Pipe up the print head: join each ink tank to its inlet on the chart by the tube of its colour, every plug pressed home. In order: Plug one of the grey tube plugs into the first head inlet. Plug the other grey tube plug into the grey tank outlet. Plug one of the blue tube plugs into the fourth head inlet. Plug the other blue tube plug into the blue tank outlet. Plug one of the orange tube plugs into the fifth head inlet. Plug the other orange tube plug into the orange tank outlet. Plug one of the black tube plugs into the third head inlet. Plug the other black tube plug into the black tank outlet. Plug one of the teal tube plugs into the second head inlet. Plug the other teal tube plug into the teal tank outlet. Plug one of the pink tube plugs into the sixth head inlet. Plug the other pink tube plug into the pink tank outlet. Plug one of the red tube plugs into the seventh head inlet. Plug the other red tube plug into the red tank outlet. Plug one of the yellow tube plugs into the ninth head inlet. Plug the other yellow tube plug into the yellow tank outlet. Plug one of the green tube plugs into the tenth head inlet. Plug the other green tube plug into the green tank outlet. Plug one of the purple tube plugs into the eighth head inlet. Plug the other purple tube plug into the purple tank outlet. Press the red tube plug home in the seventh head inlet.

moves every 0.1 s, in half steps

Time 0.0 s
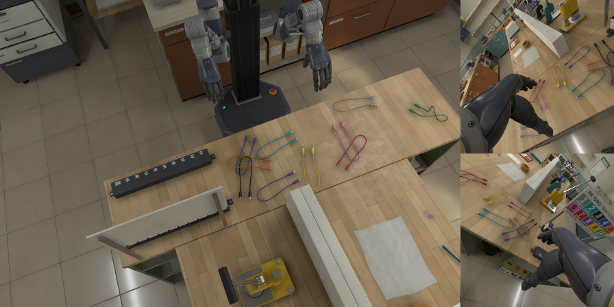C564 R467765456500600500533500405096t515488623i521606624m504606625r487607622l472604602e466779515 L559758458500600500468500595096t515512623i521394624m504394625r487393622l472396602e539767528

R501498503 L501498503
R501502503 L501502503
R501512503e500514500 L501512503e500514500
R499524502e501528498 L499526504e501528498
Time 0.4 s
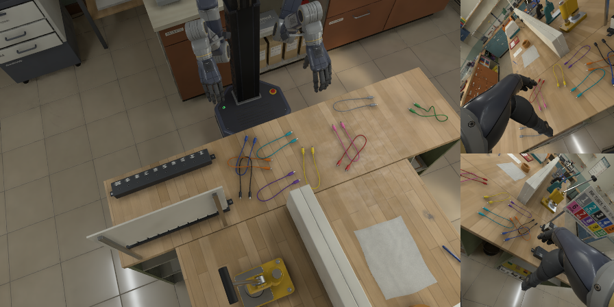C564 R467767456500600500533500405096t515488623i521606624m504606625r487607622l472604602e466781516 L559760458500600500468500595096t515512623i521394624m504394625r487393622l472396602e539768529

R499536502e501538498 L499536504e500538500
R501546503e500542508 L501546503e501544504
R501550504e498544512 L501550503e501546504
R501546504e498544508 L501546503e501544503
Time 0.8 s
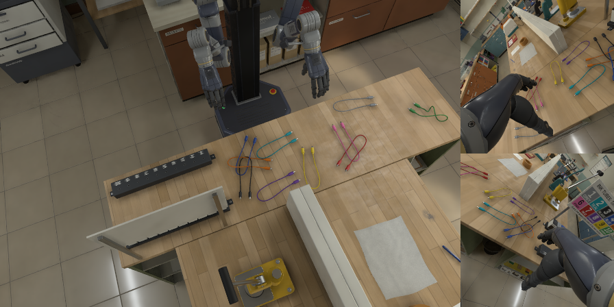C564 R467778456500600500533500406096t515488623i521606624m504606625r487607622l472604602e466790517 L559771458500600500468500595096t515512623i521394624m504394625r487393622l472396602e539777530

R499540502e499542502 L501540503e500542500
R499534502e501538496 L501536503e501538498
R501536503e501538496 L501536503e501538498
R501538503e501540498 L501538503e501540498
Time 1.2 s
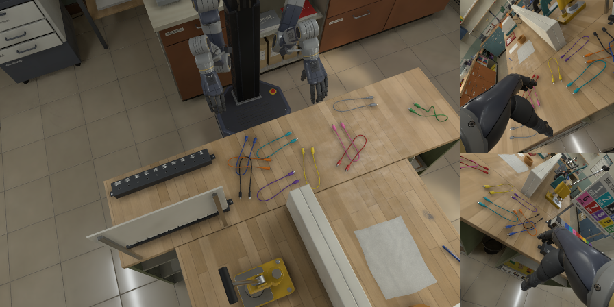C564 R467786456500600500533500405096t515488623i521606624m504606625r487607622l472604602e466799517 L559779458500600500468500595096t515512623i521394624m504394625r487393622l472396602e539786530

R501538503e501540498 L499538502e501540498
R499536502e501540496 L499536502e501538498
R499538502e501540498 L501538503e500540500
R499540502e499540502 L501540503e500540500
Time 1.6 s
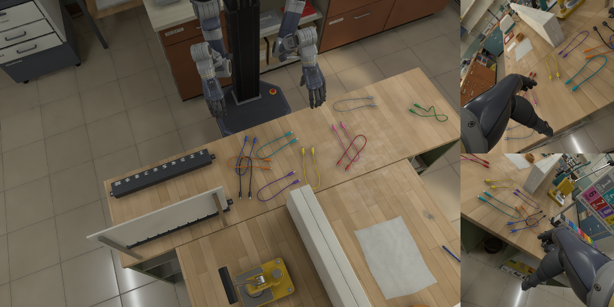C564 R467795456500600500533500405096t515488623i521606624m504606625r487607622l472604602e466808517 L559788458500600500468500595096t515512623i521394624m504394625r487393622l472396602e539795529

R501538503e500540500 L501538504e500540500
R501536503e501538496 L499536504e499538497
R501530503e504536489 L499530502e498534493
R501518503e505526485 L501518503e499524491
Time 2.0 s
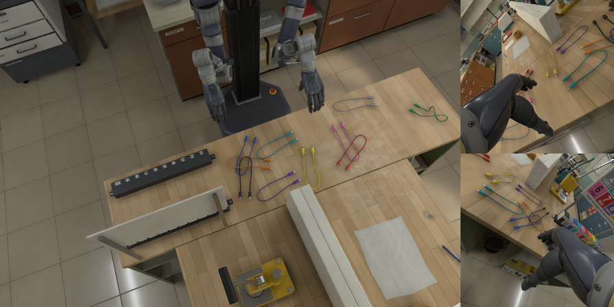C564 R467802456500600500533500405096t515488623i521606624m504606625r487607622l472604602e466816516 L559795458500600500468500595096t515512623i521394624m504394625r487393622l472396602e539803529

L501506503
hold
hold
R499500504
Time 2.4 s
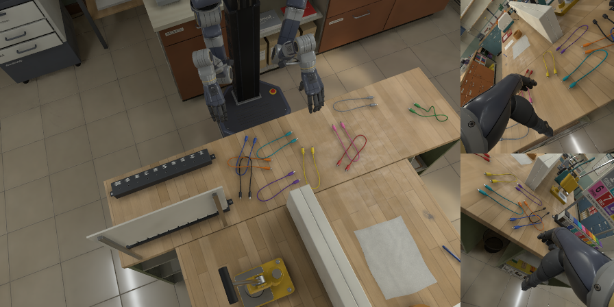C564 R467803456500600500533500405096t515488623i521606624m504606625r487607622l472604602e466817515 L559796458500600500468500595096t515512623i521394624m504394625r487393622l472396602e539805528

hold
hold
Li499500500m500510500r500504501
Li497500500m500534493r500524499l501512505
Li495500500m501555471r501558481l505543504
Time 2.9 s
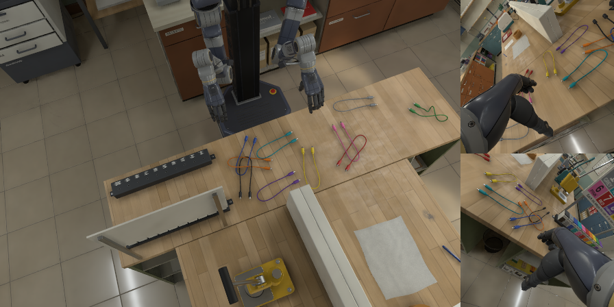C564 R467803456500600500533500405096t515488623i521606624m504606625r487607622l472604602e466817515 L559796458500600500468500595091t515512623i519394624m504417622r487409622l473403606e539805528

Li495500500m502549457r502560455l507563481
Lm502527461r502539451l505550456
Ll503523458
Lm500502493r501501488
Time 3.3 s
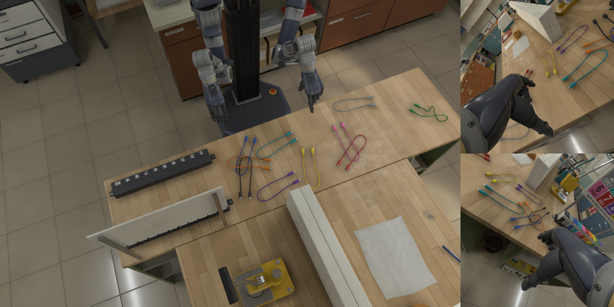C564 R467803456500600500533500405096t515488623i521606624m504606625r487607622l472604602e466817515 L559796458500600500468500595072t515512623i515395624m506456579r489461572l478462566e539805528

Lm500501495l500499491
Lr501500498l500499496
Rm500497500 Lr500500498l500499497
Ri498500500m500480498r500487501l500497502 Lm500500499r500499496
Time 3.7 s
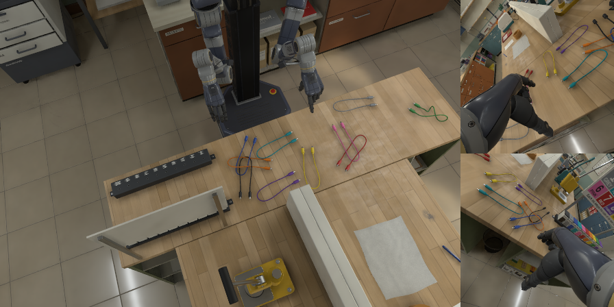C564 R467803456500600500533500405096t515488623i521606624m504604625r487606622l472604602e466817515 L559796458500600500468500595072t515512623i515395624m506457575r490461569l478461560e539805528

Ri496500500m501453483r500460494l502476507
Ri495500500m502444459r502439468l506444494 Lr500500498
Rm502460454r503449451l507439465
Ri498500500m501484467r502475453l504461454
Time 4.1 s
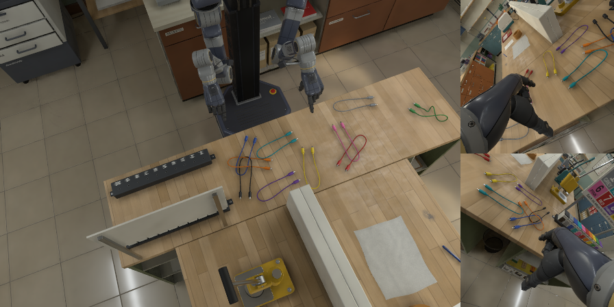C564 R467803456500600500533500405071t515488623i516604624m506545582r490541583l478541585e466817515 L559796458500600500468500595072t515512623i515395624m506457574r490460566l478461560e539805528

Rm501497486r501495474l502490464
Rr500500490l500501488
Rr500500498l501500497
Rr500500499l501500498
L502496501498502499500
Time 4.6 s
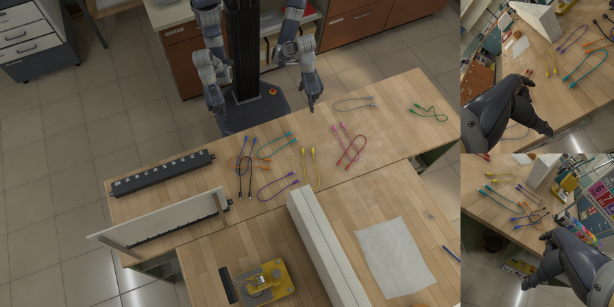C564 R467803456500600500533500405072t515488623i516605624m506544575r490540567l479538562e466817515 L559796458500600500468500595072t515512623i515395624m506457574r490460566l478461560e539805528

L503490497496506499500
L504484493495512496500e513498492
Rl500501499 L505478491492518493500e520498489
L508472488490522493500e524498489
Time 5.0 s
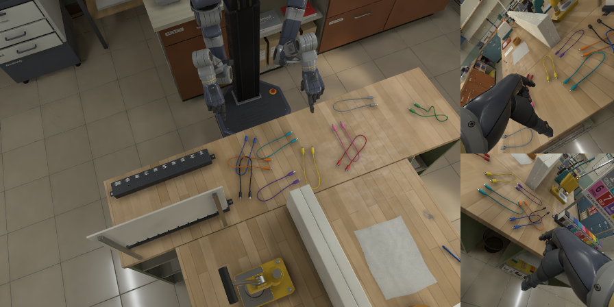C564 R467803456500600500533500405072t515488623i516605624m506544575r490540566l479539560e466817515 L559793456503600496476504597072t515512623i515395624m506457574r490460566l478461560e541804527

L507466485487526490500e529496488
L509460484484532485500e533496487
L509456484483536482500e540496485
L511450485480538477500e547496485
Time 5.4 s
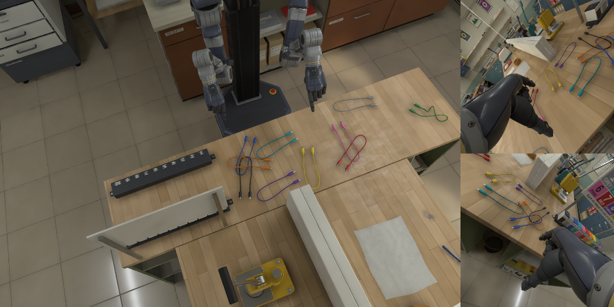C564 R467803456500600500533500405072t515488623i516605624m506544575r490540566l479539560e466817515 L561784451511598483501517599072t515512623i515395624m506457574r490460566l478461560e548803524

L513448485479542473500e552494487
L514446488478544470500e557492491
L515446492477544466500e563492494
L516448495476544461500e568492498
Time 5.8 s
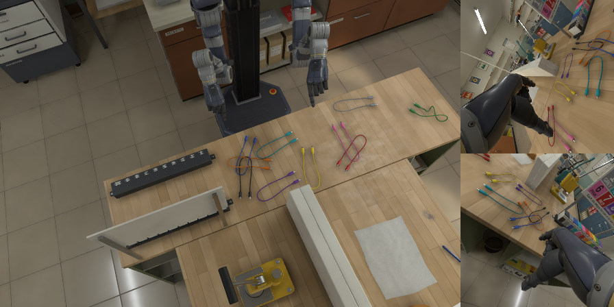C564 R467803456500600500533500405072t515488623i516605624m506544575r490540566l479539560e466817515 L565772447525589461538528588072t515512623i515395624m506457574r490460566l478461560e561802521

L516452497477546459500e573492502
L516458501478544457500e577490507
L519464506481542454500e579490514
L518472510483542455500e581486523
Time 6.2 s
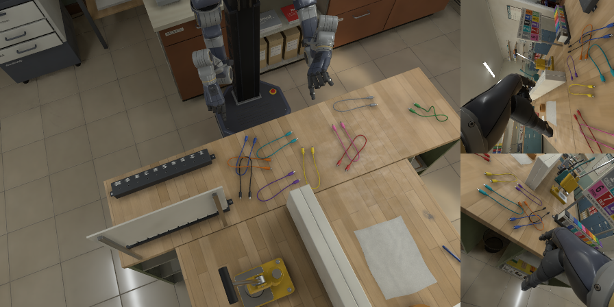C564 R467803456500600500533500405072t515488623i516605624m506544575r490540566l479539560e466818515 L569762446535570438573522565072t515512623i515395624m506457574r490460566l478461560e578799522

L517480514485542455500e582486532
L516488517486542458500e580486538
L514498521489540461500e578486545
L515506526492538466500e578482553
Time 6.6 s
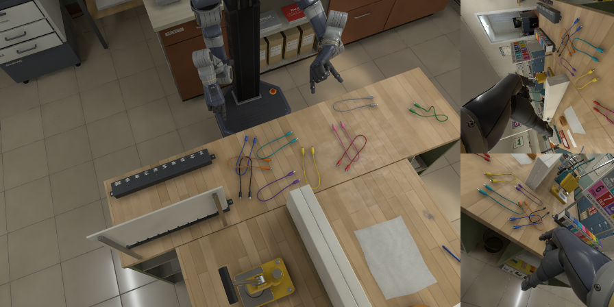C564 R467803456500600500533500405072t515488623i516605624m506544575r490540566l479539560e466817515 L572759448532551420593500537072t515512623i515395624m506457574r490460566l478461560e596796530

L516516530496536472500e573480561
L517524534499532477500e568480565
L517530539502530482500e562480572
L518536543504528487500e556478576
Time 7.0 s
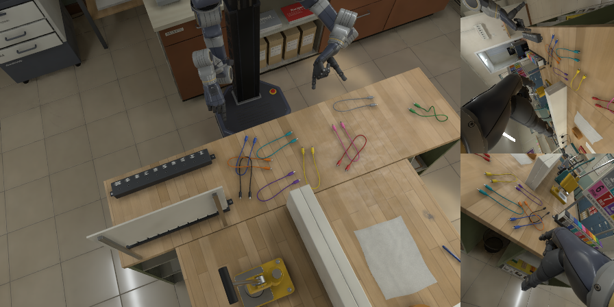C564 R467803456500600500533500405072t515488623i516605624m506544575r490540566l479539560e466817515 L576764455520544413597482513072t515512623i515395624m506457574r490460566l478461560e611792545

L519536546506526494500e547476577
L519536546505524497500e538478579
L519536548506520502500e531478581
R499500502 L520536550505516504500e525478581
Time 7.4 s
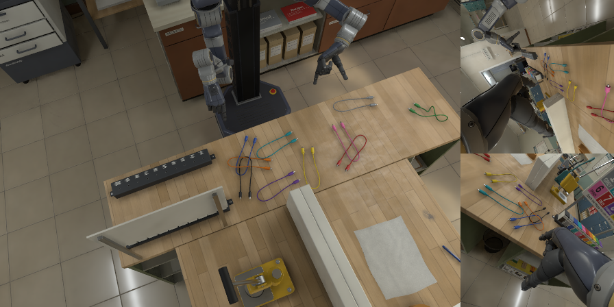C564 R467803456500600500533500405072t515488623i516605624m506544575r490540566l479539560e466817515 L580772465506547412598478495072t515512623i515395624m506457574r490460566l478461560e620787563

L521532548505512506500e518478577
L517528545505510510500e511480573
L515524545505506512500e506480569
L516520543502504513500e501482565
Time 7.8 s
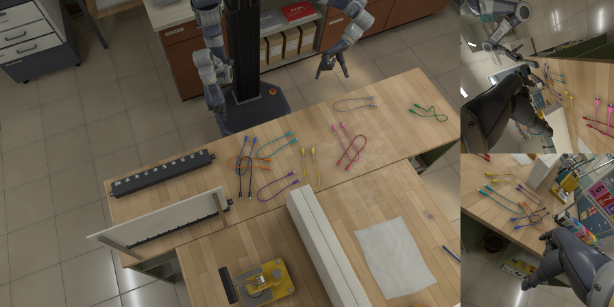C564 R467803456500600500533500405072t515488623i516605624m506544575r490540566l479539560e466817515 L584779475497550413598485488072t515512623i515395624m506457574r490460566l478461560e623783580

L515518538500502513500e497484558
L515514534501500511500e495488551
L512510529501498511500e495486544
L511508524499498510500e494486538
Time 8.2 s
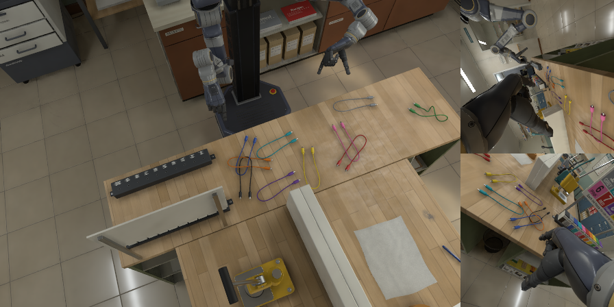C564 R467803456500600500533500405072t515488623i516605624m506544575r490540566l479539560e466817515 L587782483492549413599495488072t515512623i515395624m506457574r490460566l478461560e622780592

L508508521500498508500e494490532
L505504516500498506500e495492522
L505502512499498504500e496494513
L502502507499500502500e500494508
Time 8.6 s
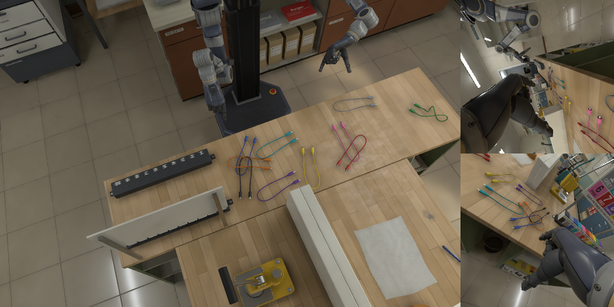C564 R467803456500600500533500405072t515488623i516605624m506544575r490540566l479539560e466817515 L589784486491548413599499489072t515512623i515395624m506457574r490460566l478461560e620778598

Le500500500
hold
hold
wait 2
L497498503
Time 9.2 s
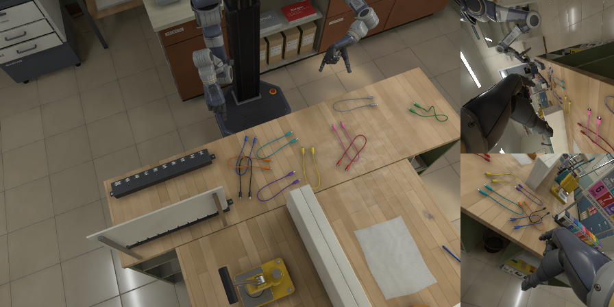C564 R467803456500600500533500405072t515488623i516605624m506544575r490540566l479539560e466817515 L589784486490549413599500489072t515512623i515395624m506457574r490460566l478461560e620778598

L497496503
hold
hold
hold
R502498501t500501500i500499500 Lt500499500i500502501
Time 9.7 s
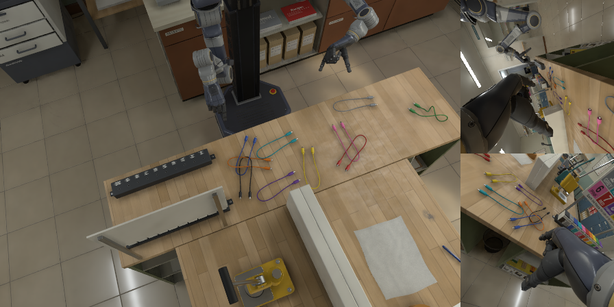C564 R467803456500600500533500405072t515488623i516605624m506544575r490540566l479539560e466817515 L589784486490549413599500489072t515512623i515395624m506457574r490460566l478461560e620778598

R522490496500508494500t500509501i500491501 Lt500491502i500515502
R545480489500514487500t500511501i500488501 Lt500489501i500517499
R565470485501520484500t500514500i499484496 L497500501t500486500i500513497
R579466483502524480500t500512494i500486489 Lt500488495i500510487
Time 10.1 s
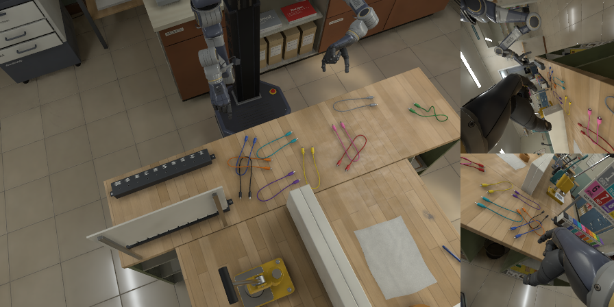C564 R477799453508600500523498403053t515499624i515592624m506544575r490540566l479539560e470816512 L589784486490549413599500489052t515501624i515412624m506457574r490460566l478461560e620778598

R584464480503524478500t500513487i501486483 Lt500489490i501511484
R584462480503524478500t500512484i501489487 Lt500488484i501510487
R585464482501526477500t501510487i501490493 Lt501490486i502510494
R585464482500526479500t501513494i501490499 Lt501489492i501510499
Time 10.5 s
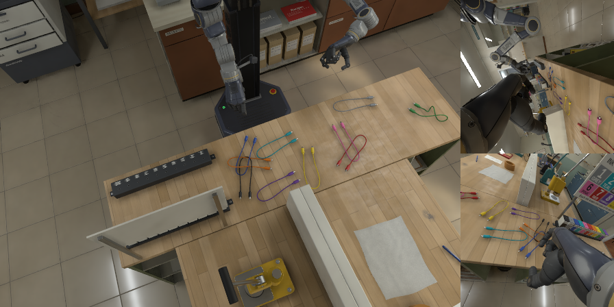C564 R497791448524597499504498400029t516515609i516575608m506544575r490540566l479539560e479812507 L589784486490549413599500489029t516485610i516425608m506457574r490460566l478461560e620778598

R581464481500524479500t501510498i501495500 Lt501490497i500505500
R577466482502524480500t501510499i500495500 Lt500495499i500504500
R563472486502520482500t500501499i500498499
R547478490500514487500t500503498i501492497m500500497r500500498l500500498
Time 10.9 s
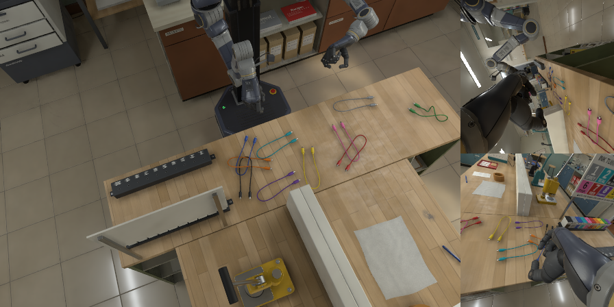C564 R514784444537593494486500401014t517527606i517568608m506544575r490540566l479539560e488806505 L589784486490549413599500489018t516477606i517432608m506457574r490460566l478461560e620778598

R525488495500508494500t500499500i500497500m499500500r500501500l500499500 Lt500499500
Rt501502501i500499501r500500501 Lt501497500
R496500501499500497500t500502500i500498500m500500501r500500501l500500501 Lt501497500
R495500503t501509497i502491496m500500497r500500497l500501498 Lt500500499i500502499
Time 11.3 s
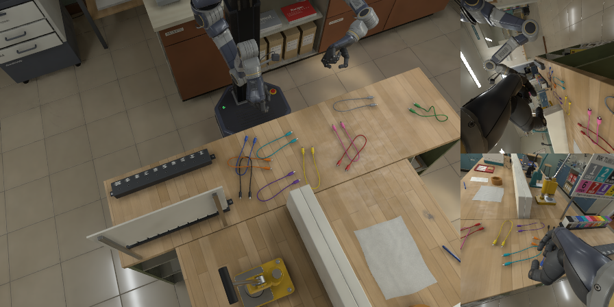C564 R518782443540591493482500402011t517527606i518565607m506543574r490540566l479538559e490806505 L589784486490549413599500489015t517475606i517432608m506457574r490460566l478461560e620778598

Rt500501500i500499500m501500500r500500499l500501500 Lt500498499i501505498m500500498r500499498l500500498
Ri499503502m500500501r500500501 Lt500499500i500501500m500499500r500499500l501500500
Rr500500502 Lt500497499i500503499m500500499r500500499l501500499
Lt500500501i499498501m500500501r500500501l500500501
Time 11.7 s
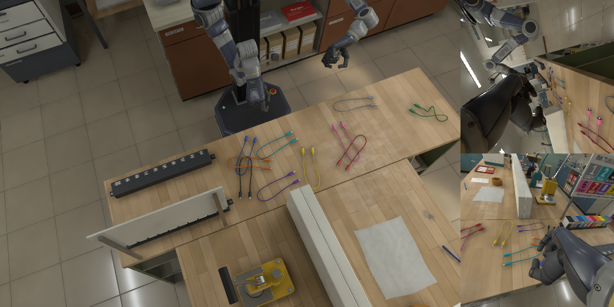C564 R518782443540591493483500402009t517529606i518564608m506543574r490540566l478539559e490806505 L589784486490549413599500489013t517473606i518435607m506456573r490460566l479461559e620778598

R493498502i500501500
hold
Li500499500
hold
hold
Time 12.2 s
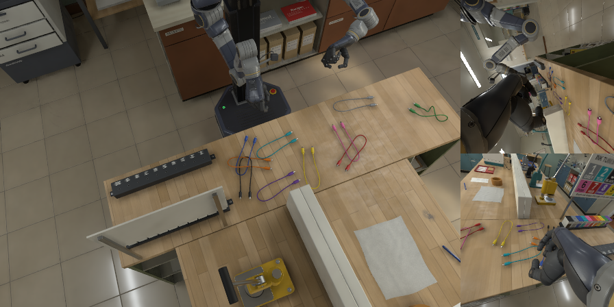C564 R517782443540591493483500402010t517529606i518565608m506543574r490540566l478539559e490806505 L589784486490549413599500489014t517473607i517433608m506457574r490460566l478461560e620778598

B500503502
B500512510
B500524520
B499536530
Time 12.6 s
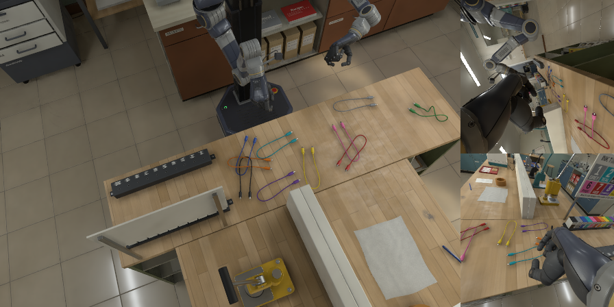C564 R524782445541591494486500401010t517529606i518565608m506543574r490540566l478539559e497806506 L595783490493549413600499492014t517473607i517433608m506457574r490460566l478461560e624778604

R513498506 B499545537
B499552542
B498555545
B498554545
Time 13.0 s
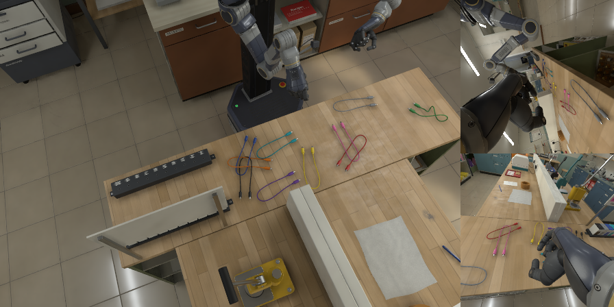C564 R563782458541591499498500400010t517529606i518565608m506543574r490540566l478539559e526806514 L627784511504549413600500505014t517473607i517433608m506457574r490460566l478461560e640778627

B498551542
B499545537
B499535529
B499524520
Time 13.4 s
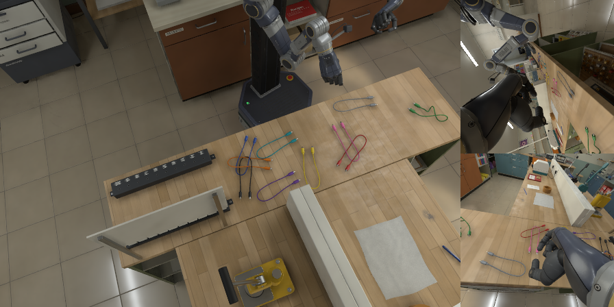C564 R595782473540591503509499400010t517529606i518565608m506543574r490540566l478539559e551806525 L652784534514548414599500516014t517473607i517433608m506457574r490460566l478461560e652778650

B500512510
hold
hold
hold
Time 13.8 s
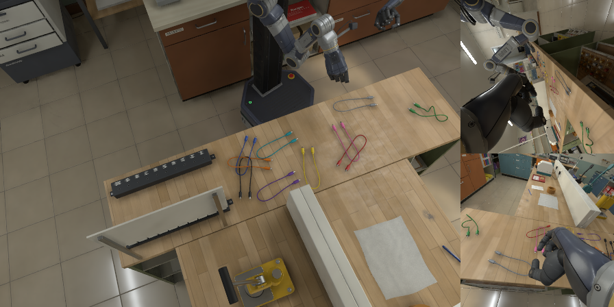C564 R598782475541591504511500401010t517529606i518565608m506543574r490540566l478539559e555806527 L655784537515549414598500517014t517473607i517433608m506457574r490460566l478461560e653778653

hold
L503500507
hold
hold
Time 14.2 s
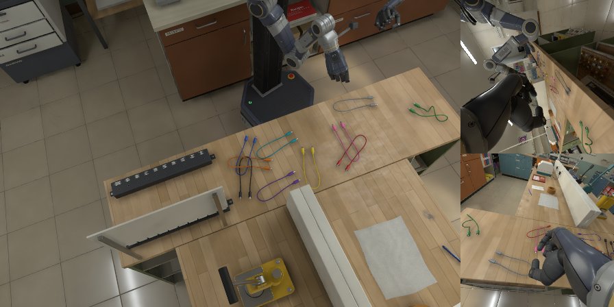C564 R599782476540591504511500401010t517529606i518565608m506543574r490540566l478539559e555806527 L655784538515548414598500518014t517473607i517433608m506457574r490460566l478461560e653778653

hold
R518518502
R540536508
R557550512
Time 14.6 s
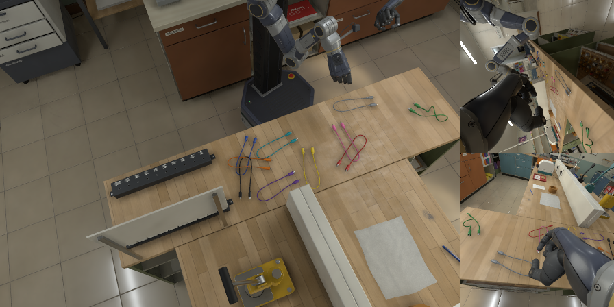C564 R603786476540591504511500401010t517529606i518565608m506543574r490540566l478539559e554807529 L655784537515549414598500518014t517473607i517433608m506457574r490460566l478461560e653778653

R567558511
R570562511
R571562509 L497498501
R571564509500498500500
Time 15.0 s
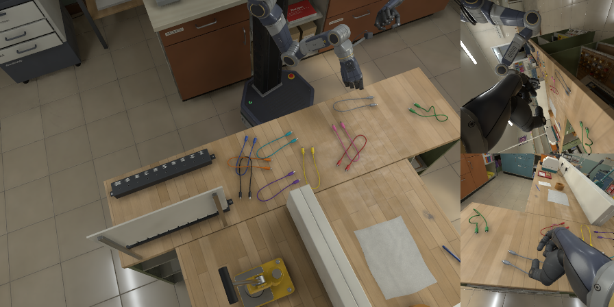C564 R619800478540591505511500401010t517529606i518565608m506543574r490540566l478539559e551810534 L655784537515549414598500518014t517473607i517433608m506457574r490460566l478461560e653778653

R567566511
R549566509
R532566507499500497500
R515560503
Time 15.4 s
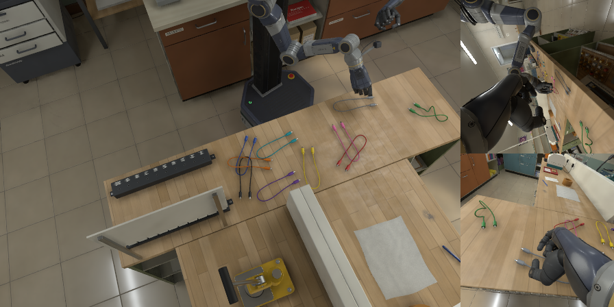C564 R631815480540592505512500401010t517529606i518565608m506543574r490540566l478539559e550812537 L655784537515549414598500518014t517473607i517433608m506457574r490460566l478461560e653778653

R503552499
R498530499
hold
hold
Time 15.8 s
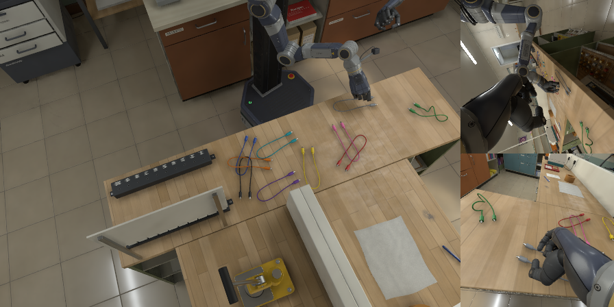C564 R632822480541591505512500401010t517529606i518565608m506543574r490540566l478539559e547813538 L655784537515549414598500518014t517473607i517433608m506457574r490460566l478461560e653778653

hold
hold
hold
R497496501
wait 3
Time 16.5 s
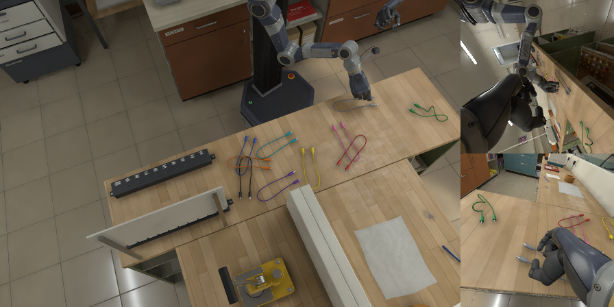C564 R632822480541591505512500401010t517529606i518565608m506543574r490540566l478539559e547813538 L655784537515549414598500518014t517473607i517433608m506457574r490460566l478461560e653778653

R512518503
R524538507500502500500
R523542508
R516536506
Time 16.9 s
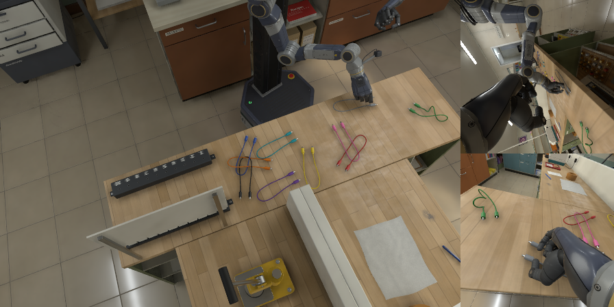C564 R636828481540591505512500401010t517529606i518565608m506543574r490540566l478539559e547813538 L655784537515549414598500518014t517473607i517433608m506457574r490460566l478461560e653778653

R508530503
R502524501
R497518501
R494522501
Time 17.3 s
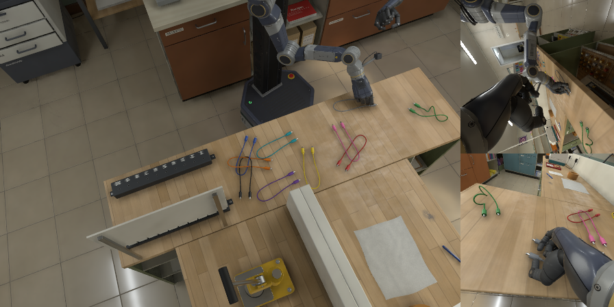C564 R638832481541591504512499401010t517529606i518564607m506543574r490540566l478539559e547813539 L655784538515548414598500518014t517473607i517433608m506457574r490460566l478461560e653778653

R496526499
R496530499i499502501
hold
R494528498i498505503
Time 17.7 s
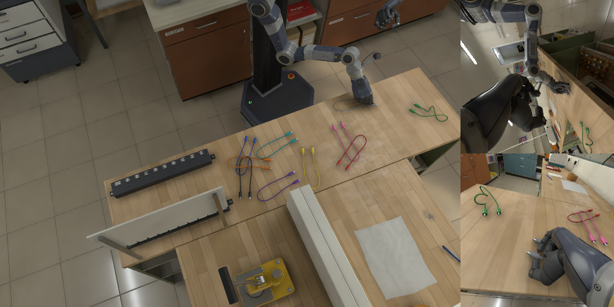C564 R638833481542591502512497401009t517529606i519561605m506543574r490540566l478539559e546814539 L655784538515548414598500518014t517473607i517433608m506457574r490460566l478461560e653778653

Ri498506504
hold
Ri499503502
Rt499504501i500497501
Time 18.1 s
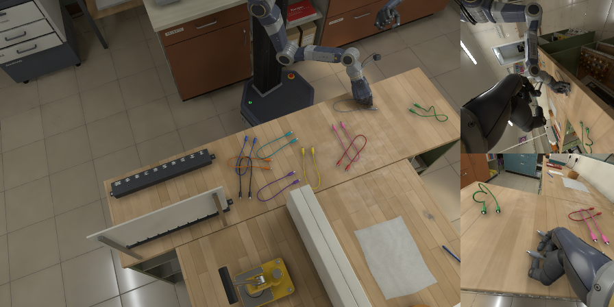C564 R638834481541591504512499401009t518529605i518564607m506543574r490540566l478539559e546814539 L655784538515548414598500518014t517473607i517433608m506457574r490460566l478461560e653778653

Ri500496501
hold
Rt499504501i500496501
Ri500496501
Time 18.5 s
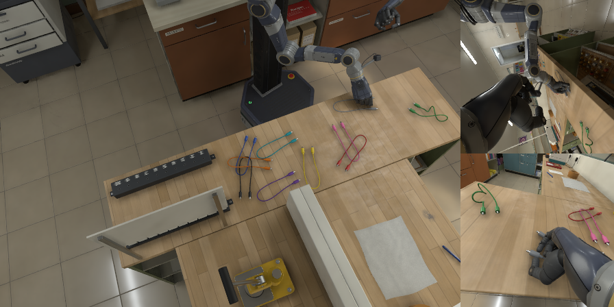C564 R638834481542591504511499401005t519532606i518560607m506543574r490540566l478539559e546814539 L655784537515548414598500518014t517473607i517433608m506457574r490460566l478461560e653778653

Ri501496501
Ri501495500
Rt499500499i500499499r500500499
Rt499502498i500498498m500500497r500500497l501500498
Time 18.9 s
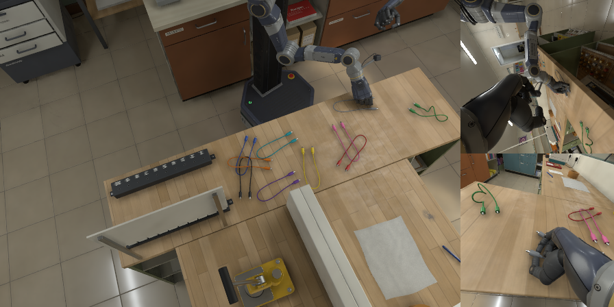C564 R638834481542591504511499401002t519533606i519558607m506543574r490540566l478539559e546814539 L655784537515548414598500518014t517473607i517433608m506457574r490460566l478461560e653778653

Rt499504498i500497498
Rm500500497r500500497l501500497
Ri500496500m500500497r500500497
Rm500500497l501500498
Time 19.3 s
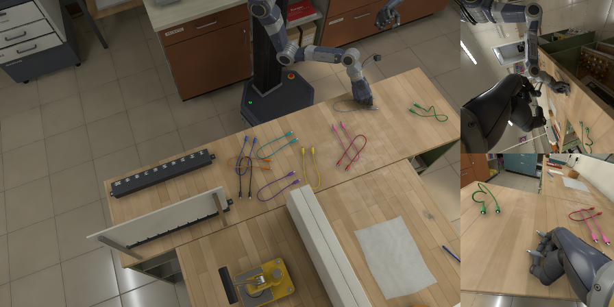C564 R638835481541591504512499401001t519535605i519558606m506543570r490540562l479540556e546814539 L655784537515548414598500518014t517473607i517433608m506457574r490460566l478461560e653778653

Rm500500497r500500497l500500498
hold
R493510503t500506498i501494498m500500497r500500497l500500498 L498500496
R493500503501500503500m500500497r500501497l500501498 L494504491
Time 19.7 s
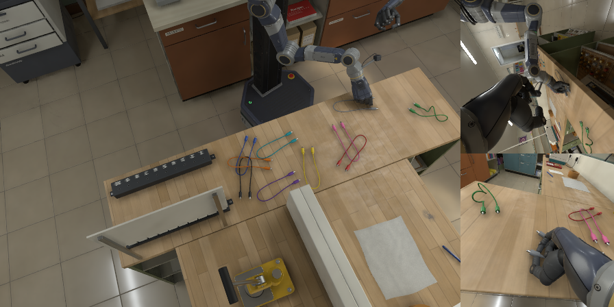C564 R638834481541591504512500401001t519535605i519557607m506543566r490540559l479540554e546814539 L655784537515548414598500518014t517473607i517433608m506457574r490460566l478461560e653778653

R494492501499496502500i501493498m500500497l500501498 L492504487
R496484499494492501500t500507497m500501498l500501498 L492504487
R494476498492486502500t500504498i501495498m500501498r500501499 L492504487
R493470500489480502500t500502499i500497499m500501499l500501499 L492504487
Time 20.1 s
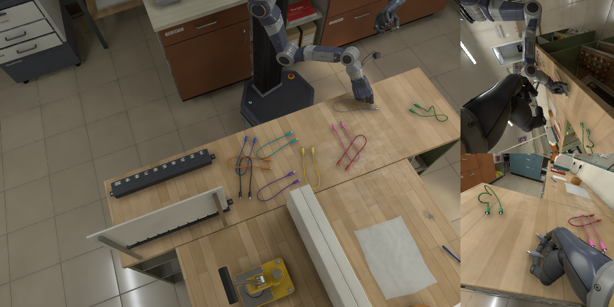C564 R637831480539592503520495402001t518534606i518557608m506544563r490541557l478541552e546814538 L654785534515549414598500518014t517473607i517433608m506457574r490460566l478461560e654779651

R492466497484474502500r499502500 L493504486500502500500
R493464496482470502500m500500501l500500501 L493504486
R492466497481470504500r500501501 L493504486
R492466497481470504500 L492506483
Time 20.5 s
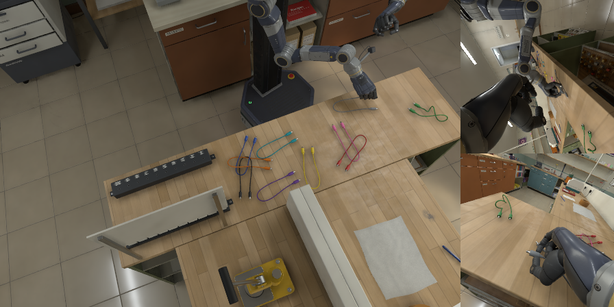C564 R636824480536593499541483410002t518534606i518557608m506544564r490543558l478541552e543815537 L653786530515549414599500517014t517473607i517433608m506457574r490460566l478461560e656779649

R492466497481468504500 L491508482
R492466497481468504500 L489508481500502500500e513496484
R492466497482468502500 L490508479
R492466497482470502500 L492506480
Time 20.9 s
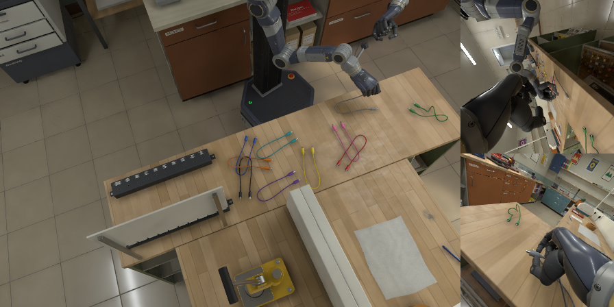C564 R634816479534594494562472426002t518534606i518557608m506544564r490543558l478541552e541815535 L651789526514549414599500516014t517473607i517433608m506457574r490460566l478461560e658779645

R491466496481470504500 L490506479
R492466497481468504500 L490506479
R492466497482468502500 L491508482500502500500
R491466499482468502500 L491508482
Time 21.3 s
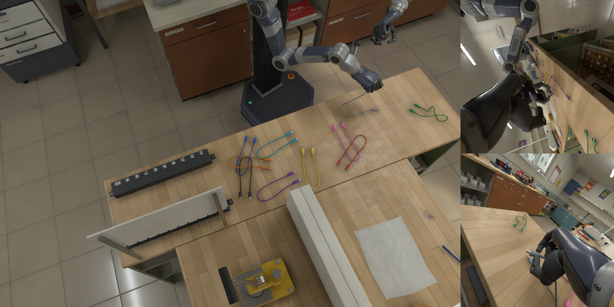C564 R633809478534593488578465448002t518534606i518557608m506544564r490543558l478541552e541815531 L650790521513549414599500515014t517473607i517433608m506457574r490460566l478461560e660780641

R489466498481468504500 L490508479
R491466496481470504500 L490506479
R492466497482470502500 L490506479
R492466497482468502500 L490508479498502499500e511496481
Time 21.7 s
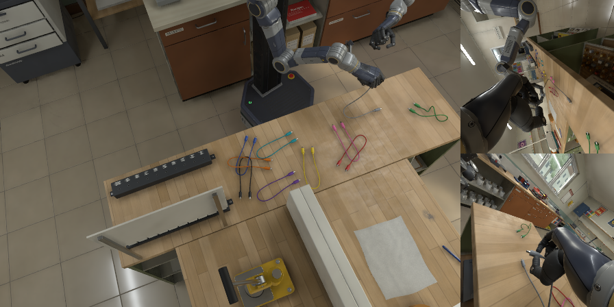C564 R632801477535592482588461473002t518534606i518557608m506544564r490543558l478541552e541813527 L648792516513549414599500515014t517473607i517433608m506457574r490460566l478461560e662781637

R491466496481468504500 L490508479e511496481
R491468496481470504500 L492506480e508500481
R491466496481470504500 L490506479e507502478
R489466498481468504500 L489508481500502500500e507502476
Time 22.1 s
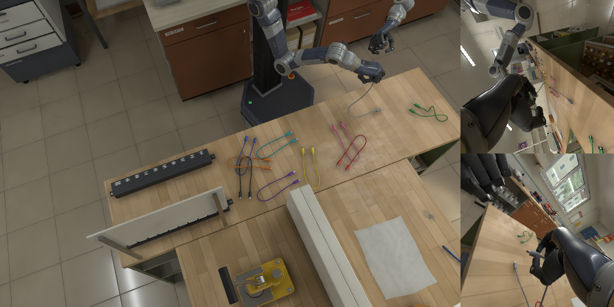C564 R631795476536590477593462497002t518534606i518557608m506544564r490543558l478541552e543810520 L647794512512548413599500514014t517473607i517433608m506457574r490460566l478461560e664780633

R489468498482468505500 L489508481e507502476
R492468497483470503500 L492506480e506502477
R492466497482470502500 L492508480e506502477
R491466496481468504500 L490508479e506502477
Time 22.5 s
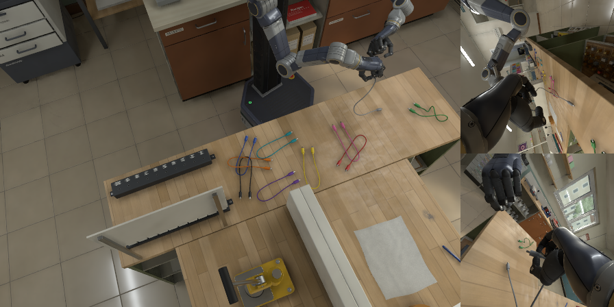C564 R629787475540588473590468528002t518534606i518557608m506544564r490543558l478541552e545805514 L645796507511548413599500513014t517473607i517433608m506457574r490460566l478461560e665781629

R489466498481468504500 L490506479500502500500e505502474
R491466496481470504500 L492506480e505502474
R491466496481470504500 L489508481e504504476
R491468496483468503500 L489508481
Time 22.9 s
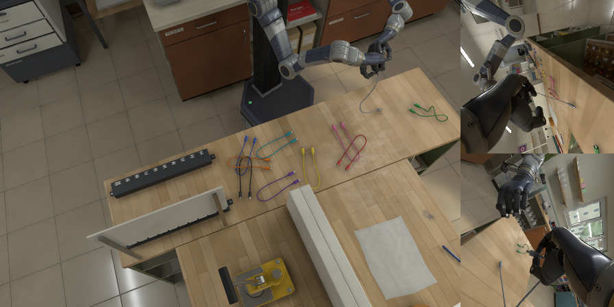C564 R628780474544585470582477553002t518534606i518557608m506544564r490543558l478541552e547799506 L643798502510548413599500512014t517473607i517433608m506457574r490460566l478461560e666781624

R491466496483468503500 L492506480
R491466496481470504500 L492506480501502498500
R489466498481470504500 L492506480
R491466499481468504500 L490506479
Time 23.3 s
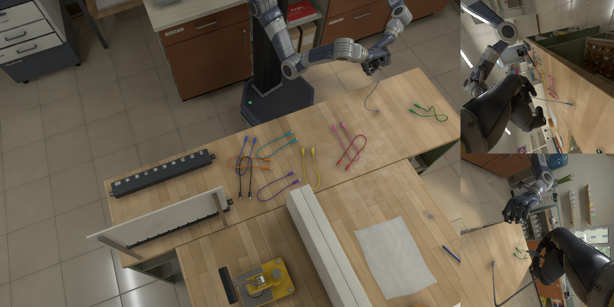C564 R626772473549582469567488574002t518534606i518557608m506544564r490543558l478541552e549791499 L642800497510549413599500511014t517473607i517433608m506457574r490460566l478461560e666781619

R492464497483470503500 L490508479
R491462496483474503500 L491508482
R492460497486480503500 L491506482498502499500
R496456499492486502500 L492506483
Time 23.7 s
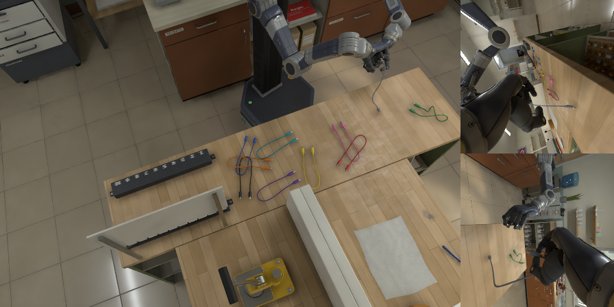C564 R625764472552579469552499585002t518534606i518557608m506544564r490543558l478541552e551781494 L640802493509548413599500510014t517473607i517433608m506457574r490460566l478461560e666782614

R497460501497492501500 L492506483
R496468502 L492506483500500500500
R496472502498500499500 L491506482e501498477
R497474501 L491506482500502500500e501496477
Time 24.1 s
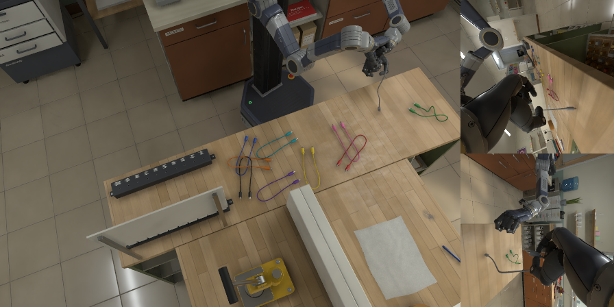C564 R625758472553579469550500586002t518534606i518557608m506544564r490543558l478541552e552775492 L639803489509549413599500510014t517473607i517433608m506457574r490460566l478461560e666783610

R497474501 L492506483
R499476502 L494504487
R499480502 L494502491
hold
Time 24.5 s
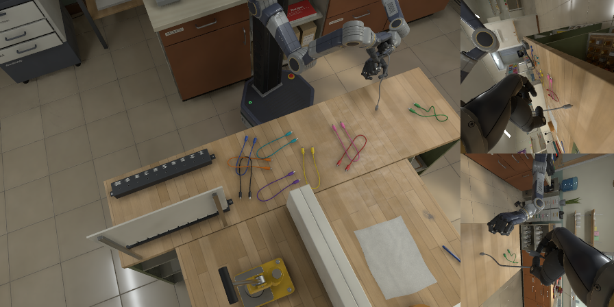C564 R625753472553579469550500586002t518534606i518557608m506544564r490543558l478541552e554771491 L638805486508549413600500509014t517473607i517433608m506457574r490460566l478461560e666783607

hold
hold
hold
hold
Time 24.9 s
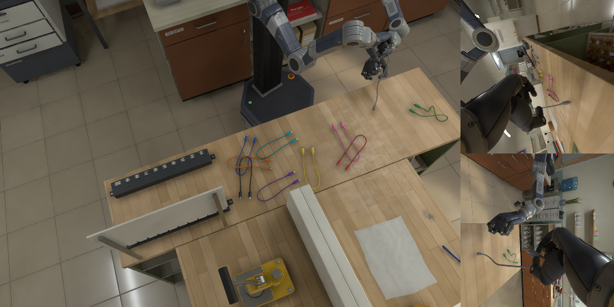C564 R625753472553579469550500586002t518534606i518557608m506544564r490543558l478541552e554771491 L638805486508549413600500509014t517473607i517433608m506457574r490460566l478461560e666783607

R496484502 L497500498
R496466502500498500500e495466482 L496502492
R497450501e498454482 L495504489
R497440501500500500500e504446486 L493504488
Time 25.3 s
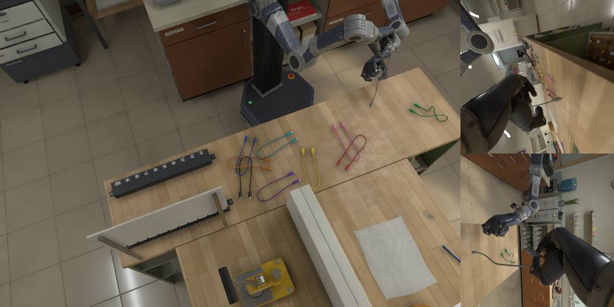C564 R625745472553579470550500587002t518534606i518557608m506544564r490543558l478541552e553766488 L637805484508549413600500509014t517473607i517433608m506457574r490460566l478461560e666783605

R498438503e500444486 L495504489500502500500
R498444503e494444484 L496502492
R497466501e494468491 L495500497
R497488501
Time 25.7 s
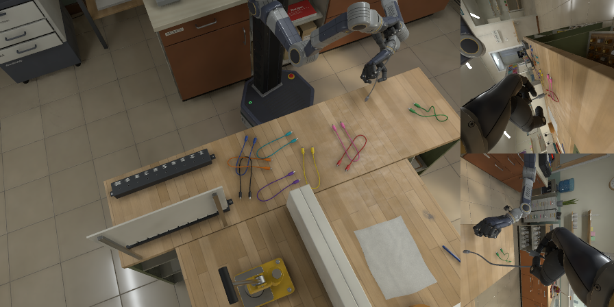C564 R625735472553579469550500587002t518534606i518557608m506544564r490543558l478541552e553755485 L636806482507549413600500508014t517473607i517433608m506457574r490460566l478461560e666783603

L497500501
hold
hold
hold
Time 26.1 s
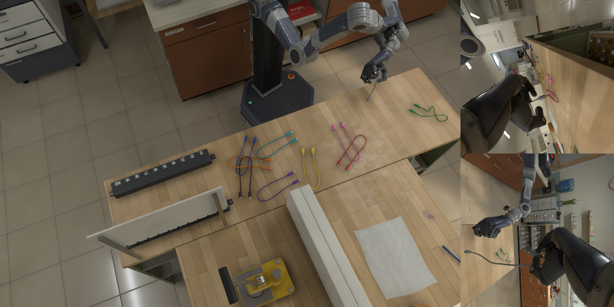C564 R625735472553579469550500587002t518534606i518557608m506544564r490543558l478541552e553755486 L636806482507549413600500508014t517473607i517433608m506457574r490460566l478461560e665783603

R498500503
hold
hold
hold
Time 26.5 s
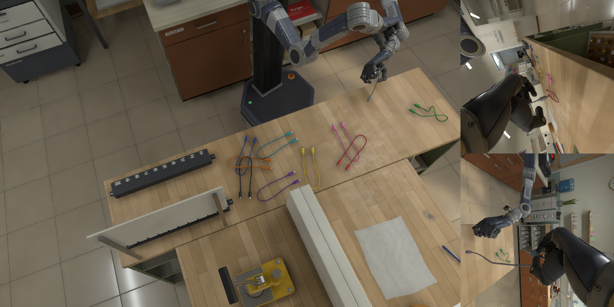C564 R625735472553579469550500587002t518534606i518557608m506544564r490543558l478541552e553755486 L636806482507549413600500508014t517473607i517433608m506457574r490460566l478461560e666783603

hold
hold
hold
hold
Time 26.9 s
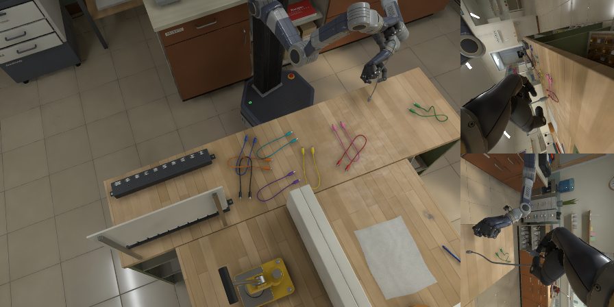C564 R625735472553579469550500587002t518534606i518557608m506544564r490543558l478541552e553755486 L636806482507549413600500508014t517473607i517433608m506457574r490460566l478461560e666783603

hold
hold
hold
hold
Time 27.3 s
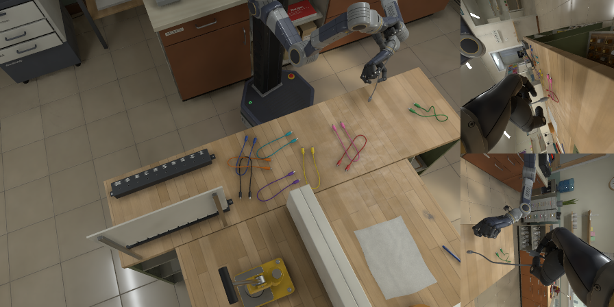C564 R625735472553579469550500587002t518534606i518557608m506544564r490543558l478541552e553755486 L636806482507549413600500508014t517473607i517433608m506457574r490460566l478461560e666783603

L483508482493500500500
L471518461487500501500
L466522453484500502500e472532462
L472520455487498501500e474526463
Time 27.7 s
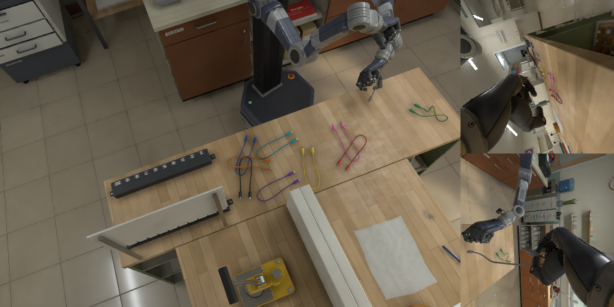C564 R625735472553579469550500587002t518534606i518557608m506544564r490543558l478541552e553755486 L631810473507541409600502508014t517473607i517433608m506457574r490460566l478461560e661789598

L483512460491498499500e478518464
L493504464496500499500e486508464
L498500467497500501500e490498464
L501500469
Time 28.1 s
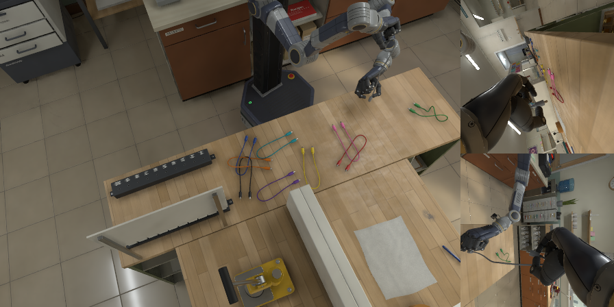C564 R625735472553579469550500587002t518534606i518557608m506544564r490543558l478541552e553755486 L630811465507538408600502509014t517473607i517433608m506457574r490460566l478461560e658791590

L502498482
hold
L499498502
hold
Lt500496500i500504500
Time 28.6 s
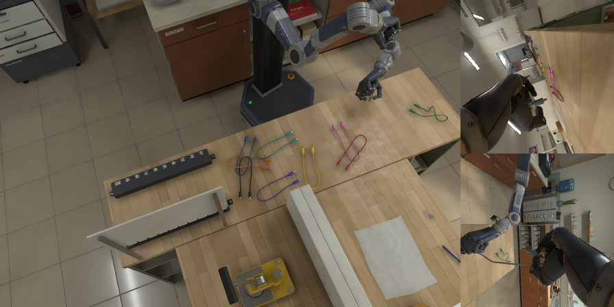C564 R625735472553579469550500587002t518534606i518557608m506544564r490543558l478541552e553755486 L630811463507538408600502509014t517473607i517433608m506457574r490460566l478461560e657790588

Lt500495500i500505500
L500500500
Li501505500
Lt501498500i501505500
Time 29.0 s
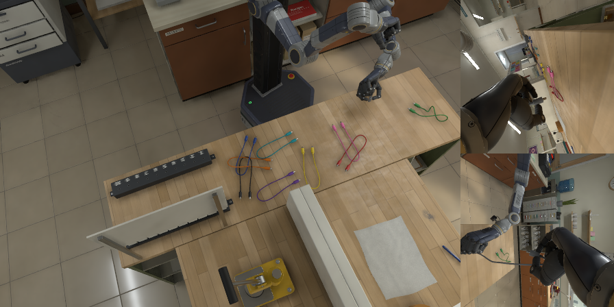C564 R625735472553579469550500587002t518534606i518557608m506544564r490543558l478541552e553755486 L630811463507538408600502509007t517469607i518438608m506457574r490460566l478461560e657790588

L499498502i501505500
Lt500497500i500505500
Lt500498500i500503500
Lt500499498i500502498l501500499
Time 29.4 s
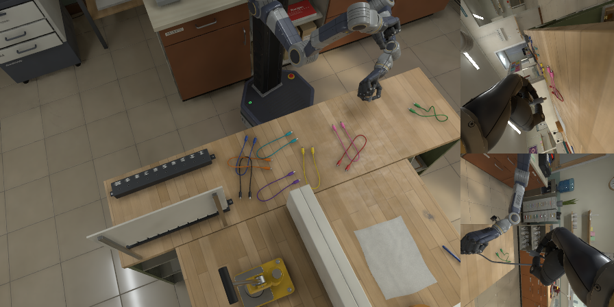C564 R625735472553579469550500587002t518534606i518557608m506544564r490543558l478541552e553755486 L630811463507538408600502509003t517467607i518442609m506457574r490460566l478461560e657790588

Lt501497497i501504497m500500497r500500497l501500497
Lt501494496i501506496
Lm500500497r500500497
Lt500494498i501507497m500500497r500500497l500500498
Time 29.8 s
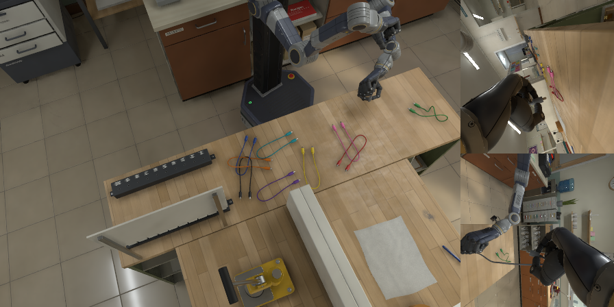C564 R625735472553579469550500587002t518534606i518557608m506544564r490543558l478541552e553755486 L630811463507538408600502509001t518466605i519443607m506457571r490460563l479461557e657790588

Lm500500497l501500498
Lm500500497r500500497l501499498
Lm500500497r500500497l500499498
L501498503
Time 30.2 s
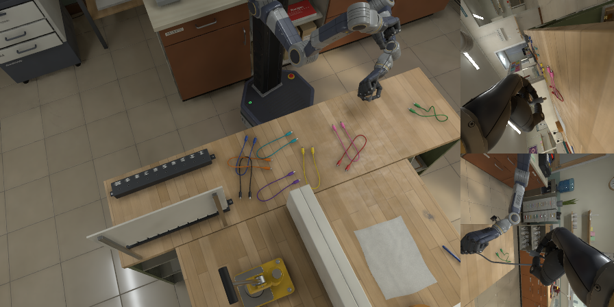C564 R625735472553579469550500587002t518534606i518557608m506544564r490543558l478541552e553755486 L630811463507538408600502509001t518466606i518443608m506457567r491460560l479460554e657790588

Lm500500497r500499497l500500498
hold
Lm500499497l500499498
hold
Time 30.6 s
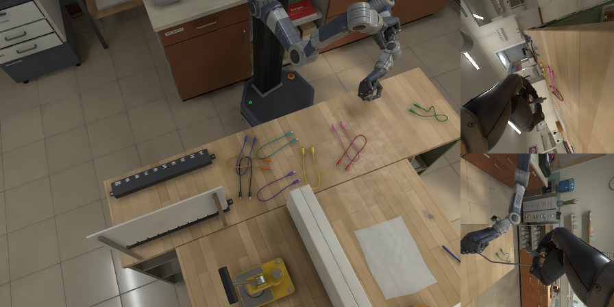C564 R625735472553579469550500587002t518534606i518557608m506544564r490543558l478541552e553755486 L630811463507538408600502509002t518466606i518443608m506456564r491459557l479459552e657790588

R489508509498500499500e487512494 L501496517t501494497i502508496r499499499
R472522520496502495500e467538488 L504490544502498501500m500499499l500499499
R457536532496502492500e450560486 L509484569503496499500t501493497r499499499
R446546541495502489500t501503499i501496497m500500501l501500500e439576490 L514482587503496499500r500498499
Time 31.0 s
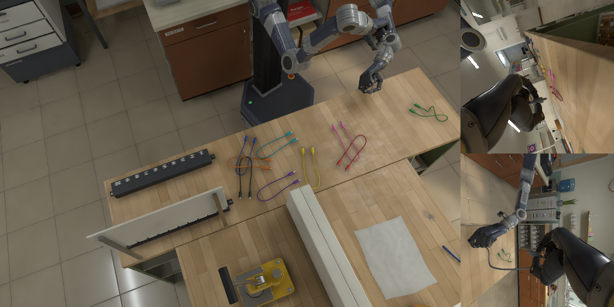C564 R619741477556576466551500586002t518534606i518557608m506544564r490543558l478541552e546763484 L632809474509539408599502511002t518466606i520443608m506455562r490458556l478458551e660790596

R440554547493502488500e445586504 L516480595503496499500
R438558545493502488500t501504499i501495497 L517480598503496499500
R442562543493504488500t501505498m500500499r499500499l500500499 L517480598504496501500e499492591
R447568539492504487500t501506497i501494497 L517480598504496501500e494490592
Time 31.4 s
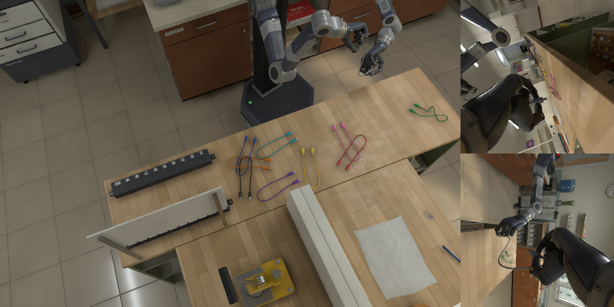C564 R607754486562568460554501584002t519534606i519557607m506544564r490543557l478541552e534783487 L637805495512541410599502514002t518466606i520443608m506455562r490457556l478458551e661790617

R458578530492502487500t501507497m500501498r500500498l500501499 L517476598504496501500e488488590
R473588518491504484500i501493497 L517470598504496501500e484484588
R484590509491504484500 L513456581507494500500
R491586506492504487500i501494497 L507434558509490501500
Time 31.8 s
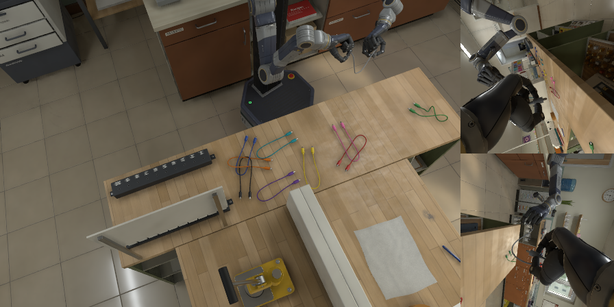C564 R602773490568557454556500583002t519534606i519556607m506545563r490543556l478542551e524805503 L641797514517544412598501519002t518466606i520443608m506455562r490457556l478458551e659786637

R495576504492502487500t500506497i501495497 L505424532509488501500e525434527
R497564501492502490500t500503499i500497499 L501434513507490500500e532434507
R497542501494502494500i500498499m500499501 L498454503506494499500
R497516501r500500501l500499501 L497478501
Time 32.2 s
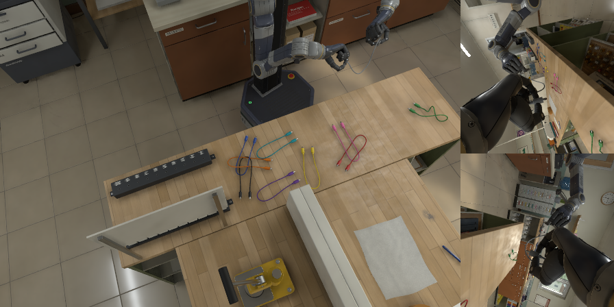C564 R602785490571550450557500582002t519534607i518557608m506545563r490543556l478542551e518816521 L641785518522549416597500526002t518466606i520443608m506455562r490457556l478458551e664773640

Rm500499502
hold
R499500502
hold
B500496499
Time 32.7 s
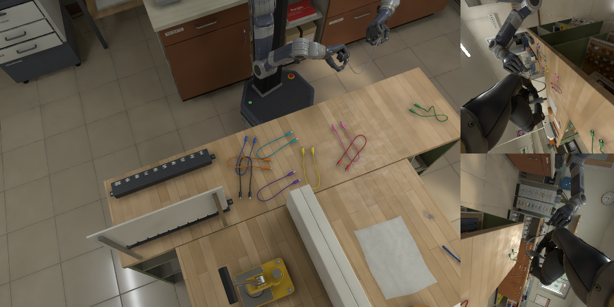C564 R602785490571550450557501582002t519534607i518557608m506544565r490543557l478541552e518816521 L642785517522549416597500526002t518466606i520443608m506455562r490457556l478458551e664773640

B500490498
B501483496
B501476494
B502469493
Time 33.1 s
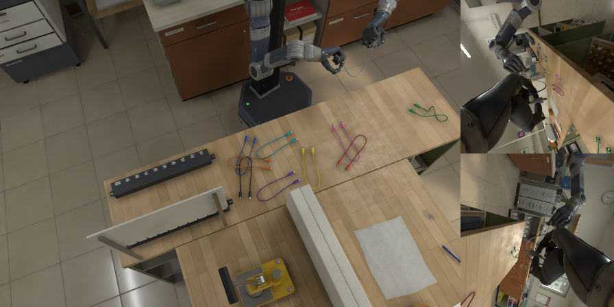C564 R597785487570550450558501581002t519534607i518557608m506544565r490543557l478541552e511816518 L637785514521549415597500525002t518466606i520443608m506455562r490457556l478458551e660773634

L494498498 B502463492
B502457490
B501452488
B502447487
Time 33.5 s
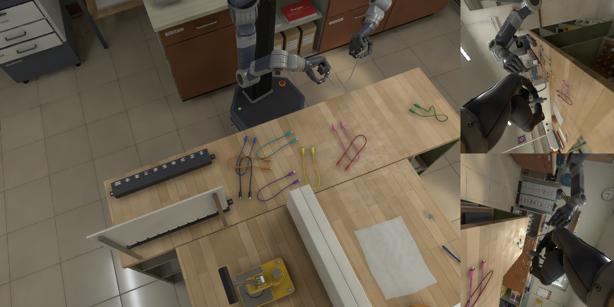C564 R577785472568550447561501579002t519534607i518557608m506544565r490543557l478541552e494816507 L618785498519549415598500521002t518466606i520443608m506455562r490457556l478458551e646773619

B502442486
B502438486
B502435485
B503433484
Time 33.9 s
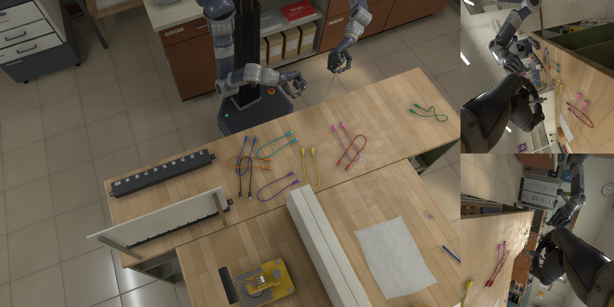C564 R550785455566550444564501577002t519534607i518557608m506544565r490543557l478541552e468816494 L592785479515549414599500517002t518466606i520443608m506455562r490457556l478458551e625773599

B503431483
B502429483
B502429483
B502429483
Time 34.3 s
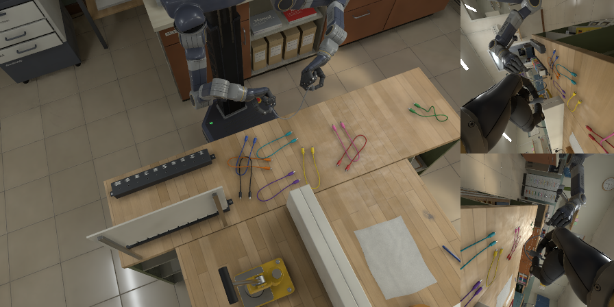C564 R518785436563550441568501573002t519534607i518557608m506544565r490543557l478541552e438816479 L560785458510549413599500512002t518466606i520443608m506455562r490457556l478458551e600773576

B502430484
B502432484
Lt502493497 B503435484
B503437485
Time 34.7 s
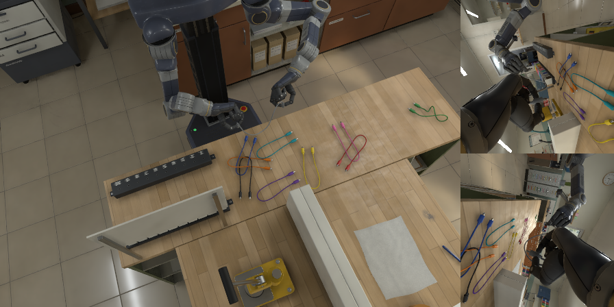C564 R485785420560550438572500570002t519534607i518557608m506544565r490543557l478541552e408816467 L529784439506549413600500507002t518466606i520443608m506455562r490457556l478458551e575773555

B502441486
B502445487
B502450488
B502455490
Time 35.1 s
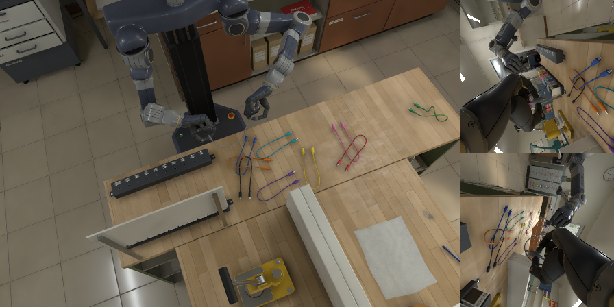C564 R461785409558550436574500567002t519534607i518557608m506544565r490543557l478541552e383816457 L505784427503549413600500503002t519466606i520444608m506455562r490457556l478458551e553773539

B501461491
B501467492
B501474493
B501481495
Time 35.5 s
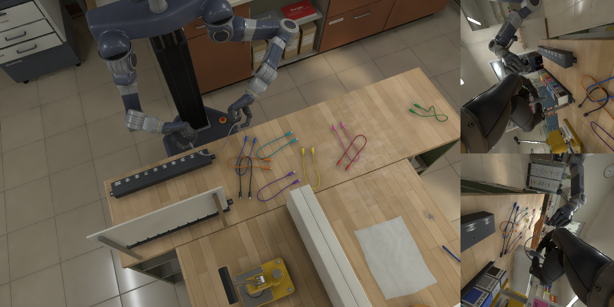C564 R441785401556550434576500565002t519534607i518557608m506544565r490543557l478541552e368816453 L486784417501549413600500500002t519466606i520444608m506455562r490457556l478458551e540773530

B501487497
R503498503
hold
hold
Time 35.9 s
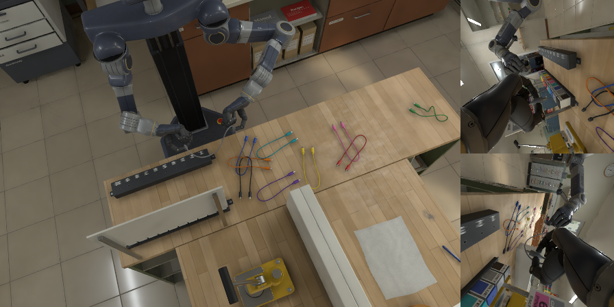C564 R438785399556550434576500565002t519534607i518557608m506544565r490543557l478541552e364816451 L483784415500549413600500500002t519466606i520444608m506455562r490457556l478458551e537773528

hold
hold
hold
R508522507497506497500t501505497i501497498r500500501l501500501 L494500479500496500500t502492496i501509494m500500501
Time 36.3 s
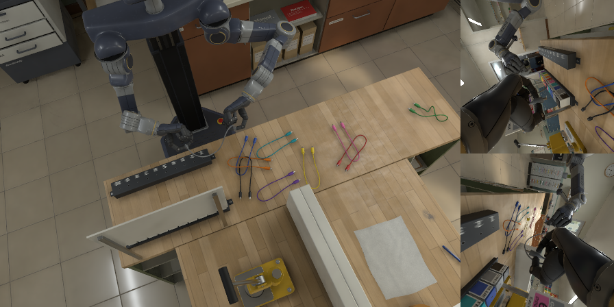C564 R438785399556550434576501565002t519534607i518557608m506544565r490543557l478541552e365816451 L483784416500549413600500500002t519466606i520444608m506455562r490457556l478458551e537773528

R521546512492512493500t501507496i501495497l501500500 L495502458500494500500t502487493i502513491
R530562517489514490500t501508496i501494497m500501499r500500499 L494502443500492500500t502486493i502514491
R534568518489516490500l500501499 L495500435498488499500t502485493e512474434
R528566518490516492500t501509496i502492496m500501498 L494502432498488499500i503514492e509470431
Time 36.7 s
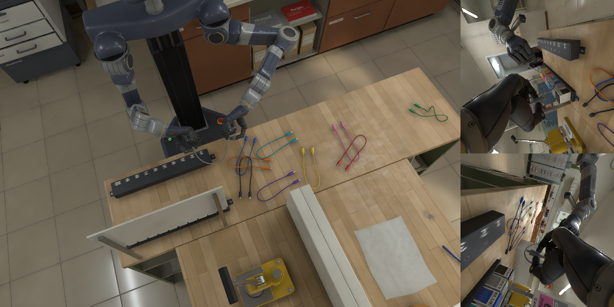C564 R443795401552543426582500558001t519535606i519557607m506545564r490543557l479541552e366821472 L483785406504549413600500505001t519466606i519444607m506455563r490457556l478458551e539769516

R518560515491512495500t501510495i502491495 L492502432500488500500e504476432
R511552510493506496500t501512494i502489494r499501499l500500499 L491502434500488500500e500478432
R505548504497504497500t501507497i501493497 L494502437498490499500e496478437
R501544503t501506497i501494497 L495502447498492499500
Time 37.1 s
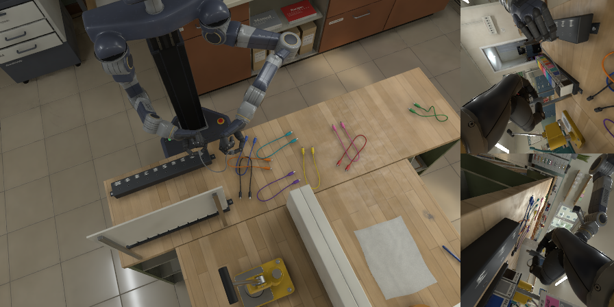C564 R448809403547537420586499551001t519535606i519557607m506545563r490543556l478542551e366821487 L482786389513549414599500515001t519465606i519444607m506455563r490457556l478458551e539764502

R499538502 L495500460498492499500
R499522502 L494498479
R497506501 L498498495
hold
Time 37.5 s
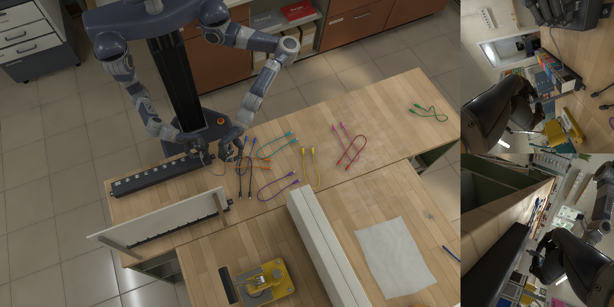C564 R448815403547537420586499551001t519535606i519557607m506545563r490543556l478542551e366821491 L481786383516548414598500518001t519465606i519444607m506455563r490457556l478458551e538762496

hold
hold
R499506502495500502500
R501510504492500506500t501508496i501492496
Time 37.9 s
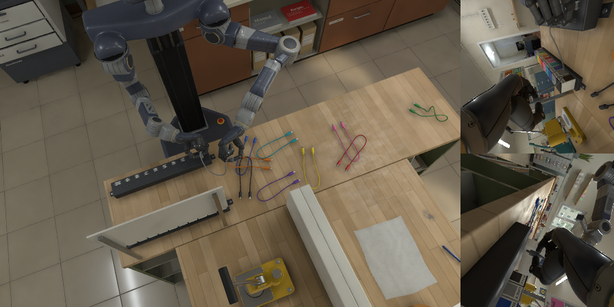C564 R448815403547536419586501550001t519535606i519557607m506545563r490543556l478542551e366821491 L481786383516548414598500518001t519465606i519444607m506455563r490457556l478458551e538762496

R502512505494500504500t501509496
R501512504t500510495i501491495
R497510501
R497508501t501511495i502490495
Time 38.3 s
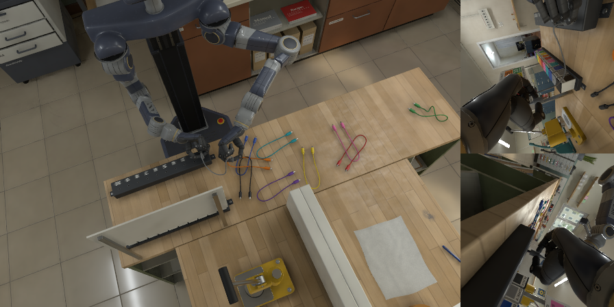C564 R448817404546535418586504550001t519535606i518557607m506545563r490543556l478542551e366821493 L481786383516548414598500518001t519465606i519444607m506455563r490457556l478458551e538762496

R498510499t502513494i503488494
R498512499t502515492i503486492
R496514499t502516491i502483489
R494516498t503518490i501481486 Lt500486493i503515491m500500499
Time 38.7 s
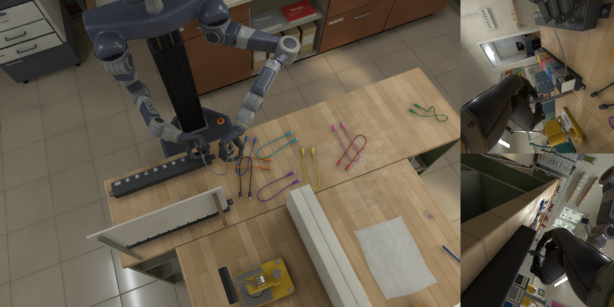C564 R448818404546535418586504550000t518536606i519557608m506545563r490543556l478542551e366821493 L481786383516548414598500518001t519465606i519444607m506455563r490457556l478458551e538762496

R497516497t504519488i504480486
R497518497
R494516498
R492516499
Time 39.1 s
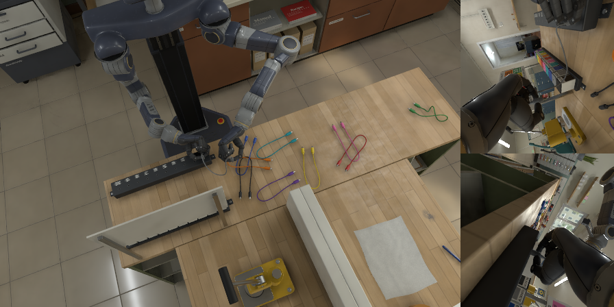C564 R448819404546534418586503550000t517536605i518557608m506545563r490543556l478542551e366820494 L481786383516548414598500518001t518465606i519444608m506455562r490457556l478458551e538762496

R493520502
R493522502
R495524502t503519488
R497526501
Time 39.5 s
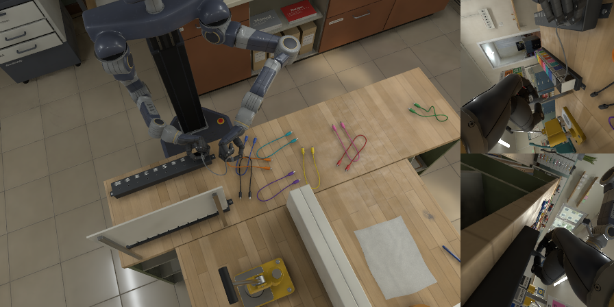C564 R448820404546534418586503550000t516537605i518558608m506545563r490543556l478542551e366820494 L481786383516548414598500518001t518465606i519444608m506455562r490457556l478458551e538762496

R498524499
R497522497
R494522498
R492522499
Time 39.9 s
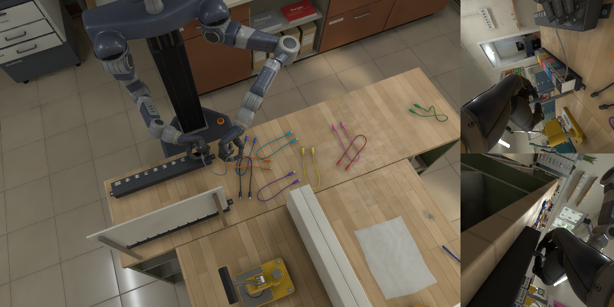C564 R448820404546534418586503550000t514537605i518558608m506545563r490543556l478542551e366820494 L481786383516548414598500518001t518465606i519444608m506455562r490457556l478458551e538763496

R494522500
R496522501
hold
hold
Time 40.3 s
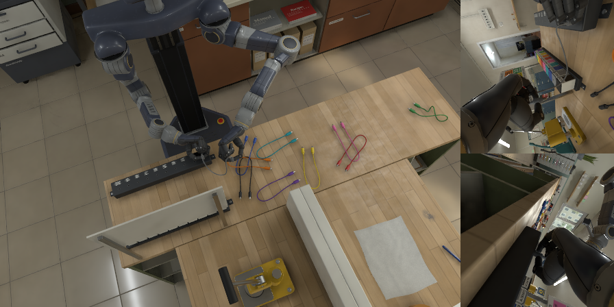C564 R448821404546534418587503550000t514537605i518558608m506545563r490543556l478542551e366820494 L481786383516548414598500518001t518465606i519444608m506455562r490457556l478458551e538763496

hold
R496512501
R497504501
R497496501
R497490501
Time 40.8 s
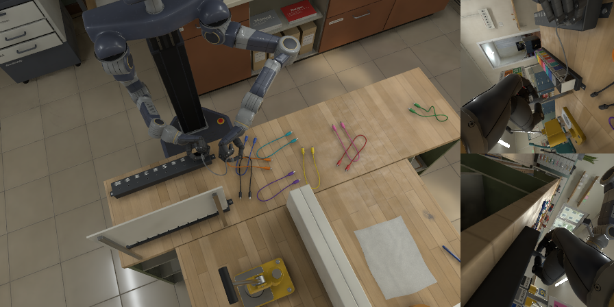C564 R448820404546535419586503550000t515537605i518558608m506545563r490543556l478542551e366821494 L481786383516548414598500518001t518465606i519444608m506455562r490457556l478458551e538763496

R497482501
R497476501 L497498503
R497470501
R497474503
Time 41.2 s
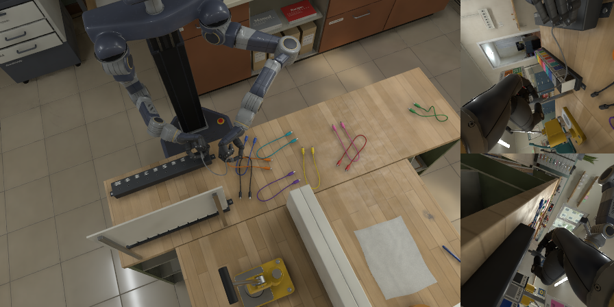C564 R448816403546535418586504550000t516537605i518557608m506545563r490543556l478542551e366821492 L481786383516548414598500518001t518465606i519444608m506455562r490457556l478458551e538762496

R499490504t503517489i504481487
Rt502513493i503485491m500500499r500500499
Rt502509495i502489494l500501499
Rt502508496i501490495
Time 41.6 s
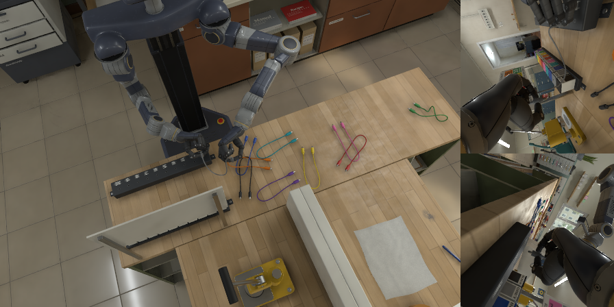C564 R448815404546535419586504550000t515536605i519557608m506545562r490543555l478542550e366821491 L481786383516548414598500518001t518465606i519444608m506455562r490457556l478458551e538762496

hold
Rl501499501
R497502501498500499500 Lt503486493i503515490
R496508501495500496500
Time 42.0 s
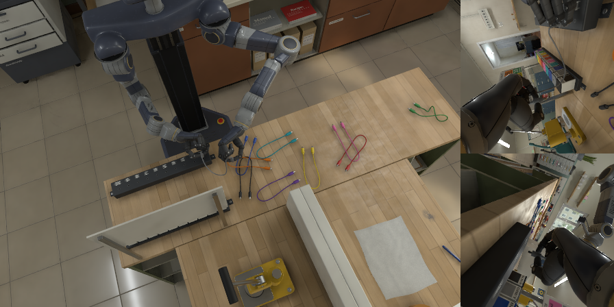C564 R448815404546535418586504550001t515536605i518557608m506545562r490543555l478542550e366821492 L481786383516548414598500518001t518465606i519444608m506455562r490457556l478458551e538762496

R494514500493500496500
R496516501495500496500
R497514501
R497508501
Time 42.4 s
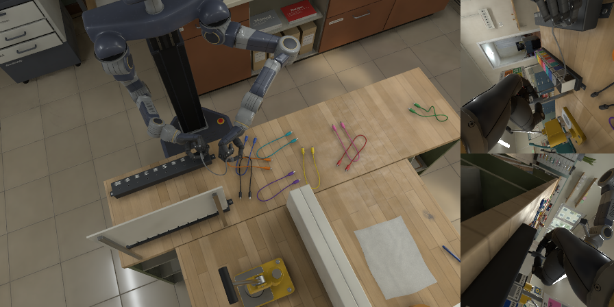C564 R448818404547531417586503550001t515536605i518557608m506545562r490543555l478542551e366820495 L481786383516548414598500518001t519465606i519444607m506455562r490457556l478458551e538762496

R497508501t502510495i502489494m500500501
R500512500t503512494i503487492
R500514500t504514492i503485490
R498516499t505516491i504484489
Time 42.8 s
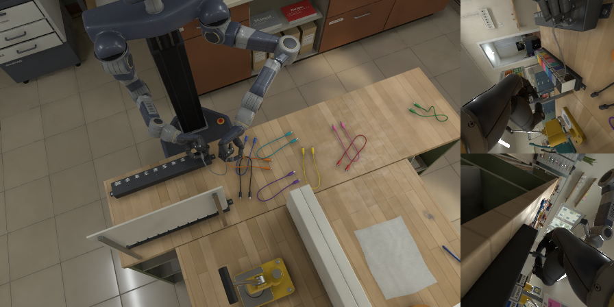C564 R448818404547530417586503550000t513536605i518557608m506545563r490543555l478542551e366820496 L481786383516548414598500518001t519465606i519444607m506455562r490457556l478458551e538762496

R496518499t506518490i504482488
R496520499t506519488i504480486
R497522497t507519489
R497522497
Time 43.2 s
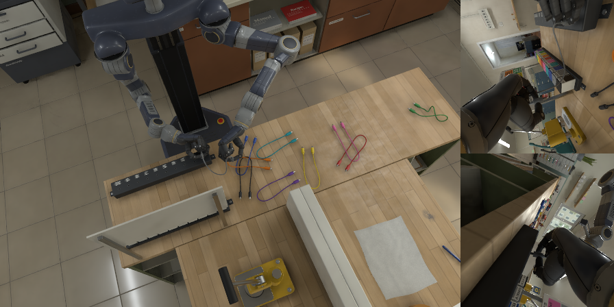C564 R448819404547530417586503550000t512537604i518557608m506545563r490543555l478542551e366820496 L481786383516548414598500518001t519465606i519444607m506455562r490457556l478458551e538763496

hold
hold
R494510498
R494502498
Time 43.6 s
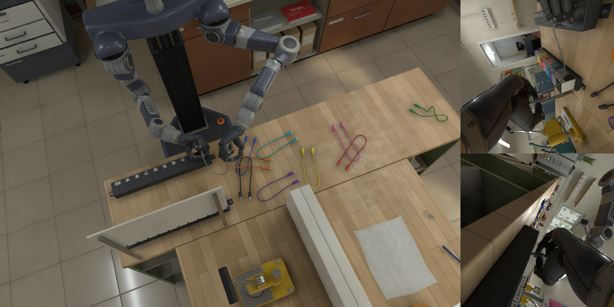C564 R448819404547530417586503550000t511537605i519557608m506545563r490543555l478542551e366820496 L481786383516548414598500518001t519465606i519444607m506455562r490457556l478458551e538763496

R497496497
R496490499
R497484501
R499480504t505516491i503484490m500500499
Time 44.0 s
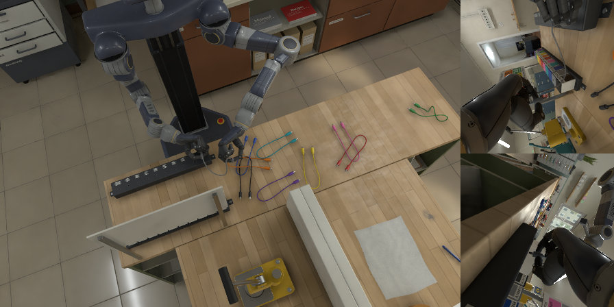C564 R447817403547531417586503550000t514536605i519557608m506545563r490543555l478542551e366820495 L481786383516548414598500518001t519465606i519444607m506455562r490457556l478458551e538763496

R499486504t504512494i502488493r500501499l500501499
Rt504509496i502491495
hold
Rr500500501l501499501
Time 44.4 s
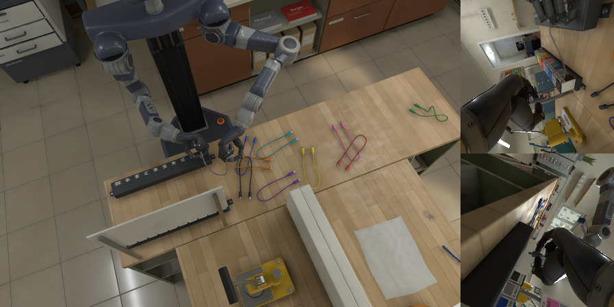C564 R448815404547531417586503550000t515536606i521557608m506545562r490544555l478543550e366820494 L481786383516548414598500518001t519465606i519444607m506455562r490457556l478458551e538762496

hold
hold
R497500501505500491500
R499502502510500482500
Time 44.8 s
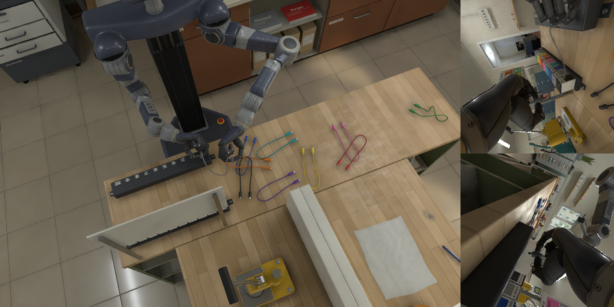C564 R448816404548531418586500550000t515536606i521557608m506545562r490544556l478542551e366820494 L481786383516548414598500518001t519465606i519444607m506455562r490457556l478458551e538762496

R499504502511498480500
R499502502510498482500
R497500501506500489500
R497500501
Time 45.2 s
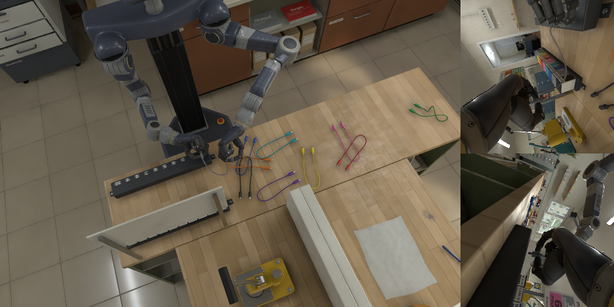C564 R448816404552530420585487550000t515536606i521557608m506545562r490544556l478542551e367820496 L481786383516548414598500518001t519465606i519444607m506455562r490457556l478458551e538762496

R499500502
hold
hold
Rt502510494i499491495m500500501
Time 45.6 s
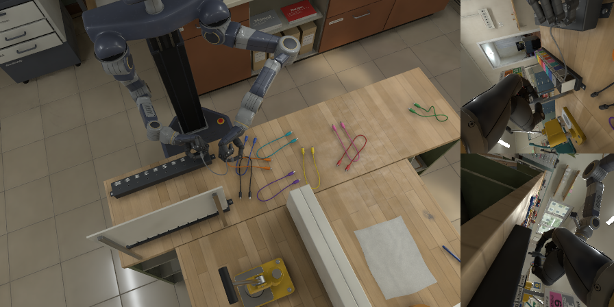C564 R448816404552530420585486550000t515536606i521557608m506545562r490544556l478542551e367820496 L481786383516548414598500518001t519465606i519444607m506455562r490457556l478458551e538762496

R499502502501500498500
R502508501503500497500
R503512499 Lt500486493
R501512498
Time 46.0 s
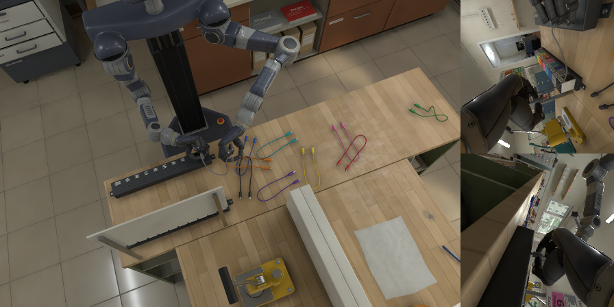C564 R449818403552531421585485550001t514535605i518557608m506545563r490544556l478542551e367820496 L481786383516548414598500518001t518465606i519444607m506455562r490457556l478458551e538762496

R497510501
R497510501
R497512501t503511494i502489494 Lt502484491i503515491
R498514499t504513493i503487492
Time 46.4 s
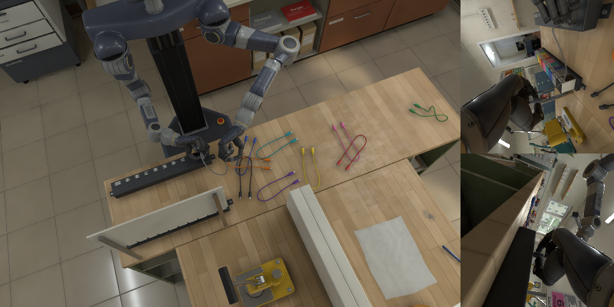C564 R449819404553530420585484550000t512536605i518557608m506545563r490544556l478542551e367820496 L481786383516548414598500518001t517465606i519444608m506455562r490457556l478458551e538762496

R498516499t505515492i503485491
R499518497t506517491i504483489
R499522497t506518489i504481487
R497524497t507519489i504480487
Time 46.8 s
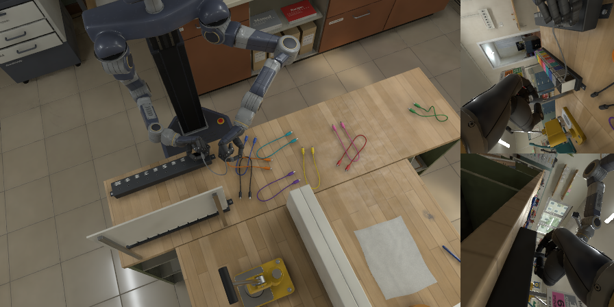C564 R449820404553530420585484550000t510537604i518557608m506545563r490544556l478542551e367820496 L481786383516548414598500518001t517465606i519444608m506455562r490457556l478458551e538763496

Rt509518489i504480486
Rt510518490i504480486
hold
hold
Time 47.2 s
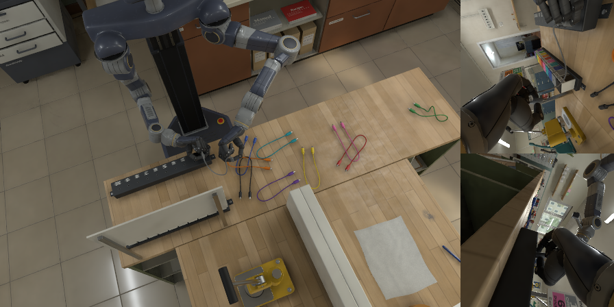C564 R449820404553530420585484550000t510538604i519557608m506545563r490544556l478542551e367820496 L481786383516548414598500518001t517465606i519444608m506455562r490457556l478458551e538763496

hold
R494512498
R494504498
R496496499
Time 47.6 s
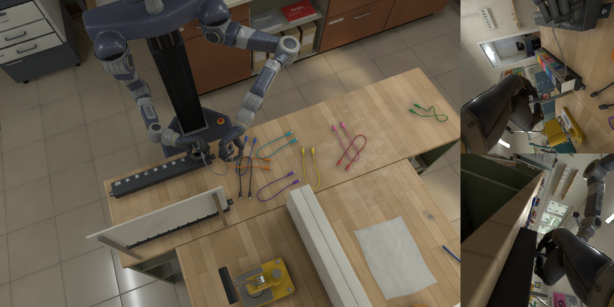C564 R449820403552531421585484550000t511537605i519557608m506545563r490544556l478542551e367820496 L481786383516548414598500518001t517465606i519444608m506455562r490457556l478458551e538763496

R496490499
R496484501
R497482503t507518489i504482488
R499488504t506514492i502486491m500500499r500500499l500501499
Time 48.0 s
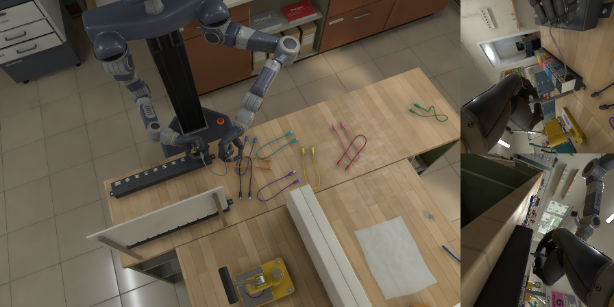C564 R448817403552531420585485550000t513536605i519557608m506545563r490544556l478542551e367820496 L481786383516548414598500518001t517465606i519444608m506455562r490457556l478458551e538762496

Rt505509495i502490494
Rt505509496i502491495
hold
Rl500499501
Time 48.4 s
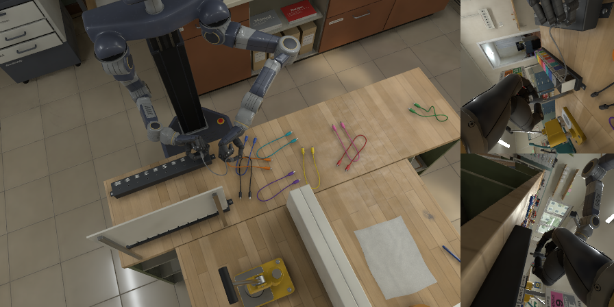C564 R449817403552531421585485550000t514536606i520556608m506545562r490544555l478543550e367820495 L481786383516548414598500518001t517465606i519444608m506455562r490457556l478458551e538762496

R496504505502500501500
R495508509504500501500
R496510507
R497510503t503510495m500500501r500500501
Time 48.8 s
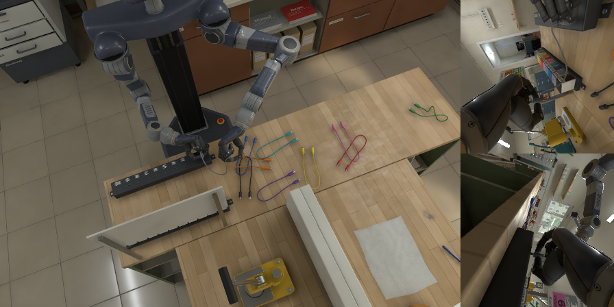C564 R448818404552532421585484550000t514535606i520556608m506545562r490544555l477542551e367820497 L481786383516548414598500518001t517465606i519444608m506455562r490457556l478458551e538762496

R497510501
R497508501
R497508501
R497508501t503512494i500489494l501500500
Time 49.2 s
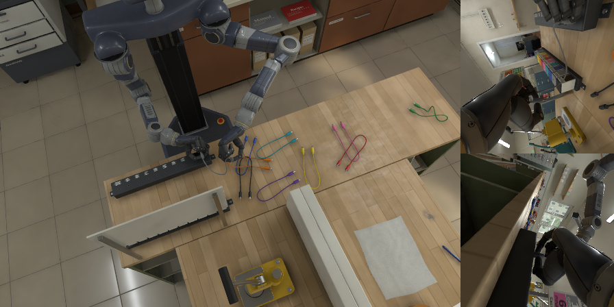C564 R448820404552532421585484550000t513536605i520557608m506545563r490543556l478542551e367820497 L481786383516548414598500518001t517465606i519444608m506455562r490457556l478458551e538762496

R498510499t504514492i501487492
R498512499t505516491i503485491
R498512499t506517490i504483489
R496514499502500501500t506519488i504482487
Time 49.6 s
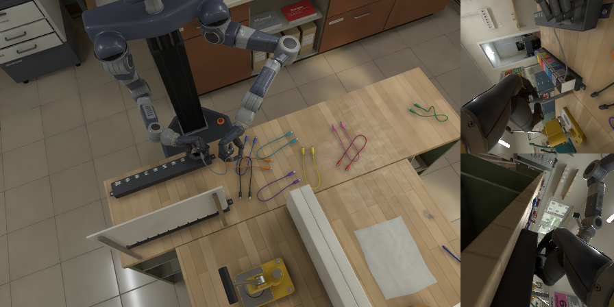C564 R448821404552532421585484550000t512536605i518557608m506545563r490543556l478542551e367820497 L481786383516548414598500518001t517465606i519444608m506455562r490457556l478458551e538762496

Rt506520488i504481487
hold
Rt507519488i504480486
hold
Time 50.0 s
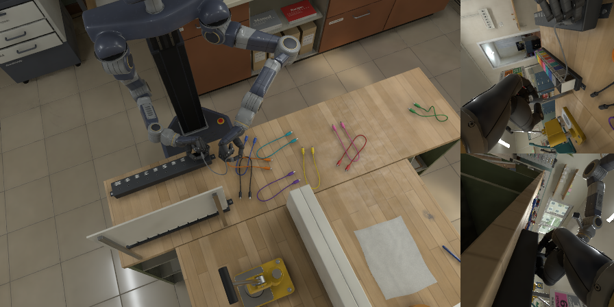C564 R448821404552532421585484550000t511537605i519557608m506545563r490543556l478542551e367820497 L481786383516548414598500518001t517465606i519444608m506455562r490457556l478458551e538763496

hold
R496512499
R497514497
R494516498
R492518497
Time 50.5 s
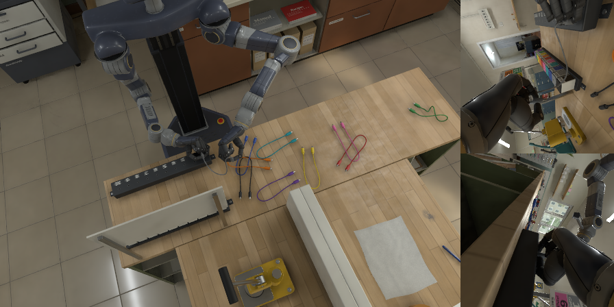C564 R448821404553532421585484550000t511537605i519557608m506545563r490543556l478542551e367820497 L481786383516548414598500518001t517465606i519444608m506455562r490457556l478458551e538763496

R492520499
R491522501t509518489
R493524502
R496526501
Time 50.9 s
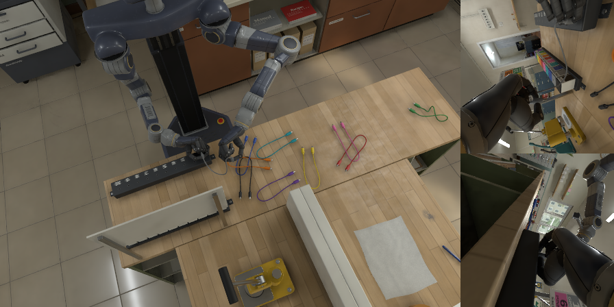C564 R448822404553532421585483550000t510538605i519557609m506545563r490543556l478542551e367820497 L481786383516548414598500518001t517465606i519444608m506455562r490457556l478458551e538763496

R496526499
R495524496
R492524497
R492524499
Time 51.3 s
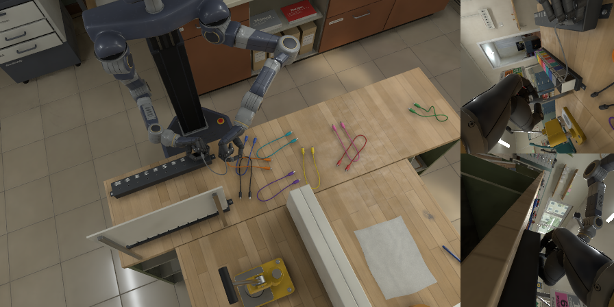C564 R448822404553532421585483550000t510538605i519557609m506545563r490543556l478542551e367820497 L481786383516548414598500518001t517465606i519444608m506455562r490457556l478458551e538763496

hold
R494524500
hold
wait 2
R496516501
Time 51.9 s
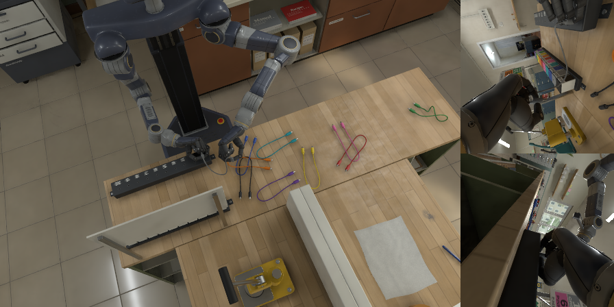C564 R448822404553532421585483550000t510538605i519557609m506545563r490543556l478542551e367820497 L481786383516548414598500518001t517465606i519444608m506455562r490457556l478458551e538763496

R496508501
R496498501
R496492501
R496484501
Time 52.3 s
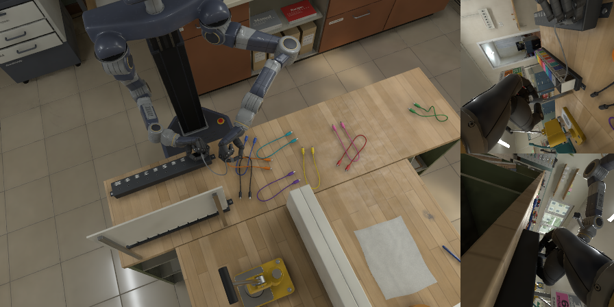C564 R448821404552533421585484550000t512537605i519557608m506545563r490543556l478542551e367820497 L481786383516548414598500518001t517465606i519444608m506455562r490457556l478458551e538763496

R497478503
R497474503
R497480503t506518489i503482487
R499488502t505514492i502486491m500500499r500500499l500501499
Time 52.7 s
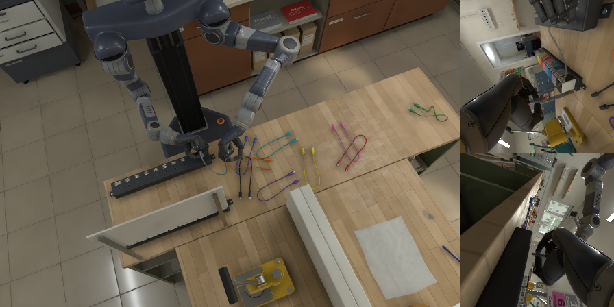C564 R448817404552533421585484550000t513536605i519557608m506545563r490543556l478542551e367820496 L481786383516548414598500518001t517465606i519444608m506455562r490457556l478458551e538762496

Rt504509495i501490494
Rt504508495i501491494
hold
Rl500499501
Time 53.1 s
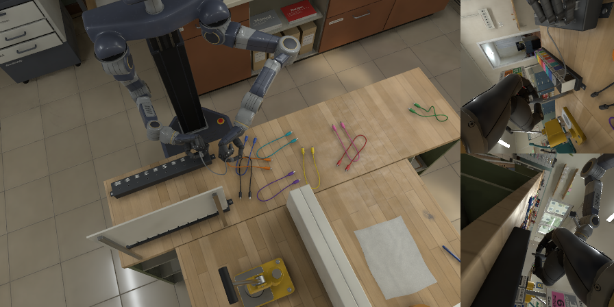C564 R448816404552533421585484550000t514536605i519557608m506545562r490543555l478543550e366820496 L481786383516548414598500518001t517465606i519444608m506455562r490457556l478458551e538762496

R497500501501500503500
R500504500507498511500
R504508501511496517500
R502510501509498511500
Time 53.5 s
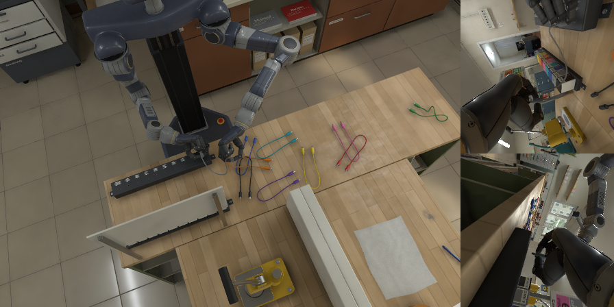C564 R449818404551540424585488550000t514536605i519557608m506545562r490543555l477542551e366821492 L481786383516548414598500518001t517465606i519444608m506455562r490457556l478458551e538762496

R499512502
R497510501
R497506501
R497506501t502509496m500500501
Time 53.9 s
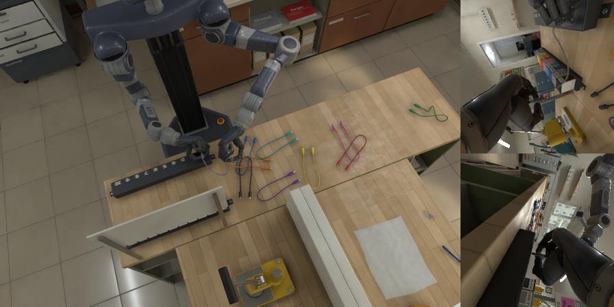C564 R449820404550542424586488550000t514536605i519557608m506545562r490543555l477542551e366821492 L481786383516548414598500518001t517465606i519444608m506455562r490457556l478458551e538762496

R499508502
R497510501
R499510502t503511494i502489493l501500500
R499510502t504513493i503487492
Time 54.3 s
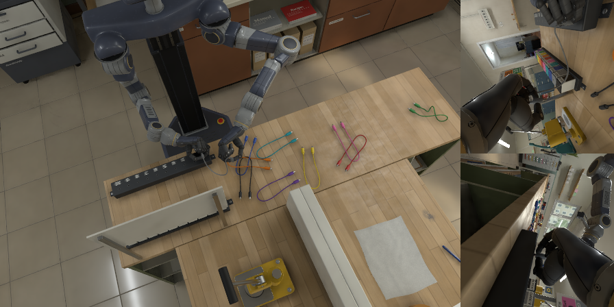C564 R448821404550542424586488550000t512536605i518557608m506545563r490543555l478542551e366821492 L481786383516548414598500518001t517465606i519444608m506455562r490457556l478458551e538762496

R497510501t504515492i503485491
Rt506517490i504483489
R498508499t506518489i504481487
Rt506519488
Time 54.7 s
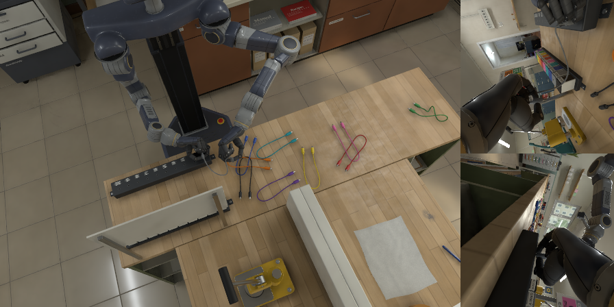C564 R449822404550542424586488550000t511536605i518557608m506545563r490543555l478542551e366821492 L481786383516548414598500518001t517465606i519444608m506455562r490457556l478458551e538762496

hold
hold
hold
R498508499499500502500
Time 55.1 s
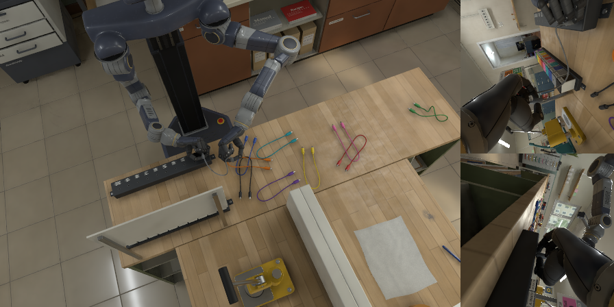C564 R449822404550542424586488550000t511537605i519557608m506545563r490543555l478542551e366821492 L481786383516548414598500518001t517465606i519444608m506455562r490457556l478458551e538763496

R496512499
R494514500
R493516502
R495520502
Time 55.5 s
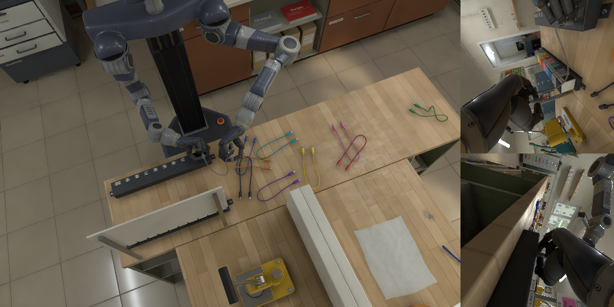C564 R448822404550541424586488550000t510537604i519557608m506545563r490543555l478542551e366821493 L481786383516548414598500518001t517465606i519444608m506455562r490457556l478458551e538762496

R497522503t510518489i504480486
R499524502
R498524499
R498526499
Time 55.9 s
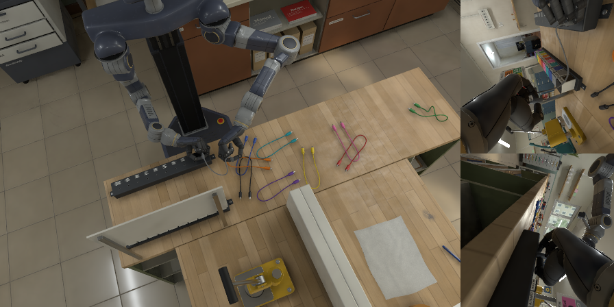C564 R448822404550541424586488550000t510537604i519557608m506545563r490543555l478542551e366821493 L481786383516548414598500518001t517465606i519444608m506455562r490457556l478458551e538763496

R496526499
R494526500
hold
R495526502
hold
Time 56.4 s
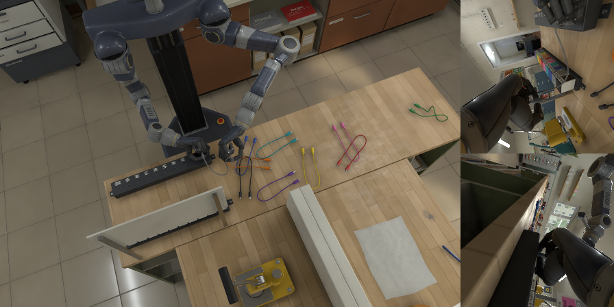C564 R448822404550541424586488550000t510537604i518557608m506545563r490543555l478542551e366821493 L481786383516548414598500518001t517465606i519444608m506455562r490457556l478458551e538763496

R497526501
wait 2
R495526502
R494526504
R492526504
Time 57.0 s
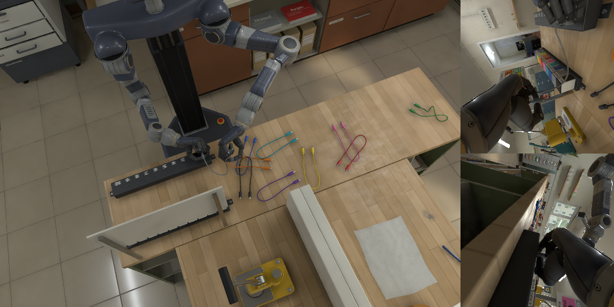C564 R448822404550541424586488550000t510537604i518557608m506545563r490543555l478542551e366821493 L481786383516548414598500518001t517465606i519444608m506455562r490457556l478458551e538763496

R492526499
R492526497
R495526496
R498526495
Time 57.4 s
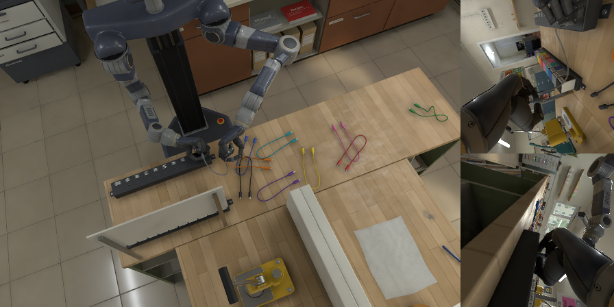C564 R448822404551541424585488550000t511537605i518557608m506545563r490543555l478542551e366821493 L481786383516548414598500518001t517465606i519444608m506455562r490457556l478458551e538763496

R501526496
R503526499
R501524503
R501526504
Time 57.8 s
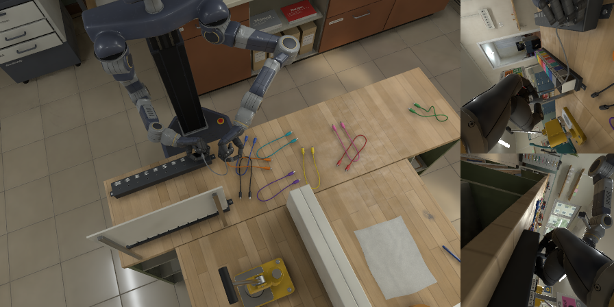C564 R448822404550541424586488550000t511537605i518557608m506545563r490543555l478542551e366821492 L481786383516548414598500518001t517465606i519444608m506455562r490457556l478458551e538763496

R498526506
R496526507
R494526506
R495526502
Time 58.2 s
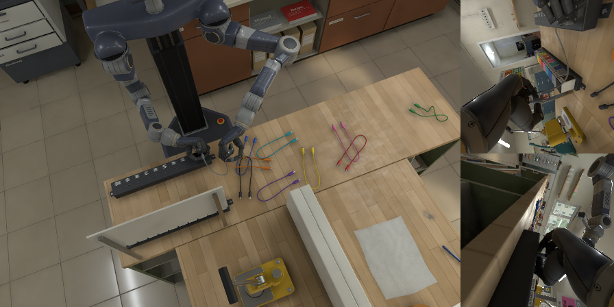C564 R448822404550541424586488550000t511537605i518557608m506545563r490543555l478542551e366821493 L481786383516548414598500518001t517465606i519444608m506455562r490457556l478458551e538763496

R497526501
hold
hold
hold
R497512501t504510495i502489494
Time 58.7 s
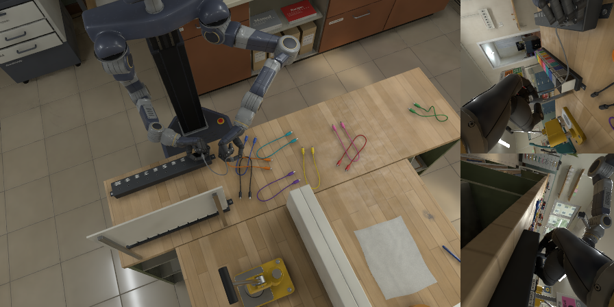C564 R448822404550541424586488550000t511537605i518557608m506545563r490543555l478542551e366821493 L481786383516548414598500518001t517465606i519444608m506455562r490457556l478458551e538763496

R497502501t500501500i500499500
R497500501t500498500i500501500
Rt500497500i500503500
R498496499499500504500t500496500i499503499
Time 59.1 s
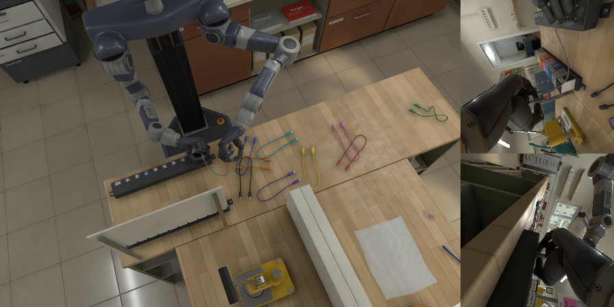C564 R448822404550542425586489550002t511535605i518559608m506545563r490543555l478542551e366821492 L481786383516548414598500518001t517465606i519444608m506455562r490457556l478458551e538763496

R496494499497500509500t502495501i500505500m500499503r500499502l500499501
R496492499496500511500t504497501i499505500m500499506r500498506l501498505
R496492501499500510500t505499501i500503500r500498504l500499504
R497492501499500510500i500501500m500500506r500498506l501498504
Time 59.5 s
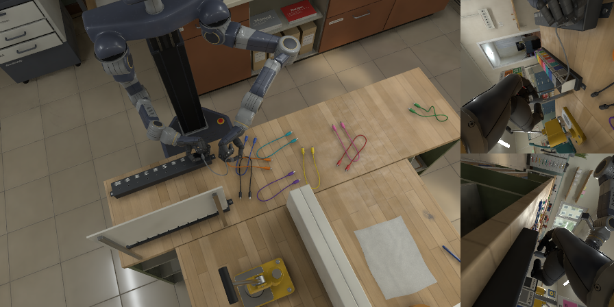C564 R448821404547545424586496550009t515530606i518565608m506544568r490541560l478540554e366821490 L481786383516548414598500518001t517465606i519444608m506455562r490457556l478458551e538762496

R497492501499500510500t502500500i500499500m500500505r500499505l500499504
Rt502500500m500499505l501499504
R497498501499500502500
Rr500500502
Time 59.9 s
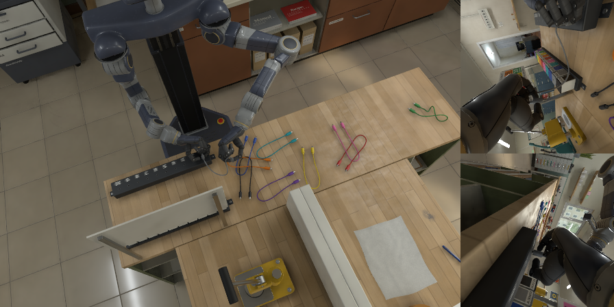C564 R447820404544547424586500550008t517530606i518564608m506543574r490540565l479539559e366821488 L481786383516548414598500518001t517465606i519444608m506455562r490457556l478458551e538762496

hold
Rt500504500i501496500l500500501
Rt500505500i501495500
Ri501495500
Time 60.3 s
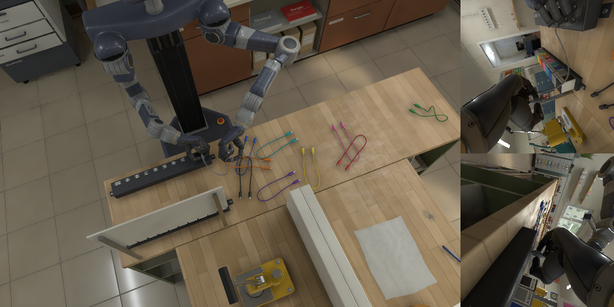C564 R448820404544547424586501551003t518534606i518561608m506543574r490540566l479539560e366821488 L481786383516548414598500518001t517465606i519444608m506455562r490457556l478458551e538762496

Ri500501499
hold
Rt500497500i500499499
Rt501502498i501492498m500500499r500500499l500501499
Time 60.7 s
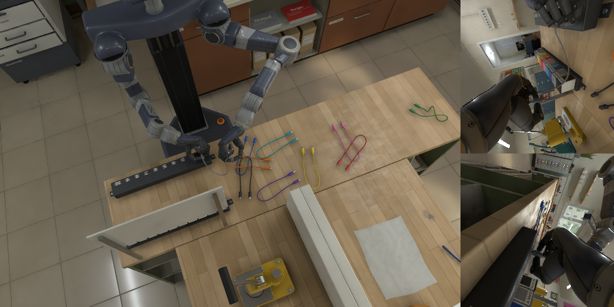C564 R447820404544547424586500550003t518534606i518561607m506543574r490540566l479539560e366821488 L481786383516548414598500518001t517465606i519444608m506455562r490457556l478458551e538762496

R499500502t501508495i502487495m500500497r500500497l501500497
Rt502513493i503485492l501500497
Rm500500497r500500497l501500497
Rt501513493i503486492m500500497r500500497l501500497
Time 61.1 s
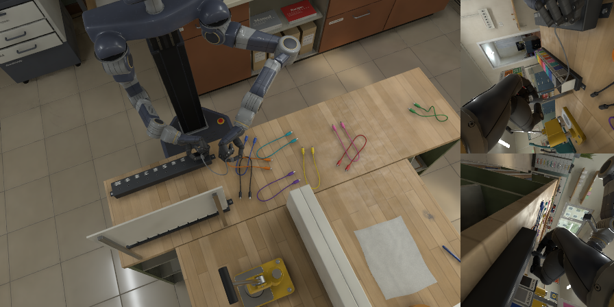C564 R448820404544547424586500550000t518536605i518559607m506543570r490540563l479539556e366821488 L481786383516548414598500518001t517465606i519444608m506455562r490457556l478458551e538762496

Rm500500497
Rm500500497r500500497l500500498
Ri503485491m500500497r500500497l500500498
hold
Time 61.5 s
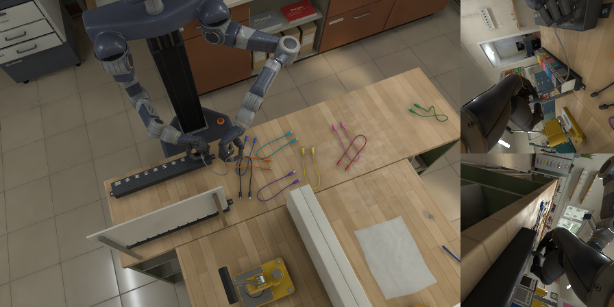C564 R448820404544547424586500550000t518536605i519559608m507543567r491540559l479539553e366821488 L481786383516548414598500518001t517465606i519444608m506455562r490457556l478458551e538762496

Rt502515491i504483489m500500497r499501497l500501498
R494504498t503517490i504480487
R492506497500498500500t503517489m500501498
R493506496t503518488i505479486r500501499l500501499
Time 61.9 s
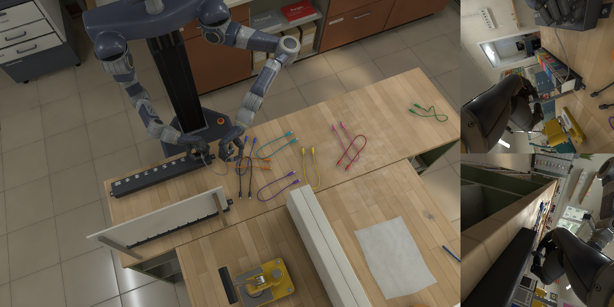C564 R448820404545547424586500551000t517537605i518559608m507544564r490541557l479540552e366821488 L481786383516548414598500518001t517465606i519444608m506455562r490457556l478458551e538762496

R491508495m500501499
R491512495
R489514494t503518489m500501499r500502499l500501500
R489516496
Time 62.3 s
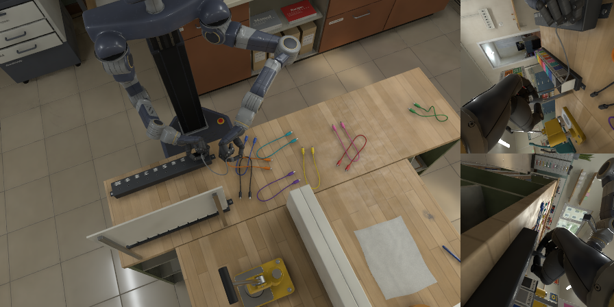C564 R448821404546546424586500552000t517537605i518559608m507545563r490543556l478541551e366821488 L482786383516548414598500518001t517465606i519444608m506455562r490457556l478458551e538762496

R490516499
R492518497
R494518498
R493520496
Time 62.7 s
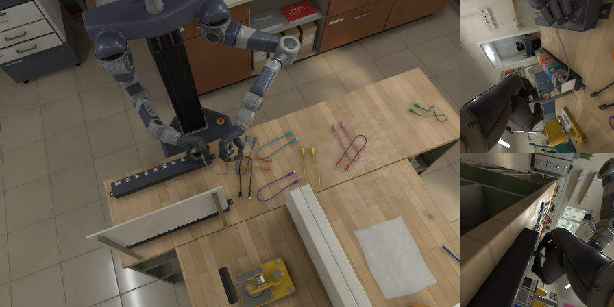C564 R448821404546546424586500551000t516538605i518559609m506545563r490543556l478542551e366821489 L481786383516548414598500518001t517465606i519444608m506455562r490457556l478458551e538762496

R494520494
R492518493
R489518494
R489518496
R491518497
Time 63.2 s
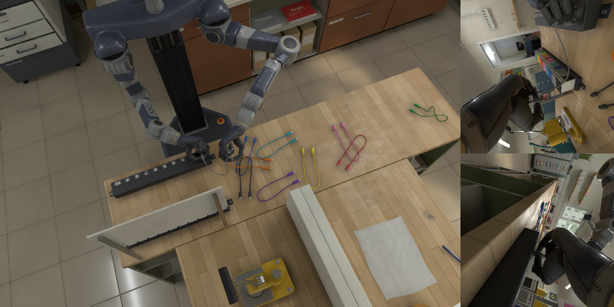C564 R448821404546546424586499551000t515538605i518560609m506545563r490543556l478542551e366821489 L482786383516548414598500518001t517465606i519444608m506455562r490457556l478458551e538763496

hold
R493518496
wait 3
R490518499
R489518501
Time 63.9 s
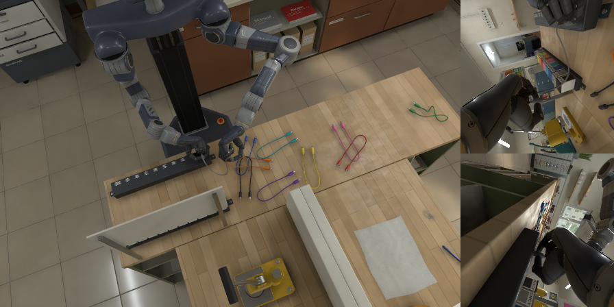C564 R448821404546546424586499551000t515538605i518560609m506545563r490543556l478542551e366821489 L481786383516548414598500518001t517465606i519444608m506455562r490457556l478458551e538763496

R488518498
R487518495
R488518492
R491518490
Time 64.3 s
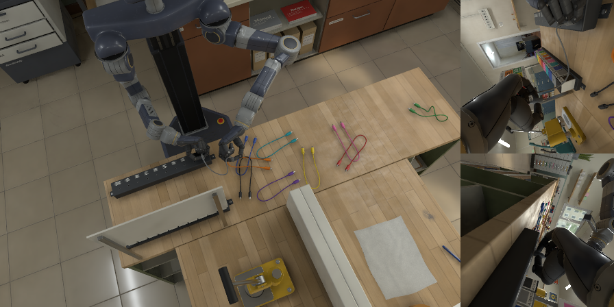C564 R447821404546546424586499552000t515538605i518560609m506545563r490543556l478542551e366821489 L482786383516548414598500518001t517465606i519444608m506455562r490457556l478458551e538762496

R493518489
R495518490
R498516493
R498516495
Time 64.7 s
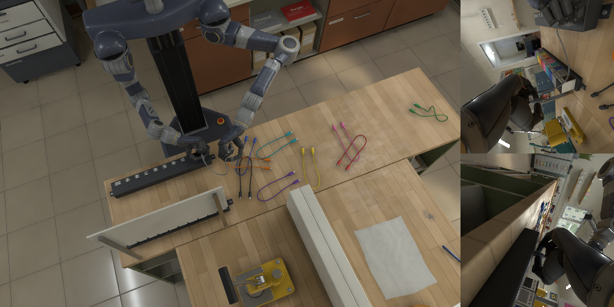C564 R448822404546546424586499551000t515538605i518560609m506545563r490543556l478542551e366821488 L481786383516548414598500518001t517465606i519444608m506455562r490457556l478458551e538762496

R496518499
R494518500
R491516501501500503500
R489516501
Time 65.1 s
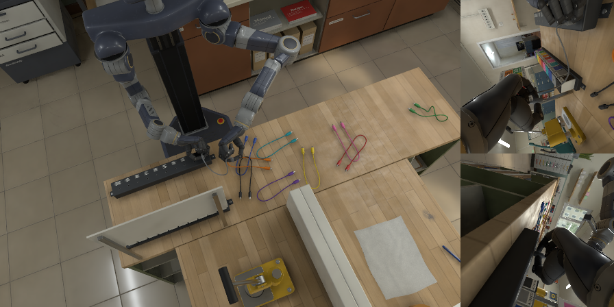C564 R448821404545546424586499551000t515538605i518560609m506545563r490543556l478542551e366821489 L482786383516548414598500518001t517465606i519444608m506455562r490457556l478458551e538763496

R490518499
R491518495
hold
R493516496
hold
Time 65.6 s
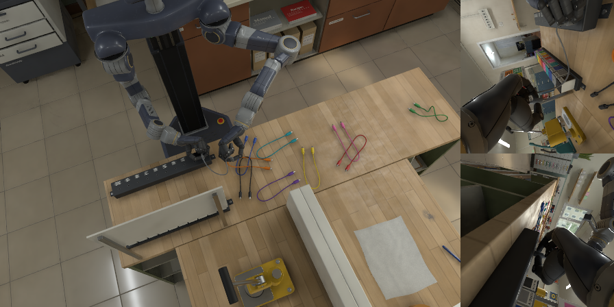C564 R448822404546546424586499551000t515538605i518560609m506545563r490543556l478542551e366821489 L481786383516548414598500518001t517465606i519444608m506455562r490457556l478458551e538762496

hold
R494508498t502509495i502488494
R497502501t500499500i500499500
R497500501t500498500i500501500
Rt500497500i500503500
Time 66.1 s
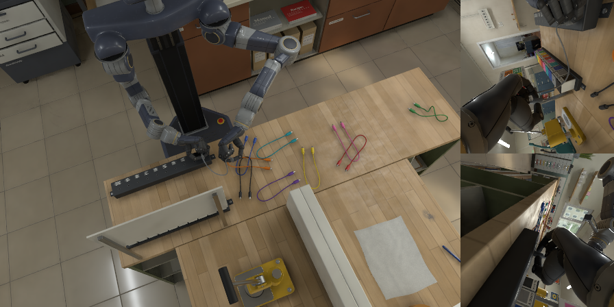C564 R447821404545547424586500551001t515537605i518561609m506545563r490543556l478542551e366821489 L481786383516548414598500518001t517465606i519444608m506455562r490457556l478458551e538763496

R498498499t500496500i500504500
R498496499498500499500t500497501
R498494499t500498500
R500494500
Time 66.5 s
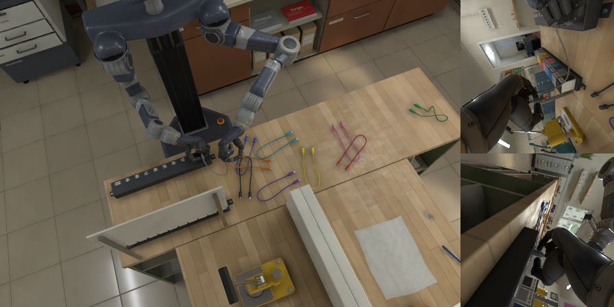C564 R447821403545547424586500551006t515533605i518564609m506545563r490543556l478542551e366821488 L481786383516548414598500518001t517465606i519444608m506455562r490457556l478458551e538762496

R500492500497500501500t501499500i500500499m500499503r500499502l500499501
Rm500499504
R499496502t502498501m500499507r500500504l500499503
Rm500499507r500499504
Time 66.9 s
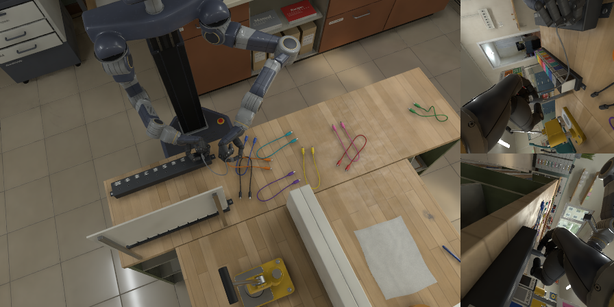C564 R448820403545546423586501551007t516532605i518564608m506544567r490542558l478541552e366821488 L481786383516548414598500518001t517465606i519444608m506455562r490457556l478458551e538762496

Ri500499500m500500506l501498504
Rm500500504r500497504l501499505
Rt500504501i500496500m500500503r500499505l501499505
Ri500495500
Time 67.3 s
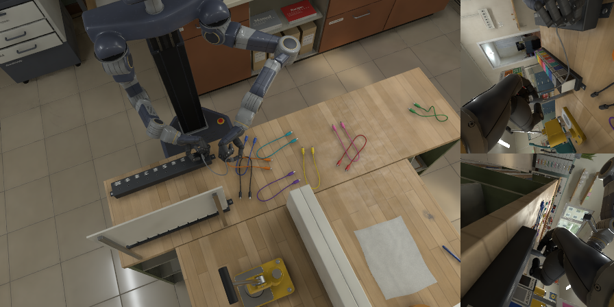C564 R448820403545546423586501551007t517531606i518564608m507544573r490540563l479539557e366821487 L481786383516548414598500518001t517465606i519444608m506455562r490457556l478458551e538762496

Rt500504500i500495500
Ri500500499
Ri500501499
Rt500501500
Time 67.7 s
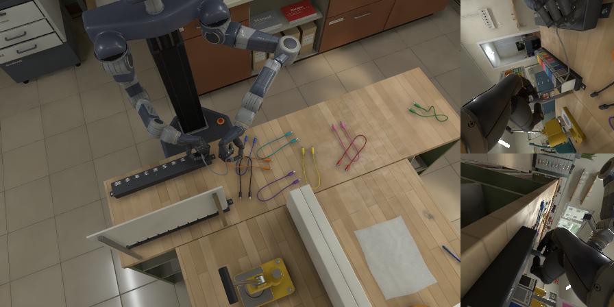C564 R448820403545546423586501551002t517536606i518562608m507543574r490541566l479539560e366821488 L481786383516548414598500518001t517465606i519444608m506455562r490457556l478458551e538762496

Rt500502500
Rt500502500
Rt500502500
Rt501499499i501497499
Rt501505496i501492496m500500497r500500498l500500498
Rt502511493i503487493r500500497
Rt502513492i503486492m500500497l501500497
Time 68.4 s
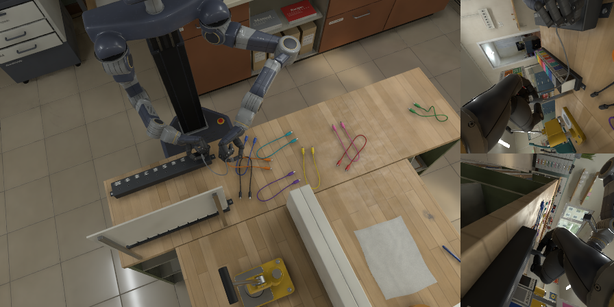C564 R448820403545546423586501551000t518538605i519560607m507543572r490541563l479539558e366821487 L481786383516548414598500518001t517465606i519444608m506455562r490457556l478458551e538762496

R497498501t501512493m500500497r500500497l501501497
Rm500500497r500500497
Ri500486492m500500497l500500498
Rm500500497r500500497l500500498
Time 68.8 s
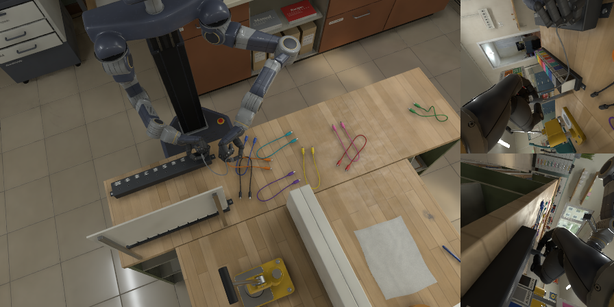C564 R448820403545546423586501551000t518538605i518560607m507544568r490540560l479540555e366821487 L481786383516548414598500518001t517465606i519444608m506455562r490457556l478458551e538762496

Rm500500497l500500498
hold
R496500501t502516490i503483490m500500497r500501498l500501498
R494504500501502498500t503517489i504482489
R492508499t503518489i504481488m500501498
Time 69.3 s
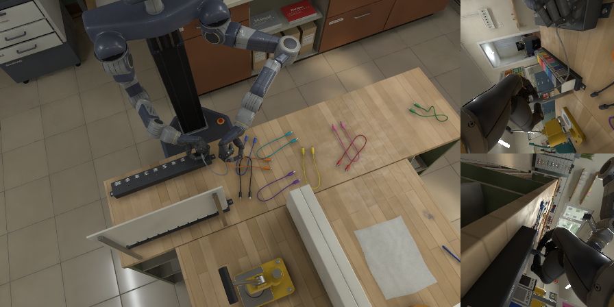C564 R448820403545546423586500550000t518539605i519561608m507544564r491541557l479541552e366821488 L481786383516548414598500518001t517465606i519444608m506455562r490457556l478458551e538762496

R492508497r499501499l500501499
R492510497500500500500
R491512497
R490516499m500501499r500501499
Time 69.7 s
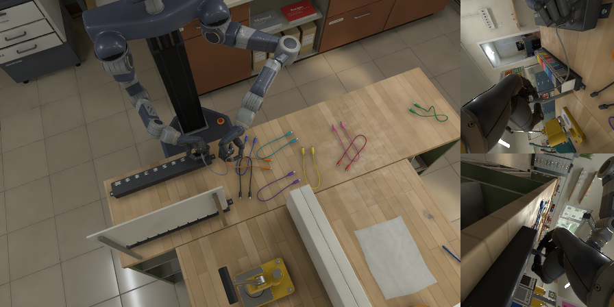C564 R447820403545545423586500550000t517539605i518561608m507544563r490542557l478542551e366821489 L481786383516548414598500518001t517465606i519444608m506455562r490457556l478458551e538762496

R489518501
R491520501
R494522500
R496524499
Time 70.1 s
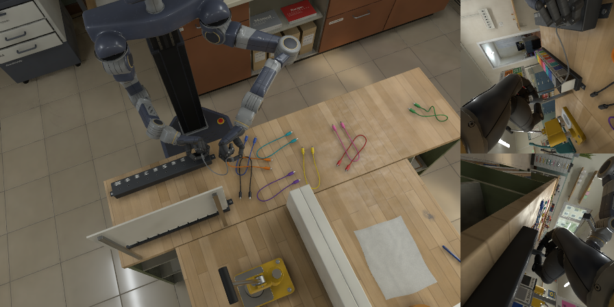C564 R447820403545544423587499550000t516540605i518561608m507545563r490543556l478542551e366821489 L481786383516548414598500518001t517465606i519444608m506455562r490457556l478458551e538762496

R495522496
R493522496
R491522497
R490522499
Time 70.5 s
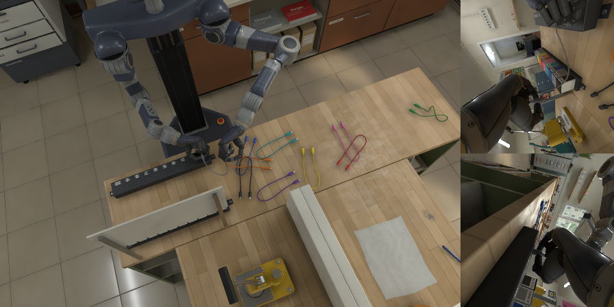C564 R447821403545545423586499550000t515540604i518561608m507545563r490543556l478542551e366821489 L481786383516548414598500518001t517465606i519444608m506455562r490457556l478458551e538763496

R492522499
hold
hold
R494520498
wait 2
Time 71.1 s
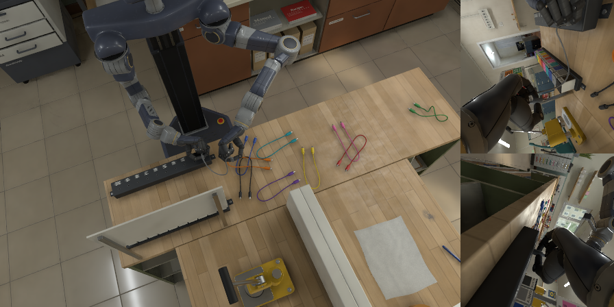C564 R447821403545545423587499550000t515540604i518561608m507545563r490543556l478542551e366821489 L481786383516548414598500518001t517465606i519444608m506455562r490457556l478458551e538763496

R494514498t503509495i502489494
R496508499t500499500i500499500
R497504501t500498500i500501500
R497498503t500497501i500502500
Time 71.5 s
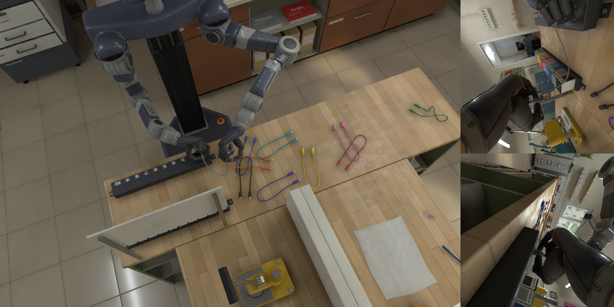C564 R447821403545546423587500550001t515538604i518563608m507545563r490543556l478542551e366821489 L481786383516548414598500518001t517465606i519444608m506455562r490457556l478458551e538763496

R488488515
R481478531t500499500
R476464538t500499500m500500501r500500501e505494535
R477452537t501497500i500499500m500499505r500500503l500499501
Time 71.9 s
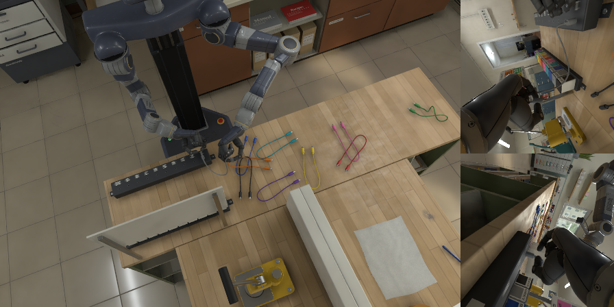C564 R443815410545546423587500550003t515536605i518564608m507545563r490542556l478542551e366820494 L481786383516548414598500518001t517465606i519444608m506455562r490457556l478458551e538762496

R481448531t502496501m500498507r500499503l501498505
R485454526t502496501m500498507r500498507l500499504
R490472516m500500506l500499503
Rt501498501m500500505r500500504l500500502
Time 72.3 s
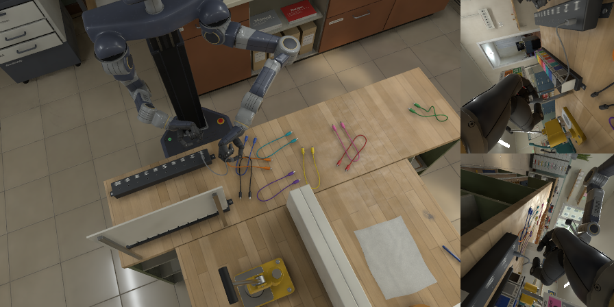C564 R441807414545546423587500550006t517532606i518563608m507544572r490540563l478540556e367820496 L481786383516548414598500518001t517465606i519444608m506455562r490457556l478458551e538762496

Rr500500502
Rr500500502l501500502
hold
Rl500500502
R494498498 L494500498
R478486484509504499500 L480502478499500502500
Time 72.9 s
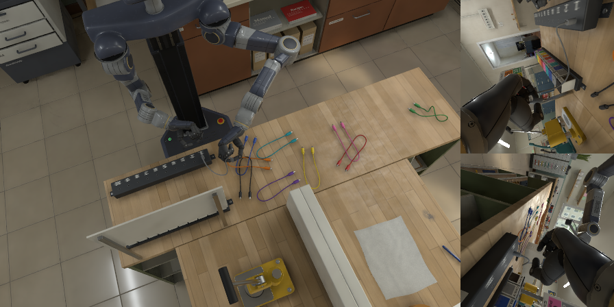C564 R441807414545546423586500550007t517531607i518563608m507543574r490541566l478540559e367820496 L481786383516548414598500518001t517465606i519444608m506455562r490457556l478458551e538762496

R458472469517510500500 L464506456499500504500
R440460454525514500500l501499501 L451508434498500506500e473502430
R430456444530516500500 L442508423497500508500e462506419
R427452441530516500500 L436508421497500509500e454512419
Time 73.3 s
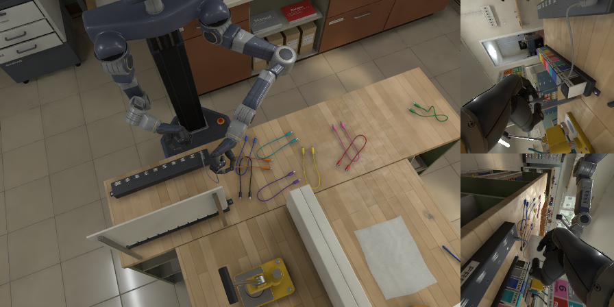C564 R429800405538558428591492541007t517531607i518563608m507543574r490541566l479539560e367822479 L471788369514548413598505518001t517465606i519444608m506455562r490457556l478458551e532764482

R426450443532518500500 L435510423497500509500e447514421
R426450443532518500500 L440508427496500507500e444514428
R428452444530518500500 L448512436496500507500e444518441
R430454444530516500500 L464526456e454526461
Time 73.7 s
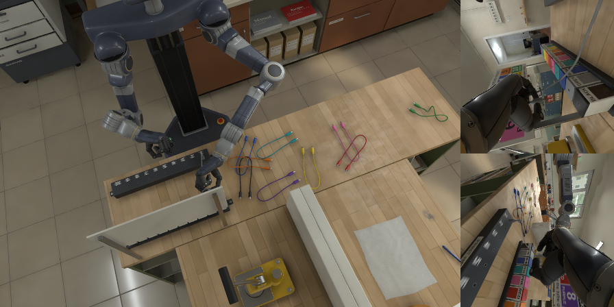C564 R412790392529574440595483526007t517531607i518563608m507543574r490541566l479539560e362817454 L458791353511547413598511518001t517465606i519444608m506455562r490457556l478458551e520766466

R433454448530516500500 L481536476
R445462456523514500500 L492542491497500501500
R458470469516510501500e470464452 L498542499
R478484484510506501500e475478475 L499526504
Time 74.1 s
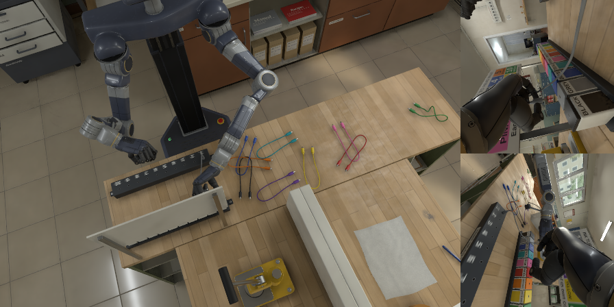C564 R399782383524584452597479513007t517531607i518563608m507543574r490541566l479539560e356808438 L455800349510547412598512518001t517465606i519444608m506455562r490457556l478458551e514774464

R492494497
hold
hold
hold
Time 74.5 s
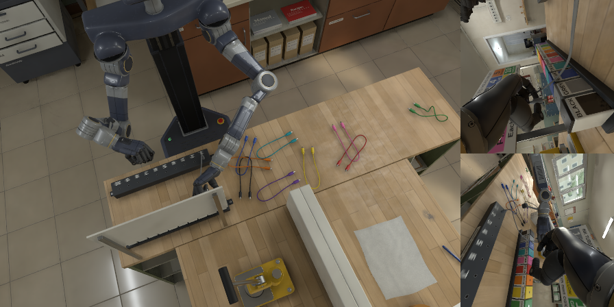C564 R398781382524585453597479511007t517531607i518563608m507543574r490541566l479539560e354807437 L455801349510546412598512518001t517465606i519444608m506455562r490457556l478458551e514775465

hold
R504500501
hold
hold
hold
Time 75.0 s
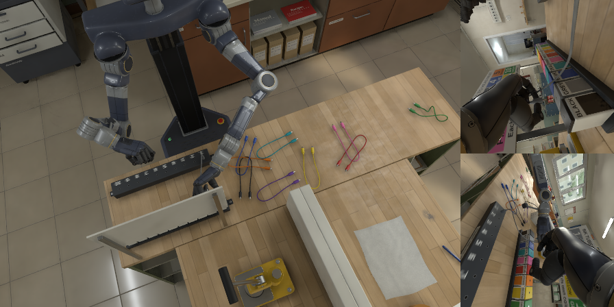C564 R399781382524585453597479511007t517531607i518563608m507543574r490541566l479539560e354807437 L455801349510546412598512518001t517465606i519444608m506455562r490457556l478458551e514775465

L502508505500498500500t504481488i504519487
L504518506501498498500t504480487i504520486
L502520505t504479487
L501514503
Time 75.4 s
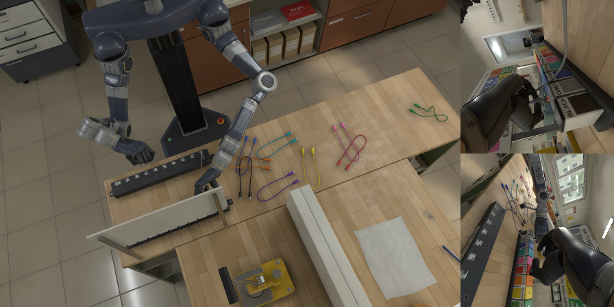C564 R399781382524585453597479511007t517531607i518563608m507543574r490541566l479539560e354807437 L456805349511547412598511519000t517465606i519444608m506455562r490457556l478458551e514777465

L499508502
L499506504
L499506504
L501506503
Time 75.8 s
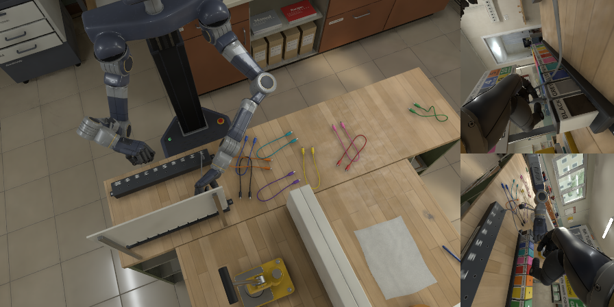C564 R399781382524585453597479511007t517531607i518563608m507543574r490541566l479539560e354807437 L456807349511547412598511519000t517465606i519444608m506455562r490457556l478458551e513778466

L501506503
L499506504
L501508504
L501508503
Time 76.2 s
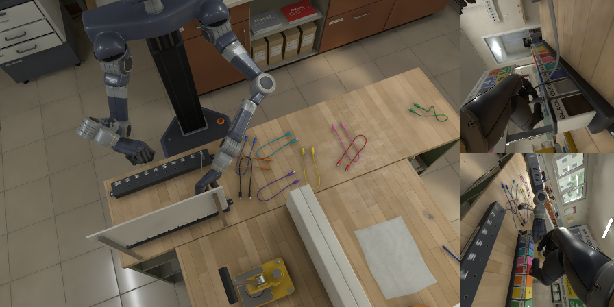C564 R399781382524585453597479511007t517531607i518563608m507543574r490541566l479539560e354807437 L456808349511546412598512519000t517464605i519444608m506455562r490457556l478458551e512780466

hold
hold
L501506503
L501508503
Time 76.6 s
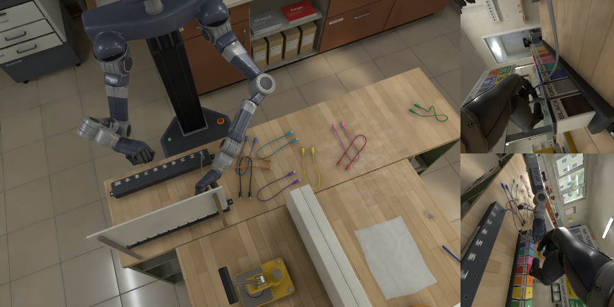C564 R399781382524585453597479511007t517531607i518563608m507543574r490541566l479539560e354807437 L456808349511546412598512519000t516464605i519444608m506455562r490457556l478458551e512780466

L502510505
L504512506
L504514508
L502516507
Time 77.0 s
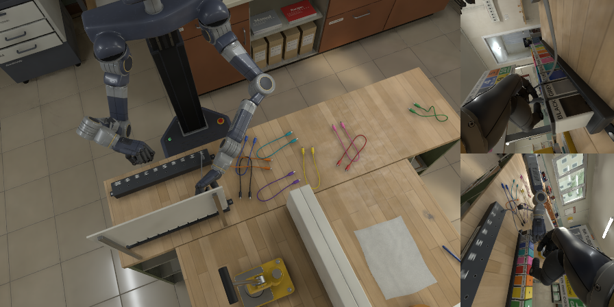C564 R398781382524585453597479511007t517531607i518563608m507543574r490541566l479539560e354807437 L456808349511546412598512519000t516464605i519444608m506455562r490457556l478458551e512781466

L501518504
L499518502
L501514503
L503514503
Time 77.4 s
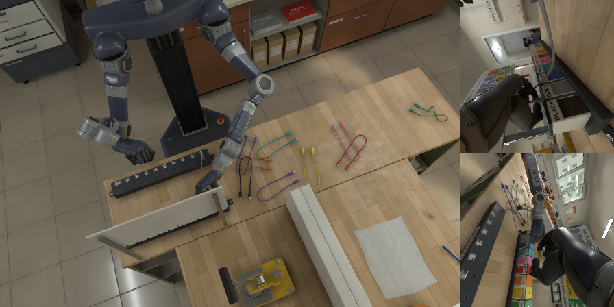C564 R399781382524585453597479511007t517531607i518563608m507543574r490541566l479539560e354807437 L456809349511546412598512519000t516464605i519444608m506455562r490457556l478458551e511782466

L505514504
L504514506
L504514508
L502514507
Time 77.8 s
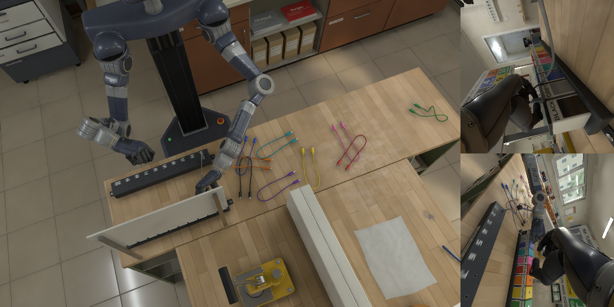C564 R398781382524585453597479511007t517531607i518563608m507543574r490541566l479539560e354807437 L456809349511546412597512519000t516464605i519444608m506455562r490457556l478458551e511782466

L502514505
hold
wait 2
L501508504t504482490i504518488m500500501r500501501l500500501
L501504504t503491495i502509494m500501505r500502503l501502502e503494499
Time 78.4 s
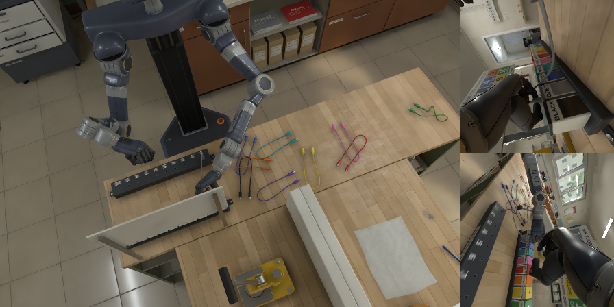C564 R398781382524585453597479511007t517531607i518563608m507543574r490541566l479539560e354807437 L456809349511546412598512519000t516464605i519444608m506455562r490457556l478458551e511782466

L501502503t502501501i500498499m500503508r500501505l501501505e503494499
L500498506t501505502i499494500m500501508r500502506l500502504
L497490520t501505502i499494500r500501504l500501503
L494478536t501505501m500500502r500500502
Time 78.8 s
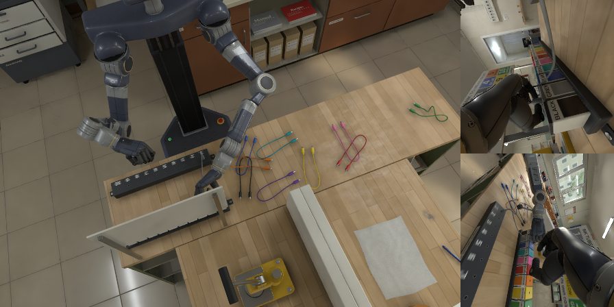C564 R399782382524585453597479511007t517531607i518563608m507543574r490541566l479539560e354807437 L456809350511547412598511519006t517468607i518438608m506457571r490459562l478460556e513779466

R501498504 L493460544t501501500m500500502r500500502l500500502
L493450546i500500501m500500502
L495448540i500501500m500500502r500500502
L495452532r500500502l501500502
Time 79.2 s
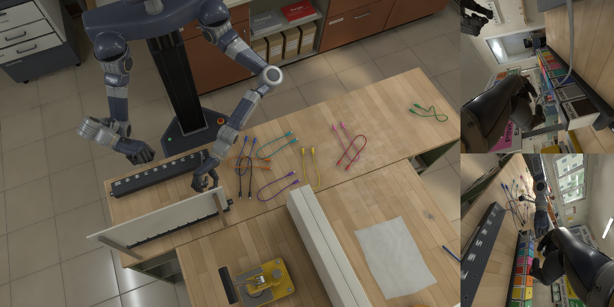C564 R399781382524585453597479511007t517531607i518563608m507543574r490541566l479539560e354807437 L455799359511546412598511519008t518469607i518436608m506457573r490459564l478460558e520774470

L495470520
L497490508
Ll500501501
hold
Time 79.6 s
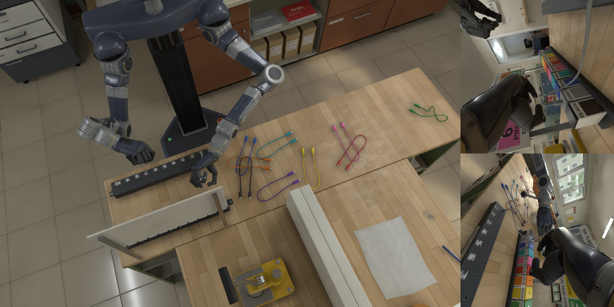C564 R399781382524585453597479511007t517531607i518563608m507543574r490541566l479539560e354807437 L455796361511547412598511519007t518469607i518437608m506457574r490459566l479461559e521774472

hold
R509498505508504501500 L516496527500502500500
R521496507517510500500e496490488 L534490550501506498500
R528496510523514500500e491486484 L549486567499508496500e552464558
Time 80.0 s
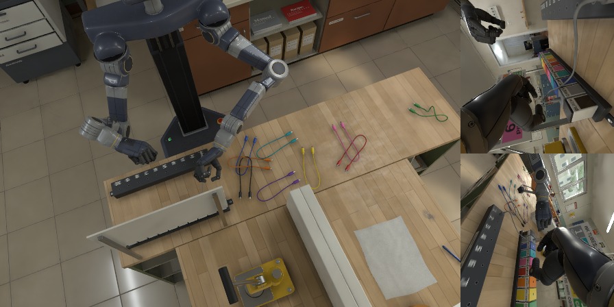C564 R402781383522589459597478505007t517531607i518563608m507543574r490541566l479539560e354806436 L460794368509547412598510516007t518469607i518437608m506457574r490459566l479461560e526772476

R530496512528516499500e496484482 L556486578499508496500e553468573
R534496512530516500500e497482478 L559486581501508496500
R534498512532516500500e495480477 L559484581501508496500
R530498510532518500500e503482480 L558484583501508496500
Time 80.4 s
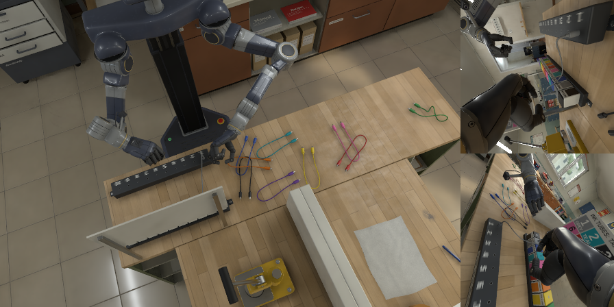C564 R408781385518595476597479490007t517531607i518563608m507543574r490541566l479539560e353802431 L471792383506547412599508511007t518469607i518437608m506457574r490459566l479461560e536769495

R530498510530518500500e511486480 L558484583501510496500
R532498511530516500500e506484481 L560484584501510496500
R533498509530516500500e498482480 L561484582501510496500
R531500508530518500500e504484482 L559484581501508496500
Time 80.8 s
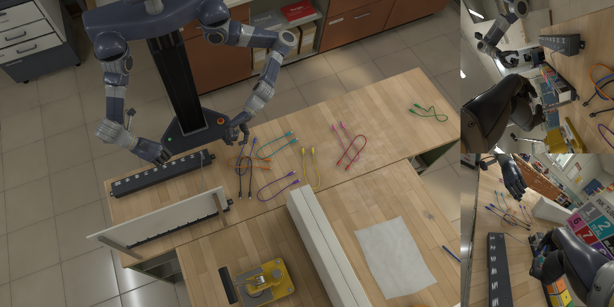C564 R416781388517599500594484470007t517531607i518563608m507543574r490541566l479539560e354798427 L486788403501547412600504503007t518469607i518437608m506457574r490459566l479461560e537775516

R530500510530518500500e513488486 L559484581501508496500
R530498510530516498500e509486486 L561484582501510496500
R530500510530516498500e501484485 L559486581501510496500
R528500510530516500500e506486487 L558484579501508496500
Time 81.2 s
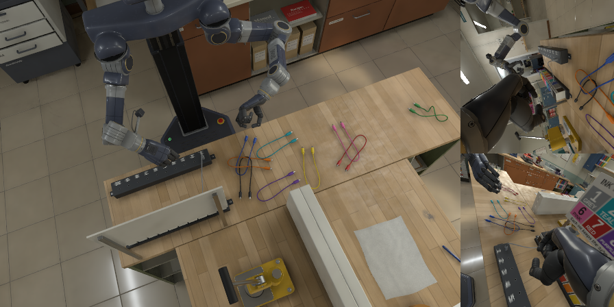C564 R423781391519596520589492455007t517531607i518563608m507543574r490541566l479539560e355795424 L499785421496547412600502497007t518469607i518437608m506457574r490459566l479461560e533778535

R526500509528516499500 L554484576503508497500
R523500508523514500500 L546488564503508497500
R517500506517510500500 L534492548501506498500
R508500503509506499500 L519494525
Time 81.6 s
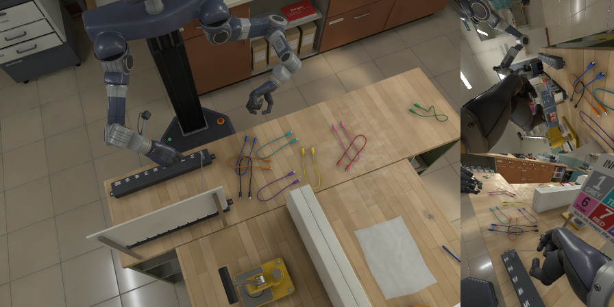C564 R428781392522592534585500447007t517531607i518563608m507543574r490541566l479539560e358794422 L509783433493548412600500492007t518469607i518437608m506457574r490459566l479461560e529778545

hold
R497500501500500500500
hold
hold
R497498503
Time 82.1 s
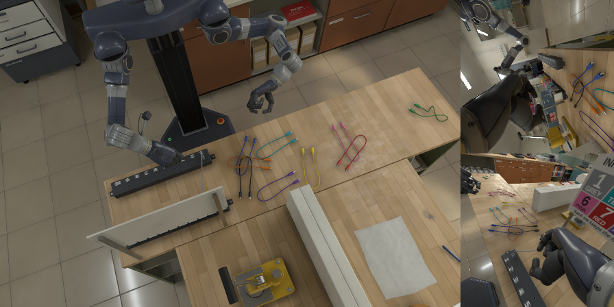C564 R428781392522591534585500447007t517531607i518563608m507543574r490541566l479539560e359794422 L509783433493548413600500492007t518469607i518437608m506457574r490459566l479461560e529778545

B500501505
B499502518
B497503535
B496504550
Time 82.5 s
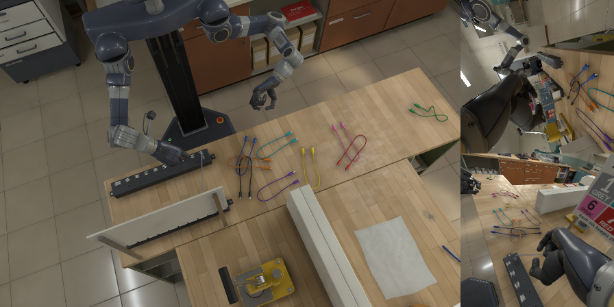C564 R435782394520591536587500451007t517531607i518563608m507543574r490541566l479539560e364794420 L513783439498548413600500498007t518469607i518437608m506457574r490459566l479461560e528778552

B495506558
B495506559
B496505552
B497503538
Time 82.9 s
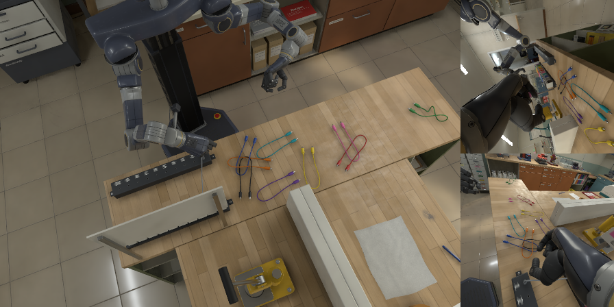C564 R458781404513592538594500467007t517531607i518563608m507543574r490541566l479539560e383794416 L527783461513548413599500515007t518469607i518437608m506457574r490459566l479461560e521778575

B499502520
hold
hold
hold
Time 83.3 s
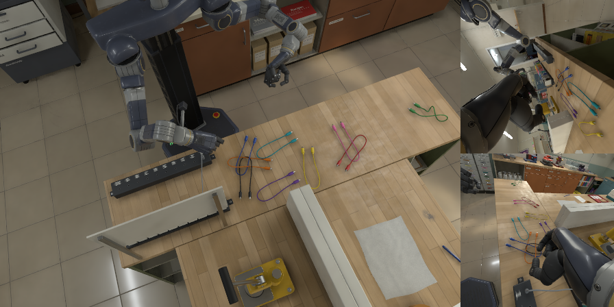C564 R462781405512591539596500470007t517531607i518563608m507543574r490541566l479539560e387794416 L529783465516548414598500518007t518469607i518437608m506457574r490459566l479461560e520778579

hold
R501500506t500499500i500501500
R516516516t500497500i500502500
R534534528
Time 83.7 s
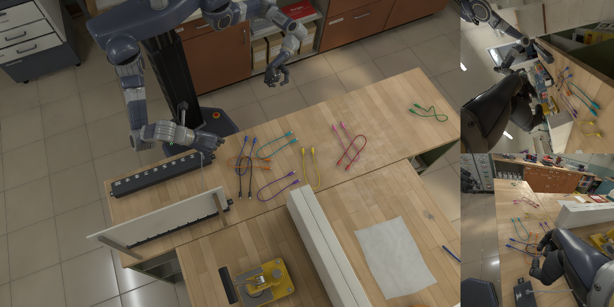C564 R464783406512591539595500470008t517530606i518564608m507543574r490541566l479539560e387795417 L529783466516548414598500518007t518469607i518437608m506457574r490459566l479461560e520778579

R551548539
R560556547
R562558551
R562558551
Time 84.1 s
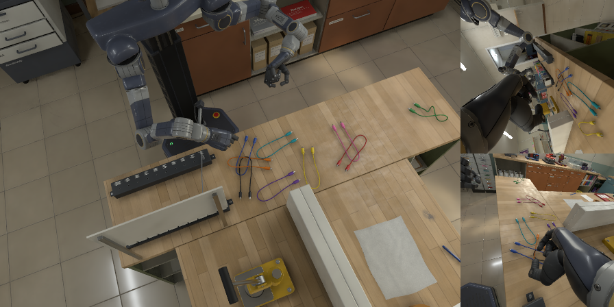C564 R477795416512591539596500471011t517528607i518565608m507543574r490541566l479539560e392801423 L529783465516548414598500518007t518469607i518437608m506457574r490459566l479461560e520778579

R563560550
R560562547
R546566538
R531568526
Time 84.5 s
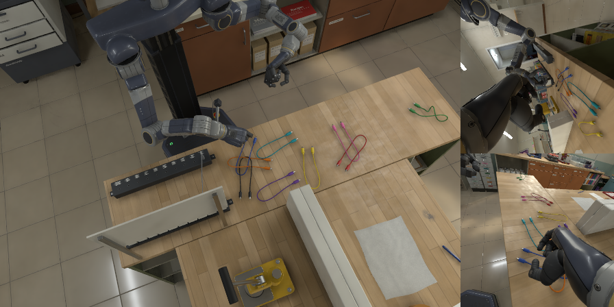C564 R490809426512591539596500471011t518528607i518565608m507543574r490541566l479539560e396806430 L529783466516548414598500518007t518469607i518437608m506457574r490459566l479461560e520778579

R514562512e490518522
R502554504
R497532501
hold
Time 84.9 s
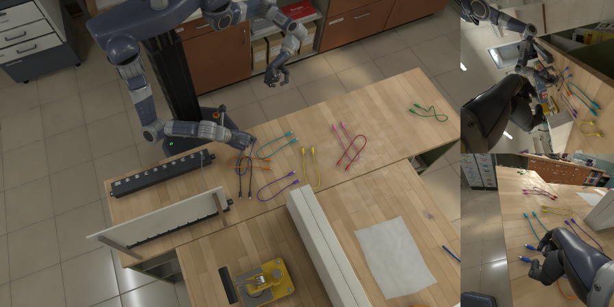C564 R492820427512591539596500471011t518528607i518565608m507543574r490541566l479539560e394809434 L529783465516548414598500518007t518469607i518437608m506457574r490459566l479461560e520778579

hold
hold
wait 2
R494496498
hold
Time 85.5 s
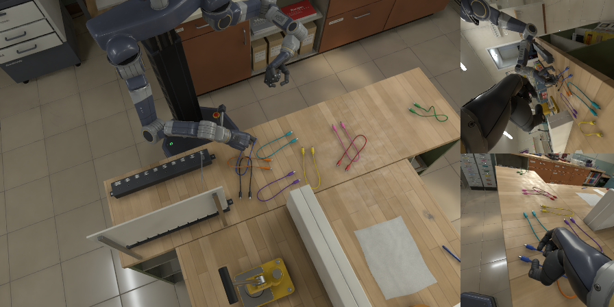C564 R492820427512591539595500470011t518528607i518565608m507543574r490541566l479539560e394809434 L529783466516548414598500518007t518469607i518437608m506457574r490459566l479461560e520778579

hold
hold
R501520513
R505540525
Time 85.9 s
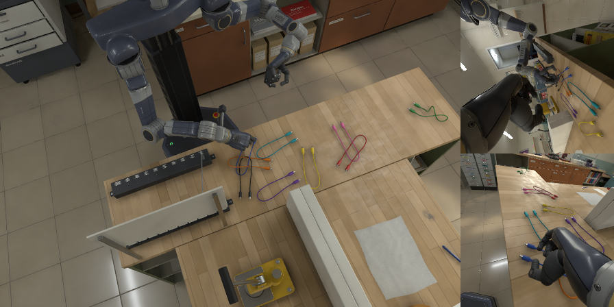C564 R492823429512591539596500470011t518528607i518565608m507543574r490541566l479539560e394810435 L529783465516548414598500518007t518469607i518437608m506457574r490459566l479461560e520778579

R504542527
R501536520
R499532512500502500500
R499526504
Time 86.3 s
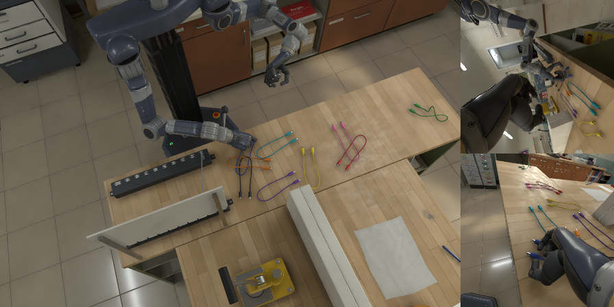C564 R493830432512591539595500470011t518528607i518565608m507543574r490541566l479539560e392813440 L529783466516548414598500518007t518469607i518437608m506457574r490459566l479461560e520778579

R497518501
R497514501
R497514501
R497516501
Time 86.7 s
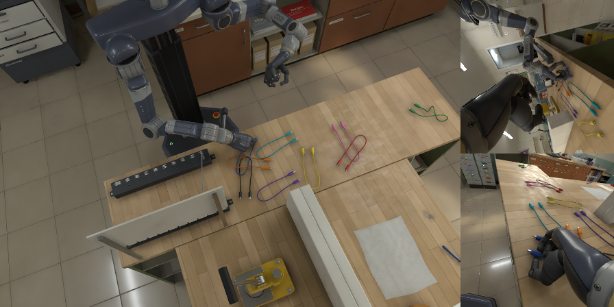C564 R493834432513591538595500470010t518528606i518564607m507543574r490541566l479539560e391814442 L529783466516548414598500518007t518469607i518437608m506457574r490459566l479461560e520778579

Ri499501501
hold
hold
Rt499503501i500497501
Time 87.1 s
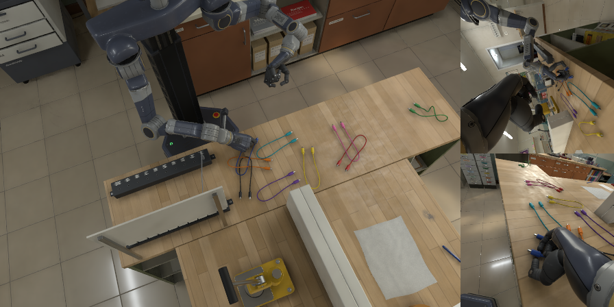C564 R493834432512591539595500470010t518528606i518564607m507543574r490541566l479539560e391814442 L529783466516548414598500518007t518469607i518437608m506457574r490459566l479461560e520778579

Rt499505500i500496500
Ri501495500
Ri501495500
Rt500502500i501495500
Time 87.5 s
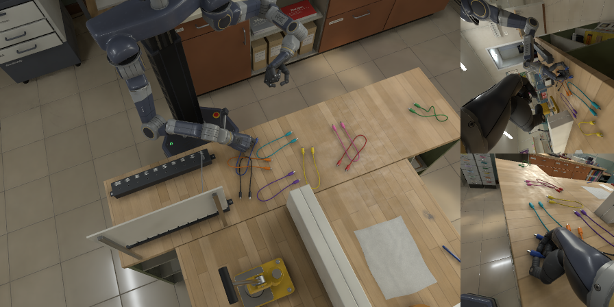C564 R493834432512591538595500470003t518533606i519559608m507543574r490541566l479539560e391814442 L529783466516548414598500518007t518469607i518437608m506457574r490459566l479461560e520778579

Ri500496501
Rt500499500i499500500
Rt500501499i500498499m500500499r500500499l500501499
Rt500504498i501496498m500500497r500500497l500500497
Rl501500497
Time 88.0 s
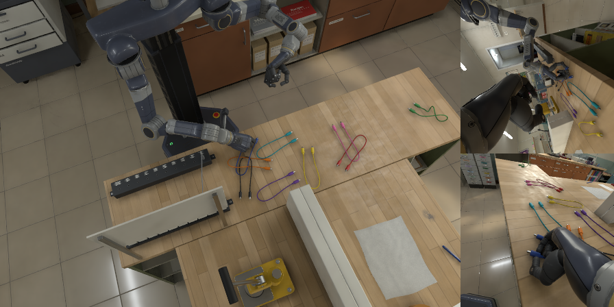C564 R493834432512591538595500470002t518533605i519557607m507543573r490541565l479539559e391814442 L529783466516548414598500518007t518469607i518437608m506457574r490459566l479461560e520778579

Rt500505498i501495498m500500497r500500497l501500497
Rt500504499m500500497r500500497l501501497
Rm500500497
Rt500505498i501494498m500500497r500500497l500500498 Lt500504500i500497500
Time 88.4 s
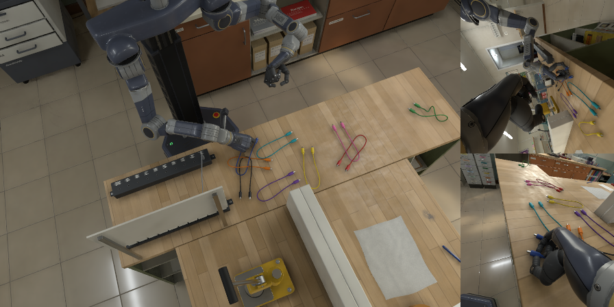C564 R493834432513591538595500470001t518534605i519557607m507544569r490540561l479540555e391814442 L529783466516548414598500518007t518469607i518437608m506457574r490459566l479461560e520778579

R497494501t500506497i501493497m500500497r500500497l500500498 L492502494t499504500i499496500
R497486501500498500500m500500497l500500498 L488504489
R496478499497494498500t500506498m500500497r500501498l500501498 L486506488i500498500
R494474498493492496500t500503499i500496498m500500497 L485506490500502500500
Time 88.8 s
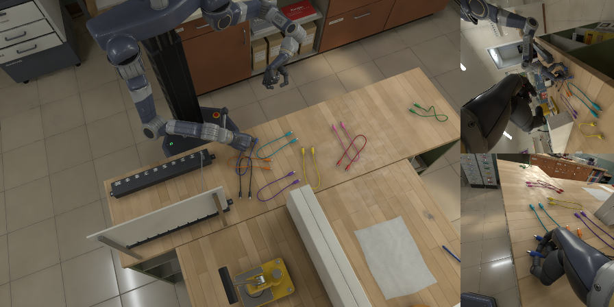C564 R493832432512592538596499472001t518535606i519557607m507544565r490540558l479540552e392813441 L528784464516548414598500518013t517473607i517433608m506457574r490459566l479461560e520779578

R492466497489488495500t500502499i500496499m500501498l500501499 L483506489
R491456496483482493500m500501500r499502499l500501500 L483506489
R492450494480478491500r499501500 L485506487
R490448493480474491500l500500501e502482468 L483506486e507498493
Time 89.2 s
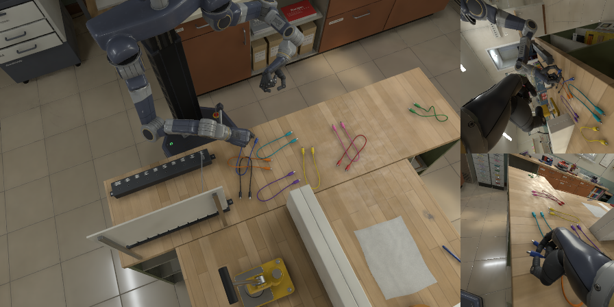C564 R492823431513595528598492484002t517534606i518557608m507545564r490542557l478541552e392811437 L525785461515548414598500517013t517473607i518433608m506457574r490459566l479461560e521780576

R489448495477474492500e501480467 L481508485500502500500
R487448494477474492500 L480508484
R487448494478474490500 L480510484
R488448492478474490500 L480510484
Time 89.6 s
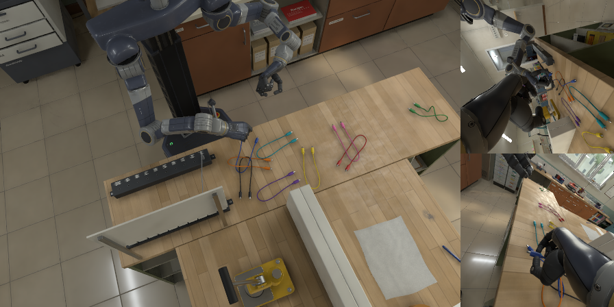C564 R490812429515598513599484507002t517534606i518557608m507545564r490542558l478541552e392807431 L521788457514548414599500517013t517473607i518433608m506457574r490459566l479461560e522781575

R487450494478474490500 L480508484500502500500
R489448495478472490500 L480508484
R487448494477472492500 L480510484498502499500
R487450494477474492500 L478510483e509500487
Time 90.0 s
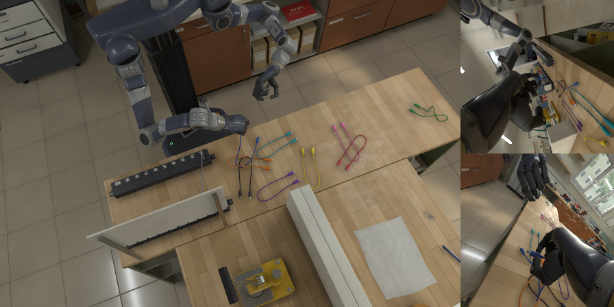C564 R488801427520598499594481530002t518534606i518557608m507545564r490542558l478541552e393802425 L517790454513548413599500515013t517473607i518433608m506457574r490459566l479461560e522782572

R487450494478474490500 L479510481
R487450494478474490500 L480510484500502500500
R487450494478474490500 L480510484
R488450492478474490500 L481510482
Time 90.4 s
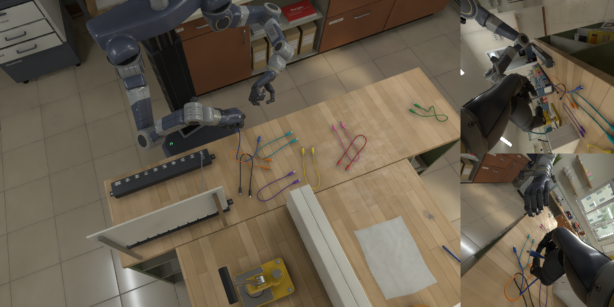C564 R486790425529595487584481551002t518534606i518557608m507545564r490542558l478541552e394797419 L513793450512548413599500514013t517473607i518433608m506457574r490459566l479461560e524783569

R488450492477474492500 L478510483
R487450494477474492500 L480510484501502498500
R486450493478474490500 L480510484e511496483
R486450493478474490500 L480510484500502500500e508498484
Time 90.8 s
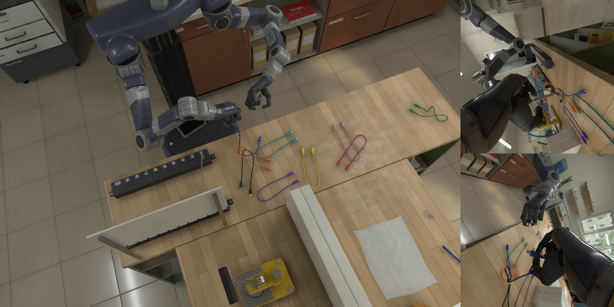C564 R484779423539589477571487570002t518534606i518557608m507545564r490542558l478541552e395790414 L509795445512548413599500513013t517473607i518433608m506457574r490459566l479461560e526783566

R486450493477474492500 L480508484e507502483
R488450492478474490500 L478510483
R490450493480478491500e500464478 L481510482
R490448493483482493500 L480510484500502500500
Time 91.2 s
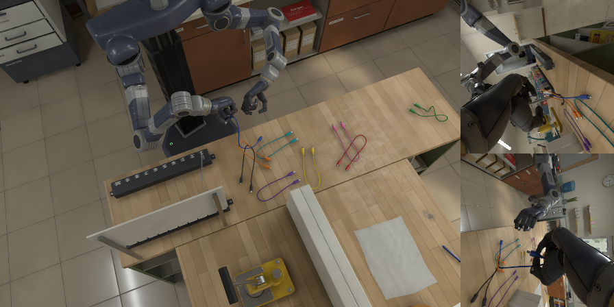C564 R482767421550582471555496583002t518534606i518557608m507545564r490542558l478541552e395783409 L504798441511548413599500513013t517473607i518433608m506457574r490459566l479461560e527784562

R491452496489488495500 L480510484
R496458499495494497500 L480510484
R497464501498496499500 L481508485
R497472501 L481508485500502500500
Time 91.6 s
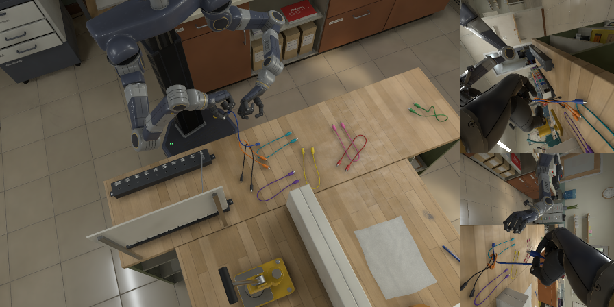C564 R481758420553579470550499587002t518534606i518557608m507545564r490542558l478541552e397776406 L500800438510548413599500512013t517473607i518433608m506457574r490459566l479461560e528785558

R497474501498500499500 L481510485e508500481
R499474502498500499500 L481510485e508498481
R498476503 L483508486
R496474502 L485506487500502500500
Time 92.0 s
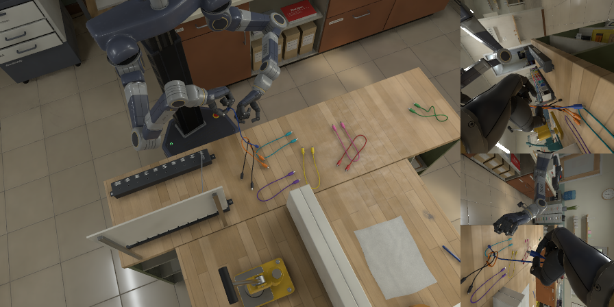C564 R481753420554579470549500587002t518534606i518557608m507545564r490542558l478541552e399771405 L497802434510548413599500511013t517473607i518433608m506457574r490459566l479461560e529785554

R497470501 L487506491
R497466501 L488504492
R499454502 L488504492
R499440502 L490504491
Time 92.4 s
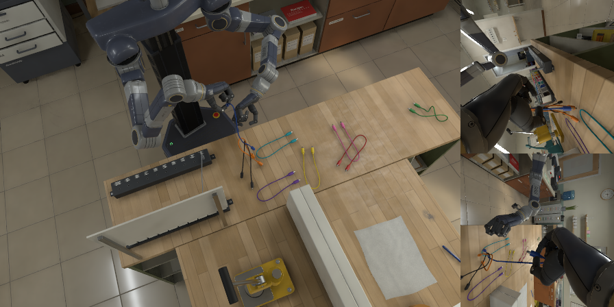C564 R481745420554579470549500587002t518534606i518557608m507545564r490542558l478541552e401765404 L494804432509549413599500510013t517473607i518433608m506457574r490459566l479461560e529786552

R498438503 L487506491
R496444502 L488506492500502500500
R497466501 L492502494
hold
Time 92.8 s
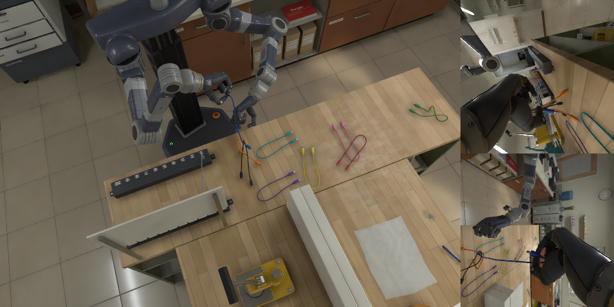C564 R481734420554579470549500587002t518534606i518557608m507545564r490542558l478541552e405756403 L493805430508549413600500509013t517473607i518433608m506457574r490459566l479461560e530787549

R499498502
hold
R496498502
hold
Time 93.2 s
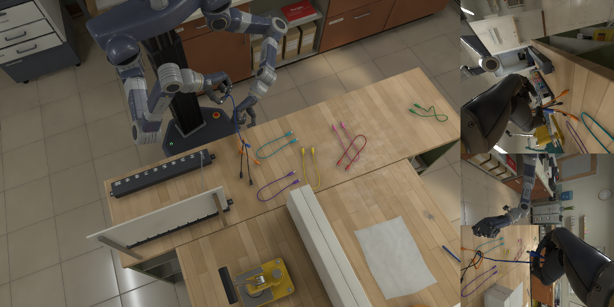C564 R481734420554579470549500587002t518534606i518557608m507545564r490542558l478541552e405756403 L492805430508549413600500509013t517473607i518433608m506457574r490459566l479461560e530787549

hold
hold
hold
R498500503
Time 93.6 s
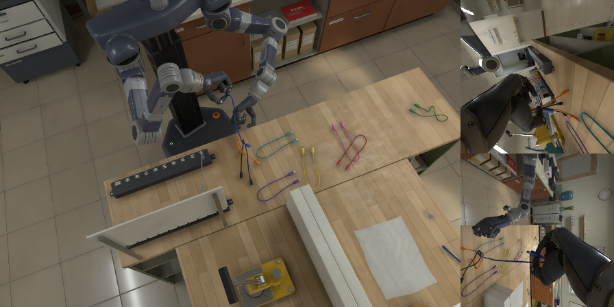C564 R481734420554579470549500587002t518534606i518557608m507545564r490542558l478541552e405756403 L492805430508549413600500509013t517473607i518433608m506457574r490459566l479461560e530787549

R504494505 L506494506
R516482508 L520482513e504490512
R524474511 L531472518e505486518
R527470513 L534470521e502488518
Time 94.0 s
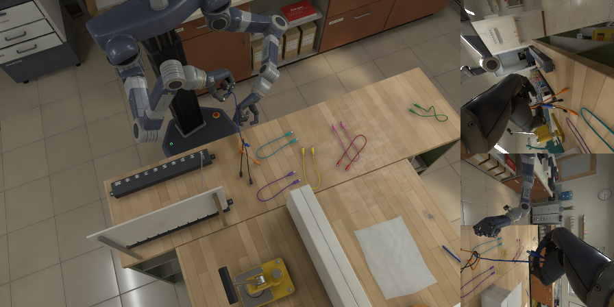C564 R484731421554579470549500587002t518534606i518557608m507545564r490542558l478541552e407752404 L497802432508548413600500509013t517473607i518433608m506457574r490459566l479461560e530785552

R528470512 L534470521e502490516
R528470512 L533470520e502490516
R528470512 L534470518e503488514
R527470513 L534472518e503488514
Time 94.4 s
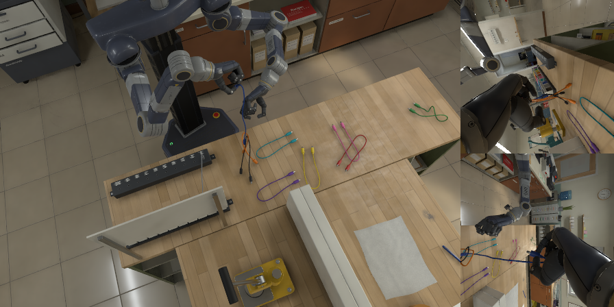C564 R491724423553579470549500587002t518534606i518557608m507545564r490542558l478541552e413745406 L505795436508548413600500509013t517473607i518433608m506457574r490459566l479461560e530782556

R525472512 L533472520e504488512
R527472511 L533470520e504488512
R528470512 L534470518e503488509
R525470512 L532472517e503488507
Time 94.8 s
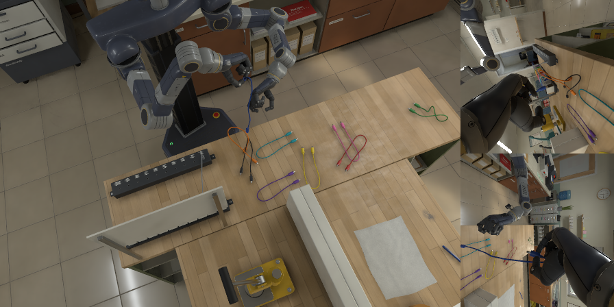C564 R498718426554579470549500587002t518534606i518557608m507545564r490542558l478541552e418738409 L513789440508549413600500509013t517473607i518433608m506457574r490459566l479461560e531780559

R518476510 L524478514e503490507
R508488506 L509488508
Rt501502500i501495497m500500501 L501496503
hold
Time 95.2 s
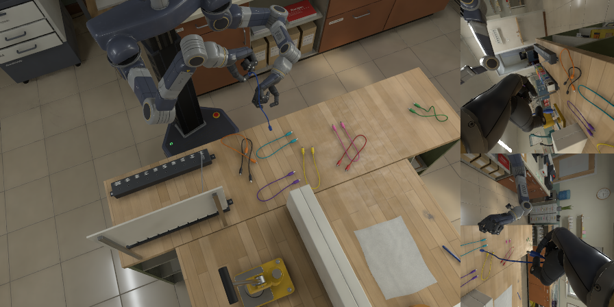C564 R502715427554579470549500587002t518534606i518557608m507545564r490542558l478541552e421735411 L516786442508548413600500509013t517473607i518433608m506457574r490459566l479461560e531778560

hold
hold
hold
L496500499
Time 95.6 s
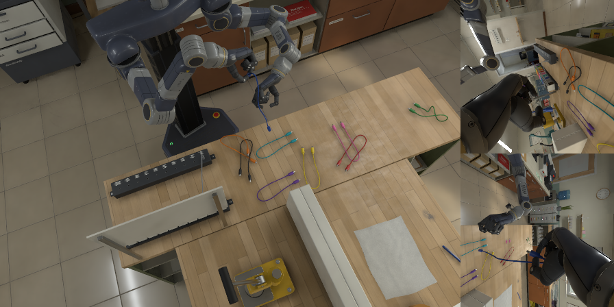C564 R501715427554579470549500587002t518533607i519556607m507545565r490542558l478541552e421735411 L516786442508549413600500509013t517473607i518433608m506457574r490459566l479461560e531778560

Rt500504498i501497498
hold
hold
hold
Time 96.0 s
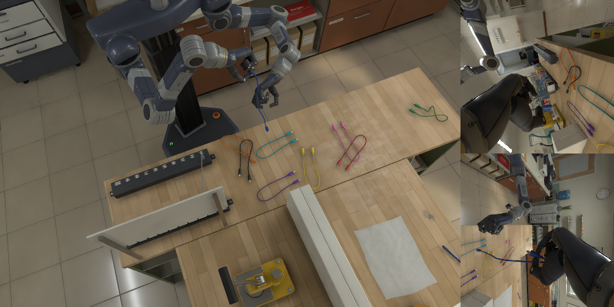C564 R501715427554579470549500587002t518533607i519556607m507545565r490542558l478541552e421735411 L516786442508549413600500509013t517473607i518433608m506457574r490459566l479461560e531778560

hold
hold
hold
hold
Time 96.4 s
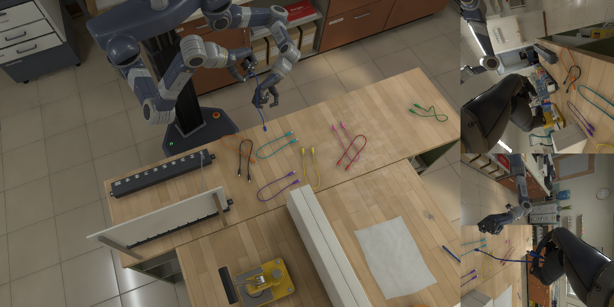C564 R501715427554579470549500587002t518533607i519556607m507545565r490542558l478541552e421735411 L516786442508549413600500509013t517473607i518433608m506457574r490459566l479461560e531778560

hold
hold
hold
hold
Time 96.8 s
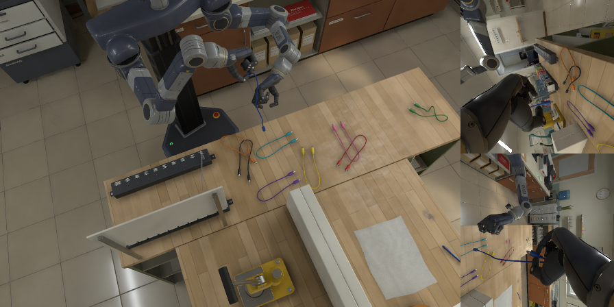C564 R501715427554579470549500587002t518533607i519556607m507545565r490542558l478541552e421735411 L516786442508549413600500509013t517473607i518433608m506457574r490459566l479461560e531778560

hold
hold
hold
hold
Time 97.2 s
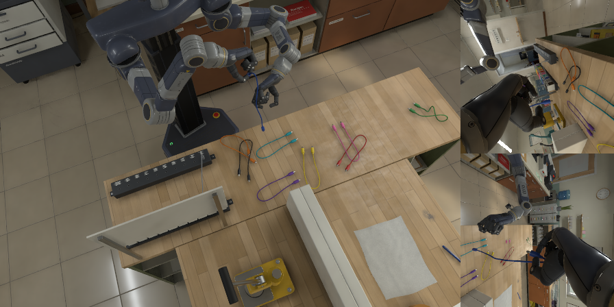C564 R501715427554579470549500587002t518533607i519556607m507545565r490542558l478541552e421735411 L516786442508549413600500509013t517473607i518433608m506457574r490459566l479461560e531778560

hold
Rt501504497i500497499
hold
hold
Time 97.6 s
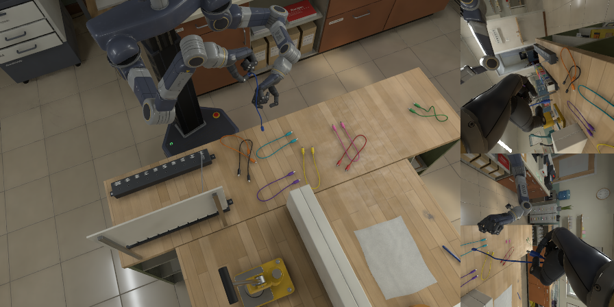C564 R501715427554579470549500587002t518534606i519557608m507545565r490542558l478541552e421735411 L516786442508549413600500509013t517473607i518433608m506457574r490459566l479461560e531778560

hold
hold
hold
hold
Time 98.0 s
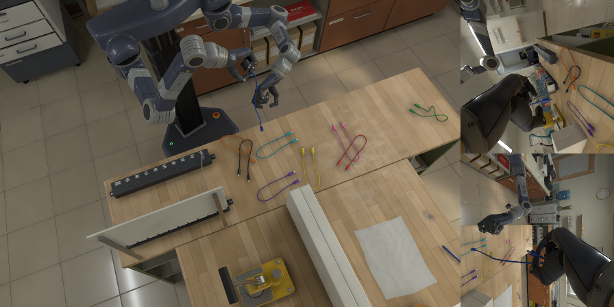C564 R501715427554579470549500587002t519534606i518557608m507545565r490542558l478541552e421735411 L516786442508549413600500509013t517473607i518433608m506457574r490459566l479461560e531778560

hold
hold
hold
hold
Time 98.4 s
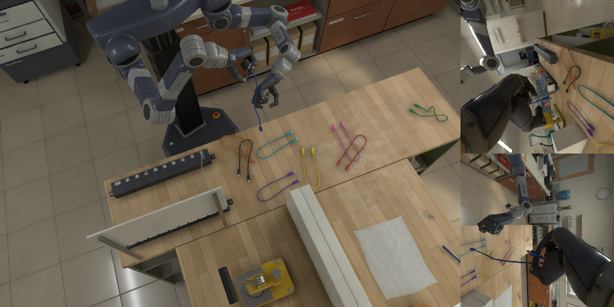C564 R501715427554579470549500587002t519534606i518557608m507545565r490542558l478541552e421735411 L516786442508549413600500509013t517473607i518433608m506457574r490459566l479461560e531778560

hold
hold
hold
hold
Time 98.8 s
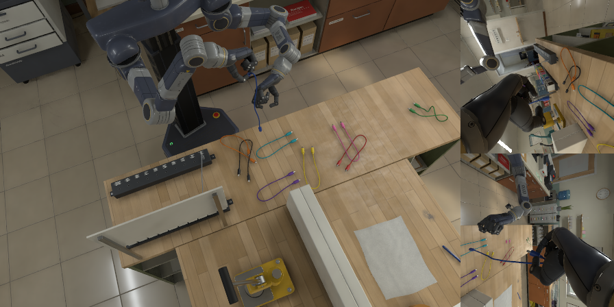C564 R501715427554579470549500587002t519534606i518557608m507545565r490542558l478541552e421735411 L516786442508549413600500509013t517473607i518433608m506457574r490459566l479461560e531778560

hold
hold
Rt499503499
hold
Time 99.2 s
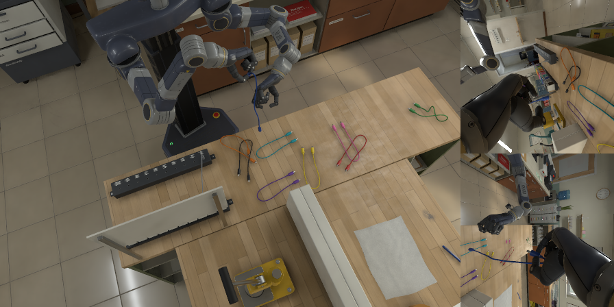C564 R501715427554579470549500587002t519534606i518557608m507545565r490542558l478541552e421735411 L516786442508549413600500509013t517473607i518433608m506457574r490459566l479461560e531778560

hold
L488506485498500496500
L475518462494500491500
L466524446493500488500e511506459
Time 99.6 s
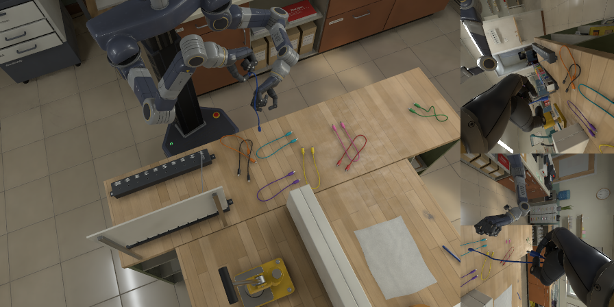C564 R501715427554579470549500587002t518534606i518557608m507545565r490542558l478541552e421735411 L514788438510546412600497509013t517473607i518433608m506457574r490459566l479461560e531780557

L464526442493500486500e513502456
L473522448493500488500e510502456
L484512456
L494506462
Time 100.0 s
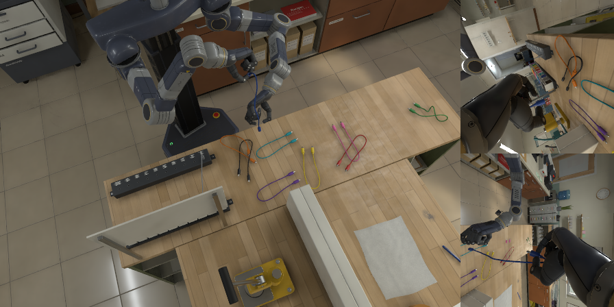C564 R501715427554579470549500587002t518534606i518557608m507545565r490542558l478541552e421735411 L509793426513542410599490509013t517473607i518433608m506457574r490459566l479461560e534780547

L499502463498500499500
L499500473
L498500489
L498498499
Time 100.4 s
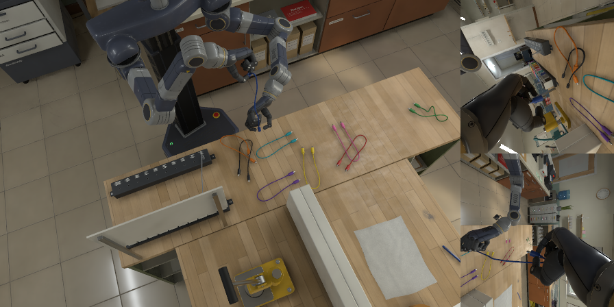C564 R501715427554579470549500587002t518534606i518557608m507545565r490542558l478541552e421735411 L509794420513542410599490509013t517473607i518433608m506457574r490459566l479461560e534780542

hold
hold
hold
L496500502t500495500i500505500
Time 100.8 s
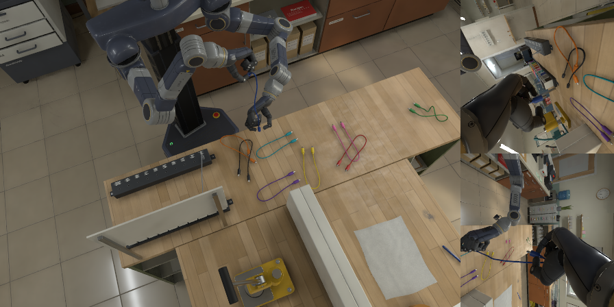C564 R501715427554579470549500587002t518534606i518557608m507545565r490542558l478541552e421735411 L509793420513541410599490509013t517473607i518433608m506457574r490459566l479461560e534780542

L493500503
Li501505500
Li501505500
Li501505500
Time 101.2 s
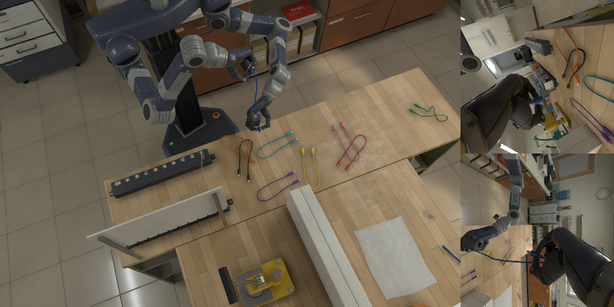C564 R501715427554579470549500587002t518534606i518557608m507545565r490542558l478541552e421735411 L508794420513541410599490509005t517468607i518439608m506457574r490459566l479461560e534780542

Lt500499499i500505500
Lt500497500i500505500
Lt501500500i500501500
Lt501498498i501502498l500500499
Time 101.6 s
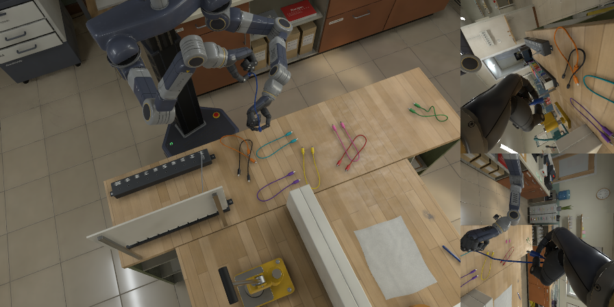C564 R501715427554579470549500587002t518534606i518557608m507545565r490542558l478541552e421735411 L508794420513541410599490509003t517468607i518442609m506457574r490459566l479461560e534780542

Lt501495496i501505496m500500497r500500497l501500497
Lt501493496i501506496
Lm500500497r500500497l501499497
R493502500 L498498503t500494498i501507497m500500497r500500497l501499497
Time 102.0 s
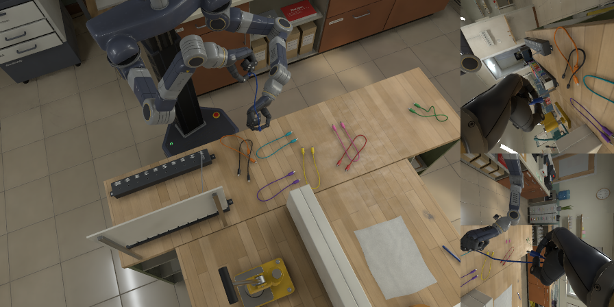C564 R501715427554579470549500587002t518534606i518557608m507545565r490542558l478541552e421735411 L508794420513541410599490509001t518466605i519443607m507457571r490459562l479461556e534780542

R476520493498500496500 L497496512500498500500m500500497
R457538485496502495500e457550471 L497494522502496501500i501508497m500500497r500500497l500500498
R438554478496502492500 L498494525m500500497r500500497l500500498e500494524
R429566474494502491500 L497494527502498501500m500500497l500500498
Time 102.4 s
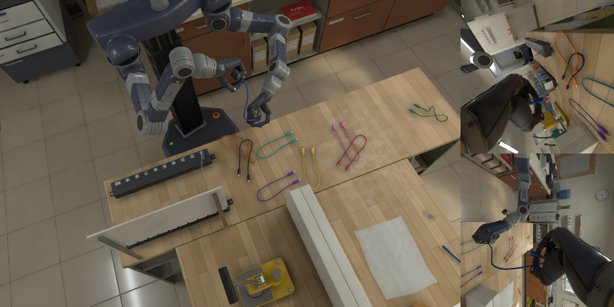C564 R492725423557575466550500586002t518534606i518557608m507545565r490542558l478541552e412744405 L509793425514542410599491511001t517466606i518443608m507457567r491459559l479460553e534780546

R426570474493502488500i501496498 L498492532501496503500t501493497m500500497r500499497l500499498
R426572474493504488500t501505498i501495498m500500499 L499492538502494504500
R429572476494504491500t501505497i501494497r500501499l500500499 L499490540m500499498l500499499
R435578478494502491500t501506497m500500498 L499490540501496503500r499499499l500499499
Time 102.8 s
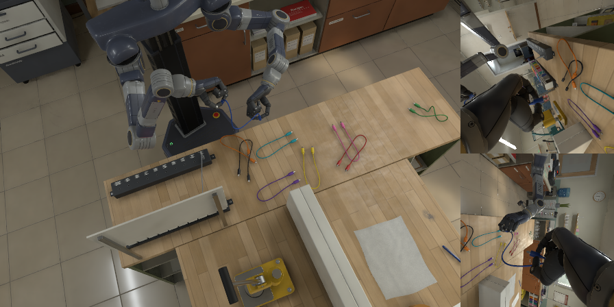C564 R476741417562568461553500585001t518534606i519557608m507545564r490542557l478541552e397765403 L509791433516543411599493515001t517466606i518443608m507456564r491459557l479459552e532780554

R449588483493502488500t500507496i501493496l500501499 L499488538501494506500
R465596488493504488500t500508496r500500499 L498486532504492505500e497486534
R482600495492504490500 L499482531504492505500e497482529
R493602500491502489500 L499482531501492506500e493488529
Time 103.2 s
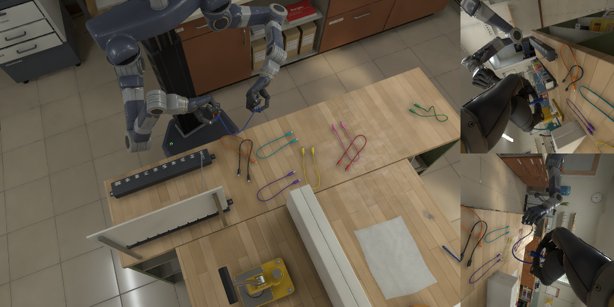C564 R470762415567559456555500584001t517534606i519557608m507545563r490543556l478542551e384790413 L509788440520546413598496520001t517466606i518443608m507456563r490458556l478459551e530778562

R495602504492502487500 L500484522501492506500e497490519
R495596504493504488500t501505498i501495498r500501499 L499484509502492504500
R498580503494504491500t501503499i501497499 L498484503502494504500
R499560502494502494500m500500501r500500501 L498486503502496504500
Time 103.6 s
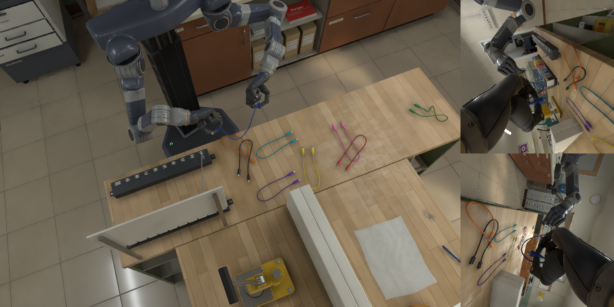C564 R470781415571551451557500582001t518534606i519557608m507545563r490543556l478542551e378810434 L509785443523548415597500526001t517466606i518443608m507456563r490458556l478459551e530775565

R499534502l501499501
Ri500496498 L497498501500498500500
R497500501m500500501
L497498501
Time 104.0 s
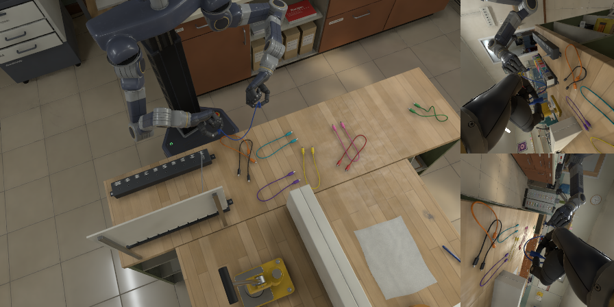C564 R470784415571550451557501582002t518534606i518557608m507545564r490543557l478541552e377813439 L509784443523549416596500527001t517466606i518443608m507456563r490458556l478459551e531774565

hold
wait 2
R500500500
hold
Lt501494497i502508495m500499499r500499499
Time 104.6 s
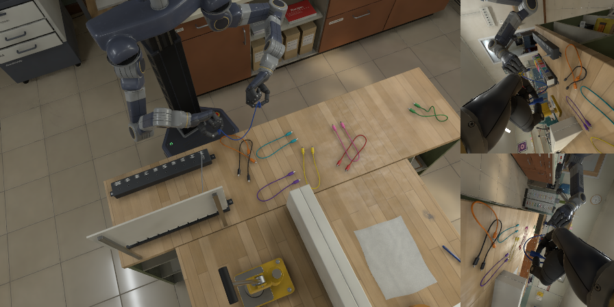C564 R470784415571550451557501582002t518534606i518557608m507545565r490543557l478541552e377813439 L509784443523548416596500527002t517466606i518443608m507456563r490458556l478459551e531774565

R499498502501500498500
hold
B500497496
B499488482
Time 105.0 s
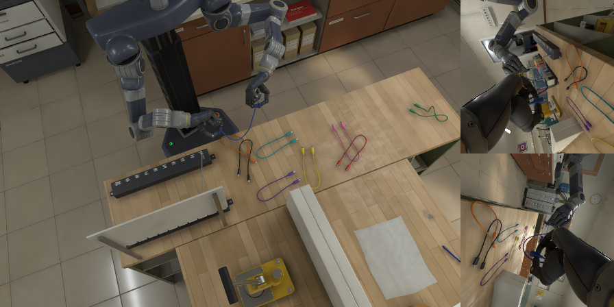C564 R469784414571550450558500582002t518534606i518557608m507545565r490543557l478541552e376813439 L508784441522548415597500526002t517466606i519444608m507455562r490457556l478459551e531774564

B498476464
B497466450
R485500494 B496460442
B496459441
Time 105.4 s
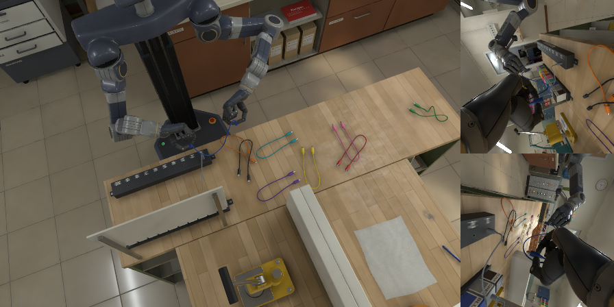C564 R437784398562550440570499572002t518534606i518557608m507545565r490543557l478541552e353813439 L480784419509549413599500510002t517466606i519444608m507455562r490457556l478459551e524774540

B497464447
B498473460
B498486478
hold
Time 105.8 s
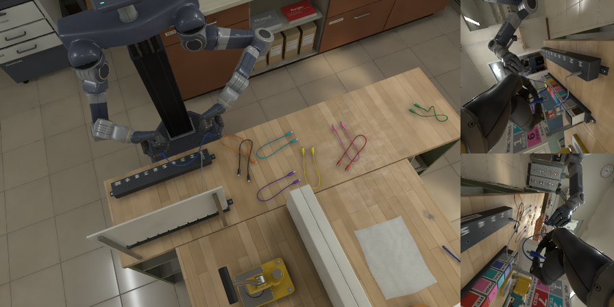C564 R415784392556550434577499564002t518534606i518557608m507545565r490543557l478541552e333813441 L460784408501549413600499500002t517466606i519444608m507455562r490457556l478459551e515774521

hold
L505500504
hold
hold
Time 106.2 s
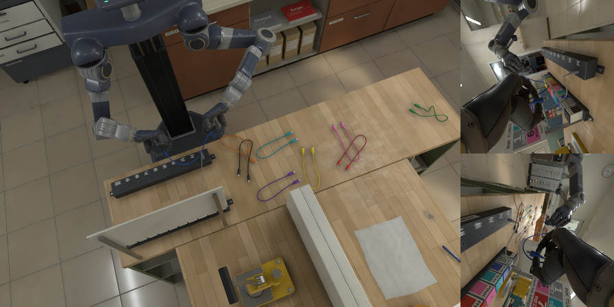C564 R417784393556550434576500564002t518534606i518557608m507545565r490543557l478541552e333813441 L462784409500548413600500500002t517466606i519444608m507455562r490457556l478459551e515774522

hold
hold
hold
R503522503495506496500t500504498i501495498m500500501r500499501l500500501 L494500479500496500500t501492496i501509494
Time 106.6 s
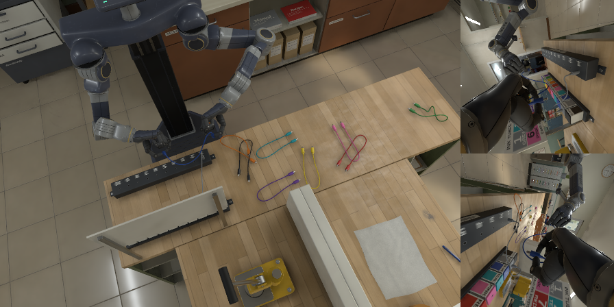C564 R417784393556549433577500564002t518534606i518557608m507545565r490543557l478541552e333813441 L462784409501548413600500501002t517466606i519444608m507455562r490457556l478459551e515774521

R505546504492512493500t500506497i501493496m499500500r500499500l501500500 L486500453500494500500t502487493i502513491m500500501r500500501
R507562504489516490500t500507497m500500499r500500499l500500499 L481500437500492500500t502486493i503514491
R509570505487516489500t501508497i502492496 L480500428500490500500t502485493i503515492e514470422
R508566507488514492500t501509496m500500498l500501499 L479502423500488500500r500499499e509466417
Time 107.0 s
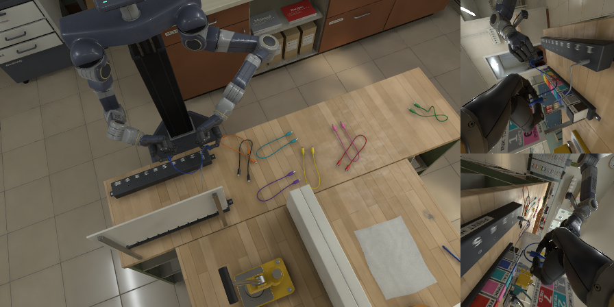C564 R419798393551540423584499555001t517534606i519556608m507545564r490542557l478541551e340821465 L458785394506549413600500507001t517466606i519444607m507455563r490457557l478459551e517770507

R506556506492510493500t501508496r500501499 L479502423498488499500e501470416
R501548504495508496500 L479500425498488499500e495476420
R499544502 L479500430498490499500e489484427
R499542502498502499500 L482500441499492502500e485492438
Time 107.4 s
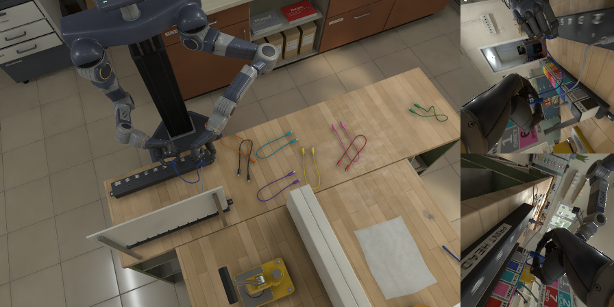C564 R420809393548535420586499551001t517534606i520556608m506545563r490543556l478542551e347821482 L454785377513549414599500515001t517466606i519444608m507455563r490457556l478459551e516764489

R497538501 L488500454500492500500e488492454
R497522503 L493498477
L497498495
R499498502 L499498502
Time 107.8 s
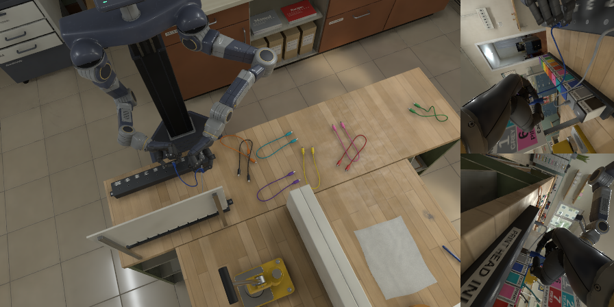C564 R419813393548535419586499550001t517534606i520556608m506545563r490543556l478542551e349821486 L453785373516549414598500518001t517466606i519444608m507455563r490457556l478459551e514763483

hold
hold
R497504501504500495500
R496508499507500492500t502510495i501491495
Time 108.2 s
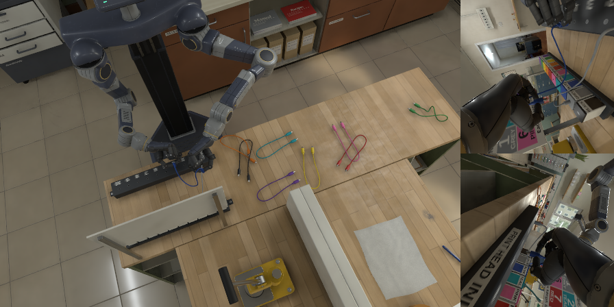C564 R419814393548536420586496550001t518534606i520556608m506545563r490543556l478542551e349821486 L453785373516549414598500518001t517466606i519444608m507455563r490457556l478459551e514763483

R496508499504500493500i501490495
R497510501
R499510502
R499506502
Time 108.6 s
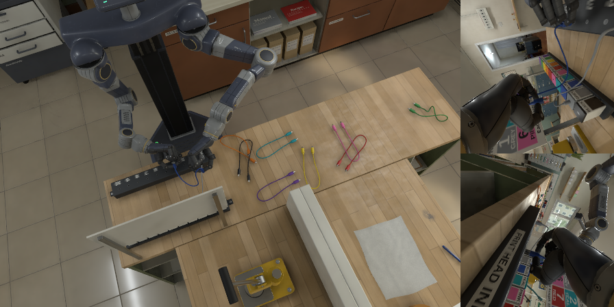C564 R419816393549535420586493550001t518534606i520556608m506545563r490543556l478542551e350821487 L453785373516549414598500518001t517466606i519444608m507455563r490457556l478459551e514763483

R497506501
R497508501
R497508501
R497508501
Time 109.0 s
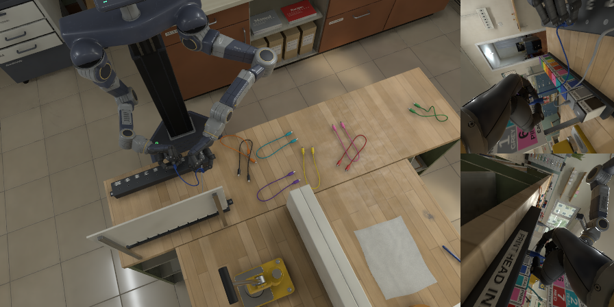C564 R419817393549535420586493550001t518534606i520556608m506545563r490543556l478542551e350820488 L453785373516549414598500518001t517466606i519444608m507455563r490457556l478459551e514763483

R498510499t502513493i500488493
R499512497t503515492i501486491
R496512499t503517491i500484489
R492512499t505518489i499482486
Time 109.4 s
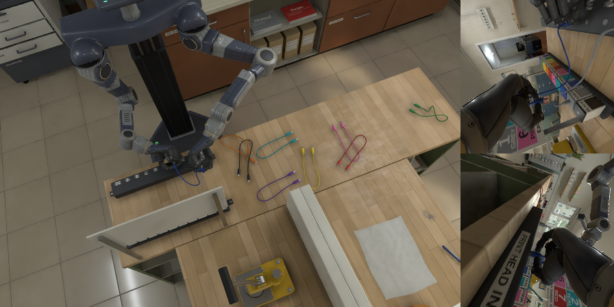C564 R419819393549535420586493550000t515535606i520556608m506545563r490543556l478542551e351820488 L453785373516549414598500518001t517466606i519444608m507455563r490457556l478459551e514763483

R493512502t506520488i502481486
R497514503t507521487
R501514503m500501500
R502514501
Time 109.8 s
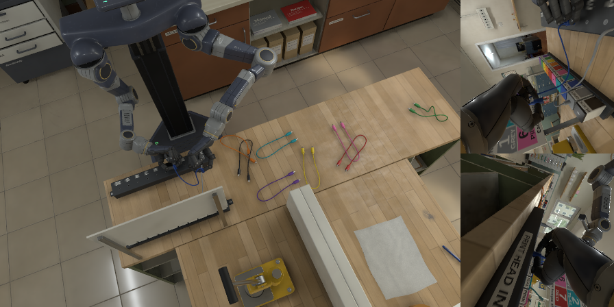C564 R419820393549535420586494550000t516535606i519556608m506545563r490543556l478542551e351820489 L453785373516549414598500518001t517466606i519444608m507455563r490457556l478459551e514763483

R502512501
R500510500
R498510499
R496510501
hold
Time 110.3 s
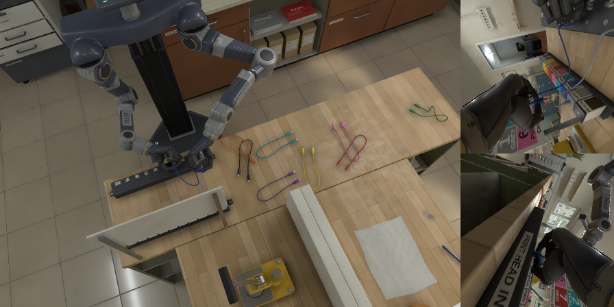C564 R419820393549535420586493550000t516536606i519556608m506545563r490543556l478542551e351820489 L453785373516549414598500518001t517466606i519444608m507455563r490457556l478459551e514763483

R497510503
hold
R499510502
hold
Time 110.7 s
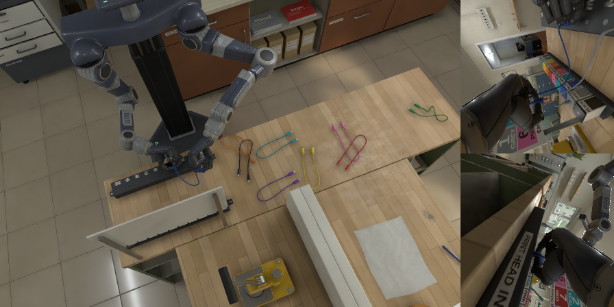C564 R419820393549535420586494550000t516535606i519556608m506545563r490543556l478542551e351820489 L453785373516549414598500518001t517466606i519444608m507455563r490457556l478459551e514763483

hold
hold
R499508502t504511495i502489494 L494502487497494501500
R499504502t500501500i500499500 L492504474497488501500
R499502502t500498500i500501500 L490506467497484501500
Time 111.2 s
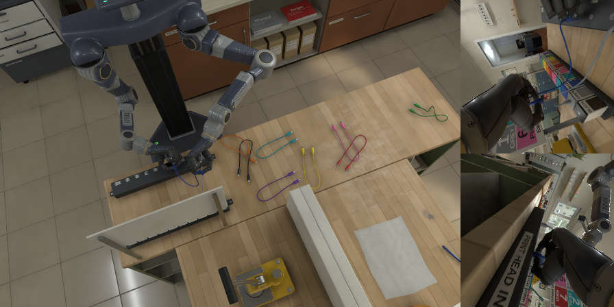C564 R419820393549535420586494550001t516535606i519557608m506545563r490543556l478542551e351820489 L452786370519548414597501522001t517466606i519444608m507455563r490457556l478459551e513765480

R497498501t500497500i500503500 L489506465497482501500
R489490513t501496499i500503499 L487506462497482501500
R482480530t501497500 L487506458497480501500
R478466535t501500500i500503499m500499502r500499502l500499501 L487506458496478501500
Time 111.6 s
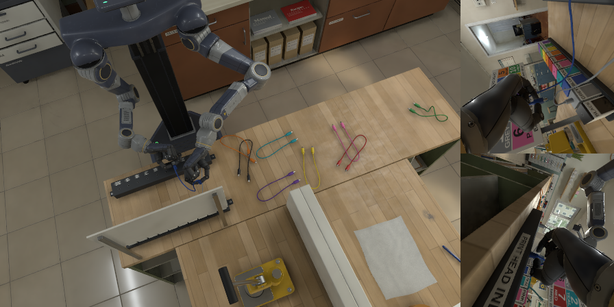C564 R417818396549536421586493550007t516531605i518560608m506545563r490543556l478542551e353819493 L450788361530547417593502536001t517466606i519444608m507455563r490457556l478459551e506773472

R476454532t501501501m500498506r500498503l500498503 L487506458496478501500
R470442526502496501500i499502500m500498507r500497504l501497504 L487508458496478501500t502484491i503515491m500500499
R460432518501494503500m500499507r500499506l501499505 L488510460496480501500
R445432494503490505500m500500506r500500504 L489510463497482501500
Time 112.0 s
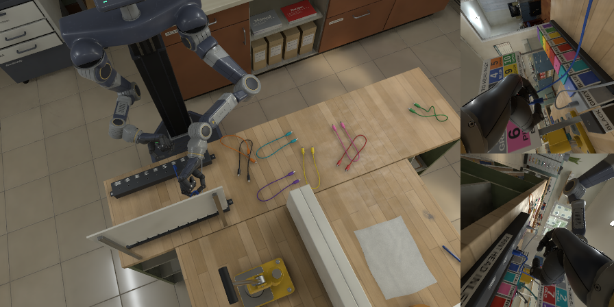C564 R410806402551536422585494552006t517532606i518563608m506543570r490540561l479539555e353819493 L448790351543545422586505550001t516466606i519444608m507455563r490457556l478459551e495781464

R434438471504484508500m500501503r500500502l500500503 L489510469498484499500
R427442461505482510500m500500502r500500502 L492518478498490499500
R425442460505482510500t501499500m500500501l500500502e419492359 L495526490498496499500
R428442463505482510500r500500502 L499528497498498499500
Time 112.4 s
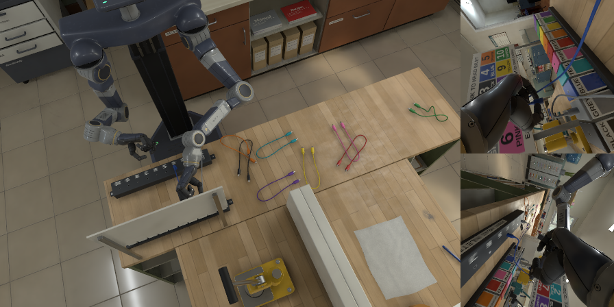C564 R395793395557543430578498562006t517532606i518563608m506543573r490541564l478539558e340821466 L447794346549545425582505557001t516466606i519444608m507455562r490457556l478459551e489784460

R435448468505482510500r500500502 L499528502
R446456471504486508500 L499528502
R459466478503490505500 L499528502
R479480489 L501516503
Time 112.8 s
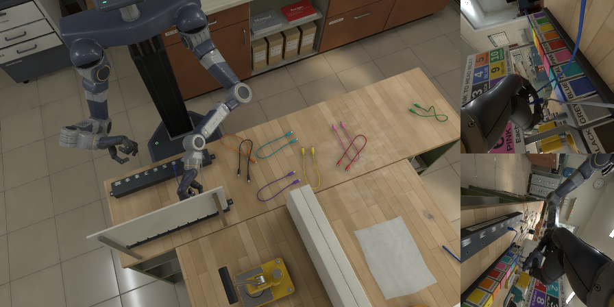C564 R383784389562548438571500571007t518531606i518563608m506543574r490541566l478540559e326814446 L447800346550544425582505557001t516466606i519444608m507455562r490457556l478459551e487788462

L501504504
hold
hold
hold
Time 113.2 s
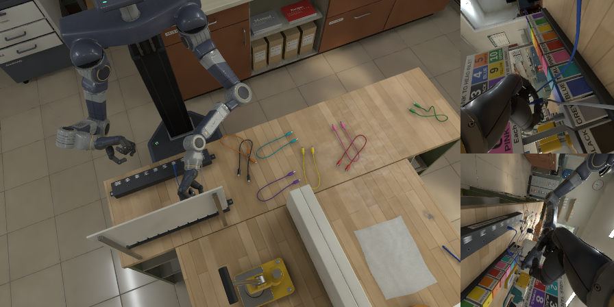C564 R382783388562549438570500571007t518531606i518563608m506543574r490541566l478540559e326813445 L447801346550544425582505557001t516466606i519444608m507455562r490457556l478459551e487789462

hold
L502498501
R503498503
hold
L501498503
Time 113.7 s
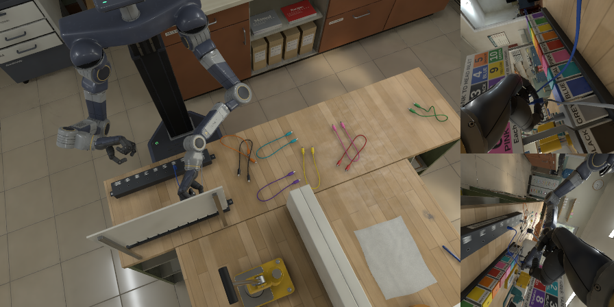C564 R383783388562549438570500571007t518531606i518563608m506543574r490541566l478540559e326813445 L447801346550544425582505557001t516466606i519444608m507455562r490457556l478459551e487788462

hold
R499500502
L501504503497498501500t504479488i504519487
L501514504496498505500t504478487i504520486
L499520504496500505500
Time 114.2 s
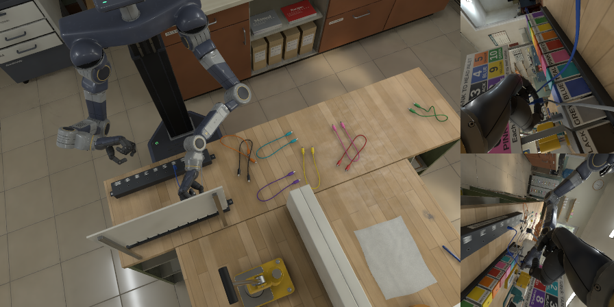C564 R383783388562549438570500571007t518531606i518563608m506543574r490541566l478540559e326813446 L447802346549544425581507558001t516465606i519445608m507455562r490457556l478459551e486790463

L501516503t504478486
L501510503
L499508502
L499506502
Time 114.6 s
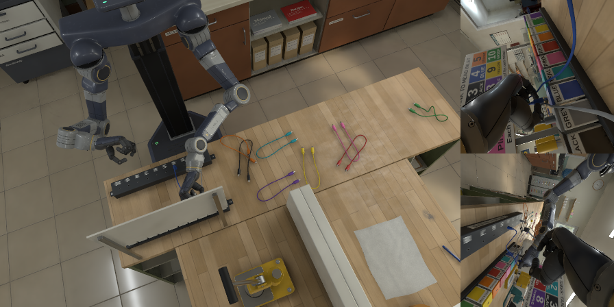C564 R383783388562549438570500571007t518531606i518563608m506543574r490541566l478540559e326813446 L447805346549544425581509558001t516465606i519445608m507455562r490457556l478459551e485793464

L499504502
L501506503
L501506503
L503508505
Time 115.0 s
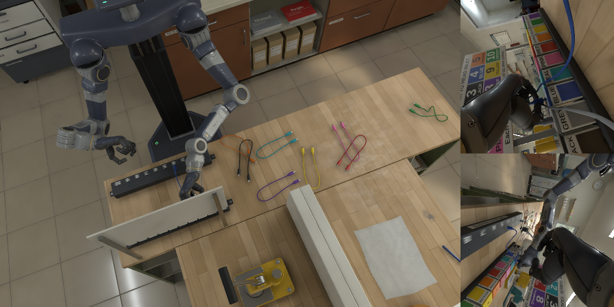C564 R383783388562549438570500571007t518531606i518563608m506543574r490541566l478540559e326813446 L447807346549544425581509558000t516465606i519444608m507455562r490457556l478459551e484793464

L503508503
L503508503
hold
hold
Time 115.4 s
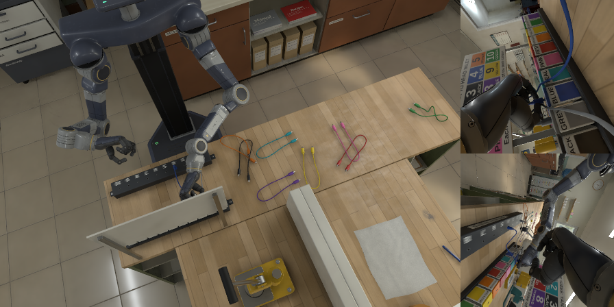C564 R382783388562548438570500571007t518531606i518563608m506543574r490541566l478540559e326813446 L447807346549544424581509558000t516465606i519444608m507455562r490457556l478459551e484794465

L503506503
L505508504
L505510504
L504514506502498501500
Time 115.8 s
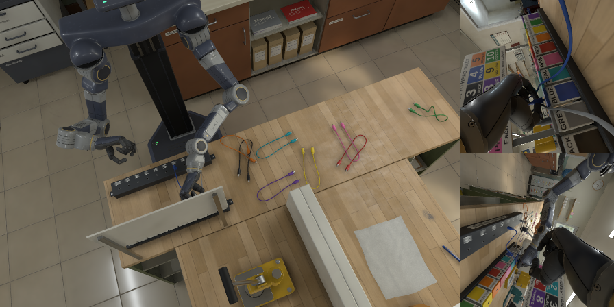C564 R382783388562548438570500571007t518531606i518563608m506543574r490541566l478540559e326813446 L447807346549544424581509557000t516465606i519444608m507455562r490457556l478459551e484794465

L504516508
L502518507
L503518503
L502516501
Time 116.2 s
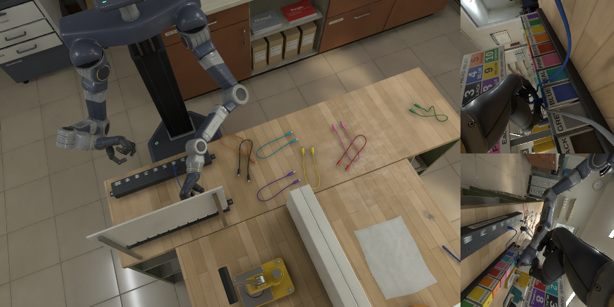C564 R382783388562548438570500571007t518531606i518563608m506543574r490541566l478540559e326813446 L447809346549544425581509558000t515465606i519444608m507455562r490457556l478459551e484795465

L504514501
L506514502
L507514504
L506514506
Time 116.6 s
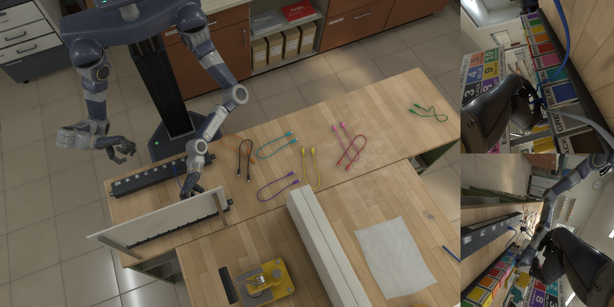C564 R382783388562548438570500571007t518531606i518563608m506543574r490541566l478540559e326813446 L447809346549544425581510558000t515465606i519444608m507455562r490457556l478459551e484795465

hold
L503514505
hold
L505514504
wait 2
L503510503t505481488i504519487m500500501r500501501l500500501
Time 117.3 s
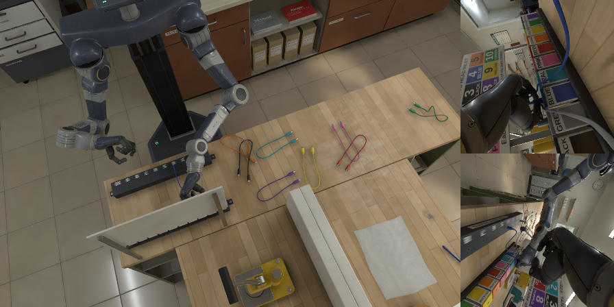C564 R382783388562548438570500571007t518531606i518563608m506543574r490541566l478540559e326813445 L447809346549544425581510558000t515465606i519444608m507455562r490457556l478459551e484795465

L503506503t504489494i502509493m500501505r500502503l500500503
L503502503t503500499i500498498m500503508r500501505l501502507e505494497
L500498506t502504501i499493500m500501507r500502505l500501505e507494498
L489490520i499494500m500500506l500501503
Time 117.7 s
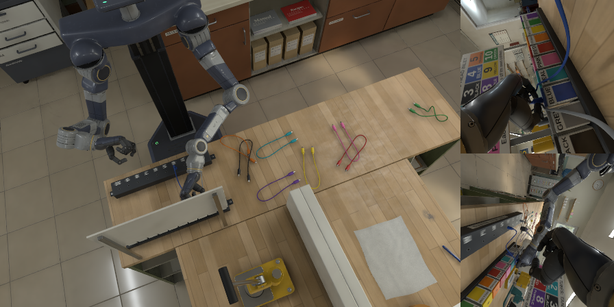C564 R383783388562549438570500571007t518531606i518563608m506543574r490541566l478540559e326813445 L447809346549545425581509558002t517466606i518440607m507457570r490458561l479460556e484794465

L478478533t501505501i499495500m500499505r500500502l500500502
L477462537t500502500i499498500r500500502
L478450535t500500499i500501500r500500502
L481448532i500501500r500500502l500500501
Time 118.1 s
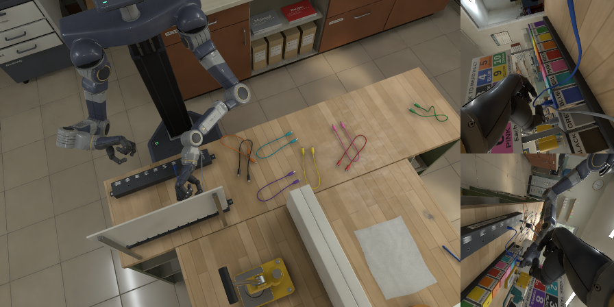C564 R383783388562548438570500571007t518531606i518563608m506543574r490541566l478540559e326813445 L443801353549545425581509558009t518470607i518436608m507456574r490459563l478460558e485795466

L485454527t500499500i500501500r500500502
L492470516
Ll501501501
L499498502r500501501
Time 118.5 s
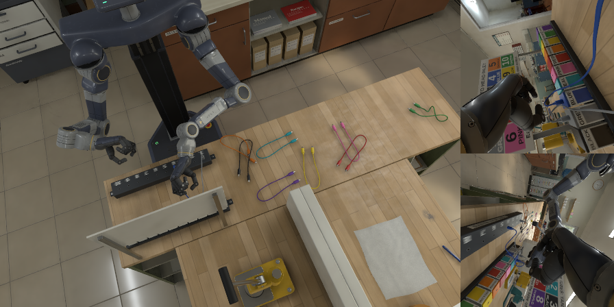C564 R383783388562549438570500571007t518531606i518563608m506543574r490541566l478540559e326813445 L441795357549545425581509558008t518469607i518437608m507456574r490459565l478460559e486793466

hold
hold
hold
L518494523498496506500
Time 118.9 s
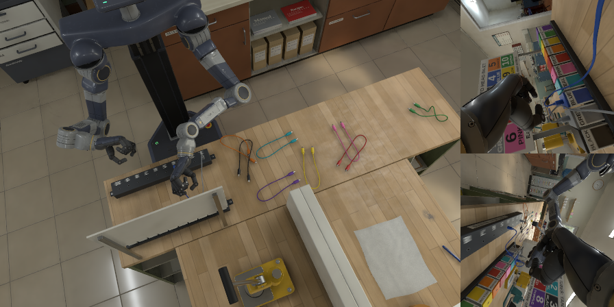C564 R383783388562549438570500571007t518531606i518563608m506543574r490541566l478540559e326813445 L441795357549545425581509559007t518469607i518437608m507456574r490460566l479461560e486793466

L536490544496490511500
L549486561496486513500
L557484570495484515500e511534567
L562484574496482518500e505534571
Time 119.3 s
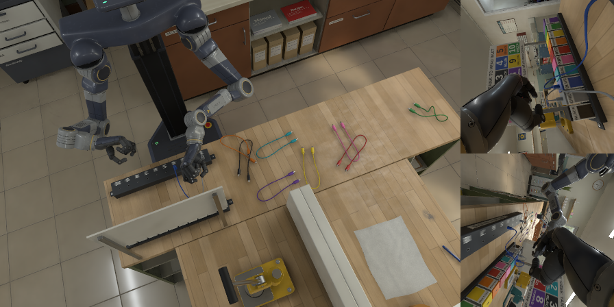C564 R383783388562548438570500571007t518531606i518563608m506543574r490541566l478540559e326813445 L452792370552548429572520566007t518469607i518437608m507456574r490460566l479461560e489800478

L561484575496480518500e498534573
L561484575496480518500e492534573
L561482575496482518500
L561484575496482518500
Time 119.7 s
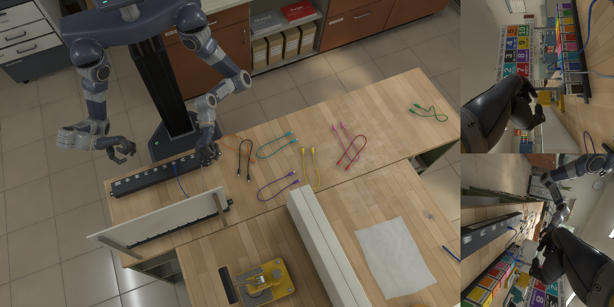C564 R383783388562549438570500571007t518531606i518563608m506543574r490541566l478540559e326813446 L466789387554553435559532574007t518469607i518437608m507456574r490460566l479461560e487808495

L562484574496482518500
L562484574496480518500
L561484575496480518500
L561484575496482518500e468516559
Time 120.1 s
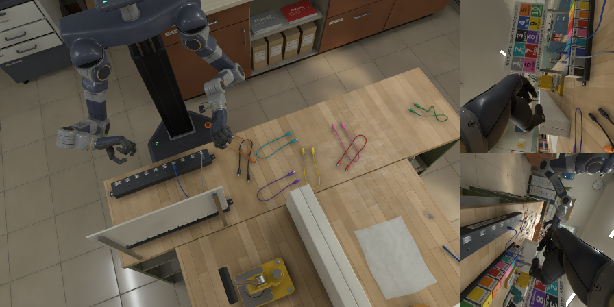C564 R383783388562549438570500571007t518531606i518563608m506543574r490541566l478540559e326813445 L480785403555558440543542580007t518469607i518437608m507456574r490460566l479461560e480814510

L561484575496482518500e469512553
L560484573497482516500e468510544
L555486567497484516500e471506537
L547488556497486514500e480504529
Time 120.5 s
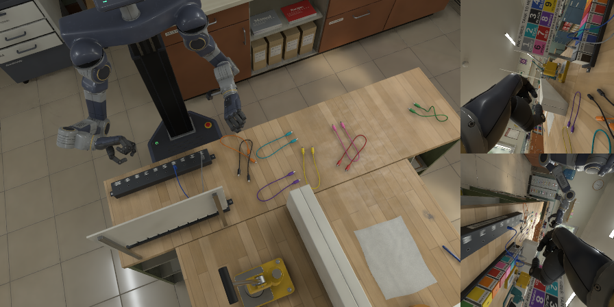C564 R383783388562549438570500571007t518531606i518563608m506543574r490541566l478540559e326813445 L493782418554564445527549583007t518469607i518437608m507456574r490460566l479461560e473816520

L536492544499488510500e487502519
L519496525
L505498510499498502500
hold
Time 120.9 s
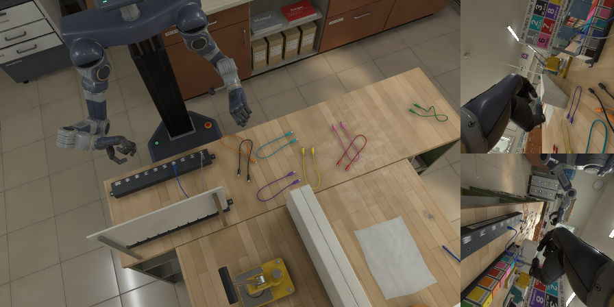C564 R383783388562549438570500571007t518531606i518563608m506543574r490541566l478540559e326813446 L496781422554565447522550584007t518469607i518437608m507456574r490460566l479461560e470816523

hold
hold
L501504503498492506500
L502510501496484513500
L498514499496480520500
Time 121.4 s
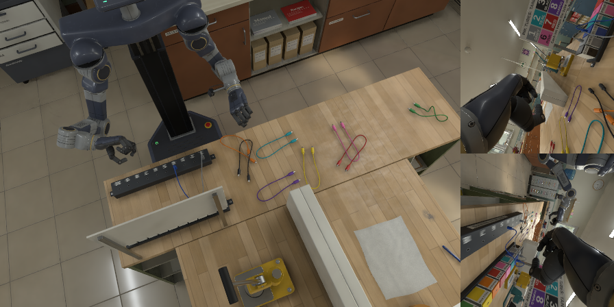C564 R383783388562549438570500571007t518531606i518563608m506543574r490541566l478540559e326813446 L497783422554567449514552584007t518469607i518437608m507456574r490460566l479461560e467818521

L498516499494478523500
L499516502492476525500
L501516503492474525500
L501516503492474523500
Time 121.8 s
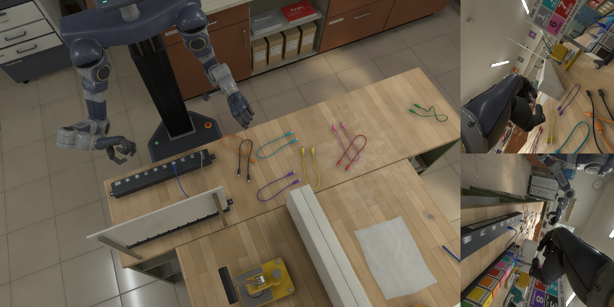C564 R383783388562549438570500571007t518531606i518563608m506543574r490541566l478540559e326813446 L497787422549574455489557582007t518469607i518437608m507456574r490460566l479461560e458821516

L502518501492474523500
L500518500494474525500
L500516500494474525500
L502516501492474523500
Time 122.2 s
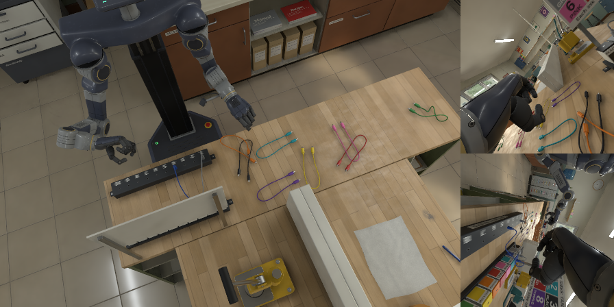C564 R383783388562549438570500571007t518531606i518563608m506543574r490541566l478540559e326813446 L496791422543581461463556574007t518469607i518437608m507456574r490460566l479461560e457821514

L501516503492474523500
L501518503494474525500
L502516501494476525500
L502516501492476525500
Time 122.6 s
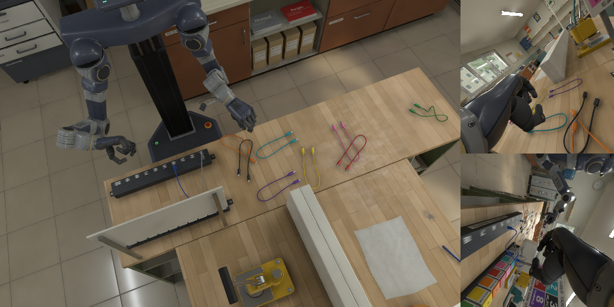C564 R383783388562549438570500571007t518531606i518563608m506543574r490541566l478540559e326813446 L497795422536586464442551563007t518469607i518437608m507456574r490460566l479461560e461820511

L501518503492474523500
L501518503494474523500
L501518503494474525500
L501518503492474525500
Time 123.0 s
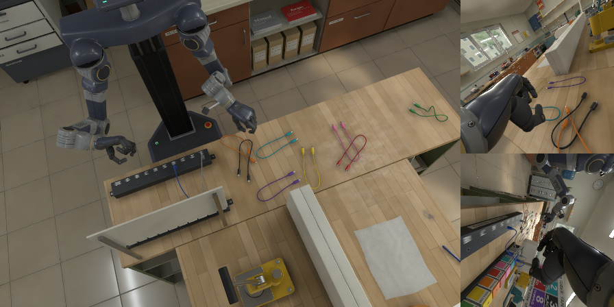C564 R383783388562549438570500571007t518531606i518563608m506543574r490541566l478540559e326813446 L497799422525590465420540545007t518469607i518437608m507456574r490460566l479461560e465819508

L501518503492476525500
L501516503494476523500
L501518503494474523500
L501518503494474525500
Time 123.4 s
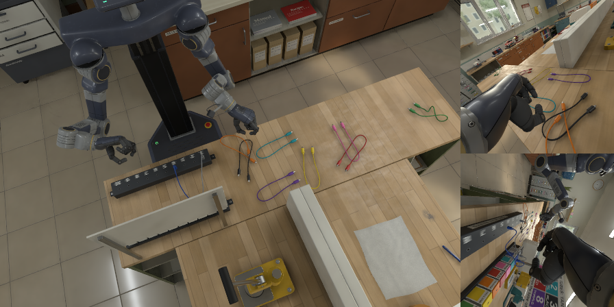C564 R383783388562549438570500571007t518531606i518563608m506543574r490541566l478540559e326813446 L497803422515592464407526526007t518469607i518437608m507456574r490460566l479461560e468818504

L501518503494476525500e518494483
L501518503492476525500e516494484
L503522503492474523500e506496487
L501534503495478521500
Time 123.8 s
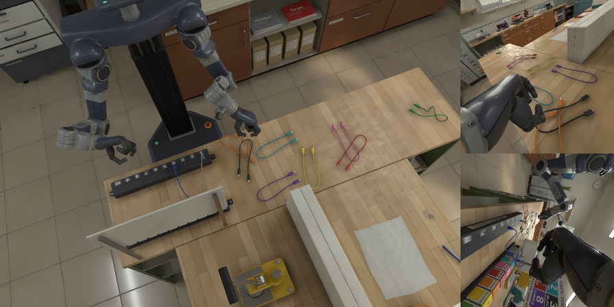C564 R383783388562549438570500571007t518531606i518563608m506543574r490541566l478540559e326813445 L497808422505592461401508506007t518469607i518437608m507456574r490460566l479461560e470818501

L501548503496484518500
L499556502497490509500
L499552502
L499532502
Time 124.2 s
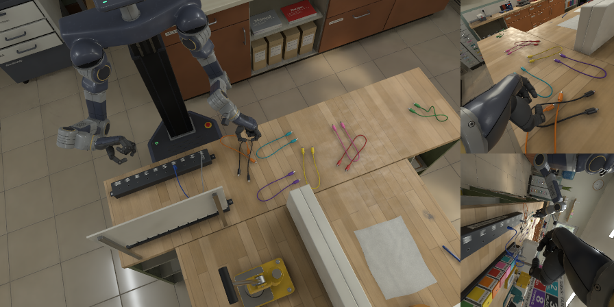C564 R383783388562549438570500571007t518531606i518563608m506543574r490541566l478540559e326813445 L497820422501591459400500498007t518469607i518437608m507456574r490460566l479461560e463820505

hold
hold
hold
Rt500496500i500504500 L497494501500510500500t500502500i500498500
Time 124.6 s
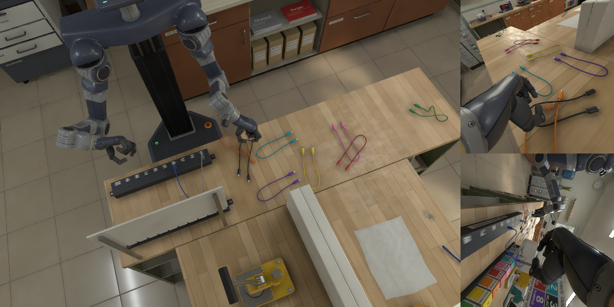C564 R383783388562549438570500571007t518531606i518563608m506543574r490541566l478540559e326813445 L496821422501591459400500499007t518469607i518437608m507456574r490460566l479461560e461820506

L494488498500522500500
L492484497500530500500t500502500
L491484497500534500500
L491482497500536500500
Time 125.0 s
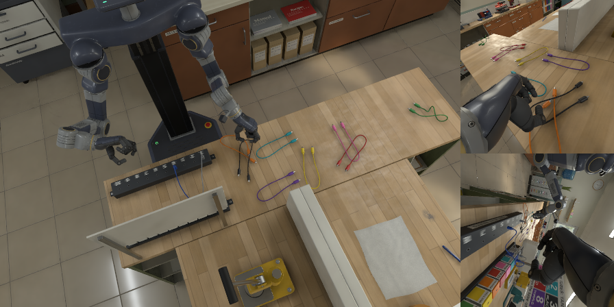C564 R383783388562549438570500571013t518527606i518567608m506543574r490541566l478540559e326813445 L494818421491592461402500522010t518471607i518435608m507456574r490460566l479461560e461821507

L491482495500538500500
L491482495498538499500
L489482494498538499500
L489482494500536500500e529492501
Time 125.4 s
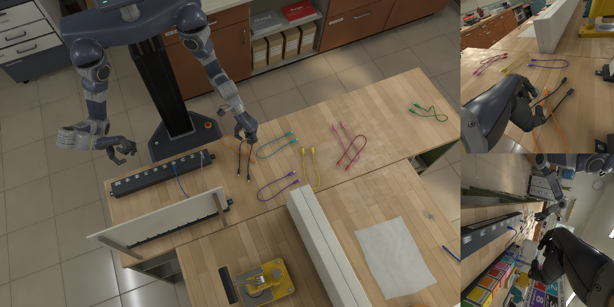C564 R383783388562549438570500571013t518527606i518567608m506543574r490541566l478540559e326813445 L492814419480591465413500549010t518471607i518435608m507456574r490460566l479461560e463820507

L489482494499536502500
L489482494499538502500
L489482494500538500500
L489482494500536500500
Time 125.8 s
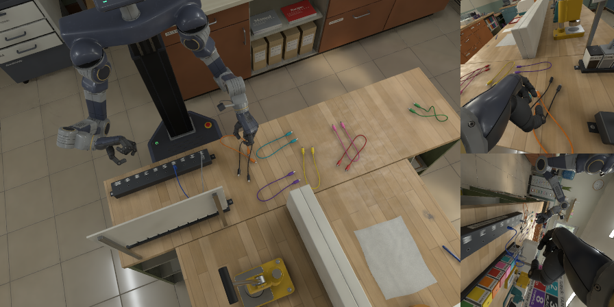C564 R383783388562549438570500571013t518527606i518567608m506543574r490541566l478540559e326813446 L489810418471592472430500572010t518471607i518435608m507456574r490460566l479461560e470818507

L489482494500536500500
L489482494500536500500
L489482494499536502500
L489482494499538502500
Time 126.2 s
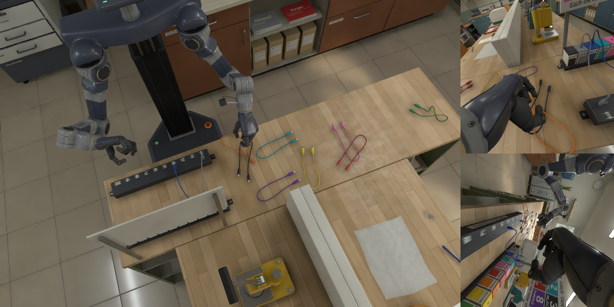C564 R383783388562549438570500571013t518527606i518567608m506543574r490541566l478540559e326813446 L486806417464591481453500588010t518471607i518435608m507456574r490460566l479461560e479814505

L487482494498538499500
L487482494498536499500e542476489
L487482494500536500500e542474487
L489482494500536500500
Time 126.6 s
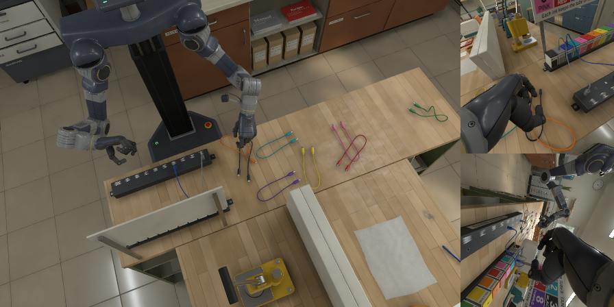C564 R383783388562549438570500571013t518527606i518567608m506543574r490541566l478540559e326813445 L483803415461592492480500598010t518471607i518435608m507456574r490460566l479461560e487809502

L488482492499538502500
L487482494499538502500
L487482494500536500500
L485482493500536500500
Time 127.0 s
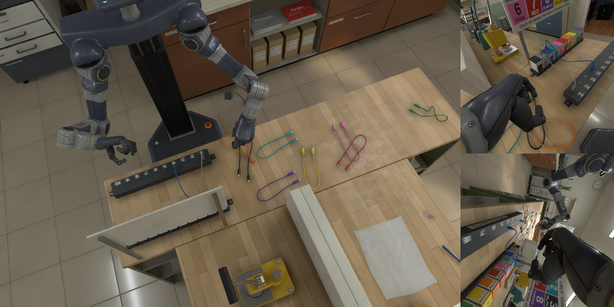C564 R383783388562549438570500571013t518527606i518567608m506543574r490541566l478540559e326813445 L481799414460591504509500600010t518471607i518435608m507456574r490460566l479461560e494803496

L485482493500536500500
L487482494500536500500
L487482494500536500500
L485482493500538500500
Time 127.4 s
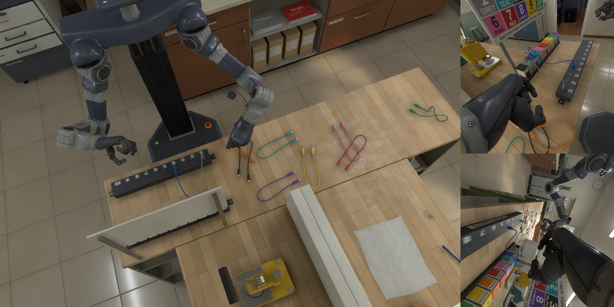C564 R383783388562549438570500571013t518527606i518567608m506543574r490541566l478540559e326813445 L478795412462591515536500593010t518471607i518435608m507456574r490460566l479461560e499797489

L485482493500538500500
L485482493500536500500
L485482493500536500500e520458471
L485482495500536500500e529446478
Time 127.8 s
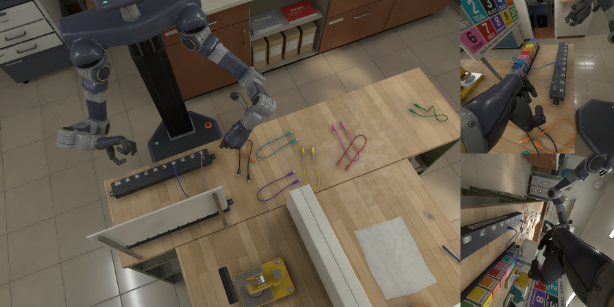C564 R383783388562549438570500571013t518527606i518567608m506543574r490541566l478540559e326813445 L475791411468591525561499579010t518471607i518435608m507456574r490460566l479461560e502788481

L485482495500536500500e527440477
L485482493499536502500e522440474
L485482493499536502500e513444468
L485482495500536500500e506446464
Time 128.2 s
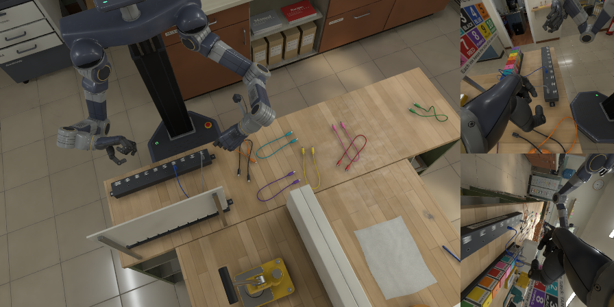C564 R383783388562549438570500571013t518527606i518567608m506543574r490541566l478540559e326813446 L472788409476591533581500559010t518471607i518435608m507456574r490460566l479461560e507776476

L485482495500538500500e502442463
L485482495500538500500e500438464
L485482495500536500500e495438465
L485482495498534499500e489444463
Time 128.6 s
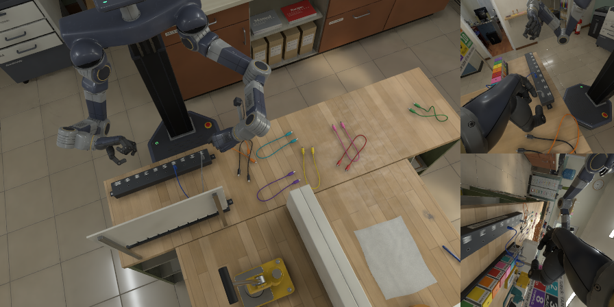C564 R383783388562549438570500571013t518527606i518567608m506543574r490541566l478540559e326813446 L470784408486591539594500533010t518471607i518435608m507456574r490460566l479461560e507762468

L485484495498534499500e482454465
L486486497500530500500e482456466
L490488499502522501500e484464473
L496494501500512500500e490482486
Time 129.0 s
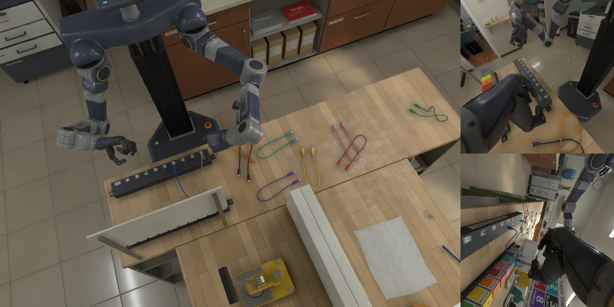C564 R383783388562549438570500571013t518527606i518567608m506543574r490541566l478540559e326813446 L467781407494591540599500514010t518471607i518435608m507456574r490460566l479461560e503753461

hold
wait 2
L499498502
hold
hold
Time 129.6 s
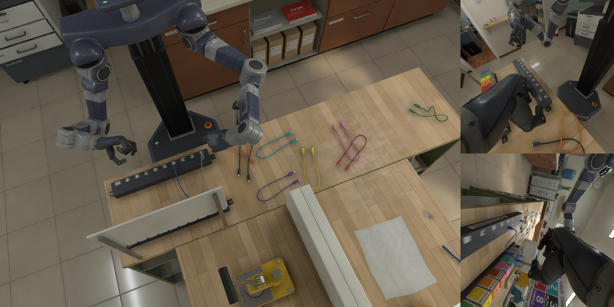C564 R383783388562549438570500571013t518527606i518567608m506543574r490541566l478540559e326813446 L467781407495591540599500513010t518471607i518435608m507456574r490460566l479461560e503752461

hold
hold
B501504500
B505516500
R501498503 B509531500
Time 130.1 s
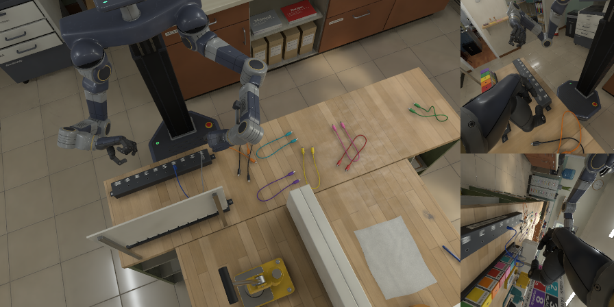C564 R384783388562548438570499571013t518527606i518567608m506543574r490541566l478540559e329813446 L469781407495591540599499513010t518471607i518435608m507456574r490460566l479461560e506752461

B512543501
B514548501
B514546501
B511538500
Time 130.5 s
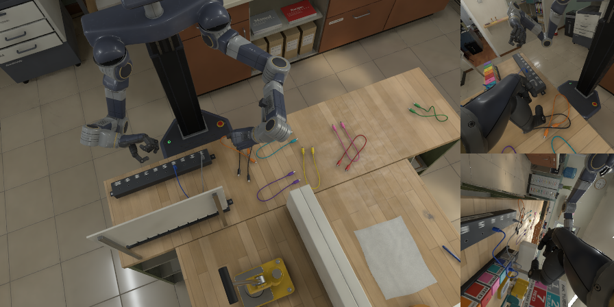C564 R408783390562549439570500571013t518527606i518567608m506543574r490541566l478540559e349813447 L493782409494591540599500514010t518471607i518435608m507456574r490460566l479461560e526752462

B507524500
hold
hold
hold
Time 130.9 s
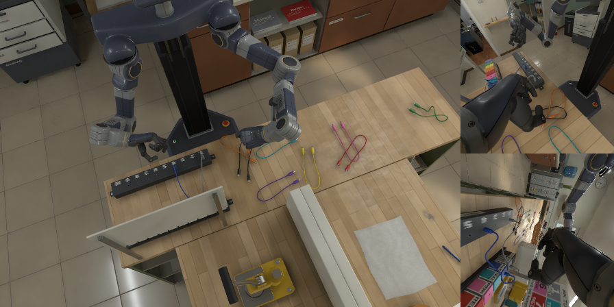C564 R413783390562548439570500571013t518527606i518567608m506543574r490541566l478540559e356813448 L497781409494591540599500514010t518471607i518435608m507456574r490460566l479461560e533752463

hold
hold
hold
hold
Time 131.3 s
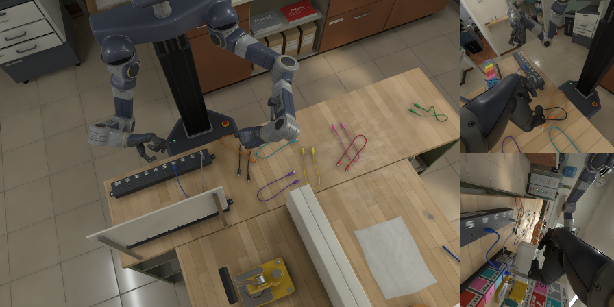C564 R413783390562549439570500571013t518527606i518567608m506543574r490541566l478540559e355813447 L498781409494591540599500514010t518471607i518435608m507456574r490460566l479461560e533752463

hold
hold
hold
L499524502t500499500i500501500
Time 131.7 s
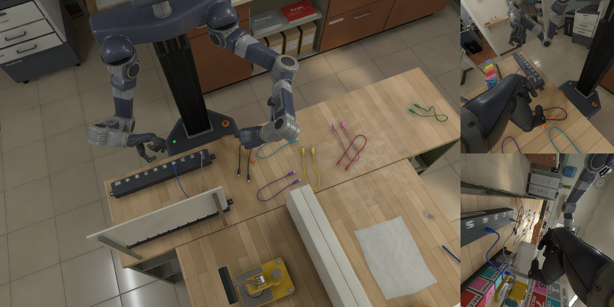C564 R412783390562549439570500571013t518527606i518567608m506543574r490541566l478540559e356813447 L497781409495591540599500514010t518471607i518435608m507456574r490460566l479461560e533752463

L499552504t500497499i500503499m500500499r500500499l500500499
L499572504t500498500i500502500m499500500r500499500l500499500
L499582504t500497499i500502499m500500499l500500499e498538506
L497588503t500501500i500500501m500500501r500500501l500500501e496538507
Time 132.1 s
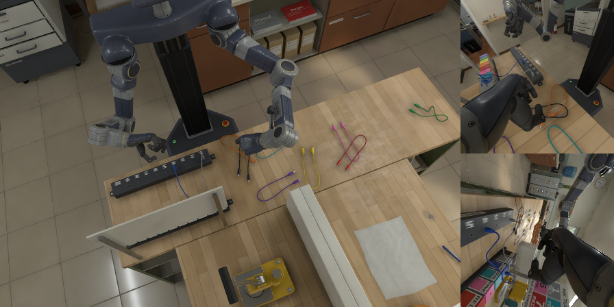C564 R412783390562549439570500571013t518527606i518567608m506543574r490541566l478540559e355813447 L497796409494591541599500514007t518469606i518437607m506456574r490459566l479461559e533760464

L499588504t500501500e492538504
L499580504e490536503
L499570504e489532501
L497560501e488524498
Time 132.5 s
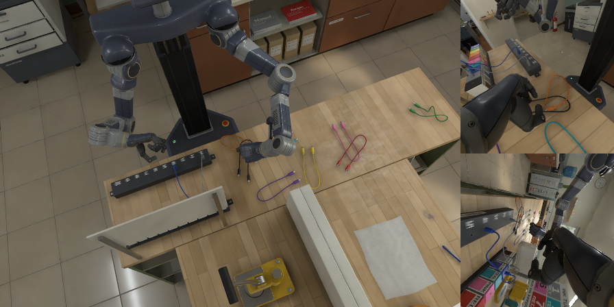C564 R412783390562549439570500571013t518527606i518567608m506543574r490541566l478540559e356813447 L497814410494591541599500514008t518469606i518437608m506456575r490460567l479461560e531768465

L499548502l500500499
L499526502
L499508502
hold
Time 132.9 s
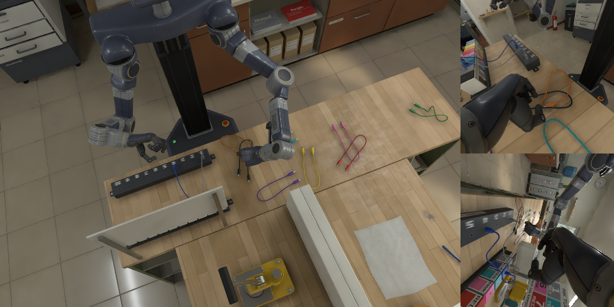C564 R412783390562549439570500571013t518527606i518567608m506543574r490541566l478540559e356813448 L497821410494591540599500514008t518469606i518437608m506456575r490460567l478461559e530771465

hold
L497494501504492493500t500502500i500498499
L498490499509486486500
L497488497512480483500
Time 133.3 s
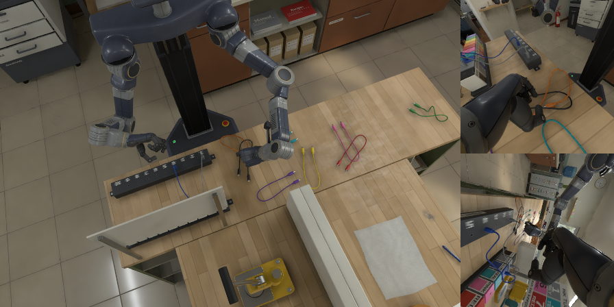C564 R412783390562549439570500571013t518527606i518567608m506543574r490541566l478540559e356813448 L497820409497590543598494519010t518471606i518435607m506456575r490460567l478461559e530770465

L495486496513476479500
L497486497514476477500m500500499
L497486497514476477500
L497486497516474478500
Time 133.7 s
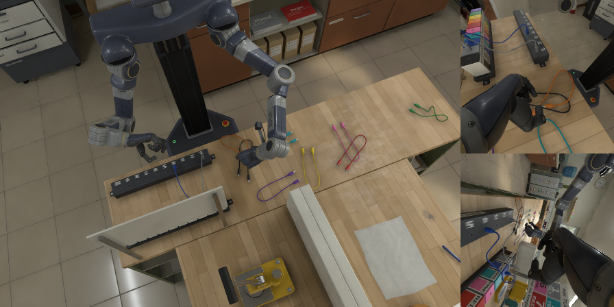C564 R412783390562549439570500571013t518527606i518567608m506543574r490541566l478540559e356813448 L496817409503585553591475535011t518471606i518435607m506456574r490460567l478461559e530767464

L497486497516474478500e497472484
L495486496514476477500
L495486496514476477500
L497488497516476478500
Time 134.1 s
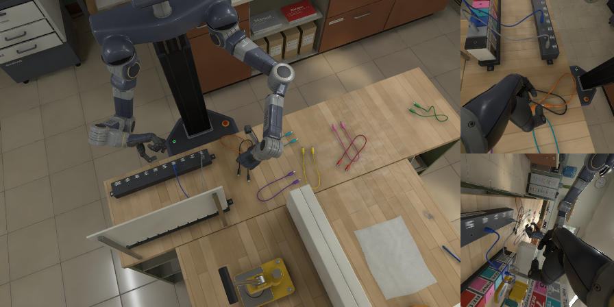C564 R412783390562549439570500571013t518527606i518567608m506543574r490541566l478540559e356813447 L495814408506577563577456547011t518471606i518435607m506456574r490460567l478461559e529761461

L499488496516474478500
L499486497514474477500
L499486497514476477500
L497488497516476478500
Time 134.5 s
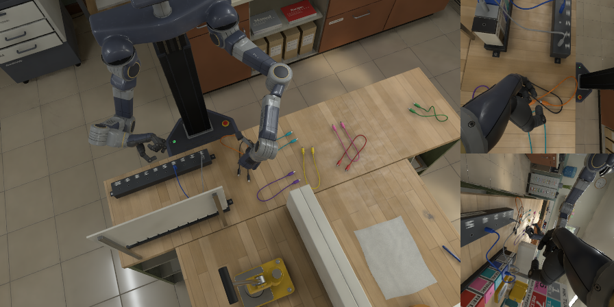C564 R412783390562549439570500571013t518527606i518567608m506543574r490541566l478540559e356813447 L495812407505570572560440554011t518471606i518435607m506456574r490460567l478461559e527757457

L497488497516476478500
L499488497514476477500
L499486497512474477500
R499498502 L499484497505472479500e494478492
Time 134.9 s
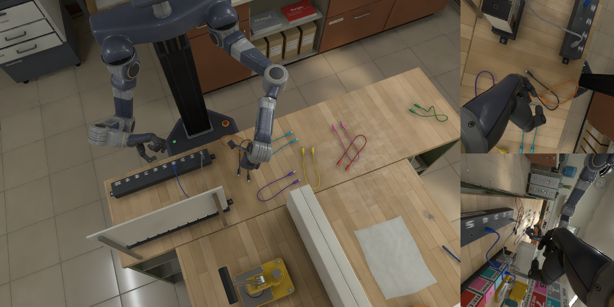C564 R412783390562549439570500571013t518527606i518567608m506543574r490541566l478540559e356813447 L495808406501559580534424556011t518471606i518435607m506456574r490460567l478461559e523754454

L500486500499472478500
L500486500496470480500
L500486500494470479500
R499500502 L500484500494470479500
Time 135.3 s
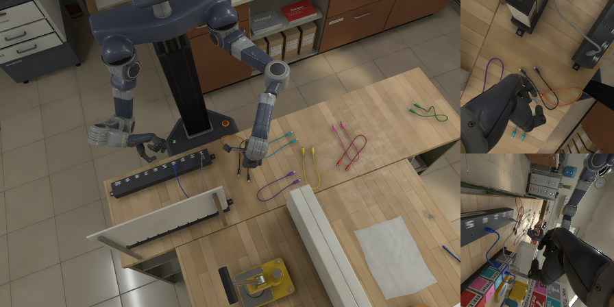C564 R412783390562549439570500571013t518527606i518567608m506543574r490541566l478540559e355813447 L494805405493562578509422562011t518471606i518435607m506456574r490460567l478461559e525750455

L500484500494470479500
L500486500494470479500
L500484500494470479500e503476503
L497484501494470479500e500476500
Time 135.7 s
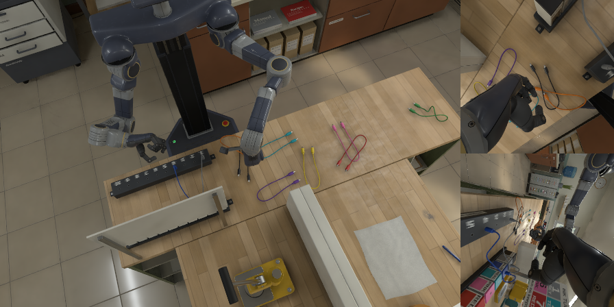C564 R412783390562548439570500571013t518527606i518567608m506543574r490541566l478540559e356813448 L494802404486567573481426564011t518471606i518435607m506456574r490460567l478461559e527745457

L499484502494470479500e498474499
L499486502494470479500e498482499
L498484499494472479500e493480496
R499498502 L498484499494472479500
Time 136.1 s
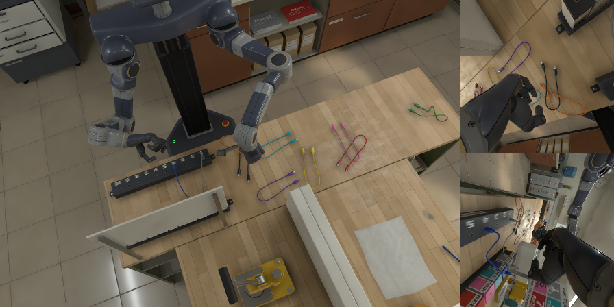C564 R412783390562549439570500571013t518527606i518567608m506543574r490541566l478540559e355813447 L493800404481573566455434560011t518471606i518435607m506456574r490460567l478461559e527740457

L497484501494470479500
L497484501494470479500
L497486501496470480500
L497486501496470480500
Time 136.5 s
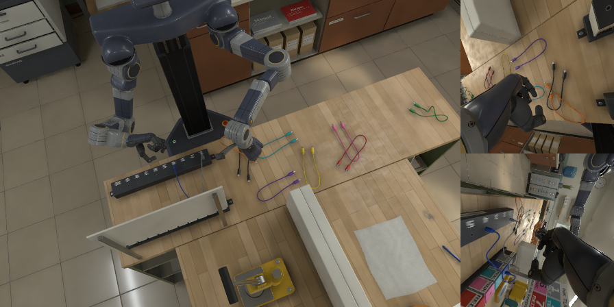C564 R412783390562549439570500571013t518527606i518567608m506543574r490541566l478540559e355813447 L493797403479578558433445550011t518471606i518435607m506456574r490460566l478461559e525736456

L500484500493470478500
L499484502487472481500
L497484503484472486500e501480504
L499484504481472487500e505478510
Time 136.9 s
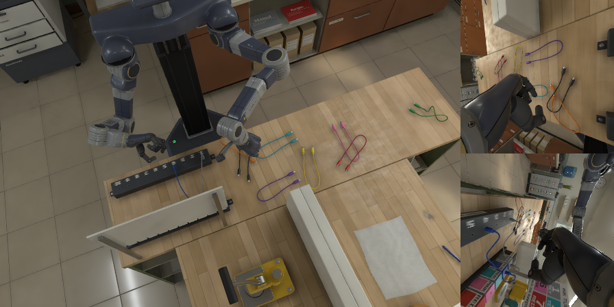C564 R412783390562548439570500571013t518527606i518567608m506543574r490541566l478540559e355813447 L493794403478586546416459537011t518471606i518435607m506456574r490460566l478461559e524732456

R499500504 L499484504477474488500
L497486503477474488500
R499498502 L497484503477474488500
L497484503477474488500
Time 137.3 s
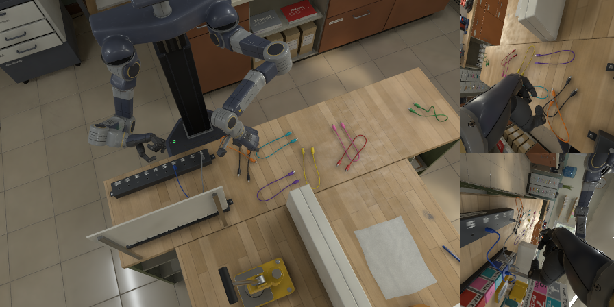C564 R412783390562549439570500571013t518527606i518567608m506543574r490541566l478540559e355813447 L492791402479595525407473525011t518471606i518435607m506456574r490460567l478461559e525729458

L497486503476474490500
L497486503476474490500
L499486504477474488500e494484500
L497486503479474488500e492482499
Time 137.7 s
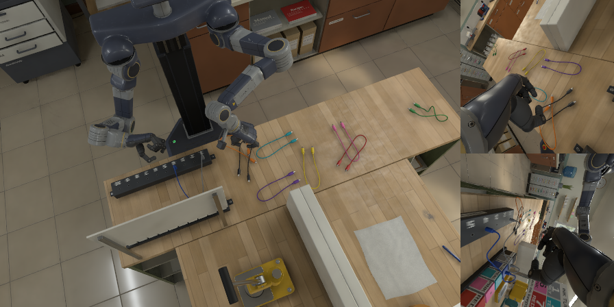C564 R412783390562549439570500571013t518527606i518567608m506543574r490541566l478540559e355813447 L492788401485599504402485509011t518471606i518435607m506456574r490460566l478461559e525726459

L497486503479476488500
L497492503487486494500
L499498504496496499500
L499500502
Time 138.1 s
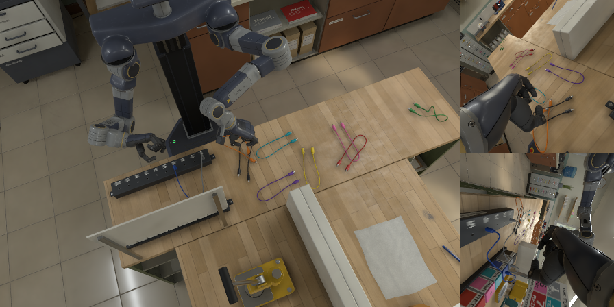C564 R412783390562549439570500571013t518527606i518567608m506543574r490541566l478540559e355813447 L491786401490599492401490499011t518471606i518435607m506456574r490460567l478461559e524724459

L499498502500500500500
L499498502
hold
L499496502494494498500
L499492504485484493500
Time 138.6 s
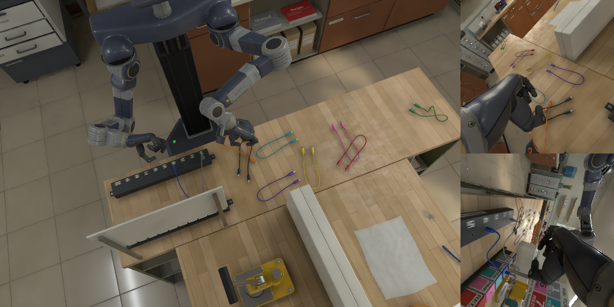C564 R412783390562549439570500571013t518527606i518567608m506543574r490541566l478540559e355813447 L491786401492599489400491496011t518471606i518435607m506456574r490460566l478461559e524724459

L497488503479476488500
L495486502477474488500
L495488502477474488500
L495488502477474488500
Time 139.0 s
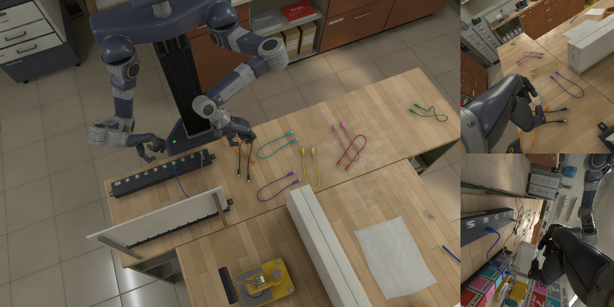C564 R412783390562549439570500571013t518527606i518567608m506543574r490541566l478540559e355813447 L491783400505596471403498477011t518471606i518435607m506456574r490460567l478461559e521723456

L495490502480478489500e479492487
R499498502 L497492503484482490500
L499494504489488494500
hold
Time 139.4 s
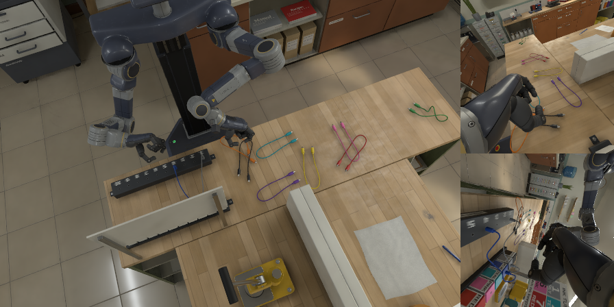C564 R412783390562549439570500571013t518527606i518567608m506543574r490541566l478540559e355813447 L490781400514591462406500466011t518471606i518435607m506456574r490460567l478461559e518722454

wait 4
R501500503
hold
hold
hold
B499497504
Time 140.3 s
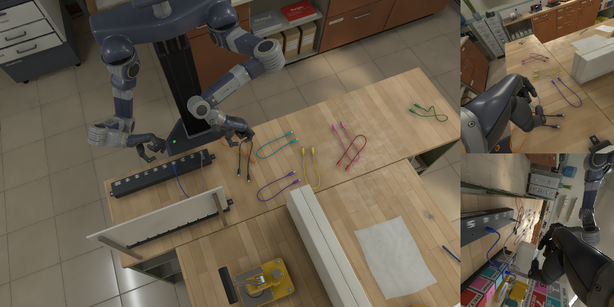C564 R412783390562549439570500571013t518527606i518567608m506543574r490541566l478540559e355813447 L490782400514592462406500466011t518471606i518435607m506456574r490460566l478461559e518722454

B497490514
R499498504 B495479528
B493468541
B491458553
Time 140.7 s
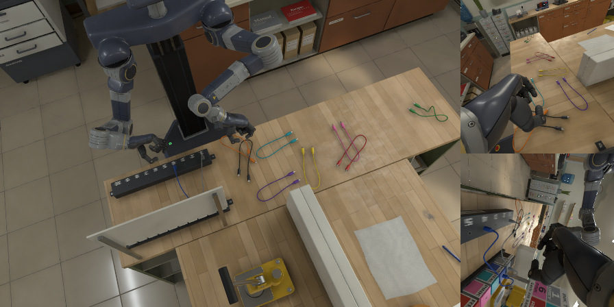C564 R414783389567549444564500576013t518527606i518567608m506543574r490541566l478540559e352813441 L492782405516592463409500459011t518471606i518435607m506456574r490460567l478461559e513722461

B489451562
B488446569
B489445572
B489445571
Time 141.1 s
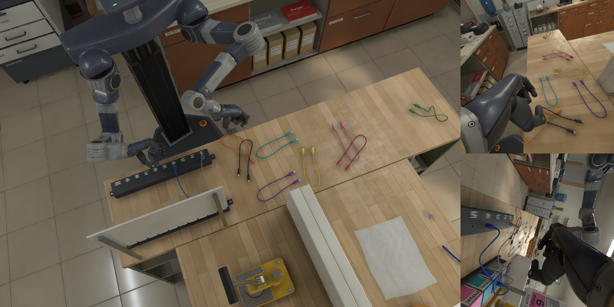C564 R415783386577548459547500588013t518527606i518567608m506543574r490541566l478540559e345813425 L487781418524591467419500441011t518471606i518435607m506456574r490460566l478461559e498722477

B489448567
B490453561
B492461551
B493470539
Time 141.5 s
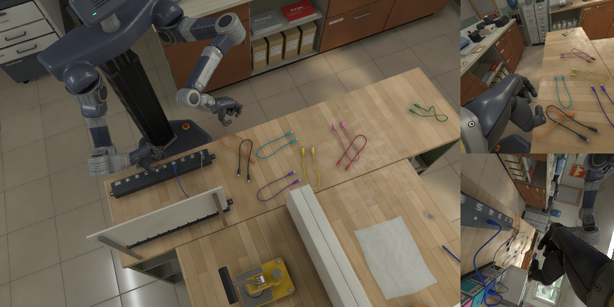C564 R417783383583548474530500595013t518527606i518567608m506543574r490541566l478540559e341813408 L483781427530592473431500427011t518471606i518435607m506456574r490460567l478461559e483722488

B495481525
B498492511
hold
hold
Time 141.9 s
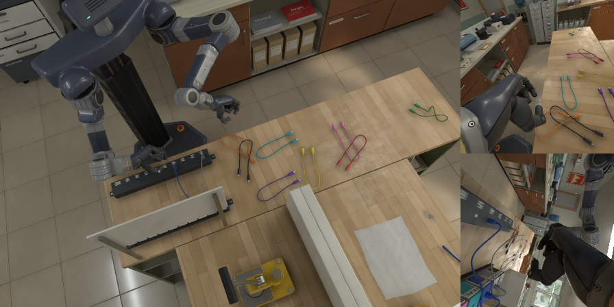C564 R419783382585549478526500597013t518527606i518567608m506543574r490541566l478540559e341813404 L482782430531592474435500424011t518471606i518435607m506456574r490460567l478461559e479722491

hold
hold
hold
hold
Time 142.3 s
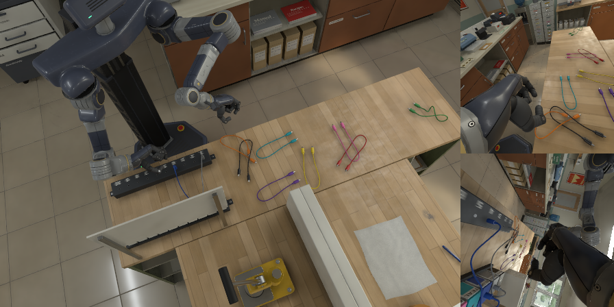C564 R419783383585548478526500597013t518527606i518567608m506543574r490541566l478540559e341813404 L482781430531592474435500424011t518471606i518435607m506456574r490460567l478461559e479722491

hold
hold
L512522487t500499500
L522546467t500495499i500504499m500500499r500500498l500500499
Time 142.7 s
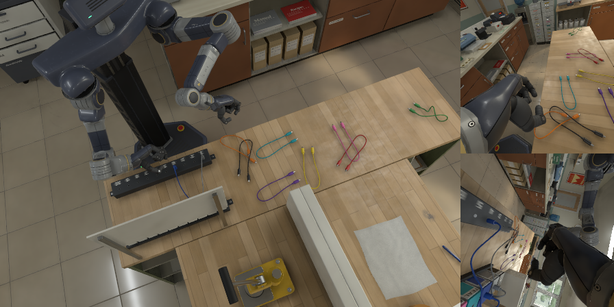C564 R419783383585548478526500597013t518527606i518567608m506543574r490541566l478540559e341813404 L483783429531592474435500424011t518471606i518435607m506456574r490460567l478461559e479723490

L531566454t500499500i500501500m499500500r500500499l501500500
L537574446499498499500t500495498i500505498m500500498r500500498l501500499e490548455
L539578444t500501500i500501500m500500501r500500501l500500501e486550454
L539578447t500497499i500504499m500500499r500500499l500500499e483554454
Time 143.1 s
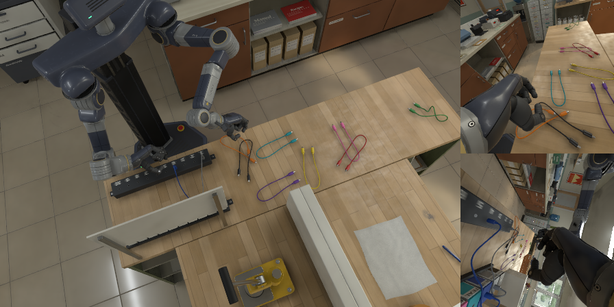C564 R419783382584549478526500597013t518527606i518567608m506543574r490541566l478540559e341813404 L491799417531592474436500423005t518467605i518438606m506456573r490460565l479461559e477734480

L531580459t500502502i500499502m500500502r500500501l500500501e483556459
L520578471m500500501e483550469
L511570485t500502501
L504558496
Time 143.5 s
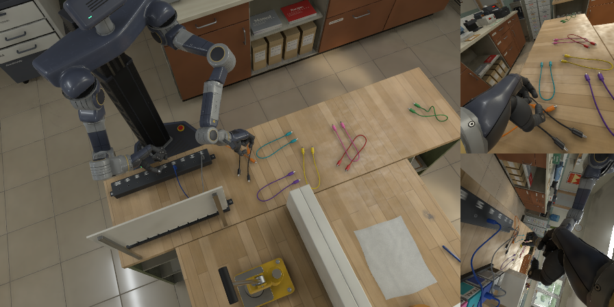C564 R419783382584549478526500597013t518527606i518567608m506543574r490541566l478540559e341813404 L496817410531591474436500423007t518469607i518438608m506457574r490460566l479461559e473745473

L500532503
hold
L500498503
hold
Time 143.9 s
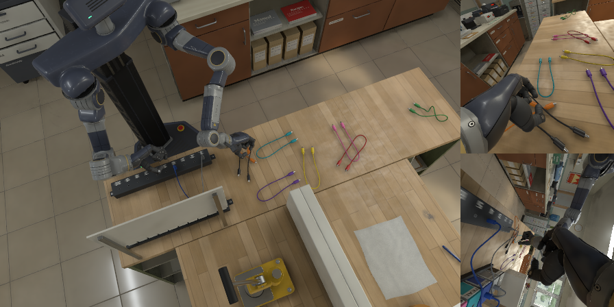C564 R419783383585548478526500597013t518527606i518567608m506543574r490541566l478540559e341813404 L496821410531591474436500423007t518469606i518437608m506457574r490460566l479461560e473748473

L500502500
L509518492500498500500
L516536485
L516540485499498501500
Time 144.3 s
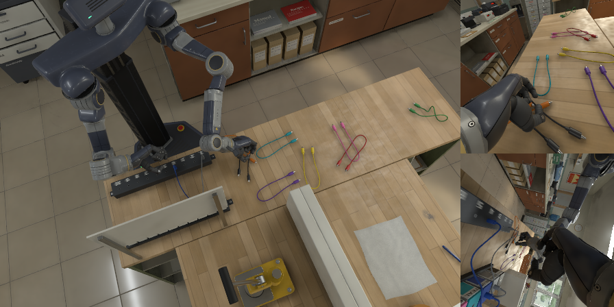C564 R419783383584549478526500597013t518527606i518567608m506543574r490541566l478540559e341813404 L498826407531591474436500423007t518469606i518437608m506457574r490460566l479461560e471751471

L512536489499498501500
L506530495
L501524499e488512489
L501516501
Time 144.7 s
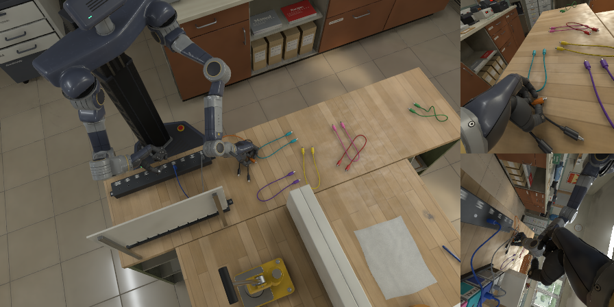C564 R419783383585549478526500597013t518527606i518567608m506543574r490541566l478540559e341813404 L500833405531591474437500422007t518469606i518437608m506457574r490460566l479461560e468756468

L500512503
L497516503
L497520503
Lr500499500
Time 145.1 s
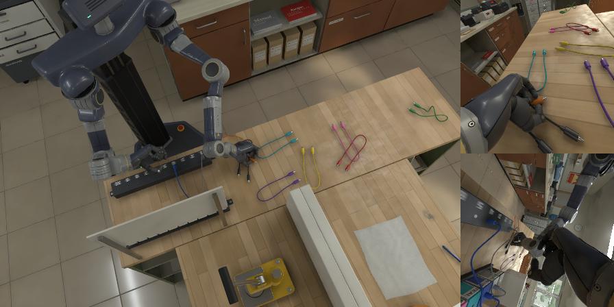C564 R418783383585548477526500597013t518527606i518567608m506543574r490541566l478540559e341813404 L500833406532592475437501422007t518469606i518437608m506457574r490460566l479461560e467757467

hold
Lr500499501
hold
hold
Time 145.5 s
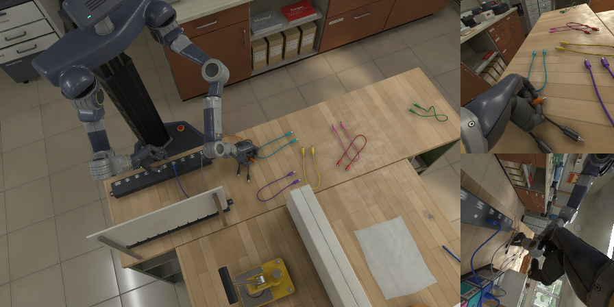C564 R418783383585548478526500597013t518527606i518567608m506543574r490541566l478540559e341813404 L500833406531592476437501422007t518469606i518437608m506457574r490460566l479461560e467757467

Lt500495500i500505500
hold
Li501506500
Li501506500
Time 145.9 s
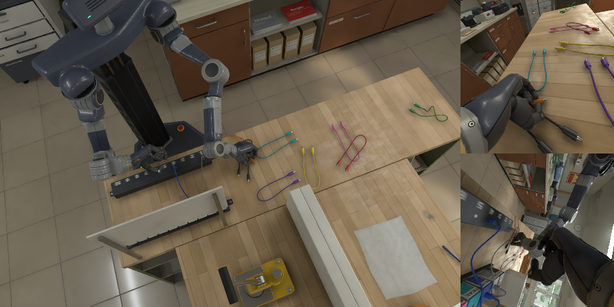C564 R418783383585548478526500597013t518527606i518567608m506543574r490541566l478540559e341813404 L500833406531592476437501422001t518465607i518442609m506457574r490460566l479461560e467757467

Lt500501499i500503498
Lt500497498i500505497m500500498r500500498l500500498
Lt500494497i501507496m500500497r500500497l501500497
Lm500500497
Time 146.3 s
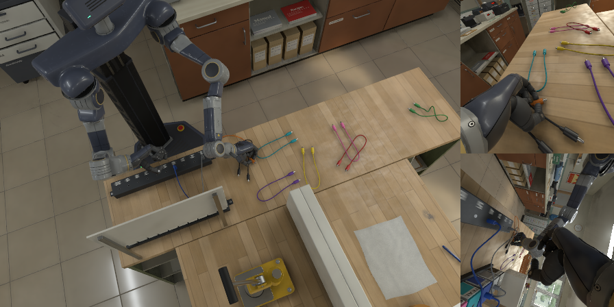C564 R418783383585548478526500597013t518527606i518567608m506543574r490541566l478540559e341813404 L500833406531592476437501422002t518466607i518443608m506456572r490460564l479461558e467757467

Lm500500497r500500497l501499497
Lm500500497r500500497
Lm500500497l500500498
Lm500500497r500500497l500500498
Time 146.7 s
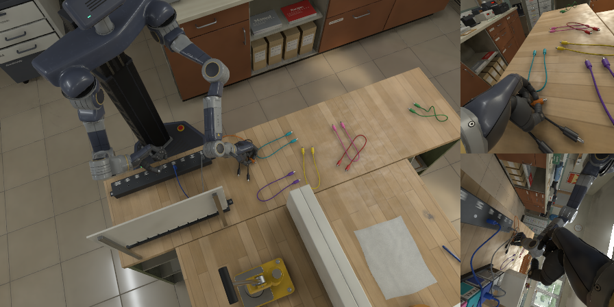C564 R418783383585548478526500597013t518527606i518567608m506543574r490541566l478540559e341813404 L500833406531592476437501422001t518466607i518443609m507456568r490461561l479460555e467757467

hold
Lm500500497r500499497l500499498
L500514500t501492496i502508495m500500497l500499498
R505500503 L499504501i502509495m500500497
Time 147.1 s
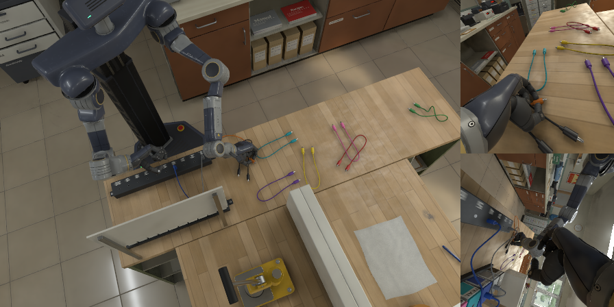C564 R418783383585548477526500597013t518527606i518567608m506543574r490541566l478540559e341813404 L500833406531592475437501422001t518466606i519443609m507456565r490460557l478459552e467757467

R509500508 L499496501497502503500t501491496m500499498r500498499l500499499
R511500509 L500490503498508504500l500499499
R509500510 L500482506501512507500t500492497i501508496m500499499
R506500510 L498476507504518510500t500495498i500506497r500498499
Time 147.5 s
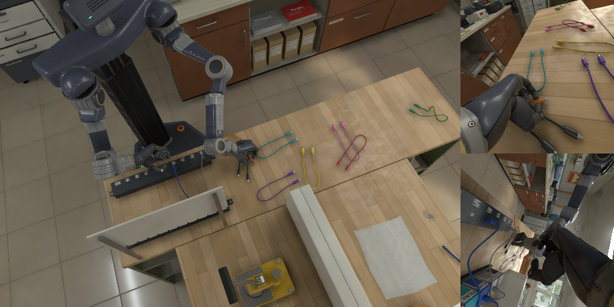C564 R421783384584549478526500597013t518527606i518567608m506543574r490541566l478540559e342814404 L499831406525593474432498427001t518466607i519443609m507455563r490458556l478458551e470755470

R508500509 L499474508508524515500t500496498i500505497m500500501r500499500
R509500508 L501476507507528517500r500499501l501500501
R509500508500498500500 L501478507507530520500e522474528
R509500508 L499478508509530519500i501505497m500500501r500500501
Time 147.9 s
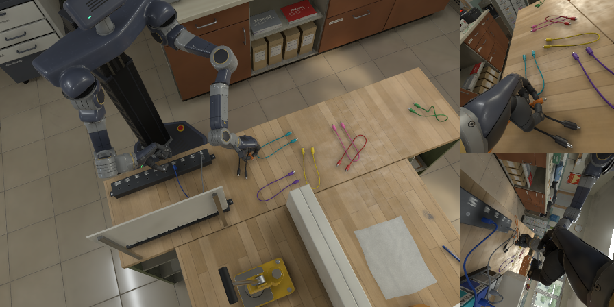C564 R423783385585549478525500597013t518527606i518567608m506543574r490541566l478540559e343813405 L499826407507597477418492443002t518466607i518443609m507455564r490457557l478458552e475749476

R509500508 L500478506509532519500
R508502509 L500478506509532519500
R509500510 L500478506509530519500
R512500511 L498478507509530519500
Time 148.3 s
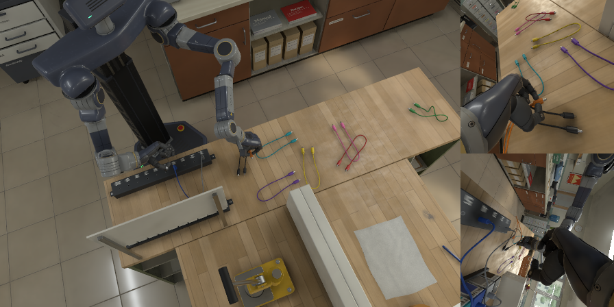C564 R426784386585549478525500597013t518527606i518567608m506543574r490541566l478540559e343813405 L498822408488598484409483463002t518466607i518443609m507455564r490457557l479458552e479746481

R514502509 L500478506507530520500
R514502509 L500478506507530520500
R514500509 L498478504509530519500e501490504
R512500511500498500500 L498478504509530519500
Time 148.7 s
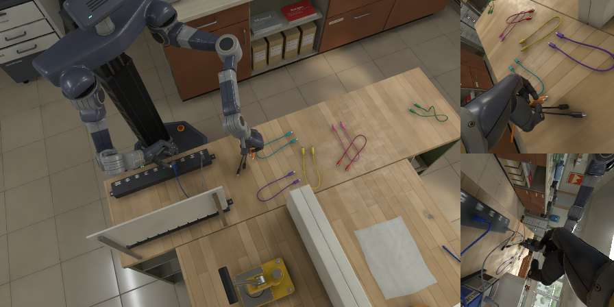C564 R429784388585549479525500597013t518527606i518567608m506543574r490541566l478540559e344814405 L497817409471596496406471483002t518466607i518443609m507455564r490457557l479458552e480744484

R512502511 L498480504509532519500
R514502509 L498480507509532519500
R514502509 L497480505509530519500
R512500511 L497478505509530519500
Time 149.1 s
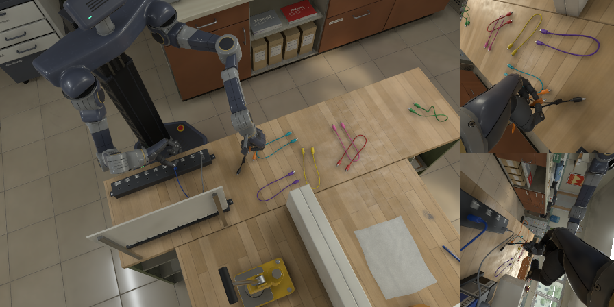C564 R432785390585549479524500597013t518527606i518567608m506543574r490541566l478540559e346814404 L497812411458590511409458502002t518466607i518443609m507455564r490457557l479458552e480744484

R512500511 L496480504507532517500
R514500509 L496478504502534514500
R514502509 L495478507498536510500e502494506
R513502512499498499500 L497478508494536505500e507490517
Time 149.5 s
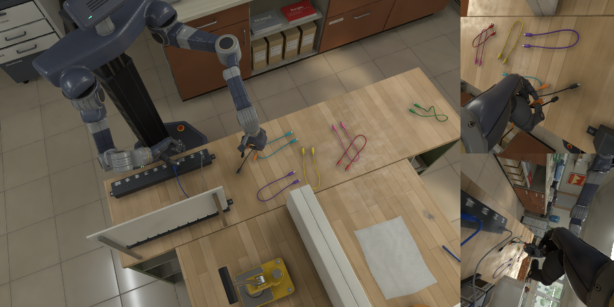C564 R435785391585549479524500597013t518527606i518567608m506543574r490541566l478540559e347814404 L496808412454586524417449525002t518466607i518443609m507455564r490457557l479458552e480744483

R513500512 L494478508490536504500e511490525
R514500509 L493478507488534505500
R514502509 L493478507488534505500
R514502509 L494478505487536503500
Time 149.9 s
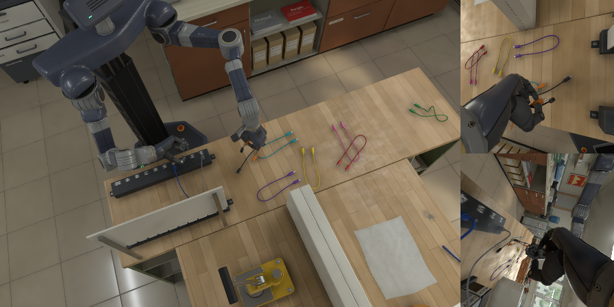C564 R439786393585548480523500597013t518527606i518567608m506543574r490541566l478540559e348813404 L495803413459587528429450550002t518466607i518443609m507455564r490457557l479458552e482742489

R514502509 L495478507490534504500
R514500509500498500500 L494478508490534504500
R512500511 L493478507488536505500
R512500511 L493478507488536505500e505498517
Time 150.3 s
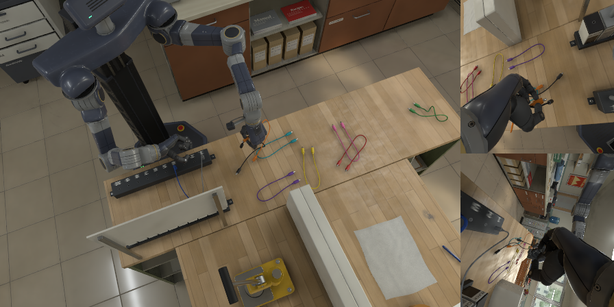C564 R442786395585548480522500597013t518527606i518567608m506543574r490541566l478540559e349813404 L494798414464588531448453571002t518466607i518443609m507455564r490457557l479458552e484743494

R514502509 L494478508488534505500
R514502509 L494478508490534504500
R514500509 L493478507490534504500
R512500511 L493478507488536505500
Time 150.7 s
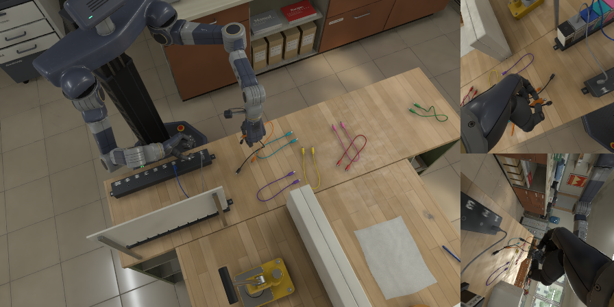C564 R446787397585548480522500597013t518527606i518567608m506543574r490541566l478540559e351813403 L493794415470590533470459586002t518466607i518443609m507455564r490457557l479458552e485743497

R512502511500498500500 L494478508488536505500
R514502509 L494478508490534504500
R514500509 L493478507490534504500
R512500511 L493478507489536502500e500498500
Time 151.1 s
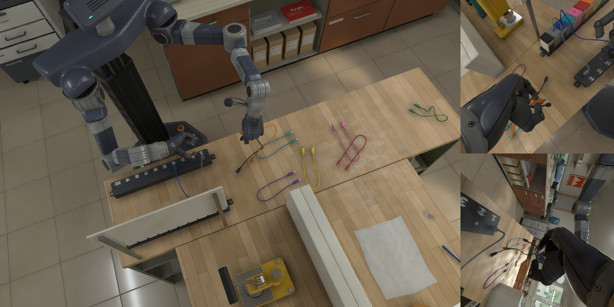C564 R449787399585549481521500598013t518527606i518567608m506543574r490541566l478540559e352813403 L492789417476591533496465594002t518466607i518443609m507455564r490457557l479458552e486744499

R514502509 L493476507487534501500
R514502509 L492476509485532495500
R512502511 L491478511484530490500
R512500511500498500500 L492478509481530487500
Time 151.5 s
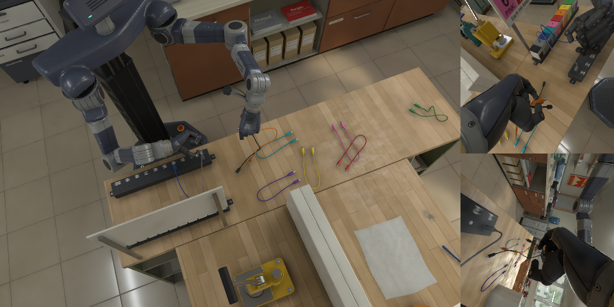C564 R452788401585549481521500598013t518527606i518567608m506543574r490541566l478540559e354812403 L492785418488596526518476595002t518466607i518443609m507455564r490457557l479458552e487744502

R514500509 L491478508480528486500
R514500509 L491478511481526485500
R511502509 L492480509482524486500e504500523
R505500506 L494490505491514492500e502498511
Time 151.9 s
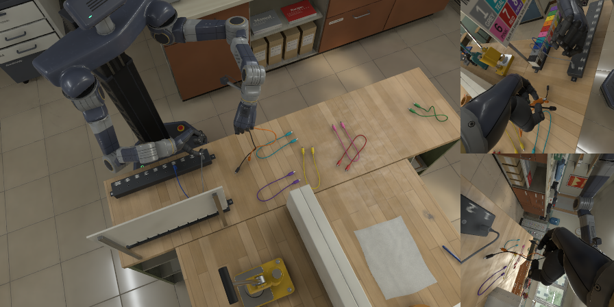C564 R455788402585549482521500598013t518527606i518567608m506543574r490541566l478540559e355812402 L491781419502599513534487593002t518466607i518443609m507455564r490457557l479458552e488745509

Re500498494 L497496503
hold
hold
hold
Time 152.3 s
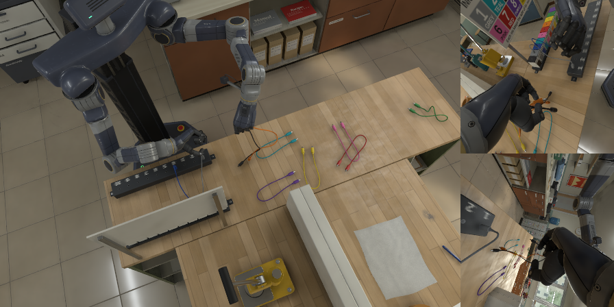C564 R455788402585549482521500598013t518527606i518567608m506543574r490541566l478540559e355811402 L491781419502599513535487593002t518466607i518443609m507455564r490457557l479458552e488745509

hold
L496500501500502500500
R497500500 L496500501
hold
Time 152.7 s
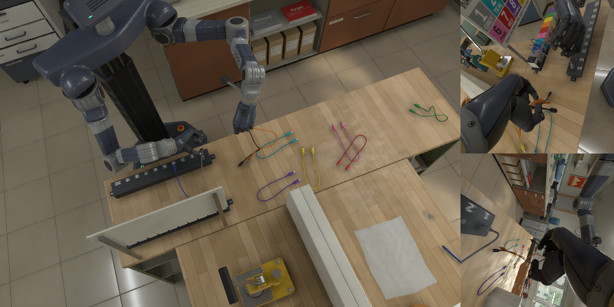C564 R455788402585549482521500598013t518527606i518567608m506543574r490541566l478540559e355811402 L491781419502599513536487593002t518466607i518443609m507455564r490457557l479458552e488745509

L497498503
hold
hold
R504500504 L496490504491510492500
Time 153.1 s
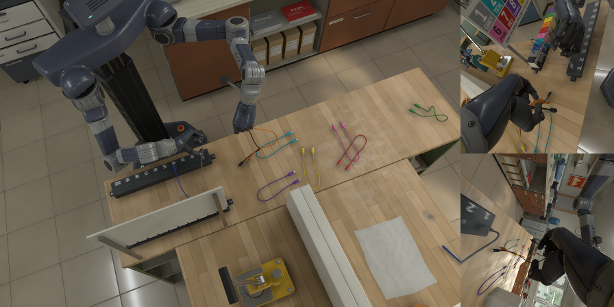C564 R455788402585549482521500598013t518527606i518567608m506543574r490541566l478540559e355812402 L490780419503599513536487592002t518466607i518443609m507455564r490457557l479458552e488745509

R509500508 L492482509482522486500e503504527
R512500511 L492480512480528486500e502506530
R513500512 L492480512480528486500
R515502511500498500500 L492480509480528483500
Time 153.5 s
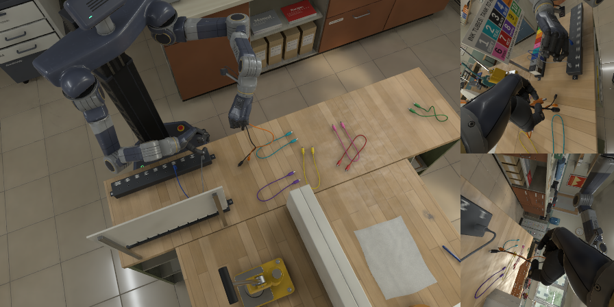C564 R459789404585549482520500598013t518527606i518567608m506543574r490541566l478540559e357811401 L490776421515599495554496584002t518466607i518443609m507455564r490457557l479458552e489747516

R514502509 L492480509480528483500
R512500508 L492480509481528485500
R512500508 L492482509480528486500
R514500509 L494482511480528486500
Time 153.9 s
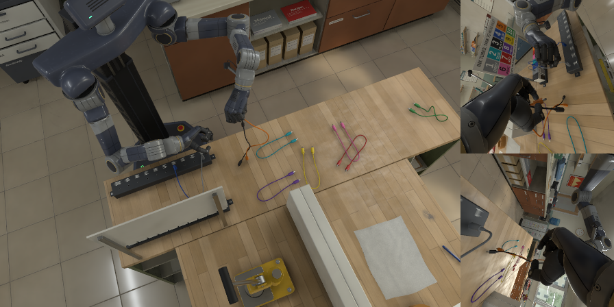C564 R462789405585549483520500598013t518527606i518567608m506543574r490541566l478540559e359810401 L489772422523594475570501571002t518466607i518443609m507455564r490457557l479458552e489751521

R512502511 L494480511481526485500e497516518
R511502509 L492480509481526485500e497514518
R511502509500498497500 L494482511481528485500e498516515
R512500508 L495482510482528486500
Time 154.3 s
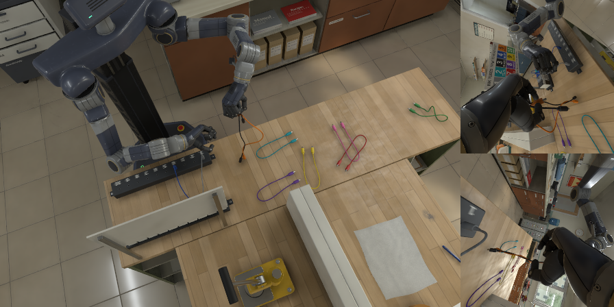C564 R465790407586548483519500598013t518527606i518567608m506543574r490541566l478540559e360810401 L488768423527586457584502554002t518466607i518443609m507455564r490457557l479458552e488755525

R512500508 L495476507484524488500
R512500508500500500500 L495468507485518489500
R511500509 L495462507491514492500
R511500509 L496462504496508496500
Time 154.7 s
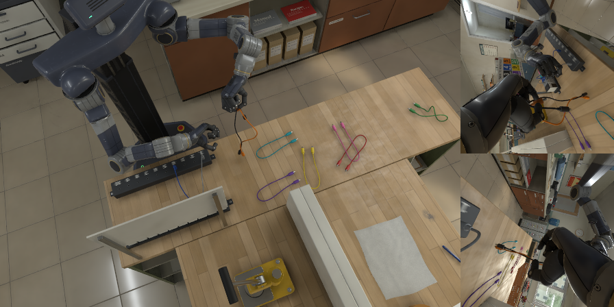C564 R468790409586548484519500598013t518527606i518567608m506543574r490541566l478540559e362809400 L488761424526580445590500543002t518466607i518443609m507455564r490457557l479458552e488756526

R509500508 L496468501
R511502506 L497472500e502482496
R512502508500498500500 L497474500497500500500e502484496
R511500509 L497474500e502484496
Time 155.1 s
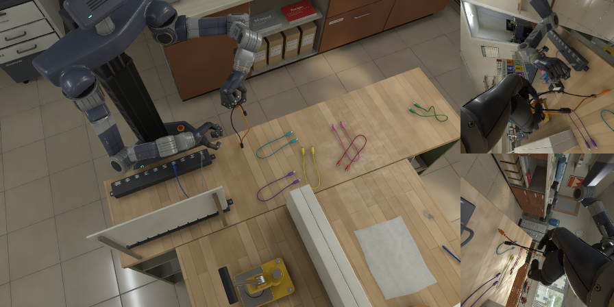C564 R472791411586548484518500598013t518527606i518567608m506543574r490541566l478540559e364808400 L487755424526579444591500542002t518466607i518443609m507455564r490457557l479458552e489752525

R507500507 L499474501500500500500
R505500506 L497472503
R505500506 L497468500
R507500505 L497454500
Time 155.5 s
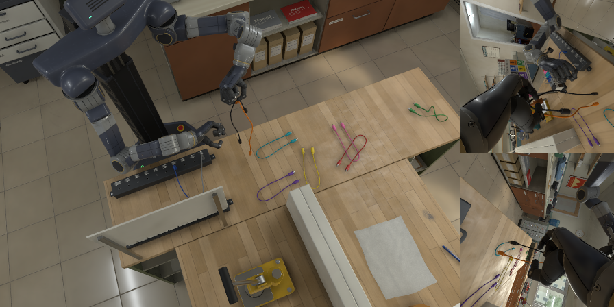C564 R474791412586548484518500598013t518527606i518567608m506543574r490541566l478540559e365808400 L488748424526579445591500542002t518466607i518443609m507455564r490457557l479458552e489748524

R507500505 L497440500
R504498504 L496434501e498454486
R504500504 L496432501e497450484
R505500506 L496432501e496452480
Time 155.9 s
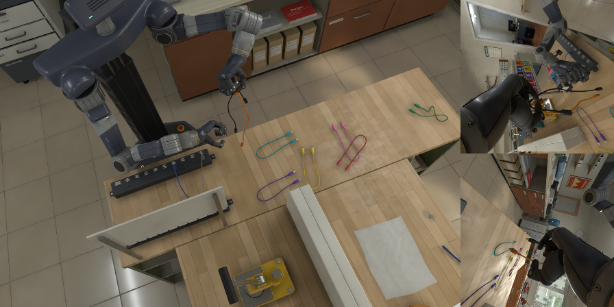C564 R475791413586548484518500598013t518527606i518567608m506543574r490541566l478540559e367808399 L488733424526579445591500542002t518466607i518443609m507455564r490457557l479458552e488739520

R505500506 L497434500e494454478
R505500506500498500500 L497436500e491458481
R507500505 L497444500e493468474
L499466501e496486480
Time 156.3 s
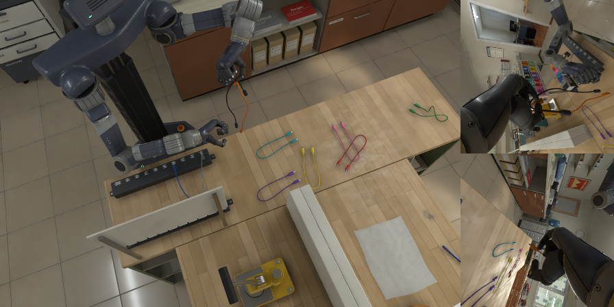C564 R477791414586549485517500599013t518527606i518567608m506543574r490541566l478540559e368807399 L487721424526579444591500542002t518466607i518443609m507455564r490457557l479458552e487730516

hold
hold
hold
hold
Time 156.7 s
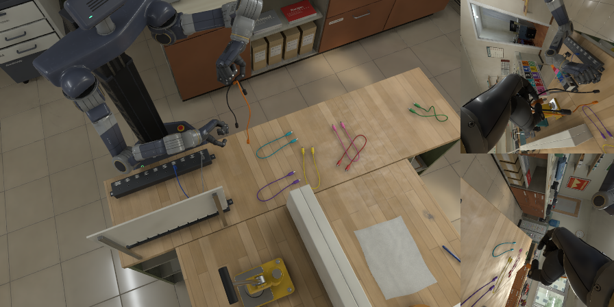C564 R477791414586549485517500599013t518527606i518567608m506543574r490541566l478540559e368807399 L488721424526579444591500542002t518466607i518443609m507455564r490457557l479458552e487729515

hold
hold
hold
hold
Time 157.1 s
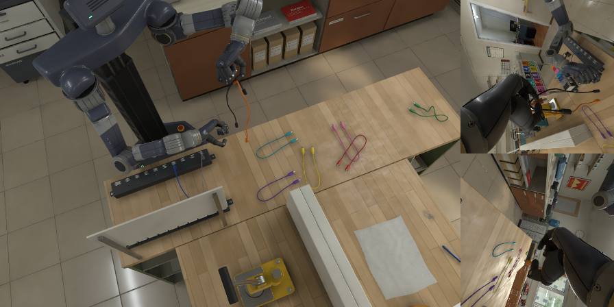C564 R477791414586548485517500599013t518527606i518567608m506543574r490541566l478540559e368807399 L488721424526579445591500542002t518466607i518443609m507455564r490457557l479458552e487729515

hold
hold
hold
hold
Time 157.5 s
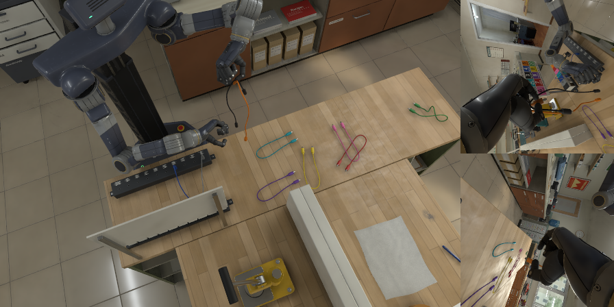C564 R477791414586549485517500599013t518527606i518567608m506543574r490541566l478540559e368807399 L488721424526579445591500542002t518466607i518443609m507455564r490457557l479458552e487730515

hold
hold
hold
hold
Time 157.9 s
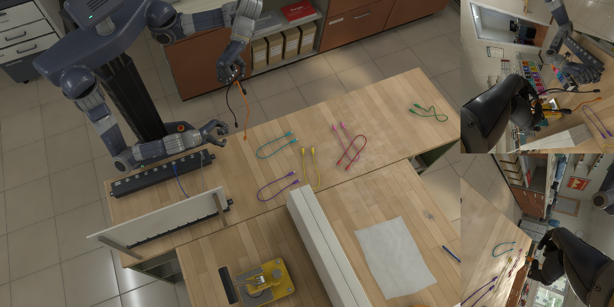C564 R477791414586549485517500599013t518527606i518567608m506543574r490541566l478540559e368807399 L488721424526579445591500542002t518466607i518443609m507455564r490457557l479458552e487730515

hold
hold
hold
hold
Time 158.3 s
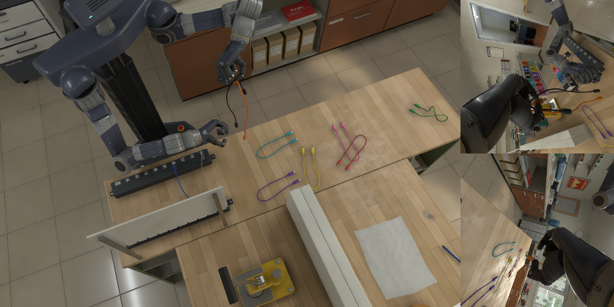C564 R477791414586549485517500599013t518527606i518567608m506543574r490541566l478540559e368807399 L488721424526579445591500542002t518466607i518443609m507455564r490457557l479458552e487729515

hold
hold
hold
hold
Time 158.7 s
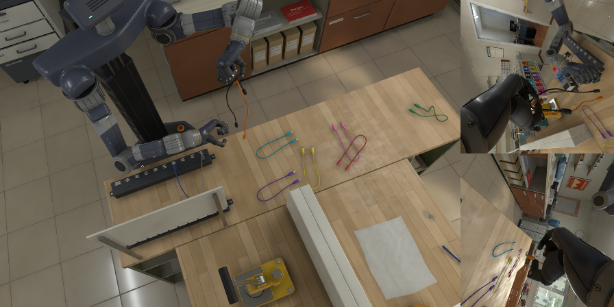C564 R477791414586549485517500599013t518527606i518567608m506543574r490541566l478540559e368807399 L488721424526579445591500542002t518466607i518443609m507455564r490457557l479458552e487729515

hold
hold
hold
hold
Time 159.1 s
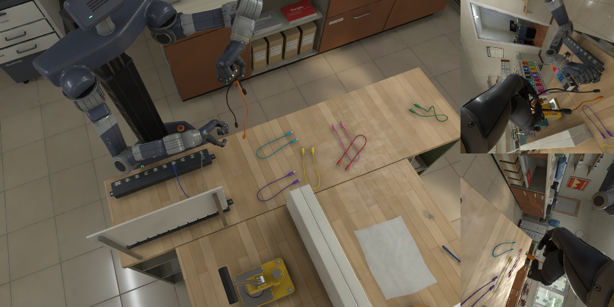C564 R477791414586549485517500599013t518527606i518567608m506543574r490541566l478540559e368807399 L488721424526579445591500542002t518466607i518443609m507455564r490457557l479458552e487729515

hold
hold
hold
hold
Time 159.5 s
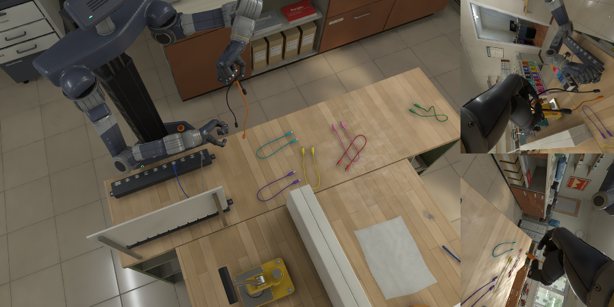C564 R477791414586549485517500599013t518527606i518567608m506543574r490541566l478540559e368807399 L488721424526579445591500542002t518466607i518443609m507455564r490457557l479458552e487729515

hold
R518504508507500502500
R539510514517500504500
R546512513517500504500
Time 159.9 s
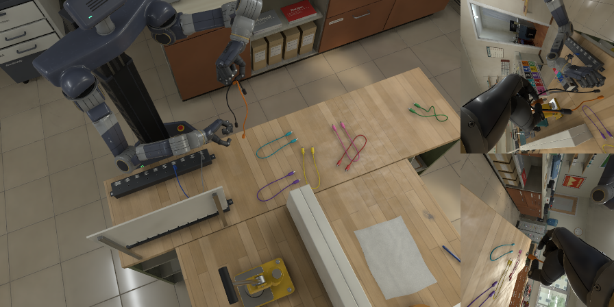C564 R483793416585551489517493598013t518527606i518567608m506543574r490541566l478540559e371806399 L488721424526579445591500542002t518466607i518443609m507455564r490457557l479458552e487729515

R543510510513502502500
R538506504508502501500
R533506501
R530504498501500499500
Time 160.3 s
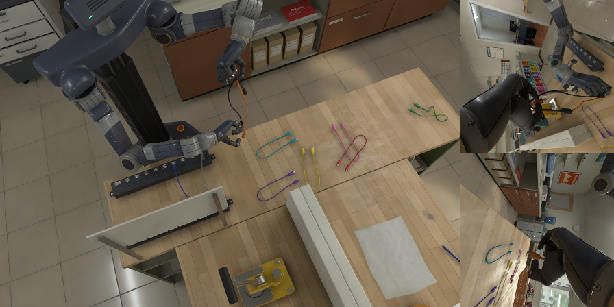C564 R492795416585553491518488598013t518527606i518567608m506543574r490541566l478540559e377803399 L488721424526579445591500542002t518466607i518443609m507455564r490457557l479458552e487729515

R527504497
R516502497
hold
hold
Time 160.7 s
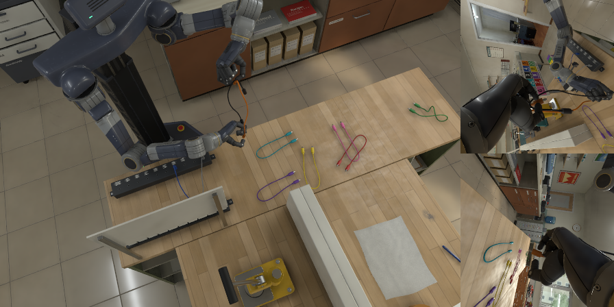C564 R495796416585552491518487598013t518527606i518567608m506543574r490541566l478540559e380801399 L488721424526579445591500542002t518466607i518443609m507455564r490457557l479458552e487729515

hold
hold
hold
hold
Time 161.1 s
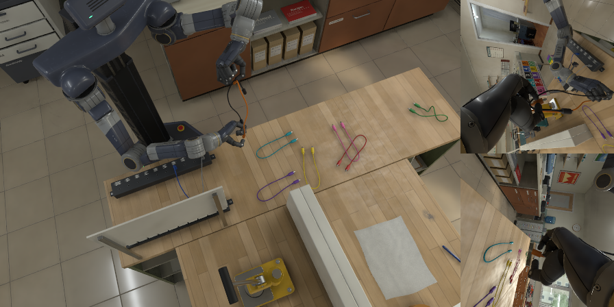C564 R495796415585552491518487598013t518527606i518567608m506543574r490541566l478540559e380801399 L488721424526579445591500542002t518466607i518443609m507455564r490457557l479458552e487729515

hold
hold
R496500504t500505500i500495500
R495500507
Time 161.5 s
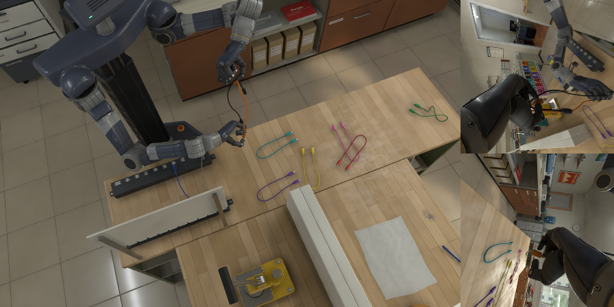C564 R495796416585552491518487598010t518529606i518565608m506543574r490541566l478540559e380801399 L488721424526579445591500542002t518466607i518443609m507455564r490457557l479458552e487729515

Ri500495500
Ri501495500
Ri501495500
Rt500501500i501495500
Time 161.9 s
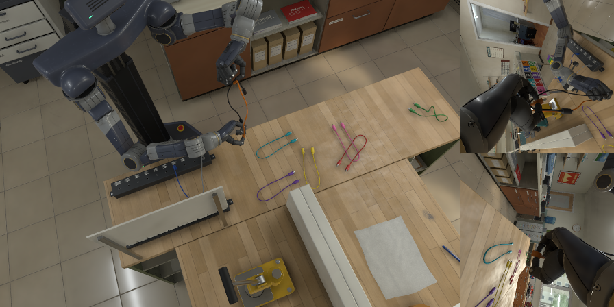C564 R495796416585552491518487598004t518532606i519559608m506543574r490541566l478540559e379802400 L488721424526579445591500542002t518466607i518443609m507455564r490457557l479458552e487729515

Rt499503500i500495500
Rt500499500i500499500
Rt500502498i500497498m500500499r500500499
Rt501505497i501495496m500500497r500500497l500500498
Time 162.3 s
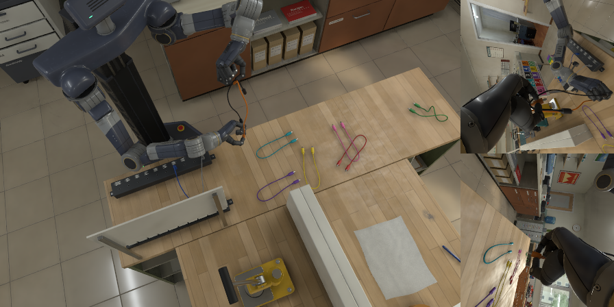C564 R495796416585552491518487598002t518533606i518557608m506543573r490541566l478540559e379802400 L488721424526579445591500542002t518466607i518443609m507455564r490457557l479458552e487729515

Rt501507497i501494496l501500497
Rm500500497r500500497
Rt500506498i501493497m500500497r500500497l501501498
R485498495t500507497m500500497l500500498 L487508501499500499500
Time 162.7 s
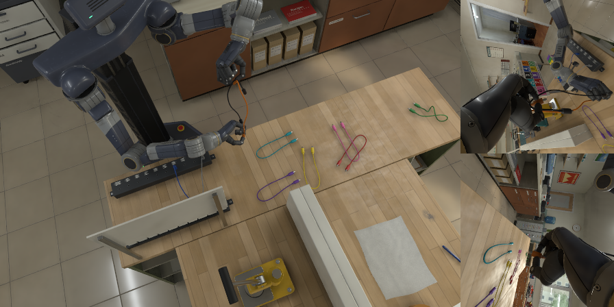C564 R494796416585552491518487598001t518534606i519557608m506543569r490541562l479540556e379802400 L488721424526579444591500542002t518466607i518443609m507455564r490457557l479458552e487729515

R460496485t501507497i502492497m500500497r500500497l500500498 L471530504495500497500
R435494472497502500500m500500497l500500498 L456554504490498495500
R417492464497504500500m500500497r500500497l500501498e442522495 L442570506488496492500
R408490459497504500500m500500497l500501498 L436578509485496492500t500495498
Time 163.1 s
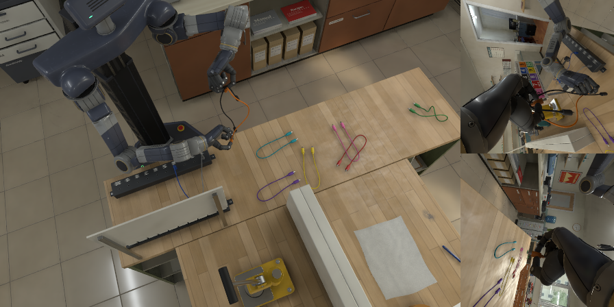C564 R480795409585552489520489597001t518534606i520556608m506543565r490540559l479541553e370806399 L478734425531573439590499544002t518466607i518443609m507455564r490457557l479458552e489740522

R403490457497504500500e466510501 L436584509486498493500e499574547
R405492459497504500500m500501498r499501498l500501498e442524513 L442590506486498493500e493574543
R405494459497504500500 L454594506485496492500i501506497e485582537
R403494457497504500500 L467598505485498492500t500494497i501507496m500500499r500500499e478590538
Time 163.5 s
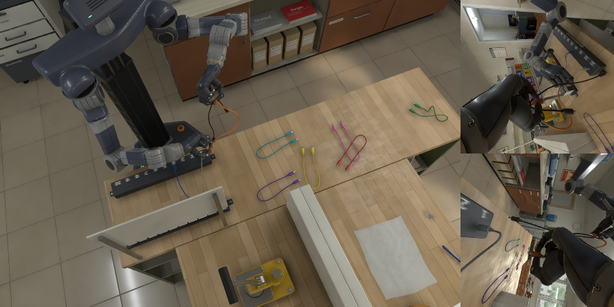C564 R459793400585551485523491597001t518534606i520556608m506544563r490541556l478542551e357812403 L467754426537564432588499547002t518466607i518443609m507455564r490457557l479458552e487758532

R403492457497504500500m500501499r500502499 L483602505486498493500i501506497e469594541
R408488459496504501500 L493602504486496493500t500495498e459596539
R412480461493508501500 L494600502485496492500m500500501r499500500e450596537
R427470469492510499500 L494590502488498492500t500494497
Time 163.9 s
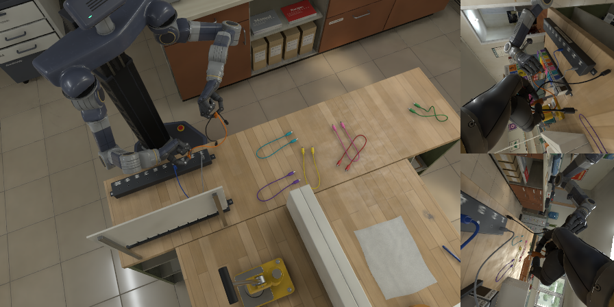C564 R439790391584550478528495596001t518534606i520556608m506545562r490543556l478542551e348815407 L466776426541554427587500549002t518466607i518444609m507455564r490458557l479458552e478779541

R454462484489512499500 L496572504492498494500t500493497i501507496m500500499l500500499
R480468496490512501500 L497548503495498497500t501492496i502508495r500499499
R494484500 L499522501t500493497i501507496
L500506500500500500500t500495498i501505497
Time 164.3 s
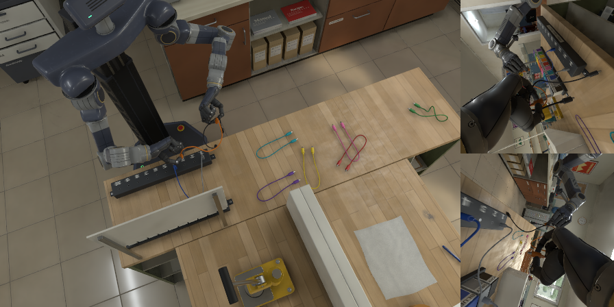C564 R435784390582549470534500594001t518534606i520556608m506545562r490543556l478542551e346815406 L466785427543550425586500550002t518466607i518444609m507455563r490457556l478458551e470790545

Lm500500501l500500501
Lr500501501
Lm500500502
L497498503 B499500494
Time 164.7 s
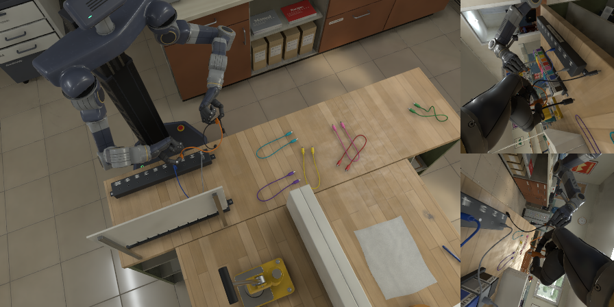C564 R435784390582549470534500594001t518534606i520556608m506545562r490543556l478542551e346814406 L466785426543550425587500550002t518466607i518444609m507455564r490458557l478458552e470790545

R499498501 B498501482
B497501468
B495501455
B493502444
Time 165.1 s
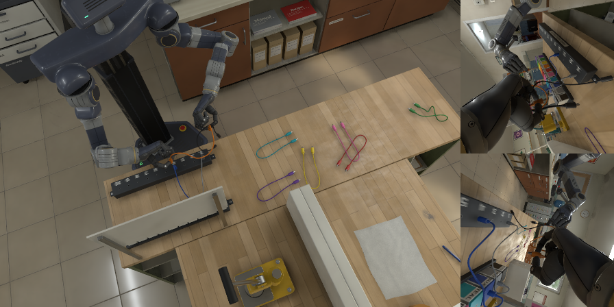C564 R422784384578549461544500590001t518534606i520556608m506545562r490543556l478542551e338814409 L457785417534550421592500540002t518466607i518444609m507455565r490458557l478458552e474790536

B493503435
B493503430
B492502429
B492502431
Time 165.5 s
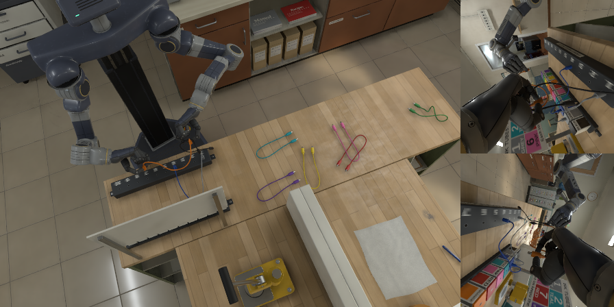C564 R396784377568549446562500578001t518534606i520556608m506545562r490543556l478542551e319814420 L437785402517551415598500520002t518466607i518444609m507455565r490458557l478458552e479790516

B493503436
Rt502507497i500492495 B494502443
B495501453
B496501466
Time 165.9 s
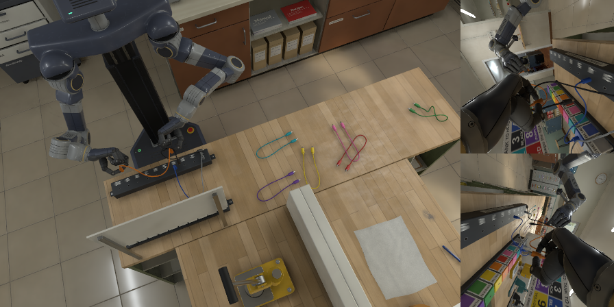C564 R375784376559549435574500567002t519534606i519556608m506545562r490543556l478542551e306814431 L420785394503550414600500504002t518466607i518444609m507455565r490458557l478458552e480789498

B497501481
hold
hold
hold
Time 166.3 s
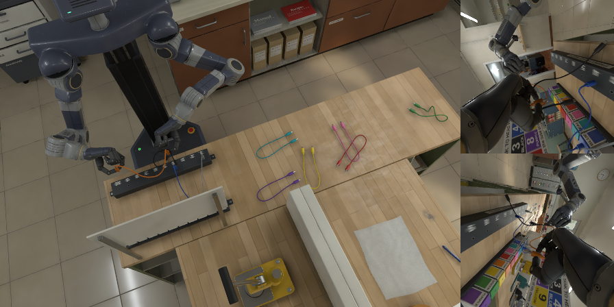C564 R373784376557549434576500565002t519534606i519556608m506545562r490543556l478542551e304814434 L418785394501550414600500501002t518466607i518444609m507455565r490458557l478458552e480789495

hold
hold
hold
hold
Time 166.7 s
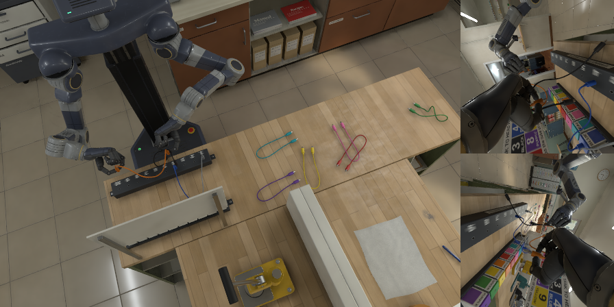C564 R373784376557549434576500565002t519534606i519556608m506545562r490543556l478542551e304814434 L418785394501550414600500501002t518466607i518444609m507455565r490458557l478458552e480790495

hold
R510500491500502500500t501509496i502491495m500500501 L494510500498490499500t500494497i501506497r500500501l501501501
R522500480500504500500t502514493i503487492 L486522497496480499500t501492496i502508495r500499500l501500500
R526500473500506500500t502515492i503486491 L480528495497474497500m500500499
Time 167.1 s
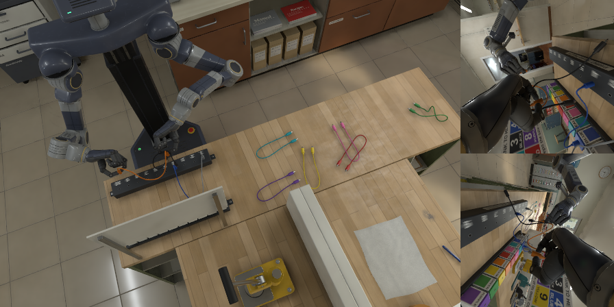C564 R376784373556549433577500564001t519534606i519556608m506545563r490543556l478542551e304814432 L416788393510549414599499511002t518466607i519444609m507455565r490457558l478459552e478792495

R527500471498508499500t502516492i503485491 L477532494495470496500t501491495i502509494r500499498l500499499
R530500468498508499500 L475534493492468497500i501509495m500500498
R535500466500508500500 L475534493492466497500t500489495i501510494l500500499
R538500465500508500500 L477536492495466496500t501487494i502512493
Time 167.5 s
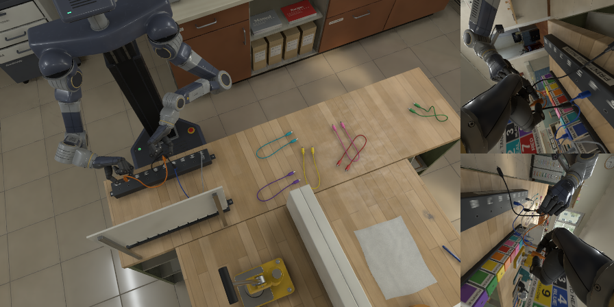C564 R383785365551549430581500559001t519535606i519556608m506545563r490543556l478542551e306812427 L412796391532545417594499535002t518466607i518444609m507455563r490457556l478458551e464806494

R536500464498508499500 L479536493495466496500t501486493i503513492
R535500466498508499500 L481536493493468495500t501484491i503515490
R535500468498508499500 L483536494495474496500t501486492i503514491
R529500472500508500500 L488542498497482497500t501487493i503513492m500499500
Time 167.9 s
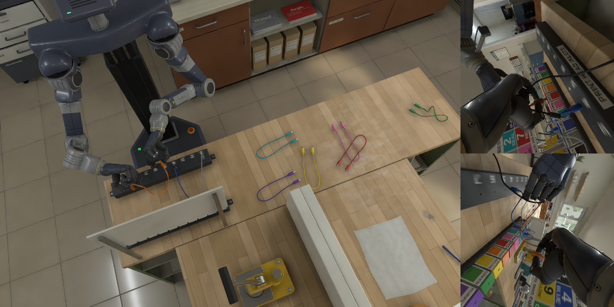C564 R391785357547549427584500554001t519535606i519556608m506545563r490543556l478542551e309809421 L408804390550542424584499554001t518466607i519444609m507455563r490457556l478458551e444817496

R526502475500506500500 L494546500497488497500t500492496i501509495
R524500479498506499500 L498546499
R521498482 L499542502
R512498491500502500500 L501526503500500500500
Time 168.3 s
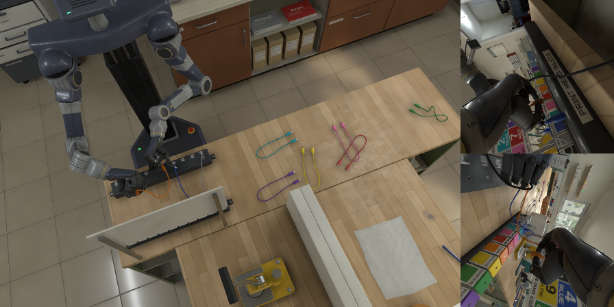C564 R395785352544549425586500551001t519535606i519556608m506545563r490543556l478542551e311806418 L408814389553541426582498558002t518466607i518444609m507455563r490457556l478458551e439819502

hold
hold
hold
hold
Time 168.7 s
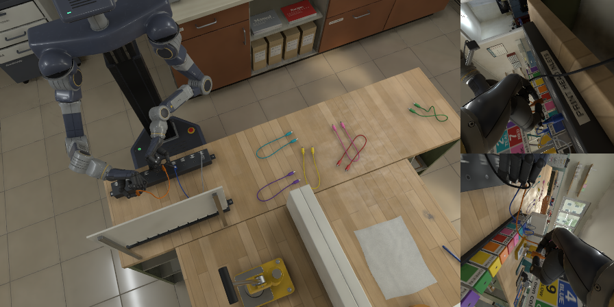C564 R395785352544549425586500551001t519535606i519556608m506545563r490543556l478542551e312806417 L408814389553541426582498558002t518466607i518444609m507455563r490457556l478458551e440819502

hold
hold
L501506503501498498500t500490495i502510494
L501510503502498494500t500489494i502511493
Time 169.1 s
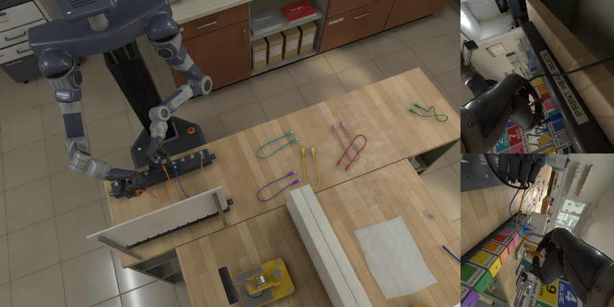C564 R395785352544549425586500551001t519535606i519556608m506545563r490543556l478542551e312806418 L408815389554540426581497558002t518466607i518444609m507455563r490457556l478458551e440819502

L501512503
L499512504
L501510504
L501506503
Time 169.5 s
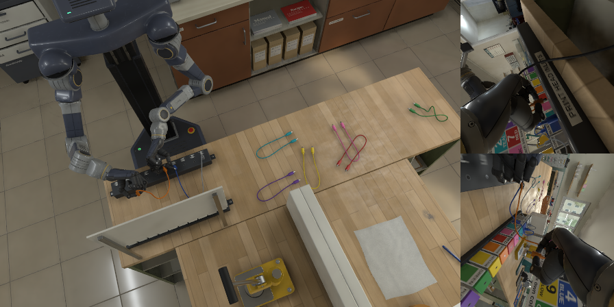C564 R395785352544549425586500551001t519535606i519556608m506545563r490543556l478542551e312806418 L408817390555540427581496558002t518466607i518444609m507455563r490457556l478458551e441818503

L499506502
L499506502
L501508503
L501508503
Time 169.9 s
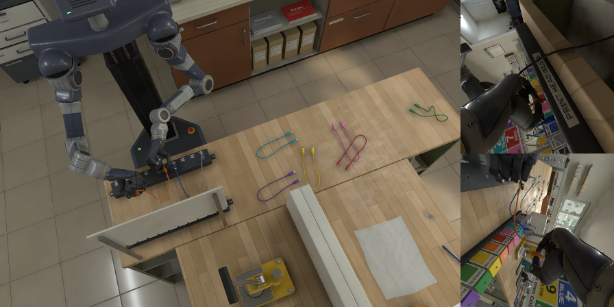C564 R395785352544549425586500551001t519535606i519556608m506545563r490543556l478542551e312806418 L408819390555540426581496558002t518466607i518444609m507455563r490457556l478458551e441818503

L502510501t501488493i503512492
L504512501t502485492i503514491
L505512504t502483490i503516489
L504514506t503482489i504518488
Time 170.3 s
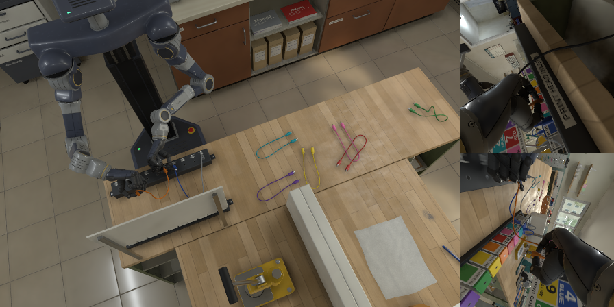C564 R395785352544549425586500551001t519535606i519556608m506545563r490543556l478542551e312806418 L408820390554540426581497558001t516465606i519443609m507455563r490457556l478458551e443818503

L502514505t503480488i504520486
L501514504t504479486i504522483
L499512502
L500512500i505522483
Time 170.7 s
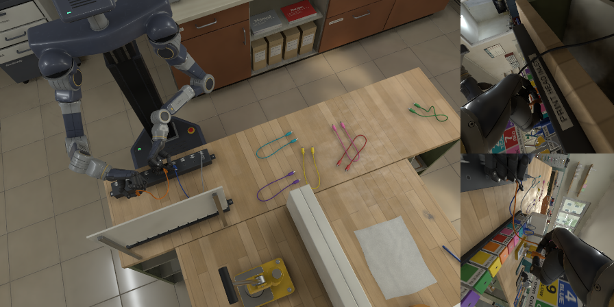C564 R395785352544549425586500551001t519535606i519556608m506545563r490543556l478542551e312806418 L408821390555539426581496558001t515464606i519443609m507455563r490457556l478458551e443818504

L502512501
L504514501
L505512504
L504512506
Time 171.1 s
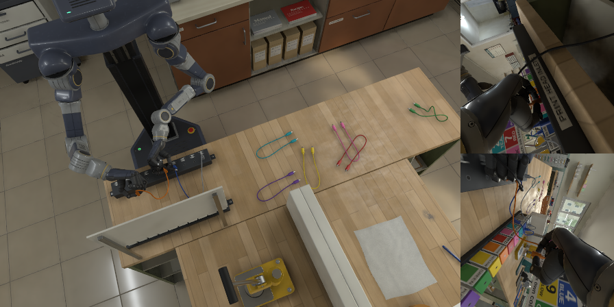C564 R395785352544549425586500551001t519535606i519556608m506545563r490543556l478542551e312806418 L408821390554539426581497558000t515464606i518443609m507455563r490457556l478458551e444817504

L502512505
Rt500515492i503485490m500500499 L501512504
R501498503 L501512503
hold
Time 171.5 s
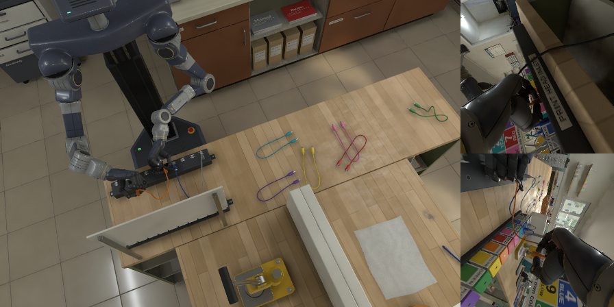C564 R395785352544549425586500551001t517535606i519556608m506545562r490543556l478542551e312806417 L408821390555539426581497558000t515464606i518443610m507455563r490457556l478458551e443817504

hold
hold
Lt505480487i505522484
Lt505481489i505520486e513496494
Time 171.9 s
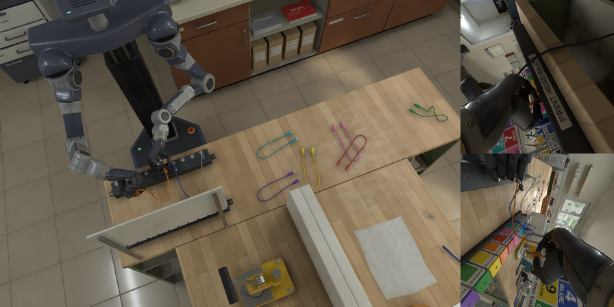C564 R395785352544549425586500551001t516535606i519556608m506545562r490543556l478542551e312806417 L408821390555539426581497558000t515464606i518443610m507455563r490457556l478458551e443817504

Lt505482489e525492488
R502500501 Li504519487e529488485
R507502492498500499500 L501508503t504487492i503515490m500501502r500501501l501501501
R514504484497500497500t504515492 L501504503t503496498i501504495m500501506r500502505l501501504
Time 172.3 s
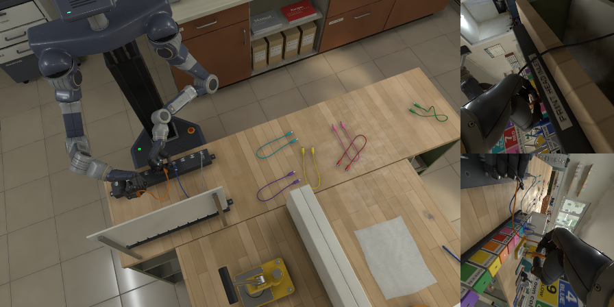C564 R396786350545548424586500551001t516535606i519556608m506545562r490543556l478542551e312806417 L408821390555540426581497558000t516464606i519443610m507455564r490457557l478459552e448816501

R516504478 L501502503t502504501i499496498m500502508r500501506l501502507
R516504478496500499500 L498500506t502505502i499495499m500500507r500501505l500501504
R519506475494500498500 L490490518t501506501i499495499m500500503
R521508471495500496500 L479478529t501503500i500497500m500500502r500500502l500500502
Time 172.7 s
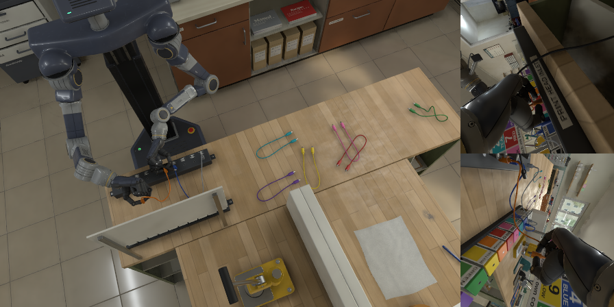C564 R401787344545545423586500551001t518535606i519556608m506545562r490543556l478542551e314805415 L407820392555540427581496558008t517469607i518437608m507456571r490459562l478460557e448816501

R522508467 L474464533t500500499i500499500m500500502r500500502
R522508467497500497500 L475450534r500500502
R519508471495500496500 L490438528501496504500m500500502r500500502l500500501
R517508474 L512430519502490513500r500501501
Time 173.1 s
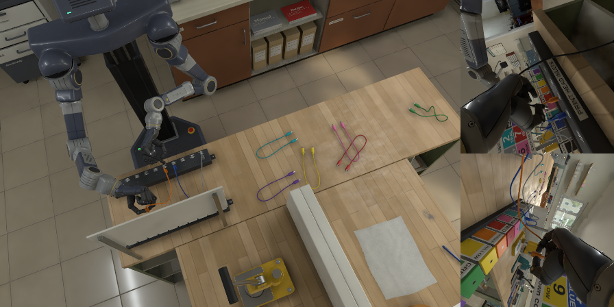C564 R405790337546542422586499551001t518535606i519556608m506545562r490543556l478542551e317802412 L404808398555542428580498560007t518469606i518437608m507456574r490459565l478460559e446817501

R516508478496500499500 L536438506503486520500r500501501
R515508482497500497500 L554452496507484524500r500501501e464512487
R511512487 L567456490506482525500e504498463
R505518491498502499500 L573452485505482527500e543484445
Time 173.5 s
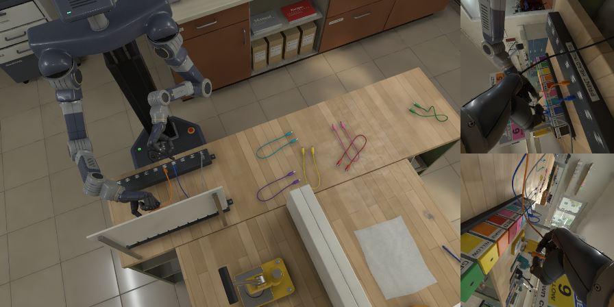C564 R408791333547541422586499551001t518535606i519556608m506545562r490543556l478542551e319801411 L414799397555553436573507568007t518469606i518437608m507456574r490460566l478460559e440819497

R503522497t502516491i503485491 L576450484505480529500e559472440
R502522501 L575448486505478529500
R501520503 L575450486505480529500
R499520502 L570452487505480529500
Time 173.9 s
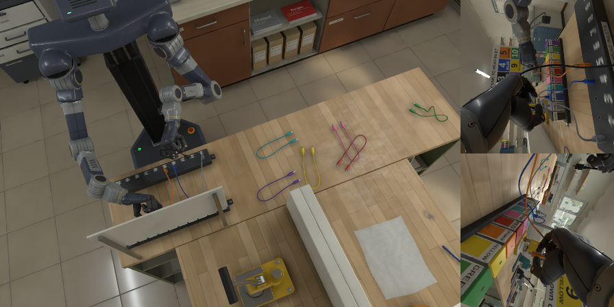C564 R409797332546540421586499550001t517535606i519556608m506545562r490543556l478542551e319803413 L433788393549570448557520580007t518468606i518437608m507456574r490460566l478460559e452812485

R499520502 L561458490506482525500
R499520502 L549466492504486518500
R499514502 L532478494502492511500
L513490500501496504500
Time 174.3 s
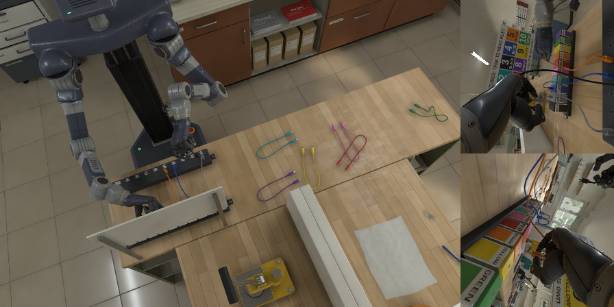C564 R409801332546540421586499550001t517535606i519556608m506545562r490543556l478542551e319804414 L442782391544577454547524585007t518468606i518437608m507456574r490460566l478460559e459806478

R497500503 L501496503
hold
hold
hold
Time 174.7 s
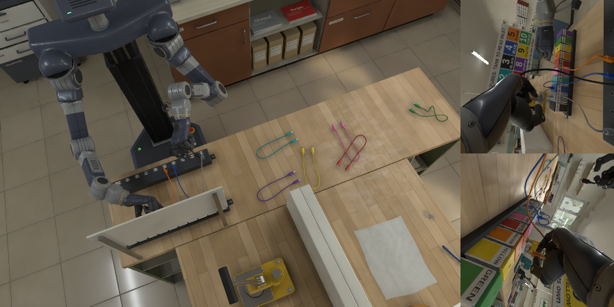C564 R408801332546540421586499550001t517535606i519556608m506545562r490543556l478542551e319804414 L442782392544577454546524585007t518468606i518437608m507456574r490460566l478460559e459805478

R499510502501498498500t503518489i504483489
R499520502501498496500t503521487i504481487
R499520502i505480486
R499514502501500498500
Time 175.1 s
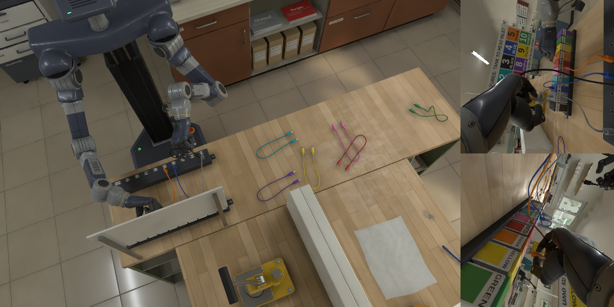C564 R409805332548540422586497551001t517535606i519556608m506545562r490543556l478542551e319805416 L442782392544577454546524585007t518468606i518437608m507456574r490460566l478460559e459806478

R499508502
R499506502
R499506502
R497506501
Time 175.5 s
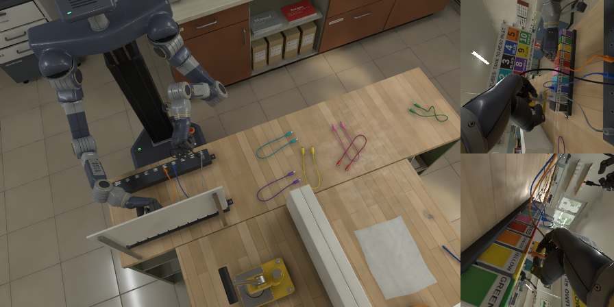C564 R409806332548540422586497551001t517535606i519556608m506545562r490543556l478542551e320806416 L442782392544577454546524585007t518468606i518437608m507456574r490460566l478460559e459806478

R497506501
R497508501
R498510499
R498510499
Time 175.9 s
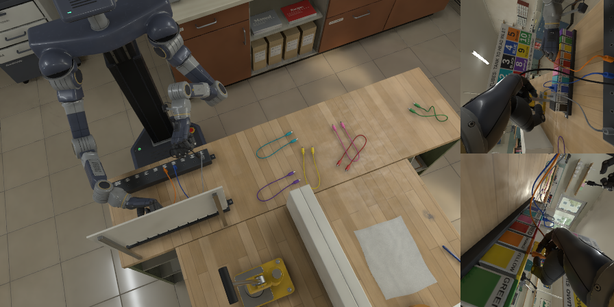C564 R409808331548539422586497551000t516535606i519556608m506545562r490543556l478542551e320806416 L442782392544577454546524585007t518468606i518437608m507456574r490460566l478460559e459806478

R496512499
R494514500
R493516502
R495518502
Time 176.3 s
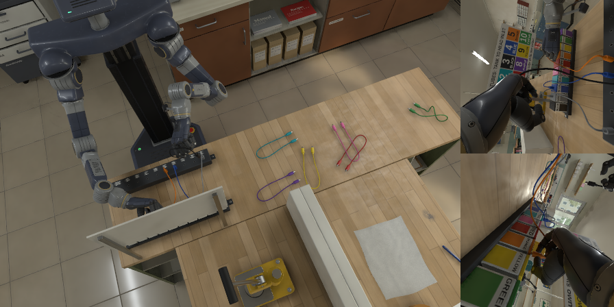C564 R408808332548539422586497551000t516535606i519556608m506545562r490543556l478542551e320806417 L442782392544577454546524585007t518468606i518437608m507456574r490460566l478460559e459806478

R497518501
R500516500
R498514499
R497516497
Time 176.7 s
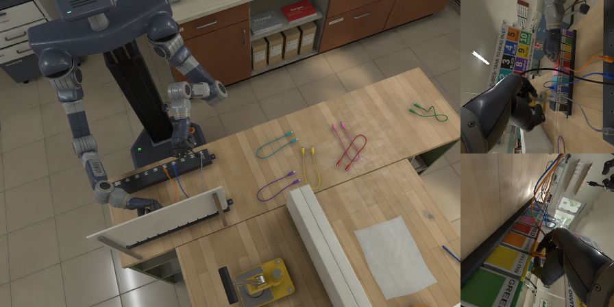C564 R409809331548539422586497551000t516535606i519556608m506545562r490543556l478542551e320806417 L442782392544577454546524585007t518468606i518437608m507456574r490460566l478460559e459806478

R494516498
R494514500
hold
R495516502
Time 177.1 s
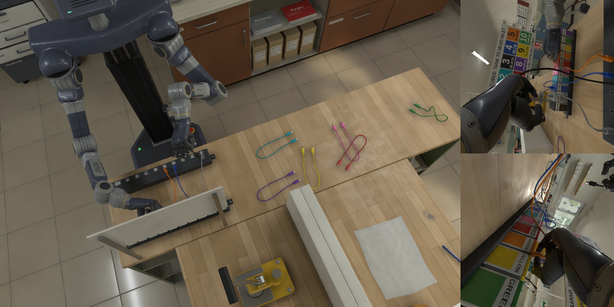C564 R408809331548539422586497551000t516535606i519556608m506545562r490543556l478542551e320806417 L442782392544577454546524585007t518468606i518437608m507456574r490460566l478460559e459806478

hold
R497514501
hold
hold
R497510501t504519489i504482488m500500501r500500501
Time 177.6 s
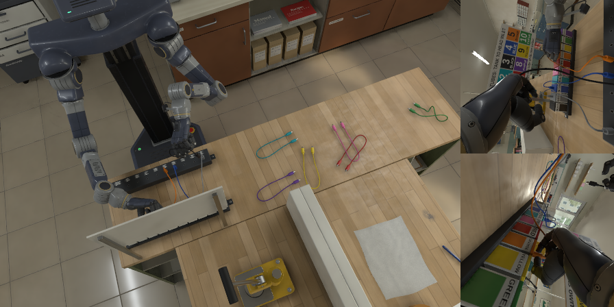C564 R408809331548539422586496551000t516535606i519556608m506545562r490543556l478542551e320806417 L442782392544577454546524585007t518468606i518437608m507456574r490460566l478460559e459806478

R497506501t503510495i502491494m500499505r500498503l501498502
R497502501t502500499i500502499m500497508r500497506l500499504
R496498505t501496500i499507500m500499507r500498509l500498505e493498495
R490490518t501496500i499507500l500499504
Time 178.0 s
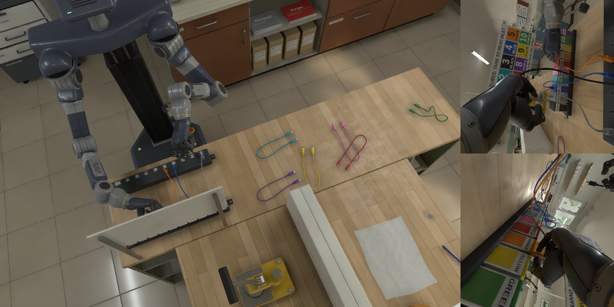C564 R408809332548540422586497551002t517534606i518559608m506543569r490540562l478540555e319806417 L442782391544577454546524585007t518468606i518437608m507456574r490460566l478460559e459806478

R481478531t501496501m500500503l500500502
R478462539t501499501i500501500m500500502l500500502
R479450537m500500502
R481446531t500501500m500500502l500500502
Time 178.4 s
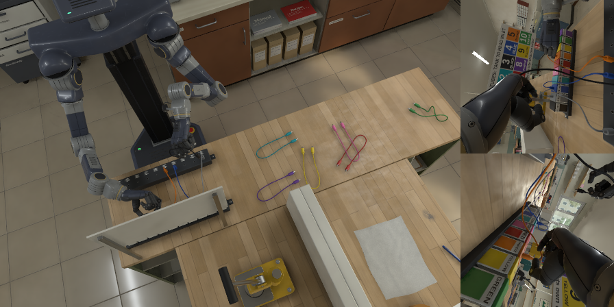C564 R404802339548540422586497551007t518531607i518563608m506543572r490540566l478540558e316809420 L442781392544577454546524585007t518468606i518437608m507456574r490460566l478460559e459806478

R483454526m500500502
R488472515l501500501
hold
hold
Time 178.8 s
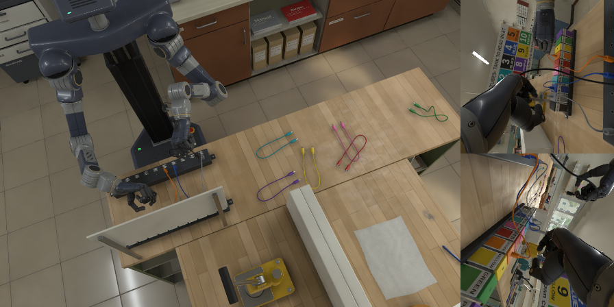C564 R402795342548540422586497551006t518531607i518563608m506543574r490540566l479540559e314809420 L442782392544577454546524585007t518468606i518437608m507456574r490460566l478460559e459806478

hold
hold
R485494514500498500500 L499498502501496509500
R471490524501496503500 L500498500503490516500
R463490527501494503500 L500496500505484521500
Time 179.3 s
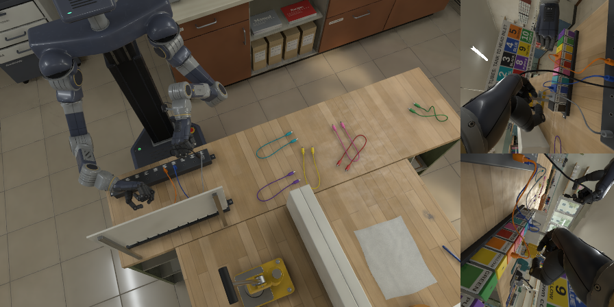C564 R399794345549541423585497552006t518532607i518563608m506543574r490540566l479540559e313810422 L442782391541580457542526587007t518468606i518437608m507456574r490460566l478460559e459805477

R460488529501494503500 L502496501506482525500
R455488531501494503500 L502498501505482527500
R452488534501492503500 L502498501505482527500
R449486537501492503500 L502496501505480527500
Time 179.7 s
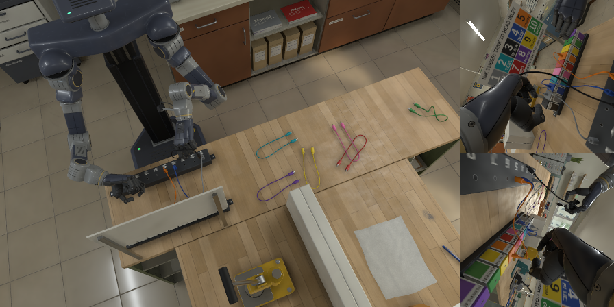C564 R389792351552542425582499557006t518532607i518563608m506543574r490540566l479540559e309812426 L442782392529589466524528593007t518468606i518437608m507456574r490460566l478460559e459804473

R449486537503492503500 L502496501505480527500
R449486537503492503500 L502498501507482528500
R449486537501492503500 L503498499507482528500
R450486535501490503500 L503498499505480527500
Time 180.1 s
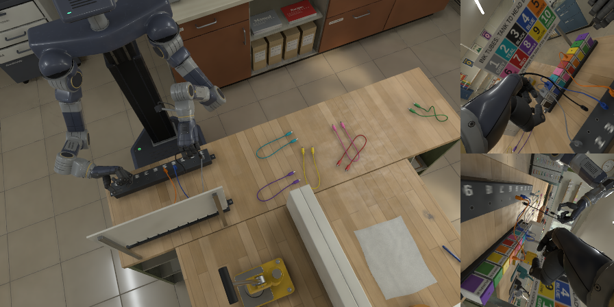C564 R378789360555544429579499561006t518532607i518563608m506543574r490540566l479540559e306813430 L442782391513596474504526597007t518468606i518437608m507456574r490460566l478460559e458802469

R450486535503490503500 L504498501505480527500
R449486537503492503500 L504498501505482527500
R451486538503492503500e480498510 L504498501505482529500
R453486537503492503500e478498507 L503498503505482527500
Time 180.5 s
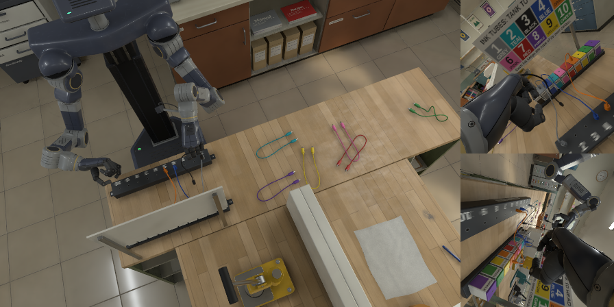C564 R367786368559546434575500566006t518532607i518563608m506543574r490540566l479540559e302814433 L442781391496598479485520597007t518468606i518437608m507456574r490460566l478460559e457802466

R454486535501492503500 L502500501505482527500
R458488530501492503500 L502500501505482527500
R464490525502494501500 L504498501506482525500
R469490523502496501500 L503500503505486521500e503496497
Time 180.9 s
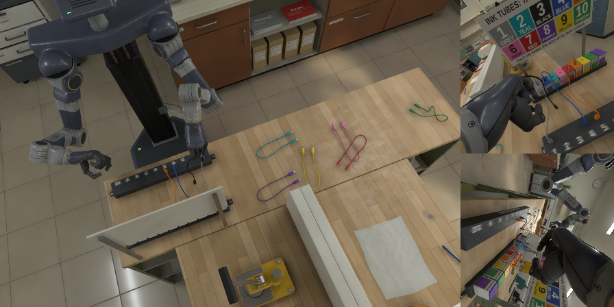C564 R358784375562547437571500570006t518532607i518563608m506543574r490540566l479540559e300814434 L442781391478596482468511594007t518468606i518437608m507456574r490460566l478460559e455802465

R473492522501496503500 L501500503503490516500
R483494513 L501500503501494509500
hold
hold
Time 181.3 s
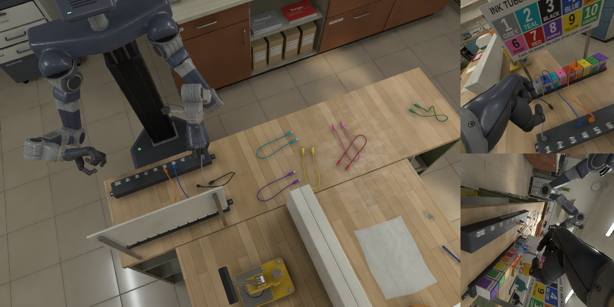C564 R354783377562548439570500571006t518532607i518563608m506543574r490540566l479540559e298813435 L442782391472594482463507593007t518468606i518437608m507456574r490460566l478460559e456801465

R501500503
L501498503
hold
hold
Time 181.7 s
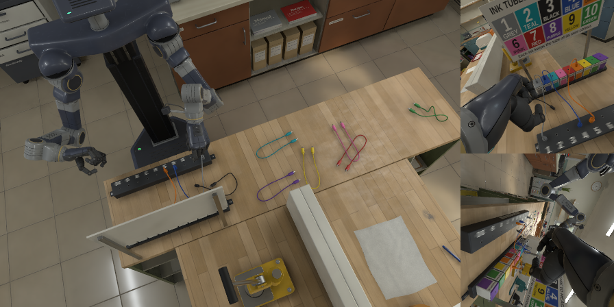C564 R355783378562549439570500571006t518532607i518563608m506543574r490540566l479540559e298813435 L442781391472594482463507593007t518468606i518437608m507456574r490460566l478460559e456801465

hold
hold
hold
hold
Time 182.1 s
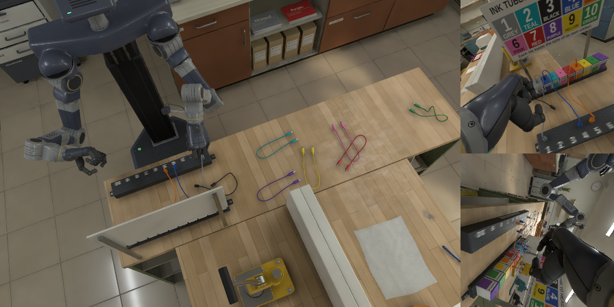C564 R355783378562549439570500571006t518532607i518563608m506543574r490540566l479540559e298813435 L442781391472594482463507593007t518468606i518437608m507456574r490460566l478460559e456801465

hold
hold
hold
hold
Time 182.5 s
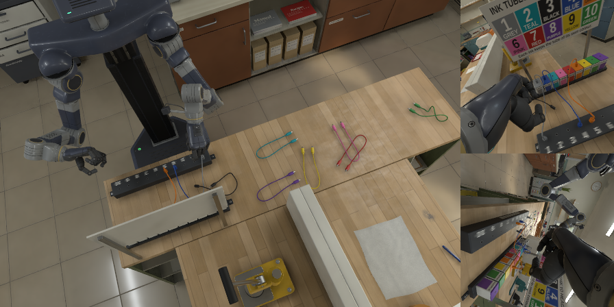C564 R355783378562549439570500571006t518532607i518563608m506543574r490540566l479540559e298813435 L442781391472594482463507593007t518468606i518437608m507456574r490460566l478460559e456801465

B500505500
B500518499
B500534499
B501544499
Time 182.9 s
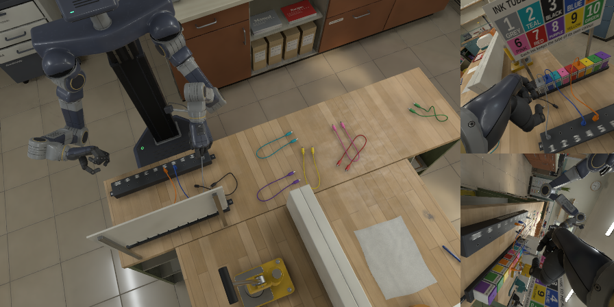C564 R360783380563548439570499571006t518532607i518563608m506543574r490540566l479540559e305813438 L447781393473595482463507593007t518468606i518437608m507456574r490460566l478460559e463801467

B501546499
B500539499
B500524499
hold
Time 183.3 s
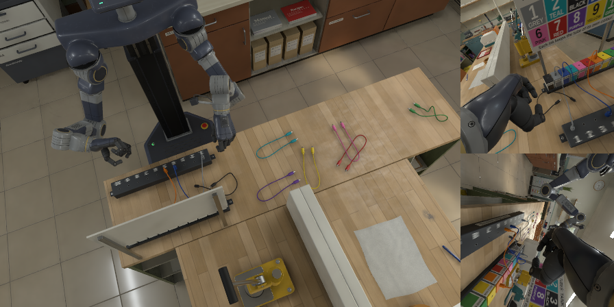C564 R379783387562549438570501571006t518532607i518563608m506543574r490540566l479540559e321813443 L467782400471594482463507593007t518468606i518437608m507456574r490460566l478460559e478801473

hold
hold
hold
hold
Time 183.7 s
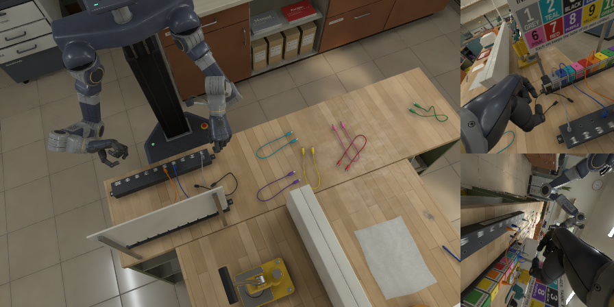C564 R375783385562548438570500571006t518532607i518563608m506543574r490540566l479540559e320813443 L463781399472594482463507593007t518468606i518437608m507456574r490460566l478460559e478801472

hold
hold
hold
L496522486501494503500t500503500i500498500
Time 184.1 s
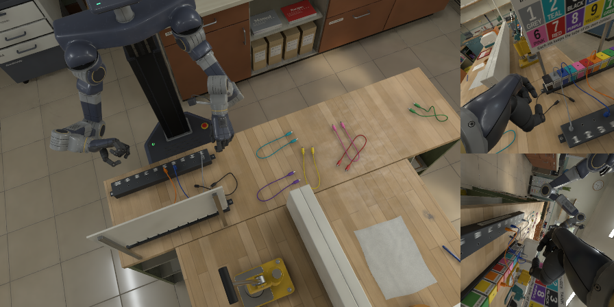C564 R377783386562549438570500571006t518532607i518563608m506543574r490540566l479540559e321813443 L464781399472594482463507593007t518468606i518437608m507456574r490460566l478460559e478801472

L497548472501488504500
L497566461500482506500
L497578454501480509500
L496584450501480509500
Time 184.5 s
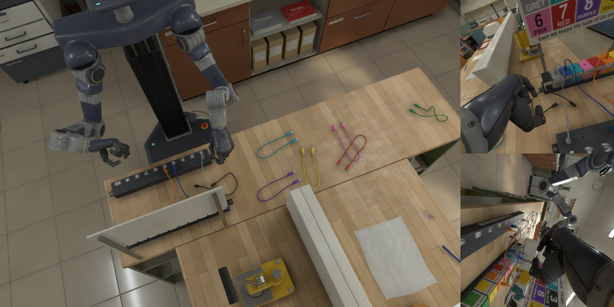C564 R377783386562549438570500571006t518532607i518563608m506543574r490540566l479540559e321813443 L463795390469593480452503588011t517471606i518435608m507456574r490460566l478460559e472807476

L495584452499478508500
L495580465498482506500
L497574478499490504500
L499566491499494502500
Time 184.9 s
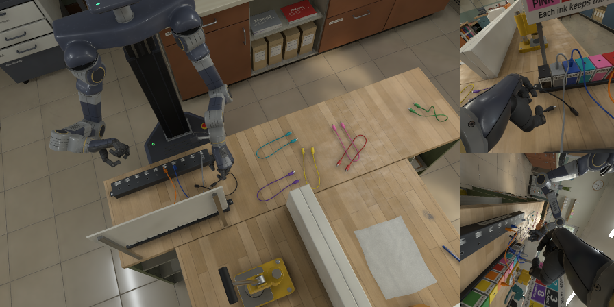C564 R376783386562549438570500571006t518532607i518563608m506543574r490540566l479540559e320813443 L462813382467592477442500582011t517471606i518435608m507456574r490460566l478460559e465812480

L501554498
L499530502
hold
L501498503
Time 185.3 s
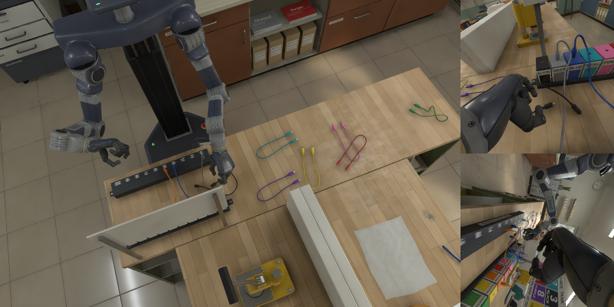C564 R376783386562548438570500571006t518532607i518563608m506543574r490540566l479540559e321813443 L462821381467591476441500581011t517471606i518435608m507456574r490460566l478460559e463814483

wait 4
L502498501
hold
hold
hold
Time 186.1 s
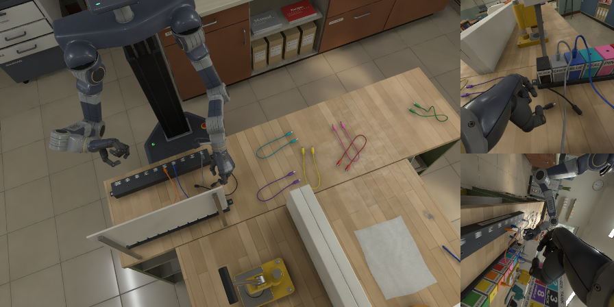C564 R376783386562549438570500571006t518532607i518563608m506543574r490540566l479540559e321813443 L462821381467591476441500581011t517471606i518435608m507456574r490460566l478460559e463814483

L489518496
L479538488
L479542488
L486536493
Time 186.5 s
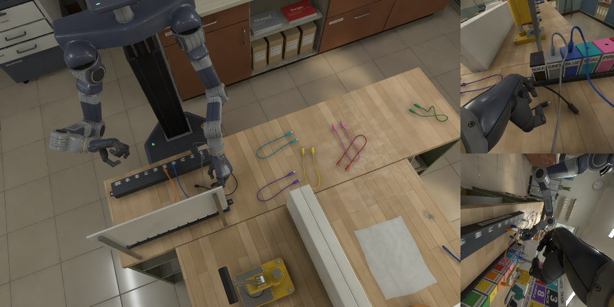C564 R376783386562549438570500571006t518532607i518563608m506543574r490540566l479540559e321813443 L459827379467591476441500581011t517471606i518435608m507456574r490460566l478460559e461815484

L492528497e499502508
L496524501
L501518503499498502500
L499514502
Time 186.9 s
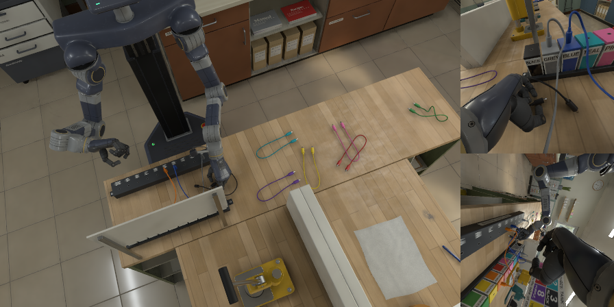C564 R376783386562548438570500571006t518532607i518563608m506543574r490540566l479540559e321813443 L458833379467591476441500581011t517471606i518435608m507456574r490460566l478460559e460816486

L500510500
L499508502
L501504503
L501504503
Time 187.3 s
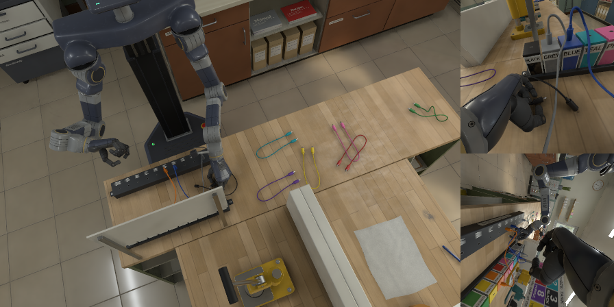C564 R376783386562548438570500571006t518532607i518563608m506543574r490540566l479540559e321813443 L458834378467591476440500580011t518471606i518435608m507456574r490460566l478460559e460816486

Li499500500
hold
Lt500496500i500504500
Lt500495500i501505500
hold
Li500505500
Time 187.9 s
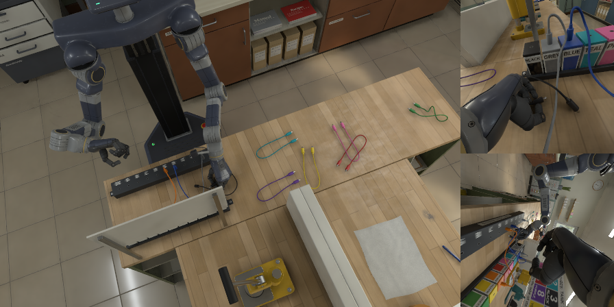C564 R376783386562548438570500571006t518532607i518563608m506543574r490540566l479540559e321813443 L458834378467591476440500580005t518467606i518439607m507456574r490460566l478460559e460816486

Li500504500
Lt499498501i500504501
Lt499501500i500501500
Lt500499499i501502499m500500498r500500498l501500499
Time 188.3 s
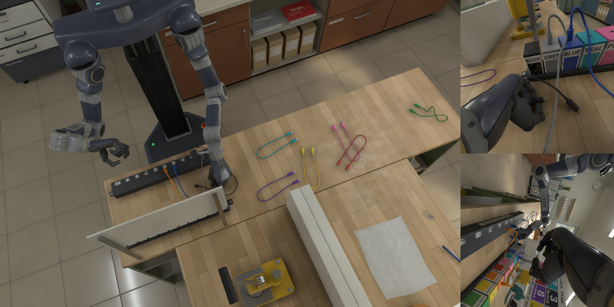C564 R376783386562548438570500571006t518532607i518563608m506543574r490540566l479540559e321813443 L458834378467591475440500580003t518467607i518442608m507456574r490460566l478460559e460816486

Lt500497497i501504497m500500497r500500497l501500497
Lm500500497
Lt500495498i501505498m500500497r500500497
Lt500496499m500500497r500500497l500500498
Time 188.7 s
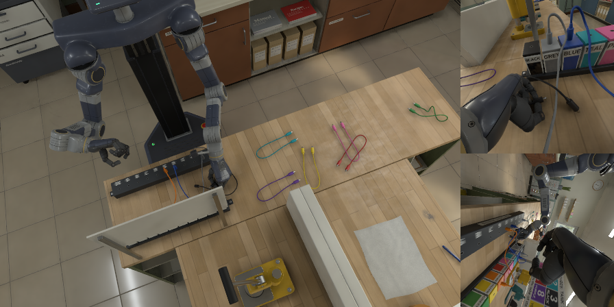C564 R376783386562548438570500571006t518532607i518563608m506543574r490540566l479540559e321813443 L458835378467591476440500580001t518466605i519442607m507456571r490460563l479460556e460816486

Lm500500497l500500498
Rt499495500i499504500 Lt500495498i500506498m500500497r500500497l500499498
R506500502 L499494502t500494497m500500497l501499498
R510500501t500496500 L499484502i501507497m500500497r500499497l500499498
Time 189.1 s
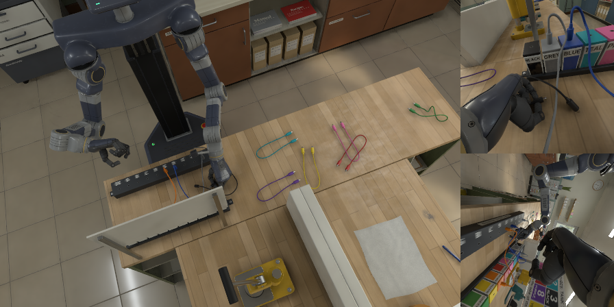C564 R377783386562548438570500571011t517528606i517566608m506543574r490540566l479540559e321813443 L458834378467591476440500580001t518465605i518443607m507456567r490460560l479460554e460816486

R512500502i500501500 L499472502t500494498m500500497l500499498
R512500502 L501464503t500497499i501504498m500500497r500499498
R512502502 L499446502t500498500m500499498r499499499
R512502502500498500500 L499432502499504497500m500499500r499498500
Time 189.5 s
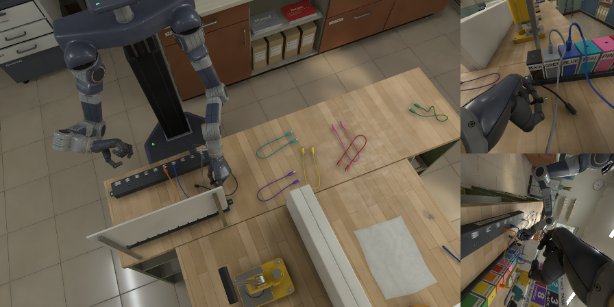C564 R379784385562549438570500571013t517527607i517567608m506543574r490540566l479540559e321814443 L458826378467591476440500580002t518466606i519443608m507456563r490459557l478459552e461815483

R512500502 L497426503496512492500
R510500501 L492430504495518490500m500500502
R510502501 L490446505492524487500
R512502502 L488462504491530482500
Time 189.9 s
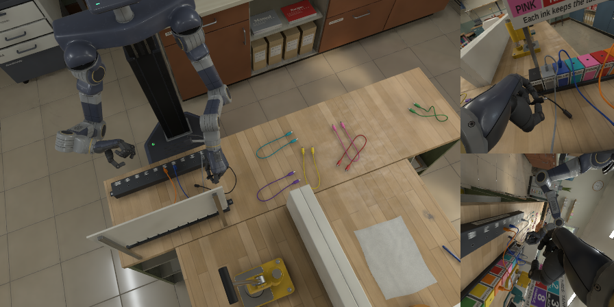C564 R382784385563549439570500572013t517527607i517567608m506543574r490540566l479540559e322814443 L457812379471593476451508587002t518466606i519443608m507455565r490458558l478459552e465812479

R512500502 L488470504489532482500
R513500500 L487472506489530483500e518494502
R515502501500498500500 L487472506491530484500
R516502501 L490472505491532482500
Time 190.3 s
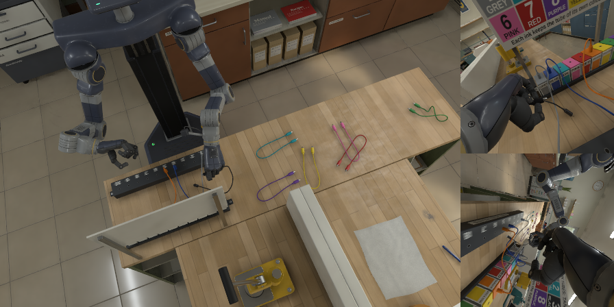C564 R385785385563549440569500572013t517527607i517567608m506543574r490540566l479540559e323814442 L454806379478594475475519595002t518466606i519443608m507455565r490458558l478459552e468810479

R517502500 L488472504489532482500t501496498l500500501
R516502501 L487472506489530483500
R516502501 L487472506491530484500
R516502501498498499500 L487472506491530482500
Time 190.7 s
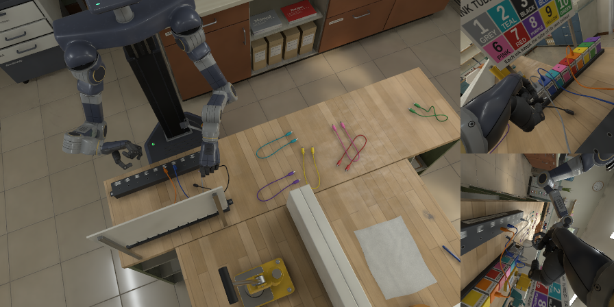C564 R389785385563549440569500572013t517527607i517567608m506543574r490540566l479540559e324814442 L452800380484595472501529596002t518466606i519443608m507455565r490457558l478459553e472809478

R516502501 L487474506489530482500
R516502501 L488472504489532483500
R517502500 L487472506491532484500
R517502500 L489472507491530482500
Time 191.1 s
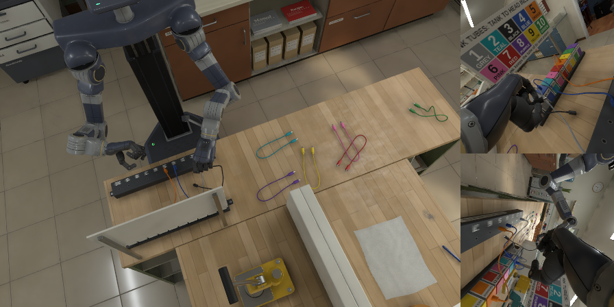C564 R393786384564548440568500573013t517527607i517567608m506543574r490540566l479540559e325814441 L449794381490594468528534590002t518466606i519443608m507455565r490457558l478459553e475806477

R516502501500498500500 L489474507491530482500
R516502501 L487474506491530482500
R517502500 L487472506489530483500
R516502501 L489472507489530483500
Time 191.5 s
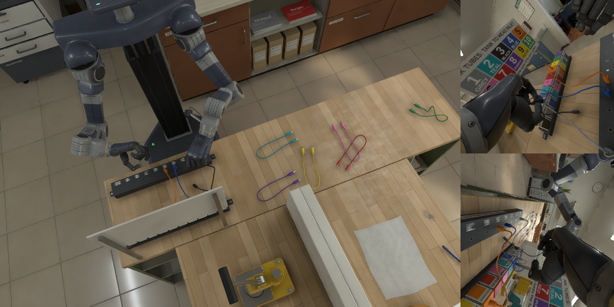C564 R396787384564548441568500574013t517527607i517567608m506543574r490540566l479540559e326814440 L447788381495592462552535578002t518466606i519443608m507455565r490457558l478459553e479802474

R516502501 L489474507491530482500
R516502501500498500500 L487474506491532482500
R517500500 L488472504491532484500
R517500500 L490472505491530484500
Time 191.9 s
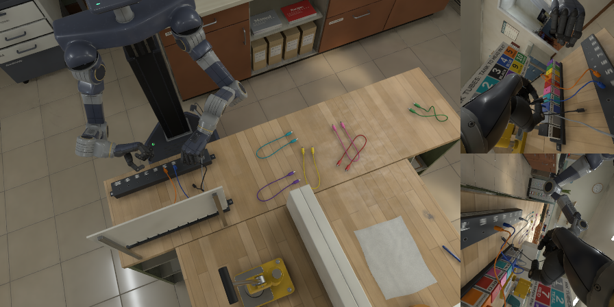C564 R400787383565549441567500574013t517527607i517567608m506543574r490540566l479540559e327813439 L445782382498590456573531560002t518466606i519443608m507455565r490457558l478459553e482797471

R516502501 L489472507489530482500
R516502501 L487472508489530482500
R516502501 L487474506491530482500e517468482
R517502500500498500500 L490474505491532482500
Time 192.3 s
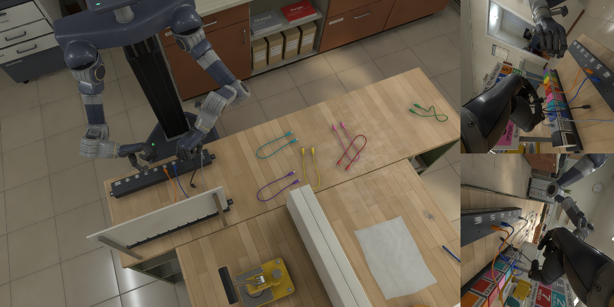C564 R404788383565549441567500574013t517527607i517567608m506543574r490540566l479540559e328813438 L442776383499586450589524539002t518466606i519443608m507455565r490457558l478459553e486791467

R517502500 L490474505491532482500
R516502501 L489472507491530484500
R516502501 L489472507491530484500
R515502501 L489472507489530482500
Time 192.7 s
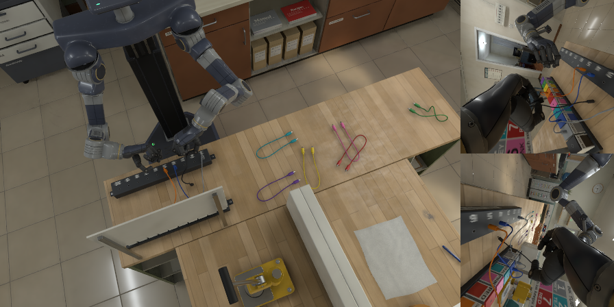C564 R408789382565549442566500575013t517527607i517567608m506543574r490540566l479540559e329813437 L440770384497583444598513515002t518466606i519443608m507455565r490457558l478459553e487784463

R515502501500498500500 L489472507491528484500
R516502501 L490468505492526487500
R516502501 L492462504494520487500
R515502501 L494456504496514492500
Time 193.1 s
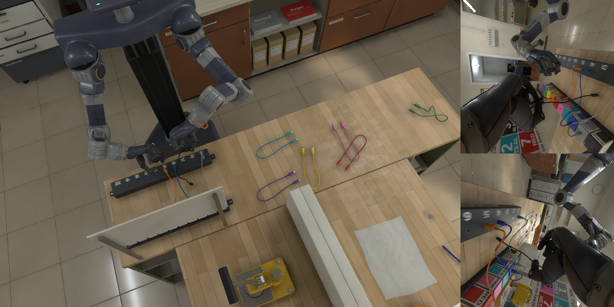C564 R412790382566549443566500575013t517527607i517567608m506543574r490540566l479540559e330812436 L438763384495579439600502495002t518466606i519443608m507455565r490457558l478459553e488776458

R515500501 L497462503497506497500
R516500501498498499500 L497470503499502497500
R516502501 L499474504
R515502501 L499474502
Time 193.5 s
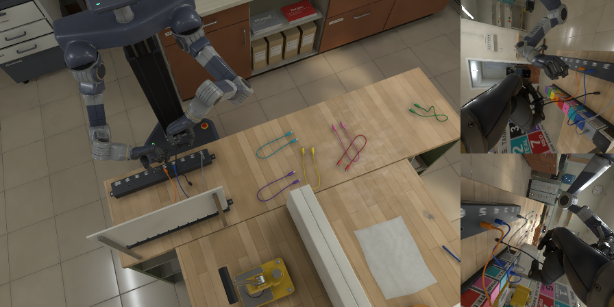C564 R415790382566548443565500576013t517527607i517567608m506543574r490540566l479540559e331812435 L437756384495579439600500492002t518466606i519443608m507455565r490457558l478459553e488771455

R513502500 L499474502
R511500499 L499476502
L499486502
L499494502
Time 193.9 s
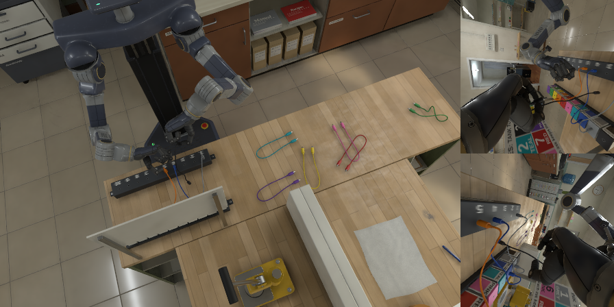C564 R418790381566548443565500576013t517527607i517567608m506543574r490540566l479540559e332811434 L438752384495579439600500492002t518466606i519443608m507455565r490457558l478459553e488767454

hold
hold
hold
hold
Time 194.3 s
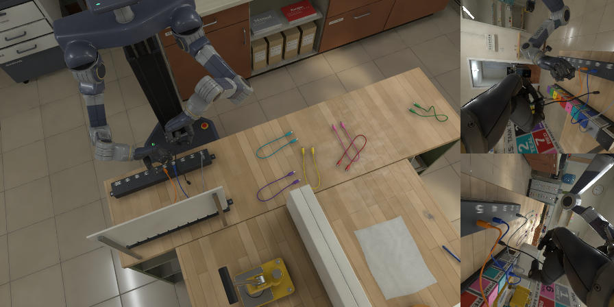C564 R418790381566548443565500576013t517527607i517567608m506543574r490540566l479540559e332811434 L438752384495579439600500492002t518466606i519443608m507455565r490457558l478459553e488767453

L499500504
hold
hold
hold
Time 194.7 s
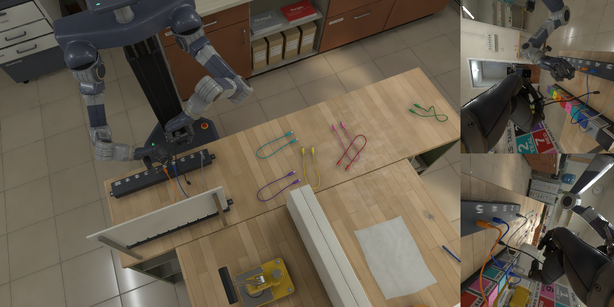C564 R418790381566548443565500576013t517527607i517567608m506543574r490540566l479540559e332811434 L438752384495579439600500492002t518466606i519443608m507455565r490457558l478459553e488767454

R504500501 L499486502
R508502503 L499470502e504474495
R510502501500498500500 L497454503
R510500501 L499442504
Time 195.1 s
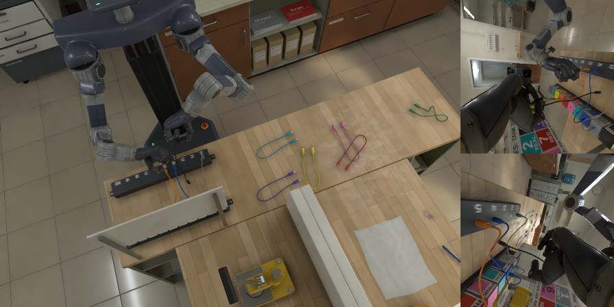C564 R419791381567548443565500576013t517527607i517567608m506543574r490540566l479540559e332811434 L438746384495579439600500492002t518466606i519443608m507455565r490457558l478459553e488762452

R508500501 L499434502
R508500501 L499432502
R508500503 L499432504
R508500503 L499432504
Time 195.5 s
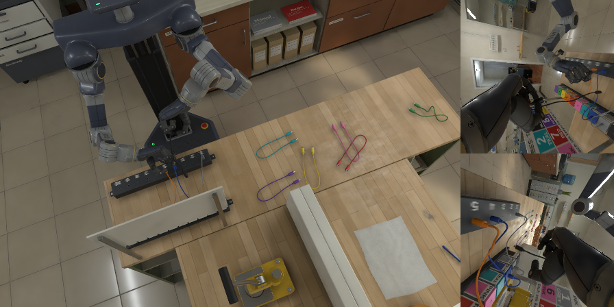C564 R421791381567548444564500577013t517527607i517567608m506543574r490540566l479540559e333811433 L437731384495579439600500492002t518466606i519443608m507455565r490457558l478459553e487751449

R510500501 L499436502
R510500501 L499444502e491448495
L499468502e496468499
L499490502498500499500
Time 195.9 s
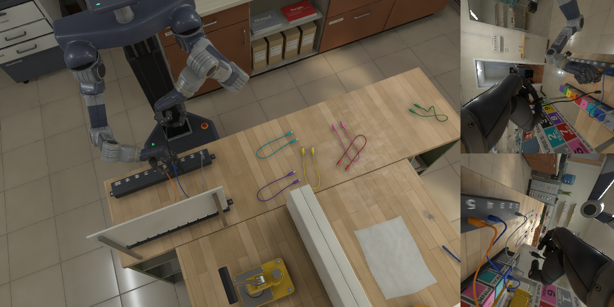C564 R423791381567548444564500577013t517527607i517567608m506543574r490540566l479540559e334811432 L437720384495579439600500492002t518466606i519443608m507455565r490457558l478459553e485741448

hold
hold
hold
Rt499496500i499504500
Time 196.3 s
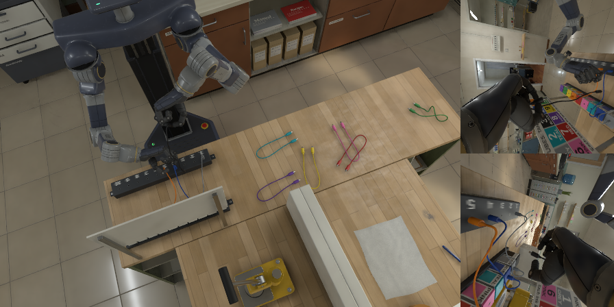C564 R423791381567548444564500576013t517527607i517567608m506543574r490540566l479540559e334811432 L437720384495579438600500492002t518466606i519443608m507455565r490457558l478459553e485741448

Rt498490501i498512501
Rt497485509i498520513
Rt499481516i499520517
Rt502482515i500513513
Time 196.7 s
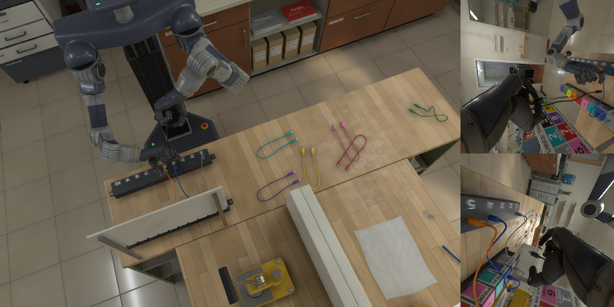C564 R423791381567548444564500576038t515512616i515587620m506543574r490540566l479540559e334811432 L437720384495579438600500492002t518466606i519443608m507455565r490457558l478459553e485741448

Rt501489509
Ri500503501
Rt500498501
Rt500498500
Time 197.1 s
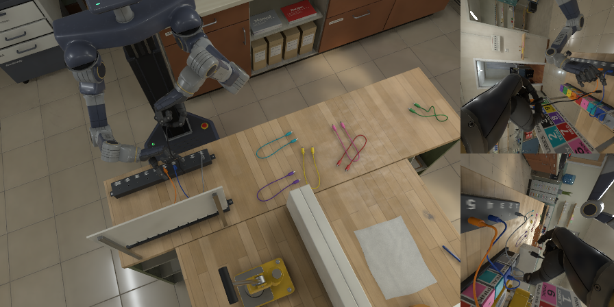C564 R423791381567548444564500576053t516501625i515594625m506543574r490540566l479540559e334811432 L437720384495579438600500492002t518466606i519443608m507455565r490457558l478459553e485741448

Rt499498499
hold
Rt499500500
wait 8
R499500504
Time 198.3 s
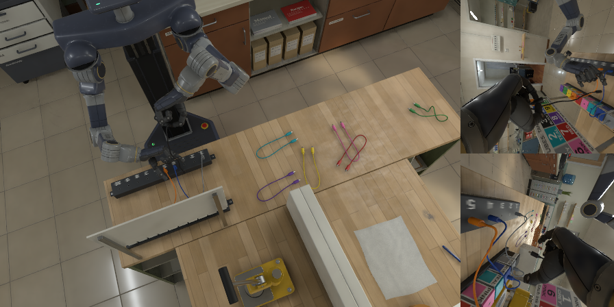C564 R423791381567548444564500576054t515499625i515595625m506543574r490540566l479540559e334811432 L437720384495579438600500492002t518466606i519443608m507455565r490457558l478459553e485741448

R500500517
R498498529
R489498532
R481498530
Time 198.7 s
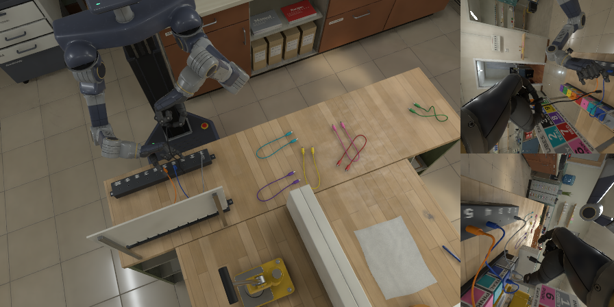C564 R422791386567548443564500576054t515499625i515595625m506543574r490540566l479540559e333812435 L437720384495579438600500492002t518466606i519443608m507455565r490457558l478459553e485741448

R487500519 L499498504
R496500507
hold
hold
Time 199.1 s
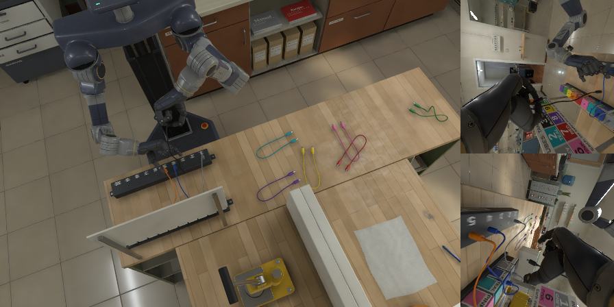C564 R421792388567548443564500576054t515499625i515595625m506543574r490540566l479540559e333813438 L437720384495579438600500492002t518466606i519443608m507455565r490457558l478459553e485741448

hold
R502498494t500504500i500495499
R505498485t500507496i500488488e496490480
R507498481t500511490i500486485
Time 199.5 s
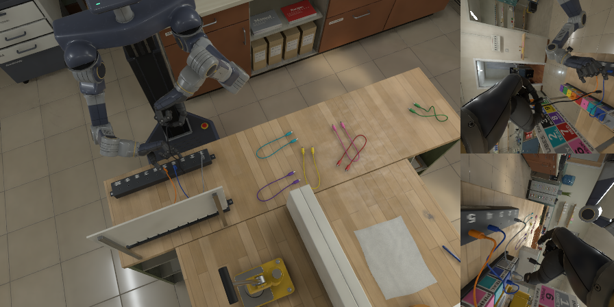C564 R421792386567548444564500577047t515503624i515588623m506543574r490540566l479540559e333812436 L437720384495579438600500492002t518466606i519443608m507455565r490457558l478459553e485741448

R507498481t501512483i501489485
R508498482t501510485i502490492
R506498483t501511491i502490497
R503498491t501510497i501494499
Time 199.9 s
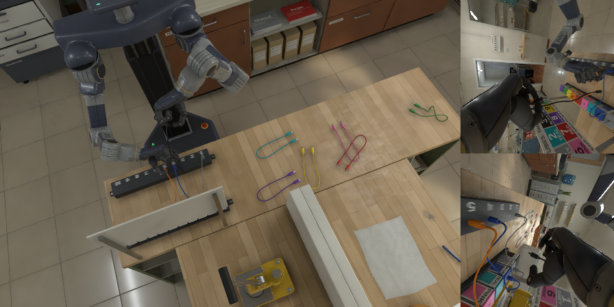C564 R423791381567548444564500577025t517517607i517572608m506543574r490540566l479540559e333811432 L437720384495579438600500492002t518466606i519443608m507455565r490457558l478459553e485741448

Rt500505499i500495500
Ri500497500
hold
Rt500501500
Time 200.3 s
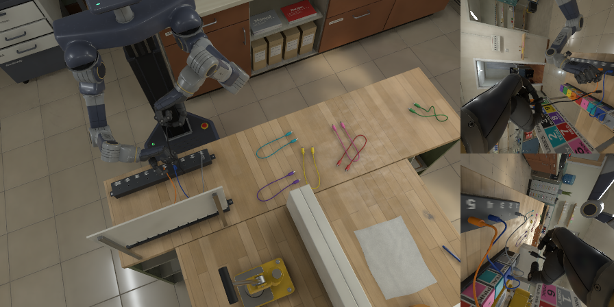C564 R423791381567548444564500577017t517523606i517567608m506543574r490540566l479540559e333810432 L437720384495579438600500492002t518466606i519443608m507455565r490457558l478459553e485741448

Rt501504500
hold
Rt501498507i499505507
Rt500485515i498516515
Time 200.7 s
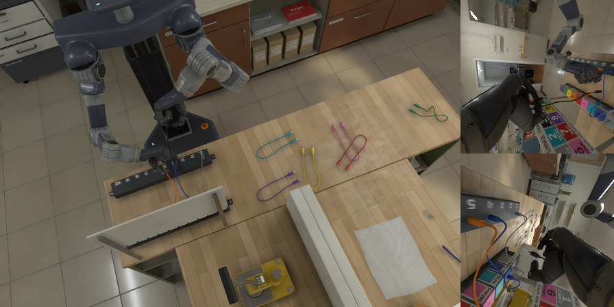C564 R423791381567548444564500576015t518526608i517568609m506543574r490540566l479540559e333810432 L437720384495579438600500492002t518466606i519443608m507455565r490457558l478459553e485741448

Rt499475517i498522516
Rt498478511i499520510
Rt499488504i500511503
Rt498496500
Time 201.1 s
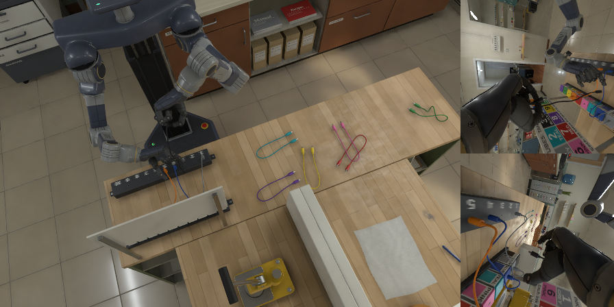C564 R423791381567548444564500576053t516500625i515593626m506543574r490540566l479540559e333810432 L437720384495579438600500492002t518466606i519443608m507455565r490457558l478459553e485741448

Rt499499500
hold
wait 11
R501500504
R500500517
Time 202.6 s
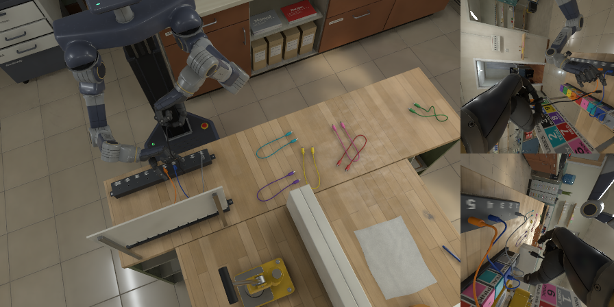C564 R423791381567548444564500576054t515499624i515594625m506543574r490540566l479540559e333810432 L437720384495579438600500492002t518466606i519443608m507455565r490457558l478459553e485741448

R498498531
R489498532
R481500530
R487500519
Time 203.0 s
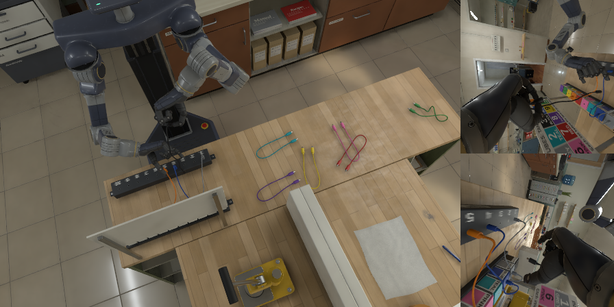C564 R421792387567548443564500576054t515499624i515594625m506543574r490540566l479540559e333813437 L437720384495579438600500492002t518466606i519443608m507455565r490457558l478459553e485741448

R496498507
hold
hold
hold
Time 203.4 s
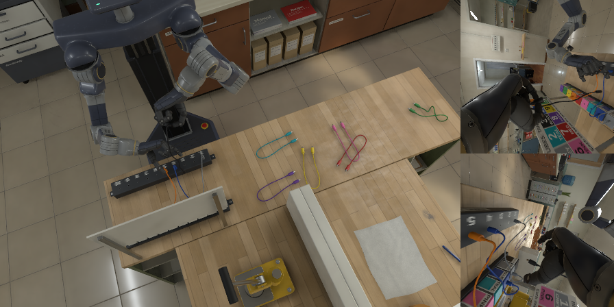C564 R421791388567548444564500576054t515499624i515594625m506543574r490540566l479540559e333813437 L437720384495579438600500492002t518466606i519443608m507455565r490457558l478459553e485741448

hold
R502500494t500505499i500493495
R505500485t500509493i500488487
R507498479t500512487i501486483
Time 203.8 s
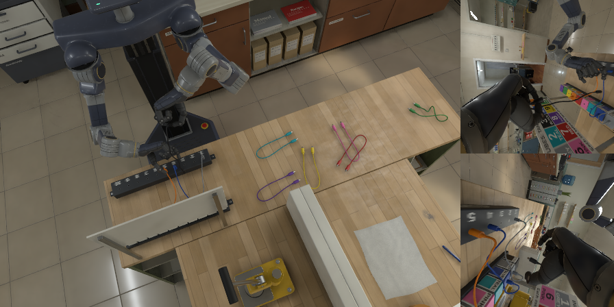C564 R422792385567548444564500577041t515507621i515583617m506543574r490540566l479540559e333813436 L437720384495579438600500492002t518466606i519443608m507455565r490457558l478459553e485741448

R507498479t500511484i501490487
R507498481t501511488i501490494
R505498485t501512494i501490499
R503498492i501495500
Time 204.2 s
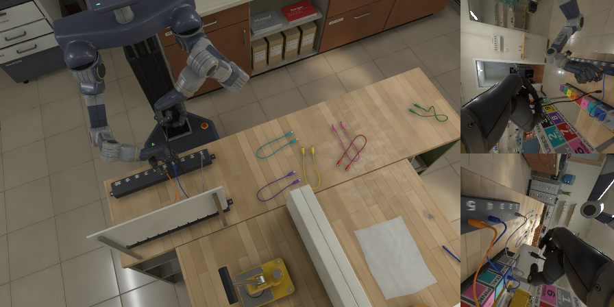C564 R423791381567548444564500577020t516521607i517570608m506543574r490540566l479540559e333811432 L437720384495579438600500492002t518466606i519443608m507455565r490457558l478459553e485741448

Rt501503499i501495500
Ri500498500
R499500502t500499500
Rt500503500
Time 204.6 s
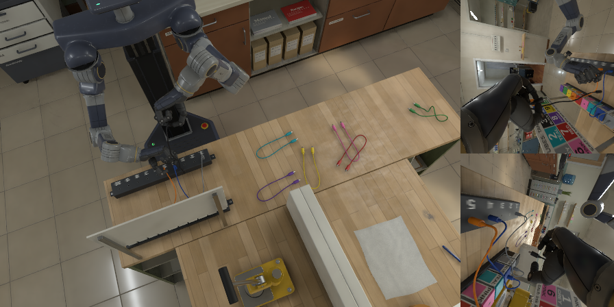C564 R423791381567548444564500576017t517523607i517567608m506543574r490540566l479540559e333811432 L437720384495579438600500492002t518466606i519443608m507455565r490457558l478459553e485741448

R501500503501500498500t500503500
R509500505503500491500t500502499i500497499m500500499
R519502507505500485500t500502500i500499500m500501500
R523504506505500480500t500502499i500498499
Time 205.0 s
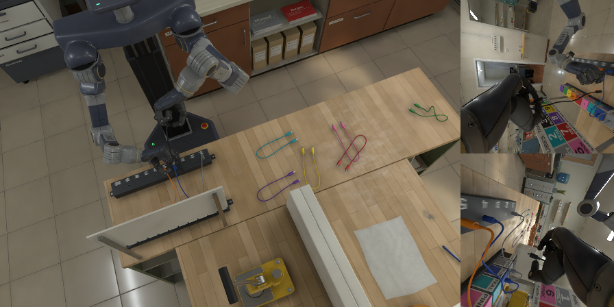C564 R426792381571544445564493576014t517526606i517566608m506544574r490540566l479540559e334812434 L437720384495579438600500492002t518466606i519443608m507455565r490457558l478459553e485741448

R525504502505500480500t501501500i500501500m500500501
R527504496505500487500
R528502486502500494500
R527500482
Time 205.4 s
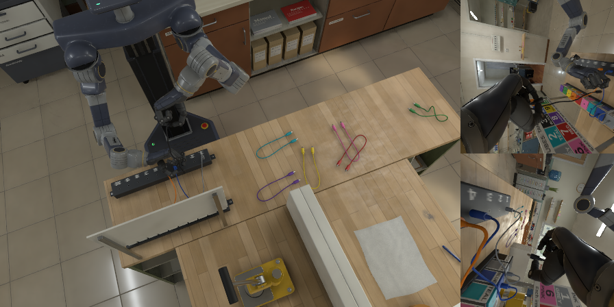C564 R432793379574540446563486576013t518527606i517567607m506543575r490540566l479540559e337813435 L437720384495579438600500492002t518466606i519443608m507455565r490457558l478459553e485741448

R525500483
R514500490
hold
R499498504
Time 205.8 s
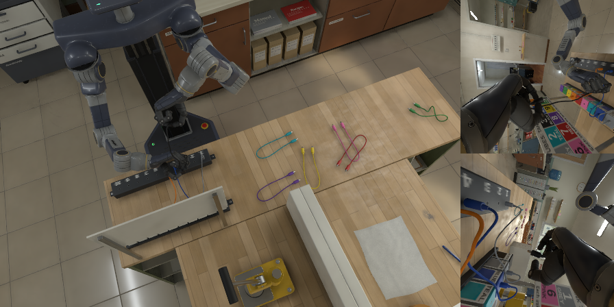C564 R435793377574540446563486576013t518527606i517567607m506543575r490540566l479540559e338811432 L437720384495579438600500492002t518466606i519443608m507455565r490457558l478459553e485741448

hold
hold
hold
hold
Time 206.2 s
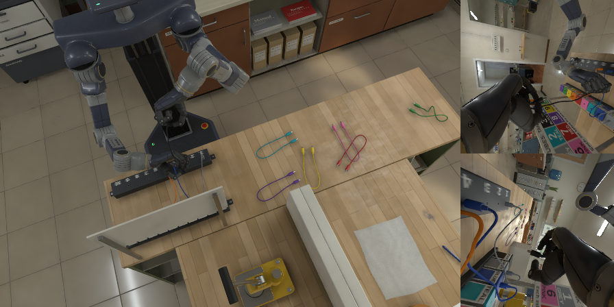C564 R435793377574540446563486576013t518527606i517567607m506543575r490540566l479540559e338811432 L437720384495579438600500492002t518466606i519443608m507455565r490457558l478459553e485741448

R499500504t500505500i501495500
hold
R499500504
Rt500502500i500495500
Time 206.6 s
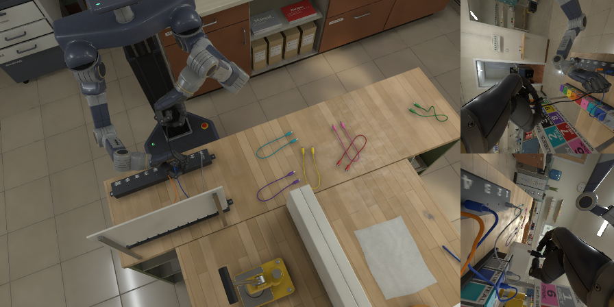C564 R435793377574540446563486576006t518531606i518562607m506543574r490540566l479540559e338811433 L437720384495579438600500492002t518466606i519443608m507455565r490457558l478459553e485741448

hold
Rt500502500i500496500
Rt500503500i501495500
Rt500503500
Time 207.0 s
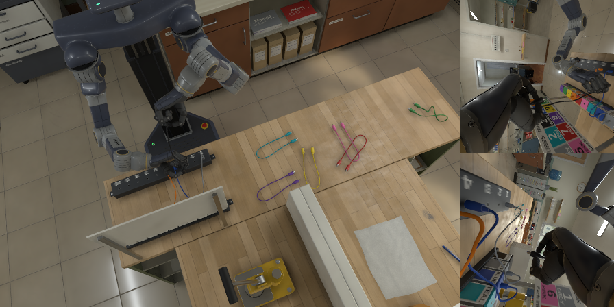C564 R435793377574540446563486576002t518533607i519557608m507543574r490540566l479540559e338811433 L437720384495579438600500492002t518466606i519443608m507455565r490457558l478459553e485741448

Rt500500499i500499499
Rt500503498i500498498m500500498r500500498l500500499
Rt501506496i501495496m500500497r500500497l500500497
Rm500500497
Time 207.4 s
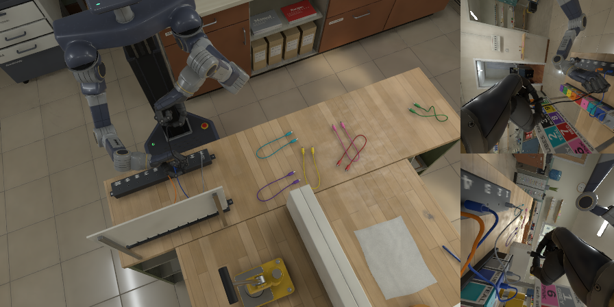C564 R435793377574540446563486576001t518534606i519557607m507543572r490540564l479540557e338811433 L437720384495579438600500492002t518466606i519443608m507455565r490457558l478459553e485741448

R495498502m500500497r500500497 L499504504
R479496505i501494497m500500497r500500497l501501498 L500524517496500501500
R461496510499502502500t500507498i501492497m500500497l501501498 L503546533491498501500
R447494512499504504500m500500497r500500497l501501498 L506566544487498500500
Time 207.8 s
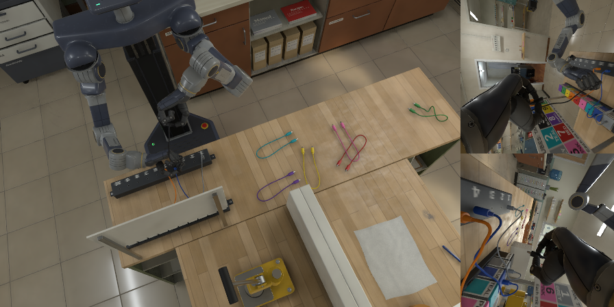C564 R429793379573540445564487576001t518534606i519557608m507543569r490540561l479540555e336813435 L438727388495576435600500493002t518466606i519443608m507455565r490457558l478459553e488748450

R440492513499504504500t500507497m500500497l500500498 L506580551485498499500
R436492514499504504500m500500497r500501497l500500498 L505588553485496501500t501496499e528608554
R432494513499504504500 L504590550485496501500t501495498m500500499l501500499
R430494514501504504500m500500497r500501498l500501498e477506524 L503594541483498500500i500505498r500500499
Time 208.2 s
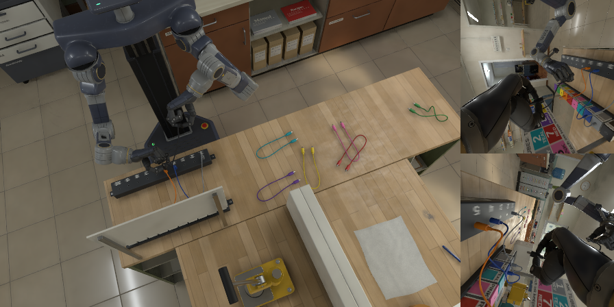C564 R415791381570541442567489574001t518534606i518556608m507543565r490541558l479541552e333815441 L440747399497567426600500496002t518466606i519443608m507455565r490457558l478459552e493771461

R430492514500504506500 L501598528483498500500t501494497i501506497m500500498l500500499
R432488515500506506500 L499600516485496499500t501493497i501507497r500499498
R436484514499508508500m500501499r499501499 L499600510485496499500i501507496l500500499
R447482512499510510500 L498596506485498501500
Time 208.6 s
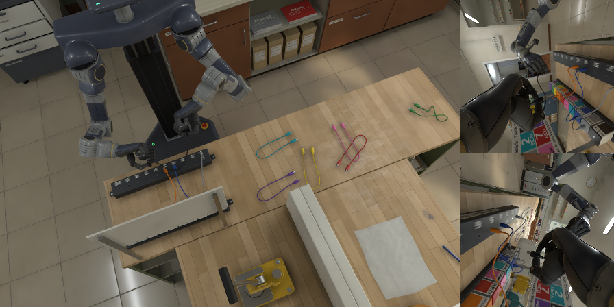C564 R400789384565545438571493570001t518534606i518556608m507544563r490542556l478542551e329816446 L440769401499557418600500499001t519466606i518443608m507455563r490457556l478459551e487797477

R459480509499510510500 L499590504485498501500t501495498i501505498
R475478506497510509500 L499578502489496501500t501496498i501504498
R488480504497510509500 L499560502492498499500t501497499i501503499
R495488502 L499532502t500497499m500500501r500501501l501500501
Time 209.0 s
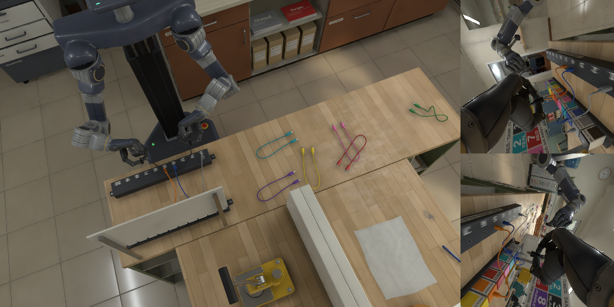C564 R395785385557548433576500564001t518534606i518556608m507544563r490542556l478542551e327815444 L440784401500550413600500500002t519466606i519443608m507455563r490457556l478459551e473812492

Li500503498
hold
Lm500500501r500500501l500500501
hold
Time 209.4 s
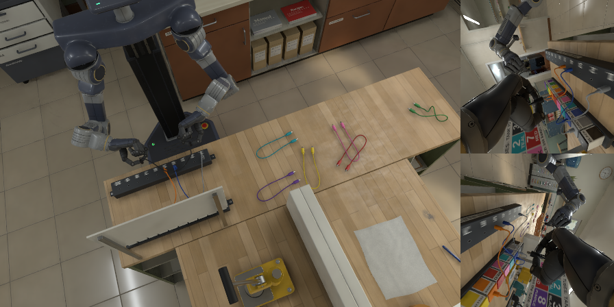C564 R395785385557548433576500564001t518534606i518556608m507544563r490542556l478542551e327815444 L440784401500550413600500500002t519466606i518443608m507455564r490458557l478459552e473813492

L499498504
hold
hold
R513500486500504500500t501511494i502489493r500501500 L485520495496500499500t500495498i501506497
R528500467500506500500t501515492i503486490 L470542490490500499500t500493497i501507496m500500499r500500499
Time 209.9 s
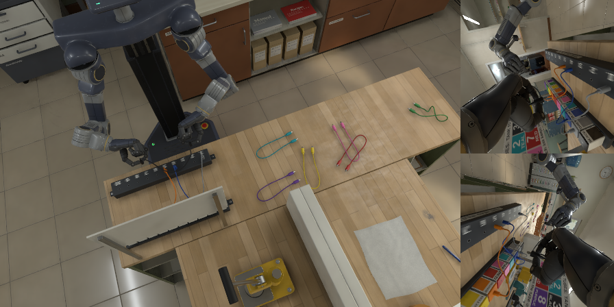C564 R396785384556548432577500563001t518534606i518556608m507544563r490542556l478542551e327815443 L439786401500549413600500500002t519466606i518443608m507455565r490458558l478459552e471814493

R538500456500508500500 L458558486485500499500l500500499
R540500450500510500500t502516492i504485490 L455566484486502497500t501493497r500499498
R544500447500510500500i503485490m500501500 L458566486488502498500m500500499
R546502446500512500500t502515492r500501499 L470558490490500499500t501492497i502508496
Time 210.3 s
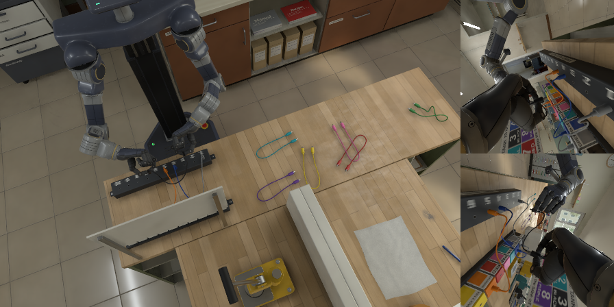C564 R404785372551549429581500558000t518535606i519556608m507545563r490543556l478542551e329811435 L429799397500540408600499499001t519465606i518443608m507455564r490457556l478459551e456820503

R545502450498512499500 L480552495494500500500t500493497i501507496
R542500453498510499500 L490546499496500499500
R535500461498508499500 L496544501
R527500469498506499500 L497540501
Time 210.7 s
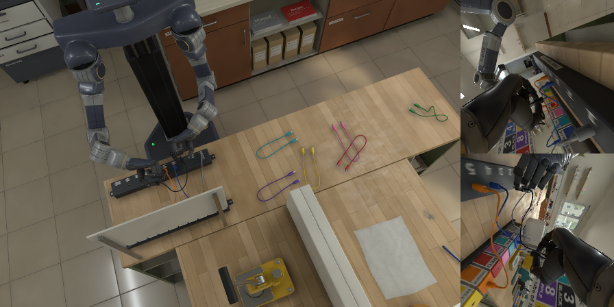C564 R413786361545549425585500552001t518535606i519556608m507545563r490543556l478542551e332808428 L426810396500537407600498499001t519465606i518443608m507455563r490457556l478459551e446822509

R514500484 L499522502
R503498497500502500500t501511495i503488493 L501506503
Rt501509496i502489494
Rt501506497i502492495
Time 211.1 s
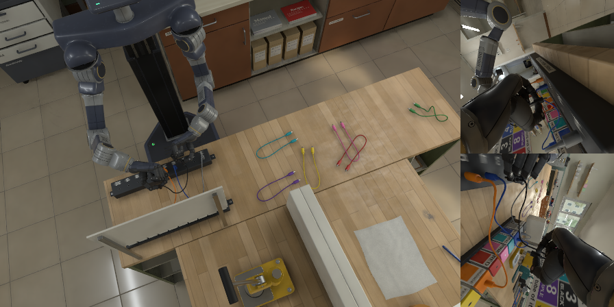C564 R415786359544549424586500550001t518535606i518556608m507545563r490543556l478542551e333807427 L427814396500537407600498499001t519465606i518443608m507455563r490457556l478459551e444822510

hold
hold
Rt500507497
hold
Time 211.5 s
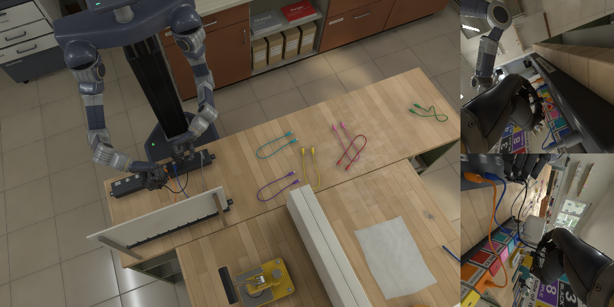C564 R415786359544549424586500550001t518534606i519556608m507545563r490543556l478542551e333807427 L427813396500537407600498499001t519465606i518443608m507455563r490457556l478459551e444822510

L499502502t501491496i502509495
L501506503499502502500i502510495
L501510503
L501512503
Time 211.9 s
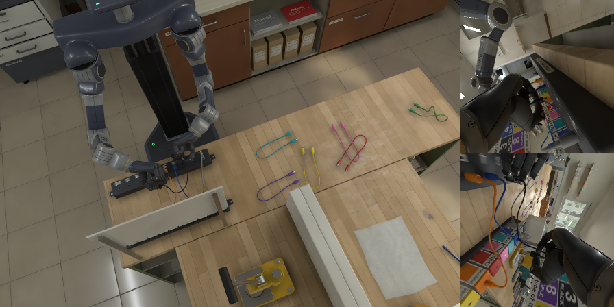C564 R415786359544549424586500550001t518534606i519556608m507545563r490543556l478542551e333807427 L427815396499537407600499498001t519465606i519444608m507455563r490457556l478459551e444822510

L499510504
L499508504
L501506503
L502506501
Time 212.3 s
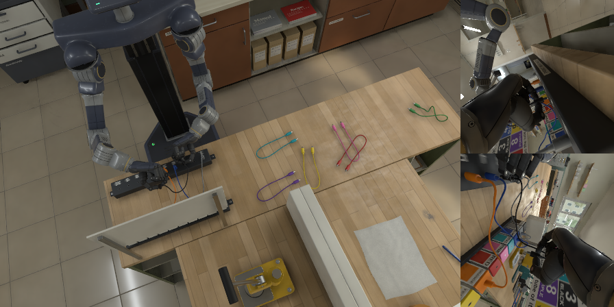C564 R415786359544548424586500550001t518534606i519556608m507545563r490543556l478542551e333807427 L427817396499537407600499499001t519465606i519444608m507455563r490457556l478459551e442822511

L499506502
L499506502
L500508500
L501510498t501488494i502511493
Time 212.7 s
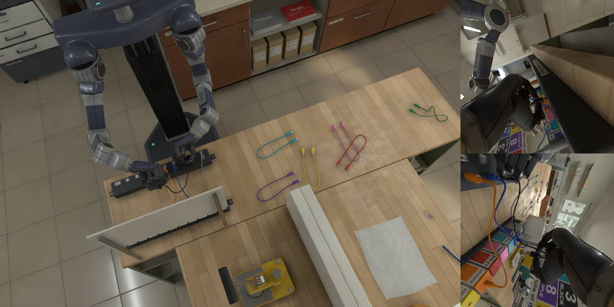C564 R415786359544548424586500550001t518534607i519556608m507545563r490543556l478542551e333807427 L427818396499537407600499499001t518465606i519444608m507455563r490457556l478459551e442822511

L502512501t502486493i503513492
L504512501t502484491i503515490
Rt502508497i501492496 L505514504t503482490i504517489
Rt502509496 L502514505t503481489i504519487
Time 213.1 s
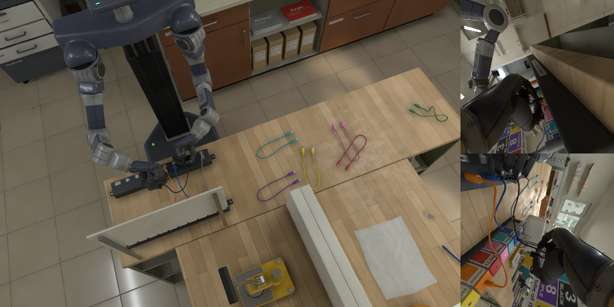C564 R415786359544548424586500550001t518534607i519556608m507545563r490543556l478542551e333807427 L427819396499537407600499498000t517464606i519443608m507455563r490457556l478459551e441822512

L501516503t504480488i505520486
Ri501491495 L500514500
L500512500
Rt501510495 L501514498
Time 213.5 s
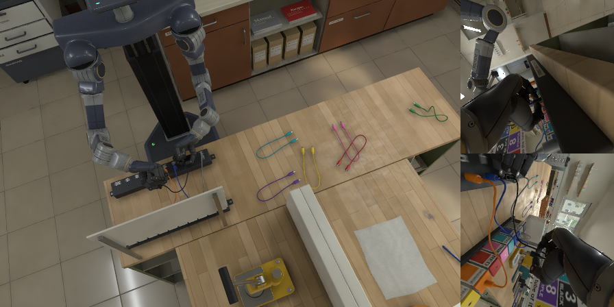C564 R415786359544548424586500550001t518534607i519556608m507545563r490543556l478542551e333807427 L427820396499536407600499499000t517464606i518443608m507455563r490457556l478459551e440822512

L503514499
Ri502490494 L504514501
hold
L501514503
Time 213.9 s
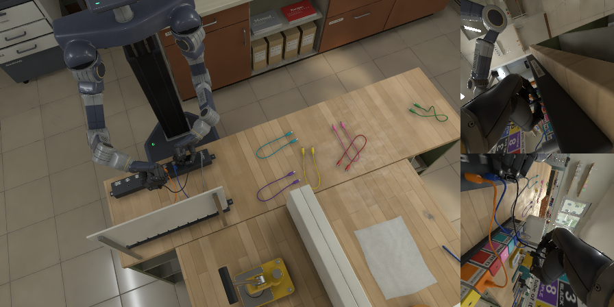C564 R415786359544548424586500550001t518534607i519556608m507545563r490543556l478542551e333807427 L427820396499537407600499499000t517464606i518443608m507455563r490457556l478459551e441822512

hold
hold
L500514500
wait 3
Rt500507497i501493496 L500510500t502490495i502511494
L499506502t500500501i500501500
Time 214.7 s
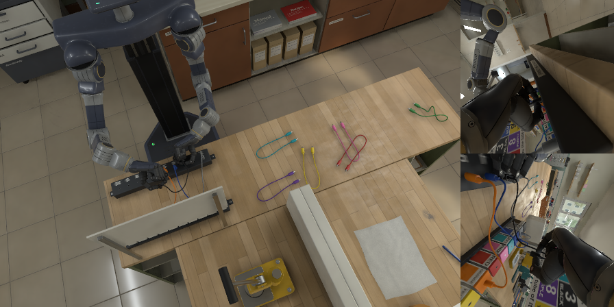C564 R415786359544548424586500550001t518534607i519556608m507545563r490543556l478542551e333807427 L427820396499537407600499499000t517464606i518443608m507455563r490457556l478459551e441822512

L499502502t500502500i500499500
L501498504t500503500i500497500
L500488519t501503499i500497499
L498478535t500503500
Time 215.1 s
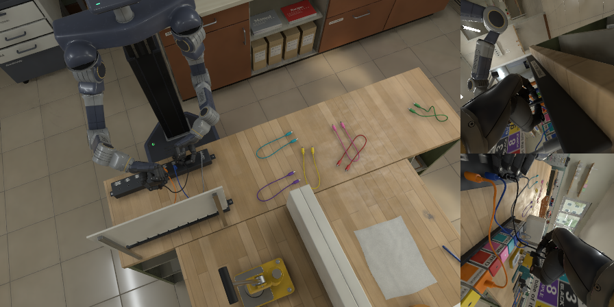C564 R415786358544549425586500550001t518534607i518556608m507545563r490543556l478542551e333807427 L427820398499537407600499499005t517468606i518440608m507455563r490457556l478459551e439822513

L498464544t501500500i499497500m500501502r500501502l500500501
L500452542m500501506r500502503
L500448536t500499500r500502507l501502505
L500454530m499500506r500500504l501501503
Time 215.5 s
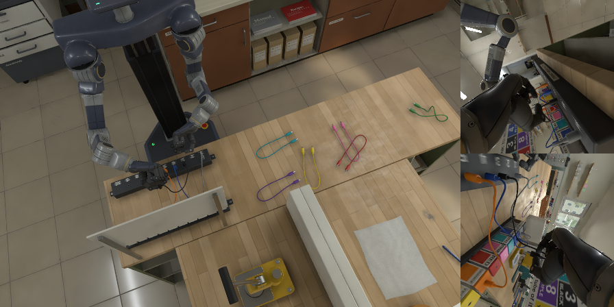C564 R415786359544548424586500550001t518534607i518556608m507545563r490543556l478542551e333807427 L427810406499537407600499499006t518468606i518438608m507457568r490459559l478459553e433821516

L500472519m499500506r500501503l501503504
Lr500500502l501501503
Lm500500502l501501503
Lm500500501r500500502
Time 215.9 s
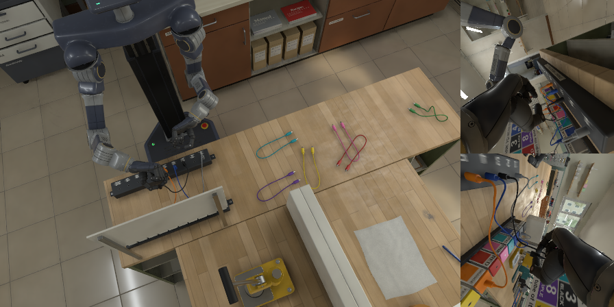C564 R415786359544549424586500550001t518534607i518556608m507545563r490543556l478542551e333807427 L427807408499537407600499499006t517468606i518437608m506457573r490459563l479461558e433821516

Lt500501501r500500502l500500501
Ll500500501
R504500501 L503498503r500501501
R527502501498506499500 L524488510502500501500m500499501r500501501
R558504499496514499500 L547478516504502501500
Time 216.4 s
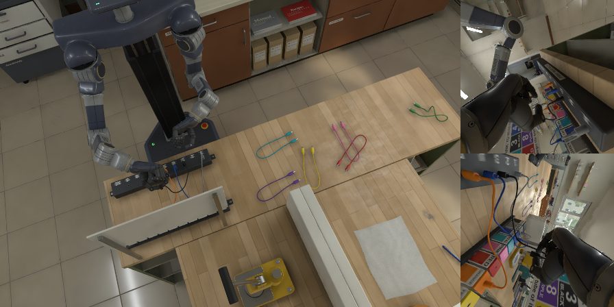C564 R417786358543548423587500549001t518534607i518556608m507545563r490543556l478542551e335807426 L429806409499538407600499498007t517469607i518437608m506457574r490460566l479461559e434821515

R581506498496520501500t501508496i502491495 L569472522504502499500
R596508497496522501500t500509495i502491494 L582468526504502499500
R602508497494524500500t500511495i502489493 L585464529504504501500e574500475
R601508495494526500500t501512494i503488492 L585464529506504502500e586494479
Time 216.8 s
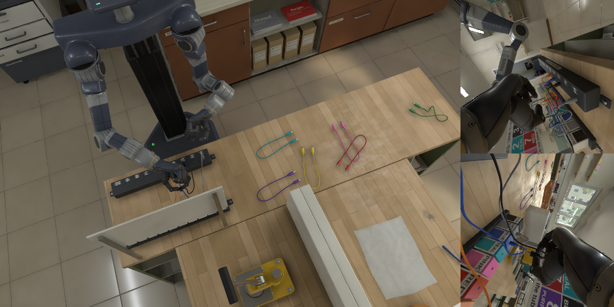C564 R437788356529546416594502534001t518534607i519556608m507545563r490543556l478542551e345805423 L446799414497541409600499496008t517469607i518437608m506456574r490460566l479461559e446822509

R601506495492524499500t501514493i503487491 L585464529506502500500e586488483
R601506497492524499500t501515492i503485490 L586464527504502499500
R594510498494522500500t501516490 L586464527504502499500
R581512498494520498500 L584464527506502500500
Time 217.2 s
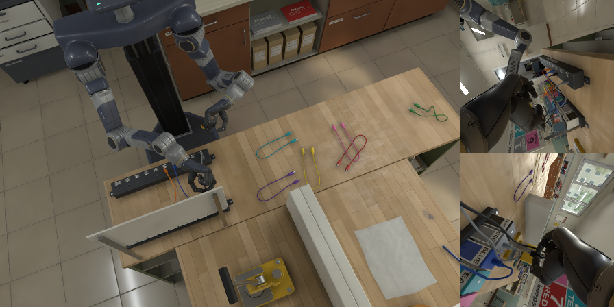C564 R458790354514542410599504517001t518535607i519556608m507545563r490543556l478542551e363799422 L465791420495544411600500494008t517469607i518437608m506456574r490460566l479461559e464818506

R556524498494514498500t501516491 L580466525506504500500
R530536500496508499500 L574466525
R508544501t501514492i502486491 L561470521503502499500
R499542502t500510495i501490494 L543478515504502499500e547472510
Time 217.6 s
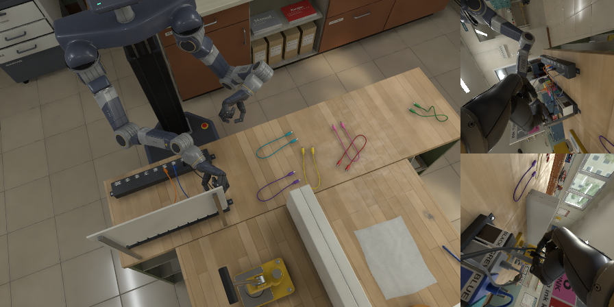C564 R467797354507540409600503509001t518535606i519556608m507545563r490543556l478542551e369799424 L482784425493547412600500492008t517469607i518437608m506456574r490460566l479461559e479812504

R497526501t500508496i501492495 L523488508e530482512
R497508501i501492496 L507496504
hold
hold
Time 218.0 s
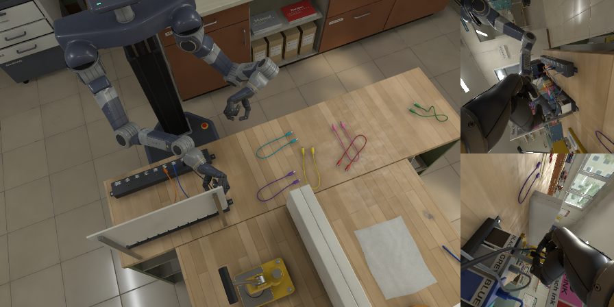C564 R467801354507540408599503510001t518535606i518556609m507545563r490543556l478542551e369800425 L485783426492549413600500491008t517469607i518437608m506456574r490460566l479461559e483809506

hold
hold
L496500501
R496496499 L494500500
hold
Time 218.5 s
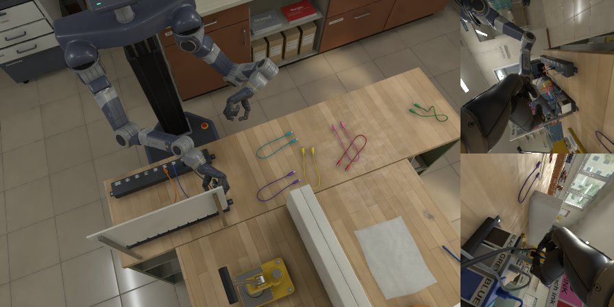C564 R466800353507540408599503510001t518535606i518556609m507545563r490543556l478542551e369800425 L485783426492549413600500491008t517469607i518437608m506456574r490460566l479461559e482809506

hold
hold
R499508502t501509496i502491495
R499516504501500503500t501510495i502490494
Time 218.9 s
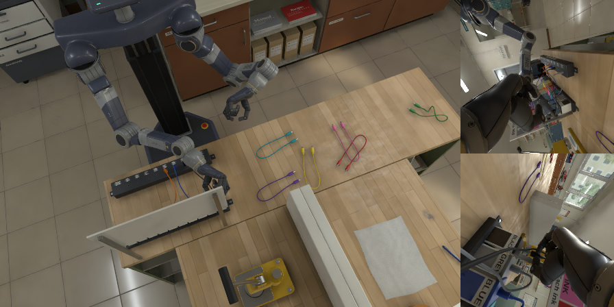C564 R466801353507540409599503509001t518535607i518556609m507545563r490543556l478542551e369800425 L485783426492549413600500491008t517469607i518437608m506456574r490460566l479461559e482809506

R499518504t501511495i502489494
R497512501
R497508501
R497506501
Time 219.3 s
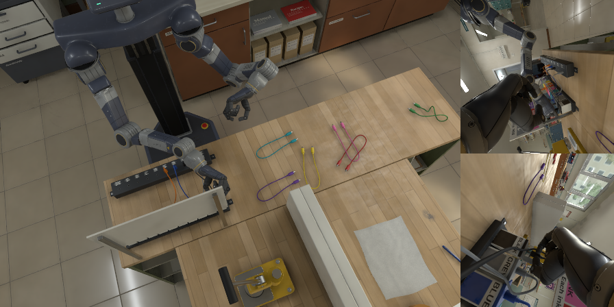C564 R467805354507540409599504510001t518535607i518556609m507545563r490543556l478542551e369801426 L485783426492549413600500491008t517469607i518437608m506456574r490460566l479461559e482809506

R497506501 L497498501
R497506501
R497506501
R496508501
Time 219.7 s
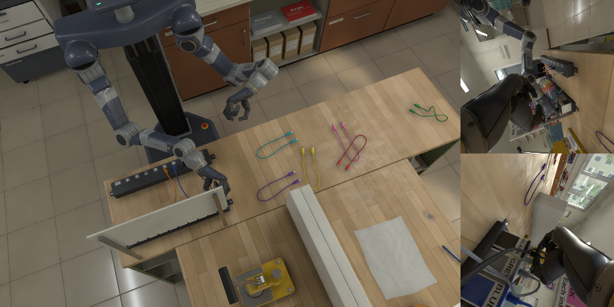C564 R467806354507540409599504510001t518535607i518556609m507545563r490543556l478542551e369801426 L485783426492549413600500491008t517469607i518437608m506456574r490460566l479461559e482809506

R496510501t501512494i502488493
R494512498t502514492i503486491
R492514499t502516491i502484489
R487514500t503518489i498482487
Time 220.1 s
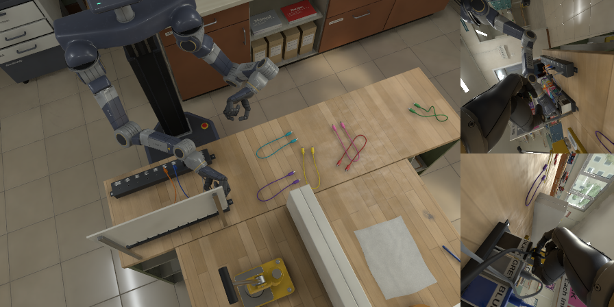C564 R466808354507540409599504510001t515536606i519557609m507545563r490543556l478542551e368802427 L485783426492549413600500491008t517469607i518437608m506456574r490460566l479461559e482809506

R491512501t505520487i503480485
R495514502t505521486i505478484
R497516501
R498516499
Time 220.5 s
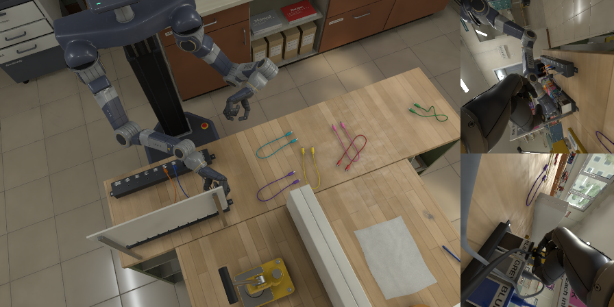C564 R466808354507540408599504510000t515536606i518557609m507545563r490543556l478542551e368802427 L485783426492549413600500491008t517469607i518437608m506456574r490460566l479461559e482809506

R496516499
R494516498
R492516499
R491516501
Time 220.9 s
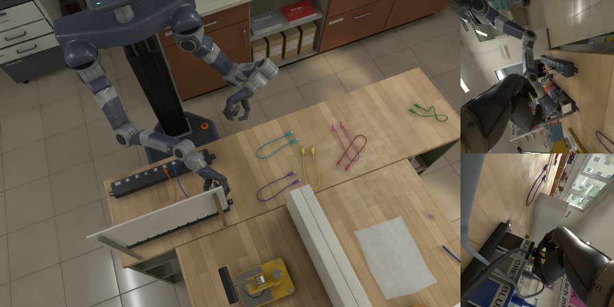C564 R466808354508540409599504510000t515536606i518557609m507545563r490543556l478542551e368802427 L485783426492549413600500491008t517469607i518437608m506456574r490460566l479461559e482809506

R493516502
R495512502
R496510501
hold
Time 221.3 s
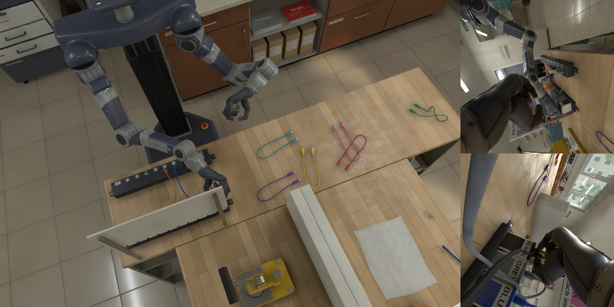C564 R466809354507540409599504510000t515536606i518557609m507545563r490543556l478542551e368802427 L485783426492549413600500491008t517469607i518437608m506456574r490460566l479461559e482809506

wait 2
R497504501t505519488i505480485m500499501r500499501
R497500501t504510495i502490492m500499505r500499502l501498502
Rt503499499i500502497m500499506r500499505l501498505
Rt502494501i499507499m500499508r500498506l501498508
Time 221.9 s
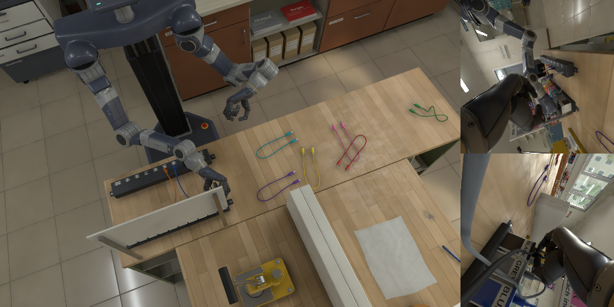C564 R466809354507540409599504510000t516536606i518558608m507544567r490542558l479540553e368802427 L485783426492549413600500491008t517469607i518437608m506456574r490460566l479461559e482809506

R496498501503500497500t502494501i499507499m500500504r500499504l500499506
R496494499506500496500t501494501i499506500
R497492497508500496500t501498500i500504500m499500502r500500502l500500502
R496494499508502496500m499500503l500500501
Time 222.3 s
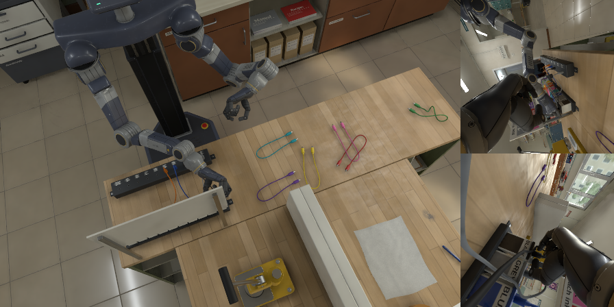C564 R466809353508544410600502510010t518529607i518565607m507544571r490541563l479539559e368802427 L485783426492549413600500491008t517469607i518437608m506456574r490460566l479461559e482809506

R496496501505502498500t500501500i500500501r500500502
Ri500498500m500500502r500500502
Ri500498500
Rr500499501
hold
Rt499504500i500495500
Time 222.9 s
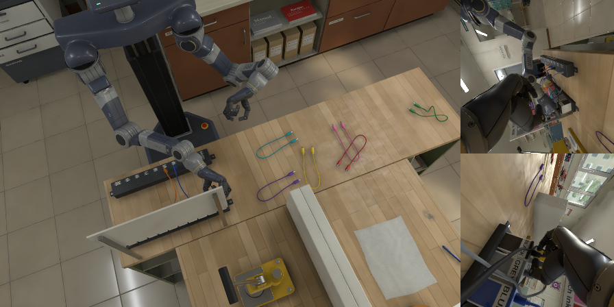C564 R466808353508546411600501509008t518530607i518564608m506543574r490540566l478539560e368801426 L485783426492549413600500491008t517469607i518437608m506456574r490460566l479461559e482809506

hold
Rt500504500i501495500
Ri501495500
Rt500502500i500500499
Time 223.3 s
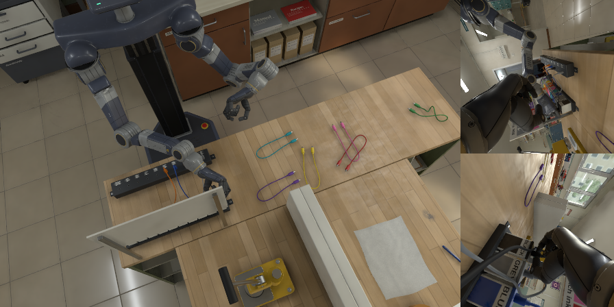C564 R466808353508546411600501509002t517534607i519559608m506543574r490540566l478539560e368801426 L485783426492549413600500491008t517469607i518437608m506456574r490460566l479461559e482809506

Rt500499499i500498499
Rt501506496i501492496m500500498r500501498l501501498
Rt502511493i503486493m500500497r500500497
Rt502514492i503485491m500500497l501500497
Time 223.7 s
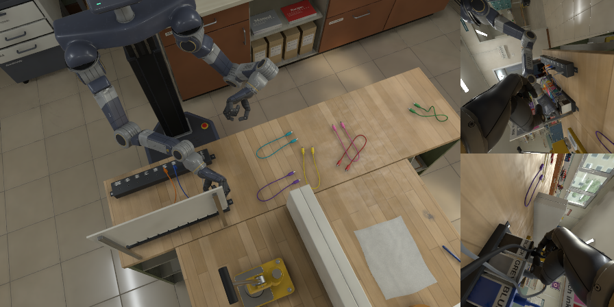C564 R466808353508546411600500509001t518535606i520558608m506544573r490541564l479540558e368801426 L485783426492549413600500491008t517469607i518437608m506456574r490460566l479461559e482809506

Rm500500497r500500497l500500497
Rt501514492m500500497r500500497
Ri501484490m500500497r500500497l500500498
Rt502510494i502487493m500500497r500500497l501501498
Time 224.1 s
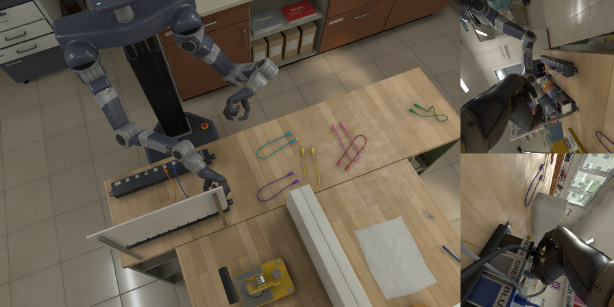C564 R466808353508546411600501509000t517536606i519558608m506544569r490540561l479540555e368801426 L485783426492549413600500491008t517469607i518437608m506456574r490460566l479461559e482809506

R496498501497498503500t501508496i501490495m500500497l501501498
R495498502492498510500t502510495i502489494m500500497r500501497l500501498
R493498502492500512500t502511494i503487493m500500497l500500498
R492500499t502513493i503485491m500500497l500501498
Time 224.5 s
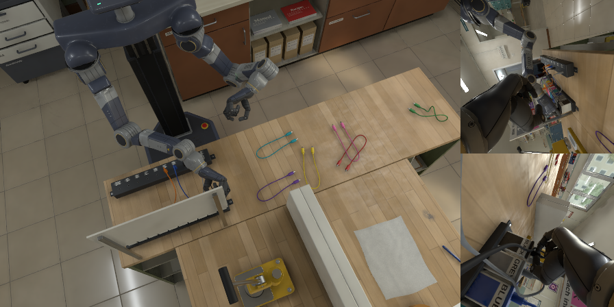C564 R466808354506542410599506510000t518536606i519558609m506544565r490541557l479541552e368801426 L485783426492549413600500491008t517469607i518437608m506456574r490460566l479461559e482809506

R490502499t501515491i503483489m500501498r499501499
R490506499t501517490i504481488l500501499
R489508501t502519488i505479486m500501499r499501499
R490512503501500503500t502520487i505478485r500502499
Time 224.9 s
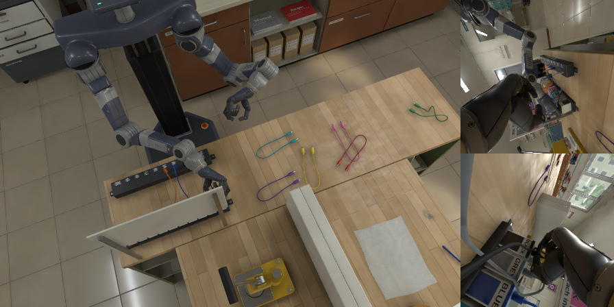C564 R466808354506542409599506510000t518537606i518558609m506545563r490542556l478542551e368801426 L485783426492549413600500491008t517469607i518437608m506456574r490460566l479461559e482809506

R492514504i505478484
R495516502
R494518498
R492518497
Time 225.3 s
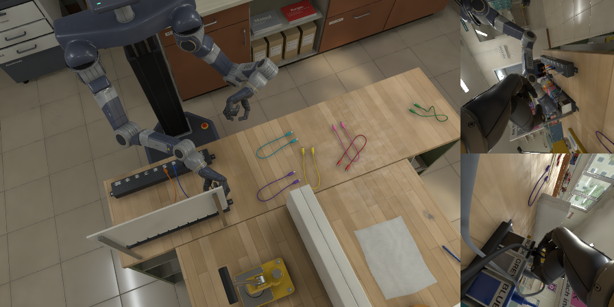C564 R466809354506541409599506510000t517537606i518558609m506545563r490543556l478542551e368801426 L485783426492549413600500491008t517469607i518437608m506456574r490460566l479461559e482809506

R491518497
R489518501
hold
R491518501
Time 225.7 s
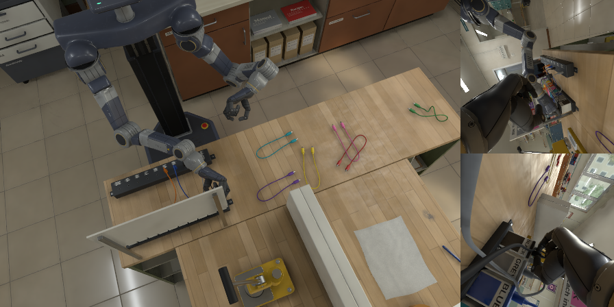C564 R466809354507541409599506510000t517537606i518558609m506545563r490543556l478542551e368801426 L485783426492549413600500491008t517469607i518437608m506456574r490460566l479461559e482809506

hold
hold
R492518499
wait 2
R494512500
R496508501t503515491i504482488m500500502r500499502l500500501
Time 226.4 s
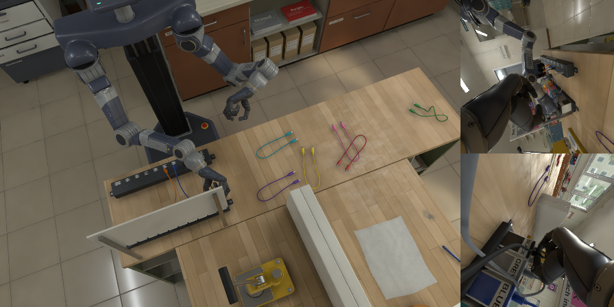C564 R466809354506542409599507510000t517537606i518558609m506545563r490543556l478542551e368801426 L485783426492549413600500491008t517469607i518437608m506456574r490460566l479461559e482809506

R496504501t502504497i502493495m500499507r500496504l501498505
R496498505t501496500i500503498m500500508r500498508
R495490520t500494501i499505499m500500506r500499505l501498506
R494480536t500494501i499505499r500500503l500499504
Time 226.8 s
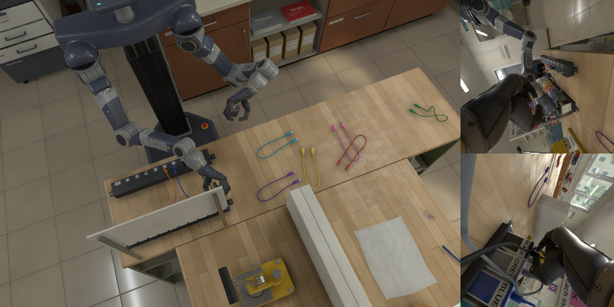C564 R466807356505542410599508510005t518533606i518562608m506544571r490540563l479539557e368801426 L485783426492549413600500491008t517469607i518437608m506456574r490460566l479461559e482809506

R495464545t500497501m500500502r500500502l500500503
R496452543i500501500m500500502r500500502l500500502
R496446537i500499500m500500502r500500502
R496450530m500500502r500500502
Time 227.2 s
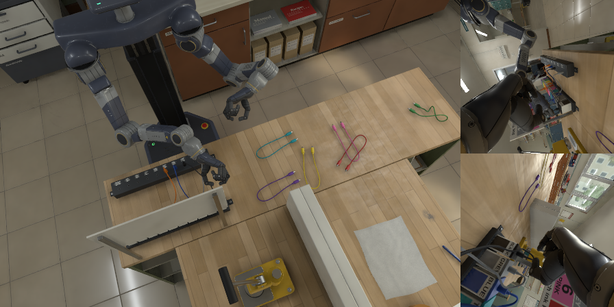C564 R465797365506542410599508510008t518531607i518563608m506544573r490540565l479539560e369802427 L485783426492549413600500491008t517469607i518437608m506456574r490460566l479461559e482809506

R496470518
R497490508m500499501
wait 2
L497498501
hold
R493498502501502498500 L496498501
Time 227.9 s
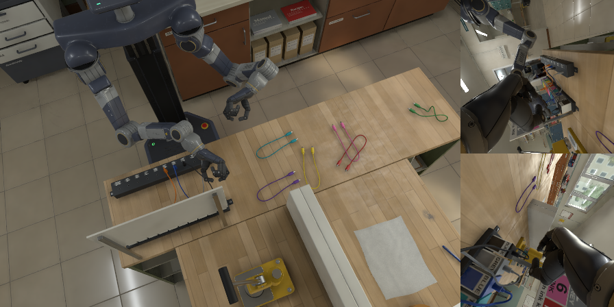C564 R465795366506542410599508510007t518531607i518563608m506543574r490540566l479539560e369801427 L485783426492549413600500491008t517469607i518437608m506456574r490460566l479461559e482809506

R471494505504506493500 L490498499
R447486507510512489500 L484498497
R427480511515516486500 L480498495
R415478513517520482500 L479498495
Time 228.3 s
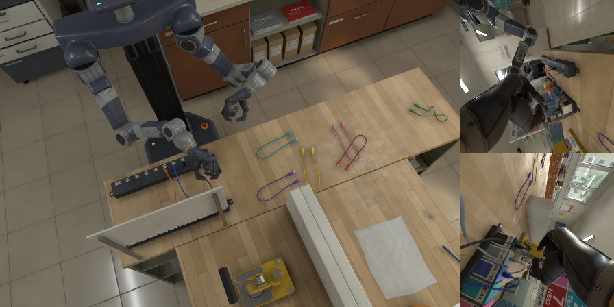C564 R455793368502548413600500502007t518531607i518563608m506543574r490540566l479539560e365805430 L483783425492549413600500491008t517469607i518437608m506456574r490460566l479461559e482810505

R410478516519522481500 L480498495
R406478514519522481500 L482500496
R406478514519522483500 L482500496
R406478514519522483500 L481498493
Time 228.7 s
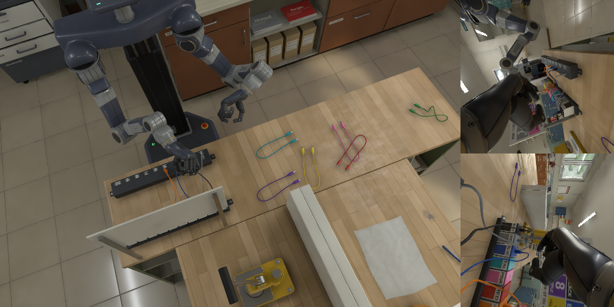C564 R435789372497560420598486485007t518531607i518563608m506543574r490540566l479539560e358811436 L479783424492549413600500491008t517469607i518437608m506456574r490460566l479461559e480811505

R406476514519522481500 L483498494
R406478514521522482500 L484498497
R409478513520522484500 L484498497
R415480513519522483500 L482500496
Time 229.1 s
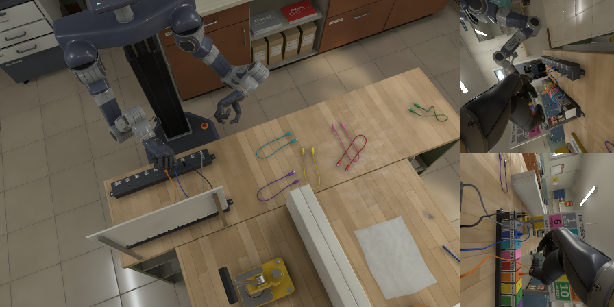C564 R415784375494572430591476467007t518531607i518563608m506543574r490540566l479539560e354814439 L476783423492549413600500491008t517469607i518437608m506456574r490460566l479461559e479811504

R428484511515518486500 L482500496
R444488510512512489500 L484498497
R468492506
hold
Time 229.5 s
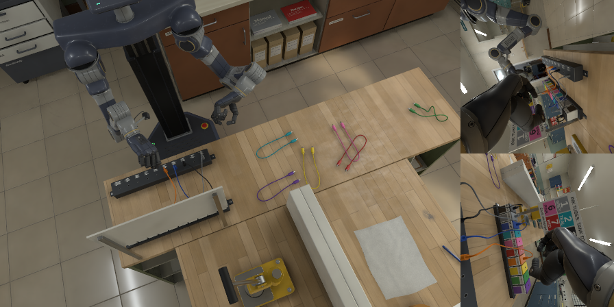C564 R403782377495578437586471457007t518531607i518563608m506543574r490540566l479539560e352815440 L473783422492549413600500491008t517469607i518437608m506456574r490460566l479461559e478812503

R498498499500502500500
hold
R499498502 L497500501
B500501501
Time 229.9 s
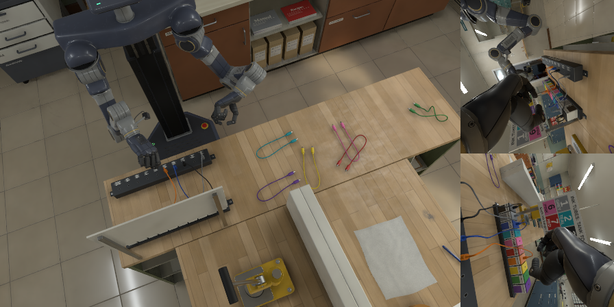C564 R403782377494578438585472456007t518531607i518563608m506543574r490540566l479539560e353815440 L473783422492549413600500491008t517469607i518437608m506456574r490460566l479461559e478812504

B501504508
L499498502 B503512520
B504520534
B505528547
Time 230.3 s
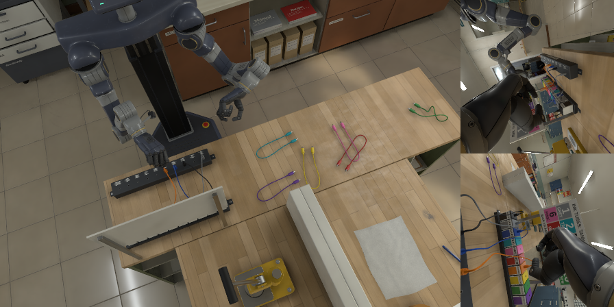C564 R415782379498578437588471461007t518531607i518563608m506543574r490540566l479539560e361815439 L482783427498549413600500497008t517469607i518437608m506456574r490460566l479461559e483812510

B506534558
B507539566
B507541570
B507542571
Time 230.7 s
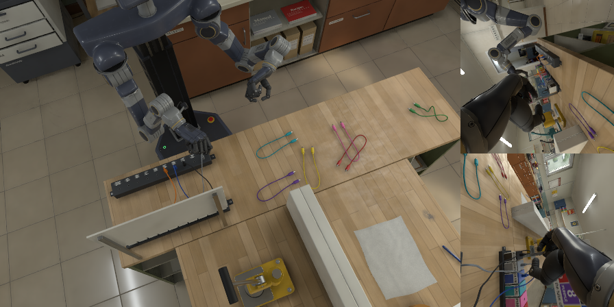C564 R457782392510578438594472479007t518531607i518563608m506543574r490540566l479539560e392814440 L513783452515549414599500517008t517469607i518437608m506456574r490460566l479461559e497812533

B507541570
B507538565
B506534557
B505528547
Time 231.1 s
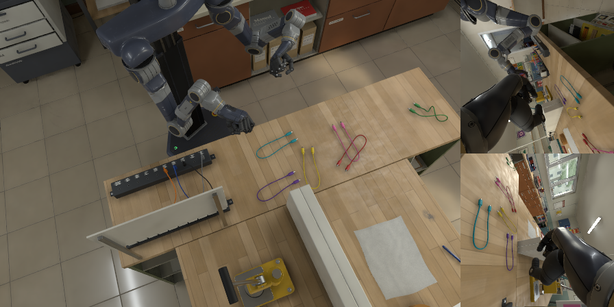C564 R496782413522578441596472498007t518531607i518563608m506543574r490540566l479539560e422814446 L539783483531549418593500536008t517469607i518437608m506456574r490460566l479461559e507812559

B504520535
B502512521
hold
hold
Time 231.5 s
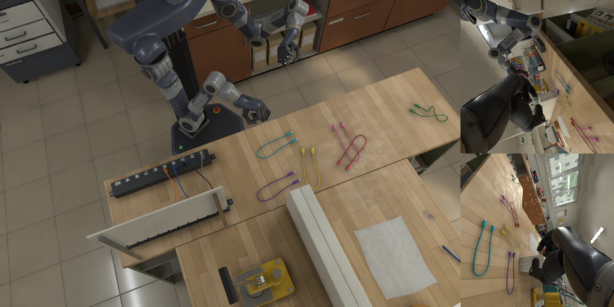C564 R508782422526578443596472505007t518531607i518563608m506543574r490540566l479539560e432815450 L546783495537549421591500542008t517469607i518437608m506456574r490460566l479461559e509812568

hold
hold
hold
hold
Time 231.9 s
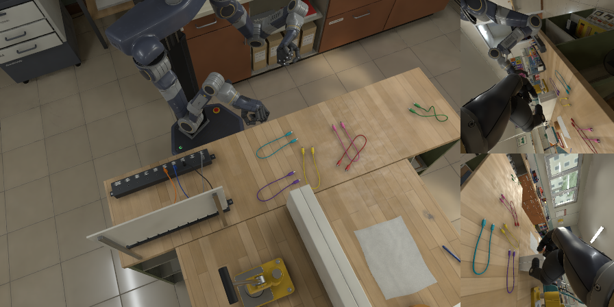C564 R507782421526578443596472505007t518531607i518563608m506543574r490540566l479539560e432815450 L546783494537549421591500542008t517469607i518437608m506456574r490460566l479461559e509812568

hold
hold
R504506502509506498500t500498500i500502500
R512512505515512495500
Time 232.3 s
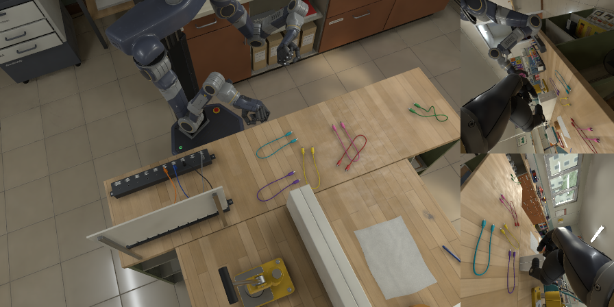C564 R508782422525579444596471502007t518531607i518563608m506543574r490540566l479539560e432814450 L546783495537549421591500542008t517469607i518437608m506456574r490460566l479461559e509812568

R518516508520518493500
R522520510526522493500
R525522510526522493500
R522522510526522493500
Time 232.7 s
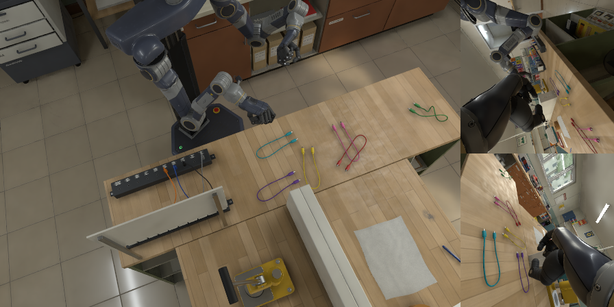C564 R513787424522587455593468482010t518529607i518565608m506543574r490540566l479539560e435814453 L546783495537549421591500542008t517469607i518437608m506456574r490460566l479461559e509812568

R521522509527522492500
R521520509527522492500
R522522510526522493500
R522522507526522493500
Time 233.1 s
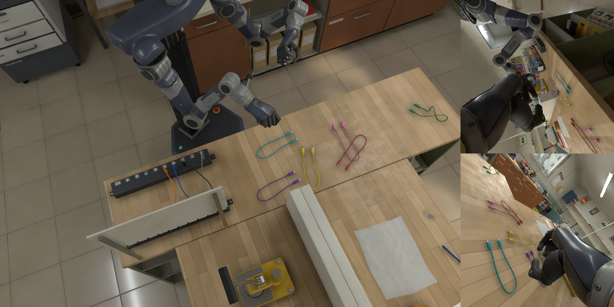C564 R519792426521593471586469460010t518529607i518565608m506543574r490540566l479539560e438814455 L546783495537549421591500542008t517469607i518437608m506456574r490460566l479461559e509812568

R522522507526522490500
R522522510526522490500
R521522509526522493500
R521522509526522493500
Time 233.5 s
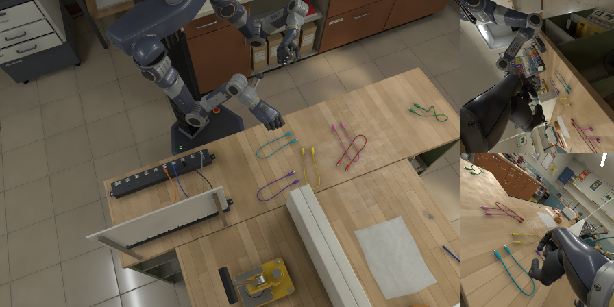C564 R524798429523596486576474440010t518529607i518565608m506543574r490540566l479539560e440813457 L546783495537549421591500542008t517469607i518437608m506456574r490460566l479461559e509812568

R521524509527522492500
R521522509527522492500
R521522509526522493500
R521522509525522492500
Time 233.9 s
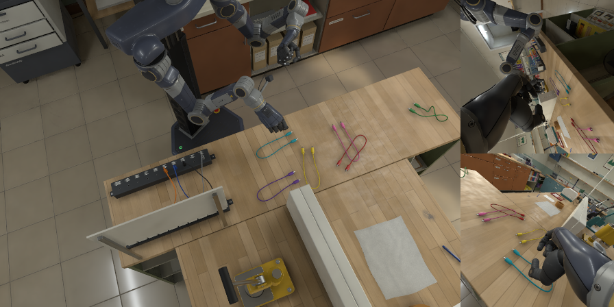C564 R530803431527596502563484424010t518529607i518565608m506543574r490540566l479539560e442812459 L546783495537549421591500542008t517469607i518437608m506456574r490460566l479461559e509812568

R521524509526522491500
R521528509526522493500
R517540507522518494500
R512552505517514496500
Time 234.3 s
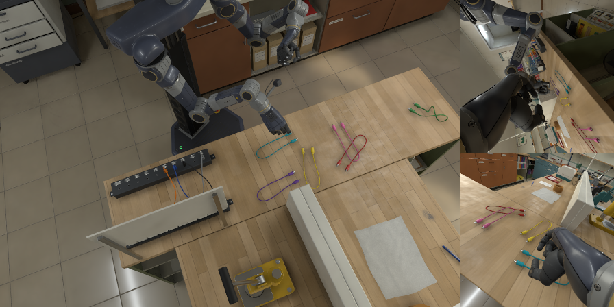C564 R535810433534593515549496413010t518529607i518565608m506543574r490540566l479539560e443812461 L546783495537549421591500542008t517469607i518437608m506456574r490460566l479461559e509812568

R505558503510508496500
R500552503
R496530501502500499500
R497508500
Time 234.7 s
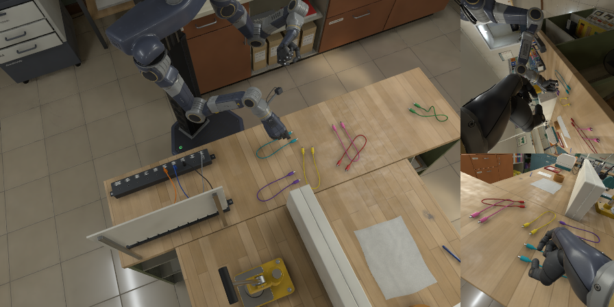C564 R536821434536591519546500411010t518529607i518565608m506543574r490540566l479539560e439815463 L546783495537549421591500542008t517469607i518437608m506456574r490460566l479461559e509812568

hold
R497498500
R498502501
R508518506
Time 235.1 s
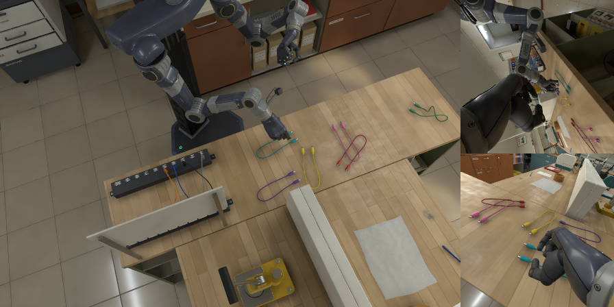C564 R536822434536591519546500411010t518529607i518565608m506543574r490540566l479539560e438815463 L546783495537549421591500542008t517469607i518437608m506456574r490460566l479461559e509812568

R519536513
R520540514
R514536509
R505530506
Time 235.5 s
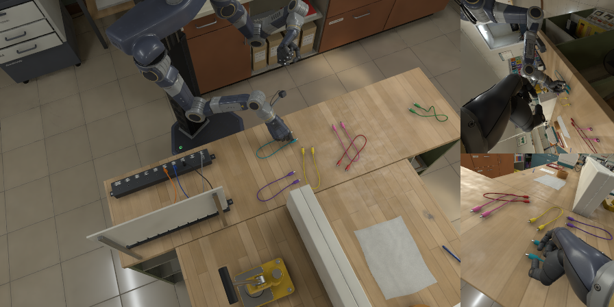C564 R541830437536591519546500411010t518529607i518565608m506543574r490540566l479539560e438815464 L546783495537549421591500542008t517469607i518437608m506456574r490460566l479461559e509812568

R500524503
R498518501
R497514500
R497514500
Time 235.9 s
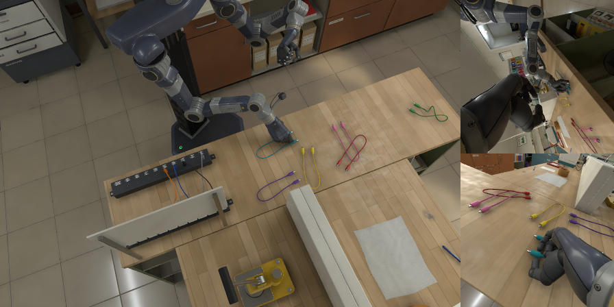C564 R541834437536591519546500411010t518529607i518565607m506543574r490540566l479539560e437816464 L546783495537549421591500542008t517469607i518437608m506456574r490460566l479461559e509812568

R499510498
hold
Rt499499500
hold
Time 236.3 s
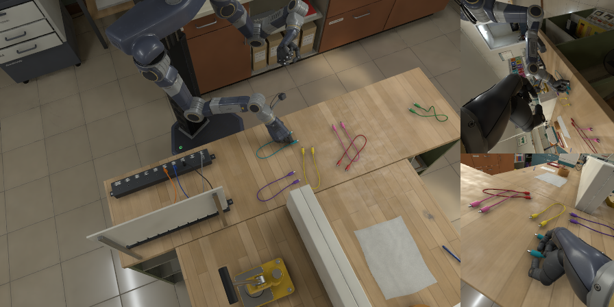C564 R541834437536591519546500411010t518529606i518564607m506543574r490540566l479539560e437816464 L546783495537549421591500542008t517469607i518437608m506456574r490460566l479461559e509812568

Ri499501501
hold
Rt499504501i500496501
hold
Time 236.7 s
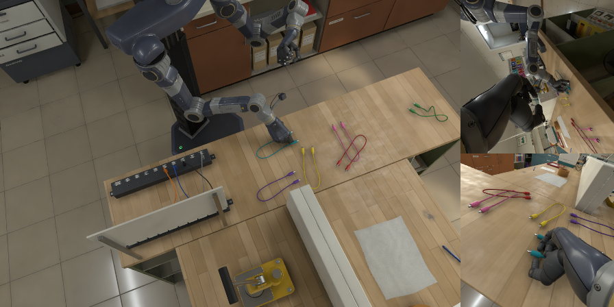C564 R541834437537591519546500411008t518530606i518563608m506543574r490540566l479539560e437816464 L546783495537549421591500542008t517469607i518437608m506456574r490460566l479461559e509812568

hold
Rt500503500i501495500
Ri501495500
Rt499503500i500495500
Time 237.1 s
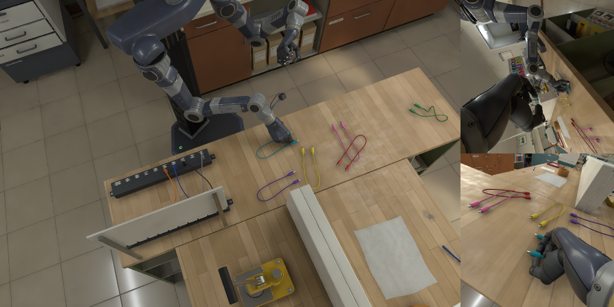C564 R541834437536591519546500411003t518533606i519558608m506543574r490540566l479539560e437816464 L546783495537549421591500542008t517469607i518437608m506456574r490460566l479461559e509812568

Rt499499500i499500500
R496508501t499501499i500498499m500500499r500500499l500500499
Rt500504498i501496498m500500497r500500497l500500497
Rl501500497
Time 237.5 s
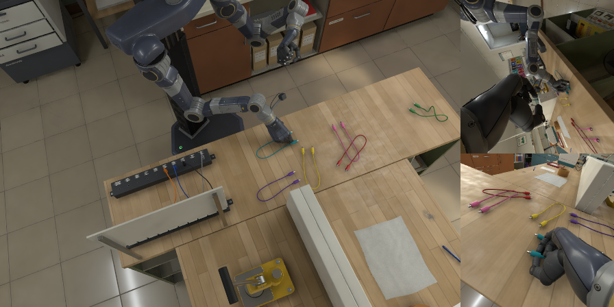C564 R541834437537591519546500411002t518534605i519557607m506543572r490540564l479539558e437816464 L546783495537549421591500542008t517469607i518437608m506456574r490460566l479461559e509812568

Rt500505499i501495499m500500497r500500497
Rm500500497r500500497l501501497
Rm500500497
Rm500500497r500500497
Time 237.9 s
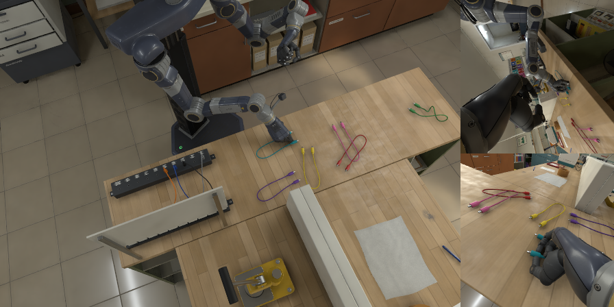C564 R541834437537591519546500411001t518534606i519557607m506543568r490540561l479540555e437816464 L546783495537549421591500542008t517469607i518437608m506456574r490460566l479461559e509812568

Rm500500497r500500497l500500498
R497502500t500506497i501493497m500500497l500500498 L497500497t500504500i500496500
R497494500498498501500t500507497m500500497r500501497l500500498 L496502493
R496484501497496500500t500508497i501492497m500501498l500501498 L495504488
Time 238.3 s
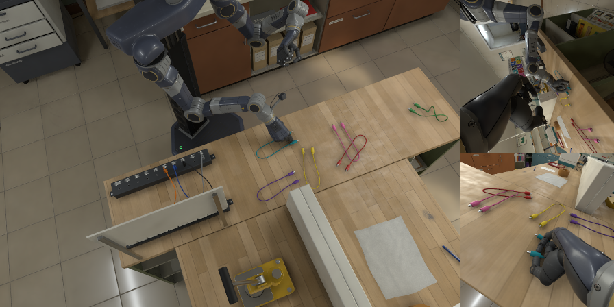C564 R541834437536592518547499412001t518534606i519557608m506543565r490541558l479540552e437816464 L546784494537549421591500542013t517472607i518434608m506456575r490460566l479461559e509812568

R494478500496492498500t500506497i501493497m500501498 L494504487
R494476500492486499500t500504498i500496498r499501499 L494504487
R493468501487480498500t500503498m500501500r499502500l500501500 L494504487500502500500
R493464501483474496500 L495504488
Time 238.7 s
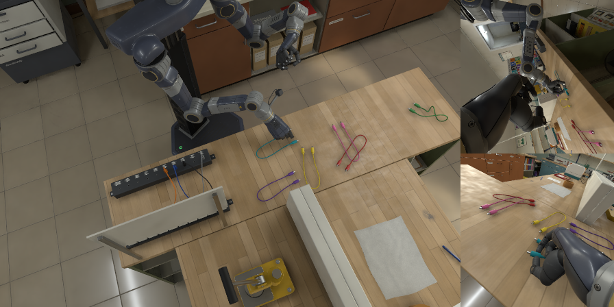C564 R540829437535592516555494417001t518534606i518557608m506544563r490542557l478541551e436816463 L545785491536549421591500542013t517473607i518433608m506456575r490460566l479461559e509812567

R492464499482470497500m500500501r500501501l500500501 L495504488
R492464499480468499500m500500501 L494504487
R492464499479468497500 L493506485
R490464501480468496500 L494508484
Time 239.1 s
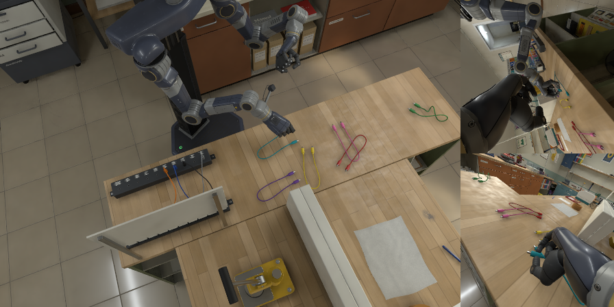C564 R539820437533594509575480437002t518534606i518557608m506545564r490543558l478541552e434816461 L544786488536549421591500542013t517473607i518433608m506456575r490460566l479461559e508813566

R490464501482470497500 L493508482
R490464501482470497500 L493506482500502500500
R491464502480468496500 L494506481
R492466499479468497500 L494508481
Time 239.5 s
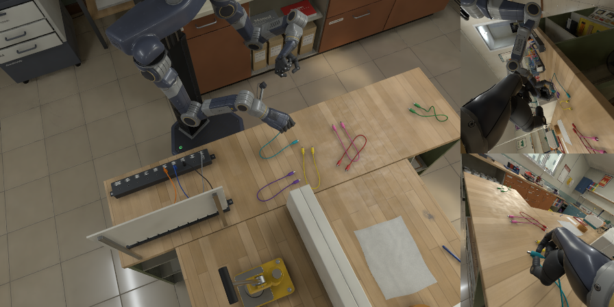C564 R537812437534594503587470460002t518534606i518557608m506545564r490543558l478541552e434816459 L543788484535549420591500541013t517473607i518433608m506456575r490460566l479461559e508813564

R492464499479468497500 L494508481
R491464502482468497500 L493508482
R490464501482468497500 L493508482499502498500
R490464501479470497500 L494508481
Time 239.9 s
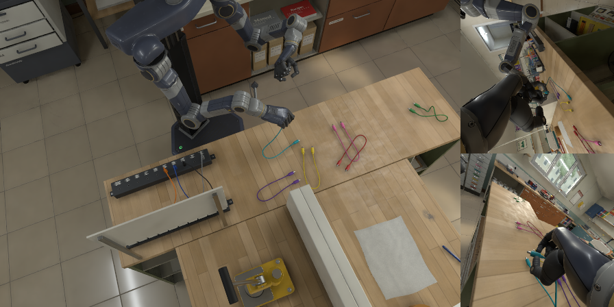C564 R535805437535594497593465487002t518534606i518557608m506545564r490543558l478541552e435815455 L542790479535548420592500540013t517473607i518433608m506456575r490460566l479461559e507814563

R490464501479470497500 L494508481
R490466501482468497500 L494506481
R490466501482468497500 L494506481
R490464501482468497500 L493508482500502500500
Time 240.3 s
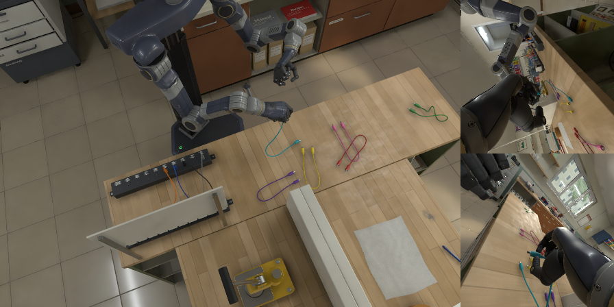C564 R534797437539592491592463515002t518534606i518557608m506545564r490543558l478541552e437813451 L542792475535548420592500540013t517473607i518433608m506456575r490460566l479461559e507814562

R490464501480468499500 L493508482
R492466499479468497500 L494508481
R492466499480468496500 L494508481
R489466499482470497500t501503499m500500501 L493508482
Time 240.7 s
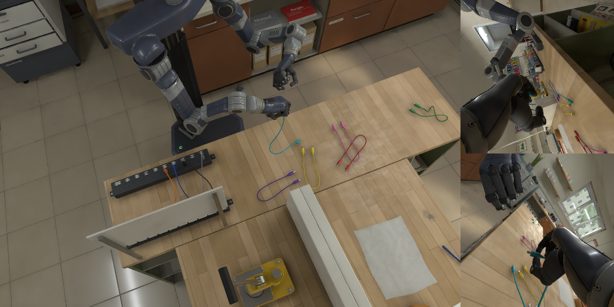C564 R533789436543589487584466542002t518534606i518557608m506545564r490543558l478541552e440809445 L541794471534548419592500539013t517473607i518433608m506456575r490460566l479461559e507814560

R489464502480470499500 L493508482500502500500
R490464501480468499500 L494508481
R492466499482468497500 L494506481
R492466499482468497500 L494508481
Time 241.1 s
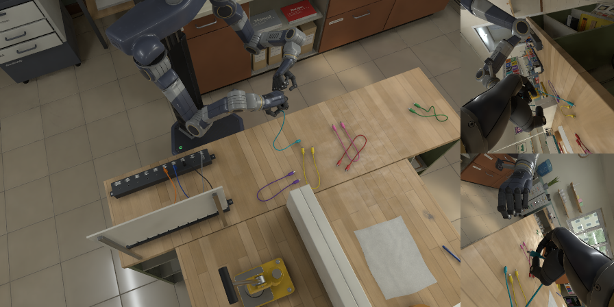C564 R531782436548586485570473566002t518534606i518557608m506545565r490543558l478541552e444803438 L540796467533549419592500538013t517473607i518433608m506456575r490460566l479461559e507814559

R490464501480470496500 L493508482500502500500
R490464501479470497500 L493508482
R489466499480468499500 L494506481
R489466499482468497500 L496508483
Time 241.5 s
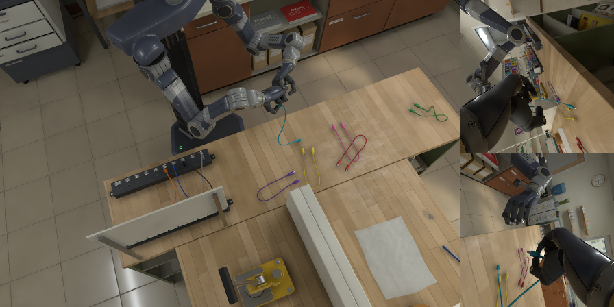C564 R529774436553583484552484584002t518534606i518557608m506545565r490543558l478541552e448796432 L539798462533549419593500537013t517473607i518433608m506456575r490460566l479461559e507814558

R490464501482468497500 L496508483
R490464501480470499500 L493506482500502500500
R492464499482472497500 L494506484
R492460499485478497500 L494506484
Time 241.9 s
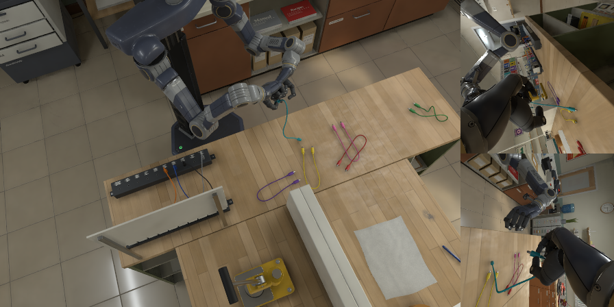C564 R528766436558580484531496595002t518534606i518557608m506545565r490543558l478541552e451788427 L538800458532549419593500537013t517473607i518433608m506456575r490460566l479461559e508814556

R494454500490484498500 L494508484
R496456501494490500500e507458475 L494508484
R497464503e500464473 L494506484499502498500
R497472500e501472483 L494506484
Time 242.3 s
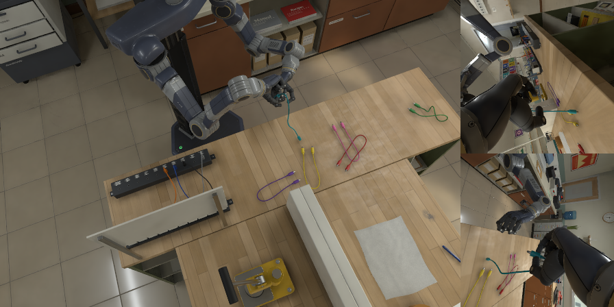C564 R528758436560579485525500597002t518534606i518557608m506545565r490543558l478541552e453780422 L537802454531548418593500536013t517473607i518433608m506456575r490460566l479461559e508814555

R497474500500500500500 L495506485
R498474501 L497504487
R497474503e504476489 L495504488
R497472503e497472481 L495504491
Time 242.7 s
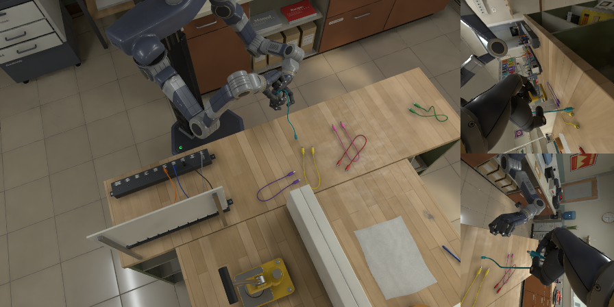C564 R528752436559579485525500597002t518534606i518557608m506545565r490543558l478541552e454775420 L536803451531548418593500536013t517473607i518433608m506456575r490460566l479461559e508814554

R497468500e498470483 L496504493
R497472500e502474490 L496502493
R498486501
hold
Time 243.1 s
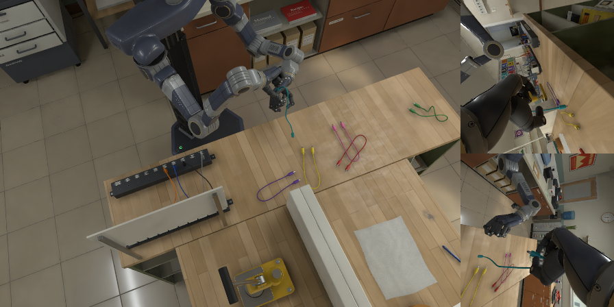C564 R528748436559579485525500597002t518534606i518557608m506545565r490543558l478541552e454770418 L536804450531548418593500536013t517473607i518433608m506456575r490460566l479461559e508814553

hold
hold
hold
hold
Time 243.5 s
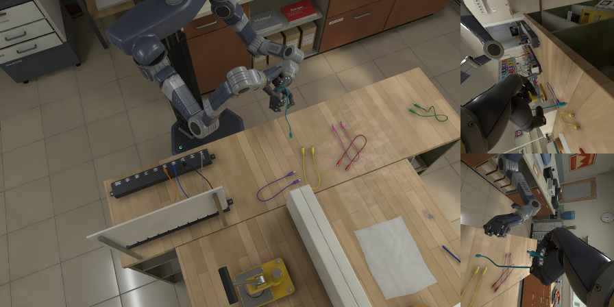C564 R528748436559579485525500597002t518534606i518557608m506545565r490543558l478541552e454770418 L536804450531548418593500536013t517473607i518433608m506456575r490460566l479461559e508814553

R497498503
L498498504
hold
L498498501
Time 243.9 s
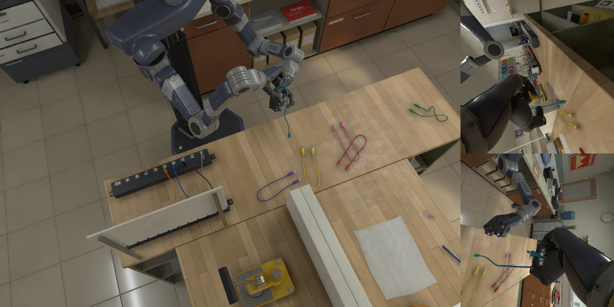C564 R528748436559579485525500597002t518534606i518557608m506545565r490543558l478541552e454770418 L536804451531548418593500536013t517473607i518433608m506456575r490460566l479461559e508814554

hold
hold
R498472501 L497502497
R498444501e507446486 L496504493500502500500
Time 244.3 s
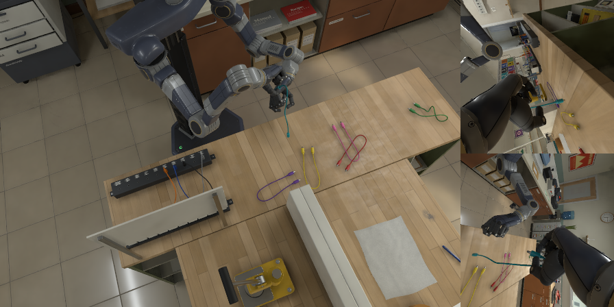C564 R528744436560579485525499597002t518534606i518557608m506545565r490543558l478541552e455768418 L536804450531548418593500536013t517473607i518433608m506456575r490460566l479461559e508814553

R497434503e503434482 L495504491
R496442501e504444489 L495502491
R496466501 L498500494
hold
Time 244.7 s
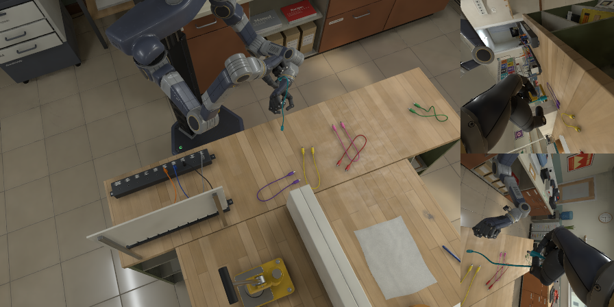C564 R527734436559579485525500597002t518534606i518557608m506545565r490543558l478541552e455757415 L536805448531548418594500535013t517473607i518433608m506456575r490460566l479461559e509814553

hold
R498500501499498498500
R498498501
R498498501500500500500
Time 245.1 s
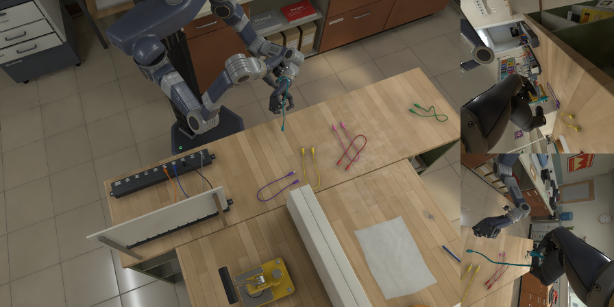C564 R528734436560579485524500597002t518534606i518557608m506545565r490543558l478541552e455757415 L536805448531548418594500535013t517473607i518433608m506456575r490460566l479461559e509814553

hold
hold
hold
hold
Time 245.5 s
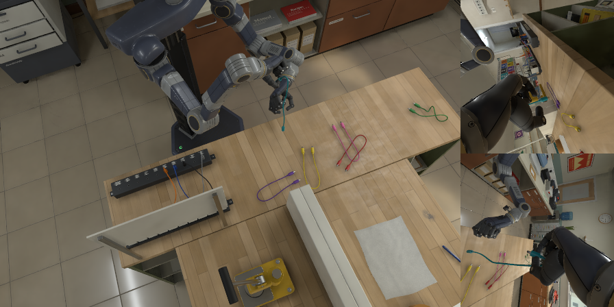C564 R528734436560579485525500597002t518534606i518557608m506545565r490543558l478541552e455757415 L536805448531548418594500535013t517473607i518433608m506456575r490460566l479461559e509814553

hold
L490510479494500500500
L482520458489500496500
L481522450488500495500
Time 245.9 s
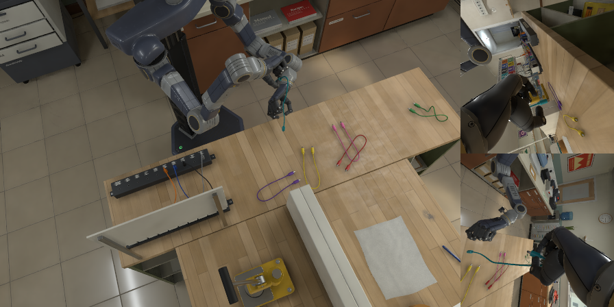C564 R528734436560579485525500597002t518534606i518557608m506545565r490543558l478541552e455757415 L533807442531544416594501535014t517473607i518433608m506456575r490460566l479461559e507814551

L485518452489500496500e498502489
L494512460490500498500e509496489
L505504466
L508502469
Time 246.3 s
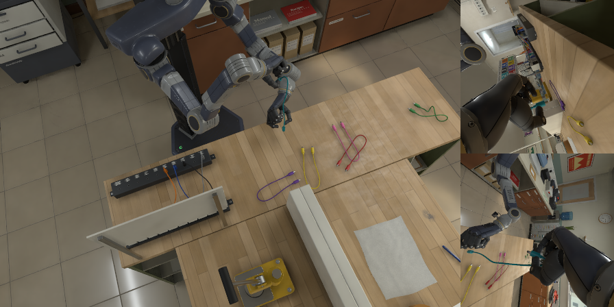C564 R528734436560579485525500597002t518534606i518557608m506545565r490543558l478541552e456757415 L533810433532539413594501535014t517473607i518433608m506456575r490460566l479461559e509814548

L509500471
L506498482
hold
hold
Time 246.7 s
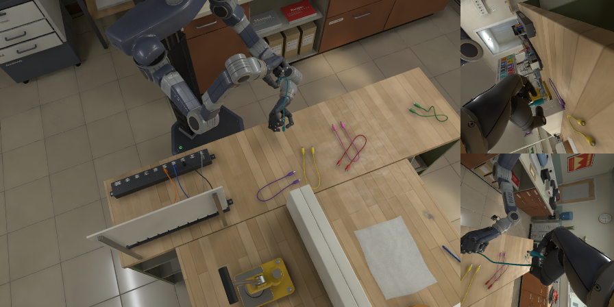C564 R528734436560579485525500597002t518534606i518557608m506545565r490543558l478541552e456757415 L534810429532539413594501535014t517473607i518433608m506456575r490460566l479461559e511812546

hold
hold
hold
L501500502t500495500i500505500
L503500503
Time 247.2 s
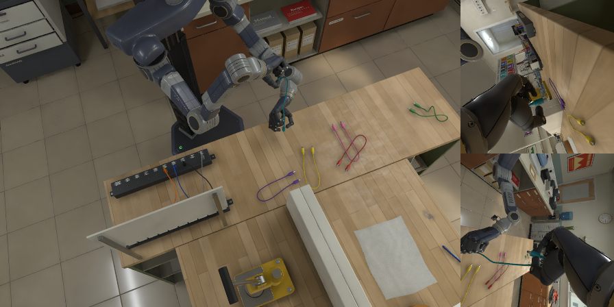C564 R528734436560579485525500597002t518534606i518557608m506545565r490543558l478541552e455757415 L535810429532539413594501535010t517471607i518435608m506456575r490460566l479461559e511812546

L501498502i500506500
Li501506500
Lt500499500i501506500
Lt500498500i501506500
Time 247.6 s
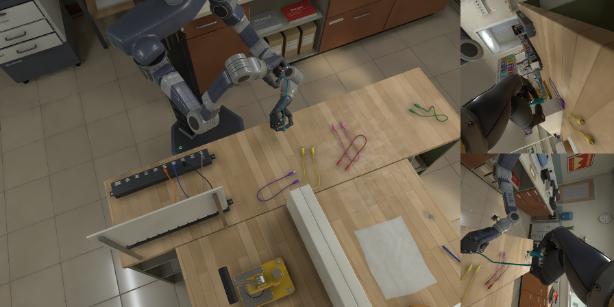C564 R528734436560579485525500597002t518534606i518557608m506545565r490543558l478541552e455757415 L535810429532539413594501535004t517468607i519442609m506456574r490460566l479461559e512812546

Lt500497499i500506499
Lt500499498i500502498m500500499
Lt501496497i501504496m500500497r500500498l500499498
Lt501494496i501506495r500500497l501500497
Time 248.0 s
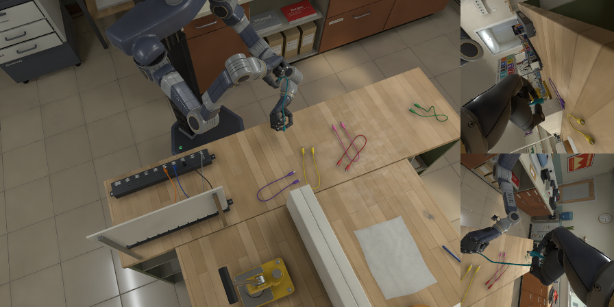C564 R528734436560579485525500597002t518534606i518557608m506545565r490543558l478541552e455757415 L535810429532539413594501535002t518467606i519444607m506456573r490460565l479461558e512812546

Li501506497m500500497l501499497
Lt500494497i501507497m500500497r500500497l501499497
R494502502 L498498507m500500497r500500497
R479520503499502496500 L499492530500498500500t500494497i501508496m500500497l500500498
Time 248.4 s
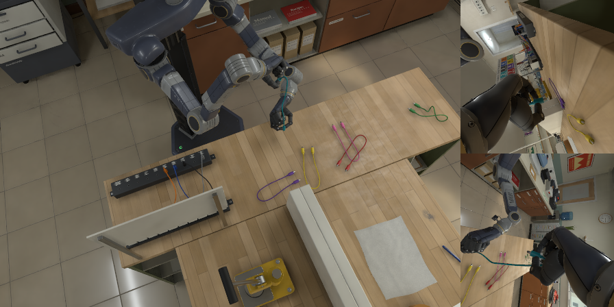C564 R527735436560579485525500597002t518534606i518557608m506545565r490543558l478541552e455757415 L535810431532539413594501535001t518466606i519444608m506456569r490460561l479460555e511812546

R460542506496502490500 L502486557501496502500m500500497r500500497l500500498
R443558507495502485500 L501480581503496500500t501494497m500500497l500500498
R436568508496504483500t499503498i501495497 L502476594503494500500m500500497r500499497l500499498
R436578508496504483500t499504498m500500499 L502476599504494502500m500500497
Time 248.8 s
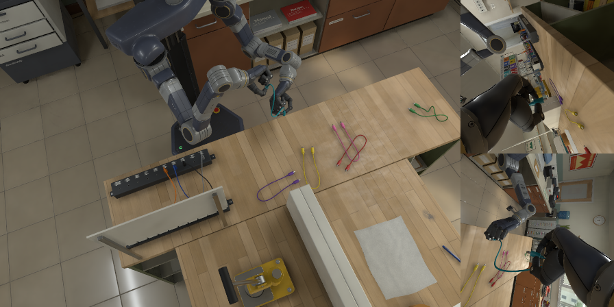C564 R515749437568570480528500596002t518534606i518557608m506545565r490543558l478541552e446775414 L536805449535540415592501539001t518466606i519444608m506456565r490460558l479460552e504816554

R443586507496504483500t499505498i501494497r500500499l500500499 L503476601504494502500
R459592504496504483500t500506497i501493496m500500498 L504472600504494502500m500499498r500499499l500499499
R474596504494504481500t501507497 L503466595505494503500
R485596505493504482500i501492496r500501499 L500446574508492503500
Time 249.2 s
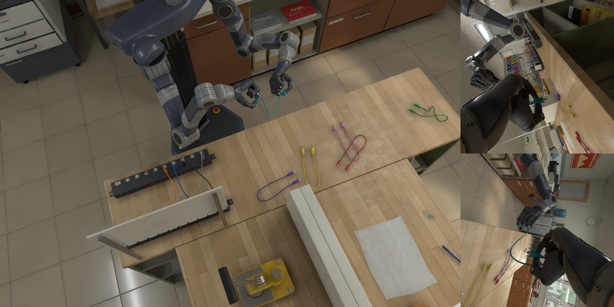C564 R508769438577559475531500595001t517534606i519556607m506545563r490543557l478541551e431801425 L537798470539543419590501544002t518466606i519444608m506455563r490459557l478458551e496819559

R493592504494504484500t501506497i501493496 L499428551510488502500r499499499
R497578503497504487500t501507497 L500426527508488503500e557476514
R497560503496502490500t501505498i501495498 L498440510505490503500
R497532503t501504498i501496498 L498466501
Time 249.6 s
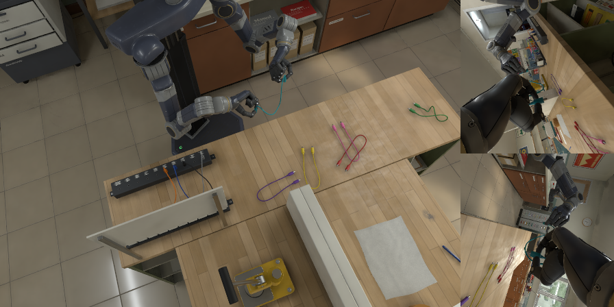C564 R507784439582550472533500594002t517534607i519556608m506545563r490543556l478541551e418815443 L538785475544548425586500551002t518466606i519444608m506455563r490458556l478458551e505815561

Rt501503499
Ri501496498m500500501r500499501l501500501
hold
Rt500504498m500500502
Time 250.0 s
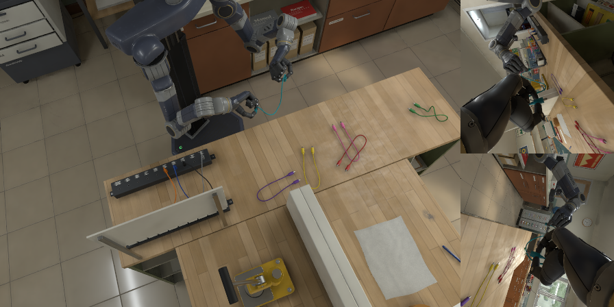C564 R507784438582550471533500594002t518533607i519556608m506545564r490542557l478541552e417816444 L538784475544548424586500551002t518466606i519444608m506455563r490458556l478458551e507814561

L497498503 B500498496
B499494485
B497489471
B496483458
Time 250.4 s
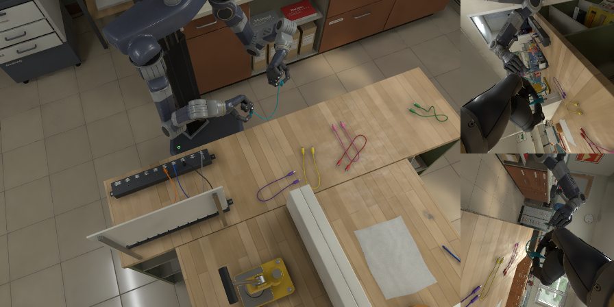C564 R500784432579551466539501592002t518534607i519556608m506545565r490542557l478541552e412816443 L532784467539548422589501545002t518466606i519444608m506455563r490458556l478458551e506814556

R493500496500500497500 L493498496501500499500 B495478446
L494498497 B494475437
B493473432
B493472429
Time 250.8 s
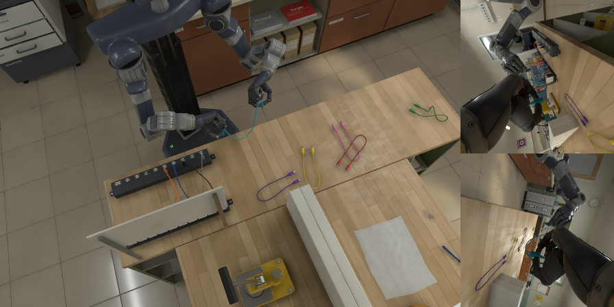C564 R470785412572550451556500583002t518534607i519556608m506545565r490542557l478541552e387816441 L508784440524549416596500527002t518466606i519444608m506455563r490458556l478458551e502814534

B493472429
B493473432
B494476439
B495480449
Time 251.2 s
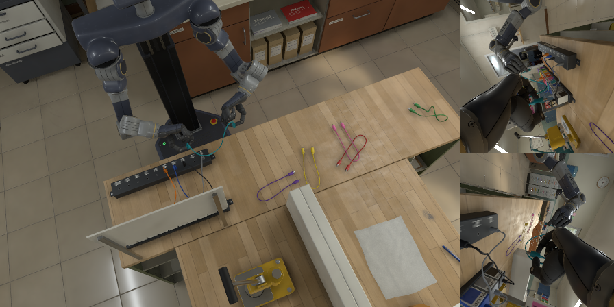C564 R436785399561550438571500570002t518534607i519556608m506545565r490542557l478541552e361816444 L479784418507549413600500507002t518466606i519444608m506455563r490458556l478458551e492814511

B497484460
B498490473
R503498503 B499496488
hold
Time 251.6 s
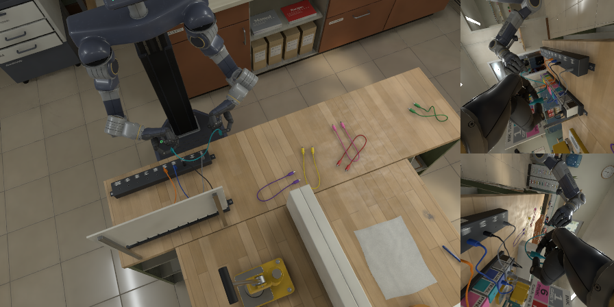C564 R425784396557550434576500565002t518534607i519556608m506545565r490542557l478541552e350816447 L469784412501549413600500501002t518466606i519444608m506455563r490458556l478458551e486814502

hold
hold
hold
Rt501504498i500497499r500500501
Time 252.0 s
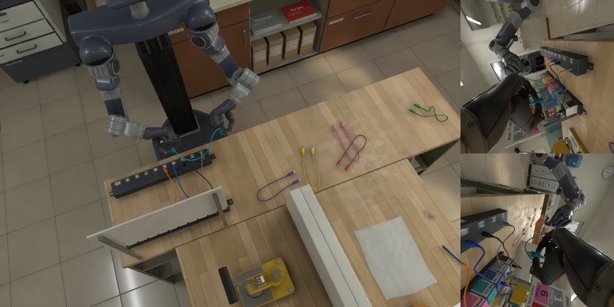C564 R425784396557550434576500565002t518534607i519556608m506545565r490542557l478541552e350816447 L470784413501548413600500501002t518466606i519444608m506455563r490458556l478458551e487814503

hold
hold
R509512505498510499500 L501500485500498500500
R520526509497520497500t501506497i501495497 L501500466500494500500t501490495i503512494r500499500
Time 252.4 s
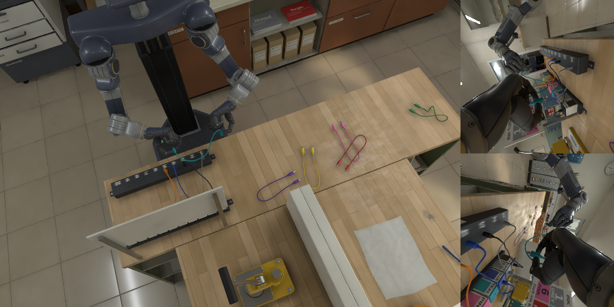C564 R427786396553549431579500561002t518534607i518557608m506545565r490542558l479541552e351817449 L470784410502549413600500502002t518466606i519444608m506455563r490458556l478458551e487814502

R527536514496526494500t501508496i501493496m500500499r500500499 L500500456500492500500t501487493i503515491
R531542515494530494500r500500498l500500499 L502500450500492500500t501486492
R533544515494534494500t501508496m500500498 L504502446498492499500t501485492i503515491
R531544515494534494500t502510495i502492495 L502502444498490499500r500500499
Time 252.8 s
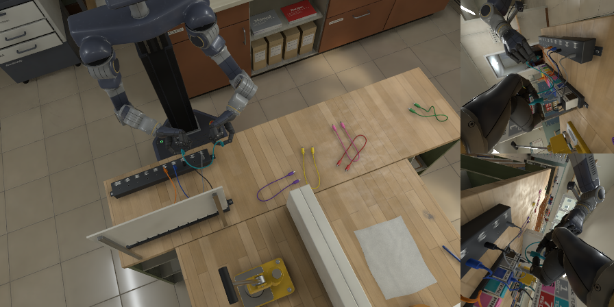C564 R433796398537544419591498541001t518534606i519556608m506545564r490542557l478541551e353822466 L471785398507549413600500508001t517466606i519445608m506455563r490457556l478458551e490811496

R529544514493530496500t502511494i502490494r499501499 L503500442500490500500
R527546514495526496500t501513494i502489494l500501500 L502500444500490500500
R520546511495520496500t501514493i502487493 L501502448498492499500
R510548508497512497500t502515492i503486492 L501500454498494499500
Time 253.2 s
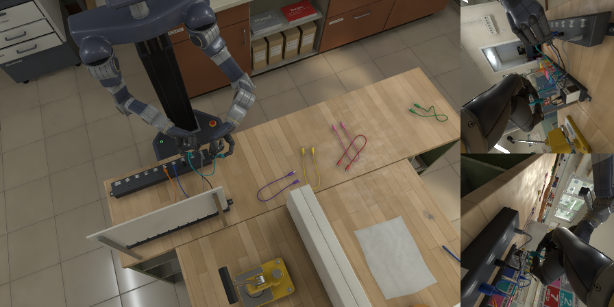C564 R438806400523540412597497524001t519535606i519557608m506545563r489543556l478542551e352822480 L472785386513549414599500515001t517466606i519445608m506455563r490457556l478458551e492808489

R502548505t502513493i503487493 L501500460498494499500
R499544502t501508496i501491495m500501499l500500499 L500500468498494499500
R497526501t500506497i501494497 L500498483
R499508502i501494496
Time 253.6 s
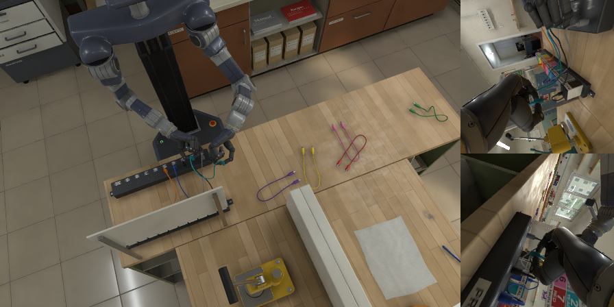C564 R438813400523540411597497523001t519534606i519556608m506546562r489543556l478542550e351821487 L472785380516548414598499518001t517466606i519445608m506455563r490457556l478458551e493806485

R499500502l501500500
hold
Rt501508496i502492496
R497504501497500503500t501509495i502491495 L497500501
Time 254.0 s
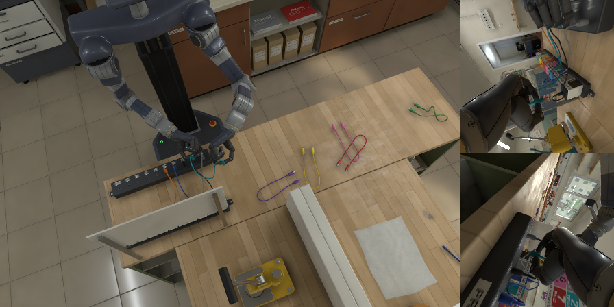C564 R438814400523540411597497523001t519534606i519556608m506546562r489543556l478542550e351821487 L472785380516548414598500518001t517466606i519445608m506455563r490457556l478458551e492806485

R498508499496502507500
R499510502t500510495i501490494
R499510502499500502500
R499510502
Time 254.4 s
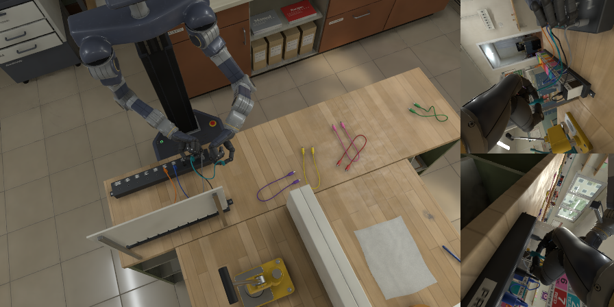C564 R438816400521539410597501523001t518535606i518556608m506546562r489543556l478542550e350821488 L472786380516548414598500518001t517466606i519445608m506455563r490457556l478458551e492806485

R499508502
R497506501 Lt503484491
R497508501
R499508502
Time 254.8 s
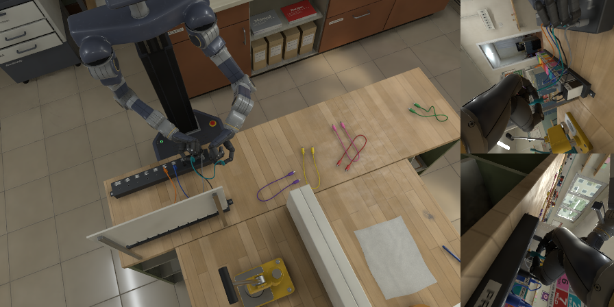C564 R438817400521539410597500523001t518535606i518556608m506546562r489543556l478542550e350821488 L472785380516548414598500518001t517466606i519445608m506455563r490457556l478458551e492806485

R500508500
R498510499t502512494i503488493
R499512497t502515493i503486492
R498514499t502517491i503484490
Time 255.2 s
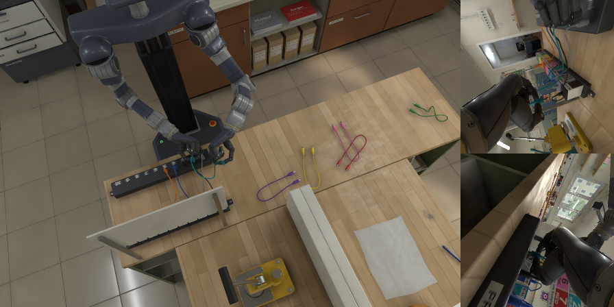C564 R438818400522539410597500523001t518535606i518556608m506546562r489543556l478542550e350821489 L472785380516548414598500518001t517466606i519445608m506455563r490457556l478458551e492806485

Rt503519490i504483489
R500514500t503520488i505481487
Rt503521487i505480486
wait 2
R500508500t501511494i502489493
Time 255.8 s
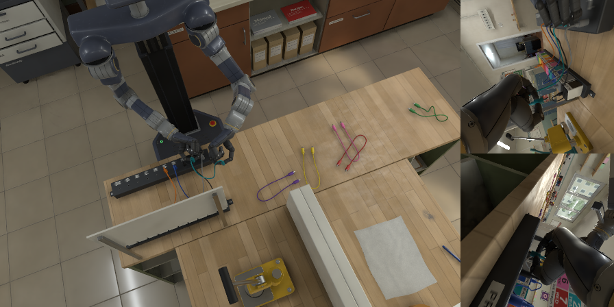C564 R438818400522539410597499523001t518535606i518556608m506546562r489543556l478542550e350821489 L472785380516548414598500518001t517466606i519445608m506455563r490457556l478458551e492806485

R500504500t500501500i500499500
R499498502t500498500i500501500
R499496504t500497501i500503500
R497492508t500497499i500504499
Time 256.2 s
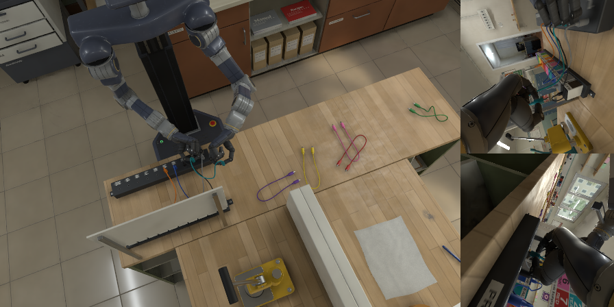C564 R438818400521540411597500523004t518533607i518557608m506546562r489543556l478542550e350821489 L472786380516548414598500518001t517466606i519445608m506455563r490457556l478458551e492806485

R497488509
R497482501i499503500m500500501r500499501l500500501
R498480493t499501500m500499505r500498503l500498504
R499486489m500499506r501497504l501498506
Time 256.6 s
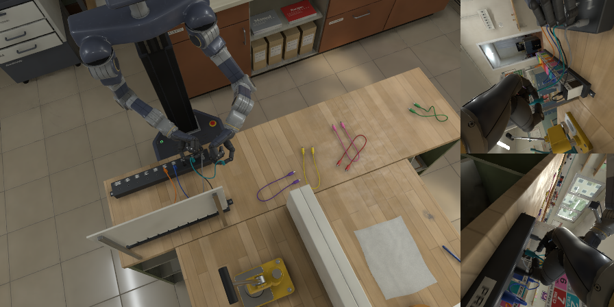C564 R438815400521539410597501523007t518531606i518561608m506545564r490542557l478542552e350821487 L472785380516548414598500518001t517466606i519445608m506455563r490457556l478458551e492806485

R501494492m500500506r500498506l501499503
Rm500500506l501498503
Rm500500502r500500503l501498503
Rm500500502r500500502
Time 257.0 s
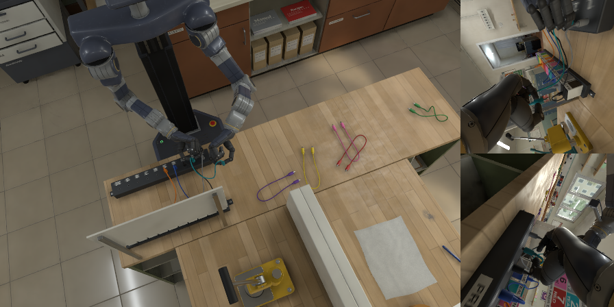C564 R438814399521539410597501523006t517532606i518562608m506545571r490540563l479538557e351821486 L472785380516548414598500518001t517466606i519445608m506455563r490457556l478458551e492806485

Rm500500502r500500502
Rt500504500i501495500m500499504r500500503l500501502
Rt500505500r500500502
R500500500i501495500
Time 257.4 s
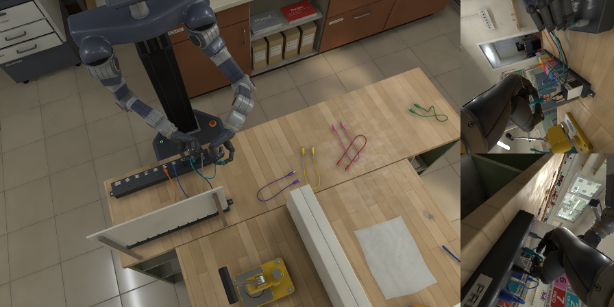C564 R438814399521539410597501523000t518536606i519558608m506544574r490540566l479539560e351821486 L472786380516548414598500518001t517466606i519445608m506455563r490457556l478458551e492806485

Ri500495500
Ri500495500
Rt500501500i500495499
Rt500502500i500499499
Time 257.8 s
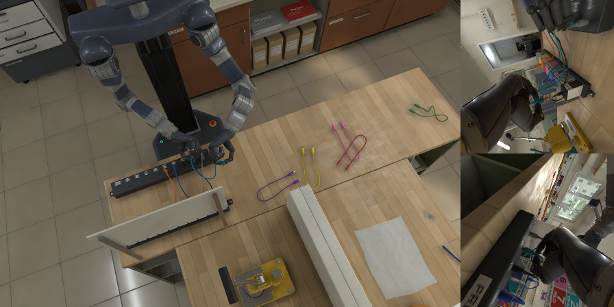C564 R438814399521539410597501523000t517536607i519554609m507543574r490540566l479539560e351821486 L472786380516548414598500518001t517466606i519445608m506455563r490457556l478458551e492806485

Rt500504500i500500499
Rt501501499i501497498m500500499
Rt501502498i501494497m500500497r500500497l500500498
Rl501500497
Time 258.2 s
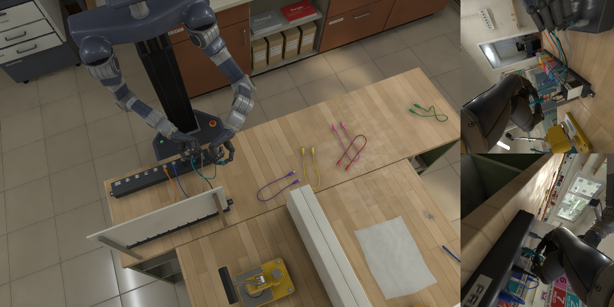C564 R438814399521539410597501523000t518537606i519553608m507544573r490540565l478539559e351821486 L472786380516548414598500518001t517466606i519445608m506455563r490457556l478458551e492806485

Rm500500497r500500497
Ri501496498m500500497r500500497l501500497
R497502501m500500497
R497506501m500500497r500501497
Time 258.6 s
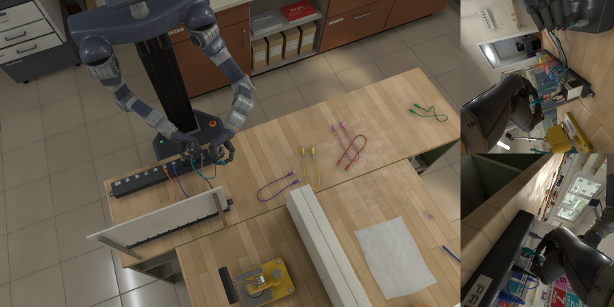C564 R438814399521539410597500523000t518537606i519553608m507544569r490540561l479539555e351821486 L472786380516548414598500518001t517466606i519445608m506455563r490457556l478458551e492806485

R497510501m500500497l500501498
R497514501t501504498i501495497m500500497r500501498
R497516501i501494497m500500497r500501498l500501498
R498518499t502505498r500501498l500501498
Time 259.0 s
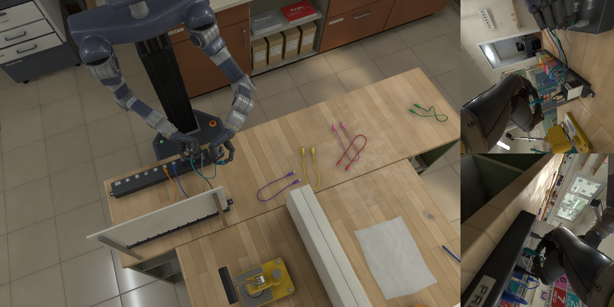C564 R438815399521539410597500523000t516537605i519553608m507544565r490541559l479540553e351821487 L472785380516548414598500518001t517466606i519445608m506455563r490457556l478458551e492806485

R500518500t502506498i501493496m500501498r500501498
R501518503m500501498r500501498l500501498
R499514504
R494514504r499501499
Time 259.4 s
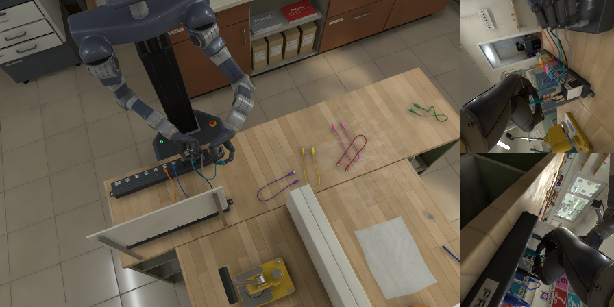C564 R438816399521539410597500523000t516537605i519553608m507545563r490542557l478541551e351821487 L472786380516548414598500518001t517466606i519445608m506455563r490457556l478458551e492806485

R496514501
R499512497
L497498501
R498512499
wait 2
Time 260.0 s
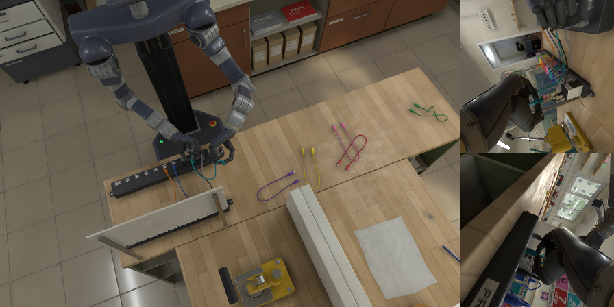C564 R438817399521539410597500523000t516537605i519553608m507545563r490543556l478542551e351821487 L472785380516548414598500518001t517466606i519445608m506455563r490457556l478458551e492806485

R498508499t503504499i501494497 L486500487500494500500t504484491
R498504499t502500500i500500498m500499504r500500503l501498502 L471502473499490502500
R497502501t502496501i499507499m500500506r500499504l501498506 L465504467497490501500
R497500503t502494502i499509500m500499506r500498505l500499505 L462504464498488499500
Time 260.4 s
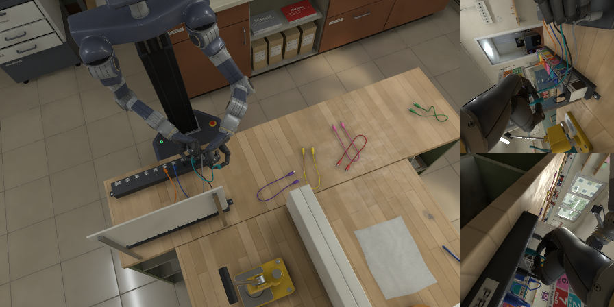C564 R438817399521539410597500523000t517536605i519555607m507544566r490542559l479540553e351821487 L468786375520548415597501523001t519466606i519445608m506455563r490457556l478458551e490806482

R495490520t501494502i499509501r500499504l500499503 L459504460498486499500
R491478537t500497501i499508501m499500502l500500502 L455504457496484501500
R489462543i500503500m499500505r500500502 L454502457496484501500t501484491i503516490
R486448540500500500500i500499500r500500502l501500502 L454502457496484501500
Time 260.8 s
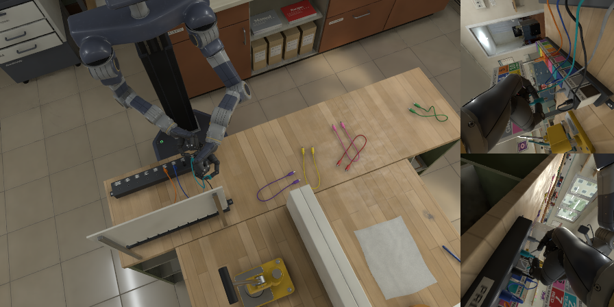C564 R437812405521539410597500523008t518531607i518565608m506544571r490541563l478539557e349820491 L459787366530547417594501534001t519466606i519445608m506455563r490457556l478458551e486805476

R471438517506502500500m500500502r500500502 L454504455496484501500
R453436494515504501500m500500501r500500502l500500502 L453506452497484501500
R438448466523504501500l500500501 L453506452498484499500
R427460443527506501500 L454506455496484499500
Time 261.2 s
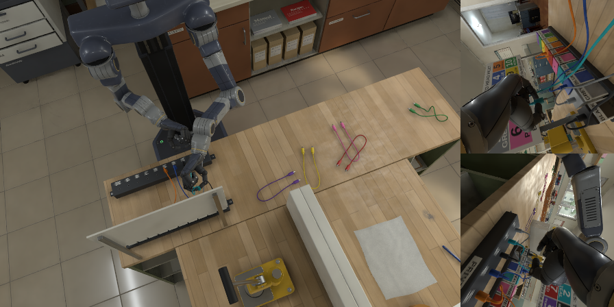C564 R427800405519548414598499521007t517531607i518563608m506543574r490541565l478539559e352822483 L449789355540545420589502545001t518466606i519445608m506455563r490457556l478458551e479802467

R422464433529506502500r500499501 L458506456496486501500
R422464433529506502500e498490370 L461504459496486501500
R423464435531506502500e485478370 L464506464497488501500
R421464435531506502500 L468508470497490501500
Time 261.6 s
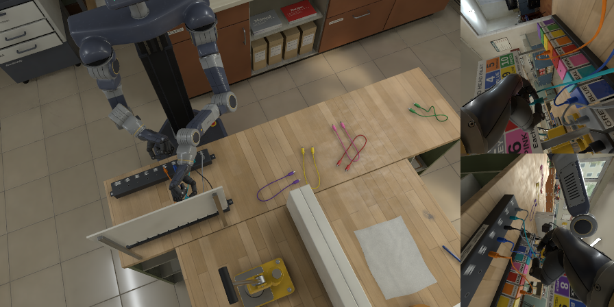C564 R410793390515566427599495516007t517531607i518563608m506543574r490540566l478539559e351820457 L440790346548544424584504554001t518466606i519445608m506455563r490457556l478458551e470799460

R423464435529506502500 L479516482498492499500
R423464435529508502500 L488524492
R425464436529506502500 L497528497498498499500
R430466440527506501500 L498528499
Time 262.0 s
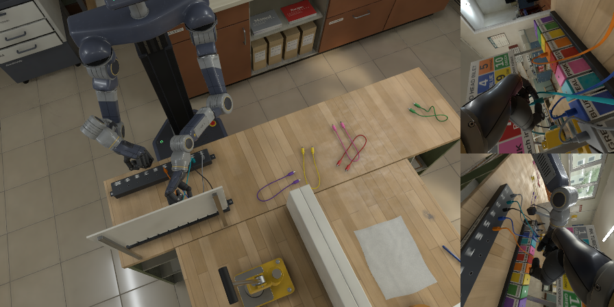C564 R392786376512581443599493510007t517531607i518563608m506543574r490540566l478539559e346809435 L437795342551543425582504558001t518466606i519445608m506455563r490457556l478458551e466799459

R441472450523506501500e470450441 L499530502
R456478462516504501500e461456459 L499526502
R477488481508502501500e471474479 L501516504
R493496496
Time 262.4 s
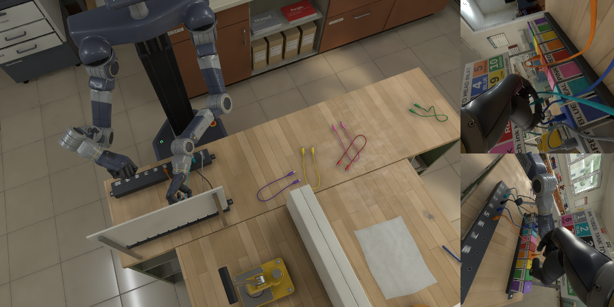C564 R382782368510588454599492506007t517531607i518563608m506543574r490540566l478539559e338800426 L437801342551543425582504558001t518466606i519445608m506455563r490457556l478458551e465801461

hold
hold
hold
hold
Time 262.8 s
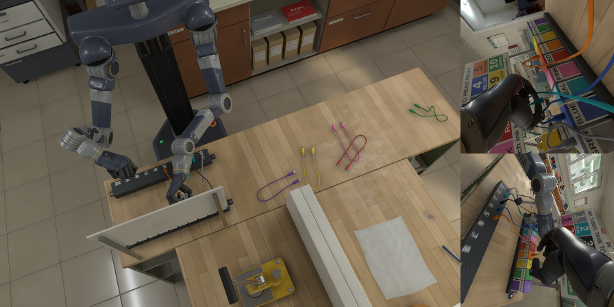C564 R382782368510588454599492506007t517531607i518563608m506543574r490540566l478539559e338800426 L437801342551543425582504558001t518466606i519445608m506455563r490457556l478458551e465801461

R503500503 L502498501
L504498501
hold
hold
hold
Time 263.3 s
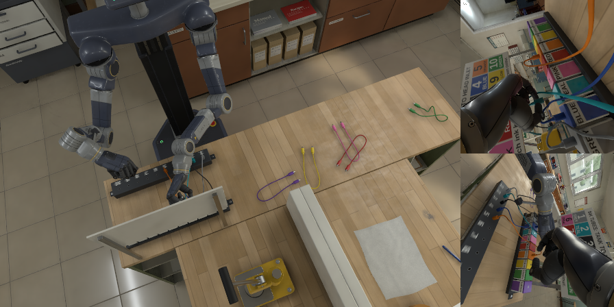C564 R382782368510588454599492506007t517531607i518563608m506543574r490540566l478539559e338801426 L437801342551543425582504558001t518466606i519445608m506455563r490457556l478458551e466801461

L501510503503500499500t502480488i504519487
L503518503503498497500t502479487i504520486
L503518503i505520486
L501514504501500498500t503478486
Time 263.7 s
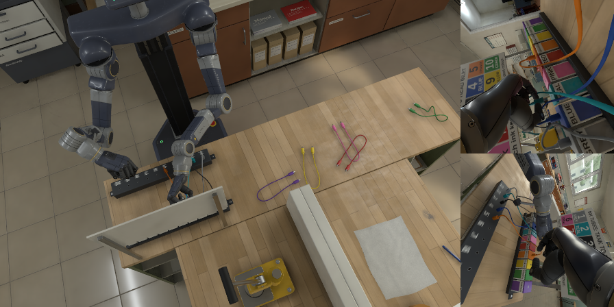C564 R382782368510588454599492506007t517531607i518563608m506543574r490540566l478539559e338801426 L437804342552543426581502558001t518466606i519445608m506455563r490457556l478458551e465801461

L501510504
L501506503
L501504503
L501506503
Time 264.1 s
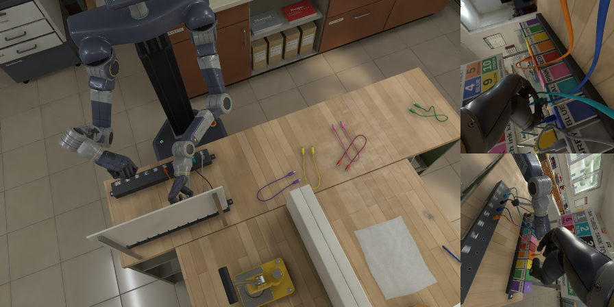C564 R382782368510588454599492506007t517531607i518563608m506543574r490540566l478539559e338801426 L437806342552543426581501558001t518466606i519445608m506455563r490457556l478458551e465802462

L501506503
L501506503
L503508503
L505508504
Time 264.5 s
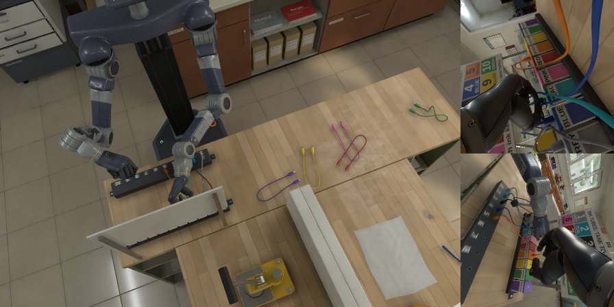C564 R382782368510588454599492506007t517531607i518563608m506543574r490540566l478539559e338801426 L437807342552543426581502558001t518465606i519445608m506455563r490457556l478458551e465802462

L505508504
hold
hold
R503498503
L505508504
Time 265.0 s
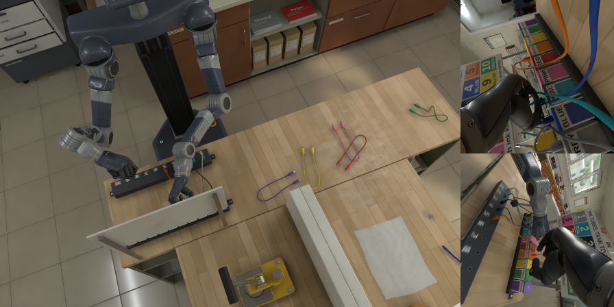C564 R382782368510588454599492506007t517531607i518563608m506543574r490540566l478539559e338801426 L437807342552543426581502558000t518465606i519445608m506455563r490457556l478458551e465802462

L507512504
L506514506
L504516508
L504518508
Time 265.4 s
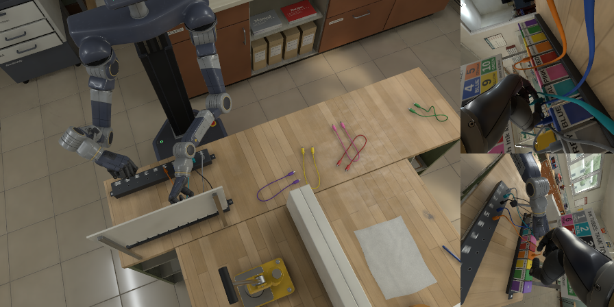C564 R382782368510588454599492506007t517531607i518563608m506543574r490540566l478539559e338801426 L437808342552542426581502558000t517465606i519444608m506455563r490457556l478458551e465802463

L502520505
L504520501
L506518502
L508514503
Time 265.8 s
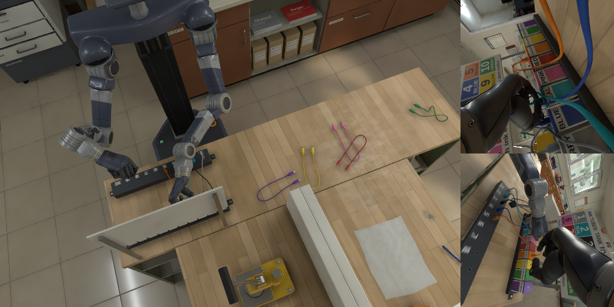C564 R382782368510588454599492506007t517531607i518563608m506543574r490540566l478539559e339801426 L437809342552542426581502558000t517465606i519444608m506455563r490457556l478458551e465803463

L509516505
L508516507
L506514506
L504514506
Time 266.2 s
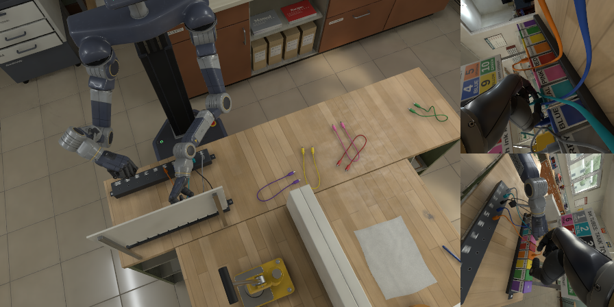C564 R382782368510588454599492506007t517531607i518563608m506543574r490540566l478539559e339801426 L437809342552542426581502558000t517465606i519444608m506455563r490457556l478458551e465803463

hold
L505514504
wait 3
L505510504t503481488i504519486m500500501r500500501
L503506503t502489495i502510493m500501505r500501502l501502502
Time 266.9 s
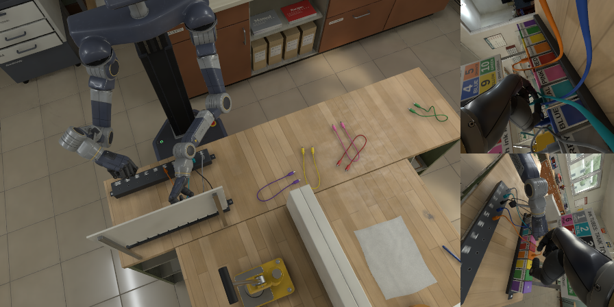C564 R382782368510588454599492506007t517531607i518563608m506543574r490540566l478539559e339801426 L437809342552543426581502558000t517465606i519444608m506455563r490457556l478458551e465803463

L503502503t501500499i500498498m500501509r500502505l501502506
L500498506t500504500i499493499m500501508r500502508l500502505
L490490518i499493500m500500503r500501507
L479478531t500504501i499494500m500500502l500500502
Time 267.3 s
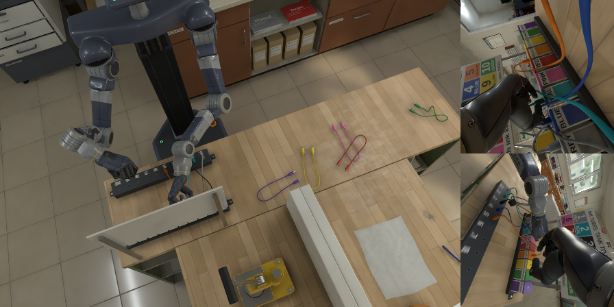C564 R382782368510588454599492506007t517531607i518563608m506543574r490540566l478539559e339801426 L436808345552543426581501558007t517469606i518437608m506456571r490460565l478461556e465803463

L474462538t501501500i500498500m500500502r500500502
L477450536i500501500l501500502
L481448531t500499500m500500502
L483452526l500500502
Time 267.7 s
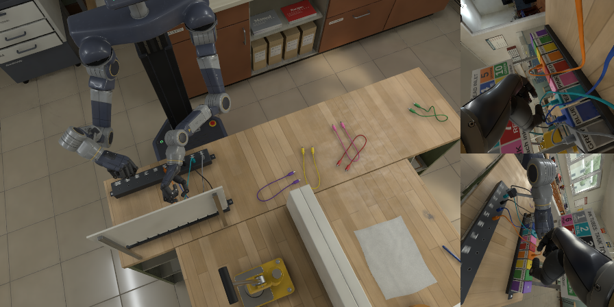C564 R382782368510588454599492506007t517531607i518563608m506543574r490540566l478539559e338801426 L431797352552543426581501558007t518469606i518437608m506457574r490460566l479461558e464804464

L490470516
Ll500500501
hold
hold
R513498506508502501500e492490491 L519494525500506500500
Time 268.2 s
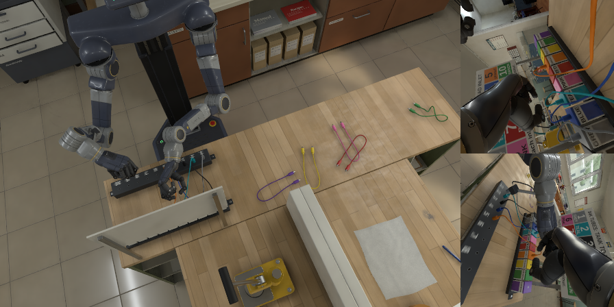C564 R382782368510588454599492506007t517531607i518563608m506543574r490540566l478539559e338801426 L430795353552543426581501558007t517469607i518437608m506457574r490460566l479461560e463803463

R524498510516504501500e487480483 L537490551502512501500
R532496511523504501500e488474479 L551488568502518501500
R538494513525504500500e491470476 L559488580502522501500
R540496514527506501500e494468475 L562486585502522501500
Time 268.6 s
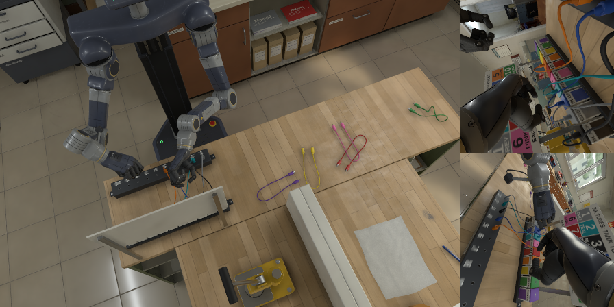C564 R389782370508594468600492502007t517531607i518563608m506543574r490540566l478539559e336795421 L440793366542544421588501548007t517469606i518437608m506457574r490460566l479461560e472810474

R540498514529506502500e496468475 L562486585502522501500
R540498514529506502500e498468476 L562486585502522501500
R540498514529506502500e501470477 L562486585504522499500
R538498513530506500500e512474479 L564486585504524499500
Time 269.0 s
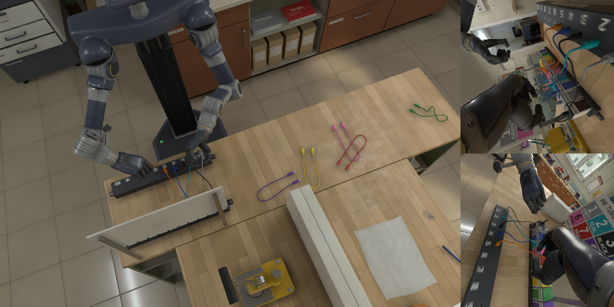C564 R397782373506599490600493496007t517531607i518563608m506543574r490540566l478539559e335788416 L453790384529545416595500532007t517469606i518437608m506457574r490460566l479461560e478814489

R538498511530506500500e521480482 L564486585502524501500
R540500514529506502500e519480481 L562486583502522501500
R540500514529506502500e513476481 L562486583503522499500
R538498513527506501500e518480485 L562486585504524499500
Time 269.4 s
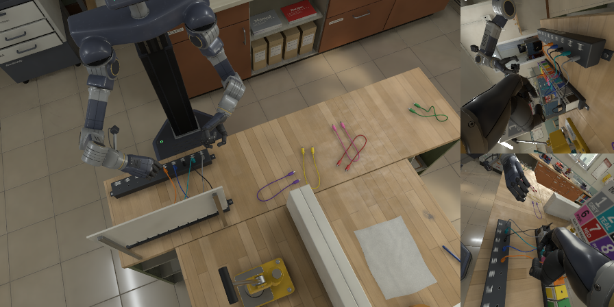C564 R406782377506599513599496490007t517531607i518563608m506543574r490540566l478539559e339783412 L466787401514546412599500515007t517469606i518437608m506457574r490460566l479461560e480816499

R538498513527506501500e525486488 L562486583504524501500
R536500512527506501500 L561486580502522501500
R534500512525506500500 L558486577503520499500
R528500510522504499500 L547488565504518499500e535486516
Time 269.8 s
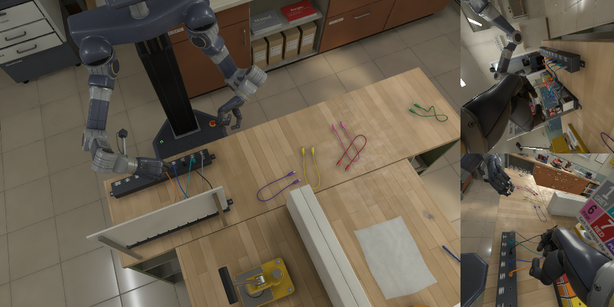C564 R414782379506594533599499484007t517531607i518563608m506543574r490540566l478539559e345781409 L479784418499547412600500499007t517469606i518437608m506457574r490460566l479461560e485815503

R521500507517504500500 L536490548502514501500
R509500505 L520494528502508501500
R501500503
hold
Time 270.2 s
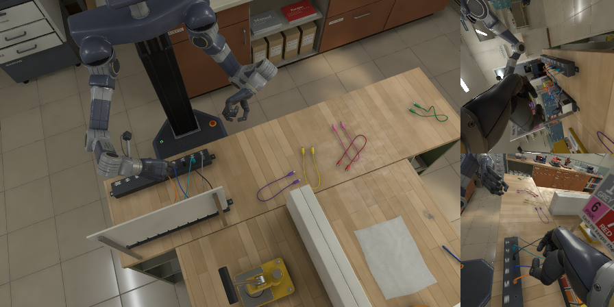C564 R417782381507591540598500483007t517531607i518563608m506543574r490540566l478539559e347781409 L484783425493548413600500492007t517469606i518437608m506457574r490460566l479461560e489813505

hold
L499500502
hold
L499500502
R497498503
L497500501
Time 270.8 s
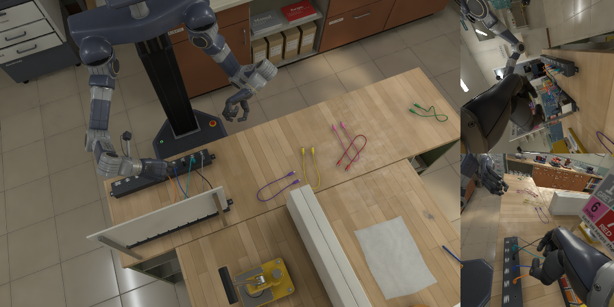C564 R417782381507591540598500483007t517531607i518563608m506543574r490540566l478539559e347781409 L484783425493549413600500492007t517469606i518437608m506457574r490460566l479461560e489813505

R497498501
hold
hold
B501502502
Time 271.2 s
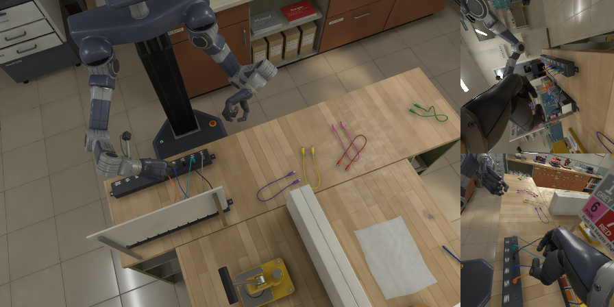C564 R417782380507591540599500483007t517531607i518563608m506543574r490540566l478539559e347781409 L484783425493549413600500492007t517469606i518437608m506457574r490460566l479461560e489813505

B503509508
B506519517
B510530527
B513539535
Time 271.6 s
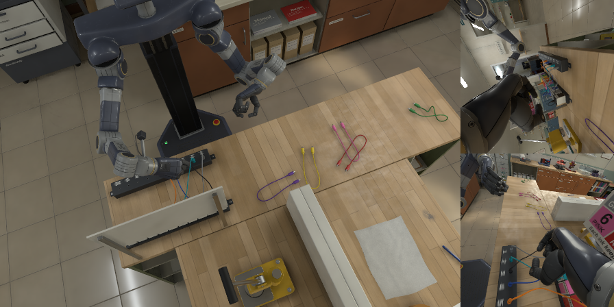C564 R435782382505591540599499489007t517531607i518563608m506543574r490540566l478539559e360781407 L499783431499549413600500498007t517469606i518437608m506457574r490460566l479461560e497813510

B515547542
B517553547
B518558551
B518561555
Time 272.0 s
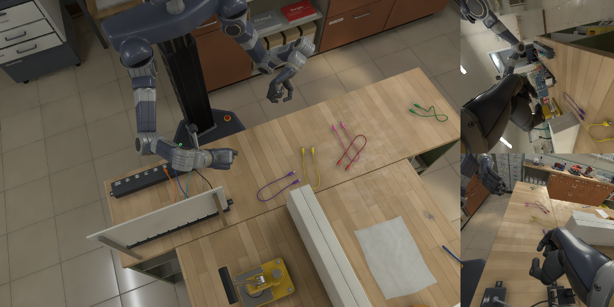C564 R480782391499591541600500504007t517531607i518563608m506543574r490540566l478539559e399781404 L536783449511549413599500513007t517469606i518437608m506457574r490460566l479461560e520813526

B518563557
B519563556
B519561554
B518557551
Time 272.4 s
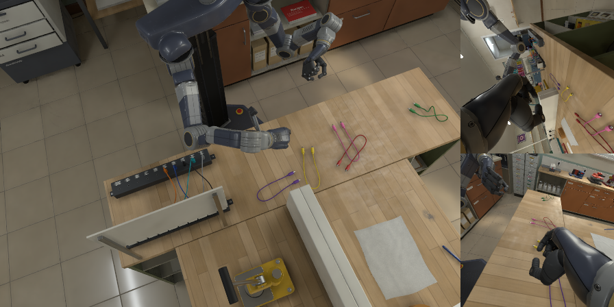C564 R528782410491591540598500521007t517531607i518563608m506543574r490540566l478539559e447781409 L574783476526549416595500530007t517469606i518437608m506457574r490460566l479461560e545813550

B516552547
L494498500 B514545541
B512537533
B509528525
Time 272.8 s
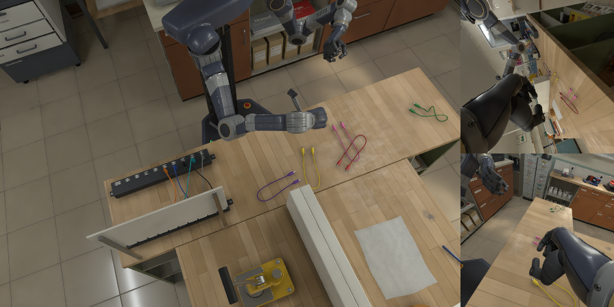C564 R559781428487592538595500532007t517531607i518563608m506543574r490540566l478539559e480781418 L596784499535548420591500541007t517469606i518437608m506457574r490460566l479461560e560813570

B506519517
B503508508
hold
hold
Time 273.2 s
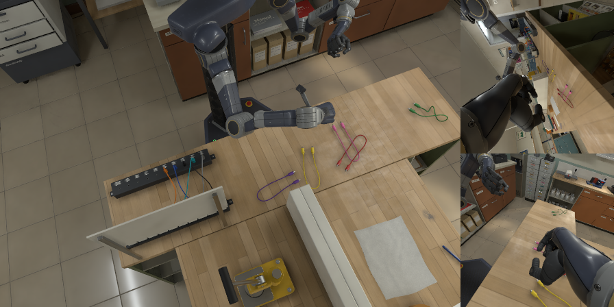C564 R564782431486591538594500534007t517531607i518563608m506543574r490540566l478539559e489781420 L599783503537549421590500543007t517469606i518437608m506457574r490460566l479461560e563813575

hold
hold
hold
hold
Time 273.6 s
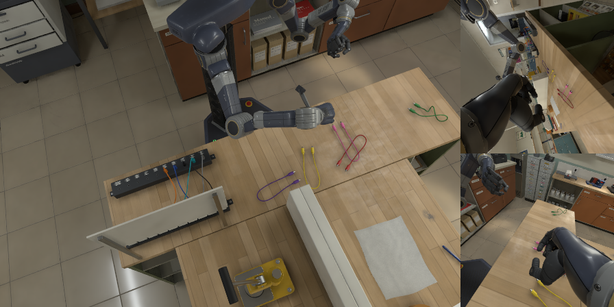C564 R564782431486591538594500534007t517531607i518563608m506543574r490540566l478539559e489781420 L600784503537549421590500543007t517469606i518437608m506457574r490460566l479461560e563813575

hold
hold
R517516504t500497500i500502500
R539536508
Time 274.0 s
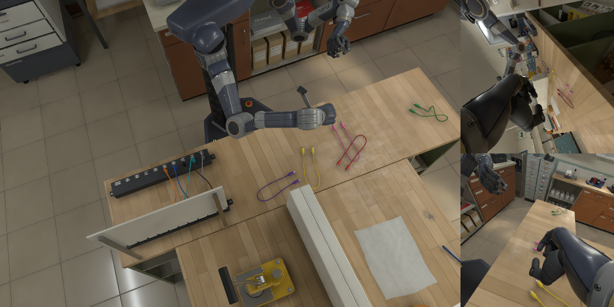C564 R567784431486591538594500534008t517530607i518564608m506543574r490540566l478539559e489781421 L599783503537549421590500543007t517469606i518437608m506457574r490460566l479461560e563813575

R554550514t500498500
R564558516
R567560516
R568562515
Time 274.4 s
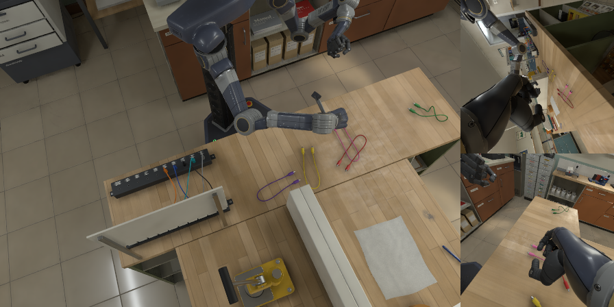C564 R581797434486591538594500534010t517529607i518565608m506543574r490540566l478539559e497782425 L600783503537549421590500543007t517469606i518437608m506457574r490460566l479461560e563813575

R567564516499502498500
R563564514
R548564509
R529564506500502497500
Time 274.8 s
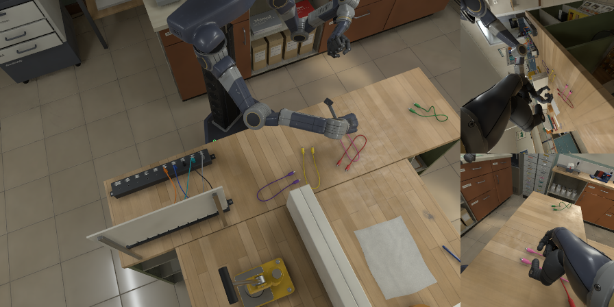C564 R594812436486591538594500534010t517529607i518565608m506543574r490540566l478539559e506781431 L600783503537549421590500543007t517469606i518437608m506457574r490460566l479461560e563813575

R514560504
R501550502
R497528500
hold
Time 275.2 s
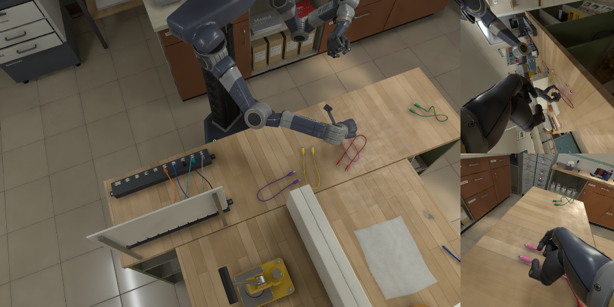C564 R595821437487591539594500533010t517529607i518565608m506543574r490540566l478539559e507784433 L600783503537549421590500543007t517469606i518437608m506457574r490460566l479461560e563813575

hold
hold
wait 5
R491516514
R485534526498502501500e481526503
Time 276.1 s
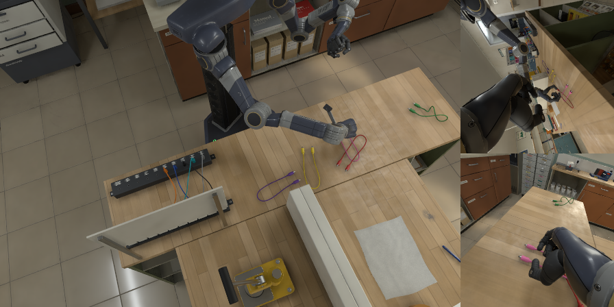C564 R595822438487591538594499533010t517529607i518565608m506543574r490540566l478539559e506785434 L600783503537549421590500543007t517469606i518437608m506457574r490460566l479461560e563813575

R485540526
R490534519500502500500
R494530511
R497524505
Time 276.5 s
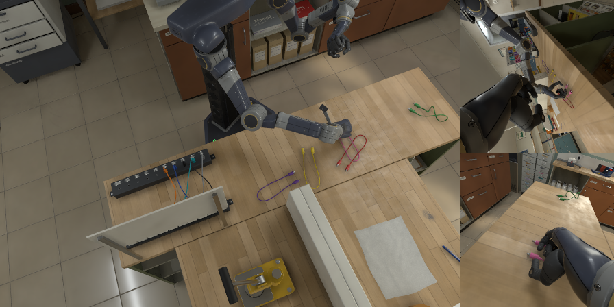C564 R593830442487592538595500532010t517529607i518565608m506543574r490540566l478539559e502790435 L600783503537549421590500543007t517469606i518437608m506457574r490460566l479461560e564813575

R497518503
R498512501
R497510500
R497512500i499501500
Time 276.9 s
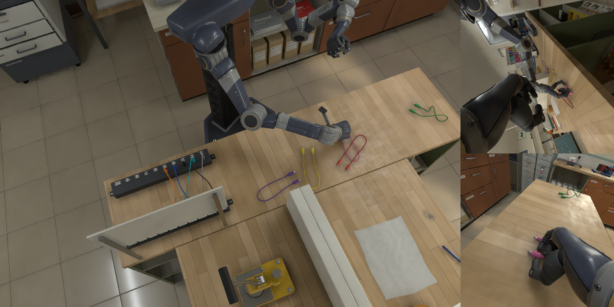C564 R593834442487592538595500532010t517529607i518565608m506543574r490540566l478539559e502791436 L600783503537549421590500543007t517469606i518437608m506457574r490460566l479461560e564813575

R498506501
hold
hold
Rt500505500i501495500
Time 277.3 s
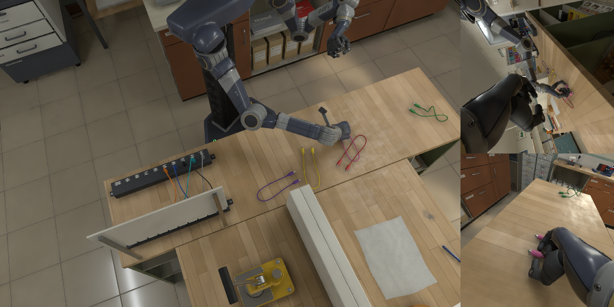C564 R593834442487592538595500532010t518529606i518565607m506543574r490540566l478539559e503791436 L600783503537549421590500543007t517469606i518437608m506457574r490460566l479461560e564813575

hold
hold
Ri500495500
hold
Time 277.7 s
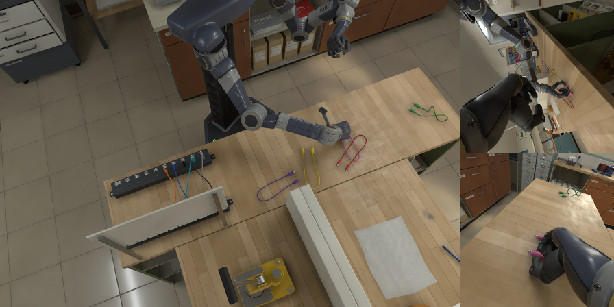C564 R593834442487592538595500532003t518533606i518560608m506543574r490540566l478539559e503791436 L600783503537549421590500543007t517469606i518437608m506457574r490460566l479461560e564813575

Rt499502500i500495500
Rt499499499i500499499
Rt500502498i501498498m500500498r500501498l501500498
Rt500504498i501497498m500500497r500500497
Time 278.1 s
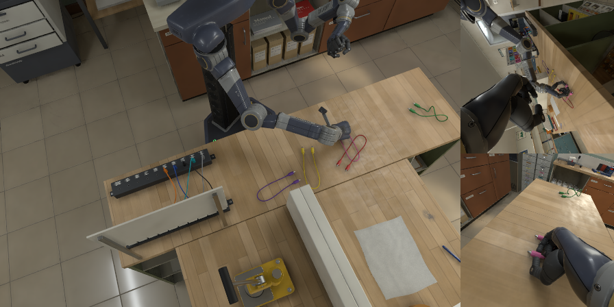C564 R593834442487592538595500532003t518533606i519558607m506543574r490540566l479539559e503791436 L600783503537549421590500543007t517469606i518437608m506457574r490460566l479461560e564813575

Rm500500497l501500497
Rt500504499i500495499m500500497r500500497
Rm500500497r500500497l501500497
Rt500504498m500500497r500500497
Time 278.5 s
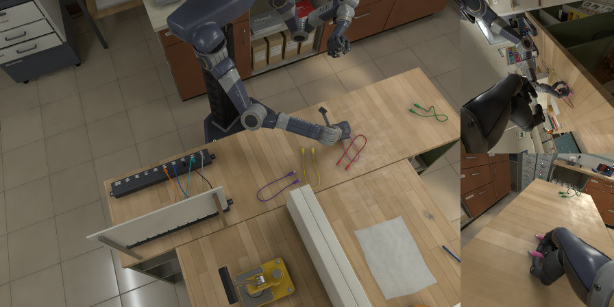C564 R593834442487592538595500532001t518534606i519557607m506543570r490540562l479539556e503791436 L600783503537549421590500543007t517469606i518437608m506457574r490460566l479461560e564813575

Rt501505498i501495498m500500497r500500497l500500498
Rm500500497r500501497l500500498
R497496500t501507497i501493497m500500497l500500498 L497500497t500505500i500496500
R496488501m500500497r500501498l500501498 L496504490
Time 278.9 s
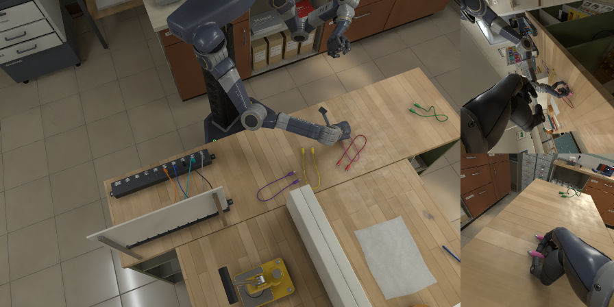C564 R593834442487592538595500532001t518534606i519557607m506543566r490540559l479539553e503791436 L600784503537549421590500543008t517469606i518437608m506457574r490460566l479461560e564813575

R496478501499498498500i501494497r500501498 L495508486t500504500
R494472502496494495500t500504499i501496499m500501498 L492506485500502500500
R493464504492490491500t500503499i501497499m500501499r500501499l500501500 L492506485
R492454507488486486500m500501500 L494508484
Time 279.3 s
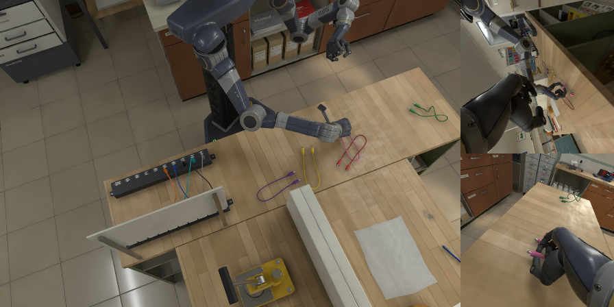C564 R592829442489593535593498536001t518534606i519557608m506544563r490541557l478540552e501791435 L599785499537549421591500542013t517473606i518433608m506457574r490460566l479461560e563814574

R490446506484482482500m500500501r500501500 L494508484
R487440509483478480500i500496498m500500502r500501501 L494506484
R485438510482478479500e488492484 L494508484500502500500
R487438509482478479500 L493510480
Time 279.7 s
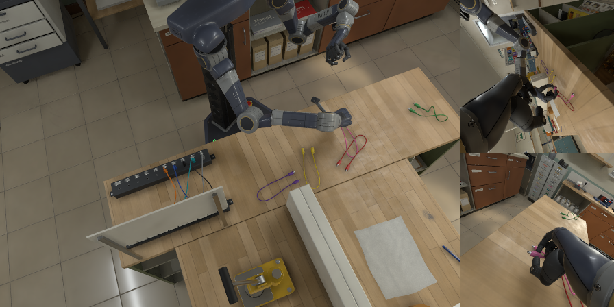C564 R590816444498598521586491550002t518534606i518557608m506544565r490542558l478541552e498791433 L598787496536549420591500541013t517473606i518433608m506457574r490460566l479461560e562814572

R487440509482476479500 L493510477
R487440509482476479500 L493510477
R487440509482478479500 L494512478499502498500
R487440509482478479500 L493512477
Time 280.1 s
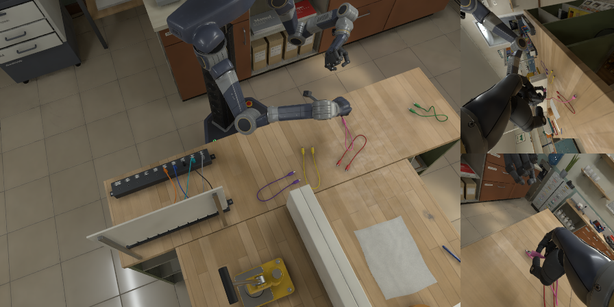C564 R588803445512599507574487566002t518534606i518557608m506544565r490543558l478541552e496789430 L597790490535548420591500540013t517473606i518433608m506457574r490460566l479461560e561815571

R487440509482476479500 L493510477500502500500
R485440508482476479500 L493510477
R485442508482476479500 L493510477
R487442509482478479500e498478483 L493512480
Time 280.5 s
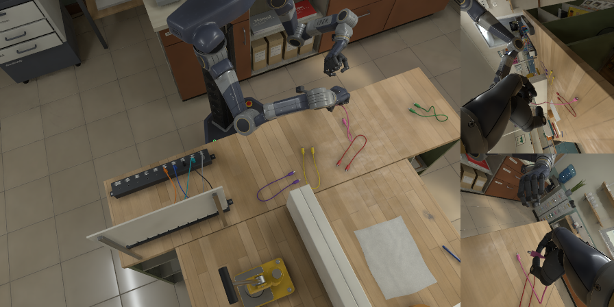C564 R586790446528596496558487580002t518534606i518557608m506544565r490543558l478541552e496786428 L596793485534549420592500540013t517473606i518433608m506457574r490460566l479461560e560815569

R487442509482478479500 L492512478500502500500
R485440508482476479500 L492510478
R485440508482476479500 L494510478
R485442508480478477500 L493512477
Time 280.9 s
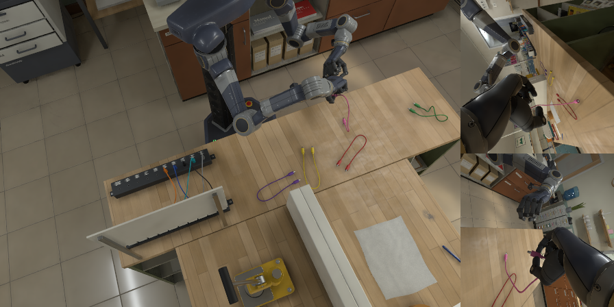C564 R584777448545589488541491591002t518534606i518557608m506544565r490543558l478541552e496781424 L595795480534549419592500539013t517473606i518433608m506457574r490460566l479461560e560816568

R487442506480480480500 L493512477500502500500
R488442505484482485500 L493510477
R492444507489484488500 L494510478
R494450505493490492500 L494510478499502498500
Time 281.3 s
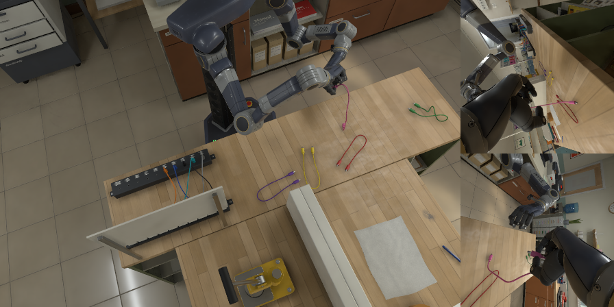C564 R583764448557581485527499596002t518534606i518557608m506544565r490543558l478541552e497776422 L594798474533549419593500538013t517473606i518433608m506457574r490460566l479461560e560816566

R495460504496496495500 L493510480
R497468503 L493510480
R497474500 L493510480
R497474500 L494510478500502500500
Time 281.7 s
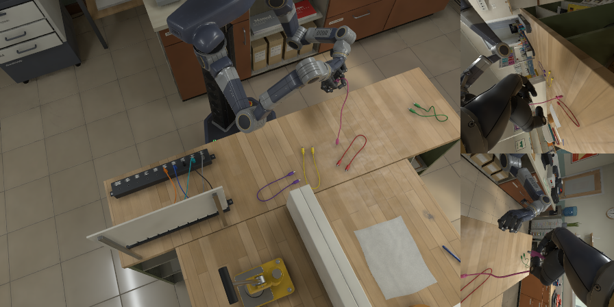C564 R583756449559579485525500597002t518534606i518557608m506544565r490543558l478541552e500771421 L592801469532548419593500537013t517473606i518433608m506457574r490460566l479461560e560816565

R498474501 L494510481
R498474501 L494508484
R498472501499498498500e503478495 L495506486
R497468503 L495504488
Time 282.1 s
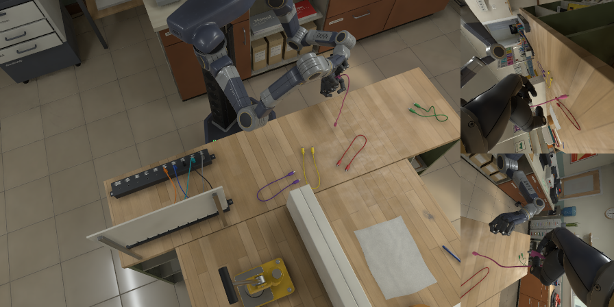C564 R583751449559579485525500597002t518534606i518557608m506544565r490543558l478541552e501766421 L592803465531548418593500536013t517473606i518433608m506457574r490460566l479461560e561816564

R498460501 L495504488500502500500
R498446501 L495506488
R498438501 L495506488
R497438503 L495506488
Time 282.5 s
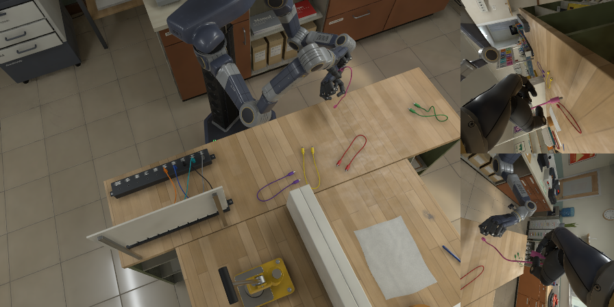C564 R583740449560579485525500597002t518534606i518557608m506544565r490543558l478541552e504757420 L591804462531549418594500535013t517473606i518433608m506457574r490460566l479461560e561815563

R497454503 L498504491
hold
R497496500
L497498500
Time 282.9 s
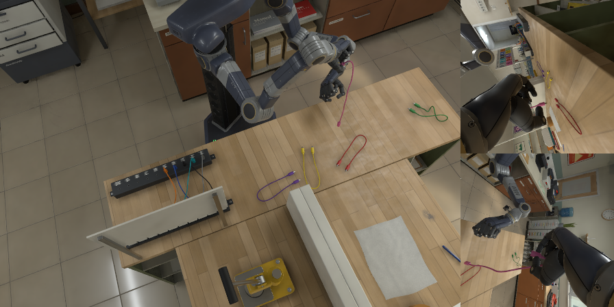C564 R583734449560579485525500597002t518534606i518557608m506544565r490543558l478541552e505753421 L591805461531549418594500535013t517473606i518433608m506457574r490460566l479461560e562815562

hold
hold
hold
hold
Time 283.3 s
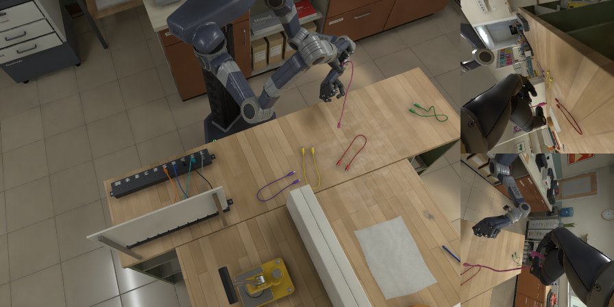C564 R582734449560579485525500597002t518534606i518557608m506544565r490543558l478541552e505753421 L591805461531549418594500535013t517473606i518433608m506457574r490460566l479461560e562815562

hold
hold
hold
hold
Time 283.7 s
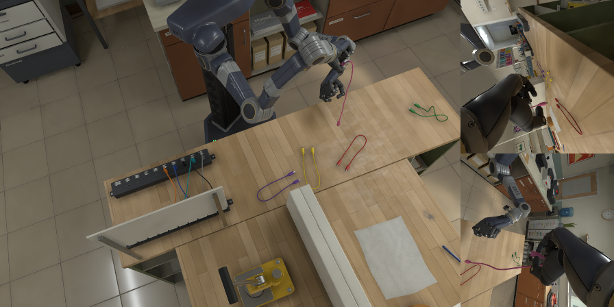C564 R583734449560579485525500597002t518534606i518557608m506544565r490543558l478541552e505753421 L591805461531549418594500535013t517473606i518433608m506457574r490460566l479461560e562815562

hold
hold
hold
hold
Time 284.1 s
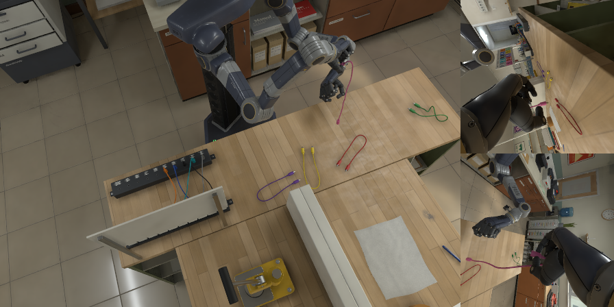C564 R583734449560579485525500597002t518534606i518557608m506544565r490543558l478541552e505753421 L591805461531549418594500535013t517473606i518433608m506457574r490460566l479461560e562815562

hold
hold
hold
hold
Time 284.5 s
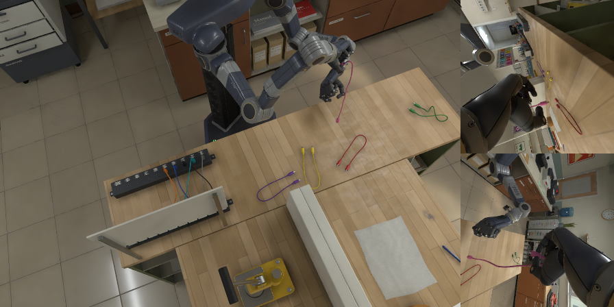C564 R583734449560579485525500597002t518534606i518557608m506544565r490543558l478541552e505753421 L591805461531549418594500535013t517473606i518433608m506457574r490460566l479461560e562815562

hold
hold
hold
hold
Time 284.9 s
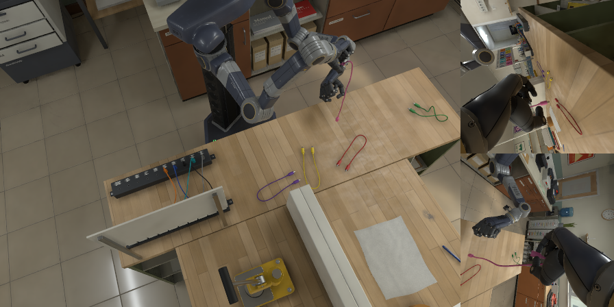C564 R583734449560579485525500597002t518534606i518557608m506544565r490543558l478541552e505753421 L591805461531549418594500535013t517473606i518433608m506457574r490460566l479461560e562815562

hold
hold
hold
hold
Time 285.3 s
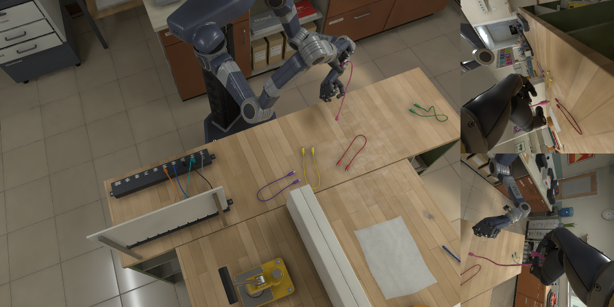C564 R583734449560579485525500597002t518534606i518557608m506544565r490543558l478541552e505753421 L591805461531549418594500535013t517473606i518433608m506457574r490460566l479461560e562815562

hold
hold
hold
hold
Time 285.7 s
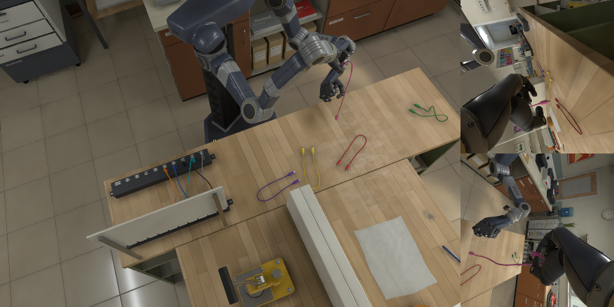C564 R583734449560579485525500597002t518534606i518557608m506544565r490543558l478541552e505753421 L591805461531549418594500535013t517473606i518433608m506457574r490460566l479461560e562815562

hold
hold
hold
hold
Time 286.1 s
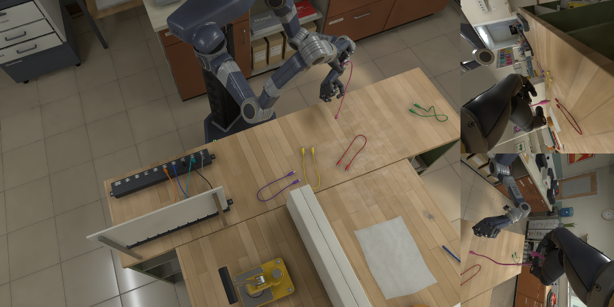C564 R583734449560579485525500597002t518534606i518557608m506544565r490543558l478541552e505753421 L591805461531549418594500535013t517473606i518433608m506457574r490460566l479461560e562815562

hold
hold
hold
hold
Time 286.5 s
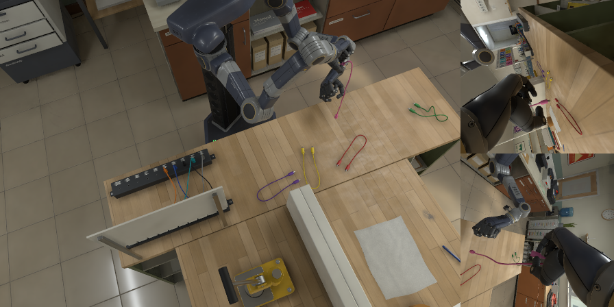C564 R583734449560579485525500597002t518534606i518557608m506544565r490543558l478541552e505753421 L591805461531549418594500535013t517473606i518433608m506457574r490460566l479461560e562815562

hold
hold
hold
hold
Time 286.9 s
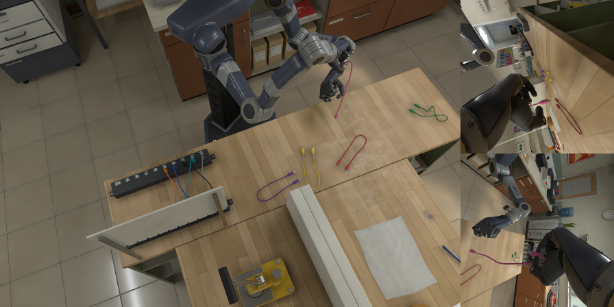C564 R583734449560579485525500597002t518534606i518557608m506544565r490543558l478541552e505753421 L591805461531549418594500535013t517473606i518433608m506457574r490460566l479461560e562815562

hold
hold
hold
L494508478502500493500
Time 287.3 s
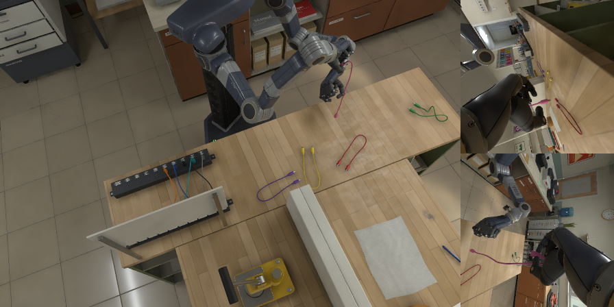C564 R583734449560579485525500597002t518534606i518557608m506544565r490543558l478541552e505753421 L591805461531549418594500535013t517473606i518433608m506457574r490460566l479461560e562815562

L492516457505502488500
L491516450505502488500
L495512454504500489500
L498508462
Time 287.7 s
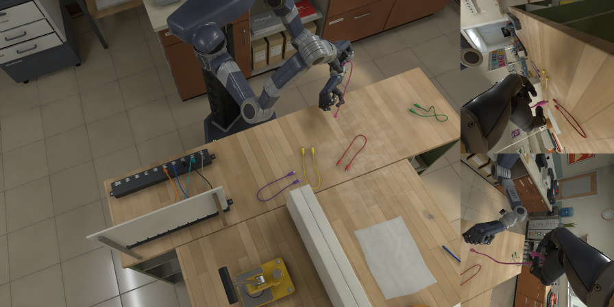C564 R583734449560579485525500597002t518534606i518557608m506544565r490543558l478541552e505753421 L589808451534549420593491534014t517473606i518433608m506457574r490460566l479461560e565813558

L504506468500500497500
L509504471
L509504474e521484487
L505502485
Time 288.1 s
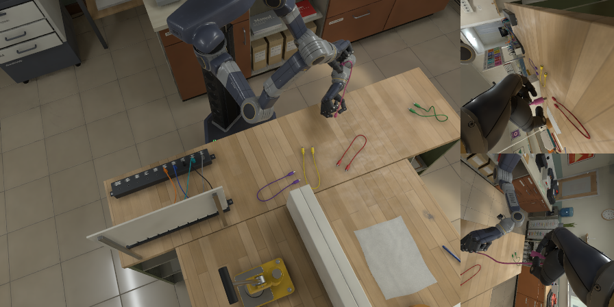C564 R583734449560579485525500597002t518534606i518557608m506544565r490543558l478541552e505753421 L591810444535548420593489534014t517473606i518433608m506457574r490460566l479461560e569810554

hold
hold
hold
hold
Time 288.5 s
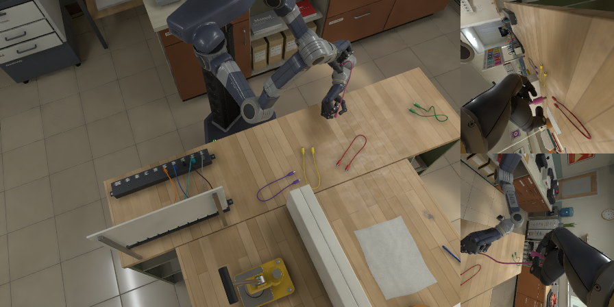C564 R582734449560579485525500597002t518534606i518557608m506544565r490543558l478541552e505753421 L591810443535548420593490534014t517473606i518433608m506457574r490460566l479461560e570810554

hold
Lt500495500i500505500
hold
L497500500i500505500
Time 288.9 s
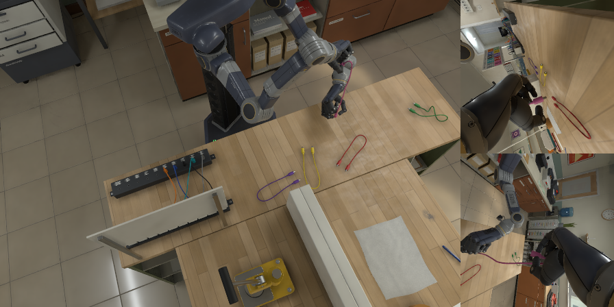C564 R583734449560579485525500597002t518534606i518557608m506544565r490543558l478541552e505753421 L591810443535548420593490534009t517470607i518437608m506457574r490460566l479461560e570810554

Lt500498500i500505500
Li501505500
Lt500498500i501505500
Lt500497500i501505500
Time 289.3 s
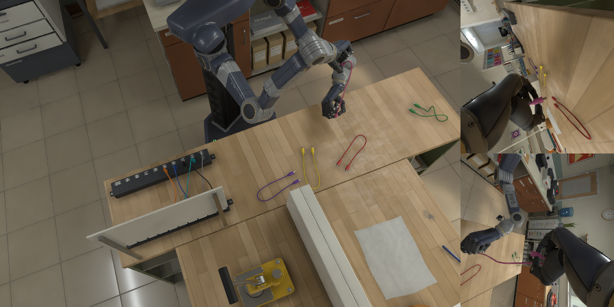C564 R583734449560579485525500597002t518534606i518557608m506544565r490543558l478541552e505753421 L591810443535548420593490534004t517468607i519442608m506457574r490460566l479461560e570810554

Lt500500499i500501499
Lt500498498i500503498m500500499r500500499l500500499
Lt501495497i501505496m500500497r500500497l501500497
Lt501493497i501506497
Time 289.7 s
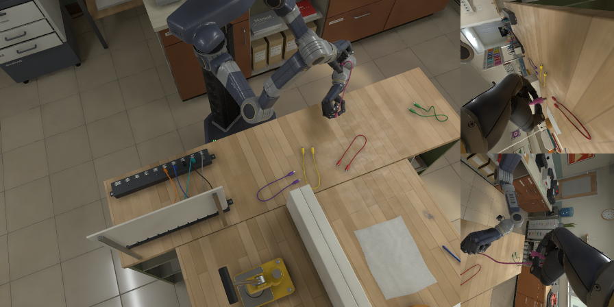C564 R583734449560579485525500597002t518534606i518557608m506544565r490543558l478541552e505753421 L591810443535548420593490534002t517467606i519443608m506457573r490460565l479461559e570810554

Li501507497m500500497r500500497l501499497
Lt501494498m500500497r500500497l501500498
Lm500500497l500500498
Lm500500497r500500497l500500498
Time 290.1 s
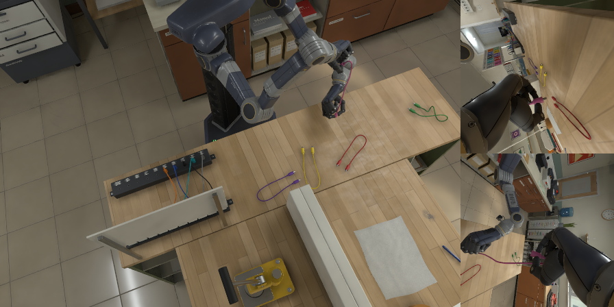C564 R583734449560579485525500597002t518534606i518557608m506544565r490543558l478541552e505753421 L591810443535548420593490534001t518466606i518444608m507456569r490460561l479461555e570810554

hold
Lm500500497r500499497l500499498
hold
Lm500500497r500499498l500499498
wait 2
Lt500494497m500499498r499499499l500499499
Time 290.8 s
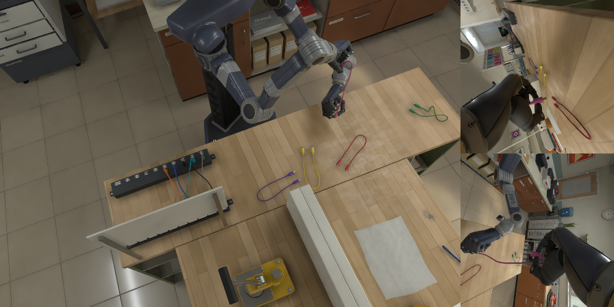C564 R583734449560579485525500597002t518534606i518557608m506544565r490543558l478541552e505753421 L591810443535548420593490534001t518466606i518444608m507456564r490459557l478459552e570810554

hold
L498496501
Lr500498499
hold
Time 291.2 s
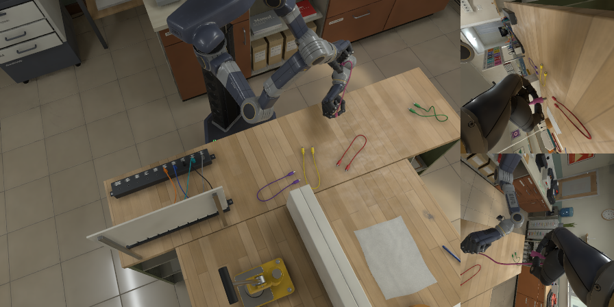C564 R583734449560579485525500597002t518534606i518557608m506544565r490543558l478541552e505753421 L591810443535548420593490534002t517466606i518443608m507455563r490457556l478458551e570810554

hold
R480520501499502496500 L498492528500498500500t501493497i502508496
R460544500498504489500 L500486558498496501500
R445560500497504484500e443584483 L500480579498496501500
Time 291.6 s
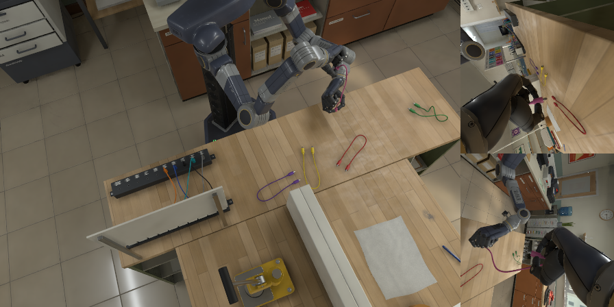C564 R577740448564575483527500596002t518534606i518557608m506544565r490543558l478541552e501760419 L592808451536548420593490536002t517466606i520444608m507455562r490457556l478458551e567812558

R438570501496504483500t501503499i501496497 L501476589500494503500
R438580501494504484500 L502476594498494504500
R445586500494502484500i501495497 L502476597498494504500
R462592502494504481500t500505498m500500499r499500499 L505470597498494504500
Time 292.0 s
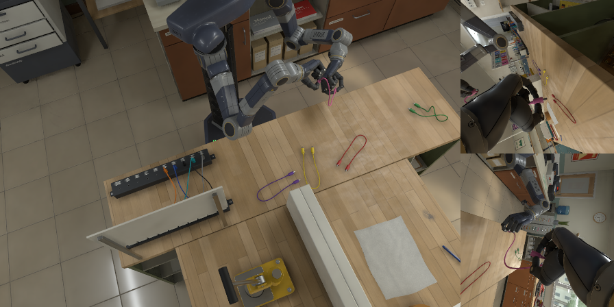C564 R565758448573565477529500596002t518534606i519557607m506544565r490543558l478541552e486783420 L593802472539548421591493540002t517466606i520444608m507455562r490457556l478458551e558817566

R476596503494504481500t500506498i501494497m500501498l500501499 L505462591498492504500
R487596503496504483500i501493496r500500498 L502444570498490507500
R494592502496504483500t501507497 L500430545498488507500
R497576503495504486500t501508497i501493496r500501499 L500430524498488507500
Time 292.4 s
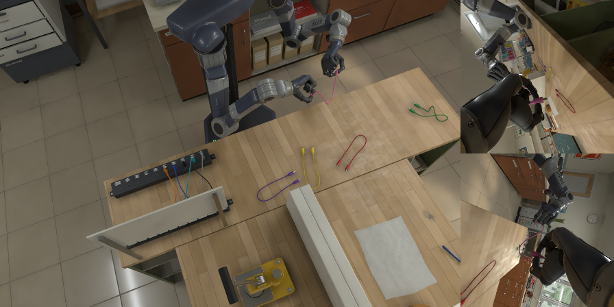C564 R563778448580553472533500594002t518534606i519556607m506545563r490543556l478542551e471807438 L594790485543548424588498548002t517466606i520444608m507455562r490457556l478458551e557817569

R497558503496502490500t501507497 L498444510498490507500
R497532503t501506498i501494497 L497468503
Rt501503499i501496498
Ri501497498r500500501
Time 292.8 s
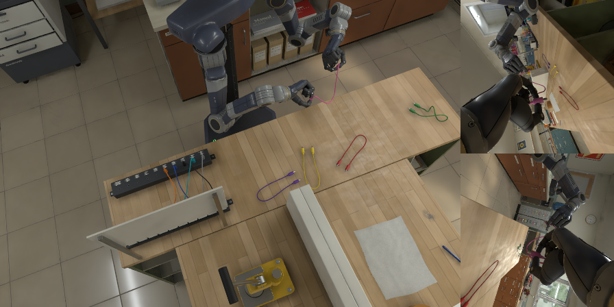C564 R563784449582550471533500594002t519534607i519557607m506545563r490543556l478542551e467813448 L594784486544549425586500551002t517466606i520444608m507455562r490457556l478458551e562815569

Rm500499501r500499501l501499501
hold
Rm500499502r500499501 L498498501 B499498499
B497492495
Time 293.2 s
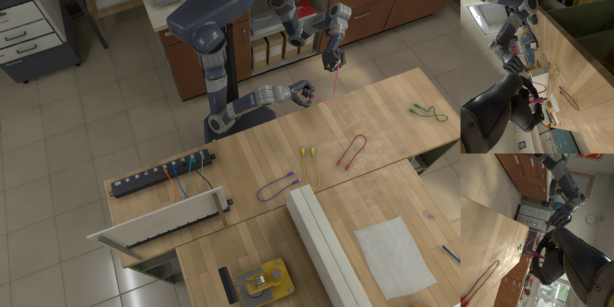C564 R563784448581550471533500594002t519534607i519557607m506544565r490542557l479541552e467813447 L593784485544549424586500550002t517466606i520444608m507455562r490457556l478458551e562815568

B495484489
B492476484
B489468479
B486461474
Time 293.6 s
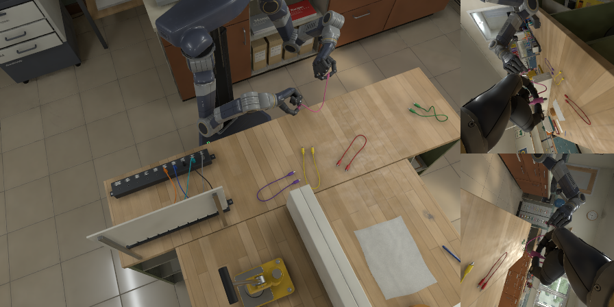C564 R547784437580550467539500592002t519534607i519557607m506544565r490542558l479541552e453813443 L580784473540549422589500545002t517466606i520444608m507455562r490457556l478458551e554815559

B483455469
B481449465
B480444462
Lt502493497 B478441460
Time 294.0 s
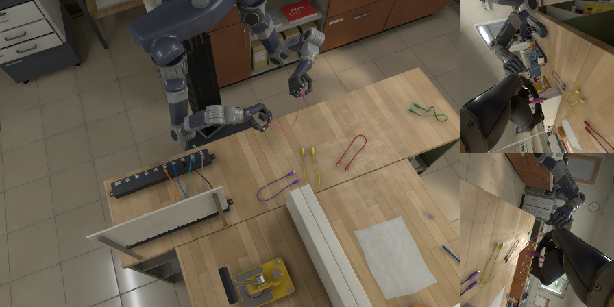C564 R514784419576550458549500587002t519534607i519557607m506544565r490542558l479541552e423813435 L550784450531549418594500535002t517466606i520444608m507455562r490457556l478458551e536815540

B477438458
B476436457
B476436456
B476436456
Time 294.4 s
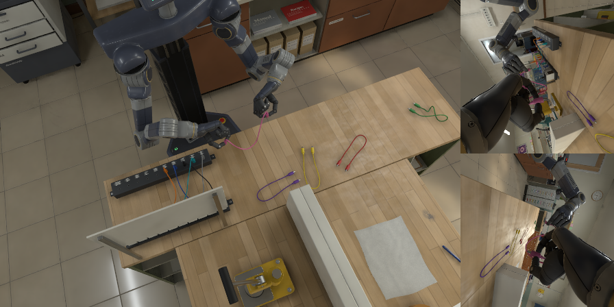C564 R471784401569550448560500580002t519534607i519557607m506544565r490542558l479541552e384813429 L511784427520549415597500523002t518466606i520444608m507455562r490457556l478458551e509815519

B476438457
B477440459
B479444462
B481448465
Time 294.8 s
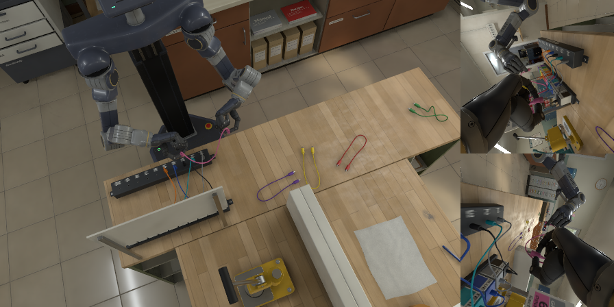C564 R430784390563550440569500572002t519534607i519557607m506544565r490542558l479541552e346813429 L473784411509549413599500510002t518466606i520444608m507455562r490457556l478458551e482815502

B483453468
Rt500504498i500497499l500500501 B485459472
B488467477
B491474483
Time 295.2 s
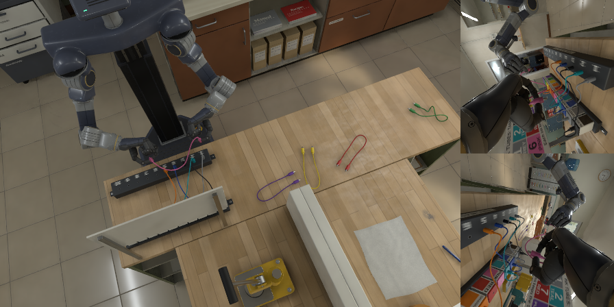C564 R402784386558550435575499566002t518534607i519557608m506544565r490542558l478541553e321813431 L447784403502549413600500502002t518466606i520444608m507455562r490457556l478458551e462815492

B494482488
B497490493
R504500501
hold
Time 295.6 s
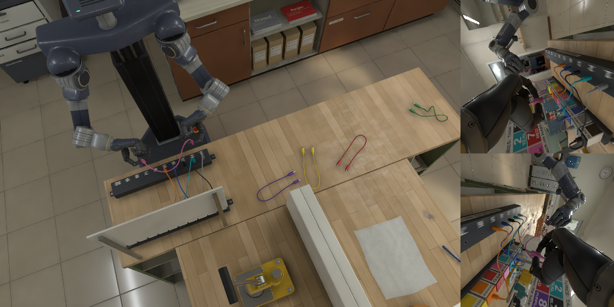C564 R397784385556550434576500565002t518534607i518557608m506544565r490542558l478541553e313813432 L442784402501549413600500501002t518466606i520444608m507455562r490457556l478458551e456815490

hold
hold
L495498502
hold
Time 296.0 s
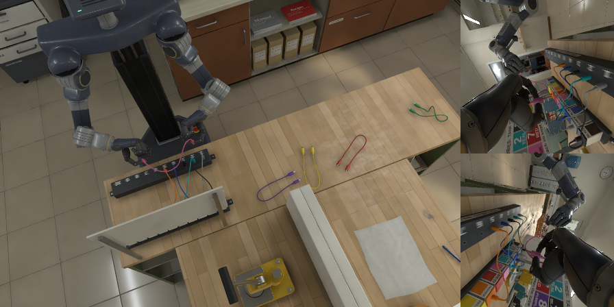C564 R397784385556550434576500565002t518534607i518557608m506544565r490542558l478541553e313813432 L442784402501549413600500501002t518466606i520444608m507455562r490457556l478458551e456815490

hold
hold
R502530505495500496500 L493500472500496500500
R506562506488498492500t501506497i501495498 L483502439500492500500t502489495i501511493m500500501
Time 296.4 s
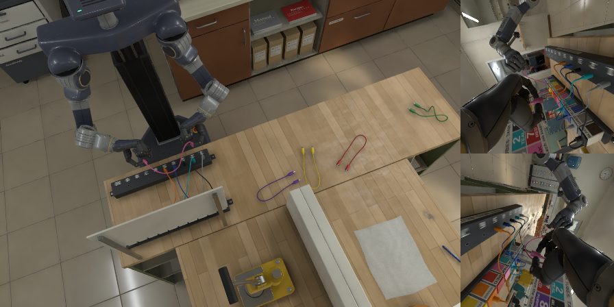C564 R398789385557547433576500565002t518534607i518557608m506544565r490542558l478541553e314815436 L441784397502549413600500503002t518466606i520444608m507455562r490457556l478458551e457814489

R506580506487498489500t501508496i501494497m500501499r500501499l500500499 L475502418500488500500t503486492i502514490
R506584506489498490500i501493497m500501498 L474502404498486499500t503485492
R504574506490500492500r500501498l500501499 L473502400498486499500t503484492i503515491
R502560505 L474502404498486499500i503514492m500500499
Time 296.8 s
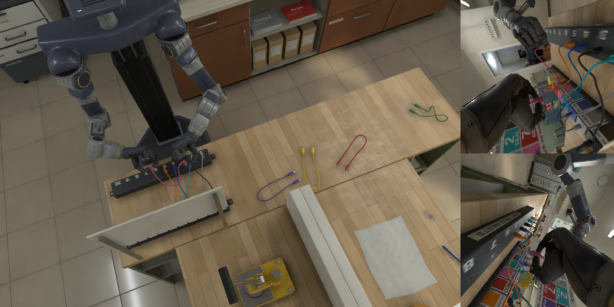C564 R400806386561538430575500566001t519535606i518557608m506545563r490543556l478542552e321822460 L436785376511549414599500513001t519466606i519445607m507455563r490457556l478458551e459810478

R501552503498500499500 L477500420498488499500
R499546502 L483500439498490499500
R499528502 L490498467
L494498492
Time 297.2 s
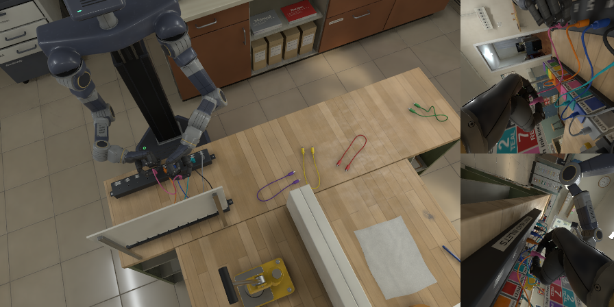C564 R400814386561537430575500566001t519535606i518557608m506545563r490543556l478542551e325822467 L433785365516549414598500518001t519466606i519444607m507455562r490457556l478458551e460806469

L499498502
R499498504
hold
hold
R497502501t501509496i502491495l501500499
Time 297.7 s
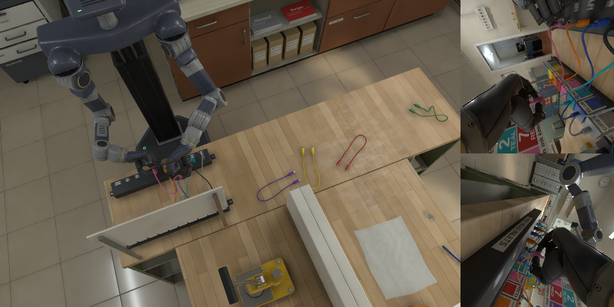C564 R400814386561537430575501566001t519535606i518557608m506545563r490543556l478542551e325822467 L433785365516549414598500518001t519466606i519444607m507455562r490457556l478458551e459806470

R496506501
R496508501499498502500t501510495i502490494m500500499
R497510501
R500510500500500500500
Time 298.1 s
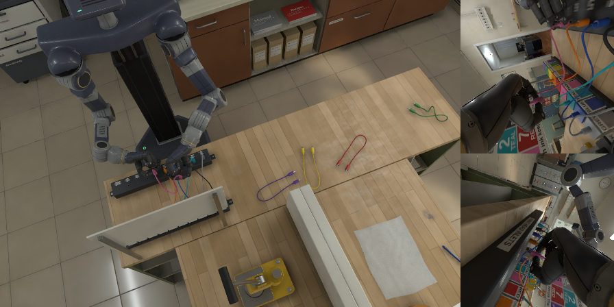C564 R399815386561538431575501567001t519535606i519557608m506545563r490543556l478542551e325822468 L433785365516549414598500518001t519466606i519444607m507455562r490457556l478458551e459807470

R500508500
R499506502 Lt501485492
R499506504
R499506502
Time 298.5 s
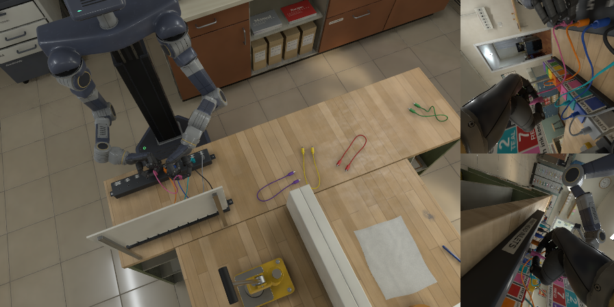C564 R399817386561538430575501566001t519535606i518557608m506545562r490543556l478542551e326822469 L433785365516549414598500518001t519466606i519444607m507455562r490457556l478458551e459807470

R497506501
R498508499
R499510497t500511495i502489494
R499512497t501513494i503487493
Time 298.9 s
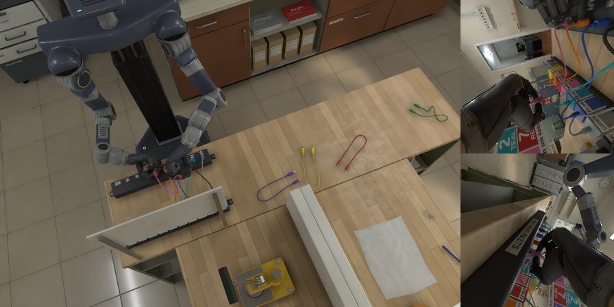C564 R399818386561537430575501566001t518535606i518557608m506545562r490543556l478542551e326822469 L433785365516548414598500518001t519466606i519444607m507455562r490457556l478458551e459806470

R496512499t502515492i503485491
R494514500t503517491i504483489
R496514501t503518489i504482487
R497514501t504520488i505480486
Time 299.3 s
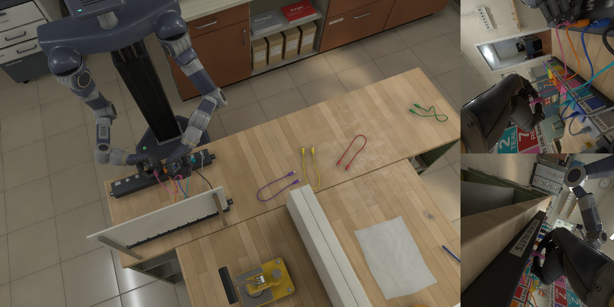C564 R399820386561537430575501566000t517536606i518557608m506545562r490543556l478542551e327822470 L433785365516548414598500518001t519466606i519444607m507455562r490457556l478458551e459806470

R499512502
R500512500t504520488
R499514497
R497514497
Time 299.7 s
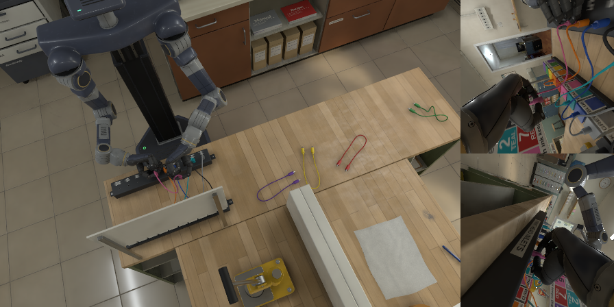C564 R399820386561537430575501566000t517536606i518557608m506545562r490543556l478542551e326822470 L433785366516548414598500518001t519466606i519444607m507455562r490457556l478458551e459806470

R494514498
R494512500
R495512502
hold
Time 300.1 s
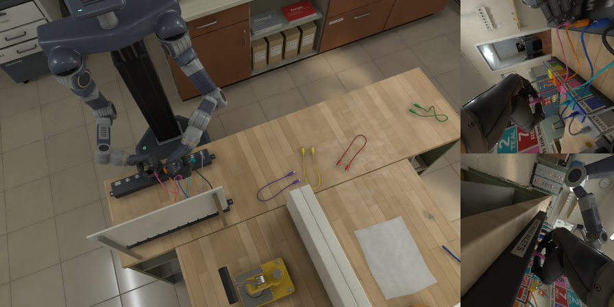C564 R399820386561537430575501566000t516536606i518557608m506545562r490543556l478542551e327822470 L433786365516548414598500518001t519466606i519444607m507455562r490457556l478458551e459806470

R497512501
hold
hold
Rt504519488 L499500497
R497508501t502510495i502490495 L496502488498494499500
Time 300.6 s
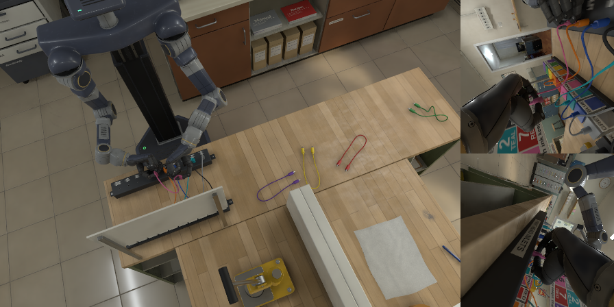C564 R399820386561537430575501566000t516536606i518557608m506545562r490543556l478542551e327822470 L433785365516548414598500518001t519466606i519444607m507455562r490457556l478458551e459806469

R497504501t500499500i500499500 L491504476498488499500
R497502501t500498500i500501500 L488504466496486499500
R497498503t500497500i500503500 L490504463496482499500
R487490513t500497500i499503500 L490506461496480499500
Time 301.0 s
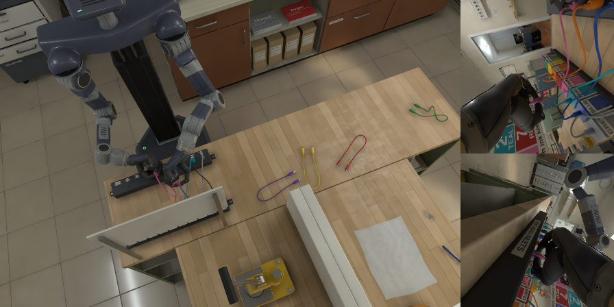C564 R399820386561538431575501566003t516534606i518559609m506545562r490543556l478542551e327822470 L432787358526547416596500529001t519466606i519444607m507455562r490457556l478458551e457806466

R476480526t500497500 L489506458494480498500
R473468531t501499500i500503499m500499503r500499502l500499501 L487508458494480498500
R473456529i500502499m500499506r500497503l500498505 L487508458494478498500
R467442523m500500507r500498506l500499504 L490506456494478498500
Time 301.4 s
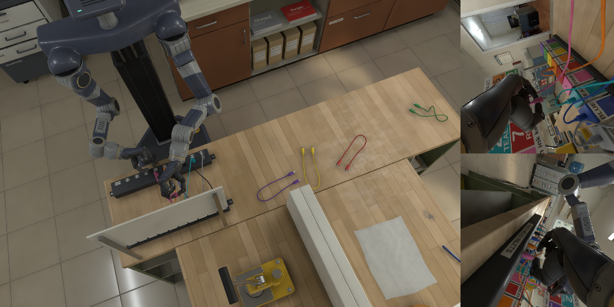C564 R394814392561538430575501566007t517531606i518562608m506544565r490542557l478541552e330821476 L430789348540544419590500544001t519466606i519444607m507455562r490457556l478458551e452805461

R459432514502498501500m500500506r500499504l501498504 L491508459494480498500
R446432492503496503500m500500506l501499504 L491508463496482499500
R436438472506496506500m500500502r500500502l501499504 L490510467496484499500
R431440461507496504500m500500502r500500502l500500503e431492394 L493518478496490499500
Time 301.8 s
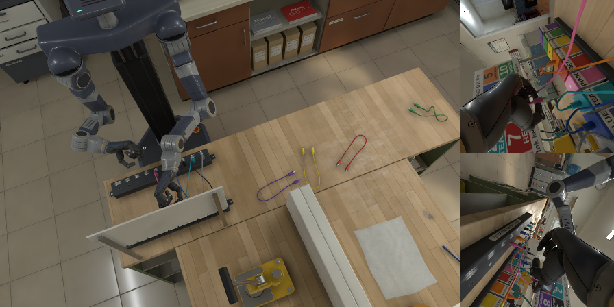C564 R382799390561541433574501568007t517532606i518563608m506544572r490541562l479539558e323822463 L428790340551541424583500556001t519466606i519444607m507455562r490457556l478458551e447803456

R431442461507494504500m500500502r500500502e427480397 L497526490498496499500
R433444462506494506500m500500502r500500502l500500501 L501530498
R440446467505496504500r500500502 L500528500498498499500
R448454472503498503500r500500502 L499530502
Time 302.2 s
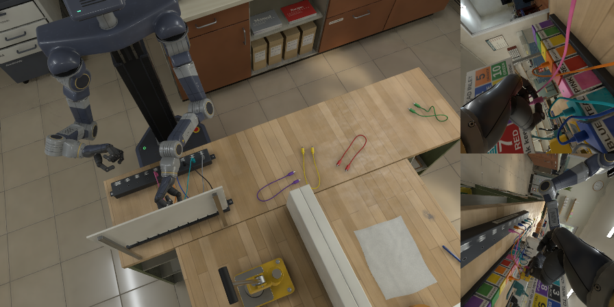C564 R367787382562547437571500571007t517532606i518563608m506544574r490540565l479539559e309816443 L428797338553540425581501558001t519466606i519444607m507455562r490457556l478458551e445805457

R461466478503498503500 L501528503
R480482489 L501516503
R496494499
R501498503
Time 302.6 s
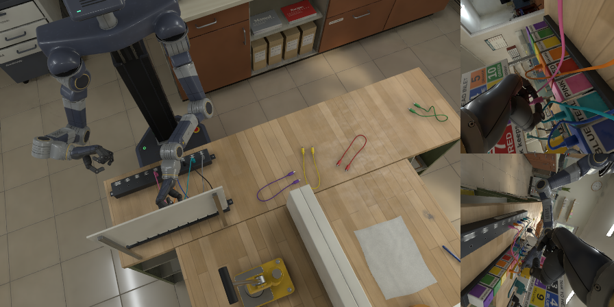C564 R362783379562549439570500571007t517532606i518563608m506544574r490541566l479539560e304813437 L428801338553540425581500558001t519466606i519444607m507455562r490457556l478458551e444806458

hold
hold
hold
R503502503
hold
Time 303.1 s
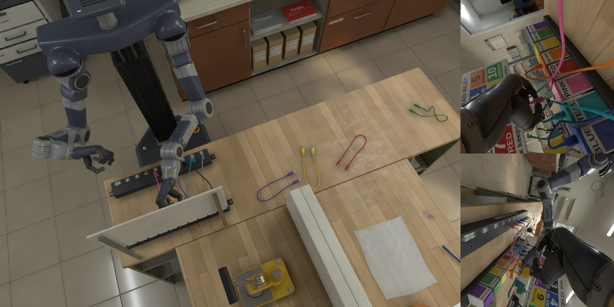C564 R362783379562549439570500571007t517532606i518563608m506544574r490541566l479539560e304813437 L428801338553540425581500558001t519466606i519444607m507455562r490457556l478458551e444806458

R503500503
hold
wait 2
L503508503t501480488i504518488
L503518503499500502500t502479487i505519487
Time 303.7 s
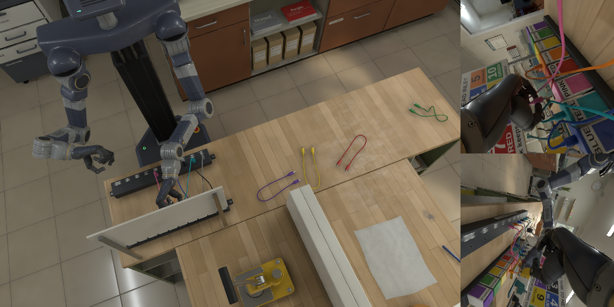C564 R362783379562548439570500571007t517532606i518563608m506544574r490541566l479539560e304813437 L428801338553540425581501558000t518465606i519444607m507455562r490457556l478458551e444806459

L503520503i504519487
L501514503
L501508503
L499506502
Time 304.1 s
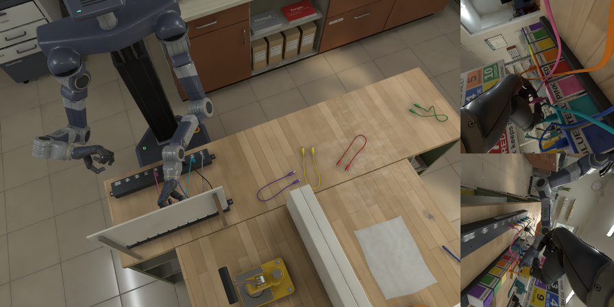C564 R362783379562549439570500571007t517532606i518563608m506544574r490541566l479539560e304813437 L428805338553540425581501558000t518465605i519444607m507455562r490457556l478458551e444807460

L499506502
L501508503
L501508503
L503508503
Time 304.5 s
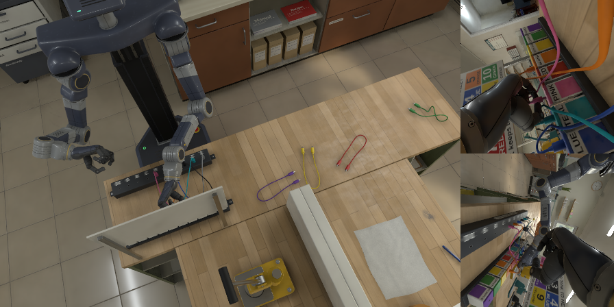C564 R362783379562548439570500571007t517532606i518563608m506544574r490541566l479539560e304813437 L428807338553540425581501558000t518465605i519444607m507455562r490457556l478458551e444808461

L503508503
L505510504
L507512504
L506514506502500501500
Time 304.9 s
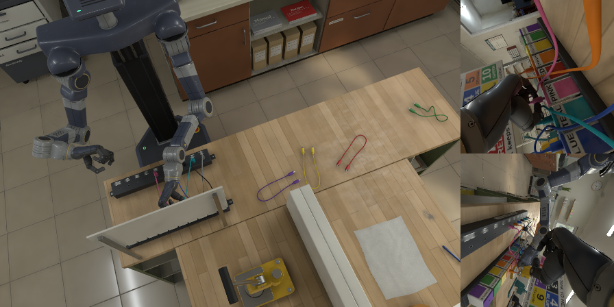C564 R362783379562548439570500571007t517532606i518563608m506544574r490541566l479539560e304813437 L428807338553540425581502558000t517464605i519444607m507455562r490457556l478458551e444808461

L504516508
L502518507
L503518503
L504520501
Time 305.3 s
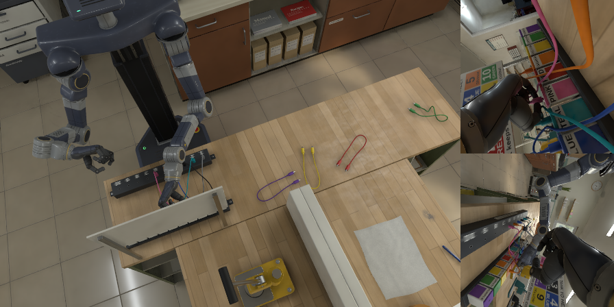C564 R362783379562548439570500571007t517532606i518563608m506544574r490541566l479539560e304813437 L428808338552540425581502558000t517464605i519444607m507455562r490457556l478458551e444808461

L506520502
hold
L506514506
L506514508
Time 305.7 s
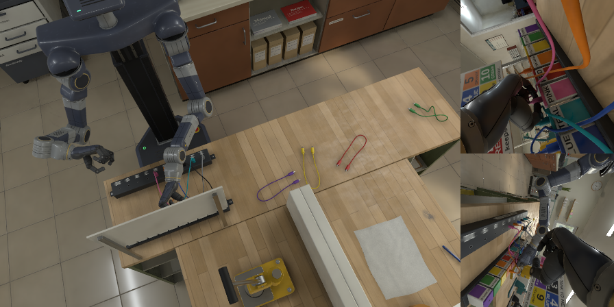C564 R362783379562548439570500571007t517532606i518563608m506544574r490541566l479539560e304813437 L428809338552540425582502558000t517464605i519444607m507455562r490457556l478458551e444808462

hold
L502514505
hold
L503514503
hold
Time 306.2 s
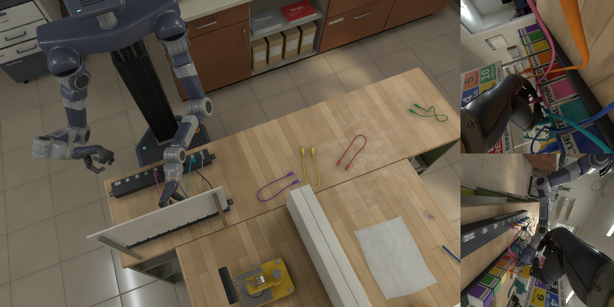C564 R362783379562548439570500571007t517532606i518563608m506544574r490541566l479539560e304813437 L428809338552540425581502558000t517464605i519444607m507455562r490457556l478458551e444808461

hold
L503510503i504520487
L503506503t503486492i503514491m500500503r500501502l500501501
L501502503t501496498i500503497m500501506r500501504l501501503
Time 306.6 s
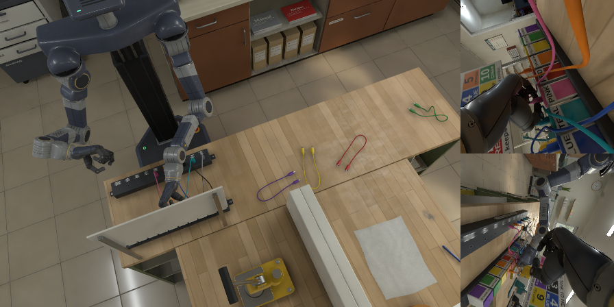C564 R362783379562548439570500571007t517532606i518563608m506544574r490541566l479539560e304813437 L428809338552540425581502558000t517465605i519444607m507456564r490457557l478459551e444808461

L500498506t500503501i499494500m500503509r500504507l501503506
L490490518t500504501i499493500m500501506r500502508l501502507
L479478531t500505501
L474460538m500500502
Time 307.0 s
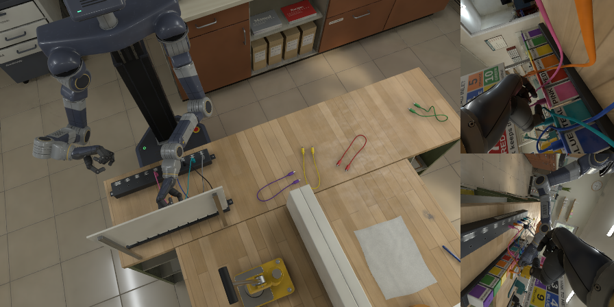C564 R362783379562549439570500571007t517532606i518563608m506544574r490541566l479539560e304813437 L425806342553541425581501558007t517469606i518437607m507457571r490460565l479461559e443809463

L478446539t500501500m499499503l500500501
L496442549500496506500t500499500i500501501r500500501
L517444561502490513500
L543456572504484520500i500501500
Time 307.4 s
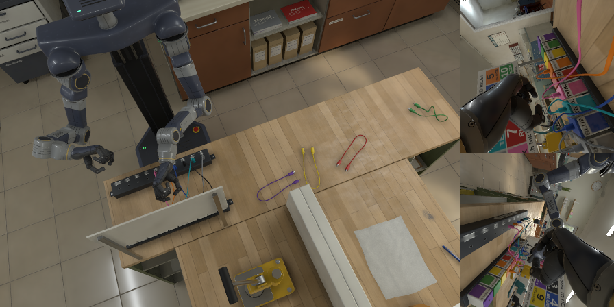C564 R362783379562548439570500571007t517532606i518563608m506544574r490541566l479539560e304813437 L426794354553545428578506562008t517469606i518437608m506457574r490460566l479461559e442811466

L563470576504480527500
L570476579503480528500
L572476580504480527500
L573476578504478527500
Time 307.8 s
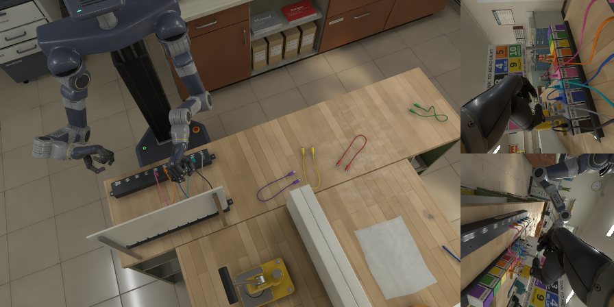C564 R362783379562548439570500571007t517532606i518563608m506544574r490541566l479539560e304813437 L441789371553557437566520573007t517469606i518437608m506457574r490460566l479461559e442815474

L573478578505478529500
L572478580505478529500
L572476580505478527500
L571478577504480527500
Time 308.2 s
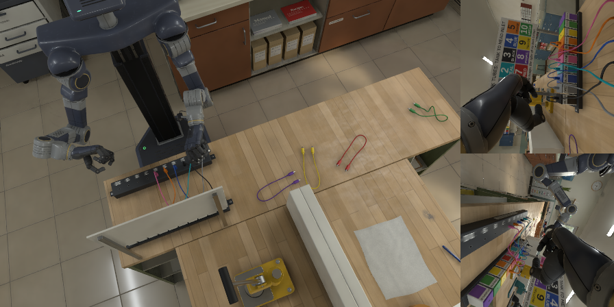C564 R362783379562548439570500571007t517532606i518563608m506544574r490541566l479539560e304813437 L457785388548570447548529583007t517469606i518437608m506457574r490460566l479461559e443817479

L568480574504480527500
L557482562505484523500
L543486547503488516500
L524492527501492509500
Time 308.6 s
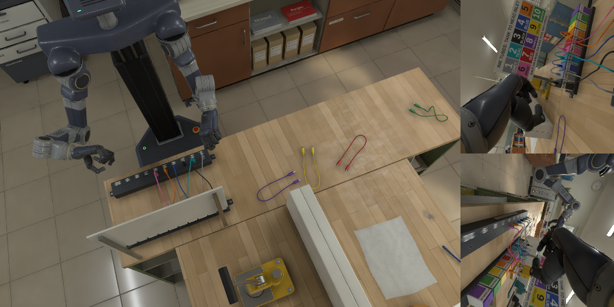C564 R362783379562549439570500571007t517532606i518563608m506544574r490541566l479539560e304813437 L468782400542578454534534588007t517469606i518437608m506457574r490460566l479461559e446816480

hold
L501498503
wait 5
R499498502
hold
hold
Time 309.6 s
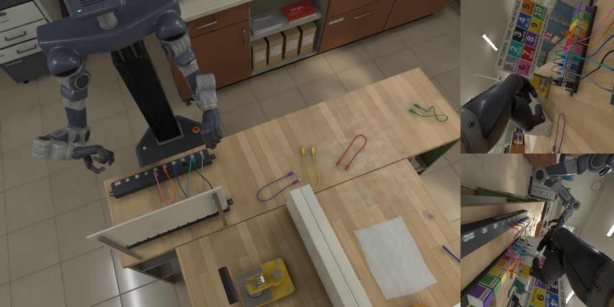C564 R362783379562549439570500571007t517532606i518563608m506544574r490541566l479539560e304813437 L468782400542578454534533588007t517469606i518437608m506457574r490460566l479461559e447816480

hold
B501506503
B504516508
B506528514
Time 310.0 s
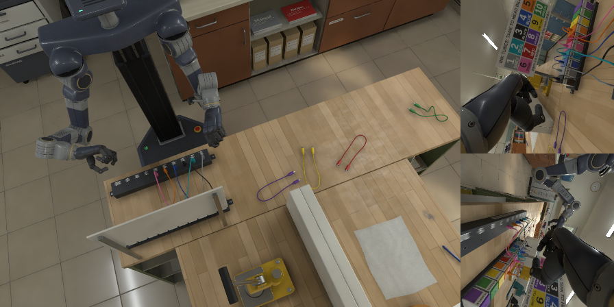C564 R367783379564548440569500572007t517532606i518563608m506544574r490541566l479539560e308813437 L473781402544578455532533589007t517469606i518437608m506457574r490460566l479461559e450816481

B508538519
B510547523
B512554527
B513559530
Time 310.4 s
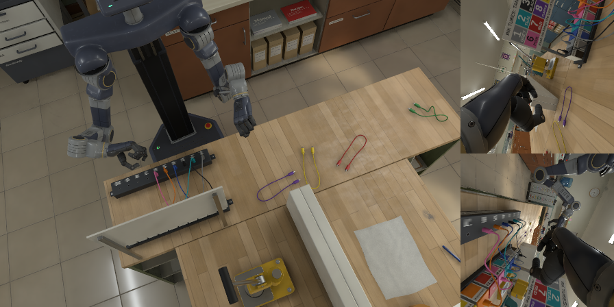C564 R400783383568548445563500578007t517532606i518563608m506544574r490541566l479539560e333813436 L503782414546578458525533591007t517469606i518437608m506457574r490460566l479461559e471816490

B513562531
B513563532
B512561531
B512558530
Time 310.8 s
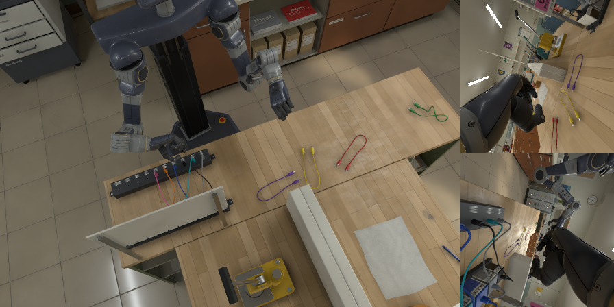C564 R439783392573549451556500583007t517532606i518563608m506544574r490541566l479539560e367813437 L539782432550578463516534593007t517469606i518437608m506457574r490460566l479461559e500816504

B511553527
B510545523
B508536518
B505526513
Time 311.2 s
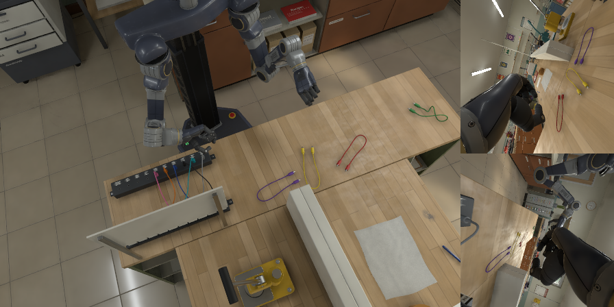C564 R466783400576549456550500587007t517532606i518563608m506544574r490541566l479539560e392813440 L563782447552578466510534594007t517469606i518437608m506457574r490460566l479461559e520816517

B503515508
hold
hold
hold
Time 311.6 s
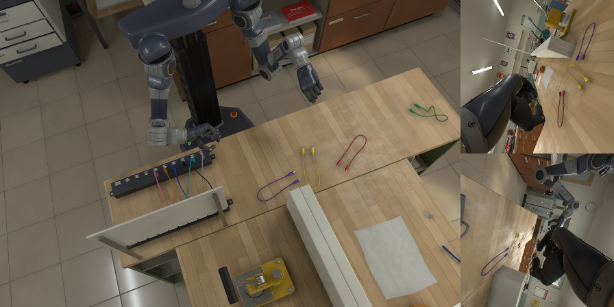C564 R468783400576548457549500587007t517532606i518563608m506544574r490541566l479539560e397813441 L564781448553578467510533594007t517469606i518437608m506457574r490460566l479461559e523816520

hold
hold
hold
hold
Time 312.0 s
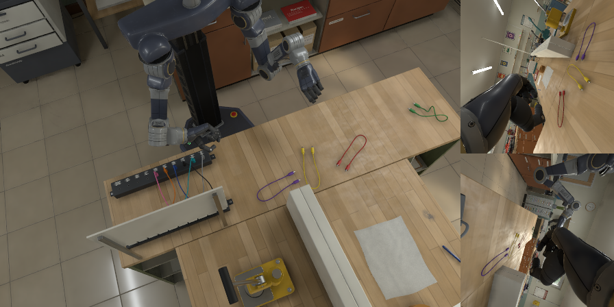C564 R468783400576549457549500587007t517532606i518563608m506544574r490541566l479539560e397813441 L565782448553578467509534594007t517469606i518437608m506457574r490460566l479461559e523816520

hold
L508506488499494509500t500502500i500498500
L518514476498488518500
L527518467496482524500t500502500
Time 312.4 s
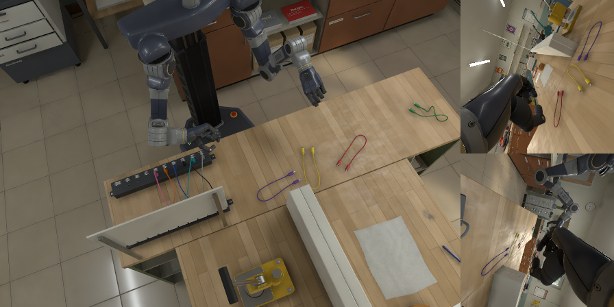C564 R468783400576548457549500587007t517532606i518563608m506544574r490541566l479539560e397813441 L567784445547582469500535594010t517470606i518435608m506456574r490460566l479461559e524815518

L530520462495480525500
L531524461495478528500
L531524461495478528500
L531522461495478528500
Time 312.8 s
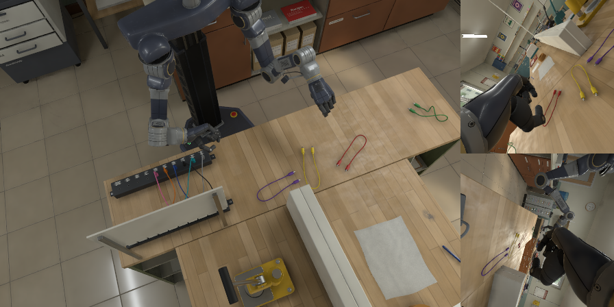C564 R468783400576549457549500587007t517532606i518563608m506544574r490541566l479539560e397813441 L574790435533591474477535591010t517471606i518435608m506456574r490460566l479461559e527813513

L531524461495478528500
L534524460494478530500
L534524460494478530500
L531524461495480528500
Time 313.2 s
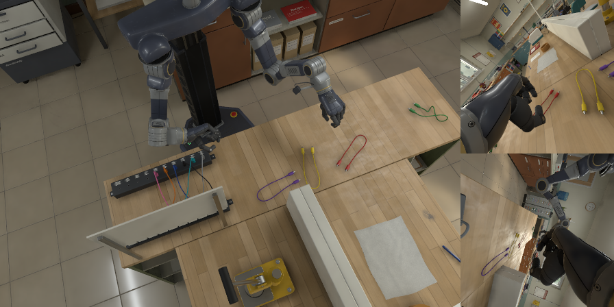C564 R468783400576549457549500587007t517532606i518563608m506544574r490541566l479539560e397813441 L580796426515596475455529584010t517471606i518435608m506456574r490460566l479461559e530809506

L533524462495478528500
L533524462495478528500
L533524462495478528500
L533524462495478528500
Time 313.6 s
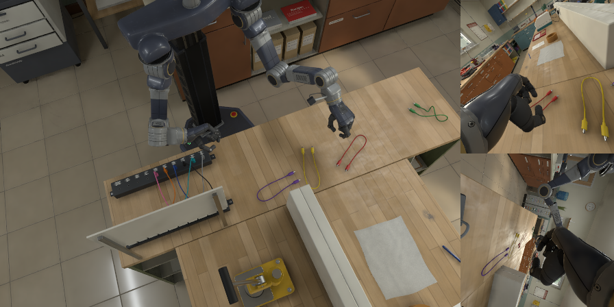C564 R468783400576549457549500587007t517532606i518563608m506544574r490541566l479539560e397813441 L587802417497596474436518575010t517471606i518435608m506456574r490460566l479461559e533804500

L533526462494478527500
L533526462494478527500
L530528462495478528500
L527540467496482524500
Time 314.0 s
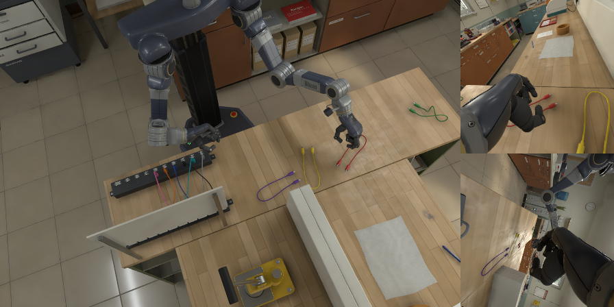C564 R468783400576549457549500587007t517532606i518563608m506544574r490541566l479539560e397813441 L593808408481593469422505563010t517471606i518435608m506456574r490460566l479461559e536797493

L521552476497486519500
L513558487498492511500
L504554498498496503500
L499534504
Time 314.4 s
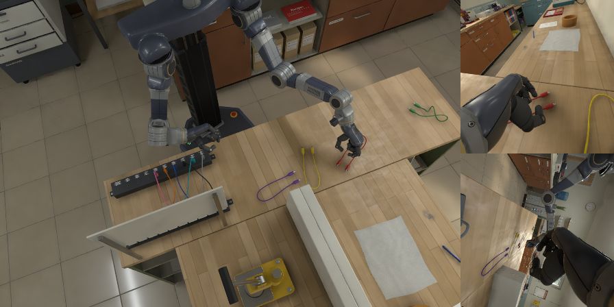C564 R468783400576549457549500587007t517532606i518563608m506544574r490541566l479539560e397813441 L596820405476591467419499558010t517471606i518435608m506456574r490460566l479461559e536796492

hold
L499498502
hold
L497502501
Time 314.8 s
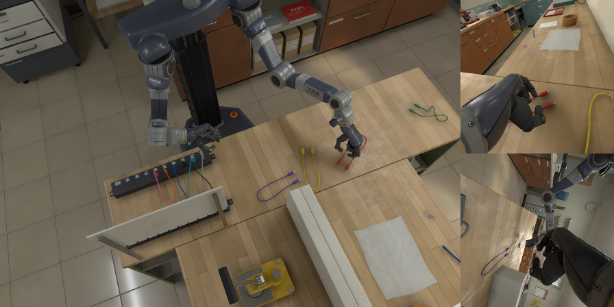C564 R468783400576549457549500587007t517532606i518563608m506544574r490541566l479539560e397813441 L596821405476591467419500558010t517471606i518435608m506456574r490460566l479461559e536796492

L491518492501500498500
L485536483
L483540482
L486536486
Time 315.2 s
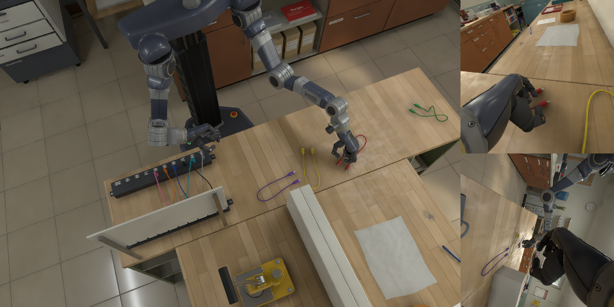C564 R468783400576549457549500587007t517532606i518563608m506544574r490541566l479539560e397813441 L593828401477592467419500558010t517471606i518435608m506456574r490460566l479461559e534797492

L492530494
L496526499
L499518502
L499512502
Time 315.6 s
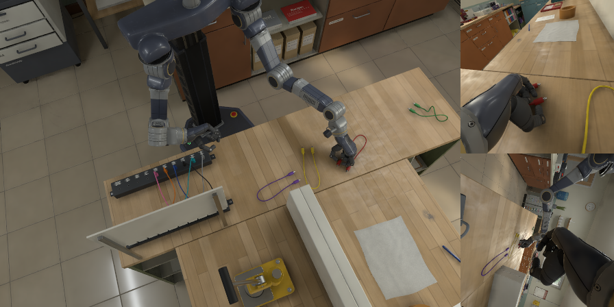C564 R468783400576548457549500587007t517532606i518563608m506544574r490541566l479539560e397813441 L592833400477592467419500558010t517471606i518435608m506456574r490460566l479461559e533798492

L499512502
L499510502
hold
hold
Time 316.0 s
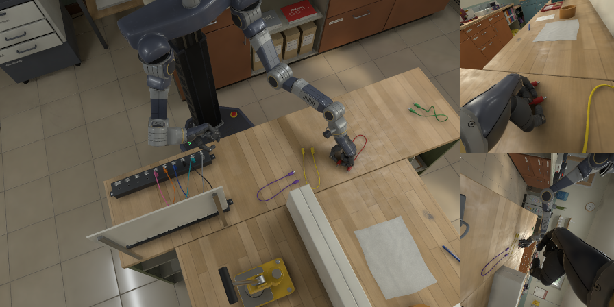C564 R468783401576548457549500587007t517532606i518563608m506544574r490541566l479539560e397813441 L592834400477592467419501558010t518471606i518435608m506456574r490460566l479461559e533798492

L499508502t500501501
hold
Lt500497501i500504500
Lt500496501i500505500
hold
Lt499497500i500505500
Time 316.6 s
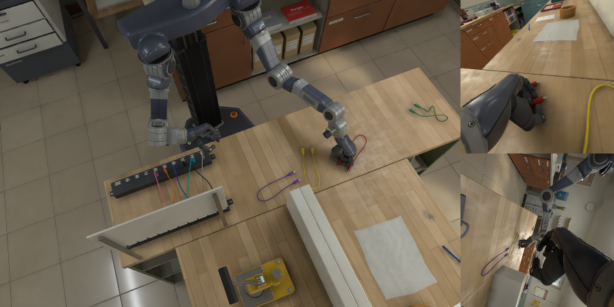C564 R468783400576548457549500587007t517532606i518563608m506544574r490541566l479539560e397813441 L592834400477592467419501558006t518468606i518439608m506456574r490460566l479461559e533798492

Li500505500
Lt499498500
Lt499501500i500501500
Lt500499499i501502499r500500499
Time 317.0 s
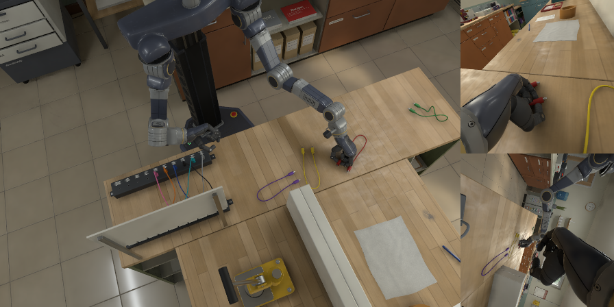C564 R468783400576548457549500587007t517532606i518563608m506544574r490541566l479539560e397813441 L592834400477592467419501558003t518467606i518442608m506456574r490460566l479461559e533798492

Lt500497498i501504498m501500497r500500497l501500497
Lt500496498
Lt499496499i500505498m500500497r500500497
Lt500496499m500500497r500500497l501499497
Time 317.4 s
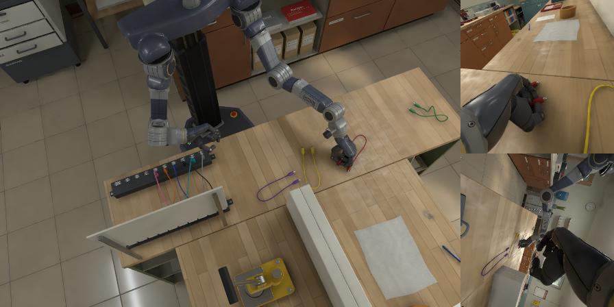C564 R468783400576548457549500587007t517532606i518563608m506544574r490541566l479539560e397813441 L592835400477592467419501558001t518466605i519442607m507456571r490460563l479461557e533798492

Lm500500497
Lm500500497r500500497
Lm500500497r500500497l500500498
Rt500495501i499504500 L497504505t500495498i501506498m500500497l500500498
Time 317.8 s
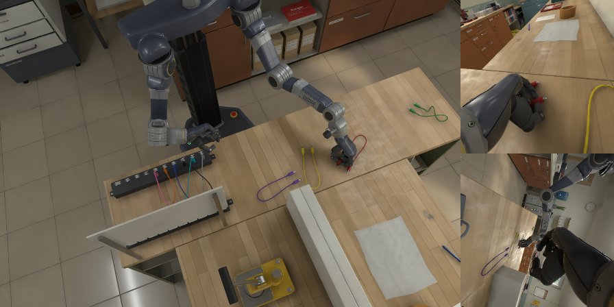C564 R468783400576548457549500587007t517532606i518563608m506544574r490541566l479539560e397813441 L592834400477592467419501558001t518465605i519443607m506456567r490460560l479460554e533798492

R507502504 L497496505t500494498i501507497m500500497r500499497l500500498
R514504507t500496500 L497488505501502498500m500500497l500499498
R518504510i500501500 L494480506501506496500i501507497m500499498
R518504510 L490476508499510494500t501497499i501504499r499499499
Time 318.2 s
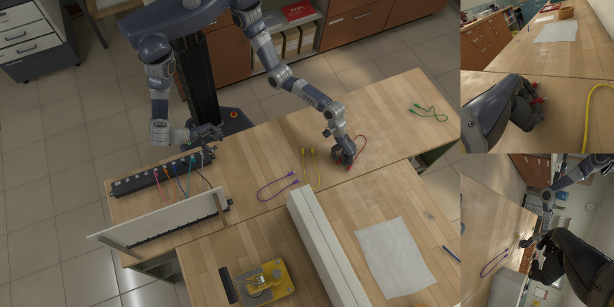C564 R471784401576549457549500587013t517527606i517567608m506544574r490541566l479539560e398813442 L592832401478592468420502560001t518465606i519443607m507456564r490459557l479459551e533799493

R516504508 L486472510497518491500r499498500l500499500
R516504508500498500500 L482466512496524485500m500500501
R518504510 L477462516495528482500t500497499r500499501l500500501
R518506510 L474464517496530481500
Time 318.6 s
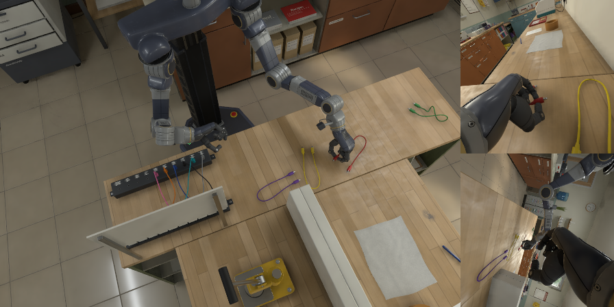C564 R475785403576549458548500588013t517527606i517567608m506544574r490541566l479539560e399814442 L588826403482593469432511572002t518466606i519443608m507456564r490457557l478459552e531802496

R520506509 L474464517496530481500t500496498
R525506510 L474464517495532482500t500497499r500500499
R524508511500498500500 L474464517495532482500
R524508511 L474464517496530481500t500496498i500505497
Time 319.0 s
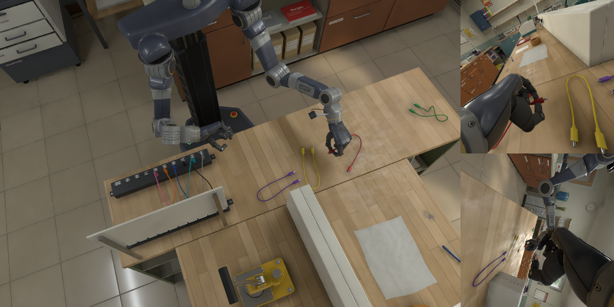C564 R480787404577549458548500588013t517527606i517567608m506544574r490541566l479539560e401815443 L583818406489594469453523585002t518466606i519443608m506456564r490457557l478459552e531805500

R524508511 L474464517498530482500i500504498m500500499l500499499
R524506511 L474464517498532482500t501495498
R524506511 L474464517495532482500i501505497
R527508511498498499500 L474464517495532482500
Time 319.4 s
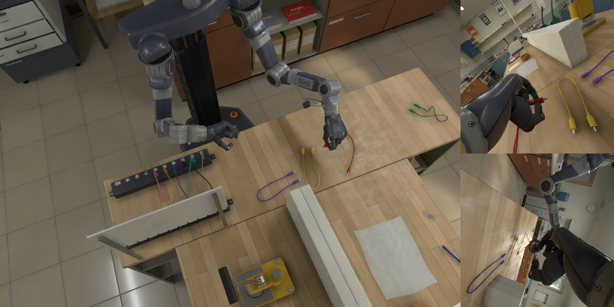C564 R486789406577549459548500588013t517527606i517567608m506544574r490541566l479539560e403815444 L577810410496595468479530593002t518466606i518443608m507456563r490457557l478458551e532806502

R525508510 L476464518496530481500t501496498i501504498
R524508511 L476464518496530481500t500497499
R524508511 L474464517495532482500i500503499m500500501l501501501
R525506512500498500500 L474462517495532482500r500500501
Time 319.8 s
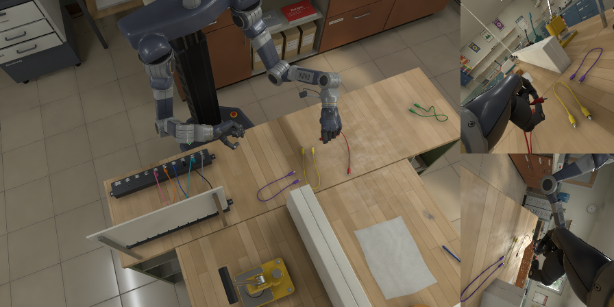C564 R491791408577548459547500588013t517527606i517567608m506544574r490541566l479539560e405816444 L572802413502594465506535594002t518466606i519443608m507456563r490457557l478458551e533805503

R524508511 L474464517496530481500
R525508510 L474466517496530481500m500500501
R525508510 L476466518496530481500
R524506511 L475464519496532481500
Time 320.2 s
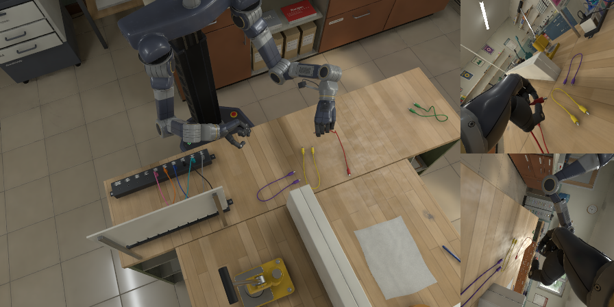C564 R497793410578549460546500589013t517527606i517567608m506544574r490541566l479539560e406816444 L567795417508592461532535588002t518466607i518443608m507456565r490458558l478459552e536804504

R524506511500498500500 L473464518496532481500
R525508512 L474464517497530483500
R524508511 L476464518497530483500
R525508510 L476464518496532481500
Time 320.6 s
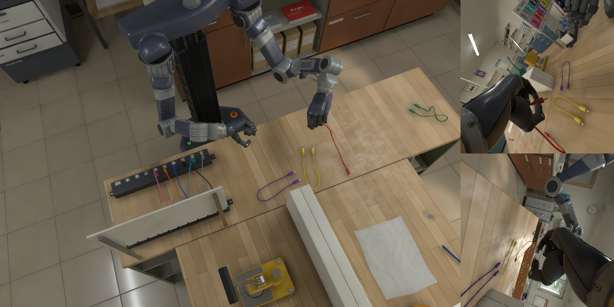C564 R503795412578549460545500589013t517527606i517567608m506544574r490541566l479539560e408815443 L562787420511589456557531576002t518466607i518443608m507456565r490458558l478459552e539801503

R524506511 L474464517496532481500
R524506511500498500500 L474466517496530481500
R524508511 L474466517496530481500
R525508510 L473464518496532481500
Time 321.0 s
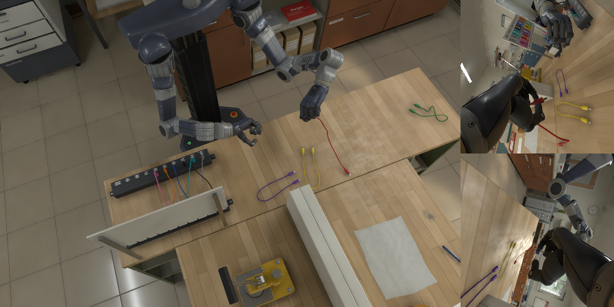C564 R509797414578549461544500590013t517527606i517567608m506544574r490541566l479539560e410815442 L557779423513586450577523559002t518466607i518443608m507456565r490458558l478459552e543797501

R525506510 L475464519496532481500
R524506511498498499500 L476464518496530481500e528472502
R524508511 L476464518496530481500e537468513
R524508511 L476464518497530483500e542462516
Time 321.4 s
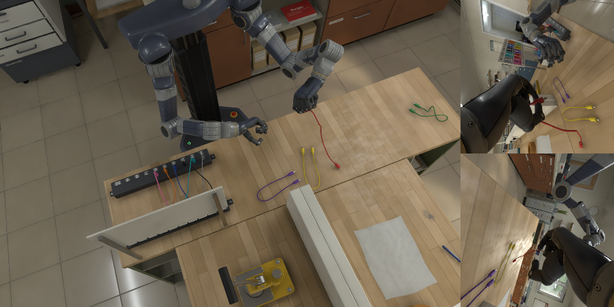C564 R515798416579549462544501590013t517527606i517567608m506544574r490541566l479539560e412815442 L552771427514582444592511538002t518466607i518443608m507456565r490458558l478459552e549791502

R524508511 L477462516497528483500t501496498i501504498e539460514
R522506510 L481460514497524486500e535458509
R522506510501498498500 L486458510497518491500e532456507
R522508510 L491456506499510494500e528456505
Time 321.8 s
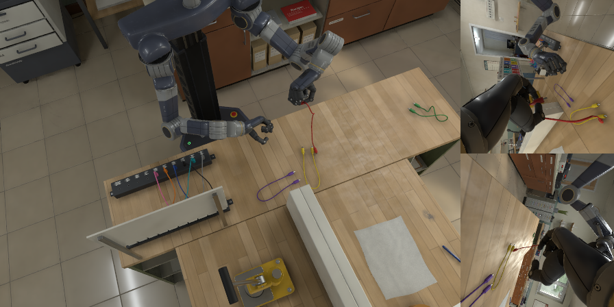C564 R521800418579549462543500590013t517527606i517567608m506544574r490541566l479539560e414814441 L548763429512579440598502521002t519466606i519443608m507456565r490458558l478459552e557782504

R522506510 L493462503499504497500e523462506
R523506508 L496472502e517470504
R522506510 L498474503500502500500e514474505
R522506510500498500500 L496474502e512474503
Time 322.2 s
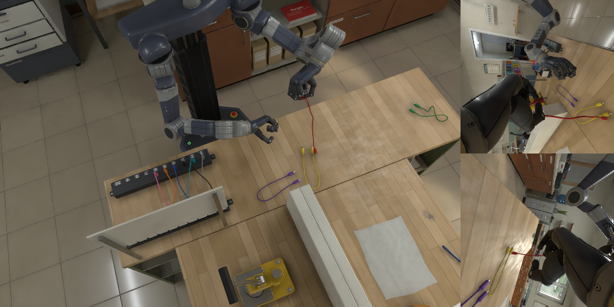C564 R526802420579548463543500590013t517527606i517567608m506544574r490541566l479539560e416814439 L547756430511579440598500518002t519466606i519443608m507456565r490458558l478459552e561775505

R520506509 L497474501e512474503
R516506508 L499474502e512474503
R513506506 L499470502e513470506
R511502505 L497468501e511470502
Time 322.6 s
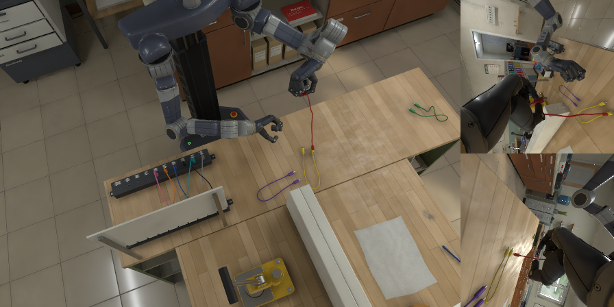C564 R530804421579549463542500591013t517527606i517567608m506544574r490541566l479539560e418813438 L548750430511579440598500518002t519466606i519443608m507456565r490458558l478459552e564768507

R507500504 L497480501
hold
hold
hold
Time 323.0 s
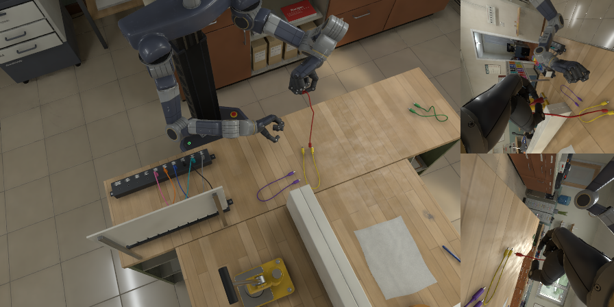C564 R532804421579549463542500591013t517527606i517567608m506544574r490541566l479539560e419813438 L548748430511579440598500518002t519466606i519443608m507456565r490458558l478459552e565766506

L496498502
hold
R496498499
hold
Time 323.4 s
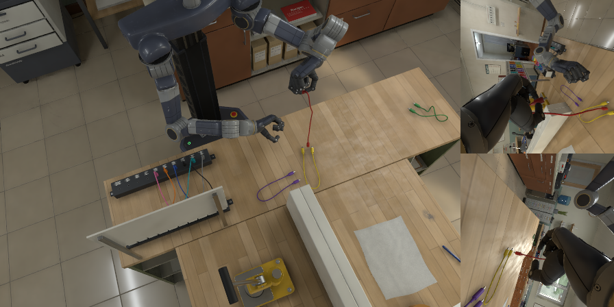C564 R531804421579549463542500591013t517527606i517567608m506544574r490541566l479539560e419813438 L547748430511579440598500518002t519466606i519443608m507456565r490458558l478459552e565766506

hold
hold
R504502505 L499470502e506474499
R510504507 L499444502e514444505
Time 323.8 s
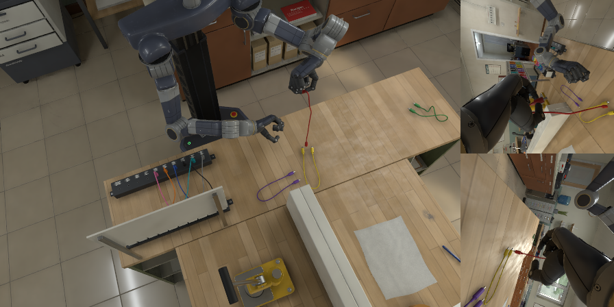C564 R532804421579549463542500591013t517527606i517567608m506544574r490541566l479539560e419813438 L548745430511579440598500518002t519466606i519443608m507456565r490458558l478459552e565764506

R513504506 L496436502e512438501
R513502506498498499500 L496444502e504450493
L497466501
R499500502500500500500
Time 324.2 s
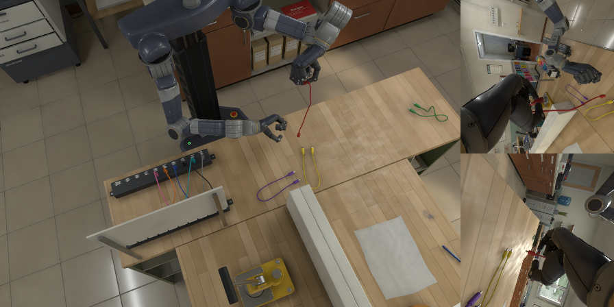C564 R535805422580548464541500591013t517527606i517567608m506544574r490541566l479539560e421812437 L547734430511579440598500518002t519466606i519443608m507456565r490458558l478459552e567753506

hold
hold
R499498502
hold
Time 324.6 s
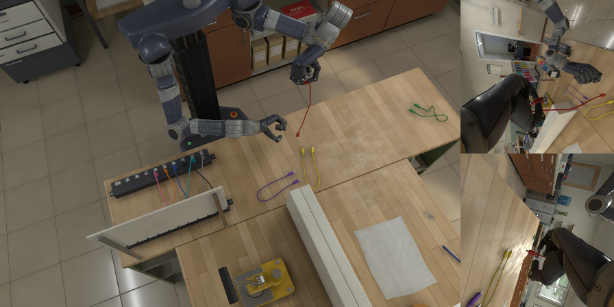C564 R535805422580548464541500591013t517527606i517567608m506544574r490541566l479539560e421812437 L547734430511579440598500518002t519466606i519443608m507456565r490458558l478459552e567753506

hold
hold
hold
hold
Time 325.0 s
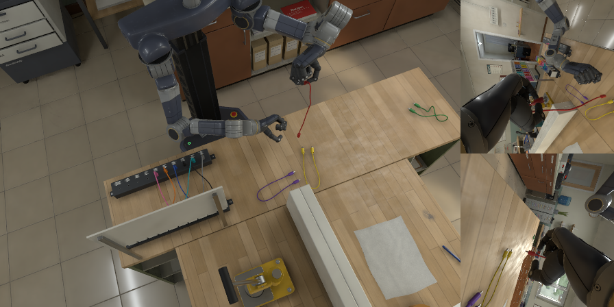C564 R535805422580548464541500591013t517527606i517567608m506544574r490541566l479539560e421812437 L547734430511579440598500518002t519466606i519443608m507456565r490458558l478459552e567753506

hold
hold
hold
hold
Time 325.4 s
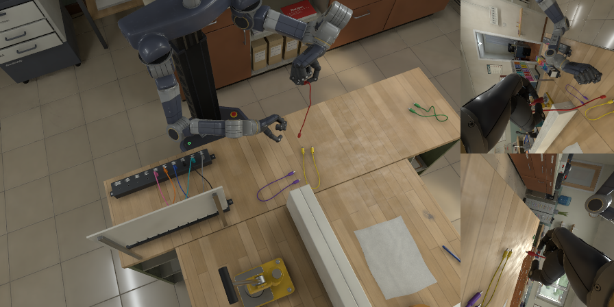C564 R535805422580548464541500591013t517527606i517567608m506544574r490541566l479539560e421812437 L547734430511579440598500518002t519466606i519443608m507456565r490458558l478459552e567753506

hold
hold
hold
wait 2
R520504506
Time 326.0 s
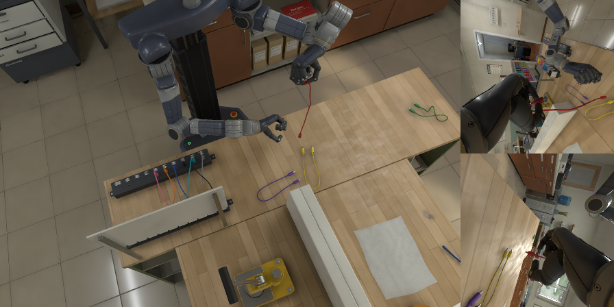C564 R535805422580548464541500591013t517527606i517567608m506544574r490541566l479539560e421812437 L547734430511579440598500518002t519466606i519443608m507456565r490458558l478459552e567753506

R543510512
R549510514499500497500
R547508510
R538506501
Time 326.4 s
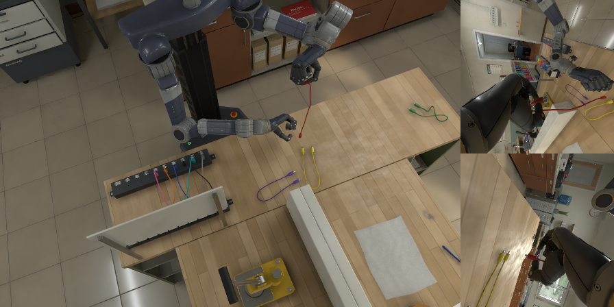C564 R546807424580548464541500591013t517527606i517567608m506544574r490541566l479539560e427810435 L548734430511579440598500518002t519466606i519443608m507456565r490458558l478459552e567753506

R531504494e522482481
R528504490
R527504489
R514500493
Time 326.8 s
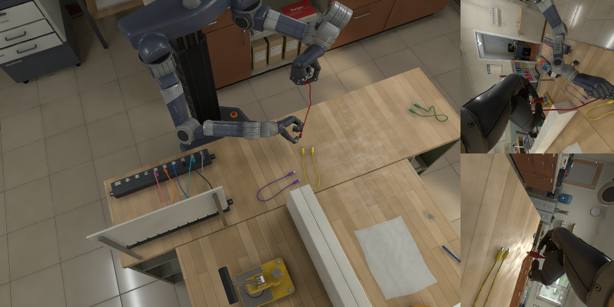C564 R553809422580548464541500591013t517527606i517567608m506544574r490541566l479539560e431806432 L548734430511579440598500518002t519466606i519443608m507456565r490458558l478459552e567753506

hold
hold
hold
R497500501t500504500i500496500
R498500499t500505500i500495500
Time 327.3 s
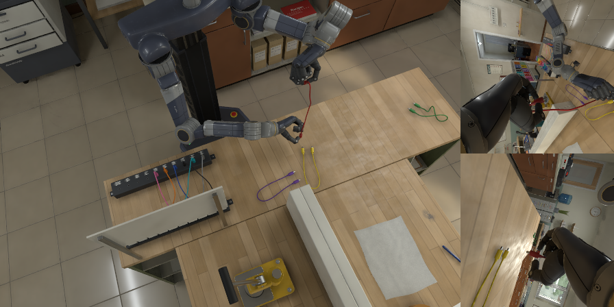C564 R553808422580547464541500591013t517527606i517566608m506544574r490541566l479539560e432806432 L547734430511579440598500518002t519466606i519443608m507456565r490458558l478459552e567753506

Ri501495500
Ri501495500
Ri501495500
Rt500501500i500495500
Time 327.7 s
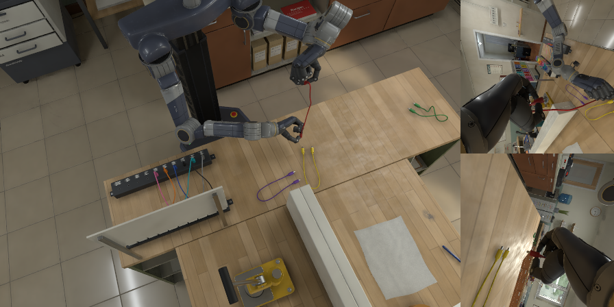C564 R553809422580548464541500591005t517532606i518560608m506544574r490541566l479539560e432806431 L548734430511579440598500518002t519466606i519443608m507456565r490458558l478459552e567753506

Rt500502500i500495500
Rt500504500i500495500
Ri501494499
Rt501501499i501497498
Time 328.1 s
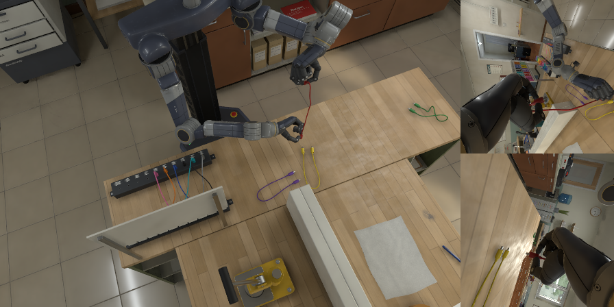C564 R553809422580548464541500591002t517533607i518556609m506544574r490541566l479539560e432806431 L548734430511579440598500518002t519466606i519443608m507456565r490458558l478459552e567753506

Rt501504497i501495496m500500498r500500498l500500498
Rt501507495i501493495m500500497r500500497l501500497
Rm500500497
R491498499m500500497r500500497l501501497 L493502503498500499500
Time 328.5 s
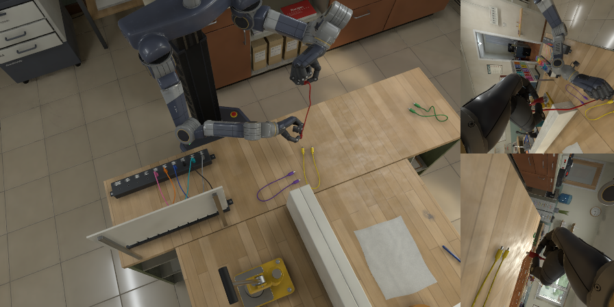C564 R553809422580548464541500591002t518533607i518556609m506544571r490540563l479539557e432806431 L548734430511579440598500518002t519466606i519443608m507456565r490458558l478459552e567753506

R467494492i502492495m500500497r500500497 L481516504496500499500
R440490486500502500500t500508496m500500497l500500498 L466530504492498497500
R420486480m500500497r500500497l500500498 L453540505491498496500
R407486476500504500500m500500497l500500498 L449546504489498498500
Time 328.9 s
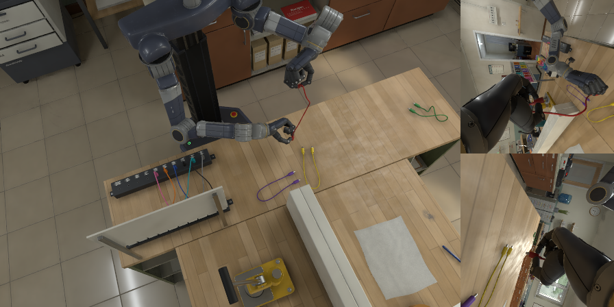C564 R541807419580547463542500591002t518533607i519556608m506544568r490540560l479540554e424810434 L542740430513575436598500519002t519466606i519443608m507456565r490458558l478459552e566761508

R403484473m500500497r500501497l500501498 L446550505488498497500
R401484472499504502500 L448554506488496497500t500497499
R401486472499504502500m500500497l500501498 L448558506487496498500
R400486473500504500500m500501498r499501499 L452562506485498497500e477572528
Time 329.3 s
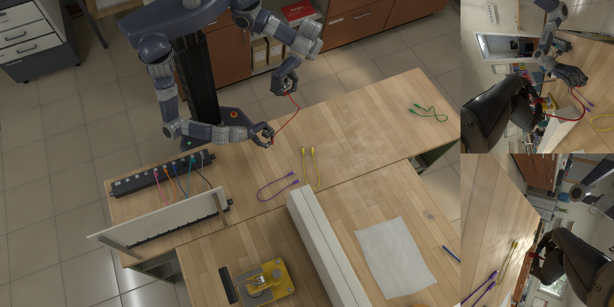C564 R520804413578547460545500589002t518533607i519556608m506544564r491541557l479541552e413815442 L530752431516569429598500522002t519466606i519443608m507456565r490458558l478459552e563776511

R400484473 L465568505485498497500
R403484473501504503500 L478572504485498497500
R403482473501504503500t501508495r500501499l500501500 L486574503486498495500
R407474476502506501500e473500508 L491572503486496495500
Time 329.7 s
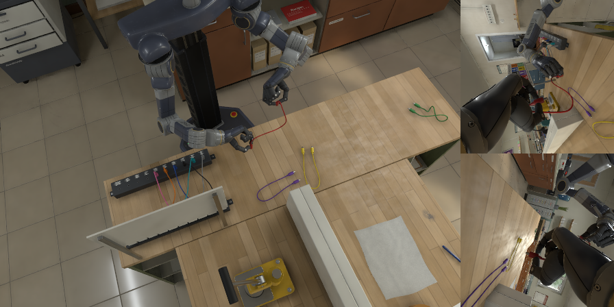C564 R498800407577547458548500588002t518533607i519556608m506545563r490542557l478541551e406818449 L525768431519560422597500524002t519466607i519443608m507456565r490458558l478459552e554794519

R424452480502510501500 L495568504486496495500
R447434486501512503500 L495562504488498497500
R472432495499510502500 L498552503489498498500
R491444499500508500500 L499542502491498499500
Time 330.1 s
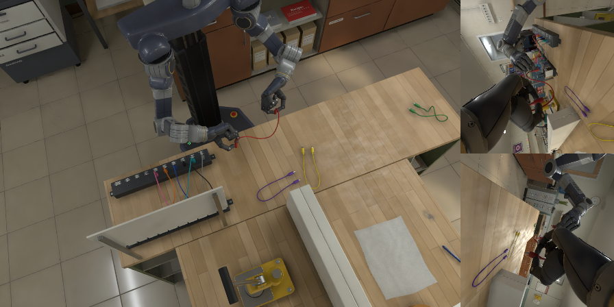C564 R485788404573548452554500584002t518533607i519556608m506545563r490543556l478542551e403815444 L524781432523551417596500526002t519466607i519443608m507456565r490458558l478459552e540809529

R499470502500506500500 L499522502
R499490502
R499498502500500500500
hold
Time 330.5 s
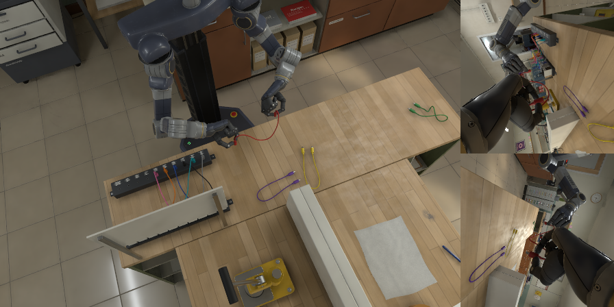C564 R485784403572548450557500582002t518533607i519556608m506545563r490543556l478542551e402814441 L524784431523550416596500527002t519466607i519443608m507456565r490458558l478459552e537811531

hold
B499496499
B497488495
B495478490
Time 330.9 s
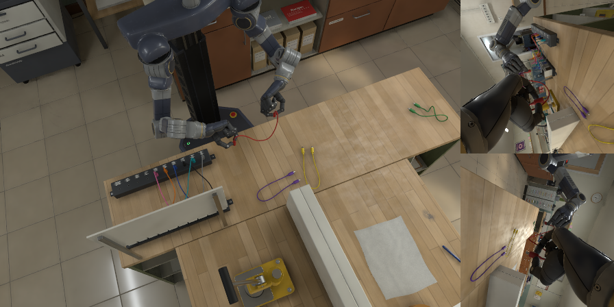C564 R484784403572549450557501582002t518533607i519556608m506545563r490543556l478542551e400814441 L523784431522550416597501526002t519466607i519443608m507456565r490458558l478459552e535811529

B492468485
L489498498 B489459481
B487451478
B485445476
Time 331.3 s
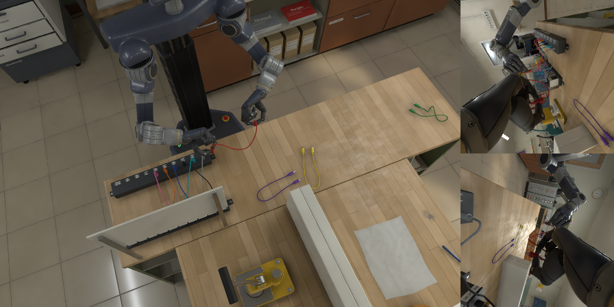C564 R459784394569548446562500579002t518533607i519556608m506545563r490543556l478542551e379814437 L500784420518550415598500521002t519466607i519443608m507456565r490458558l478459552e518811518

B484440474
B483438472
B483437471
B483437471
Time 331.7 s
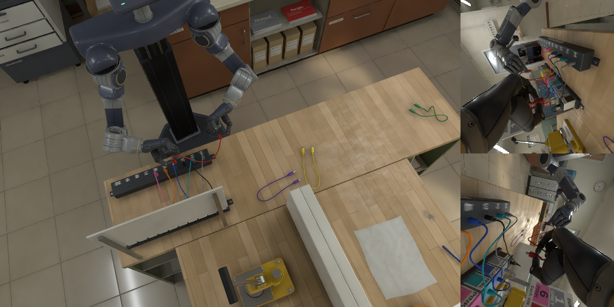C564 R422784384564548441568500573002t518533607i519556608m506545563r490543556l478542551e345814433 L465784406510550414599500512002t519466607i519443608m507456565r490458558l478459552e491811502

B483439473
B484444475
B487450477
B489457480
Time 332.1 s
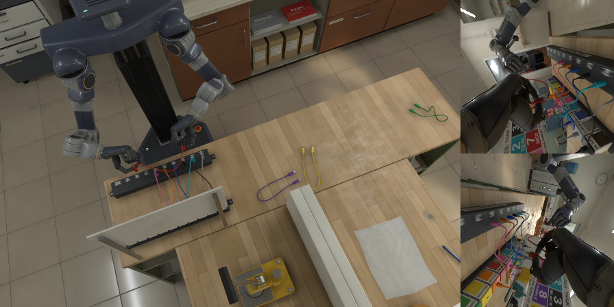C564 R386784377560548436573500568002t518533607i519556608m506545563r490543556l478542551e314814433 L430784396504550413600500504002t519466607i519443608m507456565r490458558l478459552e465811490

B491466485
Ri500493496 B493475489
B496485493
hold
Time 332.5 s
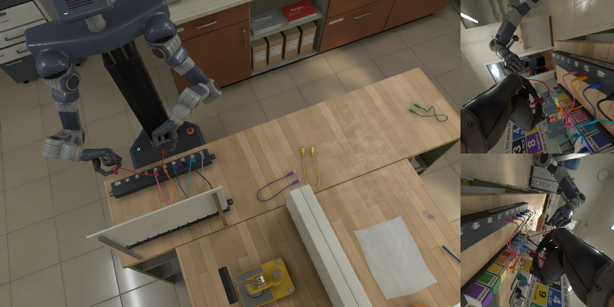C564 R370784375557548434576500565002t518533607i518556608m506545563r490543556l478542551e300814433 L415784393501550413600500501002t519466607i519443608m507456565r490458558l478459552e452811485

hold
B500500500
hold
hold
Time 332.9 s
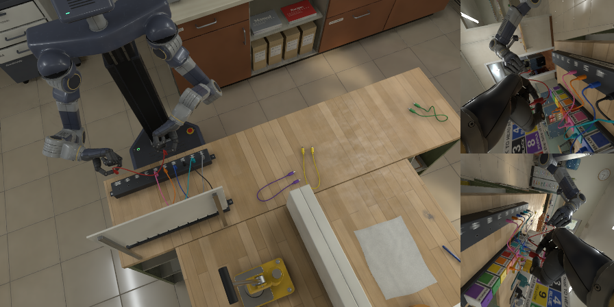C564 R370784375557549433576500565002t518534607i518557608m506545563r490543556l478542551e299814433 L415784392500550413600500501002t519466607i519443608m507456565r490458558l478459552e452811485

hold
hold
R502498501 L499502502500498500500
R504500489500502500500t500512493i502489494 L487510495498490499500t501495498i501506497
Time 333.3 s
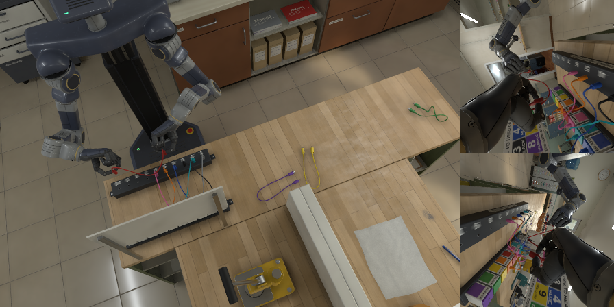C564 R370784375557548433576500565002t518534607i518557608m506545563r490543556l478542551e299814433 L415784392501550413600500501002t519466607i519443608m507456565r490458558l478459552e452811485

R507500475500504500500t501515490i503486491 L470520490496482499500t501493497i501507496m500500499r500500499
R507500467500506500500 L456528485494474498500t501492497i501508496l500499499
R509500463500506500500t502517490i504484490 L451532483492468497500t501491496i502508495
R510500459500508500500 L449534482490466499500t501490495i502509494m500499499r500499499
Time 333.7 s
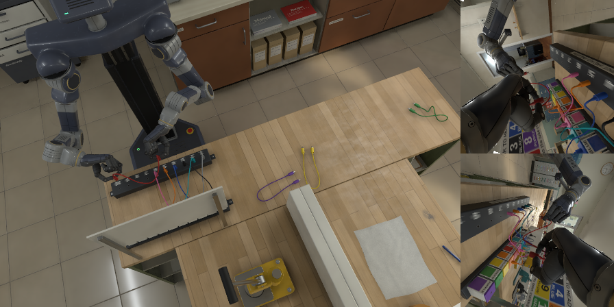C564 R371784368554549432578500562002t518534607i518557609m506545563r490543556l478542551e299812429 L407790389518547413598499520001t519466606i519444608m507456564r490458557l478458551e441817488

R511500455498508499500 L447536482492466499500t501488495i502511494
R514500454498508499500 L447536482492466497500t501487494i502512493
R514500454500508500500 L448536480492468497500t502486493i503513492
R511502455500508500500 L451538481492470497500t502484492i503515491
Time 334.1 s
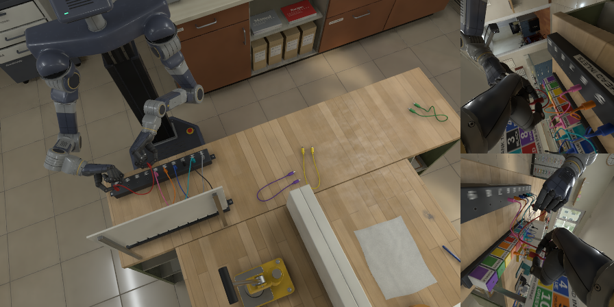C564 R374785357550549429582500557002t518534607i518557609m506545563r490543556l478542551e300809424 L396798384540542418590500544001t519465606i518444608m507455563r490457556l478458551e430820490

R511500455498508499500 L456540485492472497500
R511500462498508499500 L470542490492480499500
R510500470500508500500 L483544494496490501500t501487492i502513491m500500499
R509498474500506500500 L492546499498496499500t501491495i502509494r500500499l500500499
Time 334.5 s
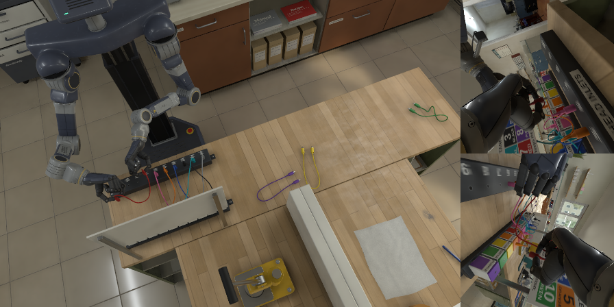C564 R376785348546549426585500552002t518534607i518557609m506545563r490543556l478542551e301806419 L390808382553538424582501557001t519465607i520444608m507455563r490457556l478458551e426821490

R508498477500504500500 L497544503t500493496i500508495
R505500487 L499526504
L501508503t501493497
Li501507496
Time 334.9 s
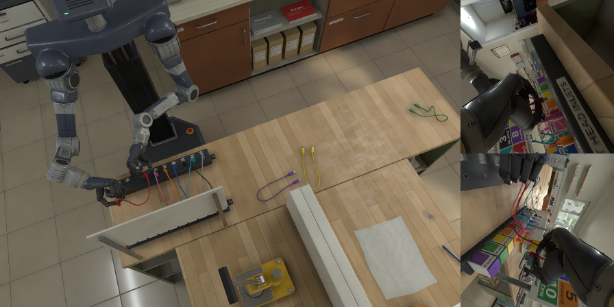C564 R377786344544549425586500551002t518534607i518557609m506545563r490543556l478542551e302805418 L389814382553537424582501558002t518466607i519444608m507455562r490457556l478458550e423822494

hold
hold
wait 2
R503498503 L502498501
hold
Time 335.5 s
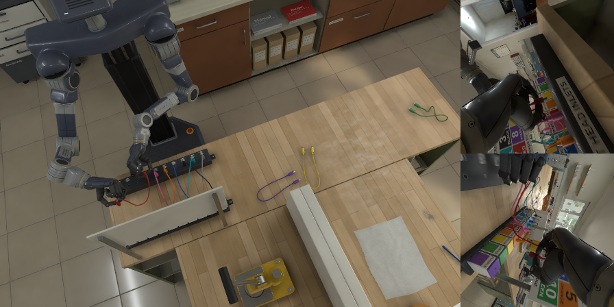C564 R377785344544549425586500551002t518534607i518557609m506545563r490543556l478542551e302805418 L389814382553537424582501558002t519466607i519444608m507455562r490457556l478458550e423822494

hold
hold
L497502503t501490495i502509495l501500501
L495506502500498500500t501489494
L497510501
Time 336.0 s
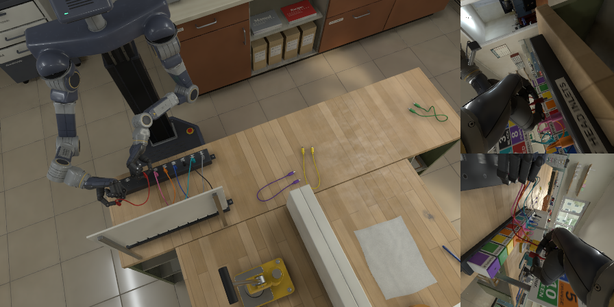C564 R377785344544549425586500551002t518534607i518557609m506545563r490543556l478542551e302805418 L389814382553538424581501558002t519466606i519444608m507455562r490457556l478458551e424822494

L499510502
L501508503
L501508503
L501508503
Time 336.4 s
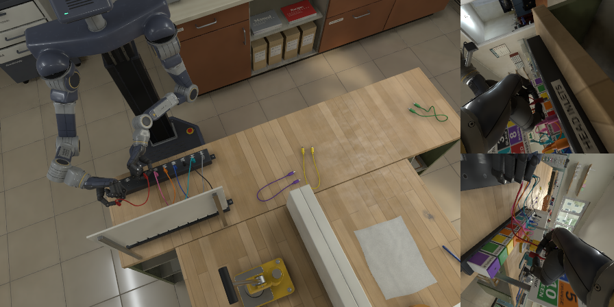C564 R377785344544549425586500551002t518534607i518557609m506545563r490543556l478542551e302805418 L389817382554538424581501558001t519466606i519444608m507455562r490457556l478458551e423822495

L499506502
L501506503
L501508503
L504510501
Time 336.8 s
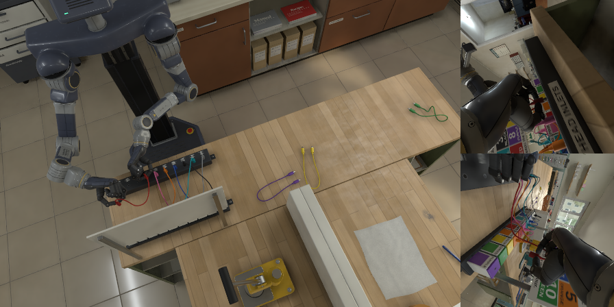C564 R377785344544549425586500551002t518534607i518557609m506545563r490543556l478542551e302805418 L389818382554537424581501558001t518465606i519444608m507455562r490457556l478458551e422822496

Rt501516490i504483489 L504510501t502487494i502512493
L505512504t502485493i502513492
L504512506t503483491i503515491
L502514505t504482490i504517489
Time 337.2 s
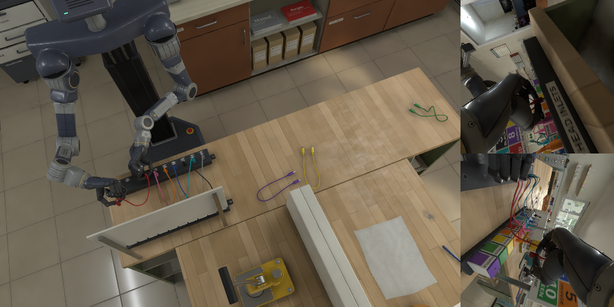C564 R377785344544549425586500551002t518534607i518557609m506545563r490543556l478542551e302805418 L389819382553537424581502558001t518465606i519443608m507455562r490457556l478458551e421822498

L501516504t504481488i504519487
L499516502t504480487i505520486
L500514500
L502512501
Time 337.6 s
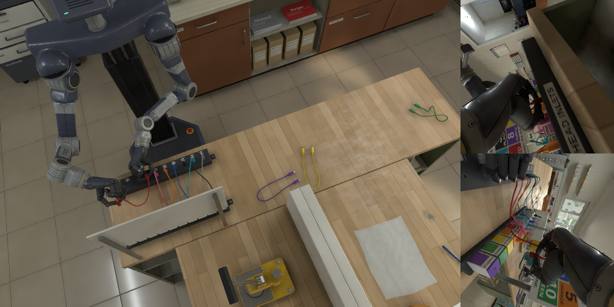C564 R377785344544549425586500551002t517534607i518557609m506545563r490543556l478542551e302805418 L389820382554537424581502558000t518464606i518443608m507455562r490457556l478458551e421822498

L504514501
L503514503
L502514505
hold
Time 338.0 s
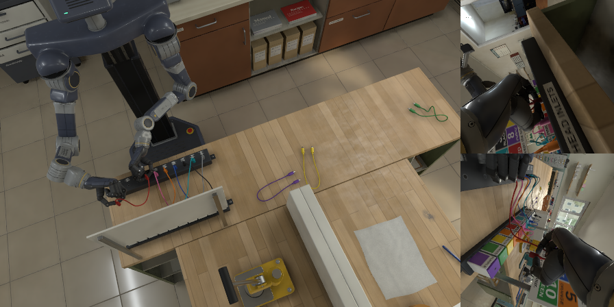C564 R377785344544549425586500551002t517534607i518557609m506545563r490543556l478542551e302805418 L389820382553537424581502558000t518464606i518443608m507455562r490457556l478458551e421822499

L501514504
hold
L501514503
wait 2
R517500500498504499500 L501508503t502489495i502511494
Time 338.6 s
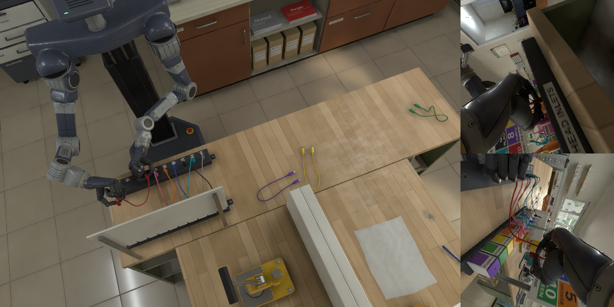C564 R377785344544549425586500550002t517534607i518557609m506545563r490543556l478542551e302805417 L389820382554537424581502558000t518464606i518443608m507455562r490457556l478458551e421822499

R533502496497506501500 L501504503t501500500i500501500
R541504497497508501500 L501502503t500502500i500499500
R544502496498508499500 L501498504t500503500i500498500
R548502495498510499500 L492488516t500504500i500497500
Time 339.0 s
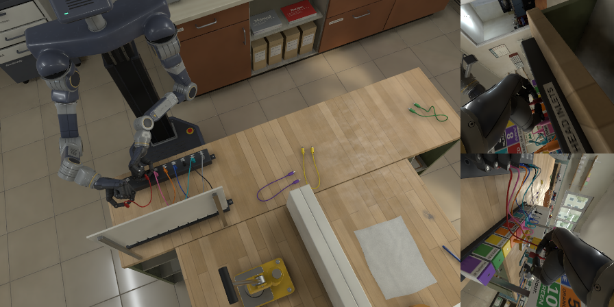C564 R386786342539548422589501545002t517534607i518557609m506545563r490543556l478542551e306805416 L389820382554538425581501558005t517467606i518440609m507455562r490457556l478458551e421822498

R554502495497512501500 L481478531
R556504496497512501500 L474462538t500501500i499497499m500501502r500501501l500501501
R557504494498510499500 L479448537500502500500m500502506r500501502
R557504494498510499500 L500440536500506500500m500502507r500502506l500502505
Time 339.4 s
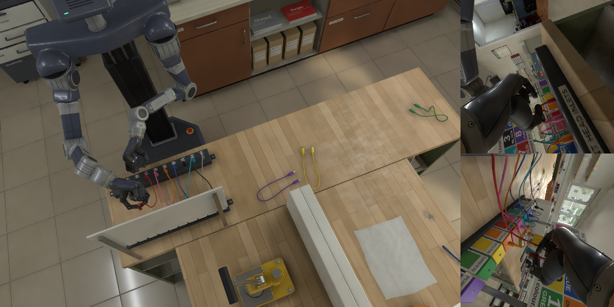C564 R398788340532547418593502537002t517534607i518557609m506545563r490543556l478542551e312804414 L385811390553538424582501557007t517469606i518438608m507456566r490458557l478459552e421822499

R557504494497512501500 L527440539503512499500m500501507r500501504l500501503
R553504495496510501500 L555450536504518499500m500500506r500501506l501501506
R546504497496510499500 L576462532504524501500r500501505
R541502497498508499500 L583468529504524501500l501501504
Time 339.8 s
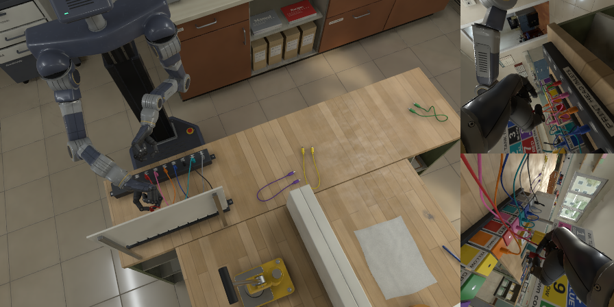C564 R409789338525546415595503530002t517534607i518557609m506545563r490543556l478542551e319802411 L398801397541540418589500545007t517469606i518437608m507457573r490460564l479461558e413821510

R542502495498508499500 L584468527504526501500m500500501
R538508494498508499500 L588468528504528501500r500500501
R530514498499506502500 L593466530504528501500m500500501
R523516500497504501500 L595466531506530500500
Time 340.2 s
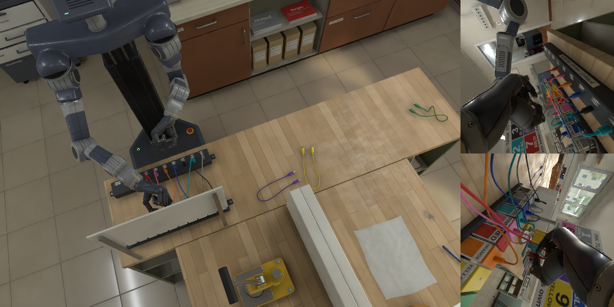C564 R417791337520546413597504525002t517534607i518557609m506545563r490543556l478542551e325800410 L417794403523543413597500525007t517469606i518437608m507457574r490460566l479461559e413822505

R515518501498504499500 L597464531506530500500
R510524501 L599464532506530500500e608488438
R504524501 L598466529506530500500
R501526503 L590470527508526501500
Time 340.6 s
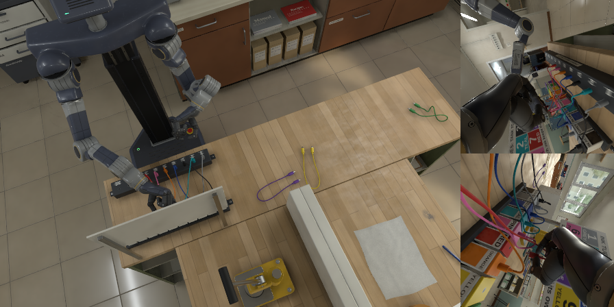C564 R419796336519545413597503523002t517534607i518557609m506545563r490543556l478542551e326802412 L437786409502546411600500502007t517469606i518437608m507457574r490460566l479461559e434820492

R499526502 L573474523506522502500
R497520501 L549480517504514501500
R497510503 L523490508504506499500
L504498501503502499500
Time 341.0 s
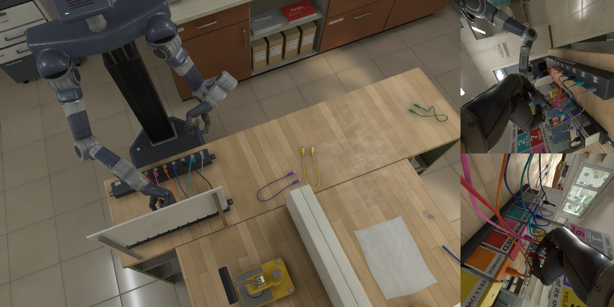C564 R419800336519545413597503523002t517534607i518557609m506545563r490543556l478542551e325803413 L446783412494548412600500493007t517469606i518437608m507457574r490460566l479461559e446815487

R497498501 L498500499
hold
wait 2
R496498501 L496500501
R496498499
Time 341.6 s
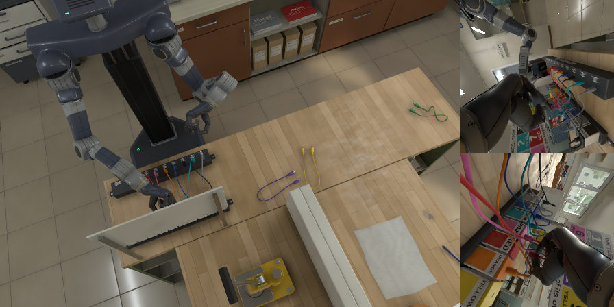C564 R419800336519545413597503523002t517534607i518557609m506545563r490543556l478542551e325803413 L446783411494548413600500493007t517469606i518437608m507457574r490460566l479461559e446815487

hold
L497500501
hold
Rt502518490i504482488
R495508502501500498500t503522486i505478484
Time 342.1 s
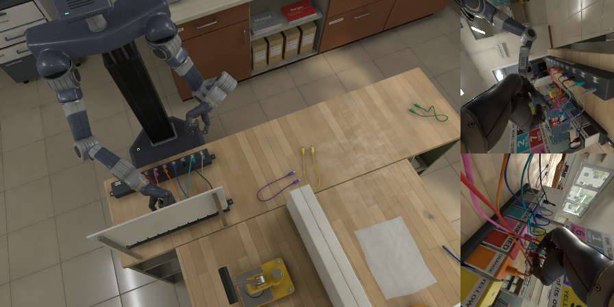C564 R419800336519545413597503523002t517534607i518557609m506545563r490543556l478542551e325803413 L446783411494548413600500493007t517469606i518437608m507457574r490460566l479461559e446815487

R493518502499500496500
R493518502i505478483
R496514501t503523485
R497512501
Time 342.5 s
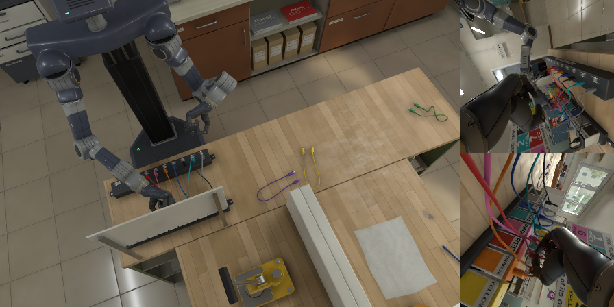C564 R418804336520544413597502523002t517534607i519556610m506545563r490543556l478542551e324805415 L446783411494548413600500493007t517469606i518437608m507457574r490460566l479461559e446815487

R497508501
R497506501
R497506501
R497508501
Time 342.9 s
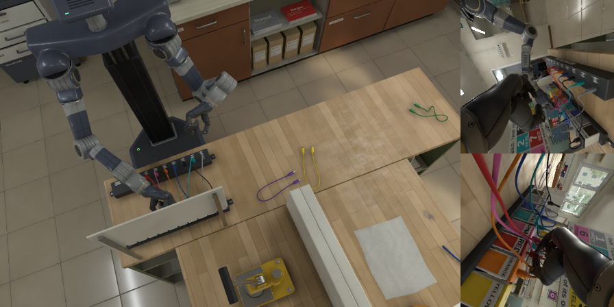C564 R418805336520544413597502523001t517535607i519555609m506545563r490543556l478542551e324805416 L446783411494548413600500493007t517469606i518437608m507457574r490460566l479461559e446815487

R498508499
R498512499
R498514499502500501500
R497516501
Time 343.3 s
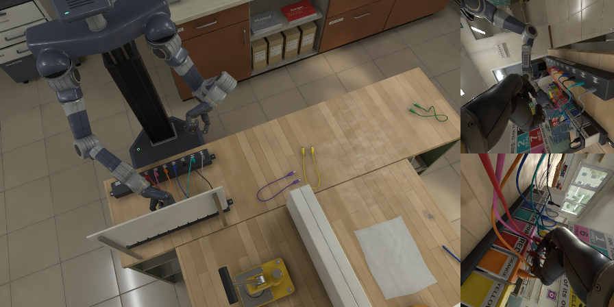C564 R418806336521544412597501523001t517535607i519556609m506545563r490543556l478542551e324805416 L445783412494548413600500493007t517469606i518437608m507457574r490460566l479461559e446815487

R497516501
hold
R497516503
hold
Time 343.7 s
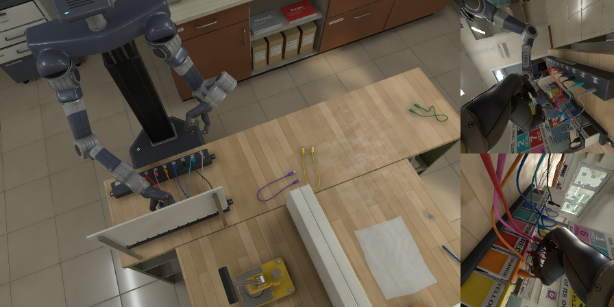C564 R418806336521544412597501523001t516535607i518556609m506545563r490543556l478542551e324806416 L445783411494548413600500493007t517469606i518437608m507457574r490460566l479461559e446815487

hold
hold
hold
hold
R499506502
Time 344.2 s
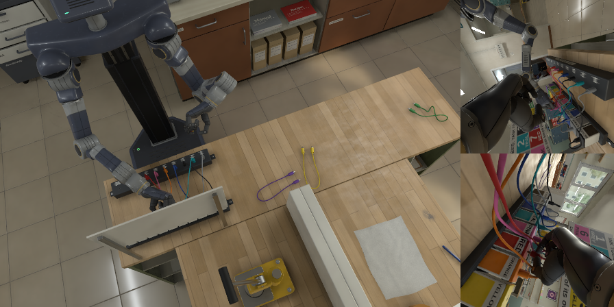C564 R418806336520544413597501523000t516535607i519556609m506545563r490543556l478542551e324806416 L446783411494548413600500493007t517469606i518437608m507457574r490460566l479461559e446815487

R499494502
R499484502
R499474504
R499470504
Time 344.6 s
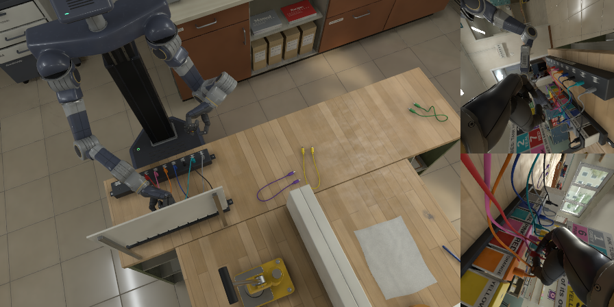C564 R418803336520545413597502523000t517535607i519556609m506545563r490543556l478542551e324805415 L446783411494548413600500493007t517469606i518437608m507457574r490460566l479461559e446815487

R497474503
R499484502
hold
hold
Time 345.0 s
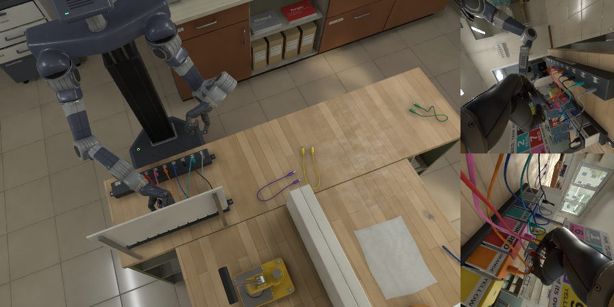C564 R418800336520545413597501523001t517535607i519556609m506545563r490543556l478542551e324804414 L446783411494548413600500493007t517469606i518437608m507457574r490460566l479461559e446815487

hold
R497510501495500509500
R497522501490500516500
R497520501492500512500
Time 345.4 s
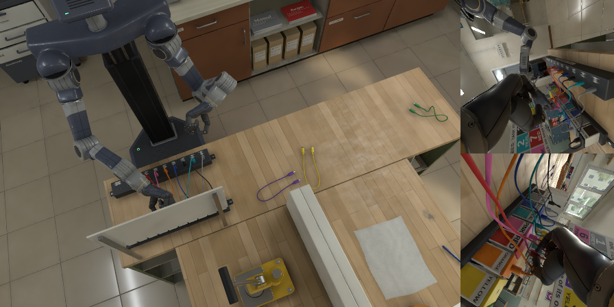C564 R418803336517542411597510523001t517535607i519556609m506545563r490543556l478542551e325804414 L446783411494548413600500493007t517469606i518437608m507457574r490460566l479461559e446815487

R497514501
R497510501
R497508501
R497508501
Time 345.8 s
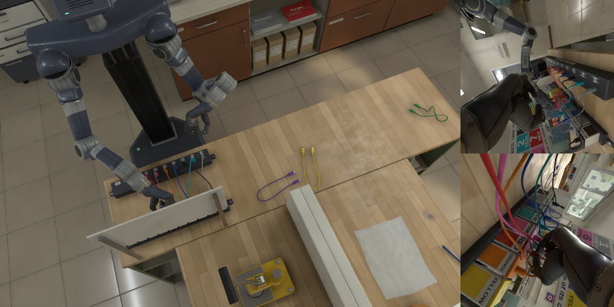C564 R417805336517542411597511523001t517535607i519556609m506545563r490543556l478542551e325804415 L446783411494548413600500493007t517469606i518437608m507457574r490460566l479461559e446815487

R499508502
R499506502
R497508501
R497510501
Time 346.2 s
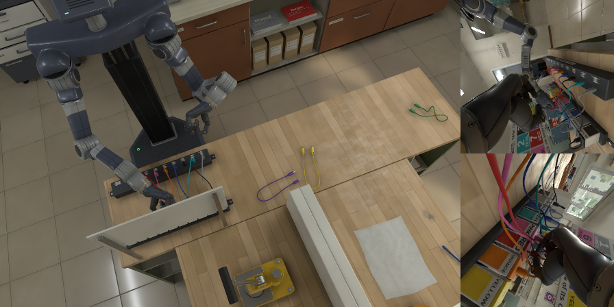C564 R417806336517541411597510523001t517535607i519556609m506545563r490543556l478542551e324805415 L445783411494548413600500493007t517469606i518437608m507457574r490460566l479461559e446815487

R497514501
hold
hold
R497504501
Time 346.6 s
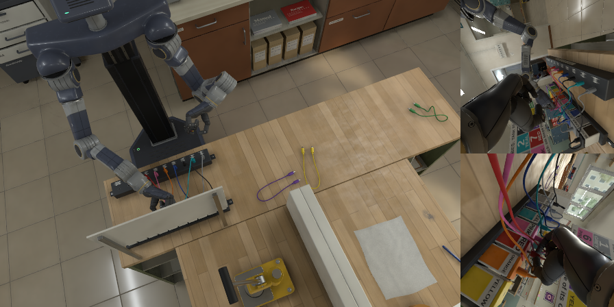C564 R417806336517541410597510523001t516535607i518556609m506545563r490543556l478542551e324805415 L445783411494548413600500493007t517469606i518437608m507457574r490460566l479461559e446815487

R497494501
R499486502
R499476502
R497472503
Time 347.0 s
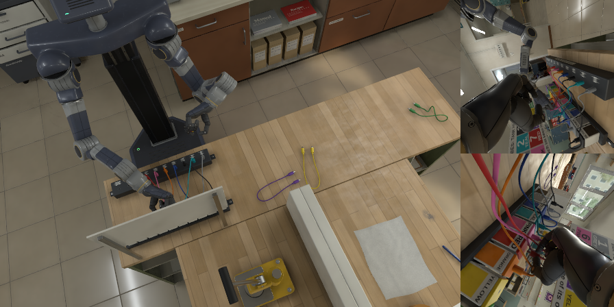C564 R418803336517542411597511523001t517535607i519556609m506545563r490543556l478542551e325804414 L446783411494548413600500493007t517469606i518437608m507457574r490460566l479461559e446815487

R497476503
R499484502
hold
hold
hold
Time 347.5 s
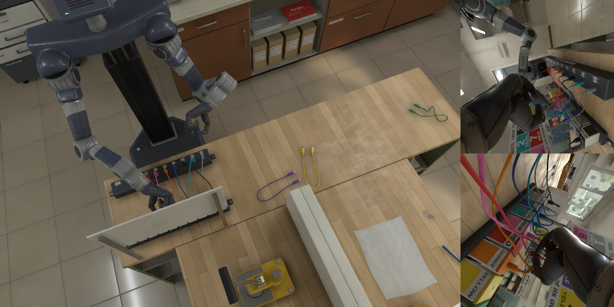C564 R418800336517542411597510523001t517535607i519556609m506545563r490543556l478542551e325803413 L446783411494548413600500493007t517469606i518437608m507457574r490460566l479461559e446815487

R498510499497500501500
R499520497496500505500
R498520499
R500512500
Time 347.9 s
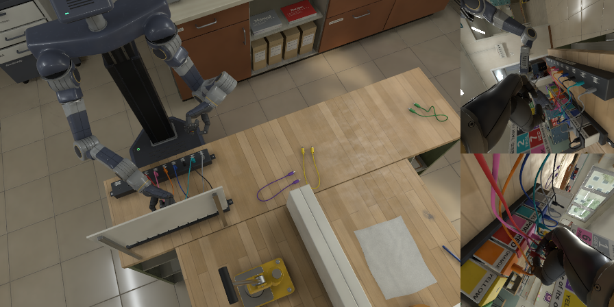C564 R418803335516541410596513523001t517535607i519556609m506545563r490543556l478542551e325804414 L446783411494548413600500493007t517469606i518437608m507457574r490460566l479461559e446815487

R499508502
R497506501
R497506501
R497508501
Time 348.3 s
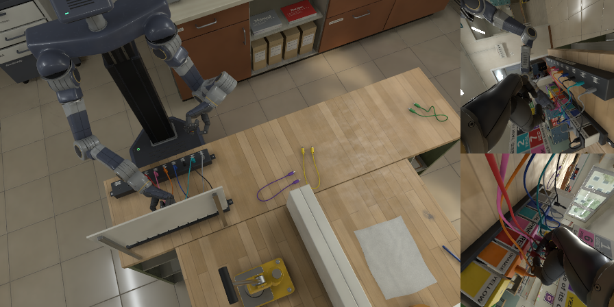C564 R418805335516541410596513523001t517535607i519556609m506545563r490543556l478542551e325804414 L446783411494548413600500493007t517469606i518437608m507457574r490460566l479461559e446815487

R499508502
R497510501
R498512499
R500514500
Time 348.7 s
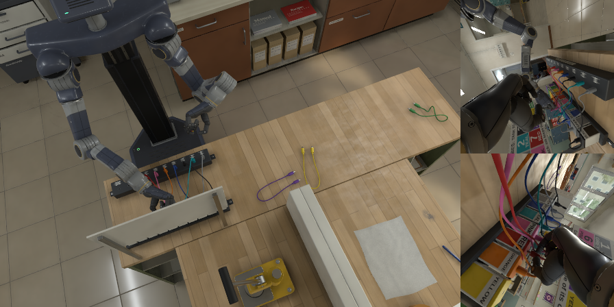C564 R417806335516540410597512523001t517535607i518556609m506545563r490543556l478542551e325804415 L445783411494548413600500493007t517469606i518437608m507457574r490460566l479461559e446815487

hold
hold
R500504500
R500494500
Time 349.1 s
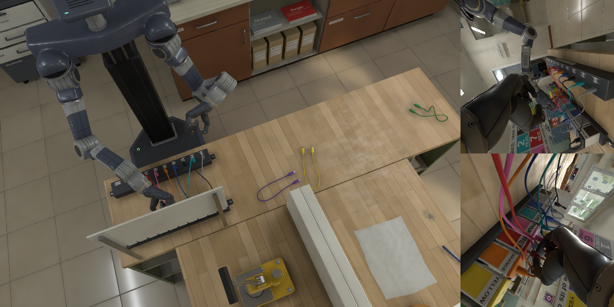C564 R417806335516541410596512523001t517535607i518556609m506545563r490543556l478542551e325804414 L445783411494548413600500493007t517469606i518437608m507457574r490460566l479461559e446815487

R500486500
R499478502
R499472504
R499474504
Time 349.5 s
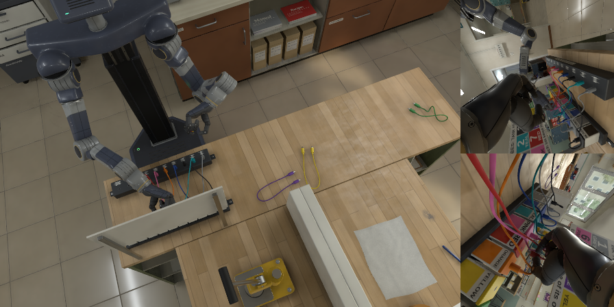C564 R418801335516541410596513523001t517535607i519556609m506545563r490543556l478542551e325803413 L446783411494548413600500493007t517469606i518437608m507457574r490460566l479461559e446815487

R497486501
R497496501
hold
hold
R497508508
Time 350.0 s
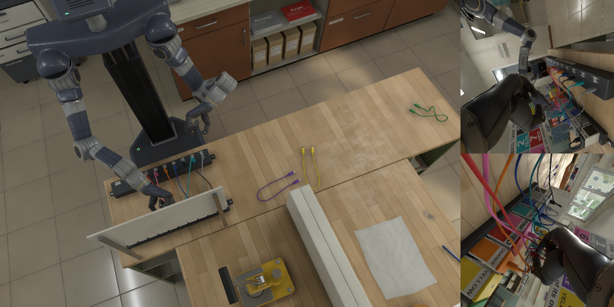C564 R418800335516541410596513523001t517535607i519556609m506545563r490543556l478542551e325802413 L446783411494548413600500493007t517469606i518437608m507457574r490460566l479461559e446815487

R494518511
R495520509
R497514503
R497510501
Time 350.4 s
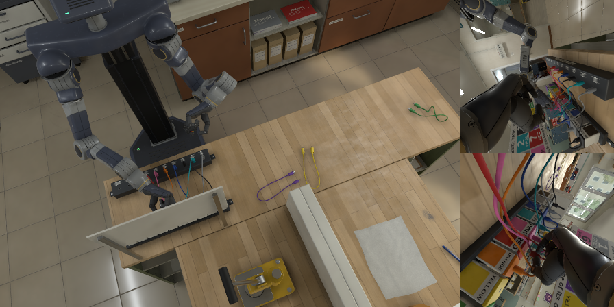C564 R417804337516541410596513523001t517535607i519556609m506545563r490543556l478542551e325804415 L446783411494548413600500493007t517469606i518437608m507457574r490460566l479461559e446815487

R499506502
R499506502
R497506501
R497506501
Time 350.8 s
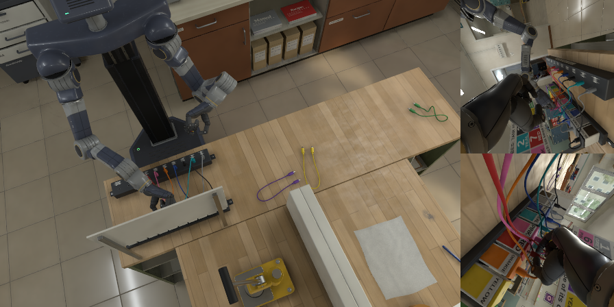C564 R417806337516541410596513523001t517535607i519556609m506545563r490543556l478542551e324805415 L446783411494548413600500493007t517469606i518437608m507457574r490460566l479461559e446815487

R497508501
R497512501
R496514499
hold
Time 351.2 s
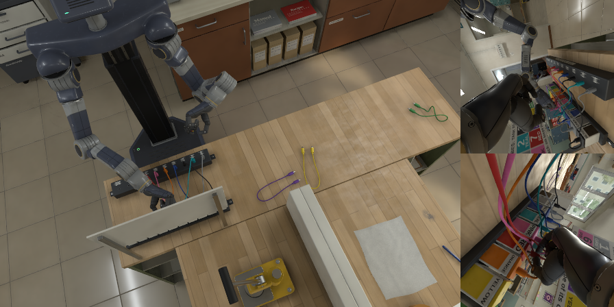C564 R417806337516540410597513523001t516535607i519556609m506545563r490543556l478542551e324805415 L445783411494548413600500493007t517469606i518437608m507457574r490460566l479461559e446815487

R496514501
hold
hold
R497504501
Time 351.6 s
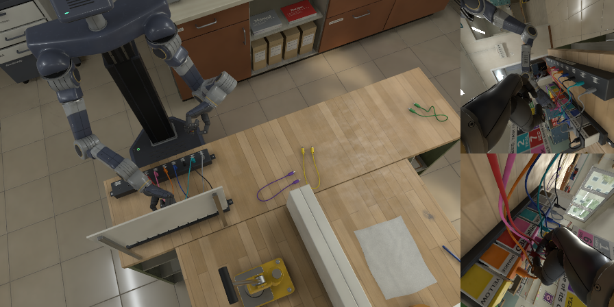C564 R417806337516540410597513523001t516535607i519556609m506545563r490543556l478542551e324805415 L446783411494548413600500493007t517469606i518437608m507457574r490460566l479461559e446815487

R497496501
R497486501
R497476501
R497472503
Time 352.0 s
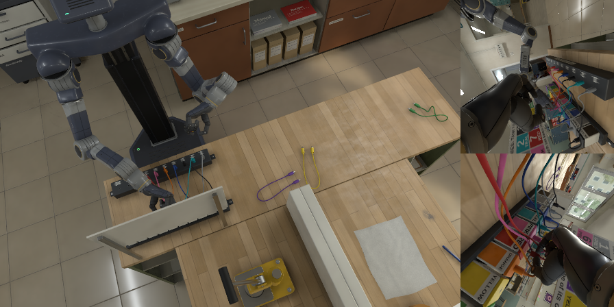C564 R417803336516541410596513523001t517535607i519556609m506545563r490543556l478542551e325804414 L446783411494548413600500493007t517469606i518437608m507457574r490460566l479461559e446815487

R499476504
R499486502
Re497492490
hold
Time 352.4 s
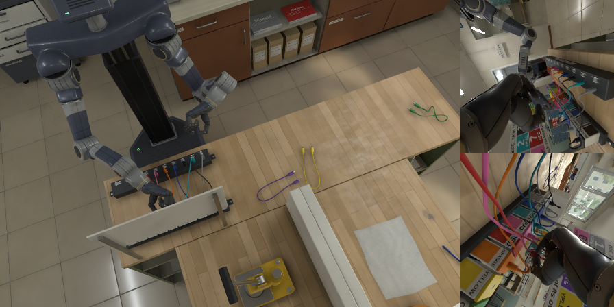C564 R417800337516541410596513523001t517535607i519556609m506545563r490543556l478542551e325803413 L446783411494548413600500493007t517469606i518437608m507457574r490460566l479461559e446815487

hold
hold
R500510500
R503520497500498500500
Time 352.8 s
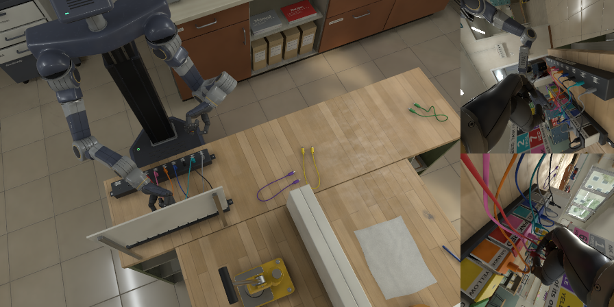C564 R417801336516541410596513523001t517535607i519556609m506545563r490543556l478542551e324803413 L446783411494548413600500493007t517469606i518437608m507457574r490460566l479461559e446815487

R503520499
R500512500
R499508502
R497506501
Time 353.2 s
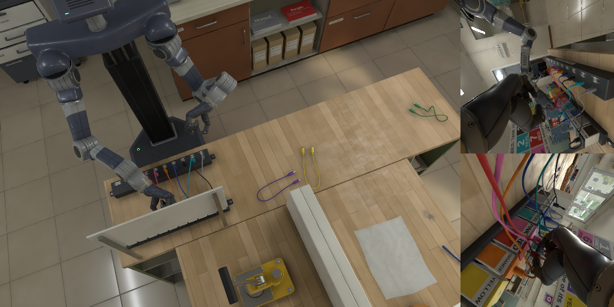C564 R418805336516541410596513524001t517535607i519556609m506545563r490543556l478542551e324803413 L446783411494548413600500493007t517469606i518437608m507457574r490460566l479461559e446815487

R497506501
R497508501
R499510502
R499512502
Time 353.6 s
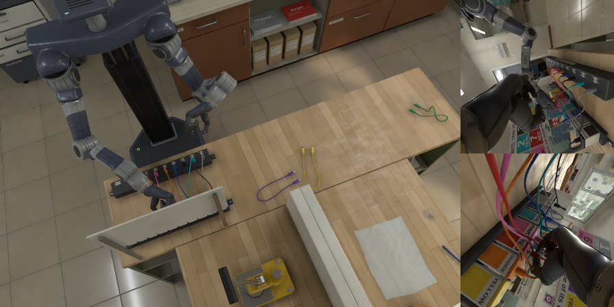C564 R418806336517541410596513524001t517535607i518556609m506545563r490543556l478542551e324804414 L445783411494548413600500493007t517469606i518437608m507457574r490460566l479461559e446815487

R500512500
R500514500
hold
hold
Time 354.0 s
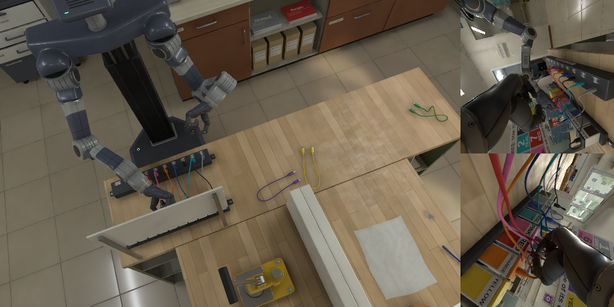C564 R418806336517540410596512524001t517535607i518556609m506545563r490543556l478542551e324804414 L445783411494548413600500493007t517469606i518437608m507457574r490460566l479461559e446815487

R500506500
R500496500
R499486502
R501478503
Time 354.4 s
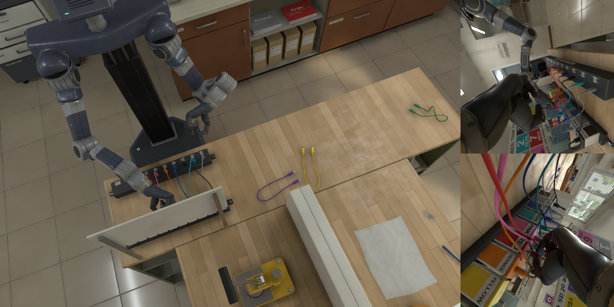C564 R418804336517541410596513524001t517535607i519556609m506545563r490543556l478542551e324803413 L446784411494548413600500493007t517469606i518437608m507457574r490460566l479461559e446815487

R501474503
R499476504
R497484503
hold
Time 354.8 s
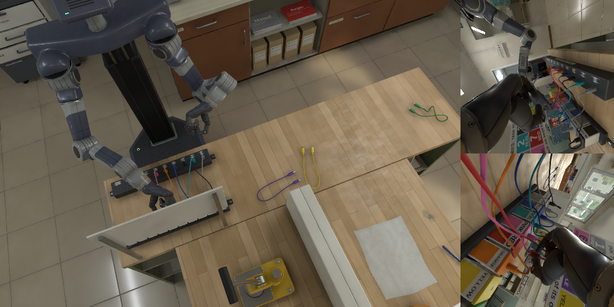C564 R418800336517541410596513524001t517535607i519556609m506545563r490543556l478542551e325802412 L446783411494548413600500493007t517469606i518437608m507457574r490460566l479461559e446815487

hold
hold
R492506499499502502500
R487512500
R491514501
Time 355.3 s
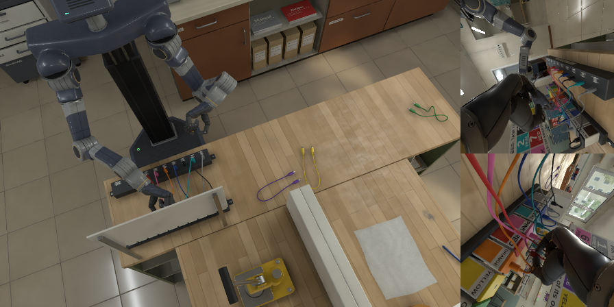C564 R417802336515541410596514523001t517535607i519556609m506545563r490543556l478542551e324803413 L446783411494548413600500493007t517469606i518437608m507457574r490460566l479461559e446815487

R496512501
R497510501
R499506502
R499506502
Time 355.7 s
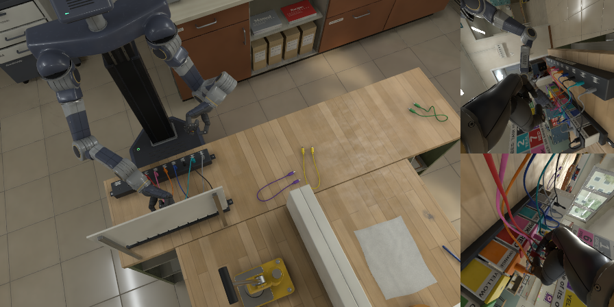C564 R417804336515541410596514523001t517535607i519556609m506545563r490543556l478542551e324804414 L446783411494548413600500493007t517469606i518437608m507457574r490460566l479461559e446815487

R499506502
R497508501
R497508501
R497506501
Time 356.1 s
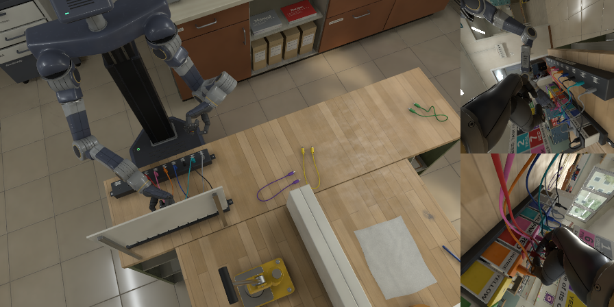C564 R417806336516541410596514523001t517535607i519556609m506545563r490543556l478542551e324804414 L446783411494548413600500493007t517469606i518437608m507457574r490460566l479461559e446815487

R497508501
hold
hold
R498510499
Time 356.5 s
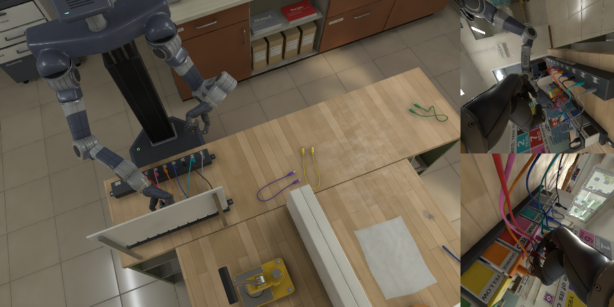C564 R417806336516540410596514523001t517535607i519556609m506545563r490543556l478542551e324804414 L446783411494548413600500493007t517469606i518437608m507457574r490460566l479461559e446815487

hold
R497512501
hold
hold
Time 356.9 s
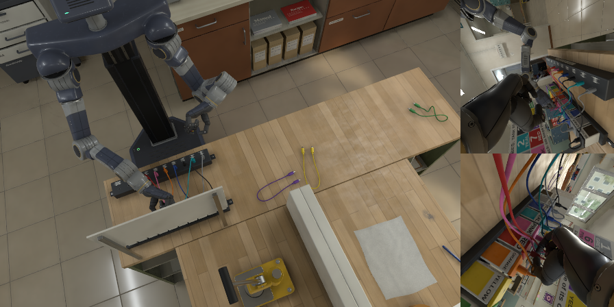C564 R417806336516540410596514523001t516535607i519556609m506545563r490543556l478542551e324804414 L445783411494548413600500493007t517469606i518437608m507457574r490460566l479461559e446815487

R496502501
R497492501
R497482501
R497474501
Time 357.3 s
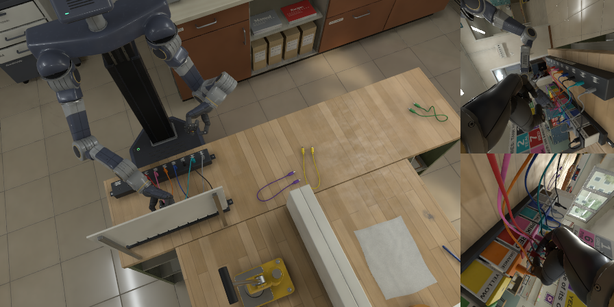C564 R417804336515541410596514523001t517535607i519556609m506545563r490543556l478542551e324804413 L446783411494548413600500493007t517469606i518437608m507457574r490460566l479461559e446815487

R497472503
R499474504
R499484502
hold
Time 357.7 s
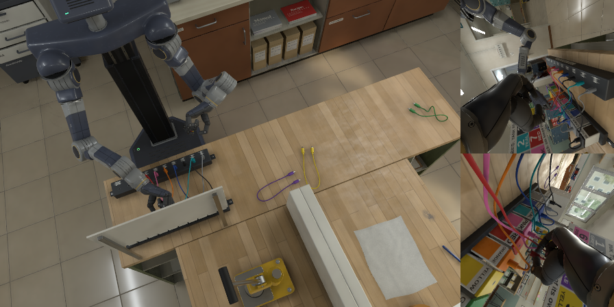C564 R417800336515541410596514523001t517535607i519556609m506545563r490543556l478542551e324802412 L446783411494548413600500493007t517469606i518437608m507457574r490460566l479461559e446815487

hold
hold
R499504502494500494500
R502510501488498485500t503521487i504479485
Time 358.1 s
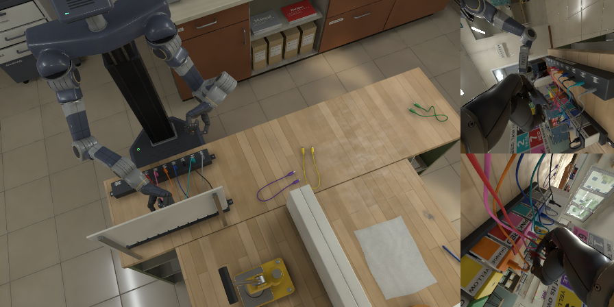C564 R417800336517538409597512523001t517535607i519556609m506545563r490543556l478542551e324803413 L446783411494548413600500493007t517469606i518437608m507457574r490460566l479461559e446815487

R502514501489498483500t503520488i504480486
R502512501490500486500t503519488i504481486
Rt503519489i504481487
R499502502497500497500t503518489
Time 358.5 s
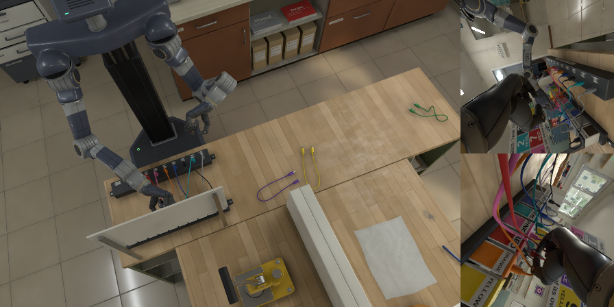C564 R418802335520531407597505523001t517535607i518556610m506545563r490543556l478542551e322807417 L446783411494548413600500493007t517469606i518437608m507457574r490460566l479461559e446815487

Ri504482487
hold
Rt503520487i504480485
R497500501501498496500t504522485i505478483
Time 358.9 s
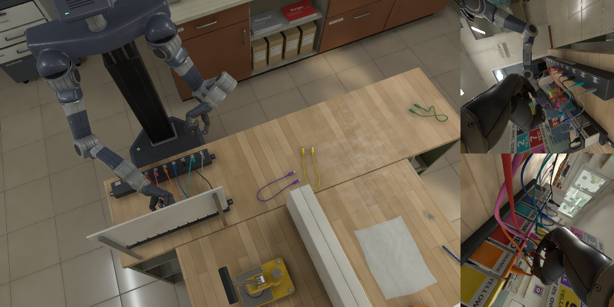C564 R418802335521530407597504523001t517535607i519555610m506545563r490543556l478542551e322807418 L446783411494548413600500493007t517469606i518437608m507457574r490460566l479461559e446815487

R496502499502498494500t504523485
R496506499
R497510501501500498500
R499510504
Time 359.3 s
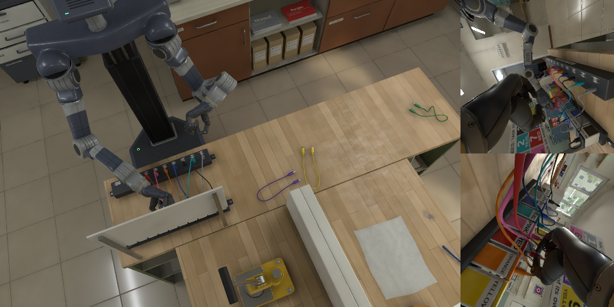C564 R418804335522531407597502523001t517535607i519555610m506545563r490543556l478542551e321807418 L446783411494548413600500493007t517469606i518437608m507457574r490460566l479461559e446815487

R499508502
R499506502
R497506501
R497506501
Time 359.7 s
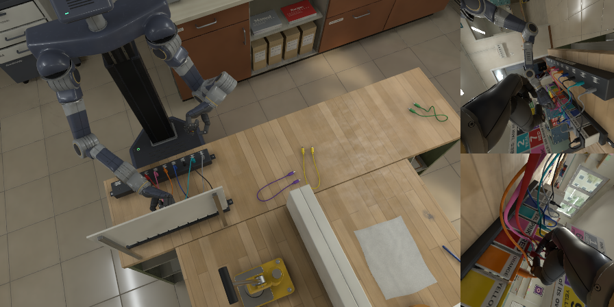C564 R418806335522531407597502524001t517535607i519555610m506545563r490543556l478542551e321808419 L446783411494548413600500493007t517469606i518437608m507457574r490460566l479461559e446815487

R497508501
R497510503
R497512503
R497512501
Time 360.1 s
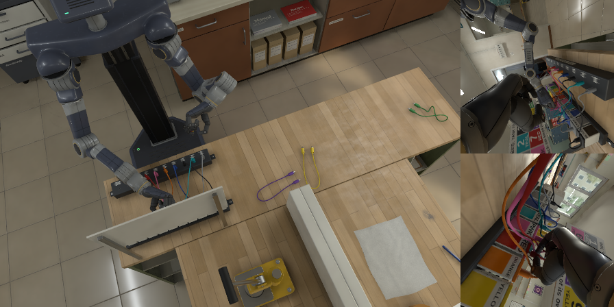C564 R417806335522530407597501524001t517535607i519555610m506545563r490543556l478542551e321808419 L445783411494548413600500493007t517469606i518437608m507457574r490460566l479461559e446815487

R497514501
hold
hold
R497508501
R497502503t503518489i504484487m500499502r500500502l500499501
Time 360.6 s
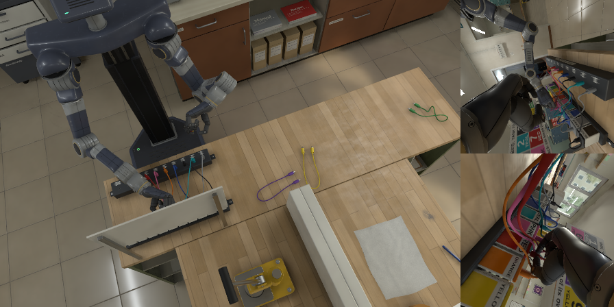C564 R417806335522530407597501524001t517535607i518556610m506545563r490543556l478542551e321808419 L445783411494548413600500493007t517469606i518437608m507457574r490460566l479461559e446815487

R496498505t501507496i501496494m500500506r500499504l501498503
R496494507t501499499i500505498m500499510r500499506l501498507
R495490509t501497499i500506498r500499504l500499504
R497486508t501497500i500505499
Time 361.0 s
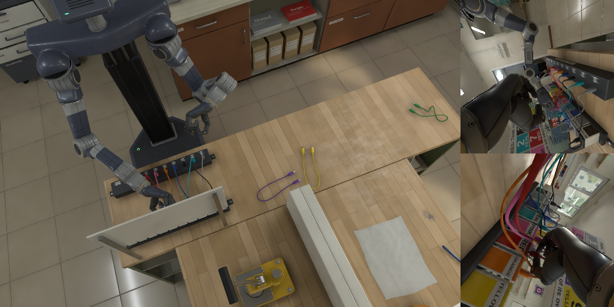C564 R417806336522531407597502524002t517534606i518560607m506544572r490541562l479540557e321809419 L446783411494548413600500493007t517469606i518437608m507457574r490460566l479461559e446815487

R499482497m500500502r500500502l500500502
R501478485i499501501
R500484483i500499501r500500502
R499494491r500500502l501500501
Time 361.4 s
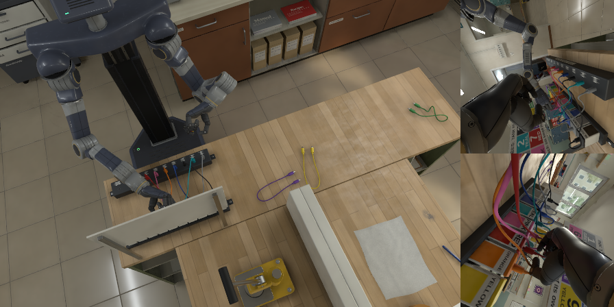C564 R417802334522531407597502524006t518532606i518562608m507544574r490541564l478539558e321807417 L446783411494548413600500493007t517469606i518437608m507457574r490460566l479461559e446815487

R499498497i500499500
Rr500499501l500500501
Rr500499501
Rt499500501
Rt499504501i500495500
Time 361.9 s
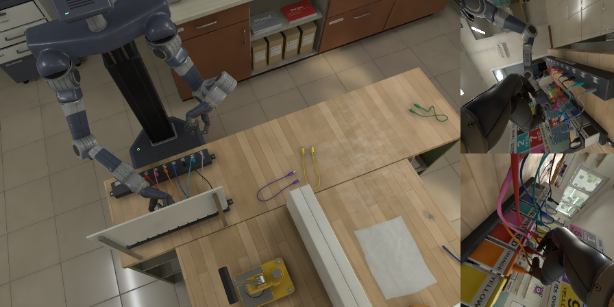C564 R417802334522531407597502524005t518532606i518562608m507544574r490540566l478539559e321806417 L446783411494548413600500493007t517469606i518437608m507457574r490460566l479461559e446815487

R499498502t499505500
R499498504i501495500
Ri501494500
hold
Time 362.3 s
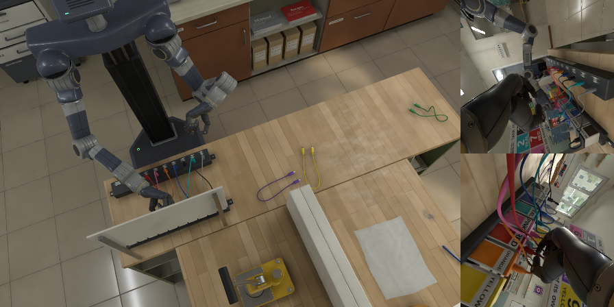C564 R417802334522531407597502523000t517536607i519556608m507544574r490540566l478539559e321806417 L446783411494548413600500493007t517469606i518437608m507457574r490460566l479461559e446815487

R497502501t500502500i500495499
R497504501t500503500i500497499
R497508501i500499500
R498512499t501501499i501497498
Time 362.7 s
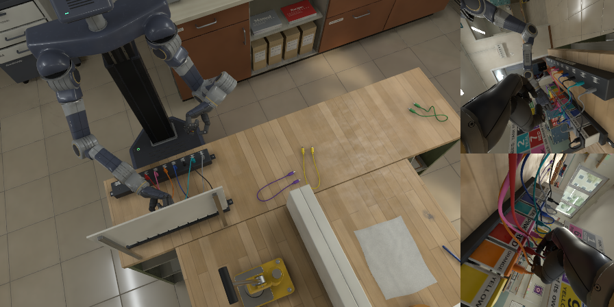C564 R417803334522530407597502524000t516537607i519554609m507544574r490540566l478539559e321807417 L445783411494548413600500493007t517469606i518437608m507457574r490460566l479461559e446815487

R498516499t501504497i501494496m500500498r500500498l501500498
R498516499t502506496i502491495m500500497r500500497
R499516502m500500497l501500497
R499518504m500500497r500500497
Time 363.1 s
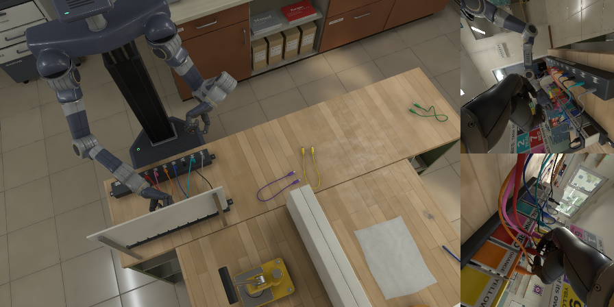C564 R418804334522530407597501524000t517538606i521552608m507544571r490540563l479539557e321807417 L446783411494548413600500493007t517469606i518437608m507457574r490460566l479461559e446815487

Rm500500497r500500497l501500498
R493520502m500500497l500500498
R494520500m500500497r500500497l500500498
R496520499
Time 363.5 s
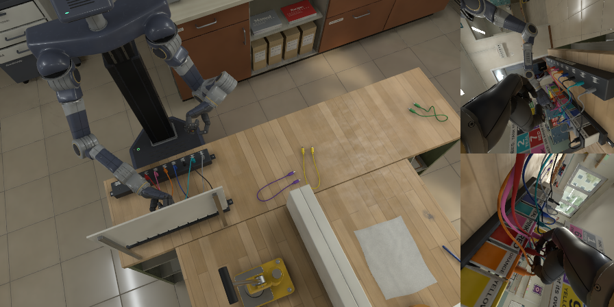C564 R418804334522530407597501524000t517538606i521551607m507544568r490540560l479540555e321807417 L446783412494548413600500493007t517469606i518437608m507457574r490460566l479461559e446815487

Rm500500497r500501497l500501498
hold
Rm500500497l500501498
Rm500501498r499501498l500501498
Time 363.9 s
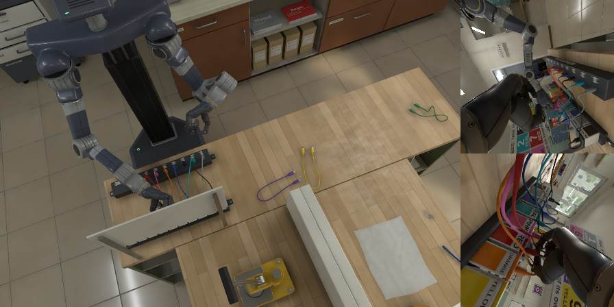C564 R418804333522530407597501524000t517538606i521550606m507544565r490541558l479541553e321807417 L446783411494548413600500493007t517469606i518437608m507457574r490460566l479461559e446815487

R496518501
R496512501t502503499i499498499m500500502r500500501l500500501
R496504501t501498500i498506501m500499507r500499504l501497503
R497498501t501495502i498511502r500499509l501498505
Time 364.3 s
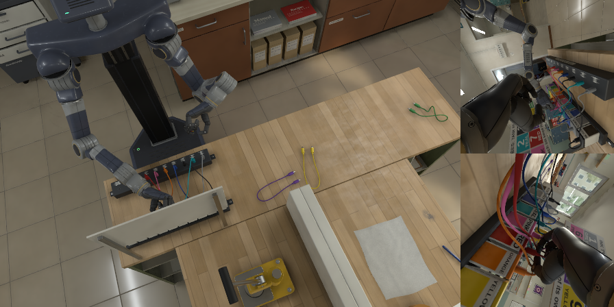C564 R418804333522531407597501523000t517538606i520551606m507544566r490541558l478540553e321806417 L446783411494548413600500493007t517469606i518437608m507457574r490460566l479461559e446815487

R497492501t501494502i498512502m500500507l500499504
R496492505t500494501i497510501m499500507l500500503
R494494506i498507500m500500504r500500502
Rt500497499i498505500m500500502l501500502
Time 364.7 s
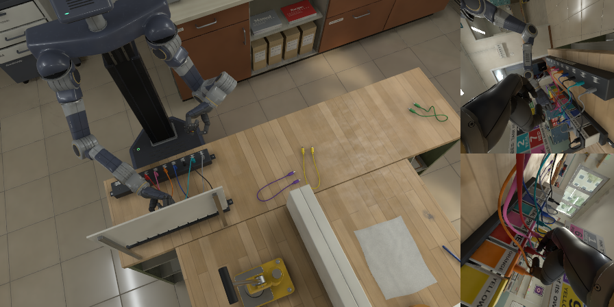C564 R417803334522531407597502524006t518532607i518563608m506544575r490540565l478539557e321807417 L445783411494548413600500493007t517469606i518437608m507457574r490460566l479461559e446815487

hold
Ri499501500l500500502
hold
Ri499499500l500500501
Rt500500501i500499500
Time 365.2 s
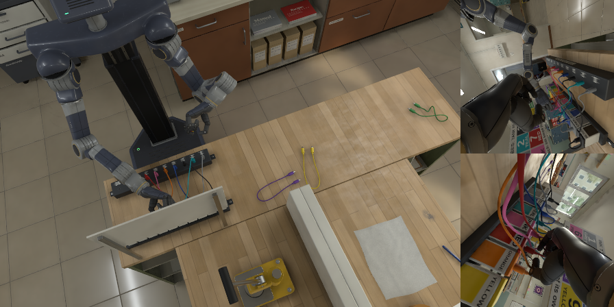C564 R417803334522531407597502524008t518531606i518564608m506544575r490540566l478539559e321807417 L446783411494548413600500493007t517469606i518437608m507457574r490460566l479461559e446815487

Rt500504500i501496500
Ri501495500
Rt500503500
Rt500502500i500495500
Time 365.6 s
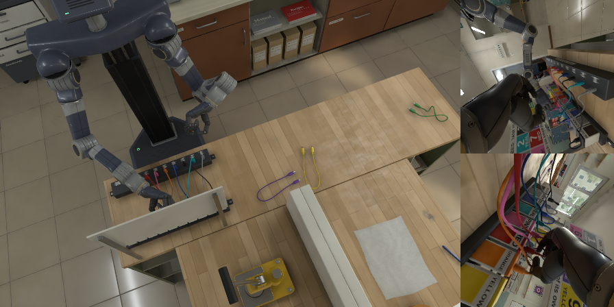C564 R417803334522531407597502524002t518534606i519560608m506544575r490540566l479539560e321807417 L446783411494548413600500493007t517469606i518437608m507457574r490460566l479461559e446815487

R500498500i500495500
Rt499497500i500495500
Rt500496500i501495500
Ri501495500
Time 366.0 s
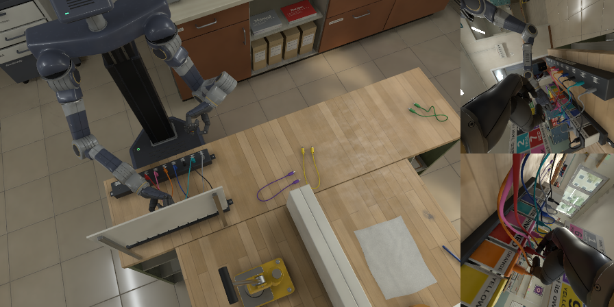C564 R417803334522531407597502524001t517533606i519555608m506544575r490540566l479539560e321806417 L446783411494548413600500493007t517469606i518437608m507457574r490460566l479461559e446815487

Ri501495499
Ri501495499
Rt500502500i500498499m500500499
Rt500505499i500497498m500500497r500500498l500500498
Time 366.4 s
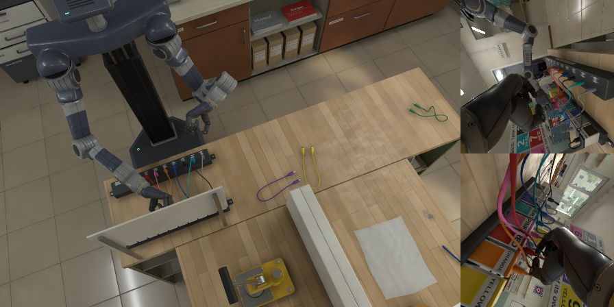C564 R418803334522531407597502524000t518532606i520550608m506544574r490540566l479539560e321806417 L446783411494548413600500493007t517469606i518437608m507457574r490460566l479461559e446815487

Rt500506498i500495497r500500497l501500497
Rt500504499i501497498m500500497
R497500503i501496498m500500497r500500497l501501497
Rt500503499m500500497r500500497
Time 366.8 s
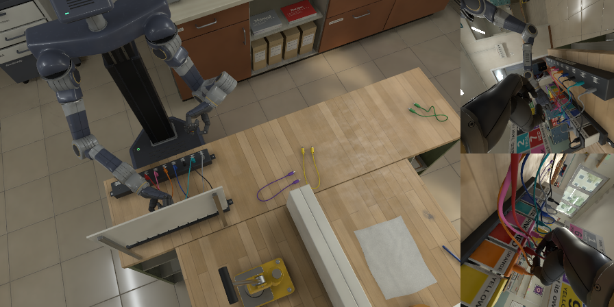C564 R417803334522531407597502523000t517535606i520551608m507544571r490540563l479539556e321806417 L446783411494548413600500493007t517469606i518437608m507457574r490460566l479461559e446815487

Rm500500497l500500498
R495500502t501504499i501495497m500500497r500500497l500500498
R495504502m500500497r500501498
R497508501t501505498i501494496m500500497r500501498l500501498
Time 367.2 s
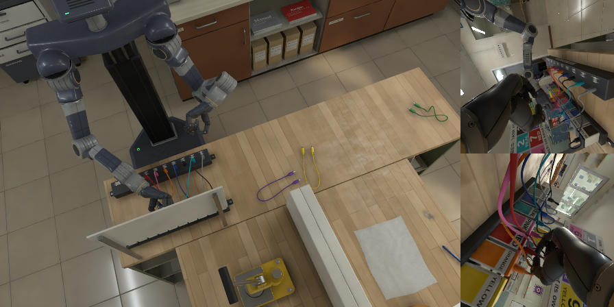C564 R417803334522531407597502524000t517535606i520551608m507544567r490540559l479540554e321807417 L446783411494548413600500493007t517469606i518437608m507457574r490460566l479461559e446815487

R497510501m500500497r500501498
R499512502t501506497i500493495m500501498l500501498
R497516503m500501498r500501498
R495518502l500501499
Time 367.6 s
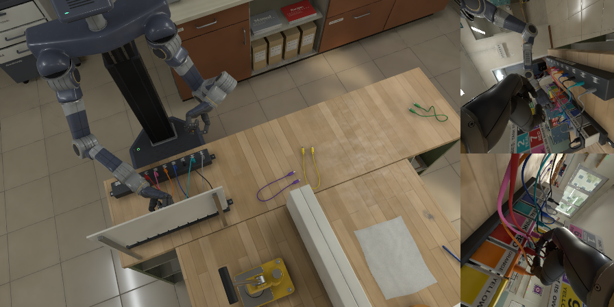C564 R417803334522530407597501523000t517535606i521551608m507545564r490541557l478541552e321807417 L446783411494548413600500493007t517469606i518437608m507457574r490460566l479461559e446815487

hold
R494520500r499501499
R496522499
R499524497
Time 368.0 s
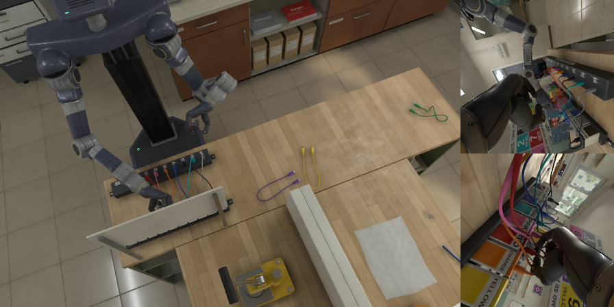C564 R417803334522530407597501524000t517535605i521551607m507545563r490542556l478542551e321807417 L446783412494548413600500493007t517469606i518437608m507457574r490460566l479461559e446815487

R499526502
R499526504
R497526503
R495526502
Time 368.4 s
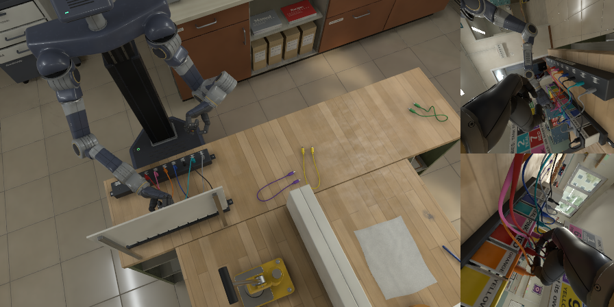C564 R417803334522529407597501523000t517536605i521551607m507545563r490542556l478542551e321807417 L445783412494548413600500493007t517469606i518437608m507457574r490460566l479461559e446815487

hold
R498524499
R499524497
hold
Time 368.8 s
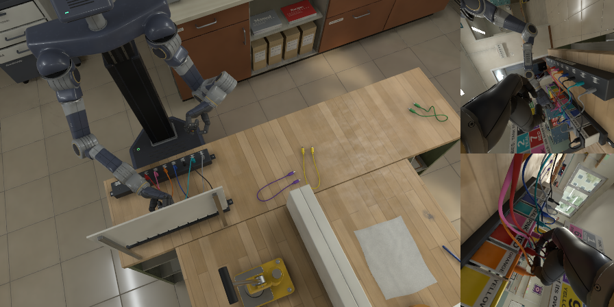C564 R418803334522530407597501523000t517536605i521551607m507545563r490542556l478542551e321807417 L445783412494548413600500493007t517469606i518437608m507457574r490460566l479461559e446815487

hold
R497514501
R497504501t501504499i499495497m500500501r500500501l500500501
R497496501t501500500i498502499m500499506r500499504
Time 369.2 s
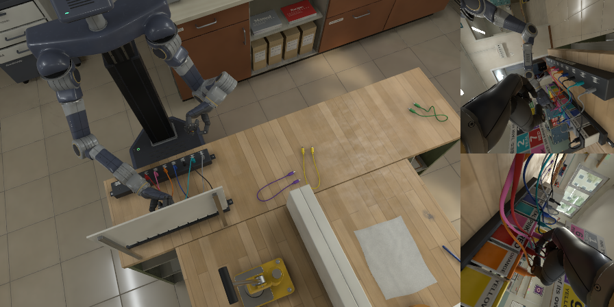C564 R418804334522531407597502523000t517536605i521551607m507545563r490542556l478542551e321806417 L446783411494548413600500493007t517469606i518437608m507457574r490460566l479461559e446815487

R497492501t501497501i498509500m500499509r500498508l501497506
R495490502i498511500m500501507r500499505l501498507
R492492506t500496501i498510500m500500506
Rt500497501i499505500r500500502l500500503
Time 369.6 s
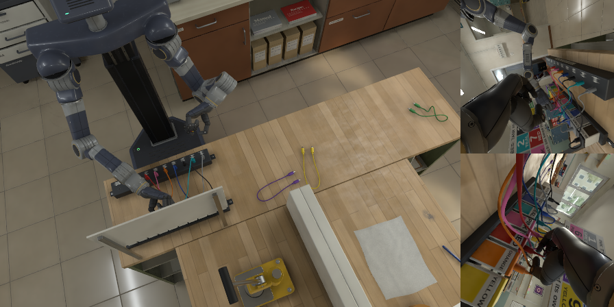C564 R417803334522531407597502523005t518533606i518561607m507544572r490541563l479539558e321807417 L446783411494548413600500493007t517469606i518437608m507457574r490460566l479461559e446815487

Ri500501500m500500501r500499503
Ri500499501m500500501r500500502
Rr500500502
Rt500503500i500497500
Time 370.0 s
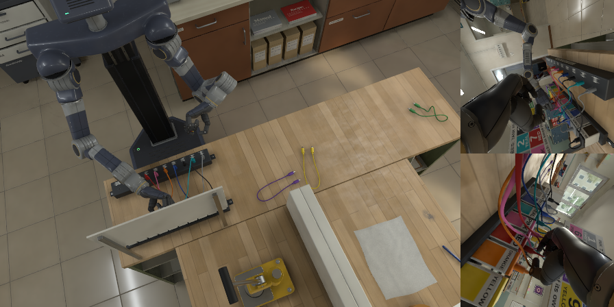C564 R417803334522531407597502523006t518531606i518562608m507544574r490540565l478539559e321807417 L446783411494548413600500493007t517469606i518437608m507457574r490460566l479461559e446815487

Rt500505500i501495500
Ri501495500
R497500503i501495500
Ri500495500
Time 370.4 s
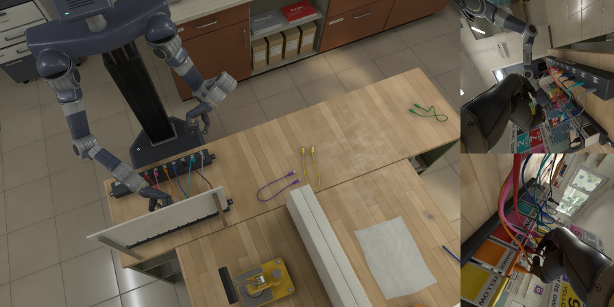C564 R417803334522531407597502523000t518536607i519556608m507544575r490540566l478539559e321807417 L446783411494548413600500493007t517469606i518437608m507457574r490460566l479461559e446815487

Rt500501500i500495500
Rt499502500i500495499
R497498501t500503500i500499500
Rt500504500i500500499
Rt500505499
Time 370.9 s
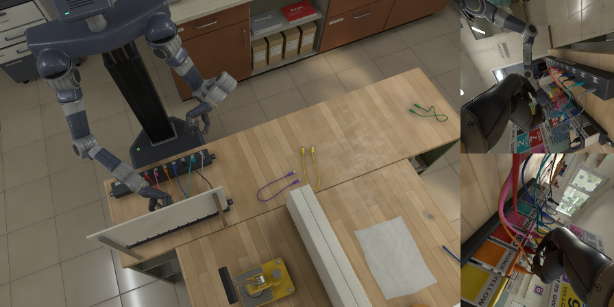C564 R417803334522531407597502523000t517538607i519555609m507544575r490540566l478539559e321807417 L446783411494548413600500493007t517469606i518437608m507457574r490460566l479461559e446815487

Rt500505499
Rt500505499
Rt500501499
Rt501503498i501495498m500500498r500500498l501500499
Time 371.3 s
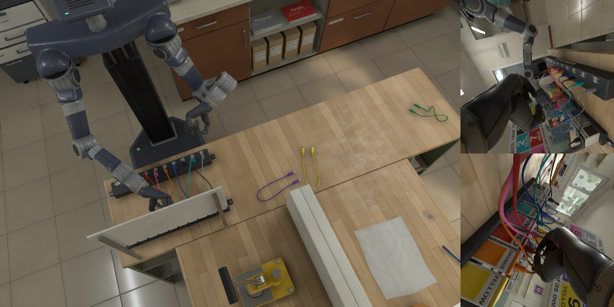C564 R416803334522531407597502523000t517540607i518556609m507544575r490540566l478539559e320807417 L446783411494548413600500493007t517469606i518437608m507457574r490460566l479461559e446815487

Rt501502498m500500497r500500497l501500497
hold
Rm500500497r500500497
Rm500500497r500500497l500501498
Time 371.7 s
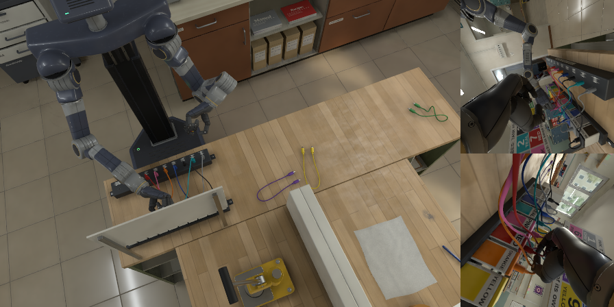C564 R417803334522531407597502524000t517539607i519555609m507544571r490540563l479539556e320807417 L446783411494548413600500493007t517469606i518437608m507457574r490460566l479461559e446815487

Rm500500497
R500500500m500500497r500501498l500501498
hold
R498504499r500501499
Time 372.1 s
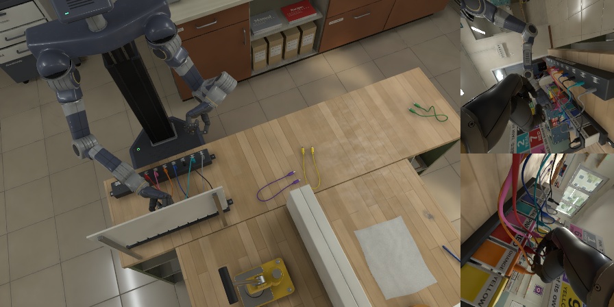C564 R417803334522531407597502524000t517539607i519555609m507544568r490541560l478541554e321807417 L446783411494548413600500493007t517469606i518437608m507457574r490460566l479461559e446815487

R498506499
R499510502
R501512503t501504498i501496498m500500499r500501499
R499514502t501505497i501495497m500500498r500501498l500500499
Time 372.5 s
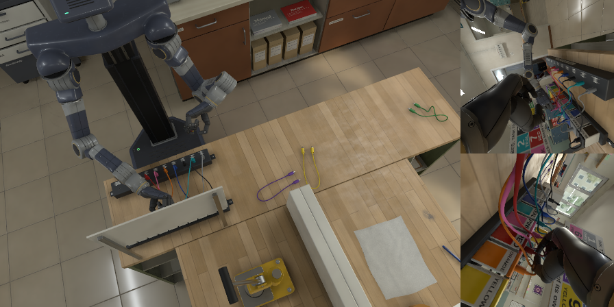C564 R417803334522530407597501523000t517539606i519555608m507544567r490542560l478541554e321807417 L445783411494548413600500493007t517469606i518437608m507457574r490460566l479461559e446815487

R495514502m500500497l500501498
R496516501t501506497i501494496r500501498
R494516498m500501498r500501498l500501498
R496518499t502506497i501493496
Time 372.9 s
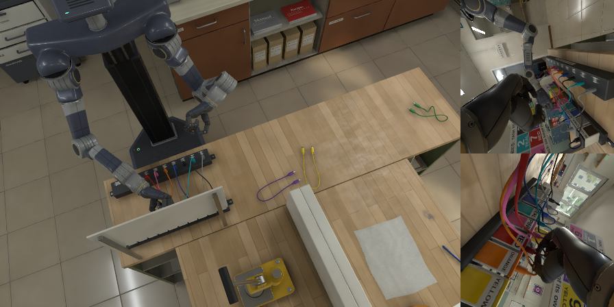C564 R417804334522530407597501524000t516540605i519555608m507545564r490543557l478542552e320807417 L446783412494548413600500493007t517469606i518437608m507457574r490460566l479461559e446815487

R499518497m500501499
R500520500r500500499
R499520502i501493497
R497520503m500500499
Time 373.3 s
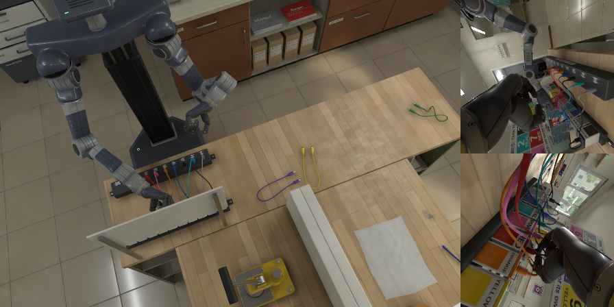C564 R417804334522530407597501523000t515540605i519555608m507545563r490543556l478542551e321807417 L445783412494548413600500493007t517469606i518437608m507457574r490460566l479461559e446815487

hold
R496518499
R499516497
hold
hold
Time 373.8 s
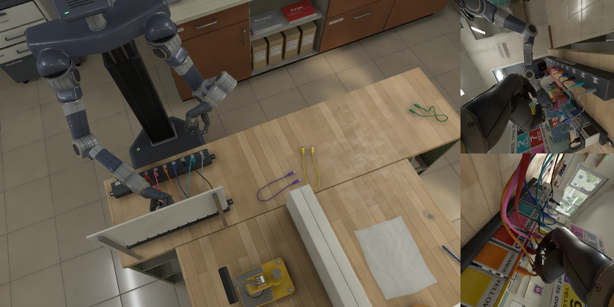C564 R417804334522530407597501524000t515540605i519555608m507545562r490543556l478542551e321807417 L445783412494548413600500493007t517469606i518437608m507457574r490460566l479461559e446815487

R498510499
R498506499t503502499i501497498m500499503r500499502l501499501
R498502499t503496501i500503499m499498507r500499504l501497503
R497498503t502492501i499507500m499499507r500498508l501498507
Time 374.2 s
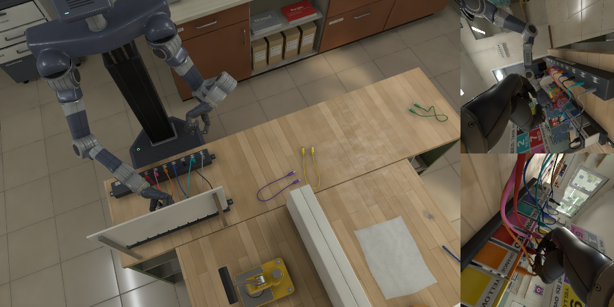C564 R417804334522531407597502523000t516539605i519556607m506543567r490542559l479540553e321807417 L446783411494548413600500493007t517469606i518437608m507457574r490460566l479461559e446815487

R494492519t502491502i499508500m500499508
R490478537t501492501i499506501m500499504l500500504
R487462544t500497501m500499503r500500502l500500502
R488450540i500500501m500501502r500500502
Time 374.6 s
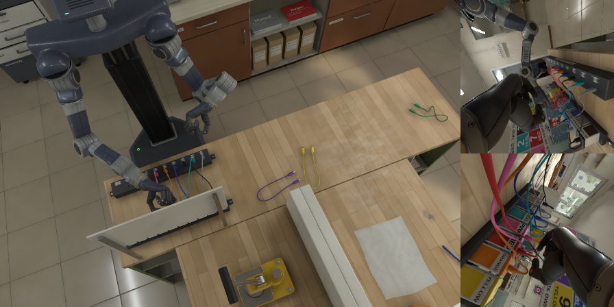C564 R416798341522531407597502524007t518530607i518563608m506542573r490540565l479539559e320809420 L445783411494548413600500493007t517469606i518437608m507457574r490460566l479461559e446815487

R490448535t500501500i500499500l500500501
R492452529
R494470517
hold
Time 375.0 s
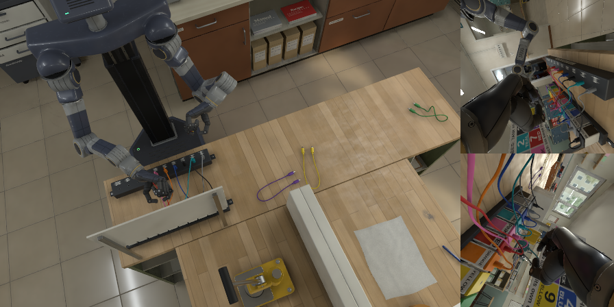C564 R414790346522531407597502524007t518531607i518563608m506544574r490540566l478539559e320809420 L446783411494548413600500493007t517469606i518437608m507457574r490460566l479461559e446815487

hold
hold
R483494511511502499500
R468488521519504500500
R457484526525506500500
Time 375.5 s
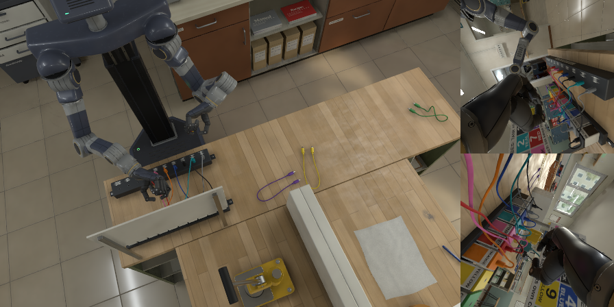C564 R411789348521537410598500522007t518531607i518563608m506544574r490540566l478539559e320809420 L446783411494548413600500493007t517469606i518437608m507457574r490460566l479461559e446815487

R452484530532506500500
R447482531534508501500
R445482530534508501500
R448482529534508501500 L499500502500502500500
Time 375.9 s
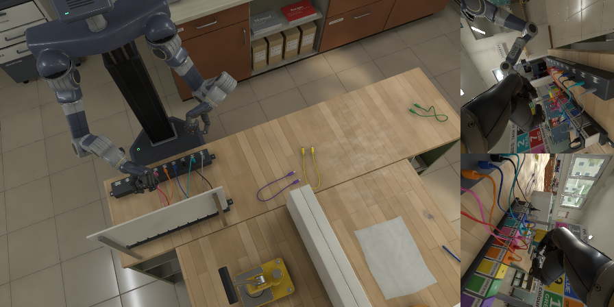C564 R400787355516558420599495516007t518531607i518563608m506544574r490540566l478539559e318808419 L446783411494548413600500493007t517469606i518437608m507457574r490460566l479461559e446815487

R448482529534508501500
R445482530535508502500
R445482530535506502500
R448484529534506501500 L497498501
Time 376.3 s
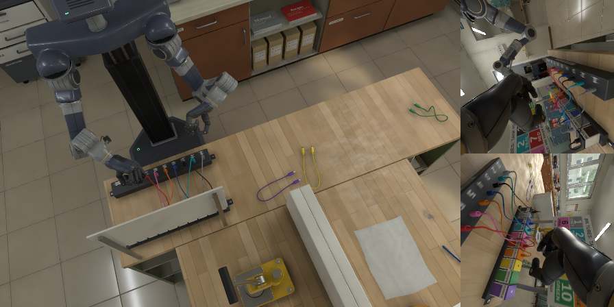C564 R389784362512577437599492510007t518531607i518563608m506544574r490540566l478539559e317805415 L446783411493548413600500492007t517469606i518437608m507457574r490460566l479461559e446815487

R451484526532508500500
R459486522527506501500
R469490517521504501500
R483494511
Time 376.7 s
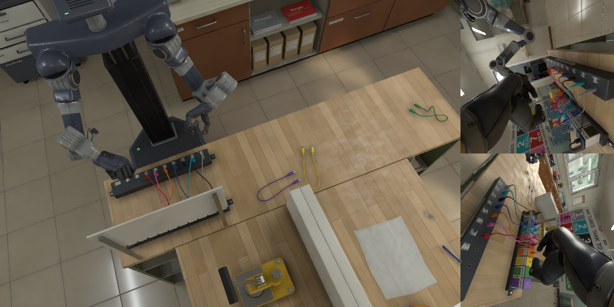C564 R380782367510588453599491504007t518531607i518563608m506544574r490540566l478539559e316802411 L445783411493548413600500492007t517469606i518437608m507457574r490460566l479461559e446815487

R494498504
hold
hold
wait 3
L499498504
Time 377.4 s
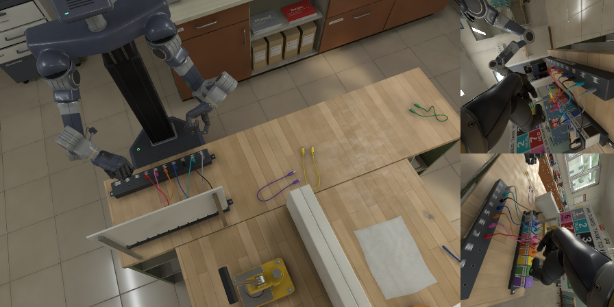C564 R379782368510588454600491503007t518531607i518563608m506544574r490540566l478539559e316802411 L445783411493548413600500492007t517469606i518437608m507457574r490460566l479461559e446815487

hold
hold
hold
B500502501
B502508503
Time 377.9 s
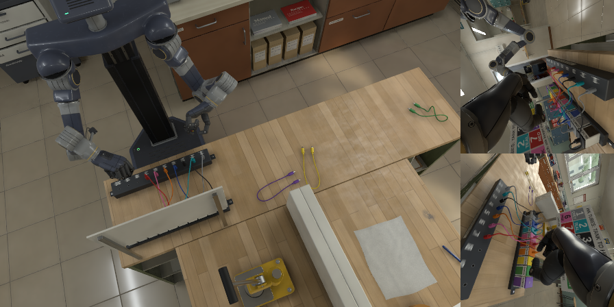C564 R379782368510588454600491503007t518531607i518563608m506544574r490540566l478539559e316802411 L445783412493548413600500492007t517469606i518437608m507457574r490460566l479461559e447815487

B503516505
B505524508
B506532511
B508540513
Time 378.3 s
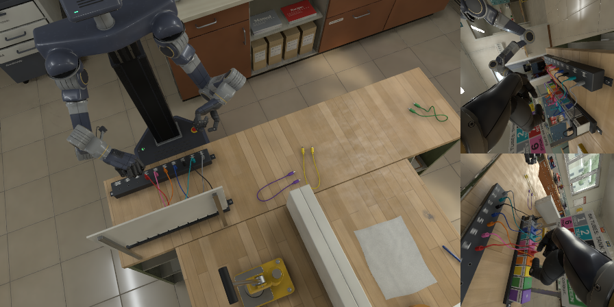C564 R392782370511588454599490506007t518531607i518563608m506544574r490540566l478539559e328802412 L457783415495548413600500495007t517469606i518437608m507457574r490460566l479461559e457815491

B509546515
B510552517
B511557519
B511561520
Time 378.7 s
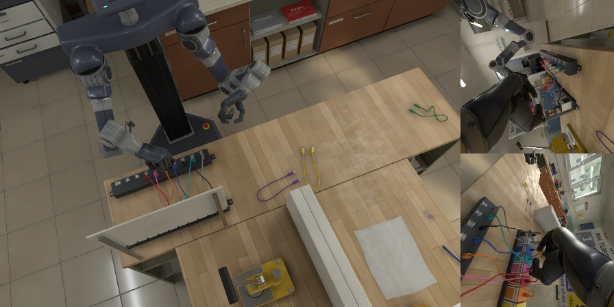C564 R421782376513588455599491511007t518531607i518563608m506544574r490540566l478539559e356802414 L484783424500548412600500500007t517469606i518437608m507457574r490460566l479461559e480815500

B512564522
B512566522
B512567522
B512566522
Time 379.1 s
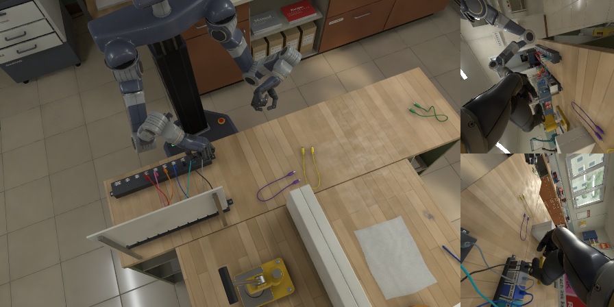C564 R459782386516588456598491517007t518531607i518563608m506544574r490540566l478539559e390802420 L519783439506548413600500507007t517469606i518437608m507457574r490460566l479461559e509815514

B512565522
L497498501 B512563521
B511560520
B510555519
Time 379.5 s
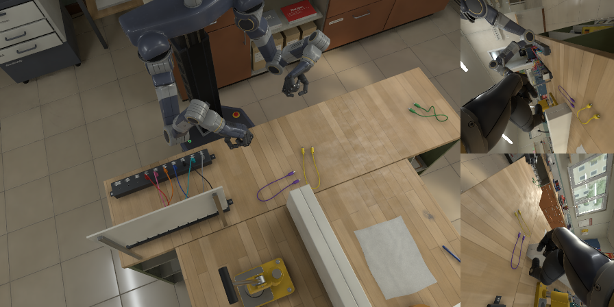C564 R495782398519588457597491524007t518531607i518563608m506544574r490540566l478539559e423802427 L550783454511548413599500513007t517469606i518437608m507457574r490460566l479461559e535815528

B509550517
B509544515
B508537512
B506529510
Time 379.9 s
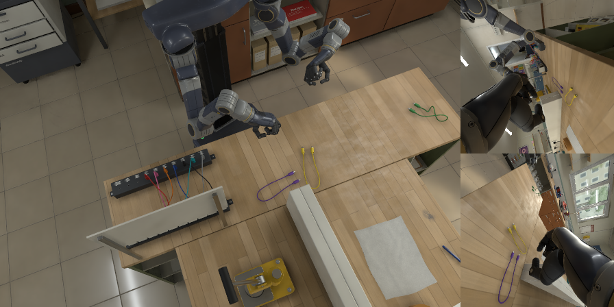C564 R517781407521588457596491528007t518531607i518563608m506544574r490540566l478539559e447802434 L570783466515548414598500517007t517469606i518437608m507457574r490460566l479461559e554815540

B504521507
B502513504
B501506502
hold
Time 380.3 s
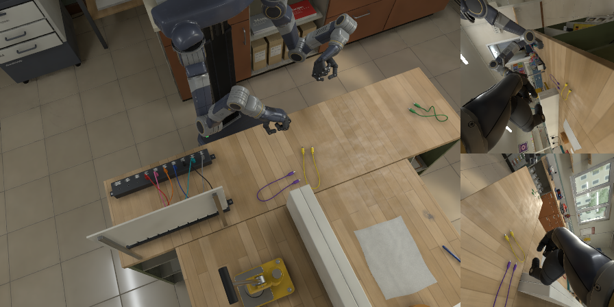C564 R527781412522588458595491530007t518531607i518563608m506544574r490540566l478539559e454802436 L579783471517548414598500519007t517469606i518437608m507457574r490460566l479461559e560815544

hold
hold
hold
hold
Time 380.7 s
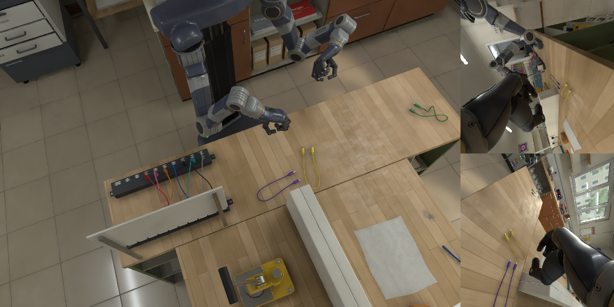C564 R527782411522588458595491530007t518531607i518563608m506544574r490540566l478539559e454802436 L579783471517548414598500519007t517469606i518437608m507457574r490460566l479461559e560815544

hold
hold
R508508498509502501500t500498500i500502500
R521518498518504505500
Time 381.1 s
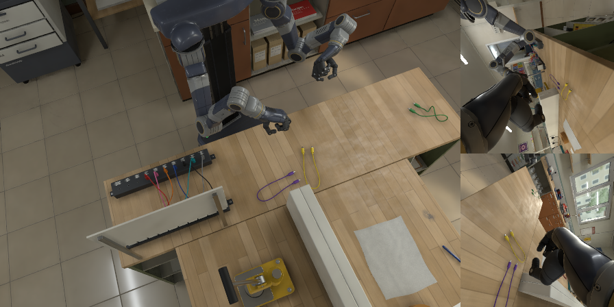C564 R528782411521589460595490529007t518531606i518563608m506544574r490540566l478539559e455802436 L579783471517548414598500519007t517469606i518437608m507457574r490460566l479461559e560815544

R529526496524506507500t500498500
R532528495529508508500
R535530495530508509500
R537532496530506509500
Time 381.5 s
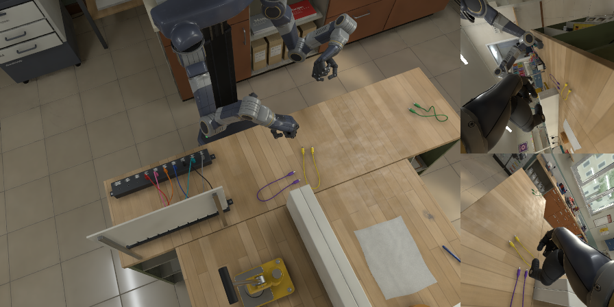C564 R535789411514597479597491522010t518529606i518565608m506544574r490540566l478539559e460799435 L579783471517548414598500519007t517469606i518437608m507457574r490460566l479461559e560815544

R535532495530508509500
R535532495530508509500
R535534495532508507500
R535534495532508507500
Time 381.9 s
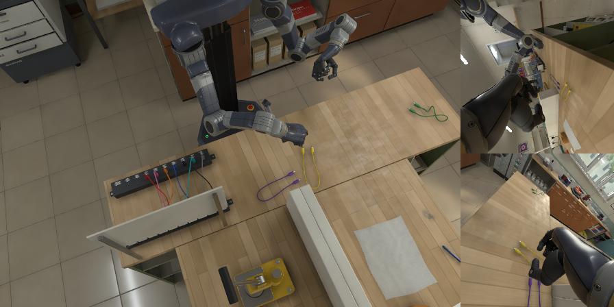C564 R543797410506600503599493514010t518529606i518565608m506544574r490540566l478539559e465796434 L579783471517548414598500519007t517469606i518437608m507457574r490460566l479461559e560815544

R535534495530508509500
R536534493530508509500
R536536493530508509500
R533538494529508508500
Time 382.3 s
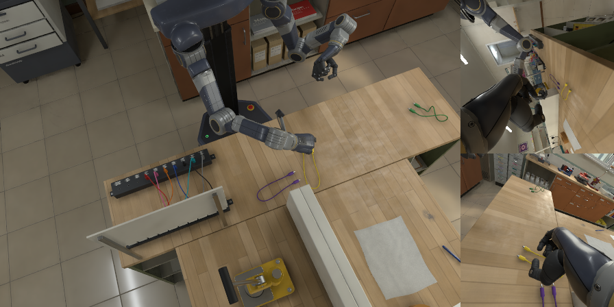C564 R551805409500596527600498507010t518529606i518565608m506544574r490540566l478539559e472791433 L579783471517548414598500519007t517469606i518437608m507457574r490460566l479461559e560815544

R527548496524506504500
R518558498518504502500
R509558501509502501500
R502550501502502501500
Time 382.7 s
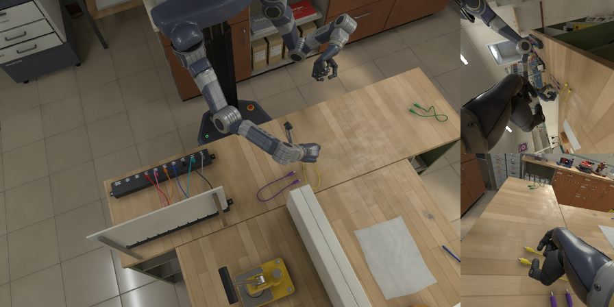C564 R556817409498591541600500504010t518529606i518565608m506544574r490540566l478539559e475790434 L579783471517548414598500519007t517469606i518437608m507457574r490460566l479461559e560815544

R499530502
R497508501
hold
hold
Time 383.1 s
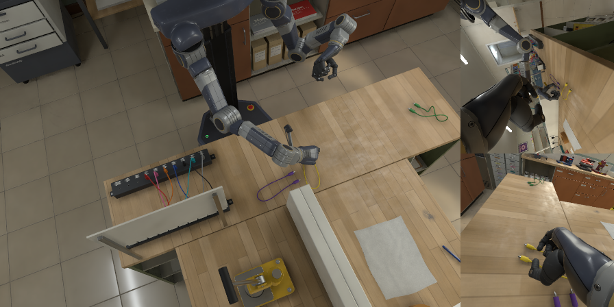C564 R556821409498591540600500503010t518529606i518565608m506544574r490540566l478539559e475791435 L579783471517548414598500519007t517469606i518437608m507457574r490460566l479461559e560815544

R497518515
R495536528501502498500
R494540530
R495534521
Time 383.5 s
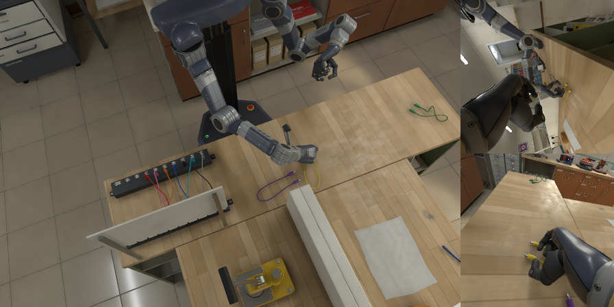C564 R555828414499591541600500502010t518529606i518565608m506544574r490540566l478539559e473796438 L579783471517548414598500519007t517469606i518437608m507457574r490460566l479461559e560815544

R497530512
R497524505
R499518502
R499512502
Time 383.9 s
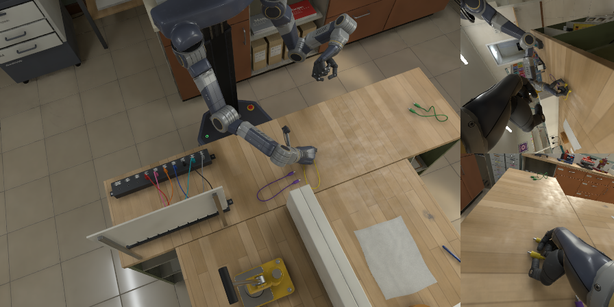C564 R556833415500591541600499503009t518529606i518564608m506544574r490540566l478539559e472798440 L579783471517548414598500519007t517469606i518437608m507457574r490460566l479461559e560815544

R497512501
R496516502i499502500
hold
R499504502
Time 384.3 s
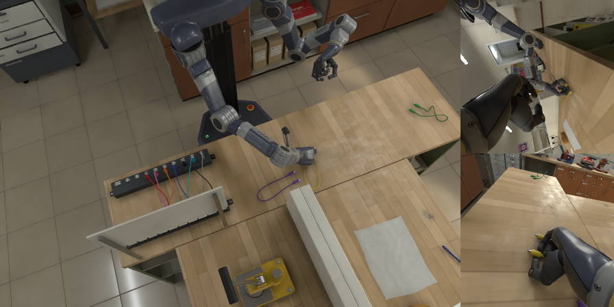C564 R555834415500591541600499503010t518529606i518565607m506544574r490540566l478539559e472798440 L579783471517548414598500519007t517469606i518437608m507457574r490460566l479461559e560815544

hold
hold
Rt499505501i500496501
hold
Ri500495500
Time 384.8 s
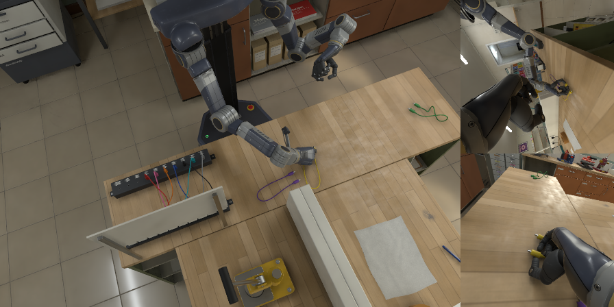C564 R555834415500591541600499503006t518532606i518563608m506544574r490540566l478539559e472798440 L579783471517548414598500519007t517469606i518437608m507457574r490460566l479461559e560815544

Ri501495500
Ri501495500
Rt499501500i500495500
Rt499499499i500499499
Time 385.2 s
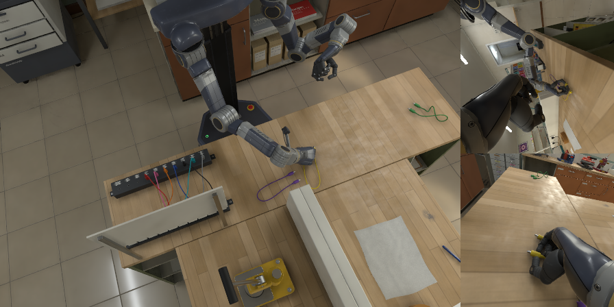C564 R555834415500591541600499503002t518533607i518558608m506544574r490540566l478539559e472798440 L579783471517548414598500519007t517469606i518437608m507457574r490460566l479461559e560815544

Rt500501498i501498498m500500498r500500498l501500498
Rt500504497i501497497m500500497r500500497
Rm500500497l501500497
Rt500504499i500496499m500500497r500500497
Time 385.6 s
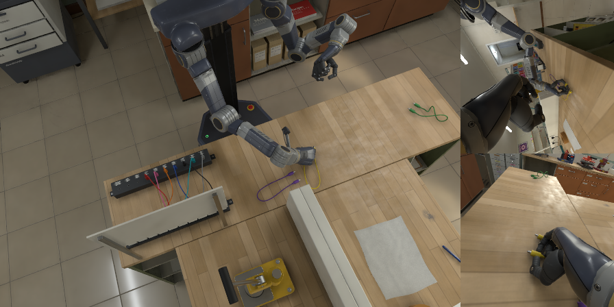C564 R555835415499591541600500503001t518534605i519558606m507544572r490540564l479539557e472798440 L579783471517548414598500519007t517469606i518437608m507457574r490460566l479461559e560815544

Rm500500497r500500497l501500497
Ri500495499m500500497
Rt500504499m500500497r500500497l500500498
Rm500500497l500500498
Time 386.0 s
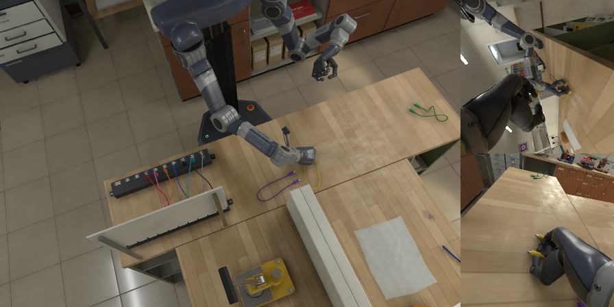C564 R556834415500591541600499503001t518534605i519557607m507544568r491540560l479539554e472798440 L579783471517548414598500519007t517469606i518437608m507457574r490460566l479461559e560815544

R496498499t500506498i501494498m500500497r500500497l500500498 L497502498t500505501i500496500
R494488501i501493497m500500497l500501498 L494504491
R496478502497498498500m500500497r499501498 L490506486t500504500
R497474505493494495500t501504498i501496498m500501498 L487506487500502500500
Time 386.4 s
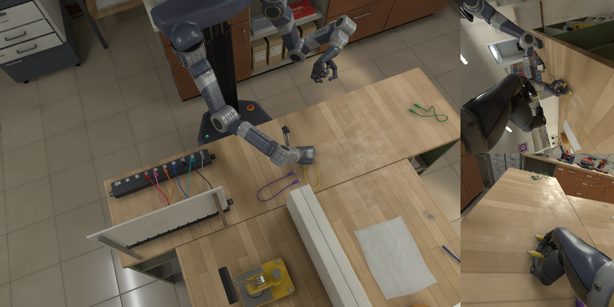C564 R555832415500592540600499503001t518534606i519557607m507544564r490540558l479540552e472799440 L578784469517548414598500519013t517473607i518433608m507457574r490460566l479461559e559815544

R494466505489490495500t501503499i501497499r499502499l500501500 L489506488
R493454507484486491500m500500501r500502500 L492508487
R493444510482480488500 L490508486
R492440512479478485500 L490506486500502500500
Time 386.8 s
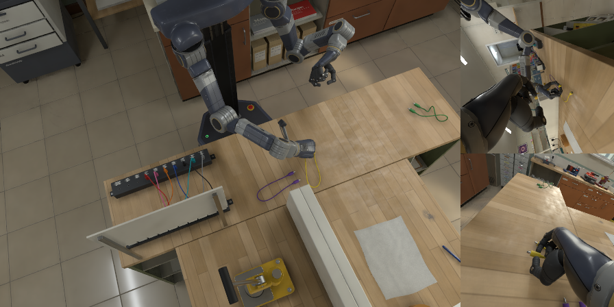C564 R554823416502596529599494514002t518534606i519557608m507544564r490542557l478541552e471799440 L576786466516548414598500518014t517473606i518433608m507457574r490460566l479461559e557816543

R490438510477476484500 L490508483
R490440510476476486500 L488510482
R492440509476476486500m500500501e494488484 L486512481500502500500
R490440510477476484500 L488510479
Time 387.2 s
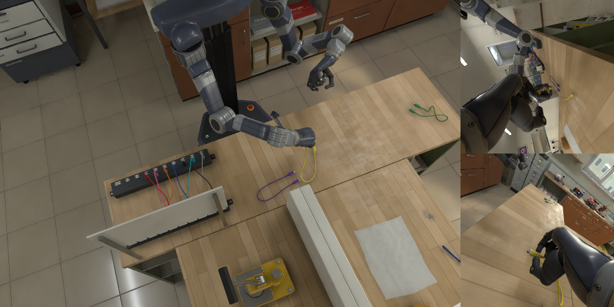C564 R553810417509599512593487534002t518534606i519557608m507544565r490543557l478541552e469798438 L574788462515548414599500517014t517473606i518433608m507457574r490460566l479461559e556816542

R490440510477476484500l500500501 L488510479
R489440509476476486500 L486512478498502499500
R490440510476476486500 L488512479
R489442512477476484500 L488510479
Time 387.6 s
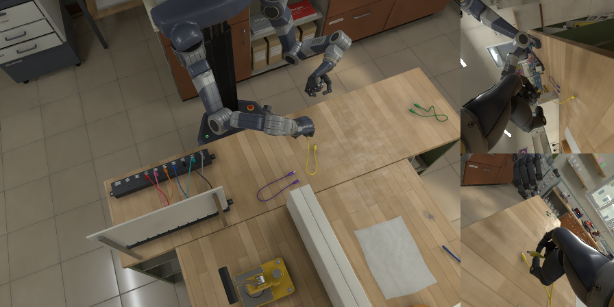C564 R552797418520598496584485553002t518534606i519557608m507544565r490543557l478541553e469795435 L572791457514548413599500516014t517473606i518433608m507457574r490460566l479461559e555817541

R490442510477476484500 L488510479500502500500
R489442509476476486500 L488512479
R489442509476478486500 L488512479
R489442509477478484500 L485510480500502500500
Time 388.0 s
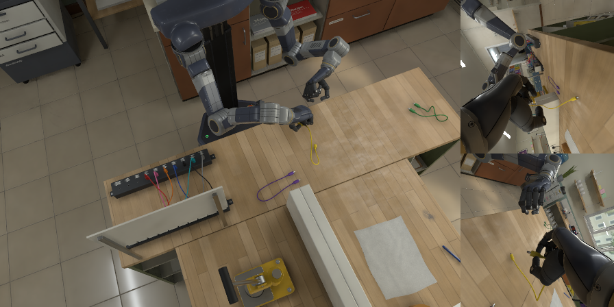C564 R550784420533593482571488569002t518534606i519557608m507544565r490543557l478541553e469792433 L569794452513548413599500515014t517473606i518433608m507457574r490460566l479461559e554817540

R489442509477476484500 L488510479
R489442509476476486500 L488512479
R492442509477478487500 L488512479500502500500
R493442507480480486500 L488510479
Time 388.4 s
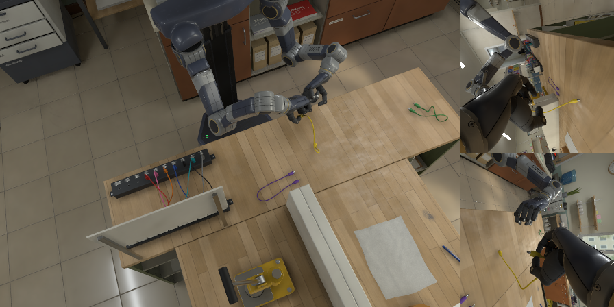C564 R549771421547584473557495582002t518534606i519557608m507544565r490543557l478541553e470787429 L567797447512548413599500514014t517473606i518433608m507457574r490460566l479461559e553817539

R491444506485484490500 L488510479
R494448505490490493500 L488510482
R498456503 L488510482500502500500
R498466503498498499500 L489510480
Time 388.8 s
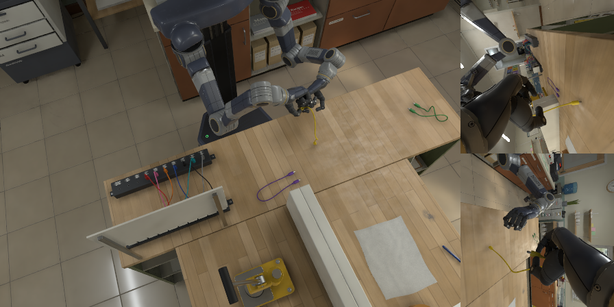C564 R548760422553579470549499587002t518534606i519557608m507544565r490543557l478541553e472781426 L564799442511549413599500513014t517473606i518433608m507457574r490460566l479461559e553817538

R499474502 L489510480
R499476502 L488510479
R497474501 L488510482500502500500
R496474502e497474486 L490508486
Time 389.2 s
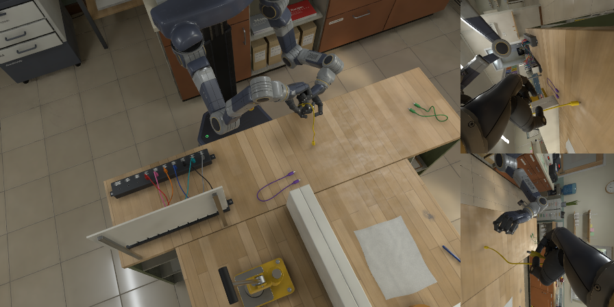C564 R548754422554579470549499587002t518534606i519557608m507544565r490543557l478541553e474776425 L562802437510549413599500512014t517473606i518433608m507457574r490460566l479461559e553817537

R498472503e491470482 L492506487
R499468502498500499500e492468483 L494506488
R499458502e502462487 L492506490
R499446502e500448483 L491504489498502499500
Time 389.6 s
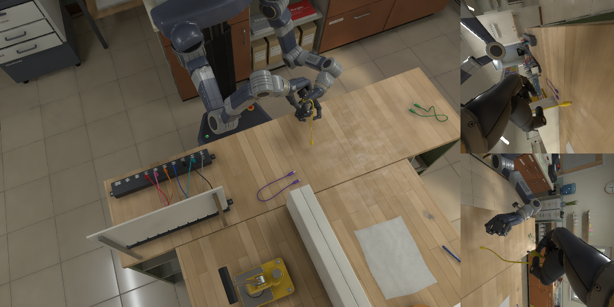C564 R548747422554579470549500587002t518534606i519557608m507544565r490543557l478541553e473769421 L561804435510549413599500511014t517473606i518433608m507457574r490460566l479461559e553817536

R499438502e496436481 L491504489
R497438501 L492506490
R496454502 L495506494
R498480503 L497502498
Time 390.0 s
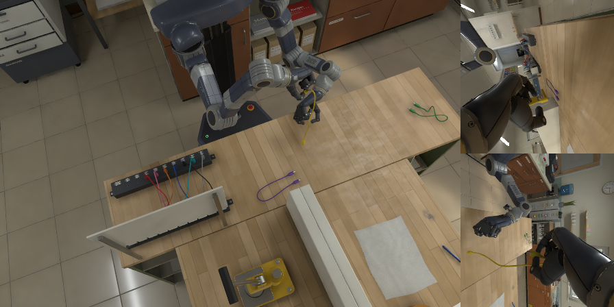C564 R548735422554579470549500587002t518534606i519557608m507544565r490543557l478541553e473757418 L559805432509548413599500511014t517473606i518433608m507457574r490460566l479461559e553817535

hold
R499498502
hold
hold
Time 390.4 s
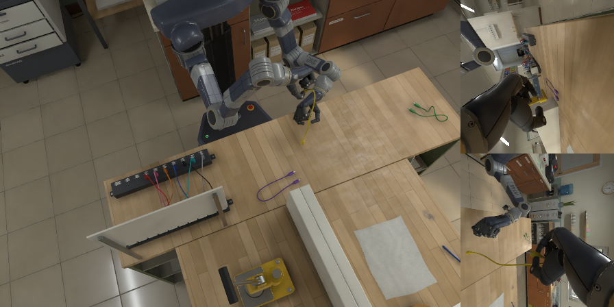C564 R548734422554579470549500587002t518534606i519557608m507544565r490543557l478541553e473757418 L559805432509548413599500511014t517473606i518433608m507457574r490460566l479461559e553817535

hold
hold
hold
hold
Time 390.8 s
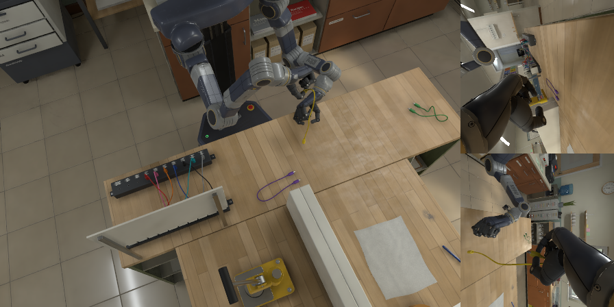C564 R548734422554579470549500587002t518534606i519557608m507544565r490543557l478541553e473757418 L559805432509548413599500511014t517473606i518433608m507457574r490460566l479461559e553817535

hold
hold
hold
hold
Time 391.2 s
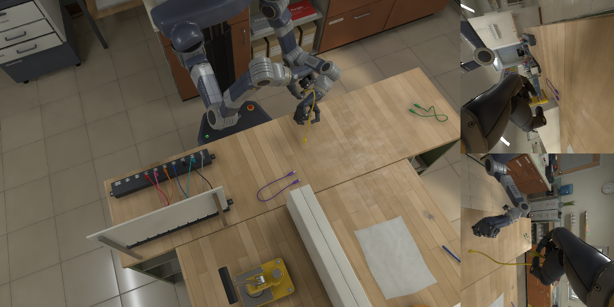C564 R548734422554579470549500587002t518534606i519557608m507544565r490543557l478541553e473757418 L559805432509548413599500511014t517473606i518433608m507457574r490460566l479461559e553817535

hold
hold
hold
hold
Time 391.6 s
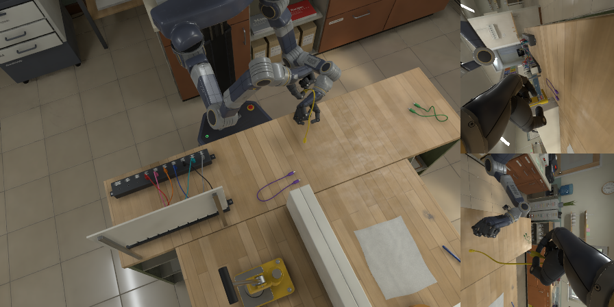C564 R548734422554579470549500587002t518534606i519557608m507544565r490543557l478541553e473757418 L559805432509548413599500511014t517473606i518433608m507457574r490460566l479461559e553817535

hold
hold
hold
hold
hold
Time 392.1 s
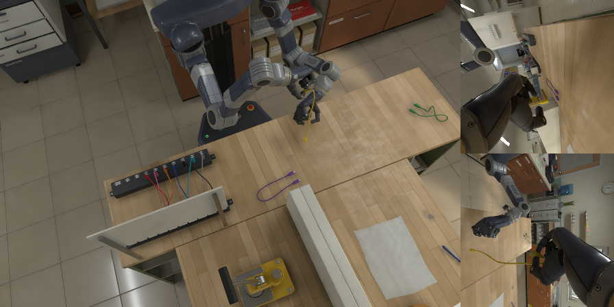C564 R548734422554579470549500587002t518534606i519557608m507544565r490543557l478541553e473757418 L559805432509548413599500511014t517473606i518433608m507457574r490460566l479461559e553817535

L488508482494500498500
L479518464489500495500
L478522458487502494500
L484518460487502494500
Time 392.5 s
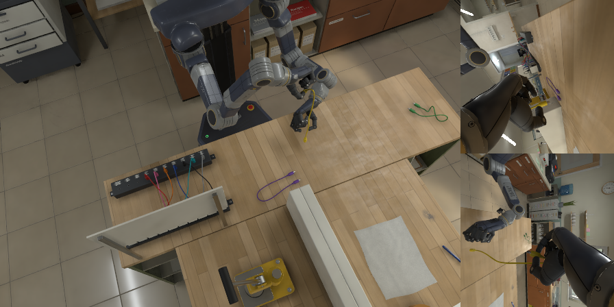C564 R548734422554579470549500587002t518534606i519557608m507544565r490543557l478541553e473757418 L556808425510542410599498510014t517473606i518433608m507457574r490460566l479461559e551817534

L490510464492500497500
L498504467496500499500
L502502470
L502500472
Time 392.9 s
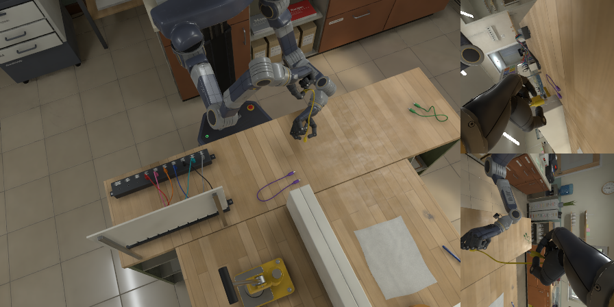C564 R548734422554579470549500587002t518534606i519557608m507544565r490543557l478541553e473757418 L555810416510539408599497510014t517473606i518433608m507457574r490460566l479461559e553816531

L500498483
hold
hold
hold
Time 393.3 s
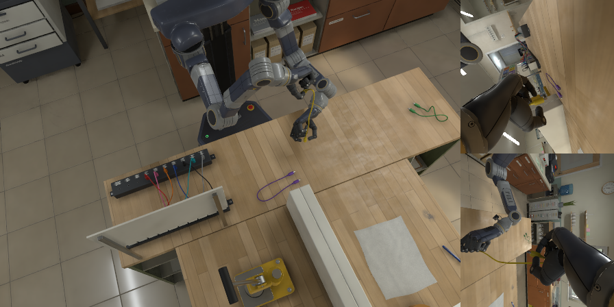C564 R548734422554579470549500587002t518534606i519557608m507544565r490543557l478541553e473757418 L555810415510538408599497510014t517473606i518433608m507457574r490460566l479461559e554815529

hold
hold
L501500503
hold
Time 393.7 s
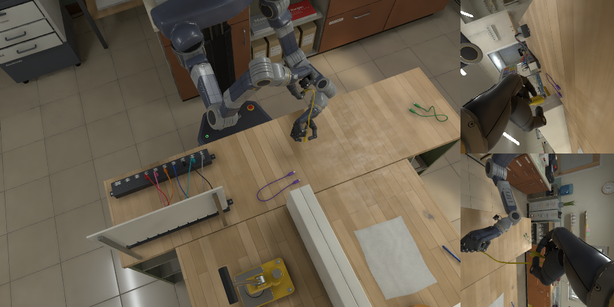C564 R548734422554579470549500587002t518534606i519557608m507544565r490543557l478541553e473757418 L555810415510538408599497510014t517473606i518433608m507457574r490460566l479461559e554815529

hold
hold
L500500500t500495500i500505500
hold
Li500505500
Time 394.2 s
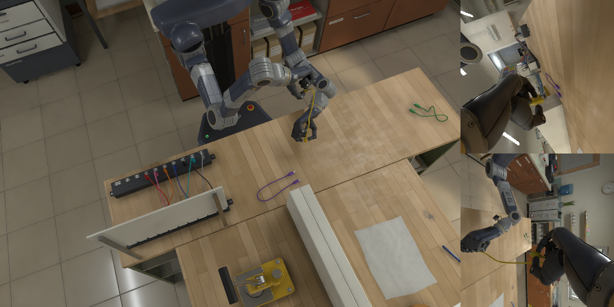C564 R548734422554579470549500587002t518534606i519557608m507544565r490543557l478541553e473757418 L556810415510538408599497510008t517470606i518437608m507457574r490460566l479461559e554815529

Lt500498500i501505500
Li501505500
Lt500498500i501505500
Lt500497500i500505500
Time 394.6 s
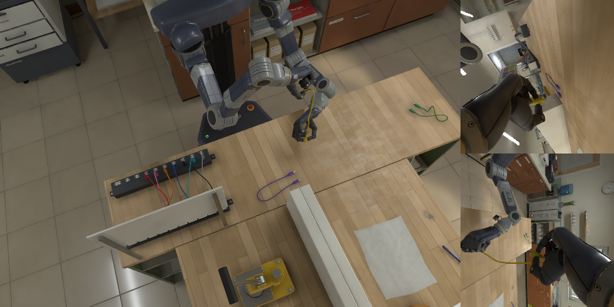C564 R548734422554579470549500587002t518534606i519557608m507544565r490543557l478541553e473757418 L556810415510538408599497510003t517468607i519442608m507457574r490460566l479461559e554815529

Lt500500499i500501500
Lt500498498i500503498m500500499r500500499l500500499
Lt501495497i501505496m500500497r500500497l500500498
Lt501493497i501506496l501500497
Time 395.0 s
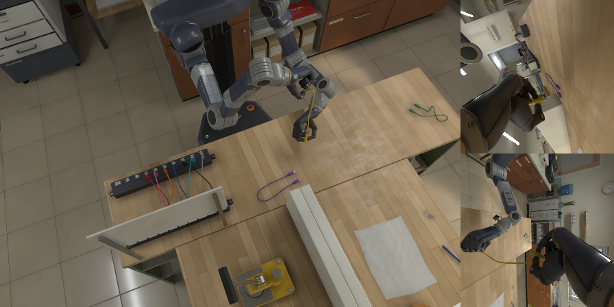C564 R548734422554579470549500587002t518534606i519557608m507544565r490543557l478541553e473757418 L556810415510538408599497510002t518466606i519443608m507457572r490460564l479461558e554815529

Lt501495498m500500497r500500497
R496502502 L501498506t500494498i501508497m500500497r500500497l501499497
R481520506498500496500 L508492527500498500500i502508496m500500497
R463542511494502491500 L514486553502496501500m500500497r500500497l500500498
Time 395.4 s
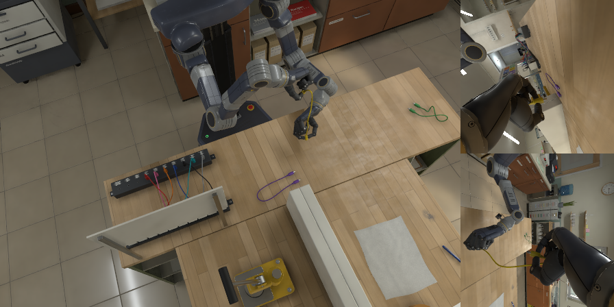C564 R546737422556577469549500587002t518534606i519557608m507544565r490543557l478541553e472760418 L557809419511539408599497511001t517466606i519443608m507457569r491460561l479460555e553815530

R447560514492504487500 L518480573503494502500t501493497m500500497r500500497l500500498
R438570516491504484500t501504498i500496498 L523476584503494502500m500500497l500500498
R440580517491504484500 L525476590504494501500m500500497r499499498l500499498
R447586514490504486500t501505498i500495498m500500499l501500499 L527474591504494501500
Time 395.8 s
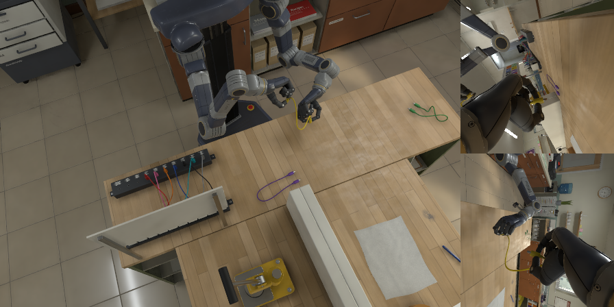C564 R534753425563567461552500585002t519534606i518557608m507544565r490543557l478541553e460782422 L563804437515541410599498515001t517466606i520443608m507457565r490460558l479460552e548819539

R462592510490504486500t501506498i501495497r500500499 L525470590503494502500m500499498r499499498l500499499
R478596507490504483500t501506497i501494497m500501498l500501499 L524462585505494503500
R488596506490504483500t501507497i501493496l500501499 L518444566508490503500
R494592505490504486500t501506497i501494497r500501499 L511428544509488504500m500499499r500498499l500499499
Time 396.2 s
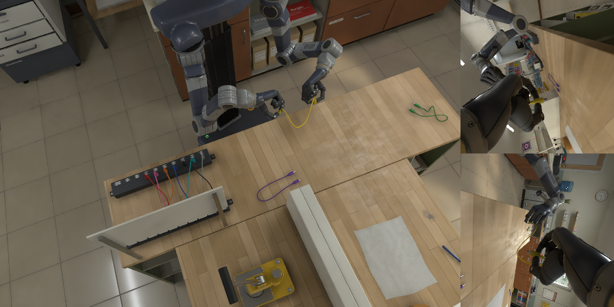C564 R529774427569555454555500584002t519534606i518557608m507545563r490543557l478542551e449806440 L568794453520545413598499522001t517466606i520443608m507456563r490459557l478459552e546820542

R498576503494502488500t501507497 L504430522508488503500
R501558503494502491500t501504498i501496498m500500499 L500444507505490503500e547482488
R499532502 L497468501
Rt500503499i500497499m500500501r500499500 L499488502
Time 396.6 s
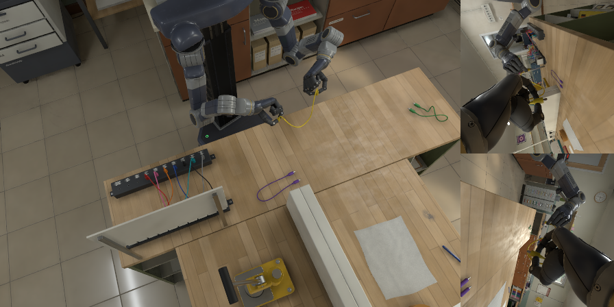C564 R530784427572550451556500583002t519534606i519557608m507545562r490543556l478542551e444816456 L568784455524548416596500528002t517466606i520443608m507455563r490457556l478458551e555816540

Rm500499502r500499501l500499501
hold
Ri501497498
B499496499
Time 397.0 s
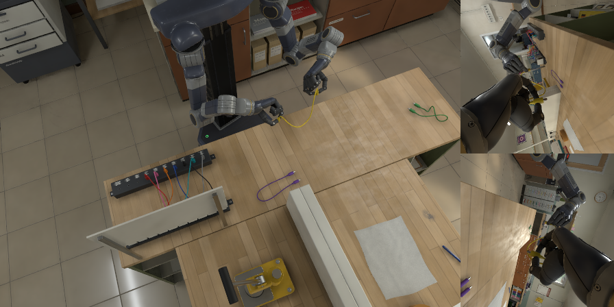C564 R529784427571550451556500583002t519534607i519557608m507544564r490542557l478541552e444816456 L568784455524548416596500527002t517466606i520443608m507455563r490457556l478458551e555816540

B498489497
L496498499 B496481495
B495474493
L492498497501500498500 B493467490
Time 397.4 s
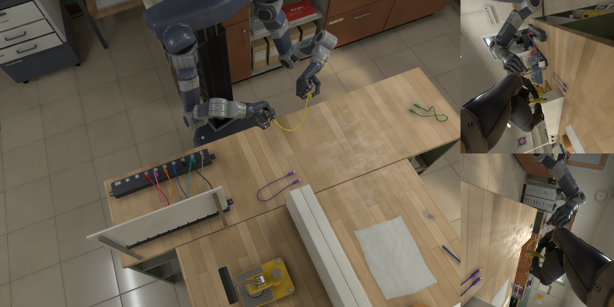C564 R519784422571550450558500582002t519534607i519557608m507544564r490542557l478541552e436816453 L558784449522548415597501526002t517466606i520443608m507455563r490457556l478458551e548816536

B492460488
B491454487
B489449486
L496498500 B488444484
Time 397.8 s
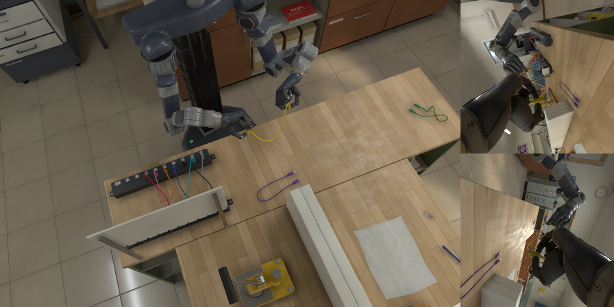C564 R495784411568550447561500579002t519534607i519557608m507544564r490542557l478541552e414816446 L535785437519548415598500521002t517466606i520443608m507455563r490457556l478458551e530816524

B487440483
B487437482
B486434481
B486432480
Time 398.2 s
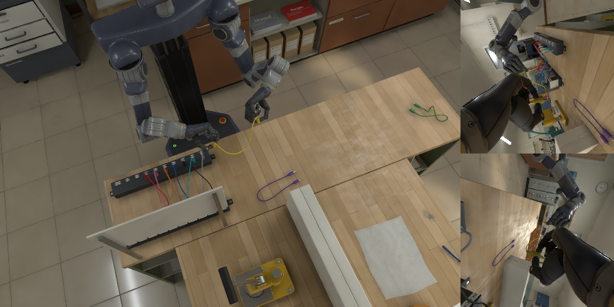C564 R461784399565550443565500576002t519534607i519557608m507544564r490542557l478541552e383816438 L503784422514548414599500516002t517466606i520443608m507455563r490457556l478458551e503816510

Lt502494497 B485431480
B485432480
L498498504 B485433481
B486434481
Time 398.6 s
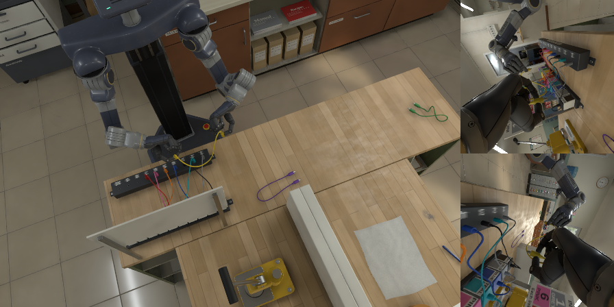C564 R424784388562550440570500572002t519534607i519557608m507544564r490542557l478541552e349816432 L467784408509548413600500510002t518466606i520443608m507455563r490457556l478458551e474816496

B487436482
B488440483
B488445484
B489449485
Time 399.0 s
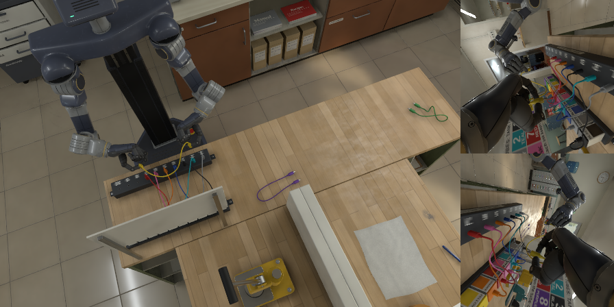C564 R392784379559550436574500568002t519534607i519557608m507544564r490542557l478541552e319816428 L436784398504549413600500505002t518466606i520443608m507455563r490457556l478458551e446816485

B490454487
B492461489
B494468491
R505500504500500500500 B495474493
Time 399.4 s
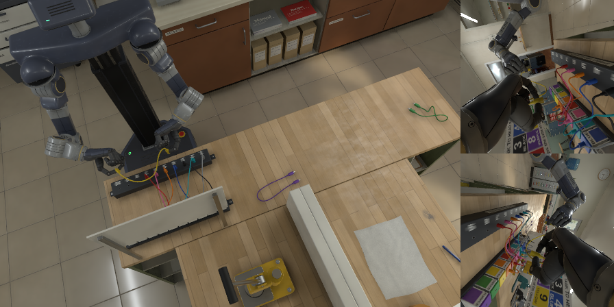C564 R371784375557550435576500565002t519534607i519557608m507544564r490542557l478541552e299816426 L416784393501549413600500502002t518466606i520443608m507455563r490457556l478458551e428816479

B496482495
B498490497
hold
hold
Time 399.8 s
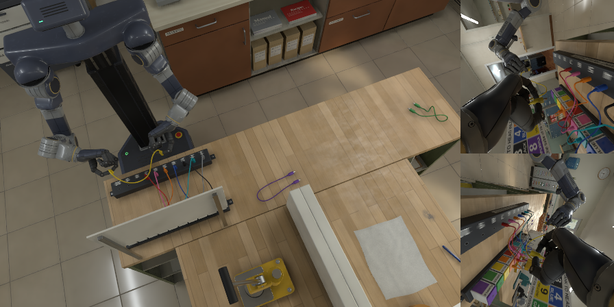C564 R367784375556550434576500565002t519534607i519557608m507544564r490542557l478541552e293816426 L412784392501548413600500501002t518466606i520443608m507455563r490457556l478458551e423816477

hold
hold
R496498501
hold
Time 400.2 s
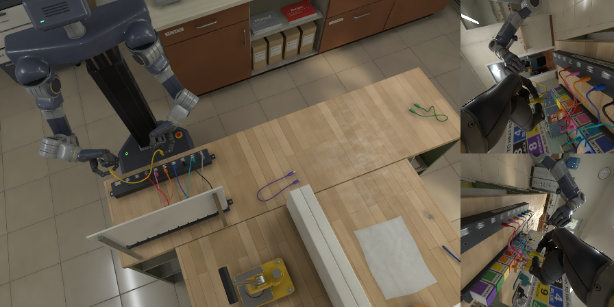C564 R367784375556550434576500565002t519534607i519557608m507544564r490542557l478541552e293816426 L412784392501548413600500501002t518466606i520443608m507455563r490457556l478458551e423816477

hold
hold
R503524503495506496500 L495500479500498500500
R507548504492514493500t500506497i500495497 L488500456500494500500t502490495i501512492
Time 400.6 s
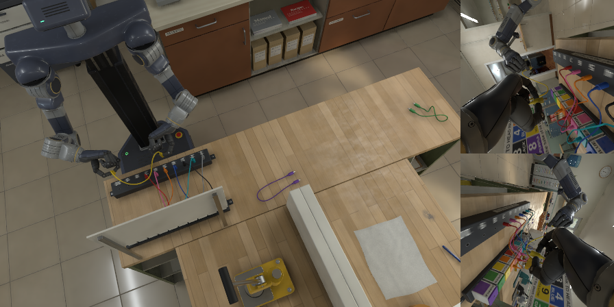C564 R368788375555548431578500562002t519534607i519557608m507544564r490542557l478541552e293817429 L412784388502549413600500502002t518466606i520444608m507455563r490457556l478458551e423816476

R507560504490516492500t501508497i501494497 L482500437500490500500t502486493i502515490
R507562504490516492500t501508496i501493497m500501499r499501499l501501499 L479500425498488499500
R506562502489514494500 L479502419498490499500t502485493i501515490
R506558502491510495500 L479502419500488500500i502515491
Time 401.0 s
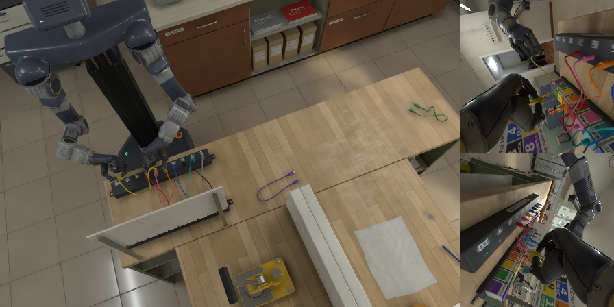C564 R369801375549540422585500553001t519535606i518557608m507545564r490543556l478542551e296822451 L408785371509549413600500510001t518466606i519444607m507455563r490457556l478458551e425813469

R503552503495508496500m500500499 L479500421500488500500
R501544503 L479500427498490499500
R499540502498502499500 L485500440498492499500
R499536502 L488500454498494499500
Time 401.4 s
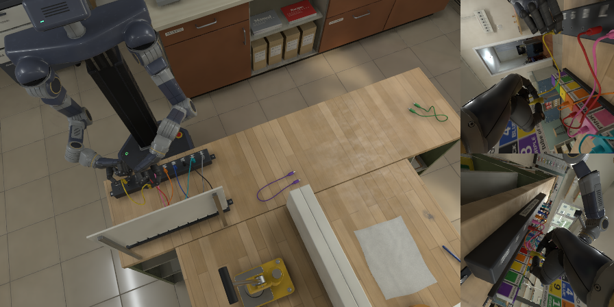C564 R370811375547537420586500551001t519535606i518557608m507545563r490543556l478542551e297822463 L404785356515549414599500517001t518466606i519444608m507455563r490457556l478458551e425809459

R499522502 L493498477497496501500
L496498494
R499500504
hold
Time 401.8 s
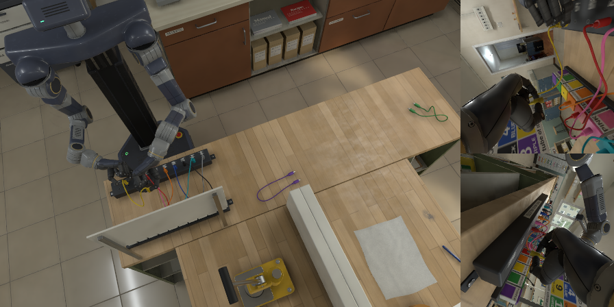C564 R370813375547537420586500551001t519535606i518557608m507545563r490543556l478542551e298822465 L403785354516548414598500518001t518466606i519444608m507455563r490457556l478458551e425808458

hold
R499504502
R499508502502500501500t500509496i502491495
R499510502
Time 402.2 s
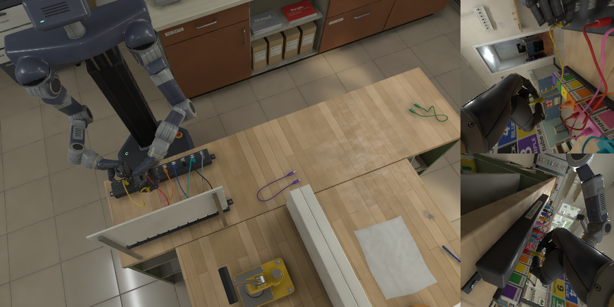C564 R370815375547538420586500551001t519535606i519557608m507545563r490543556l478542551e298822465 L403785354516548414598500518001t518466606i519444608m507455563r490457556l478458551e425808458

R499510502t500510495i502490494
R499508502
R497506501
R497506501
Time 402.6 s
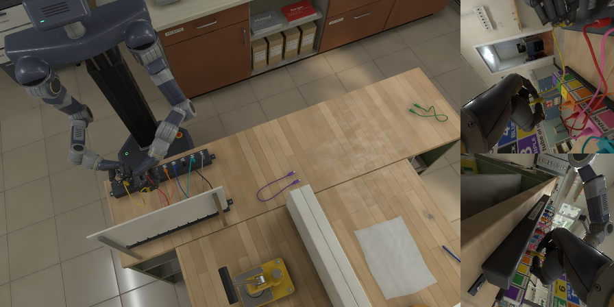C564 R370817375547538420586500551001t518535606i519557608m507545563r490543556l478542551e298822466 L403785354516548414598500518001t518466606i519444608m507455563r490457556l478458551e425808458

R499508502
R500508500
R500506500
R498508499t502511495i502489494
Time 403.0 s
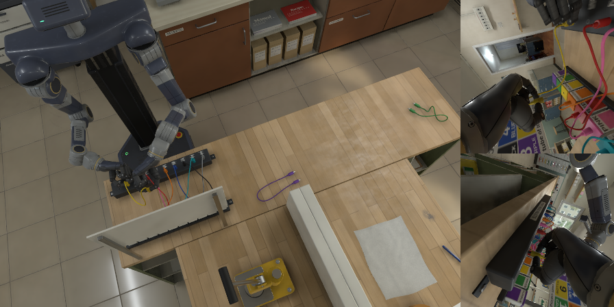C564 R370818375547538420586500551001t518535606i519557608m507545563r490543556l478542551e298821467 L403785354516548414598500518001t518466606i519444608m507455563r490457556l478458551e425808458

R498510499t502513494i503487493
R496512499t502515492i503486491
R496512501t503517491i504484490
R495514502t503519489i504482488
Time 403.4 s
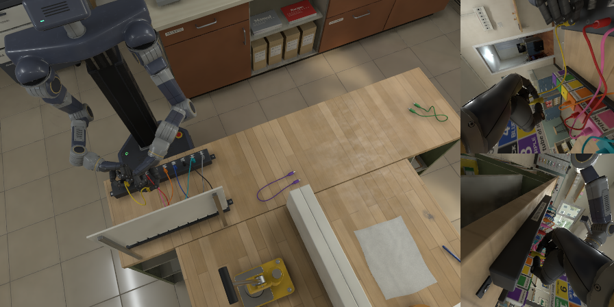C564 R370819375547538420586500551000t517535606i518557608m507545563r490543556l478542551e298821467 L403785354516548414598500518001t518466606i519444608m507455563r490457556l478458551e425808458

R495516502t504520487i505480486
R499516502
R502514501
R500512500r500500499
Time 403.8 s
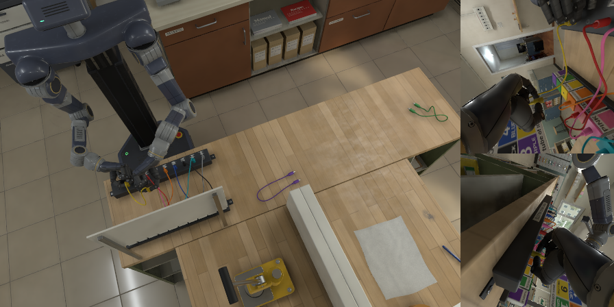C564 R370820375547538420586500550000t517536606i518557608m507545563r490543556l478542551e298821468 L403785354516548414598500518001t518466606i519444608m507455563r490457556l478458551e425808458

R499514497
R496514499
R495512502
hold
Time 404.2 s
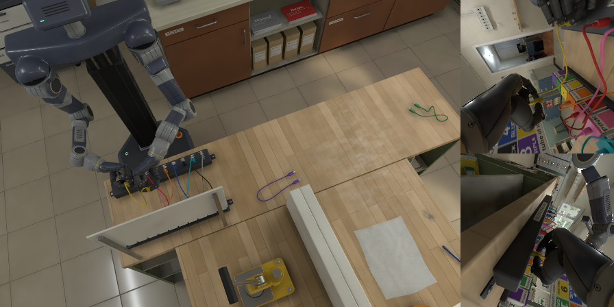C564 R370820374547538420586500551000t517536606i518557608m507545563r490543556l478542551e298821468 L403785354516548414598500518001t518466606i519444608m507455563r490457556l478458551e425808458

R497512503
hold
R499512502
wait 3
R499508502t502510495i502489494 L498502489500494500500
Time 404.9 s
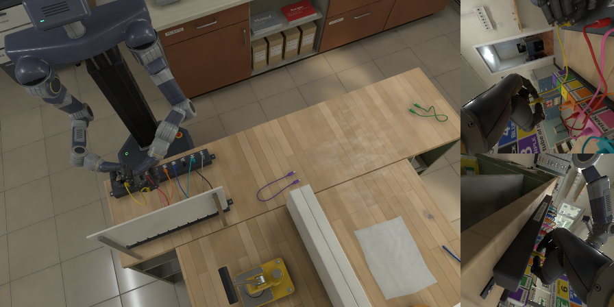C564 R370820374547538420586500551000t517536606i518557608m507545563r490543556l478542551e298821468 L403785354516548414598500519001t518466606i519444608m507455563r490457556l478458551e425808458

R499504502t500501500i500499500 L494504475500488500500
R499502502t500498500i500501500 L490506467498484499500
R497498503t500497501i500503500 L489506464498482499500
R490490516t501497500i500503500 L488506460497480501500
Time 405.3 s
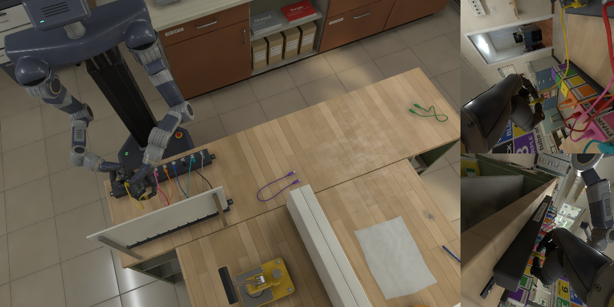C564 R369820375547539421586500551004t517533607i518559608m507545563r490543556l478542551e298821468 L402787346527548416595500531001t518466606i519444608m507455563r490457556l478458551e423807455

R481480530t500497501 L490504456497480501500
R479466537t500499499i499503499m500499503r500499502l500499501 L490506456497478501500
R478454535m500499507r501497503l500500503 L488506456496478501500t501484492
R470440526501498503500m500498507r500499505l500499504 L487508457496480501500
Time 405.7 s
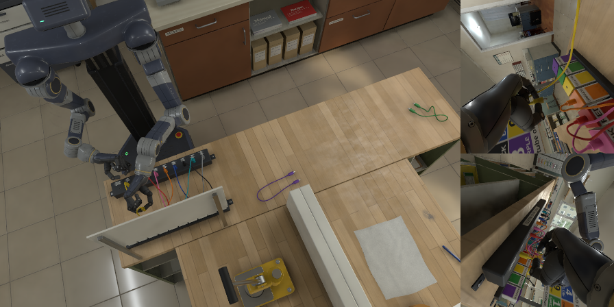C564 R364811382547538421586500551007t517531606i518563607m507544567r490541558l478541553e299820474 L400789336539546421589502546001t518466606i519444608m507455563r490457556l478458551e419805450

R461432516501494503500m500499507r500499503l500499503 L488508460497480501500
R444434491503488503500m500500505r500501505l501498505 L490508463498482499500
R432440470505484504500r500499505 L492510468496484499500
R424442461507482504500r500499505l501499503 L495518479498490499500
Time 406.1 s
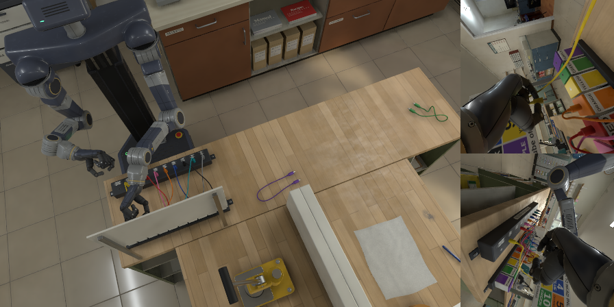C564 R352798380553542426581501559007t517531606i518563607m507543573r490541564l479539558e298822460 L398791328549545426582503557001t517465606i519444608m507455563r490457556l478458551e414803445

R425442459507482504500r500500502 L497526490500496500500
R429442461507482504500r500500501l500500501e452478376 L501528498497498501500
R432446464505484504500e449470389 L499530502
R442456472505488504500t500500501e458470414 L499528502
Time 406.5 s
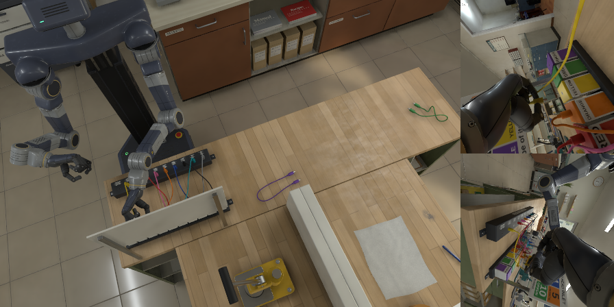C564 R336786372560547435573500568007t517531606i518563607m507543574r490540566l479539559e289818434 L398798327550545426582504558001t517465606i519444608m507455563r490457556l478458551e412805446

R458466479503490503500e464472439 L499526502
R477480488501494503500e475480468 L501516503
hold
hold
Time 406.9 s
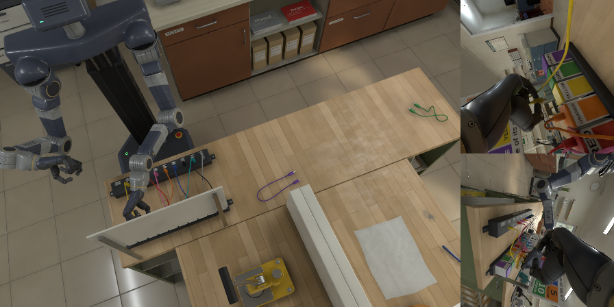C564 R332783369562549439570500571007t517531607i518563607m507543574r490540566l479539559e283814426 L398801327550545426582504558001t517465606i519444608m507455563r490457556l478458551e412806447

hold
hold
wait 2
R503500503 L501498503500498500500
hold
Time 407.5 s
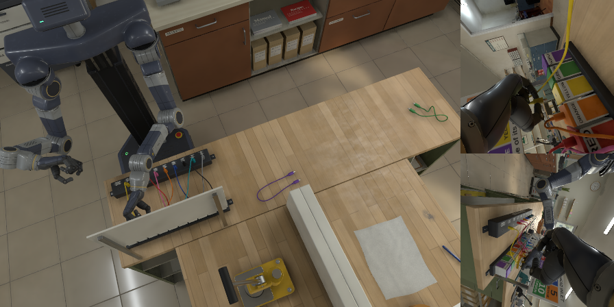C564 R332783370562549438570500571007t517531607i518563607m507543574r490540566l479539559e284815426 L398801327551545427581504558001t517465606i519444608m507455563r490457556l478458551e412806447

L499498504500500500500
R501498503
hold
L501502503499500502500t503481489i503518488
L501512503495500509500t503479487i503520486
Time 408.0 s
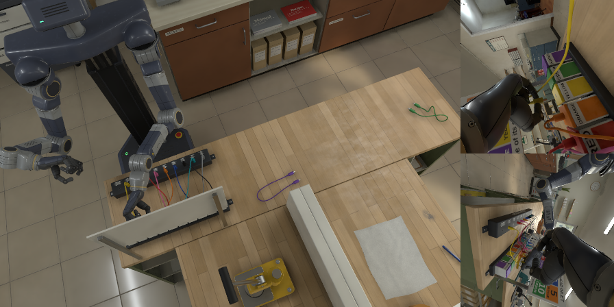C564 R333783370562548438570500571007t517531607i518563607m507543574r490540566l479539559e284815426 L398801327550545426581505558001t517465606i519444608m507455563r490457556l478458551e412806448

L503520503494500513500i504520486
L503518503495500509500
L501512503
L499510504
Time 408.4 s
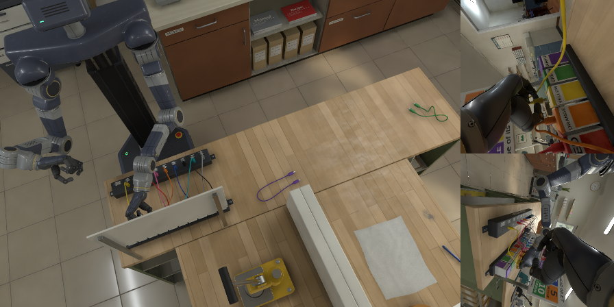C564 R333783370562548438570500571007t517531607i518563607m507543574r490540566l479539559e284815426 L398805327547546425581511558000t517465606i519444608m507455563r490457556l478458551e411808450

L499506502
L499504502
L501506503
L501508503
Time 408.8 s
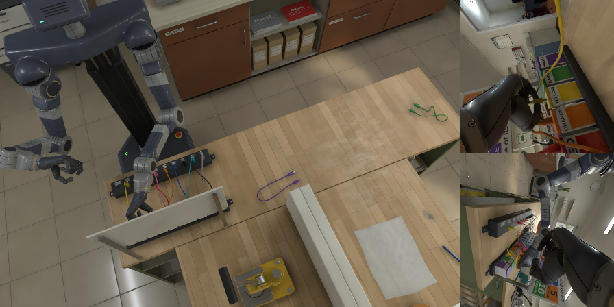C564 R333783370562548438570500571007t517531607i518563607m507543574r490540566l479539559e284815426 L398807327547546425581511558000t516465606i519444608m507455563r490457556l478458551e411808451

L501508503
L503508503
L504510501
L505514504
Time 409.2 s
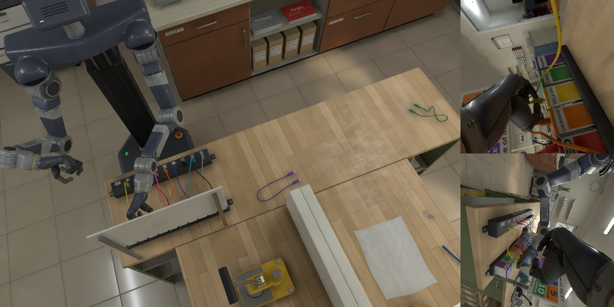C564 R332783370562548438570500571007t517531607i518563607m507543574r490540566l479539559e284815426 L398808327547545425581511558000t516465605i519444608m507455563r490457556l478458551e411809451

L504514506
L502516507
L501518504
L501518503
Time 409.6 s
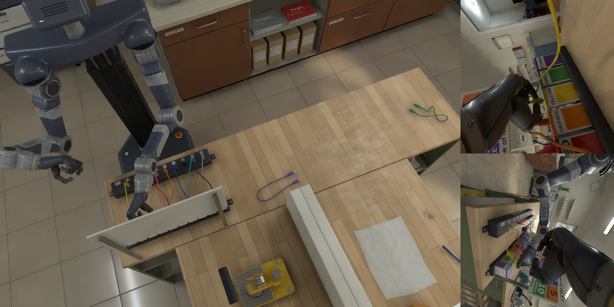C564 R332783370562548438570500571007t517531607i518563607m507543574r490540566l479539559e284815426 L398808327547545424581512558000t515465605i519444608m507455563r490457556l478458551e411809452

L502520501
L504518501
L506514502
L507514504
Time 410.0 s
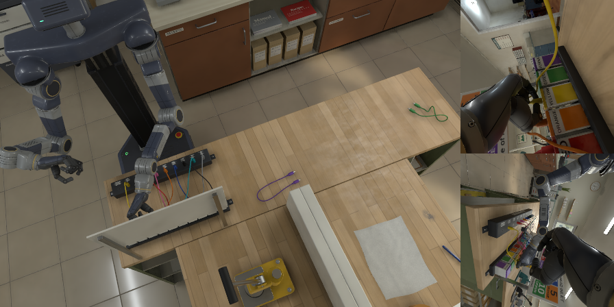C564 R332783370562548438570500571007t517531607i518563607m507543574r490540566l479539559e284815426 L398809327547545424581512557000t515465605i519444608m507455563r490457556l478458551e411809452

L506514506
L504514506
L502514505
hold
L503514503
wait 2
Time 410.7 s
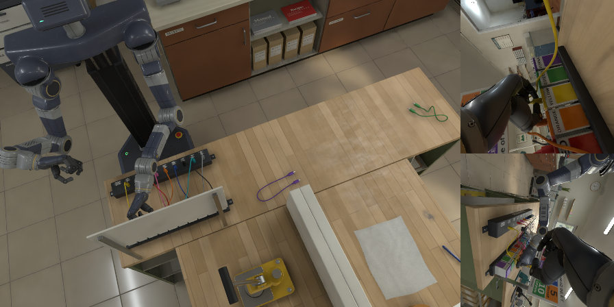C564 R332783370562548438570500571007t517531607i518563607m507543574r490540566l479539559e284815426 L398809327547545424581512558000t515465605i519444608m507455563r490457556l478458551e411809452

hold
L503510503t505482490i504518489m500500501r500500501l500500501
L501506503t504491496i502508495m500501505r500501504l500500503
L501502503t503501500i500497499m500503508r500502508l501502506
L499500504t502504501i499493500m500502508r500501505l501502507
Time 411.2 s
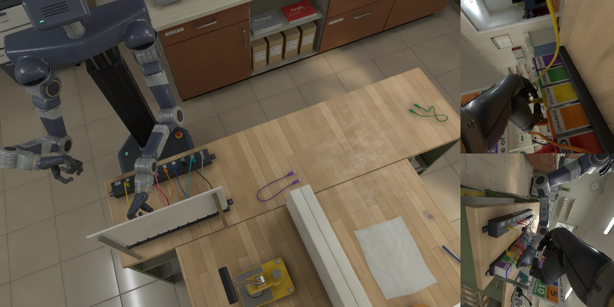C564 R333783370562548438570500571007t517531607i518563607m507543574r490540566l479539559e284815426 L398809327547546425581511558001t516465606i519442608m507457569r490459562l478460555e411809452

L490492518t502504501i499493500m499500506
L481480531t502504501i499495500m499499504r500500502l500501503
L479462537t501501500i500499500
L479450537r500500502
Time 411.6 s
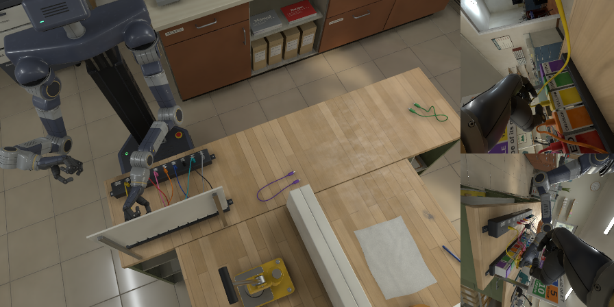C564 R333783370562548438570500571007t517531607i518563607m507543574r490540566l479539559e284815426 L394803333547546425581511558008t518470607i518436608m506457574r490459564l478461559e410811454

L480446533t499499500r500500502
L485452526
L493470514r500501501
hold
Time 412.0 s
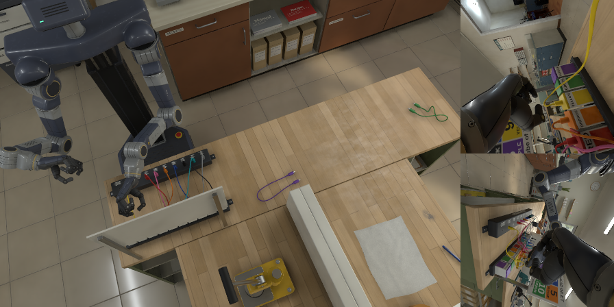C564 R333783370562548438570500571007t517531607i518563607m507543574r490540566l479539559e284815426 L391795338547546425581511558007t517469607i518437608m506457574r490460566l478461560e409811454

L501498503
hold
hold
L514492522506500506500
L528484541515500512500
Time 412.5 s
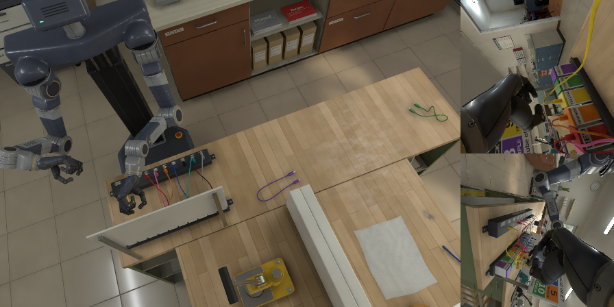C564 R332783369562548438570500571007t517531607i518563607m507543574r490540566l479539559e284815426 L393795341546550427581511558007t517469607i518437608m506457574r490460566l478461560e410811454

L540478556522498516500
L546476564524498521500
L548474569526498522500
L548474569526498522500
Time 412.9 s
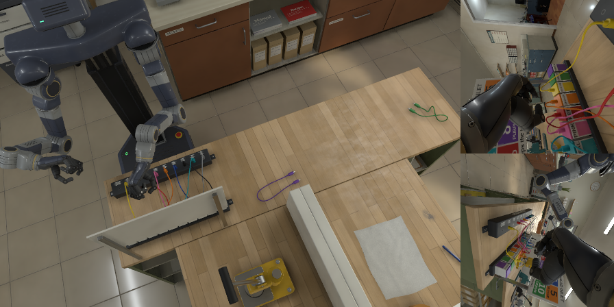C564 R333783370562548438570500571007t517531607i518563607m507543574r490540566l479539559e284815426 L403790355538569438578512561007t517469607i518437608m506457574r490460566l478461560e414810454

L548474569528498522500
L551474568528498522500
L551476568528498522500
L551476568528498522500
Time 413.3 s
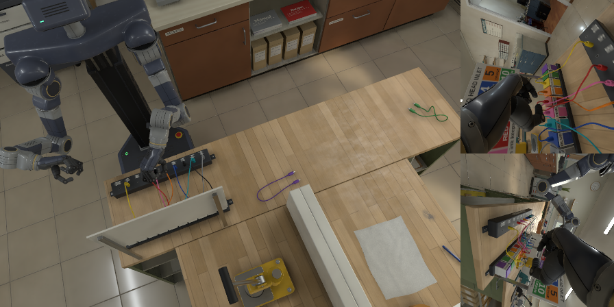C564 R333783370562548438570500571007t517531607i518563607m507543574r490540566l479539559e284815426 L413786370526585454576512564007t517469607i518437608m506457574r490460566l478461560e420806452

L549476568529498521500
L546476564527496520500
L539480554522498516500
L529486540517498512500e527482495
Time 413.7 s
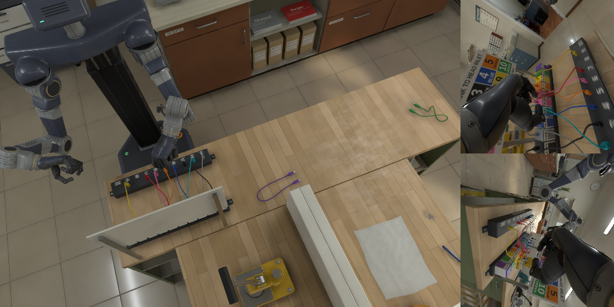C564 R333783370562548438570500571007t517531607i518563607m507543574r490540566l479539559e284815426 L422782383515594470573510567007t517469607i518437608m506457574r490460566l478461560e426801449

L516492522510498508500e522488499
hold
hold
hold
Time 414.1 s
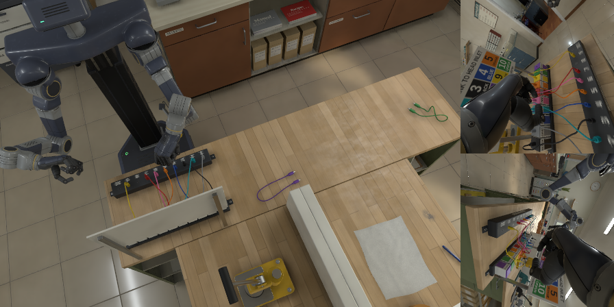C564 R333783370562548438570500571007t517531607i518563607m507543574r490540566l479539559e284815426 L423781384513595473573509568007t517469607i518437608m506457574r490460566l478461560e429800449

hold
hold
B500502500
B500506500
B500511500
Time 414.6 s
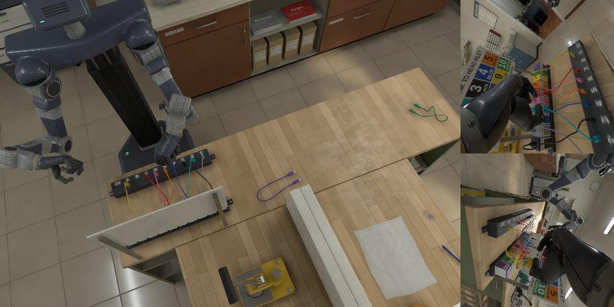C564 R333783370562548438570500571007t517531607i518563607m507543574r490540566l479539559e285815426 L424781384513595473573509568007t517469607i518437608m506457574r490460566l478461560e430800449

B501515500
B501519500
B501523500
B501527499
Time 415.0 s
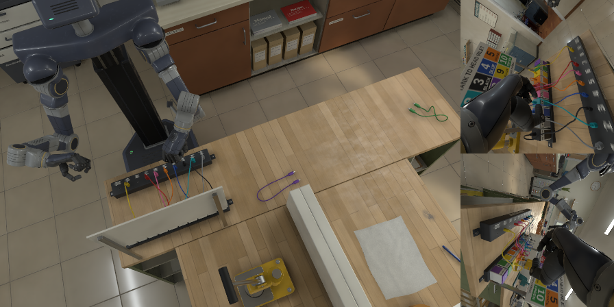C564 R341783372562548438570500571007t517531607i518563607m507543574r490540566l479539559e292815429 L432781387513595473573509568007t517469607i518437608m506457574r490460566l478461560e438800452

B501531499
B501535500
B501539500
B501542500
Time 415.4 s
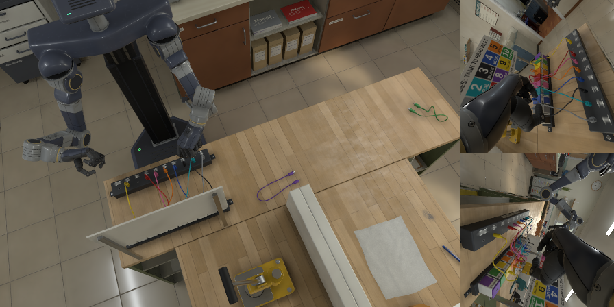C564 R355783377562548438570500571007t517531607i518563607m507543574r490540566l479539559e307815434 L446781392513595473573509568007t517469607i518437608m506457574r490460566l478461560e452800457

B501546500
B501549500
B502552499
B502555499
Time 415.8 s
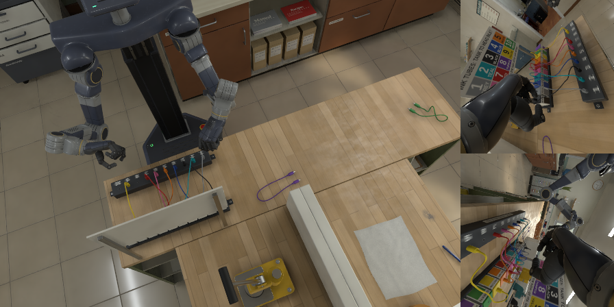C564 R376783384562548438571500571007t517531607i518563607m507543574r490540566l479539559e327815441 L466781399513595473573509568007t517469607i518437608m506457574r490460566l478461560e472800463

B502559499
B502561500
B502563500
B501565500
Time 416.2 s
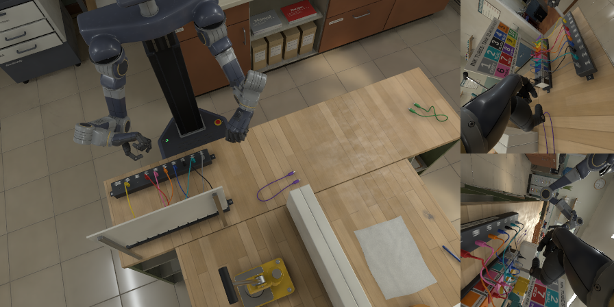C564 R401783393562548438571500571007t517531607i518563607m507543574r490540566l479539559e352815449 L492781407513595473573509568007t517469607i518437608m506457574r490460566l478461560e498800472

B502567499
B502569499
B502571499
B502572500
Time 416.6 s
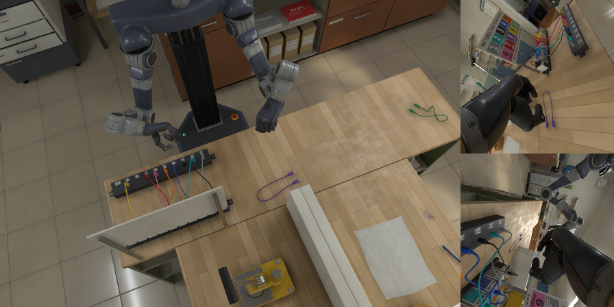C564 R430783403562548438571500571007t517531607i518563607m507543574r490540566l479539559e381815459 L520781417513595473573509568007t517469607i518437608m506457574r490460566l478461560e527800481

B502572500
B502573499
B502574499
B503574499
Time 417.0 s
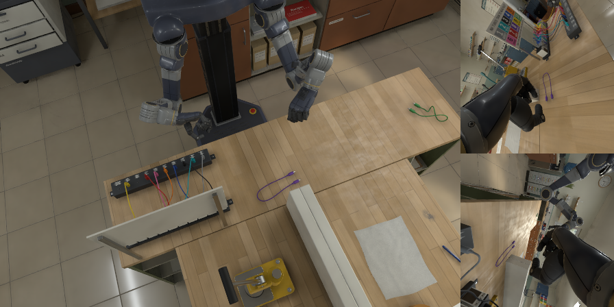C564 R460783413562548438571500570007t517531607i518563607m507543574r490540566l479539559e412815470 L551781427513595473573509567007t517469607i518437608m506457574r490460566l478461560e557800491

B503574499
B502574500
B502574500
B502573499
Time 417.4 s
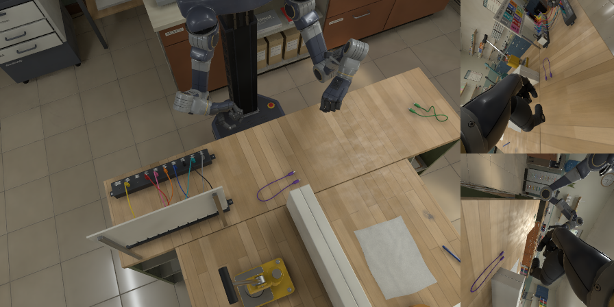C564 R492783423561549438571500570007t517531607i518563607m507543574r490540566l479539559e443815480 L582781437513595473573509567007t517469607i518437608m506457574r490460566l478461560e589800502

B502572499
B502571500
B502569500
B502567499
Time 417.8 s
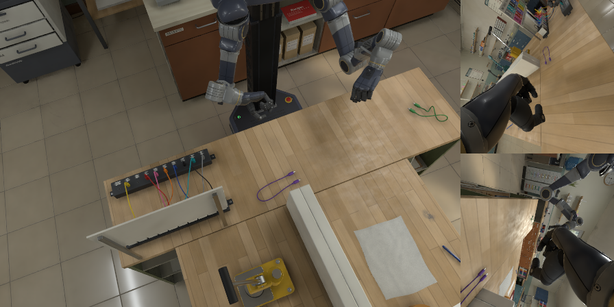C564 R522783433561549438571500570007t517531607i518563607m507543574r490540566l479539559e473815490 L612781447513595473573509567007t517469607i518437608m506457574r490460566l478461560e619800511

B502565499
B502564499
B502561500
B502558500
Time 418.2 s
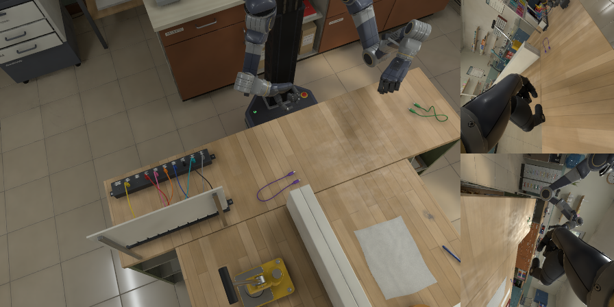C564 R548783442561549438571500570007t517531607i518563607m507543574r490540566l479539559e500815499 L639781455513595473574509567007t517469607i518437608m506457574r490460566l478461560e645800520

B502556499
B501553499
B501550500
B501546500
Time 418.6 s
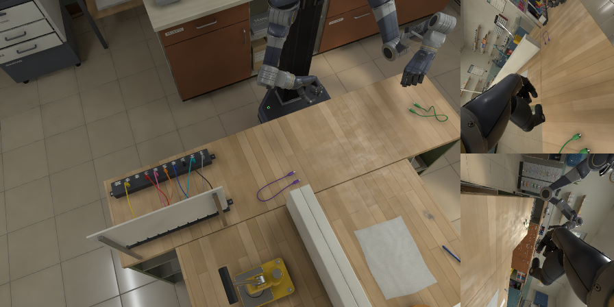C564 R571783449561549437571500570007t517531607i518563607m507543574r490540566l479539559e522815506 L661781462513595473574509567007t517469607i518437608m506457574r490460566l478461560e668800527

B502543499
B501539500
B501535500
B501532500
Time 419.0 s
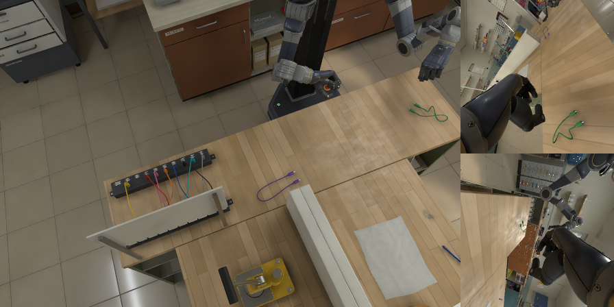C564 R586783454561549437571500570007t517531607i518563607m507543574r490540566l479539559e539815511 L676782467513595473574509567007t517469607i518437608m506457574r490460566l478461560e685800532

B501528499
B501524500
B501519500
B500515500
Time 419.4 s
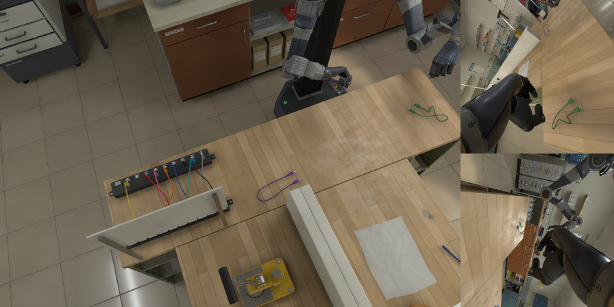C564 R598783458561549437572500570007t517531607i518563607m507543574r490540566l479539559e549815515 L689781471512595473574509567007t517469607i518437608m506457574r490460566l478461560e695800535

B500511500
B500507500
hold
hold
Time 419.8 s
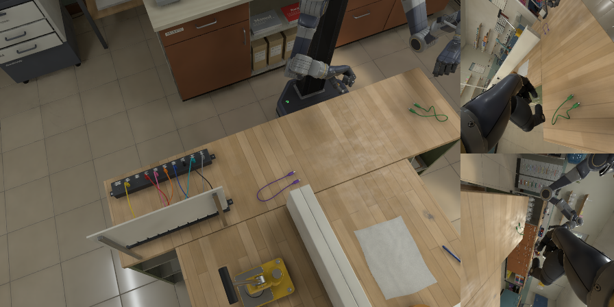C564 R601783459561549437572500570007t517531607i518563607m507543574r490540566l479539559e552815516 L692781472513595473574509567007t517469607i518437608m506457574r490460566l478461560e698800537

hold
L499512497508500507500t500503500i499498500e510498503
L502526492517500514500e518494508
L506536489522498518500e520492509
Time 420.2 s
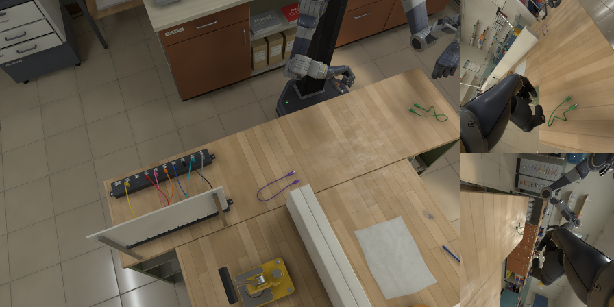C564 R600783459561548437572500570007t517531607i518563607m507543574r490540566l479539559e552815516 L691784471508597479573508567010t517471607i518435608m506457574r490460566l478461560e700799537

L506542487525498519500e521490507
L505546485527498521500e522490503
L505546485527498521500e519488500
L505546485527498521500e510488495
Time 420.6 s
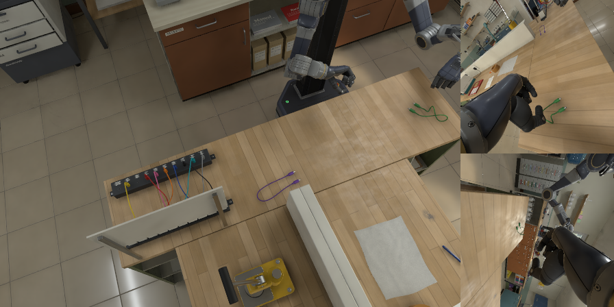C564 R600783459561549437572500570007t517531607i518563607m507543574r490540566l479539559e552815516 L692795468493600500571505570011t517471607i517435608m506457574r490460566l478461560e704797538

L505546485527498521500
L505548485527498521500
L505550485527498521500
L504560489522498518500
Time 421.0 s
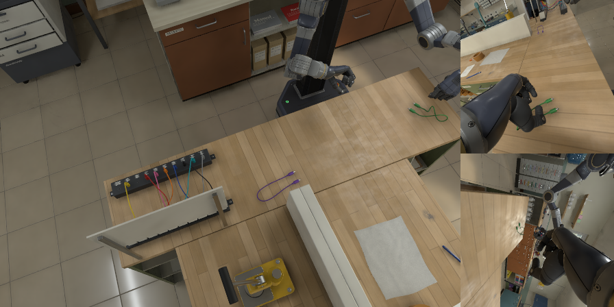C564 R600783459561548437572500570007t517531607i518563607m507543574r490540566l479539559e552815516 L692806465477595521570501572011t517471607i517435608m506457574r490460566l478461560e705794535

L502566492515498513500
L501564498508498507500
L500554500
L499530502
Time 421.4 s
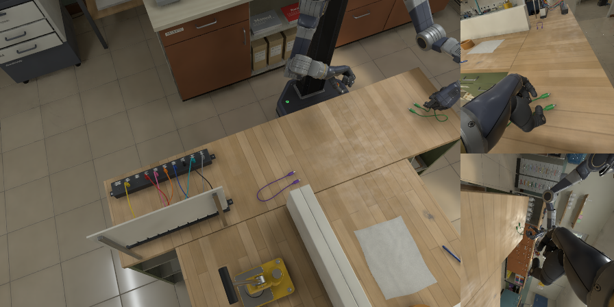C564 R600783459561549437572500570007t517531607i518563607m507543574r490540566l479539559e552815516 L692819464470591528569500572011t517471607i517435608m506457574r490460566l478461560e703795535

hold
hold
hold
hold
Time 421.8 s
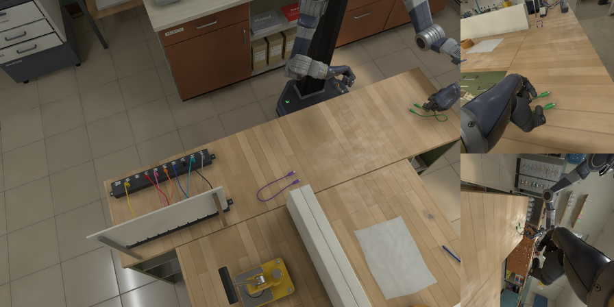C564 R600783459561548437572500570007t517531607i518563607m507543574r490540566l479539559e552815516 L692820464471591528569500572011t517471607i517435608m506457574r490460566l478461560e703796535

L492520512500502500500
L483538520
L482542522
L488536517
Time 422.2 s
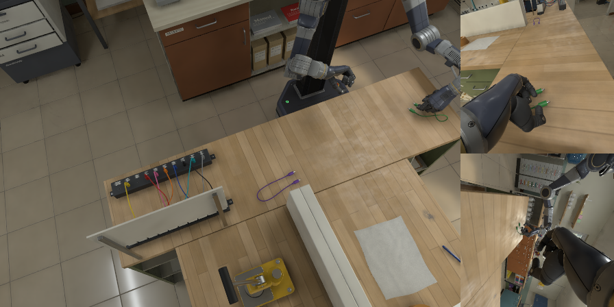C564 R600783459561549437572500570007t517531607i518563607m507543574r490540566l479539559e552815516 L690828468471591528570500572011t517471607i517435608m506457574r490460566l478461560e701800539

L492530510
L496524505
L499518502500502500500
L499512502
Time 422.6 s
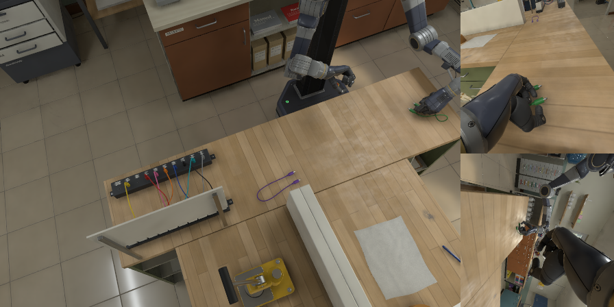C564 R600783459561548437572500570007t517531607i518563607m507543574r490540566l479539559e552815516 L689832468471591528570500571010t517471607i518436607m506457574r490460566l478461560e699802541

L499514502
L499518502
L497516501
hold
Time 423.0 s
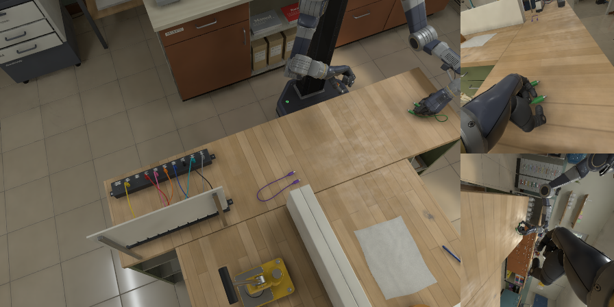C564 R600783459561549437572500570007t517531607i518563607m507543574r490540566l479539559e552815516 L689834468471591528570500571010t518471606i518435607m506457574r490460566l478461560e699802541

hold
hold
Lt499496501i500503501
Li500504501
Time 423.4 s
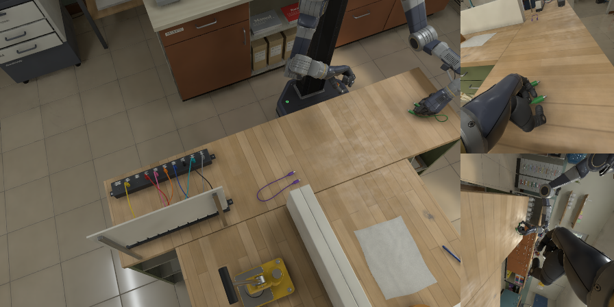C564 R600783459561548437572500570007t517531607i518563607m507543574r490540566l479539559e552815516 L689834468471592528570500571009t518470606i518436608m506457574r490460566l478461560e699802541

Lt499495500i500505500
Li501505500
Li501505500
Lt500498500i501505500
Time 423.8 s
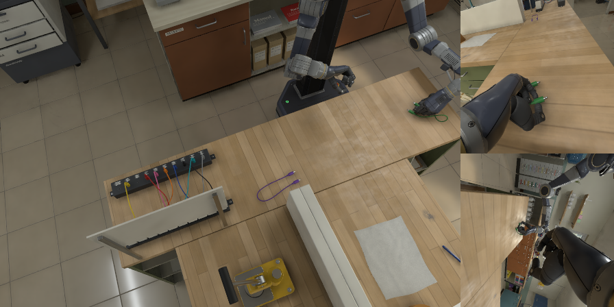C564 R600783459561548437572500570007t517531607i518563607m507543574r490540566l479539559e552815516 L689834468471592528570500571003t518467606i519441608m506457574r490460566l478461560e699802541

Lt500501500i499500500
Lt500499499i500503499m500500499r500500499l501500499
Lt500496498i501505498m501500497r500500497l501500497
Lt500495498i501506498
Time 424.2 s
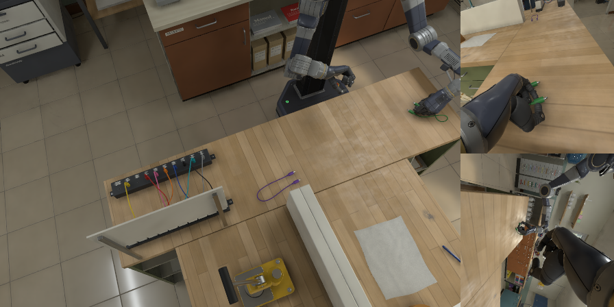C564 R600783459561548437572500570007t517531607i518563607m507543574r490540566l479539559e552815516 L689834468471591528570500571002t518466605i519443607m506457572r490460564l479461558e699802541

Lm500500497r500500497l501500497
Lm500500497r500500497l501499497
Lm500500497
Lm500500497r500500497l500500498
Lt500495498m500500497r500499497l500500498
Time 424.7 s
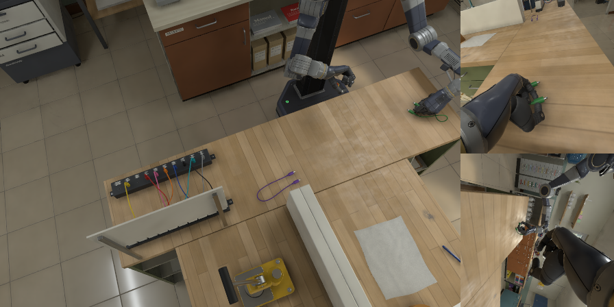C564 R600783459561548437572500570007t517531607i518563607m507543574r490540566l479539559e552815516 L689834468471591528570500571001t518466605i519443607m507457568r490460560l479460554e699802541

R501500503t500495500i499504500 Li501506498m500500497l500500498
R510502503 L501494504t500493497i501507497m500500497r500499498l500499498
R520506504 L501486504500500500500i501508497
R526506504t500499500i500501500 L499476502496502499500t500494498i501507497m500499498r500499498l500499499
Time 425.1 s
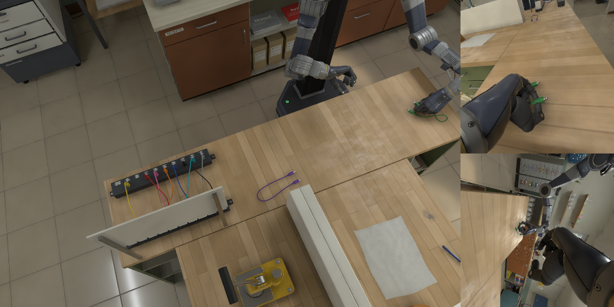C564 R602784459561549437572500570013t517527607i517567607m507543574r490540566l479539559e553815516 L689833468471591528570500571001t518466606i519443608m507457564r490459558l479460552e699803541

R523506506500498500500 L497470501490506497500t501496499i501504498l500499499
R523506506 L495460503485512495500t501497499i501504498r499498499l500499500
R525508506 L492450504482516492500m500500501r499499501
R530510505 L492440504478518491500l500500501
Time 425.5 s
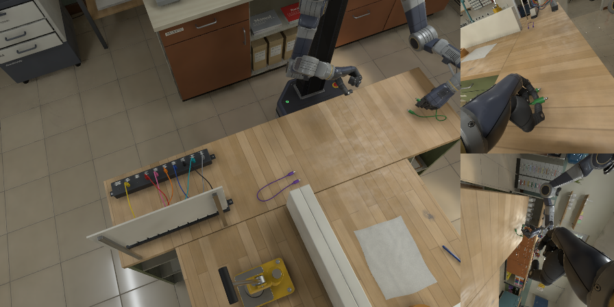C564 R608786460562549438571500571013t517527607i517567608m507543574r490540566l479539559e555816518 L688825468477595521576504565002t518466606i519443608m507456563r490458557l478459551e700802541

R534510505498498499500 L492438506473520491500t500496498
R535510507 L492438506473520491500
R534510507 L490438505474522489500
R534510505500498500500 L490438505472522489500
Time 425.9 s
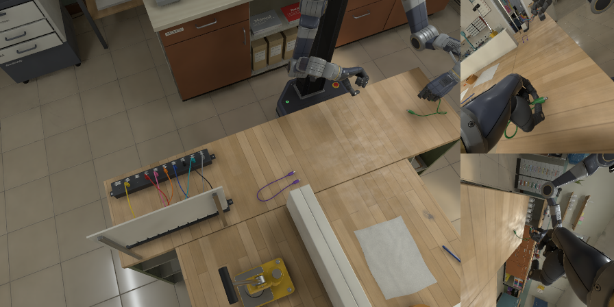C564 R616788460562548438570500571013t517527607i517567608m507543574r490540566l479539559e557817519 L687812468486599504585510551002t518466606i519443608m507456564r490458557l478459552e701801540

R534512505 L492438506473522491500e514486496
R536512505 L492438504473520491500e522482497
R535510507 L492438506474520489500e529480501
R534510507500498500500 L492438506472522489500e537474504
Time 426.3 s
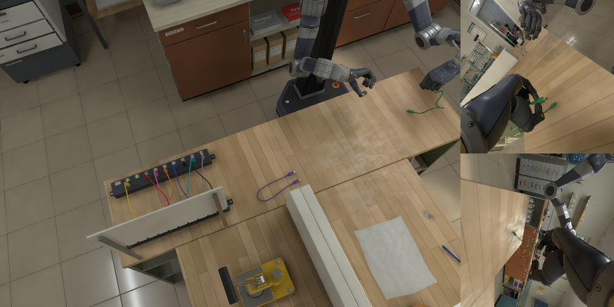C564 R624791461563549439570500572013t517527607i517567608m507543574r490540566l479539559e559818520 L685798468493599484593512534002t518466606i519443608m507456564r490458557l478459552e705798540

R535510507 L492440506471522491500e535472503
R534510505 L492442506473520491500m500500501e535470503
R534510505 L492440504473520491500e530470499
R534512505500498500500 L494440506473522491500e520474492
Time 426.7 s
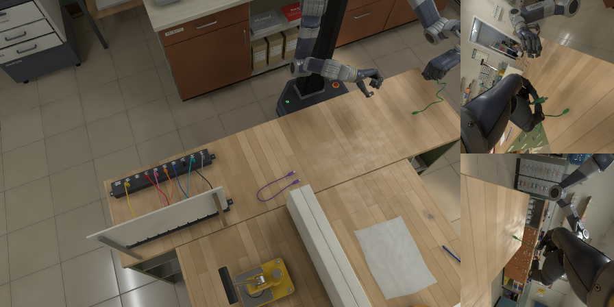C564 R631793461563549440569500572013t517527607i517567608m507543574r490540566l479539559e561818521 L684786468496594467598511518002t518466606i519443608m507456565r490458557l478459552e713792540

R535512507 L492440506474522489500e523472495
R534510507 L492440504474520489500e528466499
R534510507499498497500 L492440504473520491500e522468497
R534510505 L494442504477518493500
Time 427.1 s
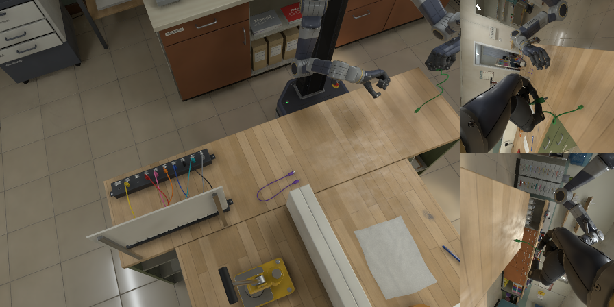C564 R640796462564548441568500573013t517527607i517567608m507543574r490540566l479539559e563818521 L682771468496585447600504498002t518466606i519443608m506456565r490458557l478459552e718785539

R534512505500498500500 L494442504481514494500
R536510505 L495450503489508496500e517464493
R534510505 L497458501494504498500e523460499
R534510507 L499466502498502499500e516468497
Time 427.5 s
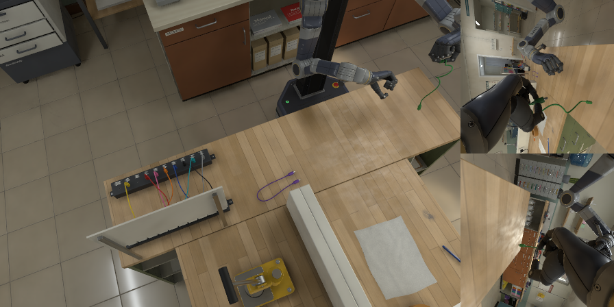C564 R648799463565549441567500574013t517527607i517567608m507543574r490540566l479539559e564818520 L682760468494579439600500491002t518466606i519443608m506456565r490458557l478459552e721777538

R534510507500498500500 L499472504498502499500
R532510504 L497474503
R532510506 L497476501
R532510506499498497500 L497476501
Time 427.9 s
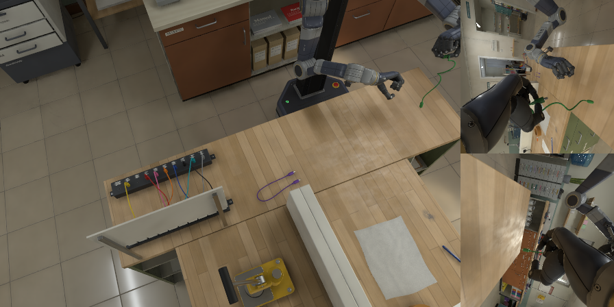C564 R656801464565549442567500575013t517527607i517567608m507543574r490540566l479539559e566818518 L682754468494579439599500490002t518466606i519443608m506456565r490458557l478459552e722773536

R532510506 L499474502
R528508505 L499470502
R524506504 L497464501e513464500
R520506504500500500500 L497452501e520448504
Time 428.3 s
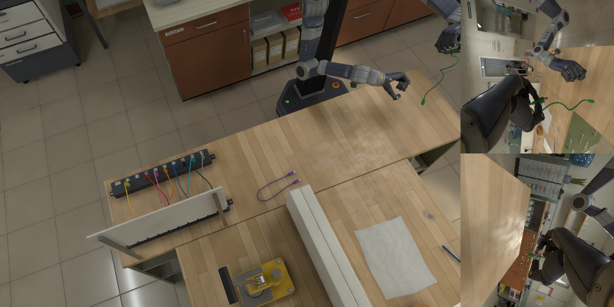C564 R663803464566548442566500575013t517527607i517567608m507543574r490540566l479539559e568817517 L682748468494579439599500490002t518466606i519443608m506456565r490458557l478459552e724767535

R517506506500498500500 L499440504e512444495
R518504504 L499438504e502450488
R516504503 L497446501e499456489
R510502503 L497468501e498474493
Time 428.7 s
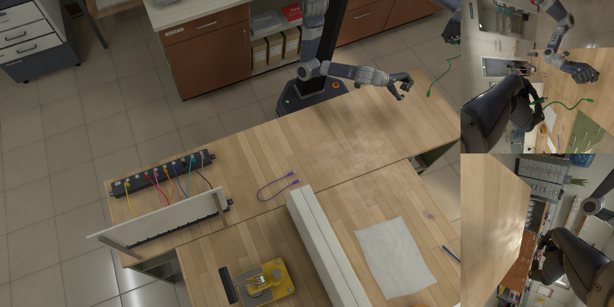C564 R667805465566548443565500576013t517527607i517567608m507543574r490540566l479539559e569817516 L682735468494579439600500490002t518466606i519443608m506456565r490458557l478459552e725755533

hold
hold
R497500501
L497498501
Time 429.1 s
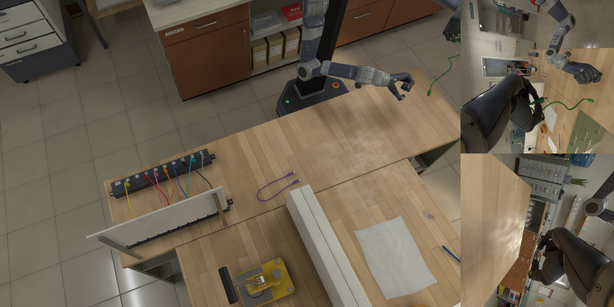C564 R668805465566548443565500576013t517527607i517567608m507543574r490540566l479539559e569816516 L682734468494579439600500490002t518466606i519443608m506456565r490458557l478459552e725754533

hold
R496498501
hold
hold
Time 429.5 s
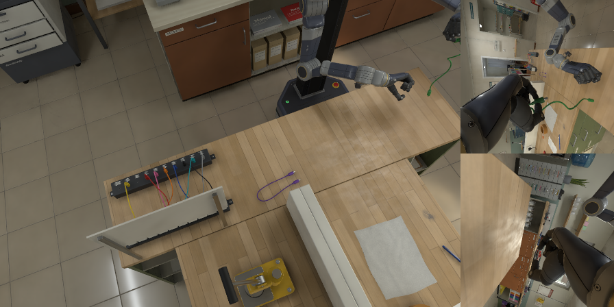C564 R667805465566548443565500576013t517527607i517567608m507543574r490540566l479539559e569816516 L682734468494579439600500490002t518466606i519443608m506456565r490458557l478459552e725754533

hold
hold
hold
R499480497
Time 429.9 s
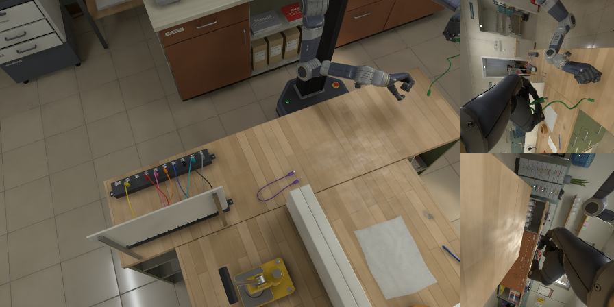C564 R667805465566548443565500576013t517527607i517567608m507543574r490540566l479539559e569816516 L682734468494579439600500490002t518466606i519443608m506456565r490458557l478459552e725754533

R501458492
R502444488
R502442488
R501448490
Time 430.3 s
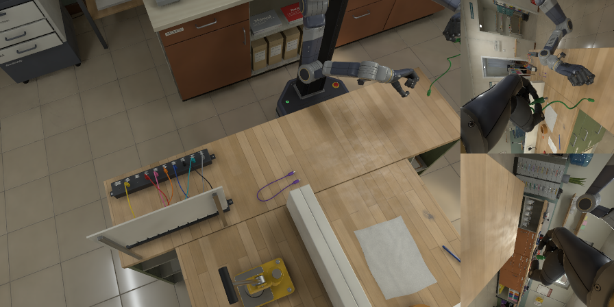C564 R668794462566548443565500576013t517527607i517567608m507543574r490540566l479539559e571812508 L682734468494579439600500490002t518466606i519443608m506456565r490458557l478459552e725754533

R501458492
R499476496
hold
hold
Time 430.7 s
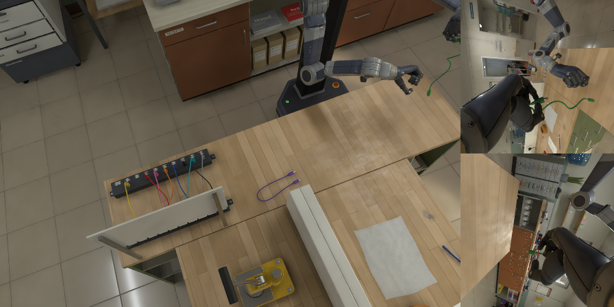C564 R668789461566548443565500576013t517527607i517567608m507543574r490540566l479539559e572810504 L682734468494579439600500490002t518466606i519443608m506456565r490458557l478459552e725754533

R508504502493500496500
R519510506484498491500
R529514509477498488500
R533514509475498486500
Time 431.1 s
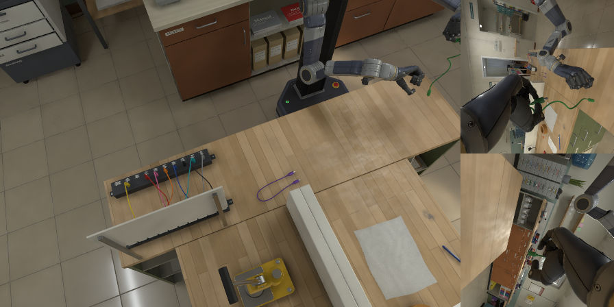C564 R672790461569538439565504576013t517527607i517567608m507543574r490540566l479539559e572812508 L682734468494579439600500490002t518466606i519443608m506456565r490458557l478459552e725754533

R532514506477498486500
R527512502480500489500
R527504494487500494500
R527498488493500496500
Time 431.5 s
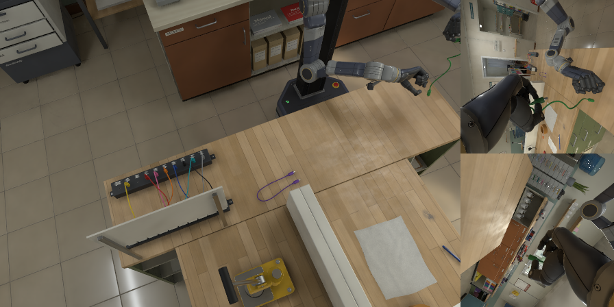C564 R679792461572524435565510576013t517527607i517567608m507543574r490540566l479539559e573814511 L682734468494579439600500490002t518466606i519443608m506456565r490458557l478459552e725754533

R525496481
R523496482
R514496490
hold
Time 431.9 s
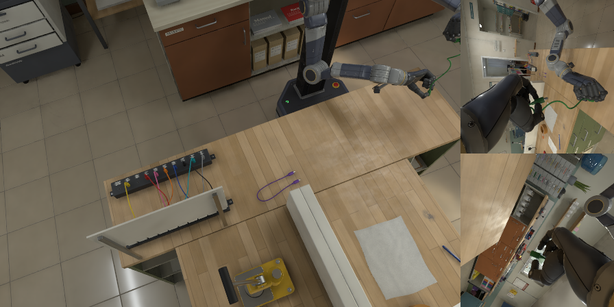C564 R684792457572523435565511575013t517527607i517567608m507543574r490540566l479539559e576811507 L682734468494579439600500490002t518466606i519443608m506456565r490458557l478459552e725754533

hold
hold
R497498501
hold
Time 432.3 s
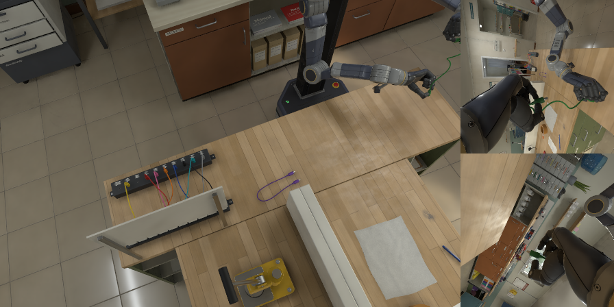C564 R684792457572523435565511575013t517527607i517567608m507543574r490540566l479539559e576811507 L682734468494579439600500490002t518466606i519443608m506456565r490458557l478459552e725754533

R497500501t500505500i500495500
R497502501
hold
R497500501t500502500i500495500
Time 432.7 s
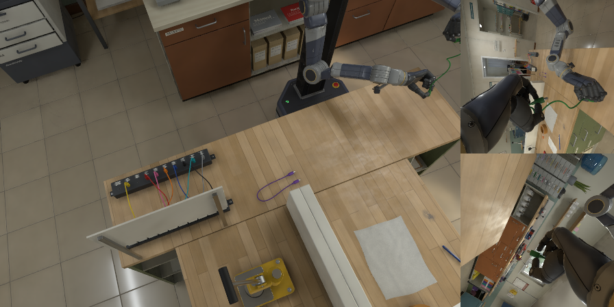C564 R684792457572523435565511575006t517531607i518563608m507543574r490540566l479539559e576811507 L682734468494579439600500490002t518466606i519443608m506456565r490458557l478459552e725754533

Ri500495500
Rt500502500
Rt500503500i500495500
Rt500499499i500499499
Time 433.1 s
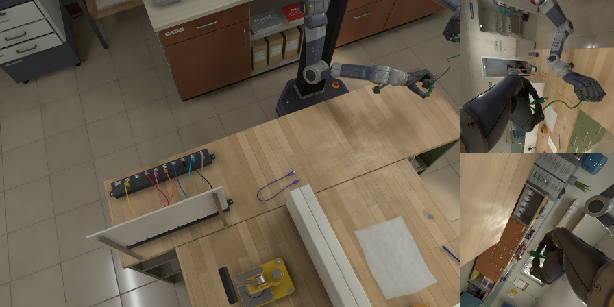C564 R684792457572523435565511575003t517533607i518558608m507543574r490540566l479539559e576811507 L682734468494579439600500490002t518466606i519443608m506456565r490458557l478459552e725754533

Rt501501498i501497498r500500499l500500499
Rt501504497i501495497m500500497r500500497l500500497
Rt501508497i501493497l501500497
Rm500500497r500500497
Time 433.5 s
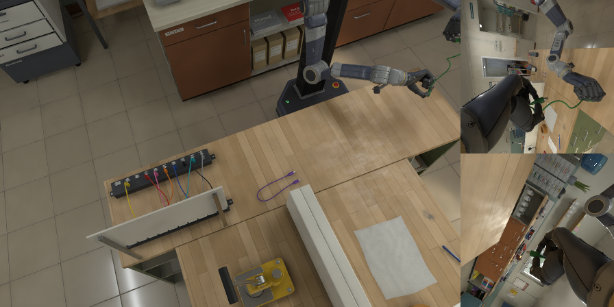C564 R684792457572523435565511575001t518534606i519557607m507544571r490540563l479539557e576811507 L682734468494579439600500490002t518466606i519443608m506456565r490458557l478459552e725754533

Rm500500497r500500497l501501498
R483498501t501507497i502493497m500500497l500500498 L490508505498500499500
R458496501502500501500t501508496m500500497r500500497l500500498 L479522508494498500500
R432494501504502501500m500500497r500500497l500500498 L467536510489498501500
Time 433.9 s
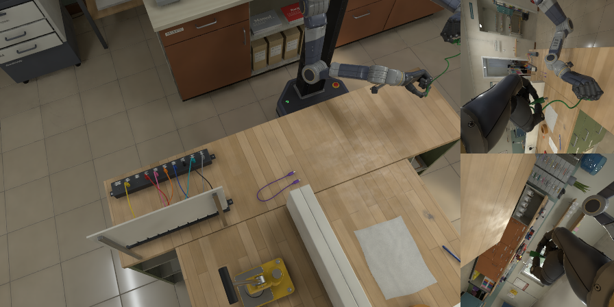C564 R680792457572523435565510575001t518534606i520557608m507544568r490540561l479540555e574813509 L680736469494578437600500491002t518466606i519443608m506456565r490458557l478459552e725757533

R415494502506504502500t501507497m500500497l500501498 L460546514489498501500
R407494501506504502500i500492496m500500497r500501497l500501498 L457552515489498501500
R403492500506504502500 L457556515487496500500
R403494502505504504500m500501498l500501498 L460560514485496499500
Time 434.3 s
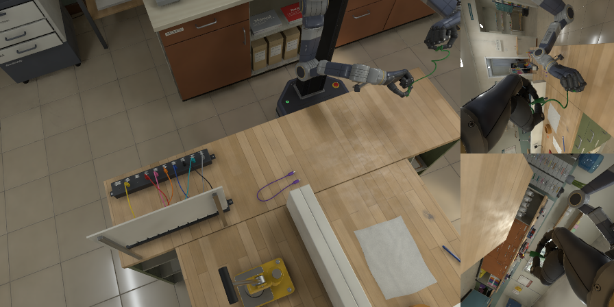C564 R661791457570526434567508574001t518534606i519556608m507544564r490541557l479541552e567817516 L671748471495571430600500493002t518466606i519443608m506456565r490458557l478459552e723771537

R403494502507504504500r499501499 L462562515485498501500
R401494499507504504500 L467564512485498501500e484574537
R401494499505504504500 L478570510485496499500
R403492500506504502500r500502499 L487572506485496499500
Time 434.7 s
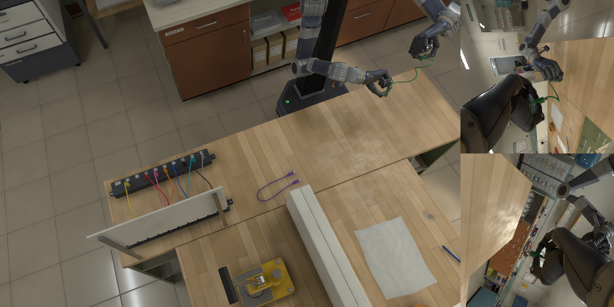C564 R639790458567531433569507572001t518534606i519556608m507545563r490542556l478541551e563819523 L665762473497563422600499496002t518466606i519443608m506456565r490458557l478459552e720788545

R403492500508506502500 L492572506485498501500
R413486501513508506500 L494568504487498502500
R432478501518512510500 L496564505487498500500
R458474499520514511500 L499556504490498499500
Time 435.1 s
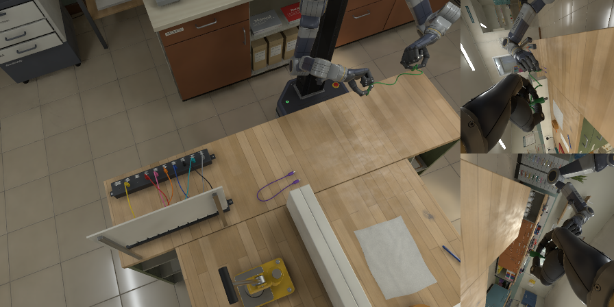C564 R621787458562540432573503568001t518534606i519556608m507545563r490543556l478541551e559819522 L664777474498554416600500498002t518466606i519443608m506456565r490458557l478459552e710805558

R481476500516512507500e483484467 L499546502492498499500
R496484501511508504500 L499532502494498500500
R499492502506504502500 L499514504
hold
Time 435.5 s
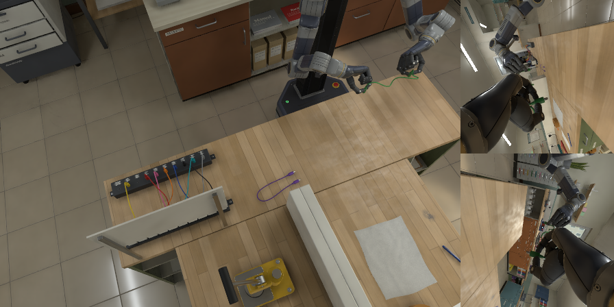C564 R618784458556548432577500563001t518534606i519556608m507545563r490543556l478541551e557816518 L663784474499550413600500499002t518466606i519443608m506456565r490458557l478459552e703811565

hold
hold
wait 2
R501500503
hold
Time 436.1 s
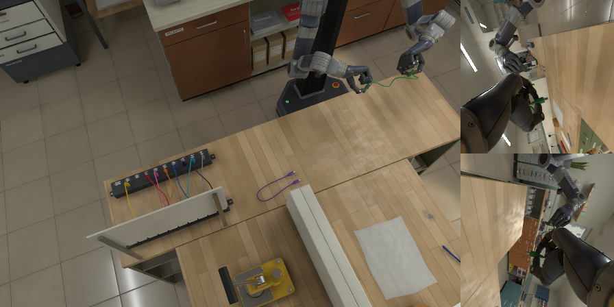C564 R618784458556548432577500563001t518534606i519556608m507545563r490543556l478541551e557816518 L663784474499550414600500499002t518466606i519443608m506456565r490458557l478459552e703811565

hold
hold
hold
B500497500
B500492500
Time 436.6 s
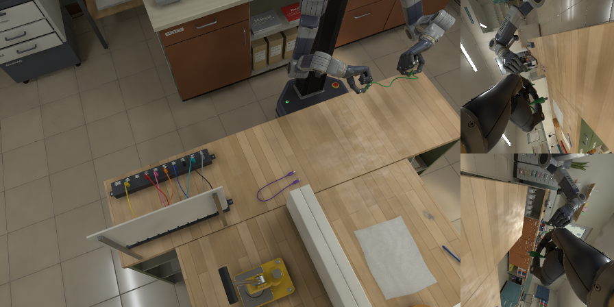C564 R618784458555548432577500563001t518534606i519556608m507545563r490543556l478541551e557816517 L663784474499550414600500499002t518466606i519443608m506456565r490458557l478459552e703811565

B500488500
B499484500
B499480500
B500476500
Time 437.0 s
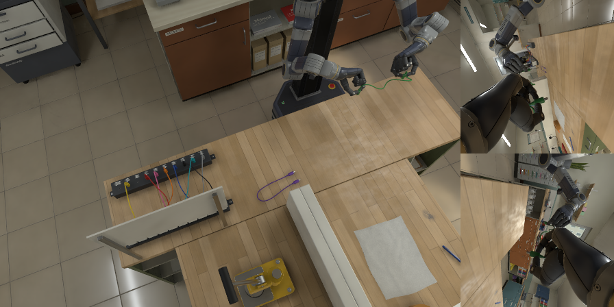C564 R610784455555548432577500563001t518534606i519556608m507545563r490543556l478541551e550816515 L656784471499550414600500499002t518466606i519443608m506456565r490458557l478459552e696811563

B500473500
B499469501
B499465501
B499462500
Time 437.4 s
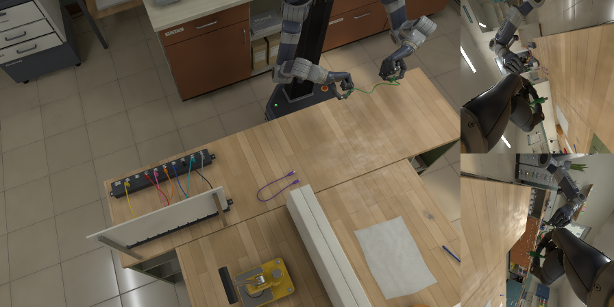C564 R597784451556548432577500563001t518534606i519556608m507545563r490543556l478541551e538816511 L642784467499550414600500499002t518466606i519443608m506456565r490458557l478459552e683811559

B499459500
B499455500
B499452501
B499449501
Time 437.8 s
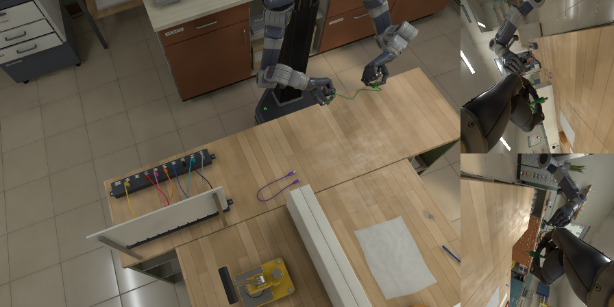C564 R581784445556548432577500563001t518534606i519556608m507545563r490543556l478541551e519816505 L626784461499550414600500499002t518466606i519443608m506456565r490458557l478459552e665811552

B498446500
B498444500
B499441501
B499439501
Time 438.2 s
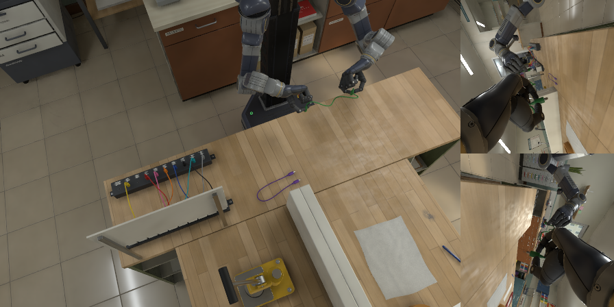C564 R554784437556548432577500564001t518534606i519556608m507545563r490543556l478541551e496816497 L599784453500550414600500500002t518466606i519443608m506456565r490458557l478459552e641811545

B498437500
B498435500
B499433501
B499431501
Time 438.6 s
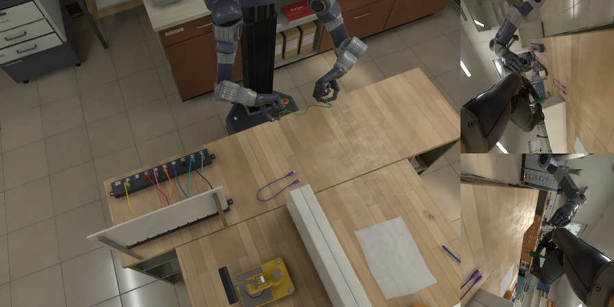C564 R526784427556548433577500564001t518534606i519556608m507545563r490543556l478541551e468816488 L571784444500550414600500500002t518466606i519443608m506456565r490458557l478459552e614811536

B498430501
B498429500
B498428500
B498428501
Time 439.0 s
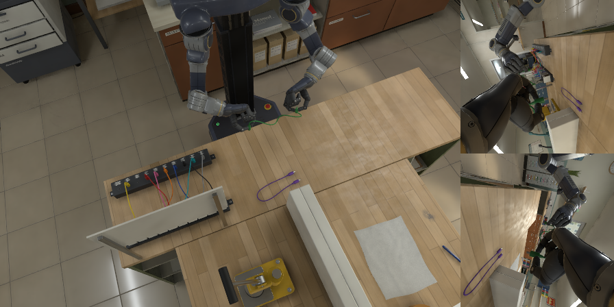C564 R496784417556548433577500564001t518534606i519556608m507545563r490543556l478541551e438816478 L541784434500550414600500500002t518466606i519443608m506456565r490458557l478459552e584811526

B498427501
B498427501
B498427501
B499427500
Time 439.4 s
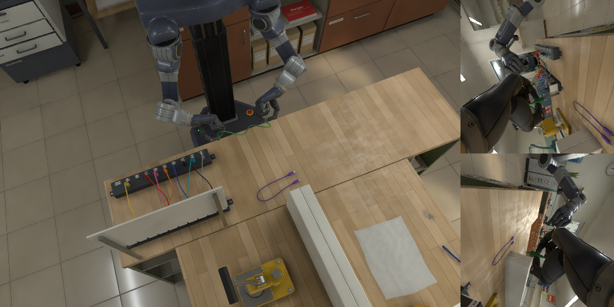C564 R466784407556548433577500564001t518534606i519556608m507545563r490543556l478541551e408816467 L511784423500550414600500500002t518466606i519443608m506456565r490458557l478459552e553811516

B499427500
B498428501
B498429501
B498430500
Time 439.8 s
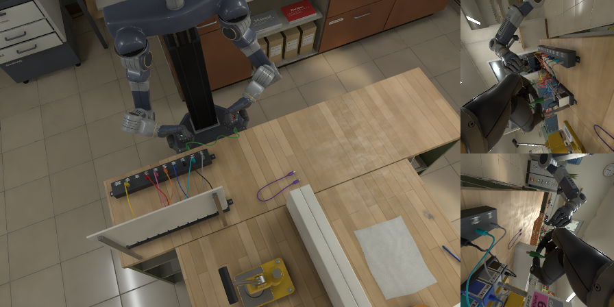C564 R436784397556548433577500564001t518534606i519556608m507545563r490543556l478541551e378816457 L481784413500550414600500500002t518466606i519443608m506456565r490458557l478459552e523811506

B498432500
B499433501
B499435501
B498437501
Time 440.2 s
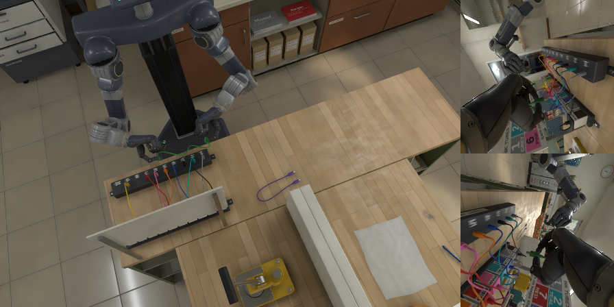C564 R408784387557548433577500564001t518534606i519556608m507545563r490543556l478541551e350816447 L453784403501550414600500500002t518466606i519443608m506456565r490458557l478459552e495811496

B498439500
B499441500
B499443501
Ri501492495 B499446501
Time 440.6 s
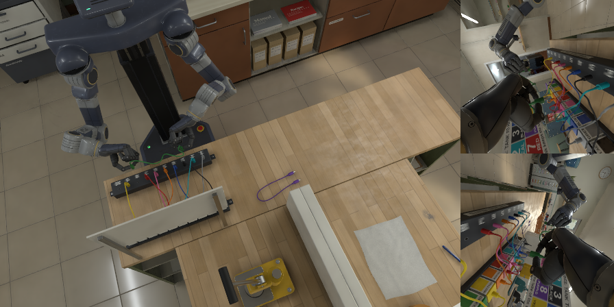C564 R384784379557548433576500565001t518534606i519556608m507545563r490543556l478541551e325816439 L429784395501550414600500501002t518466606i519443608m506456565r490458557l478459552e470811488

B499449500
B499452500
B498455501
B498458501
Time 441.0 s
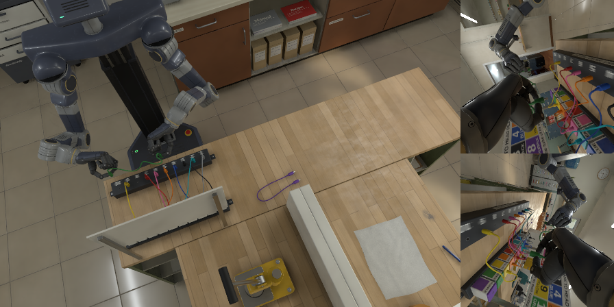C564 R364784372557548433576500565001t518534606i519556608m507545563r490543556l478541551e304816432 L409784389501550414600500501002t518466606i519443608m506456565r490458557l478459552e449811481

B499462500
B500465500
B500469500
B499472500
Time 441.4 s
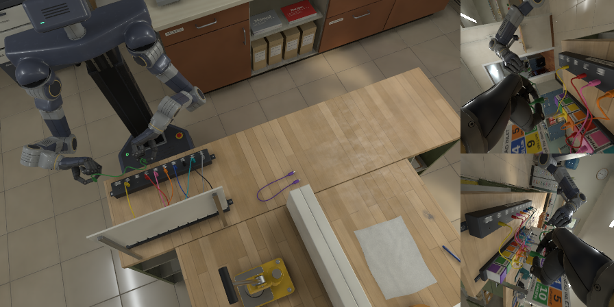C564 R350785367557548433576500565001t518534606i519556608m507545563r490543556l478541551e290816426 L395784383501550414600500501002t518466606i519443608m506456565r490458557l478459552e434811476

B499476500
B499480501
B500485501
B500488500
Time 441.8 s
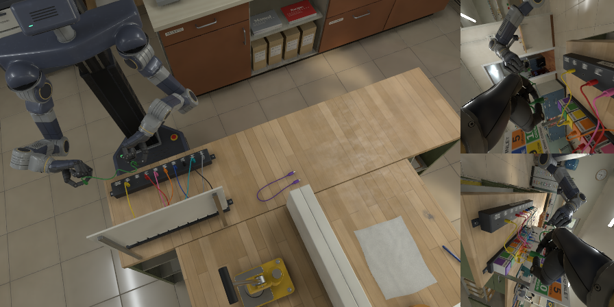C564 R342784364557548433576500565001t518534606i519556608m507545563r490543556l478541551e281816423 L387784381501550414600500501002t518466606i519443608m506456565r490458557l478459552e426811473

B500492500
B500496500
hold
hold
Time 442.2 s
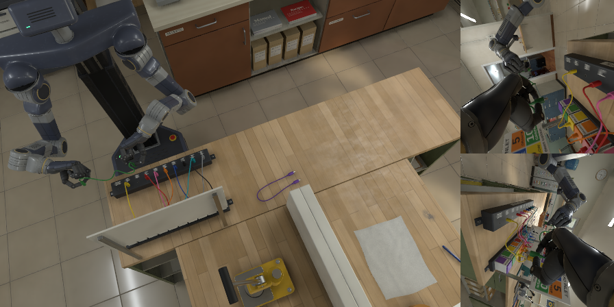C564 R341784364557548433576500565001t518534606i519556608m507545563r490543556l478541551e279816423 L386784381501550414600500501002t518466606i519443608m506456565r490458557l478459552e424811472

hold
hold
hold
R502502488500502500500t501508496i502490494 L484510497497490501500t501495498l501500501
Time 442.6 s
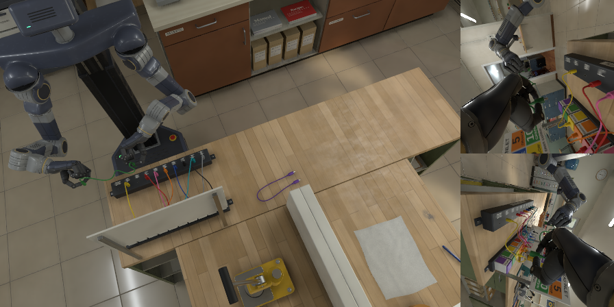C564 R341784364557548433576500565001t518534606i519556608m507545563r490543556l478541551e279816423 L386784381501550414600500501002t518466606i519443608m506456565r490458557l478459552e424811472

R505506474500504500500t502513494i503486491r500500501 L467520491494480500500t501493497i501507497m500500499l501500500
R505508468500506500500t502514493i503485490 L454528486492474499500r500500499
R506506464500506500500t502515492 L448532484489470501500t501492496i501508496m500499498l500500499
R507508460500506500500i503485490 L445534483489466502500t502490495i502509495r500499499
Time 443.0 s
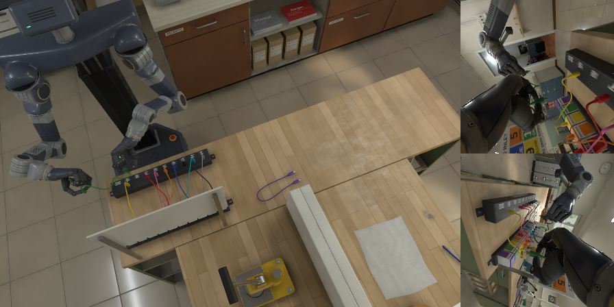C564 R343786355554549431579500561001t518534606i519556608m507545563r490543556l478542551e279815420 L377791377520545413597501523002t518466606i519444608m507455564r490458557l478459552e411818477

R509510456498508499500 L445534483489466502500t502488494i502510494r500499499
R509510455498508499500 L445536483489466501500t502487493i503512493
R509510455500508500500 L446536484489466501500t501486493i502513492
R509510455500508500500 L448536484489468501500t502484491i503514491l500499499
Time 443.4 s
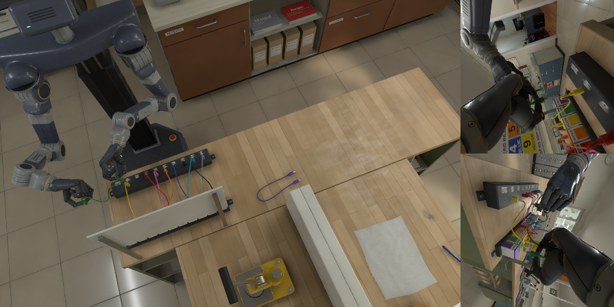C564 R344789344550549428582499557001t518534606i519556607m507545563r490543556l478541551e280813416 L366799373541539418588505547001t518465606i519444608m507455563r490457556l478459551e398821481

R509510456500508500500 L452538486489472501500
R509508463500508500500 L465540490491480501500
R507506468498506499500 L480546495494488500500t501486493i502513493m500500499
R507506473498506499500 L492548499t501491496i501508496r500500499
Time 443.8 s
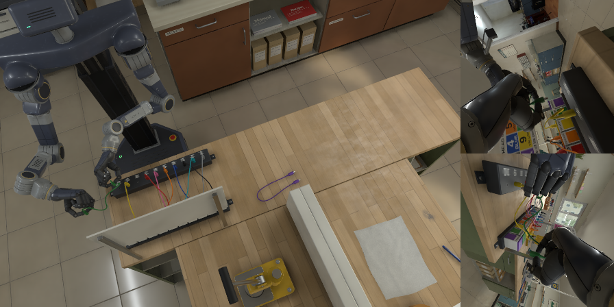C564 R346791336546548426585499552001t518534606i519556607m507545563r490543556l478541551e280812413 L359808371552535422581508558001t518465606i519444608m507455563r490457556l478458551e395822482

R506504477 L497544501t501493497i501507497
R504502489499502502500 L499526502
R501498498 Li501507496
L501500503
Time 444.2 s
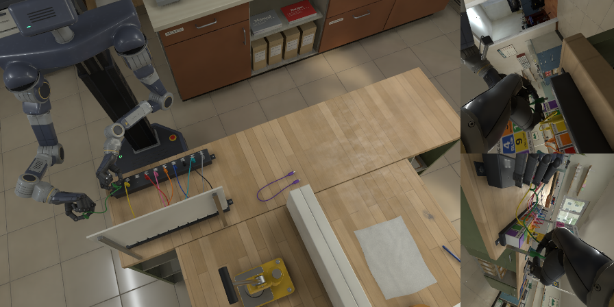C564 R346792333544549425586500551001t518534606i519556607m507545563r490543556l478541551e281811411 L359813371552535422581508558002t518466607i519444608m507455562r490457555l478458550e393822486

hold
hold
L502500501t501490495i502509495
L503504499501500498500
L504508501
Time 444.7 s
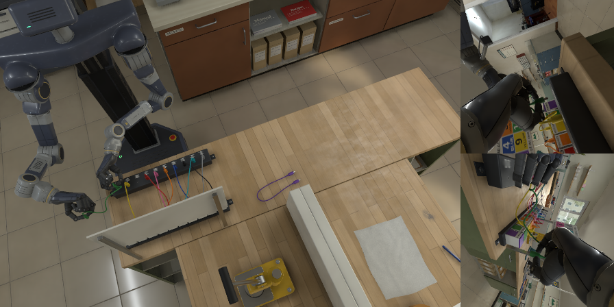C564 R346792333544549425586500551001t518534606i519556607m507545563r490543556l478541551e281811411 L359814370552534422581507558001t518466606i519444608m507455562r490457555l478458550e393822486

L501510503i502509494
L501510503
L501508503
L501506503
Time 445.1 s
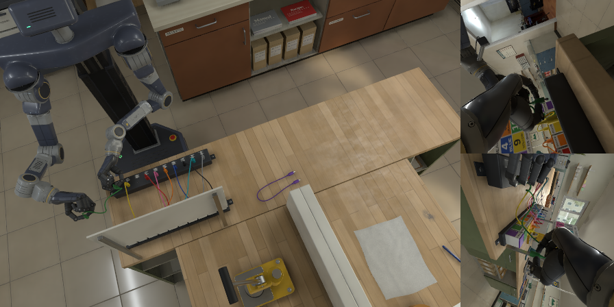C564 R346792333544549425586500551001t518534606i519556607m507545563r490543556l478541551e281811411 L359816370552534422581507558001t518466606i521444608m507455562r490457555l478458550e392822488

L499506502
L499508502
L501508503
L504508501
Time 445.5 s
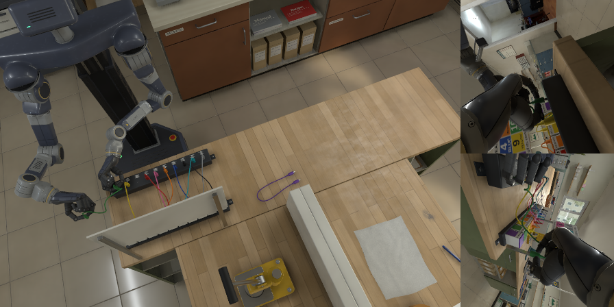C564 R346792333544549425586500551001t518534606i519556607m507545563r490543556l478541551e281811411 L359817370552534422581507558001t517465606i521444608m507455562r490457555l478458550e392822489

L506510502t503488493i500512493
L505512504t503486492i500514492
L504512506t503484491i501515491
L502514505t504482490i504516490
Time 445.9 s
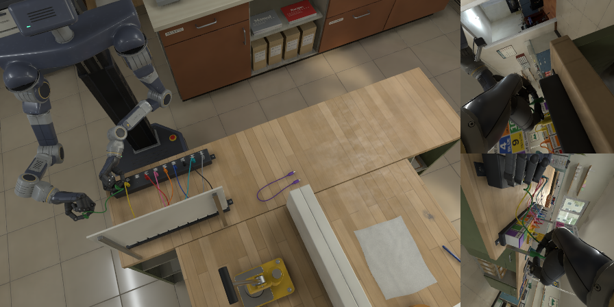C564 R346792333544549425586500551001t518534606i519556607m507545563r490543556l478541551e281811411 L360818371552534422581508557001t517465606i519444607m507455562r490457555l478458550e391822490

L501516504t504481489i504518488
L499516504t504480488i504519487
L498514499
L500512500
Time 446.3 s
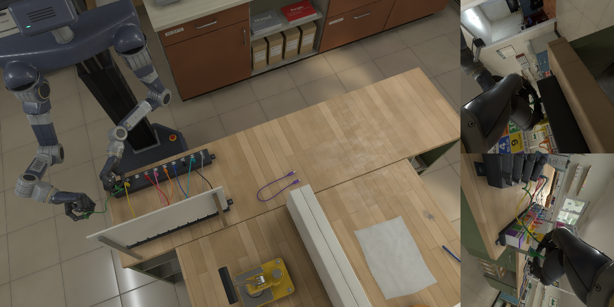C564 R346792333544549425586500551001t518534606i519556607m507545563r490543556l478541551e281811411 L360820371552534422581508558000t517465606i519444607m507455562r490457555l478458550e391822490

L502512501
L504512501
L505512504
L502512505
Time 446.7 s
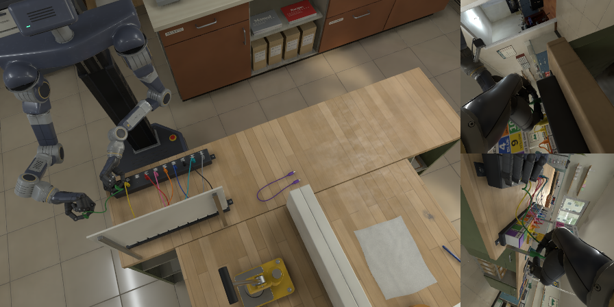C564 R346792333544549425586500551001t518534606i519556607m507545563r490543556l478541551e281811411 L360820371552534422582508557000t516464606i519443607m507455562r490457555l478458550e390822491

L501512503
hold
hold
L502512501
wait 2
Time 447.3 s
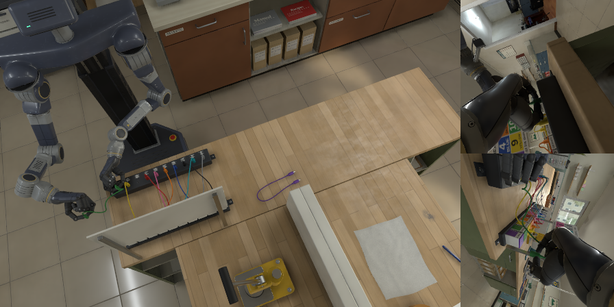C564 R346791333544549425586500551001t518534606i519556607m507545563r490543556l478541551e281811411 L360820371552534422581508557000t516464606i519443608m507455562r490457555l478458550e390822491

R513502498 L502508501t504486492i503514491
R525504496501498498500 L502504501t501496498i501505498
R528502497501496498500 L502502501t500501500i500499500
R528502497500496500500 L501498504t500502500i500498500
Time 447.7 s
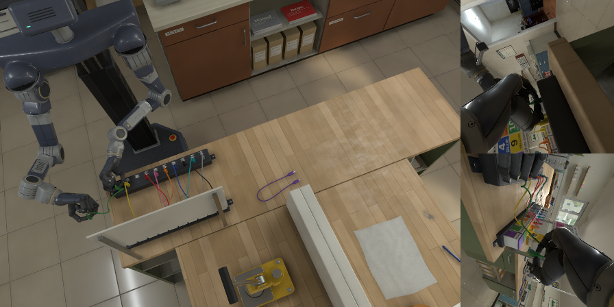C564 R350792332546548426585499552001t518534606i519556607m507545563r490543556l478541551e282810410 L360820371552534422581507558002t516465606i519443608m507455562r490457555l478458550e391822490

R531502496500496500500 L492490516t500504502i500497500
R535502497498496499500 L484482528t500503500i500498500
R537502498498496499500 L477468535500500500500t500501500i499497500m500500501r500501501l500501501
R539502497500494500500 L479456535m500501505r500502504l501502503
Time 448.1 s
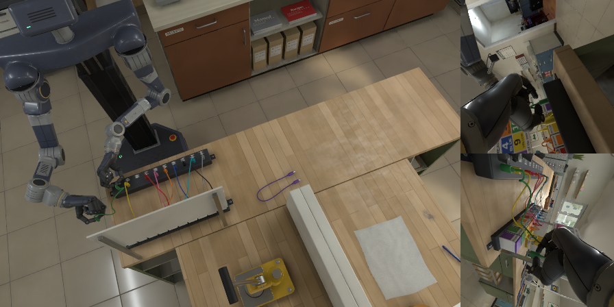C564 R358793331548548427584499555001t518534606i519556607m507545563r490543556l478541551e284809407 L357816375552535422581507558007t516469606i518439608m507455562r490457556l478458551e390822492

R540504495500494500500 L492442535500502500500t501500500m500502507r500503505l501503504
R541506493500496500500 L510438537503508499500m500502507r500501506l501501504
R538504494500496500500 L539452535504514499500m500500506
R535502497499494497500 L565466531504518499500m500500505r500500502l500500502
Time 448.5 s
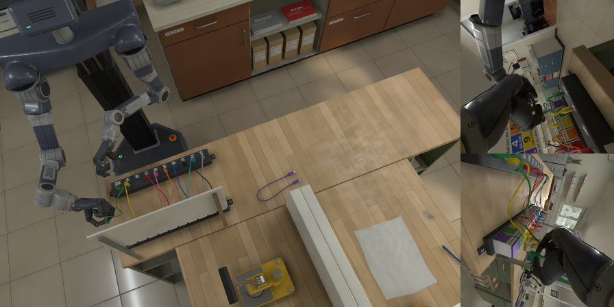C564 R366794329551549429581499558001t518534606i519556607m507545563r490543556l478541551e288806404 L359804383548536420585506553006t517469606i518438608m507457570r490459562l478460555e387822497

R534502499 L579470528504520499500m500500502r500500502l500500502
R535502495500496500500 L580472526504522499500m500500502r500500502
R536504493500494500500 L582472526504524499500r500500502l500500502
R535506495 L586470528507526498500r500500502
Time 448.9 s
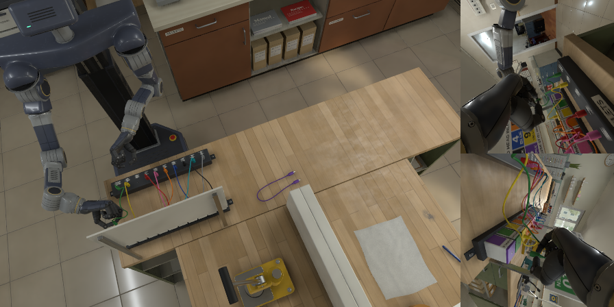C564 R374795327554548431579499561001t518534606i519556607m507545563r490543556l478541551e291804401 L376798388534539415592504539007t517469606i518438608m507457574r490459564l478460557e381820502

R537504496500496500500 L588468528507526498500l501500502
R537504496500494500500 L589466529506526500500
R535504495 L591468530506528500500l501500501
R531506496501496498500 L593470530507528498500
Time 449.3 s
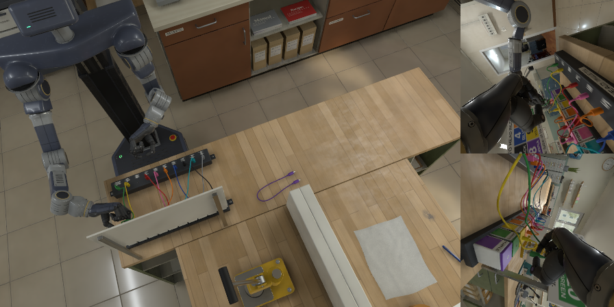C564 R383797326556548433577499564001t518534606i519556607m507545563r490543556l478541551e295801398 L395791394516542411598502519007t517469606i518438608m507457574r490459566l479460559e389822487

R527506497 L593470530507526498500
R520508498498498499500 L590470527509524499500
R515510501498498499500 L580472526509522499500
R513512500500498500500 L565478520506518500500e578472472
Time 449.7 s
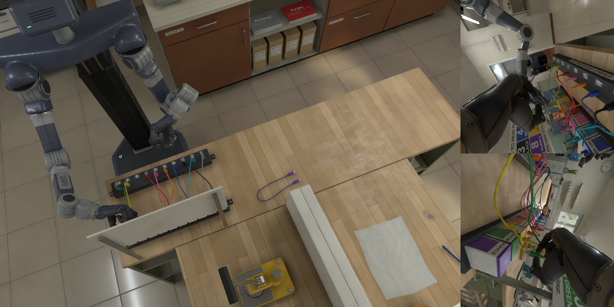C564 R388799325558548434576498565001t518534606i519556607m507545563r490543556l478541551e298799397 L414785400500546411600500500007t517469606i518438608m507457574r490459566l479460559e408818473

R509508499500498500500 L546484514504512499500e559476489
R504504501 L523492508e531486496
hold
L497500501502500501500
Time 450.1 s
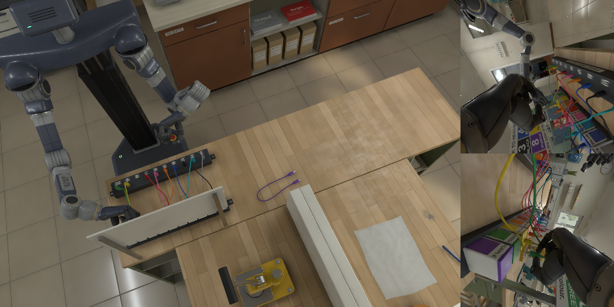C564 R390800325559548435575498566001t518534606i519556607m507545563r490543556l478541551e299799397 L420783402495547412600500494007t517469606i518438608m507457574r490459566l479460559e416815472

hold
L498500499
hold
hold
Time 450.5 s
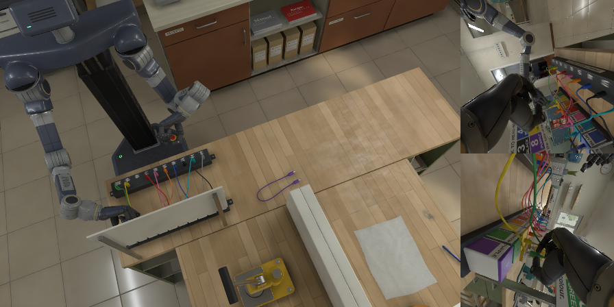C564 R389800325559548435575498566001t518534606i519556607m507545563r490543556l478541551e299799397 L420783401495548412600500494007t517469606i518438608m507457574r490459566l479460559e416815472

R497498501 L497498501
R496496501
hold
L497500501
hold
R499500502t502517490i503484490r500500499
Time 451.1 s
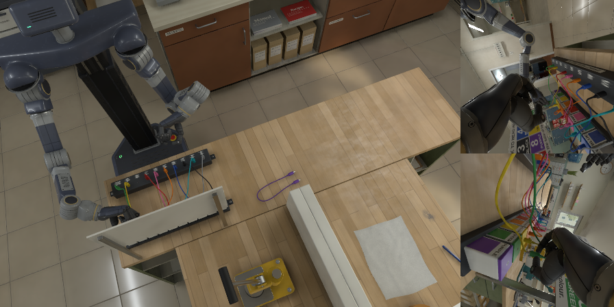C564 R389800324559548435575498566001t518534606i519556607m507545563r490543556l478541551e298799397 L420783401495548412600500494007t517469606i518438608m507457574r490459566l479460559e416815472

R500508500t503521487i504481487
R502518501
R501520503i504480486
R499514502t503522487
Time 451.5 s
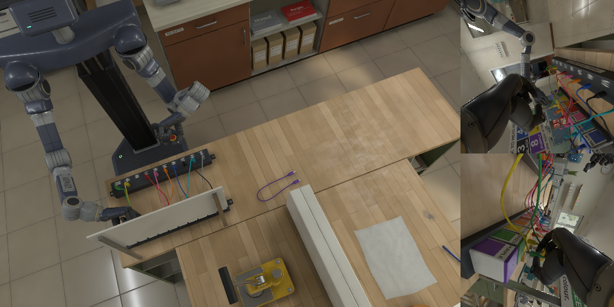C564 R390803324559548435575498566001t518535606i519556608m507545563r490543556l478541551e299800398 L420783401495548412600500494007t517469606i518438608m507457574r490459566l479460559e416815472

R497508501
R497506501
R499506502
R499506502
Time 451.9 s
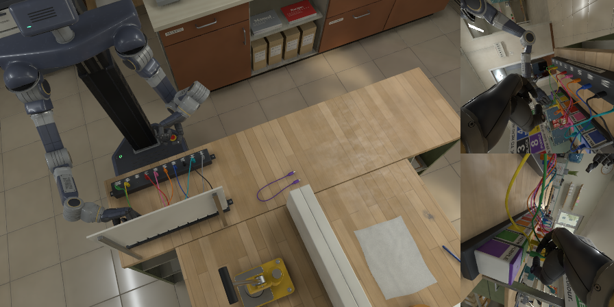C564 R390805324559548435575498566000t517535606i519556608m507545563r490543556l478541551e299800398 L420783401495548412600500494007t517469606i518438608m507457574r490459566l479460559e416815472

R497506501
R497508501
R498510499
R498512499
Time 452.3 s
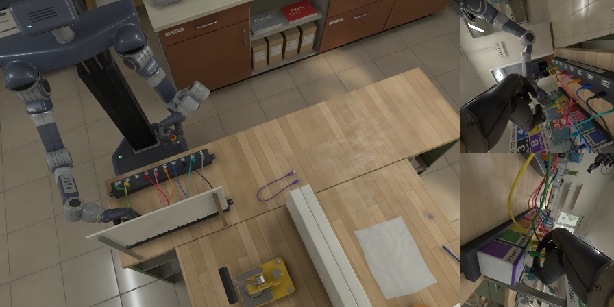C564 R390807324559548435575498566000t517535606i519556608m507545563r490543556l478541551e299800398 L420783401495548412600500494007t517469606i518438608m507457574r490459566l479460559e416815472

R496512499
R494514498
R494518500502500501500
R495518502
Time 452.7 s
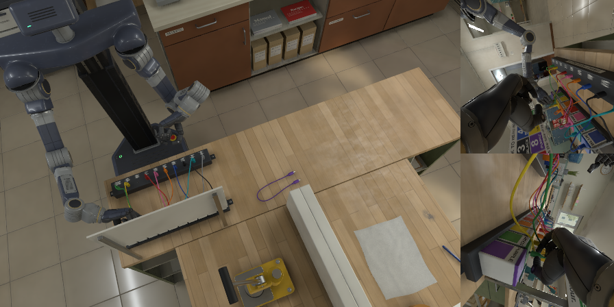C564 R389807324559547435575498566000t516535606i519556608m507545563r490543556l478541551e299801399 L420783401495548412600500494007t517469606i518438608m507457574r490459566l479460559e416815472

R497520503
R500518500
R501516498
R499516496
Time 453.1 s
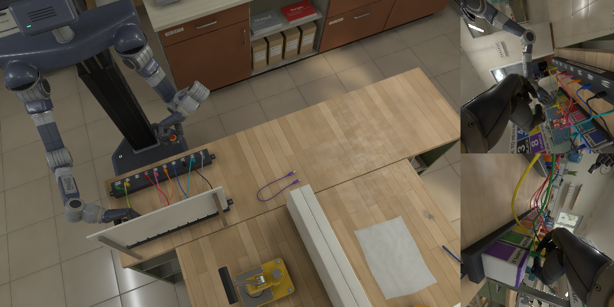C564 R389808324559547435575497566000t516535606i519556608m507545563r490543556l478541551e299801399 L420783401495548412600500494007t517469606i518438608m507457574r490459566l479460559e416815472

R497516497
R494516498
hold
R496516501
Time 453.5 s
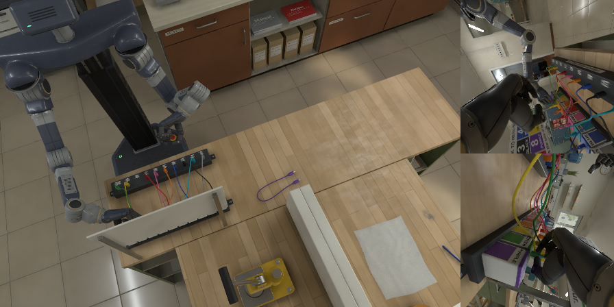C564 R389808324559547435575497566000t516535606i519556608m507545563r490543556l478541551e299801399 L420783401495548412600500494007t517469606i518438608m507457574r490459566l479460559e416815472

R497516501
R498516499
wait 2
R498512499t504520488i504481487
R500506500t503513493i502489492m500499503r500498502l501499502 Le506498506
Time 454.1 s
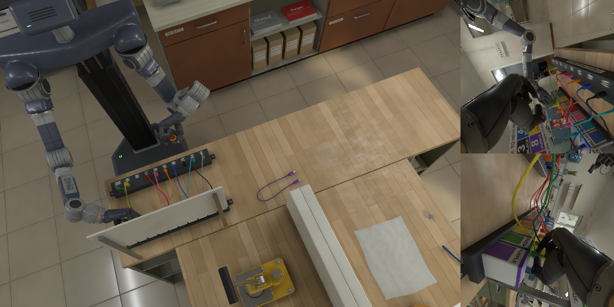C564 R389808324559548435575497566000t516535606i519556608m507545563r490543556l478541551e299801399 L420783401495548412600500494007t517469606i518438608m507457574r490459566l479460559e416815472

R499502502t502502499i500500498m500500506r500498506l501498505
R496500505t501496500i498506499m500498508l501498508 Le509498510
R486494516t501495501i495506499m499499508r500499504 L497498501
R476480528t501495501i497505500m499500506r500500502 Le509496510
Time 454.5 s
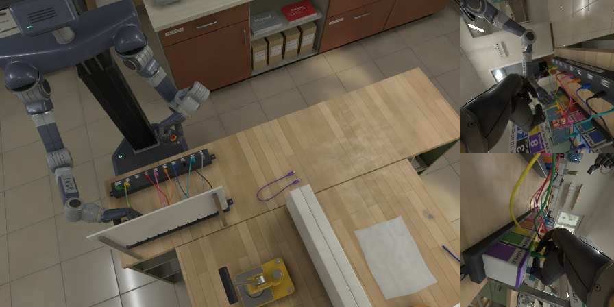C564 R388808325559548435575498566004t517532606i519561607m507543571r490541562l479539558e298802400 L420783401495548413600500494007t517469606i518438608m507457574r490459566l479460559e417815474

R470464532t500498501r500500502l500500502 L497498503500502500500
R470452532i500500501m500501501r500500502e475506504 L499498504
R465444532504504499500t500501500i500499500r500500502 Le507498509
R460442537510510497500r500500502
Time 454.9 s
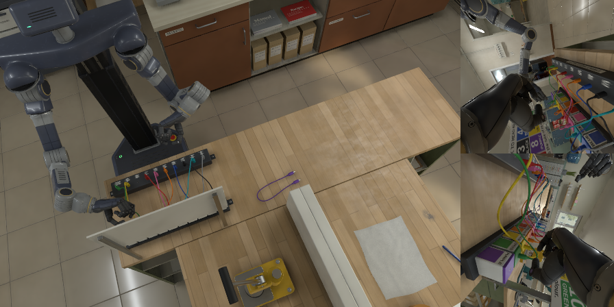C564 R382798332558549435576497565008t518530607i518564608m506544574r490541564l479539560e293805402 L420783401494548413600500494007t517469606i518438608m507457574r490459566l479460559e419814476

R455454537517516495500 Le509498510
R453470537522520493500
R452476534524524491500
R452478534526524492500
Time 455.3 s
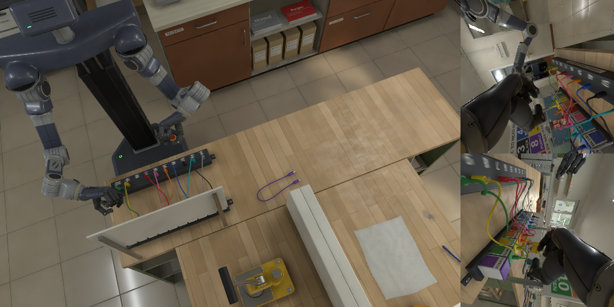C564 R372791340551556434584484552007t518531607i518563608m506544574r490541566l479539560e289809408 L420783401494548413600500494007t517469606i518438608m507457574r490459566l479460559e420814477

R452478534526524492500 L497500501500502500500
R454478535523524493500
R454478535523524493500
R452478534526524492500
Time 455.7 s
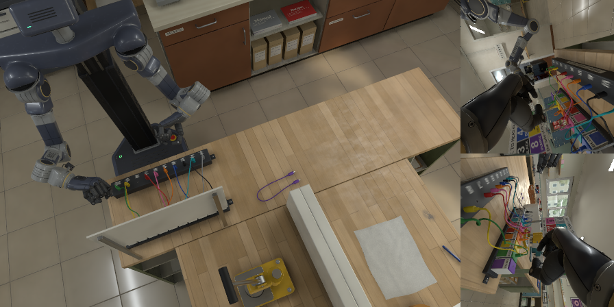C564 R361786348543565437590471531007t518531607i518563608m506544574r490541566l479539560e287813414 L420783401493548413600501493007t517469606i518438608m507457574r490459566l479460559e420814477

R453478532525522494500
R456480529523522493500
R464484525519518494500
R472488520514514496500
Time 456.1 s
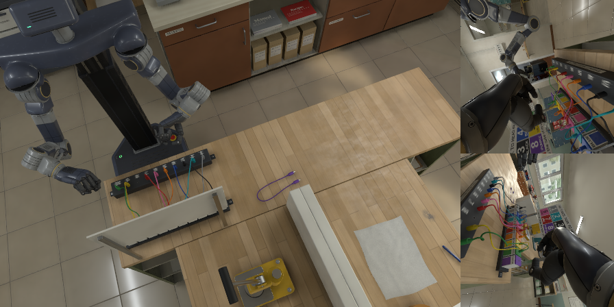C564 R352782355537573443592462510007t518531607i518563608m506544574r490541566l479539560e286815417 L420783401493548413600501493007t517469606i518438608m507457574r490459566l479460559e420814477

R485492512507508498500
hold
R499498502
hold
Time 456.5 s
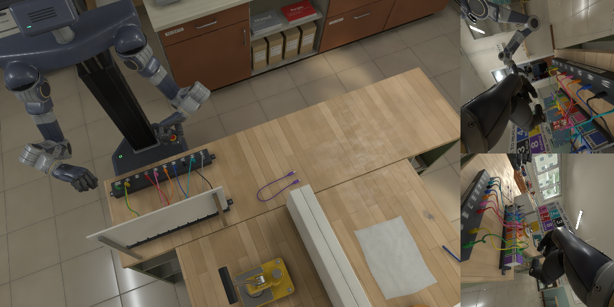C564 R350782356535575444592461506007t518531607i518563608m506544574r490541566l479539560e286815418 L420783401493548413600501493007t517469606i518438608m507457574r490459566l479460559e420814477

L499498502
B501504502
B502512504
B504521507
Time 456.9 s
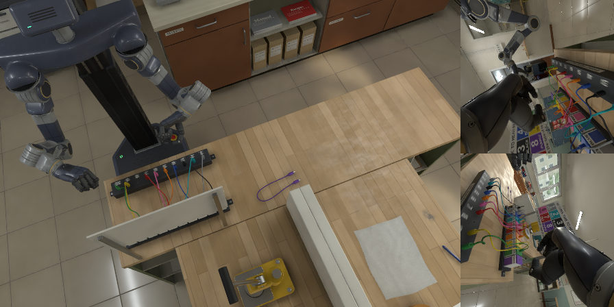C564 R352782356536574444592460506007t518531607i518563608m506544574r490541566l479539560e288815418 L422783402494549413600500493007t517469606i518438608m507457574r490459566l479460559e423814478

L508502503500502500500 B506530510
B507538512
B508544515
B510550517
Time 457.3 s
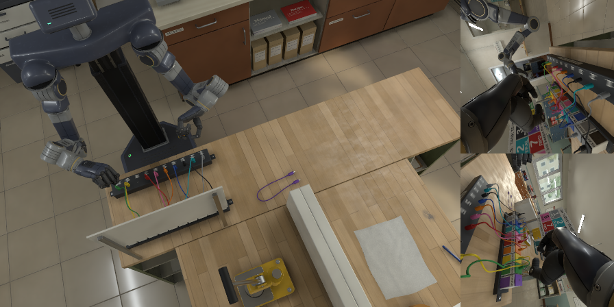C564 R374782360538575445591461510007t518531607i518563608m506544574r490541566l479539560e307815419 L442783408497549413600500496007t517469606i518438608m507457574r490459566l479460559e439814484

B511556519
B511560520
B511563521
B512565522
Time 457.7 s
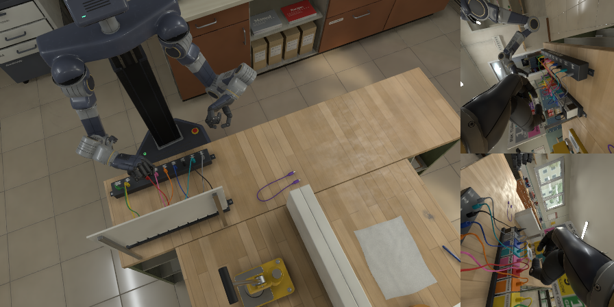C564 R407782368541575448591461515007t518531607i518563608m506544574r490541566l479539560e337815423 L472783420502549413600500502007t517469606i518438608m507457574r490459566l479460559e465814495

B512567522
B512567522
B512565522
B511562522
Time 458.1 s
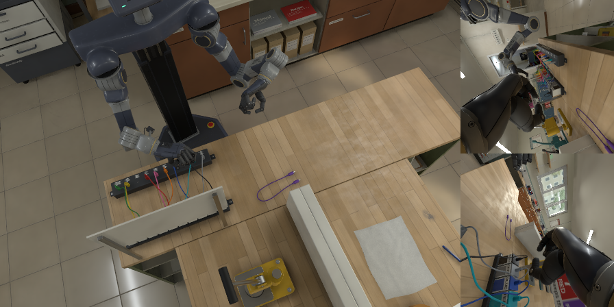C564 R445782380545575451589461522007t518531607i518563608m506544574r490541566l479539560e371815429 L506783436508549413600500509007t517469606i518438608m507457574r490459566l479460559e494814510

B511559520
B510554518
B509549516
B508542514
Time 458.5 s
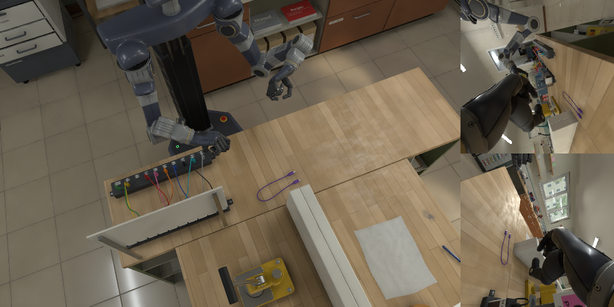C564 R476781391547575453588461527007t518531607i518563608m506544574r490541566l479539560e399815436 L534783450513549414599500515007t517469606i518438608m507457574r490459566l479460559e516814524

B507535512
B505527510
B504519507
B502510503
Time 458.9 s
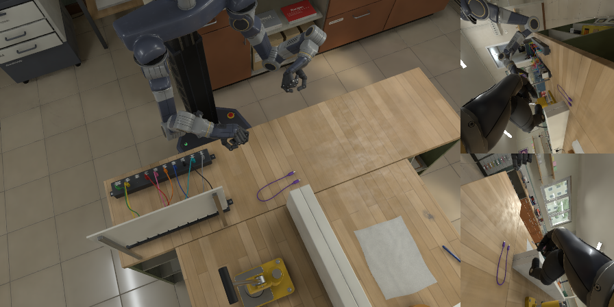C564 R491781398549575455587461529007t518531607i518563608m506544574r490541566l479539560e413815440 L547783459515548414598500518007t517469606i518438608m507457574r490459566l479460559e528814532

hold
hold
hold
hold
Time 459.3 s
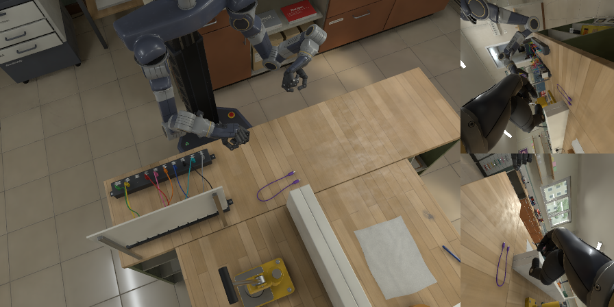C564 R491781397549575455587461529007t518531607i518563608m506544574r490541566l479539560e413815440 L547783459516549414598500518007t517469606i518438608m507457574r490459566l479460559e529814532

L502500504
hold
hold
hold
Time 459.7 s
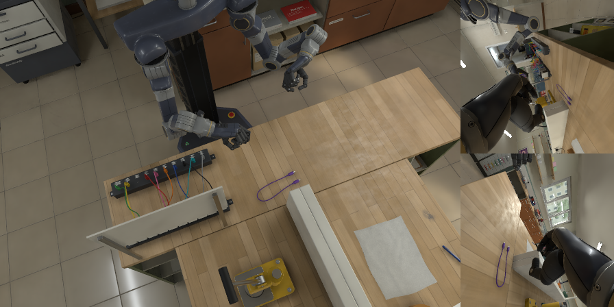C564 R491782398549575455587461529007t518531607i518563608m506544574r490541566l479539560e414815440 L548783459516549414598500518007t517469606i518438608m507457574r490459566l479460559e529814532

R508504498507506500500t500498500i500502500
R519512496516514498500
R528516495520520499500t500498500
R532518492524524500500
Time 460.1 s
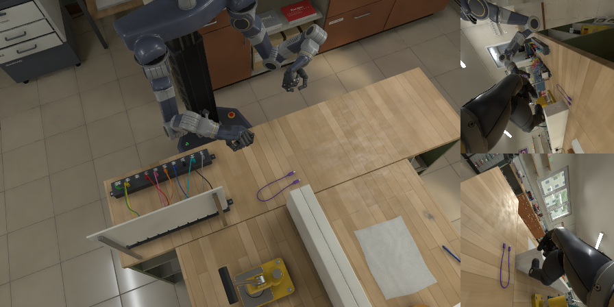C564 R495784397545579458589458517010t518530607i518565608m506544574r490541566l479539560e415815441 L547783459516549414598500518007t517469606i518438608m507457574r490459566l479460559e529814532

R533518491526524498500
R534518489526524498500
R533520491526526498500
R533520491526526498500
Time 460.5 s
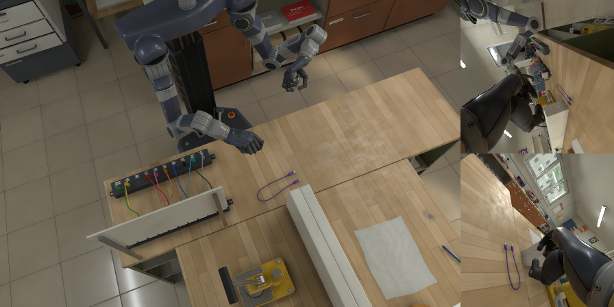C564 R503789394539586467589456491010t518529607i518565608m506544574r490541566l479539560e419814441 L547783459516549414598500518007t517469606i518438608m507457574r490459566l479460559e529814532

R534520492526524501500
R534518489524524500500
R533518491526524498500
R533520491526524498500
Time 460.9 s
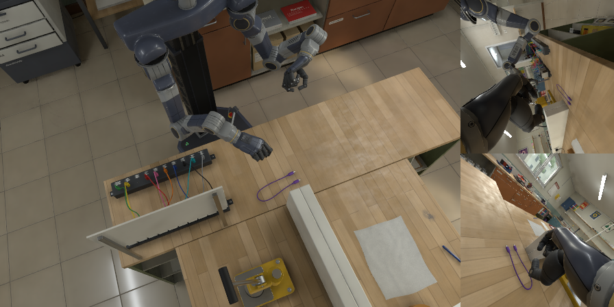C564 R511794392534591478585460466010t518529607i518565608m506544574r490541566l479539560e425813439 L547783459516549414598500518007t517469606i518438608m507457574r490459566l479460559e529814532

R533520491526526498500
R533520491526526498500
R531520490526524498500
R531520490524524500500
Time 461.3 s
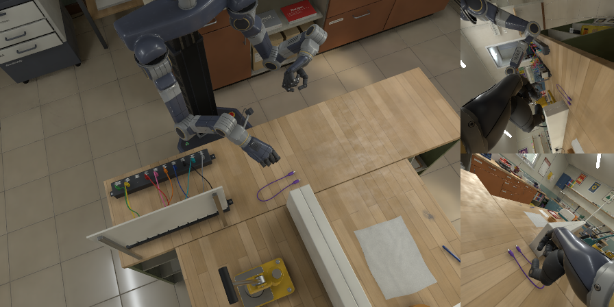C564 R518799390532594491576468444010t518529607i518565608m506544574r490541566l479539560e431810438 L547783459516549414598500518007t517469606i518438608m507457574r490459566l479460559e529814532

R531520490526524501500
R533522491527524499500
R534520489526526498500
R531520490526526498500
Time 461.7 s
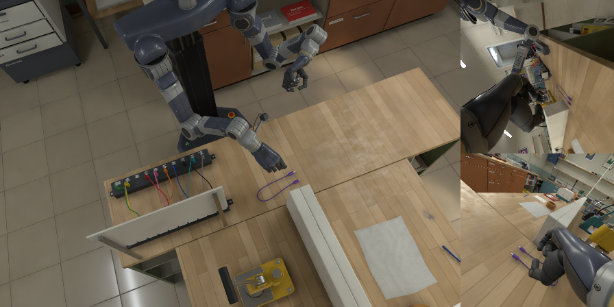C564 R526804388532595504563482425010t518529607i518565608m506544574r490541566l479539560e437806437 L547783459516549414598500518007t517469606i518438608m507457574r490459566l479460559e529814532

R531522490526524498500
R531524490524524500500
R526536491520522499500
R519550493516516498500
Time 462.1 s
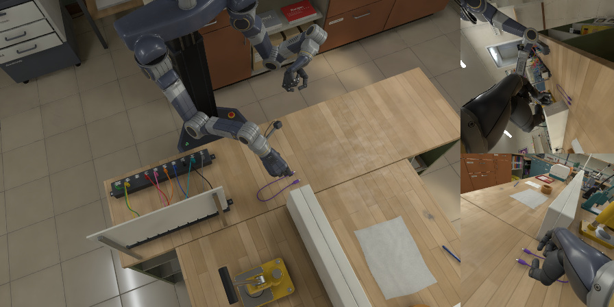C564 R533810386535592516549496413010t518529607i518565608m506544574r490541566l479539560e443803436 L548783459516549414598500518007t517469606i518438608m507457574r490459566l479460559e529814532

R509556497510508500500
R501552498503504499500
R497532501
hold
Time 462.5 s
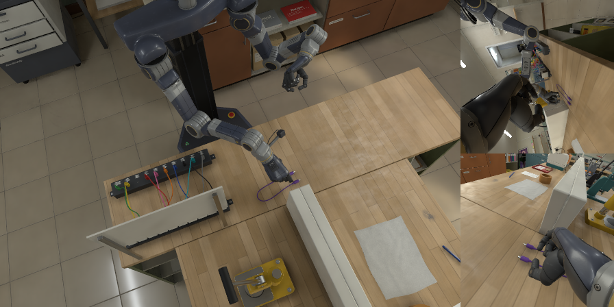C564 R535821386536592518545500411010t518529607i518565608m506544574r490541566l479539560e442805438 L548783459516549414598500518007t517469606i518438608m507457574r490459566l479460559e529814532

hold
hold
hold
R510518507
R520536513501498498500
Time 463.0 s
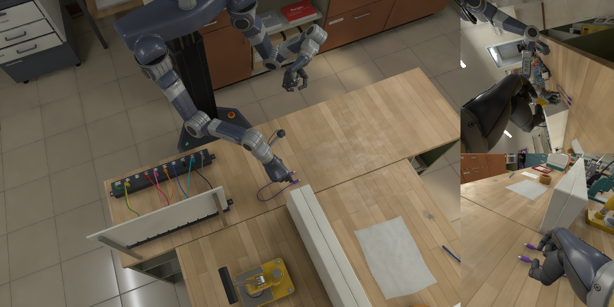C564 R536822386536591518545500411010t518529607i518565608m506544574r490541566l479539560e443805439 L547783459516549414598500518007t517469606i518438608m507457574r490459566l479460559e529814532

R519540515
R513534509
R506530506
R501524503
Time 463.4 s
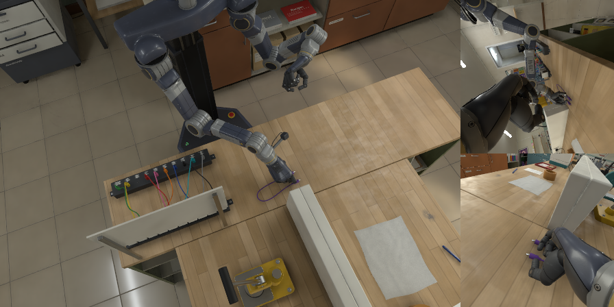C564 R540830388536591519546500411010t518529607i518565608m506544574r490541566l479539560e443806440 L548783459516549414598500518007t517469606i518438608m507457574r490459566l479460559e529814532

R499518502
R499512502
R497512501
R497516501
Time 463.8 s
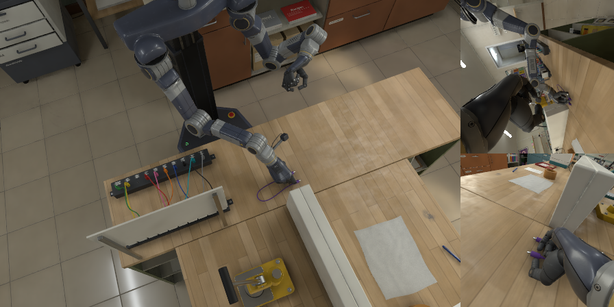C564 R540833388537591518546499411010t518529607i518565607m506544574r490541566l479539560e442806441 L547783459516548414598500518007t517469606i518438608m507457574r490459566l479460559e529814532

hold
hold
hold
Rt499504500i500496500
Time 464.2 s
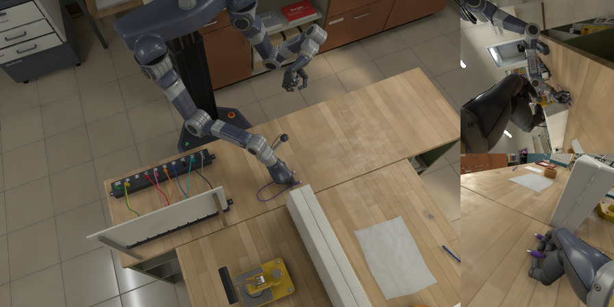C564 R540834388537591519546500411010t518529606i518565608m506544574r490541566l479539560e442806441 L547783459516549414598500518007t517469606i518438608m507457574r490459566l479460559e529814532

Rt499505500i500495500
hold
Ri501495500
Ri501495500
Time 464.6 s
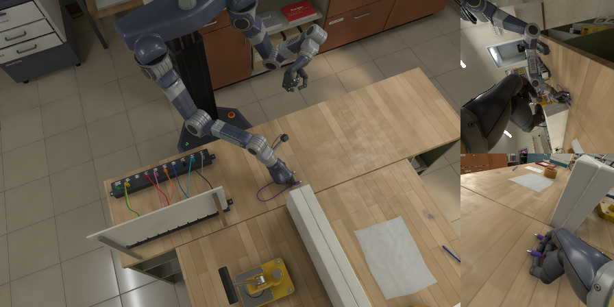C564 R540834388537591519546500411003t518533606i518560608m506544574r490541566l479539560e442806441 L547783459516549414598500518007t517469606i518438608m507457574r490459566l479460559e529814532

Rt500502500
Rt500499500i500500499
Rt500502498i500498498m500500497r500500498l500500498
Rt500503498i500497498r500500497l501500497
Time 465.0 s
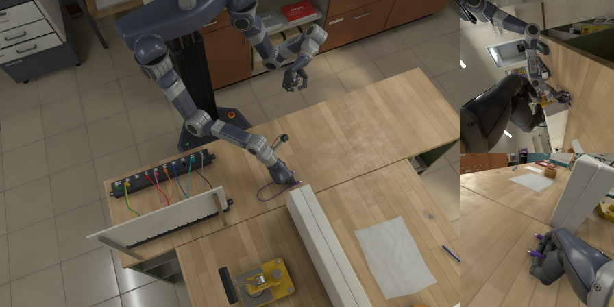C564 R540834388537591519546500411003t518533605i519558607m506544574r490541565l479539559e442806441 L548783459516549414598500518007t517469606i518438608m507457574r490459566l479460559e529814532

Rm500500497
Rt500504499i501495499m500500497r500500497l501500497
Rm500500497r500500497
Rm500500497l500500498
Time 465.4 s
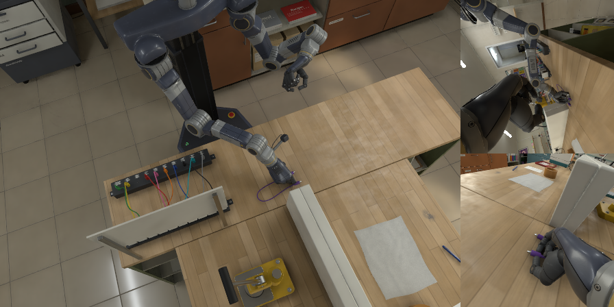C564 R540834388537591519546500411001t518534605i519557607m506544569r490541561l479539556e442806441 L548783459516549414598500518007t517469606i518438608m507457574r490459566l479460559e529814532

R496502502t500506498i500494498m500500497r500500497l500500498 Lt500504500i500496500
R496494502i501493497m500500497l500500498 L496502495t500505501
R496484502499498502500t500507497m500500497r500501497l500501498 L494504491t500504500
R495478504496494499500i501494497m500500497l500501498 L491504489
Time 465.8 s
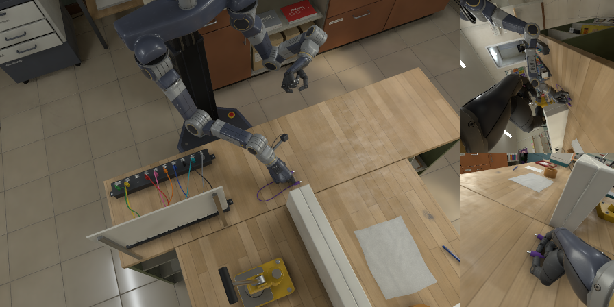C564 R540833388536592519546500411001t517534606i519557607m506544566r491541558l479539553e442806441 L547784458516549414598500518013t517473607i518434608m507457574r490459566l479460559e528814532

R494476506493490500500t501504498i501496498 L490504490
R490472508488484499500t501503499i500497499m500501499r499501499l500501499 L491504492500502500500
R487464508484476499500r499501500 L492504490
R485462512483472500500m500500501l500501500 L492504490
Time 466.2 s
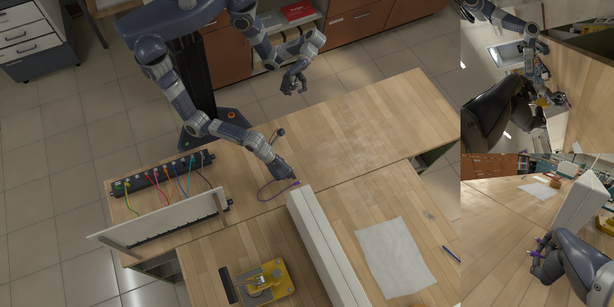C564 R538827390534593515557492418002t518534606i518557608m506545564r490542557l478541552e440807441 L546785456515549414599500517013t517473606i518434608m507457574r490459566l479460559e527815531

R485460514481470499500l500500501 L491506489
R484460513481470499500 L491506489
R484462513480470501500 L490506486
R485462512478470500500 L488508485
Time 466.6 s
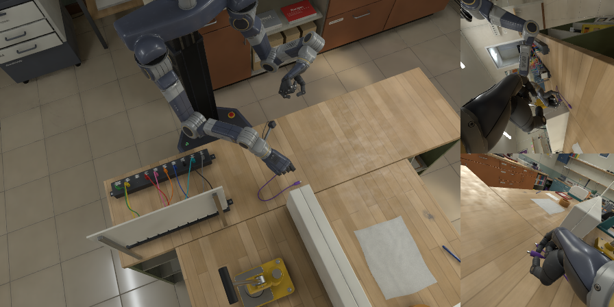C564 R535819392531595508574481435002t518534606i518557608m506544565r490542557l478541552e437808439 L544786453515549414599500517013t517473606i518434608m507457574r490459566l479460559e526815531

R485462514478470500500 L488508485500502500500
R484462513481470499500 L488508485
R484462513481470499500 L490508483
R484462513480470501500 L490506483
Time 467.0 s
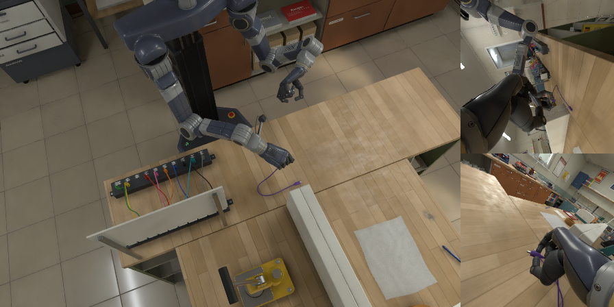C564 R532811395530595500586473457002t518534606i518557608m506544565r490542557l478541553e435808437 L542789449514549414599501516013t517473606i518434608m507457574r490459566l479460559e525816530

R485462514480468501500 L488506485
R484462513480468501500 L488508485498502499500
R484460513479470498500 L488508485
R484462513479470498500 L488508485
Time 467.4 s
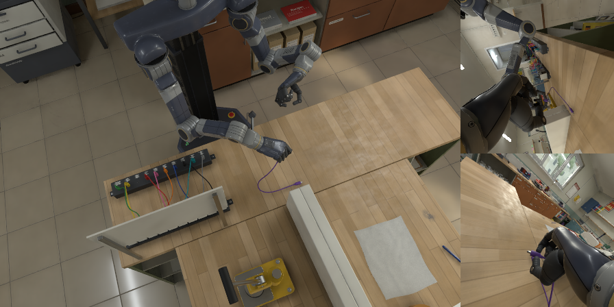C564 R529802397531595491593468484002t518534606i518557608m506544565r490542557l478541553e433807434 L540790445513548413599500515013t517473606i518434608m507457574r490459566l479460559e523816529

R484462513480470501500 L490508483
R484462513480470501500e494484474 L490508483500502500500
R485462514481470499500 L488508485
R484464513481470499500 L490508483
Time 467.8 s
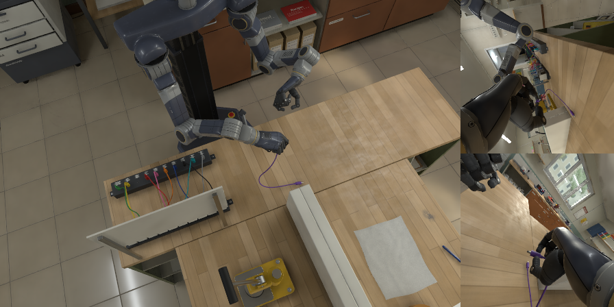C564 R526794400533593484594468510002t518534606i518557608m506544565r490542557l478541553e432804429 L538793441512548413599500514013t517473606i518434608m507457574r490459566l479460559e523816528

R484462513480470501500 L490508483
R484462513480470501500 L488508485500502500500
R484462513480470501500 L488508485
R482462512478470500500 L490508483
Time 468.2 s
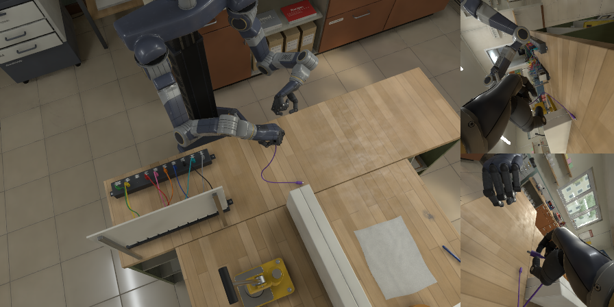C564 R523786402537590477589472537002t518534606i518557608m506544565r490542557l478541553e432800425 L536795438512548413599500513013t517473606i518434608m507457574r490459566l479460559e522817527

R483464515479468498500 L490508483
R483464515481468499500 L488508485
R482462512480470501500 L488508485500502500500
R484462513480470501500 L491508484
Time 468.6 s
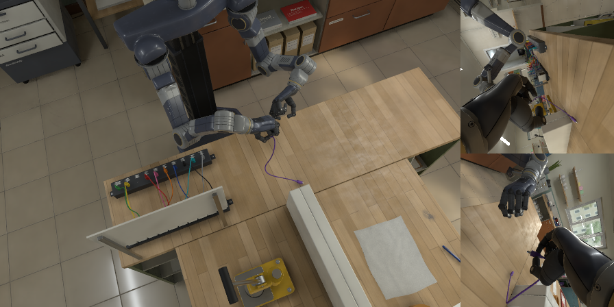C564 R520778405543586473577480560002t518534606i518557608m506544565r490542557l478541553e433795420 L534797434511549413599500513013t517473606i518434608m507457574r490459566l479460559e521817527

R484464513480470501500 L491508484
R484464513480470501500 L488508485
R484462513480470501500 L488508485
R485460512481474499500 L490508486498502499500
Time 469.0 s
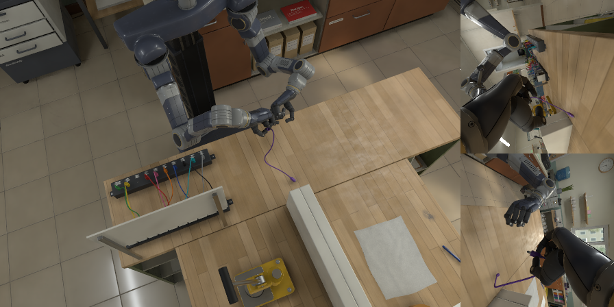C564 R517770408550582470561492579002t518534606i518557608m506544565r490542557l478541553e434788415 L532799430511549413599500513013t517473606i518434608m507457574r490459566l479460559e521817526

R486458510484478499500 L490508486
R490456508490484500500 L490508486
R494456506494490501500 L490506486
R496464502497494501500 L490506486
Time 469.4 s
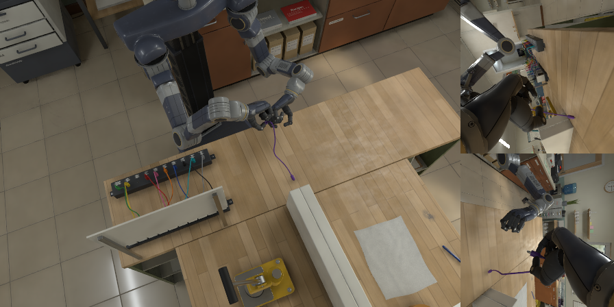C564 R515760409553579470550499586002t518534606i518557608m506544565r490542557l478541553e436780412 L530801426510548413599500512013t517473606i518434608m507457574r490459566l479460559e521817525

R496470502 L490506486500502500500
R498474503 L492508487
R499474502 L492506487
R499476502 L492504490
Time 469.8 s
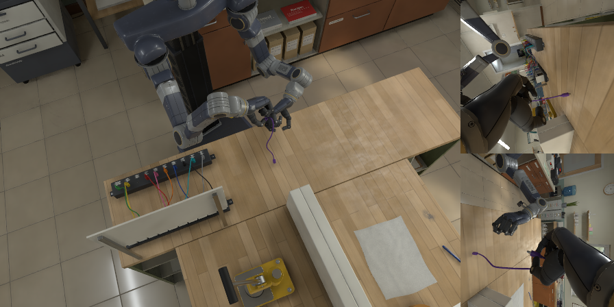C564 R515754409554579470549499587002t518534606i518557608m506544565r490542557l478541553e438776410 L528803423510548413599500511013t517473606i518434608m507457574r490459566l479460559e521817524

R499474502 L493504493
R497470501 L493504493
R497464501498500499500 L493504493
R498452503e505454486 L494504491500502500500
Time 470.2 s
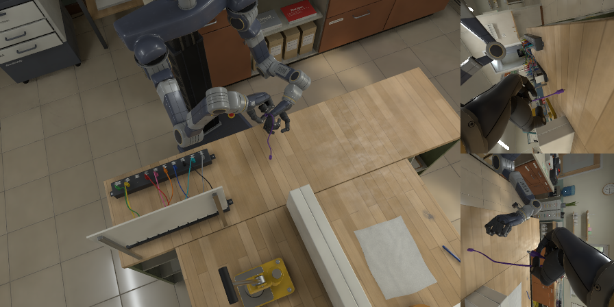C564 R515748409554579470549500587002t518534606i518557608m506544565r490542557l478541553e440770409 L527804421509548413599500511013t517473606i518434608m507457574r490459566l479460559e521817523

R498444503e495442479 L494504494
R499462502e491460484 L497500498
L497500501
R499498502
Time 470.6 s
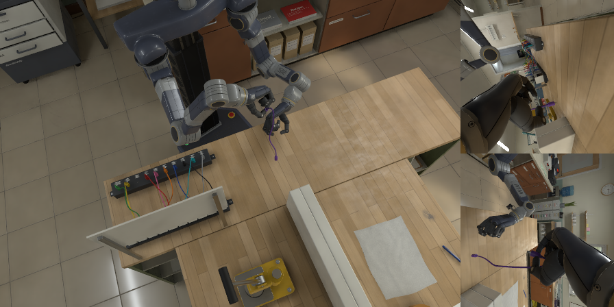C564 R515740409554579470549500587002t518534606i518557608m506544565r490542557l478541553e439762406 L526804420509548413600500510013t517473606i518434608m507457574r490459566l479460559e521817523

hold
L499498502
hold
hold
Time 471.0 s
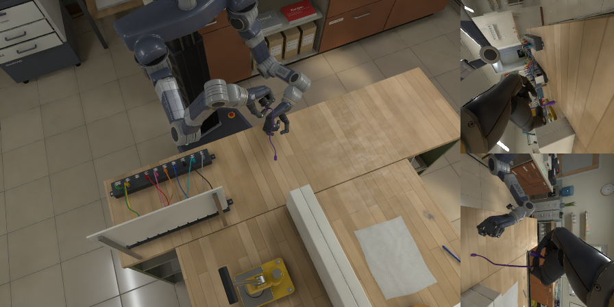C564 R515740409554579470549500587002t518534606i518557608m506544565r490542557l478541553e439762406 L526804420509548413600500510013t517473606i518434608m507457574r490459566l479460559e521817523

L499498504
hold
L499498502
hold
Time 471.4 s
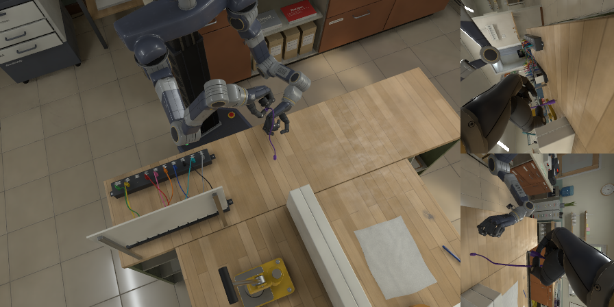C564 R515740409554579470549500587002t518534606i518557608m506544565r490542557l478541553e439762406 L527804420509548413600500510013t517473606i518434608m507457574r490459566l479460559e521817523

hold
R496474502 L497500498
R496454502 L494502494
R498466503 L495502497
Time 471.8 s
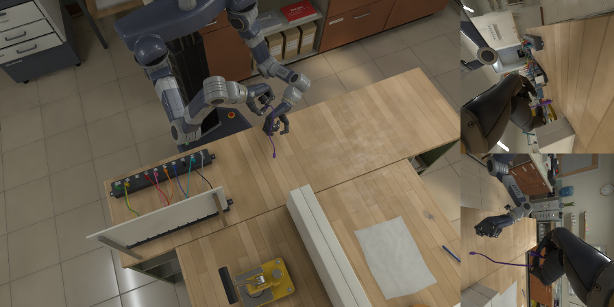C564 R515735409554579470549500587002t518534606i518557608m506544565r490542557l478541553e440758405 L526804419509548413600500510013t517473606i518434608m507457574r490459566l479460559e521817522

hold
R499498502
hold
hold
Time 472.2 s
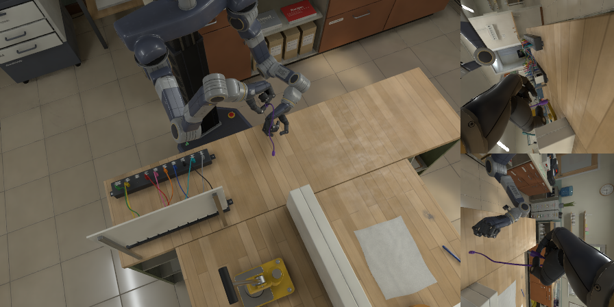C564 R515734409554579470549500587002t518534606i518557608m506544565r490542557l478541553e440757405 L526805419509548413600500510013t517473606i518434608m507457574r490459566l479460559e521817522

hold
hold
hold
hold
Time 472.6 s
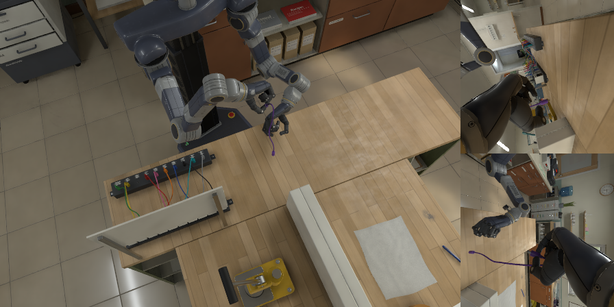C564 R515734409554579470549500587002t518534606i518557608m506544565r490542557l478541553e440757405 L526805419509548413600500510013t517473606i518434608m507457574r490459566l479460559e521817522

hold
hold
L489508481493500500500
L480518458486500500500
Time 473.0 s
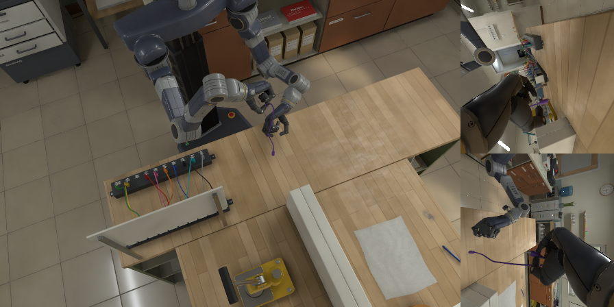C564 R515734409554579470549500587002t518534606i518557608m506544565r490542557l478541553e440757405 L525805417509546412599501510013t517473606i518434608m507457574r490459566l479460559e520817522

L478520451484500499500
L481516453487500498500
L489510459491500499500
L496504466
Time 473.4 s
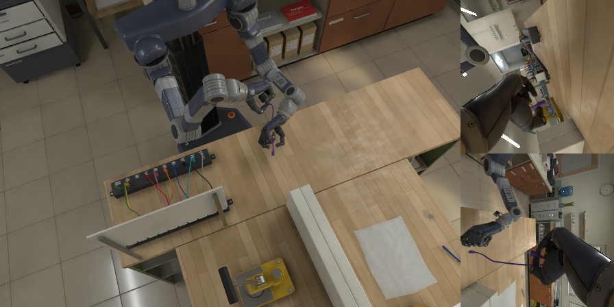C564 R515734409554579470549500587002t518534606i518557608m506544565r490542557l478541553e440757405 L522809406509538408600501510013t517473606i518434608m507457574r490459566l479460559e519817519

L500500468497500501500
L501500469
L501498481
hold
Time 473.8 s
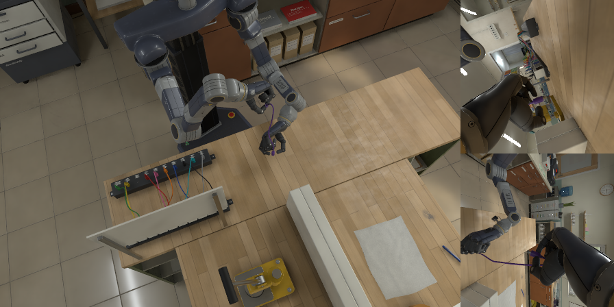C564 R515734409554579470549500587002t518534606i518557608m506544565r490542557l478541553e440757405 L522809400509537408600501510013t517473606i518434608m507457574r490459566l479460559e522815515

hold
hold
hold
L499500502t500499500i500501500
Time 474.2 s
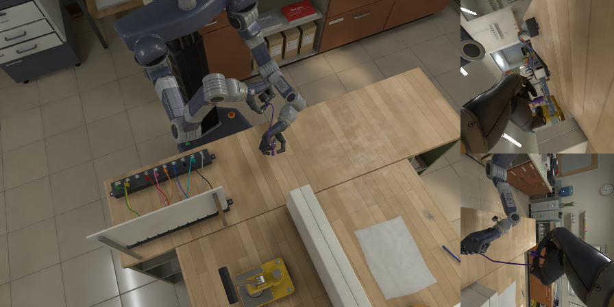C564 R515734409554579470549500587002t518534606i518557608m506544565r490542557l478541553e440757405 L522809400509537408600501510013t517473606i518434608m507457574r490459566l479460559e522815515

L496500502t500495500i500505500
L495500504
Lt500496500i500505500
Lt500498500i501505500
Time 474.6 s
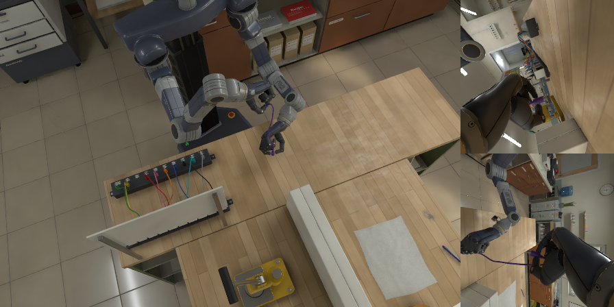C564 R515734409554579470549500587002t518534606i518557608m506544565r490542557l478541553e440757405 L521809400509537408600501510007t517469606i518438608m507457574r490459566l479460559e522815516

L499500502t500498500i501505500
Lt500498500i501505500
Lt500499500i500501500
Lt500499499i500502498
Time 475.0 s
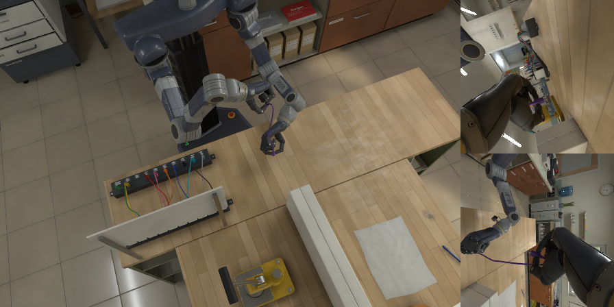C564 R515734409554579470549500587002t518534606i518557608m506544565r490542557l478541553e440757405 L521809400509537408600501510003t517468607i519442609m507457574r490459566l479460559e522815516

Lt501496497i501505496m500500497r500500497l500500498
Lt501494497i501507496
Li501506497m500500497r500500497l501500497
Lt501494497i501507497m500500497r500500497
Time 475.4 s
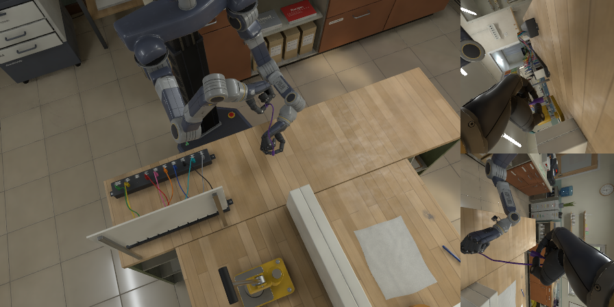C564 R515734409554579470549500587002t518534606i518557608m506544565r490542557l478541553e440757405 L521809400509537408600501510002t518466606i519443607m507457571r490460563l479460557e521815516

R496502502 L501498506m500500497l501499498
R481520507498500496500 L508492527501498498500t500493497m500500497r500500497l500500498
R462542510494502491500 L515484553503496499500i501508497m500500497r500500497l500500498
R447558515492504487500 L520480574502496501500m500500497l500500498
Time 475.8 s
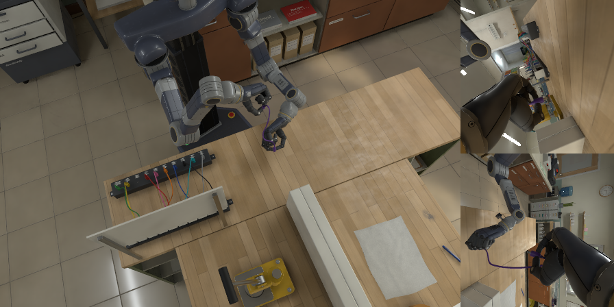C564 R511739410556576468550500587002t518534606i518557608m506544565r490542557l478541553e437764405 L524808406510538408599501511001t517466606i518443608m507456567r490460560l479460554e520816519

R440570517491504484500i501496498 L524478586503496499500m500500497r500499497l500499498
R440580517491504484500t501505498i501495498 L527476593504494501500m500500497l500499498
R447586515490504486500t501506497i501494497m500501499l500501499 L528474594506494502500
R463592511490504486500t501507497r500501499 L528472594506494502500
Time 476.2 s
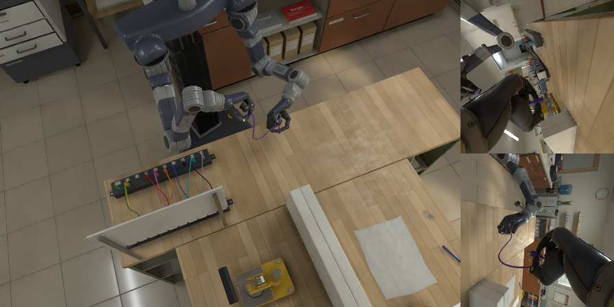C564 R499756413564566460553500585001t518534606i519557608m506544565r490542557l478541552e424788411 L530803426514540410599501515001t517466606i518443608m507456564r490459557l479459552e514820527

R478596507490504483500i501493496m500501498 L527464588506494502500m500499499r499499499l500499499
R488596507490504483500t501508496r500501499 L521444569507490500500e519494511
R494590506490504486500t500505497i501495497l501500499 L512428547509488501500
R498576503493502488500t500506497i501494497 L505430525509488501500
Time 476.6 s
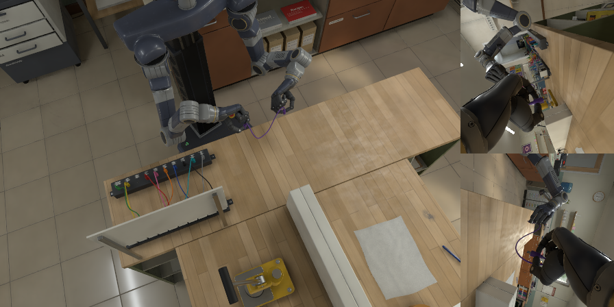C564 R496776414570554453556500583001t518534606i518557608m506545563r490543556l478542551e414810432 L535792441520545413597500523002t517466606i518443608m507456563r490458556l478458551e517819530

R499558502494502491500t500504498i500497498 L502442508507490500500
R499532502t501503499m500500501l500500501 L499466502504494501500
Rm500499502r500499501
Rl500499501
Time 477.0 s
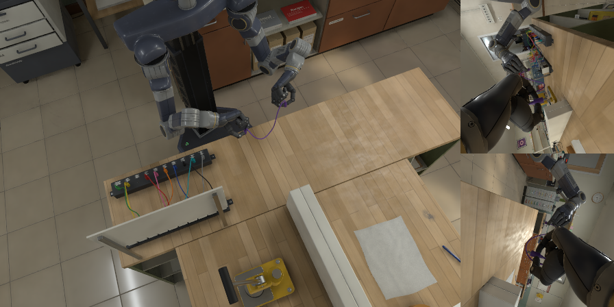C564 R496784414571550451557500582002t518534606i518557608m506545563r490543556l478542552e411816442 L535784442524549416596500527002t517466606i518443608m507455563r490458556l478458551e524816527

Rl501499501
hold
hold
B500498499
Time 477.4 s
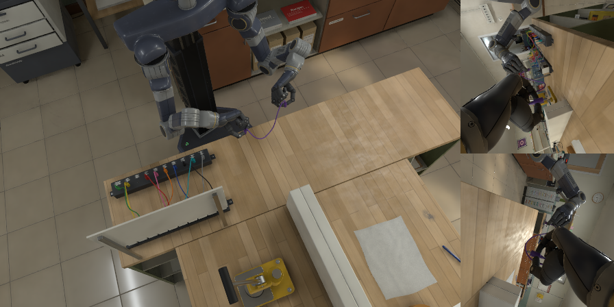C564 R496784414571550451556500583002t518534606i518557607m506544564r490542557l479541552e411816442 L535784442524548416596500527002t517466606i518443608m507455563r490458556l478458551e523816527

R497500501 B498491497
B496482494
B494473490
R489498498 B492464487
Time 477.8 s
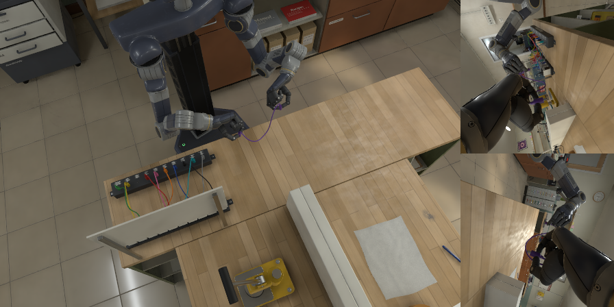C564 R488784410570550450558501581002t518534606i518557607m506544564r490542557l479541552e402816440 L528784438522548415597500526002t517466606i518443608m507455563r490458556l478458551e517816523

B490456485
B488450482
L497498501 B487445480
B486440478
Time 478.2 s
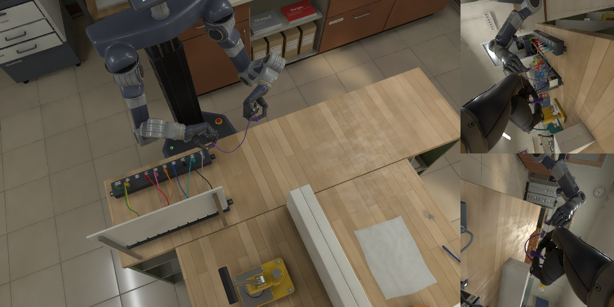C564 R461784399567550446562500578002t518534606i518557607m506544564r490542557l479541552e378816434 L502784425518548414598500520002t517466606i518443608m507455563r490458556l478458551e496816511

B485437477
B484435477
B484434476
B484435476
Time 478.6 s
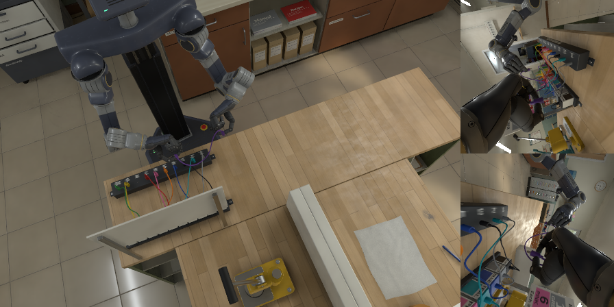C564 R425784387564550441568500574002t518534606i518557607m506544564r490542557l479541552e344816428 L467784410512548413599500513002t517466606i518443608m507455563r490458556l478458551e468816496

B485437477
B486440479
B487445481
B488451482
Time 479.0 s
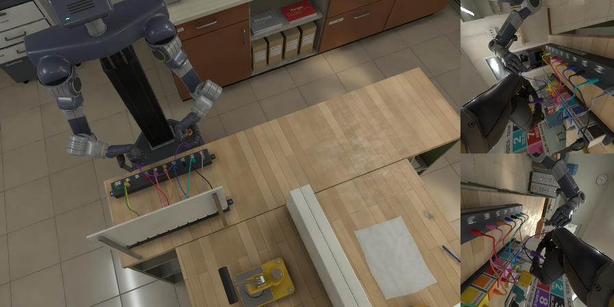C564 R390784378560550437572500569002t518534606i518557607m506544564r490542557l479541552e313816424 L434784398506548413600500507002t517466606i518443608m507455563r490458556l478458551e441816484

B490458484
B492466488
B494475491
B496483494
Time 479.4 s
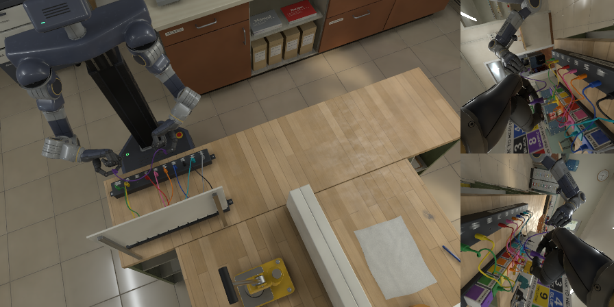C564 R369784375557550435575500566002t518534606i518557607m506544564r490542557l479541552e294816424 L414784392503548413600500503002t517466606i518443608m507455563r490458556l478458551e425816478

hold
hold
Rt500504498i501497499m500500501r500500501
hold
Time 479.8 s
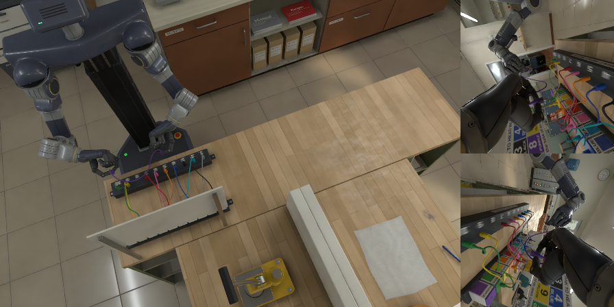C564 R368784374557550435575500566002t518534606i518557608m506544565r490542558l479541552e292816423 L413784392502548413600500502002t517466606i518443608m507455563r490458556l478458551e423816477

hold
hold
hold
hold
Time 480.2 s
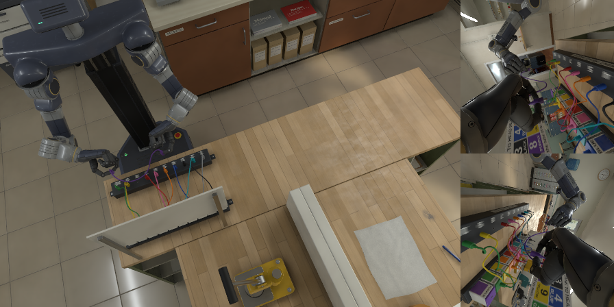C564 R368784374557550435575500566002t518534606i519557608m506544565r490542558l479541553e292816423 L412784392502548412600500502002t517466606i518443608m507455563r490458556l478458551e423816477

Lt502494497i502508495r500499499
hold
hold
hold
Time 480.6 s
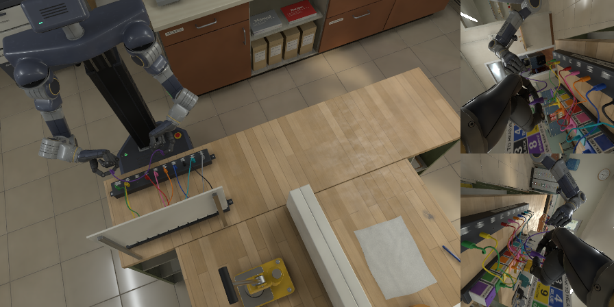C564 R368784374557550435575500566002t518534606i519557608m506544565r490542558l479541553e292816423 L413784392502548412600500502002t518466606i519444608m507455563r490457556l478458551e423816477

R507512505498510499500 L499500485500498500500
R516526508495520496500t500506497i500494497 L500500464500494500500t501489494i501511493r500500501
R523536512494526494500t501507497i501493497m500500499r500500499l500501499 L500500453500494500500t502486492i502514491
R527542514493530495500t501508497m500501498r500501498 L498500451500494500500r500499500
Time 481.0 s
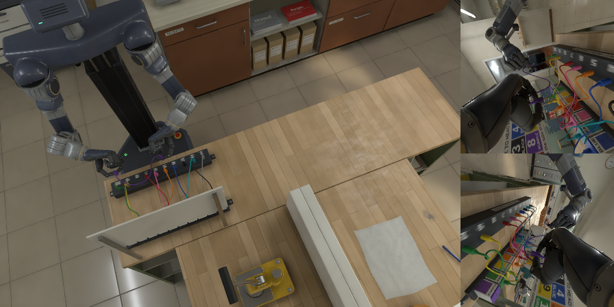C564 R371789375549547427583500556001t518534606i518557608m506544565r490542558l479541552e294820434 L413784385505549413600500505001t518466606i519444607m507455563r490458556l478458551e424815474

R529544514491534495500t501509496i502492496 L500502445498492499500t502485492i503515491
R528544512491534495500t501511495i501491495l500500499 L500502441498490499500t502485493
R526544511491532495500t501512494i501489494m500500499 L498500440500490500500
R524546511493528495500t501513493i502488493 L500500441500492500500
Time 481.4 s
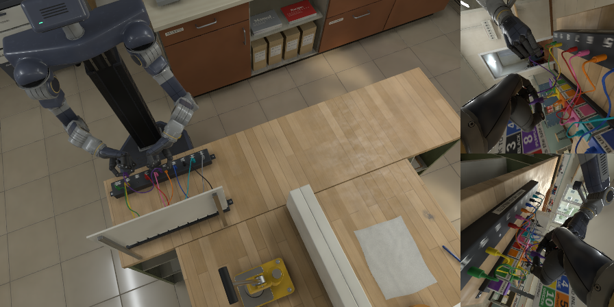C564 R376799377530541414594499533001t518535606i518557608m506545563r490543556l478542551e295823453 L413785372510549413599500512001t518465606i519444608m507455563r490457556l478458551e427812468

R518548510495518496500t502515492i503486492 L500500447498492499500
R510548508495510496500t502515491 L498500453498494499500
R502548505497506497500t502513492i503488493r500500499 L498500459498494499500
R499546504t501509495i502492495 L499500468
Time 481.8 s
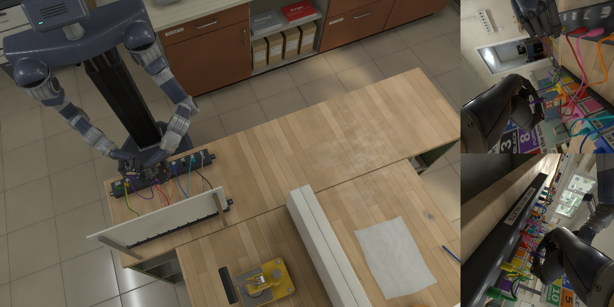C564 R379810378522538410597498523001t518535606i518557608m506545563r490543556l478542551e293822464 L413785360515548414599500517001t518465606i519444608m507455563r490457556l478458551e428809462

R497528501t500507497i501494497 L498500482500498500500
L499498496500498500500
hold
Rt501507496
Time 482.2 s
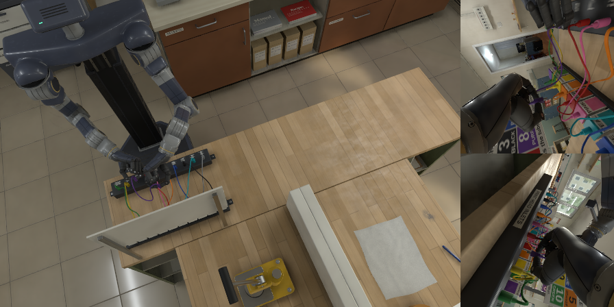C564 R379813378522538410597498523001t517535606i518557608m506545563r490543556l478542551e293821467 L413785358516549414598500518001t518465606i519444608m507455563r490457556l478458551e428808461

Rt502508496i502492496
R500504500499500502500t502510495i502491495
R500510500501500503500
R499512502i501490495
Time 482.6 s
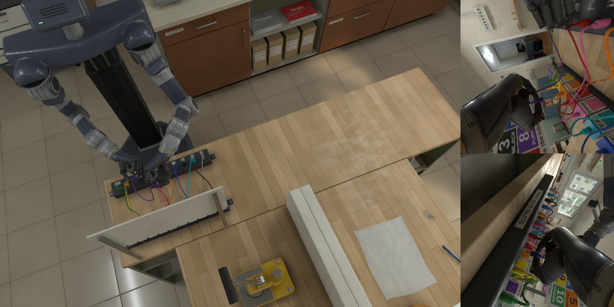C564 R379815378522538410597499523001t518535606i519557608m506545563r490543556l478542551e293821467 L413785358516548414598500518001t518465606i519444608m507455563r490457556l478458551e428808461

R499510502t501510495
R499510502
R497508501
R497506501
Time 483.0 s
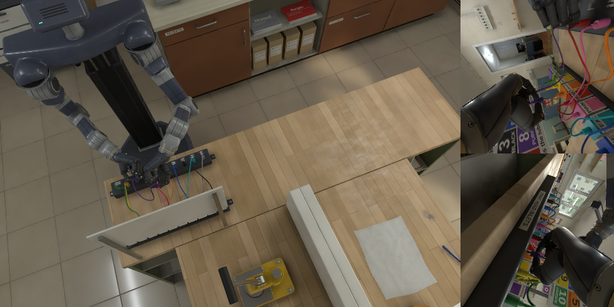C564 R379817378522539410597499523001t518535606i518557608m506545563r490543556l478542551e293821468 L413785358516548414598500518001t518465606i519444608m507455563r490457556l478458551e428808461

R499506502
R499508502
R500508500t501511494i502489493
R498510499t502514493i503487492
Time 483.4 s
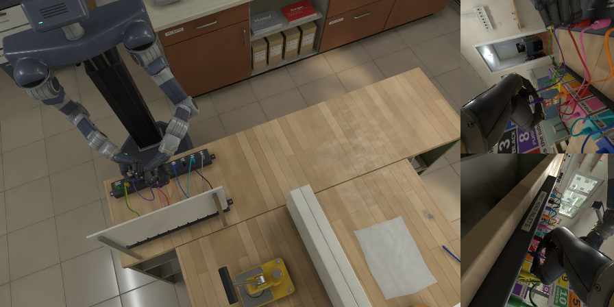C564 R379818378522538410597498523001t518535606i518556608m506545563r490543556l478542551e293821469 L413785358516548414598500518001t518465606i519444608m507455563r490457556l478458551e428808461

R499512497t502516492i503485491
R498512499t502517490i503483489
R498514499t502519488i504482487
R500514500t503521487i505480486
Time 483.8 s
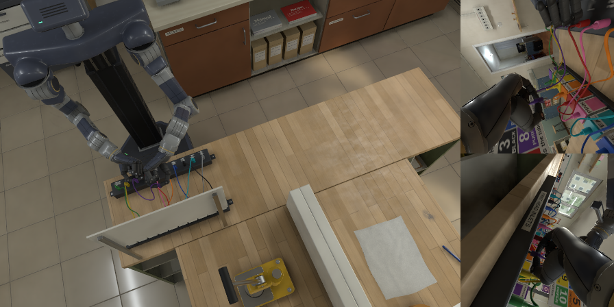C564 R379818378523538410597497524000t518535606i519557608m506545563r490543556l478542551e293821469 L413785358516548414598500518001t518465606i519444608m507455563r490457556l478458551e428808461

hold
hold
R500508500t501511494i502489494
R500504500t500500499i500499500
R499500502t500498500i500501500
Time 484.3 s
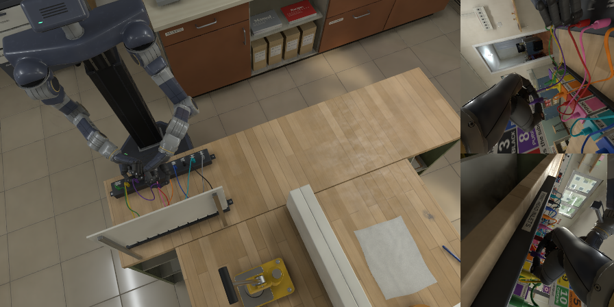C564 R379818378523539411597498524001t517535606i518557608m506545563r490543556l478542551e293821469 L413785358516548414598500518001t518465606i519444608m507455563r490457556l478458551e428808461

R499496504t500497501i500503500
R497492508t500497501i500503499
R497488509t500498500
R499482504i500503500m500500501r500500501l500500501
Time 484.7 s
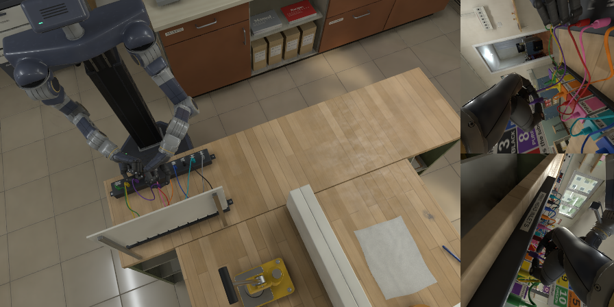C564 R379817379522539411597499523006t518531607i518560608m506545563r490543556l478542551e292821469 L413785358516548414598500518001t518465606i519444608m507455563r490457556l478458551e428808461

R499478496t500501499m500499505r500498504l500499504
R499486491m500500506r500499504l500499503
R499494491m500500506r500498506l501498505
Ri499500500m500500506l501500503
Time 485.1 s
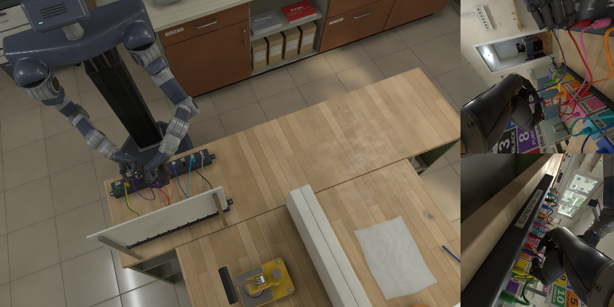C564 R379814377522539411597499524006t518532606i518562608m506545569r490541560l478540555e293821466 L413785358516548414598500518001t518465606i519444608m507455563r490457556l478458551e428808461

Rm500499505r500500504l500500503
Rm500499504r500500502l500500502
Rr500500502
Rt500504500i501496500r500499502l501499502
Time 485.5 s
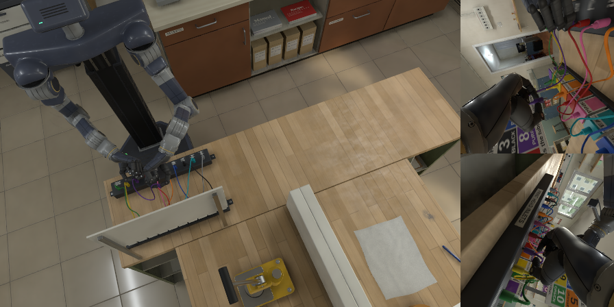C564 R379814377522539411597499523005t518532606i518562608m506543574r490541564l478540558e293821466 L413785358516548414598500518001t518465606i519444608m507455563r490457556l478458551e428808461

R501500498t500505500i501495500
R501500496i501495500
Ri500495500
Ri500495500
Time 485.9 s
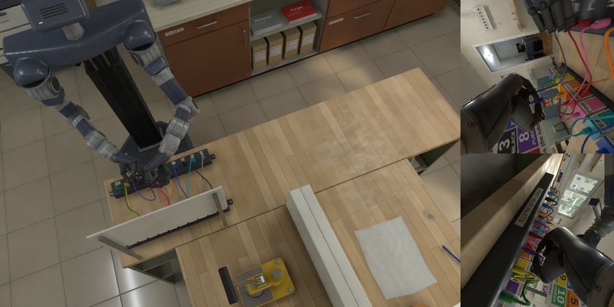C564 R379814376522539410597499523000t518537606i519556608m506543574r490540566l479539559e293822465 L413785358516548414598500518001t518465606i519444608m507455563r490457556l478458551e428808461

R497502501t500501500i501495499
R497506501t500502500i500500499
R497510503t500499500i500498499
R499512504t501502499i501495498m500500499r500500499l500500499
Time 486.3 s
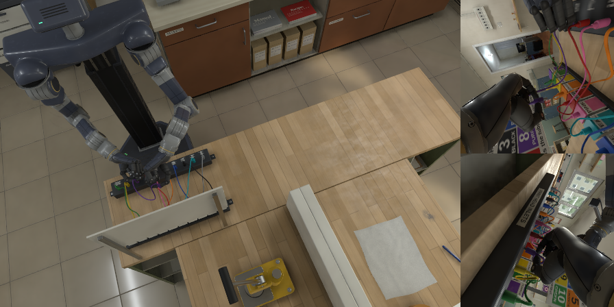C564 R379815377522539410597499523000t517536607i519555608m506543574r490540566l479539559e293821466 L413785358516548414598500518001t518465606i519444608m507455563r490457556l478458551e428808461

R499512502t501505497i501492497m500500497r500500497l500500497
R500512500i501492496l501500497
R499516502t501506497m500500497r500500497
R501518504m500500497r500500497l501501498
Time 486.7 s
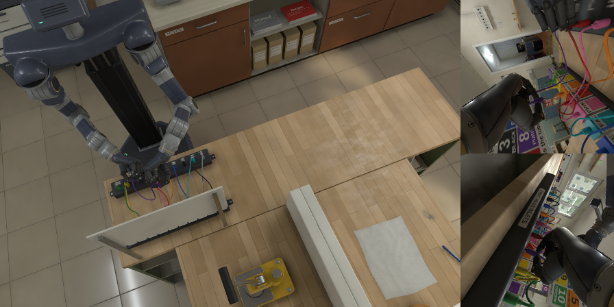C564 R379816377522538410597498523000t516537606i519554608m507544571r490540562l479539556e293821466 L413785358516548414598500518001t518465606i519444608m507455563r490457556l478458551e428808461

R499518504m500500497l500500498
R497516503m500500497r500500497l500500498
R497510501m500500497r500500497l500500498
R499510497
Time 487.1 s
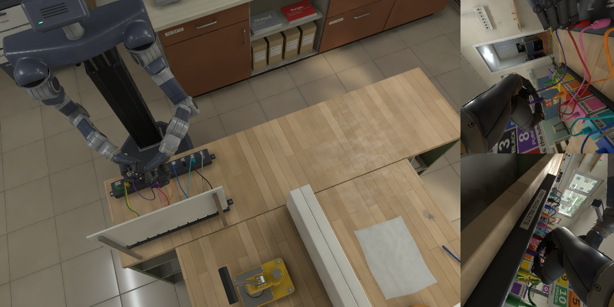C564 R379817377522538410597498523000t516537606i519553608m507544567r491540559l479540554e293821467 L413785358516548414598500518001t518465606i519444608m507455563r490457556l478458551e428808461

Rm500500497r500501498l500501498
hold
hold
R498506499t502505498i501494497
R500502500t501501499i500500498m500500502r499500503l500500502
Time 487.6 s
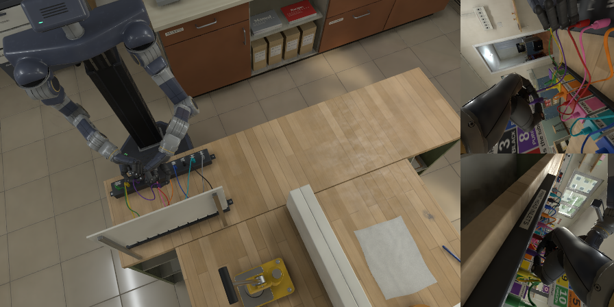C564 R379817377522539410597498523000t517537606i519553608m507544564r491541558l479540552e293821467 L413785358516548414598500518001t518465606i519444608m507455563r490457556l478458551e428808461

R500494500t501497501i499506500m500500507r500499504l500499503
R498486499t501495501i499508500m500500506r500500508l500499507
R497484501i499508501
R497490503i499506500m500500502r500501503
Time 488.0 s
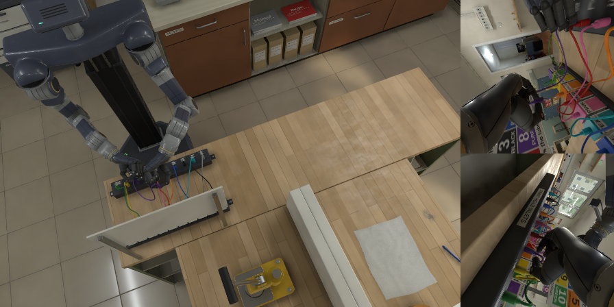C564 R379815376522539411597499523004t518533606i518561608m507544571r490540565l478539559e293822465 L413785358516549414598500518001t518465606i519444608m507455563r490457556l478458551e428808461

Ri499505500m499500502r500500501
R497498501
Rt499499500i499502501m500500502
Rm500500502
Rt499503500i500498501
R501498503t500504500i501495500
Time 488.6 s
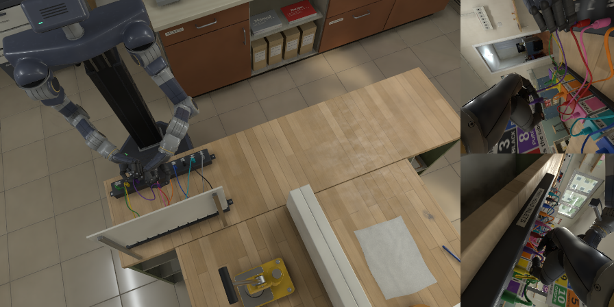C564 R379815377522539410597499523005t518533606i518563608m506543574r491540566l478539559e293822466 L413785358516548414598500518001t518465606i519444608m507455563r490457556l478458551e428808461

R501498504
R501500504i501495500
Ri501495500
Rt500501500i500495500
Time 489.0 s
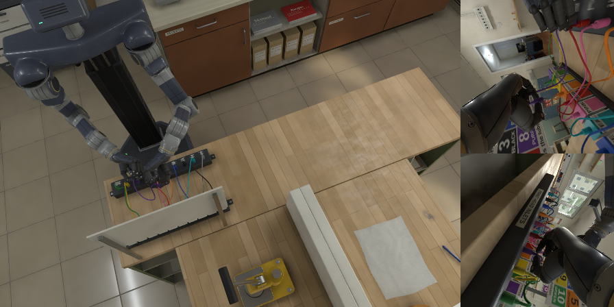C564 R379815377522539410597499523000t518537606i519557608m506543574r491540566l478539559e293822466 L413785358516548414598500518001t518465606i519444608m507455563r490457556l478458551e428808461

R497500501t500496500i500495499
Ri500495499
R496500501i501495499
R497504501i501496499
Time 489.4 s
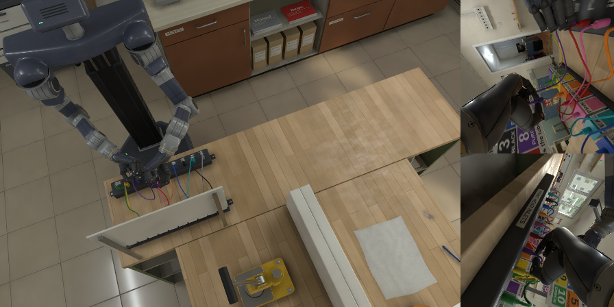C564 R379815377522539411597499523000t518533606i519552608m506543574r491540566l478539559e293821466 L413785358516548414598500518001t518465606i519444608m507455563r490457556l478458551e428808461

R498506499t500501500i500499499
R498508499t500505499i500497498m500500498r500500498l500500499
R497510501t501507498i501495497m500500497r500500497l501500497
R497508503i501494497m500500497
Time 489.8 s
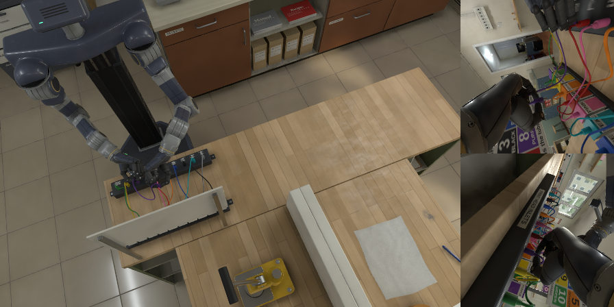C564 R379816377522538410597499523000t517536606i519552607m506543572r491540564l479539558e293821467 L413785358516548414598500518001t518465606i519444608m507455563r490457556l478458551e428808461

R495510502t501505498m500500497r500500497
R496512501i501493497m500500497r500500497l501500498
R496512499t501505498m500500497l500500498
R496514499m500500497r499500497l500500498
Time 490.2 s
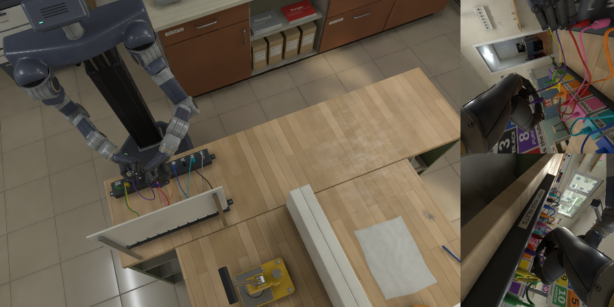C564 R379816377522538410597498523000t517536605i519552608m506544569r491540561l479539556e293821467 L413785358516548414598500518001t518465606i519444608m507455563r490457556l478458551e428808461

R499514497m500500497l500500498
R500514500m500500497r500501497l500501498
R499514502m500500497l500501498
R497514503r500501498l500501498
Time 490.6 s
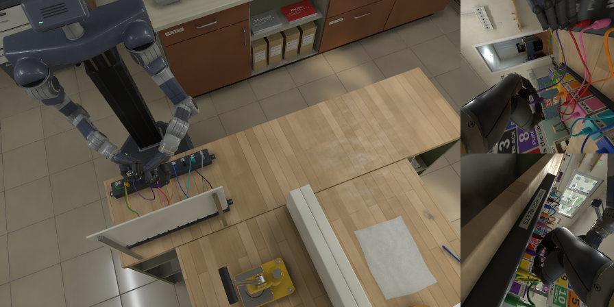C564 R379816377522538410597498523000t515537605i519552608m506544565r490541558l479540553e293821467 L413785358516548414598500518001t518465606i519444608m507455563r490457556l478458551e428808461

Rm500501498r499501499
R497512501l500501499
R499510497
Rr500502499
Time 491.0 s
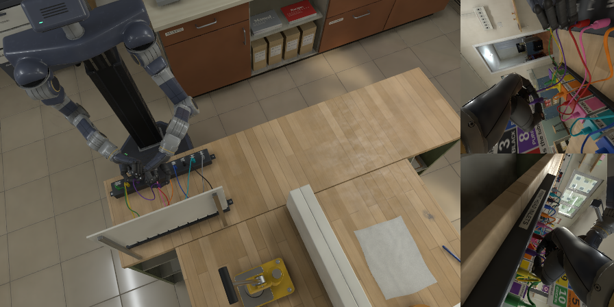C564 R379816377522538410597498523000t515537605i519552608m506545563r490541557l478541551e293821467 L413785358516548414598500518001t518465606i519444608m507455563r490457556l478458551e428808461

hold
hold
R498508499i501494497 L486500486500496500500
R500504500t502500500i500501498m500500502r500498503l501499503 L472502471498492499500
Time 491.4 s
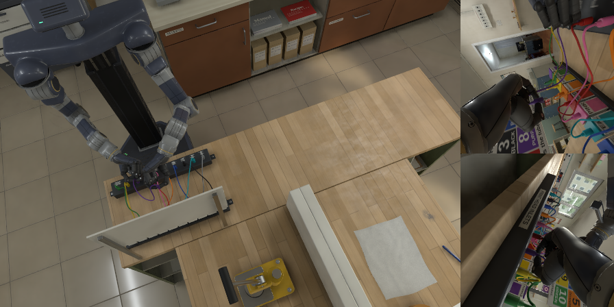C564 R379816377522538410597498523000t516537605i519552608m506545563r490543556l478542551e293821466 L411785356518548414598500520001t518465606i519444608m507455563r490457556l478458551e428808460

R499502502t502496502i499508499m500499508r500499505l501498507 L464504464498488499500
R499498504t502494503i499510500m500499506r500498506l500499505 L464504464497486501500
R495488520i499509500l500499503 L459504460497486501500
R491478537t501496501i499508501m500500502r500500502l500500502 L456504457497486501500
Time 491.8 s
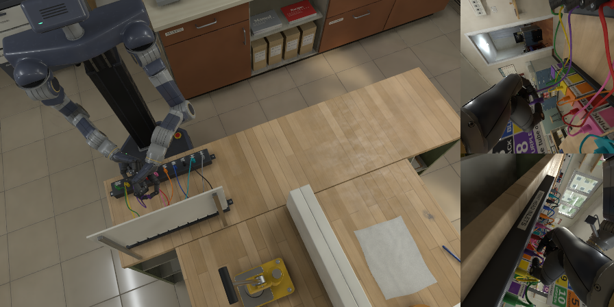C564 R379815379522539411597499523007t518531608i518562607m506544569r490541562l478540557e293821467 L403787347526548416595501530001t518465606i519444608m507455563r490457556l478458551e424807456

R489466543t500499499i499503500m500500502r500500502 L456504457496486501500
R485452537i500500501m500500505r500500502l500500502 L454502456496484501500
R471442528500496500500i500498500r500500502e504496514 L453504454497484501500
R452442517502492501500m500500502r500500502 L453506452498484499500
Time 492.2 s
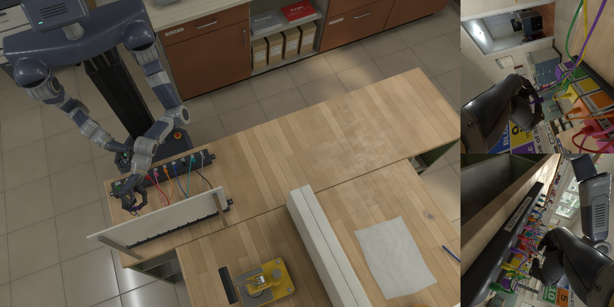C564 R375806386523539411597499525008t518531606i518564608m506543574r490541564l478539559e292820472 L395788338534547418592502540001t518465606i519444608m507455563r490457556l478458551e418805449

R427454495503486503500m500500501 L455506452496484499500
R410466479505482504500 L455504454496484501500
R403470470505480504500 L458504457497484501500
R401472467505478504500 L462506459497486501500
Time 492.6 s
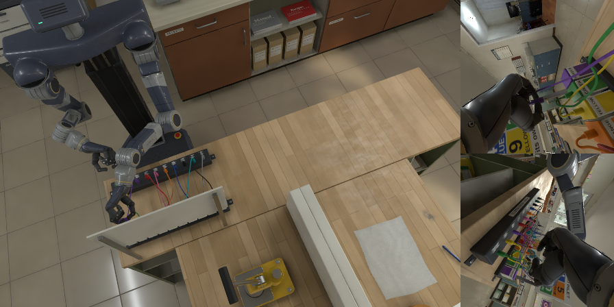C564 R355797382535543417592500538007t518531606i518563608m506543574r490541566l478540559e296821470 L385789326545545423586503552001t518465606i519444608m507455563r490457556l478458551e411802442

R403472468506478502500 L465508462497488501500
R403472468506480502500 L469510468497490501500
R401472467505480504500 L479516482498492499500
R401472467505480504500 L488522492
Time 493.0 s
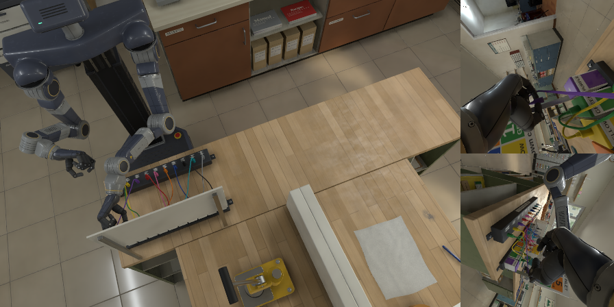C564 R334791376547546425585500553007t518531606i518563608m506543574r490541566l478540559e296822449 L379793320550544426582504558001t518466606i519444608m507455563r490457556l478458551e404799437

R403470470505480504500e455482393 L495528496
R409472470503480503500e439474408 L499528497
R424478475503484503500e436472435 L499528502
R443482482504488501500e440474460 L501526504
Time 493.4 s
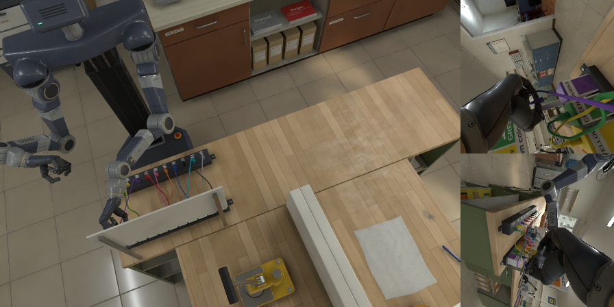C564 R316786370556549433577500564007t518531606i518563608m506543574r490541566l478540559e285818430 L378799320550544426582504558001t518466606i519444608m507455563r490457556l478458551e403800438

R469488491e461484480 L501516504
R490496499 L501504503
hold
hold
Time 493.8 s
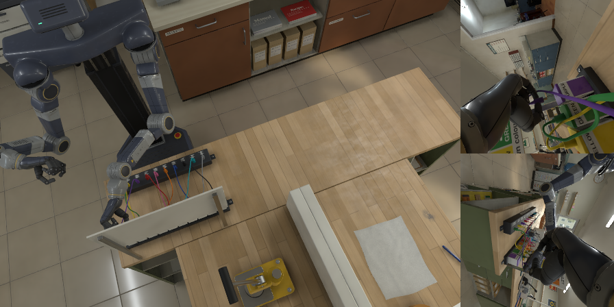C564 R313786370557550434576500565007t518531606i518563608m506543574r490541566l478540559e280816428 L378801320550544426582504557001t518465606i519444608m507455563r490457556l478458551e403801439

L501498503500498500500
L501498503
R501498503
R503498503
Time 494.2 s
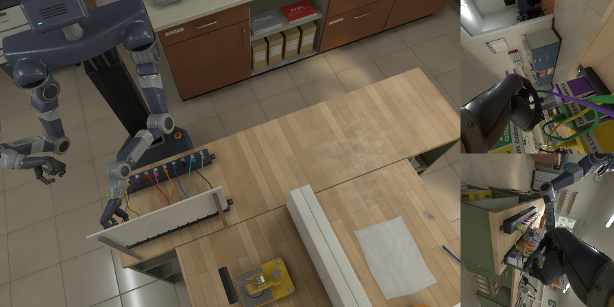C564 R313786370557550434576500565007t518531606i518563608m506543574r490541566l478540559e280816428 L378801320551544426581504558001t518465606i519444608m507455563r490457556l478458551e403801439

hold
hold
hold
L503508503499500502500t502482490i503517489
L503518503499500504500t502480488i504519487
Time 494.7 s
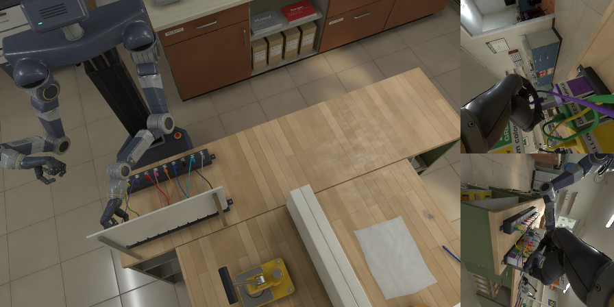C564 R314786370557550434576500565007t518531606i518563608m506543574r490541566l478540559e280816428 L378801320551544426581504558001t518465606i519444608m507455563r490457556l478458551e403801439

L503520503t503479487i504520486
L503514503
L501510504
L501506503
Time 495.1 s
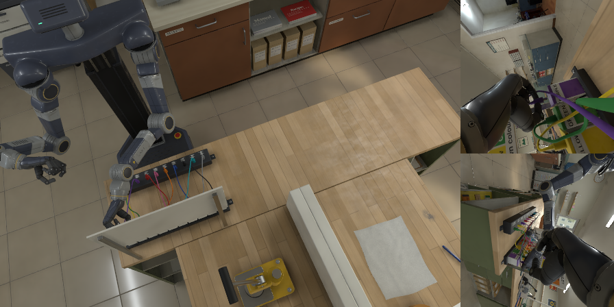C564 R314786370557550434576500565007t518531606i518563608m506543574r490541566l478540559e280816428 L379805320550545426581505558000t517465606i519444607m507455563r490457556l478458551e403803441

L499504502
L501506503
L501506503
L503506503
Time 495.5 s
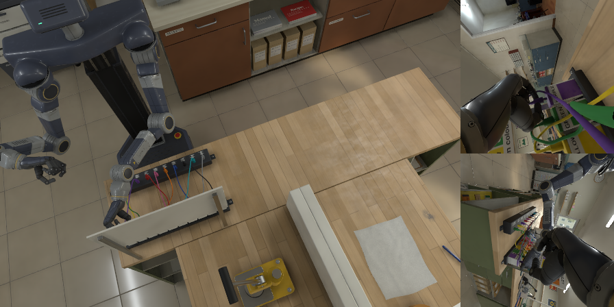C564 R314786370557550434576500565007t518531606i518563608m506543574r490541566l478540559e280816428 L379806320550545426581505558000t517465606i519444607m507455563r490457556l478458551e403803441

L503508503
L503508503
L503508503500500500500
hold
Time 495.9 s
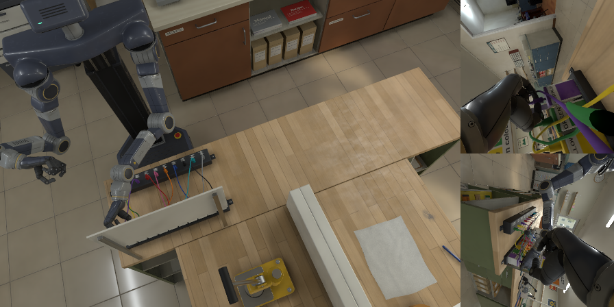C564 R313786370557550434576500565007t518531606i518563608m506543574r490541566l478540559e280816428 L379807320550544426581506558000t517465606i519444607m507455563r490457556l478458551e403803441

hold
hold
L504508501
L505510504
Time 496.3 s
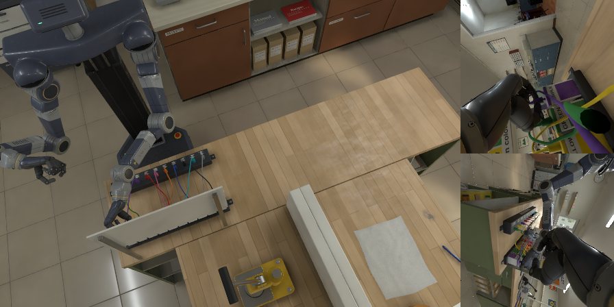C564 R313786370557550434576500565007t518531606i518563608m506543574r490541566l478540559e280816428 L379807320550544425581506558000t517465605i519444607m507455563r490457556l478458551e403803441

L506512506
L504516508
L502518507
L501518504
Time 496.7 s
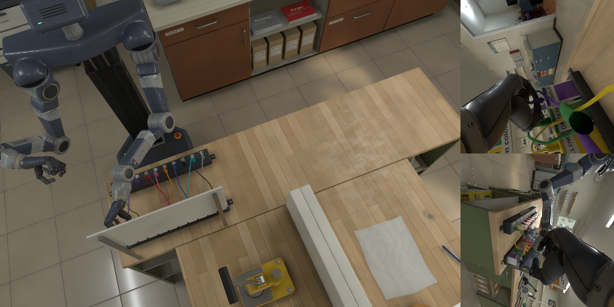C564 R313786370557550434576500565007t518531606i518563608m506543574r490541566l478540559e280816428 L378808320550544425581506558000t516465605i519444607m507455563r490457556l478458551e403804442

L502520501
L506518500
L508514503
L507514505
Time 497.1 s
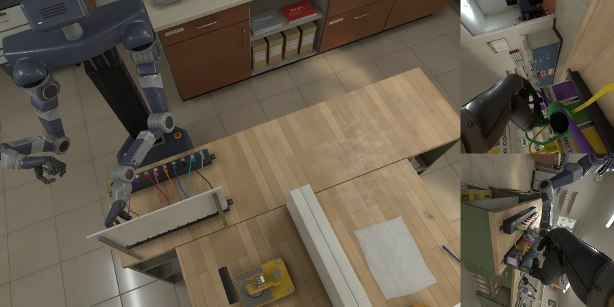C564 R313786370557550434576500565007t518531606i518563608m506543574r490541566l478540559e280816428 L379809320550544425581506558000t516465605i519444607m507455563r490457556l478458551e403804442

L506514508
hold
L502514505
L503514503
hold
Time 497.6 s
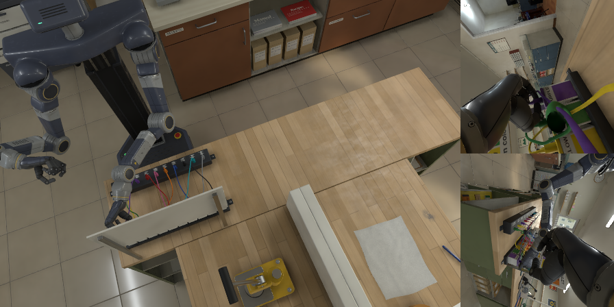C564 R313786370557550434576500565007t518531606i518563608m506543574r490541566l478540559e280816428 L379809320550544425581506558000t516465605i519444607m507455563r490457556l478458551e403804442

hold
hold
L503510503t503482489i504518488m500500501r500501500
L503504503t502490495i502509494m500501505r500500503l500500502
L501502503t501500500i500498499m499499507r500504506l501503505
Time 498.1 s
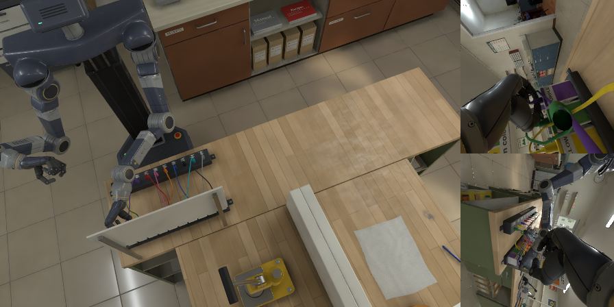C564 R314786370557550434576500565007t518531606i518563608m506543574r490541566l478540559e280816428 L379809320550545426581506558000t517465606i519443607m507456566r490457558l478458552e403804442

L498498506t501504501i499494500m499499508r500502509l501503507
L490490518i499494501m500500502
L480478531t501504501i499495500m500500502r500500504l500500504
L477462536t500501500i499498500m500500502
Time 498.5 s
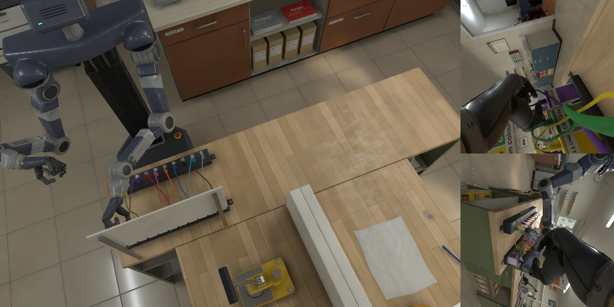C564 R314786370557550434576500565007t518531606i518563608m506543574r490541566l478540559e280816428 L376806324550545426581506558008t518469607i518437608m506456571r490460566l479461559e402805443

L478450537i500500499
L482448532i500501500m500500502
L484452526
L490470516m500501501
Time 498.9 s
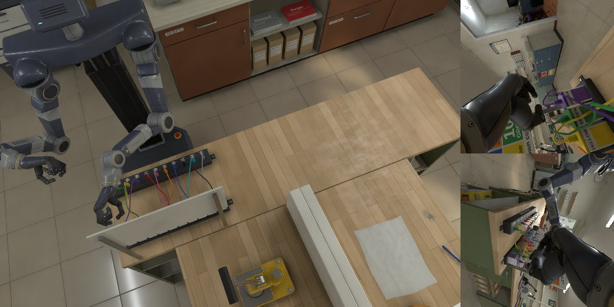C564 R314786370557550434576500565007t518531606i518563608m506543574r490541566l478540559e280816428 L372795330550544426581506558008t517469606i518437608m506456573r490460566l478461560e401805444

Lm500501501
L501498503
Lm500500501
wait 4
L503500503
hold
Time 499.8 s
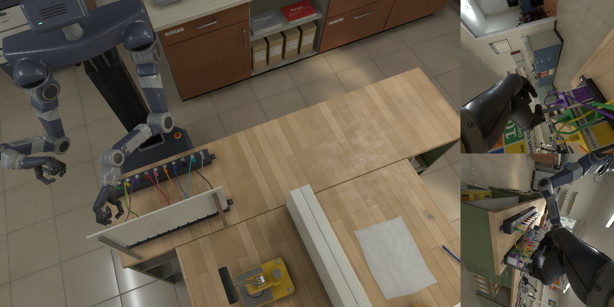C564 R314786370557550434576500565007t518531606i518563608m506543574r490541566l478540559e280816428 L372795330550545426581505558007t517469606i518437608m506457574r490460566l478461560e401805443

hold
hold
R509498505 L515494529500506500500
R516498510e496500505 L533492556500512500500
R519498511e495500509 L550490575503516499500
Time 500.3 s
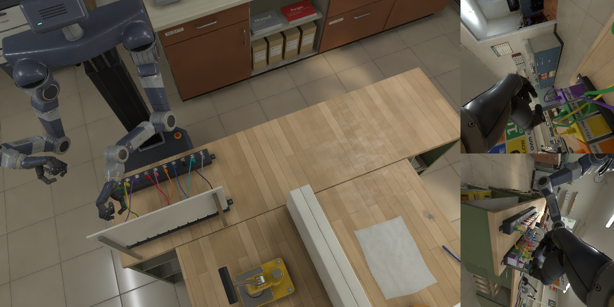C564 R315786370557550434576500565007t518531606i518563608m506543574r490541566l478540559e280816429 L374795334548545424583505556007t517469606i518437608m506457574r490460566l478461560e404808448

R519498511e495500507 L554488587503518499500
R518498510e495500507 L556488592503518499500
R518500509e495500507 L556490592503518499500
R520500509e497500508 L556488592503520499500
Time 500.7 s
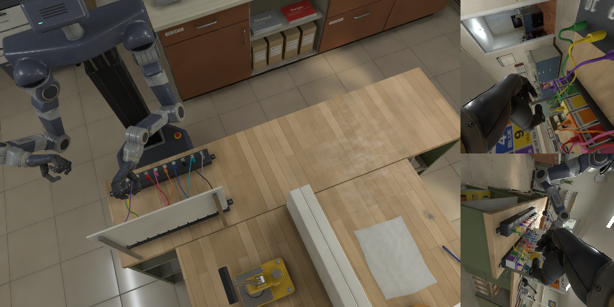C564 R319786372557550434576500565007t518531606i518563608m506543574r490541566l478540559e279817431 L387792355536545419590504542007t517469606i518437608m506457574r490460566l478461560e411815463

R521498512e500502506 L556488592504520499500
R523498512e504502506 L558488593504520499500
R523498512 L558488593503520499500
R524498511 L556488592503520497500
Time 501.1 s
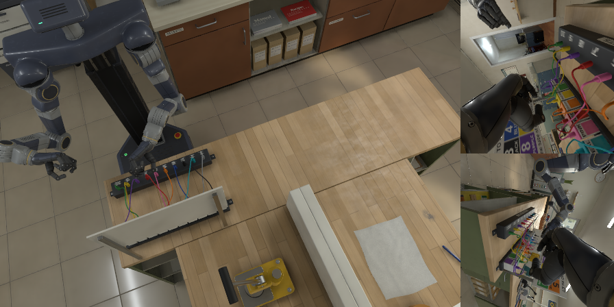C564 R324785374556550434576500565007t518531606i518563608m506543574r490541566l478540559e279817432 L399790374524546415596503528007t517469606i518437608m506457574r490460566l478461560e412819475

R524500511 L556488592505518498500
R519500511 L556490592504518499500
R516498510 L556490592504520499500
R514498507 L555488590504520499500
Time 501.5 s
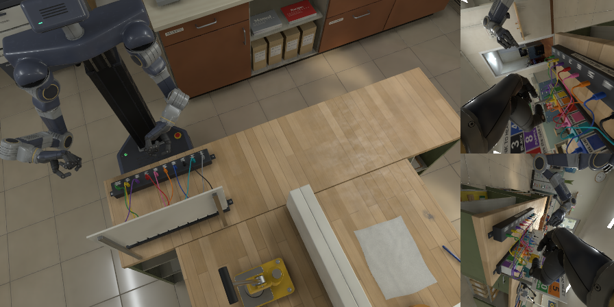C564 R329785376557550434576500565007t518531606i518563608m506543574r490541566l478540559e281818433 L411787394512548413599501514007t517469606i518437608m506457574r490460566l478461560e413820481

R514500507 L553488584503518499500
R513500507 L545492571503516499500
R513498507 L534494554504512499500
L519496530503506499500
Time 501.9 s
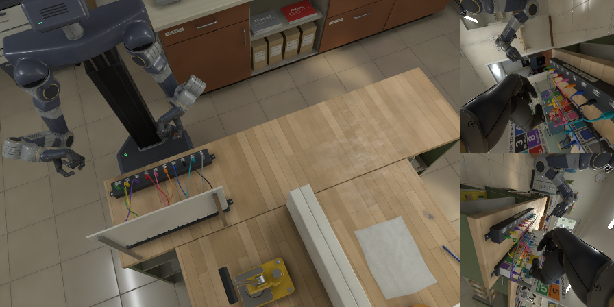C564 R332785377557550434576500565007t518531606i518563608m506543574r490541566l478540559e282818434 L420786409502549413600500502007t517469606i518437608m506457574r490460566l478461560e417819483

R501500503
hold
hold
hold
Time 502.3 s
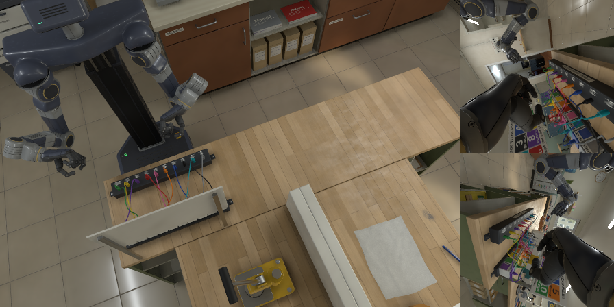C564 R332786377557550434576500565007t518531606i518563608m506543574r490541566l478540559e282818434 L421786410501550413600500501007t517469606i518437608m506457574r490460566l478461560e418819483

hold
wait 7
R528508512500506500500t500499500i500501500
R560518523500514500500
R580522531498520499500
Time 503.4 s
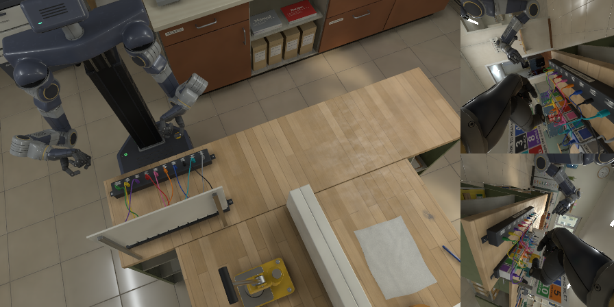C564 R338788378553550432579500561008t517530606i518564608m506543575r490541566l478540559e286820438 L421786410501550413600500501007t517469606i518437608m506457574r490460566l478461560e418819482

R590524534496522499500
R594526535496524499500
R594526533496524499500
R592526533496524499500
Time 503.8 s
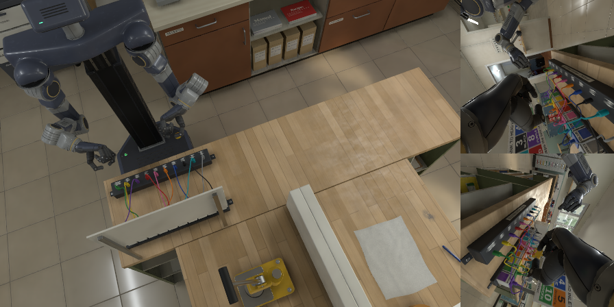C564 R358794384540548422589501546008t517530606i518564608m506543575r490541566l478540559e295823455 L421786410501550413600500501007t517469606i518437608m506457574r490460566l478461560e418819483

R592526535498524499500
R592528535499524497500
R590526532497522497500
R578526526494518498500
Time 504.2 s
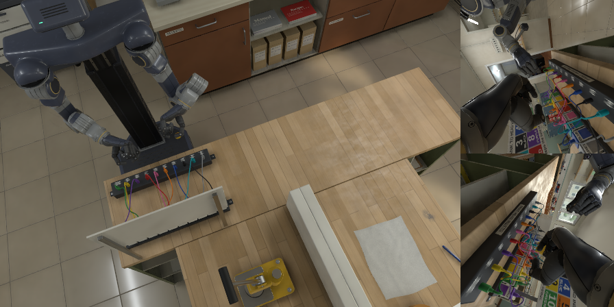C564 R378800391526547416596501529008t517530606i518564608m506543575r490541566l478540559e294822458 L421786410501550413600500501007t517469606i518437608m506457574r490460566l478461560e418819482

R559528512494512498500
R535536497499506497500
R515540486501502498500
R505540480
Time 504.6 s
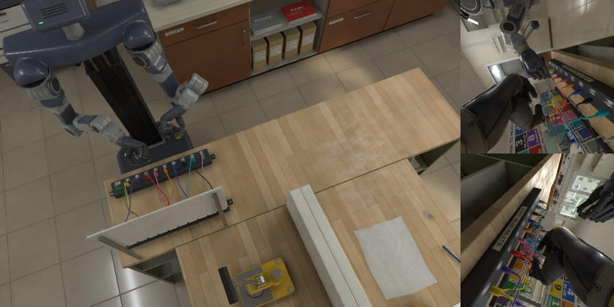C564 R387806391521546413597500523008t517530606i518564608m506543575r490541566l478540559e293823455 L421786410501550413600500501007t517469606i518437608m506457574r490460566l478461560e418819482

R505538480
R502524488
hold
hold
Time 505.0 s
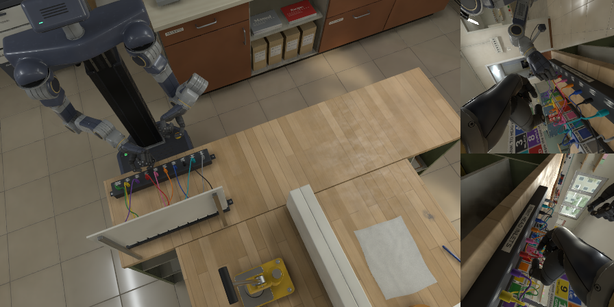C564 R388813387521546413597500523008t517530606i518564608m506543575r490541566l478540559e293822458 L421786410501550413600500501007t517469606i518437608m506457574r490460566l478461560e418819482

hold
hold
hold
R497498501
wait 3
R499502491
R502502484
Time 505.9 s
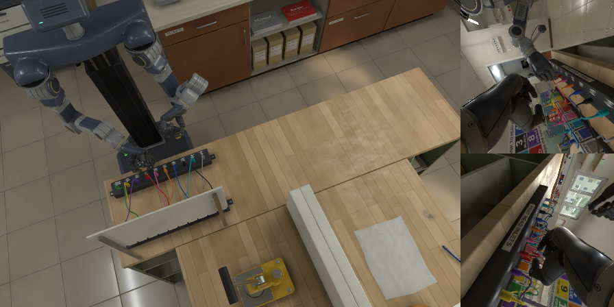C564 R388813387521546413597500523008t517530606i518564608m506543575r490541566l478540559e293822458 L421786410501550413600500501007t517469606i518437608m506457574r490460566l478461560e418819482

R502502482
R502504482
R502504482
R502502484
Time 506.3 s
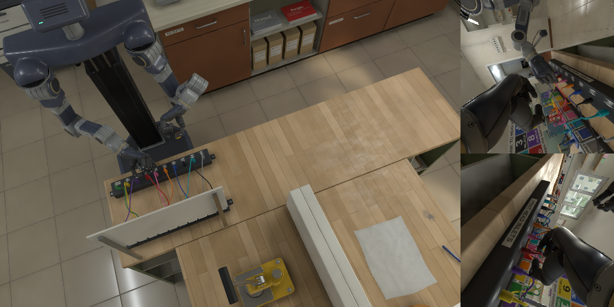C564 R389814382521546413597500523008t517530606i518564608m506543575r490541566l478540559e294823453 L421786410501550413600500501007t517469606i518437608m506457574r490460566l478461560e418819482

R499500491
hold
Ri500499500
hold
Rt500501500
Rt500503499i500497499m500500499l501500500
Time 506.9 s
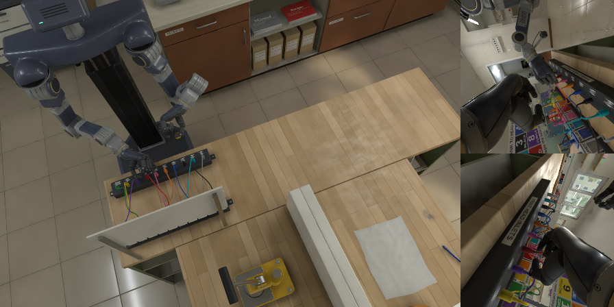C564 R389814381521546413597500524008t517530606i518563608m506543575r490541566l478540559e294823452 L421786410501550413600500501007t517469606i518437608m506457574r490460566l478461560e418819483

Rt500502500i500498500
R499504502t500503499i500497499
R499508502t500500501i500500501
Rt500501499i500498499
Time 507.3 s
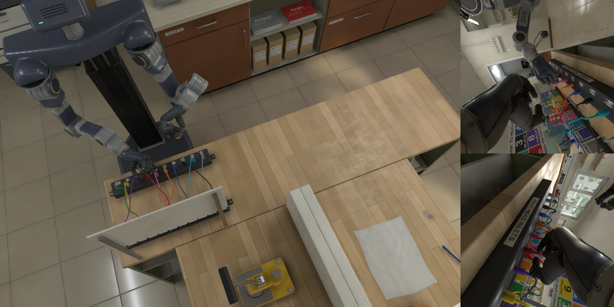C564 R389815381521546413597500523004t518533606i518561608m507543574r490541566l479540559e294823453 L421786410501550413600500501007t517469606i518437608m506457574r490460566l478461560e418819482

R502500501t500499501i500501501m500500501
Ri500501500
hold
hold
Rt500505500i500496501
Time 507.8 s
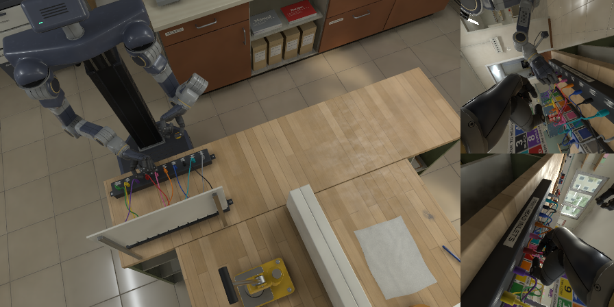C564 R389815381521546413597500524005t518532607i518561608m507543574r490541566l479540559e294823452 L421786410501550413600500501007t517469606i518437608m506457574r490460566l478461560e418819482

R502500501
Ri501495500
Ri501494500
Ri501494500
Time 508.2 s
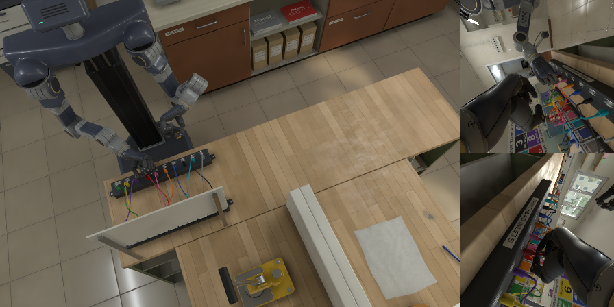C564 R390815381521546414597500524000t518537607i519556608m507543574r490541566l479540559e294823452 L421786410501550413600500501007t517469606i518437608m506457574r490460566l478461560e418819482

R496500501t500497500i501495500
Ri500499499
R496500501t500502498i500496497m500500499
R496502501m500500497r500500497l500500498
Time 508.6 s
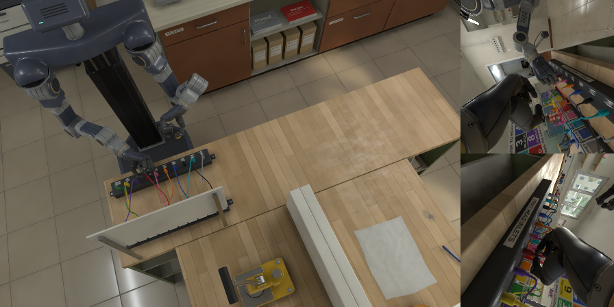C564 R389815381521546414597500523000t517535606i519553608m507543574r490541566l479540559e294823452 L421786410501550413600500501007t517469606i518437608m506457574r490460566l478461560e418819482

R497506501
R499508502m500500497r500500497l500500497
R499508502t501503499m500500497r500500497
R499510504t501504499i501496498m500500497l500500498
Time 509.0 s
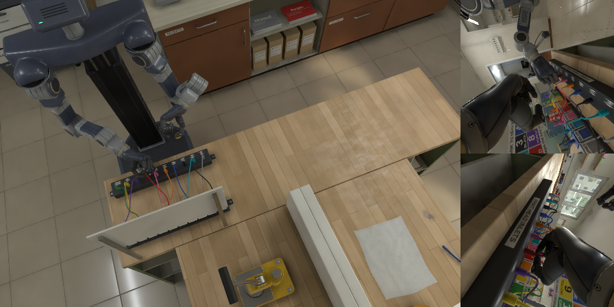C564 R389816381521545413597500523000t517536605i519552608m507543570r490541562l479540556e294823453 L421785411501550413600500501007t517469606i518437608m506457574r490460566l478461560e418819483

R497510503i501495498m500500497r500500497l501501498
R496512501t502505498i501495497m500500497r500500497l501501498
R496512499t502505498i501494497m500500497l501501498
R497514497m500500497r500501497l500500498
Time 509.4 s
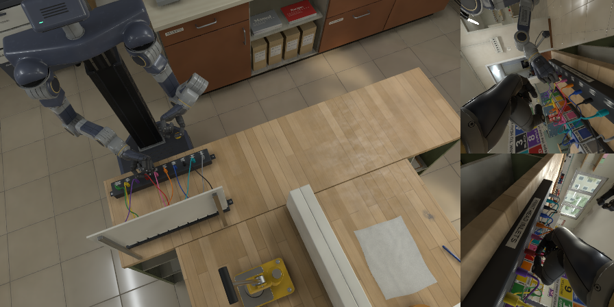C564 R389816381521545413597499524000t516537605i519553608m507543567r490541559l479541554e294823454 L421786411501550413600500501007t517469606i518437608m506457574r490460566l478461560e418819483

R499516497m500500497l500500498
R500516500m500501498
R501516503t503505499m500501498r499501499l500501499
R499514504
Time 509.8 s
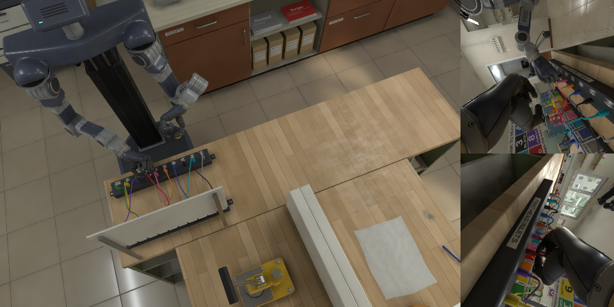C564 R389817381521545413597499523000t515537604i519553608m507544564r490542557l479541552e294823454 L421786410501550413600500501007t517469606i518437608m506457574r490460566l478461560e418819483

R496514505
R497512501
R501510498
hold
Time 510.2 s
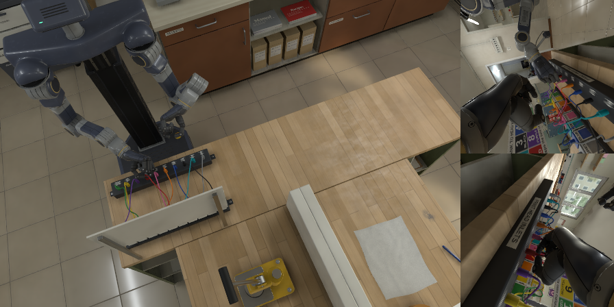C564 R389817381521545413597499523000t515537605i519553608m507544563r490542556l478542551e294823454 L421786411501550413600500501007t517469606i518437608m506457574r490460566l478461560e418819482

hold
hold
R500508500m500501500r500501499
R499504502t503502500i501497498m500500502r500500501l500500501
R499502502t503497501i500504499m500499506r500499506l501499504
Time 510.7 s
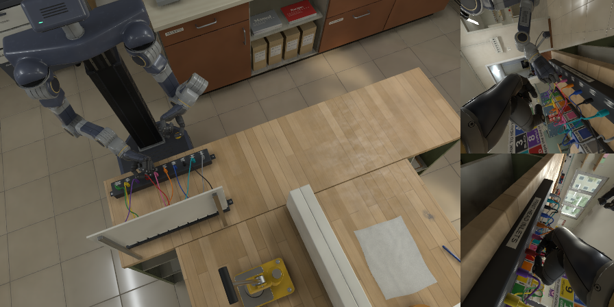C564 R389817381521545413597500523000t515537605i519553608m507545563r490542556l478542552e294823453 L421786410501550413600500501007t517469606i518437608m506457574r490460566l478461560e418819482

R499500504t503494503i499509500m499500508r500498505l500499505
R495492520t502494503i498510500m499501507r500499508l500499503
R491478537t500496501i498509501m500500503r500499505l500500502
R489462543i499504500m500500502l500500502
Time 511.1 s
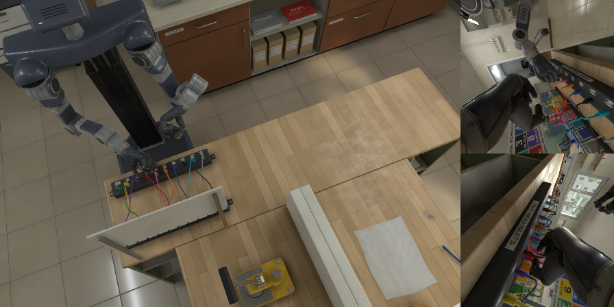C564 R388815384521546414597500524007t518531608i518563608m506545571r490540565l478540556e293823456 L421786410501550413600500501007t517469606i518437608m506457574r490460566l478461560e418819482

R488452540t500500499i500501500m500500502
R488448534i500499500m500500502
R490452528l501500501
R494472517m500499501
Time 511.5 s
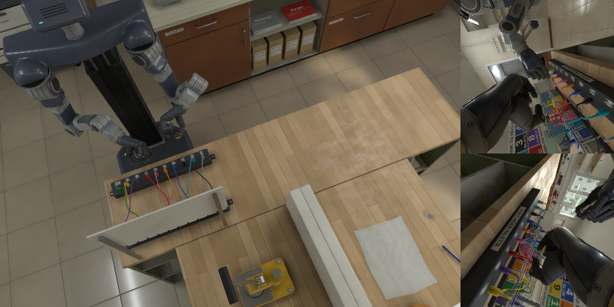C564 R387804392521545413597500524008t517531607i518564608m506544573r490540566l478540558e294823453 L421786410501550413600500501007t517469606i518437608m506457574r490460566l478461560e418819482

hold
R499498502l500499501
hold
hold
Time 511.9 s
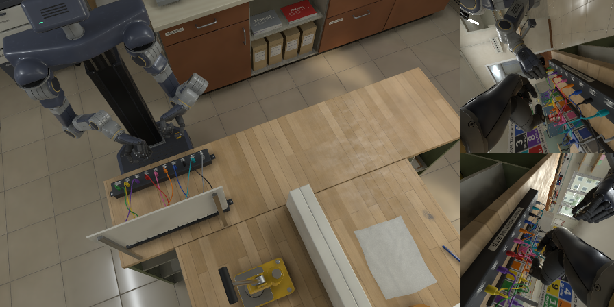C564 R387803393521546413597500523007t517531607i518563608m506543574r490540566l478540559e294823452 L421786410501550413600500501007t517469606i518437608m506457574r490460566l478461560e418819482

R469492491500494500500
R440482483502486501500
R417474477502482501500
R406470471502478501500
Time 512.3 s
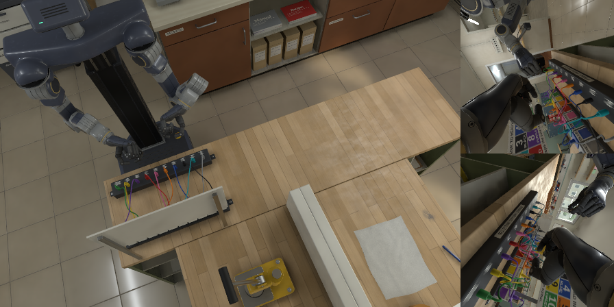C564 R376800390528547416595500532007t517531607i518563608m506543574r490540566l478539559e294822462 L421786410501550413600500501007t517469606i518437608m506457574r490460566l478461560e418819482

R403468470502476501500
R403468470502476501500
R401468469503476503500
R399468468503476503500e467496408
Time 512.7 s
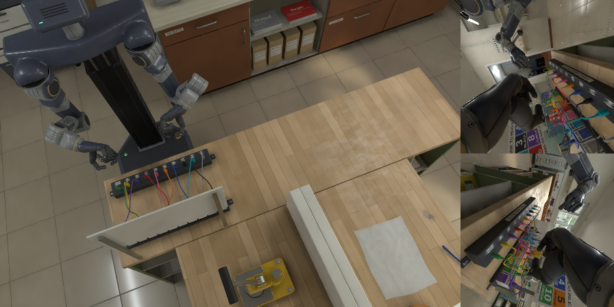C564 R355793384543548423587500549007t517531607i518563608m506543574r490540566l478539559e295823454 L421786410501550413600500501007t517469606i518437608m506457574r490460566l478461560e418819482

R401470469504476501500
R404472470503478503500
R421474476503482503500
R441480481504486501500
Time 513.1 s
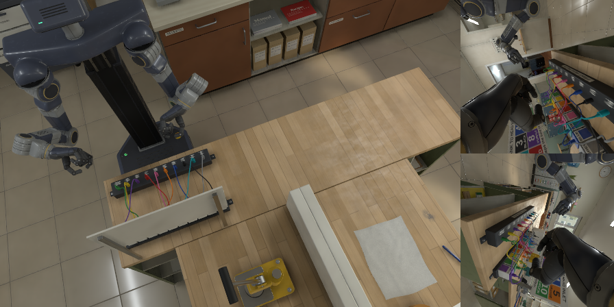C564 R336787378555549432578500563007t517531607i518563608m506543574r490540566l478539559e285820437 L421786410501550413600500501007t517469606i518437608m506457574r490460566l478461560e418819483

R468490489
hold
hold
hold
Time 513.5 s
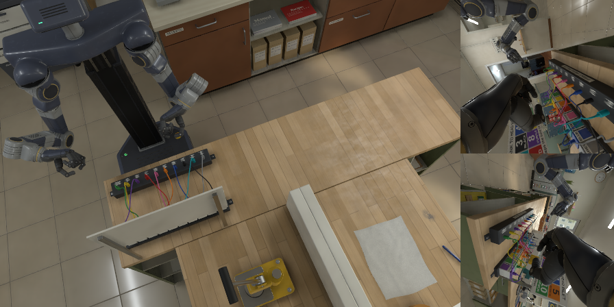C564 R332785377557550434576500565007t517531607i518563608m506543574r490540566l478539559e282818434 L421786410501550413600500501007t517469606i518437608m506457574r490460566l478461560e418819483

hold
hold
R499500502
hold
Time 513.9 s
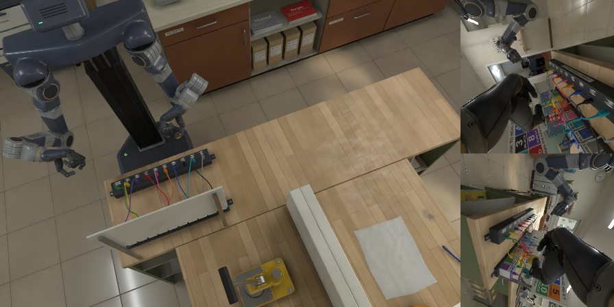C564 R332786377556550434576500565007t517531607i518563608m506543574r490540566l478539559e282818434 L421786410501550413600500501007t517469606i518437608m506457574r490460566l478461560e418819483

R499500502
hold
hold
hold
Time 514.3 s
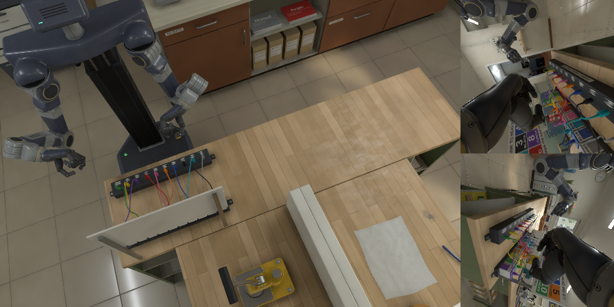C564 R332786377556550434576500565007t517531607i518563608m506543574r490540566l478539559e282818434 L421786410501550413600500501007t517469606i518437608m506457574r490460566l478461560e418819483

done
